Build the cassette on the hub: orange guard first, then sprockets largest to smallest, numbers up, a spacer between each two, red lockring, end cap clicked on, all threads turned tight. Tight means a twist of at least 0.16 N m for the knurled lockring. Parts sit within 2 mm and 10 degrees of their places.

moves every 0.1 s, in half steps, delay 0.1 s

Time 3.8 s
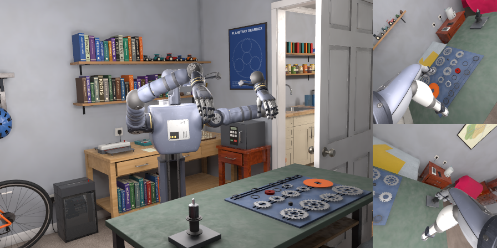C508 R520541608500600500525500403096t515488623i521606624m504606625r487607622l472604602e441523651 L599552688500600500475500597096t515512623i521394624m504394625r487393622l472396602e618553770

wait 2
R503500503502500496500
R508502506505500490500
R512504508510500484500e489502496
R516504512514502477500e482502497
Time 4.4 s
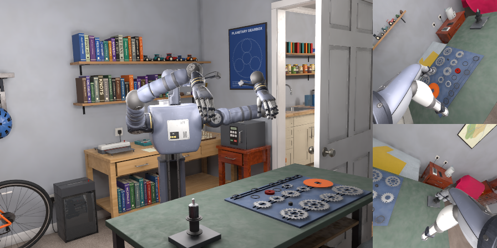C508 R521542608504600502525501403096t515488623i521606624m504606625r487607622l472604602e440524650 L599552688500600500475500597096t515512623i521394624m504394625r487393622l472396602e618553770

R520502520518504471500e480504496
R524500524524504466500e476508494
R526496530530504461500e471508494
R527492534536508456500e465510493
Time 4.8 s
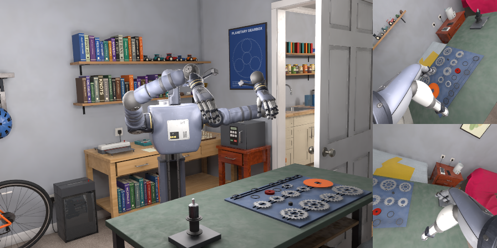C508 R527542613525596515524509403096t515488623i521606624m504606625r487607622l472604602e436524649 L599552688500600500475500597096t515512623i521394624m504394625r487393622l472396602e618553770

R526484539542510450500e464512492
R524472543549512449500e459516493
R520460544558516447500e458516494
R513448542568518444500e452516497
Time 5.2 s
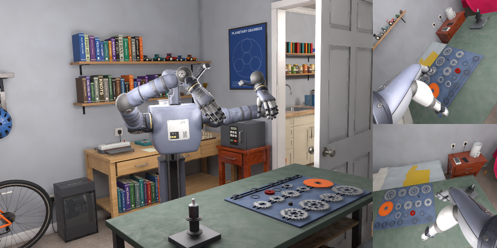C508 R534537623558572539524531408096t515488623i521606624m504606625r487607622l472604602e428527648 L599552688500600500475500597096t515512623i521394624m504394625r487393622l472396602e618553770

R504438539575520443500e449520497
R494426529583520443500e448522498
R482418519592520444500e445522500
R469416504600522447500e444524503
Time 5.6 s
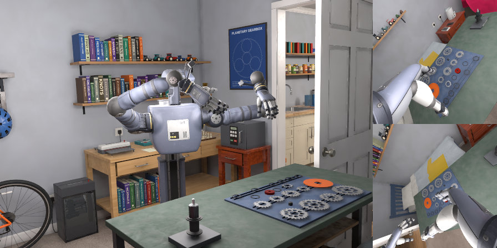C508 R537521632584513553533566432096t515488623i521606624m504606625r487607622l472604602e417531647 L599552688500600500475500597096t515512623i521394624m504394625r487393622l472396602e618553770

R455418488608520448500e441526506
R444424472614518448500e441526509
R432436456620516452500e441526512
R423454442622514452500e442528513
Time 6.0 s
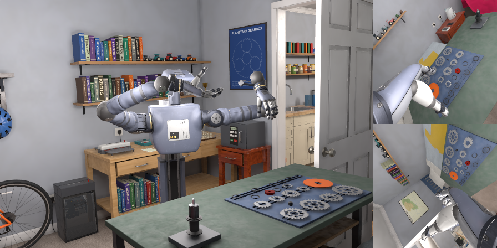C508 R527501628582445519557582490096t515488623i521606624m504606625r487607622l472604602e404536649 L599552688500600500475500597096t515512623i521394624m504394625r487393622l472396602e618553770

R417474432624512453500e441530517
R412496426627510453500e443528520
R412520426627510453500
R412542433624510453500
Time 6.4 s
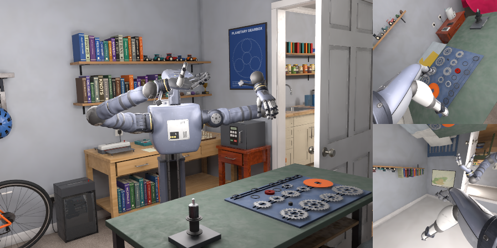C508 R508494611557436448582536545096t515488623i521606624m504606625r487607622l472604602e391541653 L599552688500600500475500597096t515512623i521394624m504394625r487393622l472396602e618553770

R416564443621510453500
R421580455619510454500
R426594469615514455500
R430604487611516459500
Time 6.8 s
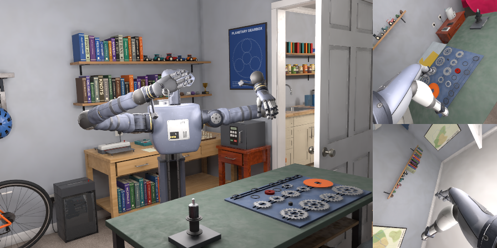C508 R489509596537493407585462537096t515488623i521606624m504606625r487607622l472604602e380546659 L599552688500600500475500597096t515512623i521394624m504394625r487393622l472396602e618553770

R436608503605518462500
R441608517599522464500
R447606530594522468500e468508533
R453600541588524473500
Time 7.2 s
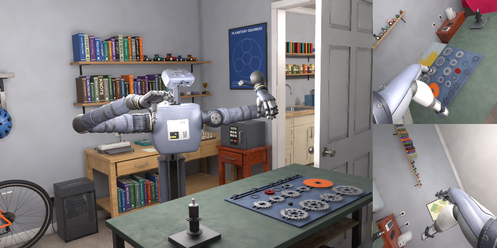C508 R474536596532556423568430478096t515488623i521606624m504606625r487607622l472604602e371551666 L599552688500600500475500597096t515512623i521394624m504394625r487393622l472396602e618553770

R457592548581524477500
R461584553574524481500
R464572556565524486500
R469562556557522490500
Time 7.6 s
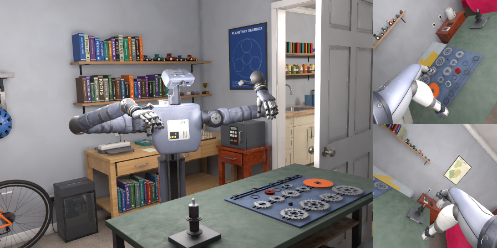C508 R464558608535586463547450427096t515488623i521606624m504606625r487607622l472604602e364554673 L599552688500600500475500597096t515512623i521394624m504394625r487393622l472396602e618553770

R474552552552518492500
R480542547543516494500
R482534540534514497500
R485526532526510499500
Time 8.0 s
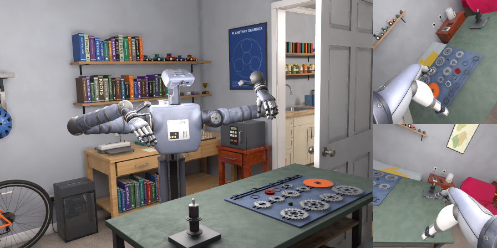C508 R458571621539592493531480407096t515488623i521606624m504606625r487607622l472604602e360555678 L599552688500600500475500597096t515512623i521394624m504394625r487393622l472396602e618553770

R490518522518508500500
R495508512511504501500
R498502504
R500500500
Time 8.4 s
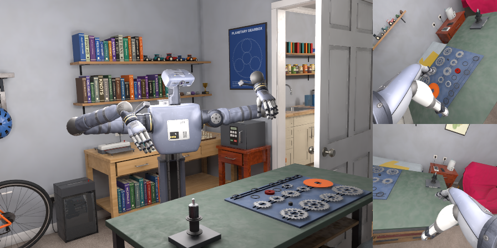C508 R456575627539592505525495403096t515488623i521606624m504606625r487607622l472604602e359556680 L598552688500600500475500597096t515512623i521394624m504394625r487393622l472396602e618553770

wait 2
Rm500499500
Ri498500500m500488501r500494501l500499501
Ri496500500m500457488r500467498l502482507
Ri495500500m501442464r502438474l505451500
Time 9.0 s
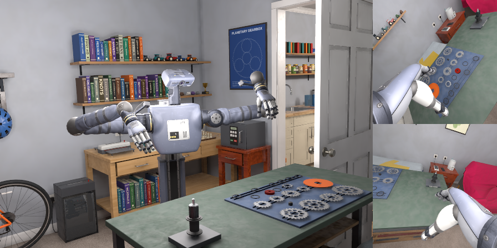C508 R456575627539592505525495403096t515488623i520606624m504599626r487603622l472603603e359556680 L599552688500600500475500597096t515512623i521394624m504394625r487393622l472396602e618553770

Ri496500500m502455454r502444453l507437474
Rm502479464r503467451l505454452
Rm501495484r502492471l503482460
Rm501498493l500499480
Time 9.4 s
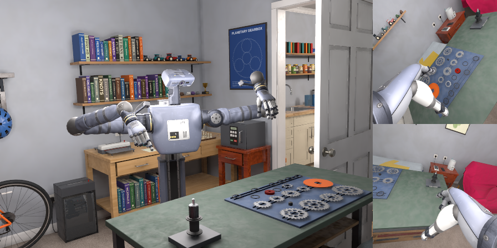C508 R456575627539592505525495403073t515488623i516605624m506545580r490540575l478537572e359556680 L599552688500600500475500597096t515512623i521394624m504394625r487393622l472396602e618553770

Rm500499495l501500496
Rr500501496l501501497
hold
Rl500501498 L499502498498498501500
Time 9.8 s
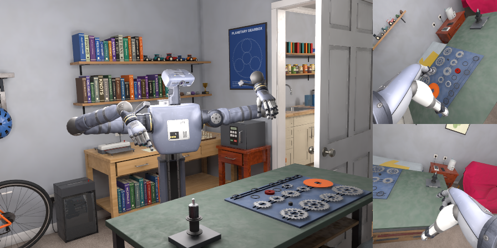C508 R456575627539592505525495403072t515488623i515605624m506544574r490540568l479538561e359556680 L599552688500600500475500597096t515512623i521394624m504394625r487393622l472396602e618553770

L499506496
L500508494498498504500
L501510492497498505500
L499512490497496505500
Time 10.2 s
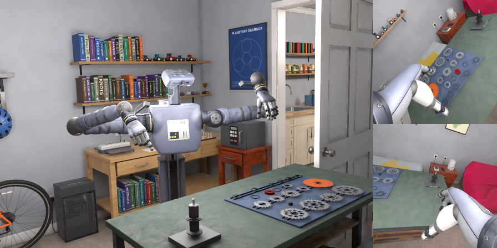C508 R456575627539592505525495403072t515488623i515605624m506543574r490540567l479539560e359556680 L598553687498600498473501596096t515512623i521394624m504394625r487393622l472396602e619554770

L497514487497496508500
L495516486497496508500
L496518483497496508500
L493518480495496510500
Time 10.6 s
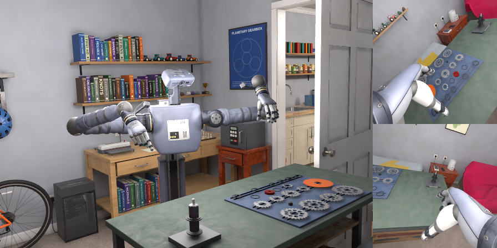C508 R456575627539592505525495403072t515488623i515605624m506543574r490540567l479539560e359556680 L597557684492600496470502595096t515512623i521394624m504394625r487393622l472396602e619556769

L489520478494498511500
L485520476494498511500e500508497
L482520473495498510500e499500498
L479520473494498511500
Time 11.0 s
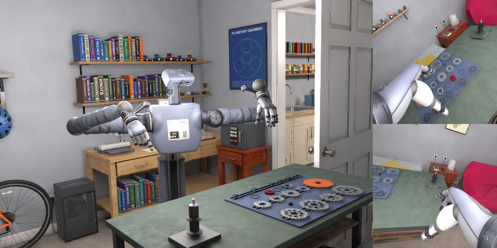C508 R456575627539592505525495403072t515488623i515605624m506543574r490540567l479539560e359555680 L594561678485598491468503595096t515512623i521394624m504394625r487393622l472396602e619558769

L475520471495500512500e500486503
L472520468496500511500e488430526
L471516470495500510500e511594419
L467516471494502511500e520602422
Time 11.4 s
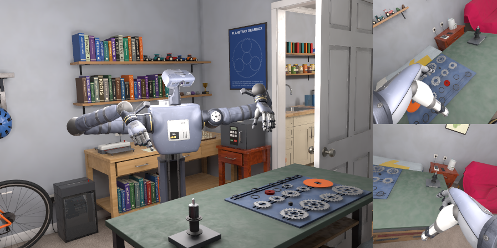C508 R456575627539592505525495403072t515488623i515605624m506543574r490540567l479539560e359556680 L590565672477597489467503594096t515512623i521394624m504394625r487393622l472396602e618551771

Re500498503 L448518452494508511500e512554426
Re501498502 L445518452497506508500e505510448
Re501500502 L449516462498504507500e504498465
L456514474497504505500e503496476
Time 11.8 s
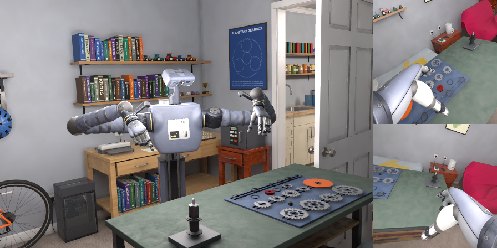C508 R456575627539592505525495403072t515488623i515605624m506543574r490540567l479539560e359555680 L581569664469594486469504595096t515512623i521394624m504394625r487393622l472396602e620563759

Re501502502 L462512480497504505500e501494480
L467512481497504505500e503490482
Re501498502 L470510481e501488483
L469510482500502503500e500488484
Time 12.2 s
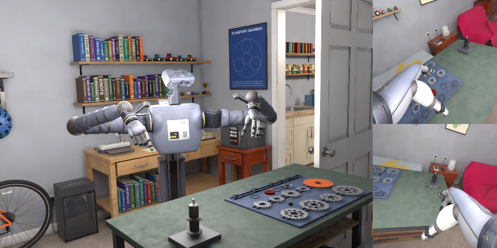C508 R456575627539592505525495403072t515488623i515605624m506543574r490540567l479539560e359555680 L572572659465593485472505596096t515512623i521394624m504394625r487393622l472396602e621561754

Re498498501 L470508487500502503500e500486484
L475510490498502501500e498486489
L479508491498502501500e498488491
L483506493e499486493
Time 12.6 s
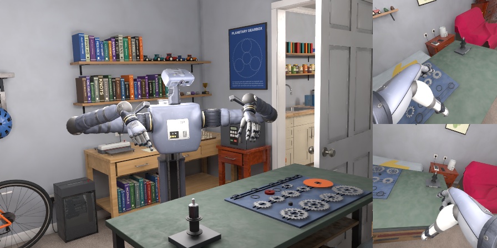C508 R456575627539592505525495403072t515488623i515605624m506543574r490540567l479539560e359555680 L566574656464592485474505596096t515512623i521394624m504394625r487393622l472396602e621558750

L486504493500502500500e500490494
L489504496e499494493
L490504498e500494497
hold
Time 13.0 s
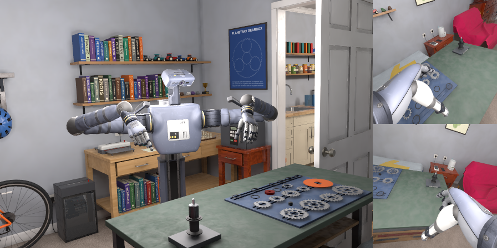C508 R456575627539592505525495403072t515488623i515605624m506543574r490540567l479539560e359555680 L563575655464592486475505597096t515512623i521394624m504394625r487393622l472396602e621556749

hold
L500500500
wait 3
L500500500m500503500
Li498500500m500520498r500513502l500503502
Li496500500m500547483r500546492l502524507
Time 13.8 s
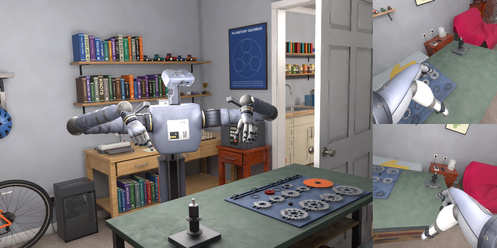C508 R456575627539592505525495403072t515488623i515605624m506543574r490540567l479539560e359555680 L563575655464592485475505597096t515512623i521394624m504396625r487393622l472396602e621555748

Li495500500m502556459r502562468l506556494
Lm502541454r503551450l507562465
Li498500500m502517466r502523453l505539452
Lr501505474l501511465
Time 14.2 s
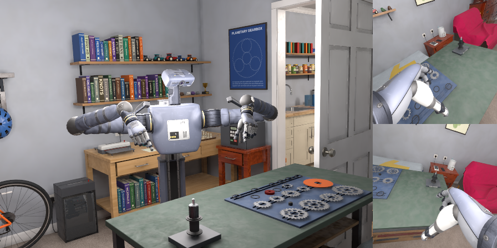C508 R456575627539592505525495403072t515488623i515605624m506543574r490540567l479539560e359555680 L563575655464592485475505597072t515512623i516396624m506455583r490459584l478459586e621555748

Lr500500491l500498486
Lr500499497
R500506500e500508500 L500506500l501500498e500506500
R500520500e500524500 L500522500e500520500
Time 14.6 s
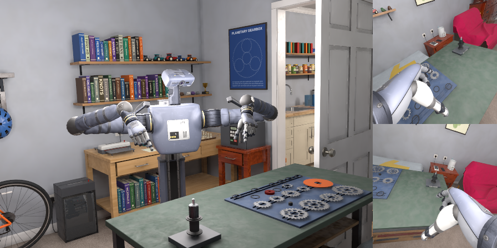C508 R456575627539592505525495403072t515488623i515605624m506543574r490540567l479539560e359555680 L563575655464592485475505597072t515512623i516395624m506457575r490460567l478460561e621555748

R500536500e500538500 L500536500l500500499e500536500
R500542500e500542500 L500540500l500500499e500542500
R500536500e500538500 L500536500e500538500
R500524500e500526500 L500524500e500526497
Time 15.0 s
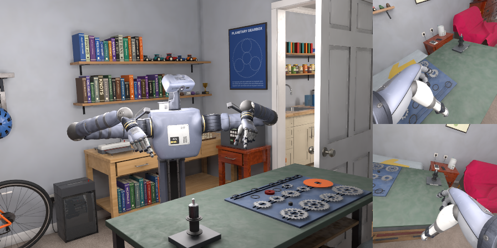C508 R456583627539592505525495403072t515488623i515605624m506543574r490540567l479539560e359562680 L563583655464592485475505597072t515512623i516395624m506457575r490459566l478461560e621562748

hold
hold
hold
hold
R500500500 B503500503
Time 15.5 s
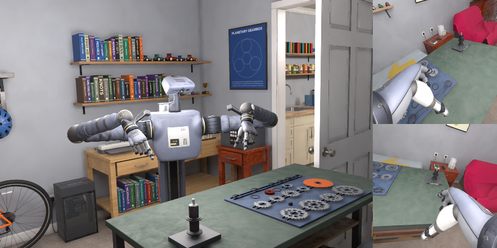C508 R456585627539592505525495403072t515488623i515605624m506543574r490540567l479539560e359565680 L563585655464592485475505597072t515512623i516395624m506457575r490459566l478461560e621566748

B514500516
B529501534
R506504492 L506506492 B541502548
B547502553
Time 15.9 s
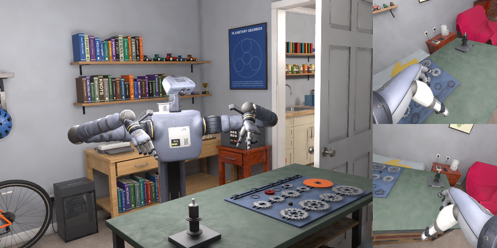C508 R463584621539592506530494405072t515488623i515605624m506543574r490540567l479539560e365565668 L568584655465592483470506595072t515512623i516395624m506457575r490459566l478461560e622566749

R507502496 L506504498 B545502550
B534501540
B518501522
R491494508 L492494509 B505500510
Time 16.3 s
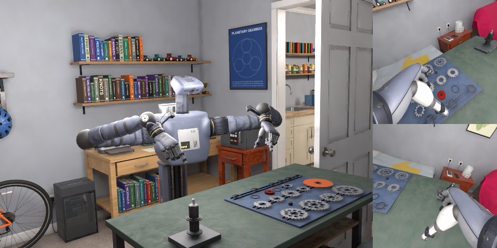C508 R492586600537592513544495410072t515488623i515605624m506543574r490540567l479539560e386565634 L591586649467592479456505590072t515512623i516395624m506457575r490459566l478461560e628566754

R488496508 L490494506 B499500515
R495498504 L494496502 B499500532
L504500499 B499500548
L510504499 B499500559
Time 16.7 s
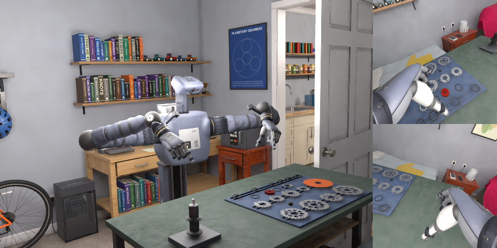C508 R498585601537592515549494413072t515488623i515605624m506543574r490540567l479539560e392565627 L594585656469592477451505587072t515512623i516395624m506457575r490459566l478461560e627566760

R504500502 B499500565
R500498503 B499500567
B499500564
B499500557
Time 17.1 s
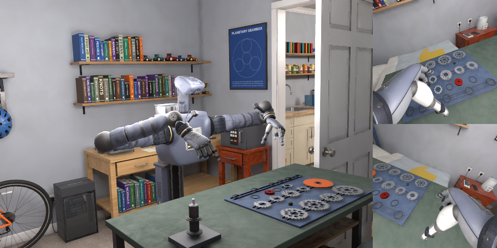C508 R524585606533592522565495424072t515488623i515605624m506543574r490540567l479539560e414565610 L607585678474592471435505576072t515512623i516395624m506457575r490459566l478461560e618566787

B499500545
R497500500 B499500531
B500500515
R495500497 L496498495
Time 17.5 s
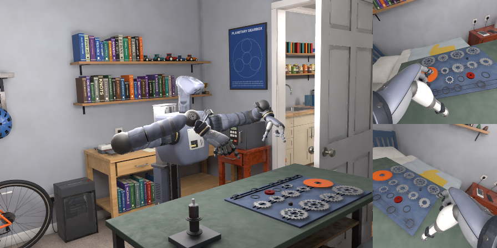C508 R541585612529592526575495435072t515488623i515605624m506543574r490540567l479539560e431565601 L613585696478592467425505565072t515512623i516395624m506457575r490459566l478461560e608566806

hold
hold
hold
hold
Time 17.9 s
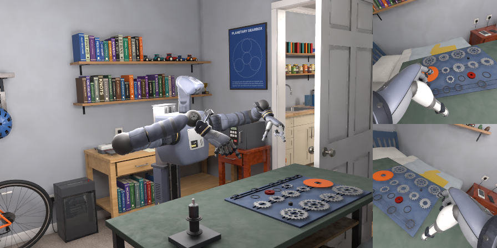C508 R541585612529592526576495435072t515488623i515605624m506543574r490540567l479539560e432566601 L613585696478592467424505565072t515512623i516395624m506457575r490459566l478461560e608566806

R514504507t500505502i500489502 L509506498t500495501i500505501
R532512512500502500500t500512501i500483499 L519512494500502500500t500488501i500511501
R555522521500504500500t500511501i500484497 L533520490500504500500i500512501
R573528529500504500500t500511499i500488489 L543528486500504500500t500489499i499514494
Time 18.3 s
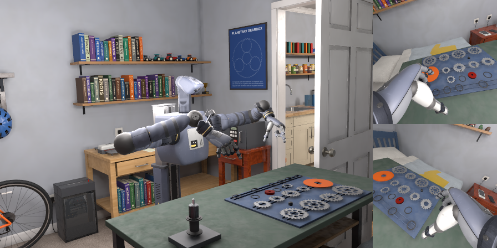C508 R544586614529592526575495435062t515493624i515595625m506543574r490540567l479539560e435565599 L615586695478592468425505565064t515507624i516400625m506457575r490459566l478461560e608566805

R584532536500504500500t500509495i501489484 L551532485500504500500t500489493i500513487
R590532536500506500500t500512488i500493488 L552534484500506500500t500487486i501513483
R590534536500506500500t500512484i500497493e607500489 L554534482500506500500t500488484i500504492
R591534537500506500500t500508490i499501500e609500498 L554534482500504500500t500496491i500503494
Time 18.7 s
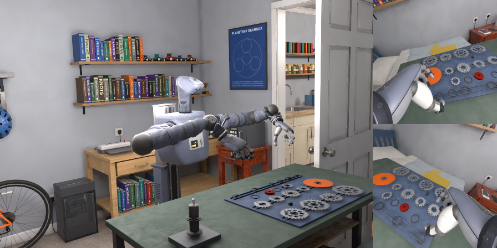C508 R562593621530592525573495432039t516508620i516578610m506543574r490540566l479539560e456566595 L626593692477592469427505569038t515491618i516419613m506457575r490459566l478461560e610568803

R591532537499506498500t500505500i501494497m500500499r500500499l500500499e603506503 L553534485497504500500t500499497i500500499
R589534539499506498500t500499500i500499499m500500501l501500500e603508511 L555534484497506500500t500496500i501505498m500500498r500500499l500500499
R589534539500506500500t499502500i500497500m501500500l500500499 L555532484500504500500t500498498i500501499m500500499r500501500
R590534536500506500500t501509494i501494498m500500498r500500497l500500498 L554532482500504500500t500495499i500504499m500500499r500500499
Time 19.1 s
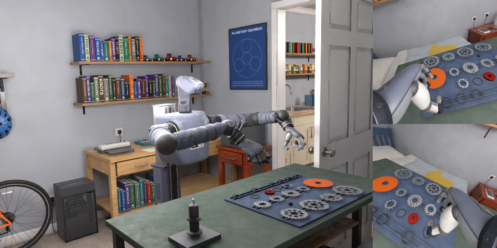C508 R583601629531592524570495429029t516516612i516575607m506543574r490540566l479539559e480566595 L638601688475592469430505572031t516486609i516422608m506457574r490459566l478461560e612570798

R590534536499506498500t500499500i500499500m500501500r499500500l500500501 L554534482499506498500t501500498i500499499m500500501r500500501l501500500
R590534536499506498500t501499497i500503500m500500501r500500501l500500501 L552534484499506498500i500499500
R590532536499506498500e588510543 L552532484500504500500
R590532536499506498500 L554532482500504500500
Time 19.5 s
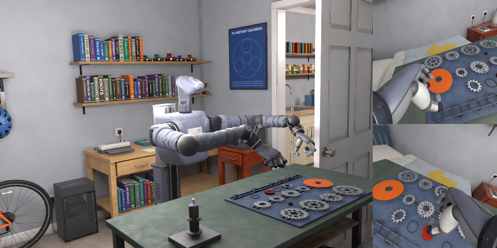C508 R603608637531592523567495426027t516517609i516574607m506544574r490540565l479539559e502570603 L650608685474592470434505575028t516483607i516423607m506457574r490460566l479461559e615573791

R590532536500506497500 L554532482499504498500
R590534536502506499500 L554534482499504498500e512512455
R590534536500506500500 L554534482502504499500e510508451
R588534534499506498500 L552534484502506499500
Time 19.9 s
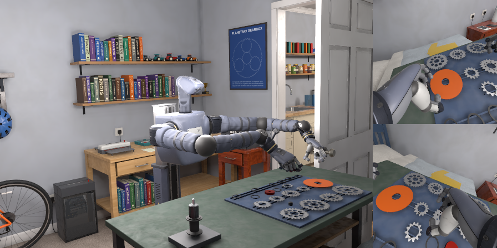C508 R623616646532592522564496423029t516517607i516577608m507543574r490540566l479539560e520574616 L662616681473592471436505577029t516483607i516423608m506457574r490460566l479461559e618577781

R581538533499506498500 L548536485
R572540528 L542540487499504498500
R547536517e536514556 L526538490
R521530506500502497500 L512530495500500500500
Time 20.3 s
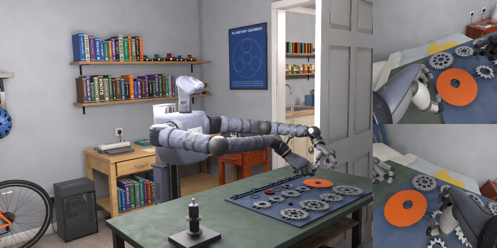C508 R642625653533592520561495421029t516517607i516577608m507543574r490540566l479539560e535579634 L673624678472592472440505580029t516483607i516423608m506457574r490460566l479461559e620581769

R507514499 L504516499
R500504497
hold
R500502500
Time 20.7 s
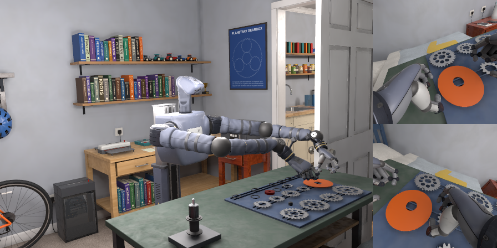C508 R645629654534592520560495420029t516517607i516577608m507543574r490540566l479539560e537581638 L675629677471592473440505580029t516483607i516423608m506457574r490460566l479461559e620583767

L500500500
hold
hold
R500510500501500502500 L497510497501500502500
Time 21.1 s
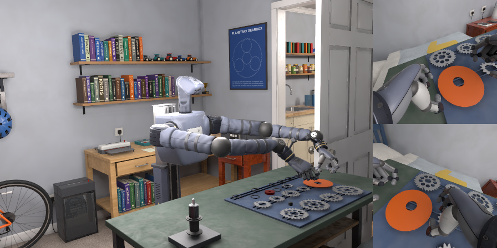C508 R645629654534592520560495420029t516517607i516577608m507543574r490540566l479539560e537581638 L675629677472592472440505580029t516483607i516423608m506457574r490460566l479461559e620583767

R502522499503500503500 L496524495504500502500
R503532500505500503500 L498534494505500503500
R504534499505500503500 L500534494505500503500
R502526499504500502500 L499528496
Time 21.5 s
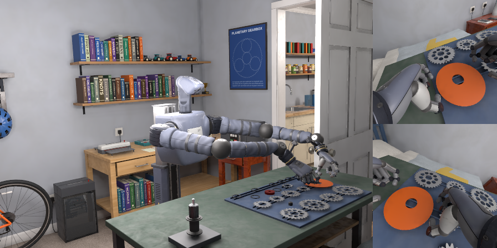C508 R645635654532592523560498420029t516517607i516577608m507543574r490540566l479539560e537583639 L674634676470592475440502580029t516483607i516423608m506457574r490460566l479461559e619585764

R499516498 L499518498501500502500
R500512500 L498512501
R500514500 L498514501
R500514500 L500514500
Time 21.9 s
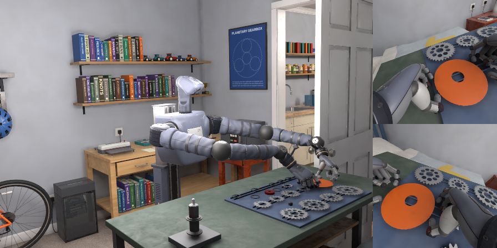C508 R646639654532592524560500420029t516517607i516577608m507543574r490540566l479539560e537586640 L674639676469592476440500580029t516483607i516423608m506457574r490460566l479461559e619587762

R500512500 L499512498
R498508501 L500508500t499500500
hold
Rt499499500
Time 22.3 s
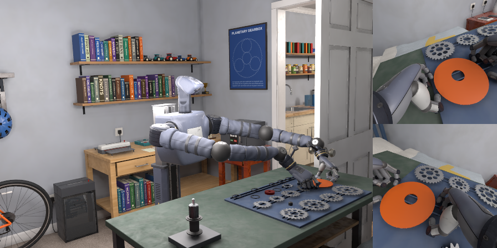C508 R645640654532592524560499420028t517517607i516578608m507543574r490540566l479539560e537587641 L674640676469592476440500580029t517483607i516423608m506457574r490460566l479461559e619588762

Rt498499500
Rt498498500 L500506500t499501500
R500500500496500498500i499500500 L500502500496500495500
R500496500493500495500t498498500r499500500 L500496500492500494500
R503496503493500495500 L496496498493500495500
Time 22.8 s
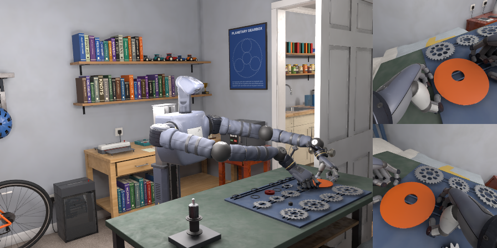C508 R645640654533592522560497420029t516517607i516578608m507543574r490540566l479539560e537587641 L674640676471592474440503580029t516484607i516423608m506457574r490460566l479461559e619588763

R508498506 L492498494
R511498509 L489498494
R511496509r501500500 L488498492
R509492508t501500500 L489494491t501500500
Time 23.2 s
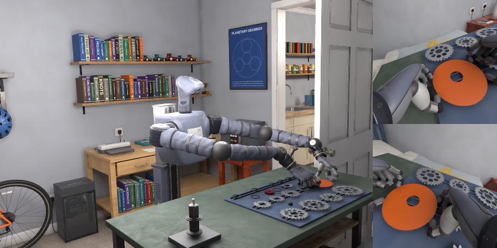C508 R647639655534592520560495420030t514516607i516578608m507543574r489540566l478539560e538587642 L673639675472592472439506579030t515484607i516422608m506457574r490460566l479461559e619588765

R507488508t502500500i500499500 L489488491e503486500
R504480510t503500500 L489482491
R504474510e507480502 L489476491
R505476512t504500500 L489478491i500502500
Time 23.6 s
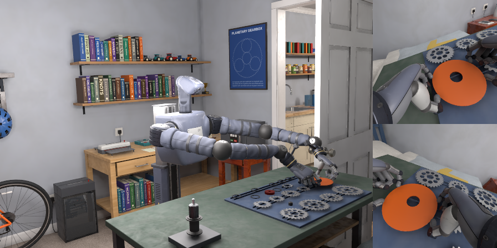C508 R647636655534592519560495420030t514516607i516578607m507543574r490540566l479539560e538586643 L673636675472592472439506579030t515484607i516421607m506457574r490460566l479461559e619586766

R505480512 L489484491t502500500
R505486509t504501500 L489490491
Rt505501500 L488494489i500503500
Ri500498500
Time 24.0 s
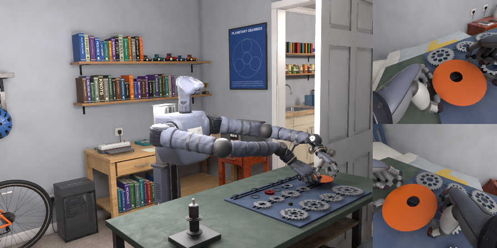C508 R648633655534592519560495420030t514516607i516578607m507543574r490540566l479539560e539583642 L673633675472592472438506579030t515484607i516421607m506457574r490460566l479461559e619585767

Rt506500500 Lt502500500
Lt503500500
Li501504500
R502496509t506500499 L485498489
R497492497500498500500 L479494479
R489486481500496500500 L470488462500500500500i501505500
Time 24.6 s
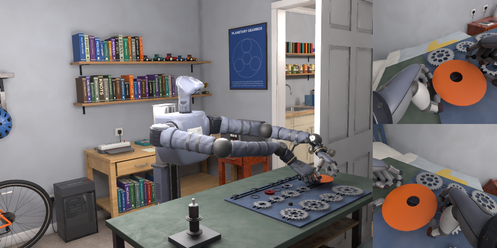C508 R647633655534592519560495420030t515516607i516578608m507543574r490540566l479539560e538583641 L673633675472592472438506579030t515483607i516421608m506457574r490460566l479461559e619584767

R476478457500494500500t506500499 L454480442500498500500
R465470438499494498500i500497500 L443474425499498498500t503500500
R458464428500492497500t507500500e453480427 L436468415497496497500i501505499
R457462423500492497500i501497500e447476430 L432466410499494498500
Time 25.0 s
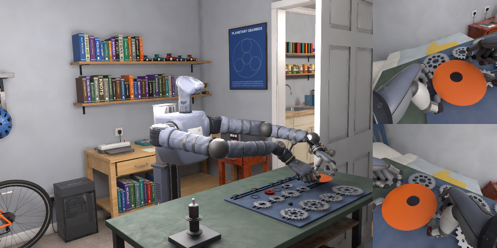C508 R642629644534592519563493422029t515517607i516578608m507543574r490540566l479539560e532581630 L667629665474592470436506577030t516484607i516422608m506457574r490460566l479461559e620582764

R457462423499492498500e442480436 L432464410499494498500
R459462422499490498500e443482444 L432466410497496497500i501505499
R459464422499490498500t506500499e447484451 L432464410496496498500
R456464422499492498500t506500499e442484455 L431464409497494500500
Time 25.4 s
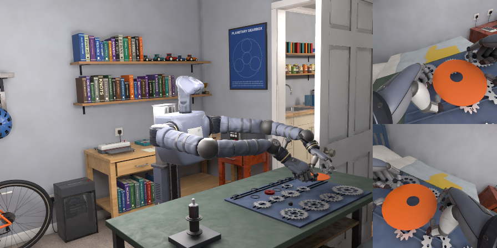C508 R631622625534592520567491426029t516517607i516577608m507543574r490540566l479539560e519577615 L655622648477592468432508573029t516484607i516422608m506457574r490460566l479461559e620577755

R456462422499492498500i500498499e447484461 L431464409497494497500i501505499
R457462423499492498500e450484467 L431464409497494497500
R458462425499490498500e451484471 L432464410496494498500
R460462424499490498500 L432464410496494498500
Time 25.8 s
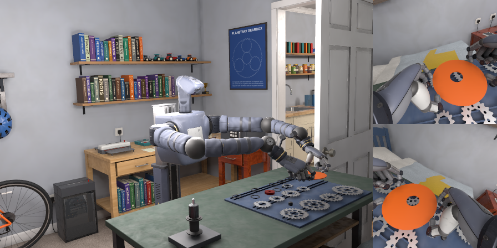C508 R620614606534592521571490431029t516517607i516577607m507543574r490540566l479539560e506574605 L643614629480592465428510569029t516484607i516422608m506457574r490460566l479461559e618572742

R460462424497492497500 L431464412497494497500t504500500e470476420
R458462425497492497500 L431464412497494497500i501506499e463472415
R461464428499492498500 L434466415497494497500e459476422
R465468435499492498500 L439468421497494497500
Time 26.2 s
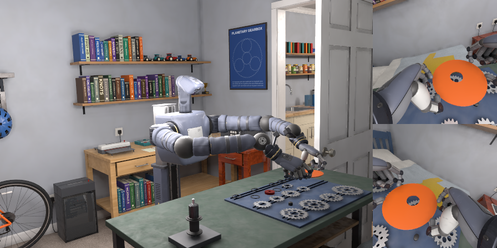C508 R610607587534592521575487436029t516517607i516578607m507543574r490540566l479539560e495572600 L632607612483591462424512564029t516484607i516422608m506457574r490460566l479461559e612567726

R475472453 L450474437497496500500
R485484473500496500500t505499499 L462484456497498500500
R499490493 L476490476
hold
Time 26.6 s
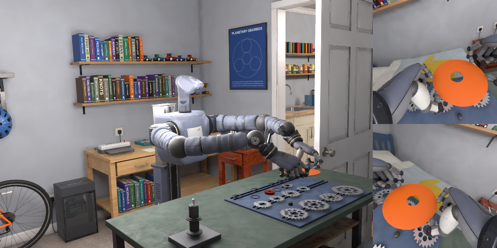C508 R603601573533592522578486439029t517517607i516578607m507543574r490540566l479539560e490571598 L623602599485591461422514561029t516484607i516423608m506457574r490460566l479461559e605565714

Lt504499499i501505498
Ri501497500
hold
Rt504499499 B498500497
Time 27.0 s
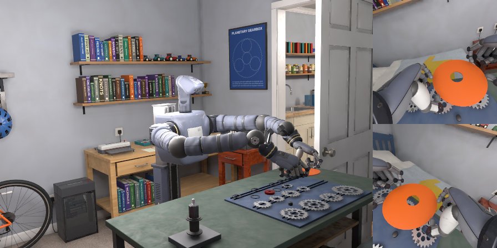C508 R602601573533592522578486439029t516517607i516578607m507543574r490540566l479539560e490571598 L623601599486591460422514560029t516483607i516423607m506457574r490460566l479461559e605565714

Li501505499 B490500484
B480501466
R496492511 L478492493 B471501450
R492490512500500497500t503498499 L472490492t504500499 B465502442
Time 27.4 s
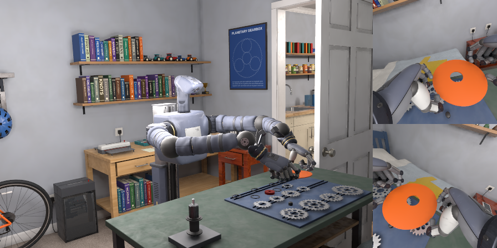C508 R588602569534592520574487434029t516517607i516578607m507543574r490540566l479539560e480571601 L610602593482591461426514566029t516483607i516423607m506457574r490460566l479461559e601565711

R499494514 L478492496 B463502439
R508498512 B466502445
B473501457
R519502510 Lt504501499 B482501473
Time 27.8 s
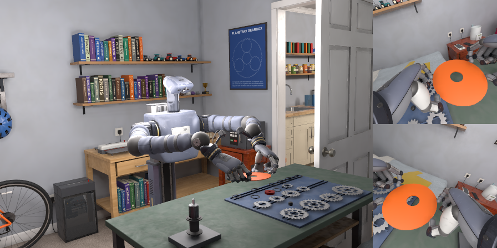C508 R544601565538591513560486421029t516516607i516577607m507543574r490540566l479539560e446571616 L570601585477591465439515578029t516483607i516423607m506457574r490460566l479461559e584565702

L495502494 B493500488
R519502510 L496502495 B505500488
Rt503499499 B515500474
R511504504i500498500 L486504491 B523499456
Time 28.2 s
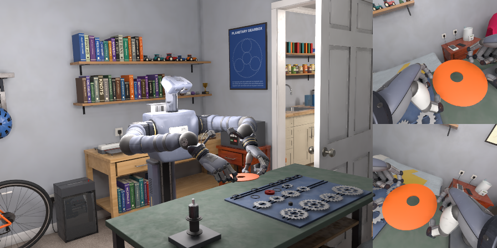C508 R535600564539592510556486418029t516516607i516577607m507543574r490540566l479539560e436571621 L562601582475590466443515581029t516484607i516423607m506457574r490460566l479461559e579565698

B529499443
R500500503 L477498491 B533498437
B533498436
Ri500498500 B531498442
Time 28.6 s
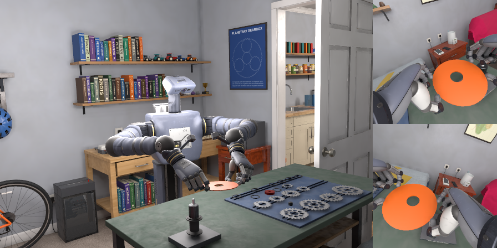C508 R506601543540592504540486410029t515516607i516577607m507543574r490540566l479539560e421571618 L536601556469591471459514590029t516484607i516423607m506457574r490460566l479461559e575565671

B526499453
B518499467
R516496510 B509500483
L490494506
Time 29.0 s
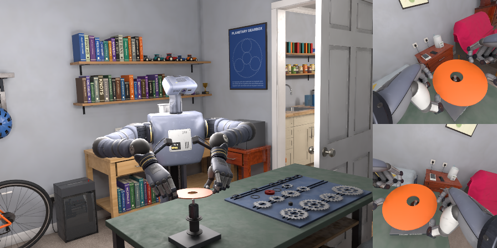C508 R484601531540592499528486405029t515516607i516577608m507543574r490540566l479539560e408571617 L516602540466591476471514595029t516484607i516423607m506457574r490460566l479461559e568565646

R520494511 L494494508i501504500
hold
hold
R511502504 Lt503501499
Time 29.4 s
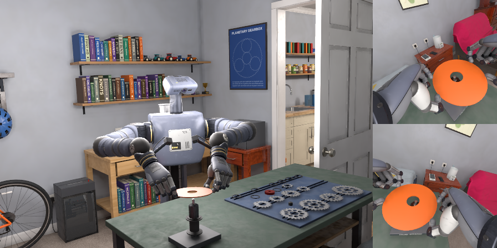C508 R485601531540592498529486405029t515516607i516577608m507543574r490540566l479539560e407571616 L517601541465591475470514594029t516484607i516423608m506457574r490460566l479461559e568565645

hold
hold
hold
Rt504499499
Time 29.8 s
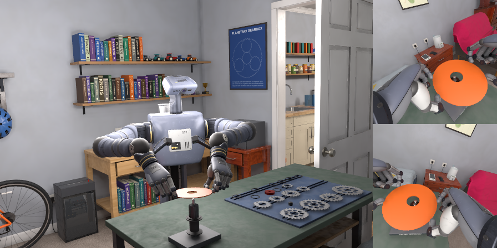C508 R485601531540592498528486405029t515516607i516577608m507543574r490540566l479539560e407571616 L516601541465591475470514594029t516484607i516423608m506457574r490460566l479461559e568565645

hold
R513502499 L486500493t502500499
R516506491499498498500 L490504485499502498500
R518518490497500497500 L491516484497502497500
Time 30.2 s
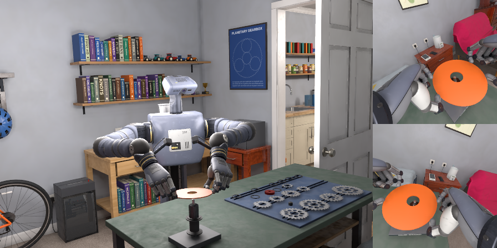C508 R485601530540592498528486405029t516516607i516577608m507543574r490540566l479539560e408571616 L517602540466591475471514594029t516484607i516423608m506457574r490460566l479461559e567565645

R516530494 L488528489i501503499
R514530501 L488530495
R514526504t504499500 L487526501
R514516507500498500500 L486516502
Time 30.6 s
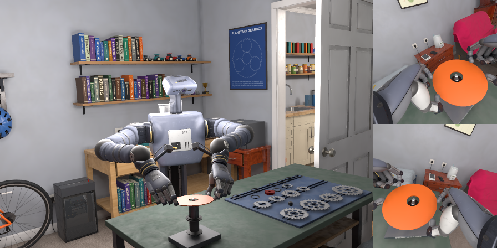C508 R486607528541591497528485405029t516516607i516577608m507543574r490540566l479539560e410574616 L517608537467591475471515594029t516483607i516422607m506457574r490460566l479461559e565568644

R514506507i501498500 L487506501i501504499
hold
hold
hold
R512506505 L487504501
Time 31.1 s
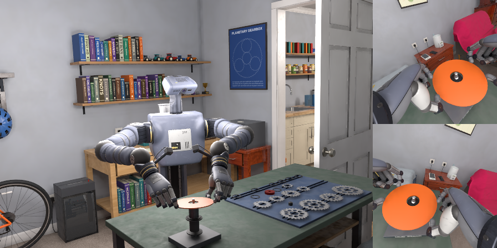C508 R486609528541591497528485405030t516516607i516577608m507543574r490540566l479539560e410575616 L517609538467591475471516594029t515483607i516422607m506457574r490460566l479461559e565569644

R512510505 L486510499t503501500
R512510505 L486510499
R514506504t503500499 L487506501
R514502504 L487502501
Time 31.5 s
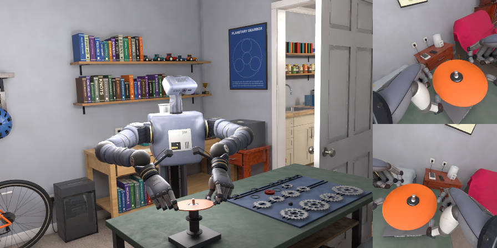C508 R486611528541591497528485405030t516516607i516577607m507543574r490540566l479539560e410576616 L517611537467591475471516594029t515484607i516423607m506457574r490460566l479461559e565570644

R514500504 L486500499
R514500504 L487498498
R513500502 L487498498i501503500
R514500504 L487500498i501503500
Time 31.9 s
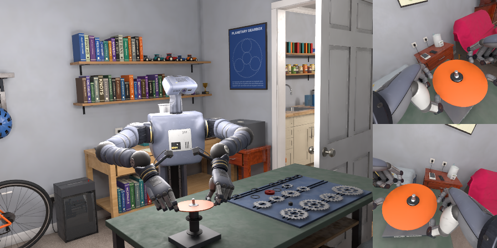C508 R486612528541591497528485405029t516516607i516577608m507543574r490540566l479539560e410577616 L517612537467591475471515594029t515484607i516423607m506457574r490460566l479461559e564571644

R514502504 L487502498500502500500
R514504504506498500500 L486504499506502500500
R514506504513498502500 L487506501511500504500t503499499
R514506504514498504500 L487506501512500505500
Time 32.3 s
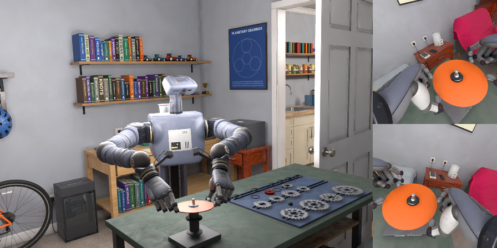C508 R486613528541591500528488405029t516516607i516577608m507543574r490540566l479539560e411577616 L517613537466591478471512595030t516484607i516423607m506457574r490460566l479461559e563571644

R514504507511500504500 L486506502511502504500
R514502507507500502500 L486504502507502502500
hold
hold
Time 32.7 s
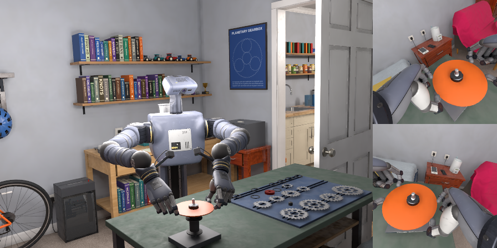C508 R486614528539592506528495404029t516517607i516578608m507543574r490540566l479539560e415576615 L517614537464592484471505595029t515483607i516422608m506457574r490460566l479461559e560572643

hold
R514506507 L487506501
R512516505 L487516501
R514522504 L484524500t504500500
R514522504 L486524499
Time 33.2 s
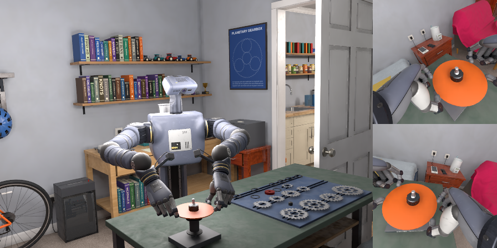C508 R486616528539592506528495404029t516517607i516578608m507543574r490540566l479539560e415577615 L517616537464592484471505595029t515483607i516422608m506457574r490460566l479461559e560573643

R514522507 L487522501
R512520505t503497502i500500502 L489518502t503503502i500501502
R507510502t503496502i500501502 L493512504t503504502i500500502
R498502501i500501502 L500502503t503504502i500500502e507494505
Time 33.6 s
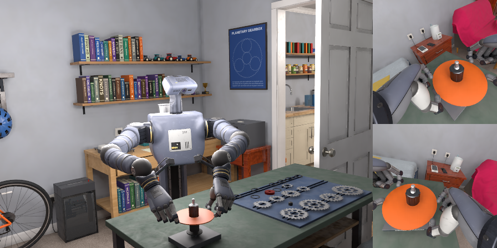C508 R486621528539592507528495404030t515516607i516578608m507543574r490540566l479539560e415580615 L517621537464592484471505595030t516485607i516422608m506457574r490460566l479461559e560575643

R493502501t503497502i500502502 L507502505t503503502
R490502498 L512500505t501502501i500500501
R490500498t499500501i500501500 Lt498499500i500499500
Rt498501500 Li500498500
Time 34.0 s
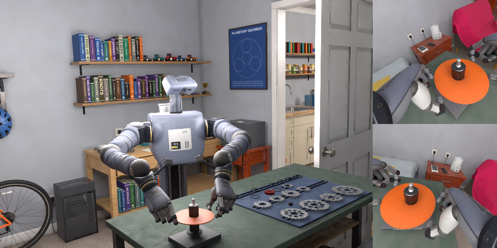C508 R484621528539592507529495404035t518512609i516580611m507543574r490540566l479539560e415580615 L519621538464592484471505596034t519488610i516422610m506457574r490460566l479461559e562575644

Rt498502499 Lt498498499
Rt498501499 L501500502
Lt499499500
R500498500 L500498500t499500500
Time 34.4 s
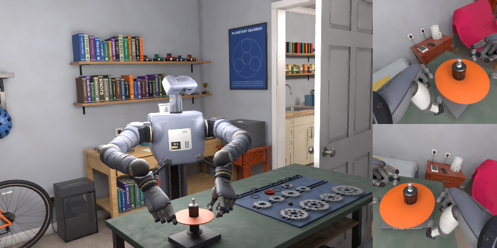C508 R484621528539592507529495404033t516514609i516580610m507543574r490540566l479539560e415580615 L519621538464592484471505596033t516486609i516420610m506457574r490460566l479461559e562575644

R500484500 L500484500
R500466500 L500464500
R500440500 L501440502
R505420503t500503498i500498497e500458497 L505420503t500498499i500501499
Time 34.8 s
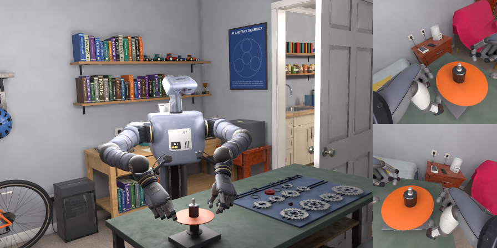C508 R484616528539592507529495404033t515514609i516580610m507543574r490540566l479539560e414578615 L519616538464592484471505596033t515486609i516420610m506457574r490460566l479461559e562573644

R528416508t500504499i500496499m500500499r500500499e515450493 L525416505500502500500t500495499i500504499m500500499r500500499
R552426511500502500500t500502498i500498498m499500500r499500500 L551426506500504500500t500498498i500502497m500500499e530462511
R580454515500504500500t501504499i501496499m500500499r500500499l500500499 L577454510500504500500t500495499i500504499l500500499
R596482519500506500500t501499500i500501499m500500501r500500501l501500500 L596484512500506500500t500501499i500500499m500500501l500500501
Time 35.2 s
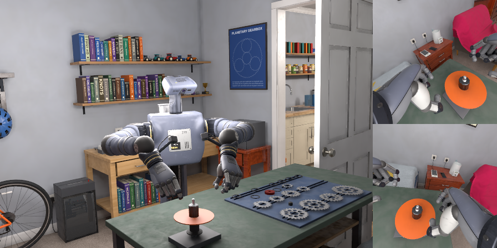C508 R492599529539592506527495404029t515517607i516577608m506543574r490540566l479539560e418569614 L527599539464592484473506596028t515483607i516423608m506457574r490460566l479461559e566565645

R603498521500506500500i500501500 L600500511501506502500i500499500m500500501l500500501
R601500521500506500500t500498500l500500501 L597500511501506502500t501502500r500500501l500500501
R594500519500506500500 L590500512500506500500
R585498519500506500500m500500499 L583500510500506500500e531504518
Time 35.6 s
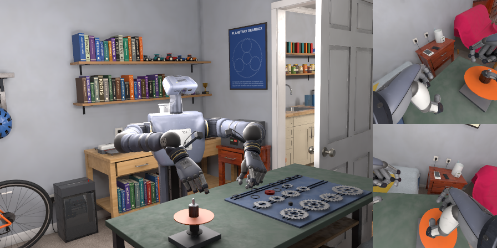C508 R514598534539592505523495403029t516516607i516577608m506543575r490540567l479539560e431566613 L549598542463592486477505597029t516484607i516423608m506457575r490460566l479461560e578566650

R564500516r500500499 L563500509500504500500e523500514
R542500509 L542498506
R518500503499502498500 L517500501
L503500500
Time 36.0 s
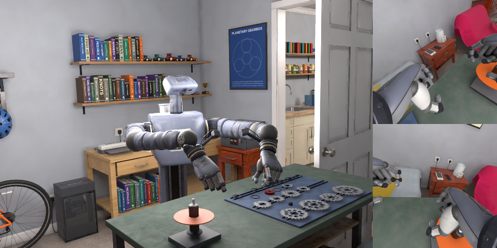C508 R527598537539592504521495402029t516516607i516577608m506544574r490540566l478539560e444565614 L561598544463592487479505598029t516484607i516422608m506457575r490460566l478461560e584567653

hold
hold
hold
B496500498
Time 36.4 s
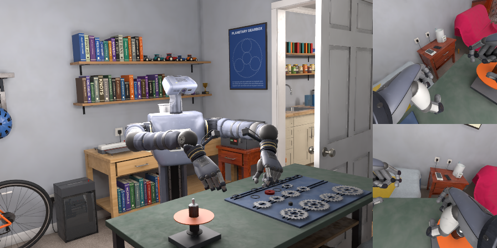C508 R527598537540592503520495402029t516516607i516577608m506543574r490540566l478539560e444565614 L561599544463592487479505598029t516484607i516422608m506457575r490460566l479461560e584567653

B489500493
B481500488
B473500485
B465500481
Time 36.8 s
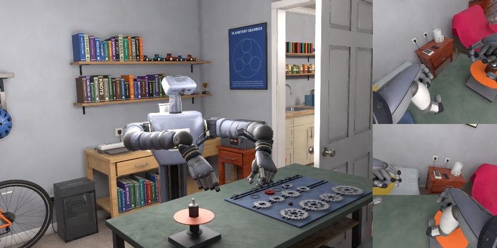C508 R520599541540592502518495402029t516516607i516577608m506543574r490540566l478539560e440565619 L554599547462592489482505598029t516484607i516422608m506457575r490460566l479461560e581567655

B458501476
L498496501 B452501472
R494498502 B447501469
L497496503 B443502466
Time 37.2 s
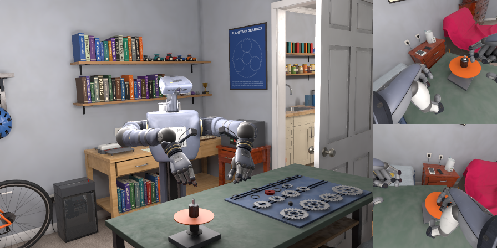C508 R501599558540592499510495401029t516516607i516577608m506543574r490540566l478539560e429565640 L536599561462592491490505599029t516484607i516422608m506457575r490460566l479461560e572567666

B438502462
B435502462
B433502460
B431503458
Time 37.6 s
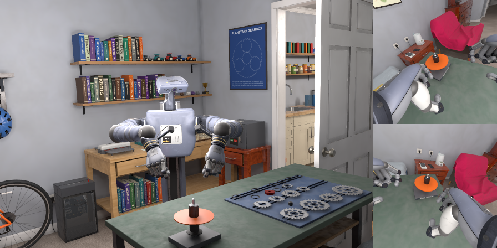C508 R476599584540592494498495400029t516516607i516577608m506543574r490540566l478539560e413566673 L510598584461592496501505600029t516484607i516422608m506457575r490460566l479461560e559567683

B430503458
B431503460
B433502461
B435502462
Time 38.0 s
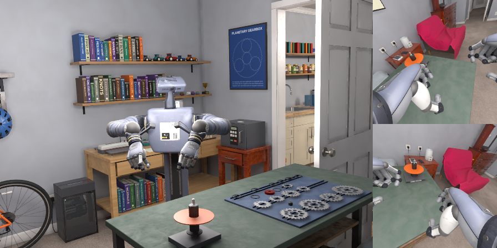C508 R451598617539592489485495401029t516516607i516577608m506543574r490540566l478539560e401566713 L486598612461592501515505599029t516484607i516422608m506457575r490460566l479461560e547567703

B438502463
L500502500500502500500 B443502465
B448502469
B453502472
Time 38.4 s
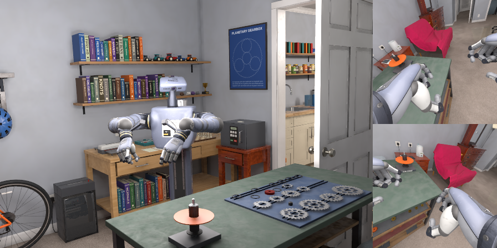C508 R434598648537592485474495404029t516516607i516577608m506543574r490540566l478539560e395566750 L468598639461592505526505596029t516484607i516422608m506457575r490460566l479461560e538567723

R503502497501500502500 L503502497 B459501477
R503500497 B466501482
B473501485
R502502496 L502502496 B481501489
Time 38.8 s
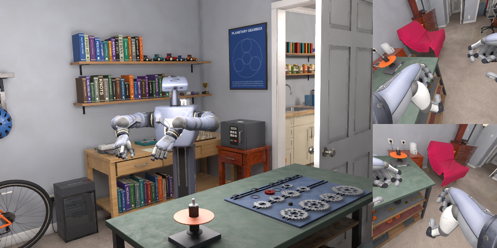C508 R425598668535592483467495406029t516516607i516577608m506543574r490540566l478539560e394565775 L458598657462592508533505594029t516484607i516422608m506457575r490460566l479461560e534567737

B489500494
B496500499
B500500505
R500502497 B501500513
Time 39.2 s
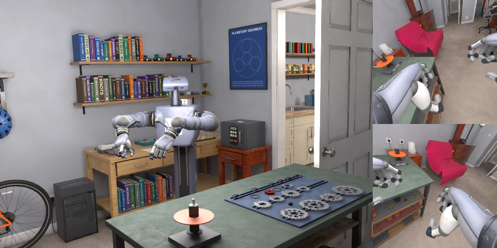C508 R425598673535592482466495406029t516516607i516577608m506543574r490540566l478539560e394565782 L458598661462592509534505594029t516484607i516422608m506457575r490460566l479461560e534567742

B500500523
R504498502 L503498503 B500500534
B500500544
L507500499500498500500 B500500552
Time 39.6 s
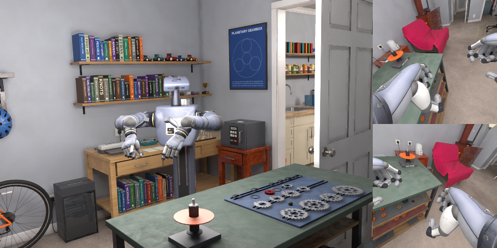C508 R441598668537592486475495403029t516516607i516577608m506543574r490540566l478539560e400565775 L475598659461592505526505596029t516484607i516422608m506457575r490460566l479461560e542567745

R503500497 B500500558
R503500500 B500500564
B500500570
R501498502 L501498502 B500500574
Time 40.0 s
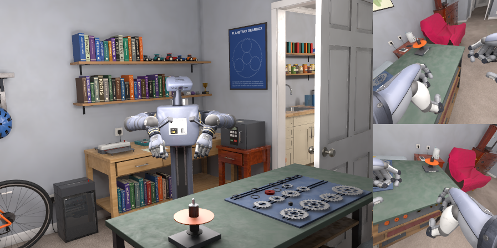C508 R478598663539592493493495400029t516516607i516577608m506543574r490540566l478539560e416565761 L512599660461592498506505600029t516484607i516422608m506457575r490460566l479461560e562567757

B500500577
R501498502500498500500 B500500578
L501500502 B500500579
B500500578
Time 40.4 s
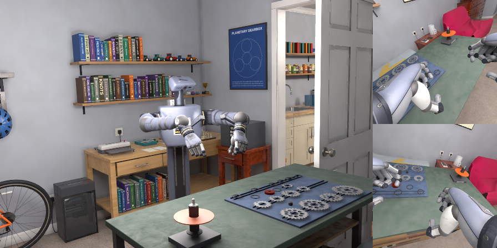C508 R525598666539592503518495402029t516516607i516577608m506543574r490540566l478539560e441565748 L559599672463592489483505598029t516484607i516422608m506457575r490460566l479461560e583567778

B500500576
R500500500 L498498501 B500500572
B499500568
B499500563
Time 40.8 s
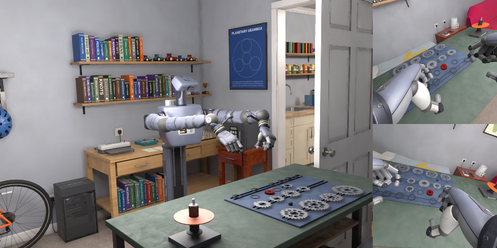C508 R568598680537592511540495409029t516516607i516577608m506543574r490540566l478539560e468565740 L600599694466592480460505592029t516484607i516422608m506457575r490460566l479461560e599567803

L497498500 B500501556
R497498500 B500500548
L497500497 B500500540
R496500498 B500500532
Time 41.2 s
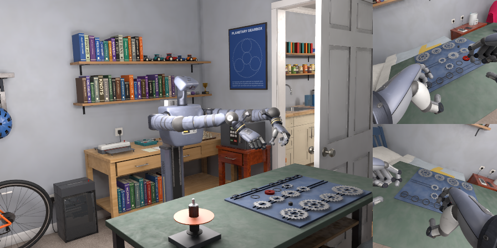C508 R596598697535592517555495416029t516516607i516577608m506543574r490540566l478539560e489565739 L625599716470592475446505584029t516484607i516422608m506457575r490460566l479461560e607567824

L496498498 B500500522
R496500498 B500500512
R495500497500502500500 L496500495 B501500504
B506500500
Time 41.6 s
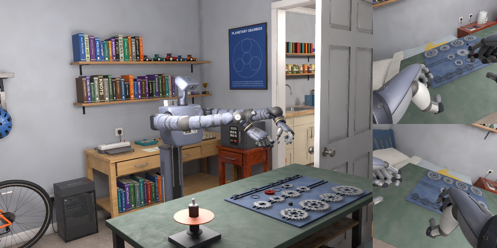C508 R605598703534592519559495420029t516516607i516577608m506543574r490540566l478539560e497565739 L633598724471592473441505580029t516484607i516422608m506457575r490460566l479461560e609567832

L499500498 B515500500
B524500500
B532500499
B540500498
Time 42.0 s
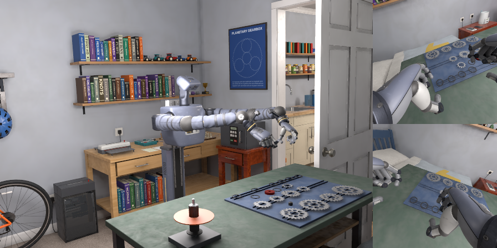C508 R610598698534592519559495419029t516516607i516577608m506543574r490540566l478539560e501565734 L638598718472592473441505580029t516484607i516422608m506457575r490460566l479461560e613567828

B546500499
B552500500
B556500500
B560500501
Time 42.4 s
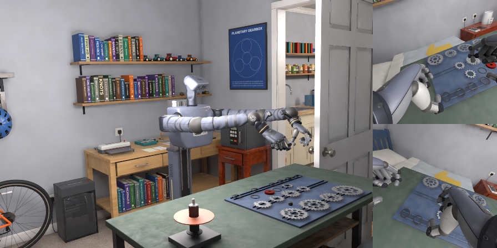C508 R623598681534592519559495419029t516516607i516577608m506543574r490540566l478539560e514565719 L651598701472592473441505580029t516484607i516422608m506457575r490460566l479461560e625567812

B562500501
B564500501
B563500501
B562500502
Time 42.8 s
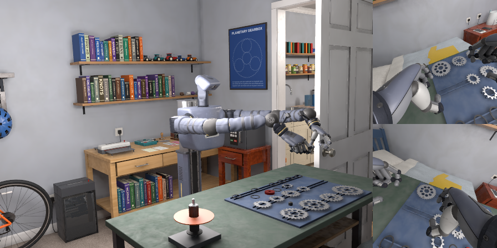C508 R641598659534592519559495420029t516516607i516577608m506543574r490540566l478539560e532565697 L669598680472592473440505580029t516484607i516422608m506457575r490460566l479461560e642567791

B559500502
B555500502
B550500501
B544500501
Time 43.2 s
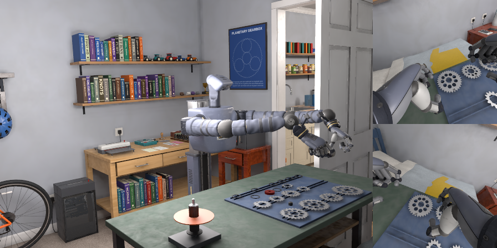C508 R658599640534592520560495420029t516516607i516577608m506543574r490540566l478539560e549565677 L686599660472592473440505580029t516484607i516422608m506457575r490460566l479461560e659567771

B537500501
B529500501
B521500500
B512500500
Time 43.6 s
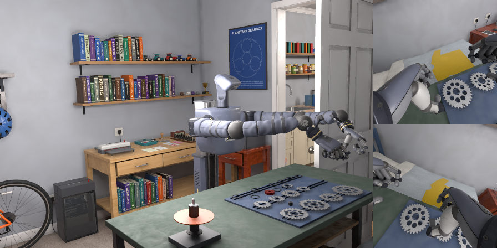C508 R668599628534592520560495420029t516516607i516577608m506543574r490540566l478539560e560565664 L696599649472592473440505580029t516484607i516422608m506457575r490460566l479461560e670567758

hold
hold
hold
hold
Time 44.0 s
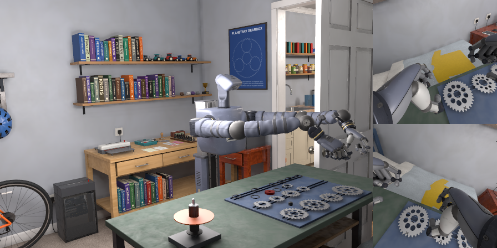C508 R669598627534592520560495420029t516516607i516577608m506543574r490540566l478539560e562565662 L697598648472592473440505580029t516484607i516422608m506457575r490460566l479461560e672567756

hold
hold
hold
R497512500 L497512500
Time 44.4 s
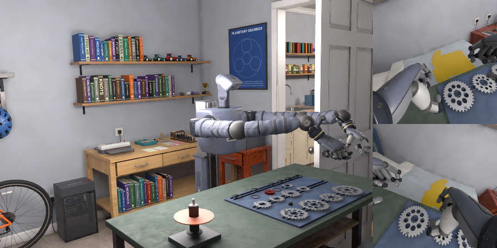C508 R669599627534592520560495420029t516516607i516577608m506543574r490540566l478539560e562565662 L697598647472592473440505580029t516484607i516422608m506457575r490460566l479461560e672567756

R496528495 L496528495
R495552491 L495552491
R492570488 L494570487
R491582487 L493582485
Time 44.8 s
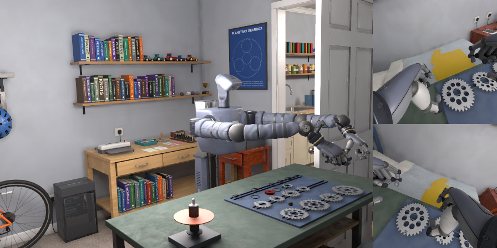C508 R668607626534592520560495420029t516516607i516577608m506543574r490540566l478539560e561569661 L696607647472592473440505580029t516484607i516422608m506457575r490460566l479461560e672570756

R491588487 L491588487
R492584488 L492586488
R495574491e500530506 L494574490
R496554495 L498554494
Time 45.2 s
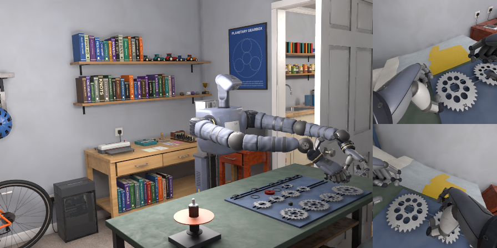C508 R667626623534592520560495420029t516516607i516577608m506543574r490540566l478539560e560579661 L695626643472592473440505580029t516484607i516422608m506457575r490460566l479461560e669580753

R497534497 L499534498
R498516501 L498516501
R498506501
L500500500
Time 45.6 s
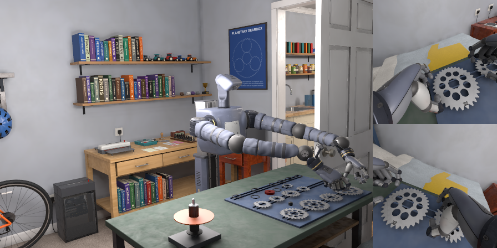C508 R666632622534592520560495420029t516516607i516577608m506543574r490540566l478539560e560583662 L694632643472592473440505580029t516484607i516422608m506457575r490460566l479461560e667584751

hold
hold
hold
R509510511 L508510512
R517522520 L514522519e512506516
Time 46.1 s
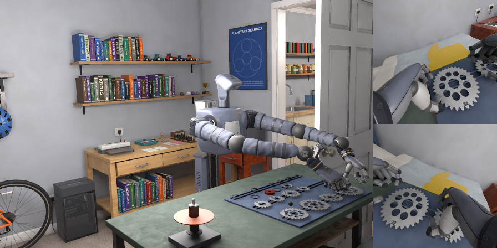C508 R666633622534592520560495420029t516516607i516577608m506543574r490540566l478539560e560583662 L694633643472592473440505580029t516484607i516422608m506457575r490460566l479461560e667585751

R514528517 L512528514
R508526506 L503526503
R500520500 L496520498
R500510500 L495510497
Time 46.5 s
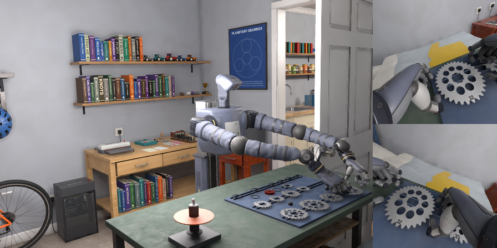C508 R669638625534592520560495420029t516516607i516577608m506543574r490540566l478539560e563585664 L697638646472592473440505580029t516484607i516422608m506457575r490460566l479461560e667587753

R504502505 L495502497
R509500508 L493500495
R511498509 L489498494
R509498508 L488496492
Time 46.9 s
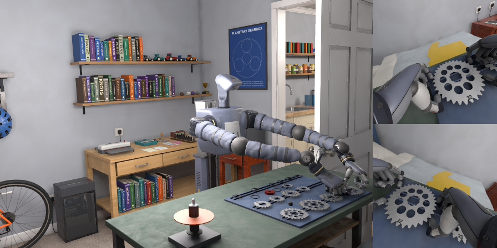C508 R670639626534592520560495420029t516516607i516577608m506543574r490540566l478539560e564586665 L695639645472592473440505580029t516484607i516422608m506457575r490460566l479461560e667587752

R509492508 L488494492
R511488509t501500500 L488488492i500501500
R509480511 L489480494
R508474512 L489476494i500502500
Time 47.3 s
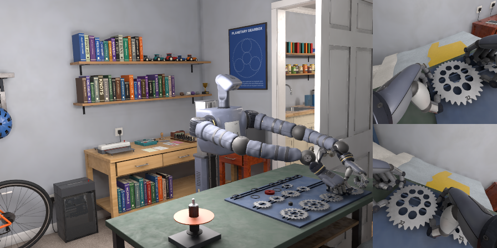C508 R671638625534592519559495420030t515516607i516578608m506543574r490540566l478539560e565586666 L695638644472592473439505579030t515484607i516421608m506457575r490460566l479461560e667587752

R508474512 L488476495
R506480510i500498500 L488480495
R508488509t502501500 L489488494i501503500
R508492509t503501500 L489494494
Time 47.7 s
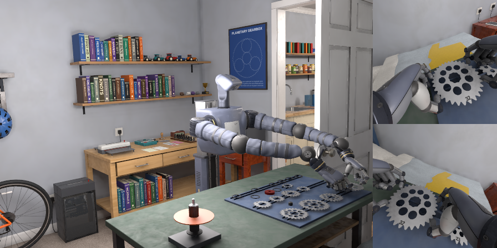C508 R671634626534592519559495419030t515516607i516578608m506543574r490540566l478539560e565584665 L695634644472592473439505579030t515484607i516421608m506457575r490460566l479461560e668585752

hold
L486496493i500502500
Lt501497500i501504499m500500499r500500499l500500499
Rt503500500i500497500 Lt501495500i501506499m500500497r500500497l501500497
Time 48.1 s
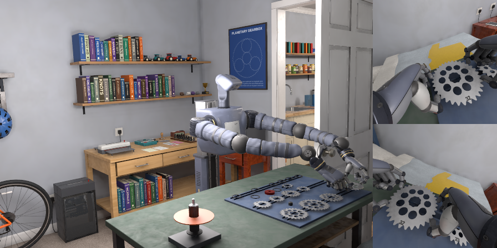C508 R671633626534592519559495420030t515516607i516578608m506543574r490540566l478539560e565583665 L695633644472592473439505579030t515484607i516421608m506457575r490460566l479461560e668584752

R506496510i501497499 L486498493t501493499i501508498
R497492505t504500499 L475492490t501494499i501507499m500500497r500500497
R485484498500494500500 L461486486500500500500t502497499i501505499m500500497r500500497l501500497
R468474488500490500500t502501500l500500499 L442476479500496500500t502499500i500503500m500500497
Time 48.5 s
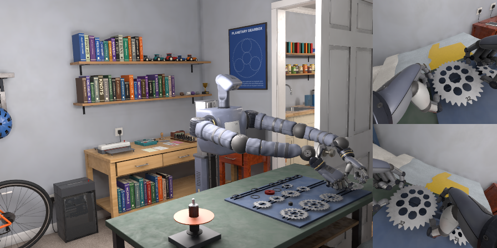C508 R670633625534592519559495420030t515516607i516578607m506543574r490540566l478539560e563583664 L694633644472592473439505579027t514482607i516423607m506456572r490460563l479461557e668584752

R453466480502488499500t501504499i501495499m500500498r500500498l501500498 L425468472500492500500m500500497r500500497e499470493
R442460473502488499500m500500497r500500497l501500497e439484466 L413462467500490500500t502500500i500502500r500499499l500499499
R437458473500486500500m500500497e440480468 L408458464500490500500l500499500
R435456471500486500500t502502500i501496500m500500497r500500497l500500497 L406458465498490501500t502500500i500501500m500500502r500499501l500500501
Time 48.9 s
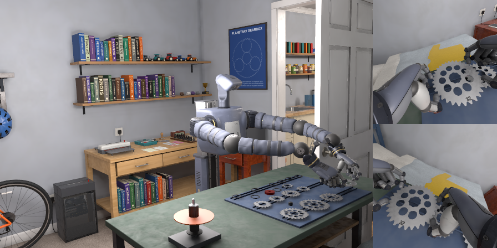C508 R659627619532592522565495424029t514517607i516578607m506544572r490540564l479539558e552581657 L682627639474592471433505574027t514482607i516423607m506456568r490460560l479460555e668579751

R437456473503486500500t502501500i500497500m500500497r500500497 L406458465498490501500r500500502l500500502
R437456473501484502500t502500500r500501498l500501498 L406458465501490502500t503501500m500500503r500500503
R437458473500484500500i500498500r499501500l500501500 L406456465501490502500m500500502l500500502
R437458473502484499500t502500500m500500501 L406456465500490500500m500500502
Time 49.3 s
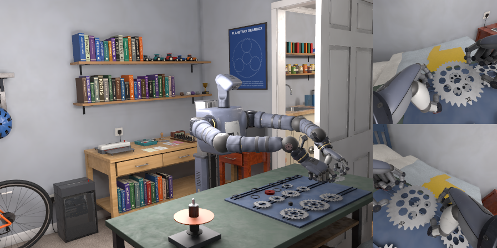C508 R643618611529592525571496430028t514518607i516578607m506544569r490540561l479539555e539578651 L664618632477592469426504568028t513482606i516423607m506456570r490460562l479460556e663573745

R437458473501484502500m500500502r500500502l500500502 L406458465500490500500r500500501
R437458473501484502500i500499500m500500503r500500502 L406456465498490501500m500500501l500501501e442470452
R438458474501484502500t502499500r500500502e473480494 L409458465498490501500m500500501r500500501e437468452
R442460476500484500500m500500502l501499501e478478496 L413460467500490500500
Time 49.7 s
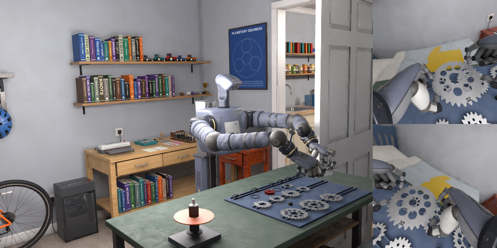C508 R627609602527592528578496437028t514518606i516578607m506544570r490541563l478540557e530576649 L646609626479592467420504560028t513482606i516423607m506457572r490459564l479460558e654567736

R449464481500486500500r500500501 L420464469500492500500
R464474489501488502500r500500501l500500501 L436472476500494500500
R482482497m500500501l500500501 L456480483500496500500
R497490505501494502500t502500500i500498500 L475490490m500500501
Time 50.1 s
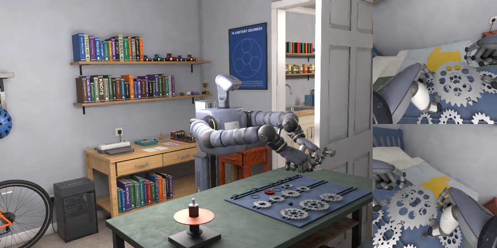C508 R614601595525592530582496443029t514517606i516578607m506543572r490541564l479539558e526572648 L632602620482592466416504554028t513483606i516423607m506457573r490459565l478461558e641563729

R506496510500494500500
Rm500500499l500500499 L490498495
Rr500500499
hold
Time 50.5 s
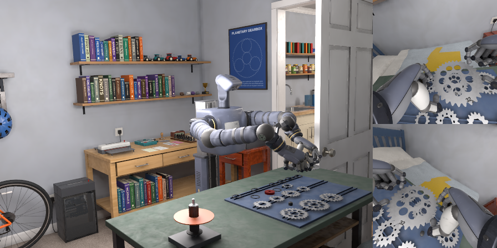C508 R613601594524592530583497444029t514517606i516579607m506543572r490541564l478539558e527572648 L630601619482592466415503553028t513482606i516423607m506457573r490459565l478461558e639562727

Rm500500499 B495500502
R509498513 B487500505
B477500509
B468500513
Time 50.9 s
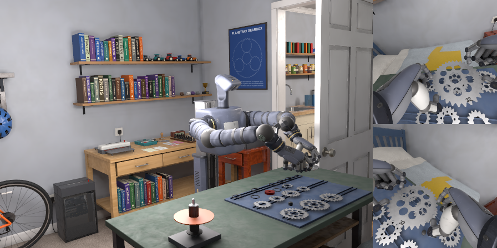C508 R612601597524592531584497445029t514517606i516579607m506544571r490541563l478539558e526572650 L629602622482592466415503552028t513482606i516423607m506457573r490459565l478461558e637562730

B459499517
B452499520
B446499521
R509496516 L490496498 B441499523
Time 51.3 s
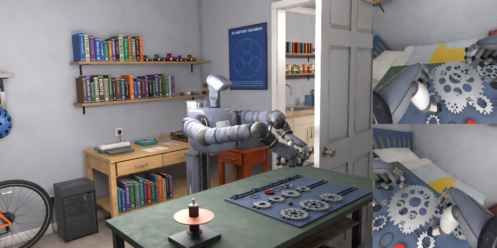C508 R609601616522592532586497450029t514517606i516579607m506543571r490541563l478539558e521572662 L625601642484592465412503548028t513482606i516423607m506457573r490459565l478461558e628562748

B437498525
B434498526
Rm500500501 B433498525
B433498525
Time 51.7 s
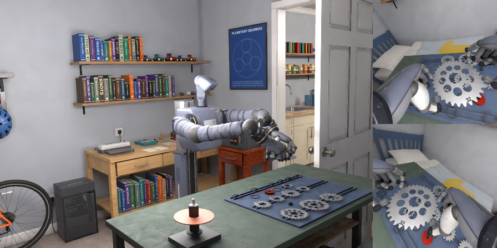C508 R603600643519592533590497457029t514517606i516579607m506543571r490541563l478539558e512572682 L617601670487592463409503540028t513482606i516423607m506457573r490459565l478461558e612562775

B434498525
R506500513 L491500492 B437499523
B442499522
B447499521
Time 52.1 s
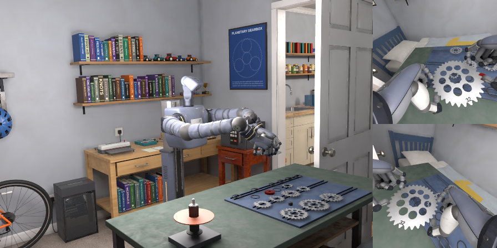C508 R594600669517592535593496464029t514517606i516579607m506543572r490541563l478539558e500572701 L605601697490592462406504533028t513483606i516423607m506457573r490459565l478461558e593562802

B453499519
R508502512 L494502490 B461499515
B470499512
B479500507
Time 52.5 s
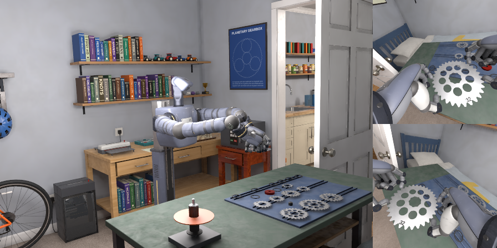C508 R587600687515592535595496469029t514517606i516579607m506543572r490541563l478539558e491572714 L597601716493592462404504528028t513482606i516423607m506457573r490459565l478461558e578562820

B488500503
B496500501
B500500496
B500500488
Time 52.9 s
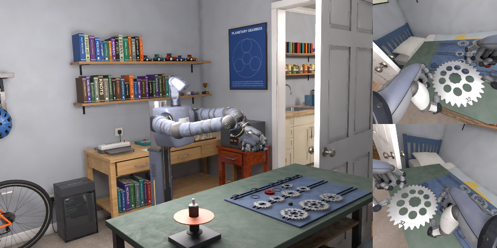C508 R585600690515592536595496470029t514517606i516579607m506543572r490541563l478539558e487572718 L594601718493592462404504527028t513482606i516423607m506457573r490459565l478461558e573562825

L491498492 B500500480
R499496514 B500500472
L486496491 B500500465
B500500459
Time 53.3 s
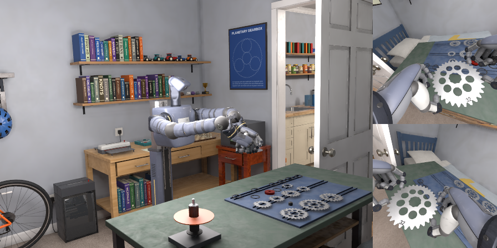C508 R573600682517592535593497463029t514517606i516579607m506543572r490541563l478539558e480572717 L585601710490592462406504534028t513483606i516423607m506457573r490459565l478461558e571562819

R506500513 B500500453
R505498514 L489498494 B500500446
B500500441
R503498513 L486498493 B500500436
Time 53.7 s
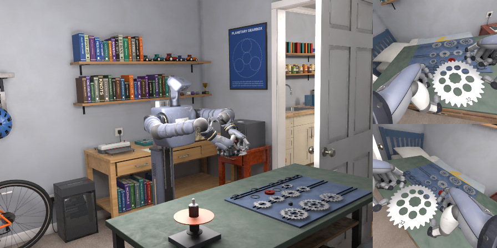C508 R546600669522592532586497449029t514517606i516579607m506543572r490541563l478539558e460572717 L562601694484592465412503548028t513483606i516423607m506457573r490459565l478461558e566562805

Rr500500501 B500500431
B500500428
B500500425
B500500422
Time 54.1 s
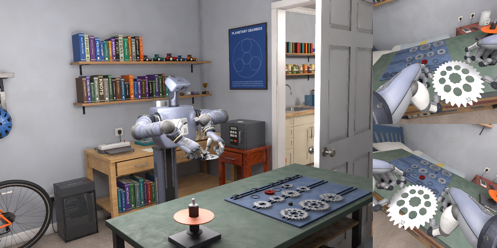C508 R505601657529592526573497432029t514517606i516579607m506543572r490541564l478539558e432572723 L526601678477592469425503566028t513483606i516423607m506457573r490459565l478461558e554562786

R511498512 L487498498 B500500420
B500500419
R512498511l501500501 B500500418
B500500418
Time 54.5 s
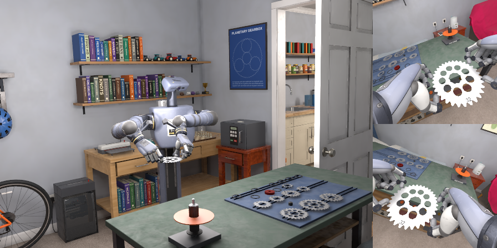C508 R456601654534592518554497416029t514517606i516579607m506543572r490541564l478539558e402572736 L482601670470592476443503582028t513483606i516423607m506457573r490459565l478461558e536562768

B500500419
B500500421
B500500423
B500500425
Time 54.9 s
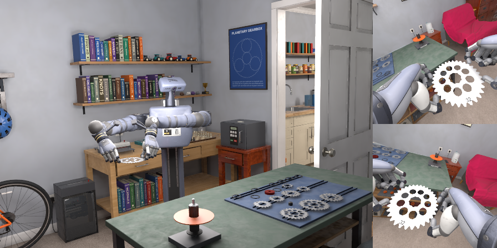C508 R408601664538592509532497405029t514517606i516579607m506543572r490541565l479539558e376572757 L437601673465592484466504594028t513483606i516423607m506457573r490459565l478461558e513562755

B500500429
B500500434
L493498504 B500500439
B500500443
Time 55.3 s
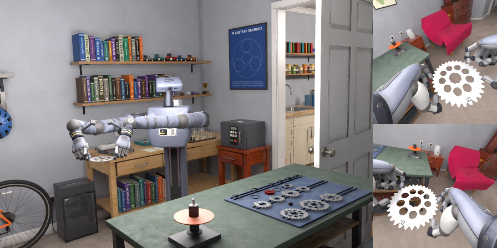C508 R370600682539592501510497401029t514517606i516579607m506543572r490541565l479539558e358572780 L400601685462592492487504599028t513483606i516423607m506457573r490459565l478461558e491562748

R518498500 B500500449
B500500455
R519498497 B500500462
L495498504 B500500469
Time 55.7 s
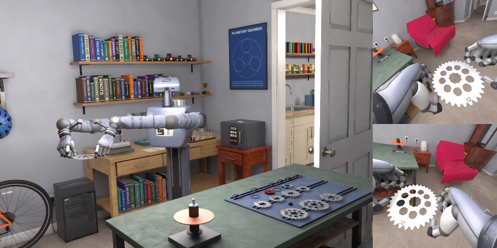C508 R346600700538592495495497400029t514517606i516579607m506543572r490541565l479539558e348572799 L375601698461592497502504600028t513483606i516423607m506457573r490459565l478461558e475562746

B500500476
R519498497 B500500483
R519498494 L495498504 B500500490
B501500498
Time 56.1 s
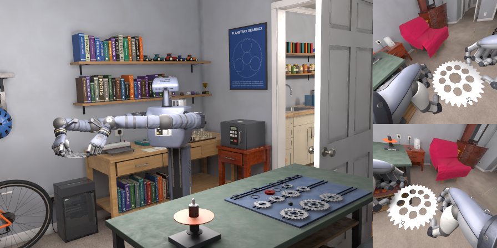C508 R336600708538592492489497401029t514517606i516579607m506543572r490541565l479539558e345572809 L366601704461592500508504600028t513483606i516423607m506457573r490459565l478461558e467562746

R517498496 B505500505
B512500512
B520500519
L490504501 B527500525
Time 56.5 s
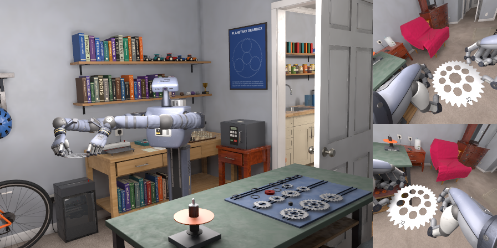C508 R338600703538592493491496401029t514517606i516579607m506543572r490541565l479539558e345572805 L368600699461592499506504600028t513483606i516423607m506457573r490459565l478461558e467562743

R516504491 L492504499 B534501531
B540501537
L494500502501502502500 B546502541
B551502545
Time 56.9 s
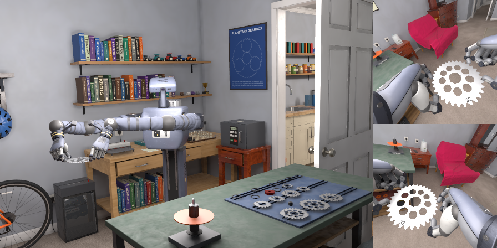C508 R347600674539592497500496400029t514517606i516579607m506543572r490541565l479539558e344572780 L377601674461592495496504600028t513483606i516423607m506457573r490459565l478461558e471562729

R517500496 L493500501 B555502548
B559503552
B563503556
R520498499 B565503556
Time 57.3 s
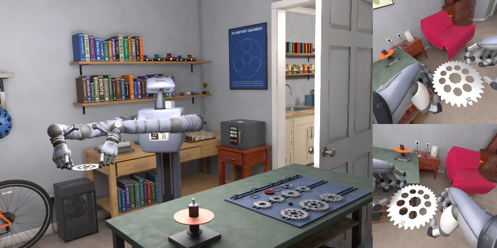C508 R368601633539592503516496401029t514517606i516579607m506543572r490541565l479539558e348572739 L398601637463592489481503598028t513483606i516423607m506457573r490459565l478461558e482563708

B566504558
B567504560
B567504557
L493498504 B566504556
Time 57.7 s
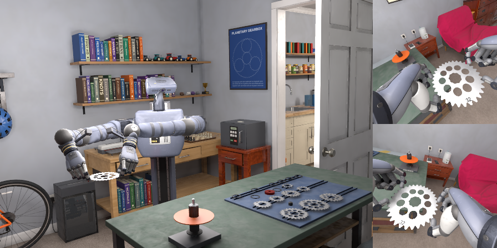C508 R400601589537592510534497406029t514517606i516579607m506543572r490541565l479539558e361572690 L429601599465592483463503593028t513483606i516423607m506457573r490459565l478461558e498563684

B564503556
B562503553
B559503551
B554503548
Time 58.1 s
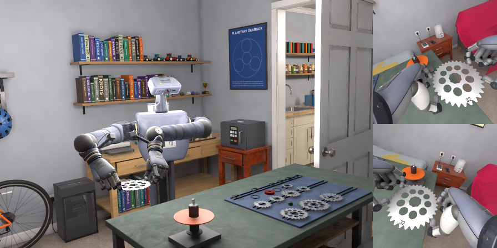C508 R437601554535592517550497413029t514517606i516579607m506543572r490541565l479539558e381572646 L464601568468592477448503585028t513483606i516423607m506457573r490459565l478461558e518563664

B549502543
B544502537
B539502533
L486496502 B532501528
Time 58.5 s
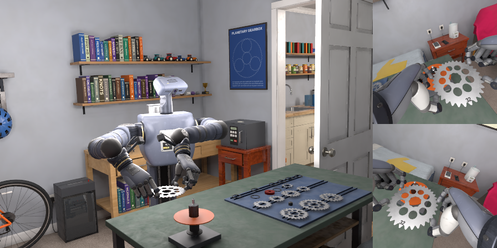C508 R469601532532592521561497421029t514517606i516579607m506543572r490541565l479539558e403572614 L494601550472592473437503577028t513483606i516423607m506457573r490459565l478461558e535563651

R509496511 B525501521
B518501515
R506494513 L483496502 B511501509
hold
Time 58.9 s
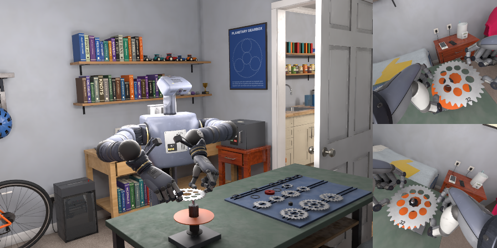C508 R485601523531592523565497424029t514517606i516579607m506543572r490541565l479539558e416572599 L508601542473592472432503574028t513483606i516423607m506457573r490459565l478461558e545563645

L486496502
hold
hold
hold
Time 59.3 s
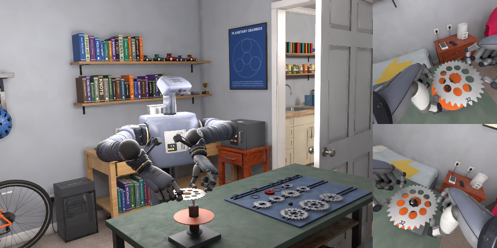C508 R485600523531592523565497424029t514517606i516579607m506543572r490541565l479539558e416572598 L507601542473592471432503573028t513483606i516423607m506457573r490459565l478461558e545563644

hold
hold
hold
R526502512503496500500 L503500500502502499500 B500500500
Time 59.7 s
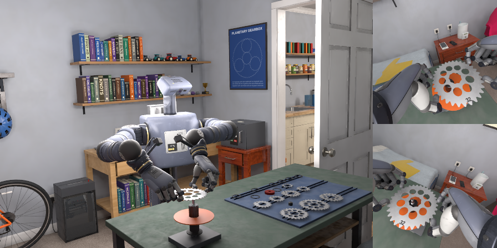C508 R485600523531592523566497425029t514517606i516579607m506543572r490541565l479539558e416572598 L508601542473592471432503573028t513483606i516423607m506457573r490459565l478461558e545563644

R539508511 L516504500503500500500
R539520508503494500500 L516518500
R529532509 L506530500503502500500
R519534510 L496532498
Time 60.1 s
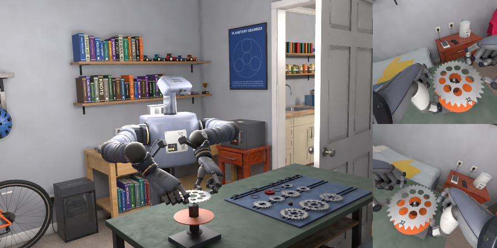C508 R490604523531592525566498425029t514517606i516579607m506543572r490541565l479539558e421572597 L512604543474593473431502573028t513483606i516423607m506457573r490459565l478461558e548564645

R511530509 L490528498500502500500
R511516509 L489518499
R514506509
L492500499
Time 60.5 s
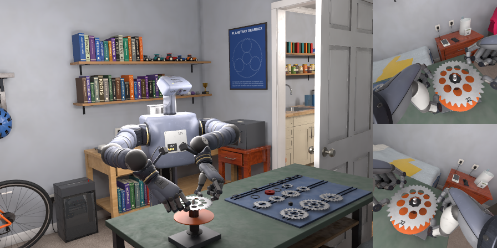C508 R490609523531592525566498425029t514517606i516579607m506543572r490541565l479539558e421575597 L513609543474593473431502573028t513483606i516423607m506457573r490459565l478461558e549567645

hold
hold
R511504509 L489504496
R512508511 L490508498
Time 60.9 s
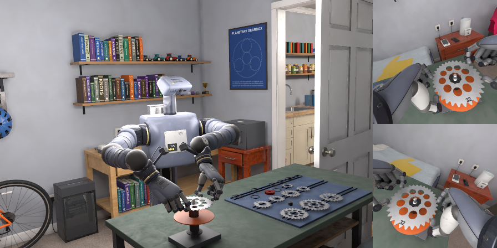C508 R490609523531592525567498425029t514517606i516579607m506543572r490541565l479539558e421575597 L513609543474593473431502573028t513483606i516423607m506457573r490459565l478461558e549567645

R514510509 L490508498
R514506509 L490506498
R512502511500498500500 L490504498500506500500
R511504512500502500500 L492502497500508500500
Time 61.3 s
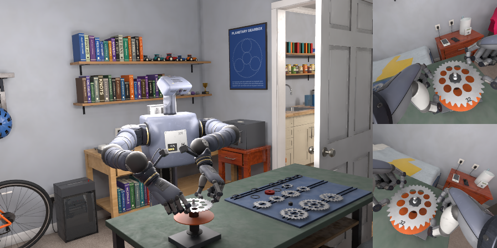C508 R490611523531592525566498425029t514517606i516579607m506543572r490541565l479539558e421576597 L513611543474593473432502573028t513483606i516423607m506457573r490459565l478461558e549568645

R509504513500506500500 L493500495498510501500
R509504513500508500500 L495500494498512501500
R509504513500506500500 L495500494500512500500
R510502515502506499500 L493500495500512500500
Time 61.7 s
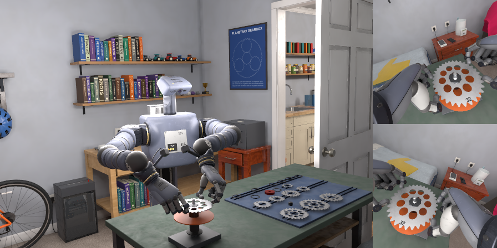C508 R490611524533592523561498421029t514517606i516579607m506543572r490541565l479539558e417577598 L513611542472593474437502577028t513483606i516423607m506457573r490459565l478461558e550569645

R509502513502506499500 L492502494501512502500
R511500512500506500500 L492500494501510502500
R511500512 L492498497500508500500
R514500509 L490500498
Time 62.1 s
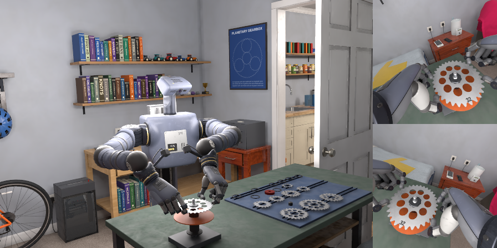C508 R489611525534592521556498417029t513517606i516579607m506543572r490541565l479539558e413578598 L514611541471593477442502581028t513483606i516423607m506457573r490459565l478461558e551569645

R515502508500494500500 L490502501498498501500
R517504507500490500500 L489504502498494501500
hold
R515500508500494500500l500500499
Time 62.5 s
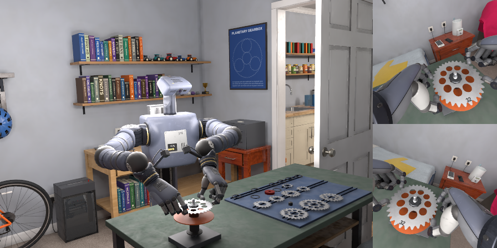C508 R489612524534592522558498419029t514517606i516579607m506543572r490541565l479539558e414578598 L514612541471593476440502580028t513483606i516423607m506457573r490459565l478461558e551570645

R514500509 L489500499
hold
hold
R514506509 L489508499
R514516509 L489516499
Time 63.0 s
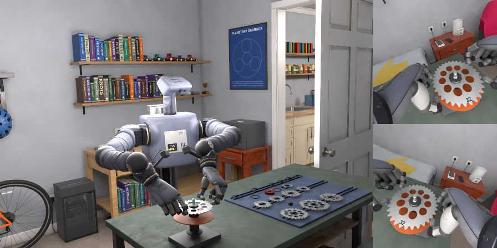C508 R489612524533592522558498419029t514517606i516579607m506543572r490541564l479539558e414578598 L514612541471593476440502580028t513483606i516423607m506457573r490459565l478461558e551570645

R514522509 L489522499e492506497
R514524509 L489524499e492502497
R514524509 L489522499500502500500e490508498
R512520508 L490516501i500500501r500500501
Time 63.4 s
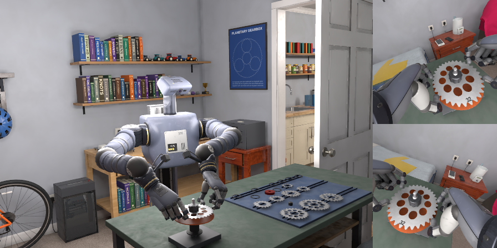C508 R489617524533592522559498419029t514517606i516579607m506543572r490541564l479539558e414580599 L514617541471593476439502580028t513483606i516423607m506457573r490459565l478461558e551571645

R507510505t502499501i500499501l500500501 L495508504t503501501i500499501l501500501
R501502502t502498502i500500502m500500501r500500501e502492499 L501502507t502502502i499498502
R495502497t502497502i500501502m500500502r500500502l500500502e502494499 L508502509t501503502i499498502m500500501l500500501
R490502495t501496502 L514502509t500503502r500500501
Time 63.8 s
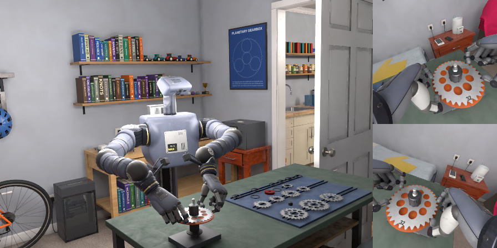C508 R489619524533591523559498420029t514517607i516578608m506543572r490541565l479539558e415581598 L514619542471593476440502580029t515483607i516422608m506457573r490459565l479461559e552572645

R493502495
hold
Ri499501500
Rt500501500
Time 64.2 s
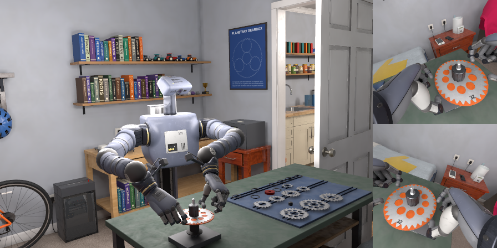C508 R488619523533592523560498420033t515513609i516579610m506543574r490541566l478539560e415581598 L516619543471593476440502580033t515486609i515421610m506457574r490460566l478461559e554572646

R500498500 L501498502
R500484500 L501486502
R500466500 L500468500
R500442503 L501442502
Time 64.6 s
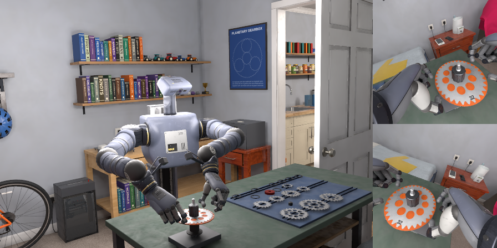C508 R488617523533592523560498420033t515514609i515580610m506543574r490541566l478539560e415580598 L516617543471593476440502580033t515486609i515421610m506457574r490460566l478461559e554572646

R501424507 L504424505
R505420530498504504500 L520424511
R509430556497506508500 L543434519e540464516
R511458580495508512500 L563458527e561476524
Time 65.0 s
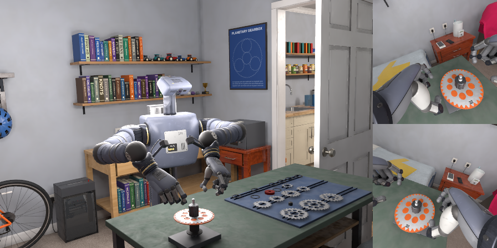C508 R488602528532592521558499419033t515514609i515580610m506543574r490541566l478539560e412574598 L519602545471593476440502580033t515486609i515421610m506457574r490460566l478461559e556565647

R516484597493508514500 L574484533e573488535
R517496602493510514500e451482516 L578498535
R519500601495510512500e468476512 L577500534
R517498602496508514500 L576500535
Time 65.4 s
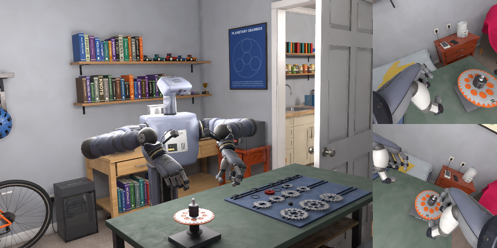C508 R491598548523596513552499415033t515514609i515580610m506543574r490541566l478539560e400569602 L535598552471593476440502580033t515486609i515421610m506457574r490460566l478461559e571561654

R517500602495508515500 L576500535
R517498602493510514500 L577500534
R517500602495510515500 L578500535
R517500599495510515500 L578500535e551498549
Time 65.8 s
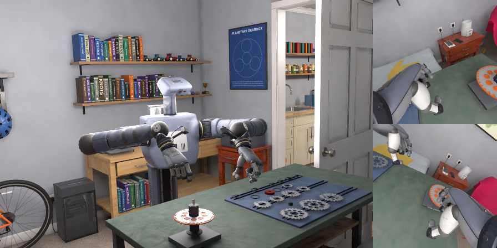C508 R494598571514599507545500411033t515514609i515580610m506543574r490541566l478539560e397565603 L552598560471593476440502580033t515486609i515421610m506457574r490460566l478461559e585563663

R517500599495510515500 L577500534
R516498595496508514500 L572498530
R515500585495506512500 L563500527
R513500563496506511500 L547500520
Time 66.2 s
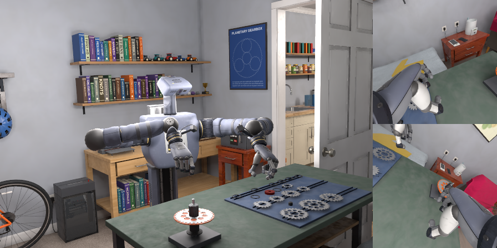C508 R497598592504600501539500408033t515514609i515580610m506543574r490541566l478539560e404560601 L569598567471593476440502580033t515486609i515421610m506457574r490460566l478461559e595564674

R507500542 L532500515
R503500521500502503500 L514500507
R500500506 L501500502
hold
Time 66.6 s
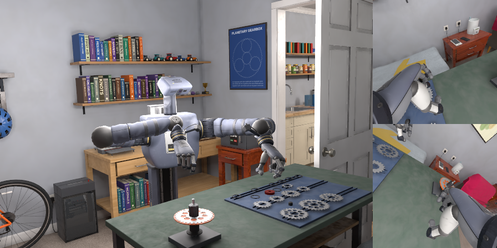C508 R498598600500600499536499407033t515514609i515580610m506543574r490541566l478539560e412558599 L574598570471593476440502580033t515486609i515421610m506457574r490460566l478461559e598565678

hold
hold
B494500497
L500498500 B483500492
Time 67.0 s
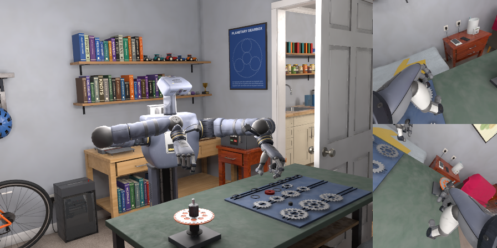C508 R498598599500600500536500407033t515514609i515580610m506543574r490541566l478539560e412558599 L574598570471593476440502580033t515486609i515421610m506457574r490460566l478461559e598565678

B470500488
B460501484
B451501479
R498498504500500500500 L497496503 B444501477
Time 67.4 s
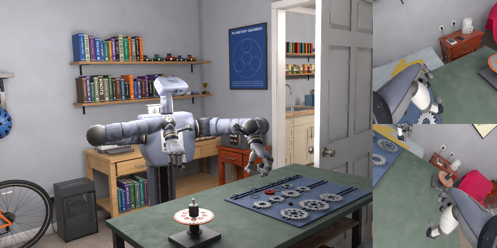C508 R487598612500600500532500405033t515514609i515580610m506543574r490541566l478539560e403558613 L562598579470593478444502583033t515486609i515421610m506457574r490460566l478461559e592565684

B439501475
B437501473
B438502473
R498498501 B441502473
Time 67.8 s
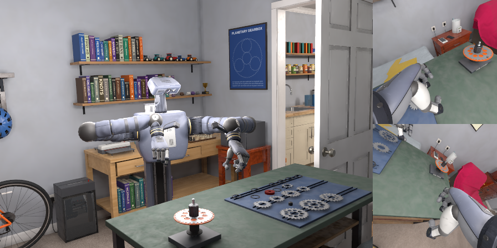C508 R469598636500600500524500403033t515514609i515580610m506543574r490541566l478539560e385558643 L540598598468593480451502587033t515486609i515421610m506457574r490460566l478461559e579565700

B446501477
B454501482
R506502498 L506504498 B464501485
B475500489
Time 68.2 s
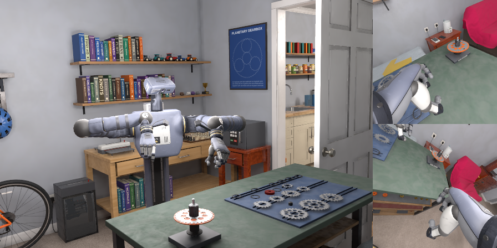C508 R454598658500600500517500401033t515514609i515580610m506543574r490541566l478539560e370558672 L523598614467593482457502590033t515486609i515421610m506457574r490460566l478461560e568565714

B486500495
B496500501
B501500511
B501500525
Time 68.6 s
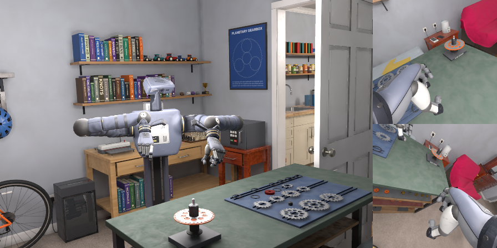C508 R452598663500600500517500401033t515514609i515580610m506543574r490541566l478539560e367558681 L521598619467593482457502590033t515486609i515421610m506457574r490460566l478461559e566565719

L503500503 B500500538
R504496505 B500500549
L504498505 B500500559
R503500500 B500500566
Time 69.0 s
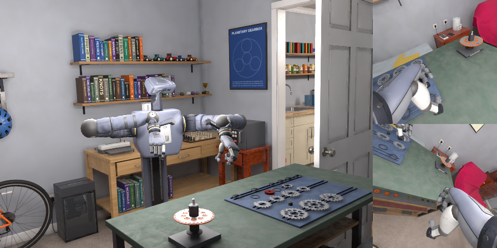C508 R468598664500600500529500404033t515514609i515580610m506543574r490541566l478539560e379558672 L542598629470593478446502584033t515486609i515421610m506457574r490460566l478461559e572565732

L503500500 B500500571
B500500573
B500500573
B500500570
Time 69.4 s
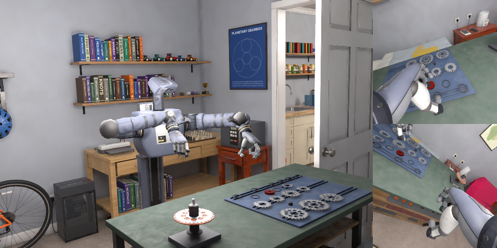C508 R495598671500600500550500413033t515514609i515580610m506543574r490541566l478539560e405558659 L574598653475593472429502570033t515486609i515421610m506457574r490460566l478461560e581565760

B500500565
B500500557
B500500548
B500500536
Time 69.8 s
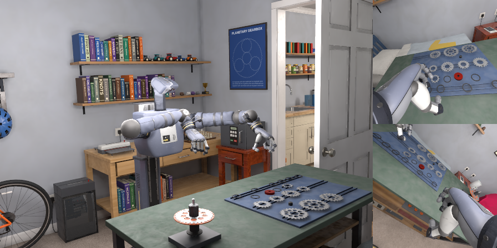C508 R516598681500600500565500424033t515514609i515580610m506543574r490541566l478539560e432558653 L597598679481593468417502555033t515486609i515421610m506457574r490460566l478461559e583565787

L497500497 B500500524
R497500497 L496500495 B500500511
R496500495 L496500495 B505500500
B515500493
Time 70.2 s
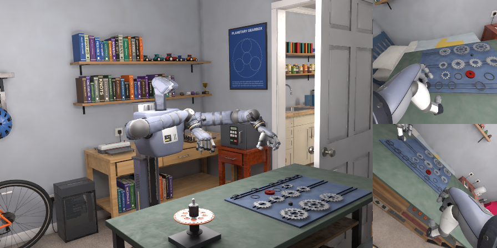C508 R522598685500600500570500428033t515514609i515580610m506543574r490541566l478539560e442558651 L603598688483593466413502550033t515486609i515421610m506457574r490460566l478461559e583565797

R500502497 B528500489
B539500485
B549499481
B556499478
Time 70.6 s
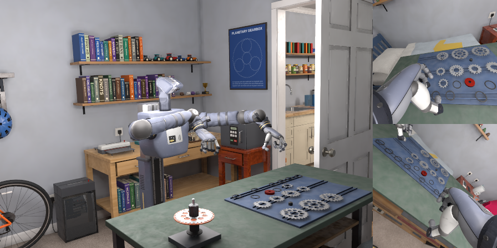C508 R528598673500600500567500426033t515514609i515580610m506543574r490541566l478539560e447558644 L610598674482593467415502553033t515486609i515421610m506457574r490460566l478461560e591565786

L498500494 B560499478
B562499478
L500500500 B561499478
B557499480
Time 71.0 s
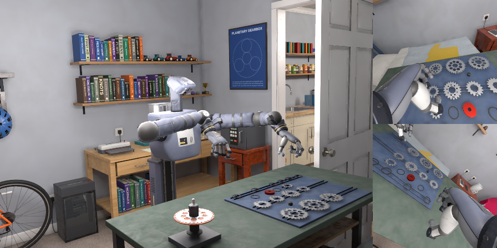C508 R540598649500600500562500422033t515514609i515580610m506543574r490541566l478539560e456558626 L621598643479593469419502559033t515486609i515421610m506457574r490460566l478461560e609565757

B551499482
L498496504 B542499485
B531499489
B519500494
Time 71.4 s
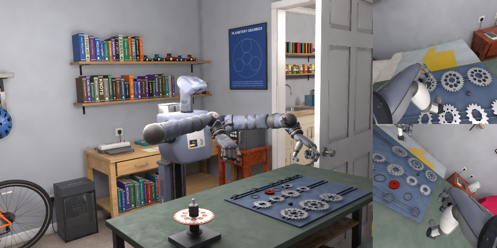C508 R547598629500600500558500418033t515514609i515580610m506543574r490541566l478539560e463558610 L628599619478593470422502563033t515486609i515421610m506457574r490460566l478461560e624565732

hold
hold
hold
hold
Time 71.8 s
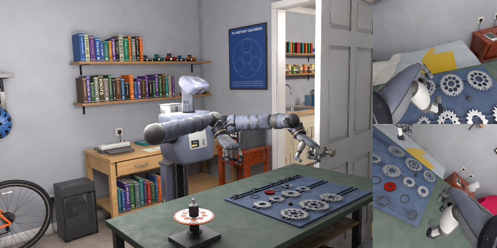C508 R548598627500600500557500418033t515514609i515580610m506543574r490541566l478539560e464558606 L629598617478593470423502564033t515486609i515421610m506457574r490460566l478461559e627565727

hold
hold
hold
hold
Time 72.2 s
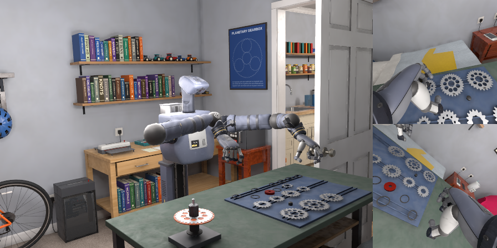C508 R548598627500600500557500418033t515514609i515580610m506543574r490541566l478539560e464558607 L629598616478593470423502563033t515486609i515421610m506457574r490460566l478461559e627565727

hold
hold
R503512500
R503528503
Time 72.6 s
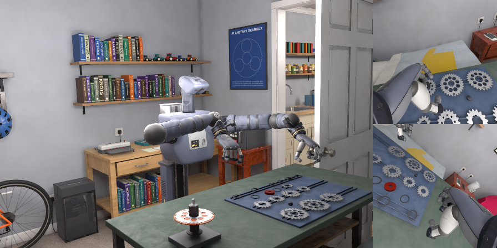C508 R548598627500600500557500418033t515514609i515580610m506543574r490541566l478539560e464558607 L629598617478593470423502563033t515486609i515421610m506457574r490460566l478461559e627565727

R505548503500498500500
R508566503
R510580505
R510588505500498500500e513540499
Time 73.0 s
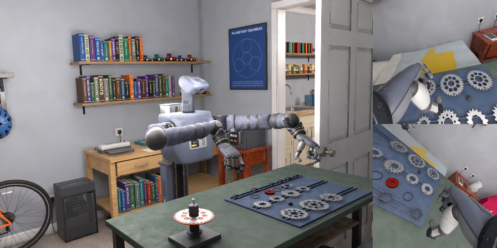C508 R550610628500600500558500419033t515514609i515580610m506543574r490541566l478539560e466563606 L629598617478593470423502563033t515486609i515421610m506457574r490460566l478461560e627565727

R508584503
R505572503
R503552503
R500534503
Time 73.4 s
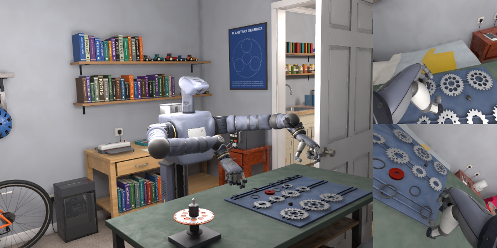C508 R552628629499600500559501419033t515514609i515580610m506543574r490541566l478539560e468572606 L629598617478593470423502563033t515486609i515421610m506457574r490460566l478461560e627565727

R501516502
hold
R500500500
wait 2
R502510499500498500500
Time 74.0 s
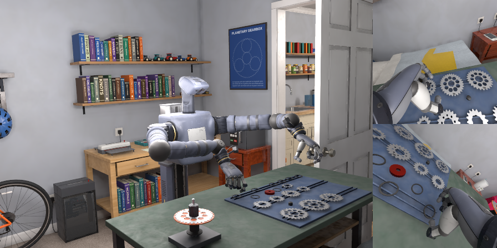C508 R552631629500600500559500419033t515514609i515580610m506543574r490541566l478539560e469575606 L629598617478593470423502563033t515486609i515421610m506457574r490460566l478461560e627565727

R503520497
R503524497
R503524497
R502520499
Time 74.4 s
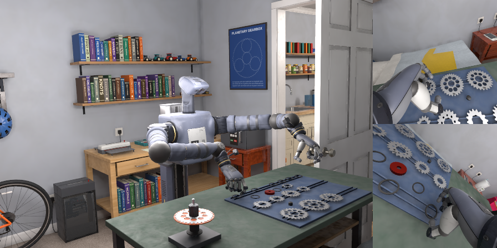C508 R552635628499600500559500420033t515514609i515580610m506543574r490541566l478539560e469577606 L629598617478593470423502563033t515486609i515421610m506457574r490460566l478461560e627565727

R500518500
hold
R500502500
hold
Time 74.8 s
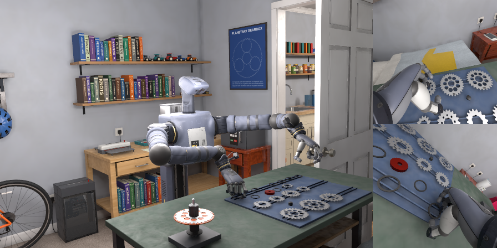C508 R553639628499600500559500420033t515514609i515580610m506543574r490541566l478539560e469580606 L629598617478593470423502563033t515486609i515421610m506457574r490460566l478461560e627565727

Rt501508498i501491498
Rt500505499i500498500
Ri500496499m500500499r500500498l501500499
Rt501503499i501497499m500500501r500499500l501500500
Rt501503499i501492499
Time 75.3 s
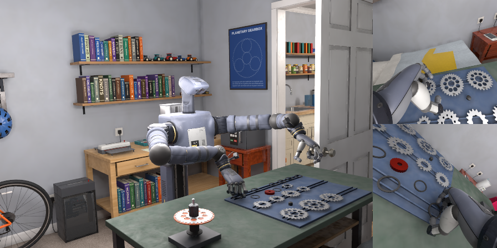C508 R553638628500600500559500420026t516519608i516576609m506543574r490541566l479539560e469580606 L629598617478593470423502563033t515486609i515421610m506457574r490460566l478461560e627565727

Rt501503499i501494499m500500501r500500501
Rt500500499i500498499m500500499
Rt500504499i501497498m500500497r500501498l500500498
R500494500i501496498r500500497e499490498
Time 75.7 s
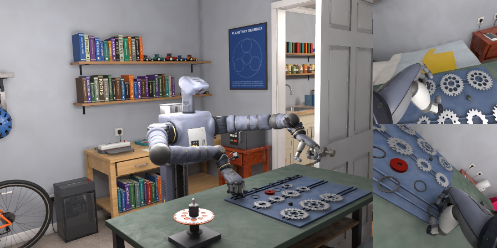C508 R553638628500600500559500420023t517520607i517572608m506543575r490540566l479539560e469580606 L629598617478593470423502563033t515486609i515421610m506457574r490460566l478461560e627565727

R500482500t500507498i501494498m500500497l500500497e503484500
R500474500i501493498m500500497r500500497e499484498
R500474503t501508498i501492498m500500497r500500497l500500498e499488498
R500480500t500509497m500500497r500500497l500500498e499486498
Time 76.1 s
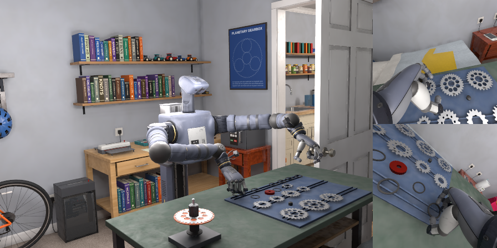C508 R553635628500600500559500420023t516520607i517572608m506544571r490540563l479539557e469577606 L629598617478593470423502563033t515486609i515421610m506457574r490460566l478461559e627565727

R500490500i501491497m500500497r500500497l501501498e500496500
R500496500t500510497i501490496m500500497r500500497l501501498
hold
Rt501511497i502489496m500500497r500501498l500500498
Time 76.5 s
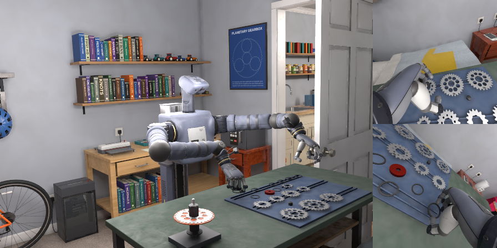C508 R553632628500600500559500420023t516520607i516573608m506544567r490540560l479540554e469576606 L629598617478593470423502563033t515486609i515421610m506457574r490460566l478461560e627565727

hold
hold
R491494487m500501498r499501498l500501499
R482488470500500497500
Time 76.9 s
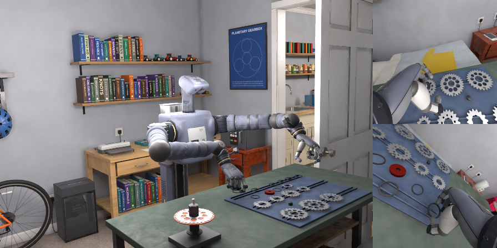C508 R553632628500600500559500420023t517520607i517572608m506544564r491541558l479540552e469576606 L629598617478593470423502563033t515486609i515421610m506457574r490460566l478461560e627565727

R471480448
R460474429500500497500e423478500
R453468419503500497500r500502499l500501499
R451466416503500497500
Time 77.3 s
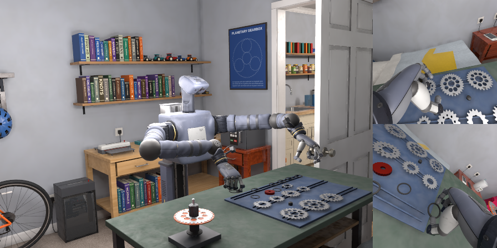C508 R547628617501600500559499420023t517520607i517572608m506545563r490542556l478541552e456573606 L629598617478593470423502563033t515486609i515421610m506457574r490460566l478461560e627565727

R451466413502500496500
R451466413
R451466413500500497500
R451466413502500496500e443488520
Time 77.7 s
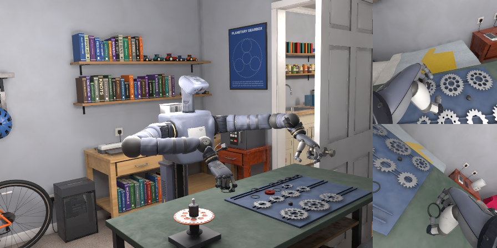C508 R536621598503600502559499420023t517520607i517572608m506545563r490543556l478542551e438570609 L629598617478593470423502563033t515486609i515421610m506457574r490460566l478461560e627565727

R449466411502502496500e455486518
R449466411500502497500
R451466413500500497500
R451466413502500496500
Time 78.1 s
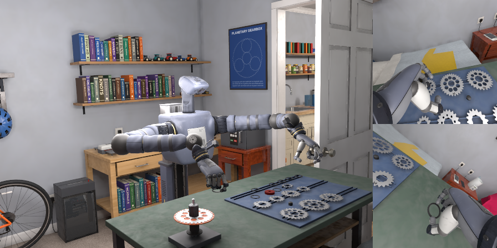C508 R525613578506600503559499419023t517520607i517572608m506545563r490543556l478542551e428568612 L629598617478593470423502563033t515486609i515421610m506457574r490460566l478461559e627565727

R451466413
R451466413500500497500
R451468413500500497500
R451470413502500496500e507492496
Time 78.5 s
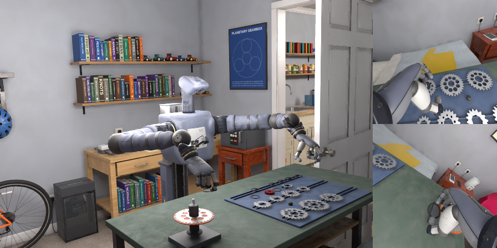C508 R514606559509600504559498419023t517520607i517572608m506545563r490543556l478542551e425567614 L629598617478593470423502563033t515486609i515421610m506457574r490460566l478461560e627565727

R453476416e516486494
R456484422500500497500
R467492441
R480498462
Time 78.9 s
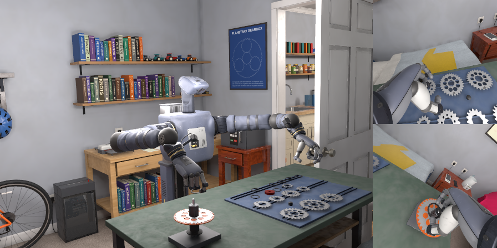C508 R503600540511599506559498419023t517520607i517572608m506545563r490543556l478542551e428566612 L629599617478593470423502563033t515486609i515421610m506457574r490460566l478461560e627565727

R487500482
hold
R500498500
hold
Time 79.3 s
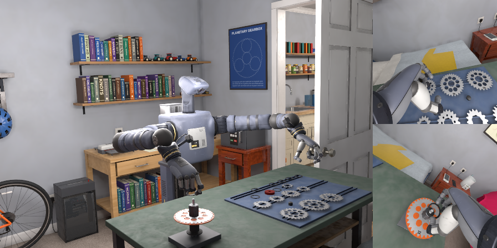C508 R500600535512599506559498419023t517520607i517572608m506545563r490543556l478542551e430566611 L629598617478593470423502563033t515486609i515421610m506457574r490460566l478461559e627565727

hold
hold
R502506493
R505514488502500499500
R505524490
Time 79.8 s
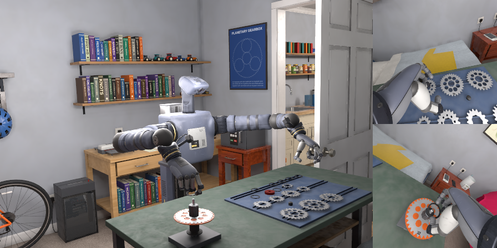C508 R501600534511599506559498419023t517520607i517572608m506545563r490543556l478542551e431566611 L629598617478593470423502563033t515486609i515421610m506457574r490460566l478461559e627565727

R500530494
R500528500
R500522500
R500514500
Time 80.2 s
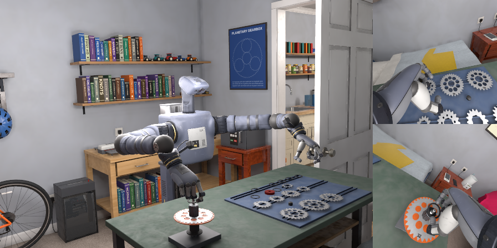C508 R501606532512599506559498419023t517520607i517572608m506545563r490543556l478542551e432568611 L629598617478593470423502563033t515486609i515421610m506457574r490460566l478461559e627565727

hold
hold
hold
R498500501
hold
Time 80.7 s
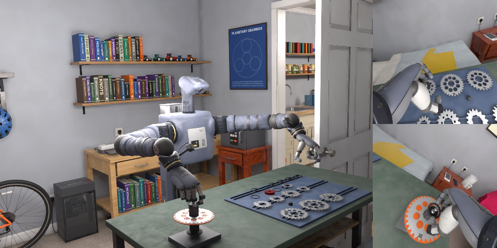C508 R501608532512599506559498419023t517520607i517572608m506545563r490543556l478542551e432569611 L629598617478593470423502563033t515486609i515421610m506457574r490460566l478461559e627565727

hold
hold
R500506500
R500510500500498500500
R498510501
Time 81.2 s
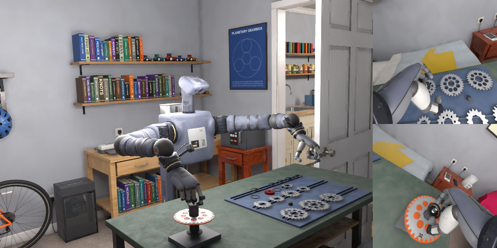C508 R501609532512599506559498419023t517520607i517572608m506545563r490543556l478542551e432569611 L629598617478593470423502563033t515486609i515421610m506457574r490460566l478461559e627565727

R501508502
R501504502
R500502500
R501502502
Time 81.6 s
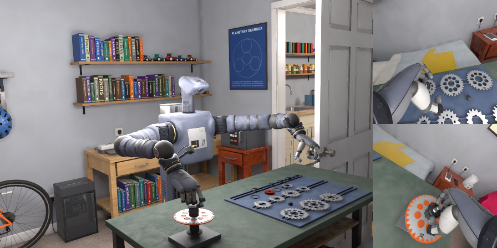C508 R501610533512599506560498420023t517520607i517572608m506545563r490543556l478542551e432570611 L629598617478593470423502563033t515486609i515421610m506457574r490460566l478461559e627565727

hold
R501500502
R501502502
R501504502
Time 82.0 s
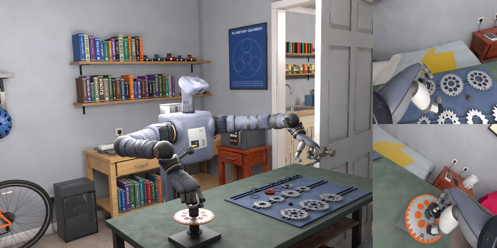C508 R501611533512599506560498420023t517520607i517572608m506545563r490543556l478542551e432570611 L629598617478593470423502563033t515486609i515421610m506457574r490460566l478461560e627565727

R500506500
R500508500
R500506500
R500504500
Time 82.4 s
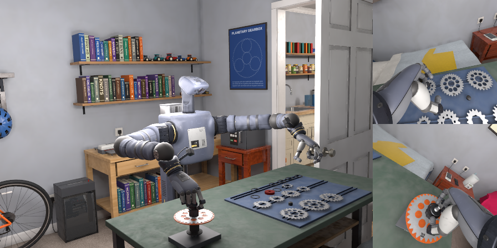C508 R501612533512599506560498420023t517520607i517572608m506545563r490543556l478542551e431570611 L629598617478593470423502563033t515486609i515421610m506457574r490460566l478461560e627565727

hold
hold
hold
R500508500
R500514500t500508498i501491496
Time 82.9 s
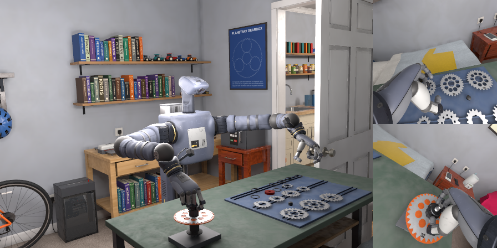C508 R501613533512599506560498420023t517520607i517572608m506545563r490543556l478542551e431571611 L629598617478593470423502563033t515486609i515421610m506457574r490460566l478461559e627565727

R500510500t500503499i500497499
Rt500499500i500501500
Rt500498500i500503500
Rt498496500i500504500
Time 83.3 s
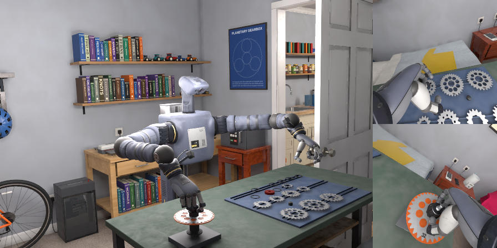C508 R501615533512599506560498420024t517520607i517572608m506545563r490543556l478542551e431571611 L629598617478593470423502563033t515486609i515421610m506457574r490460566l478461560e627565727

Rt499495501i499505500
Rt499494503i499506503m500500502r500498504l500498503
Rt500496502m500499508l500499503
Ri499502502r500498507l501498506
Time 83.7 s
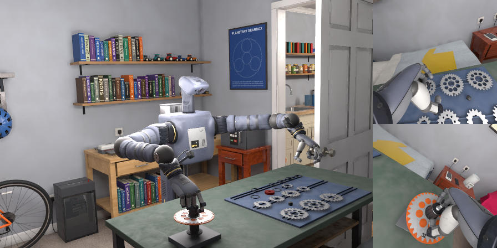C508 R501615533512599506560498420032t515515608i516578609m506545563r490543556l478542551e431571611 L629598617478593470423502563033t515486609i515421610m506457574r490460566l478461560e627565727

Rm500500512r500500504l501499503
Rm500501510r500500503
Rm499500509r500500502l500500502
Rm499501507r500500502
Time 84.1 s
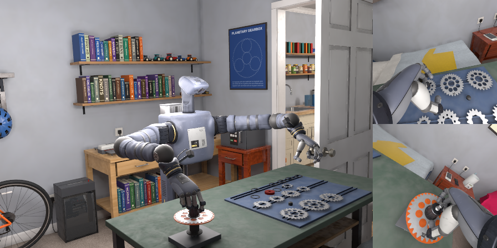C508 R501614533512599506560497420034t515513609i515580611m507543573r490541562l479540556e431571611 L629598617478593470423502563033t515486609i515421610m506457574r490460566l478461559e627565727

Rr500500502
Rm500502505r500500502l500500502
R500508500
R502494499r500499501
R503476500t501504498i501497497m500501501l501499501 Lt500498499
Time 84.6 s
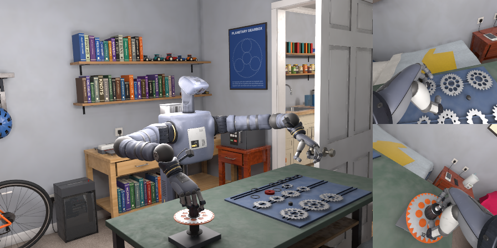C508 R501613533512599506560497420034t515513609i515580611m506543576r490541565l478540559e431571611 L629598617478593470423502563033t515486609i515421610m506457574r490460566l478461559e627565727

R508448503t500506499i500496499m500500497l501499500 L502502499t500496499i500504499m500500499r500500499
R519426510t500511498i501490498m500499495r500500497l501500498e510470499 L502504499t501498498i501502498m501500500r499500500
R549438523500500497500t500501499i500500499r500500501l501500500e519472494 L505514496500504500500t501496500i501505499m500500499r500500499l501500499
R577464534503500495500t500502499i500498498m500500497r500500499l500500499 L509524492500506500500t501491498i501508497m500500497r500500497l501500497
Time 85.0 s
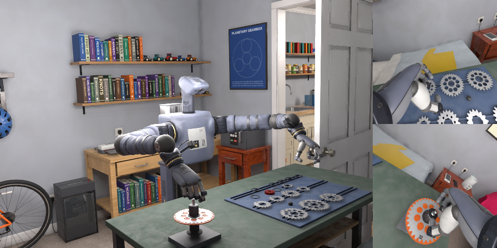C508 R503603533512599506560498420026t516518608i516576609m506544576r490540565l479539559e433567610 L629599616478593470423502563029t515483608i516423609m506457574r490460566l478461559e627566727

R589492539505500496500t501495500i500504499m500500499r500500502l500500501 L511528488500506500500t500501499i500499499m499500500r500501500l501500500
R594506540503500495500t500497500 L509528486497506500500t500503499m500500501r500500501l500500501
R592514542503500495500m500500501 L508526488497506500500
R591518543503500495500i500501500e542498490 L509524489499504498500
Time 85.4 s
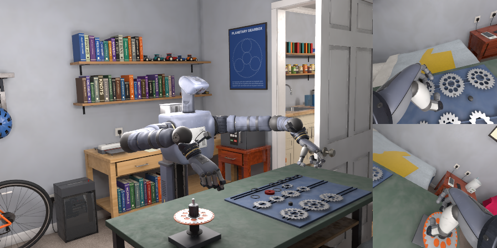C508 R522599542516598508560497420028t516517607i516576608m506543574r490540566l479539559e440565608 L631604614476593470426502567026t516481607i516425607m506457573r490460565l479461559e626569726

R592522542502500493500 L509522489499504498500
R591526540502500493500 L509524489500506500500
R591530540503500495500 L509522489500506500500
R588530540503500495500 L509522489499506498500
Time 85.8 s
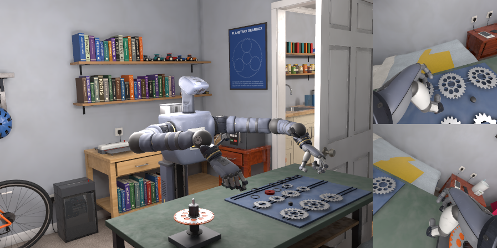C508 R543604551520597510559496420029t516516607i516577608m506544574r490540566l479539559e449566606 L633610611475592471429503570029t516483607i516423607m506457574r490460566l479461559e625572724

R588528540503500495500e556506497 L509522489497506500500
R591528540503500495500e562506499 L509520489
R591528540503500495500e565512502 L509520489500504500500
R588532540503500495500e565516504 L508524491500506500500
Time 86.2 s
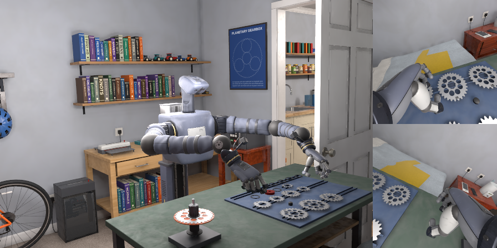C508 R563610560524596513559496420029t516516607i516577608m506544574r490540566l479539559e463568605 L635614609474592471432504573029t516483607i516423607m506457574r490460566l479461559e624574721

R589530539502500493500e568512507 L508522488499506498500
R589528542502500493500 L508520488499506498500
R589528542503500495500 L509522489499506498500
R588528540503500495500 L509522489497506500500
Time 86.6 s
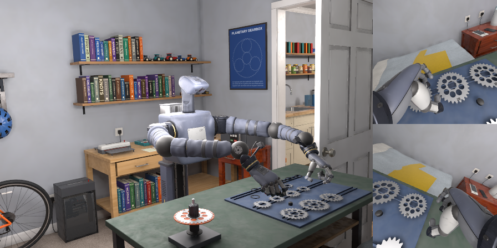C508 R583617570528595516559496420029t516516607i516577608m506544574r490540566l479539559e478572607 L637620606473592472435504576029t516483607i516423607m506457574r490460566l479461559e623577718

R589530539502500493500 L508522488498506501500
R587530539502500493500 L509524489500504500500
R583534537 L508526491499504498500
R570536532502500496500e568518542 L506530492499504498500
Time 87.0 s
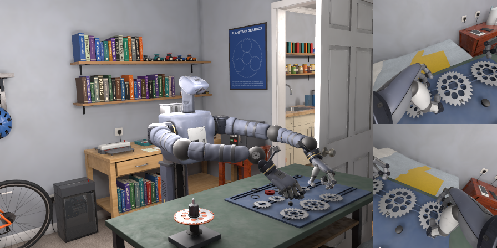C508 R603624579532593518559495420029t516516607i516577608m506544574r490540566l479539559e496577614 L639625604472592473439505579029t516483607i516423607m506457574r490460566l479461559e620581715

R545534522 L505532496
R521528509 L502528496500502500500
R507518502499500498500 L499516498
L499504498
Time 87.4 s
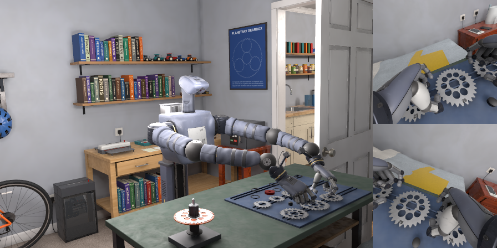C508 R614632584533592519559495420029t516516607i516577608m506544574r490540566l479539559e507581621 L641632603472592473441505580029t516483607i516423607m506457574r490460566l479461559e618585712

R500500500 L500500500
hold
hold
hold
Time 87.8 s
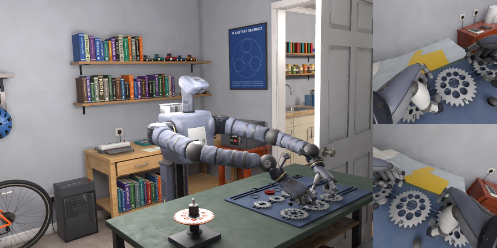C508 R615632584534592519560495420029t516516607i516577608m506544574r490540566l479539559e508582621 L640632602472592473441505580029t516483607i516423607m506457574r490460566l479461559e618585712

R504512505 L502512506
R508524512 L506524510
R508528512 L505528509
R504526505 L503526503
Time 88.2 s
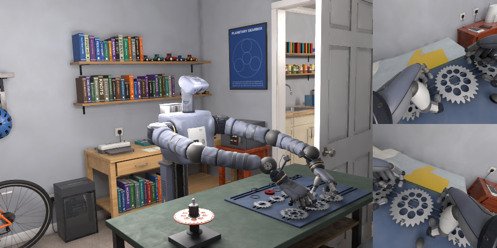C508 R616636585534592519560495420029t516516607i516577608m506544574r490540566l479539559e509583622 L641636604472592473441505580029t516483607i516423607m506457574r490460566l479461559e618586713

R501518502 L499518498
R500510500 L496510498
R505504503 L493504498e500496497
R509500508 L490502495e499494496
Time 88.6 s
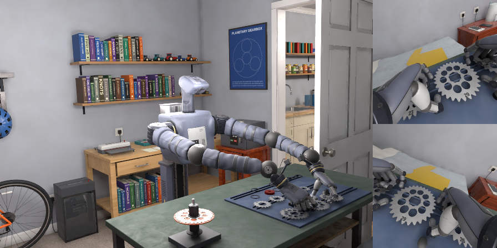C508 R616639585534592519559495420029t516516607i516577608m506544574r490540566l479539559e510585623 L641639604472592473441505580029t516483607i516423607m506457574r490460566l479461559e617589713

R511500509 L489498491
R511498506 L488496489
R509494508 L488492492
R509488511 L488488492i500501501
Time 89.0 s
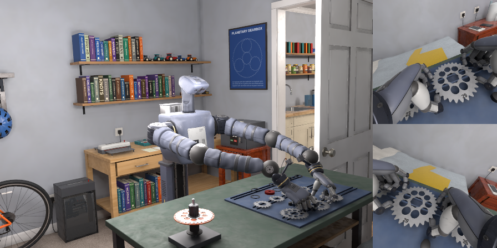C508 R618639586534592519559495419029t516516607i516577607m506544574r490540566l479539559e512585625 L640639603472592473440505580030t516484607i516422607m506457574r490460566l479461559e617588712

R508480512 L488480495
R508474512 L488474495
R508474512t500500499 L488476495
R508478509 L486480493
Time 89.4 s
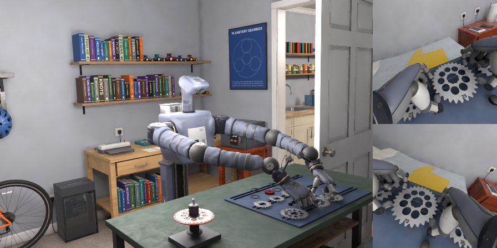C508 R618636586534592519559495419030t515516607i516578607m506544574r490540566l479539559e512584624 L640635603472592473440505579030t516484607i516422607m506457574r490460566l479461559e618586712

R508486509t501500499 L488488492
L489492494
R508496512
Li500502500
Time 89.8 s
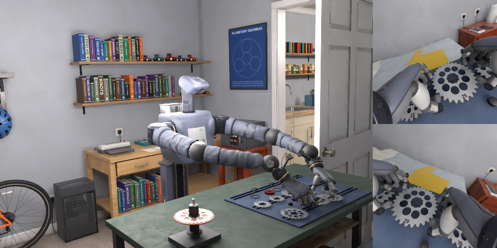C508 R618634586534592519559495419029t515517607i516578607m506544574r490540566l479539559e511582624 L640633602472592473439505579030t516484607i516422608m506457574r490460566l479461559e618585713

Rt502500500
Ri500498500 Lt501500500
R506496510 L486498493
R495488504502496499500 L474492488498500501500
R482480497502494499500t502499500 L459482483498498501500i500503500
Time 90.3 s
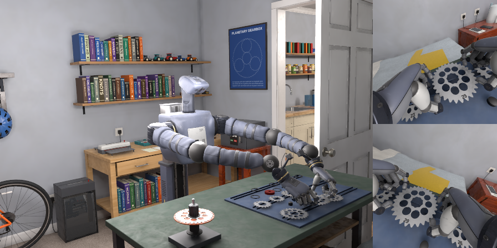C508 R617633586534592519559495419029t516517607i516578607m506544574r490540566l479539559e511582624 L639633602472592473439505579030t515484607i516422608m506457574r490460566l479461559e618585713

R463470485500490497500e457482466 L438470474500496500500
R445460476500486500500 L419462467500492500500t502499500
R434452470500484500500 L406454462500490500500e486464472
R430450468500484500500 L402452461500490500500e480462467
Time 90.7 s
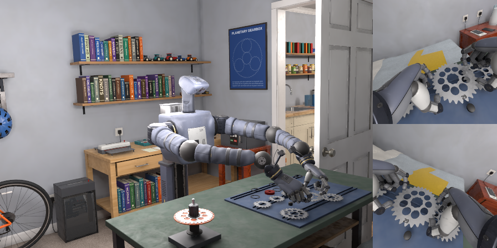C508 R607627580532592521564495423030t516516607i516578607m506544574r490540566l479539559e501579616 L627627597474592471434505575030t515484607i516422608m506457574r490460566l479461559e618581711

R430450468502482499500 L402452461500488500500i501503500
R430452468503482500500 L401452462498488501500t503499499
R430454468501482502500 L402450461498490501500
R431452470500482500500i500497500 L402452461501488502500
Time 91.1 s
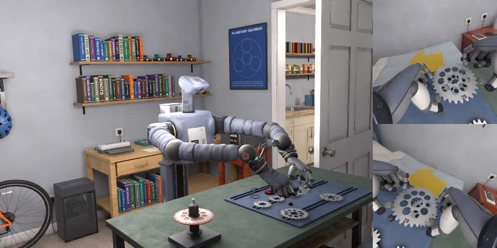C508 R589617570530592524571495430030t516516607i516578607m506544574r490540566l479539559e486577610 L608617590477592468427505568029t515484607i516422608m506457574r490460566l479461559e613574704

R431450470500482500500t501500499 L402452461500488500500e441466445
R431450470500484500500 L402452461498488501500i501503499e440462449
R435454471500484500500i501496500 L406452462498490501500t504499499
R442458476501484502500e480480496 L414456466500490500500
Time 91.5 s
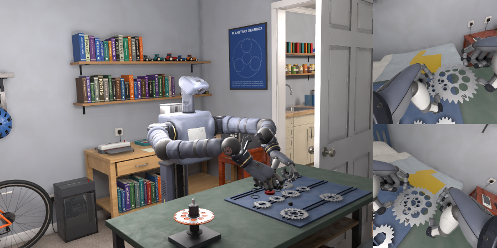C508 R572607561527592527578495438030t516516607i516579608m506544574r490540566l479539559e475574607 L589607582479592466420504560029t515483607i516422608m506457574r490460566l479461559e602568693

R458468486501486502500e487480498 L433466471500492500500
R476478494500488500500i501495500 L453478480500496500500i501504499
R494490505 L473488487t504500500
R505494512t501500500 L488494492498500501500
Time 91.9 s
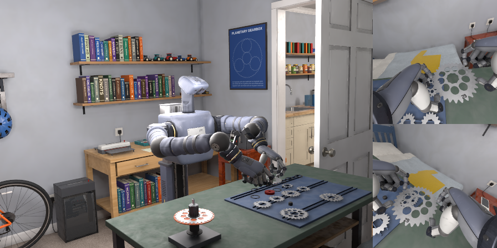C508 R563601555525593528582495443030t516517607i516579608m506544574r490540566l479539559e471571606 L578601577482592465417504555029t516483607i516422608m506457574r490460566l479461559e591563686

hold
Ri501494500 Li501504499
Ri501494499
Li501504499 B498500501
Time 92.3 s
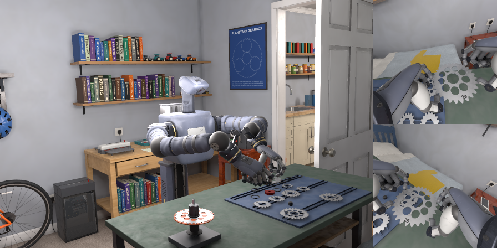C508 R562601555525593528582495443030t516516607i516579608m506544574r490540566l479539559e471571606 L578601577481592465417504555030t515484607i516422607m506457574r490460566l479461559e591563686

Ri501494499 B490500503
Ri501493499 Lt505499499 B478500507
B466500512
Rt501500499 B456499516
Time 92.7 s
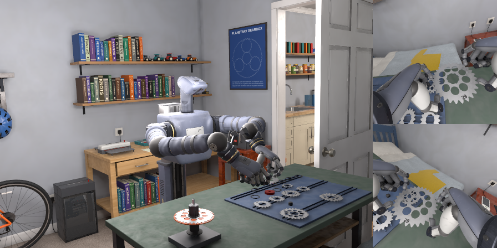C508 R560602560524592529582496443030t516516607i516578608m506544574r490540566l479539559e469571610 L576602582481592465416503554030t515484607i516422607m506457574r490460566l479461559e588563690

B447499519
B441499519
B439499519
B439498520
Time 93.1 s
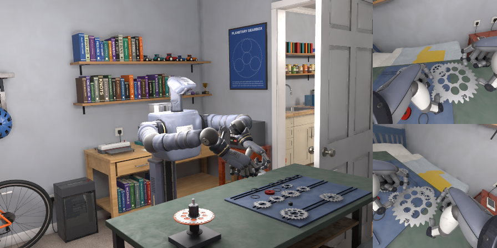C508 R554600584523593530585495448030t516516607i516578608m506544574r490540566l479539559e461571626 L568601607483592464413504550029t516484607i516422607m506457574r490460566l479461559e576563712

Ri502492499 B441498518
B447499515
B455499511
Lt505499499i501504500 B465499510
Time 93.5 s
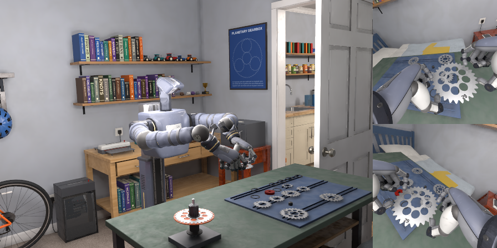C508 R546600607522593531588495453030t516516607i516578608m506544574r490540566l479539559e451571645 L559600631485592463411504545029t516484607i516422607m506457574r490460566l479461559e561563737

B476499506
B489500501
Rt501501499 B498500494
Ri502491498 B501500484
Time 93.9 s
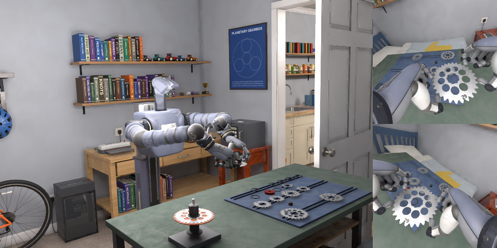C508 R543600615521593531589495454030t516516607i516578608m506544574r490540566l479539559e446571652 L555600639486592462410504544029t516484607i516422608m506457574r490460566l479461559e554563747

B501500471
R502498514502496499500 L486496493 B500500458
L483494493t506499499 B500500448
R503498513 B500500439
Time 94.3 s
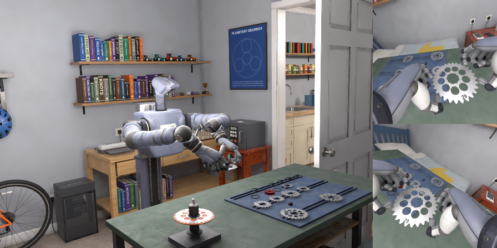C508 R526601606524592530584496445029t516517607i516578608m506544574r490540566l479539559e436571653 L540601628482592464415504553029t516484607i516422608m506457574r490460566l479461559e551563739

Li501505499 B500500433
R509498513t501500500 L491498492500502500500 B500500429
B500500427
B500500426
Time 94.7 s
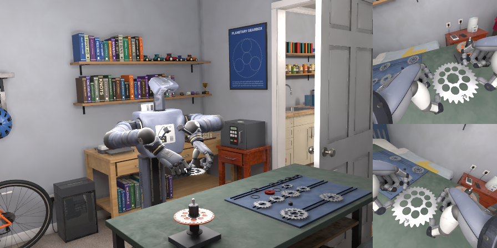C508 R486601594530592524570496429029t516517607i516578607m506544574r490540566l479539559e409571659 L505601613475592469428504570029t516484607i516423608m506457574r490460566l479461559e539563720

R512498514 B500500429
B500500434
L493498498i501504499 B500500442
B500500451
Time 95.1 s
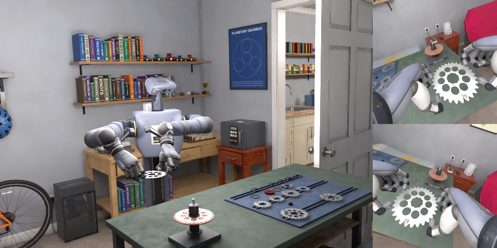C508 R444600591534592517553496415030t516516607i516577607m506544574r490540566l479539559e383571672 L467601605469592475445504583029t516484607i516423608m506457574r490460566l479461559e523563702

B500500461
R519500510 L496498498t505499499 B500500472
R521500509t502500499 L496498498 B500500486
R522500507 L499498498 B503500498
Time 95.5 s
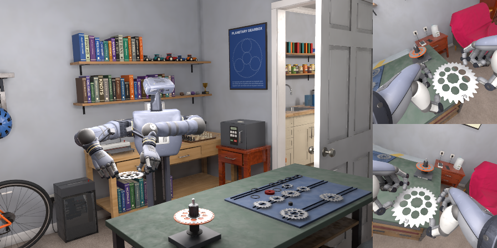C508 R423601593536592513544496410030t516516607i516577607m506544574r490540566l479539559e369571681 L448601605467592478454504589029t516484607i516423607m506457574r490460566l479461559e512563694

B511500505
L495498497 B522500511
Lt504498499 B533500516
B543501520
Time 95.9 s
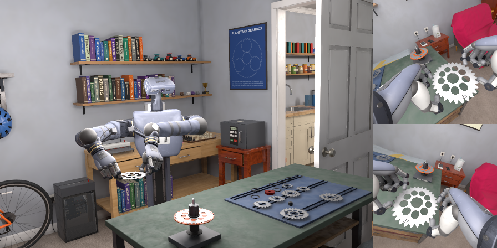C508 R429600587536592514546495411030t516516607i516577607m506544574r490540566l479539559e371571675 L453600599467592477452505588029t516484607i516423607m506457574r490460566l479461559e514563690

B550501524
R521500506 L496500495 B556501526
Ri502492499 Li501505499 B560501527
Rt502501499 L492498497500500500500t504499499 B561502528
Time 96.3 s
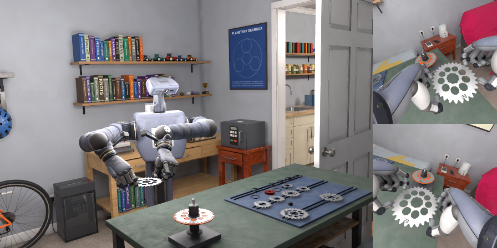C508 R448600562535592516552496415030t516516607i516577607m506544574r490540566l479539559e383571649 L471601576469592475446504584029t515483607i516422607m506457574r490460566l479461559e525563673

B560502528
B557501525
L490496501498500501500 B551501522
B543501520
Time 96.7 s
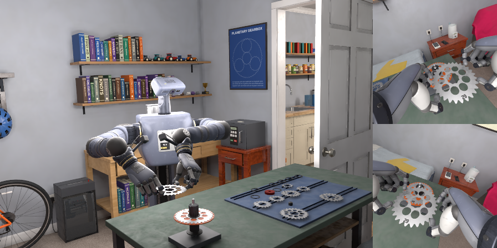C508 R472601536533592519559496419029t516516607i516577608m506544574r490540566l479539559e400571617 L494601552471592473439504579029t515483607i516422607m506457574r490460566l479461559e539563653

B534501516
R510496515 B524500510
B513500505
Rt501501499
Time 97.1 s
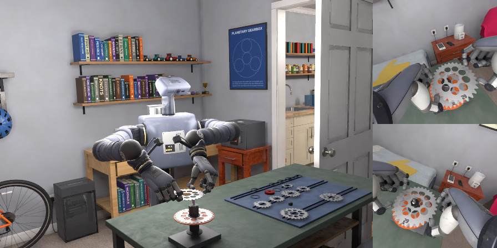C508 R485601524532592521563496422029t516516607i516577608m506544574r490540566l479539559e411571599 L506602541472592472435504576029t515483607i516422607m506457574r490460566l479461559e548563642

R509494516 L486492502
Li501506499
hold
hold
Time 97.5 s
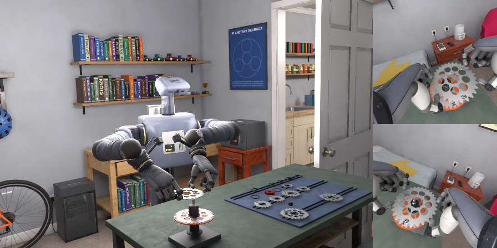C508 R485600525532592521563495422029t516517607i516577608m506544574r490540566l479539559e412571598 L506601542472592471435504576029t515483607i516422608m506457574r490460566l479461559e549563642

hold
hold
Lt504500499
hold
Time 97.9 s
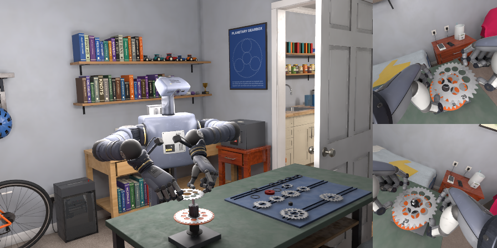C508 R485600524532592521563496422029t516517607i516577608m506544574r490540566l479539559e412571598 L506601541472592471435504576029t515483607i516422608m506457574r490460566l479461559e549563642

hold
R528502510503492500500 L504498499500498500500
R542506511503490500500i502493498 L516502500502496499500
R543518510502490499500t502500499 L517514498502496499500
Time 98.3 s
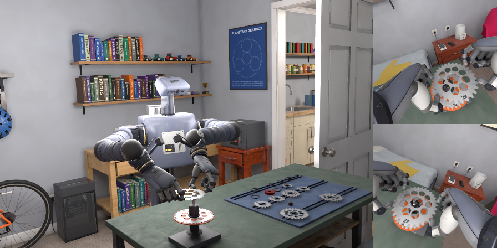C508 R487601524532592522564496423029t516517607i516577608m506544574r490540566l479539559e414571598 L508601542473592471434504575029t515484607i516423608m506457574r490460566l479461559e549563642

R535530509 L510528499
R522534510 L497534497500498500500
R515530511500494500500 L492532497i501505498
R512518511 L489518496t505499499
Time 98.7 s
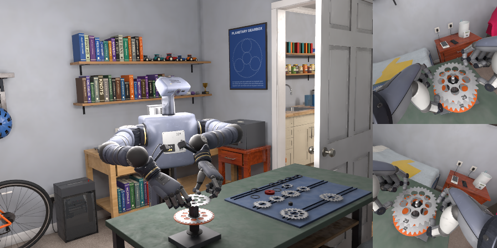C508 R491607524532592523566496425029t516517607i516577607m506544574r490540566l479539559e418574598 L511607542474592472432503573029t515484607i516423608m506457574r490460566l479461559e551566642

R513508512500496500500 L492504497
Ri502493499
Rt502500500
hold
Ri501493500
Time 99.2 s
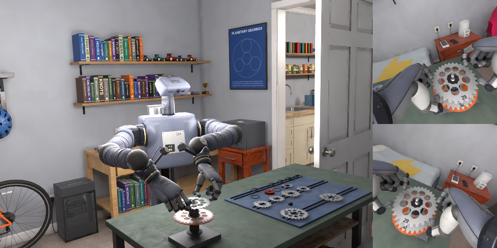C508 R491609524532592523566496425029t516516607i516577607m506544574r490540566l479539559e418575598 L511609542474592472432504573029t515484607i516423607m506457574r490460566l479461559e551568642

Li501505499
hold
L492500497
R515502511501494502500 L492502497501500502500
R516508510503494503500i502494500 L493506495
R516508510t502500499 L493506495501500502500t506498499
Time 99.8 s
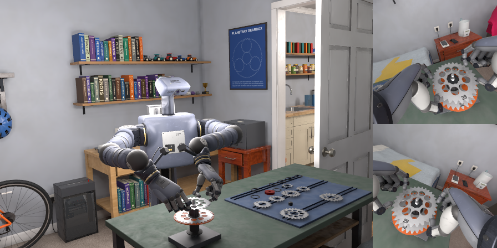C508 R491609524531592524566497425029t516516607i516577607m506544574r490540566l479539559e419575598 L511609542474592472432503573029t515484607i516423607m506457574r490460566l479461559e551568642

R513506512 L492506497
R511504512500498500500 L490502495498504501500
R510504515502502499500 L492502494498506501500
R510502515500504500500 L495500494500508500500
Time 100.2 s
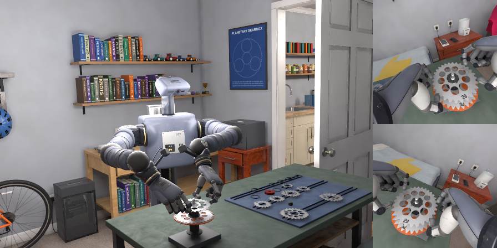C508 R491611524531592524566498425029t516516607i516577608m506544574r490540566l479539559e420575598 L511611542473592473433502574029t515483607i516422607m506457574r490460566l479461559e551569642

R512502516501506502500i502494499 L496500493500510500500
R512502516501506502500 L495498491500512500500t505499499
R512502516500506500500i502495499 L495498494500510500500
R512502516502506499500 L495498494498510501500
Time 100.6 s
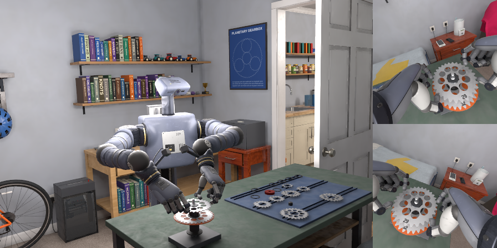C508 R490611525532592522560498420029t516516607i516577608m506544574r490540566l479539559e415576598 L512611541471593475438502579029t516483607i516422607m506457574r490460566l479461559e553570642

R512500514502504499500 L492500494498508501500
R513500512 L492500494500504500500
L492500497
R516502510500494500500t503500499 L490502498498498501500i501505500
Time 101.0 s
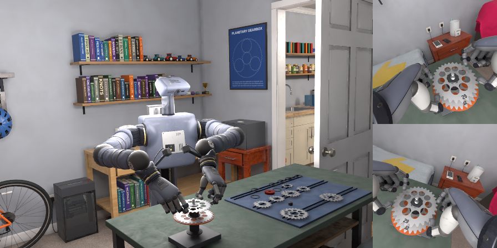C508 R490611525534592521556498417029t516517607i516577607m506544574r490540566l479539559e412576599 L513611541470592477442502582029t516483607i516423607m506457574r490460566l479461559e553570643

R515504508500490500500 L489504499498494501500
R516504510
R515502511500494500500
L490498498500500500500t504499500
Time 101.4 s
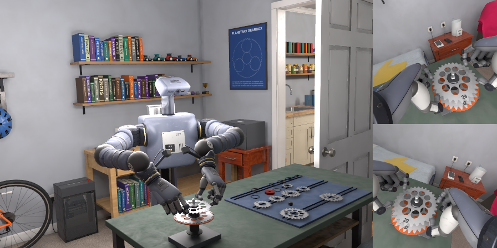C508 R490612525533592521558498419029t516517607i516577607m506544574r490540566l479539559e414577598 L512612541470592475440502580029t516483607i516423608m506457574r490460566l479461559e553570643

hold
R515500511 L490500498
R515510511 L490510498e489498496
R515522511t502499499 L490522498i501505498
R514528509 L490526498
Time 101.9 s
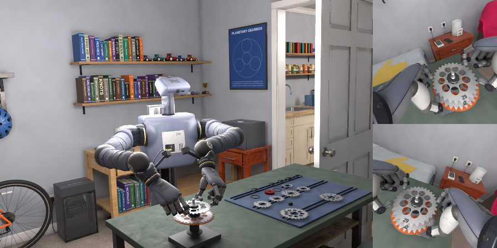C508 R490613525533592521559498419029t516517607i516577607m506544574r490540566l479539559e414577598 L513613541471592476440502580029t515484607i516423608m506457574r490460566l479461559e553570643

R514526509t502496502i501497502 L490526498t504502502i501502501
R508516506i501498503 L496514501
R503504503t501496502i501499503 L502504506t504502502i501501502
R497498500t501497501i501500502 L508498509t503502501i501500501
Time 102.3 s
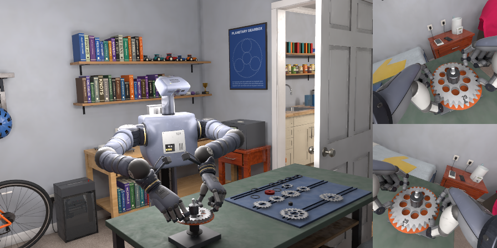C508 R490618525533592522559498419031t517514608i516576609m506544574r490540566l479539559e414580599 L513618541470592476440502580030t516485608i516424609m506457574r490460566l479461559e554573643

R492500497t500498501 L511500509i500499501
R493500495t499499501i500501500 L508500506t498500500i499497500
Rt498502500i499502499 Lt497500500i499497500
Ri499503499 Li499497500
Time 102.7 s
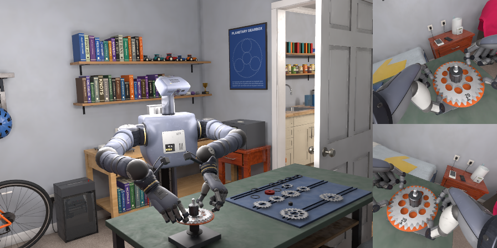C508 R489618524533592522560498420034t517512609i517577611m506544574r490540566l479539559e415580599 L514618543470592475440502580032t519487609i517423610m506457574r490460566l479461559e556573644

Lt498500500
R498496501 L501496502
R500482500 L501482502
R500462500 L501462502
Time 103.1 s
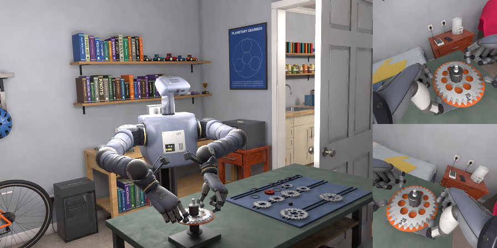C508 R489618524533592522560498420033t516514609i516580610m506544574r490540566l479539559e415580599 L514618543470592476440502580033t516486609i516420610m506457574r490460566l479461559e556573644

R502434506e496460495 L504436502
R509416513498498501500 L515416505e511450506
R526424536495490504500 L544426520
R545448561494484505500 L576448532
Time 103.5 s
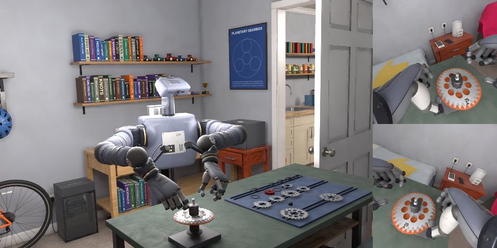C508 R490605525532592522560498420033t516514609i516580610m506544574r490540566l479539559e414572598 L516605543470592475440502580033t515486609i516420610m506457574r490460566l479461559e558566644

R557476572491480505500 L597476538
R561492577490478506500 L602492538
R560500578491478508500 L601502540e577502549
R558498579492480507500 L601500540e573498556
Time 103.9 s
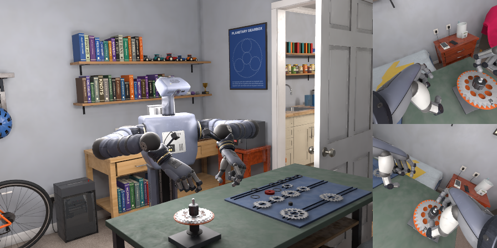C508 R501598540525595520571496430033t516514609i516580610m506544574r490540566l479539559e412569598 L535598551470592475440502580033t515486609i516420610m506457574r490460566l479461559e575564653

R560498581491480505500 L601498540
R558500579491478505500 L602500541
R560498578491478505500 L601500540
R561500579491478508500 L601500540
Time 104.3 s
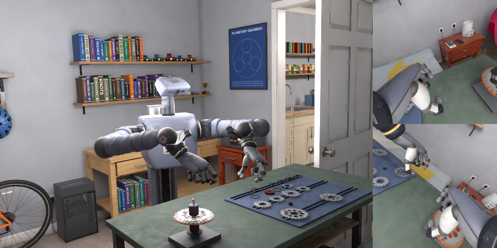C508 R514598558518597516582495443033t516514609i516580610m506544574r490540566l479539559e415568598 L558598560470592475440502580033t515486609i516420610m506457574r490460566l479461559e590565666

R558500579491478508500e537482497 L601500540e541502557
R558500579491478505500 L602500541e539500557
R558498579491478505500 L602498541e534504558
R560500581490480506500 L601500540e529508552
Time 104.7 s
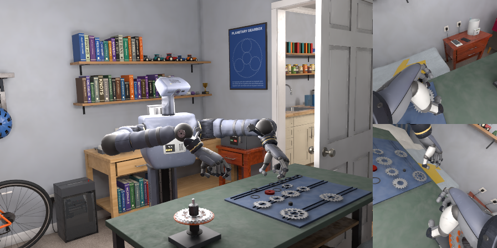C508 R527598575510599511590495458033t516514609i516580610m506544574r490540566l479539559e423565598 L580598569470592475440502580033t515486609i516420610m506457574r490460566l479461559e600566679

R560500581490480506500 L601500540e525508550
R558498579491478505500 L601500540e520506541
R554500575492480507500 L597500538e516506539
R551500567492482507500 L588498534
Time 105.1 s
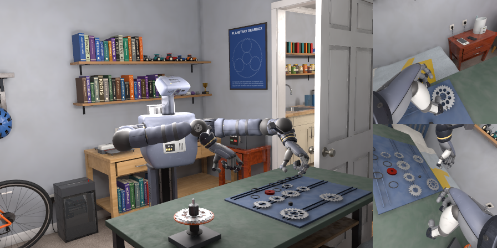C508 R540598593504600505596497473033t516514609i516580610m506544574r490540566l479539559e435562599 L603598578470592476440502580033t515486609i516420610m506457574r490460566l479461559e605567690

R539500551493486504500 L566500527
R525500534496490501500 L543502519
R510498518 L519498507
R501500504 L503498500
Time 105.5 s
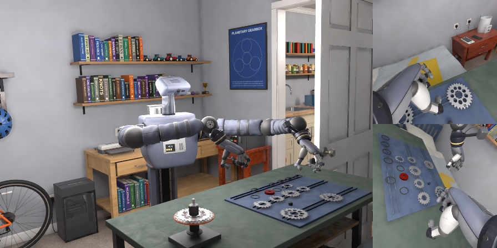C508 R549598605500600500599500484033t516514609i516580610m506544574r490540566l479539559e445560601 L619598585470592475440502580033t515486609i516420610m506457574r490460566l479461559e607569695

R499500498500500500500 L499498498
hold
B500500501
B500500510
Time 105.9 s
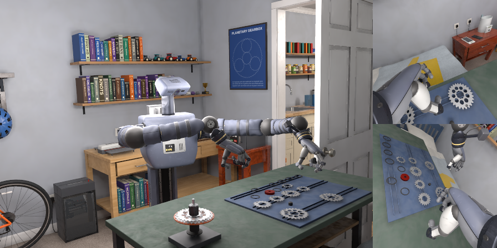C508 R549598605500600500599500485033t516514609i516580610m506544574r490540566l479539559e445560601 L619598584470592476440502580033t515486609i516420610m506457574r490460566l479461559e607569695

R498500501 B500500527
R501500504 L503500503 B500500545
R505500506 L507500508 B500500556
B500500559
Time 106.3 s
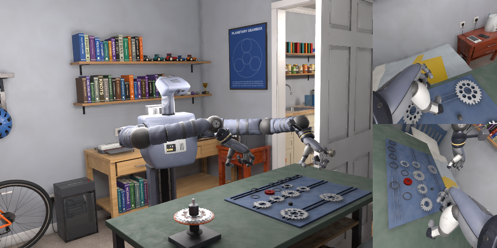C508 R557598611501600500600499492033t516514609i516580610m506544574r490540566l479539559e454560599 L628598596473593474434502575033t515486609i516420610m506457574r490460566l479461559e608569705

B500500555
B500500545
B500500529
L496500495 B500500512
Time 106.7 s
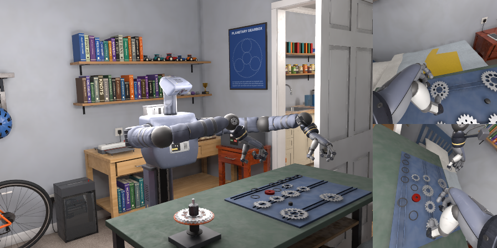C508 R574598628500600500600500509033t516514609i516580610m506544574r490540566l479539559e474560599 L647598625477592469423502563033t515486609i516420610m506457574r490460566l479461559e609569729

R496500495
L496500495
R499500498
hold
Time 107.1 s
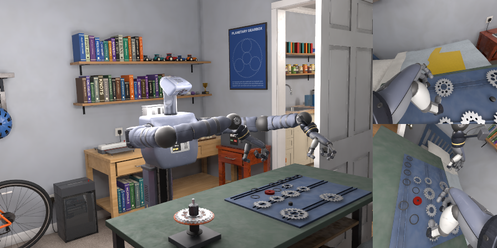C508 R575598629500600500599500511033t516514609i516580610m506544574r490540566l479539559e477560598 L649598628478592469421502561033t515486609i516420610m506457574r490460566l479461559e608569731

hold
hold
hold
R499514498
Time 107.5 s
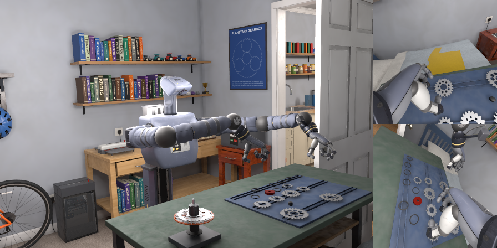C508 R575598630500600500599500511033t516514609i516580610m506544574r490540566l479539559e477560598 L649598628478592469421502562033t515486609i516420610m506457574r490460566l479461559e608569731

R500530500
R500552500
R499570498
R499584498
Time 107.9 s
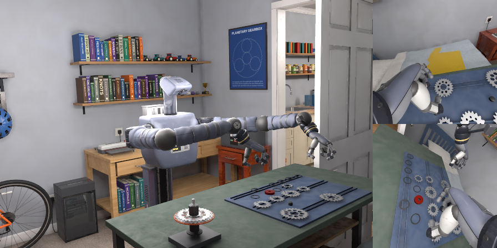C508 R575605630500600500599500511033t516514609i516580610m506544574r490540566l479539559e476563598 L648598628478592469421502562033t515486609i516420610m506457574r490460566l479461559e608569731

R500590500e500540497
R498586501
R498576501
R499556498
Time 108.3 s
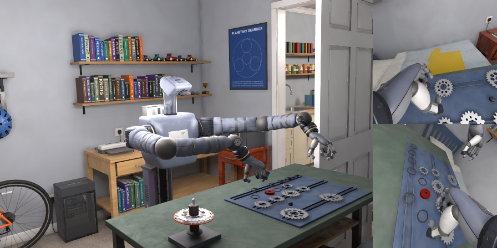C508 R575624629500600500599500511033t516514609i516580610m506544574r490540566l479539559e476573597 L648598628478592469421502562033t515486609i516420610m506457574r490460566l479461559e608569731

R499536498
R500518500
hold
hold
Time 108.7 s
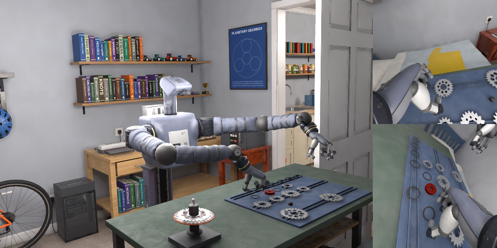C508 R575633629500600500599500511033t516514609i516580610m506544574r490540566l479539559e476578598 L648598628478592469421502562033t515486609i516420610m506457574r490460566l479461559e608569731

hold
hold
R497508500
R494518500
R494522500
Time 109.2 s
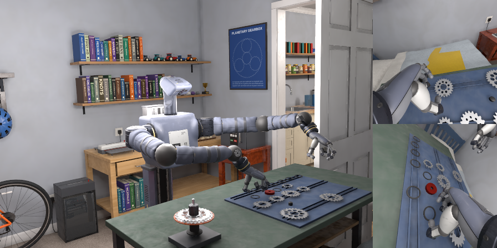C508 R575635629500600500599500511033t516514609i516580610m506544574r490540566l479539559e476578598 L648598628478592469421502562033t515486609i516420610m506457574r490460566l479461559e608569731

R497522500
R497520500
R498518501
R500510500
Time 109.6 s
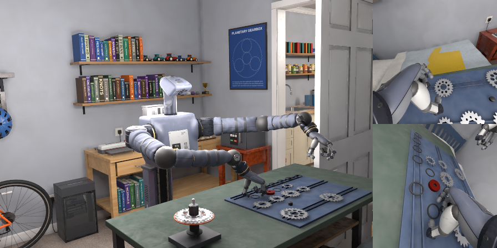C508 R574639629500600500599500511033t516514609i516580610m506544574r490540566l479539559e475581598 L648598628478592469421502562033t515486609i516420610m506457574r490460566l479461559e608569731

Rt500504498i500496498
Rt501512498i501488498
Rt500504499i500496499m500500499r500500499
Rt501508498i501493498m500500497r500500497l500500498
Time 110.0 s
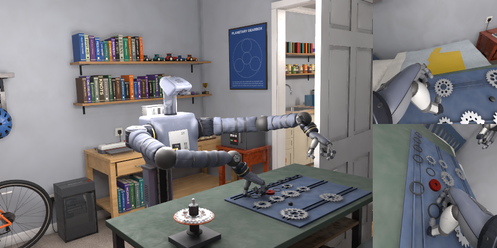C508 R574640629500600500599500511023t516520607i516573608m506544574r490540566l479539559e476582598 L648598628478592469421502562033t515486609i516420610m506457574r490460566l479461559e608569731

Rt501510497i501492497
R500490500t501507498i501494498m500500497r500500497l501500497
R500478500t500508498i501493498m500500497r500500497
R500470500i501492497m500500497r500500497l501501498e500478497
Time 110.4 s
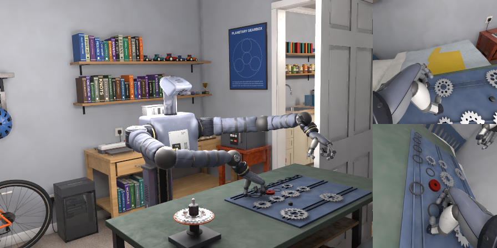C508 R574639629500600500599500511023t517521607i516573608m506544571r490540563l479539557e476582598 L648598628478592469421502562033t515486609i516420610m506457574r490460566l479461559e608569731

R498474501t500510497i501490497m500500497r500500497l500500498
R500484500m500500497r500500497l500500498
R500494500
Ri502490496m500500497r500501497l500501498
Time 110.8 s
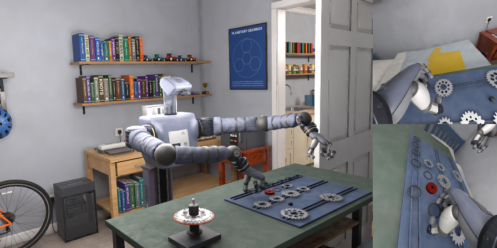C508 R574634629500600500599500511023t516521607i516573608m506544567r490540560l479539554e475578597 L648598628478592469421502562033t515486609i516420610m506457574r490460566l479461559e608569731

hold
Rm500500497l500501498
hold
Rm500501498r499501499l500501499
hold
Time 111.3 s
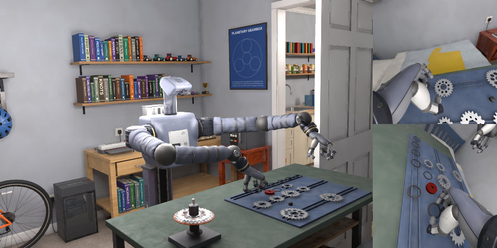C508 R574634629500600500599500511023t516521607i517573608m506544563r490541557l478541552e476578597 L648598628478592469421502562033t515486609i516420610m506457574r490460566l479461559e608569731

R497498497
R488494486r500502499l500501499
R478488472
R462480451503500500500
R448474434
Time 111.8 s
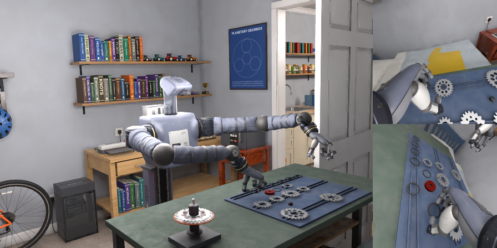C508 R572633626500600500599500511023t516521607i517573608m506545563r490543556l478542551e472578596 L649598628478592469421502562033t515486609i516420610m506457574r490460566l479461559e608569731

R441470424503500500500e428486472
R438468419504500499500e422484475
R436466418504500499500
R436468418504500502500
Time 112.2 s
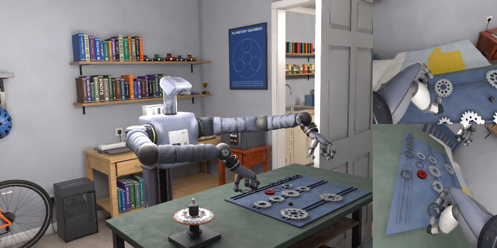C508 R559626610501600502599499511023t516521607i517573608m506545563r490543556l478542551e457575590 L648598628478592469421502562033t515486609i516420610m506457574r490460566l479461559e608569731

R438468419
R438470419504500502500
R436470418e444492496
R435468419503500500500e448488498
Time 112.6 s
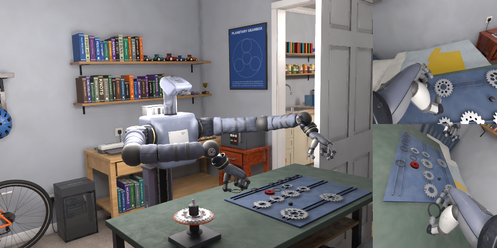C508 R545619592501600505599499511023t516521607i517573608m506545563r490543556l478542551e442574587 L648598628478592469421502562033t515486609i516420610m506457574r490460566l479461559e608569731

R438468419503500500500e455490500
R438468419504500502500
R436466418
R436468418503500500500
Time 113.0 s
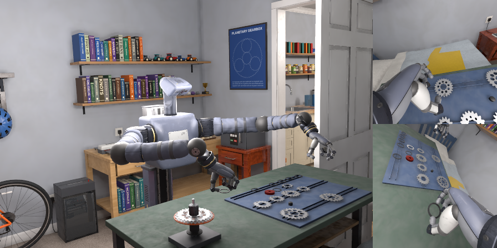C508 R531612573501600508599499511023t516521607i517573608m506545563r490543556l478542551e432572587 L648598628478592469421502562033t515486609i516420610m506457574r490460566l479461559e608569731

R438470419503500500500
R438470419503500500500e492488499
R436470418504500502500e504478502
R436472418
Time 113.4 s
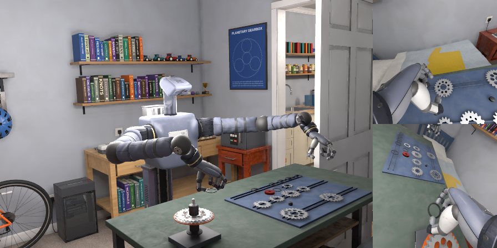C508 R517605555501600510599498511023t516521607i517573608m506545563r490543556l478542551e428571587 L648598628478592469421502562033t515486609i516420610m506457574r490460566l479461559e608569731

R440480422503500500500
R445488428
R457492445501500502500
R473496466
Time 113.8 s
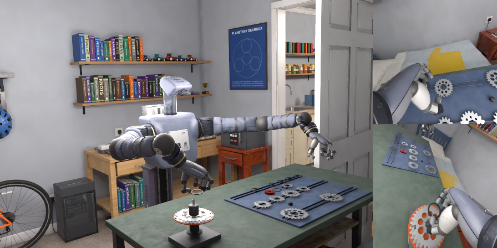C508 R503601538501599513599497511023t516521607i517573608m506545563r490543556l478542551e433568587 L648598628478592469421502562033t515486609i516420610m506457574r490460566l479461559e608569731

R488500484
R495500494
hold
hold
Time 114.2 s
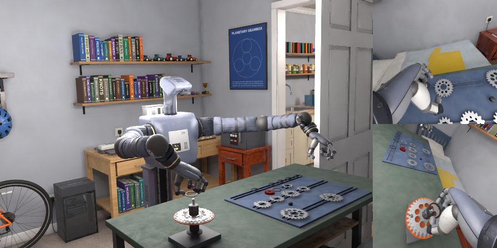C508 R500600533500599513599498511023t516521607i517573608m506545563r490543556l478542551e437566587 L649598628478592469421502562033t515486609i516420610m506457574r490460566l479461559e608569731

hold
R506506498
R511516498
R509524498
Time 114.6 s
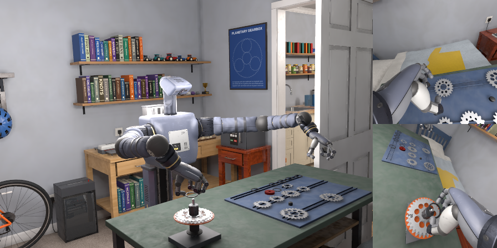C508 R500601532500599513599498511023t516521607i517573608m506545563r490543556l478542551e438566587 L648598628478592469421502562033t515486609i516420610m506457574r490460566l479461559e608569731

R503530500
R500526500
R499520498
R500512500
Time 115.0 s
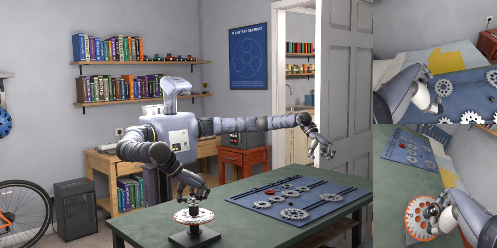C508 R501607532500599513599498511023t516521607i517573608m506545563r490543556l478542551e438569587 L648598628478592469421502562033t515486609i516420610m506457574r490460566l479461559e608569731

hold
R498500501
R498500501
hold
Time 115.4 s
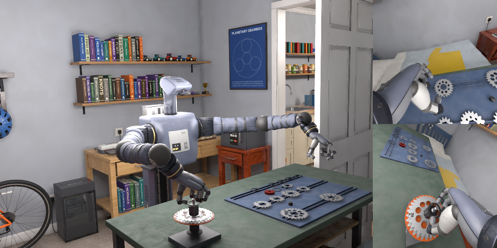C508 R501608532500599513599498511023t516521607i517573608m506545563r490543556l478542551e438570587 L648598628478592469421502562033t515486609i516420610m506457574r490460566l479461559e608569731

R500500500
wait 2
R501506502
R501510502
R500510500
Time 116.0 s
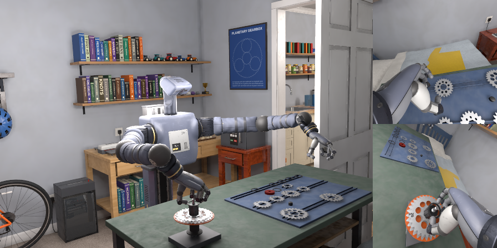C508 R501609532500599513599498511023t516521607i517573608m506545563r490543556l478542551e438571587 L648598628478592469421502562033t515486609i516420610m506457574r490460566l479461559e608569731

R500506500
R500504500
R501502502
R500502503
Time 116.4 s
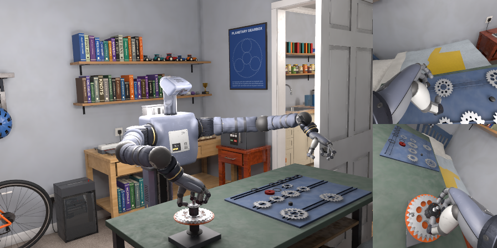C508 R501610532500599513599498511023t516521607i517573608m506545563r490543556l478542551e438571587 L648598628478592469421502562033t515486609i516420610m506457574r490460566l479461559e608569731

R500502503
R500502503
R501502502
R500504500
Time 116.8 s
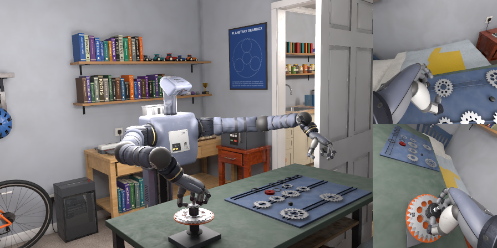C508 R501611533500599513599498511023t516521607i517573608m506545563r490543556l478542551e437572587 L648598628478592469421502562033t515486609i516420610m506457574r490460566l479461559e608569731

R500506500
R500506500
R500506500
R500504500
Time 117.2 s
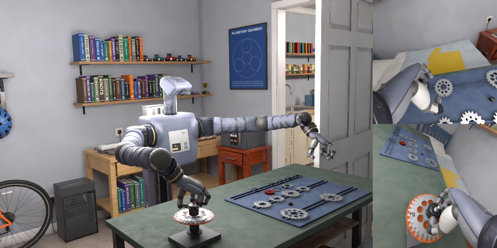C508 R501612533500599513599498511023t516521607i517573608m506545563r490543556l478542551e437573587 L648598628478592469421502562033t515486609i516420610m506457574r490460566l479461559e608569731

hold
hold
R500508500
R500514500t500508498i501492497
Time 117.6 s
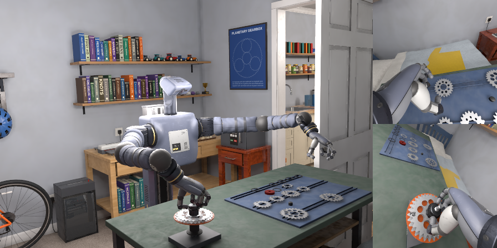C508 R501613533500599513599498511023t516521607i517573608m506545563r490543556l478542551e437573587 L648598628478592469421502562033t515486609i516420610m506457574r490460566l479461559e608569731

R500510500t500503499i500497499
Rt500499500i500501500
R500500500t500498500i500502500
Rt499496500i500504500
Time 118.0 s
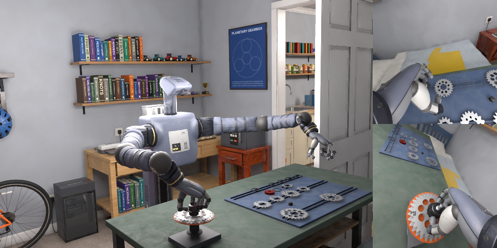C508 R501615533500599513599498511024t516521607i517573608m506545563r490543556l478542551e437574587 L648598628478592469421502562033t515486609i516420610m506457574r490460566l479461559e608569731

Rt499493503i499507503m500499503r500499502l500499501
Rm500499507r500496504l501497503
Ri499503502m500499509r500499505l501498506
Rm500500508r500499503l501499504
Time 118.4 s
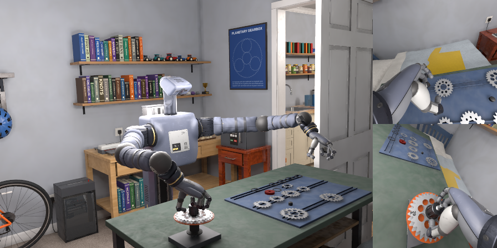C508 R502614533500599513599498511033t515514610i516580610m506544566r490541558l478540553e437574587 L648598628478592469421502562033t515486609i516420610m506457574r490460566l479461559e608569731

Rm500501506r500501505l500500502
Rm500501506l500500502
Rm500501506l500500503
Rm500501507r500500502l500500502
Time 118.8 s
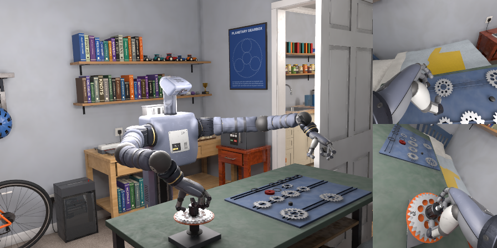C508 R501614533501599512599498511034t515513610i516580610m506543572r490541564l478540557e437574587 L648598628478592469421502562033t515486609i516420610m506457574r490460566l479461559e608569731

R500504500l500500502
R501490502m500501506
R503472500t501503497i501497497m500501502r500499501l501499501e504480499 L500502497t500498498i500501499
R511444504502502499500t500505500i500495499m500499497r500499500e507468499 L495504494t500495499i500504499m500500499r500500499
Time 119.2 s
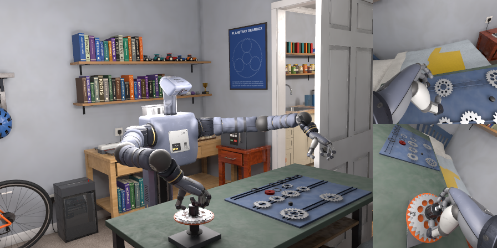C508 R502612533500599513599498511034t515513610i516580610m506544578r490541565l478540559e437573587 L648598628478592469421502562033t515486609i516420610m506457574r490460566l479461559e608569731

R526424512502508499500t500511498i501489497m500499496r500500498l501500498e510464499 L488510486500502500500t500497498i500502498m500500501r499500500
R555440521504520499500t500501498i500500499r500500501l500500501e507474502 L475522471500506500500t501495500i501505499m500500499r500500499l500500499
R583470528507530496500m500500499r500500501l500500501 L465532454499508498500t500501499i500500499m500500501r500500501l500499500
R597496532509534495500 L460538445499510498500t501496499i501504498m500500499r500500499l500500499
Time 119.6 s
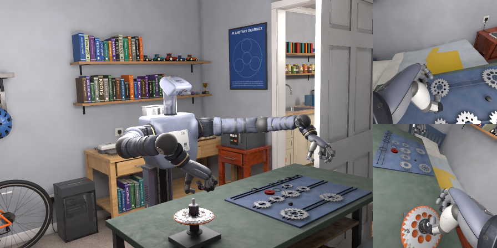C508 R511599536503599515600497500024t516520607i516574608m506543575r490540565l479539559e438567587 L644601623477592469423502564027t516482607i516424608m506457574r490460565l479461559e608570729

R598514534509534495500 L457540445500510500500t500502499i500498499m500500501r500500501l500500501
R597522535508534493500t500499500 L457534445499508498500i500498500
R594526535508534493500e518508503 L460532448499508498500
R593534533508534493500e528508502 L461532449497508500500
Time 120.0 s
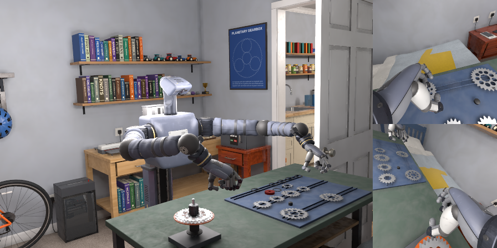C508 R533602544511597520596494473029t516517607i516577608m506543574r490540566l479539560e442569587 L635610611476592470428503569028t516483607i516423607m506457574r490460566l478461560e607573720

R593540533508532493500e538510504 L461530449497508500500
R593544533506532495500 L461530449500508500500
R591544532506532495500 L459530450500510500500
R589544532506532495500 L459528450499510498500
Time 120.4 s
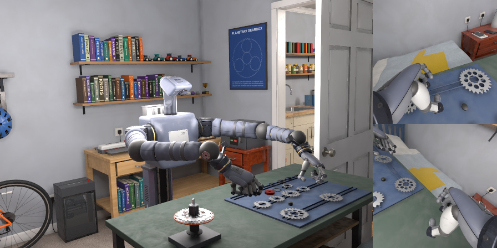C508 R554611551520596521586493450029t516517607i516577608m506543574r490540566l479539560e450570588 L626617599473592472433503574029t516483607i516423608m506457575r490460566l478461560e604577711

R589544532506532495500 L461528449499508498500e479510457
R591544532506532495500 L461528449499508498500e478506453
R590546533507532496500 L462528451499508498500
R582550530506532495500e578512535 L465532454499508498500
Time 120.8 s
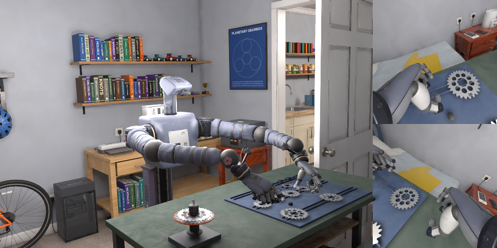C508 R574621559529593521572494431029t516517607i516577608m506543574r490540566l479539560e465573592 L617623588472592473438505579029t516483607i516423608m506457575r490460566l478461560e599579700

R572550525505528496500e575516541 L469536461498506501500
R546544516503518497500e552518532 L479534476
R522534507502508499500 L489530488499502498500
R506518500500504500500 L496516495
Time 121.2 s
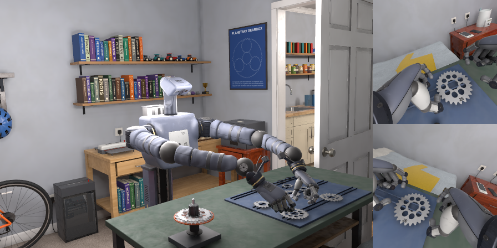C508 R588631564534592519559495419029t516517607i516577608m506543574r490540566l479539560e481576600 L612631581471592473441505581029t516483607i516423608m506457575r490460566l478461560e594583692

R501508502
L500500500
R500500500
hold
hold
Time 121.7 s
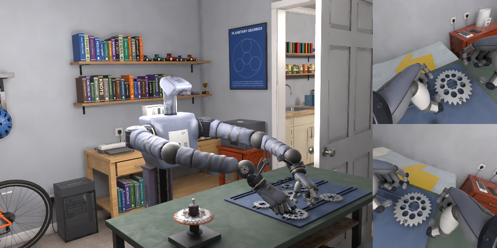C508 R588632564534592519558495419029t516517607i516577608m506543574r490540566l479539560e482578602 L611632580471592473442506581029t516483607i516423608m506457575r490460566l478461560e593585691

hold
R505512506 L502512506
R508524512 L505524512
R506528510 L504528507
R503526503 L501526502
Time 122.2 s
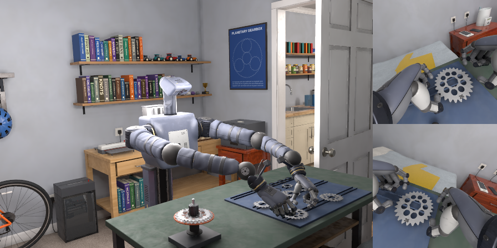C508 R589635565534592519558495419029t516517607i516577608m506543574r490540566l479539560e483579602 L612635581471592473442505581029t516483607i516423608m506457575r490460566l478461560e594586692

R500518500 L496518498
R500510500 L496510498
R505504503 L495504497
R509500508 L493500495
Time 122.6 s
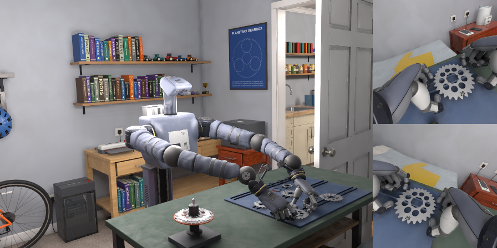C508 R590639565534592519558495419029t516517607i516577608m506543574r490540566l479539560e484582604 L612639581471592473442506581029t516483607i516423608m506457575r490460566l478461560e593588692

R511500509 L488500492
R511498506 L486498491
R509494508 L488494492
R508488509 L489488494i500501500
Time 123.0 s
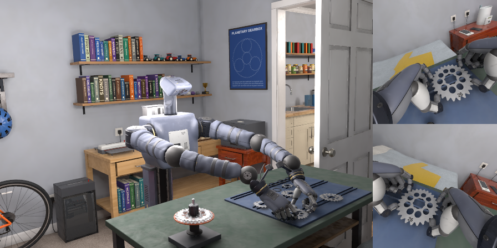C508 R592639566534592519558495419030t515516607i516578607m506543574r490540566l479539560e486582605 L611639580472592473441506581029t515483607i516422607m506457575r490460566l478461560e592588691

R508480509t502500500 L489480494t501501500
R508474509i500498500 L488474495i500502500
R506476510 L488476495t502501500
R506480510t503500500 L488480495
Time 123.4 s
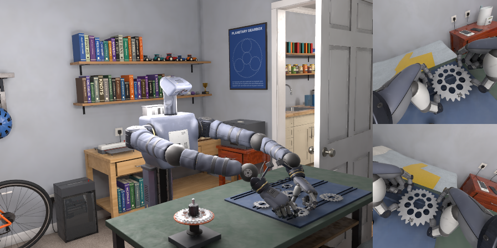C508 R592636566534592518558495418030t514516607i516579607m506543574r490540566l479539560e486580605 L611636580472592473441505580030t515484607i516421607m506457575r490460566l478461560e593587691

R508486509 L489488494i500503500
L489492494t502500500
Ri500497500
Rt504500500 Lt503500500
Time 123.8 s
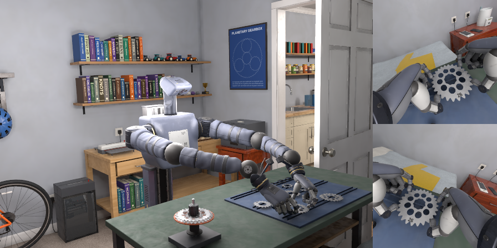C508 R592633566534592518558495418030t515516607i516578607m506543574r490540566l479539560e486579604 L611634580472592473441505580030t515484607i516421608m506457575r490460566l478461560e593585691

Li501503500
Li501504500
R505496509t504501500 L486496493
R495490504502496499500 L475492490500500500500
R483482496502494499500t505501500 L460484484500498500500i501504499e498482491
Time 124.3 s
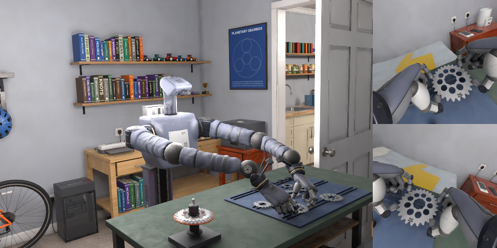C508 R591633566534592519558495419030t515516607i516578608m506543574r490540566l479539560e485579604 L610633580472592473441505580030t515484607i516422608m506457575r490460566l478461560e593585691

R464472486500492500500i501497500 L441470477500494500500
R448462479500488500500t503500500i500498500e444476464 L423460469500490500500
R438454474502486499500t501503500i500496499m500500499r500500499l500500499e433474463 L412454466500488500500
R434452470502484499500t501505499i501494498m500500497r500500497l501500497 L408452464500488500500t504499500i501504499
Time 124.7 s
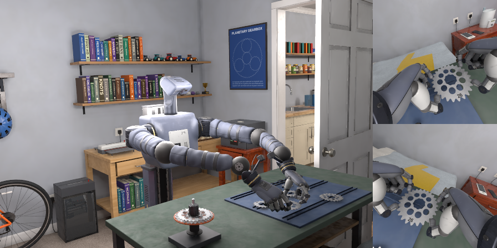C508 R581627561533592521563495423030t515516607i516578608m506543574r490540566l479539560e476576597 L599627576474592472435505576030t515484607i516422608m506457575r490460566l478461560e593581689

R434452470502484499500t501506499 L406452465500488500500
R433452471500484500500i501493498m500500497r500500497 L408452464500488500500
R433452471500484500500t502504500i501494499m500500497r500500497l501500497 L408452464500488500500
R433452471502482499500t502502500i500495499m500500497 L408450464500486500500t504498499e453466449
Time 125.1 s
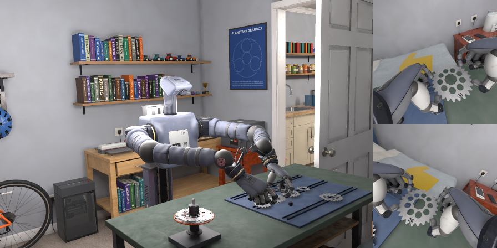C508 R565617552531592524571495430029t514518607i516579608m506543571r490540563l479539557e461573591 L581617569477592469428505569030t515484607i516422607m506457575r490460566l478461560e588575682

R434452473503482500500t502501500i500496499m500500497r500500497l500501498 L408450464500486500500e444460448
R434454473501482502500i500497500r500501499 L408452464500488500500
R439456476500484500500t502500500m500501500r500501500l500501501 L413454467498488501500
R445458479502484499500m500500502r500501502 L420456469498488501500t504498499
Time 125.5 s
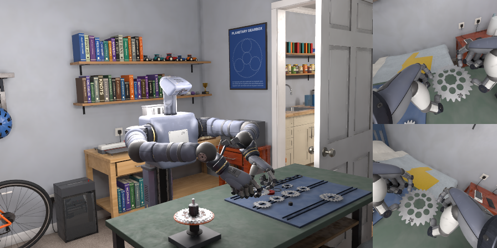C508 R549607543528592528578495438029t514518607i516579608m506543568r490541560l479540554e450571588 L563607562480592467421505561030t516484607i516422607m506457575r490460566l478461560e577568672

R460468487502486499500m500500503l500500502 L438466474501492502500i501504500
R476478497i500497499r500500502l500499502e490486498 L457478481500496500500
R494488505501494502500t502499500m500500502r500499502 L475490490500498500500
Rm500500502l500500502 Lt505498499
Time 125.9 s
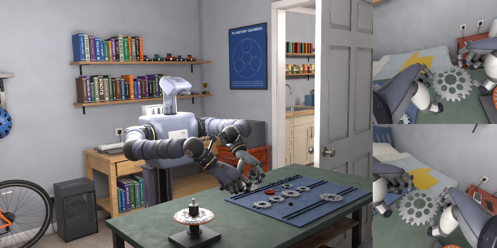C508 R539601539527592530581495442029t514518606i516580608m506544570r491541562l479540557e446569587 L553601557482592466417505556030t515484607i516422608m506457575r490460566l478461560e567564665

Rr499500502l500500501 L493498495i501505499
R508498512
Rt502500500 B500500499
Rt502501500r500500499 B500500490
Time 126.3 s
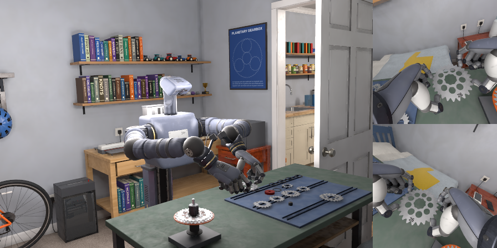C508 R539601539526592530582496443030t514517606i516580607m506544572r490541564l478539558e446568587 L553601557482592466417504556030t516484607i516422608m506457575r490460566l478461560e566564665

Rm500500499 Li501506499 B500500473
R504500510l501500499 L486498493 B500500456
R499500508t502500500 Lt505498498 B500500445
B500500441
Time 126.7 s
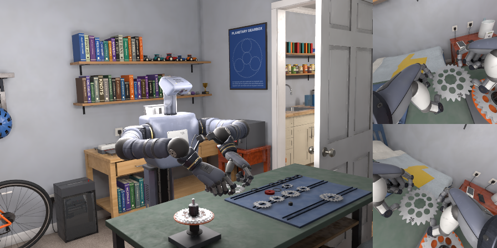C508 R522601533528592528576496435030t514518606i516580607m506544571r490540564l479539557e436568590 L537601550479592468423504563030t516484607i516422608m506457575r490460566l478461560e562564658

L489498496 B500500444
Rm500500501l500500501 B500500455
Rr500500501 B500500471
Rt502499500 L496498498i501507499
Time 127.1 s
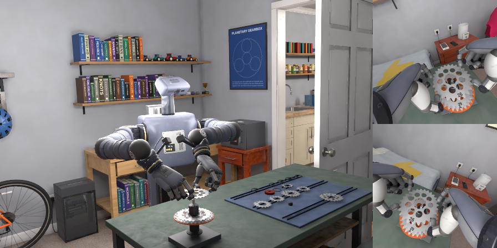C508 R491601527533592523565496424030t514518606i516581607m506543572r490540563l479539557e415568597 L509601542475592472434505575029t516483607i516422608m506457575r490460566l478461560e550564643

R518498511m500500501 L499498498
hold
R515498511
Rt502500500
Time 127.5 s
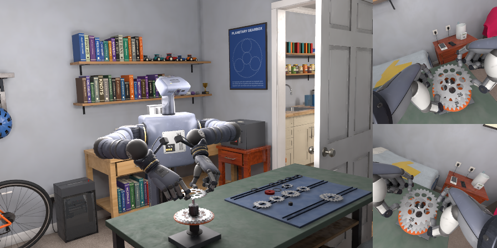C508 R491601527533592523564496423030t514517606i516581607m506543573r490540564l479539558e413568598 L509601542474592472434505575029t516483607i516422608m506457575r490460566l478461560e549564642

Lt505499498
Rt502501500m500500499r500500499
Rl500500499 Li501507498
hold
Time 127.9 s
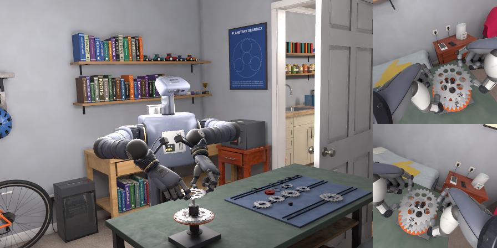C508 R491601527533592523564496423030t514518606i515581608m506544572r490540564l479539558e413568598 L509601542474592472434505575029t516483607i516422608m506457575r490460566l478461560e549564642

Rt502500500 Li501508498
R512500508 L492500497
R518506505l501500501 L498506494
R521514503r500500501 L502514490t504500499
R520524504m500500501 L501524492
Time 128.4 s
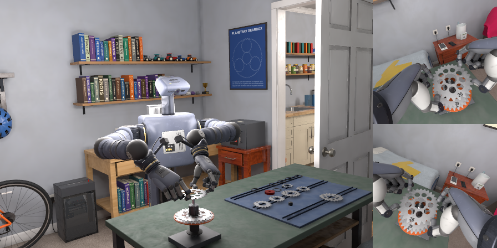C508 R491601526533592523564496424030t514518606i515581608m506543572r490540563l478539557e414569598 L509601541474592472434505575029t517483607i516422607m506457575r490460566l478461560e549564642

R517530507t502499500 L495530494i501507499
R512528508 L492528497
R511520509 L490520498t503499498
R512512511t502500500 L490512498
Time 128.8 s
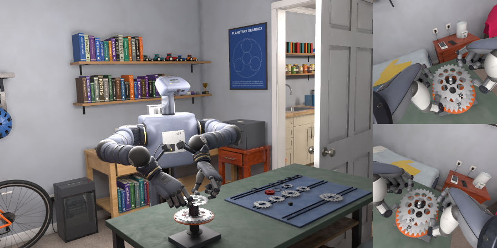C508 R492607526533592523564496424030t514517606i516581607m506543573r490540564l479539558e416572598 L510607540474592472434504575029t517484607i516423607m506457575r490460566l478461560e550568642

Rt502501500
Ri501495500m500500499r500500499l500500499
Rm500500498 L490498498t502499499
Li501506500
Ri501496500
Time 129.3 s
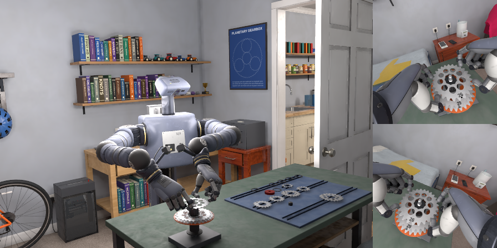C508 R492609526533592523564496423030t514517607i516580608m506544571r490540564l479539557e416573598 L510609540474592472434504575029t516484607i516423607m506457575r490460566l478461560e550569642

Rt502500500 Li501505500
R511500509m500500501
Rl500500501 L490498498501502502500i501505499
R512504511r500500501 L490502498
R512506511501498502500m500500501 L492506499501504502500
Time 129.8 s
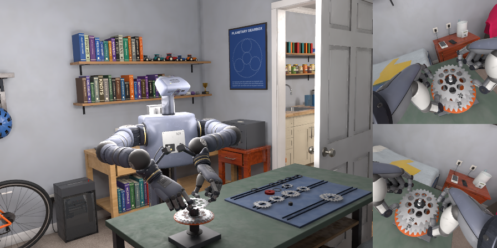C508 R492609526533592523564496423030t514517607i515580608m506543571r490540564l479539557e416573598 L510609540474592472434504575029t516484607i516423608m506457575r490460566l478461560e549569642

R512506511 L492506499t502498498i501504499
R512504511m500500501 L492504497
R509502511502500499500 L492502497501504502500
R511502512502502499500 L492502497501508502500
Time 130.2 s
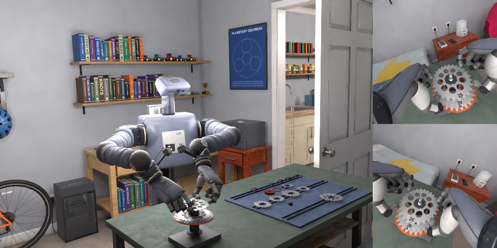C508 R493611526532592523564497423030t514517607i516580608m506543572r490540564l478539558e416573598 L511611540473593473435503576028t515483607i516423607m506457575r490460566l478461560e550569642

R511502512500506500500 L493500495500512500500
R509500513500508500500r500500501 L495500494498512501500t503500499
R509500513500506500500t502500500 L493500495498512501500
R511498512500506500500 L493498495500512500500
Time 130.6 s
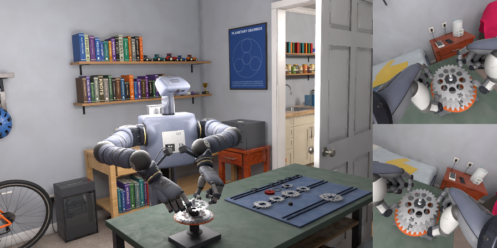C508 R492611527534592521558497419030t514517607i516580608m506543573r490540565l478539558e412573598 L511611540471592475439503579028t515483606i516423607m506457575r490460566l478461560e551570642

R511498512499506498500 L493498495500510500500i501504500
R511498512499504498500 L493498495500510500500
Rt502502500i501495499r500500499 Lt503500499
R512500508m500500498r500500498l501500499 L490500498500502503500
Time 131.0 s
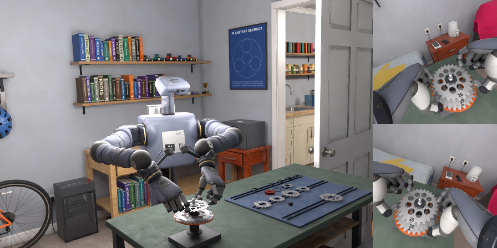C508 R492611527535592519553497415030t514517607i515580608m506543573r490540565l478539558e409573599 L512611539470593477445503583028t516483607i516423607m506457575r490460566l478461560e552571642

R512502508500494500500m500500497r500500497l501500498 L489502499500498503500i501503500
R514504507500490500500t503501500 L490504501500496500500t503500499
Rm500500499 Lt503501499i501502500
Rt502500500i500496499m500500501
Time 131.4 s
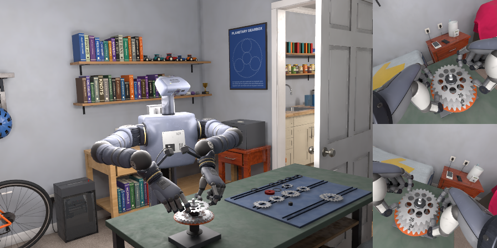C508 R492612527534592520555497417030t514517607i516580608m506543570r490540563l479539557e411573599 L512612539470593476443503582028t516483607i516424607m506457575r490460566l478461560e552571642

Rr500500501l500500501
L489498499
R511502509m500500501r500500502 L489500499
R511510509m500500501l500500501 L489510499i501501501
R511518509l500500501 L489518499
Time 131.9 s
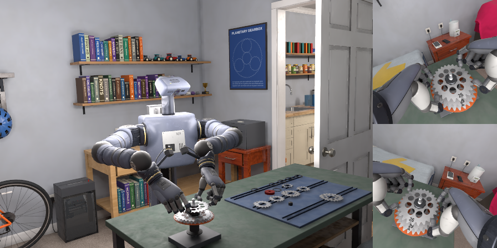C508 R492612527534592520556497417030t514517607i516580608m506543571r490540564l479539557e411573599 L511612539471593476443503582028t516483607i516424607m506457575r490460566l478461560e551571642

R512522508m500500501 L490522498t503501500
R511522506i501497500m500500501 L492520499t503504502i500498503
R505512503t502499501m500500501r500500501l500500501e502498499 L495512504i500497503e501500502
R498502501t502498501i500499501m500500502e499494498 L502502509t503504502i500496503
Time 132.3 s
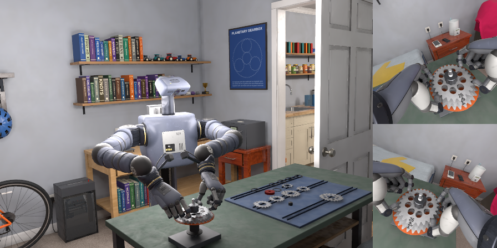C508 R492617527534592520556498417030t514517607i516580608m506543572r490540564l479539558e411576599 L512617539471593476443503582029t516484607i516424608m506457575r490460566l478461560e552574642

R493496498t501497502i500500502r500500501l500500501e497502503 L509498511t501503501i500497502
R489498494r500500501e498504501 L514498509
Lt498499500i500500499
L503502503t498498500
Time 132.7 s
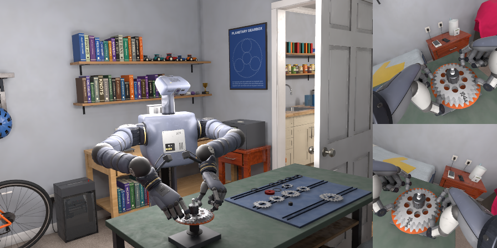C508 R491617526534592520557497418033t516514608i516580610m506543574r490540566l478539559e411575599 L513617541470592476444503583035t518488609i516420611m506457575r490460566l478461560e555573643

Lt498498500
hold
Li499500500
hold
R500490500 L500490500
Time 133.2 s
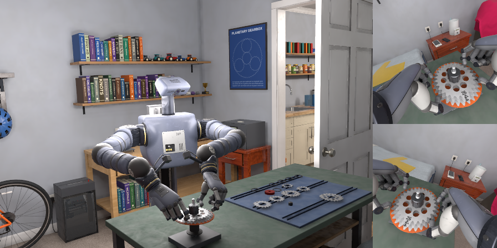C508 R490617526534592520557497418033t515514609i516580610m506543574r490540566l478539559e411575599 L513617542470593477444503583033t516486609i516420610m506457575r490460566l478461560e555573643

R500474500 L500476500
R500450503 L501452502
R499428511 L505428503
R499424533498504504500 L522424510
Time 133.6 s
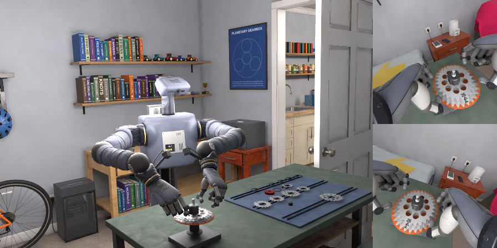C508 R490611526534592520557497418033t515514609i516580610m506543574r490540566l478539559e411573599 L513612541470593477444503583033t515486609i515420610m506457575r490460566l478461560e555571643

R500440564496506511500e448450513 L545440519e540466516
R501464589495508515500 L565464526e559480525
R503484601495510515500 L574486531e566496530
R503498604495510515500 L576500532e566502533
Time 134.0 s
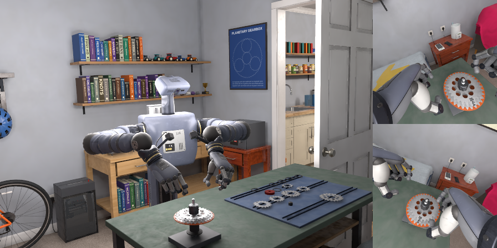C508 R490598538529594516553498415033t515514609i516580610m506543574r490540566l478539559e401563601 L522598545470593476444503583033t515486609i515420610m506457575r490460566l478461560e563564647

R500500603495510515500 L576500529e561502534
R500502606493510517500 L575500528e557504538
R501500605493510517500 L574500531e555502542
R503500604496510517500 L576500532
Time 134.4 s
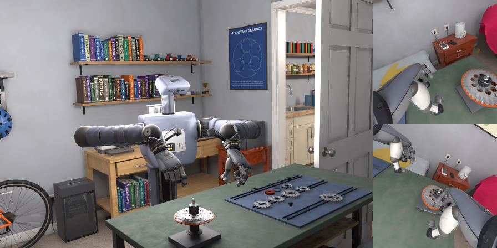C508 R489598561519598508546499411033t515514609i516580610m506543574r490540566l478539559e392557605 L539598552470592476444503583033t515486609i515420610m506457575r490460566l478461560e578565655

R503500604496508517500e514468501 L576498529
R503500601495508518500 L572500528
R501500595495508515500 L566500527
R500500577498508513500 L554502522
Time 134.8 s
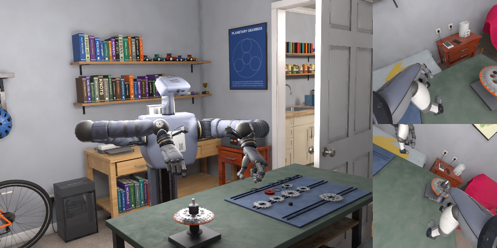C508 R489598584507600502539499408033t515514609i516580610m506543574r490540566l478539559e394551606 L556598559470592476444503583033t515486609i515420610m506457575r490460566l478461560e588565664

R502500554498506510500 L539500514
R502500530 L522500507
hold
R498500501501500502500
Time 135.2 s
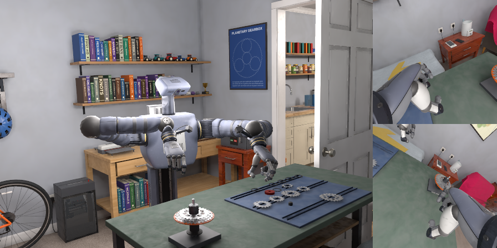C508 R489598596501600499535499406033t515514609i516580610m506543574r490540566l478539559e399547605 L565598562470592476444503583033t515486609i515420610m506457575r490460566l478461560e593567670

hold
hold
B498500498
B492500493
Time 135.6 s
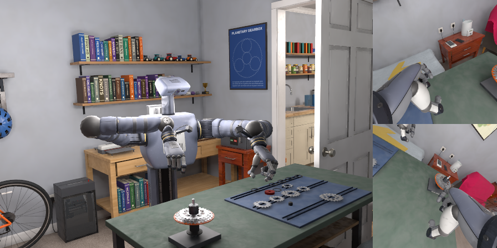C508 R489598596501600500535499406033t515514609i516580610m506543574r490540566l478539559e400547605 L565598562470593477444503583033t515486609i515420610m506457575r490460566l478461560e593567670

B483500485
B475500478
L494492505 B468501471
B460501464
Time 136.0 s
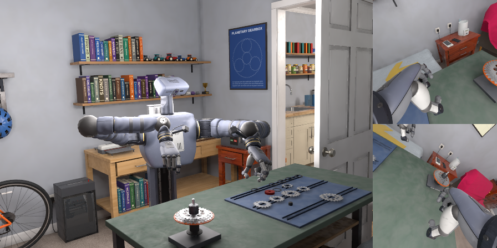C508 R482599602500600500531500405033t515514609i516580610m506543574r490540566l478539559e393547614 L557599565469593478447502585033t515486609i515420610m506457575r490460566l478461560e589567671

R497500503 B454502460
L500498503 B448502455
L497498503 B443503451
B438503447
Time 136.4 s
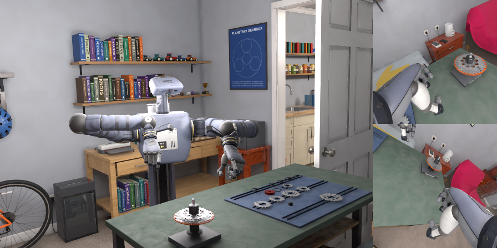C508 R461599620500600500519500402033t515514609i516580610m506543574r490540566l478539559e374547644 L530598574467593482458503591033t515486609i515420610m506457575r490460566l478461560e575567676

B435503444
B433504442
R501498502 B432504440
B431504441
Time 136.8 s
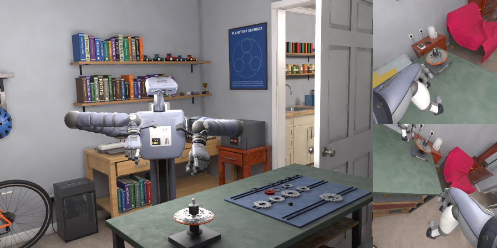C508 R435598651500600500502500400033t515514609i516580610m506543574r490540566l478539559e354547689 L495598593464593488474503597033t515486609i515420610m506457575r490460566l478461560e558567685

B432504442
B434504443
B436504446
B439503449
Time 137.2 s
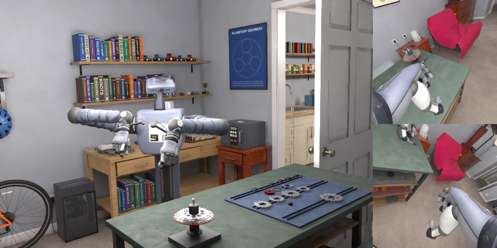C508 R415598688500600499483499401033t515514609i516580610m506543574r490540566l478539559e342547740 L463598620463593495493503600033t515486609i515420610m506457575r490460566l478461560e542567699

B444503453
B450502457
B456502462
L502502496 B462502467
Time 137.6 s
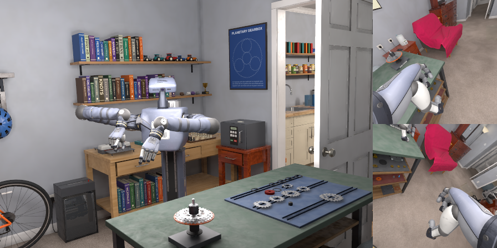C508 R404598721500600499469499405033t515514609i516580610m506543574r490540566l478539559e340547783 L441598647462593500508503600033t515486609i515420610m506457575r490460566l478461560e531567712

B469501474
R500502497 L502502499 B477501483
R503502495 L505502496 B486501488
L503504495 B494501494
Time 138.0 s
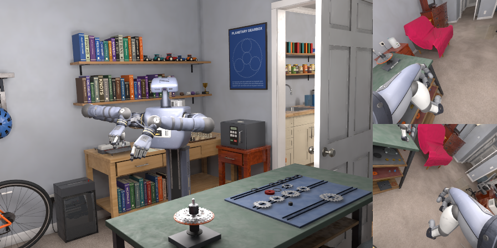C508 R400598741500600499461499408033t515514609i516580610m506543574r490540566l478539559e341547808 L431598663462593503516503599033t515486609i515420610m506457575r490460566l478461560e526567721

B499501501
B501501509
B501501518
B500501528
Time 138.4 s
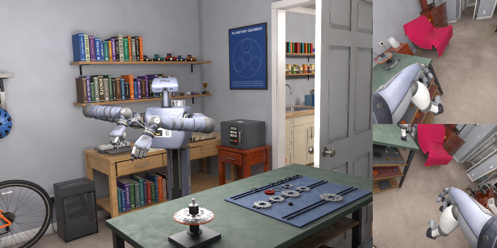C508 R401599740500600499461500408033t515514609i516580610m506543574r490540566l478539559e342547808 L433598663462593503516503599033t515486609i515420610m506457575r490460566l478461560e527567722

L506498500 B500501537
L504500499501498502500 B500501546
R503500497 B500501553
L503500500500500500500 B500501560
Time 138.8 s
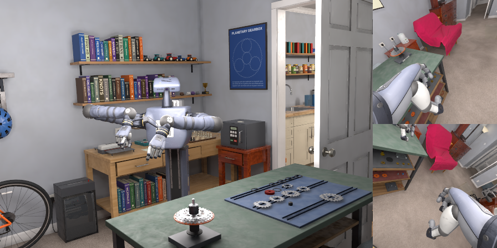C508 R413598734500600499472500404033t515514609i516580610m506543574r490540566l478539559e347547794 L453598660462592499504503600033t515486609i515420610m506457575r490460566l478461560e540567729

B499501565
B499501570
B500501575
B500501577
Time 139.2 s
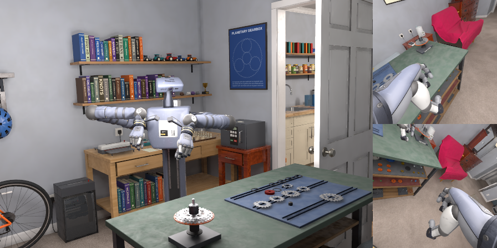C508 R436598724500600500491500400033t515514609i516580610m506543574r490540566l478539559e359547770 L490598661463592492484502599033t515486609i515420610m506457575r490460566l478461560e561567745

R502500499 B499501578
B499501579
B499501580
B499501578
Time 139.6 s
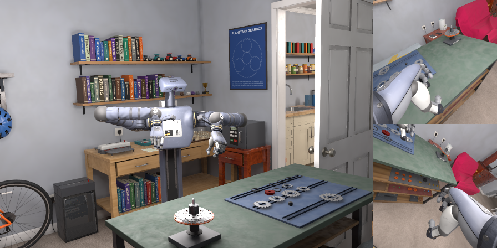C508 R465598719500600500516500401033t515514609i516580610m506543574r490540566l478539559e380547745 L533598670466592483461502592033t515486609i515420610m506457575r490460566l478461560e582567770

B499501575
L500500500 B499501571
B499501567
B499501561
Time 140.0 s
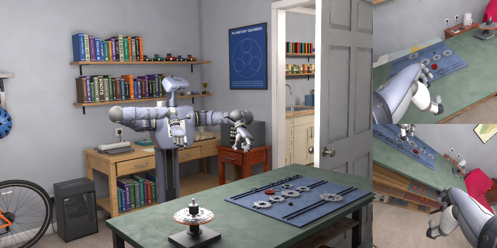C508 R494598721500600500538500408033t515514609i516580610m506543574r490540566l478539559e405547726 L571598689471592475440502580033t515486609i515420610m506457575r490460566l478461560e595567798

B499501555
L497500500 B499501547
R497500500 B499501540
L496500498 B500501531
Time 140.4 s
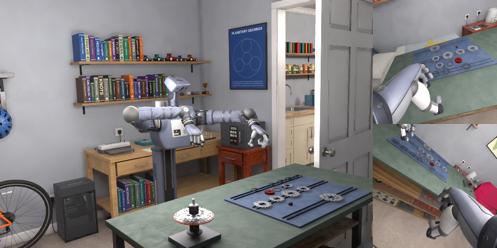C508 R514598727500600500554500416033t515514609i516580610m506543574r490540566l478539559e425547716 L596598709475592471427502569033t515486609i515420610m506457575r490460566l478461560e601567820

B500501523
R499500498 B499501513
R496500498 L497500497 B500501505
B505501501
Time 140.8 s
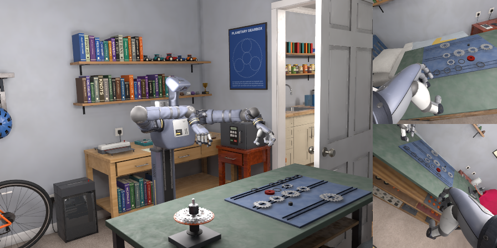C508 R523598730500600500560500420033t515514609i516580610m506543574r490540566l478539559e435547713 L605598719478592469423502563033t515486609i515420610m506457575r490460566l478461560e602567829

B514501498
B524501495
B534501490
L503504495 B542500487
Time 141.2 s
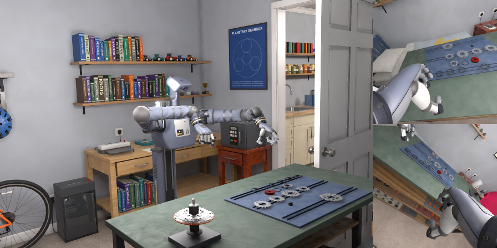C508 R528598727501600500561499421033t515514609i516580610m506543574r490540566l478539559e441547708 L611598717479592468421503561033t515486609i515420610m506457575r490460566l478461560e606567827

B549500486
B555499488
B561499488
B564498489
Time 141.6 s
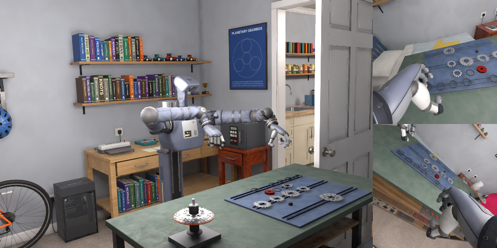C508 R540598710501600500561499421033t515514609i516580610m506543574r490540566l478539559e453547691 L623598699478592469422503562033t515486609i515420610m506457575r490460566l478461560e619567809

B566498491
B567498493
B566498494
B563498495
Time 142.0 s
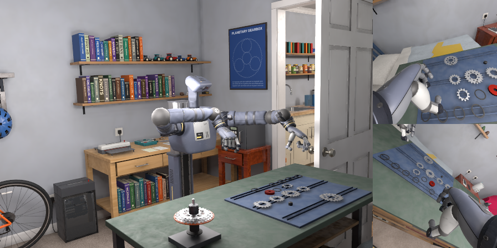C508 R557598685501600500559500420033t515514609i516580610m506543574r490540566l478539559e469547669 L640598673478592469423502563033t515486609i515420610m506457575r490460566l478461560e637567784

B559498497
B554498498
B548498499
B540498501
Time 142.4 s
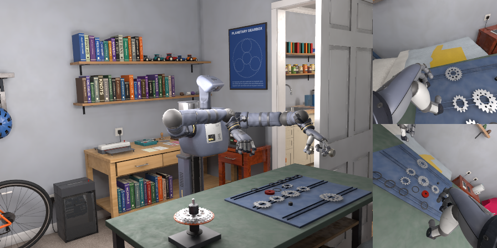C508 R572599663500600500558500419033t515514609i516580610m506543574r490540566l478539559e483547648 L654599650477592470424502565033t515486609i515420610m506457575r490460566l478461560e653567761

B532498503
B523498504
B513498504
hold
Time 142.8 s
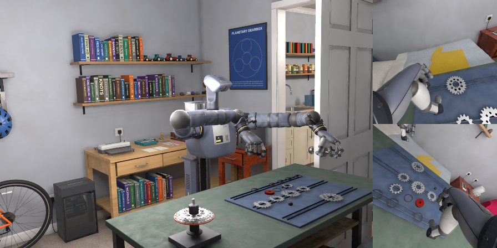C508 R580599651500600500558500419033t515514609i516580610m506543574r490540566l478539559e492547637 L662599638477592470424502565033t515486609i515420610m506457575r490460566l478461560e662567749

hold
hold
hold
hold
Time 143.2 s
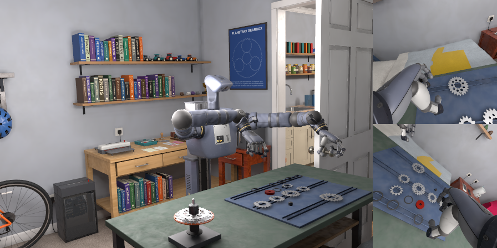C508 R581598652501600500559499419033t515514609i516580610m506543574r490540566l478539559e493547636 L664598639477592469423503564033t515486609i515420610m506457575r490460566l478461560e663567749

hold
hold
hold
hold
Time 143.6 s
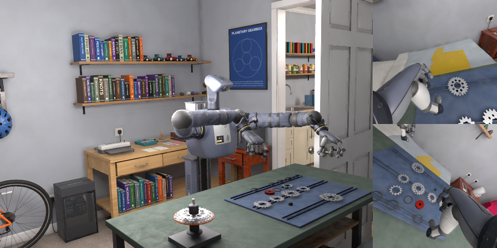C508 R581598651501600500558500419033t515514609i516580610m506543574r490540566l478539559e493547636 L664598638477592469424502564033t515486609i515420610m506457575r490460566l478461560e662567749

hold
R499512498 B500500500
R497528497
R495550494
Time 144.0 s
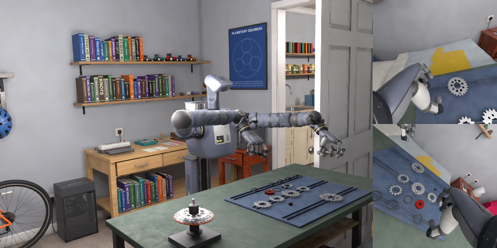C508 R581599651501600500558500419033t515514609i516580610m506543574r490540566l478539559e493548636 L663598638477592469424502564033t515486609i515420610m506457575r490460566l478461560e662567749

R495568491
R492580488
R492586488500502500500e499540493
R493582492e503536495
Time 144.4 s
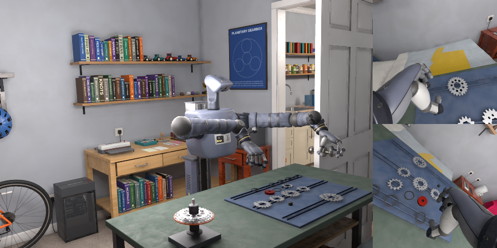C508 R580614649500600500558500419033t515514609i516580610m506543574r490540566l478539559e492556634 L663598638477592469424502564033t515486609i515420610m506457575r490460566l478461560e662567749

R495572494e505536496
R496554495
R499534498
R500516500
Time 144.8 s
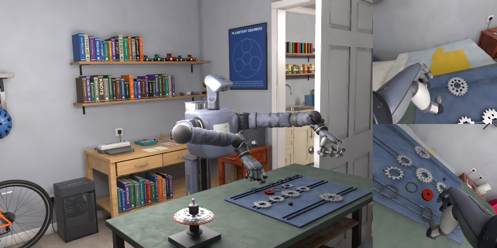C508 R579629648500600500558500418033t515514609i516580610m506543574r490540566l478539559e493563633 L663598638477592469424503564033t515486609i515420610m506457575r490460566l478461560e662567749

R500506500
hold
hold
hold
R500508503
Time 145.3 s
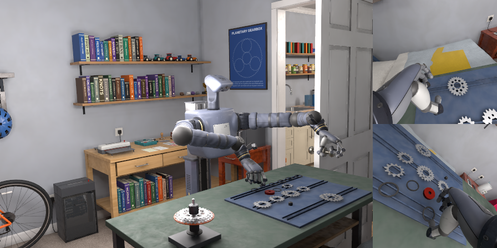C508 R579632647500600500558500418033t515514609i516580610m506543574r490540566l478539559e493565633 L663598638477592469424502564033t515486609i515420610m506457575r490460566l478461560e662567749

R500516506
R498520507
R498522504
R498522501
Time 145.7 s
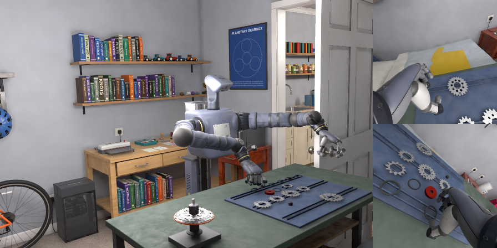C508 R579635648500600500558500418033t515514609i516580610m506543574r490540566l478539559e494566632 L663598638477592469424502564033t515486609i515420610m506457575r490460566l478461560e662567749

R498518501
R500510500
hold
hold
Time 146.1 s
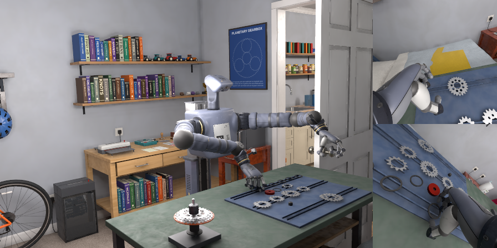C508 R578639648500600500558500418033t515514609i516580610m506543574r490540566l478539559e494569632 L663598638477592469424502564033t515486609i515420610m506457575r490460566l478461560e662567749

Rt501504498i501496498
Rt502512498i502488498
Rt500503500i500498500
Rt500500499i500500499
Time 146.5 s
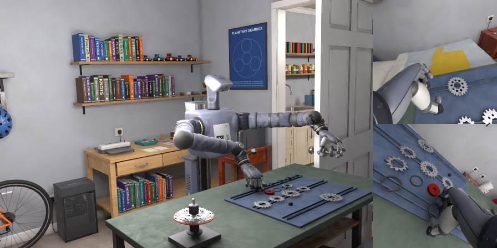C508 R578639648500600500558500418024t517520607i517573608m506543574r490540566l478539559e494569632 L663598638477592469424502564033t515486609i515420610m506457575r490460566l478461560e662567749

Rt500500499i500497498
Rt500504498i501493497m500500498r500500498l501500499
Ri501493498m500500497r500500497l501500497
Rt500501500i500499500m500500501r499500500l500500501
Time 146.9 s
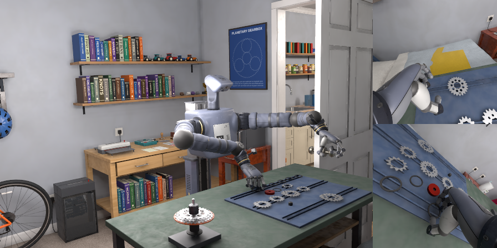C508 R578638648500600500558500418024t516520606i517572607m506543573r490540565l479539559e494569632 L663598638477592469424502564033t515486609i515420610m506457575r490460566l478461560e662567749

Rt500504499i500496499m500500499r499500500l501500500
Rt500505499m500500498r500501498l500501499
R500498500t501506499i501494499r500500497l501500497
R500488500t501507498i501493498m500500497
R498478501i501492498m500500497r500500497l500500498
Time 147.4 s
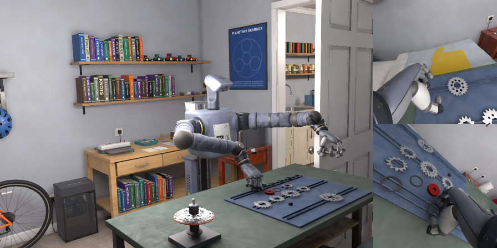C508 R578638648500600500558500418023t516520607i517572607m506543571r490541563l479540557e494569632 L663598638477592469424503564033t515486609i515420610m506457575r490460566l478461560e662567749

R498474501t500509497i501491497m500500497l500500498e498478501
R500474500
R501484502t500510497i502490496m500500497r500501497l501501498
R500494500
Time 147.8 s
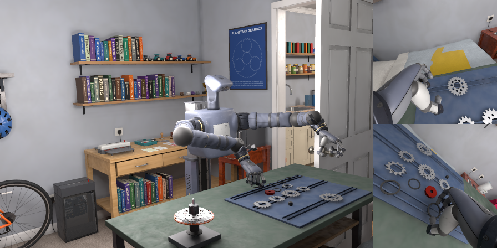C508 R578633648501600500558500418023t517520607i517572608m506544568r490540560l479540554e494565632 L663598638477592469424503564033t515486609i515420610m506457575r490460566l478461560e662567749

hold
Ri501489496m500501498r500501498l500501498
hold
hold
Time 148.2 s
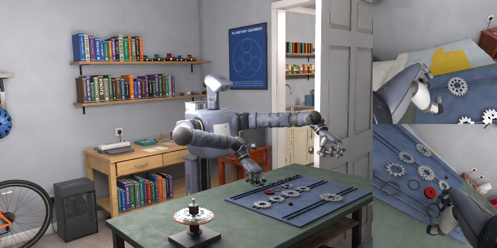C508 R578632648500600500558500418023t517520607i517572608m506544565r490541558l479541553e493565632 L663598638477592469424502564033t515486609i515420610m506457575r490460566l478461560e662567749

R491496487500502500500i502489496m500501498r499501499
R479490470502506499500
R465484451500510497500
R452478433500512497500
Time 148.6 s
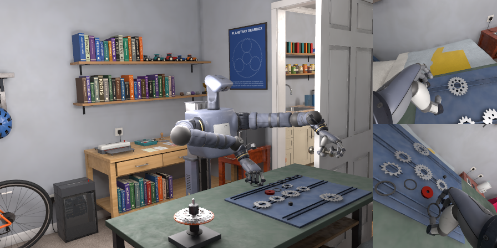C508 R576631645501600500556500417024t517520607i517572608m506545563r490542556l479542551e490564633 L664598638477592469424502564033t515486609i515420610m506457575r490460566l478461560e662567749

R444476421500514497500
R443474417500516497500e425494520
R442474415500516497500e428490523
R441474417502516496500e437496525
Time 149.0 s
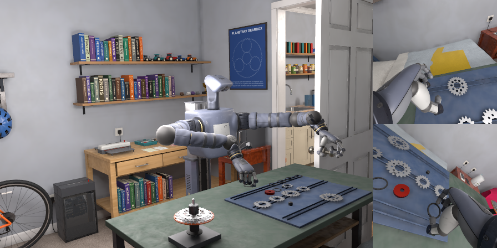C508 R565626628503600500547499412024t517520607i517572608m506545562r489542556l478542551e473564636 L663598638477592469424503564033t515486609i515420610m506457575r490460566l478461560e662567749

R442474418502516496500e444500525
R442472415500516497500
R442474415500514497500
R442474415500514497500
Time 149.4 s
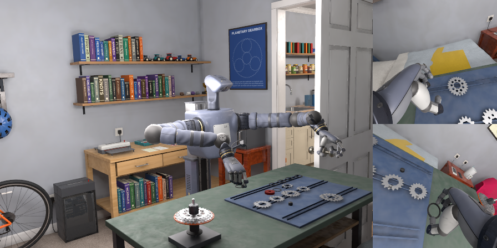C508 R552620610506600501536499407024t517520607i517572608m506545562r489542556l478542551e460563642 L663598638477592469424503564033t515486609i515420610m506457575r490460566l478461560e662567749

R442474415500516497500
R441474417500516497500
R442474418500516497500e487494509
R443474417500516497500e497492503
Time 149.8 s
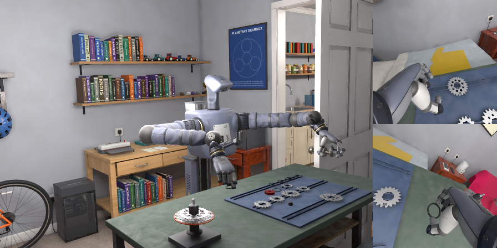C508 R539614591508600501525499403024t517520607i517572608m506545562r489542556l478542551e454564645 L663598638477592469424503564033t515486609i515420610m506457575r490460566l478461560e662567749

R442472415500516497500e498496501
R442474415500516497500e506494498
R442474415499516498500
R443472417499516498500
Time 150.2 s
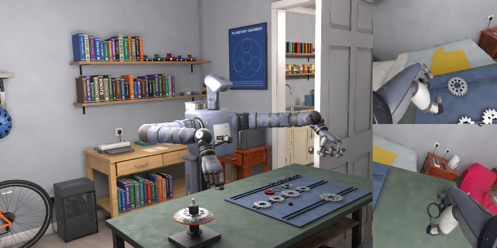C508 R526609572511599501512500401024t517520607i517572608m506545562r489542556l478542551e453563645 L663598638477592469424503564033t515486609i515420610m506457575r490460566l478461560e662567749

R442474418500516497500
R443476417500516497500
R445480418500516497500
R450482427499514498500
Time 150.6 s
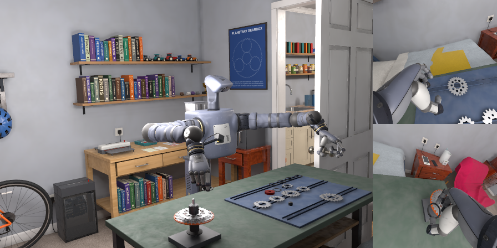C508 R513603553513599500500500400024t517520607i517572608m506545562r489542556l478542551e459562642 L663598638477592469424503564033t515486609i515420610m506457575r490460566l478461560e662567749

R461490443499510498500
R476494463499508498500e527492492
R488498484
R496498495
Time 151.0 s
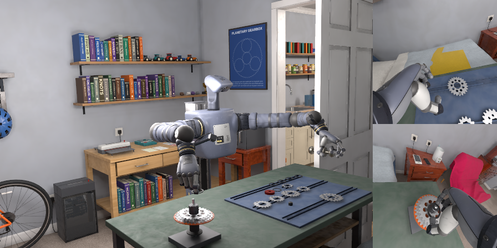C508 R505601540515599500492501400024t517520607i517572608m506545562r489542556l478542551e468560638 L663598638477592469424503564033t515486609i515420610m506457575r490460566l478461560e662567749

hold
hold
B499500500
B492500500
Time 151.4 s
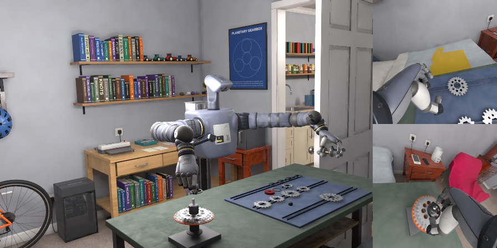C508 R504600539515599499492500400024t517520607i517572608m506545562r489542556l478542551e468560638 L663598638477592469424502564033t515486609i515420610m506457575r490460566l478461560e662567749

B478500500
B463500499
B452500498
B446500498
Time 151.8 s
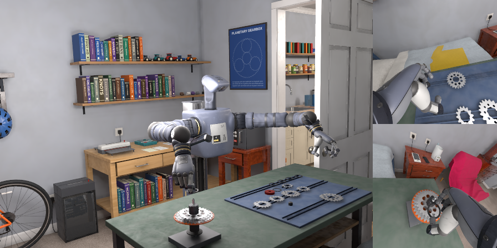C508 R499601547514599500492501400024t517520607i517572608m506545562r489542556l478542551e463560645 L658599647477593470423502564033t515486609i515420610m506457575r490460566l478461560e657567757

B445500499
B448500499
B456500500
B469500500
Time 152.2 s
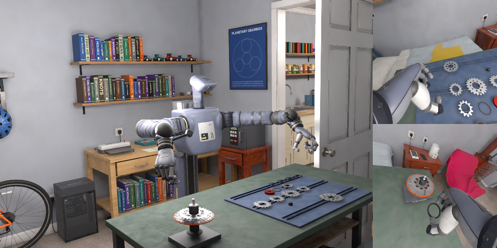C508 R483600568515599499492500400024t517520607i517572608m506545562r489542556l478542551e448560664 L642598667477592469423503564033t515486609i515420610m506457575r490460566l478461560e643567775

B484500500
B496500495
B501500483
B501500467
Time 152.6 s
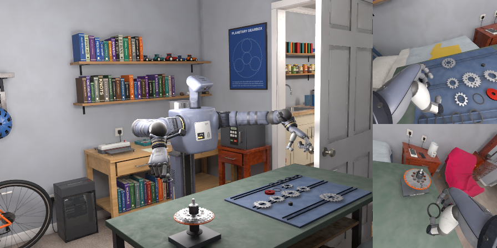C508 R476600573515599499490500400024t517520607i517572608m506545562r489542556l478542551e442560672 L637598670477592469424503565033t515486609i515420610m506457575r490460566l478461560e637567781

R493500501 L495498497 B500500452
R488498505 B500500441
R491498502 L493496501 B500500436
B500500437
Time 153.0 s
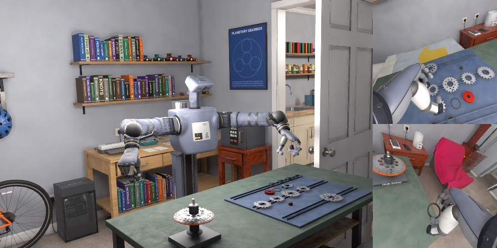C508 R441600580514599496475500403024t517520607i517572608m506545562r489542556l478542551e426560682 L615598650472592474436503577033t515486609i515420610m506457575r490460566l478461560e634567763

B500500443
B500500454
R503498503 L503498503 B500500469
R504498502 B500500486
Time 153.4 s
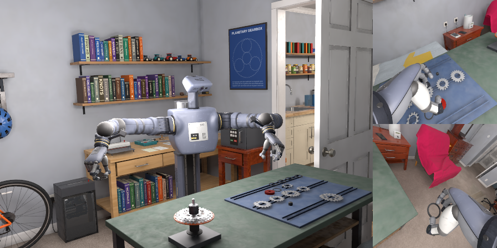C508 R407601594514599494459500409024t517520607i517572608m506545562r489542556l478542551e407560698 L590598634469593479449502586033t515486609i515420610m506457575r490460566l478461560e626567741

R509498498 L508500503 B505500504
B518501523
R509502495 B532501540
R511506488 L508510491 B544502552
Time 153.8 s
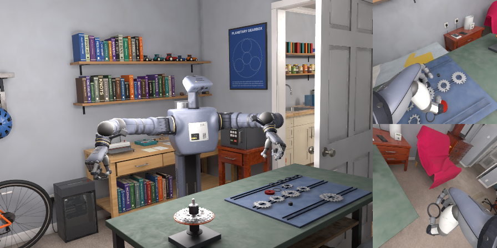C508 R415599586515599494462500407024t517520607i517572608m506545562r489542556l478542551e408560694 L596597634470592477446503584033t515486609i515420610m506457575r490460566l478461560e628567738

L506510492 B552503561
B555504566
R503496503 L505500503 B554503563
B548503555
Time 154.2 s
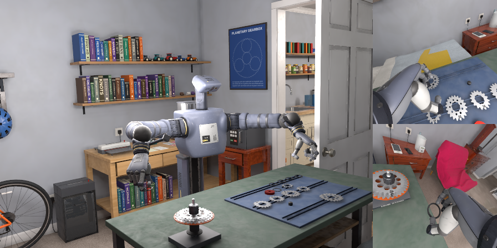C508 R467601550515599498481501402024t517520607i517572608m506545562r489542556l478542551e437560658 L636599631474593472431502572033t515486609i515420610m506457575r490460566l478461560e644567741

B539502544
L493494504 B526501529
R491496505 L491494502 B511501512
R485496507 L489492502
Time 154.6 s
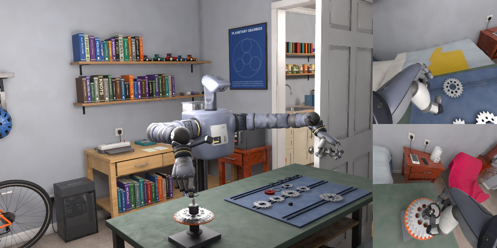C508 R502601533514599500492501400024t517520607i517572608m506545562r489542556l478542551e463560633 L660599633477592470423502564033t515486609i515420610m506457575r490460566l478461560e657567745

hold
hold
hold
hold
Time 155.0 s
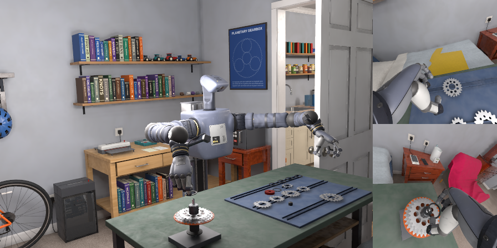C508 R500600534515599499492500400024t517520607i517572608m506545562r489542556l478542551e463560633 L658598634478592469423503564033t515486609i515420610m506457575r490460566l478461560e657567744

hold
hold
hold
hold
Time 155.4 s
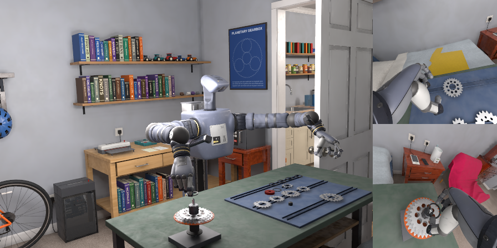C508 R500600534515599499492500400024t517520607i517572608m506545562r489542556l478542551e463560633 L659598634477592469423503564033t515486609i515420610m506457575r490460566l478461560e657567744

R502508496 B500500500
R500516494
R500524497500502500500
R499526498
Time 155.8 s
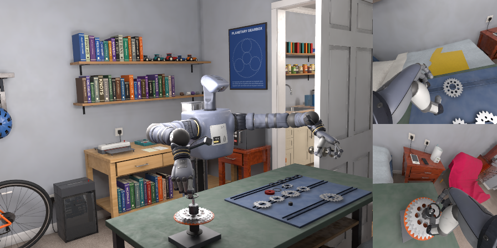C508 R500603533515599499492500400024t517520607i517572608m506545562r489542556l478542551e464561632 L659598634477592469423502564033t515486609i515420610m506457575r490460566l478461560e657567745

R500526500
R500520500
R500510500
R500504500
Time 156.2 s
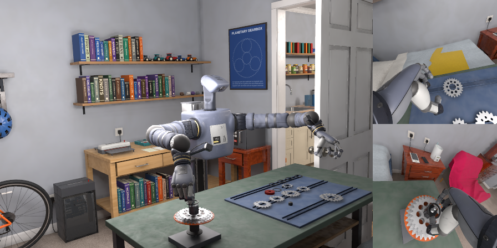C508 R500608533515599499491500400024t517520607i517572608m506545562r489542556l478542551e464563632 L659598634477592469423502564033t515486609i515420610m506457575r490460566l478461560e657567745

hold
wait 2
R503504500
R506508498
R504508499
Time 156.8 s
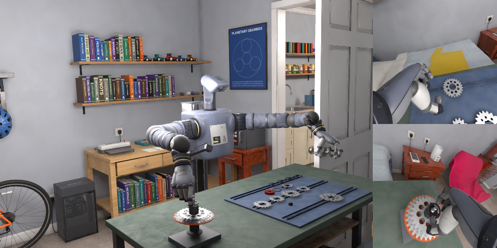C508 R501609533515599499491500400024t517520607i517572608m506545562r489542556l478542551e464563632 L659598634477592469423503564033t515486609i515420610m506457575r490460566l478461560e657567745

R503506500
R500504500
R500504500
R501502502
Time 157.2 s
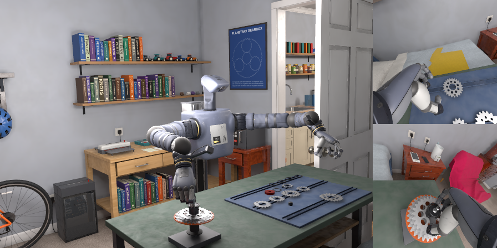C508 R501610533515599499491500400024t517520607i517572608m506545562r489542556l478542551e465564632 L659598634477592469423503564033t515486609i515420610m506457575r490460566l478461560e657567745

R503500500
R503500500
R503502500
R503506500
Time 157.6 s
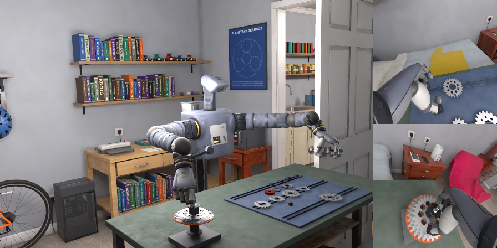C508 R501611533515599499491500400024t516520607i517572608m506545562r489542556l478542551e465564632 L659598634477592469423503564033t515486609i515420610m506457575r490460566l478461560e657567744

R500508500
R500508500
R500506500
hold
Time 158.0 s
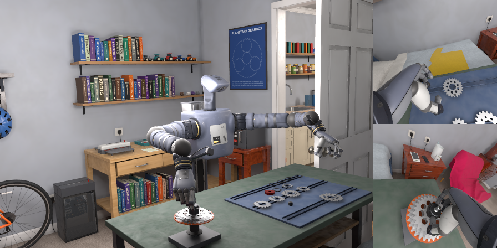C508 R501612533515599499491500400024t516520607i517572608m506545562r489542556l478542551e465565632 L659598634477592469423503564033t515486609i515420610m506457575r490460566l478461560e657567744

hold
R500508500
R500514500t500508498i501491497
R500512500t500503499i501497499
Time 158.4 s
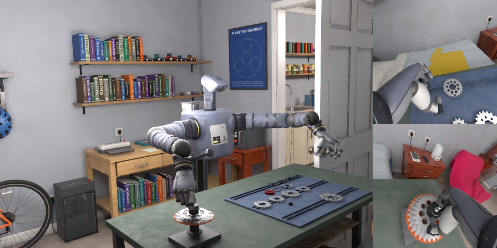C508 R501613533515599499491500400024t516520607i517572608m506545562r489542556l478542551e465565632 L659598634477592469423503564033t515486609i515420610m506457575r490460566l478461560e657567745

Rt500499500i500501500
Rt500498500i500502500
Rt499496500i499504500
Rt499495501i499505500
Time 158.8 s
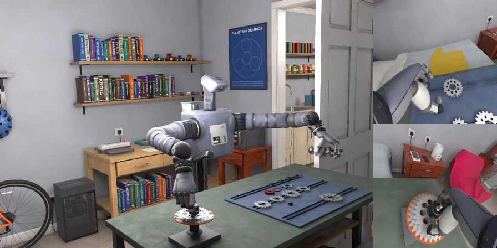C508 R501615533515599499491500400025t516519607i517573608m506545562r489542556l478542551e464566632 L659598634477592469423503564033t515486609i515420610m506457575r490460566l478461560e657567745

Rt499495503i499506503m500499505r500499502l500499502
Rr500498506l501498505
Rt500498501m500499510r500500505l500499504
Rr500499503l500499502
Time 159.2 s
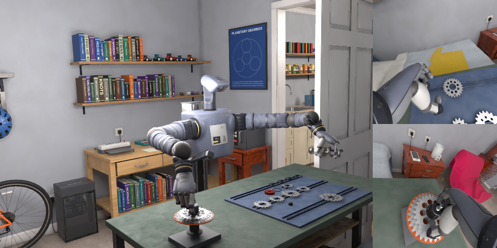C508 R501615533515599499491500400033t515514609i516579610m506544565r490541559l478540553e465566632 L659598634477592469423503564033t515486609i515420610m506457575r490460566l478461560e657567745

Rm500498510r500500502l500500502
Rm500500509r500500502
Rm499501509r500501503
Rm499503507r500500502l500500502
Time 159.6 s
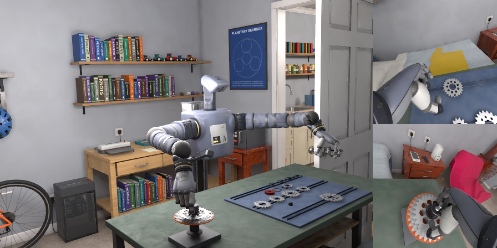C508 R501614533515599498491500400033t515513609i516580611m507542573r490541563l478540557e464565632 L659598634477592469423503564033t515486609i515420610m506457575r490460566l478461560e657567744

Rr500500502
R500508497m500503506
R500494497r500499501l501500501
R502476499t501503498i501497497m500501501r500499501 Lt500498498i500501499
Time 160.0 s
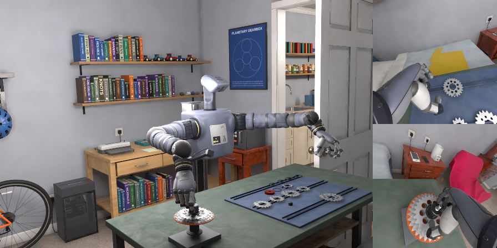C508 R501613533515599498491500400034t515513609i516580611m506543576r490541565l478540559e464565632 L659598634477592469423503564033t515486609i515420610m506457575r490460566l478461560e657567745

R508448503502498499500t500505499i500496499m500500496r500499500 L500502497t500496499i500504499m500500499r500500499l501500499
R519426513500496497500t501511498i501490498r500500497l500500498 L500504500t501498498i501502498l501500500
R548438527500492497500t500501499i500500499m500499497r500500501l500499500e498470507 L503510500500502500500t501495500i501505499l501500499
R575466541500488497500t501504498i501497497m500499497r500501500 L503518497500504500500t500500499i500500499l500500501
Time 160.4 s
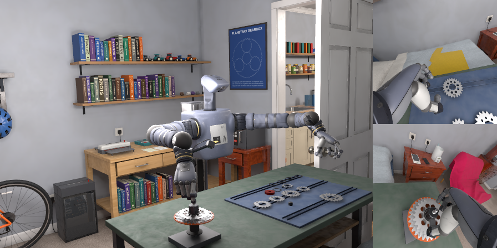C508 R504603534516599499493500400027t516518608i516575609m506544576r490540565l479540559e465562632 L659599633477592469423502564029t516483608i516423609m506456574r490460566l479461559e657567744

R589490547500488497500t500496500i500505499m500499499r500500502l500500501 L503522495500504500500m500500501
R590504549500488494500t500497500l500500501 L503520492499504498500
R589512547500486494500 L502518493499504498500
R589514547500486494500 L502518496498504501500
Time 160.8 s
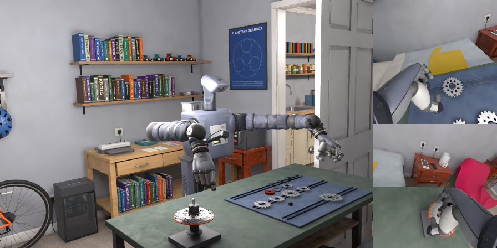C508 R522599544518598500502500400027t516518607i517576607m506543574r490540566l478539559e464559633 L660603632477592470425503566029t516483607i516423608m506457574r490460566l479461560e657570744

R590516549500486494500e518498493 L505520496498504501500l500500499
R592520550502486496500e523494493 L506518495500504500500
R590520549503486495500 L503518495500504500500
R589522547502486493500 L500518494499504498500r500500501
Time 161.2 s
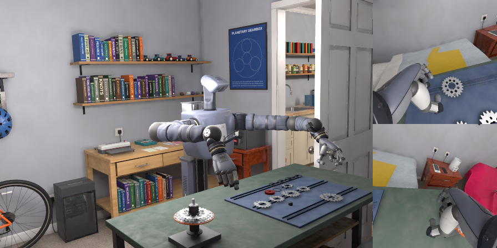C508 R542603555521598503512500401029t516516607i516578607m506543574r490540566l478539560e468559631 L660607631476592470427503569029t516483607i516423608m506456575r490460566l478461560e657572743

R589522547500486494500 L502516493499504498500
R589520547500486494500 L503518495500504500500
R589520547500488494500e540500491 L503518495500504500500
R589522547500488494500e547500491 L503518495500504500500
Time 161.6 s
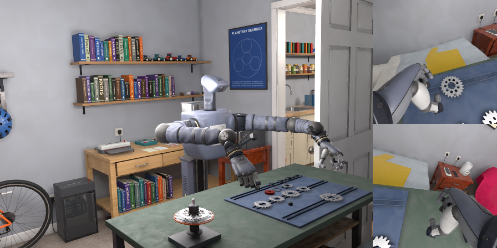C508 R562608565525597506523500403029t516516607i516578607m506543574r490540566l478539560e475561629 L661611630475592471430504571029t516483607i516423608m506456575r490460566l478461559e656574742

R589522547500486494500e547502493 L502518496500504500500
R587522549500486494500 L503518495497504500500
R587520549499488496500 L503516495497504500500
R589520547499488496500 L503518495500504500500
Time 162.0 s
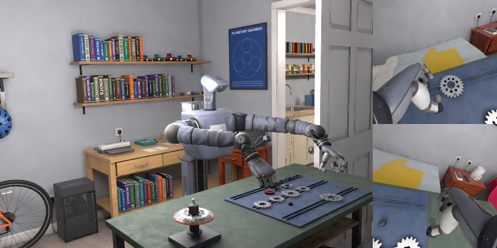C508 R582613576528596509533500406029t516516607i516578607m506543574r490540566l478539560e486562628 L661615628474592471432504573029t516483607i516423608m506456575r490460566l478461559e655576741

R589520547500486494500 L503516495500504500500
R589522547500486494500e565514502 L503516495500504500500
R589522547500486494500e566508506 L500518494500504500500
R589522547500488494500 L503518495499504498500
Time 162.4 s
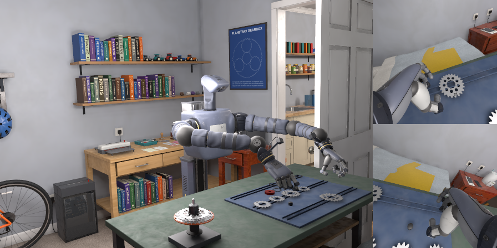C508 R602617587530595512542498409029t516516607i516578607m506543574r490540566l478539560e500565627 L662619627473592472434504575029t516483607i516423608m506456575r490460566l478461559e655578740

R589520547500488494500 L503516495499504498500
R590520549500488494500 L503516495500504500500
R587522549500488494500 L503518495498504501500
R586522547500486494500e570518526 L503518495498504501500
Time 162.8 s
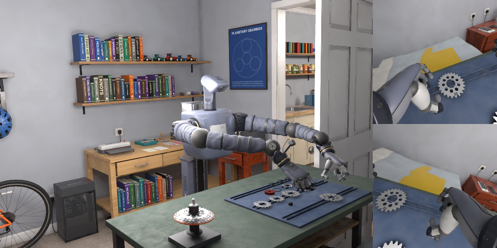C508 R622622598532593516551497414029t516516607i516578607m506543574r490540566l478539560e516569630 L663623626473592472437504577029t516483607i516423608m506456575r490460566l478461559e654581739

R582526543499488496500 L502524496500504500500
R573530538499490496500 L500528494499504498500
R546532526499494496500 L502530496
R522528513 L500528500
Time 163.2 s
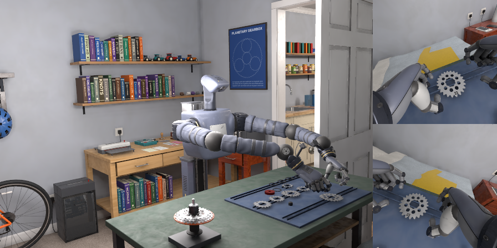C508 R641628608534592520559496419029t516516607i516578607m506543574r490540566l478539560e532574637 L663628625472592472439505579029t516483607i516423608m506456575r490460566l478461559e652584738

R508516503499498498500 L500516500
hold
hold
L498500501
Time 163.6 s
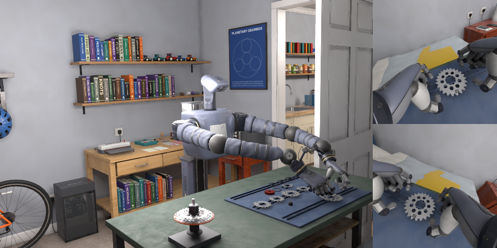C508 R644632610534592520560495420029t516516607i516578607m506543574r490540566l478539560e535577639 L664632624472592472439505579029t516483607i516423608m506456575r490460566l478461559e652586737

hold
hold
R505514490 L504514489
R510526484 L509526479e482506473
R508532488 L504530483e486506475
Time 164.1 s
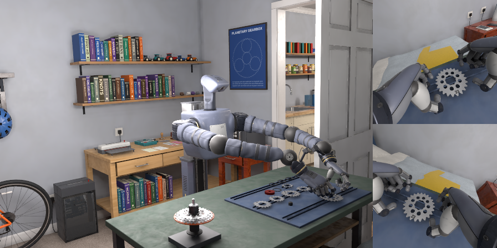C508 R644634608534592519560494420029t516516607i516578607m506543574r490540566l478539560e536578640 L664634623472592472439505579029t516483607i516423608m506456575r490460566l478461559e651586736

R503528495 L502524493
R501516502 L499516498500500500500
R501508504 L497508500
R505504503 L495502497
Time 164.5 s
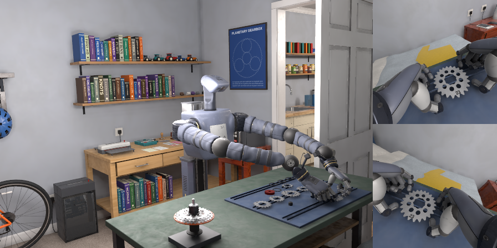C508 R645639607534592520560495420029t516516607i516578607m506543574r490540566l478539560e538582642 L664639621472592473440505579029t516483607i516423608m506456575r490460566l478461559e649588733

R510502505 L492500494
R511498509 L488500492
R511498509 L488498492
R511494509i500499500 L489494494
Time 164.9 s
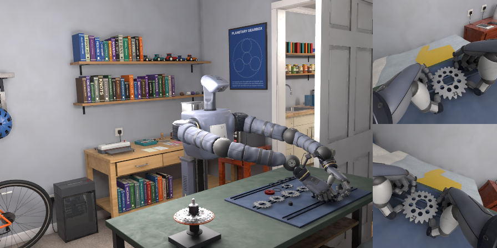C508 R647639608534592519560495420030t516516607i516578607m506543574r490540566l478539560e540583643 L663639620472592473439505579029t515483607i516422608m506456575r490460566l478461559e648588732

R508488509 L490490495500502500500t501500500
R508478509 L489480494
R507474508t502500500 L489474494t502500500
R505476509 L489474496i500503499
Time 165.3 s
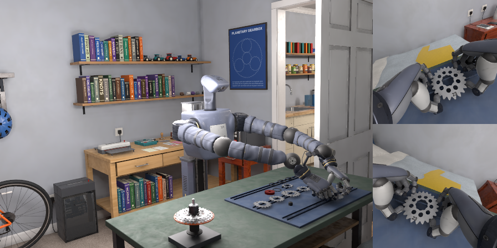C508 R647636608534592519559494420030t514516607i516578607m506543574r490540566l478539560e540581643 L663637620472592473439505579030t515484607i516421608m506456575r490460566l478461559e648587732

R506482510 L489480496
R508488509t503501500i500498501e507488502 L490488495i501503499
Lt503500500i501504500
Ri500497500 L490496495
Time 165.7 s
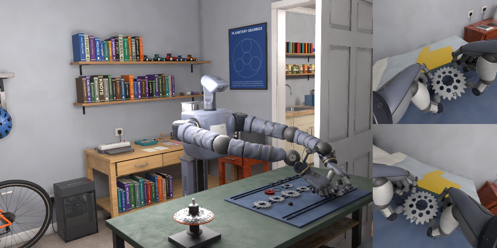C508 R647633608534592519560494420030t514516607i516578608m506543574r490540566l478539560e540579643 L663634620472592473439505579030t515484607i516421607m506456575r490460566l478461559e649586732

Rt503500500i500498500
Rt502503500i501496499m500500499r500500499l501500499
Rm500500497r500500497l501501498 L489496494i501505499
R505496509l501500497 L488494495
R499488508502496499500m500500497r500500497 L480486496500498500500
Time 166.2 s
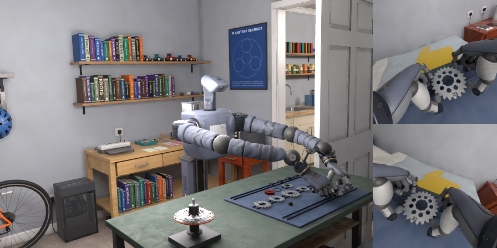C508 R647633608534592519560495420030t514516607i516578608m506543572r490540564l479539558e540579643 L663633620472592473439505579030t516484607i516422608m506456575r490460566l478461559e649586732

R492476507502490499500m500500497r500500497l500500498 L472476495500492500500
R481460503500482500500 L458460497500486500500t502499500i501503500
R470446502500478500500t502503500r500501498l500501499 L445446498500482500500t501497500i501504499m500500499r500500499
R464436502502474499500m500501498l500501498 L436434497500478500500t501496499m500500497r500500497l501499498e502460496
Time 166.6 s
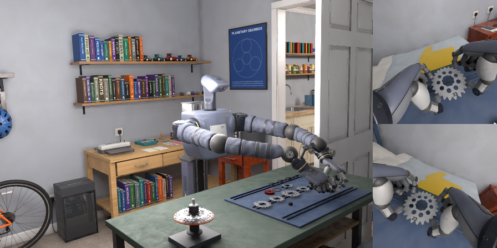C508 R643627607532592522566495425029t514517607i516578608m506543569r490540561l479539556e536577640 L658627620475592471432505574030t515484607i516422608m506456575r490460566l478461559e650583733

R462432502503470500500r500501498 L432432498500474500500e497454487
R462430502503470500500t502502500i500497500m500501498r500501498 L431430499500474500500m500500497r500500497l501500497
R462430502502470499500t502501500i500498500r500501499 L432430498501474502500m500500497r500500497l500500498
R464434502500472500500t502500500m500500501r500500501l501500501 L436432497501476502500t503497500m500500497r500500497l500500498
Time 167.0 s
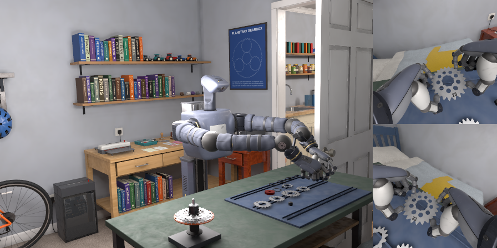C508 R633613605527592529580495440030t514517607i516578608m506544567r490541559l478540554e527573634 L645613621481592466419505558030t514483607i516421607m506456571r490460563l479460557e650574732

R469442504501474502500m500499502r500500502 L441440496500480500500m500500497r500500497l500500498
R478456506503478500500i500499500m500499503r500499503l501499502 L454454495500484500500t503499500i500504500m500500497r500499498l500499498
R487470509502484499500t502499500m500499503l500499502e493484498 L469470495500490500500i500503500
R496486511m500500503r500499502l500499502 L482484495t503499500i500502500m500500501r500499500l500500501
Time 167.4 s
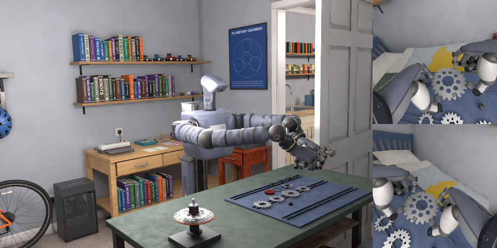C508 R626602604522592533588495453029t514517607i516579608m506543569r490541562l479540556e523570633 L635602621486592464411504545030t514484607i516421607m506456567r490459560l479460554e646567727

Rr500500502l500500502 L490494495500500500500t502500500r500500502
R506500513t501500501i500498500 Lt503497500i500504499m500500503
Rt502503500i501495499m500500499r500500499l500501500 Lm500500501r500500501
Rm500500498r500500498l500501498 Lm500500499r500499499
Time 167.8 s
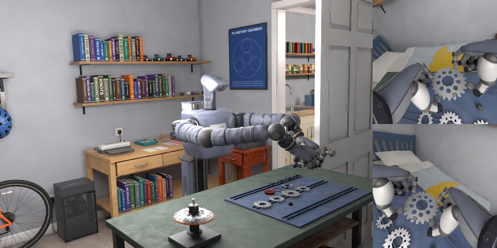C508 R626601604522592533589495454031t514516607i516579608m506544572r490541564l479539558e522568632 L635601621487592464410504544030t514484607i516421607m506456569r490459561l478460555e645566725

Rm500500497r500500497 L493496495 B495500501
Rr500501498 Ll501500499 B487500504
Rl501500499 B477500507
B468500509
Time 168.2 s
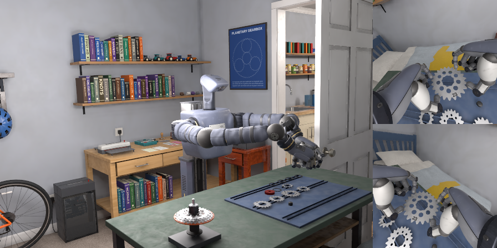C508 R625601607522592534589496455030t514516607i516579608m506544569r490541561l478540556e521568634 L633601624487592464410504543030t514484607i516421607m506456568r490458560l479460555e644566728

B460500512
B453499514
B447499516
B441499516
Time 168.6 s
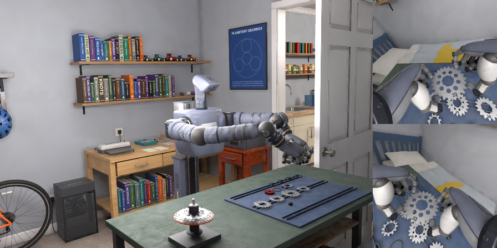C508 R618601626521592535591495458030t514516607i516579608m506544569r490541561l479540555e514568648 L627601643488592464408504540030t514484607i516421607m506456568r491458560l479460555e634566746

B437499517
B434499518
B433499518
Lt504496499 B433499518
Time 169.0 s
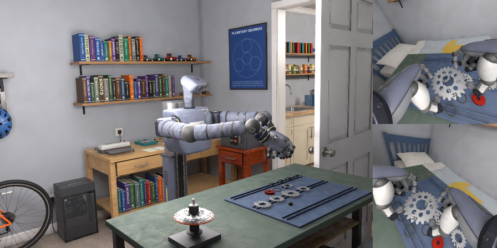C508 R607600654519592535593495463030t514516607i516579608m506544569r490541561l479540555e503568669 L614601671490592463406504535030t514484607i516421607m506456568r491458560l479460555e617566773

B434499518
B437499518
B441499517
B446499515
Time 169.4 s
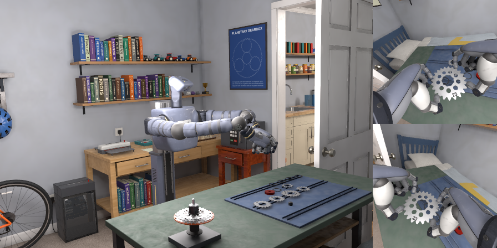C508 R595600681517592536595495468030t514516607i516579608m506544569r490541561l479540555e489568690 L601600699493592462405504529030t514483607i516421607m506456568r491458560l479460555e598566801

Lm500499498r499500499l500499499 B452499513
Lt503498500i500503500 B459499511
Lt503499500m500500499 B467499508
Li500502500m500501501r500500501l500500501 B475500505
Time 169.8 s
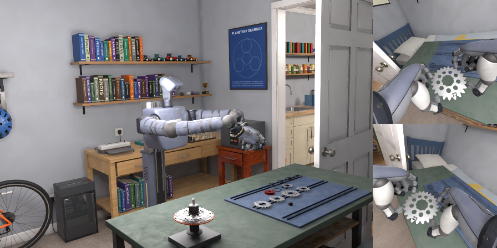C508 R585600700515592537596495472030t514516607i516579608m506544569r490541561l479540555e479568706 L591600718494592462403505525030t514483607i516421607m506455566r490458560l479459554e582566821

Lt502500500m500501503 B485500502
Lt503497500i500504500r500501502l500501502
Li500505499m500500501r500500501l501501501 B499500497
Ll501500500 B500500489
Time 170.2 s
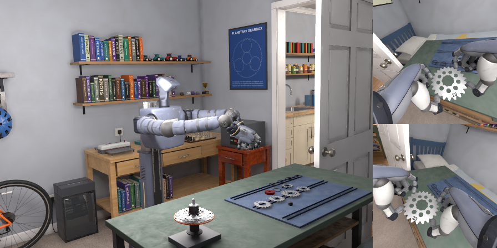C508 R582600704515592537596495473030t514516607i516579608m506544569r490541561l479540555e475568711 L587600723495592462403505525030t514484607i516421608m506457569r490459561l478460555e577566827

Lt503496499r500500499 B500500479
R498496513 L489494494 B500500471
R498498510 L489496491m500500499 B500500463
L492498491500502500500 B501500456
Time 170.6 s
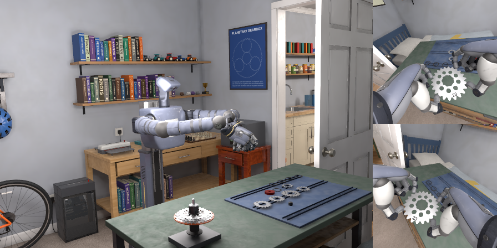C508 R572600695518592536594495466030t514516607i516579608m506544569r490541561l479540555e468568710 L579601713492592463405504532030t514484607i516421607m506457569r490459561l479460555e576566820

Lt504497499 B500500449
R504500510 L493498492r500499499l500500499 B500500443
Lt504497500i500504500m500499498r500499498 B500500437
Rt502503500m500500499l500500499 Lt503498500i500503500m500499499 B500500432
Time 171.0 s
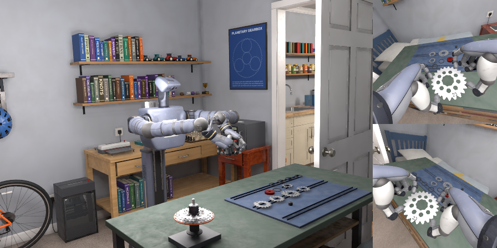C508 R548601677523592533587495451030t514517607i516579608m506544569r490541561l479540555e448568709 L557601694486592465412504547030t514483607i516421607m506456568r490458560l479460555e572566801

Rr499500499 Lt503499500i500502500r500501500 B500500428
R505500512m500501498r499501498l500500498 Lt503498500i500503500m500500502r500501502l500500501 B500500424
Rt502502500i501497500 L492496497t503496499i500505499 B500500422
Rt502503500i501495500r500500499 Lr500500501 B500500420
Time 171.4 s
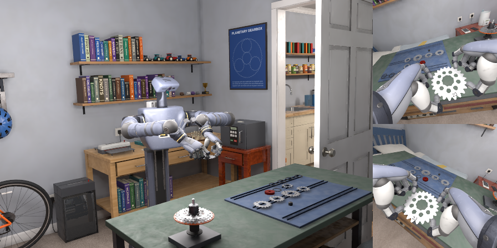C508 R509601660530592527574496433030t514517607i516579608m506544567r490542559l479540554e420568714 L522601674478592469425504566030t514484607i516421608m506456568r490459560l478460555e562566776

R506498510t502502500i501496500 B500500420
Rt502501500 L492498497 B500500420
Ri501497499m500499501r500500501l500500501 Lm500500499r500499499l501500499 B500500421
Rt502500500m500499502r500500502l500500502 Lt504497499i500504499m500500498r500499498 B500500422
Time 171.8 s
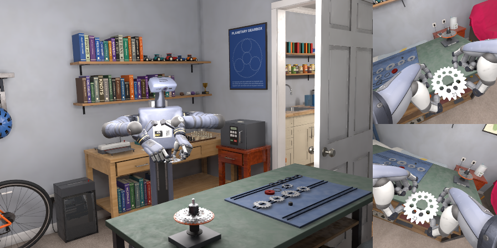C508 R464601652536592518555495416031t514517607i516579608m506545566r490541559l479540553e392568726 L480601662471592475443504582030t514483607i516421608m506456568r490459561l478460555e544566751

Ri500498500m500499503r500500503l501500503 Lt503498500i500503500 B500500425
Rm500500503r500499503 L493496501t503499500r499500500 B500500429
Rm500500503l501499502 Lt503500500i500502500m500501501r500501501l500500501 B500500434
Ri500498500r500499502 Lm500501503r500501502l500500502 B500500439
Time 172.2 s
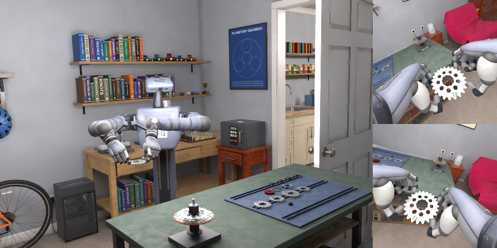C508 R422601654539592510534495406030t514517607i516580608m506543570r490541562l479540556e368568743 L440601661466593483464504593030t514484607i516421608m506456567r490458559l479460554e522566732

R515498505m500500502l500499502 Lt502500500r500501503 B500500445
Rt501499501 L496498501m500500503l500501502 B500500452
Rr500500501 Lt503497500i501505499 B500500459
R515500502m500500501 Lm500499500r500499499l501500500 B500500466
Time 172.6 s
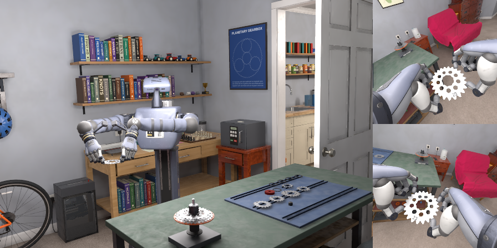C508 R394600662540592503519495402030t514516607i516580608m506543572r490540564l479539558e353568759 L412601665464593488479504598030t514484607i516421608m506457570r490460562l478460556e503566722

R517500501t502500500r500500501 L496496501m500500498l501499499 B500500474
Rt502503499i501495499r500500499 Ll501499498 B500500482
R517498501t502504499m500500498r500501498l500501498 L497498500t503496499r500500499 B500500491
Rm500500497 L496498501m500500499l500500499 B502500499
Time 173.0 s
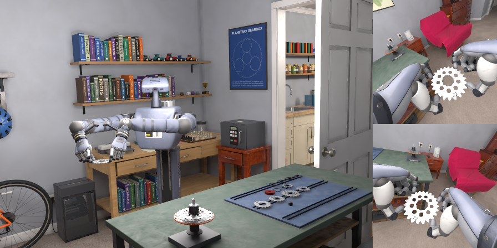C508 R381601666540592500511495401030t514516607i516580608m506543573r490540564l479539558e348568768 L400601668463592491486504599030t514484607i516421607m506457569r490459561l479460555e494566718

Rr500501498 B507500505
Rt502503500i501494499m500500497r500500498l501500498 B514500510
Rr500500497l501501498 B521500516
Rt502502500i501495499m500500497l500501498 Lr500500499 B528500521
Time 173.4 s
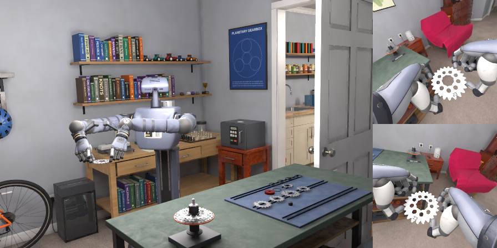C508 R383600661540592501513495401030t514517607i516580608m506544569r490541561l479540556e347568764 L403600664463592490484504599030t514484607i516421607m506456568r490459561l479460555e494566715

R516502497t502501500i501496499 L495500497m500499499r500499498l500500499 B535501525
Ri500497500m500501500 Lt503498500i500503500m500499498 B541501529
Rt502500500m500500502r500500501l501499501 Lm500500499r500500499 B547501532
Rr500500502l501499502 Lt503499500i500502500m500501501r500500501l501500501 B552501535
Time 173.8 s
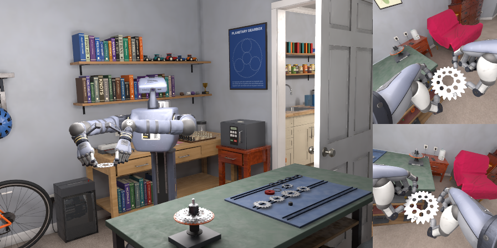C508 R393600640540592504521495402031t514517607i516580608m506544567r490541560l478541554e349568742 L412600644464592487477504597030t514484607i516421608m506455567r490458559l478460554e499566704

Ri500498500m500500503r500500503 L492500499t503497499i500504499 B556502539
Rl500500502 Li500505499m500500501 B560502542
Rm500500502r500500502 B563502543
Rt502499501m500500502l500500502 Lt503497500l500500499 B565503544
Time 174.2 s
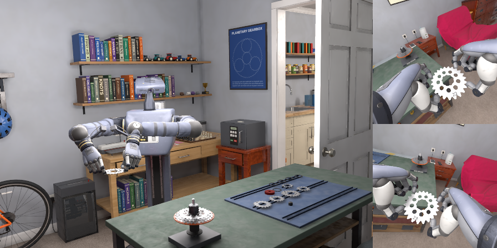C508 R410600609539592509533495406031t514517607i516580608m506544570r490541562l479540557e354568706 L429600615466592483465504594030t515483607i516421608m506456568r490458560l479460555e507566686

R514500504500496500500r500499502 Lm500500499r500500499 B566503545
Lt503498500i500504500 B567503544
Rt502500500i500497500m500500501 Lt503498500i500503500 B566503544
Rt502503499i501494499m501500500r500500499 Lt503496499i500504499 B565503543
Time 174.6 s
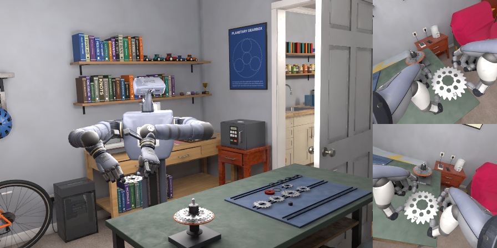C508 R435600577537592515546495412031t514516607i516580608m506544572r490540564l479540558e366568665 L453601585469592478452504588030t515484607i516421608m506456567r490458559l479460554e520566667

Rm500500498r500501498l500500498 B562502541
Rt502503500m500500497 Lm500500501r500500501 B559502539
Rt502503500m500500497r500501498l500500498 Lt503497500 B556502538
Rm500500497r500500497l501500498 L493496501m500499500r499500500 B552502536
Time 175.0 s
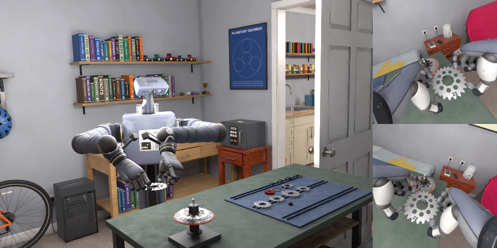C508 R462601550535592519557495418031t514517607i516580608m506544570r490541563l478540557e382568628 L477601561472592475441504581030t515483607i516421607m506456567r490458560l479460554e534566650

Rm500500497l501501498 Lm500500499r499500499 B547502532
R509498511r500500497 Lt503498500i500503500 B541501527
Rr499501499 Lt503499500 B535501522
Lt503498500m500500502r500500501l500500501 B528501519
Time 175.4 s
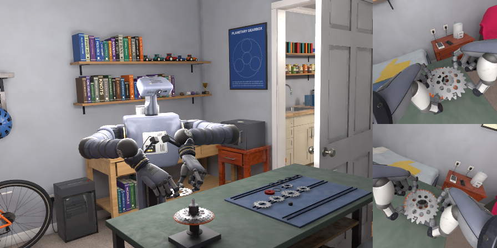C508 R483601532533592523565496424031t514516607i516580608m506544567r490541560l479541554e397568601 L498601545474592472434504575030t515484607i516421607m506456567r490458559l479460554e547566639

Rm500500501 L490496501t503496500i500505500m500500501 B521501514
R506496513500498500500 L490496501 B514501508
B507501504
Lt503496499
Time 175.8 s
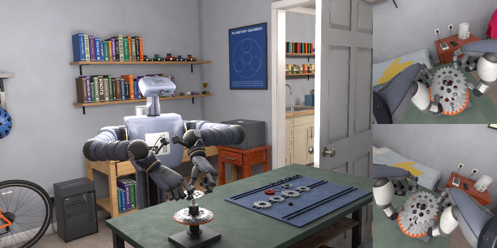C508 R493601526532592524568496426031t514516607i516580608m506544568r490542560l479541554e405568589 L507601539475592471431504572030t514484607i516422608m506456568r490458560l478460555e553566634

hold
R509498511
hold
hold
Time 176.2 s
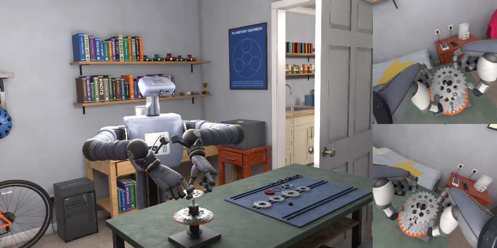C508 R492600526532592524568496426031t514517607i516580608m506544568r490542560l479541554e405568589 L506601539475592471431504572030t514484607i516421608m506456568r490458560l478460555e553566633

hold
hold
R515506511503496500500 L499502498503502500500 B500500500
R522514510504496499500 L504510499504502502500
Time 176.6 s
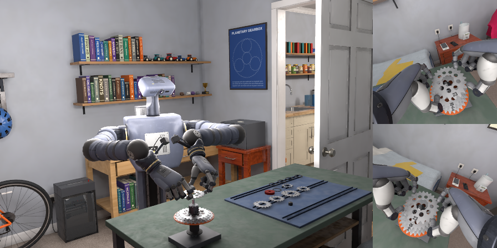C508 R492600526532592524568496427031t514517607i516580608m506544568r490542560l479541554e405568589 L507601539475593471431504572030t515484607i516421608m506456568r490458560l478460555e553566633

R522524510 L504520499
R516532510503498500500 L499530498503500500500
R511530509 L493530498
R508524509m500500499l500500499 L492522497500502500500
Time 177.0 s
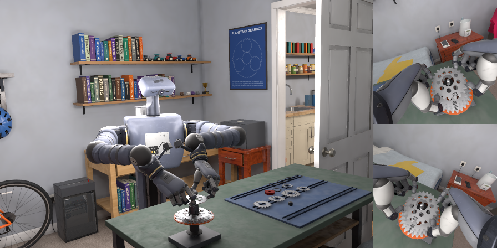C508 R495606526532591527568498427030t514517607i516580608m506544568r490542560l479541554e408571589 L509606539475593473430502572030t514484607i516421608m506456568r490458560l478460555e554568634

R508514509 L492512497
R511506509 L493504498
Rl500499501
Rm500500501
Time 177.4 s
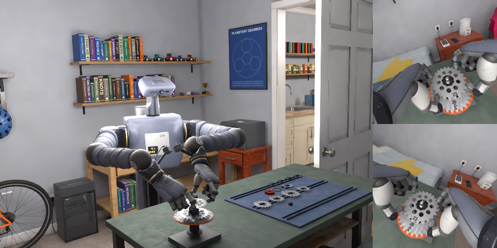C508 R494609526532591527568498426030t514517607i516580608m506544567r490542560l478541554e408573589 L509609539476593473431502572030t514484607i516421608m506456568r490458560l478460555e554570634

Lt504497500
Rl501500500 Lm500500499r500500499l501500499
Li500504499r500500498
Lt504496499r500500499
L493500498
R509502511 L493504498498502501500m500500501r500500501l500500501
R509506511498498501500 L493506498
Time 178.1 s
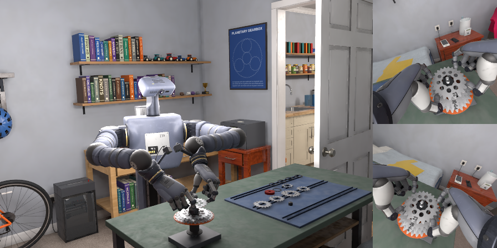C508 R494609526532591527568498427030t514517607i516580608m506544568r490542560l479540554e408573589 L508609539475593473431502572030t515484607i516421608m506456567r490459559l479460554e554570634

R509508511 L493506498
R509508511 L495504497500502503500m500500499r500500499l500500499
R509504511500500500500 L495502497500504503500t503498500i500503500
R509502511500504500500 L495502497500506500500t502499500
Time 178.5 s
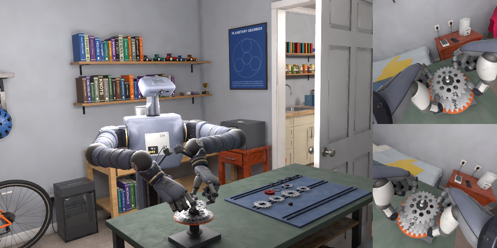C508 R494611526531591526568498426030t514517607i516580608m506544568r490542560l479540554e408573589 L509610539475593473431502572030t515483607i516421608m506456568r490459560l478460555e554571634

R508502512499506498500m500500499 L495502494500510500500i500502500m500500501r500500501l501500501
R506502513500508497500r500500499l500501499 L495500494498512501500t502500500m500500502r500500502l501500502
R508502512502508499500t502502500i500496499 L496498495498512501500m500500503r500500503
R509500511500506500500t502501500i500497500r501500500 L496498495500512500500t503497500i500504499m500500503l500500502
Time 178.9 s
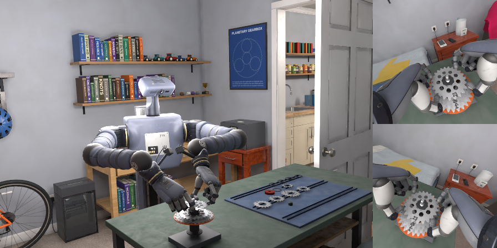C508 R494611527533591524563497422030t514517607i516580608m506544567r490542560l478540554e404573589 L509611539473593474435502576030t514484607i516421608m506456568r490459560l479460555e555572635

R508500512500506500500t502502500i500496500m500500501r500499501l501499501 L495500494501510502500i501505499m500500501
R508500512500506500500t502503500i501495499 L493500495501510502500m500500499r500500499l500500499
Lt503496499
Li500504499
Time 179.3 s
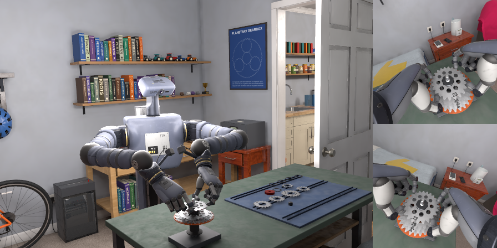C508 R494611527534591522558498418030t514517607i516580608m506544568r490541560l479540554e402573589 L509611538471593477441502581030t514484607i516421607m506456570r490459562l478460556e556572635

R512502508500494500500 L492502499498498501500m500500499r500500499
R512504508500492500500 L492504499498496501500
L492502499
L493498498500500500500
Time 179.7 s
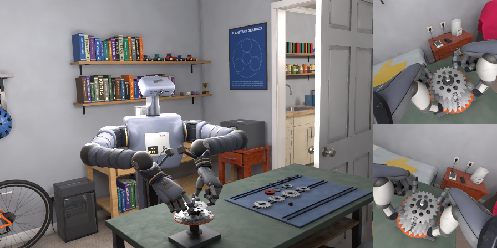C508 R494612527534591522559498419030t514517607i516580608m506544568r490541560l479540555e403573589 L509612539471593476439502580030t514483607i516421607m506456568r490459561l478460555e556573635

Lm500500499r500500498l500499499
Lt503498500i500504500m500500498
R511500509 L493498498t503499500i500503500m500500499r500500499
R511508509500496500500 L493506498i500502500m500500501r500500501l501501501e496494495
R511516509e506502500 L493514498i500503500m500500503r500500502l501501502
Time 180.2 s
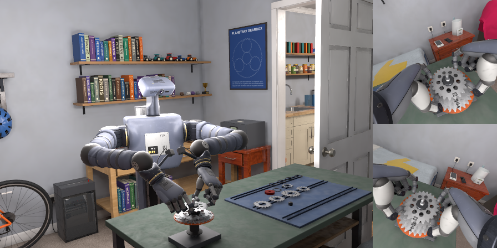C508 R494612527534591522559498420030t514517607i516580608m506544568r490541560l479540555e403573589 L509612539472593476439502579030t514484607i516421607m506456567r490459559l478459554e556573635

R509518508 L492516497t503496499i500505499m500500502e493506495
R509514508 L493514498t502497500i500503500l501500500
R505514506t502502500i500496500m500500502r500500501l500500501 L498514504t501499500i500501500m500500499r500500499l500500499
R500504500t502499501i500499501m500500504r500500504l500499502 L505502506t500501501i500499501
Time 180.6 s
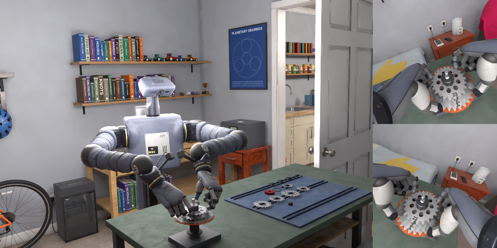C508 R494616527533591523560498420030t514516607i516579608m506544568r490541560l479540555e403575589 L509616539472593476439502579030t514484607i516421607m506456569r490459561l479460556e556573635

R493500495t502498502i500500502m500500506r500499505l501498503 L509500511i500499502
R489498494t501497502i500501502r500499505l501499503 L512498511m500500499
R490500495r500500502 L508498506m500500502r500500502l500500502
Rr500500501 Lt500501500m500500504r500501503
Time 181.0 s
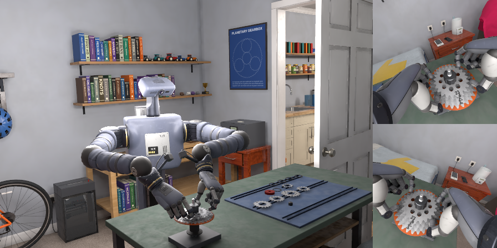C508 R493616526533591523561498421032t516515609i516579609m506544573r490540565l479538558e403575589 L511616540471593476439502579031t515484608i516420609m506456568r490459560l478460555e558574637

Rl500501501 L500500500m500500505r500502503l500500503
Lt501501500m500500504r500501503
R501496502 L501496502
R501482502 L500484500r500500502l501500501
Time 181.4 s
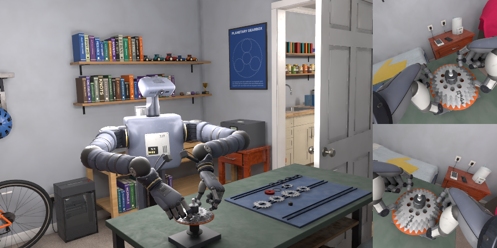C508 R492616526533591523561498421034t516513609i516580610m506544574r490540566l479539559e403576589 L511616541471593476439502579032t515485608i516420609m506456573r490461563l478460557e559574637

R500466500 L500466500m500500501r500500502
R497442500e497466500 L502442506l500500501
R493426501e497458500 L512426516500502497500r500499501l500501501
R483434502e486464502 L532436536502504496500
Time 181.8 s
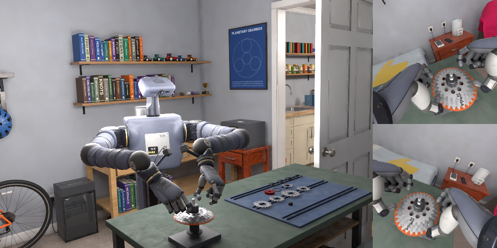C508 R492609526534591523561498421034t516513609i516580610m506544574r490540566l479539559e402571588 L512609541471593476439502579032t515485608i516420609m506457574r490460566l479460558e559570637

R474456501e480480501 L551458559503506495500
R469478498 L563478572503508495500
R467494499 L567494577505508493500
R466498498 L566496575505508493500
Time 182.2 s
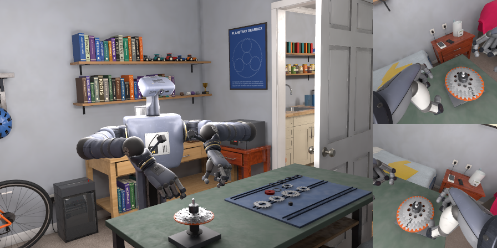C508 R487599526533591523561498420034t516513609i516580610m506544574r490540566l479539559e398566589 L522599553474594478443503582032t515485608i516420609m506456574r490460566l479461559e570566647

R465500499 L564500577505508493500e557494578
R465500499 L567502577505508493500
R466500500 L567502577506508495500
R466500500 L567506577506508495500
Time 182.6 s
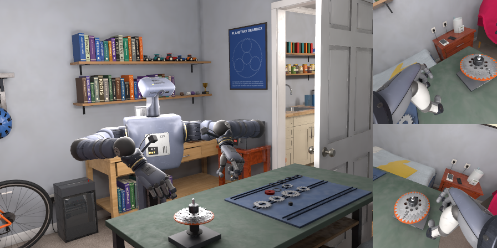C508 R479598525533591523561498421034t516513609i516580610m506544574r490540566l479539559e392568589 L536598570478596482448504585032t515485608i516420609m506456574r490460566l479461559e583565664

R465500499e473498505 L566510575505510493500
R466500498e476496505 L566516575506510492500
R466500498e474498507 L563522575505508493500
R467500499 L563526575505508493500
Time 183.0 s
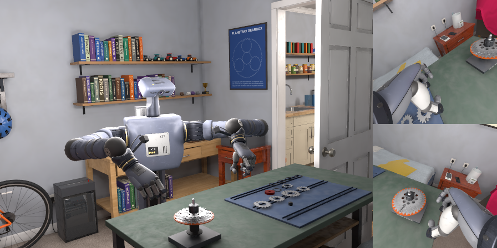C508 R471598525533591523561498421034t516513609i516580610m506544574r490540566l479539559e386567590 L551601587482598487454503589032t515485608i516420609m506456574r490460566l479461559e591567684

R467500499 L563528572505508493500
R467500499 L563532572505508493500
R466498498 L563532572505508493500
R467500499 L562532574503508495500
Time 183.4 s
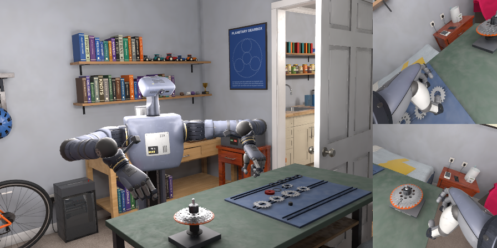C508 R464598525533591523561498421034t516513609i516580610m506544574r490540566l479539559e381568592 L566607604487599491460503591032t515485608i516420609m506456574r490460566l479461559e594569705

R467500499 L562532574503506495500
R467500499 L563534572505506493500
R467500499 L562534571505508493500
R467500499 L562532571505508493500
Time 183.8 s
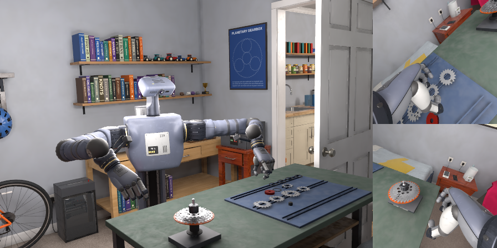C508 R457598525533591523561498421034t516513609i516580610m506544574r490540566l479539559e376569593 L580614621491599494465502594032t515485608i516420609m506456574r490460566l479461559e591570726

R467500499 L563532572505508493500
R467500499 L562534574503508495500e473500566
R467500499 L560534572503508495500e472502559
R472500498 L556536565503506495500e476498545
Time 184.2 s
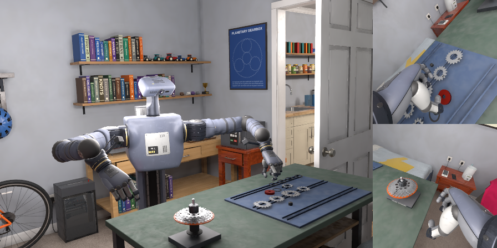C508 R449598524533591523561498421034t516513609i516580610m506544574r490540566l479539559e372570595 L594622637496600498471501596032t515485608i516420609m506456574r490460566l479461559e585569741

R475500498 L549540556503506495500e481496533
R483500499 L532538536
R492500499 L516530518500502497500
L507518508
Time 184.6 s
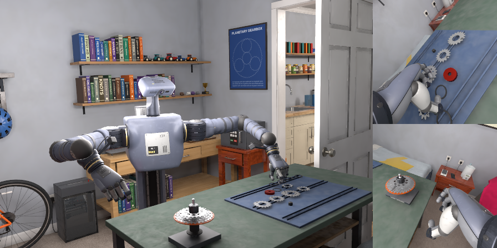C508 R444598524533591523561498421034t516513609i516580610m506544574r490540566l479539559e369570596 L604630649499600500475500597032t515485608i516420609m506456574r490460566l479461559e581568749

hold
hold
hold
hold
L500510500
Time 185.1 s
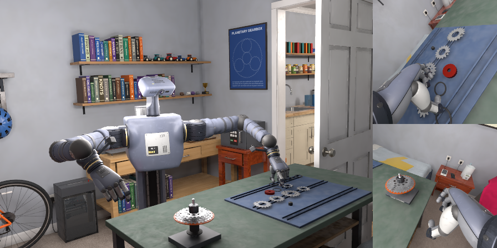C508 R444599524533591523561498421034t516513609i516580610m506544574r490540566l479539559e369570596 L605633650500600500475500597032t515485608i516420609m506456574r490460566l479461559e580568749

L500520500
L500524500
L500524500
L498522501
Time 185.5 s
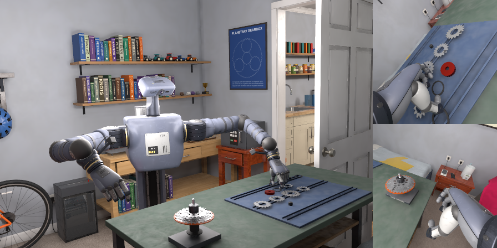C508 R444599524533591523561498421034t516513609i516580610m506544574r490540566l479539559e369570596 L605637650500600500476500597032t515485608i516420609m506456574r490460566l479461559e581568749

L500518500
L500510500
Lt500501501
hold
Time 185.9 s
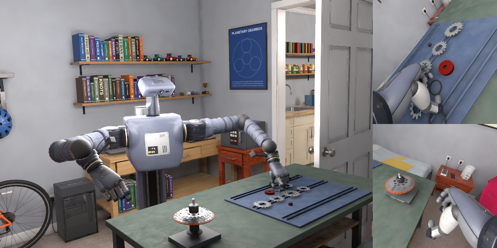C508 R444599524533591523561498421034t516513609i516580610m506544574r490540566l479539559e369570596 L605639650500600500476500597033t516486608i516420609m506456574r490460566l479461559e582568748

Lt500496498i500504498
Lt501488498i501512498
Lt500496499i500504499m500500499r500500499
Lt500492498i501507498m500500497r500500497l501499498
Lt501490496i502508496
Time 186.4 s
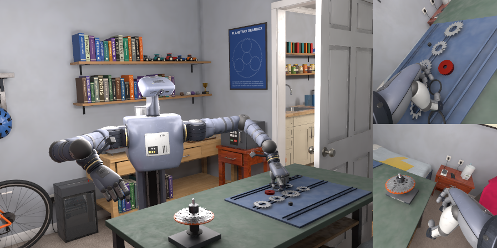C508 R444599524533591523561498421034t516513609i516580610m506544574r490540566l479539559e369570596 L605640650500600500475500597023t516480607i516427608m506456574r490460566l479461559e582568747

Lt501490497m500500497r500500497l501499497
Lm500500497r500500497
L500492500i501509497m500500497l500500498
L500480500m500500497r500500497l500500498
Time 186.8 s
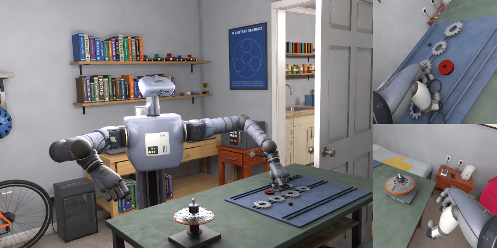C508 R444598524533591523561498421034t516513609i516580610m506544574r490540566l479539559e369570596 L605640650500600500476500597023t517479607i517427607m506456570r490460562l479460556e582568748

L500472500t500492498i500507498m500500497r500500497l500500498
L498474501t500495498i500504498m500500497l500500498
L498484501t500496499i500503499m500500497r500499497l500499498
Lm500500497l500499498
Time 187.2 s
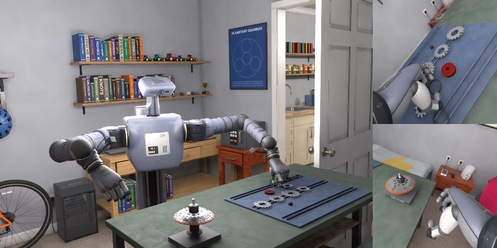C508 R444598524533591523561498421034t516513609i516580610m506544574r490540566l479539559e369570596 L605634650500600500475500597023t517479607i516427608m506456566r491460559l479460554e581568749

L502498499m500499498
Lt500495499i501505499r499499499l500499499
hold
hold
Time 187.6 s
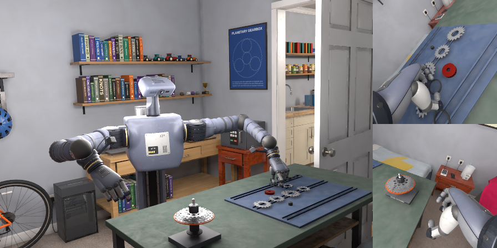C508 R444598524533591523561498421034t516513609i516580610m506544574r490540566l479539559e369570596 L605634650500600500476500597023t517479607i517427608m506455564r490459557l478459552e581568749

L489496488
L475492471
L456486453500500503500
L443480438
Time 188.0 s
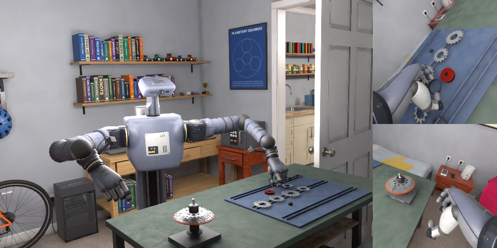C508 R444598524533591523561498421034t516513609i516580610m506544574r490540566l479539559e369570596 L601633646500600500476500597023t517479607i517427608m506455564r490458557l478458552e582568747

L434476427
L432474422
L432474422500500503500
L432474422r500499500
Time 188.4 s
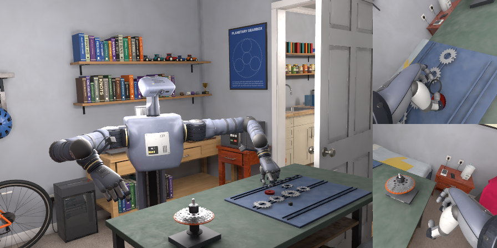C508 R444598524533591523561498421034t516513609i516580610m506544574r490540566l479539559e369570596 L587627629499600500476500597023t517479607i517427608m506455564r490458557l478458552e588569735

L432474422498500501500
L429474421e519504406
L430474423498500501500e512498402
Re499498498 L432476422e505494400
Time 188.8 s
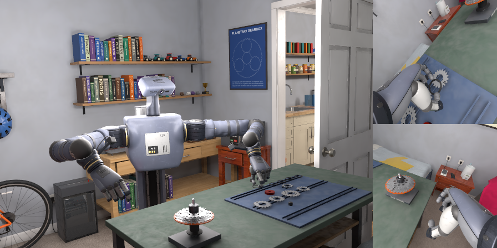C508 R444598524533591523561498421034t516513609i516580610m506544574r490540566l479539559e369570596 L571622612497600499476500597023t517479607i517427608m506455564r490458557l478458552e593571715

L430476423498500501500e500496397
L430474423498500501500e490494397
L432474422500500503500e484494400
L430474420e477488401
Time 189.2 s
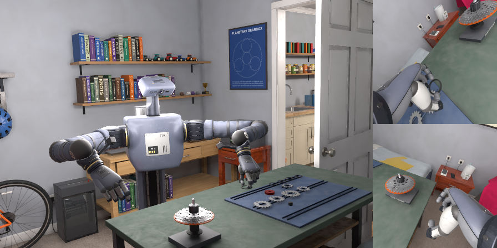C508 R444599524533591523561498421034t516513609i516580610m506544574r490540566l479539559e369570596 L556616594496600498475500597023t517479607i517427608m506455564r490458557l478458552e593570692

L430476423498500501500
L430474423497500503500
L430474423
L430474423498500501500i500506498
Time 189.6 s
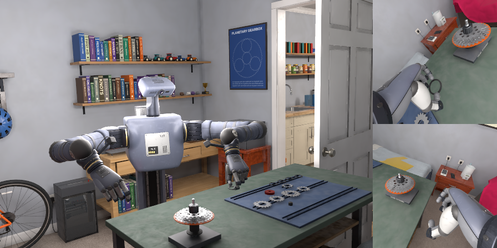C508 R444599524533591523561498421034t516513609i516580610m506544574r490540566l479539559e369570596 L540611576494600498475500597023t517479607i517427608m506455564r490458557l478458552e586568670

L432474422t501494498
L430474420497500503500t500495499i500505498e439484421
L430474423e433482426
L431476424t500494499i501507498r500499499e427482431
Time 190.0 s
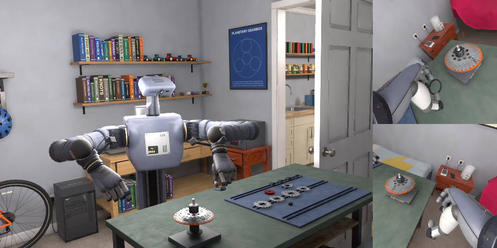C508 R444598524533591523561498421034t516513609i516580610m506544574r490540566l479539559e369570596 L525605558492600497475501597023t517479607i516427608m506455564r490458557l478458552e573565650

L430480423498500501500t500493498i501507497m500500499
L430482420497500503500t500492498i501508497l500500499
L434492427t501490497i502509497
L443500438t501489497i502510497
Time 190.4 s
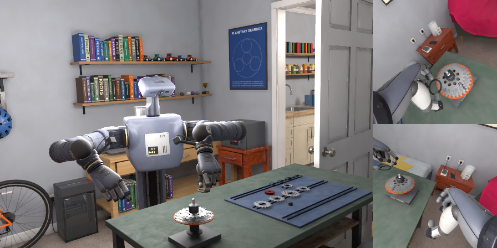C508 R444599524533591523561498421034t516513609i516580610m506544574r490540566l479539559e369570596 L509601541491600497476500597023t517479607i517427608m506455563r490457556l478458551e555562635

L462516456
L482530476498500501500i501510496
L495534491t501491497i501509496
L502532499t500494498i500506498
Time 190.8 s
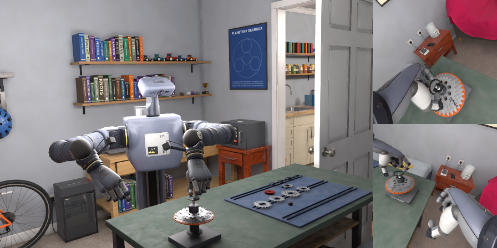C508 R444599524533591523561498421034t516513609i516580610m506544574r490540566l479539559e369570596 L502605533490599497476500597023t517479607i517427608m506455563r490457556l478458551e542564628

L503520500t500495498i501505498
hold
Lm500500501l501500501
Lt500495499
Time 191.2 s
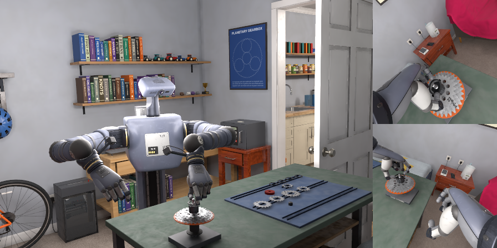C508 R444599524533591523561498421034t516513609i516580610m506544574r490540566l479539559e369570596 L502608533490599497476501597023t517480607i517427608m506455563r490457556l478458551e542567628

L501502502
hold
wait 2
L500504500
L500508500
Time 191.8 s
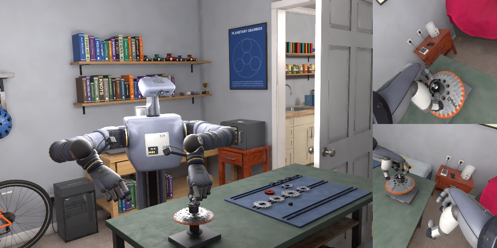C508 R444599524533591523561498421034t516513609i516580610m506544574r490540566l479539559e369570596 L502608533490599497476501597023t517480607i517427608m506455564r490457556l478458551e542567628

L500510500
L500508500
hold
L498502501e501494502
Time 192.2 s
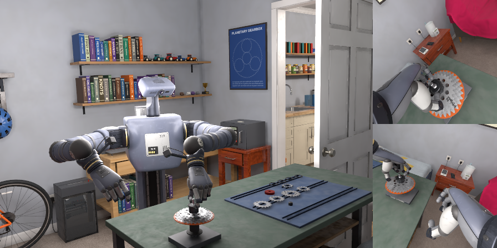C508 R444599524533591523561498421034t516513609i516580610m506544574r490540566l479539559e369570596 L502610533490599497476501597023t517480607i517427607m506455564r490457556l478458551e542568628

hold
L497500500
hold
L499502498
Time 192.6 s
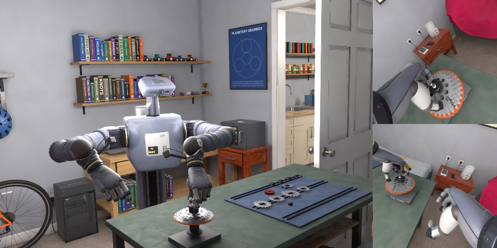C508 R444598524533591523561498421034t516513609i516580610m506544574r490540566l479539559e369570596 L502611533490599497476501597023t517480607i517427607m506455564r490457556l478458551e542567628

L500504500
L501506502
L501508502
L500506500
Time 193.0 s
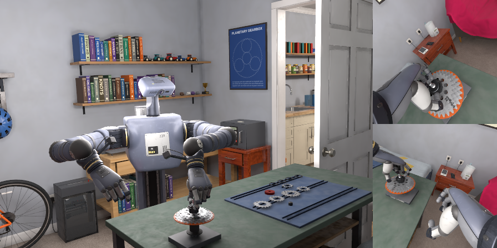C508 R444599524533591523561498421034t516513609i516580610m506544574r490540566l479539559e369570596 L501612533490599497476501597023t517480607i517427607m506455564r490457556l478458551e542568628

L500504500
hold
hold
hold
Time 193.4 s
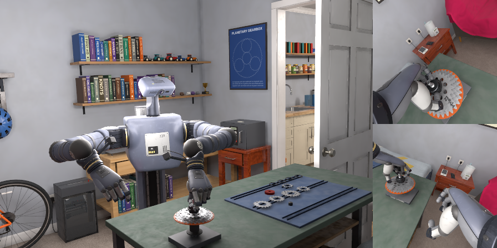C508 R444599524533591523561498421034t516513609i516580610m506544574r490540566l479539559e369570596 L501613533490599497476501597023t517480607i517427607m506455564r490457556l478458551e542568628

L500506500
L500514500t500496499i500503499
Lt500499500i500501500
Lt500501500i500499500
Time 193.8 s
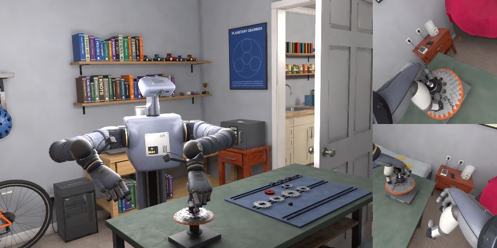C508 R444599524533591523561498421034t516513609i516580610m506544574r490540566l479539559e369570596 L501615532490599497476501597023t517480607i517427607m506455563r490457556l478458551e542569628

Lt500503500i500498500
Lt498504500i500496500
Lt499505500i499495500
Lt499505503i499494503m500500502r500502503l500501501
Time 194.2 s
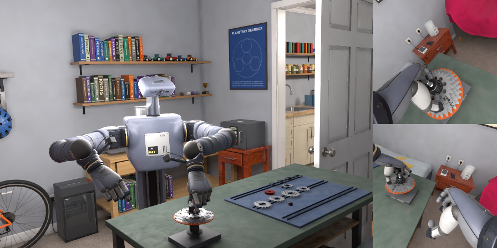C508 R444599524533591523561498421034t516513609i516580610m506544574r490540566l479539559e369570596 L501615533490599497476501597028t516483607i517425608m506455564r490457556l478458551e542569628

Lm500501509r500501503l501503503
Lt500502502i499498502m500501510r500502506l501502505
Lm500500507r500501503l500501503
L500504500500500500500m500499507l500500502
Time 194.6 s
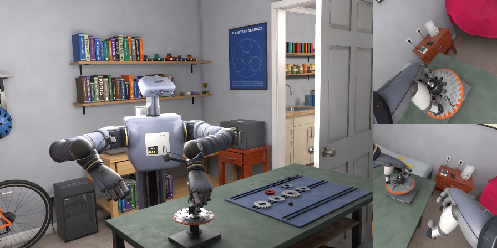C508 R444598524533591523561498421034t516513609i516580610m506544574r490540566l479539559e369570596 L502614533490599496476501597034t515487610i516420610m506457570r490459561l479461555e542569628

Lm500499508r500500502l500500502
Lm499499508
Lm499499507
Lr500500502l500500502
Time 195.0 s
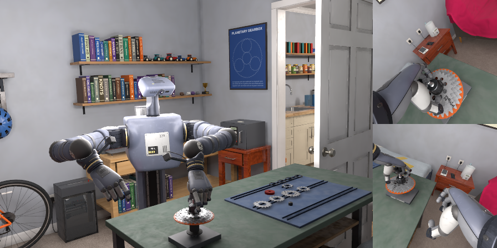C508 R444598524533591523561498421034t516513609i516580610m506544574r490540566l479539559e369570596 L502614533490599496475502597034t516487610i515420610m506457575r490459563l479461557e542569628

L499508498r500500502
L499494498
R502500499t500504497i500496497 L502476499t501496497i501504497m500499501r500501502
R510500502500502500500t501505497 L507448502t501495497i501505497m500500497r500501501
R525498510499504498500t501505498i501496498 L517424507500502503500t501495497i501505498m501500495
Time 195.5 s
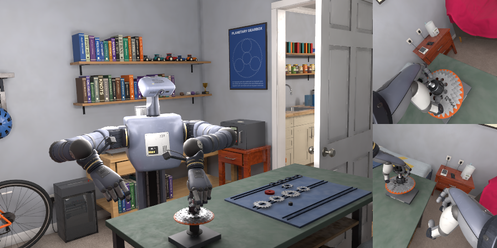C508 R444599524533591523561498421033t516514609i516579609m506544574r490540566l479539559e369570596 L502611533490599496476501597033t516486609i515420610m506456579r490459565l478461559e542568628

R557498522499508498500t500502499e506490495 L537438518498502507500t500497499i500501499e540470521
R584500530502512499500t500506499i501494499m500500498r500500498l500500499e518484493 L555464524497504508500t500496499i501504499m500500497r500500499
R598498534502514499500t500501500i500498500m500499500r500501500l500500501 L566486527498504510500t500499500i500501500m500500499r499500500
R600500532499514498500t501506499i501494499m500500498r500501498l500500499 L566496527496504511500t500497500i500504500r500500499
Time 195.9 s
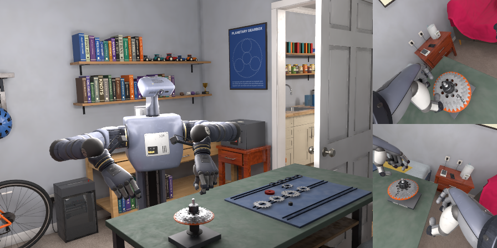C508 R455598528536591521556497417025t516519606i517574607m506544574r490540566l479539559e371568595 L509599536487599495477502597026t516481606i516425607m506456574r490460566l478461559e550562632

R596500534499514498500t500498501i499502501m500500501r500500501l500500501 L565500526498504510500t500500501i500499501m500500501r500500501
R594500535500516497500t500498500 L563500527498504510500
R596498534500516497500e553478485 L563500527498504510500t500501500
R598498534499514498500t500499500e562474486 L565500529498504510500
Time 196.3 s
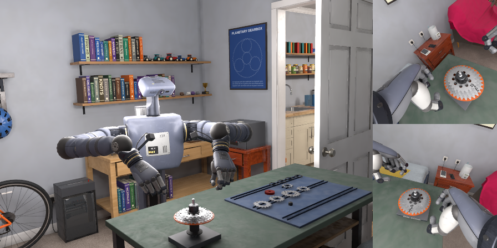C508 R477598535539591517546497411022t516521606i517573608m506544573r490540565l478539559e380566592 L523598542479598493480502598023t516479607i517426608m506456574r490460566l478461559e564566641

R598500534499514498500 L565502529498504510500
R596500534500516497500 L565500526498504510500
R596500534500516497500 L562500526498504510500
R596500534499514498500 L563500527496504511500
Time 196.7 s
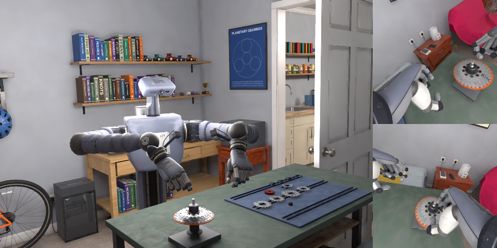C508 R499598543542590512536496407024t516520606i516574608m506544574r490540566l478539560e394562589 L537598548472596492482503598024t516480606i517426608m506456574r490460566l478461559e573569650

R596500534499514498500e589486502 L563500527496504511500e531510542
R597498535499516498500e594484508 L565502529498504510500e529506539
R596498534499516498500e597492514 L565500529498504510500
R596500534500514497500e598494521 L563500527498504510500
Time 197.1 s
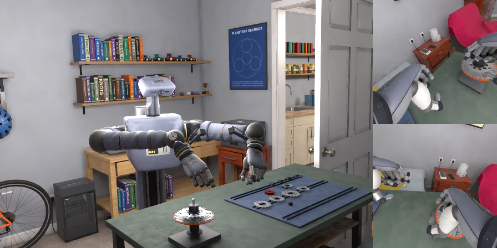C508 R521598550544590507525495403024t516520606i516574608m506544574r490540566l478539560e414559590 L551598554464593491485504599024t516480606i517426608m506456574r490460566l478461559e580572660

R589500532500514497500 L559500523498504510500
R580500528499512498500 L554500522497504508500
R561500521499508498500 L540500518
R539500514499506498500 L526500512500502503500
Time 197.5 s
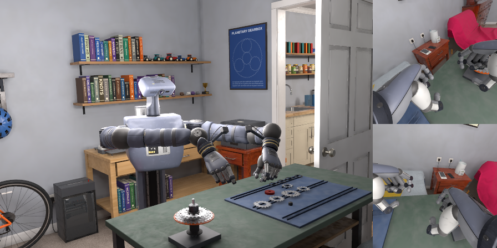C508 R541598557545589502515495401024t516520606i516574608m506544574r490540566l478539560e435559596 L564598559457590490488505599024t516480606i517426608m506456574r490460566l478461559e584575666

R517498507 L510500505
L500500500
hold
R500500500
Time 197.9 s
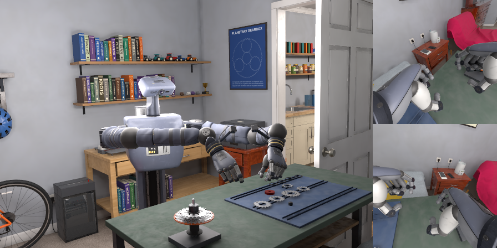C508 R546598559546589501512495401024t516520606i516574608m506544574r490540566l478539560e441559598 L568598561456589490489505599024t516480606i517426608m506456574r490460566l478461559e585575668

B500500501
B500500508
B500500520
L503500503 B500500535
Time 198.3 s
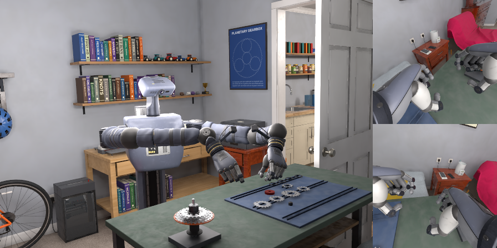C508 R547598559546589501513494401024t516520606i516574608m506544574r490540566l478539560e442559598 L569598562456589490488505599024t516480606i517426608m506456574r490460566l478461559e585575669

R504498505 B500500548
R505498506 L505500506498498501500 B500500558
B500500565
R501500502 L501498502 B500500570
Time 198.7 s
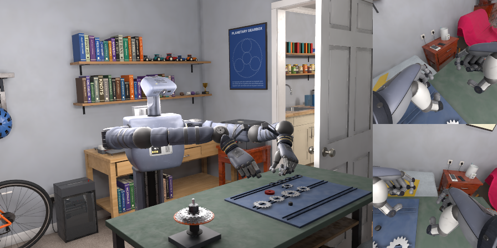C508 R567598574545589507527495404024t516520606i516574608m506544574r490540566l478539560e457559598 L588598580458589484474505596024t516480606i517426608m506456574r490460566l478461559e589575688

B500500571
B500500569
B500500564
R497498500 B500500556
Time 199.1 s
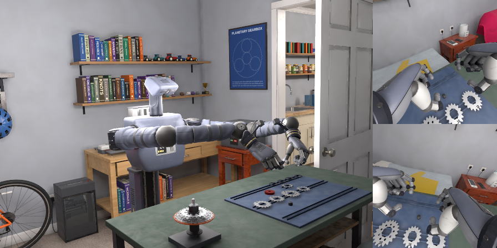C508 R592598602543589517547494412024t516520606i516574608m506544574r490540566l478539560e480559602 L612598612462589474454506588024t516480606i517426608m506456574r490460566l478461559e589575718

B500500545
B500500533
R496500495 L496500495 B500500519
R498500494
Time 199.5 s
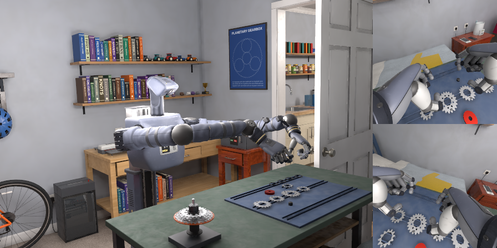C508 R606598624540589523559494419024t516520606i516574608m506544574r490540566l478539560e495559607 L624598637466589469441506581024t516480606i517426608m506456574r490460566l478461559e586575738

R498500494 L498500494
hold
hold
hold
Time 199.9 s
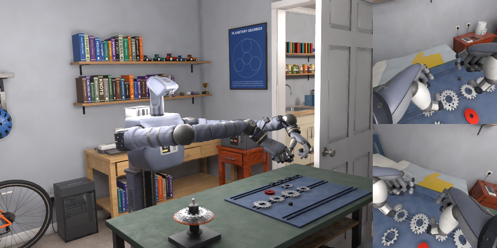C508 R606598625540589523560494420024t516520606i516574608m506544574r490540566l478539560e495559607 L624598637467589469440506580024t516480606i517426608m506456574r490460566l478461559e586575739

R501512502 L501512502
R500528500 L500528500
R501550502 L501550502
R503570503e506554500 L501570504
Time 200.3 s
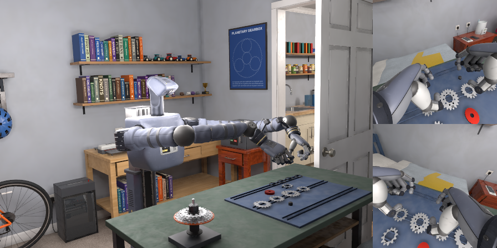C508 R606601625540589523560494420024t516520606i516574608m506544574r490540566l478539560e496561607 L624601638467589469440506580024t516480606i517426608m506456574r490460566l478461559e585577739

R502584506 L502584506
R501588504 L504588505500498500500
R503584503500498500500e502562509 L503584503
R501574502e501560510 L498574501
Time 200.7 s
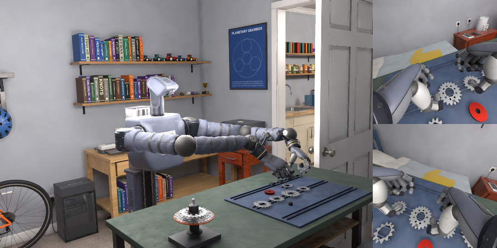C508 R607619626539589523560495420024t516520606i516574608m506544574r490540566l478539560e496573607 L625619639467589469440506580024t516480606i517426608m506456574r490460566l478461559e584584741

R500554503e498538507 L498554501
R498534501e501518504 L500534500
R500516500 L500516500
hold
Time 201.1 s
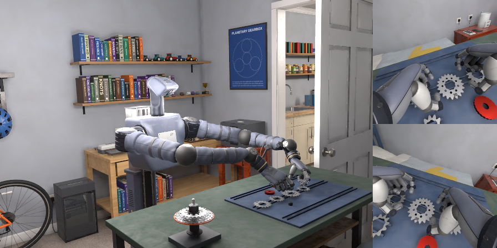C508 R607632626539589524560495421024t516520606i516574608m506544574r490540566l478539560e496582609 L625632639467589469440506580024t516480606i517426608m506456574r490460566l478461559e583590740

hold
hold
hold
R499514496 L497512497
R499526493 L496524495
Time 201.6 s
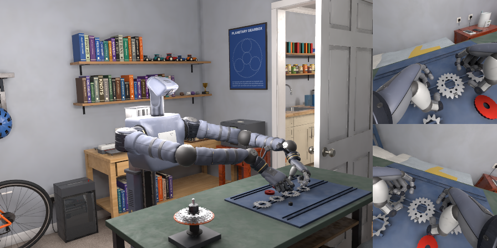C508 R607632626539589524560495421024t516520606i516574608m506544574r490540566l478539560e497582609 L625632639467589469440506580024t516480606i517426608m506456574r490460566l478461559e583590740

R499530496 L496530495
R500526500 L497526497e499504496
R501518502 L499518498
R501510502 L499508498
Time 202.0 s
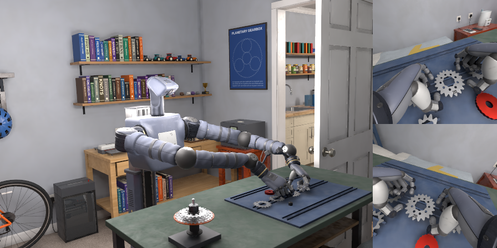C508 R607638625539589524560495420024t516520606i516574608m506544574r490540566l478539560e496586610 L624638638467589469440505580024t516480606i517426608m506456574r490460566l478461559e583592739

R504504505 L495504497
R508500506 L492502494
R509498508 L489500494
R509498508 L489498494
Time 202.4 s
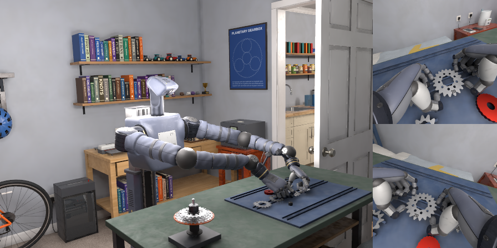C508 R608639626539589524560495421024t516520606i516574608m506544574r490540566l478539560e497586612 L623639637467589469440506580024t516480606i517426608m506456574r490460566l478461559e583592739

R507494508 L492494494i500501500
R505488506 L492488494
R504480507t502500500i500499500 L492480494
R504474507 L490476495
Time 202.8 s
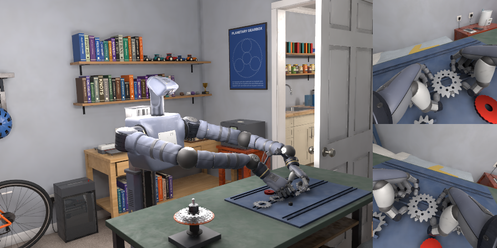C508 R609638626539589523560495420025t515520606i516575608m506544574r490540566l478539560e498586613 L623638637467589468439506579025t515480606i516424608m506456574r490460566l478461559e583592739

R504476507t503500500 L490478495t501497499i500504499m500500499r500500499
R504480507 L492484494i501505499m500500497r500500497l501500498
R502488506t503500500 L491490492
R502492506t503500500i500498500 L491494492m500500497r500500497l501500497
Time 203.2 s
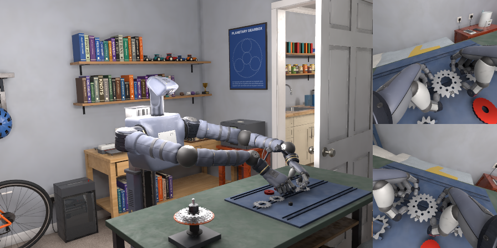C508 R609634626539589523560495420025t515520606i516575608m506544574r490540566l478539560e498584612 L623634637467589468439506579025t515480606i516424608m506456573r490460565l478461559e583590740

Rt503500500 Lt502497500m500500497r500500497
Lm500500497l500499498
Rt504500500 Lr500499498
hold
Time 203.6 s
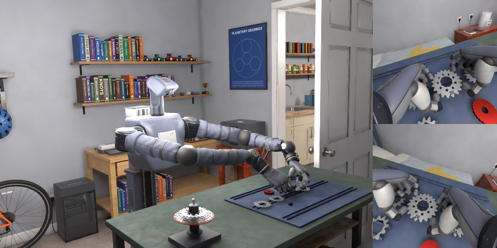C508 R609633626539589523560495420025t515519606i516574608m506544574r490540566l478539560e498584612 L623633637467589468439506579025t515480606i516424608m506456569r490460562l479460555e583590740

R502498506
R497492497500496500500t504501500 L483494486500498500500
R490486485500492500500 L473486475500494500500
R481474469502486499500e475482456 L462478462498490501500
R473466454500482500500 L452470451498486501500
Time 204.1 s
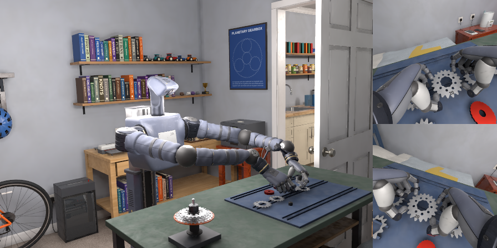C508 R608632624538589524562494422025t516519606i516574608m506544574r490540566l478539560e496583609 L621632635468589468437506577025t515480606i516424608m506456568r490459561l479460555e584589740

R466462445500480500500 L444464442500482500500
R463460439500478500500i501498499 L440462438500480500500
R463458439500476500500 L439458436500478500500
R463458439500476500500e454478453 L439458436500478500500e503478452
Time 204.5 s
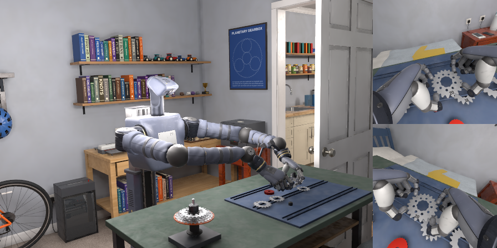C508 R600625612535589529573494432025t516519606i516574608m506544574r490540566l478539560e487579595 L612625624473589463426505568025t515480606i516424608m506456568r490459561l479460555e584585736

R464456441500476500500 L440460438500478500500
R464456441501476502500 L439458436500478500500
R464458441501476502500t503502500i500498500 L441458435498478501500
R464458441502476499500 L441458435498480501500
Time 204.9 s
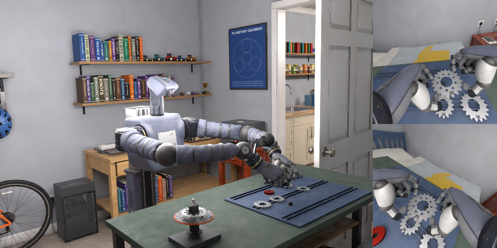C508 R591616597528590535584495445025t517519606i517574607m506544574r490540566l478539560e477576586 L601616611480589459416505553025t514480606i516424608m506456568r490459561l479460555e585581725

R464458444500476500500 L441458435500480500500
R464460444500476500500 L442458436500478500500e480474416
R467460450500478500500 L445460439499478498500e477470422
R471466454500480500500 L450464446499482498500
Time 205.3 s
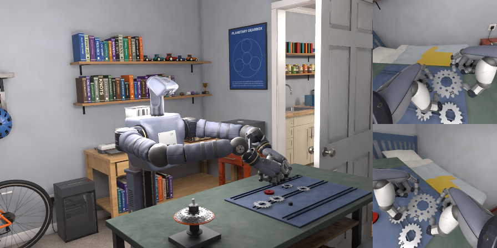C508 R583607583522589539592495461025t517519606i516574608m506544574r490540566l478539560e470575582 L590607598486589456408505538025t514480606i516425608m506456568r490459561l479460555e582578709

R478472469500484500500i500497500 L460472458500488500500t504497500m500500499
R488482484500488500500 L472482471500492500500r500499499
R497490497t504502500 L486488483l500500499
hold
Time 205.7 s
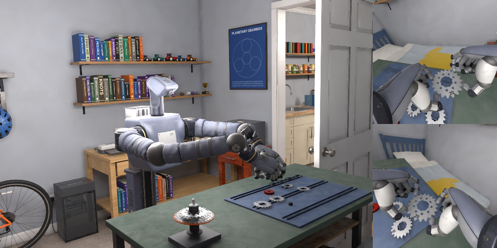C508 R577601573518589541596494472025t517519606i516574608m506544574r490540566l478539560e470574581 L582602590491589455404505528025t515480606i516425608m506456568r490459561l479460555e577574698

hold
R501498510 L493498495500500500500
hold
hold
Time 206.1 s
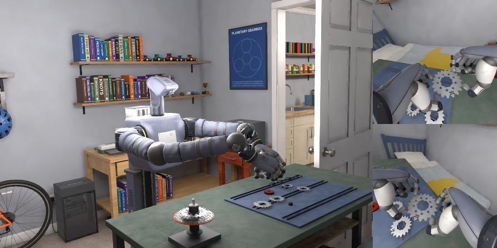C508 R577601573517589541596494472025t517519606i516574608m506544574r490540566l478539560e470573581 L582601589492589454404505527025t515480606i516425608m506456568r490458560l478460554e577574697

Rt504503500
R504500510 B500500493
B500500479
R500500506i500497499 L492500491 B500500464
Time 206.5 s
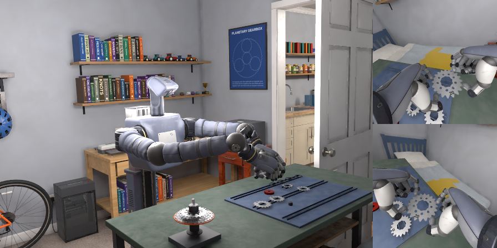C508 R576601572517590541596494472025t517519606i516574608m506544574r490540566l478539560e469573581 L581601589491589455404505528025t515480606i516425608m506456568r490458560l478460554e577574696

B500500452
R497500505 L489498491 B500500442
L492498494 B500500434
R502498509 B500500430
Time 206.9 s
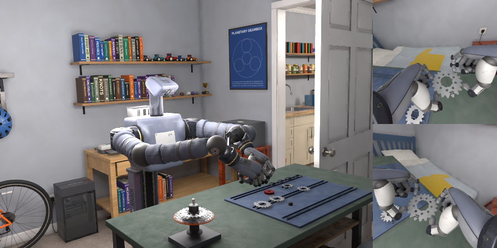C508 R556601556523590538591494458025t517519606i516574608m506544574r490540566l478539560e452573580 L564601571485589456409505541025t515480606i516425608m506456568r490458560l478460554e574574678

R502498509 L493498495 B500500429
Ri501497499 B500500431
B500500437
B500500445
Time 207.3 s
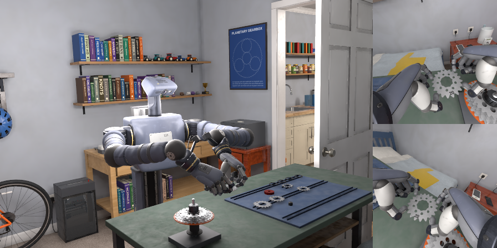C508 R521601537531589532580494440025t517520606i516574608m506544574r490540566l478539560e424573583 L532601550476589461420505560025t515480606i516425608m506456568r490458560l478460554e566574652

R509498511 B500500456
Ri501496499 L497498500 B500500468
R511500509 B500500482
R514500509 L499498498
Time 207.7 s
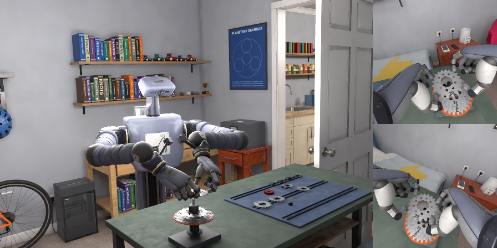C508 R497601529535589528570494429025t517520606i516574607m506544574r490540566l478539560e407573588 L509601540471589464429505571025t515480606i516425608m506456568r490458560l478460554e557574637

L500498500
hold
hold
hold
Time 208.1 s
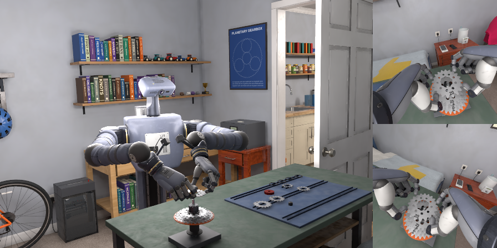C508 R496601528535589527570494428025t517520606i516574607m506544574r490540566l478539560e407574588 L508601540470589465430505571025t514480606i516425608m506456568r490458560l478460554e557574636

R507506499503496500500t504504499 L491504492500498500500
R509514495 L492512488502496499500
R510524496502496499500 L495524488
R507530502i500496500 L493530492
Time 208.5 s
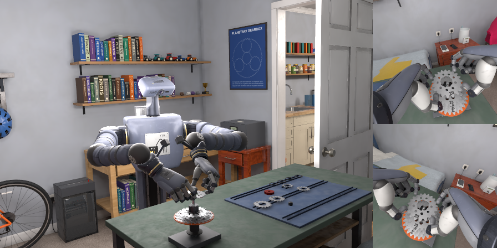C508 R496602527535589529571495429024t517520606i517574607m506544574r490540566l478539560e409574589 L508602539471589465429505570025t515480606i516425608m506456568r490458560l478460554e556574635

R508530506 L492528497
R508524509t504503500 L493522498
R508514509 L493514498
hold
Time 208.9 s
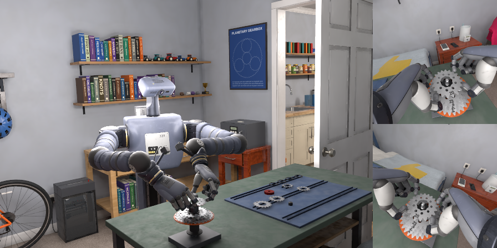C508 R496609527535589529571495430024t518520606i516574607m506544574r490540566l478539560e410577589 L508608538472589465429505570025t515480606i516425608m506456568r490458560l478460554e555577635

hold
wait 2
R507504508 L490504498
R504510507502500499500 L487508498
R504510507 L489508496
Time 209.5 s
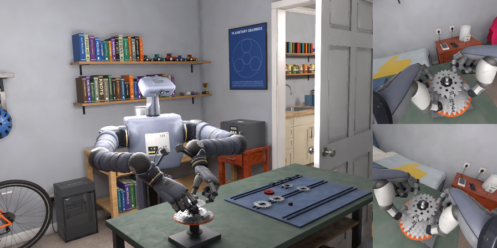C508 R496610527535589529571495430024t517520606i516574608m506544574r490540566l478539560e410578589 L508610538472589465429505570025t515480606i516425608m506456568r490458560l478460554e555578635

R507506508 L490506498
R508502509500502500500 L493502498502504499500
R508502509500504500500 L495502497502506499500
R506502510500508500500 L493502495500508500500
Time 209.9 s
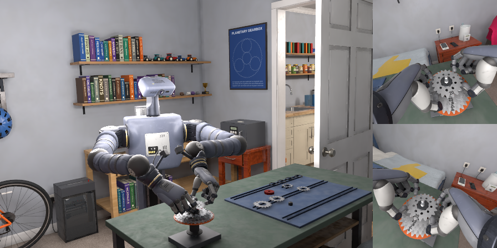C508 R495611527536589529570494429024t518520606i516574608m506544574r490540566l478539560e408579589 L508611538472589465429505571025t515480606i516425608m506456568r490458560l478460554e555579635

R506502510500510500500 L495500497498512501500
R506502510500508500500 L496500495499512498500
R506502510500508500500 L495500497499510498500
R506502510500508500500 L495500497500510500500
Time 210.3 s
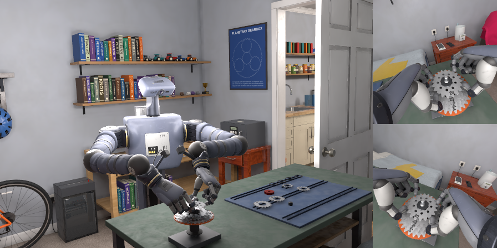C508 R495611527538589526565494424024t518520606i516574608m506544574r490540566l478539560e405580589 L508611538470590467435505575025t515480606i516425608m506456568r490458560l478460554e556579636

R506500510503508500500 L495500497500510500500
hold
R509500508500500500500i501497500 L493500498
R510502505500496500500 L492502499500498500500
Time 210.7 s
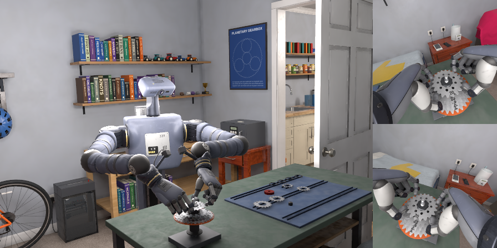C508 R494612527540588525561495421024t518520606i516574608m506544574r490540566l478539560e402580589 L508611538468590469439505579025t515480606i516425608m506456568r490458560l478460554e557579637

R510504505500492500500 L492504499500494500500
Ri500497499 Le492496494
Rt503503500
L492496499498500501500
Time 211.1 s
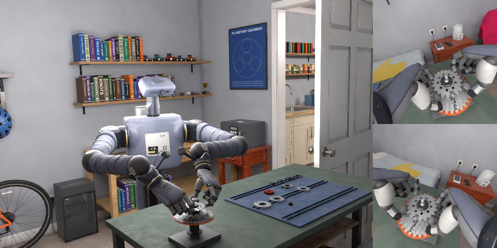C508 R495612527539588526563494423024t518520606i516574608m506544574r490540566l478539560e403580589 L508612538469590469436505577025t515480606i516425608m506456568r490458560l478460554e557579636

L492498499
hold
hold
R508506506 L492504497
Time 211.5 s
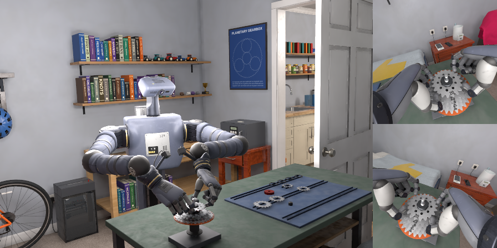C508 R495612527539588526563494423024t517520606i516574608m506544574r490540566l478539560e404580589 L508612538469589468436505577025t515480606i516425608m506456568r490458560l478460554e557579637

R509512508i500498499 L493510498
R509514508 L492514499
R507512508t503500500i500500499 L492512499i500503499
R503508503t502499501i500501500 L496506501t501499500i500501500
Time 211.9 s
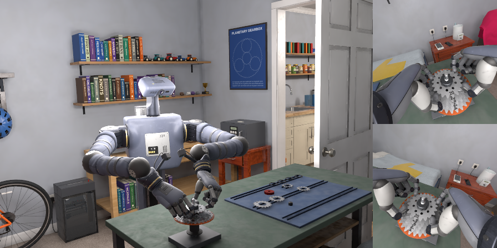C508 R495615527539588526563495423024t517520606i516574607m506544574r490540566l478539560e404581589 L508614538469589468436505577025t515480606i516425608m506456568r490458560l478460554e557581637

R499502498 L502502506t500501500i500499500
R493500495t501498501i500501500 L507500508t499501500
R491500492i500501500 L509500508i500499500
R492500494t500498500i500501500 L508500506t500501500m500500501r500500501l500500501
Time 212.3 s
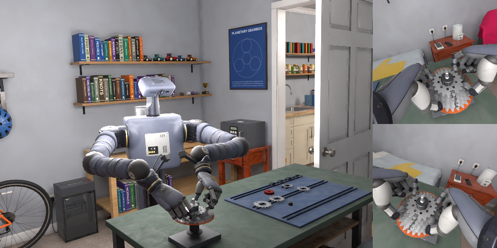C508 R494616527539588526564495423026t519519607i516575607m506544574r490540566l478539560e404582589 L509615539468589468437505577026t515481606i516424608m506456568r490458560l478460554e558581638

Rt498499500 L503500503t501501500m500500504r500500502l500500502
Rt498499499 Lm500500505
Rt498500499 Lt501501501m500500505r500500502l500500502
R498496501 L500496500r500500502
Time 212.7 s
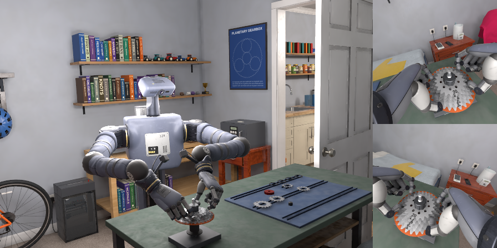C508 R493616526539588526564495423028t518517607i516576607m506544574r490540566l478539560e404582589 L510615540468589468436505577027t515481606i516424608m506456571r490458562l478460556e559581638

R500482500t499500500 L500484500l500500502
R500466500e497476497 L501466502m500500501r500500502e502476499
R498442501 L505442509502500499500
R491426502 L513426518t500504502i499497502r500501501l501500501
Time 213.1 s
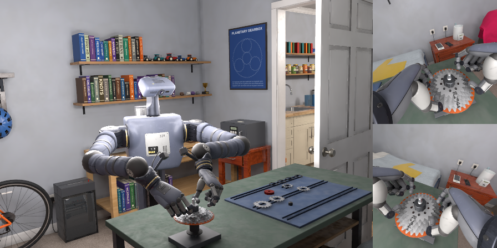C508 R493612526539588526564495423028t516517606i516576607m506544574r490540566l478539560e403580589 L510612539468589468436505577027t516482607i516424608m506456574r490458564l478460558e559579638

R483436502 L530438543503500497500r500501501
R475460498 L548460567506500495500
R472480498 L560480578506502495500i500499500r500501501l500501501
R469494498 L562496581506502495500e565488565
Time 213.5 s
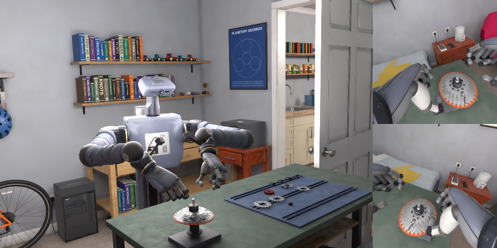C508 R489599526539588526563495423028t516517606i516576607m506544574r490540566l478539560e401574588 L516599549471591470436505577032t516486609i515421610m506456574r490459565l479460559e566573643

R467500499 L562502584508500493500
R467500499 L561500585508500493500
R467500499 L559500583508502493500
R466500498e473494502 L562502584508502493500
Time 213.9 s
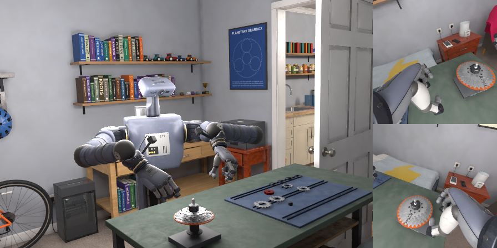C508 R482598526539588526564495423028t516517606i516576607m506544574r490540566l478539560e395574589 L530598567475593474437505577033t516486609i515420610m506456574r490460566l478461560e580571658

R469500498e474494504 L562506584508502493500
R469500498 L561508582508500493500
R467500499 L561512582508500493500
R467500499 L561516582508502493500
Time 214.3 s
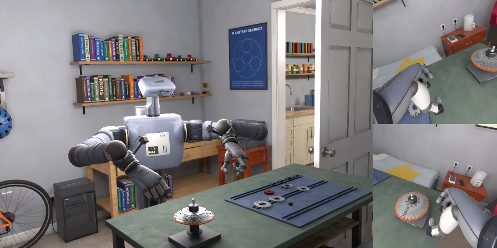C508 R475598525539588526563495423028t516517606i516576607m506544574r490540566l478539560e389574590 L544599586480595478438504578033t516486609i516420609m506456574r490460566l478461560e589571677

R469500498 L560520581506502495500
R470500499 L560522581506500495500
R467500499 L558526579508500493500
R467500499 L558528579508500493500
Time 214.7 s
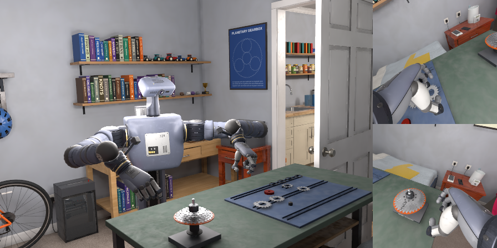C508 R468598525539588526564495423028t516517606i516576607m506544574r490540566l478539560e385575591 L557603604484597483438504579033t516486609i516420609m506456574r490460566l478461560e594572699

R469500498 L558528579506500495500
R469500498 L558530579506502495500
R470500499 L558530579506502495500
R469500498 L558528579506500495500
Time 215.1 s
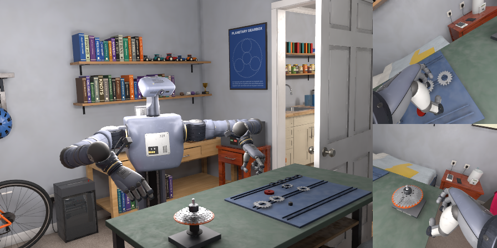C508 R461598524539588526564495423028t516517606i516576607m506544574r490540566l478539560e380575592 L571610622488599487439503579033t516486609i516420609m506456574r490460566l478461560e592570723

R469500498 L557528578508500493500e467488587
R469500498 L557530578508500493500e462490584
R469500498 L559530576506500495500e458486579
R470500499 L560530578506500495500e455486573
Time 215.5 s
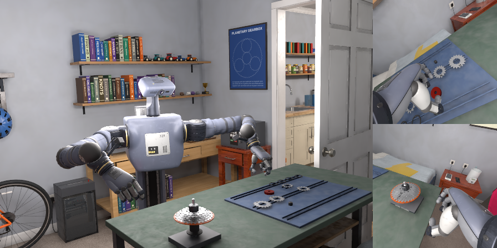C508 R454598524539588526563494423028t516517606i516576607m506544574r490540566l478539560e376576593 L584617640493599492439502579033t516486609i516420609m506456574r490460566l478461560e584567744

R469500498 L558528579506500495500
R470500499 L557528578506500495500
R472500498 L553534573506500495500
R475500498 L547538563505500493500
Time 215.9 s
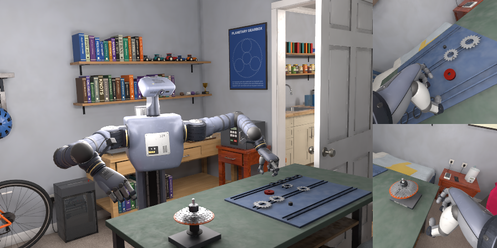C508 R448598523539588526564494423028t516517606i516576607m506544574r490540566l478539560e373576595 L597623658497600497440501580033t516486609i516420609m506456574r490460566l478461560e574563758

R483500499 L530536540
L514530519502500499500
R499500498 L507518508
hold
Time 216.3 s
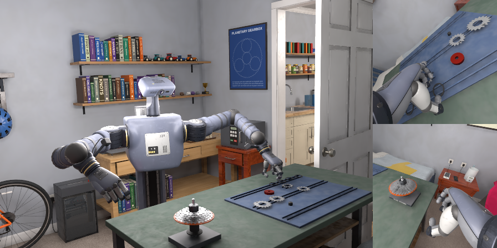C508 R444598523539588526564494423028t516517606i516576607m506544574r490540566l478539560e371576595 L604631668500600499440500580033t516486609i516420609m506456574r490460566l478461560e569561762

L500502500
R498500501
hold
hold
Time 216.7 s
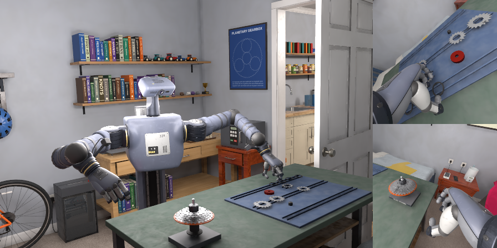C508 R444598523539588526564495423028t516517606i516576607m506544574r490540566l478539560e371576595 L604632668500600500440500580033t516486609i516420609m506456574r490460566l478461560e570561762

hold
L503506500
L505516503
L505522503
L503522500e505512496
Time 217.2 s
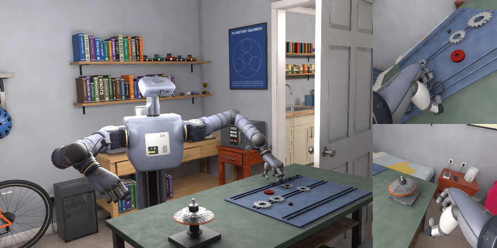C508 R444599523539588526564495423028t516517606i516576607m506544574r490540566l478539560e371576595 L605634668500600500440500580033t516486609i516420609m506456574r490460566l478461560e570561762

L501520502
L500516500
L500510500
hold
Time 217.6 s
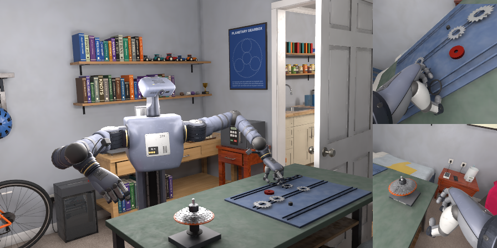C508 R444599523539588526564495423028t516517606i516576607m506544574r490540566l478539560e371577595 L605638668500600499440500580033t516486609i516420609m506456574r490460566l478461560e571563761

hold
Lt501496498i501504498
Lt502488497i502511498
Lt500497500i500502500
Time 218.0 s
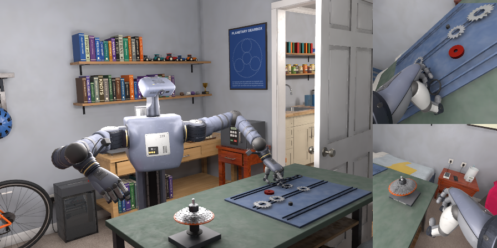C508 R444599523539588526564495423028t516517606i516576607m506544574r490540566l478539560e371577595 L605639668500600500440500580030t516484608i516423608m506456574r490460566l478461560e571563761

Lt499500499i500503499
Lt499500499i500503499
Lt500497498i501506498m500500498r500500498l501500498
Lt501496499m500500497r500500497
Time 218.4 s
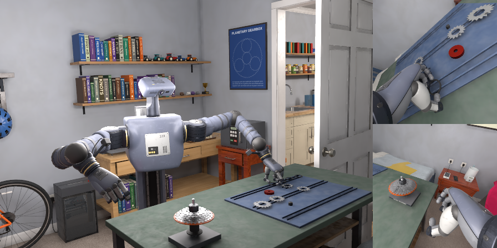C508 R444599523539588526564495423028t516517606i516576607m506544574r490540566l478539560e371577595 L605639668500600500440500580024t516481607i517428607m506456574r490460566l478461560e571563761

Lt501496499m500500497l501500497
L500498500t500495499i501505499m500500497r500500497
L500488500m500500497l500500498
L500476500m500500497r500499498l500499498
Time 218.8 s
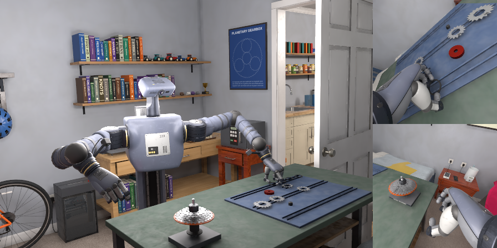C508 R444599523539588526564495423028t516517606i516576607m506544574r490540566l478539560e371577595 L605638668500600500440500580023t517480606i517428608m506456570r490460562l479461556e571563761

L498472501
L498474501t500494498i501508497m500500498r499499498l500499498
L500484500
Lt500492498i501509497m500500498r500499498l500499498
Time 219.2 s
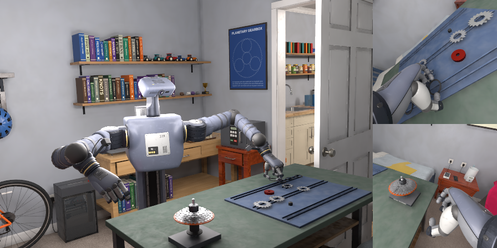C508 R444599523539588526564495423028t516517606i516576607m506544574r490540566l478539560e371577595 L605632668500600500440500580023t517480607i517428608m506456568r490459560l479460554e570561762

hold
Lt500491498i502511496m500499498r500499498
hold
Lt500490497m500499498r499499498l500500499
hold
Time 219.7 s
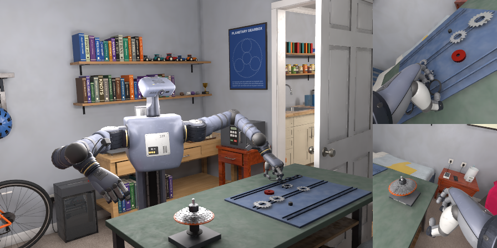C508 R444599523539588526564495423028t516517606i516576607m506544574r490540566l478539560e371577595 L605632668500600500440500580023t517480607i517428608m506455565r490458558l479459553e570561762

hold
L490496485500502500500
L477490470
L461486449500502500500
L449484433498502501500
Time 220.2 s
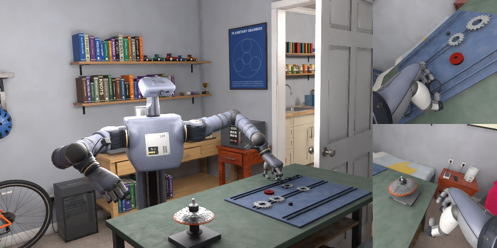C508 R444598523539588526564495423028t516517606i516576607m506544574r490540566l478539560e371577595 L603631665500600499440500580023t517480607i517428608m506455564r490458557l478459552e571562761

L440480422498502501500
L436480418498504501500
L435480416498504501500
L435478416498504501500
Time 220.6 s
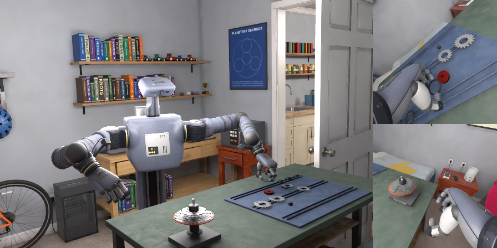C508 R444599523539588526564495423028t516517606i516576607m506544574r490540566l478539560e371577595 L590627648499600498442501582023t517480607i517428608m506455564r490458557l478459552e581565749

L434478415
L436478415497502503500
L436478415498504504500
L435478416e524512384
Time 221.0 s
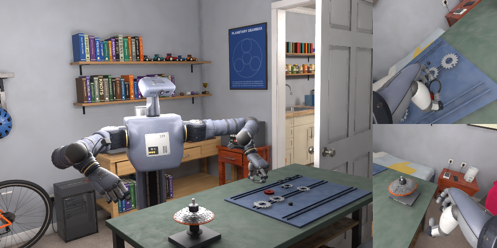C508 R444599523539588526564495423028t516517606i516576607m506544574r490540566l478539560e371577595 L576622629497600497444501583023t517480607i517428608m506455564r490458557l478459552e590570728

L435478416498504501500e514506382
L435478416e504504383
L435478416498502501500
L435478416497504503500
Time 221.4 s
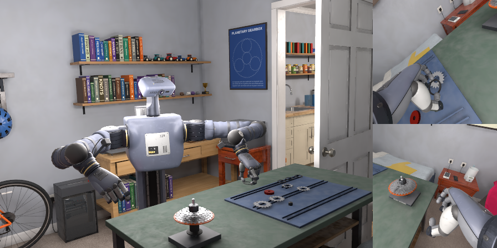C508 R444599523539588526564495423028t516517606i516576607m506544574r490540566l478539560e371577595 L561618610496600497446501584024t517480607i517428608m506455564r490458557l478459552e594572702

L435480416
L435478416497502500500
L435478416496504501500
Re500498500 L435478416497504503500e458490406
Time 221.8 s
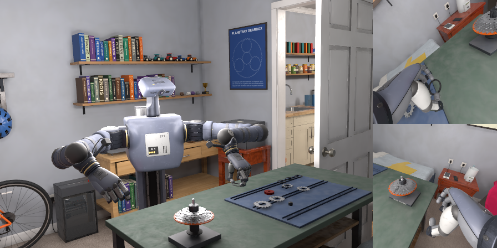C508 R444598523539588526564495423028t516517606i516576607m506544574r490540566l478539560e371577595 L547613591495600495448501585024t517480607i517428608m506455564r490458557l478459552e589573677

L435478416498504501500e452484409
L435478416497504503500
L436480418
L436478418496502501500
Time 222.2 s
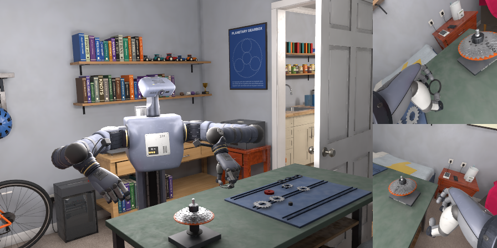C508 R444599523539588526564495423028t516517606i516576607m506544574r490540566l478539560e371577595 L532608572493600494450501587024t517480607i517428608m506455564r490458557l478459552e578570656

L435478416496504501500
L435478416e424480434
Re497494503 L435478416497502503500
L436478418497504503500
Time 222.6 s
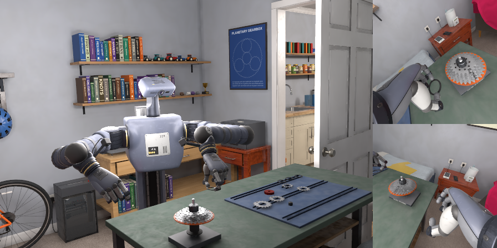C508 R444599523539588526564495423028t516517606i516576607m506544574r490540566l478539560e371577595 L518603553491599493452502588024t517480607i517428608m506455564r490458557l478459552e562568640

L440484422
L448494428496502501500
L465512451
L485530476
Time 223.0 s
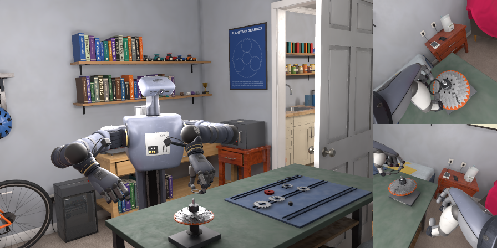C508 R444599523539588526564495423028t516517606i516576607m506544574r490540566l478539560e370576596 L504600536490599493454502589024t517480607i517428608m506455564r490458557l478459552e542565628

L498534491
L502532499
L503520500
hold
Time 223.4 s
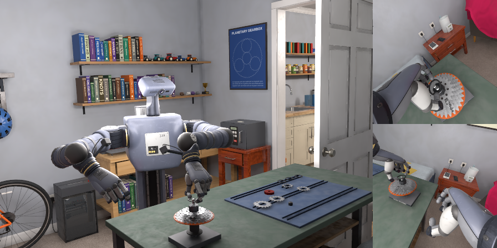C508 R444599523539588526564495423028t516517606i516576607m506544574r490540566l478539560e370576596 L502607532490599492454503589024t517480607i517428608m506455564r490458557l478459552e539568627

L500500500
hold
hold
L498508501
L498514501
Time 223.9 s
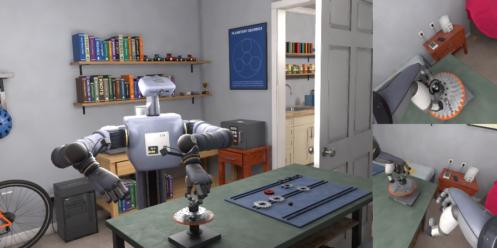C508 R444599523539588526564495423028t516517606i516576607m506544574r490540566l478539560e370576596 L502608532490599492454503589024t517480607i517428608m506455564r490458557l478459552e539569627

L500512500
L500506500
L501504502
L500502500
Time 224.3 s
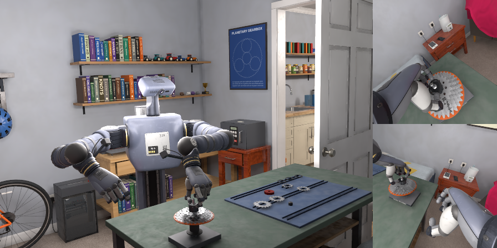C508 R444599523539588526564495423028t516517606i516576607m506544574r490540566l478539560e370576596 L502610532490599492454503589024t517480607i517428608m506455564r490458557l478459552e539570627

L499502498
L497502500
L497502500
hold
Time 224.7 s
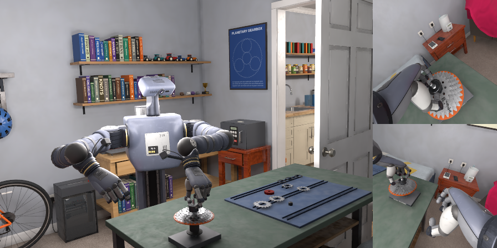C508 R444599523539588526564495423028t516517606i516576607m506544574r490540566l478539560e370576596 L501611532490599492454503589024t517480607i517428608m506455564r490458557l478459552e539571627

L500504500t500490498i502512495m500500499r500499499l500499499
L500506500
L501508502
L501508502
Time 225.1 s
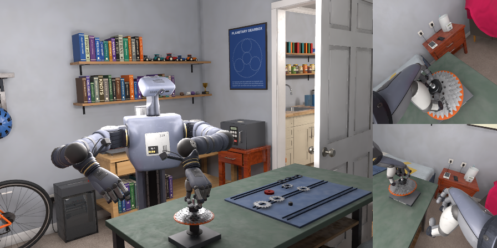C508 R444599523539588526564495423028t516517606i516576607m506544574r490540566l478539560e370576596 L501612532490599492454503589024t516480607i517428608m506455563r490457556l478458551e539571627

hold
hold
hold
L500508500
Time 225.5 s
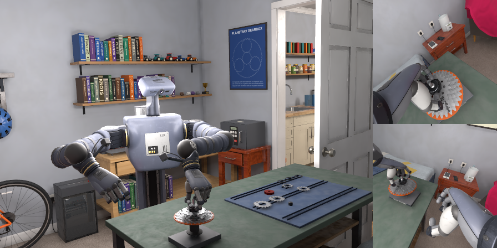C508 R444599523539588526564495423028t516517606i516576607m506544574r490540566l478539560e370576596 L501613532490599492454503589024t516480607i517428608m506455563r490457556l478458551e539572627

L500514500t500492498i501509496
L500510500t500497499i500503499
Lt500501500i500499500
Lt500502500i500498500
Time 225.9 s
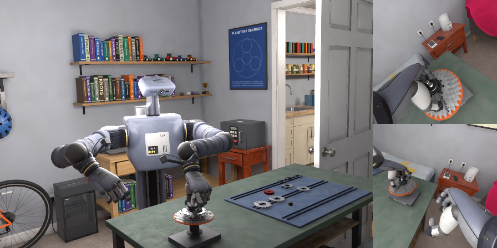C508 R444599523539588526564495423028t516517606i516576607m506544574r490540566l478539560e370576596 L501615532490599492454503589024t516480607i517428608m506455563r490457556l478458551e539573627

Lt498504500i500496500
Lt499505501i500495500
Lt499507503i499493502m500502504r500502503l501502503
Li499495502m500500506r500501503l501503504
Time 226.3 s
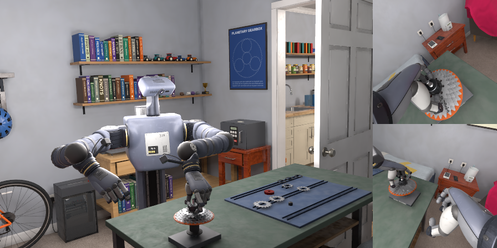C508 R444599523539588526564495423028t516517606i516576607m506544574r490540566l478539560e370576596 L501615532490599492454503589030t515484607i517423608m506455563r490457556l478458551e539573627

Lt500505503m500500506r500502507l500501504
Lt500504503i499500501m500500506r500500504l501502503
Lm500500502r500501503l501502503
Lm500500503r500500502l501501503
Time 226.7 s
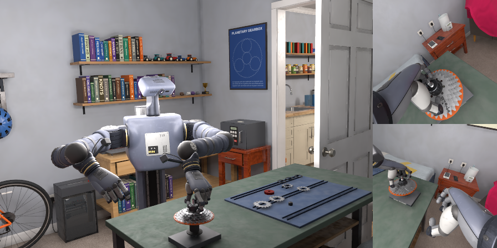C508 R444598523539588526564495423028t516517606i516576607m506544574r490540566l478539560e370576596 L502614532490599491454503589035t515488610i516420610m506456570r490459562l478461556e539572627

Lm500500504r500500502
Lm500500504r500500502
Lm500500504r500500502l500500501
L500506500m500500504l500500501
L500490500t500501501m500500504r500501501
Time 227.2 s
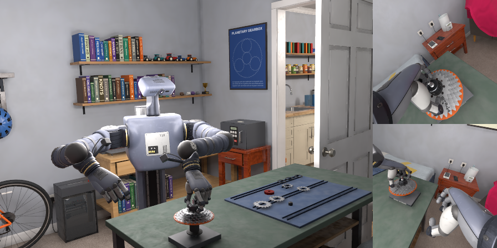C508 R444598523539588526564494423028t516517606i516576607m506544574r490540566l478539560e370576596 L502614532490599491454503589036t515489611i515420611m506457574r490459565l479461559e539572627

R502500499t500502500i500498500 L501470502t501496496i501504497m500500502
R514500507t500503500i500497500 L508440506498502501500t501494495m500500499
R533498519500502500500t500502500i500498500 L520422517t501494495i501504497m500500498e526462512
R561498534t500504499i500497499r500500499l500500499 L540440534497502505500t500495498i500503500e555472524
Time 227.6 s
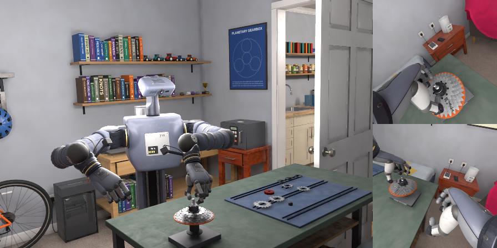C508 R446599524539588526563495423025t516519606i516574607m506544574r490540566l478539560e370576595 L503604533489599491455503589030t516485608i516423608m506457576r490460566l478461559e540569627

R588498546498504501500t501500500i500501500r500500501l501500500e510494494 L556472546497502508500i501504499m500500499
R600500551498506501500r500500501 L565490550497502508500t501490498i502511497m500500497r500499498l500499498
R600498551t500499500r500500501 L563498551497502508500t500499500i500502500m500500499r500499500l501500500
R597500551500504500500 L560500551497502508500i499497501r500500501
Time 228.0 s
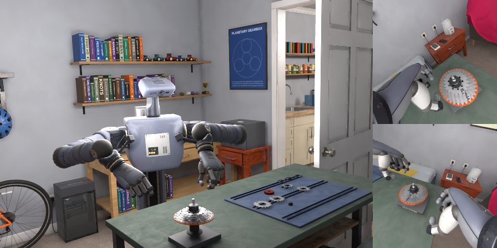C508 R465599534539589524561495421024t517520606i517574607m506544574r490540566l479539560e372576595 L515598543484598488456504590019t516477606i517431606m506456573r490460565l478461558e555566635

R596500552500506500500 L560502551497502508500i499494502m500500501l500500501
R596500552e543486486 L560500551497502508500m500500501l500500501
R597498551500504500500 L562500550497502508500
R597498551500506500500 L562500550497502508500
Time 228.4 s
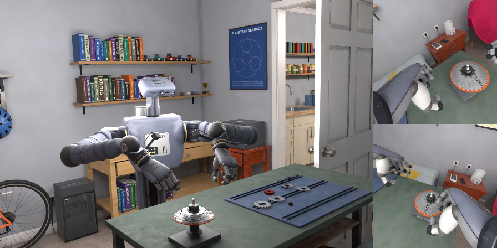C508 R486598545540589523558495419024t516520606i517574607m506544574r490540566l479539560e381574591 L528598554478596485457504590024t516480606i517426608m506457574r490460566l479461559e571570648

R597500551 L560502551497502508500e551506567
R597500551499504498500 L560500551497502508500
R597500551500506500500e573484492 L560500551497502508500
R597498551500504500500 L560500551497502508500
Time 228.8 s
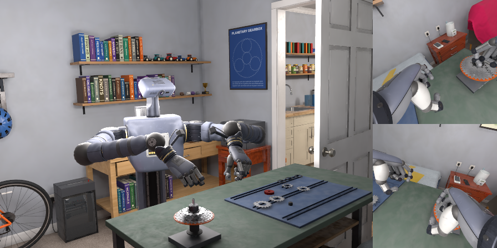C508 R508599557541589521555495417024t516520606i517574607m506544574r490540566l479539560e396572589 L541598566472594482458504591024t516480606i517426608m506457574r490460566l479461560e583572663

R596500552497504500500 L562502550495502510500
R596500552497506500500 L562502550495502510500
R596498549500506500500 L559500549497502508500
R592500547e590488518 L558500548497502508500
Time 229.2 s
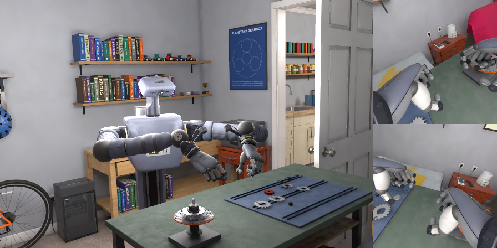C508 R530598568541589519552494415024t516520606i517574607m506544574r490540566l479539560e415569589 L555598577465591479459505591024t516480606i517426608m506457574r490460566l479461560e590574681

R583500544500504500500e578484522 L552500545497502505500
R563500536e562492520 L540500534498502504500e508502549
R541500523 L526500520498502504500
R518498508499502498500 L512498508
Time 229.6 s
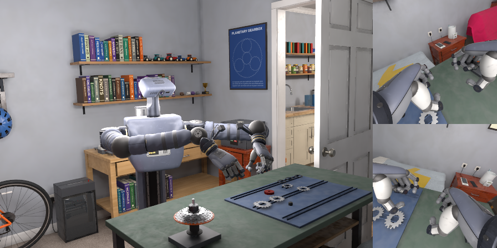C508 R547598577541589519550495414024t516520606i517574607m506544574r490540566l479539560e432567593 L565598586461589477460506591024t516480606i517426608m506457574r490460566l479461560e593575694

hold
hold
hold
B500500501
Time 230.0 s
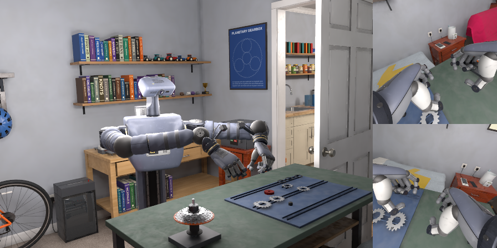C508 R548598578542589518550494413024t516520606i517574607m506544574r490540566l479539560e435567594 L566598586461589477460506592024t516480606i517426608m506457574r490460566l479461560e593574697

B500500511
B500500529
R504498505 L503500503 B500500545
L505500506 B500500551
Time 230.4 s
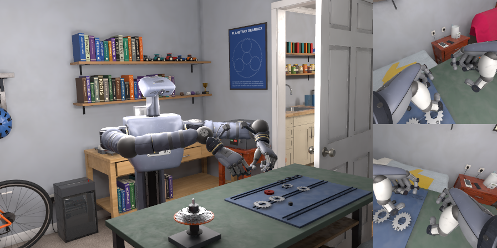C508 R555598583541589521555494416024t516520606i517574607m506544574r490540566l479539560e439567594 L572598593462589475455505589024t516480606i517426608m506457574r490460566l479461560e593574702

R504500505 B500500546
B500500532
R495500494
R493500492 L493498492
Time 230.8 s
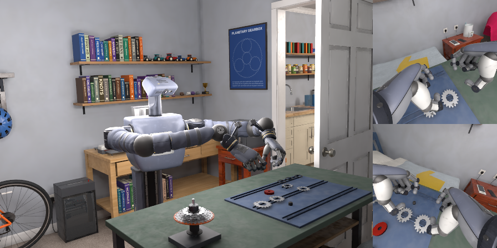C508 R570598598538589525564494424024t516520606i517574607m506544574r490540566l479539560e455567593 L585598609465589471444506583024t516480606i517426608m506457574r490460566l479461560e592574722

hold
L500500500
hold
hold
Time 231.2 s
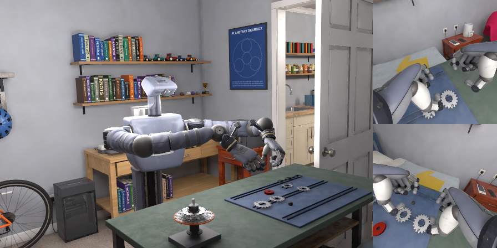C508 R569599596538589525564494423024t516520606i517574607m506544574r490540566l479539560e454567593 L584598608465589471445505583024t516480606i517426608m506457574r490460566l479461560e592574721

hold
R499502498 L499502498
R500512500 L500512500
R500528500 L500528500
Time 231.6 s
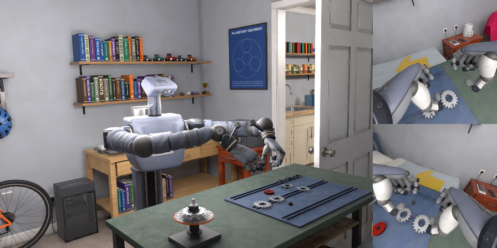C508 R569599596538589525564494423024t516520606i517574607m506544574r490540566l479539560e454567593 L584599608465589471445506583024t516480606i517426608m506457574r490460566l479461560e592574721

R500550500 L500550500
R499568498 L500568500
R499582498 L499582498
R500588500e497544503 L499588498
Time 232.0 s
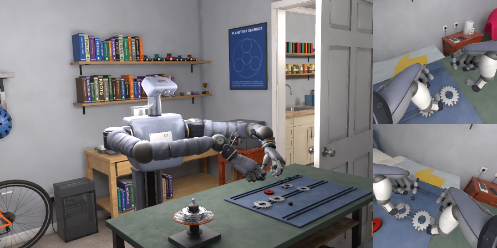C508 R569611596538589525564494423024t516520606i517574607m506544574r490540566l479539560e454574593 L585611608465589471445505583024t516480606i517426608m506457574r490460566l479461560e592577722

R500584500e498538504 L500584500
R500574500e500536506 L500574500
R499556498 L498554501
R500534500 L498534501
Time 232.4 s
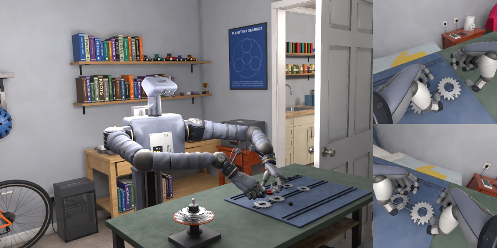C508 R569629596538589525564494423024t516520606i517574607m506544574r490540566l479539560e454583594 L584629608465589471445505583024t516480606i517426608m506457574r490460566l479461560e592582722

R498516501 L500516500
L500506500
hold
hold
hold
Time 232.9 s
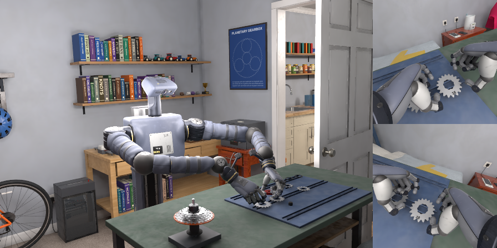C508 R569632596538589525564494423024t516520606i517574607m506544574r490540566l479539560e454586594 L584632608465589471445505583024t516480606i517426608m506457574r490460566l479461560e591583722

R500512497 L496512498
R499524496 L493524495
R499530498 L495528494
R500526500 L497526497
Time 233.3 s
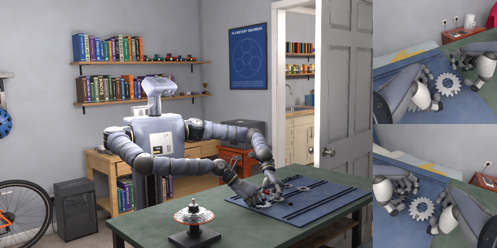C508 R568636595538589525564494423024t516520606i517574607m506544574r490540566l479539560e454587595 L584636607465589471445506583024t516480606i517426608m506457574r490460566l479461560e591585722

R501518502 L497518500
R501508502 L497508500
R504502505 L495504497
R508502506 L490502495
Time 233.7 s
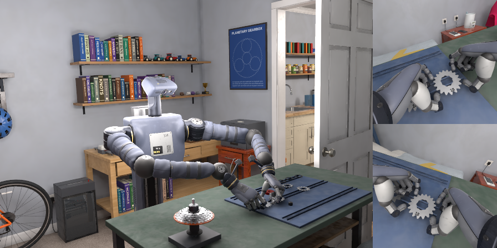C508 R569639596538589525564494423024t516520606i517574607m506544574r490540566l479539560e454590596 L583639607465589471445506583024t516480606i517426608m506457574r490460566l479461560e591586721

R509500508 L489498494
R508496506 L489498494
R505492506i500499501 L490494495
R505488506t501501500i500498500r500500499 L492488497t501500500e502490496
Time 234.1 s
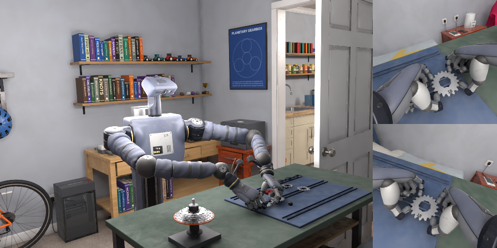C508 R570639597538589525564494423025t515520606i516575607m506544574r490540566l479539560e456590597 L582639606466589471444505583025t516480606i516425608m506457574r490460566l479461560e591587720

R505480506t502503500i501496499m500500498r500500497l500500498 L492480497
R505474506m500500497 L492476497t501497499i501504499m500500499r500500499l500500499
R504476507m500500497r500500497l500500497 L492478497t501496499i501505499m500500497r500500497l500500498
R504480507m500500497r500500497 L492482497l501500497
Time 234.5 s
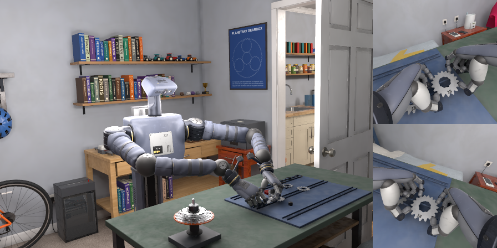C508 R570635597538589525564494423025t515520606i516574607m506544572r490540564l479539558e456588596 L582635605466589471444505583025t515480606i516425607m506457574r490460566l479461559e591585720

R505488506m500500497r500500497l500500498 L492488497m500500497r500500497
R505494506m500500497l500501498 Lm500500497r500500497l501499498
Rm500500497r500501498l500501498 Lm500500497l500499498
L492498497r500499498
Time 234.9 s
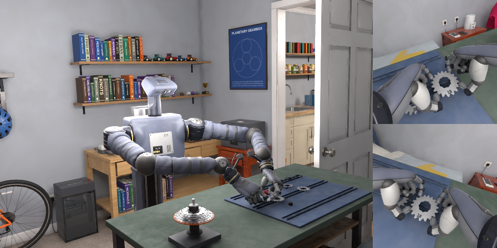C508 R570633597538589525564494423025t515520606i516574607m506544568r490540561l479540555e456587596 L582633605466589471444506583025t515480606i516425607m506456570r490460562l479461556e591584720

hold
hold
R493492498r500501499l500500499e493488492 L481492487
R480484486 L468486475500500500500
R461474468500496500500 L449476460500498500500
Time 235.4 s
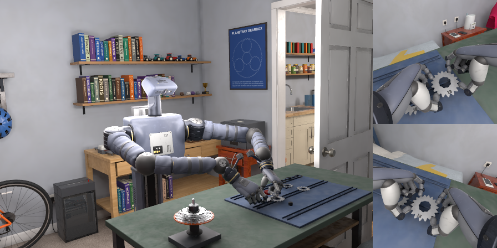C508 R570633596538589525564494423025t515520606i516574607m506544567r490541560l479540554e455586595 L581633605465589471444505583025t515480606i516425607m506457568r490459561l479460555e591584719

R446468454502494499500 L433468447
R439464445502494499500 L425462438500498500500
R434460443500494500500e434472467 L421462436500498500500
R433460442500494500500e433470471 L419460435500498500500e486500414
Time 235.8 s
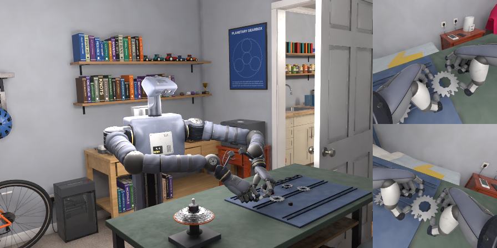C508 R558627586538589526565494425025t515520606i516574607m506544567r490542559l478540553e443583588 L569627595466589470442505581025t515480606i516425607m506457568r490459561l479460555e591586708

R433460442500494500500 L419460435500496500500e481498411
R432460443501494502500 L419458435t503497500m500500499r500499499l500499499e474494406
R433460442501494502500t503504499i500498500 L418458433498498501500i500503499e468492406
R433458442m500500499 L419460435498496501500m500499498r500499498e462492408
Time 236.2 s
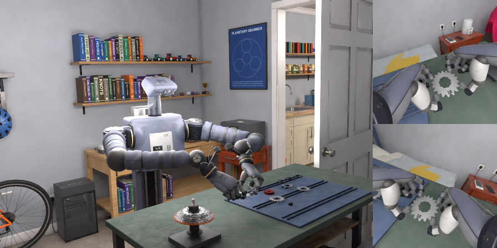C508 R543618572536589527568495427024t514520606i517574607m506544567r490542559l478540553e428577583 L554618581467589470440505580024t514480606i516426607m506456568r490459561l479460555e587586689

R434460443500494500500r500500499 L418460436500496500500l500500499e457484408
R433460442500494500500t504503500 L419458435500496500500
R433460442502494499500l500501499 L419460435m500500499r500500499
R433460442 L419460435500498500500t504498500i500502500
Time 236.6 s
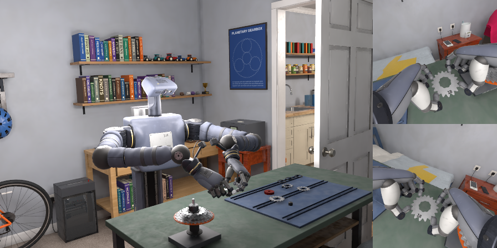C508 R527610557535589528570495429024t514521606i516574607m506544566r490542559l478540553e415575581 L538610567468589468437504577024t514479606i516426607m506456566r490458559l478459554e578583670

R433464442500496500500i500497499 L418462436500496500500t503499500
R432470440500494500500 L417468435498496501500i500501500m500500501r500500501l501500501e428476427
R432478440501494502500 L415478433498496501500t503500500m500501503r500501502l501501502e421476431
R433488442 L419486435m500501504r500501503e418480436
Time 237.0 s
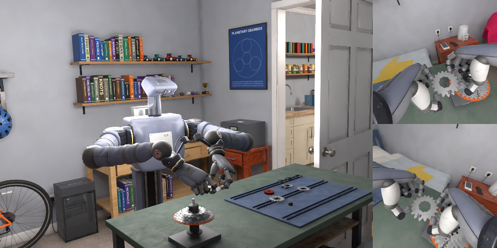C508 R511602543534589530573495431024t515521606i516574607m506544566r490542558l478541553e406574581 L522602553468589468435504576024t514479606i516426607m506456566r490458559l478459553e565579653

R441494448500496500500 L426494440500496500500r500501503l500501502e419484446
R459498462500496500500 L442496455m500500502
R476498478500496500500 L459496472
R492498494 L477498486t503498500i500504499m500499500r500500499
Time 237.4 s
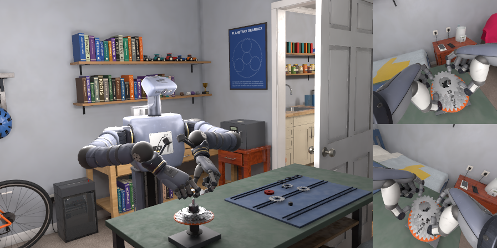C508 R497601530533589531574496433024t515521606i516575607m506544566r490542558l478541553e402574581 L507601540469589467433503574024t514479606i516425607m506457570r490459562l479461556e549575642

R503498503 Lt503497500m500500498r500499498l500499499
Lm500500497l500499498
Lm500500497r500499498
hold
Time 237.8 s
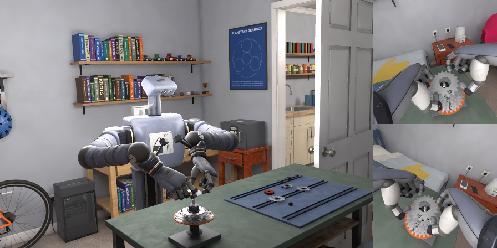C508 R495601529533589531575496434024t515521606i516575607m506544566r490542558l478541553e402574581 L505601539469589467432504574024t514479606i516425607m506456568r490459561l478460555e546575641

hold
L493498498
hold
R507500505
R511506501500498500500 L496504493500498500500
R516512497500496500500t503502500i500498500 L501512489
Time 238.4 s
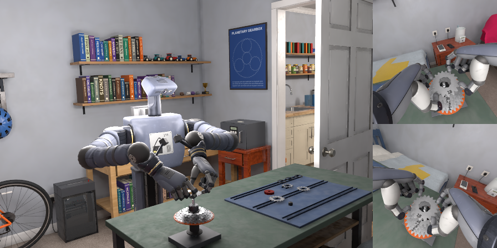C508 R495601528533589531575496434024t515521606i516574607m506544566r490542558l478541553e402574581 L505601539469589467432504573024t514479606i516426607m506456567r490458560l478460554e546575641

R514524498t503503500i500497499 L501522492500498500500
R511532504 L496530495
R508530506 L495530497
R507522505t504503500 L493522498t504497500m500500499r499500499l501500499
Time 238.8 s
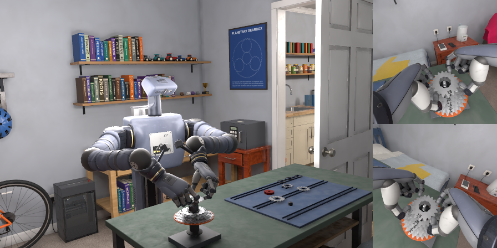C508 R497607527532589532576496435024t515521606i516575607m506544566r490542558l478541553e405576581 L507607537470589467431504572024t514479606i516426607m506456567r490458560l478460554e545577640

R507514508t504502500i500497500 L494512500
L494506500
Rt504503500
hold
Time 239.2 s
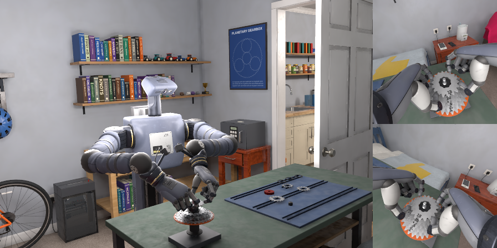C508 R497609527532589532576496435024t515521606i516574607m506544566r490542558l478541553e405578581 L507609537470589467431504572024t514479606i516426607m506456566r490458559l479460553e545579641

Rt503502500
Rt503501500i500498499l501499501 Lt504497500
Ri500498500m500500501r500500501
Ri500499500m500500502r500500502l501499502
R508500506t503503500i500496499
R508504506502498499500r499500500 L495500497
R508506506m500500499l500501499 L496504498502502499500t504498500i500503500r500499499l500499499
R509506508503500500500 L496506498t503498500i500502500
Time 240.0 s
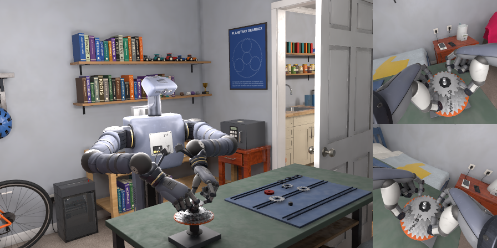C508 R497610527532589532576496435024t515521606i516575607m506544568r490542560l479540555e405578581 L507609537470589467431504572024t515480606i516426607m506456566r490458559l479460553e545580641

R507506508r500501499 L494506500t503499500m500500501r500500501l500500501
R507504508500502500500 L493502498500502500500i500501500m500500502
R507502508499506498500 L495500497500506500500t502500500m500500503r500501503l501501502
R505500509500508500500e483492502 L496500495498510501500l501501502
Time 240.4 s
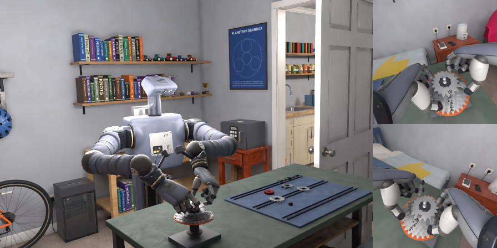C508 R497611527533589533575497434024t515521606i516574607m506544566r490542559l478541553e405579581 L507611538470590468432504573024t515480606i516426607m506456567r490458559l478459554e545580641

R505500509500510500500 L496500495498512501500i500501500m500500502r500501502e506494500
R507500508500510500500 L496498495500510500500t503499501i500502500
R505500509502508499500 L496498495500510500500t503497500i500504499m500500499r500500499
R505500509502508499500t504503500m500501499r500500499l500500499 L495500497501510502500m500500498l500499499
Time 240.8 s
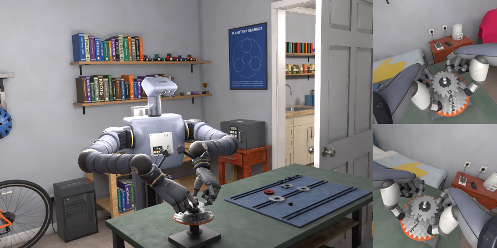C508 R497611528535589530570496429024t515520606i516574607m506544566r490542559l478541553e402578581 L507611537468590470437504578024t514480606i516425607m506456569r490459562l479460556e547579641

R505500509500508500500 L495500497501510502500r500499498l500499498
R507500508 Lm500500498
L493500498r500499498
R508502506500496500500 L492502499500498500500
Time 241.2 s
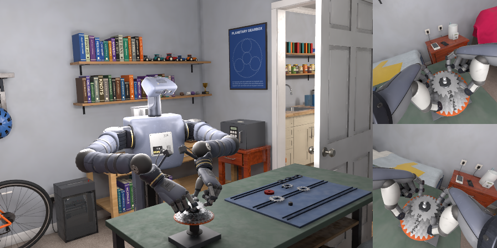C508 R496611528537589528566496425024t515520606i516574607m506545566r490542558l478541553e400577581 L508611537466590472442503581024t514480606i516426607m506456567r490458560l478459554e547580642

R510504505500492500500 L492504499500494500500
hold
hold
hold
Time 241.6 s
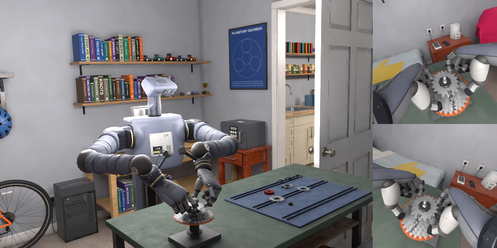C508 R496612528536589529568497427024t515520606i516574607m506545566r490542558l478541553e401578581 L508612537467590471439503579024t514480606i516426607m506456566r490458559l478459554e547580642

R507508508 L492506499
R505516506t503502500i500498500m500500499 L493514501t503498500i500502500
R501512502t501501500i500499500m500500499 L497512503t501499500i500501500
R497504497t500499500i500501500m500500501 L502504506t500501500i500499500
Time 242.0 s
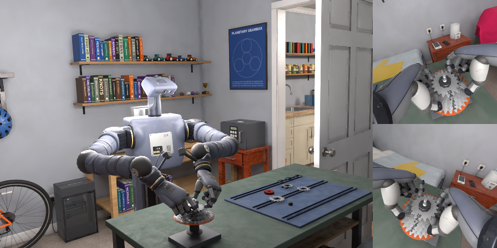C508 R496614528536589529569497427024t515520606i516574607m506545565r490542558l478541553e401579581 L507614537467590471439503579024t514480606i516426607m506456566r490458559l478459554e547581642

R495500494t499498500i500502500m500500501 L508500509t498502500
R492498494 L511500509t499502500i500499500
R493498495 L507500505i500499500m500500502r500500502l500500501
Rt501499500m500499504r500498503l501499502 Lt502501500m500500505r500501504l500500502
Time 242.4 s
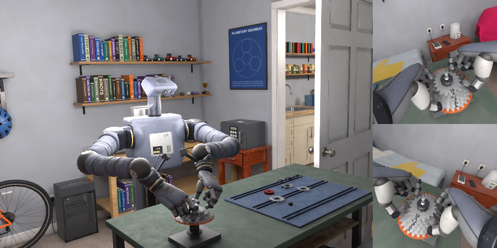C508 R495614527536589530569496428027t515519606i516576607m506545566r490542558l478541553e401579581 L509614539466590471440503580026t514481606i516425607m506456566r490458559l478459554e549582643

Rm500499505r500499505l500499504 Lm500500506r500501504l500500503
Rm500500506 L501498502m500500505r500501504
Rm500500505r500500504l500500503 L501498502t501501500m500500503r500501503
Rt501499500 Lm500500502r500501503l500500502
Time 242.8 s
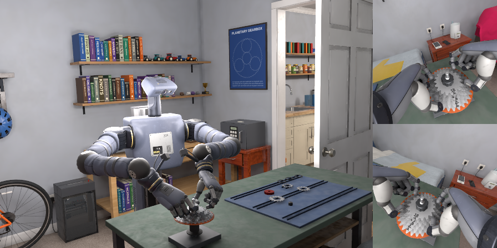C508 R495614526536589530569496427027t515518606i516576607m506544571r490541562l478540556e401579581 L509614539466590471440503580027t516482606i516424607m506456572r490459563l478459556e549582643

R500500500r500500502l500500502
R500492500r500500502 L500492500
R500476500l500500501 L500476500l501501501
R498452501 L504454507t499504503i499496503l501501501
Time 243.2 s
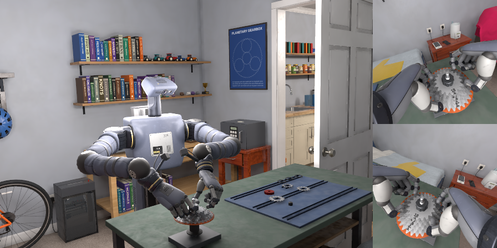C508 R495614526536589530569497427027t516518606i516576607m506544574r490541565l478540558e401579581 L509614539466590471440503580027t516482606i516424607m506456574r490460566l478460558e549581643

R497430503l501499501 L512432516
R496432501 L527432534500500497500i499497502
R493456501 L546454558503500495500e558476537
R492480499 L559478574506500495500e570488550
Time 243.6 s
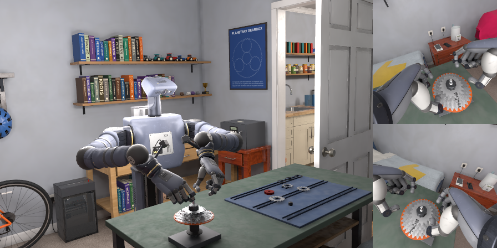C508 R494601526536589529569496427027t516518606i516576607m506544574r490541566l479539559e401574581 L512601543467590471439504579033t515486609i515421610m506456574r490460566l479460559e553576645

R489492499 L564494580506500495500e573496556
R489500499e489498502 L564502582506500495500e569498561
R489500499e489492502 L564502582508500493500
R489496499e489494502 L564498582508502493500
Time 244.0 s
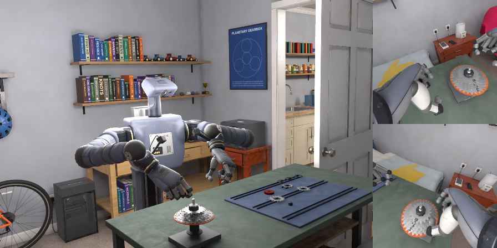C508 R492599526536589530569497427027t516518606i516576607m506544574r490541566l479539559e399573581 L526598560472592474439503579033t515486609i515420610m506456574r490460566l479460559e569575657

R487502501e491504502 L565502584506502495500
R489500499 L567500583506500495500
R489500499 L565500581508500493500
R489500499 L564502582508502493500
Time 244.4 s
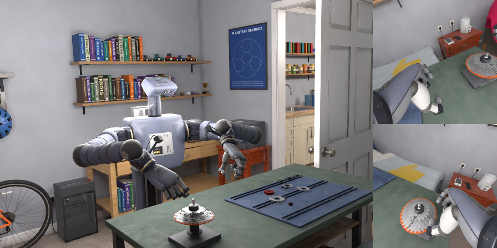C508 R489598526536589529569496427027t516518606i516576607m506544574r490541566l479539559e397572581 L540598578476594478439503579033t515486609i515420610m506456574r490460566l479460559e582574674

R489498499 L565500581506502495500
R487500501 L565500581506500495500
R487500501 L564502582506500495500e524492588
R489500499 L562500581506500495500e519486592
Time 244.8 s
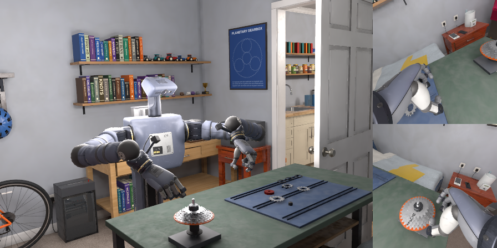C508 R487598526536589529569496427027t516518606i516576607m506544574r490541566l479539559e395572582 L555598597480596482440503580033t515486609i515420610m506456574r490460566l479460559e590575693

R489500499 L562498581506500495500
R489500499 L564500580506500495500
R489500499 L565500581506500495500
R489500499 L565500581506500495500
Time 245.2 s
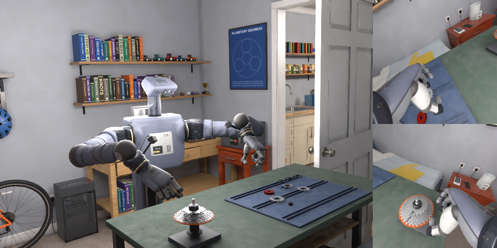C508 R484598526536589529569496427027t516518606i516576607m506544574r490541566l479539559e393572582 L569598615485598486440502580033t515486609i515420610m506456574r490460566l479460559e593573714

R489500499 L562500581506500495500
R489500499 L562500581508500493500
R489500499 L564498580506500495500
R487500501 L564502580506500495500
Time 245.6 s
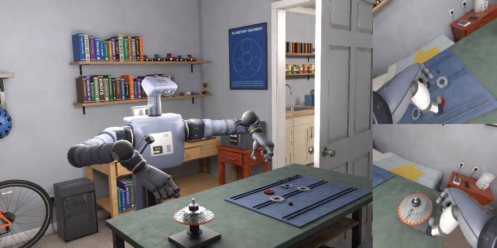C508 R482598525536589529569496427027t516518606i516576607m506544574r490541566l479539559e391573583 L584598634489599490440501580033t515486609i515420610m506456574r490460566l479460559e590571735

R487500501 L564508580505500493500
R489500499 L561516579505500493500
R489500499 L560528578506500495500
R490500498 L557542572505500496500e465490560
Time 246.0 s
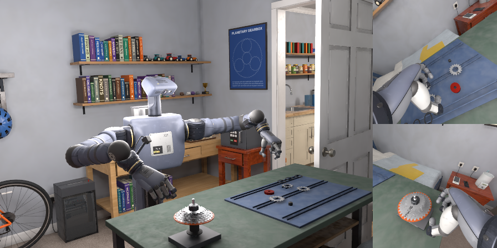C508 R479599525536589529569496428027t516518606i516576607m506544574r490541566l479539559e389573583 L598600652494600494440501580033t515486609i515420610m506456574r490460566l479460559e583568753

R490500498 L555554566503500495500e465492551
R490500498 L551562562503500495500e469490543
R492498499 L547570560505500496500e474488534
R493498501 L542574554505500496500e482492521
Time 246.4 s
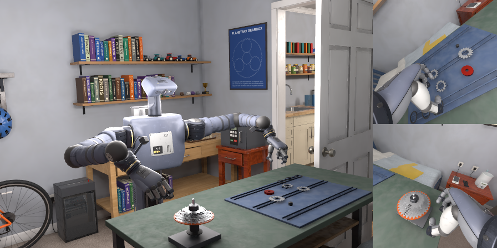C508 R477599525536589529569496427027t516518606i516576607m506544574r490541566l479539559e388573583 L610612667497600497440501580033t515486609i515420610m506456574r490460566l479460559e575566765

R494500500 L537574545e486496517
R496500498 L526564533502500496500
R497500500 L514548519
L507528508
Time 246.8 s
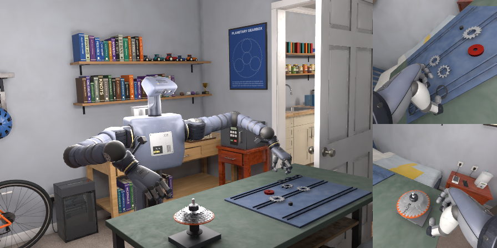C508 R476598525536589529569496427027t516518606i516576607m506544574r490541566l479539559e387573584 L618627677500600499440500580033t515486609i515420610m506456574r490460566l479460559e572564769

L501512502
hold
hold
hold
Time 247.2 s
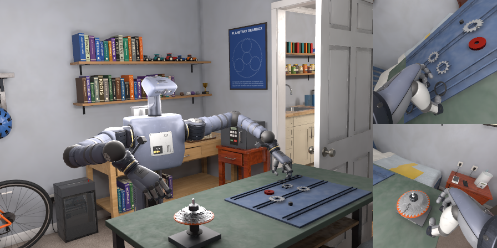C508 R475598525536589529569496427027t516518606i516576607m506544574r490541566l479539559e387573584 L619631678500600500440500580033t515486609i515420610m506456574r490460566l479460559e572564769

hold
L499508498
L497518500
L497522500
L499524498
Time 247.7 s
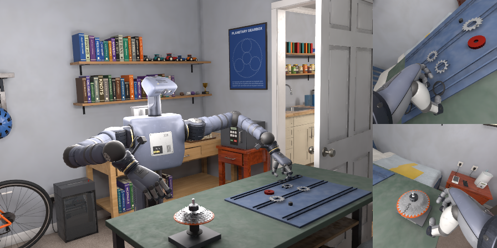C508 R475598525536589530569496427027t516518606i516576607m506544574r490541566l479539559e387573584 L619634678500600500440501580033t515486609i515420610m506456574r490460566l479460559e573564768

L500522500
L500516500
L500510500
hold
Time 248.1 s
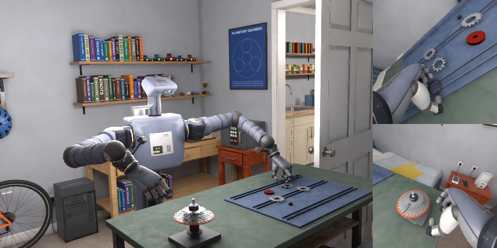C508 R475598525536589529569496427027t516518606i516576607m506544574r490541566l479539559e387573584 L619638678500600500440500580033t515486609i515420610m506456574r490460566l479460559e574564767

hold
Lt501496497i501504497
Lt502488497i502511498
Lt500498500i500502500
Lt500500499i500503500
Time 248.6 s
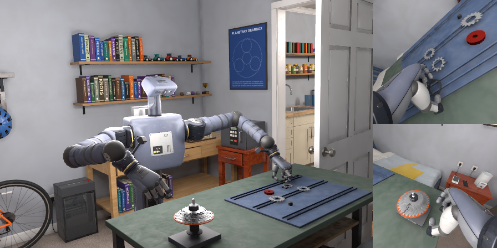C508 R475598525536589529569496427027t516518606i516576607m506544574r490541566l479539559e387573584 L619638678500600500440500580027t516482607i516425608m506456574r490460566l479460559e574564767

Lt500500499i500502499
Lt500496498i501506497m500500498r500500498l500500499
Lt500495499i501506498m500500497r500500497l500500497
Lt500496499i500504499m500500497
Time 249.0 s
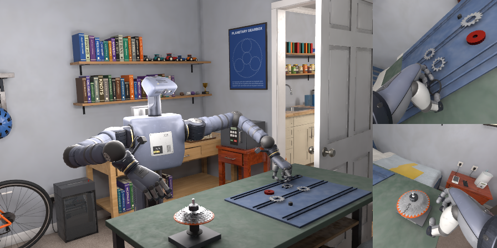C508 R475598525536589529569496427027t516518606i516576607m506544574r490541566l479539559e387573584 L619638678500600500440500580024t516481606i517428607m506456574r490460566l479460559e574564767

L500498500i501505499m500500497r500500497
L500488500t501495499m500500497l500499498
L500476500t501494498i501507498m500500497r500499498
L498472501t501493498i501508497m500500497r500499498l500499498
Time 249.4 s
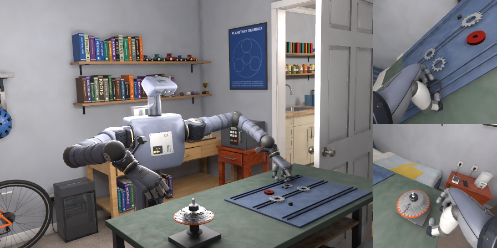C508 R475598525536589530569496427027t516518606i516576607m506544574r490541566l479539559e387573584 L619637678500600500440500580024t516480607i517428608m506456570r490460562l478460556e574564767

L497474500
L500484500t500492498i502510497m500500497r500499497l500499498
Lt499494498i501507498m500500497l500499498
Lt500495498i501506498r500499497
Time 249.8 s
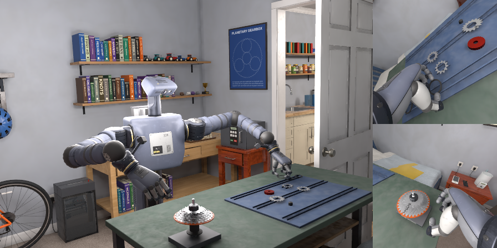C508 R475598525536589529569496427027t516518606i516576607m506544574r490541566l479539559e387573584 L619632678501600500440501580023t517480607i517428608m506456566r490459560l478459554e573564769

L500500500m500499498l500500499
Lr499499499
hold
hold
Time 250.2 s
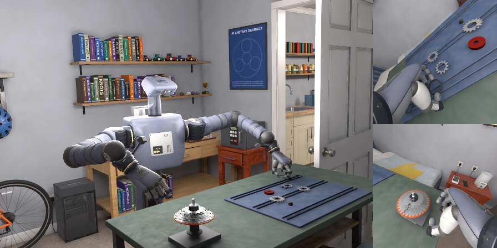C508 R475598525536589529569496427027t516518606i516576607m506544574r490541566l479539559e387573584 L619632678500600500440500580024t517480607i517428608m506455563r490458557l478458552e573564769

L490496485
L478492469
L465488448500500503500
L452482430
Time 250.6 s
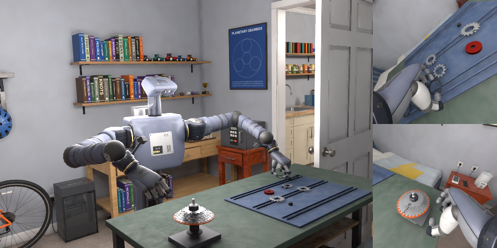C508 R475598525536589529569496427027t516518606i516576607m506544574r490541566l479539559e387573584 L615631673500600500440500580024t517480607i517428608m506455563r489458557l478458552e574564767

L445480418498500501500
L441478414497500503500
L441478414t499496498
L441478414498500501500r500499499l501500499
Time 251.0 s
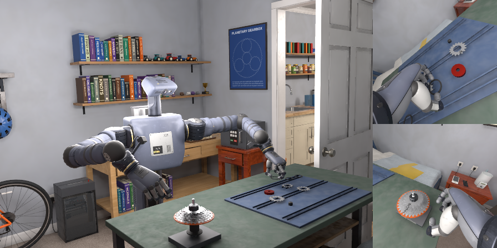C508 R475598525536589529569496427027t516518606i516576607m506544574r490541566l479539559e387573584 L603627655498600498440500580024t517480607i517428608m506455563r489458557l478458552e581568757

L439478412497500503500t499496499
L442478412
L441480414498500501500e528514401
L439480412500500503500
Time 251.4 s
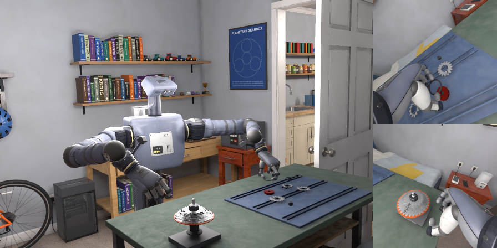C508 R475598525536589529569496427027t516518606i516576607m506544574r490541566l479539559e387573584 L590622635497600497440501580024t516480607i517428608m506455563r490457556l478458551e589573740

L442478412497500503500
L441478414
L441478414498500501500
L439478412497500503500e493500395
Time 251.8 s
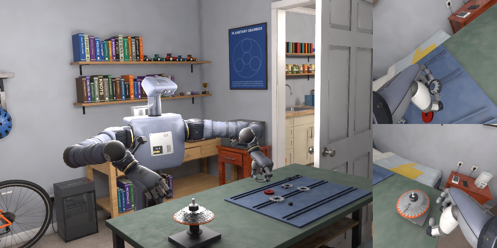C508 R475598525536589529569496427027t516518606i516576607m506544574r490541566l479539559e387573584 L577617616495600496440500580024t516480607i517428608m506455563r490457556l478458551e593575717

L439480412e486494396
L441480414498500501500
L441478414497500503500
L441478414497500503500
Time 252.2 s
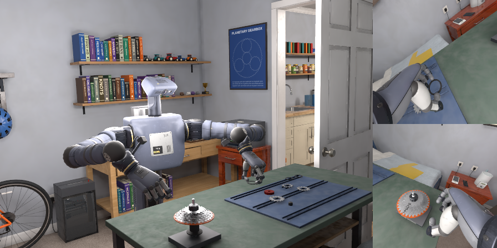C508 R475598525536589529569496427027t516518606i516576607m506544574r490541566l479539559e387573584 L563612596493600495440500580024t516480607i517428608m506455563r490457556l478458551e590575693

L441478414
L441478414498500501500e452482409
L441478414497500503500t500495498
L439478415t500494498i501507498
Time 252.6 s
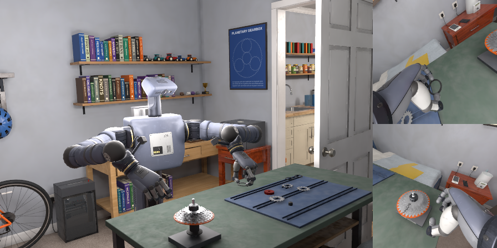C508 R475599525536589529569496427027t516518606i516576607m506544574r490541566l479539559e387573584 L550608576491599494440500580024t516480607i517428608m506455563r490457556l478458551e580573672

L441478414497500503500t500493498i501508498
L441478414t500492498i501509497
L443480417496500501500t500491497i501510496
L448482426496500501500t501490497i502511496m500500499e427484444
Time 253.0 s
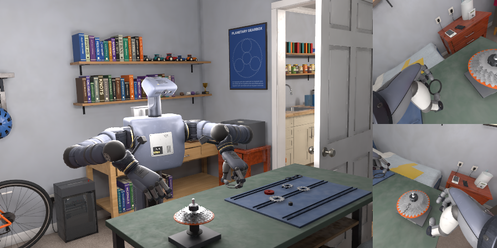C508 R475598525536589529569496427027t516518606i516576607m506544574r490541566l479539559e387573584 L537603557489599493440499580024t516480607i517428608m506455563r490457556l478458551e565570654

L463486445e442482461
L476490463496500501500
L490496482
Lt500493498i501508497r500500499
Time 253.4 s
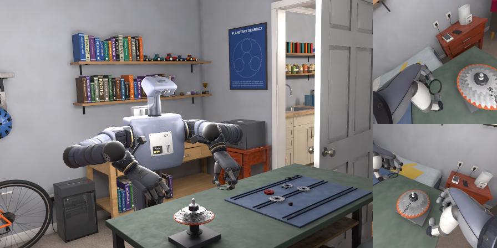C508 R475599525536589530569496427027t516518606i516576607m506544574r490541566l479539559e387573584 L529600545488599491440500580024t516480607i517428608m506455562r490457556l478458551e552567644

Lt500496498i501506498
hold
Lm500500501 B500500499
Li500506498r500500501 B500500489
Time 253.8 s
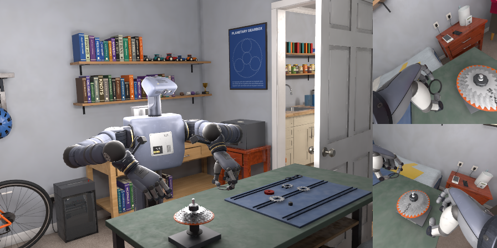C508 R475598525536589530569496427027t516518606i516576607m506544574r490541566l479539559e387573584 L529600545488599490440501580024t517480607i517428608m506455562r490457556l478458551e552567644

B500500472
R494500500 L494498500 B500500456
R490500498 L490498498502500499500 B500500450
B500500454
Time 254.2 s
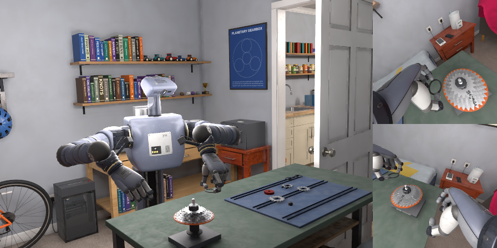C508 R458598523538589526561497421027t516518606i516576607m506544574r490541566l479539559e378573589 L513600539487599492448501586024t517480607i516428608m506455563r490457557l478458551e547567636

B500500469
L507500502 B500500487
R510498502 L511500504
R508500501
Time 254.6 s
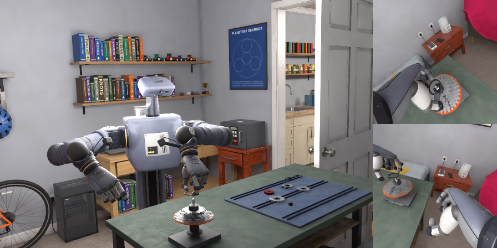C508 R443598523541588523555496417027t516518606i516576607m506544574r490541566l479539559e366573597 L500600534487599493455500589024t517480607i516428608m506455563r490457557l478458551e539567627

L500500500
hold
hold
hold
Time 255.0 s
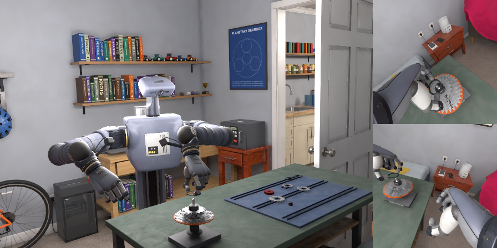C508 R444599523540589523555496417027t516518606i516576607m506544574r490541566l479539559e367573597 L500600534487599493455500589024t517480607i516428608m506455563r490457557l478458551e539567627

L503500500
L505506493
L505512488
L502522490
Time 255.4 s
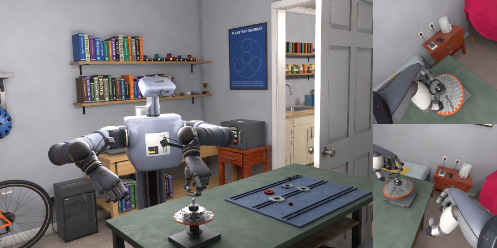C508 R444598523540589523555496417027t516518606i516576607m506544574r490541566l479539559e367573597 L501601533487599493455500589024t517480607i516428608m506455563r490457557l478458551e539567627

L502530496
L503528500
L503522500
L500512500
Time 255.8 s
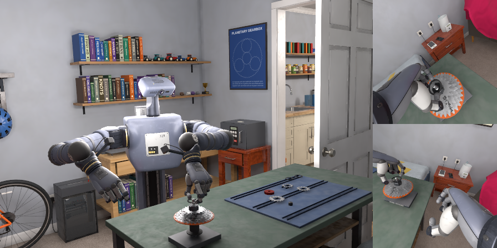C508 R444599523540589523555496417027t516518606i516576607m506544574r490541566l479539559e367573597 L502607532487599493455500589024t517480607i516428608m506455563r490457557l478458551e539570627

L498506501
hold
hold
hold
L500504500
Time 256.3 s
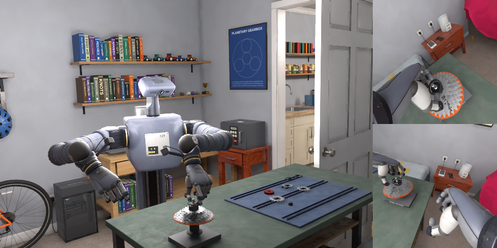C508 R444599523540589523555496417027t516518606i516576607m506544574r490541566l479539559e367573597 L501608532487599493455500589024t517480607i516428608m506455563r490457557l478458551e539571627

L501510502
L501510502
L502506499
L502504499
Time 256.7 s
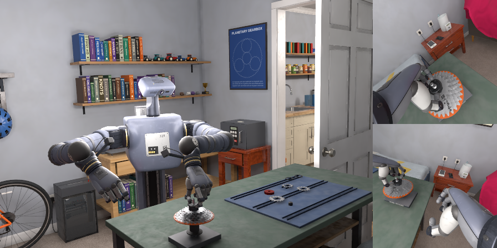C508 R444599523540589523555496417027t516518606i516576607m506544574r490541566l479539559e367573597 L502610532487599493455500589024t517480607i516428608m506455563r490457557l478458551e539572627

hold
L497502500
hold
L497502500
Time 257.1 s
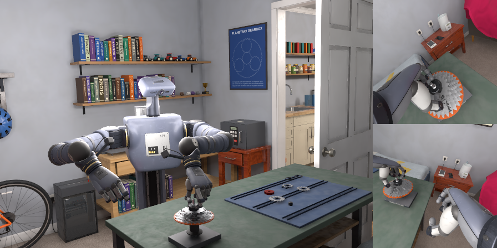C508 R444599523540589523555496417027t516518606i516576607m506544574r490541566l479539559e367573597 L501611532487599493455500589024t517480607i516428608m506455563r490457557l478458551e539572627

hold
L500504500
L500506500t499496499
L500508500
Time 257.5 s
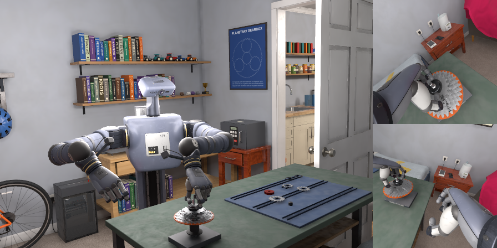C508 R444598523540589523555496417027t516518606i516576607m506544574r490541566l479539559e367573597 L501611532487599493455500589024t516480607i516428608m506455563r490457557l478458551e539573627

L500508500
hold
hold
hold
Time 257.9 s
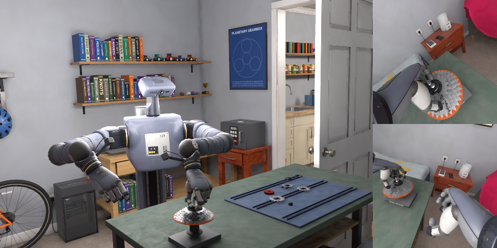C508 R444599523540589523555496417027t516518606i516576607m506544574r490541566l479539559e367573597 L501613532487599493455500589024t515480607i516428608m506455563r490457557l478458551e539574627

L500504500
L500506500t500497499i501505498
Lt500499500i500502500
Lt500501500i500499500
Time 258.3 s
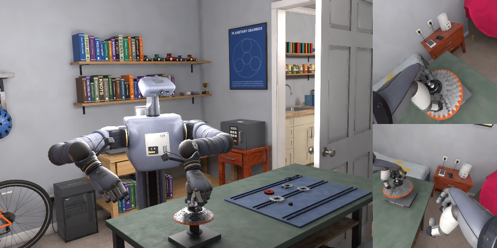C508 R444599523540589523555496417027t516518606i516576607m506544574r490541566l479539559e367573597 L501613532487599493455500589024t515480607i517428608m506455563r490457557l478458551e539574627

Lt500502500i500497500
Lt498504500i499496500
Lt499507503i499492502m500501504r500502502l500501502
L501500502t500505502i499494502m500500506r500502504l500502505
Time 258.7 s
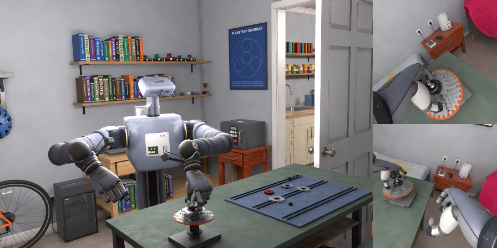C508 R444599523540589523555496417027t516518606i516576607m506544574r490541566l479539559e367573597 L501613532487599493455500589028t515483607i516425608m506455563r490457557l478458551e539574627

Lt501503502m500500506r500503504l500501504
Lm500500506r500501506
Lm500501505l501501503
hold
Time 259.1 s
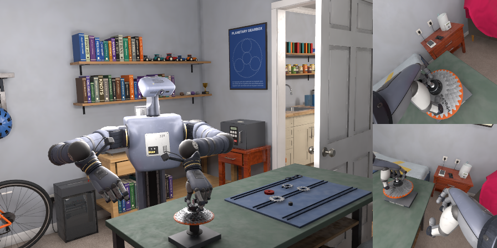C508 R444598523540589523555496417027t516518606i516576607m506544574r490541566l479539559e367573597 L501613532487599493455500589034t515486609i515420610m506456571r490460563l478460555e539574627

Lr500500502l501501503
Lm500500501r500500502
L500500500l500500502
L500486500t500501501i499499501
R503500500t500502500i500498500 L501468502t501496498i500504498
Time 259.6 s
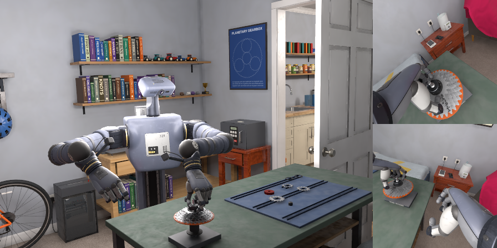C508 R444599523540589523555496417027t516518606i516576607m506544574r490541566l479539559e367573597 L502613532487599493455500589034t515487609i515420610m506457574r490460566l479461559e539574627

R515500508t500503500i500497500 L509442508498500501500t501495497i501505497
R534498518500502500500t500502500i500498500 L520426514497502503500t501496497e526460509
R566498530500504500500t500504499i500496499r500500499 L541444525497504505500t501497499i501503499
R589498539498506501500t501500500i500501500r500499500 L556472536497506508500t500498499i501505499r500500499
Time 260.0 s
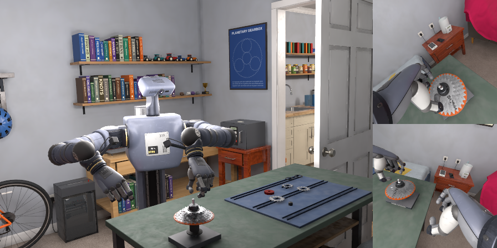C508 R449598526541589522554496416024t516520606i516574607m506544574r490541566l479539559e368573597 L504600534486599492456501590027t516482607i516424608m506457574r490460566l479461560e542568628

R599500544498508501500t500499500i500501500 L562494541497506508500t500491498i501511497m500500497r500500497l500499498
R599500544499508498500r500500501 L563500538497506508500t500499500i500502500m499500500r500499500l501500500
R596500543499506498500 L558500539497508508500i499497501m500500501r500500501
R593500543500506500500 L555498539497508508500m500500502l500500501
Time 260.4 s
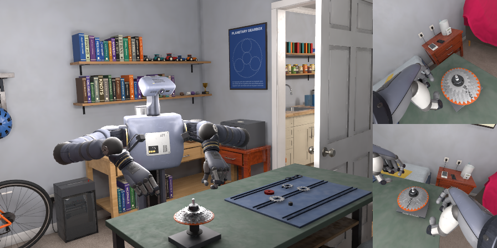C508 R471599535542589520550496413024t516520606i517574607m506544574r490540566l479539559e373572594 L518598543479597489460501592019t516477606i517431607m506457573r490460565l479461559e558570637

R596500543500506500500e553478485 L558500539498506507500e559512552
R598500542500506500500 L561502540498506507500i500499500e556510555
R596498543500506500500 L561500540497506508500e553512558
R596498543500506500500 L560498538497506508500e547514557
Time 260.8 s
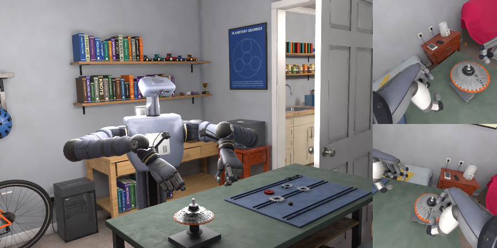C508 R493599545542589518546496411025t516520606i517574607m506544574r490540566l479539559e385568590 L531598552473596488465502594024t516480607i516426608m506456574r490460566l478461560e571573648

R596500543497508500500 L558498539495508507500e542512554
R595500542497508500500 L558500539495508507500e539512557
R596498543500506500500 L560500538497506508500e536510559
R596498543500506500500 L560502538497506508500e531508557
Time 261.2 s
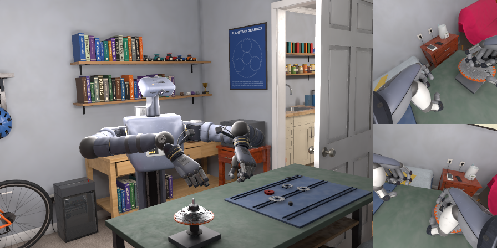C508 R514598554543589515541495409025t516520606i517574607m506544574r490540566l479539559e402566588 L543598561467593486469504595024t517480607i516426608m506456574r490460566l478461560e581576661

R596502543499506498500 L558500539497506508500e529506557
R595500542499506498500 L558500539497506508500
R589500542498508501500 L556500536497506508500
R581498538497506500500 L550500533497506505500
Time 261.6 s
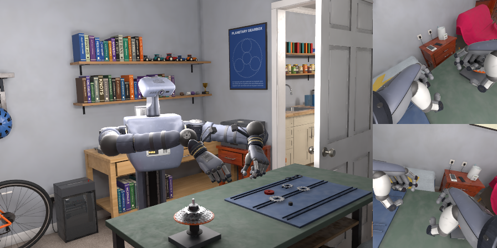C508 R536599564544589513537495407025t516520606i517574607m506544574r490540566l479539559e422564591 L556598569461591485473505596024t517480607i516426608m506456574r490460566l478461560e587578674

R562498528499504498500 L538498525497504505500
R540500518 L524500516
R518500508500502500500 L509500508500502500500
L501500502500502500500
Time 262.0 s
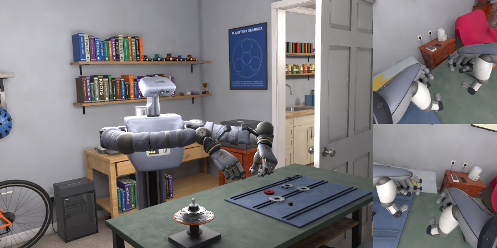C508 R548599570544589511534495406025t516520606i517574607m506544574r490540566l479539559e437564595 L564598574458589484476506597024t517480607i516426608m506456574r490460566l478461560e590579682

hold
hold
B500500501
B500500509
B500500525
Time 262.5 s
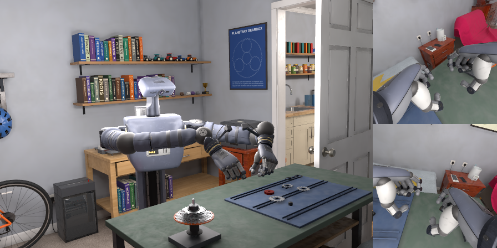C508 R548598570544589511534495406025t516520606i517574607m506544574r490540566l479539559e438564596 L564598575458589485476506597024t517480607i516426608m506456574r490460566l478461560e590579682

R503500503 L503498503 B500500542
B500500555
R505500506 L505500506 B500500562
B500500565
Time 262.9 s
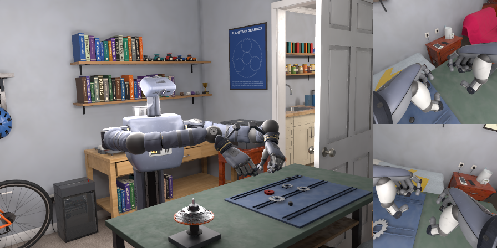C508 R563599581543589516544495411025t516520606i517574607m506544574r490540566l479539559e450564595 L578598588460589480465505594024t517480607i516426608m506456574r490460566l478461560e592579698

B500500562
B500500553
B500500540
L497500497 B500500525
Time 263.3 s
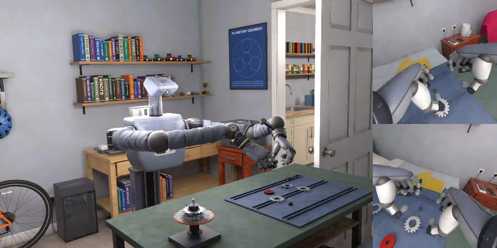C508 R584599605539589523560495420025t516520606i517574607m506544574r490540566l479539559e471564597 L598598615464589473448506585024t517480607i516426608m506456574r490460566l478461560e590579725

R496498495 L496498495
R496498493 L495498494
hold
hold
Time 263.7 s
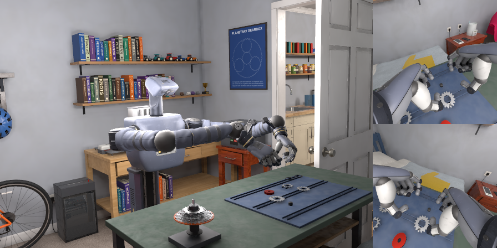C508 R588598611538589525564494423025t516520606i517574607m506544574r490540566l479539559e476564597 L602598621465589471445506583024t517480607i516426608m506456574r490460566l478461560e589579731

L501500502
hold
L500500500
hold
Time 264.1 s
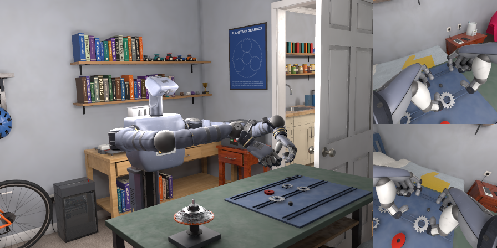C508 R588598610538589525564495423025t516520606i517574607m506544574r490540566l479539559e476564597 L602598620465589471445506583024t517480607i516426608m506456574r490460566l478461560e589579730

hold
hold
R500512500 L500512500
R500528500 L500528500
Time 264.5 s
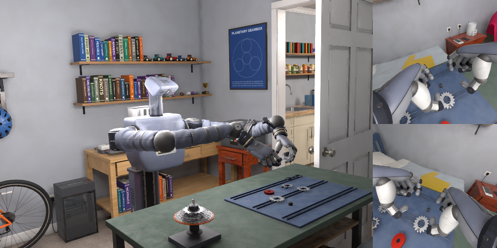C508 R588599610538589525564494423025t516520606i517574607m506544574r490540566l479539559e475564597 L601598620465589471445506583024t517480607i516426608m506456574r490460566l478461560e589579730

R500552500 L500550500
R501568502 L501568502
R501582502 L500584503
R503588503e504540505 L501590504
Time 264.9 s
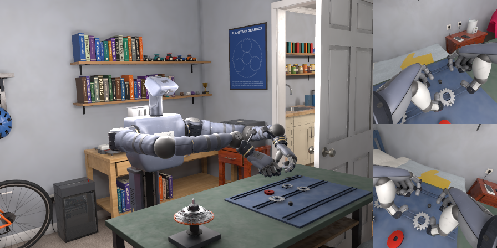C508 R588611610538589525564495423025t516520606i517574607m506544574r490540566l479539559e476570597 L602611621465589471445505583024t517480607i516426608m506456574r490460566l478461560e589583732

R500584503 L501584502
R498574501 L501574502e495518504
R500556500 L500554500
R500534500 L500532500500498500500
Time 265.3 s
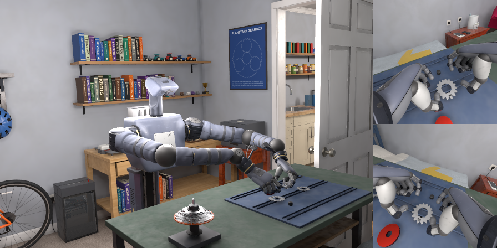C508 R589629611538589525564495423025t516520606i517574607m506544574r490540566l479539559e476579598 L602629621465589471445505583024t517480607i516426608m506456574r490460566l478461560e588588734

R498516501 L498516501
R500504500 L498506501
R500500500
hold
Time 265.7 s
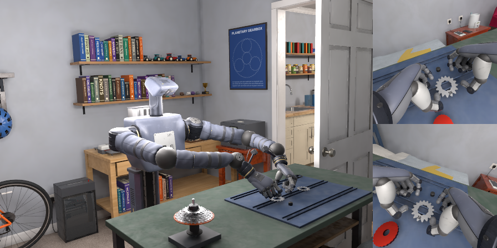C508 R589632611538589525564495423025t516520606i517574607m506544574r490540566l479539559e476582599 L602632621465589471444505583024t517480607i516426608m506456574r490460566l478461560e587590734

hold
R500512500e497518503 L502512499
R501524502500498500500e498534507 L500524497
R501528502 L499530498
R500526500 L499528498
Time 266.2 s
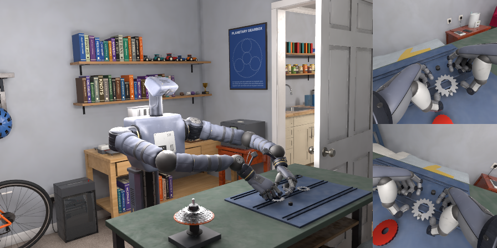C508 R589636611537589525564495424025t516520606i517574607m506544574r490540566l479539559e476586600 L602635621465589471444505583024t517480607i516426608m506456574r490460566l478461560e587591733

R500518503 L497518500
R501510502 L497510500
R505504503 L495504497
R508500506 L490500495
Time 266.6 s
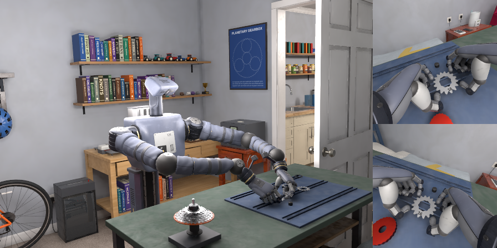C508 R589639611537589525564495424025t516520606i517574607m506544574r490540566l479539559e476589601 L602639621466589471444505583024t517480607i516426608m506456574r490460566l478461560e587592733

R508498509 L489498494
R507496508 L492498494
R505492506 L492494494
R505488506 L492488497
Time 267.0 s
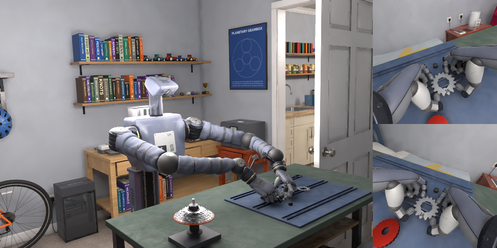C508 R591639612537589525564495424025t515519606i516575607m506544574r490540566l479539559e478589602 L600639620466589471444505583025t516480607i516425608m506456574r490460566l478461560e587593732

R505482506t501503500i500497500m500500499r500500499l500500499 L492480497
R502476506t502504499i501496499m500500497r500500497l500500498 L492476497i500502500
R502476506l501500497 L492478497
R502480506m500500497r500500497 L493482495t502500499
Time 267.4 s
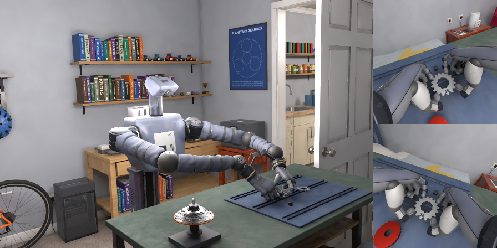C508 R591635612537589525564495423025t515520606i516575607m506544572r490540565l479539558e478587602 L600635620466589471444505583025t515481607i516425608m506456574r490460566l478461560e587591732

R504486505m500500497r500500497l501501498 L493490495t501498499
L492496497t502496499i501504499m500500498r500499498l501500498
L492498497m500500497r500500497
Rt502503500m500500498r500501498l500501499 Lm500500497l501500497
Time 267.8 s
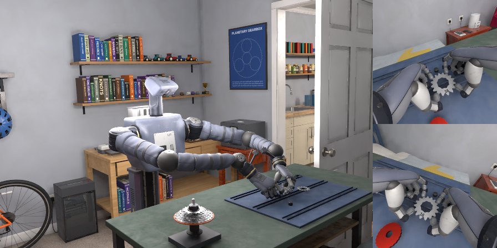C508 R591633612537589525564495423025t515520606i516575607m506544569r490540562l479540556e478586602 L600633619466589471444505582025t515480606i516424607m506456573r490460565l479461559e587591732

Lm500500497r500500497
Lt501497500m500500497l500500498
R501496504 L490500495r500499498l500499498
R496490495500498500500 L484496488500500500500
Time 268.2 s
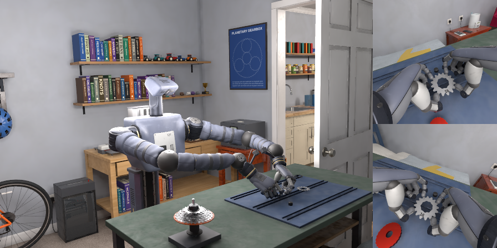C508 R591633612537589525564495423025t515520606i516575607m506544567r490541560l479541555e478586602 L600633619466589471444505582025t515480606i516425607m506456569r490460562l479461556e587591732

R486484483500496500500 L473488475500498500500
R473478466500492500500e471484467 L459480459498494501500
R461472449500488500500e459478456 L446472444498492501500
R453466440500486500500e444478451 L436468436500490500500
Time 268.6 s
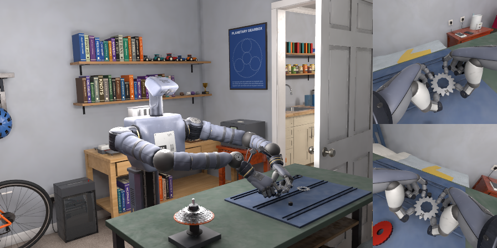C508 R586630606536590526567495426025t515520606i516575607m506544567r490541560l479541555e474584597 L595630613467589469440506580025t515480606i516425607m506456569r490459561l479460555e587591729

R448462437500486500500 L432466432498488501500
R448460434498486501500 L432466432498488501500
R449460436498486501500 L432464432498488501500e492494424
R449462436500486500500 L432464432498488501500
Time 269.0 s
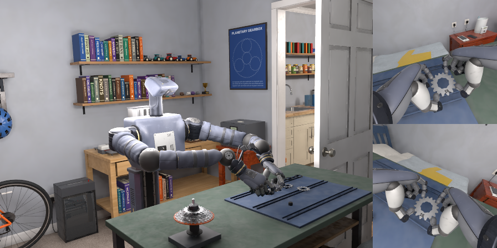C508 R574622591532590529574495433025t515520606i516574607m506544567r490541560l479541555e461580586 L582622599469589465433506574025t515480606i516425607m506456569r490459561l479460555e587592716

R449462436500486500500 L434464430498490501500
R448462434498486501500e453480477 L433464429498490501500
R449462436498486501500 L431464430498488501500
R449462436500484500500 L432464432498488501500
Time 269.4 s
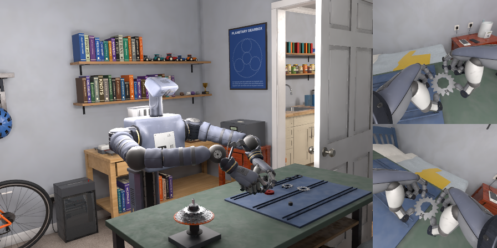C508 R562615575529591531580495440025t515520606i516574607m506544567r490541560l479541555e449577580 L569615584472588462426506567025t514480606i516425607m506456569r490459561l479460555e584590699

R449462436500484500500t503504500i500496500l500500499 L432464432498488501500e462478414
R449464436500486503500 L431464430498488501500
R450462437498486501500 L434464430498488501500t503497499m500500499r500499499
R452464441498486501500i500497499 L438466435498490501500
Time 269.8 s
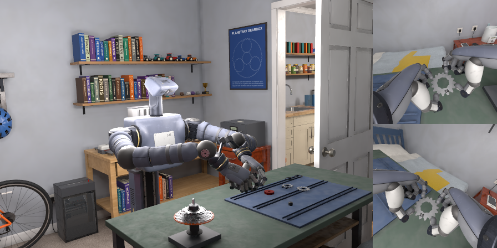C508 R550607560524591534586496449025t515519606i516574608m506544567r490541560l479541554e441575577 L556608569475587458420505559025t514480606i516425607m506456569r490459561l479460555e576587681

R458470449498488501500t503504499m500500499r499501499 L442468442498490501500
R470476462500492500500 L455474454500492500500
R480484477500494500500r500501498l500500499 L467482468500496500500
R493490492m500501499 L480490483
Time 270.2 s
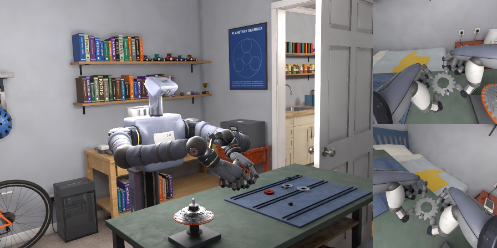C508 R541601548522591535589496455025t515520606i516575607m506544566r490542559l478541554e438574576 L547602558477587457416505553025t515480606i516425607m506456568r490458560l479460555e565583667

hold
R507498508500498500500
hold
R504500507
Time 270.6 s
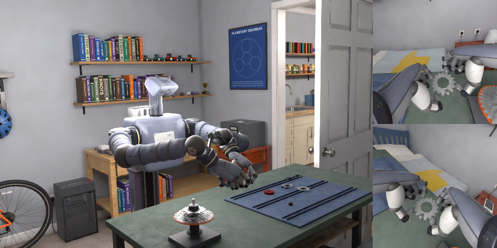C508 R540600547521591535590496456025t515520606i516575607m506545565r490542558l478541553e438573576 L546601557478587456415505553025t515480606i516425607m506456568r490458560l479460555e563582665

B500500499
B500500489
Rt503503500 B500500473
R501500504 L490498495 B500500456
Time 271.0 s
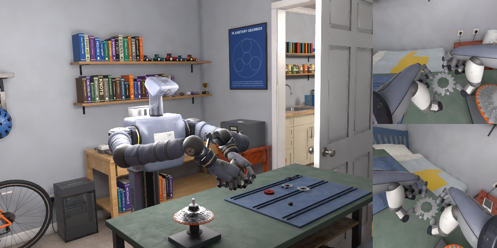C508 R537600546522591534589496454025t515520606i516575607m506545565r490542558l478541553e437573577 L543601556476587457416505555025t515480606i516425607m506456568r490458560l479460555e563582664

R497500503 L486498493 B500500444
Rr500500501 L486498493 B500500440
B500500445
B500500456
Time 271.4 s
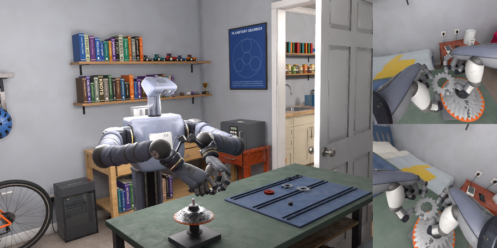C508 R507600533527591530580496440025t515520606i516575607m506545565r490542558l478541553e417573580 L515601542470587461427505568025t515480606i516425607m506456568r490458560l479460555e555582647

L498498501 B500500473
R512500508 B500500490
R515500508 L501498502
Le502490499
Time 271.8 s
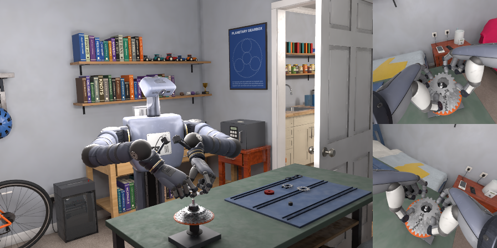C508 R496600530530591528575496434025t515520606i516575607m506545565r490542559l478541553e405573584 L504601538467587464432505573025t515480606i516425607m506456568r490458560l479460555e549582637

L494498500
hold
hold
hold
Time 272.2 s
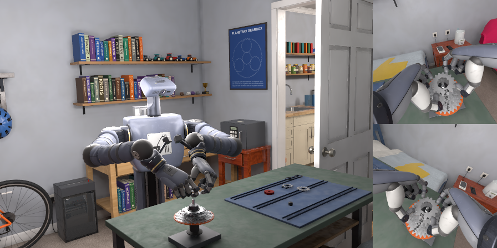C508 R496600530529591528576496435025t515520606i516575607m506545565r490542559l478541553e406573584 L505601538467587463432505573025t515480606i516425607m506456568r490458560l479460555e550581638

hold
R508502501505498496500 L495498494503500497500
R510508496508498493500 L496502490508500493500
R509522498508498493500 L496516490508500493500
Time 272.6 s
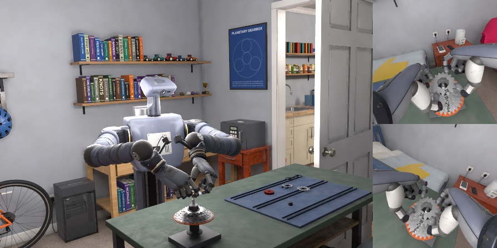C508 R497601529531590530576496435025t515520606i516575607m506545565r490542559l478541553e407573584 L505601538469588465431505573025t515480606i516425607m506456568r490458560l479460555e549580637

R510534499 L495530491505500496500
R510536502502498496500 L496532495
R508530506 L494528500
R507518508500500500500 L492518499
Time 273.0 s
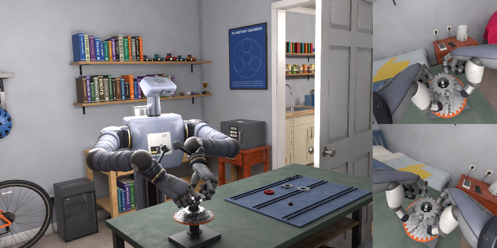C508 R498608528533588533576496435025t515520606i516575607m506545565r490542559l478541553e409578584 L506607537471590467431504572025t515480606i516425607m506456568r490458560l479460555e547581636

L492506499
hold
L493500498
hold
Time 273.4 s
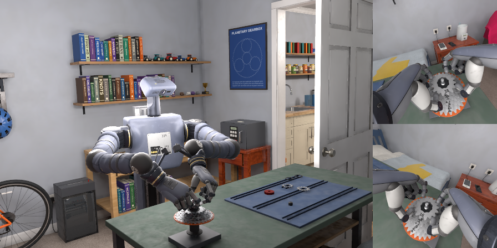C508 R498609528533588533576496435025t515520606i516575607m506545565r490542559l478541553e409579585 L506609537471590467431504572025t515480606i516425607m506456568r490458560l479460555e547583637

hold
hold
R505504506 L493504498500500500500
R508508506 L493506498
R507508505 L493508498
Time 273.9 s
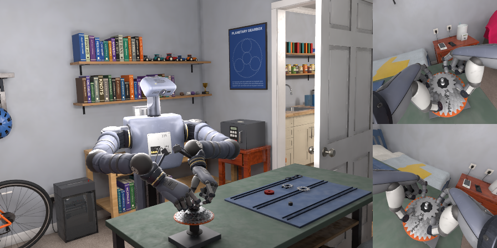C508 R497610528533588533576496435025t515520606i516575607m506545565r490542559l478541553e409579585 L506610537471590467431504572025t515480606i516425607m506456568r490458560l479460555e547583637

R507504505 L493506498
R507502508500502500500 L494504500500504500500
R505502509500504500500 L494502500500506500500
R505502509499506498500 L495500497500510500500
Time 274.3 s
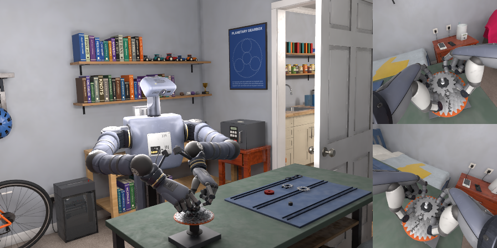C508 R498611528534588533575496434025t515520606i516575607m506545565r490542559l478541553e408580585 L506611537471590468432505573025t515480606i516425607m506456568r490458560l479460555e547584637

R505500509499510498500 L495500497500512500500
R505500509500510500500 L495500497500510500500
R505500509500508500500 L495500497500510500500
R507500508500508500500 L495500497500510500500
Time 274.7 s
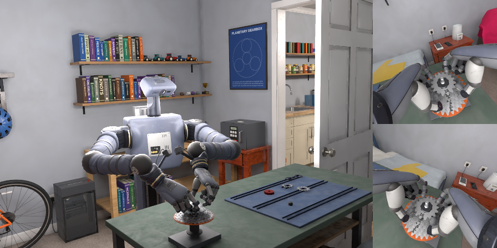C508 R497611529536588530570496429025t515520606i516575607m506545565r490542559l478541553e405580585 L506611536469590470437505578025t515480606i516425607m506456568r490458560l479460555e548584638

R507500508502508499500 L495500497501510502500
hold
R507502508500500500500 L492500499
R508504506500496500500 L492502499500498500500
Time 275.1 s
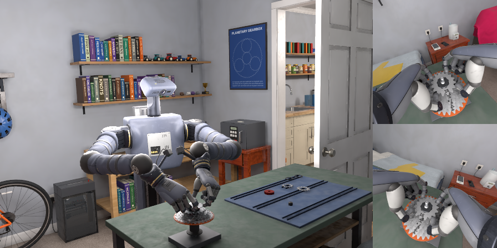C508 R497611529538588529566496425025t515520606i516575607m506545565r490542559l478541553e403580585 L506611536468590472441504581025t515480606i516425607m506456568r490458560l479460555e549584638

R510504505500492500500 L493504501500494500500
hold
L492498499
R505500506
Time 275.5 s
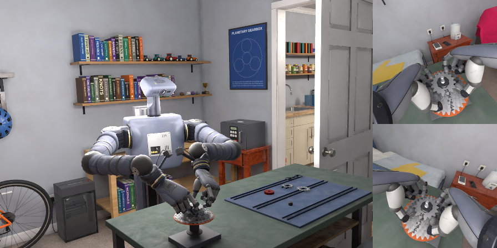C508 R497612529536588530569496427025t515520606i516575607m506545565r490542559l478541553e404581585 L506612536469590471439504579025t515480606i516425607m506456568r490458560l479460555e549585638

hold
L492500499
R507502505 L493504498
R507506505t502502500i500497499 L494506500t503498500i500503499
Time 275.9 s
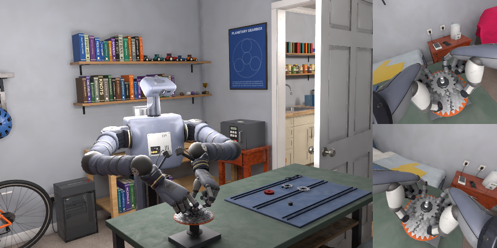C508 R497612529536588530569496428025t515520606i516575607m506545565r490542559l478541553e404581585 L506612536469590471439504579025t515480606i516425607m506456568r490458560l479460555e549585638

R503506503t501501500i500499500 L497504503t501499500i500501500
R497502497t500499500i500501500 L502502506t499501500i500499500
R492498494t499499500 L508500509e514496507
R491498492 L509500511t499501500
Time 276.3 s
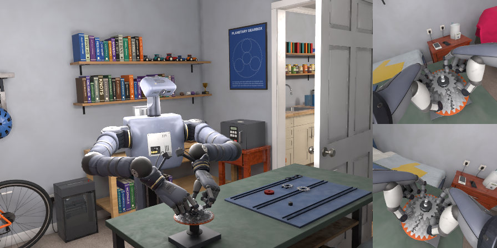C508 R497613528537588530569496428025t516520606i516575607m506545565r490542559l478541553e404581585 L507613537468590471439504579025t515480606i516424607m506456568r490458560l479460555e549586638

R493498495t500499500i500501500m500500501r500500501l500500501 L508498506t501501500m500500501r500500501l500500501
Rt501499500m500499504r500500502l500500502 Lt501501500m500500504r500500502l500501502
R499500498m500499506l500500503 Lt501502500m500500505l500502503
Rt501499500m500499506r500500502l500500503 Lr500500502
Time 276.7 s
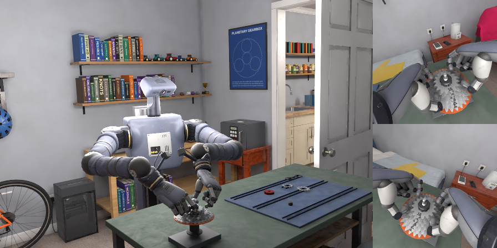C508 R496613527537588530569496428027t515518606i516576607m506544568r490542560l478541554e404581585 L508613538468590471439504579026t515481606i516424607m506457570r490459562l479460556e551585639

R500496500m500500505r500500502l501498503 L498496501m500500503r499500502l500500502
R500482500l501498503e499484498 L498482501t501501500
R498464501t500499500r499500502l501499503 L503464503t500504503i499496503r500500502l500500501
R494442502r499500502 L512442514l501500501
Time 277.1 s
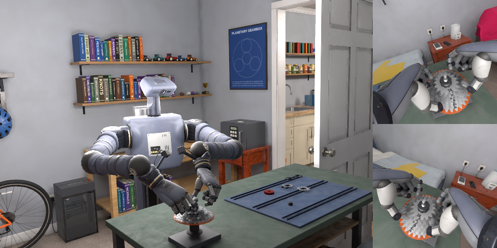C508 R496610527537588530569496428027t516518606i516576607m506544574r490542562l479539558e404580585 L508610538468590471439504579027t516482606i516424607m506457574r490459564l478461559e551584639

R490430501 L523432530502500499500i499497502r500501501
R482446500r500499501 L544448554503500497500r500501501
R474474501 L562474574503500495500e570488547
R472492501r500499501 L568490581506500495500
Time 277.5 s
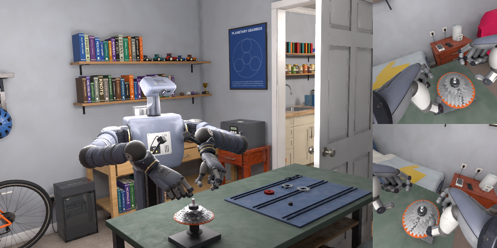C508 R492599527537588530569496428028t516517606i516576607m506544574r490542564l479539560e402574584 L515599547470591472439504579033t515486609i515420610m506457574r490459565l479461559e558579643

R472496501e471496504 L569498583506500495500
R470498499r500499501 L568502581506502495500
R469500501 L568502584506502495500
R470502502 L569500583506500495500
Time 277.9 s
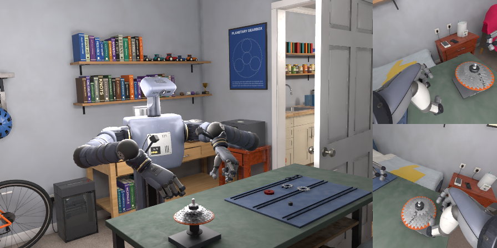C508 R486598527537588530569496428028t516517606i516576607m506544574r490541565l479539560e397574585 L530598566474593475439504579033t515486609i515420610m506457574r490460566l479461559e574579657

R470500499 L569500583506500495500
R470500499 L569502583508500493500e549492587
R470500499 L569502583507500496500
R470500502 L568504584507500496500
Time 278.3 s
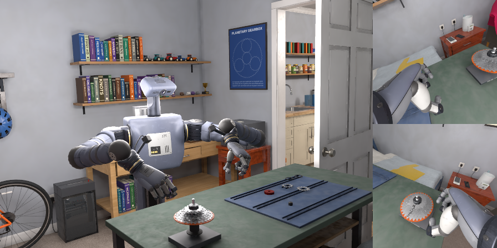C508 R479598527537588530569496428028t516517606i516576607m506544574r490540566l479539560e391575586 L546598584478595479439504579033t515486609i515420610m506457574r490460566l479461559e585579675

R469500501 L569508583506500495500
R470500499 L568512581506502495500
R472500501 L568516581506502495500
R472500501 L567518580506500495500
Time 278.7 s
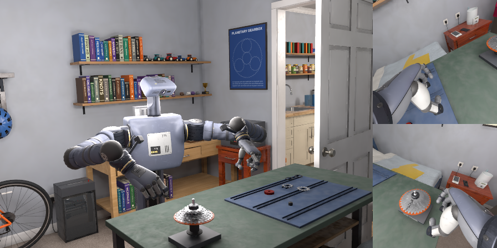C508 R472598527536588530569496428028t516517606i516576607m506544574r490540566l479539560e386575587 L561600603482597483440503580033t515486609i515420610m506457574r490460566l479461559e592578697

R470498499 L565522581506500495500
R470498499 L567524580506500495500
R470500499 L567524580505500496500
R472502501 L567524580505500496500
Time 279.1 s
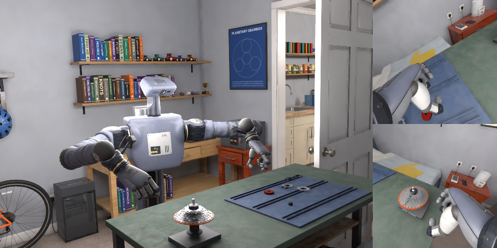C508 R466598527537588530569496428028t516517606i516576607m506544574r490540566l479539560e382576588 L576605621486598487440502580033t515486609i515420610m506457574r490460566l479461559e593575721

R470500499 L567524580506500495500
R470500499 L567524580505500493500
R470500499 L567524580503500495500e465470581
R472498501 L567526580505500496500e462474573
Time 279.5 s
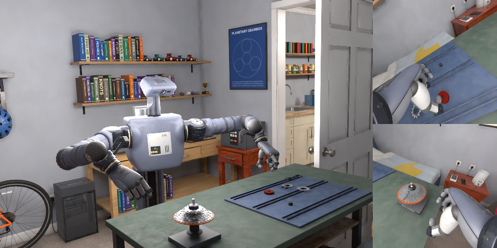C508 R459598527537588530569496428028t516517606i516576607m506544574r490540566l479539560e377576590 L591611639490599490440502580033t515486609i515420610m506457574r490460566l479461559e587567743

R472498501 L567524580505500496500
R470500499 L567526580506500495500
R472502498 L565524578505500493500
R472502498 L565524578505500493500
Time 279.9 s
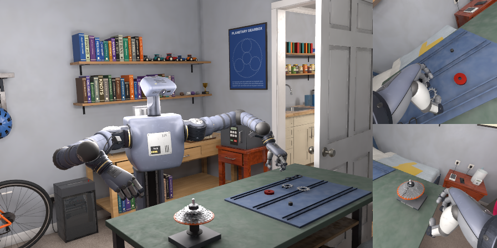C508 R453598527537588530569496428028t516517606i516576607m506544574r490540566l479539560e373577591 L606617657493600494440501580033t515486609i515420610m506457574r490460566l479461559e578561757

R470500499 L565526581506500495500
R472498501 L567526580505500496500
R472500501e482494507 L567526580503498495500e478500524
R473500500 L563530575505500493500
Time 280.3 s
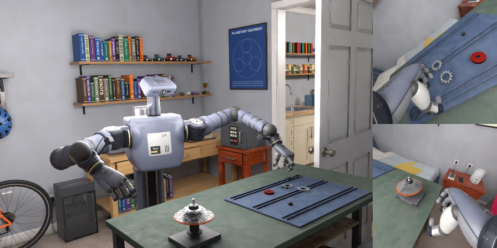C508 R446598527537588530569496428028t516517606i516576607m506544574r490540566l479539560e370577593 L621622675497600497440501580033t515486609i515420610m506457574r490460566l479461559e572557764

R476498500 L554532565505500496500
R483500499 L537532542503500497500
R493502498 L518530521
L507520508502500499500
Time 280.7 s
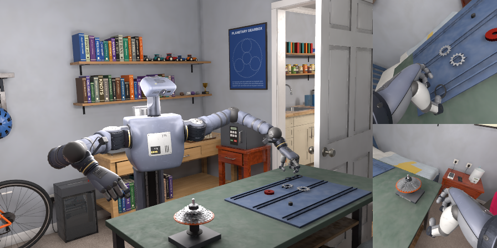C508 R442598527537588530569496428028t516517606i516576607m506544574r490540566l479539560e367576594 L631629687500600499440501580033t515486609i515420610m506457574r490460566l479461559e570558767

R500500500
hold
hold
hold
L501510502
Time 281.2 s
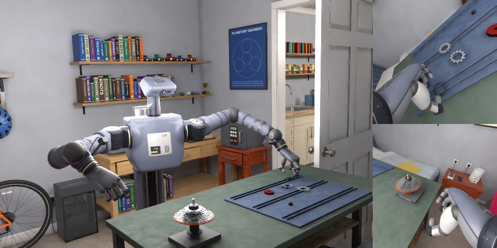C508 R442598527537588530569496428028t516517606i516576607m506544574r490540566l479539560e367576594 L632631688500600500440500580033t515486609i515420610m506457574r490460566l479461559e570558766

L500520503
L500524503
L498524501
L500520500
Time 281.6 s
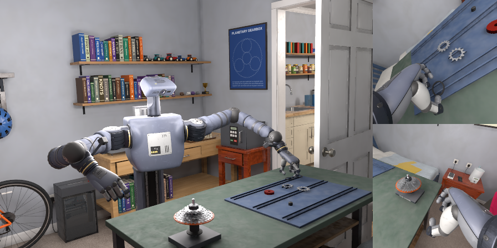C508 R442598527537588530569496428028t516517606i516576607m506544574r490540566l479539560e367576594 L632635689500600500440500580033t515486609i515420610m506457574r490460566l479461559e571559766

L500518500
L500510500
hold
R498500501
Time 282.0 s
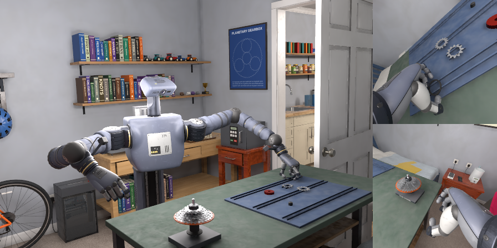C508 R442598527537588530569496428028t516517606i516576607m506544574r490540566l479539560e367576594 L632638689500600500440500580033t515486609i515420610m506457574r490460566l479461559e571559765

Lt501492497i501508497
Lt501493499i500501500
Lt500496499i500503499m500500499r500500499l500500499
Lt501497499i501503499m500499500r500500501l500500501
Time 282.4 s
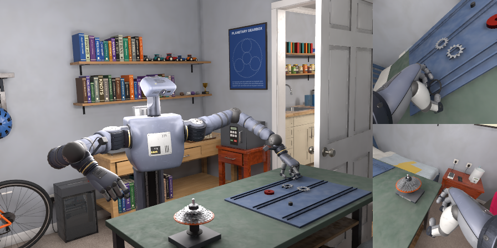C508 R442598527537588530569496428028t516517606i516576607m506544574r490540566l479539560e367576595 L632638689500600500440500580025t516481607i516425608m506457574r490460566l479461559e571559765

Li501509499m500500501l500500501
Lt501497499i501506499m500500501r500500501l500500501
Lt499500499i500501499l500500499
Lt500496499i501503498m500500497r500500497l500500498
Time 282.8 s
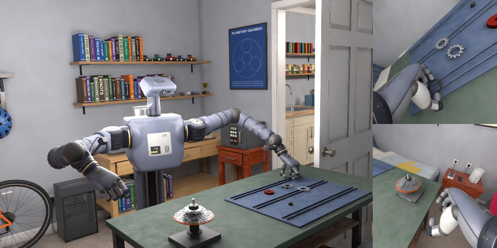C508 R442598527537588530569496428028t516517606i516576607m506544574r490540566l479539560e367576595 L632638689500600500440500580023t517480607i516428609m506456575r490460566l479461560e571559765

L500494500t500496498i501504498l501500497
L500482500t501493498i501507498m500500497r500500497
L498474501m500500497r500500497l501500497
L500472500t500492498i501508497m500500497r500500497
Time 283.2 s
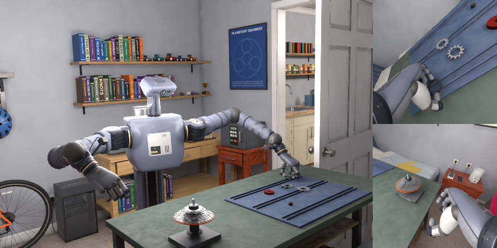C508 R442598527536588530569496428028t516517606i516576607m506544574r490540566l479539560e367576595 L632637689500600500440500580023t517480606i517427608m506456572r490460564l479461557e571559765

L499480498i501509497m500500497r500500497l500500498
L499490498t500491498m500500497r500500497l500500498
L500496500
Lt501490497i502510496m500500497r500499497l500499498
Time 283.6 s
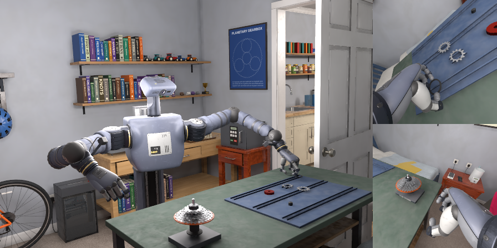C508 R442598527537588530569496428028t516517606i516576607m506544574r490540566l479539560e367576595 L632632689501600500440500580023t517479606i517427608m506456568r490460560l479461555e570558766

hold
Lm500500497l500499498
Lr499499498
hold
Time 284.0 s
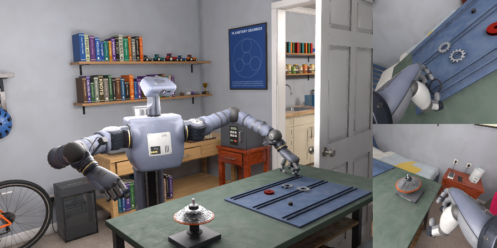C508 R442598527537588530569496428028t516517606i516576607m506544574r490540566l479539560e367576595 L632632689500600500440500580023t517479606i517427608m506456565r490459557l479460552e570558766

Lm500499499l500499499
L495498494
L483496480m500499499r500498499l500499499
L467492462500504500500
L453488443500506500500
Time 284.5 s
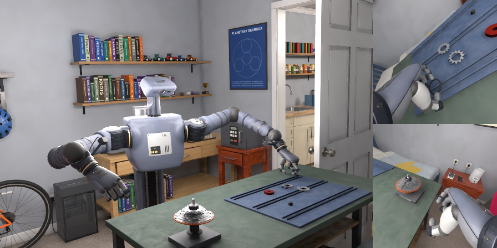C508 R442598527537588530569496428028t516517606i516576607m506544574r490540566l479539560e367576595 L630632687500600500440500580023t517479606i517427608m506455563r490458556l478459551e570558766

L442486431500506500500e515508484
L436484423498508501500
L433482420498508501500
L430482420500508500500
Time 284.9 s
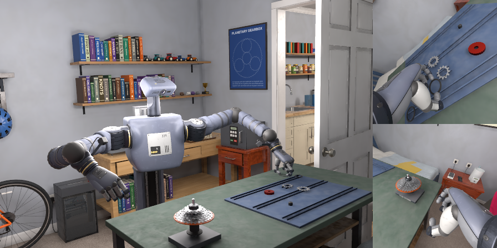C508 R442598527537588530569496428028t516517606i516576607m506544574r490540566l479539560e367576595 L618629672500600499445501583023t517479606i517427608m506455563r490457555l478458551e573558763

L430482420500508500500
L433482420498508501500
L433482420498508501500
L433482420500508500500
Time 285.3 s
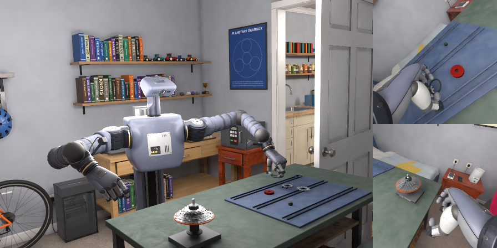C508 R442598527537588530569496428028t516517606i516576607m506544574r490540566l479539560e367576595 L603625654500600499450501586023t517479606i517427608m506455563r490457555l478458551e580562754

L432484419500508500500
L432484419498508501500
L433482420498508501500
L433482420500508500500
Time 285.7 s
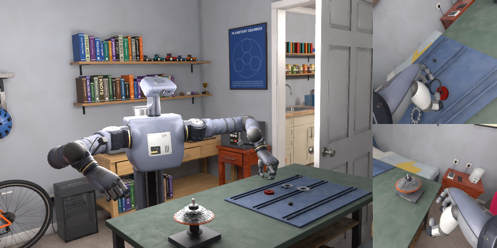C508 R442598527536588530569496428028t516517606i516576607m506544574r490540566l479539560e367576595 L588621636499600499455501589023t517479606i517427608m506455563r490457555l478458551e588570739

L432482419500508500500e521530399
L432482419500508500500e513522393
L433482420500508500500
L432482422500508500500
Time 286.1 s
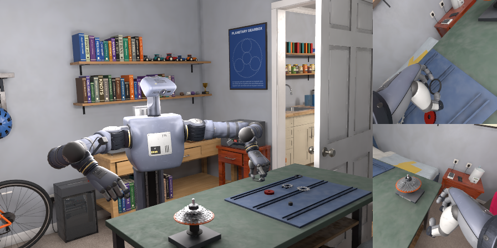C508 R442598527536588530569496428028t516517606i516576607m506544574r490540566l479539560e367576595 L573617618499600499460501592023t517479606i517427608m506455563r490457555l478458551e593576716

L432482422498508501500
L433484420498508501500
L432482419499508498500
L430482420499508498500
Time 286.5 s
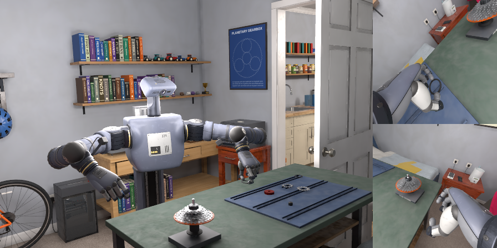C508 R442598527536588530569496428028t516517606i516576607m506544574r490540566l479539560e367576595 L558613600498600499466501594023t517479606i517427608m506455563r490457555l478458551e591580692

L432482422498508501500e464494407
L433482420498508501500e457488408
L433482420497508500500e451486410
L432482422497508500500
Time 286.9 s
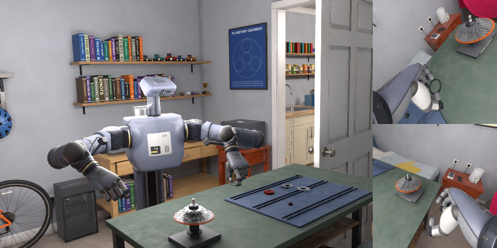C508 R442598527536588530569496428028t516517606i516576607m506544574r490540566l479539560e367576595 L543609581498600499472501596023t517479606i517427608m506455563r490457555l478458551e583579670

L433480420497506500500
L433482420498506501500
L432484422498508501500
L432482422497508500500
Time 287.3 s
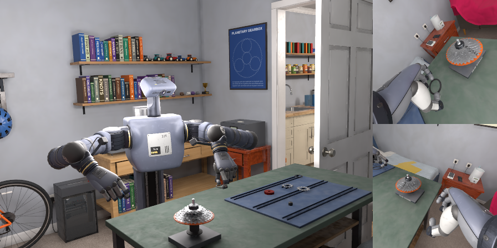C508 R442598527537588530569496428028t516517606i516576607m506544574r490540566l479539560e367576595 L528605563497600498477501597023t517479606i517427608m506455563r490457555l478458551e569577652

L433482420497508500500
L432484419498508501500
Re502500499 L436486423498508501500t500490498i502511496e407472448
L441492429497506500500
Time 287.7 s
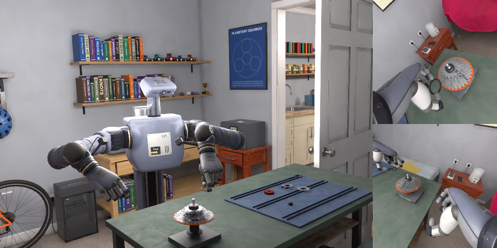C508 R442598527536588530569496428028t516517606i516576607m506544574r490540566l479539560e367576595 L512601545497600498484501599023t517479606i517427608m506455563r490457555l478458551e551573637

L456504446497504500500
Re500500500 L474524467497504500500e456494486
L491532484e488494495
L502532496e504498499
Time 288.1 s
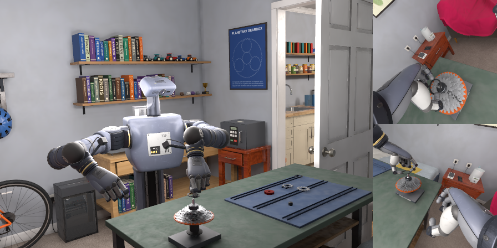C508 R442598527537588530569496428028t516517606i516576607m506544574r490540566l479539560e367577595 L502603533497600498488501599023t517479607i517427608m506455563r490457555l478458551e534569631

Re498494501 L501526502e507498502
L501514502e506496500
Le504492502
hold
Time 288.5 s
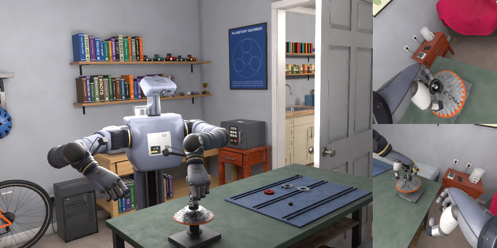C508 R442598527536588530569496428028t516517606i516576607m506544574r490540566l479539560e367576595 L502608533497600497488502599023t517479607i517427608m506455563r490457555l478458551e535568631

hold
hold
hold
L500506500
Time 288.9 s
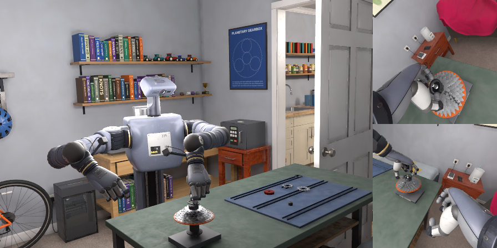C508 R442598527537588530569496428028t516517606i516576607m506544574r490540566l479539560e367576595 L502608533497600497488502599023t517479607i517427608m506455563r490457555l478458551e535567631

L501512502
L501512502
L500508500
hold
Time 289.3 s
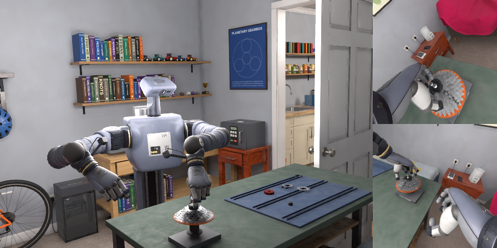C508 R442598527537588530569496428028t516517606i516576607m506544574r490540566l479539560e367576595 L502610533497600497488502599023t517479607i517427608m506455563r490457555l478458551e536568631

L498502501
L497502500
L497502500
hold
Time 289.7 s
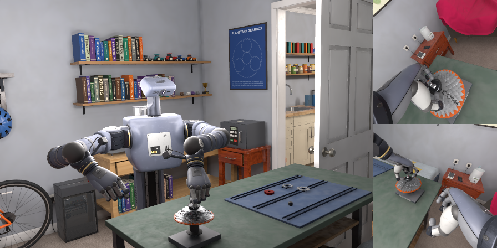C508 R442598527537588530569496428028t516517606i516576607m506544574r490540566l479539560e367576595 L502611533497600497488502599023t517479607i517427608m506455563r490457555l478458551e535569631

L498502501
L500506500
L500508500
L500506500
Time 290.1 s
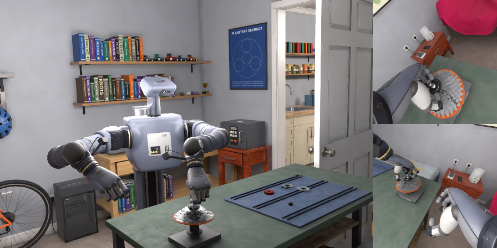C508 R442598527537588530569496428028t516517606i516576607m506544574r490540566l479539560e367576595 L502612533497600497488502599023t516479607i517427608m506455563r490457555l478458551e535569631

L501508502
hold
hold
hold
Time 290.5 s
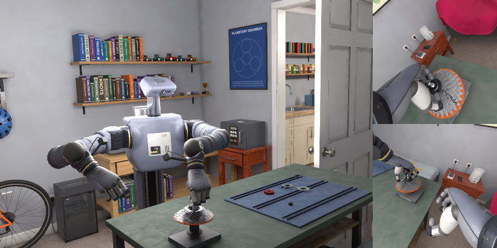C508 R442598527537588530569496428028t516517606i516576607m506544574r490540566l479539560e367576595 L502613533497600497488502599023t516479607i517427608m506455562r490457555l478458551e536570631

hold
Lt501493499i500508497
Lt500498499i500503499
Lt500501500i500499500
Lt500502500i501498500
Lt498504500i500496500
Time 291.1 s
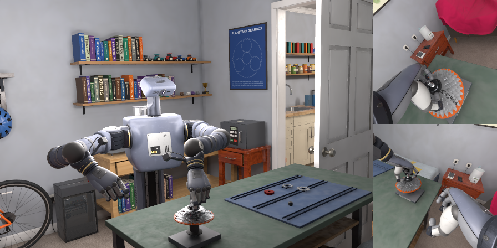C508 R442598527537588530569496428028t516517606i516576607m506544574r490540566l479539560e367576595 L502613533497600497488502599024t516480607i517427608m506455562r490457555l478458551e536570631

Lt499505501i500495500
Lt499507504i499494503m500501505r500502504l500501504
Lt499507504i498496503m500501506l500501503
Lm500501511r500502507l501502506
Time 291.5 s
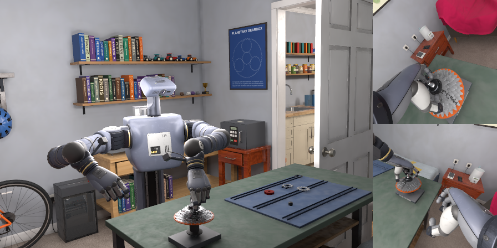C508 R442598527537588530569496428028t516517606i516576607m506544574r490540566l479539560e367576595 L502613533497600497488502599031t515484607i517422608m506455563r490457556l478459551e536570631

Lt500505502m500500508l501501503
Lm500498508r500500502
Li499499500m500499507r500500502l500500502
Lt501502501r500500502
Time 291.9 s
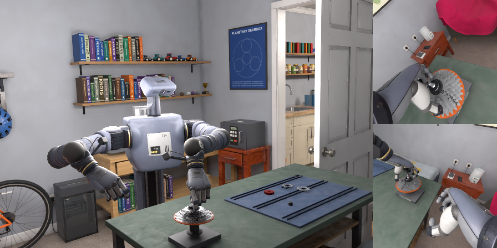C508 R442598527537588530569496428028t516517606i516576607m506544574r490540566l479539560e367576595 L502612533497600497488503599035t514488610i516420610m506456574r490459563l478461556e536570631

Lm500501500
Lt501501501m500501496r500500502l501500502
L500504500t501500501i499499501
L500492500
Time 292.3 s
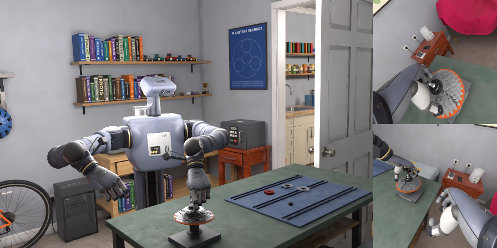C508 R442598527537588530569496428028t516517606i516576607m506544574r490540566l479539560e367576595 L502612533497600497488502599036t515489610i515420610m506456577r490459565l478461558e536570631

R503500500t500504500i500496500 L500474500t502495497i501503498m500500499r500501501
R517500504500502500500t500503500i500498500 L508446503500500503500t501494496i501505497e506466500
R536498511500506500500t501508499i501492498m500500498r500500498l500500498 L522428510i501505497
R567498522498510501500t500501500i500499500m500500501r500500501l500499500 L544446517498500507500t500496498i501503499
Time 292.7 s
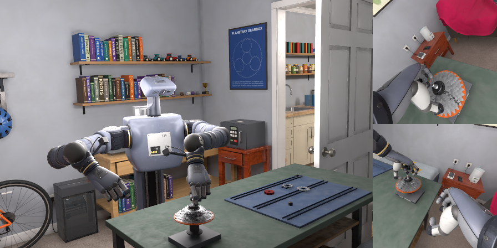C508 R443598527537588530569496427024t516520606i516574607m506544574r490540566l479539560e367576595 L502606533496600498488502599031t516485608i516422609m506456575r490460566l479461559e536566631

R592500526498512501500t501506499i501493498m500500499r500500499l500500499 L559474523498502510500t500495499i501505499
R602500528500514500500t500498500i499501501m500500501r500500501l500500501 L568494523499502511500t500496499m500500499r500500499
R600500527500514500500t500502499i500496499 L565500523499502511500t500490497i501510496m500500497r500500497l500500498
R597498527497514500500t500498501i499503502m500500501r500500501 L561500524499502511500t500499500i500501500m500500499r500499500l500501500
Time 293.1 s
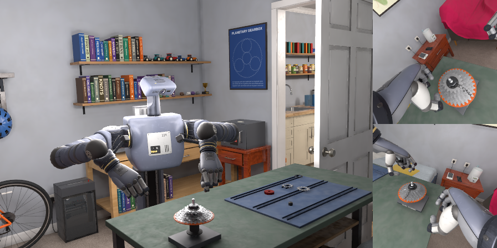C508 R461598532539588526562496421017t517524606i517568606m506544573r490540565l478539559e371576592 L514598537490599496489503599023t516479606i517427607m506456574r490460566l479461559e548564636

R597498529497514500500e547488481 L561498524499502511500t501495499i501506498m500500499r500500499l500500499e553506533
R599500531500514500500e554486480 L564500524498502510500t500503501i499496502m500500502r500500502l500500501
R599500528500516500500i500501500e558486481 L564498524498502510500t500502501
R599500528500516500500 L564500524499502511500r500500501
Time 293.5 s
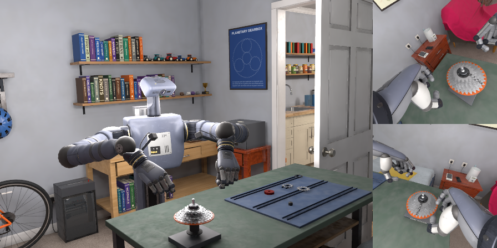C508 R483598538541589521553496415020t516523607i517571608m506544574r490540566l478539560e382574588 L527598543482598495490503599015t517475605i517433606m506456573r490460565l479461559e560567644

R599500528500514500500 L564500524499502511500
R599498528499514498500 L561500524498502510500
R597500529497516500500 L562502523498502510500
R597500529498516501500e585488497 L562500523499502511500
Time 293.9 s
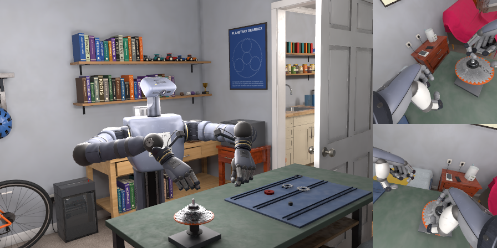C508 R506598544543589516543496410020t516523607i517571608m506544574r490540566l478539560e399572585 L541598548474596494491504600020t516477607i517428607m506456574r490460566l479461559e569571651

R599500528500514500500e592486502 L564500524499500511500
R599500528500514500500e593486509 L564500524498500510500
R597500529498514501500 L561502524498502510500
R596500528497514500500 L561500524499502511500
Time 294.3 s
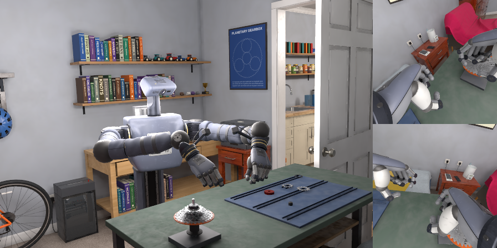C508 R528598550544589511533496406020t516523607i517571608m506544574r490540566l478539560e419569585 L555598553467594493491505600020t516477607i517428607m506456574r490460566l479461559e575573658

R597498527499516498500 L562500523499502511500
R592500526500514500500 L558500521498502510500
R583498526498512501500e590486546 L551500519498502510500
R561498518497510500500 L540500516e508496512
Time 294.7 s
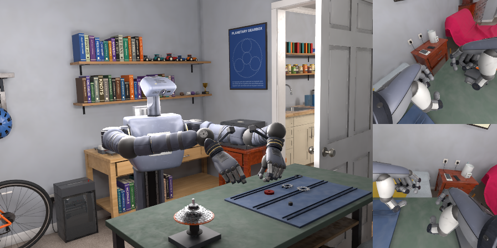C508 R549598556545589506523495403020t516523607i517571608m506544574r490540566l478539560e442567592 L568598558459591492493505600020t516477607i517428607m506456574r490460566l479461559e578576663

R539498511499506498500 L525500510500500503500e505494506
R518500505 L510498505
R504500502500502500500
hold
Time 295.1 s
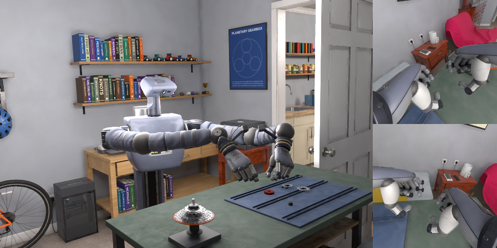C508 R559598559545589504518495402020t516523607i517571608m506544574r490540566l478539560e454566599 L574598561456589492493506600020t516477607i517428607m506456574r490460566l479461559e580576664

hold
B499500501
B493500505
B481500513
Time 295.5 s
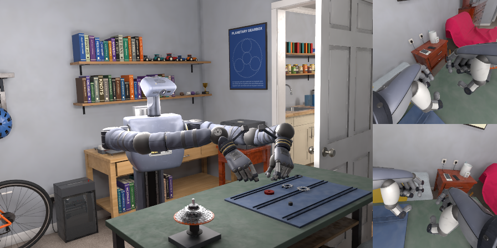C508 R559598559545589503517495402020t516523607i517571608m506544574r490540566l478539560e454565599 L574598561456589492493505600020t516477607i517428607m506456574r490460566l479461559e580576665

B468499523
R498492513 L499490514 B457499532
R497490518 B448498537
B442498540
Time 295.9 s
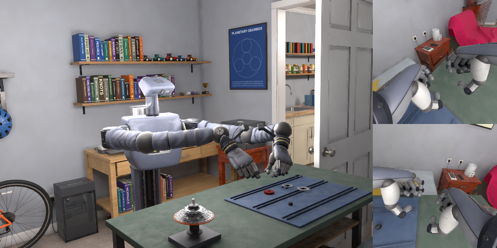C508 R564599577545589507524496403020t516523607i517571608m506544574r490540566l478539560e455565611 L579599579456589490486505599020t516477607i517428607m506456574r490460566l479461559e577576685

B439498542
L496500495 B440498541
B445498539
B453498533
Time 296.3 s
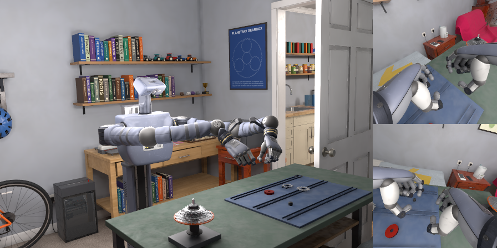C508 R566597618544589511536494407020t516523607i517571608m506544574r490540566l478539560e456565636 L581597623458589483474506596020t516477607i517428607m506456574r490460566l479461559e566576725

B462499526
L499500498 B474499516
R498502491 L496502493 B487500508
L501506489 B502500504
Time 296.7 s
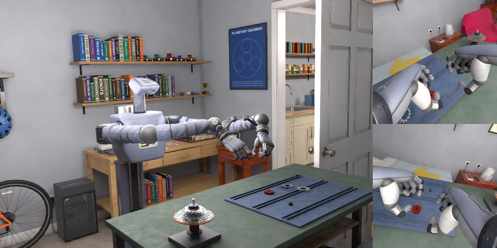C508 R566597644543589515543494410020t516523607i517571608m506544574r490540566l478539560e454565653 L580597650460589480466506594020t516477607i517428607m506456574r490460566l479461559e557576750

B515500508
B528500517
B539501525
R505502503 L507502502 B549501531
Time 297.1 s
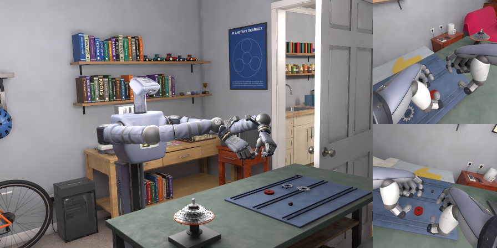C508 R572598642542589516546495411020t516523607i517571608m506544574r490540566l478539560e460566649 L586598648461589479463506593020t516477607i517428607m506456574r490460566l479461559e561576749

B555501533
B558502535
B559502537
R500498503 B556502534
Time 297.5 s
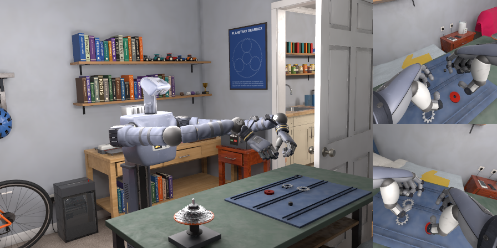C508 R599598640540589521555495416020t516523607i517571608m506544574r490540566l478539560e486565636 L612598648463589475454505589020t516477607i517428607m506456574r490460566l479461559e576576745

B550501530
B542501524
B531501519
R494496500 L493496501 B518500512
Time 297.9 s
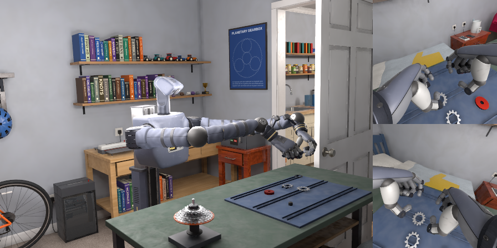C508 R624599641538589524562495422020t516523607i517571608m506544574r490540566l478539560e512565625 L637599649465589472446505584020t516477607i517428607m506456574r490460566l479461559e591576743

L491494502
R491494502
hold
hold
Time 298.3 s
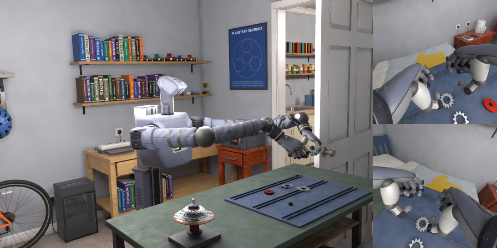C508 R629598642537589525564495423020t516523607i517571608m506544574r490540566l478539560e518566623 L641598650466589471444505583020t516477607i517428607m506456574r490460566l479461559e594576743

hold
hold
hold
hold
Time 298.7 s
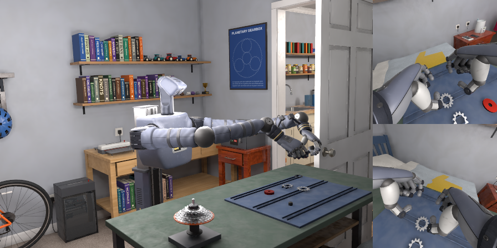C508 R629598641537589525564495423020t516523607i517571608m506544574r490540566l478539560e517566623 L641598650466589471444505583020t516477607i517428607m506456574r490460566l479461559e594576743

hold
hold
R500514500 L500514500
R500528500 L501528502
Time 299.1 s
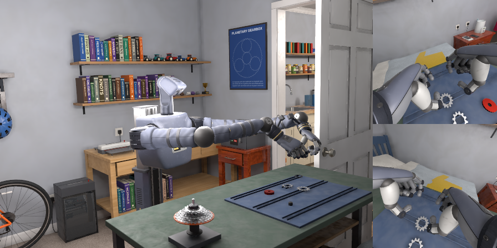C508 R628598641538589525564495423020t516523607i517571608m506544574r490540566l478539560e517566623 L641598650466589471444505583020t516477607i517428607m506456574r490460566l479461559e594576743

R501550502 L501550502
R504570502 L503568500
R504584502 L504584502
R503588500e498542504 L504590502
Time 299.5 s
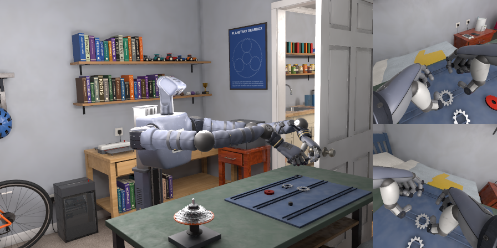C508 R629609641537589525564495423020t516523607i517571608m506544574r490540566l478539560e518572623 L641609650466589471444505583020t516477607i517428607m506456574r490460566l479461559e593581743

R501584502e498538507 L501586502
R501574502e499538511 L501574502500498500500
R500554503500498500500e499528508 L501552502
R499534498 L500532500
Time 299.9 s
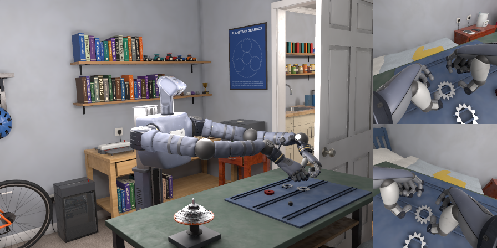C508 R629627642537589525564495423020t516523607i517571608m506544574r490540566l478539560e518581625 L642627651466589471444505583020t516477607i517428607m506456574r490460566l479461559e592590743

R499516498 L499516498
L499506498
R500500500
hold
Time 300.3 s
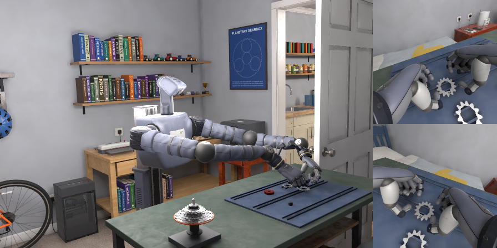C508 R629632642537589525565495424020t516523607i517571608m506544574r490540566l478539560e518583626 L642632651466589471444505582020t516477607i517428607m506456574r490460566l479461559e591592743

hold
hold
R498512501 L497512500
R498524501 L497526500
R501528502 L497530500
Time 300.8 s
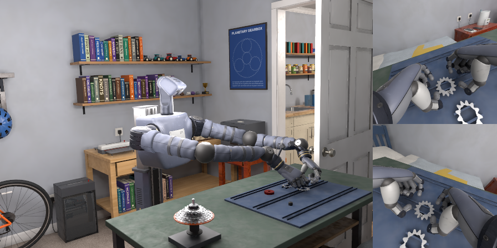C508 R629634642537589525564495424020t516523607i517571608m506544574r490540566l478539560e518584626 L641634651466589471444505582020t516477607i517428607m506456574r490460566l479461559e591592743

R501526502 L497526500
R501518502 L497518500
R501508502 L497508497
R504504505 L493504495
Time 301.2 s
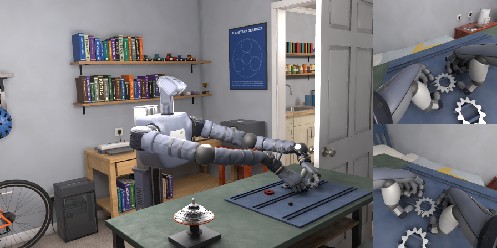C508 R630639642537589526564495424020t516523607i517571608m506544574r490540566l478539560e518587628 L641639651466589471444505582020t516477607i517428607m506456574r490460566l479461559e590595742

R507502505 L490502495
R508498506 L490500495
R508496509 L490498495
R505492506 L492492494
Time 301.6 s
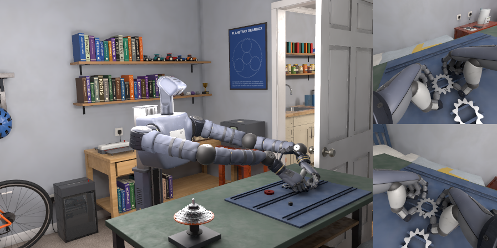C508 R631639643537589525564495424021t516522607i517572608m506544574r490540566l478539560e519587631 L640639650466589471443505582021t516478606i517428608m506456574r490460566l479461559e590596743

R505488506 L492488494e504488502
R502482506t502500500 L492482494t502500500i500502500
R502476506 L493476495
R502476506t503500500 L493478495t503500500i501503500
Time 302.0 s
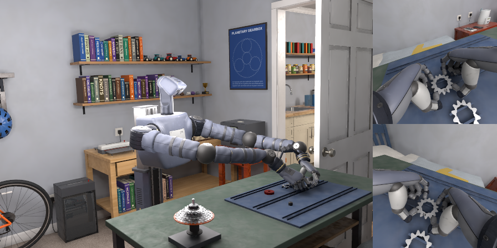C508 R632637643537589525564495424021t515522607i517572608m506544574r490540566l478539560e519586631 L639636650466589471443505582022t515478606i516427608m506456574r490460566l479461559e591594743

R502480506t504500500 L493482495t502499500i500502500
R502486506 L492490494t502496499i501503499m500500499r500500499l500500499
Ri500498500 L492494494t502495499i501504499m500500497r500500497l500500498
Rt504501499 Lt502495499l501500497
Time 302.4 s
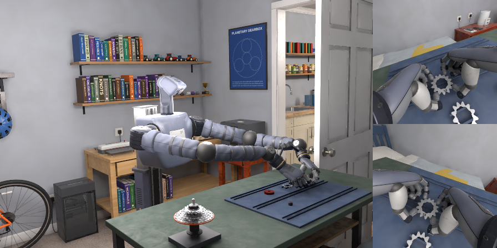C508 R632633643537589525564495424022t515521606i517572608m506544574r490540566l478539560e519584630 L639633650466589471443505582022t515478606i516427608m506456574r490460566l478461559e591592744

Ri500498499 Lm500500497r500500497
Rt504502499 Lm500500497r500500497l501499498
Rt504502500 Lm500500497r500499498
R501496502t502501500 L492498491l500499499
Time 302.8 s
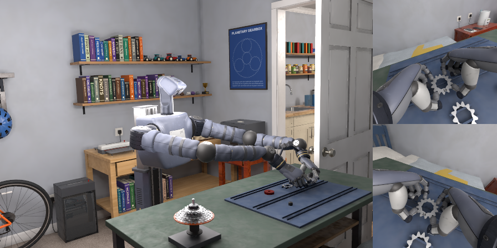C508 R632633643537589525564495424022t516521606i517572607m506544574r490540566l478539560e519584630 L639633650466589471443505582021t515478606i516427608m506456570r490460562l479460556e591592744

R493492492500498500500t501503500i500496499m500500499r500500499l501500499 L484494482500500500500r500499499
R484486479500494500500t501504500i501496499m500500497r500500497l501500497 L474488470498496501500
R473476460500488500500e476486439 L461480452498490501500
R461468443500484500500m500500497r500500497e463482421 L449472438500486500500
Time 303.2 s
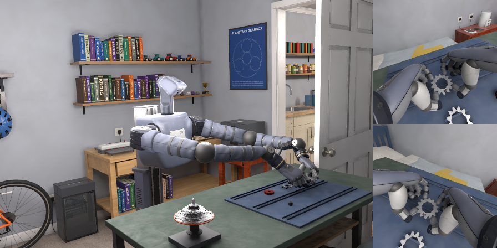C508 R629632639536590526567495426022t515522606i517572607m506544572r490540564l479539558e517584626 L637631646466589469441505580021t515478606i517427608m506456568r490459561l479460555e591592744

R455464433500482500500m500500497r500500497l500501498e451482416 L440466428500484500500
R451464429498480501500t502504499m500500497e447482421 L436466423498482501500
R451462429498478501500m500500497r500501498l500501498e450482430 L437466422498482501500
R452462430501478502500m500500497r500501498l500501498e446484438 L439464423498482501500
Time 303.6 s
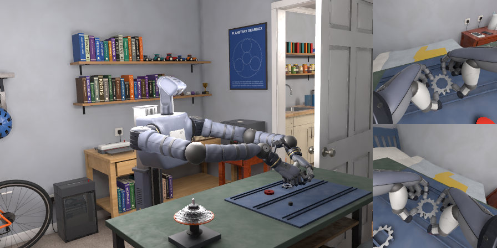C508 R619624623532590529576494435022t515522606i517572608m506544569r490540561l479540555e507580608 L625624631470589465431505572021t515478606i517427607m506456568r490459561l479460555e592588740

R452462430501480502500 L437464422498480501500
R451462429500480500500 L437464422498480501500
R451462429498480501500 L437464422498482501500
R452464430498480501500 L437462422498482501500
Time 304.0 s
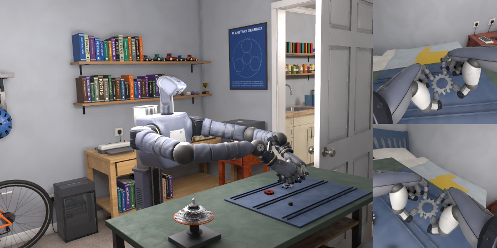C508 R608616606527590534584495447021t515522606i517573608m506544566r490541559l478541554e495577595 L613617615475588460421505560021t515478606i517427608m506456568r490459561l479460555e591584730

R451464431500478500500 L439462423497482500500e479474428
R451464431500478503500 L436464423497482500500m500500499l500500499
R452462430498480501500 L437462422498480501500r500500499
R452464433500480500500e473488484 L439464423498480501500
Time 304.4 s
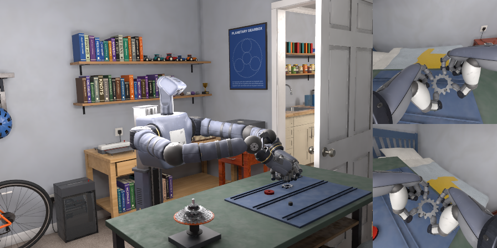C508 R596608590520591536591496460021t515522606i517572607m506544566r490541559l478541554e486576588 L601610599481587456413505548021t515478606i517427608m506456568r490459561l479460555e587580715

R455468436500480500500 L441464426498482501500t503496500
R460468442498482501500 L447466433497484500500
R469476458500486503500 L457474447499488498500m500500499
R479484476500490503500 L471482464500492500500
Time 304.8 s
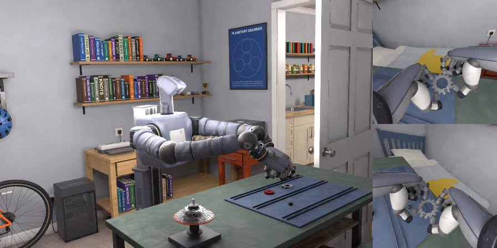C508 R587602575515591538596496472021t515522606i517572607m506544566r490541559l478541554e481574586 L590603584486587453407505537021t515478606i517427608m506456568r490459560l479460554e577575698

R491492492500494500500 L484488479
Lr499499499l500500499
hold
hold
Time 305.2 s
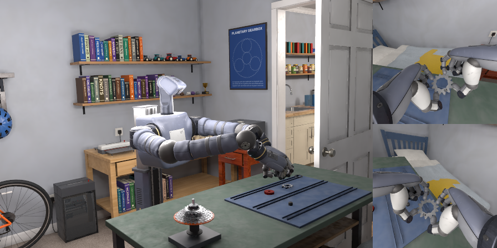C508 R584600572514591539597496475021t515522606i517573607m506544566r490541559l478541554e481573586 L588601581487587453406505534022t515478606i517428608m506456567r490459559l478460554e573573693

Lm500499499r500500499 B500500497
Li500503499 B500500487
B500500472
R498500504 L493498492 B500500458
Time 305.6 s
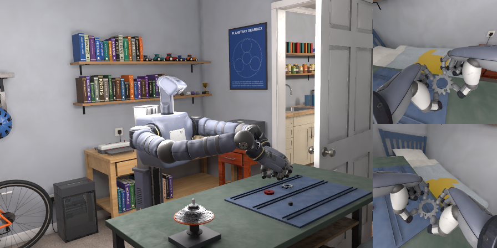C508 R581600569515591538596496472021t515522606i517573607m506544566r490541559l478541554e479573585 L585601578486587453407504537022t515478606i517428608m506455566r490458559l478460553e573573691

R495500504 L489498491 B500500447
R497500505 B500500438
B500500432
L495496497 B500500429
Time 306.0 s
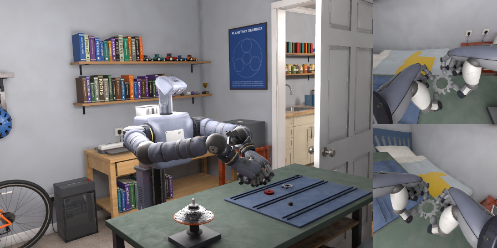C508 R554600550521591535590496456021t515522606i517573607m506544566r490541559l478541554e459573584 L559601558478587456415505552022t515478606i517428608m506455566r490458559l478460553e567573674

B500500430
B500500433
B499500438
B499500447
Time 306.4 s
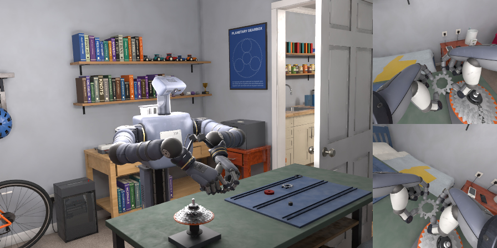C508 R517600535528591530578496438021t515522606i517573607m506544566r490541559l478541554e431573588 L523601542469587462428505569022t515478606i517428608m506455566r490458559l478460553e556573652

B500500459
B500500472
R511502506 L500498497 B500500486
R512502508t503503500i500496499r500501500 L503498500
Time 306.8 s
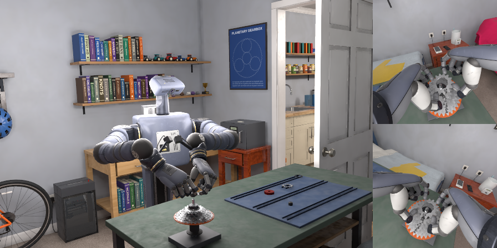C508 R495600530532591526571496429021t515522606i517573607m506544566r490541559l478541554e414573594 L503601536465587466436505577022t515478606i517428608m506455566r490458559l478460553e547573641

R512500508 L500498500498500501500
L499498498
hold
hold
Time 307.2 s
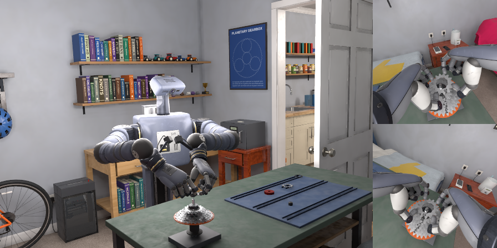C508 R496600530531591526571496429021t515522606i517573607m506544566r490542559l478541554e414573594 L504601536465587465436505577022t515478606i517428608m506455566r490458559l478460553e547573640

R507502505503498497500 L496496498505500496500
R511504504508498493500 L500496497509500492500e481474493
R513506502514498488500 L500496494511500488500
R514512501514498485500 L502498493514500485500e461466492
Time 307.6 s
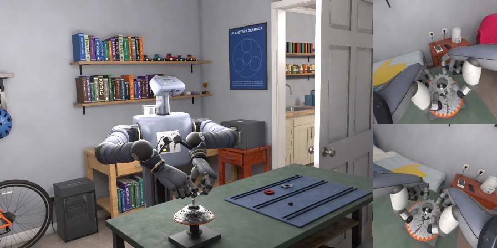C508 R497600530535589530571496430021t515522606i517572607m506544566r490542559l478541554e415573594 L505601536468590469436504577022t515478606i517428608m506455566r490458559l478460553e546571640

R513524502511498488500 L500512494509500489500e472468492
R510534505 L499526496505500493500
R509534508 L497532497
R507532508502500499500 L496530498
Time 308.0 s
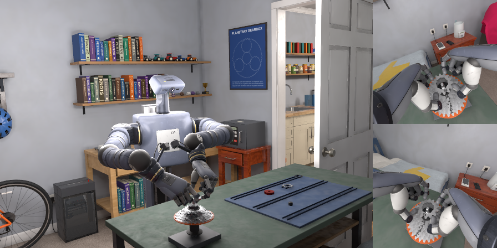C508 R498606529540584536571496430021t515522606i517573607m506544566r490542559l478541554e419576594 L506606536475593475436503577022t514478606i517428608m506455566r490458559l478460553e541566638

R508518506 L496516498
R507508508500498500500t503503500i500496500
Rm500500501 L494498500
R507500508
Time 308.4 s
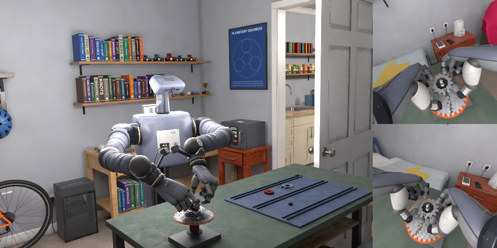C508 R498609529541584536571496429021t515522606i517573607m506544566r490542559l478541554e418579595 L506609536475594475436503577022t514478606i517428608m506455566r490458559l478460553e541569638

L495498497
hold
hold
Rm500500499
L494498500
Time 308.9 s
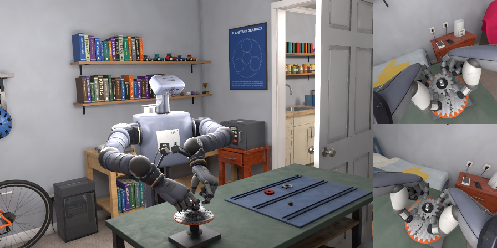C508 R498609529541584536571496429021t516522606i517573607m506544567r490542559l478541554e418579595 L506609536475594475436503577022t514478606i517428608m506455566r490458559l478460553e541569638

R507502508r500500499 L494502500
R505506506501496502500 L493506498500498500500
R505508506 L493506498
R507506508500498500500 L494504500
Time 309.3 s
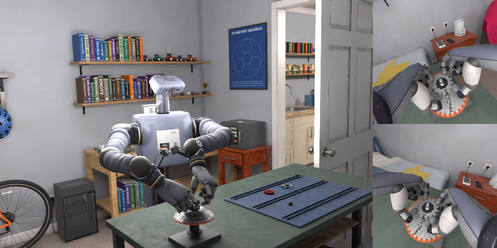C508 R498610529540584536571496430021t516522606i517572607m506544566r490542559l478541554e419579595 L506610536475594475435503576022t514478606i517428608m506455566r490458559l478460553e540569638

R505504509500502500500 L496502498498504501500
R505502509500504500500t503503499m500500499l500500499 L495500497498506501500
R505502509500506500500 L495498497500508500500
R505500509500510500500 L496498495500512500500
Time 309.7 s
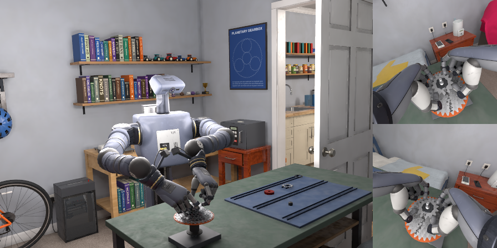C508 R498611530541584535569496428021t516522606i517573607m506544566r490542558l478541553e417580595 L506611536474593475437503578022t514478606i517428608m506455566r490458559l478460553e541570639

R505500509500510500500 L496498495500512500500
R505500509500508500500 L497498497500510500500
R505500509500506500500 L496498498498510501500
R507502508500506500500 L495500497497508500500
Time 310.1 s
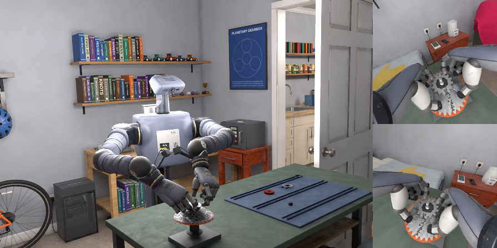C508 R498611530544584531563496423021t516522606i517573607m506544565r490542558l478541553e412581595 L506611535472594478444503583022t514478606i517428608m506455566r490458559l478460553e542570639

hold
L493500498500502500500
R507504508501496502500 L494500500500498500500
R508506506501492502500 L494502500500494500500
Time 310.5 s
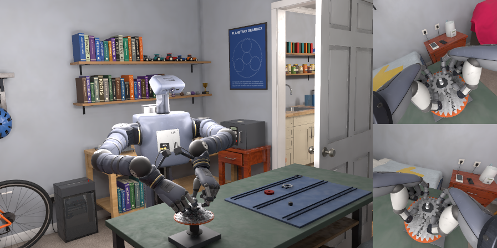C508 R498611530545584530562495421021t516522606i517573607m506544565r490542558l478541553e411581595 L506611535472594479446503584022t515478606i517428608m506455566r490458559l478460553e543571639

hold
hold
hold
L493498498
R505500506t502502500i500497500 L494500500t503497500i500502499
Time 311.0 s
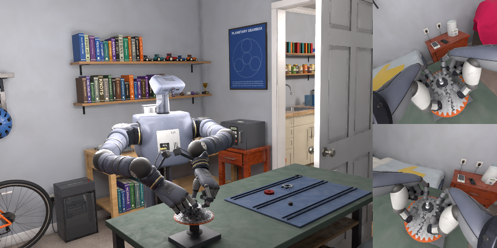C508 R498612530544584532564496423021t516522606i517573607m506544565r490542558l478541553e412581595 L506612535472594478444503583022t515478606i517428608m506455566r490458559l478460553e543571639

R501500502t501501500i500499500 L500500503t501499500i500501500
R497500500t500499500i500501500 L505498506t500501500i500499500
R492500497t500498500i500502500 L509498508t499502500
R489500494 L511498509t499502500
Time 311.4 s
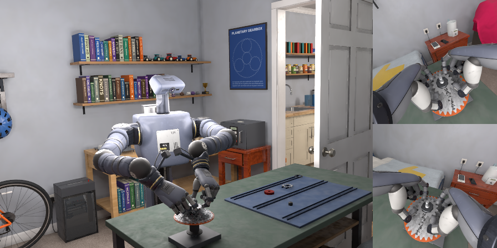C508 R498612530544584532564496423021t516522606i517572608m506544565r490542558l478541553e413581595 L506612536472593478444503583022t515478606i517427608m506455566r490458559l478460553e544571639

R493498495m500500501r500500501l500500501 Lt500501500i500499500m500501503r500500502l500500502
Rm500500505r500499504l500499503 Lt501501500m500501505r500500503l500500503
Rm500500506l501499504 L500500500m500500506r500500504l500500503
Rm500500506r500499504l500500503 Lt501500500m500500505r500500503l500500503
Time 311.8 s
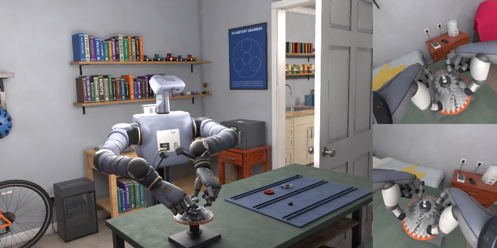C508 R496612529543584532564496423024t516520606i517574608m506544567r490541560l478541554e413581595 L508612537472593478444503583024t515480606i516426608m506456568r490459560l478460555e546571640

R500496500m500500504r500500504l500500503e500508500 L500498500t501500500
R500482500m500500503r500500502l500500502e500498497 L501484502m500500502r500500502
R500464500r500500502 L503464503t500505501i499495500m500500501r500500502l501500501
R498442501l501500501 L514444517t499506503i499494502
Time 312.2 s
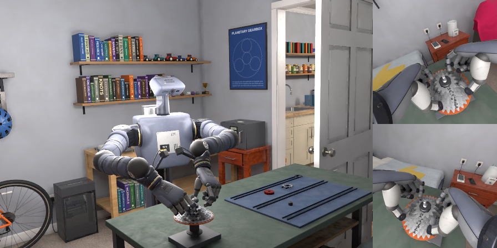C508 R496611529543584532564496423024t516520606i517574608m506544573r490540565l478540558e413582595 L508611537472594478444503583024t516480606i516426608m506456573r490459563l478460558e546572640

R498432504r500500501 L529436536502500499500r500501501
R498452507r500500501 L551454559503498497500r500501501l500501501
R498480507l500499501 L564480574503498497500t500501500e593486543
R497496505 L571496581505500496500
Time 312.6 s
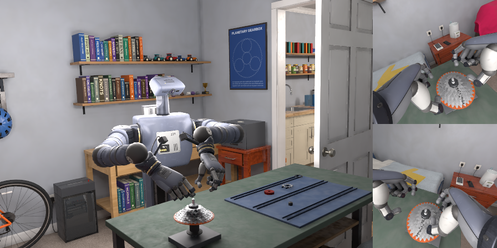C508 R496599529544584532564496423024t516520606i517574608m506544574r490540566l479540559e413576594 L514599545474594478443503582033t515486609i515420610m506456574r490459565l479460558e556567644

R495500507 L571502581505500496500
R495502507 L569502583505500496500
R495500507 L569500583506500495500e575498568
R495500507 L572502583e570494571
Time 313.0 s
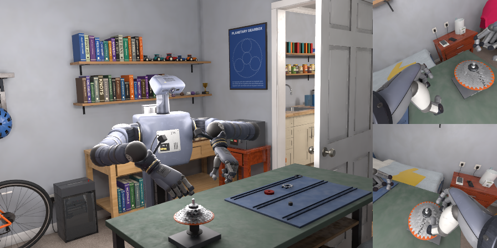C508 R495598530543584532564496423024t516520606i517574608m506544574r490540566l478539560e410575595 L530598563477595480443504582033t515486609i515420610m506456574r490460566l478461559e576566656

R495498507 L572500583506500498500
R497496505 L571498581506500495500
R495502507 L569502583506500495500
R495500507 L569500583505500496500
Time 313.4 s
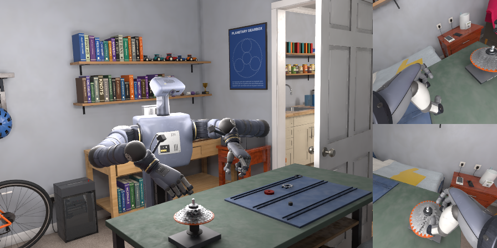C508 R494598532543584532564496423024t516520606i517574608m506544574r490540566l478539560e408577595 L546598581480596483443503582033t515486609i515420610m506456574r490460566l478461559e591566673

R495500507 L571500581505498496500e543496589
R497500505 L571500581505498496500
R495500507 L571500581506500498500
R495500507 L571502581506500498500
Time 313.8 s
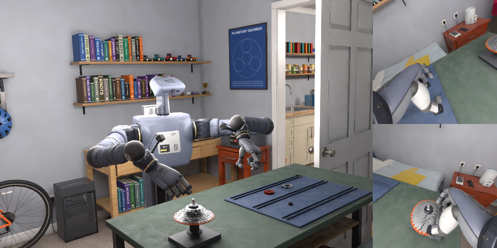C508 R493598533543584532564496423024t516520606i517574608m506544574r490540566l478539560e406577595 L561598600484597485442503581033t515486609i515420610m506456574r490460566l478461559e601566693

R497500505 L568500581505500496500
R497500505 L568500581505500496500
R495500507 L571500581505500496500
R495498507 L569498583505500496500
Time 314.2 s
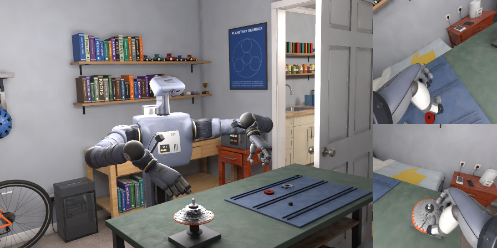C508 R492598534543584532564496423024t516520606i517574608m506544574r490540566l478539560e404578595 L577598618486598488442502581033t515486609i515420610m506456574r490460566l478461559e605568716

R495498507 L568500581505498496500
R494500505 L570500580505498496500
R494500505 L570498580505500496500
R497500505 L570498580503500495500
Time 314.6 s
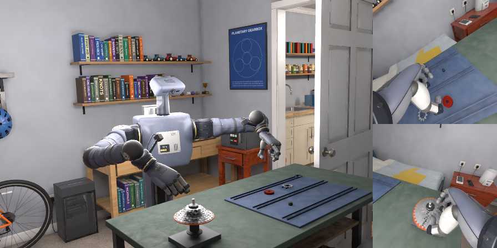C508 R491598536543584532564496423024t516520606i517574608m506544574r490540566l478539560e402578596 L593598637489599491441501581033t515486609i515420610m506456574r490460566l478461559e602569738

R497500505 L569500583503498495500
R495500507 L569500583505498496500e468506576
R495500507 L570500580505500496500e468508567
R497500505 L568506578505500496500e468508560
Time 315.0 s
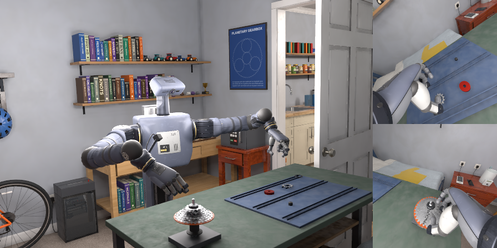C508 R490598537543584532564496423024t516520606i517574608m506544574r490540566l478539560e400578596 L608598655493600493441501580033t515486609i515420610m506456574r490460566l478461559e596569757

R497500505 L570514580e465506554
R495502507 L568524578503498497500e464506550
R495500507e491498502 L566536575503498495500e469506543
R495500504e491494502 L562548571503500495500e469506538
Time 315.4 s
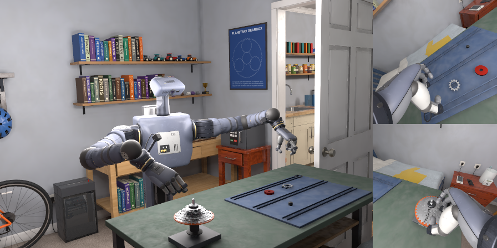C508 R490598539543584532564496423024t516520606i517574608m506544574r490540566l478539560e399579597 L624601673495600496440501580033t515486609i515420610m506456574r490460566l478461559e588571769

R495500504 L558558566505500496500e472504532
R497500505 L554566565
R498498504 L553570560502498496500
R498500504 L549572556502498496500
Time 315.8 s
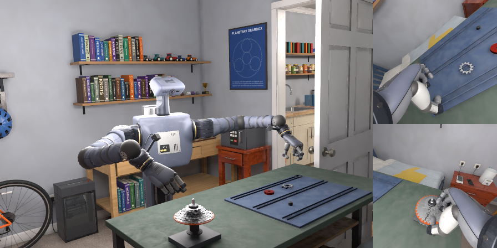C508 R489598540543584532564496423024t516520606i517574608m506544574r490540566l478539560e397578597 L637614689498600498440500580033t515486609i515420610m506456574r490460566l478461559e582572776

R495500504 L541568547502500496500
R497500503 L525554529
L510538515e498506501
L504522505e498506501
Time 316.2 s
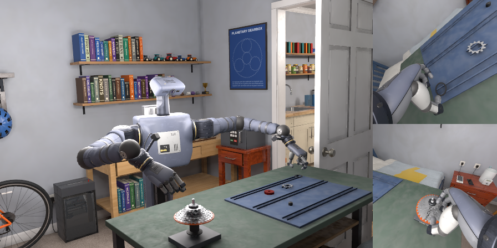C508 R488598540543584532564496423024t516520606i517574608m506544574r490540566l478539560e396578597 L646628699500600499440501580033t515486609i515420610m506456574r490460566l478461559e580572778

Le500502500
L500500500
hold
hold
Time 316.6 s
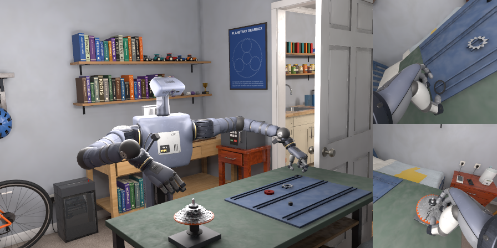C508 R488598540543584532564496423024t516520606i517574608m506544574r490540566l478539560e396579597 L646631699501600499440501580033t515486609i515420610m506456574r490460566l478461559e580573778

hold
L500508497
L500518494
L502522493
L502524496
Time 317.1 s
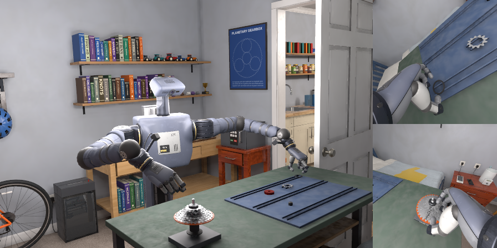C508 R488598540543584532564496423024t516520606i517574608m506544574r490540566l478539560e396579597 L646633699501600499440501580033t515486609i515420610m506456574r490460566l478461559e580573778

L502522499
L500518500
hold
hold
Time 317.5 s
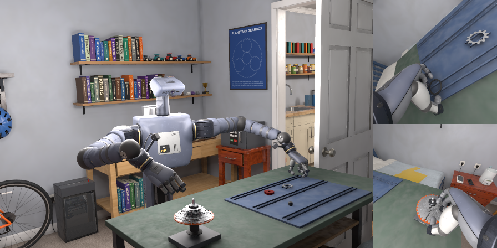C508 R488598540543584532564496423024t516520606i517574608m506544574r490540566l478539560e396579597 L647638698501600499440501580033t515486609i515420610m506456574r490460566l478461559e581573776

hold
L500500500t501492498i501508498
Lt501493499i500501500
Lt500496499i500503499m500500499r500500499
Lt501497499i501503499m500500501r500500501
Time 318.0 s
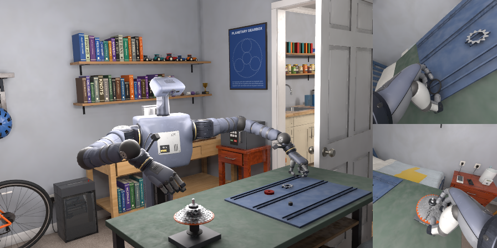C508 R488598540543584532564496423024t516520606i517574608m506544574r490540566l478539560e396579597 L647638698501600499440501580026t516481608i516425609m506456574r490460566l478461559e581573776

Li501509499
Lt501497499i501506499m500500501r500500501
Lt499500499i500502499l501500500
Lt499496499i500503498m500500497r500500498l501500499
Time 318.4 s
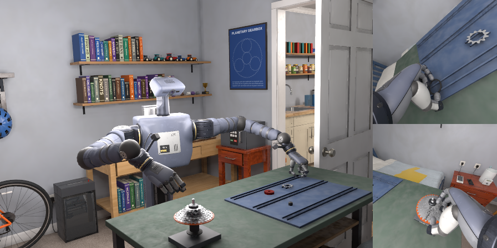C508 R488598540543584532564496423024t516520606i517574608m506544574r490540566l478539560e396579597 L647638698501600499440501580023t517480607i516428609m506456575r490460566l478461559e581573776

L500494500i501504498r500500497l501500497
L500482500t501493498i501506498m500500497
L498474501t501492498i501507498m500500497r500500497
L498472501i501508498m500500497r500500497l500500498e495504504
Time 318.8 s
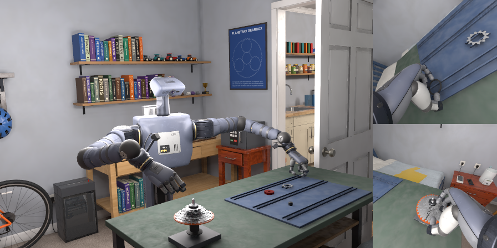C508 R488598540543584532564496423024t516520606i517574608m506544574r490540566l478539560e396579597 L647637698501600499440501580023t516480607i517427608m506456572r490460564l479461557e581573777

L500478500t500491498i501509497m500500497l500500498e497506503
Lm500500497r500500497l500499498
L500498500t501490497i502510496m500500497r500500497l501499498
hold
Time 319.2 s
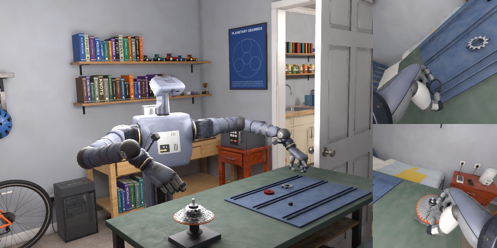C508 R488598540543584532564496423024t516520606i517574608m506544574r490540566l478539560e396578597 L647632698501600499440501580023t516479607i516427608m506456568r490460561l479460555e581574777

Li502511496m500500497r500499498l500499498
hold
hold
L491496487m500499498r500499498l500499499
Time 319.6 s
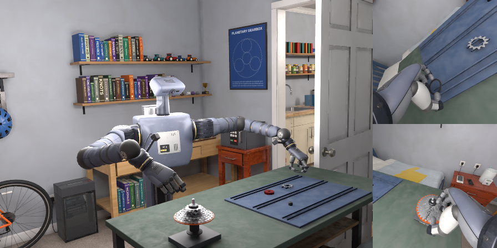C508 R488598540543584532564496423024t516520606i517574608m506544574r490540566l478539560e396578597 L647632698501600499440501580023t517479607i517427608m506456565r490459558l479459552e581573777

L478492469
L465488448
L455486433500498500500r499499499
L446484423
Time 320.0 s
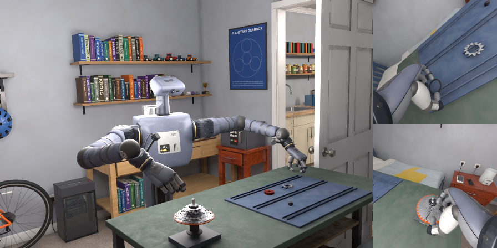C508 R488598540543584532564496423024t516520606i517574608m506544574r490540566l478539560e396578597 L642631692501600499440501580023t517479607i517427608m506455563r490458556l478458551e582572776

L442482418e526502466
L442480415498498501500
L442480415
L441482414
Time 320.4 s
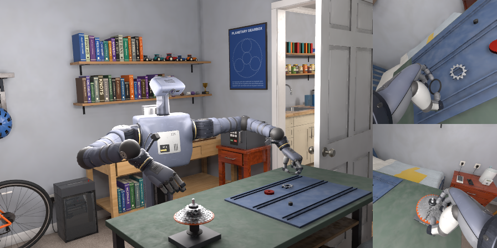C508 R488598540543584532564496423024t516520606i517574608m506544574r490540566l478539560e396578597 L630627673500600499439501579023t517479607i517427608m506455563r490458556l478458551e588572769

L441482414500498500500
L442482415
L442482415
L442480415498498501500
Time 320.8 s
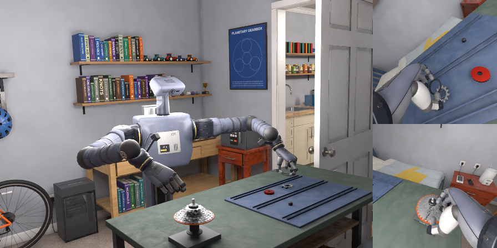C508 R488598540543584532564496423024t516520606i517574608m506544574r490540566l478539560e396578597 L617623654500600499438501578023t517479607i517427608m506455563r490458556l478458551e597571755

L442480415
L441480414
Re502500499 L442482415e518488402
L441482417500498500500
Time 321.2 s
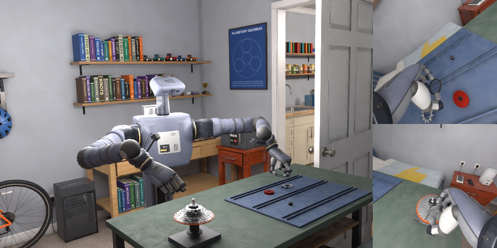C508 R488598540543584532564496423024t516520606i517574608m506544574r490540566l478539560e396578597 L604618635500600498437501578023t517479607i517427608m506455563r490458556l478458551e603570735

L441480417
L442482415498498501500
L442482415
L441482414e482482397
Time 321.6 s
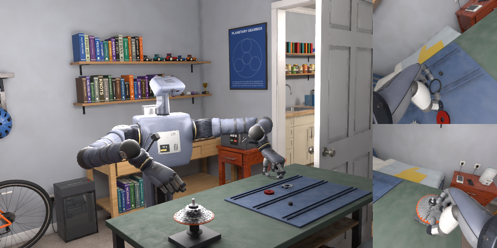C508 R488598540543584532564496423024t516520606i517574608m506544574r490540566l478539560e396578597 L591614616499600498436501577023t517479607i517427608m506455563r490458556l478458551e604567712

L441480414
L442480415499498498500
L441482417497498500500
L441480417
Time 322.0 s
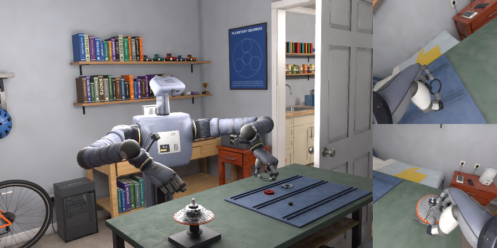C508 R488598540543584532564496423024t516520606i517574608m506544574r490540566l478539560e396578597 L578610597499600498435501576023t517479607i517427608m506455563r490458556l478458551e599564689

L442480415498498501500e449482414
L442482415
L441480417499498498500
L441482417
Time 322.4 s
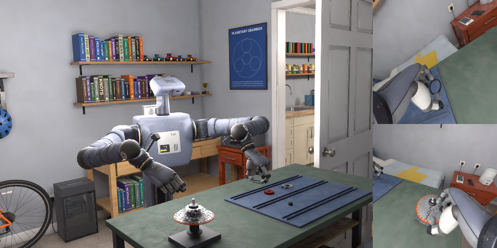C508 R488598540543584532564496423024t516520606i517574608m506544574r490540566l478539560e396579597 L565606577498600497434501575023t517479607i517427608m506455563r490458556l478458551e588561669

L443482417497498500500
L444482421
L451484429
L463488445
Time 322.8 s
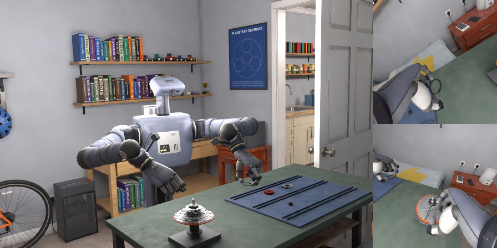C508 R488598540543584532564496423024t516520606i517574608m506544574r490540566l478539560e396578597 L552602559498600497433501574023t517479607i517427608m506455563r490458556l478458551e570560653

L474492464e452492473
L490496482
hold
hold
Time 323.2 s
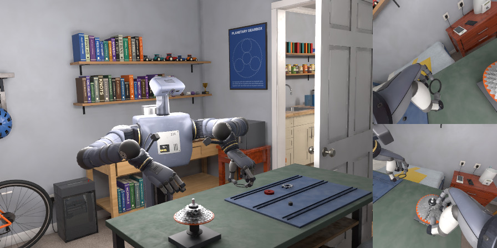C508 R488598540543584532564496423024t516520606i517574608m506544574r490540566l478539560e396578597 L546600550498600497433502574023t517479607i517427608m506455563r490458556l478458551e559559646

L501500502
B500500499
B500500489
B500500472
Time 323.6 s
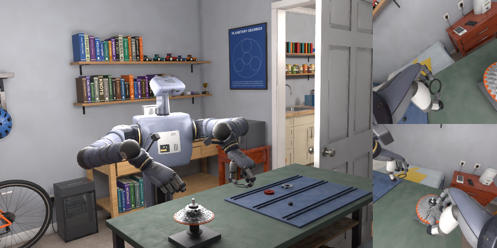C508 R488598540543584532564496423024t516520606i517574608m506544574r490540566l478539560e396578597 L546600550499600496433502575023t517479607i517427608m506455563r490458556l478458551e560559646

R494500500 L494498500 B500500456
B500500445
L493498498 B500500440
R498498501 B500500444
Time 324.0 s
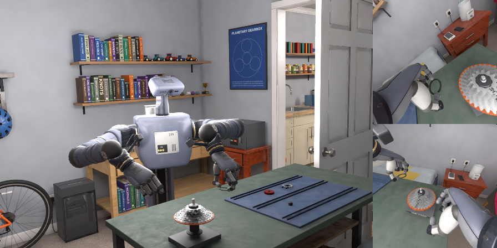C508 R467598539547584527554496416024t516520606i517574608m506544574r490540566l478539560e382578606 L525600541498600496443502582023t517479607i517427608m506455563r490458556l478458551e551559635

R501498502 B500500455
B500500471
R506500500 L507500502 B500500488
R507500499
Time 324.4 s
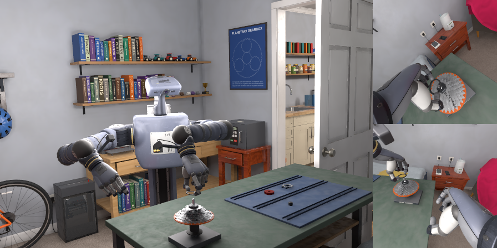C508 R441598540550584520542496409024t516520606i517574608m506544574r490540566l478539560e368578619 L500600534498600497455502589023t517479607i517427608m506455563r490458556l478458551e538559623

L506500500t500490498i502512495r500499500
hold
hold
L500500500
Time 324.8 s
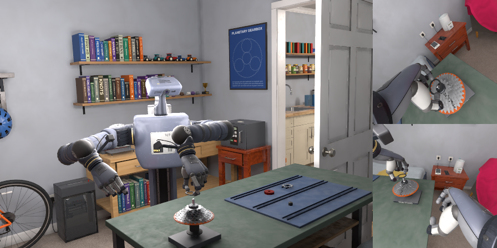C508 R442598540550584520542496409024t516520606i517574608m506544574r490540566l478539560e368578619 L500600534497600497455502589023t517479607i517427608m506455563r490457556l478458551e538559623

L507506496
L515512493
L512522492
L505528496
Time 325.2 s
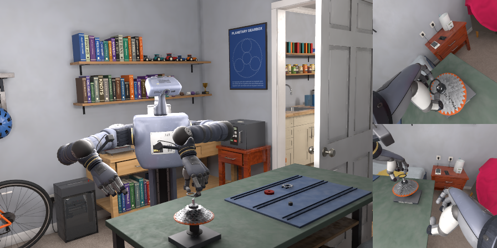C508 R442598540550584520542496409024t516520606i517574608m506544574r490540566l478539560e368578619 L502601533498600497455502589023t517479607i517428608m506455563r490457556l478458551e539560623

L502528499
L500522500
L500514500
hold
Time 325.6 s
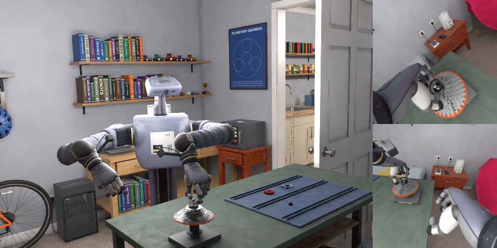C508 R442598540550584520542496409024t516520606i517574608m506544574r490540566l478539560e368578619 L502607533498600497455502589023t517479607i517428608m506455563r490457556l478458551e539563623

hold
L498500501
hold
hold
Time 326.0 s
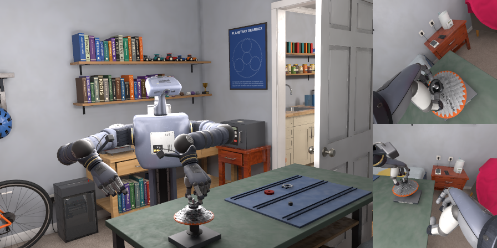C508 R442598540550584520542496409024t516520606i517574608m506544574r490540566l478539560e368578619 L502608533498600497455502589023t517479607i517428608m506455563r490457556l478458551e539564623

hold
L498504501
L498510501
L498510501
L500508500
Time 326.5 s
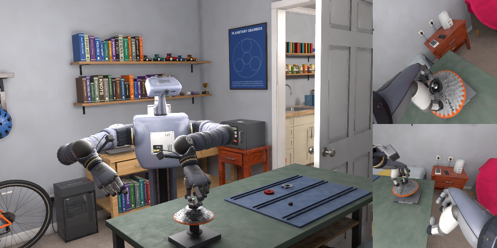C508 R442598540550584520542496409024t516520606i517574608m506544574r490540566l478539560e368578619 L502610533498600497455502589023t517479607i517428608m506455563r490457556l478458551e539564623

hold
L500502500
L497502500
hold
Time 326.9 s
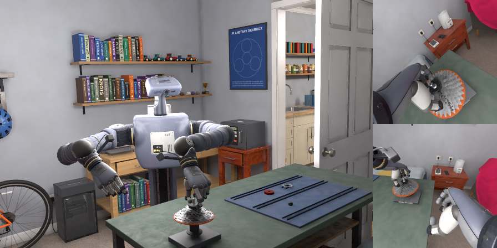C508 R442598540550584520542496409024t516520606i517574608m506544574r490540566l478539560e368578619 L502610533497600497455502589023t517479607i517428608m506455563r490457556l478458551e539565623

hold
L500502500
L500504500
L500506500
hold
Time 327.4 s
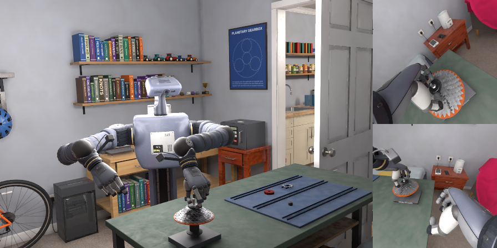C508 R442598540550584520542496409024t516520606i517574608m506544574r490540566l478539560e368578619 L502611532497600497455502589023t517479607i517428608m506455563r490457556l478458551e539565623

hold
L501500502
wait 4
Lt500492498i501509496
Lt500497500i500503499
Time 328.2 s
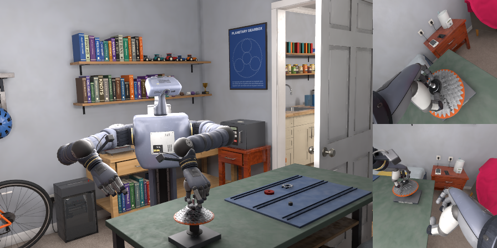C508 R442598540550584520542496409024t516520606i517574608m506544574r490540566l478539560e368578619 L502611533498600497455502589023t517479607i517428608m506455563r490457556l478458551e539565623

Lt500501500i500499500
Lt500502500i500498500
Lt498504500i500496500
Lt499507503i499492503m500501503r500501502l500501502
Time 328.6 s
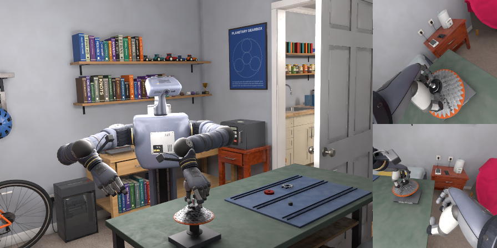C508 R442598540550584520542496409024t516520606i517574608m506544574r490540566l478539560e368578619 L502612533498600497455502589025t516481607i517426608m506455563r490457556l478458551e539565623

Li499494502m500501506r500502504
L500500500t500504502r500502507l501502505
Lt500503501m500500506l500501504
Lm500500506l500500503
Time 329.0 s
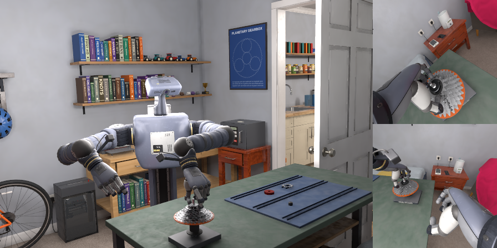C508 R442598540550584520542496409024t516520606i517574608m506544574r490540566l478539560e368578619 L502611533498600497455502589033t515486609i516420610m506456568r490459561l478460555e539565623

Lr500500502l500500502
Lm500500503r500500502
Lm500500502
Lt500499500m500500501r500500502l501500501
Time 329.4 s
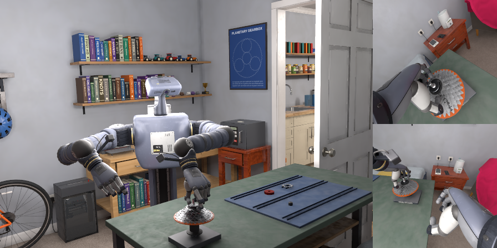C508 R442598540550584520542496409024t516520606i517574608m506544574r490540566l478539560e368578619 L502612533497600497455502589035t515488610i516420610m506456574r490459565l478460558e539566623

L500494500
L500480500
R507500502501502502500t499494503i499506502 L504460502l500501501
R518498505500508506500 L515440502
R533498508499514511500 L531438505e517462507
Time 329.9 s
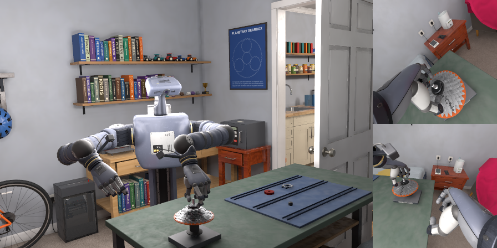C508 R442598540550584520541497409025t516519606i516575608m506544574r490540566l478539560e368578619 L502607533498600497455502589034t515487610i516420610m506456574r490459566l479460559e539564623

R549498510500520516500 L549462508
R561496513500526518500t500499500 L559484507
R566498512500528518500 L563496506
R566500512501528520500 L562500507
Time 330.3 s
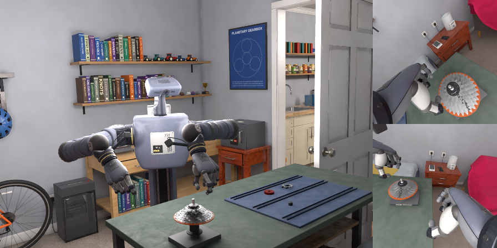C508 R452598542543589513527501404033t515514609i516580610m506544574r490540566l478539560e371574617 L512598534498600497455502589034t515487610i516420610m506456574r490459566l478461559e546559626

R564500513501528520500 L559500507
R564498513501528520500e568462475 L561498506
R563498511501528520500e575460477 L562500507e540500518
R563498511501528520500 L562500507e539498517
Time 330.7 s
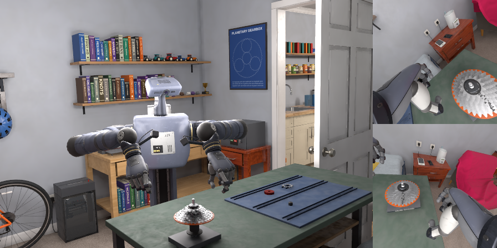C508 R466599544531595506506504400033t515514609i516580610m506544574r490540566l478539560e383567612 L525598535498600497455502589034t515487610i516420610m506456574r490459566l478461559e556560629

R564498513501528520500 L560498508e537500518
R564500513500528521500 L560502508e535500522
R566500512500528521500 L560500508e533502519
R565498510501526520500 L559498507
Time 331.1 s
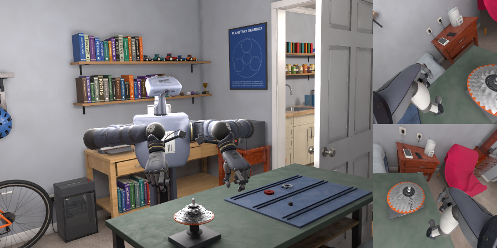C508 R479598547517599501483504402033t515514609i516580610m506544574r490540566l478539560e404560608 L539598537498600497455502589034t515487610i516420610m506456574r490459566l478461559e564560634

R559500510500524518500 L556498507
R549502510500522516500 L548500506
R535500507499516511500 L532500504
R521500503501508507500 L518500503
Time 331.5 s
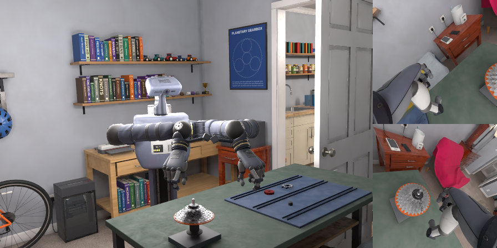C508 R492598549503600500464501407033t515514609i516580610m506544574r490540566l478539560e427557610 L551598539497600497455502589034t515487610i516420610m506456574r490459566l478461559e570561637

R507500502500504503500
hold
hold
hold
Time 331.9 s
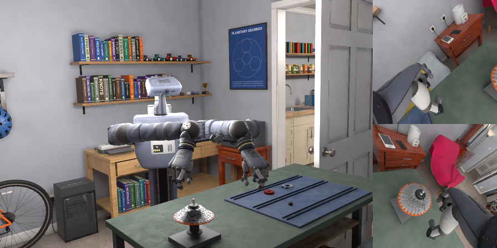C508 R494598549500600500460500408033t515514609i516580610m506544574r490540566l478539560e434557612 L554598539497600497455502589034t515487610i516420610m506456574r490459566l478461559e571561638

hold
hold
B500500503
B500500511
B500500521
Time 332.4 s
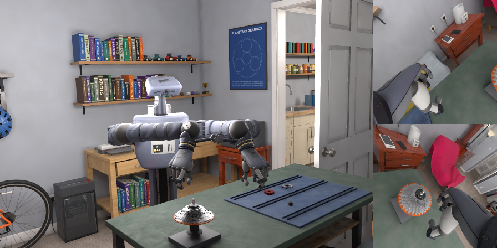C508 R495598549500600500461500408033t515514609i516580610m506544574r490540566l478539560e434557612 L555598539498600497455502589034t515487610i516420610m506456574r490459566l478461559e572561639

R504500502 L504500502 B500500530
L505500503 B500500538
R504500502 L504500502500498500500 B500500546
B500500554
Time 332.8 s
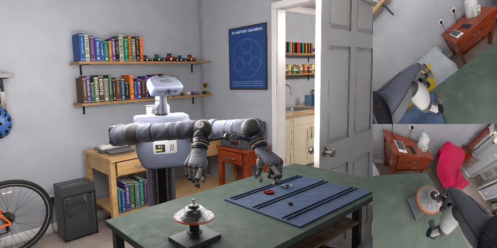C508 R512599554500600500470500404033t515514609i516580610m506544574r490540566l478539560e443557610 L572598550498600496446502584034t515487610i516420610m506456574r490459566l478461559e578561648

R501498502 L501498502 B500500560
B500500566
R503498503 B500500570
R503500503500498500500 L500500503 B500500574
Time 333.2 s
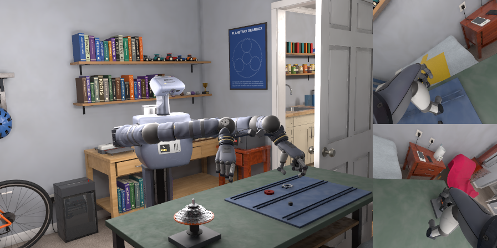C508 R542598566500600500489500401033t515514609i516580610m506544574r490540566l478539560e463557608 L602598574499600496430502571034t515487610i516420610m506456574r490459566l478461559e588561670

B500500577
B500500579
R498498501 B500500580
B500500579
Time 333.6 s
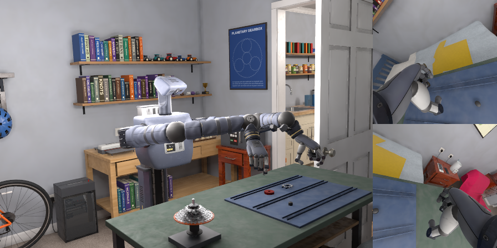C508 R576599589500600500514500401033t515514609i516580610m506544574r490540566l478539560e488557611 L632598611500600496415502553034t515487610i516420610m506456574r490459566l478461559e595561701

B500500578
B500500575
B500500571
B500500567
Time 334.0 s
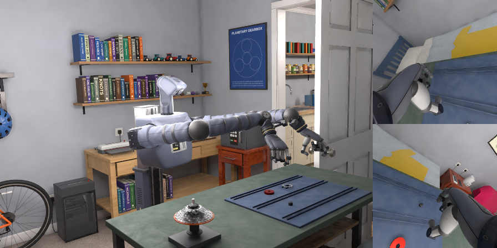C508 R602598619500600500537500407033t515514609i516580610m506544574r490540566l478539560e512557619 L651598654501600496405502531034t515487610i516420610m506456574r490459566l478461559e594561733

B500500562
R499500498 B500500555
B500500547
R497500497 L499498496 B500500539
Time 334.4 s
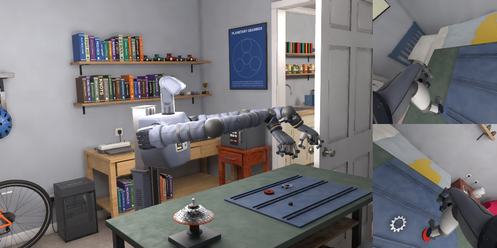C508 R617598647500600500554500416033t515514609i516580610m506544574r490540566l478539560e529557631 L659598689501600496401502513034t515487610i516420610m506456574r490459566l478461559e588561758

B500500531
R499500496 B500500523
R499500496500502500500 L499500498 B500500514
R499500496 L499500496
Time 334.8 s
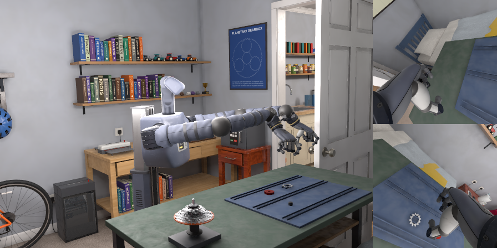C508 R622598660500600500561500421033t515514609i516580610m506544574r490540566l478539560e537557637 L660598706502600496400502504034t515487610i516420610m506456574r490459566l478461559e583561770

hold
hold
hold
hold
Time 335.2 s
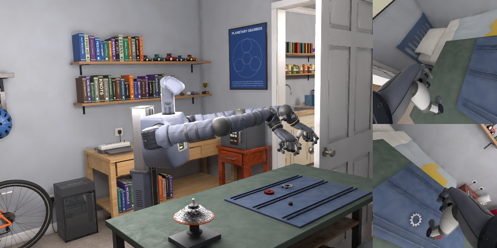C508 R622599660500600500560500420033t515514609i516580610m506544574r490540566l478539560e538557638 L660598706502600496400502504034t515487610i516420610m506456574r490459566l478461559e582561771

R500502500
R500512500
R499526498
R499548498
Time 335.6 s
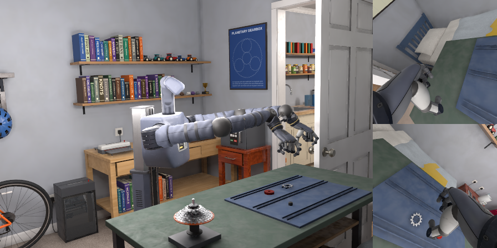C508 R622600660500600500560500420033t515514609i516580610m506544574r490540566l478539560e538558638 L660598706502600496400502504034t515487610i516420610m506456574r490459566l478461559e583561770

R500566497
R499580498
R499586498
R499584498e502542499
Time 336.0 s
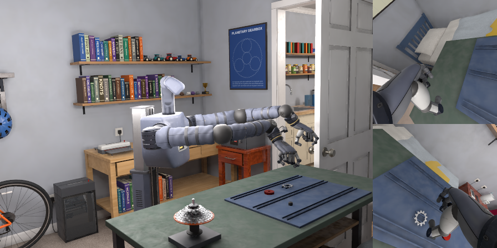C508 R622616659500600500560500420033t515514609i516580610m506544574r490540566l478539560e538565636 L660598706502600496400502504034t515487610i516420610m506456574r490459566l478461559e583561770

R500574500e498540501
R498552501e498538501
R498532501e497530500
R499516498e500514500
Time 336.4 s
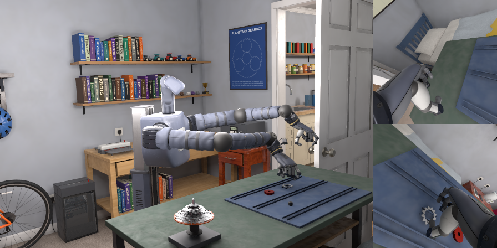C508 R622630659500600500560500420033t515514609i516580610m506544574r490540566l478539560e538574636 L660598707502600496400502504034t515487610i516420610m506456574r490459566l478461559e583561771

hold
R500500500
hold
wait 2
R494508500507500505500
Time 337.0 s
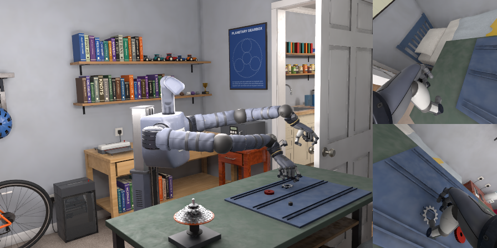C508 R622632659500600500560500420033t515514609i516580610m506544574r490540566l478539560e538576636 L660598707502600496400502504034t515487610i516420610m506456574r490459566l478461559e583561770

R490516498514500509500
R493518495515502511500
R500520494514500509500
R503516497508500506500
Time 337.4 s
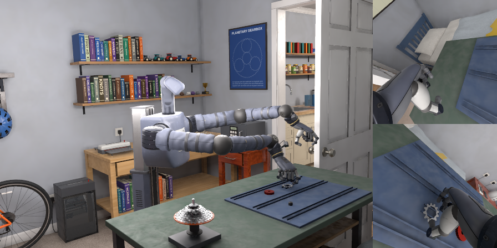C508 R620634659494600507560509420033t515514609i516580610m506544574r490540566l478539560e538578635 L660598706502600496400502504034t515487610i516420610m506456574r490459566l478461559e583561770

R500512500
R494506508
R491502511497500497500
R494504508488500489500
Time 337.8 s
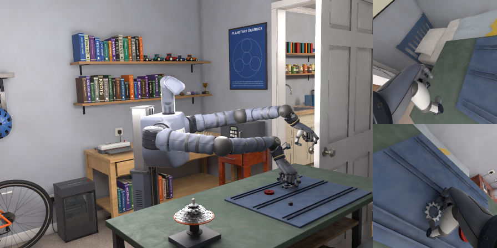C508 R620637660491599511559514421033t515514609i516580610m506544574r490540566l478539560e538580636 L660598707502600496400502504034t515487610i516420610m506456574r490459566l478461559e583561770

R495508504478500484500
R498506501485500489500
hold
R500500500
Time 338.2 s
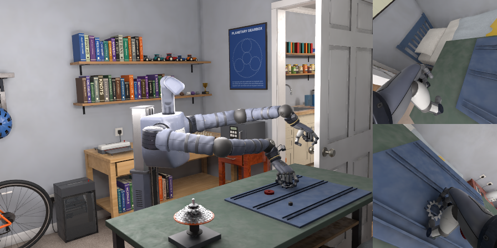C508 R620638660500600500560500420033t515514609i516580610m506544574r490540566l478539560e537580635 L660598707502600496400502504034t515487610i516420610m506456574r490459566l478461559e583561770

Rt501504498i501496498
Rt501505498i501495498
Rt501505498
Rt500502499i500500499
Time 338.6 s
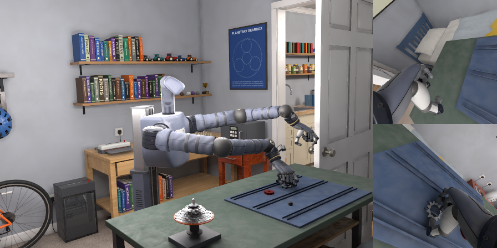C508 R620639660500600500560500420029t516517607i516577608m506544574r490540566l478539560e538580635 L660598706502600496400502504034t515487610i516420610m506456574r490459566l478461559e583561770

Rt500503500i500497499m500500499r500500499l500500499
Rm500500498r500500498l501500498
R500498500t500504499i500494499m500500497r500500497l501500497
R500492500t501505499i501494499m500500497r500500497
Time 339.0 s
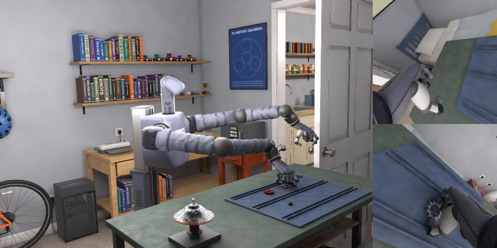C508 R620638661500600500560500420028t516518607i516577607m506544573r490540565l479539558e538580635 L660598706502600496400502504034t515487610i516420610m506456574r490459566l478461559e583561770

R499484498t500507498i501493498m500500497r500500497l500500498
R499474498i501492498m500500497r500500497l500501498
R500468500t500508498m500500497
R500478500t500509498i501491498m500500497r500501498l500501498
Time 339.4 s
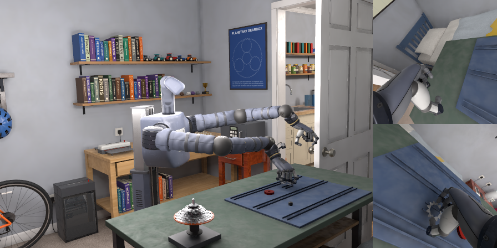C508 R620634660500600500560500420028t516518607i516577608m506544569r490540561l479540555e538579635 L660598706502600496400502504034t515487610i516420610m506456574r490459566l478461559e583561770

R500492500
R500498500498500501500t500510497i502489496m500501498r500501498l500501498
hold
Rt500511497i502488496m500501498r499501498l500501498
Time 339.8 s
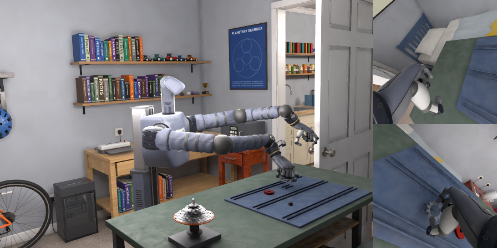C508 R620632660499600500560500420028t517518607i516577608m506544566r490541559l479541553e538577635 L660598706502600496400502504034t515487610i516420610m506456574r490459566l478461559e583561770

hold
R497500497
R488498486t500512496i502487495m500500498r500501498l500500499
R474492473e486490454
R458486455502498499500e475484426
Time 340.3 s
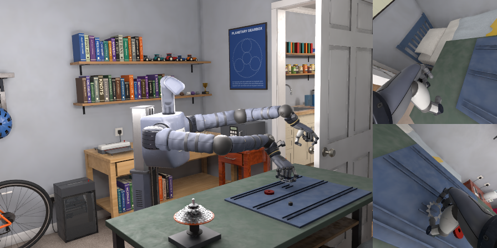C508 R618632658499600500560500420028t517518607i516577608m506545564r490542557l478541552e537577633 L660598707502600496400502504034t515487610i516420610m506456574r490459566l478461559e583561770

R440482438
R431480427500498500500
R429478424
R426478424e438482411
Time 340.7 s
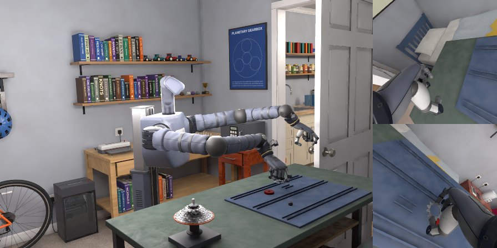C508 R605628644501600500561499421028t517518607i516577608m506545563r490543556l478541551e529575614 L660598706502600496400502504034t515487610i516420610m506456574r490459566l478461559e583561770

R426478424501498502500
R426478421
R426478421500498500500
R425478423500498500500e414486432
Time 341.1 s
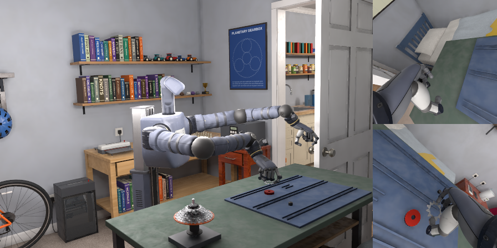C508 R588623627501600500562500422028t517518607i516577608m506545563r490543556l478541551e514572595 L660598706502600496400502504034t515487610i516420610m506456574r490459566l478461559e583561770

R426478424e412484441
R427478423501498502500e403486447
R427478423
R426478424498498501500
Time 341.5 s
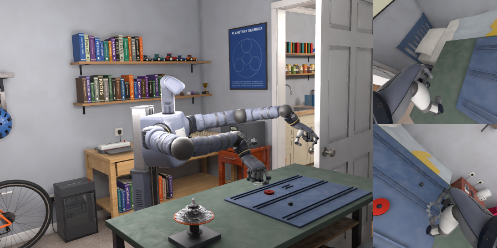C508 R572618610501600500563500423028t517518607i516577608m506545563r490543556l478541551e494569581 L660598707502600496400502504034t515487610i516420610m506456574r490459566l478461559e583561770

R427478423500498500500
R427480423501498502500t498512496
R426478424
R426478424500498500500
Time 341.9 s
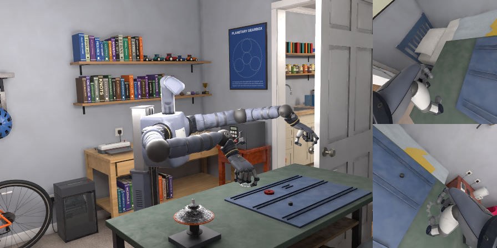C508 R555614592501600501565500424028t517518607i516577608m506545563r490543556l478541551e470568574 L660598706502600496400502504034t515487610i516420610m506456574r490459566l478461559e583561770

R426480424
R427478423500498500500
R429478424
R429478424500498500500
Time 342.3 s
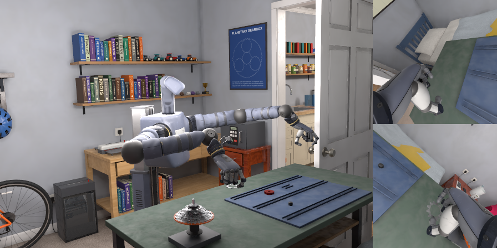C508 R539609575501600501566500425028t516518607i516577608m506545563r490543556l478541551e446569574 L660598706502600496400502504034t515487610i516420610m506456574r490459566l478461559e583561770

R426480424 L500500500
R425478423500498500500
R427478423e433508524
R427478423500498500500e443512523
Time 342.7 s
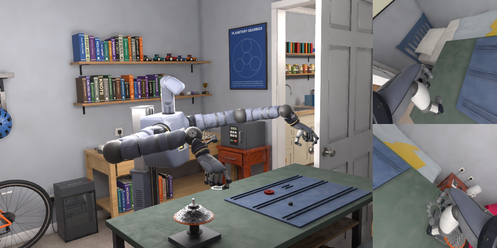C508 R523604558501600501567500426028t516518607i516577608m506545563r490543556l478541551e427569579 L660598706502600496400502504034t515487610i516420610m506456574r490459566l478461559e583561770

R429480424e450510525
R430484429e460510521 Le502500499
R434488433500498500500
R453492449
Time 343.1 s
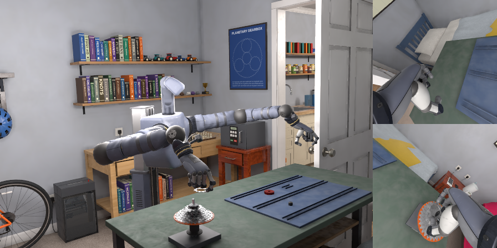C508 R507600541502600501568500427028t516518607i516577608m506545563r490543556l478541551e417571584 L660598706502600496400502504034t515487610i516420610m506456574r490459566l478461559e583561770

R470498468
R486500483
R495500494
hold
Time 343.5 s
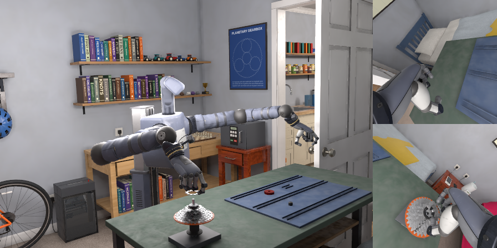C508 R501600535502600501568500427028t516518607i516577608m506545563r490543556l478541551e414572586 L660598706502600496400502504034t515487610i516420610m506456574r490459566l478461559e583561770

hold
hold
R500506494500502500500
R501516489
R501526492499502498500
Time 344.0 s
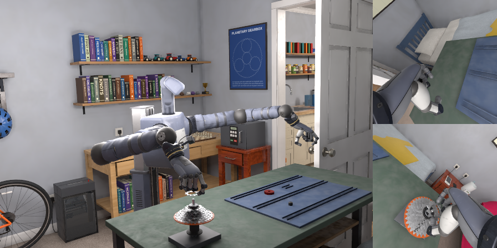C508 R501601534501600501568500426028t516518607i516577608m506545563r490543556l478541551e414572586 L660598706502600496400502504034t515487610i516420610m506456574r490459566l478461559e583561770

R500530497
R500528500
R500522500
R500512500
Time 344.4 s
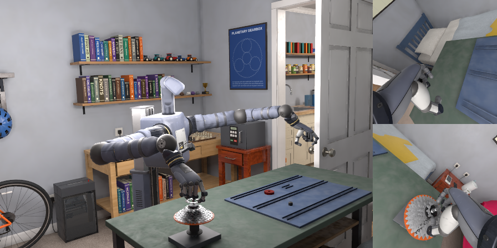C508 R501607533502600501567499426028t516518607i516577608m506545563r490543556l478541551e413572586 L660598706502600496400502504034t515487610i516420610m506456574r490459566l478461559e583561770

R500506500
hold
hold
hold
R500504500502500499500
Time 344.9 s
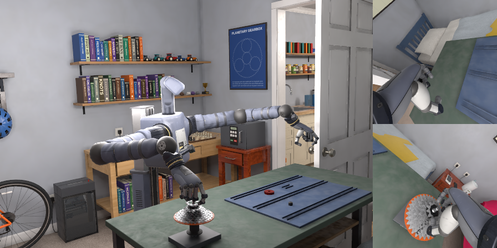C508 R501608533502600501567499426028t516518607i516577608m506545563r490543556l478541551e412572586 L660598706502600496400502504034t515487610i516420610m506456574r490459566l478461559e583561770

R503508500
R501510502
R500506500500502500500
R500504500500504500500
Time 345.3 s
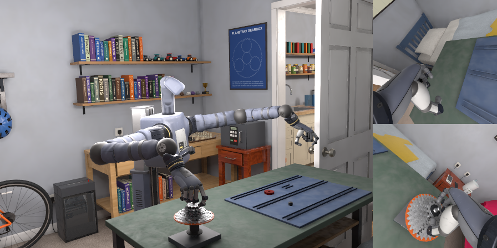C508 R501610533503600501567499426028t516518607i516577608m506545563r490543556l478541551e412572586 L660598706502600496400502504034t515487610i516420610m506456574r490459566l478461559e583561770

R500502500500506500500
R500502500500508500500
R500502500500510500500
R500500500500510500500
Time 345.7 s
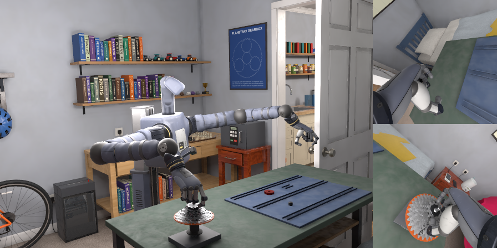C508 R501610533503600501563499422028t516518607i516577608m506545563r490543556l478541551e412572586 L660598706502600496400502504034t515487610i516420610m506456574r490459566l478461559e583561770

R500500500500510500500
R500500500500508500500
R500500500500508500500
R500500500
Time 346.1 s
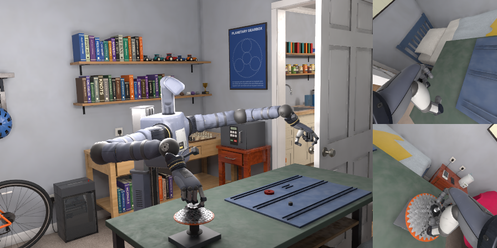C508 R501610533503600501557499418028t516518607i516577608m506545563r490543556l478541551e413571586 L660598706502600496400502504034t515487610i516420610m506456574r490459566l478461559e583561770

Rt501511496
R500502500500496500500
R500502500500494500500
R500500500500496500500
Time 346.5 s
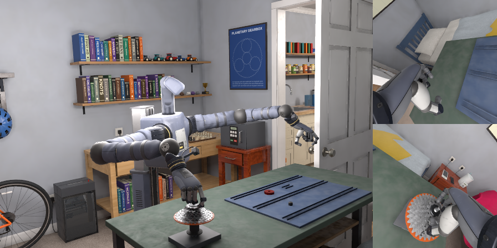C508 R501611533503600501558499418028t516518607i516577608m506545563r490543556l478541551e413571586 L660598706502600496400502504034t515487610i516420610m506456574r490459566l478461559e583561770

hold
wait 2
Rt499509497i501490497
Rt500503499i501496499
Rt500499500i500501500
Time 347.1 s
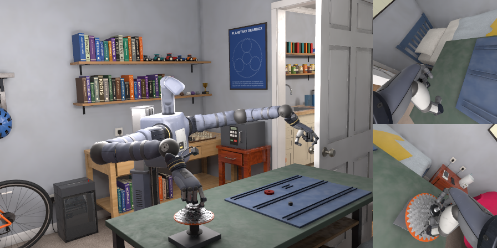C508 R501611533503600501558499419028t517518607i516577608m506545563r490543556l478541551e413571586 L660598706502600496400502504034t515487610i516420610m506456574r490459566l478461559e583561770

Rt500498501i500502501
Rt500496502i499504503
Rt499495504i499505505m500499503r500499502l500500501
Rm500499507r500499504l500499504
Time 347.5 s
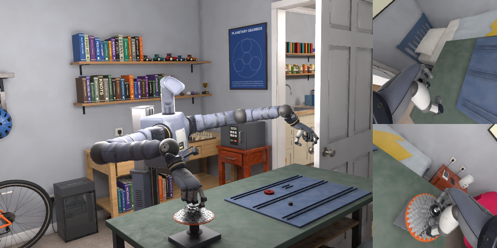C508 R501611533503600501558499419031t516516608i516579609m506545563r490543556l478541551e413571586 L660598706502600496400502504034t515487610i516420610m506456574r490459566l478461559e583561770

Rt499497503i499501502m500498507l500499503
Rm500499507r500499506l501498505
Rm500500506
Rm500500504r500498503l501499504
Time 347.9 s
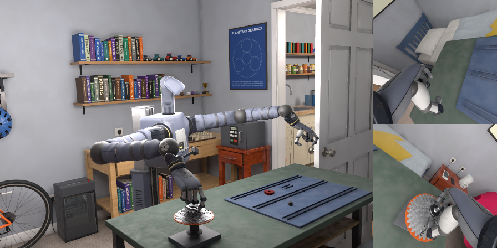C508 R501610533503600501558499419036t515512612i515582613m506543569r490541561l478540555e413571586 L660598706502600496400502504034t515487610i516420610m506456574r490459566l478461559e583561770

R501504502m500501504r500500502
Rr500500501
R501500502m500501503
R501488502
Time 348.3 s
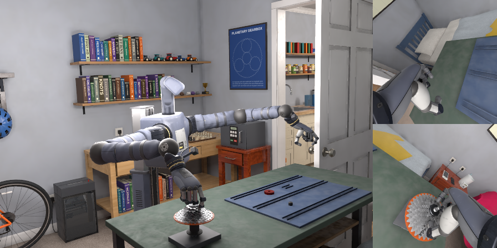C508 R501611533503600501558499419036t515512612i515582613m506543573r490540565l479539559e413571586 L660598706502600496400502504034t515487610i516420610m506456574r490459566l478461559e583561770

R501470502
R501450502
R500438500m500500499r500500501e515504493
R500446500l500500501e515506493
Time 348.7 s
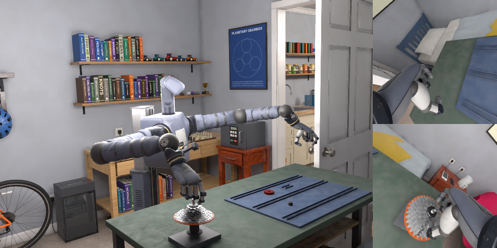C508 R501604533503600501559499419037t515512612i515582613m506544575r490540565l479539559e414571586 L660598706502600496400502504034t515487610i516420610m506456574r490459566l478461559e583561770

R500464500
R500482500
hold
hold
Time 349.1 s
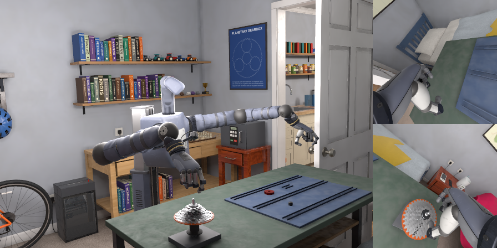C508 R502596533503600501559499419037t515512612i515582613m506544574r490540566l478539560e416572584 L660598706502600497400502504034t515487610i516420610m506456574r490459566l478461559e583561770

hold
Ri501501501m500500501
Rt501496506i502506507m499501512
Rt502488510i503515511m498510532
Rt497481510i505520509m499539547
Rt499481505i506513505m501559538
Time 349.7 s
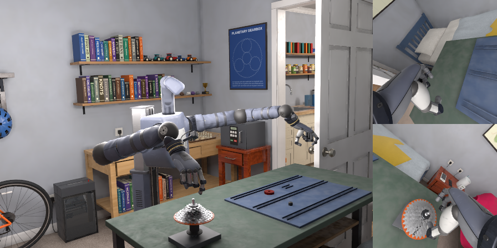C508 R501596533503600501558499419045t516507618i516590620m506544587r490540566l478539560e416572584 L660598706502600496400502504034t515487610i516420610m506456574r490459566l478461559e583561770

Rt500488501i506505501m502545519
Ri504503500m502526502
Rt500498500m500511500
Rm500508500
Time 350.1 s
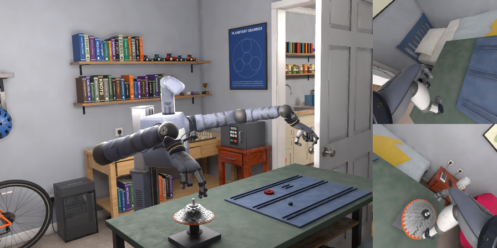C508 R501596533503600501558499419096t516489623i523603625m506599625r490540566l478539560e416572584 L660598706502600496400502504034t515487610i516420610m506456574r490459566l478461559e583561770

hold
Rt500508502i500497501m500496500
R509500511500498500500t500512501i500488501m500488500
R521502524500496500500t500512501m500488500
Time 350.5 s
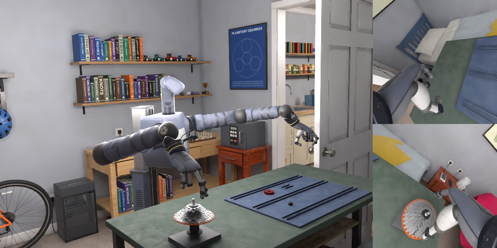C508 R501596533503600501558499419096t515489623i524606624m506605625r490540566l478539560e416572584 L660598706502600496400502504034t515487610i516420610m506456574r490459566l478461559e583561770

R538506544500492500500t500511500i500488500m500488500
R554508562498490501500t500511500i500489500m500488500
R563510572498490501500t500504500i500498500m500498500
R567512577501490502500t501515500i500493500m500493499r500500498l501500498
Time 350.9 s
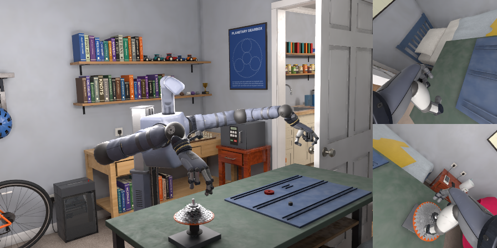C508 R509597542502600501563499422071t515504625i524590625m506590625r490540566l478539560e418571583 L660598706502600497400502504034t515487610i516420610m506456574r490459566l478461559e583561770

R568514578501488502500t500503500i500496500m500497500r500500501l501500500
R567516580500488500500t500511499i500494500m500493499r500500499l500500499
R565520578500488500500t499496500i500499500m500499501r500500501l500500501
R567520577500488500500
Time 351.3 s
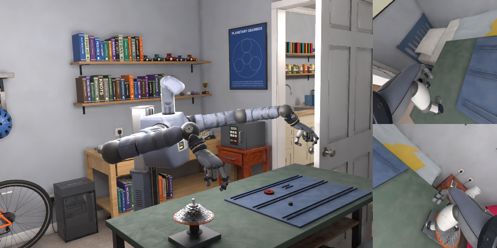C508 R524600560501600501569500428056t515513625i524584626m506584625r490540565l479539559e427569579 L660598706502600497400502504034t515487610i516420610m506456574r490459566l478461559e583561770

R567522577500488500500m500501500r500500501
R567524577500488500500t500498500
R565524578500488500500e573494487
R565522578500488500500e579490490
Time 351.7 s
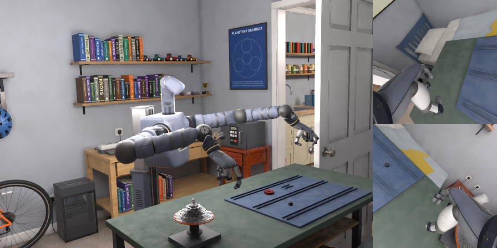C508 R539605577501600501575500434059t515510625i524584626m506583625r490540566l479539560e442569574 L660598706502600497400502504034t515487610i516420610m506456574r490459566l478461559e583561770

R567522577500490500500
R567522577500490500500
R567524577500488500500
R566524575500488500500
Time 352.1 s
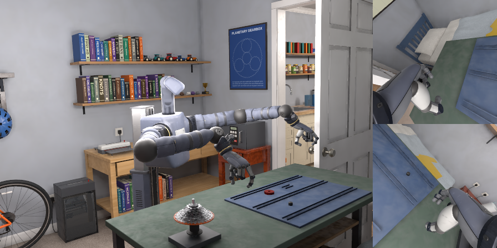C508 R554610594501600500581500441059t515510625i524584626m506583625r490540566l479539560e461568573 L660598706502600496400502504034t515487610i516420610m506456574r490459566l478461559e583561770

R565522578500488500500e594500516
R565522578500488500500e593500522
R567522577500488500500e589508526
R567524577499488498500e589510532
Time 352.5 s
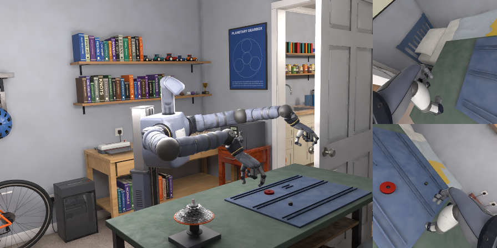C508 R569615612500600500586500449059t515510625i524584626m506583625r490540566l479539560e482568576 L660598706502600497400502504034t515487610i516420610m506456574r490459566l478461559e583561770

R564524577499490498500e585510537
R564524577500490500500e582506543
R560528572500490500500
R555530563502490499500
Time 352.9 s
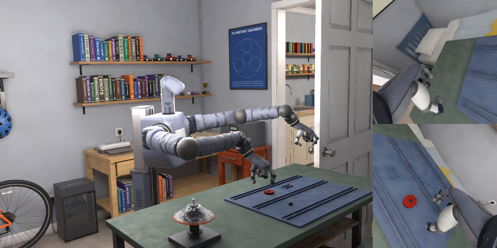C508 R584621629499600500590500456059t515510625i524584626m506583625r490540566l479539560e501570585 L660598706502600497400502504034t515487610i516420610m506456574r490459566l478461559e583561770

R537534542502492499500
R517530520
R504518507
hold
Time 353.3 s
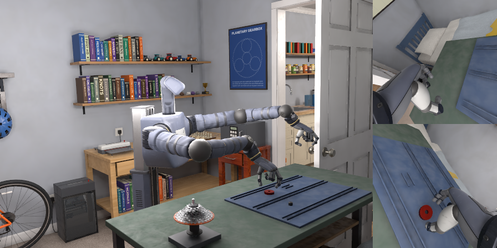C508 R592628639499600500592501461059t515510625i524584626m506583625r490540566l479539560e511574592 L660598706502600496400502504034t515487610i516420610m506456574r490459566l478461559e583561770

R500502500
hold
hold
hold
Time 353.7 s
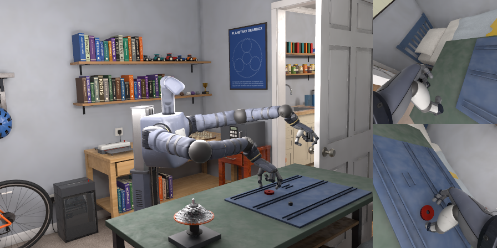C508 R592629639500600500592500461059t515510625i524584626m506583625r490540566l479539560e511575592 L660598706502600496400502504034t515487610i516420610m506456574r490459566l478461559e583561770

R500508503
R501516504
R503522503
R503522503
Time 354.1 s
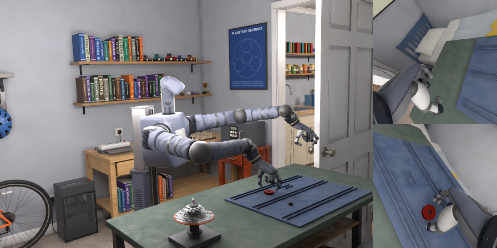C508 R593632640500600500592500461059t515510625i524584626m506583625r490540566l479539560e511576592 L660598706502600496400502504034t515487610i516420610m506456574r490459566l478461559e583561770

R501520502
R500516500
R500508500
hold
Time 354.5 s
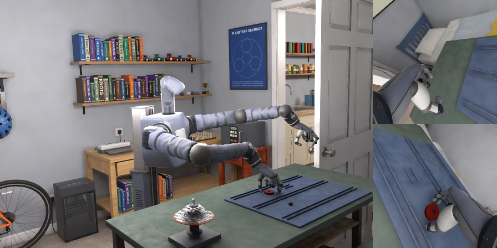C508 R593636640500600500592500461059t515510625i524584626m506583625r490540566l479539560e512578593 L660598706502600496400502504034t515487610i516420610m506456574r490459566l478461559e583561770

Rt500504500i500496500m500496501
Rt500512500i500488500m500488501
Rm500488500
Rt500511500i500488500m500487500
R497504500t500500499i500499499m500499499
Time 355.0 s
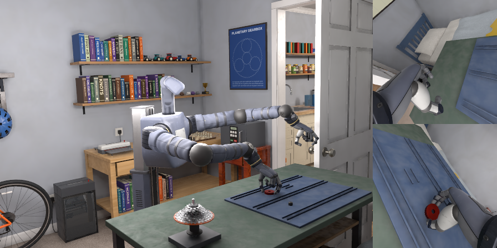C508 R593635640500600500592500461043t515517625i524574626m506575626r490540566l479539560e512579593 L660598706502600496400502504034t515487610i516420610m506456574r490459566l478461559e583561770

Rt501513498i499495499m500495498r500500499l500500499
Rt503526493i498490497m500489496r500500497l500500497
Rt504534490i498485496m500485495l501500497
R502500499r500500497
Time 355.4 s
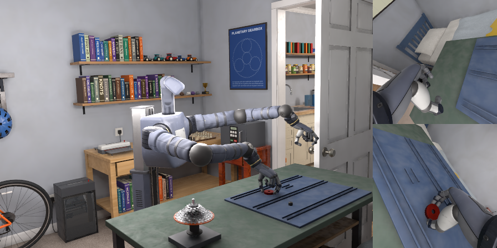C508 R593636640500600500592500461040t515519624i524573625m506574625r490540564l479539558e512579593 L660598706502600496400502504034t515487610i516420610m506456574r490459566l478461559e583561770

R502490499t503533490i498483496m499483495r500500497l501501497
R500478500e503480500
R500470500r500500497
R500472500r500500497l500500498
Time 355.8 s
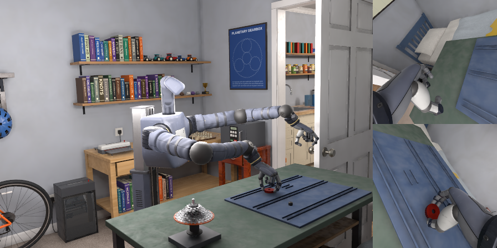C508 R593633640500600500592500461039t515519624i524573625m505574625r490540561l479540555e512577593 L660598706502600497400502504034t515487610i516420610m506456574r490459566l478461559e583561770

R500484500
R500494500r500501497l500500498
hold
hold
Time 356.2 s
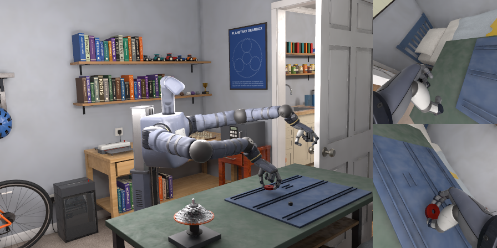C508 R593630640500600500592500461039t515519624i524573625m505574625r490541558l479540552e512575593 L660598706502600496400502504034t515487610i516420610m506456574r490459566l478461559e583561770

Rt502533490r499501499l500501499
hold
hold
R488496486500498500500r500502499l500501499
R475490471500494500500
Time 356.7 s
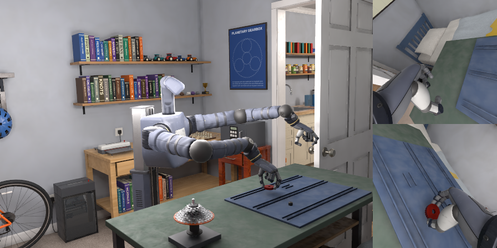C508 R593630640500600500592500461039t514519624i524573625m505574625r490542556l478541551e512575593 L660598706502600496400502504034t515487610i516420610m506456574r490459566l478461559e583561770

R459482453500490500500
R446476438500488500500
R437472428500486500500
R433472423500486500500e399482450
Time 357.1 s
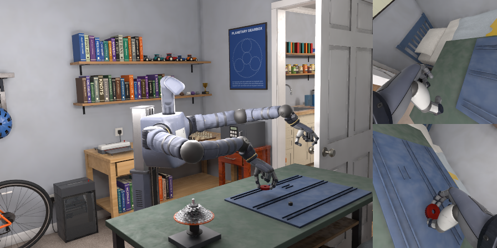C508 R585626630500600500594500467039t514519624i524573625m505574625r490543556l478542551e500573584 L660598706502600496400502504034t515487610i516420610m506456574r490459566l478461559e583561770

R432470422500486500500e394480457
R432472422500486500500e395488467
R433472423501484502500e392490477 Le500498500
R433472423501484502500e395490486
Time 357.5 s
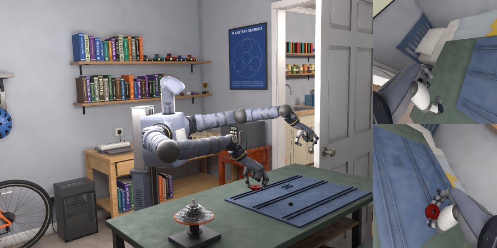C508 R570620613501600500597499478039t514519624i524573625m505574625r490543556l478542551e477570575 L660598706502600496400502504034t515487610i516420610m506456574r490459566l478461559e583561770

R433472423500486500500
R432472422498486501500
R432472422500486503500
R435470422500486500500
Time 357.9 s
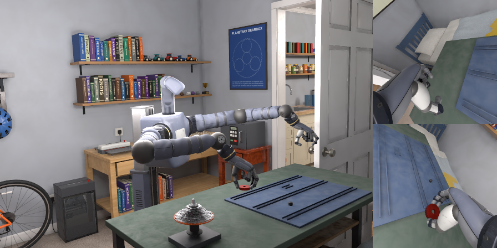C508 R554614595500600500599500489039t514519624i524573625m505574625r490543556l478542551e454569573 L660598706502600496400502504034t515487610i516420610m506456574r490459566l478461559e583561770

R433472423500484500500
R432472422500484500500
R432472422500486500500
R435472422500486503500
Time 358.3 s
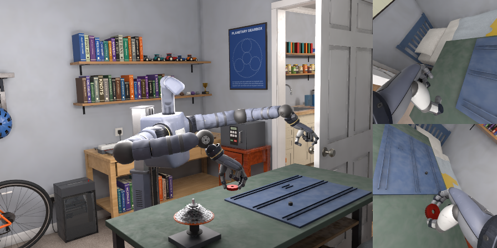C508 R539607578501600500600499501039t514519624i524573625m505574625r490543556l478542551e436569576 L660598706502600496400502504034t515487610i516420610m506456574r490459566l478461559e583561770

R435472422500484503500
R433472423500484500500
R432472422500486500500
R432472422498486501500
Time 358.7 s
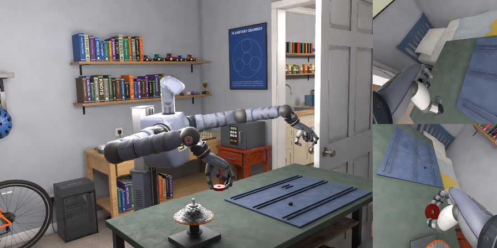C508 R525601560500600500599500512039t514519624i524573625m505574625r490543556l478542551e427569579 L660598706502600496400502504034t515487610i516420610m506456574r490459566l478461559e583561770

R432476422498484501500
R433482423498484501500
R440490428498486501500
R449500438500488503500
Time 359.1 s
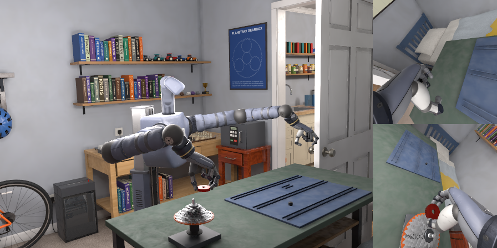C508 R509596543501600500597499524039t514519624i524573625m505574625r490543556l478542551e426569579 L660598706502600496400502504034t515487610i516420610m506456574r490459566l478461559e583561770

R467512462
R484520482500498500500
R495516494
R499506498498500501500
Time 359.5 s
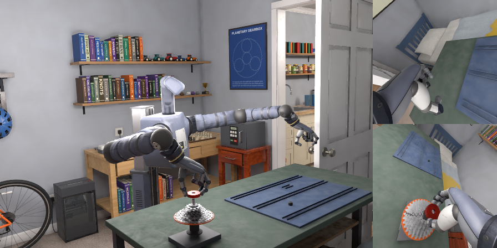C508 R501598533500600500596500529039t514519624i524573625m505574625r490543556l478542551e428569578 L660598706502600496400502504034t515487610i516420610m506456574r490459566l478461559e583561770

hold
hold
hold
hold
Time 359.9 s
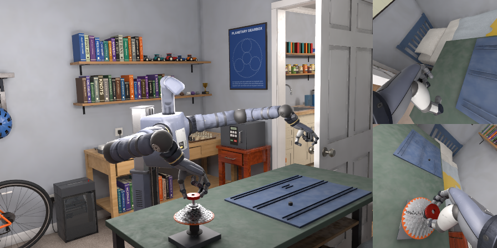C508 R501599533500600500596500529039t514519624i524573625m505574625r490543556l478542551e428569578 L660598706502600496400502504034t515487610i516420610m506456574r490459566l478461559e583561770

R500504503
R501508504
R500510503
R500510500
R500514500
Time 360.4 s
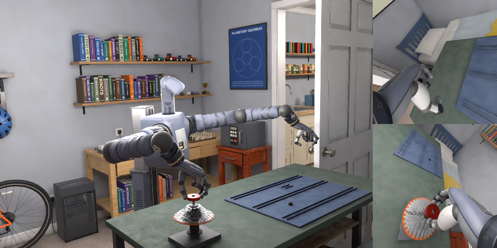C508 R501600533500600500596501529039t514519624i524573625m505574625r490543556l478542551e427569579 L660598706502600496400502504034t515487610i516420610m506456574r490459566l478461559e583561770

R500518500
R500520500
R500518500
R498510501
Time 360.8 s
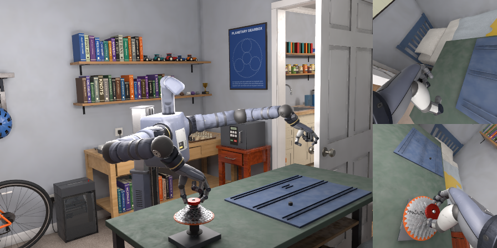C508 R501604533500600500596500529039t514519624i524573625m505574625r490543556l478542551e427569579 L660598706502600496400502504034t515487610i516420610m506456574r490459566l478461559e583561770

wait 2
R502502499t503529492i498485497m501485496
R500502497500502500500t502527493i498486497m501486496
R500502497500520500500t502525493i499487497m501487496
R500504497500544500500t502524494m501488496
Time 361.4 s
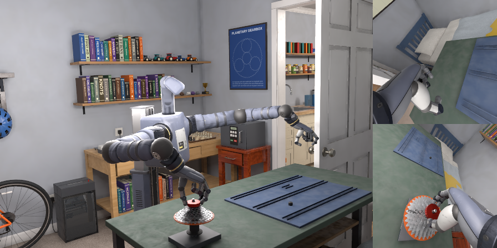C508 R501605533500600500596500528040t514519624i523573625m506574625r490543556l478542551e426569579 L660598706502600496400502504034t515487610i516420610m506456574r490459566l478461559e583561770

R500504497500570500500t502523495i498488498
R499502498500590500500t502522495i498489498m500489497
R499502498500594500500
R499504498500592500500e472496516
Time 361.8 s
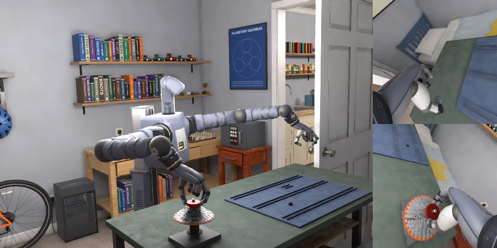C508 R502605533500600500598500480040t514519624i524573625m507574625r490543556l478542551e417568584 L660598707502600496400502504034t515487610i516420610m506456574r490459566l478461559e583561770

R499502498500590500500t502521495
R499502498500590500500
R497504500498592501500t503521496i498489498
R498502501498598501500
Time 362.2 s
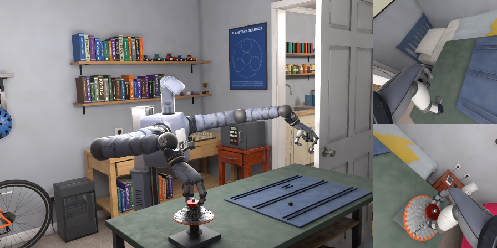C508 R502605533500600501563500422040t513519624i524573625m507574625r490543556l478542551e414567586 L660598707502600496400502504034t515487610i516420610m506456574r490459566l478461559e583561770

R498502501500602500500
R499502498500604500500
R498502501501604502500
R498502501501604502500
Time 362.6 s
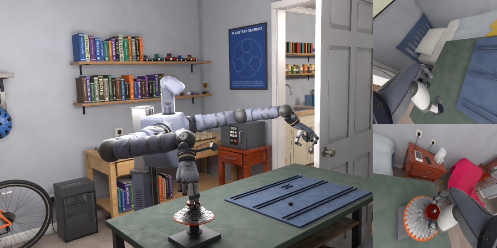C508 R502605533501600500492500400040t514519624i524573626m507574625r490543556l478542551e425568579 L660598706502600497400502504034t515487610i516420610m506456574r490459566l478461559e583561770

R500504503501590502500e582506476 Le498500501
R500504503501556502500e552486487 Le499500498
R500502503501528502500e527474495 Le498500501
R500502503501520502500e517472498 Le498500501
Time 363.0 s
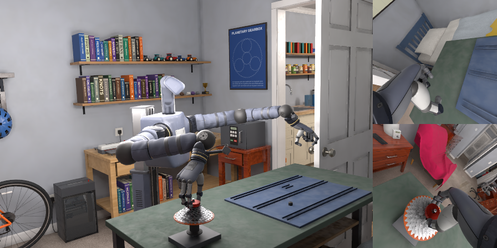C508 R502605533501600499435500424040t515519624i524573626m507574625r490543556l478542551e441569574 L660598706502600497400502504034t515487610i516420610m506456574r490459566l478461559e583561770

R501502502501518502500e516472500
R500502503501518502500e516474500 L500500503
R500502503501518502500
R498502501501518502500e511480501 L500500500
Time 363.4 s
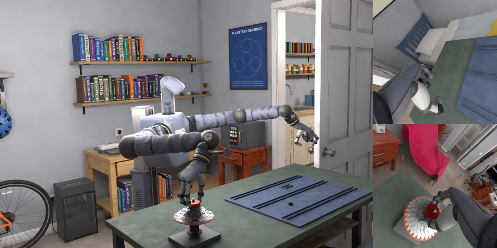C508 R502605533500600499425500434040t515519624i524573626m507574625r490543556l478542551e444563574 L660598706502600496400502504034t515487610i516420610m506456574r490459566l478461559e582561771

R498502501502518499500
R500502503502520499500e514478501
R500502503501520502500
R500502503500524500500e521480500
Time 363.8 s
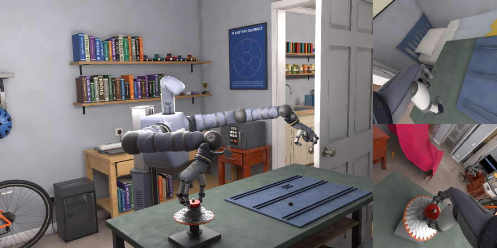C508 R501605533500600500416500446040t515519624i524573626m507574625r490543556l478542551e447559574 L660598706502600496400502504034t515487610i516420610m506456574r490459566l478461559e582561771

R500502503502554499500e541458504
R498502501502582499500e568444507 L500500500
R501502502501578502500e566458509
R501500502500558500500t501516497i499491498m499492498e548474506
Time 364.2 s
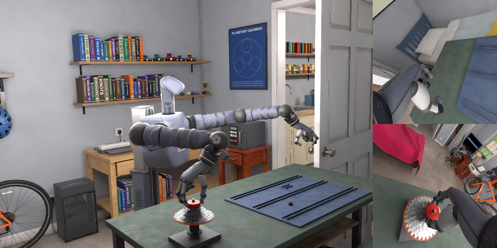C508 R501605533500600500402500482040t516519624i524573626m507574625r490543556l478542551e457551575 L660598706502600496400502504034t515487610i516420610m506456574r490459566l478461559e582561771

R501502502500532500500t500505499i500497499m500497499
Rt500499500i500501500m500501500
R500502500502498499500t500498500i500502500m501502500
R500504500502488499500t500497500i499504500m500503500
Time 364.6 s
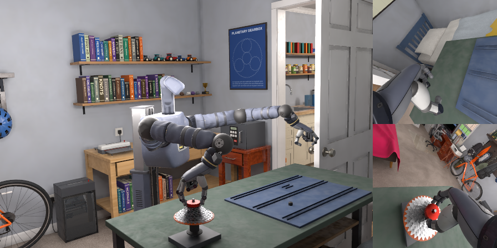C508 R501605533499600499400499510042t515517624i524574625m507575625r490543556l478542551e463547576 L660598706502600496400502504034t515487610i516420610m506456574r490459566l478461559e583561770

R500504500500470500500t500496500i500504500m500504500e476512497
R500502500500452500500i500505500m500504500r500498504l500499504
R498498501500426500500t500499500i500503500m500503500l500499503e438534493
R498498501500402500500r500498507l501498506
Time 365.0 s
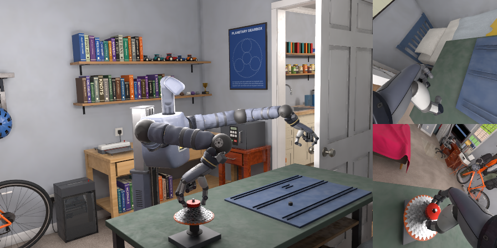C508 R501606533500600500401500488051t516513624i524579625m507579625r490543556l478541551e458549575 L660598706502600497400502504034t515487610i516420610m506456574r490459566l478461559e582561770

R500500500500394500500m499500500l500499502e412560500
R501500502500394500500l500500502
R500500500500394500500r500500502l500500502
R500498500500394500500r500500502
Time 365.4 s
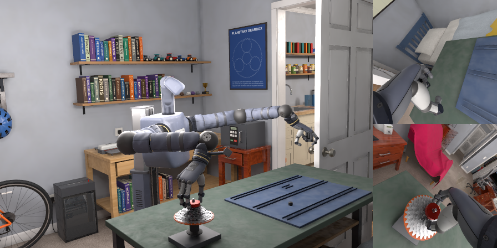C508 R501606533500600500439500421052t516514624i524580625m506580625r490541563l478540556e440562575 L660598706502600496400502504034t515487610i516420610m506456574r490459566l478461559e582561770

R497500500500394500500r500500502
R498502501500394500500r500500502l501500502
R498502501500394500500
R500502500502394499500
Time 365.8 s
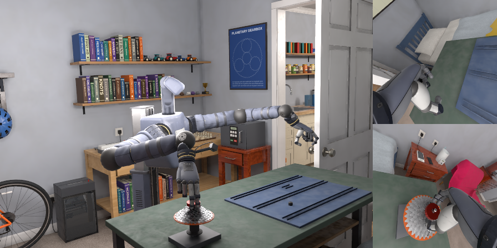C508 R501606533499600500516500401052t516514624i524580625m506580625r490541565l478540558e423578581 L660598706502600496400502504034t515487610i516420610m506456574r490459566l478461559e583561770

R500502500502396499500l500499501e473516518
R500500500502400499500
R499500498502402499500
R502500499502402499500
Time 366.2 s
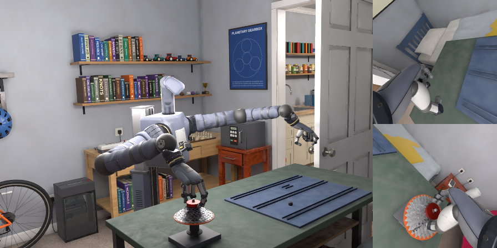C508 R501606533499600500582501442052t516514624i524580625m506580625r490541566l479539560e417583585 L660598706502600496400502504034t515487610i516420610m506456574r490459566l478461559e583561770

R502502499502400499500
R500502500502396499500
R500498500500394500500
R500498500500392500500
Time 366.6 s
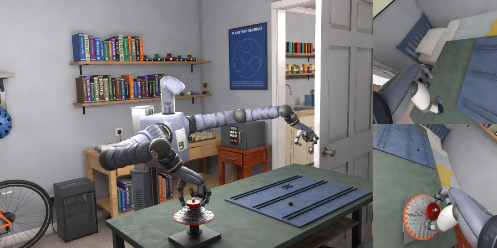C508 R501606533500600500599500516052t516514624i524580625m506580625r490541566l478539560e424575580 L660598706502600496400502504034t515487610i516420610m506456574r490459566l478461559e583561770

R503498500500406500500
R503498500500430500500t499501500i500499500m500499500
R500500500500456500500t499509500i500491500m500491500
R498502501500480500500t500512500i500488500m500488500
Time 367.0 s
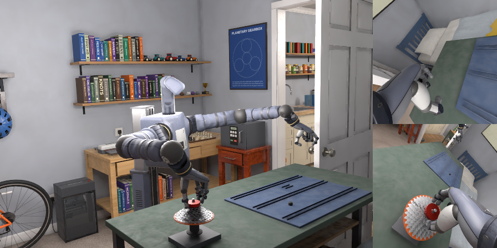C508 R502606533500600500566500575051t515514624i524580625m506580625r490541566l478539560e443563574 L660598706502600497400502504034t515487610i516420610m506456574r490459566l478461559e583561770

Rt500511500i500488500m500489500
Rt500505499i499500499m500501499l500500499
Rt501513497i499498498m500498497r500500497l501500498
Rt502521495i499494498m500494497l501500497
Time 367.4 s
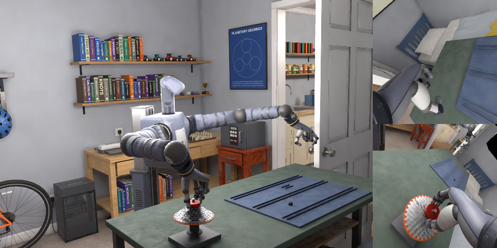C508 R502606533501600500559500581042t515517625i524573626m506573626r490541566l478539560e446562574 L660598706502600496400502504034t515487610i516420610m506456574r490459566l478461559e583561770

Rt502520496r500500497l501501497
Rt502520496i499490499m500490498r500500497
Rr500500497l501501497
R501498502500516500500
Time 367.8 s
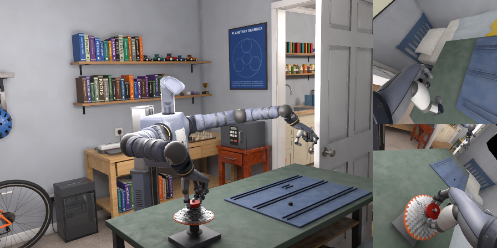C508 R501606533500600500559500581041t515519624i524574625m506574625r490541563l479539556e446562574 L660598706502600497400502504034t515487610i516420610m506456574r490459566l478461559e583561770

R500498500500538500500r500500497l500500498
R498500501500564500500t502521495l500500498
R498500501498590501500
R498500501500604500500r500501497l500501498
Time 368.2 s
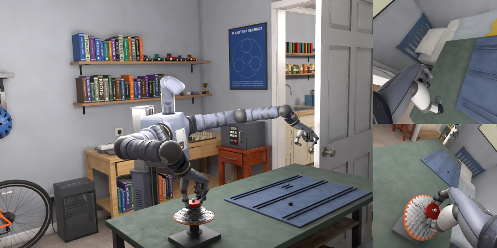C508 R501606533500600500579500561040t515519624i524574625m506574625r490541559l479540554e437566576 L660598706502600496400502504034t515487610i516420610m506456574r490459566l478461559e583561770

R500500500499608498500e422566536
R500500500499606498500
R500500500499604498500
R500500500500600500500i499490498r499501499l500501499e473520518
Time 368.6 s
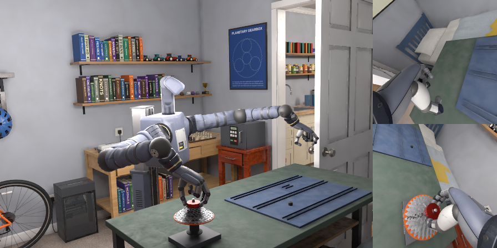C508 R501606533500600500599500485040t514519624i524574626m506574625r490541557l479541552e420579583 L660598706502600496400502504034t515487610i516420610m506456574r490459566l478461559e583561770

R501500502500598500500
R500500500500600500500
R500500500500602500500
R501500502500604500500
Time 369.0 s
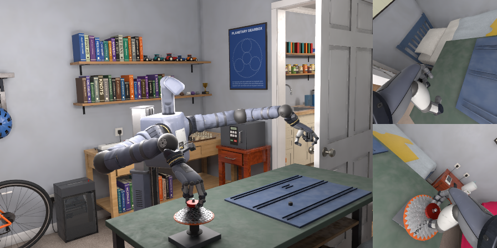C508 R501606533500600500561500421040t515519624i525574625m506574625r490542556l478542551e416580585 L660598706502600497400502504034t515487610i516420610m506456574r490459566l478461559e583561770

R501500502500606500500
R500500500501608502500
R500500500501608502500
R500498500501606502500e588452473
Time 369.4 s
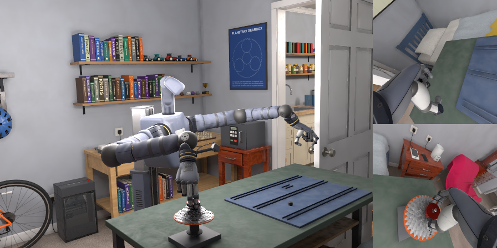C508 R501606533500600500485500401040t515519624i525574625m506574625r490542556l478542551e427571578 L660598706502600497400502504034t515487610i516420610m506456574r490459566l478461559e583561770

R500498500501590502500
R500500500500574500500e565466489
R501500502500568500500e557454495
R500500500501580502500e565436502
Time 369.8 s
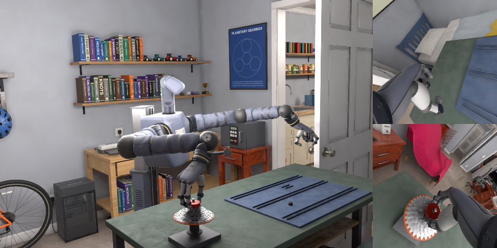C508 R501606533500600500425500434040t515519624i525574625m506574625r490542556l478542551e444563574 L660598706502600497400502504034t515487610i516420610m506456574r490459566l478461559e583561771

R500500500501596502500e580430507
R500498500500588500500e572446509
R500498500499566498500t502517497i498491499m500491498r500501500e550468509
R498498501500538500500t501507499i499496499m500496499
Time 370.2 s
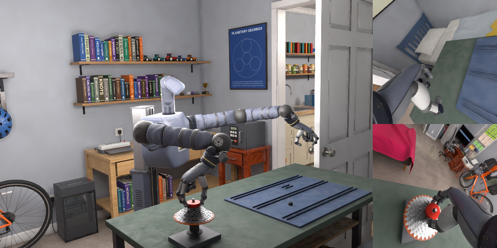C508 R502606533500600500400500493040t515520624i525574625m506574625r490542556l478542551e459549575 L660598706502600496400502504034t515487610i516420610m506456574r490459566l478461559e583561770

Rt500499500i500501500m500501500r500499500
R498500501500498500500t500499500i500502500m500502500r500499500
R498498501500490500500t500498500i500503500m500503500
R498500501500474500500t500497500i500504500m500504500
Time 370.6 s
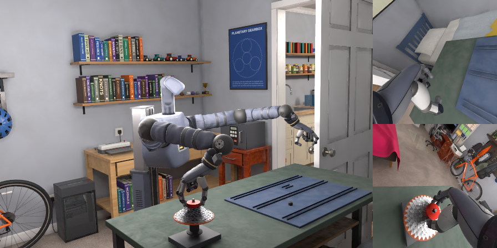C508 R501606533500600500400500509044t515517624i525576626m506576625r490542556l478542551e463548576 L660598706502600497400502504034t515487610i516420610m506456574r490459566l478461559e583561770

R500500500500456500500t500497500e462516496
R500500500502430499500e442532492
R499502498502406499500r500498503l500499501
R500500500500396500500r500499506l501498505e412556500
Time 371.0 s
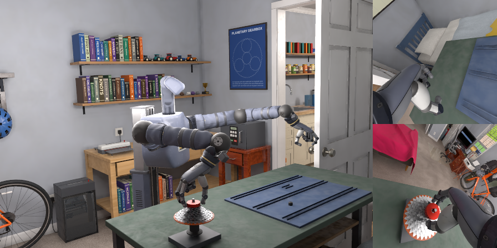C508 R502606533500600500403500475050t515514624i525579626m506579625r490542556l478542551e455551575 L660598706502600496400502504034t515487610i516420610m506456574r490459566l478461559e583561770

R500498503500394500500i499500500r500499505l500499504
R498500501499394498500r500500503l501499506
R500500500499394498500r500500502
R500500500498394501500r500500502l501499504
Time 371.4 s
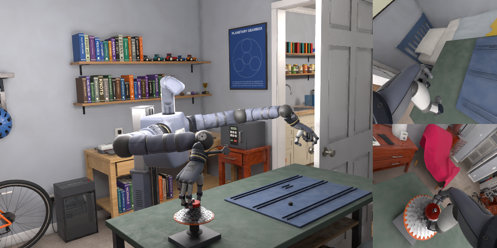C508 R502606533500600500452501412051t515514624i524580625m506580625r490540561l478540555e436565576 L660598706502600496400502504034t515487610i516420610m506456574r490459566l478461559e583561770

R500500500500392500500r500500502l500500502
R498502501500392500500r500500502
R497502500500394500500r500500502l500500501
R499502498502396499500r500500502
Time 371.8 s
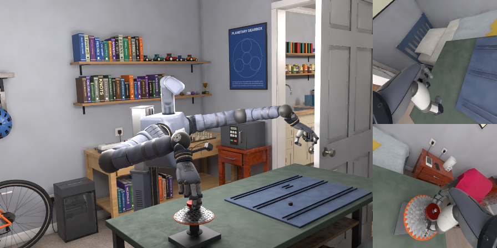C508 R502606533499600500532500405051t515514624i524580625m506580625r490540564l479539559e420580582 L660598706502600496400502504034t515487610i516420610m506456574r490459566l478461559e583561770

R500500500502396499500
R500500500502398499500
R502500499502398499500
R502500499502396499500
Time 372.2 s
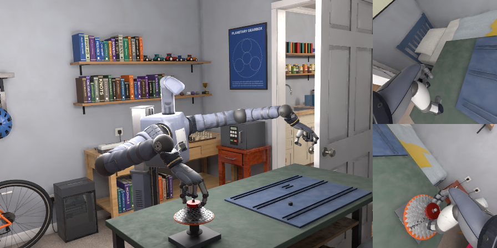C508 R501606533499600500590501457051t515514624i524580625m506580625r490540566l479539560e417583584 L660598706502600496400502504034t515487610i516420610m506456574r490459566l478461559e583561770

R500500500500394500500
R500500500500392500500
R500498500500392500500
R503498500500408500500
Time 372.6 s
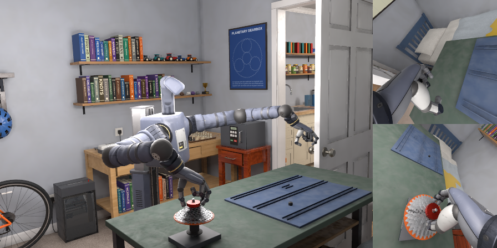C508 R501606533499600500593501536051t515514624i524580625m506580625r490540566l479539560e429571578 L660598706502600496400502504034t515487610i516420610m506456574r490459566l478461559e583561770

R503500500500430500500t500501500i500499500m500499500
R501500502500456500500t500509500i500491500m500490500
R498500501501480502500t500512500i500488500m500488500
Rt500511500i500489500m500489500
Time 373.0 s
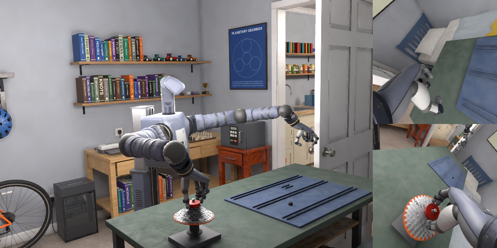C508 R502606533500600500561500579047t515515624i524578626m506577626r490540566l479539560e445562574 L660598706502600497400502504034t515487610i516420610m506456574r490459566l478461559e583561770

Rt500505499i500500499m500500499l500500499
Rt501513497i499497498m500497497r500500497l500500497
Rt502521495i499493498m500494496l501500497
Rt502520496m500492497r500500497
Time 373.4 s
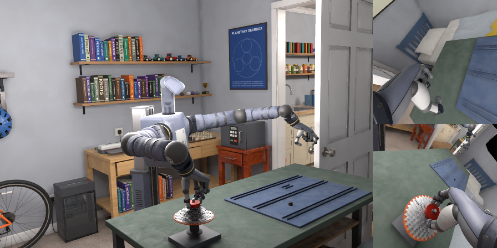C508 R502606533500600500559500581042t515517625i524574625m506574626r490540565l478539559e446562574 L660598706502600496400502504034t515487610i516420610m506456574r490459566l478461559e582561771

Rt502520496i499489498m500489497r500500497l501501498
Rl501501498
R501500502500516500500r500500497l500500498
R500500500499538498500r500500497l500500498
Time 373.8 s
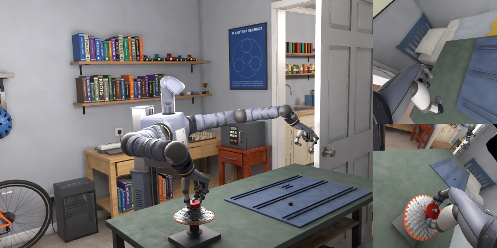C508 R502606533499600500561500580040t515519624i524574625m506573625r490540561l479540555e446562574 L660598706502600496400502504034t515487610i516420610m506456574r490459566l478461559e583561770

R497500500499564498500
R498500501500590500500r500501497l500501498
R498500501500604500500
R498500501499608498500e422570536
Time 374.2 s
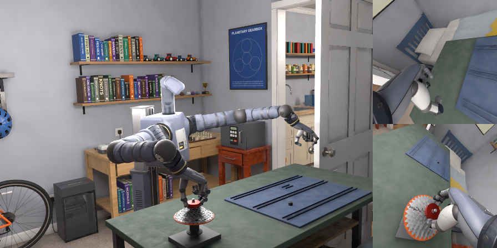C508 R501606533499600500594501535040t514519624i524573625m506574625r490540558l479540553e431569577 L660598706502600496400502504034t515487610i516420610m506456574r490459566l478461559e583561770

R498500501499608498500t503521496r500501499l500501498
R500500500499604498500e460546527
R500500500500600500500
R498500501500598500500t504521495r499501499
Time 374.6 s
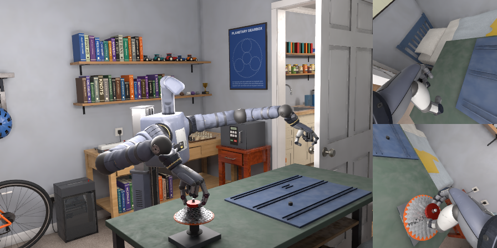C508 R501606533500600500590500457040t514519624i524574625m506574625r490542557l478542551e418581584 L660598706502600496400502504034t515487610i516420610m506456574r490459566l478461559e583561770

R498500501500598500500
R500500500498602501500
R501500502498604501500
R501500502498606501500
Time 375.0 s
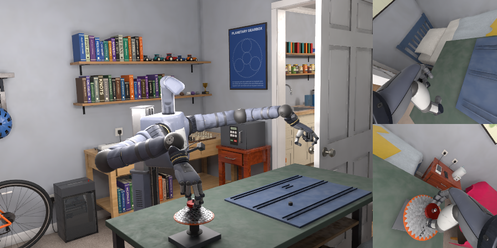C508 R501606533500600500535500406040t515519624i524574625m506574625r490542556l478542551e418579584 L660598706502600497400502504034t515487610i516420610m506456574r490459566l478461559e583561770

R501500502501608502500
R500500500501610502500
R500500500500606503500
R500498500500596503500e586452480
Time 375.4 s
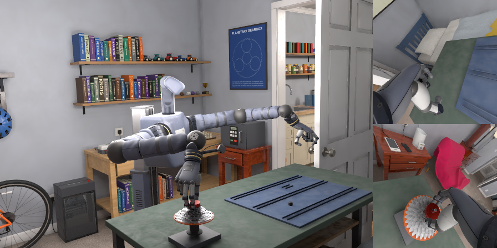C508 R501606533502600500455501411040t515519624i524574625m506574625r490542556l478542551e432569577 L660598706502600496400502504034t515487610i516420610m506456574r490459566l478461559e583561770

R501500502503586503500e579452487
R501500502503586503500e575440495
R500500500501594502500e582428503
R500498500500594503500e582436508
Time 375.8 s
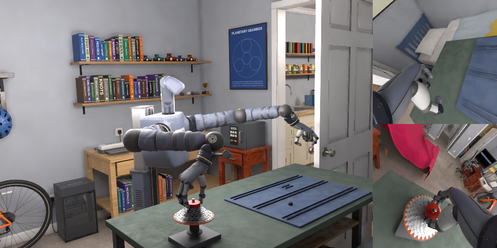C508 R501606533501600500409501459040t516519624i524574625m506574625r490542556l478542551e449558574 L660598706502600496400502504034t515487610i516420610m506456574r490459566l478461559e583561770

R500498500498578501500e563458509
R500498500500552500500t501512498i499493499m500494499
R499498498502524499500t500502500i500499500m500499500e521492503
Rt500499500i500501500m500501500
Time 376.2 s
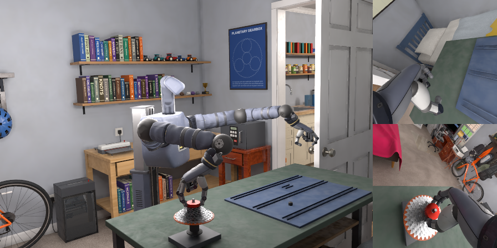C508 R501606533500600500400500509041t516519624i524574625m506574625r490542556l478542551e462548576 L660598706502600497400502504034t515487610i516420610m506456574r490459566l478461559e583561770

R500498500500494500500t501498500i500503500m500503500
R500500500500484500500t501497500i500504500m500503500
R500500500500466500500t501497500i500504500m500504500e473512497
R498500501500442500500t500497500i500502500e454524493
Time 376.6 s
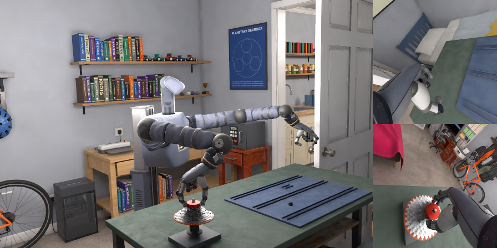C508 R502606533500600500400500501047t516516624i524578625m506577625r490542556l478542551e462548576 L660598706502600496400502504034t515487610i516420610m506456574r490459566l478461559e583561770

R498500501500416500500r500498503l500499501e432538493
R500500500500400500500t499499500r500498506l501498505
R500500500500394500500r500499505l500498504e413562501
R501498502500394500500r500500503l501498504
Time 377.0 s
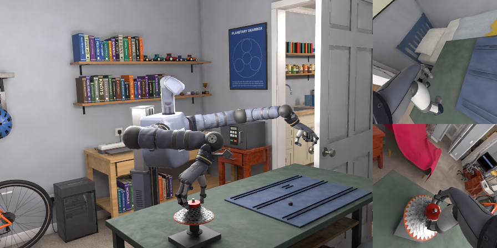C508 R502606533500600501421500439051t516514624i524579625m506580625r490540560l478540554e448555575 L660598706502600496400502504034t515487610i516420610m506456574r490459566l478461559e583561770

R497500500500394500500r500500502l500499505
R498500501499394498500r500500502l501500504
R498500501499394498500r500500502
R498500501500392500500r500500502
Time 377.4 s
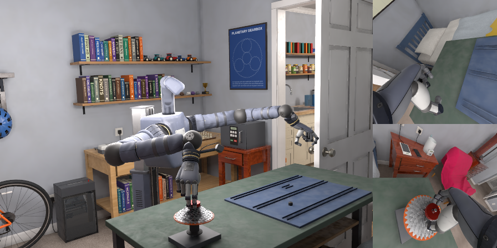C508 R502606533500600500491500400051t515513624i524579625m506580625r490540563l478539559e429571578 L660598706502600496400502504034t515487610i516420610m506456574r490459566l478461559e583561770

R500502500500392500500r500500502l500500501
R500502500500394500500r500500502e466540525
R499502498502396499500
R500502500502398499500
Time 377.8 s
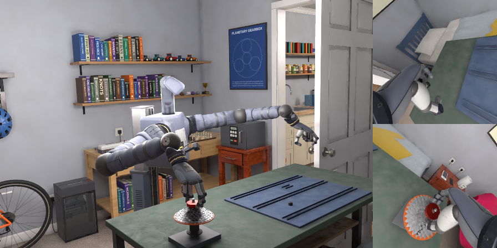C508 R501606533499600499567500426051t515513624i524579625m506580625r490540565l478539560e418583584 L660598706502600496400502504034t515487610i516420610m506456574r490459566l478461559e583561770

R500500500502398499500
R502500499502398499500
R502500499503396500500
R500500500500394500500
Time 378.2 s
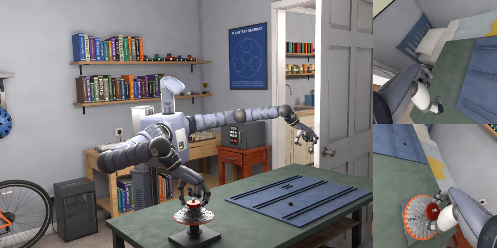C508 R501606533499600500600501495051t515513624i524579625m506580625r490540566l478539560e420580583 L660598706502600496400502504034t515487610i516420610m506456574r490459566l478461559e583561770

R500498500500392500500i500501500
R500498500500398500500
R503498500500418500500
R501500502500442500500t500505500i500495500m500495500
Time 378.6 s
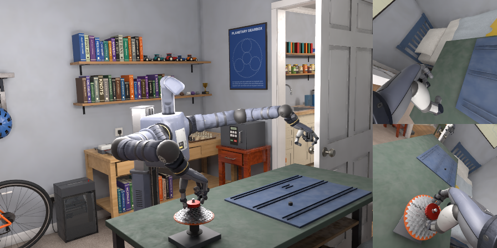C508 R501606533500600500575500567052t515513624i524580625m506580625r490540566l478539560e436566576 L660598706502600496400502504034t515487610i516420610m506456574r490459566l478461559e583561770

R500500500500468500500t500512500i500488500m500488500
Rt500512500i500488500m500488500
Rt500501500i499501500m500501500
Rt500509498i499499499m500499498r500500499l501500498
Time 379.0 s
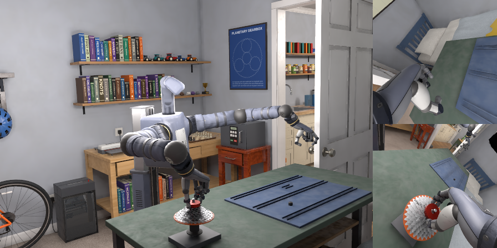C508 R502606533500600500559500580041t515517625i525573626m506573626r490540566l478539560e446561574 L660598706502600496400502504034t515487610i516420610m506456574r490459566l478461559e582561770

Rt501517496i498495498m500495497r500500497
Rt501520495i499492498m500492497l501500497
Rt501520495i499489498m500489497r500500497
Rt501520496r500500497l501500497
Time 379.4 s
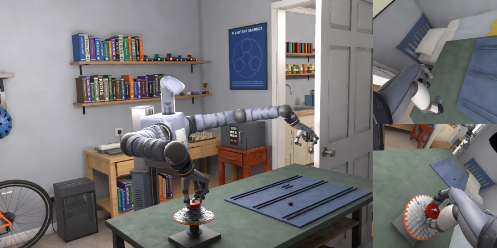C508 R501606533500600500560500580040t515519624i524575625m506575625r490540563l479539557e446561574 L660598706502600497400502504034t515487610i516420610m506456574r490459566l478461559e583561770

hold
Rr500500497l501501498
Rr500501497l500500498
R500498503
Rr500501497l500500498
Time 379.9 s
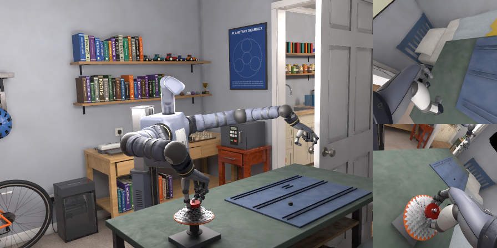C508 R501606533500600500560500580040t515519624i524574625m506574625r490541559l479540554e446561574 L660598706502600497400502504034t515487610i516420610m506456574r490459566l478461559e583561770

hold
hold
R501498502500522500500r500501499l500501499
R501498502500550500500
R498498501500576500500
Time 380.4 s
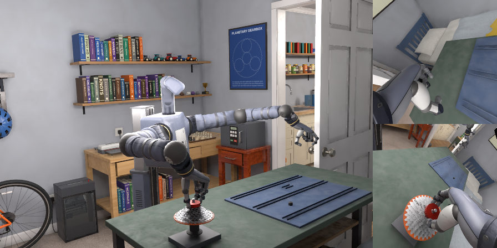C508 R502606533500600500565500576040t515518624i524573625m507573625r490541557l479540552e443562574 L660598706502600497400502504034t515487610i516420610m506456574r490459566l478461559e583561770

R498500501500598500500r499501499l500501499
R498500501499608498500e414576535
R498498501499608498500
R501498502499604498500
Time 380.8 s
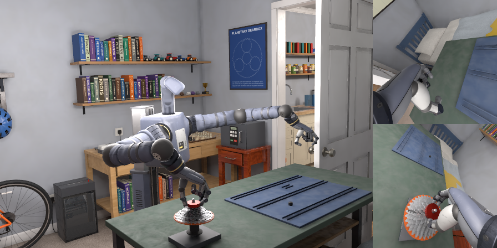C508 R501606533499600500599501517040t514519624i524573625m507574625r490542556l478541551e425575580 L660598706502600496400502504034t515487610i516420610m506456574r490459566l478461559e582561770

R501498502499600498500t504521495r500501500
R501498502500598500500e478512514
R501498502500600500500
R501498502500600500500
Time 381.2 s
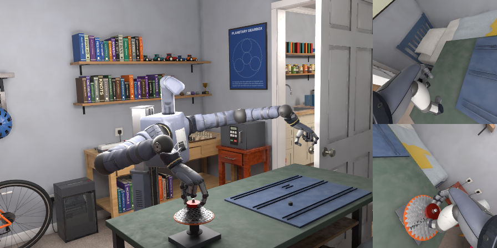C508 R501606533500600500582500443040t514519624i524574625m507574625r490543556l478541551e416582585 L660598706502600497400502504034t515487610i516420610m506456574r490459566l478461559e583561770

R501498502498602501500e528472481
R501498502498604501500
R501498502500608503500
R501498502500610503500t504520495m499489497
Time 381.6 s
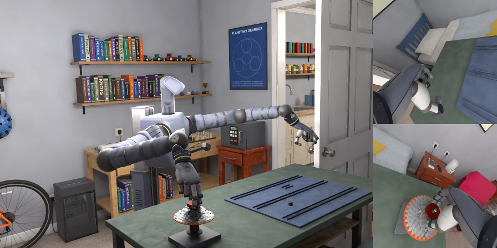C508 R501606533501600500518500402040t514519624i524574625m507574625r490543556l478541551e421576582 L660598706502600497400502504034t515487610i516420610m506456574r490459566l478461559e583561770

R501498502500610503500
R501498502501602502500e588448476
R501498502501592502500
R501500502503588503500e577446491
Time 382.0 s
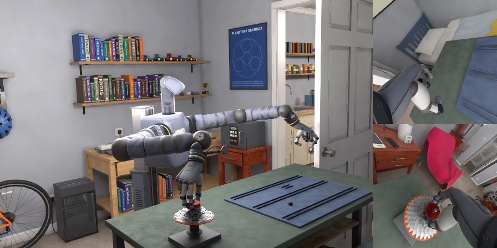C508 R501606533501600500441501420040t515519624i524574625m506574625r490543556l478541551e438565575 L660598706502600497400502504034t515487610i516420610m506456574r490459566l478461559e583561770

R501500502503592503500e584428499
R500498500500598503500e583426507
R500496500500586503500e574446509
R500496500500566500500t501517497i499491499m500491498e555468508
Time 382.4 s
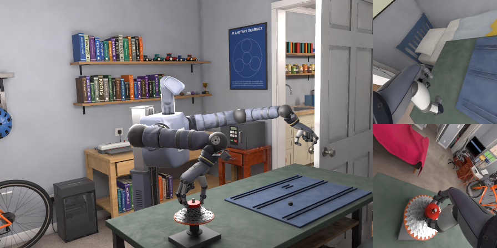C508 R501606533500600500403500477040t516520624i524574625m506574625r490543556l478541551e456552575 L660598706502600496400502504034t515487610i516420610m506456574r490459566l478461559e582561771

R500496500500538500500t500507499i499496499m500496499
R500496500500514500500t500499500i500501500m500501500
R498498501502500499500t500498500i500502500m500502500
R500498503500492500500t501497500i500503500m500503500
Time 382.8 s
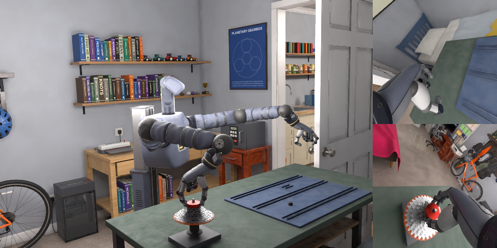C508 R502606533500600499400500510042t515518624i524575625m506575625r490543556l478541551e463548576 L660598706502600497400502504034t515487610i516420610m506456574r490459566l478461559e582561770

R500498503500474500500t501497500i500504500m500504500
R500500500500454500500m500503500e466514495
R499500498500430500500t500497500i500501500r500499502l500499501e447534491
R497502500500406500500t499498500r500498503l500499503
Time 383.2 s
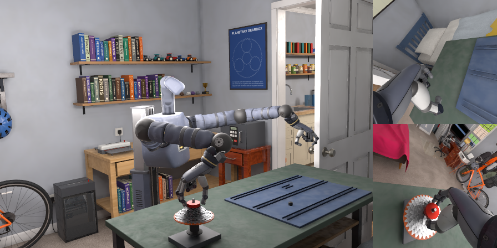C508 R502606533500600500401500490049t516515624i524579625m506579625r490543556l478541551e459549575 L660598706502600496400502504034t515487610i516420610m506456574r490459566l478461559e583561770

R498500501500396500500t499499500r500498507l501498506e414556498
R501498502500394500500r500500505
R500500500500394500500r500499503l501500503
R500500500500392500500r500500502l500500502
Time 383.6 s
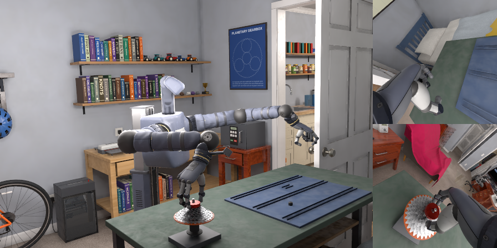C508 R502606533500600500435500424051t516514624i524579625m506579625r490541562l478539556e441561575 L660598706502600496400502504034t515487610i516420610m506456574r490459566l478461559e583561770

R498500501500392500500r500500502l500500502
R498500501500392500500r500500502
R497502500500392500500r500500502l501500502
R499502498500394500500e458552528
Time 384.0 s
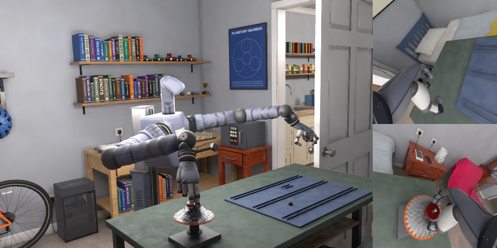C508 R502606533499600500513500401051t516513624i524579625m506579625r490541564l478539558e423577581 L660598706502600496400502504034t515487610i516420610m506456574r490459566l478461559e583561770

R500502500502396499500r500499501
R500500500502400499500r500499501
R500500500502400499500
R500500500502398499500
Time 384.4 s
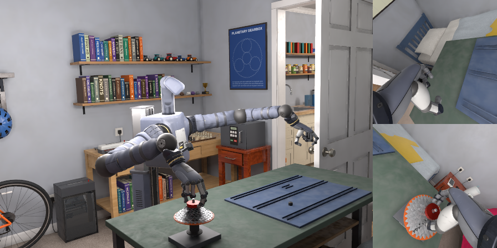C508 R501606533499600500580501440051t516513624i524579625m506579625r490540566l479539560e417584585 L660598706502600496400502504034t515487610i516420610m506456574r490459566l478461559e583561770

R502500499502396499500
R502500499502394499500
R500500500500394500500i500501500
R500498500500394500500
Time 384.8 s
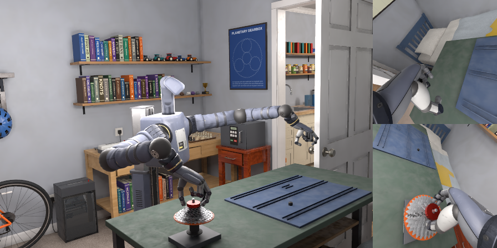C508 R501606533499600500599501515051t516513624i524579625m506579625r490540566l479539560e424575580 L660598706502600496400502504034t515487610i516420610m506456574r490459566l478461559e583561770

R501498502500404500500
R503498500500426500500
R501500502500452500500t499509500i500491500m501491500
R500500500500478500500t499512500i500488500m501488500
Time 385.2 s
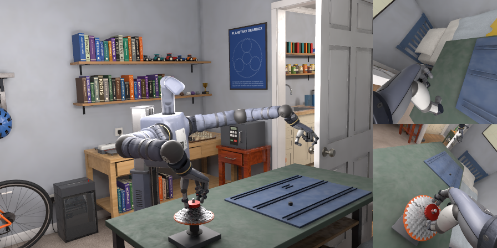C508 R502606533500600500565500576052t516513624i524580625m506579625r490540566l479539560e443562574 L660598706502600496400502504034t515487610i516420610m506456574r490459566l478461559e583561770

Rt500508500i500488500m500489500
R498500501t500504499i499502500m500501499
R498502501500512503500t500512497i499499498m499498497r500500497l500500498
R499502498501534502500t501521495i499496498m500495496
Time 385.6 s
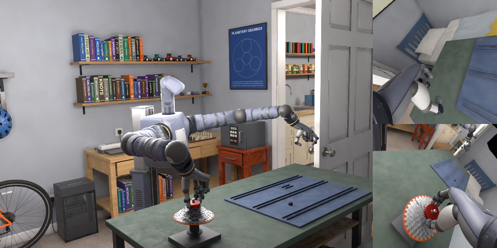C508 R502606533501600500558500582042t515516625i524573626m506573626r490540566l479539560e446561574 L660598706502600496400502504034t515487610i516420610m506456574r490459566l478461559e582561770

R500500500500560500500t502520496i499494498m500493497r500500497l501500497
R500498503499584498500t502520496i499491499m500490498r500500497l501500497
R500498503499598498500i499490499r500500497
R501498502499602498500r500500497l500500498e421568534
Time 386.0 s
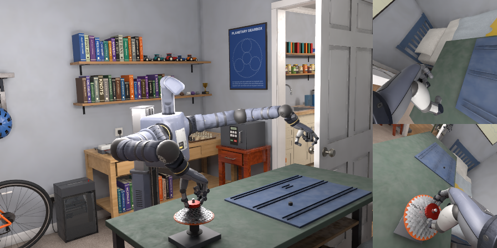C508 R501606533499600500587501550041t514519624i524574625m506574624r490540563l479539557e433568577 L660598706502600497400502504034t515487610i516420610m506456574r490459566l478461559e583561770

R501498502499602498500t504519496r500500497l500500498
R501500502500604500500e454550529
R500500500500602500500t504520496r500501497l500501498
R500498503499600498500
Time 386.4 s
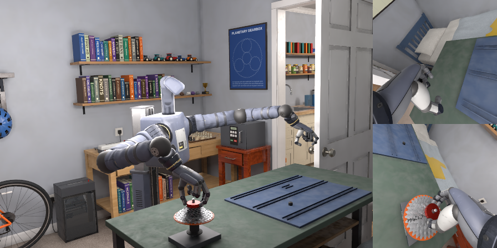C508 R501606533499600500596501474040t514519624i524573625m506574625r490540559l479539554e419581583 L660598706502600497400502504034t515487610i516420610m506456574r490459566l478461559e583561770

R500498503500600500500
R501498502500600500500r500501499l500501498e516486488
R501498502498602501500
R501498502498604501500
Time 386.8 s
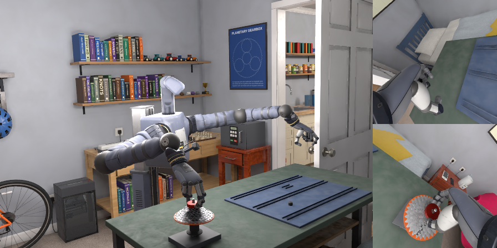C508 R501606533500600501551500414040t515519624i524574625m506574625r490541557l478541552e417581584 L660598706502600497400502504034t515487610i516420610m506456574r490459566l478461559e583561770

R501498502500604503500r499501499
R501498502500604503500
R501498502501604502500
R500498503501604502500
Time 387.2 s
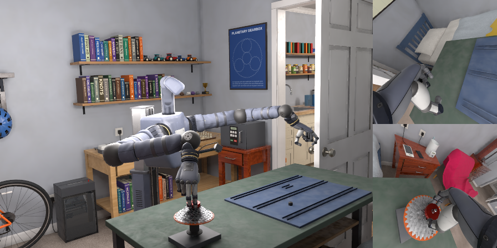C508 R502606533501600500475500403040t513519624i525574625m507575625r490542556l478541551e430570578 L660598706502600497400502504034t515487610i516420610m506456574r490459566l478461559e583561770

R498498501500594503500t509519497m499488497r500501500l500501500e582450484
R500498503500574503500
R500498503501550502500t513519497i497490498e543466497
R500498500501524502500
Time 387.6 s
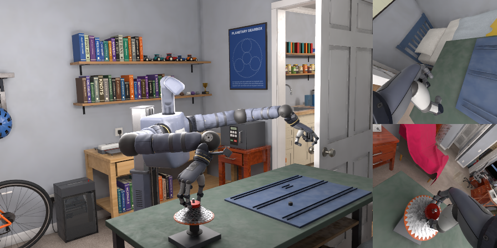C508 R501606533501600499420500440039t509520624i525574625m506575626r490543556l478542551e445561574 L660598706502600497400502504034t515487610i516420610m506456574r490459566l478461559e583561770

Rt514518496
hold
hold
R501500502500522500500e520478501
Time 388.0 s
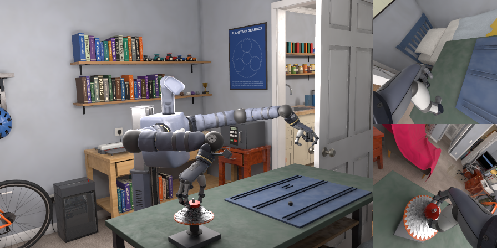C508 R501606533500600500415500448040t512520624i525574626m506574626r490543556l478542551e448558574 L660598706502600496400502504034t515487610i516420610m506456574r490459566l478461559e583561770

R501498502500542500500e534468502
R500498500501548502500t512519496e538468504
R501498502501544502500e536470505
R500498503500528500500
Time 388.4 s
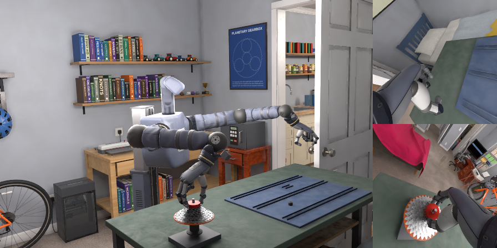C508 R502606533500600500405500469040t514519624i525574625m506574626r490543556l478542551e454553575 L660598706502600497400502504034t515487610i516420610m506456574r490459566l478461559e583561770

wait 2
Rt505519496
hold
R500498503
R500498503500504500500
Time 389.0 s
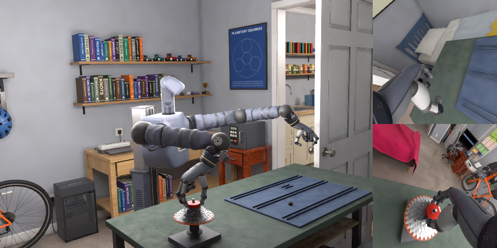C508 R502606533500600499402500480040t517519624i525573625m506575626r490543556l478542551e456551575 L660598706502600497400502504034t515487610i516420610m506456574r490459566l478461559e583561770

R500498503500516500500e513492502
R500498503502530499500e524484503
R498498504502536499500
R500498506500534500500t504514497i498493498m499491497e525488505
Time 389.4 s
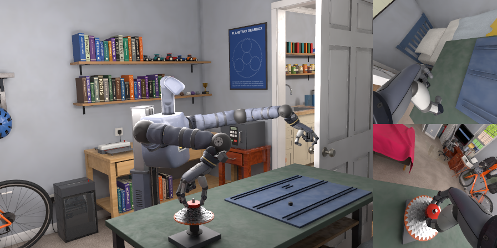C508 R502606532500600500400500491040t517519624i524573625m506575626r490543556l478542551e459549575 L660598706502600497400502504034t515487610i516420610m506456574r490459566l478461559e583561770

R500500506500522500500t501505499i499498499m500497499
Rt501499500i500501500m500501500
R500500503501498502500t501498500i500502500m500502500
R500500503501490502500t501497500i500503500m500504500
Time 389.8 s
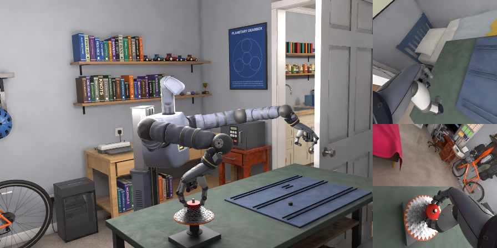C508 R501606533500600499400500507042t516518624i525574625m506575626r490543556l478542551e462548576 L660598706502600497400502504034t515487610i516420610m506456574r490459566l478461559e582561770

R501500502500474500500t501497500i500504500m500505500
R500500500502452499500t500496500i500504500r500499502l501498503e462520493
R498500501502426499500t499498500i499503500m500501500r500498506l501497504e438540490
R497500500500406500500r500499504l500498504
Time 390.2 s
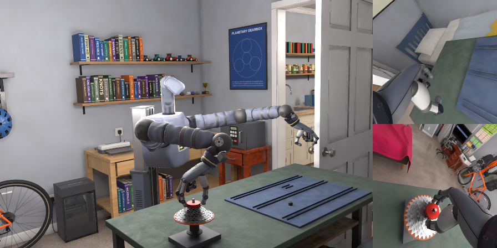C508 R502606533500600500401500485050t517514624i525579625m506580626r490543557l478542551e458549575 L660598706502600496400502504034t515487610i516420610m506456574r490459566l478461559e582561770

R499500498500398500500r500499503e413554501
R501500502500396500500t499500500r500500502l500500502
R500500503500396500500
R500498500499396498500r500500502l501500502
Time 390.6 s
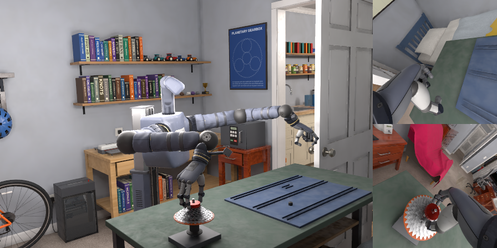C508 R502606533500600501438500421052t516513624i524580625m506580626r490541561l478540555e440561575 L660598706502600496400502504034t515487610i516420610m506456574r490459566l478461559e583561770

R499500498499396498500r500500502
R498502501500396500500r500500502l501500502
R498502501500396500500r500500502
R500500500500400500500l500500502
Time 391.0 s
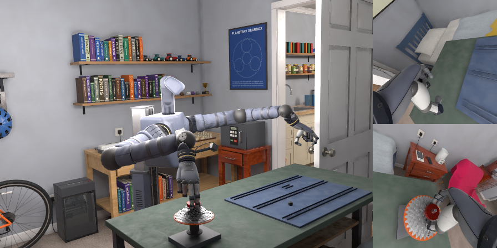C508 R502606533500600500514500401052t515513624i524580625m506580626r490541564l479540558e423578581 L660598706502600496400502504034t515487610i516420610m506456574r490459566l478461559e583561770

R500500500500418500500r500499501
R500500500502442499500t500504500i500496500m500495499r500499501
R500502500502468499500t500512500i500488500m500487499
Rm500488500
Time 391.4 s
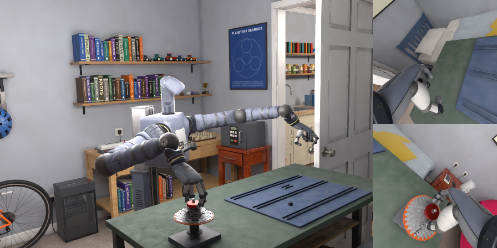C508 R502606533499600500569500428051t515514624i524580625m506579626r490540566l478539559e417583585 L660598706502600496400502504034t515487610i516420610m506456574r490459566l478461559e583561770

Rt500501500i500501500m500501500
R498500501500504500500t500508498i499500499m500498498r500501499l501500499
R498500501500522500500t501516497i499496499m500494497r500500497l501500497e506504498
R500500500500546500500t501520496i499492499m500491497
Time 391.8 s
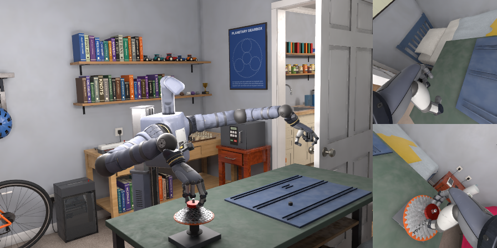C508 R501606533500600500572500430043t515517625i524575625m506575625r490540566l478540559e417584585 L660598706502600496400502504034t515487610i516420610m506456574r490459566l478461559e583561770

R500500500500576500500t502518496r500500497
R500500500500594500500t505520496i499490498m499488497r500500497l501500498
R503500500500582500500t509519496i498489498l501500498
R504498502500560500500t513519497r500500497l500500498
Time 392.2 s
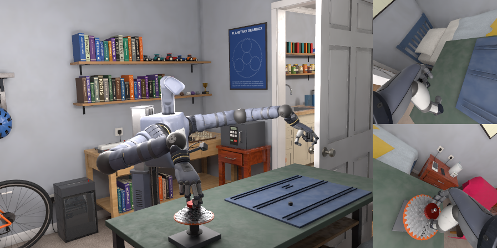C508 R501606533500600500528500404039t508521623i524575625m507574625r490540562l479540556e420579582 L660598706502600497400502504034t515487610i516420610m506456574r490459566l478461559e583561770

R505498503500534500500t516519497i498489498r500500497l500500498
R507498502 L503502503
Rt518519496r500501497l500501498
R507498502
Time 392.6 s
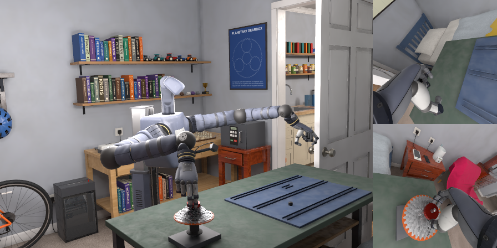C508 R501606533500600500500500400037t506521623i524574625m506572625r490540559l479540554e425575580 L660598706502600497400502504034t515487610i516420610m506456574r490459566l478461559e583561770

Rt512515497i498492498m500493498r500501499
R507498502500498500500t504505500i499497500m500498500r500499501l500499500
R507498502500492500500t499500500i500501500m500501500l500499501
R507498502500490500500t499498500i500502500m500502500
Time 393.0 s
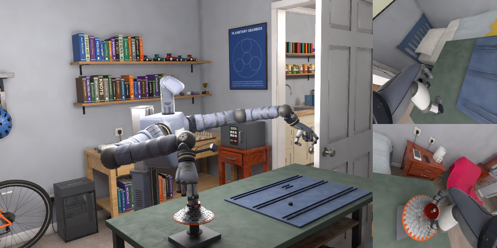C508 R501606533500600500500500400039t507520623i524574625m506573625r490540558l478540552e425575580 L660598706502600497400502504034t515487610i516420610m506456574r490459566l478461559e582561771

R505496503500488500500t500497500i500503500m500503500
R505484503t501496500i500504500m500504500 L502500499
R509470508500494500500t510501501i499496500m501500500r500501508l501499506
R532466522500490500500m501500500
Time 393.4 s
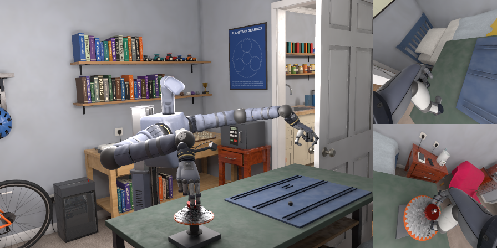C508 R502604533500600500508500400046t506517624i524577625m506577625r490539558l478540553e424575580 L660598707502600497400502504034t515487610i516420610m506456574r490459566l478461559e582561771

R557470538500482500500t507501501m500500501
R576482551500476500500t502500500i500495500m500501500
R584498557500474500500t501512498i500495499m499494499r500500499l500501500
R585510558502474499500t500504500i500497500m500496500r499500500l500500501
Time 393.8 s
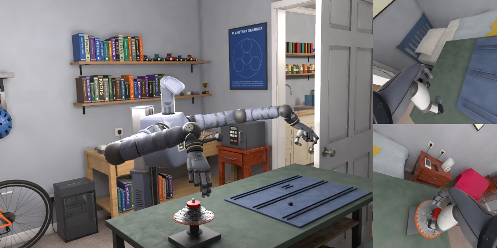C508 R513598541500600499520499402042t515518625i523572625m507577626r490540566l479539559e430569577 L660598706502600496400502504034t515487610i516420610m506456574r490459566l478461559e583561770

R585516558502474499500t500504500m500495500e547458491
R584518557500474500500m500499500
R585518556500474500500t501513497i499494499m500493498r500500498l500501498
R584526557502474499500t500501500i500501500m500497500r501500500l500501500
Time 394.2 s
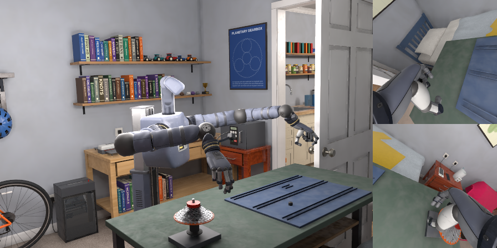C508 R532601553500600499539499408033t515523624i523569625m506572625r490540566l479539560e441560575 L660598706502600497400502504034t515487610i516420610m506456574r490459566l478461559e583561770

R584526557502474499500t501508498i500497499m500496499r500500499l500500499
R584526557500474500500t500494502i501503501m500501501r500500501l500500501
R584526554500474500500t500496501e575476504
R584524554500474497500e573476508
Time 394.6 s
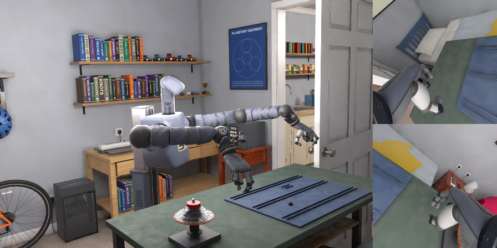C508 R551607566499600500557500418023t516530623i523567625m506568624r490540565l478539559e457554574 L660598706502600497400502504034t515487610i516420610m506456574r490459566l478461559e583561770

R584524557500474497500i500501500
R584526557502474499500
R583526555500474500500
R584524554499474498500e578498522
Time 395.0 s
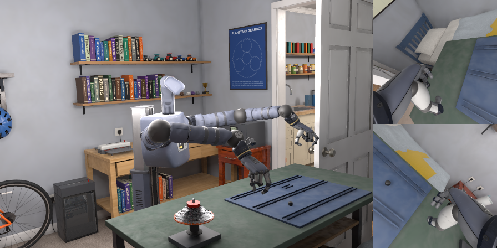C508 R570613579499600500572501431030t515525624i524569626m506569625r490540566l478539560e475550577 L660598706502600497400502504034t515487610i516420610m506456574r490459566l478461559e583561770

R584524554500474497500e579500527
R583524555500474497500
R583526555499476498500
R577530549500478500500
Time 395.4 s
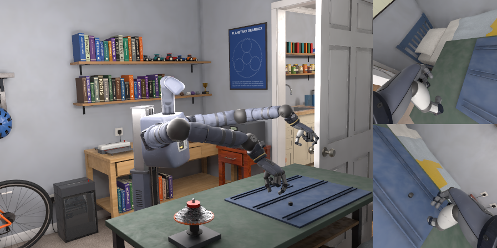C508 R589619592500600500585500447030t515525624i524569625m506569625r490540566l478539560e492551583 L660598706502600496400502504034t515487610i516420610m506456574r490459566l478461559e583561770

R568534542502480499500
R545532527500486497500
R522528513499492498500e523510514
R507516502 L497498500
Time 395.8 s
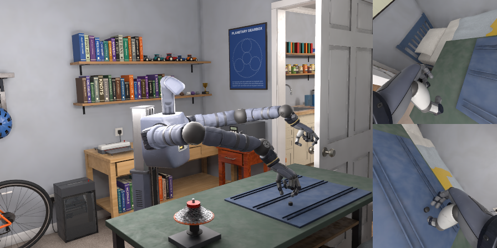C508 R603626601499600500592501460030t515525624i524569625m506569625r490540566l478539560e506556589 L661598706502600496400502504034t515487610i516420610m506456574r490459566l478461559e583561770

R500506500
hold
hold
hold
hold
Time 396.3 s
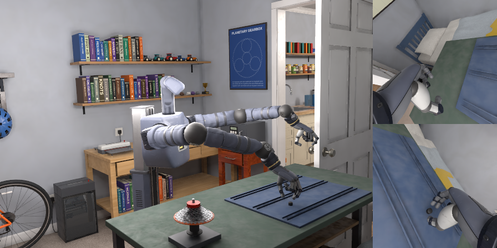C508 R604629602500600500592500461030t515525624i524569625m506569625r490540566l478539560e507556590 L660598706502600496400502504034t515487610i516420610m506456574r490459566l478461559e583561770

R505508496
R508516493
R508522493
R507522496
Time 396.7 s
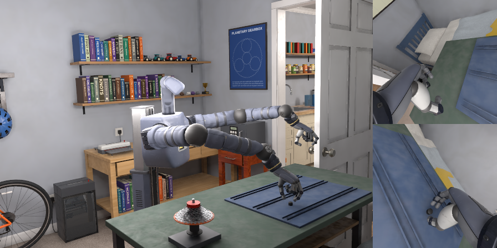C508 R605631601500600500592500461030t515525624i524569625m506569625r490540566l478539560e508558591 L660598706502600496400502504034t515487610i516420610m506456574r490459566l478461559e583561770

R504520499
R500516500
R500510500
hold
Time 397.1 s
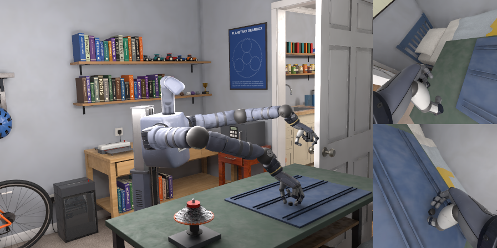C508 R606635601500600500592500461030t515525624i524569625m506569625r490540566l478539560e509560591 L660598706502600496400502504034t515487610i516420610m506456574r490459566l478461559e583561770

hold
Rt500504500i500495500m500496500
Rt500505500m500495500
Rt500505500i500495500m500495500
Rt500505500i500494500m500495500
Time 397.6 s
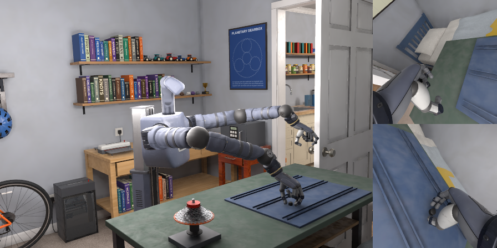C508 R606635601500600500592500461024t515527624i524566626m506566625r490540566l478539560e509561591 L660598706502600496400502504034t515487610i516420610m506456574r490459566l478461559e583561770

Rt500504500i500495500m500495500
Rt500504500i500494500m500495500
Rt500504500i500494500m500495500
Rt499500500i500496500m500497500
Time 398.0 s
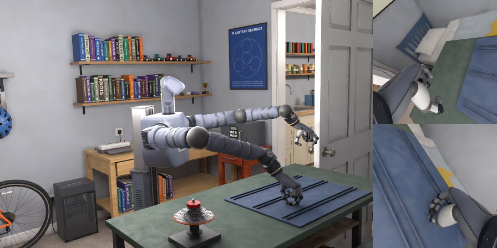C508 R606635600500600500592500461014t515532625i524560626m506561625r490540566l478539560e509561591 L660598706502600496400502504034t515487610i516420610m506456574r490459566l478461559e583561770

Rt500506498i499497499m500498499
Rt501512496i499496497m500496497r500500497l501500498
R499498498t502517494i499495497m499495496
R500488500t502515495i499494497m499494497r500500497l501500497
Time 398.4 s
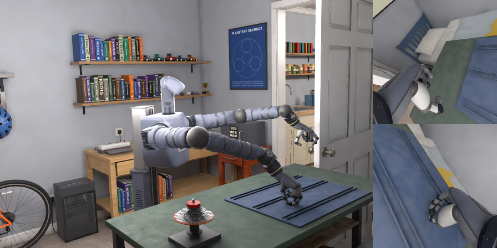C508 R606635600500600500592500461012t515532624i524558626m507559625r490540565l478539559e509561591 L660598706502600496400502504034t515487610i516420610m506456574r490459566l478461559e583561770

R500476500i498493498m499493498r500500497l501500497
R498472501i498492498m500493498
R498474501t501513496r500500497l500500498
R500484500m500493497r500500497l500500498
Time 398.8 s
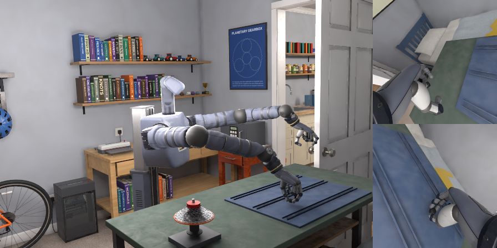C508 R606631600500600500592500461010t516534624i524559625m506559625r490540562l479540556e508559591 L660598706502600496400502504034t515487610i516420610m506456574r490459566l478461559e583561770

hold
Rr500501497l500501498
hold
hold
R486494493r500501499l500501498
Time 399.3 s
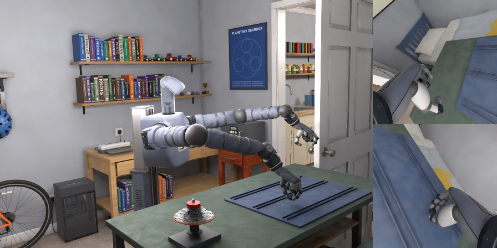C508 R606629600500600500592500461010t515534624i524558626m506559625r490541558l478540553e508558591 L660598706502600496400502504034t515487610i516420610m506456574r490459566l478461559e583561770

R471488482
R450480467e450482470
R433476457r500501499e430478463
R423472451e416486459
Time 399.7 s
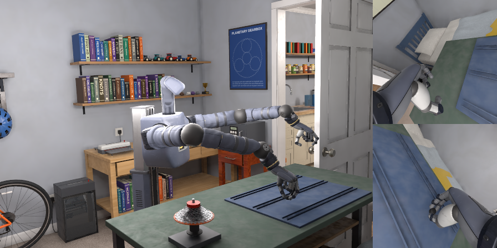C508 R600627596500600500592500461010t515534624i524558626m506559625r490542557l478541551e502556587 L661598706502600496400502504034t515487610i516420610m506456574r490459566l478461559e583561770

R417470448e412486463
R414470447
R416470449
R416470446
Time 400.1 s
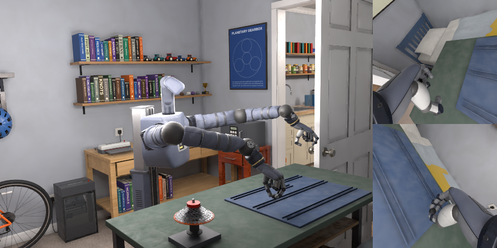C508 R582620585500600500592500461010t515534624i524558626m506559625r490542556l478541551e482553578 L660598706502600496400502504034t515487610i516420610m506456574r490459566l478461559e583561770

R416468446
R417470448
R417470448
R416470446
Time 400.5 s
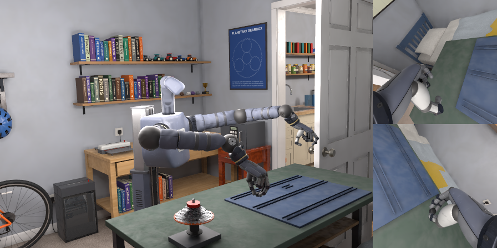C508 R563614573500600500592500461010t515534624i524558626m506559625r490542556l478541551e461556574 L660598706502600496400502504034t515487610i516420610m506456574r490459566l478461559e583561770

R416470446
R417468448
R417470448
R417470448
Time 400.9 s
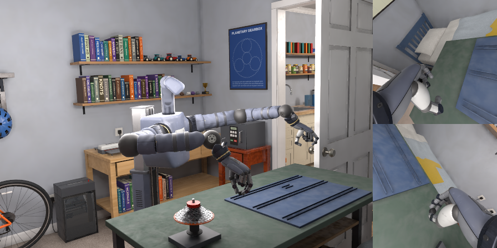C508 R544607561500600500592500461010t515534624i524558626m506559625r490542556l478541551e442563575 L660598706502600496400502504034t515487610i516420610m506456574r490459566l478461559e583561770

R416470446
R416470446
R416470446
R417474448e465534517
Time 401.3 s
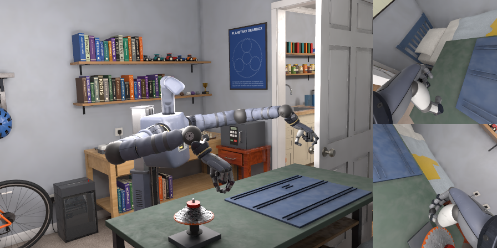C508 R526600549500600500592500461010t515534624i524558626m506559625r490542556l478541551e428571578 L660598706502600496400502504034t515487610i516420610m506456574r490459566l478461559e583561770

R417478448e475534514
R423486451
R435496459t500512497i498492497r499501500
R458510473
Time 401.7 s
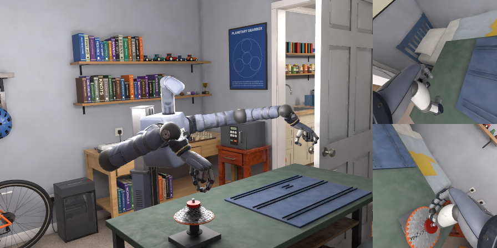C508 R507595537500600500592500461010t515534624i524558626m506559625r490542556l478541551e421578582 L660598706502600496400502504034t515487610i516420610m506456574r490459566l478461559e583561770

R480518486
R493514495t501514496
R499506498
hold
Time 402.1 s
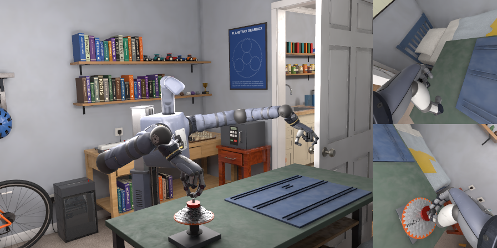C508 R501598533500600500592500461010t515533624i523558625m506559625r490543556l478541551e419580583 L660598706502600496400502504034t515487610i516420610m506456574r490459566l478461559e583561770

hold
hold
R501504502
R501506502
R501508502
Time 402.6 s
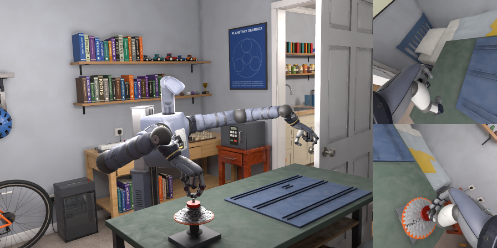C508 R501599533500600500592500461010t515533624i523558625m506559625r490543556l478541551e419580583 L660598706502600496400502504034t515487610i516420610m506456574r490459566l478461559e583561770

R501506502
R498506501
R498506501
hold
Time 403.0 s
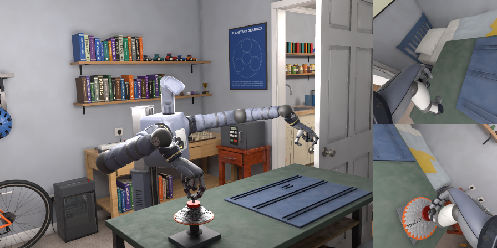C508 R501600533500600500592500461010t515533624i523558625m506559625r490543556l478541551e419580583 L660598706502600496400502504034t515487610i516420610m506456574r490459566l478461559e583561770

R500504500
hold
hold
R498504501t502516494i499492497m500493496
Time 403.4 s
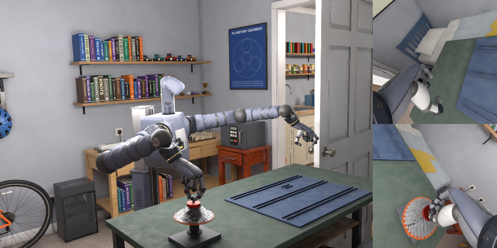C508 R501601533500600500592500461010t514533624i523558625m506559625r490543556l478541551e418581583 L660598706502600497400502504034t515487610i516420610m506456574r490459566l478461559e583561770

R498508501t503520492i499490496m500491495
R500512500t503521492
R500512500t503520493m500490496
R498514501
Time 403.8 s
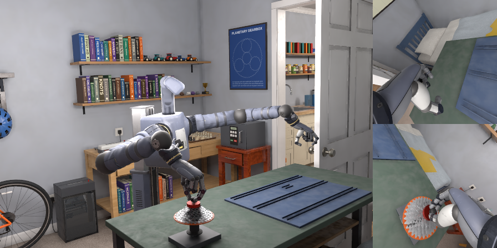C508 R501602533500600500592500461009t515534624i524557625m506559624r490543556l478541551e418581584 L660598706502600496400502504034t515487610i516420610m506456574r490459566l478461559e583561770

R498518501
hold
hold
R498506501
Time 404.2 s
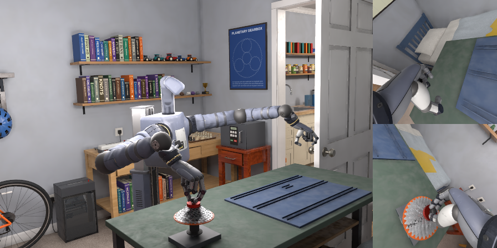C508 R501603533500600499592499461009t514534624i524556625m507559625r490543556l478541551e418581584 L660598707502600496400502504034t515487610i516420610m506456574r490459566l478461559e583561770

R498500501
R500494503
R500490503
R500490503
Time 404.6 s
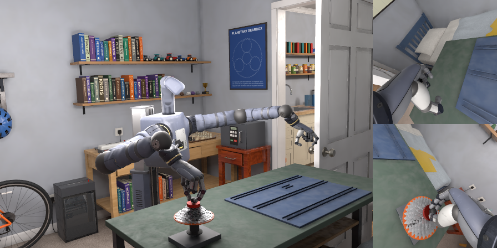C508 R501602533500600500592500461009t515534624i524557625m507559625r490543556l478541551e418581584 L660598706502600497400502504034t515487610i516420610m506456574r490459566l478461559e583561770

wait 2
R500494503t502510497i498495499m499494498
Rt500500499i500501500m500499500
Rt500499500i500501500m500502500
Rt500497500i500502500m500503500
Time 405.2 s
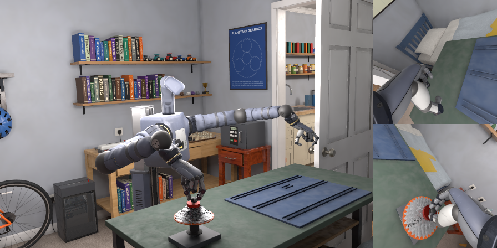C508 R501602533500600500592500461011t515533624i524558626m506560626r490543556l478541551e418581584 L660598706502600497400502504034t515487610i516420610m506456574r490459566l478461559e583561770

R501494502t500497500i500503500m500504499
R501490502t500493500i500509500m500507499r500499502l500499501
R500482500t500488500i500514500m500512500r500500504l501498505
R497470500m500510500r500499504l501498505
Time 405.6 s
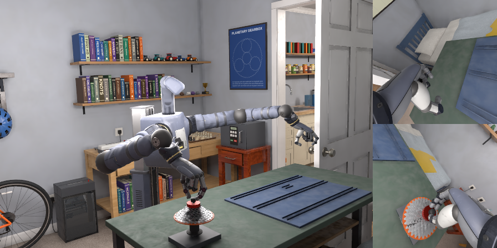C508 R502600533500600500592500461019t515529624i524562625m507565625r490543556l478541551e418580583 L660598706502600496400502504034t515487610i516420610m506456574r490459566l478461559e583561770

R488452505r501497504l501498504
R475440511r500498504l500500504e506504498
R450448522i499501500r500499504
R428466531r500501503l500501503
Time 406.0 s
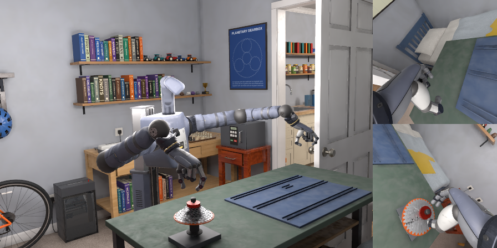C508 R499590534500600500592500461040t515519624i524574626m507575625r490540562l479539556e420579583 L660598706502600496400502504034t515487610i516420610m506456574r490459566l478461559e583561770

R421480531r500500502
R428484531r500500502l501500501
R449488523
R468494515e494516508
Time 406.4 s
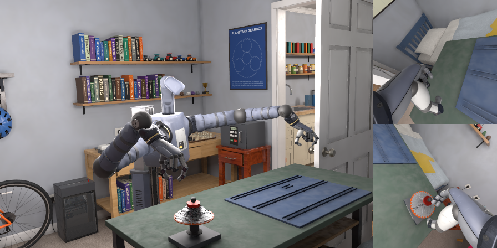C508 R483584541500600499592499461041t515519624i523574626m507575625r490540565l478539559e414587587 L660598706502600496400502504034t515487610i516420610m506456574r490459566l478461559e583561770

R482498507
hold
hold
hold
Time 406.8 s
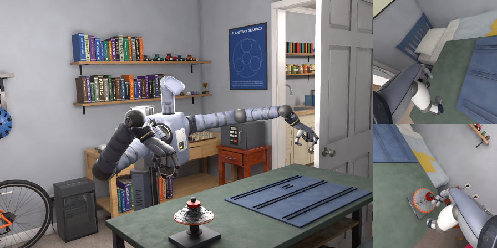C508 R478583543500600500592500461041t515519624i523574626m507575625r490540566l479539560e413589589 L660598706502600496400502504034t515487610i516420610m506456574r490459566l478461559e583561770

hold
hold
hold
hold
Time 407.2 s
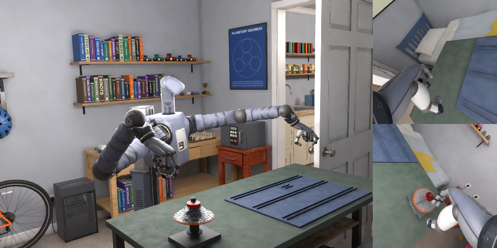C508 R478583543500600500592500461041t515519624i523574626m507575625r490540566l479539560e413589589 L660598706502600496400502504034t515487610i516420610m506456574r490459566l478461559e583561770

hold
hold
hold
hold
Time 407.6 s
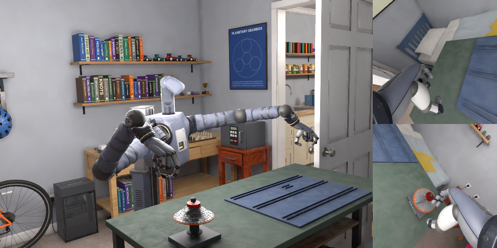C508 R478583543500600500592500461041t515519624i523574626m507575625r490540566l479539560e413589589 L660598706502600496400502504034t515487610i516420610m506456574r490459566l478461559e583561770

done
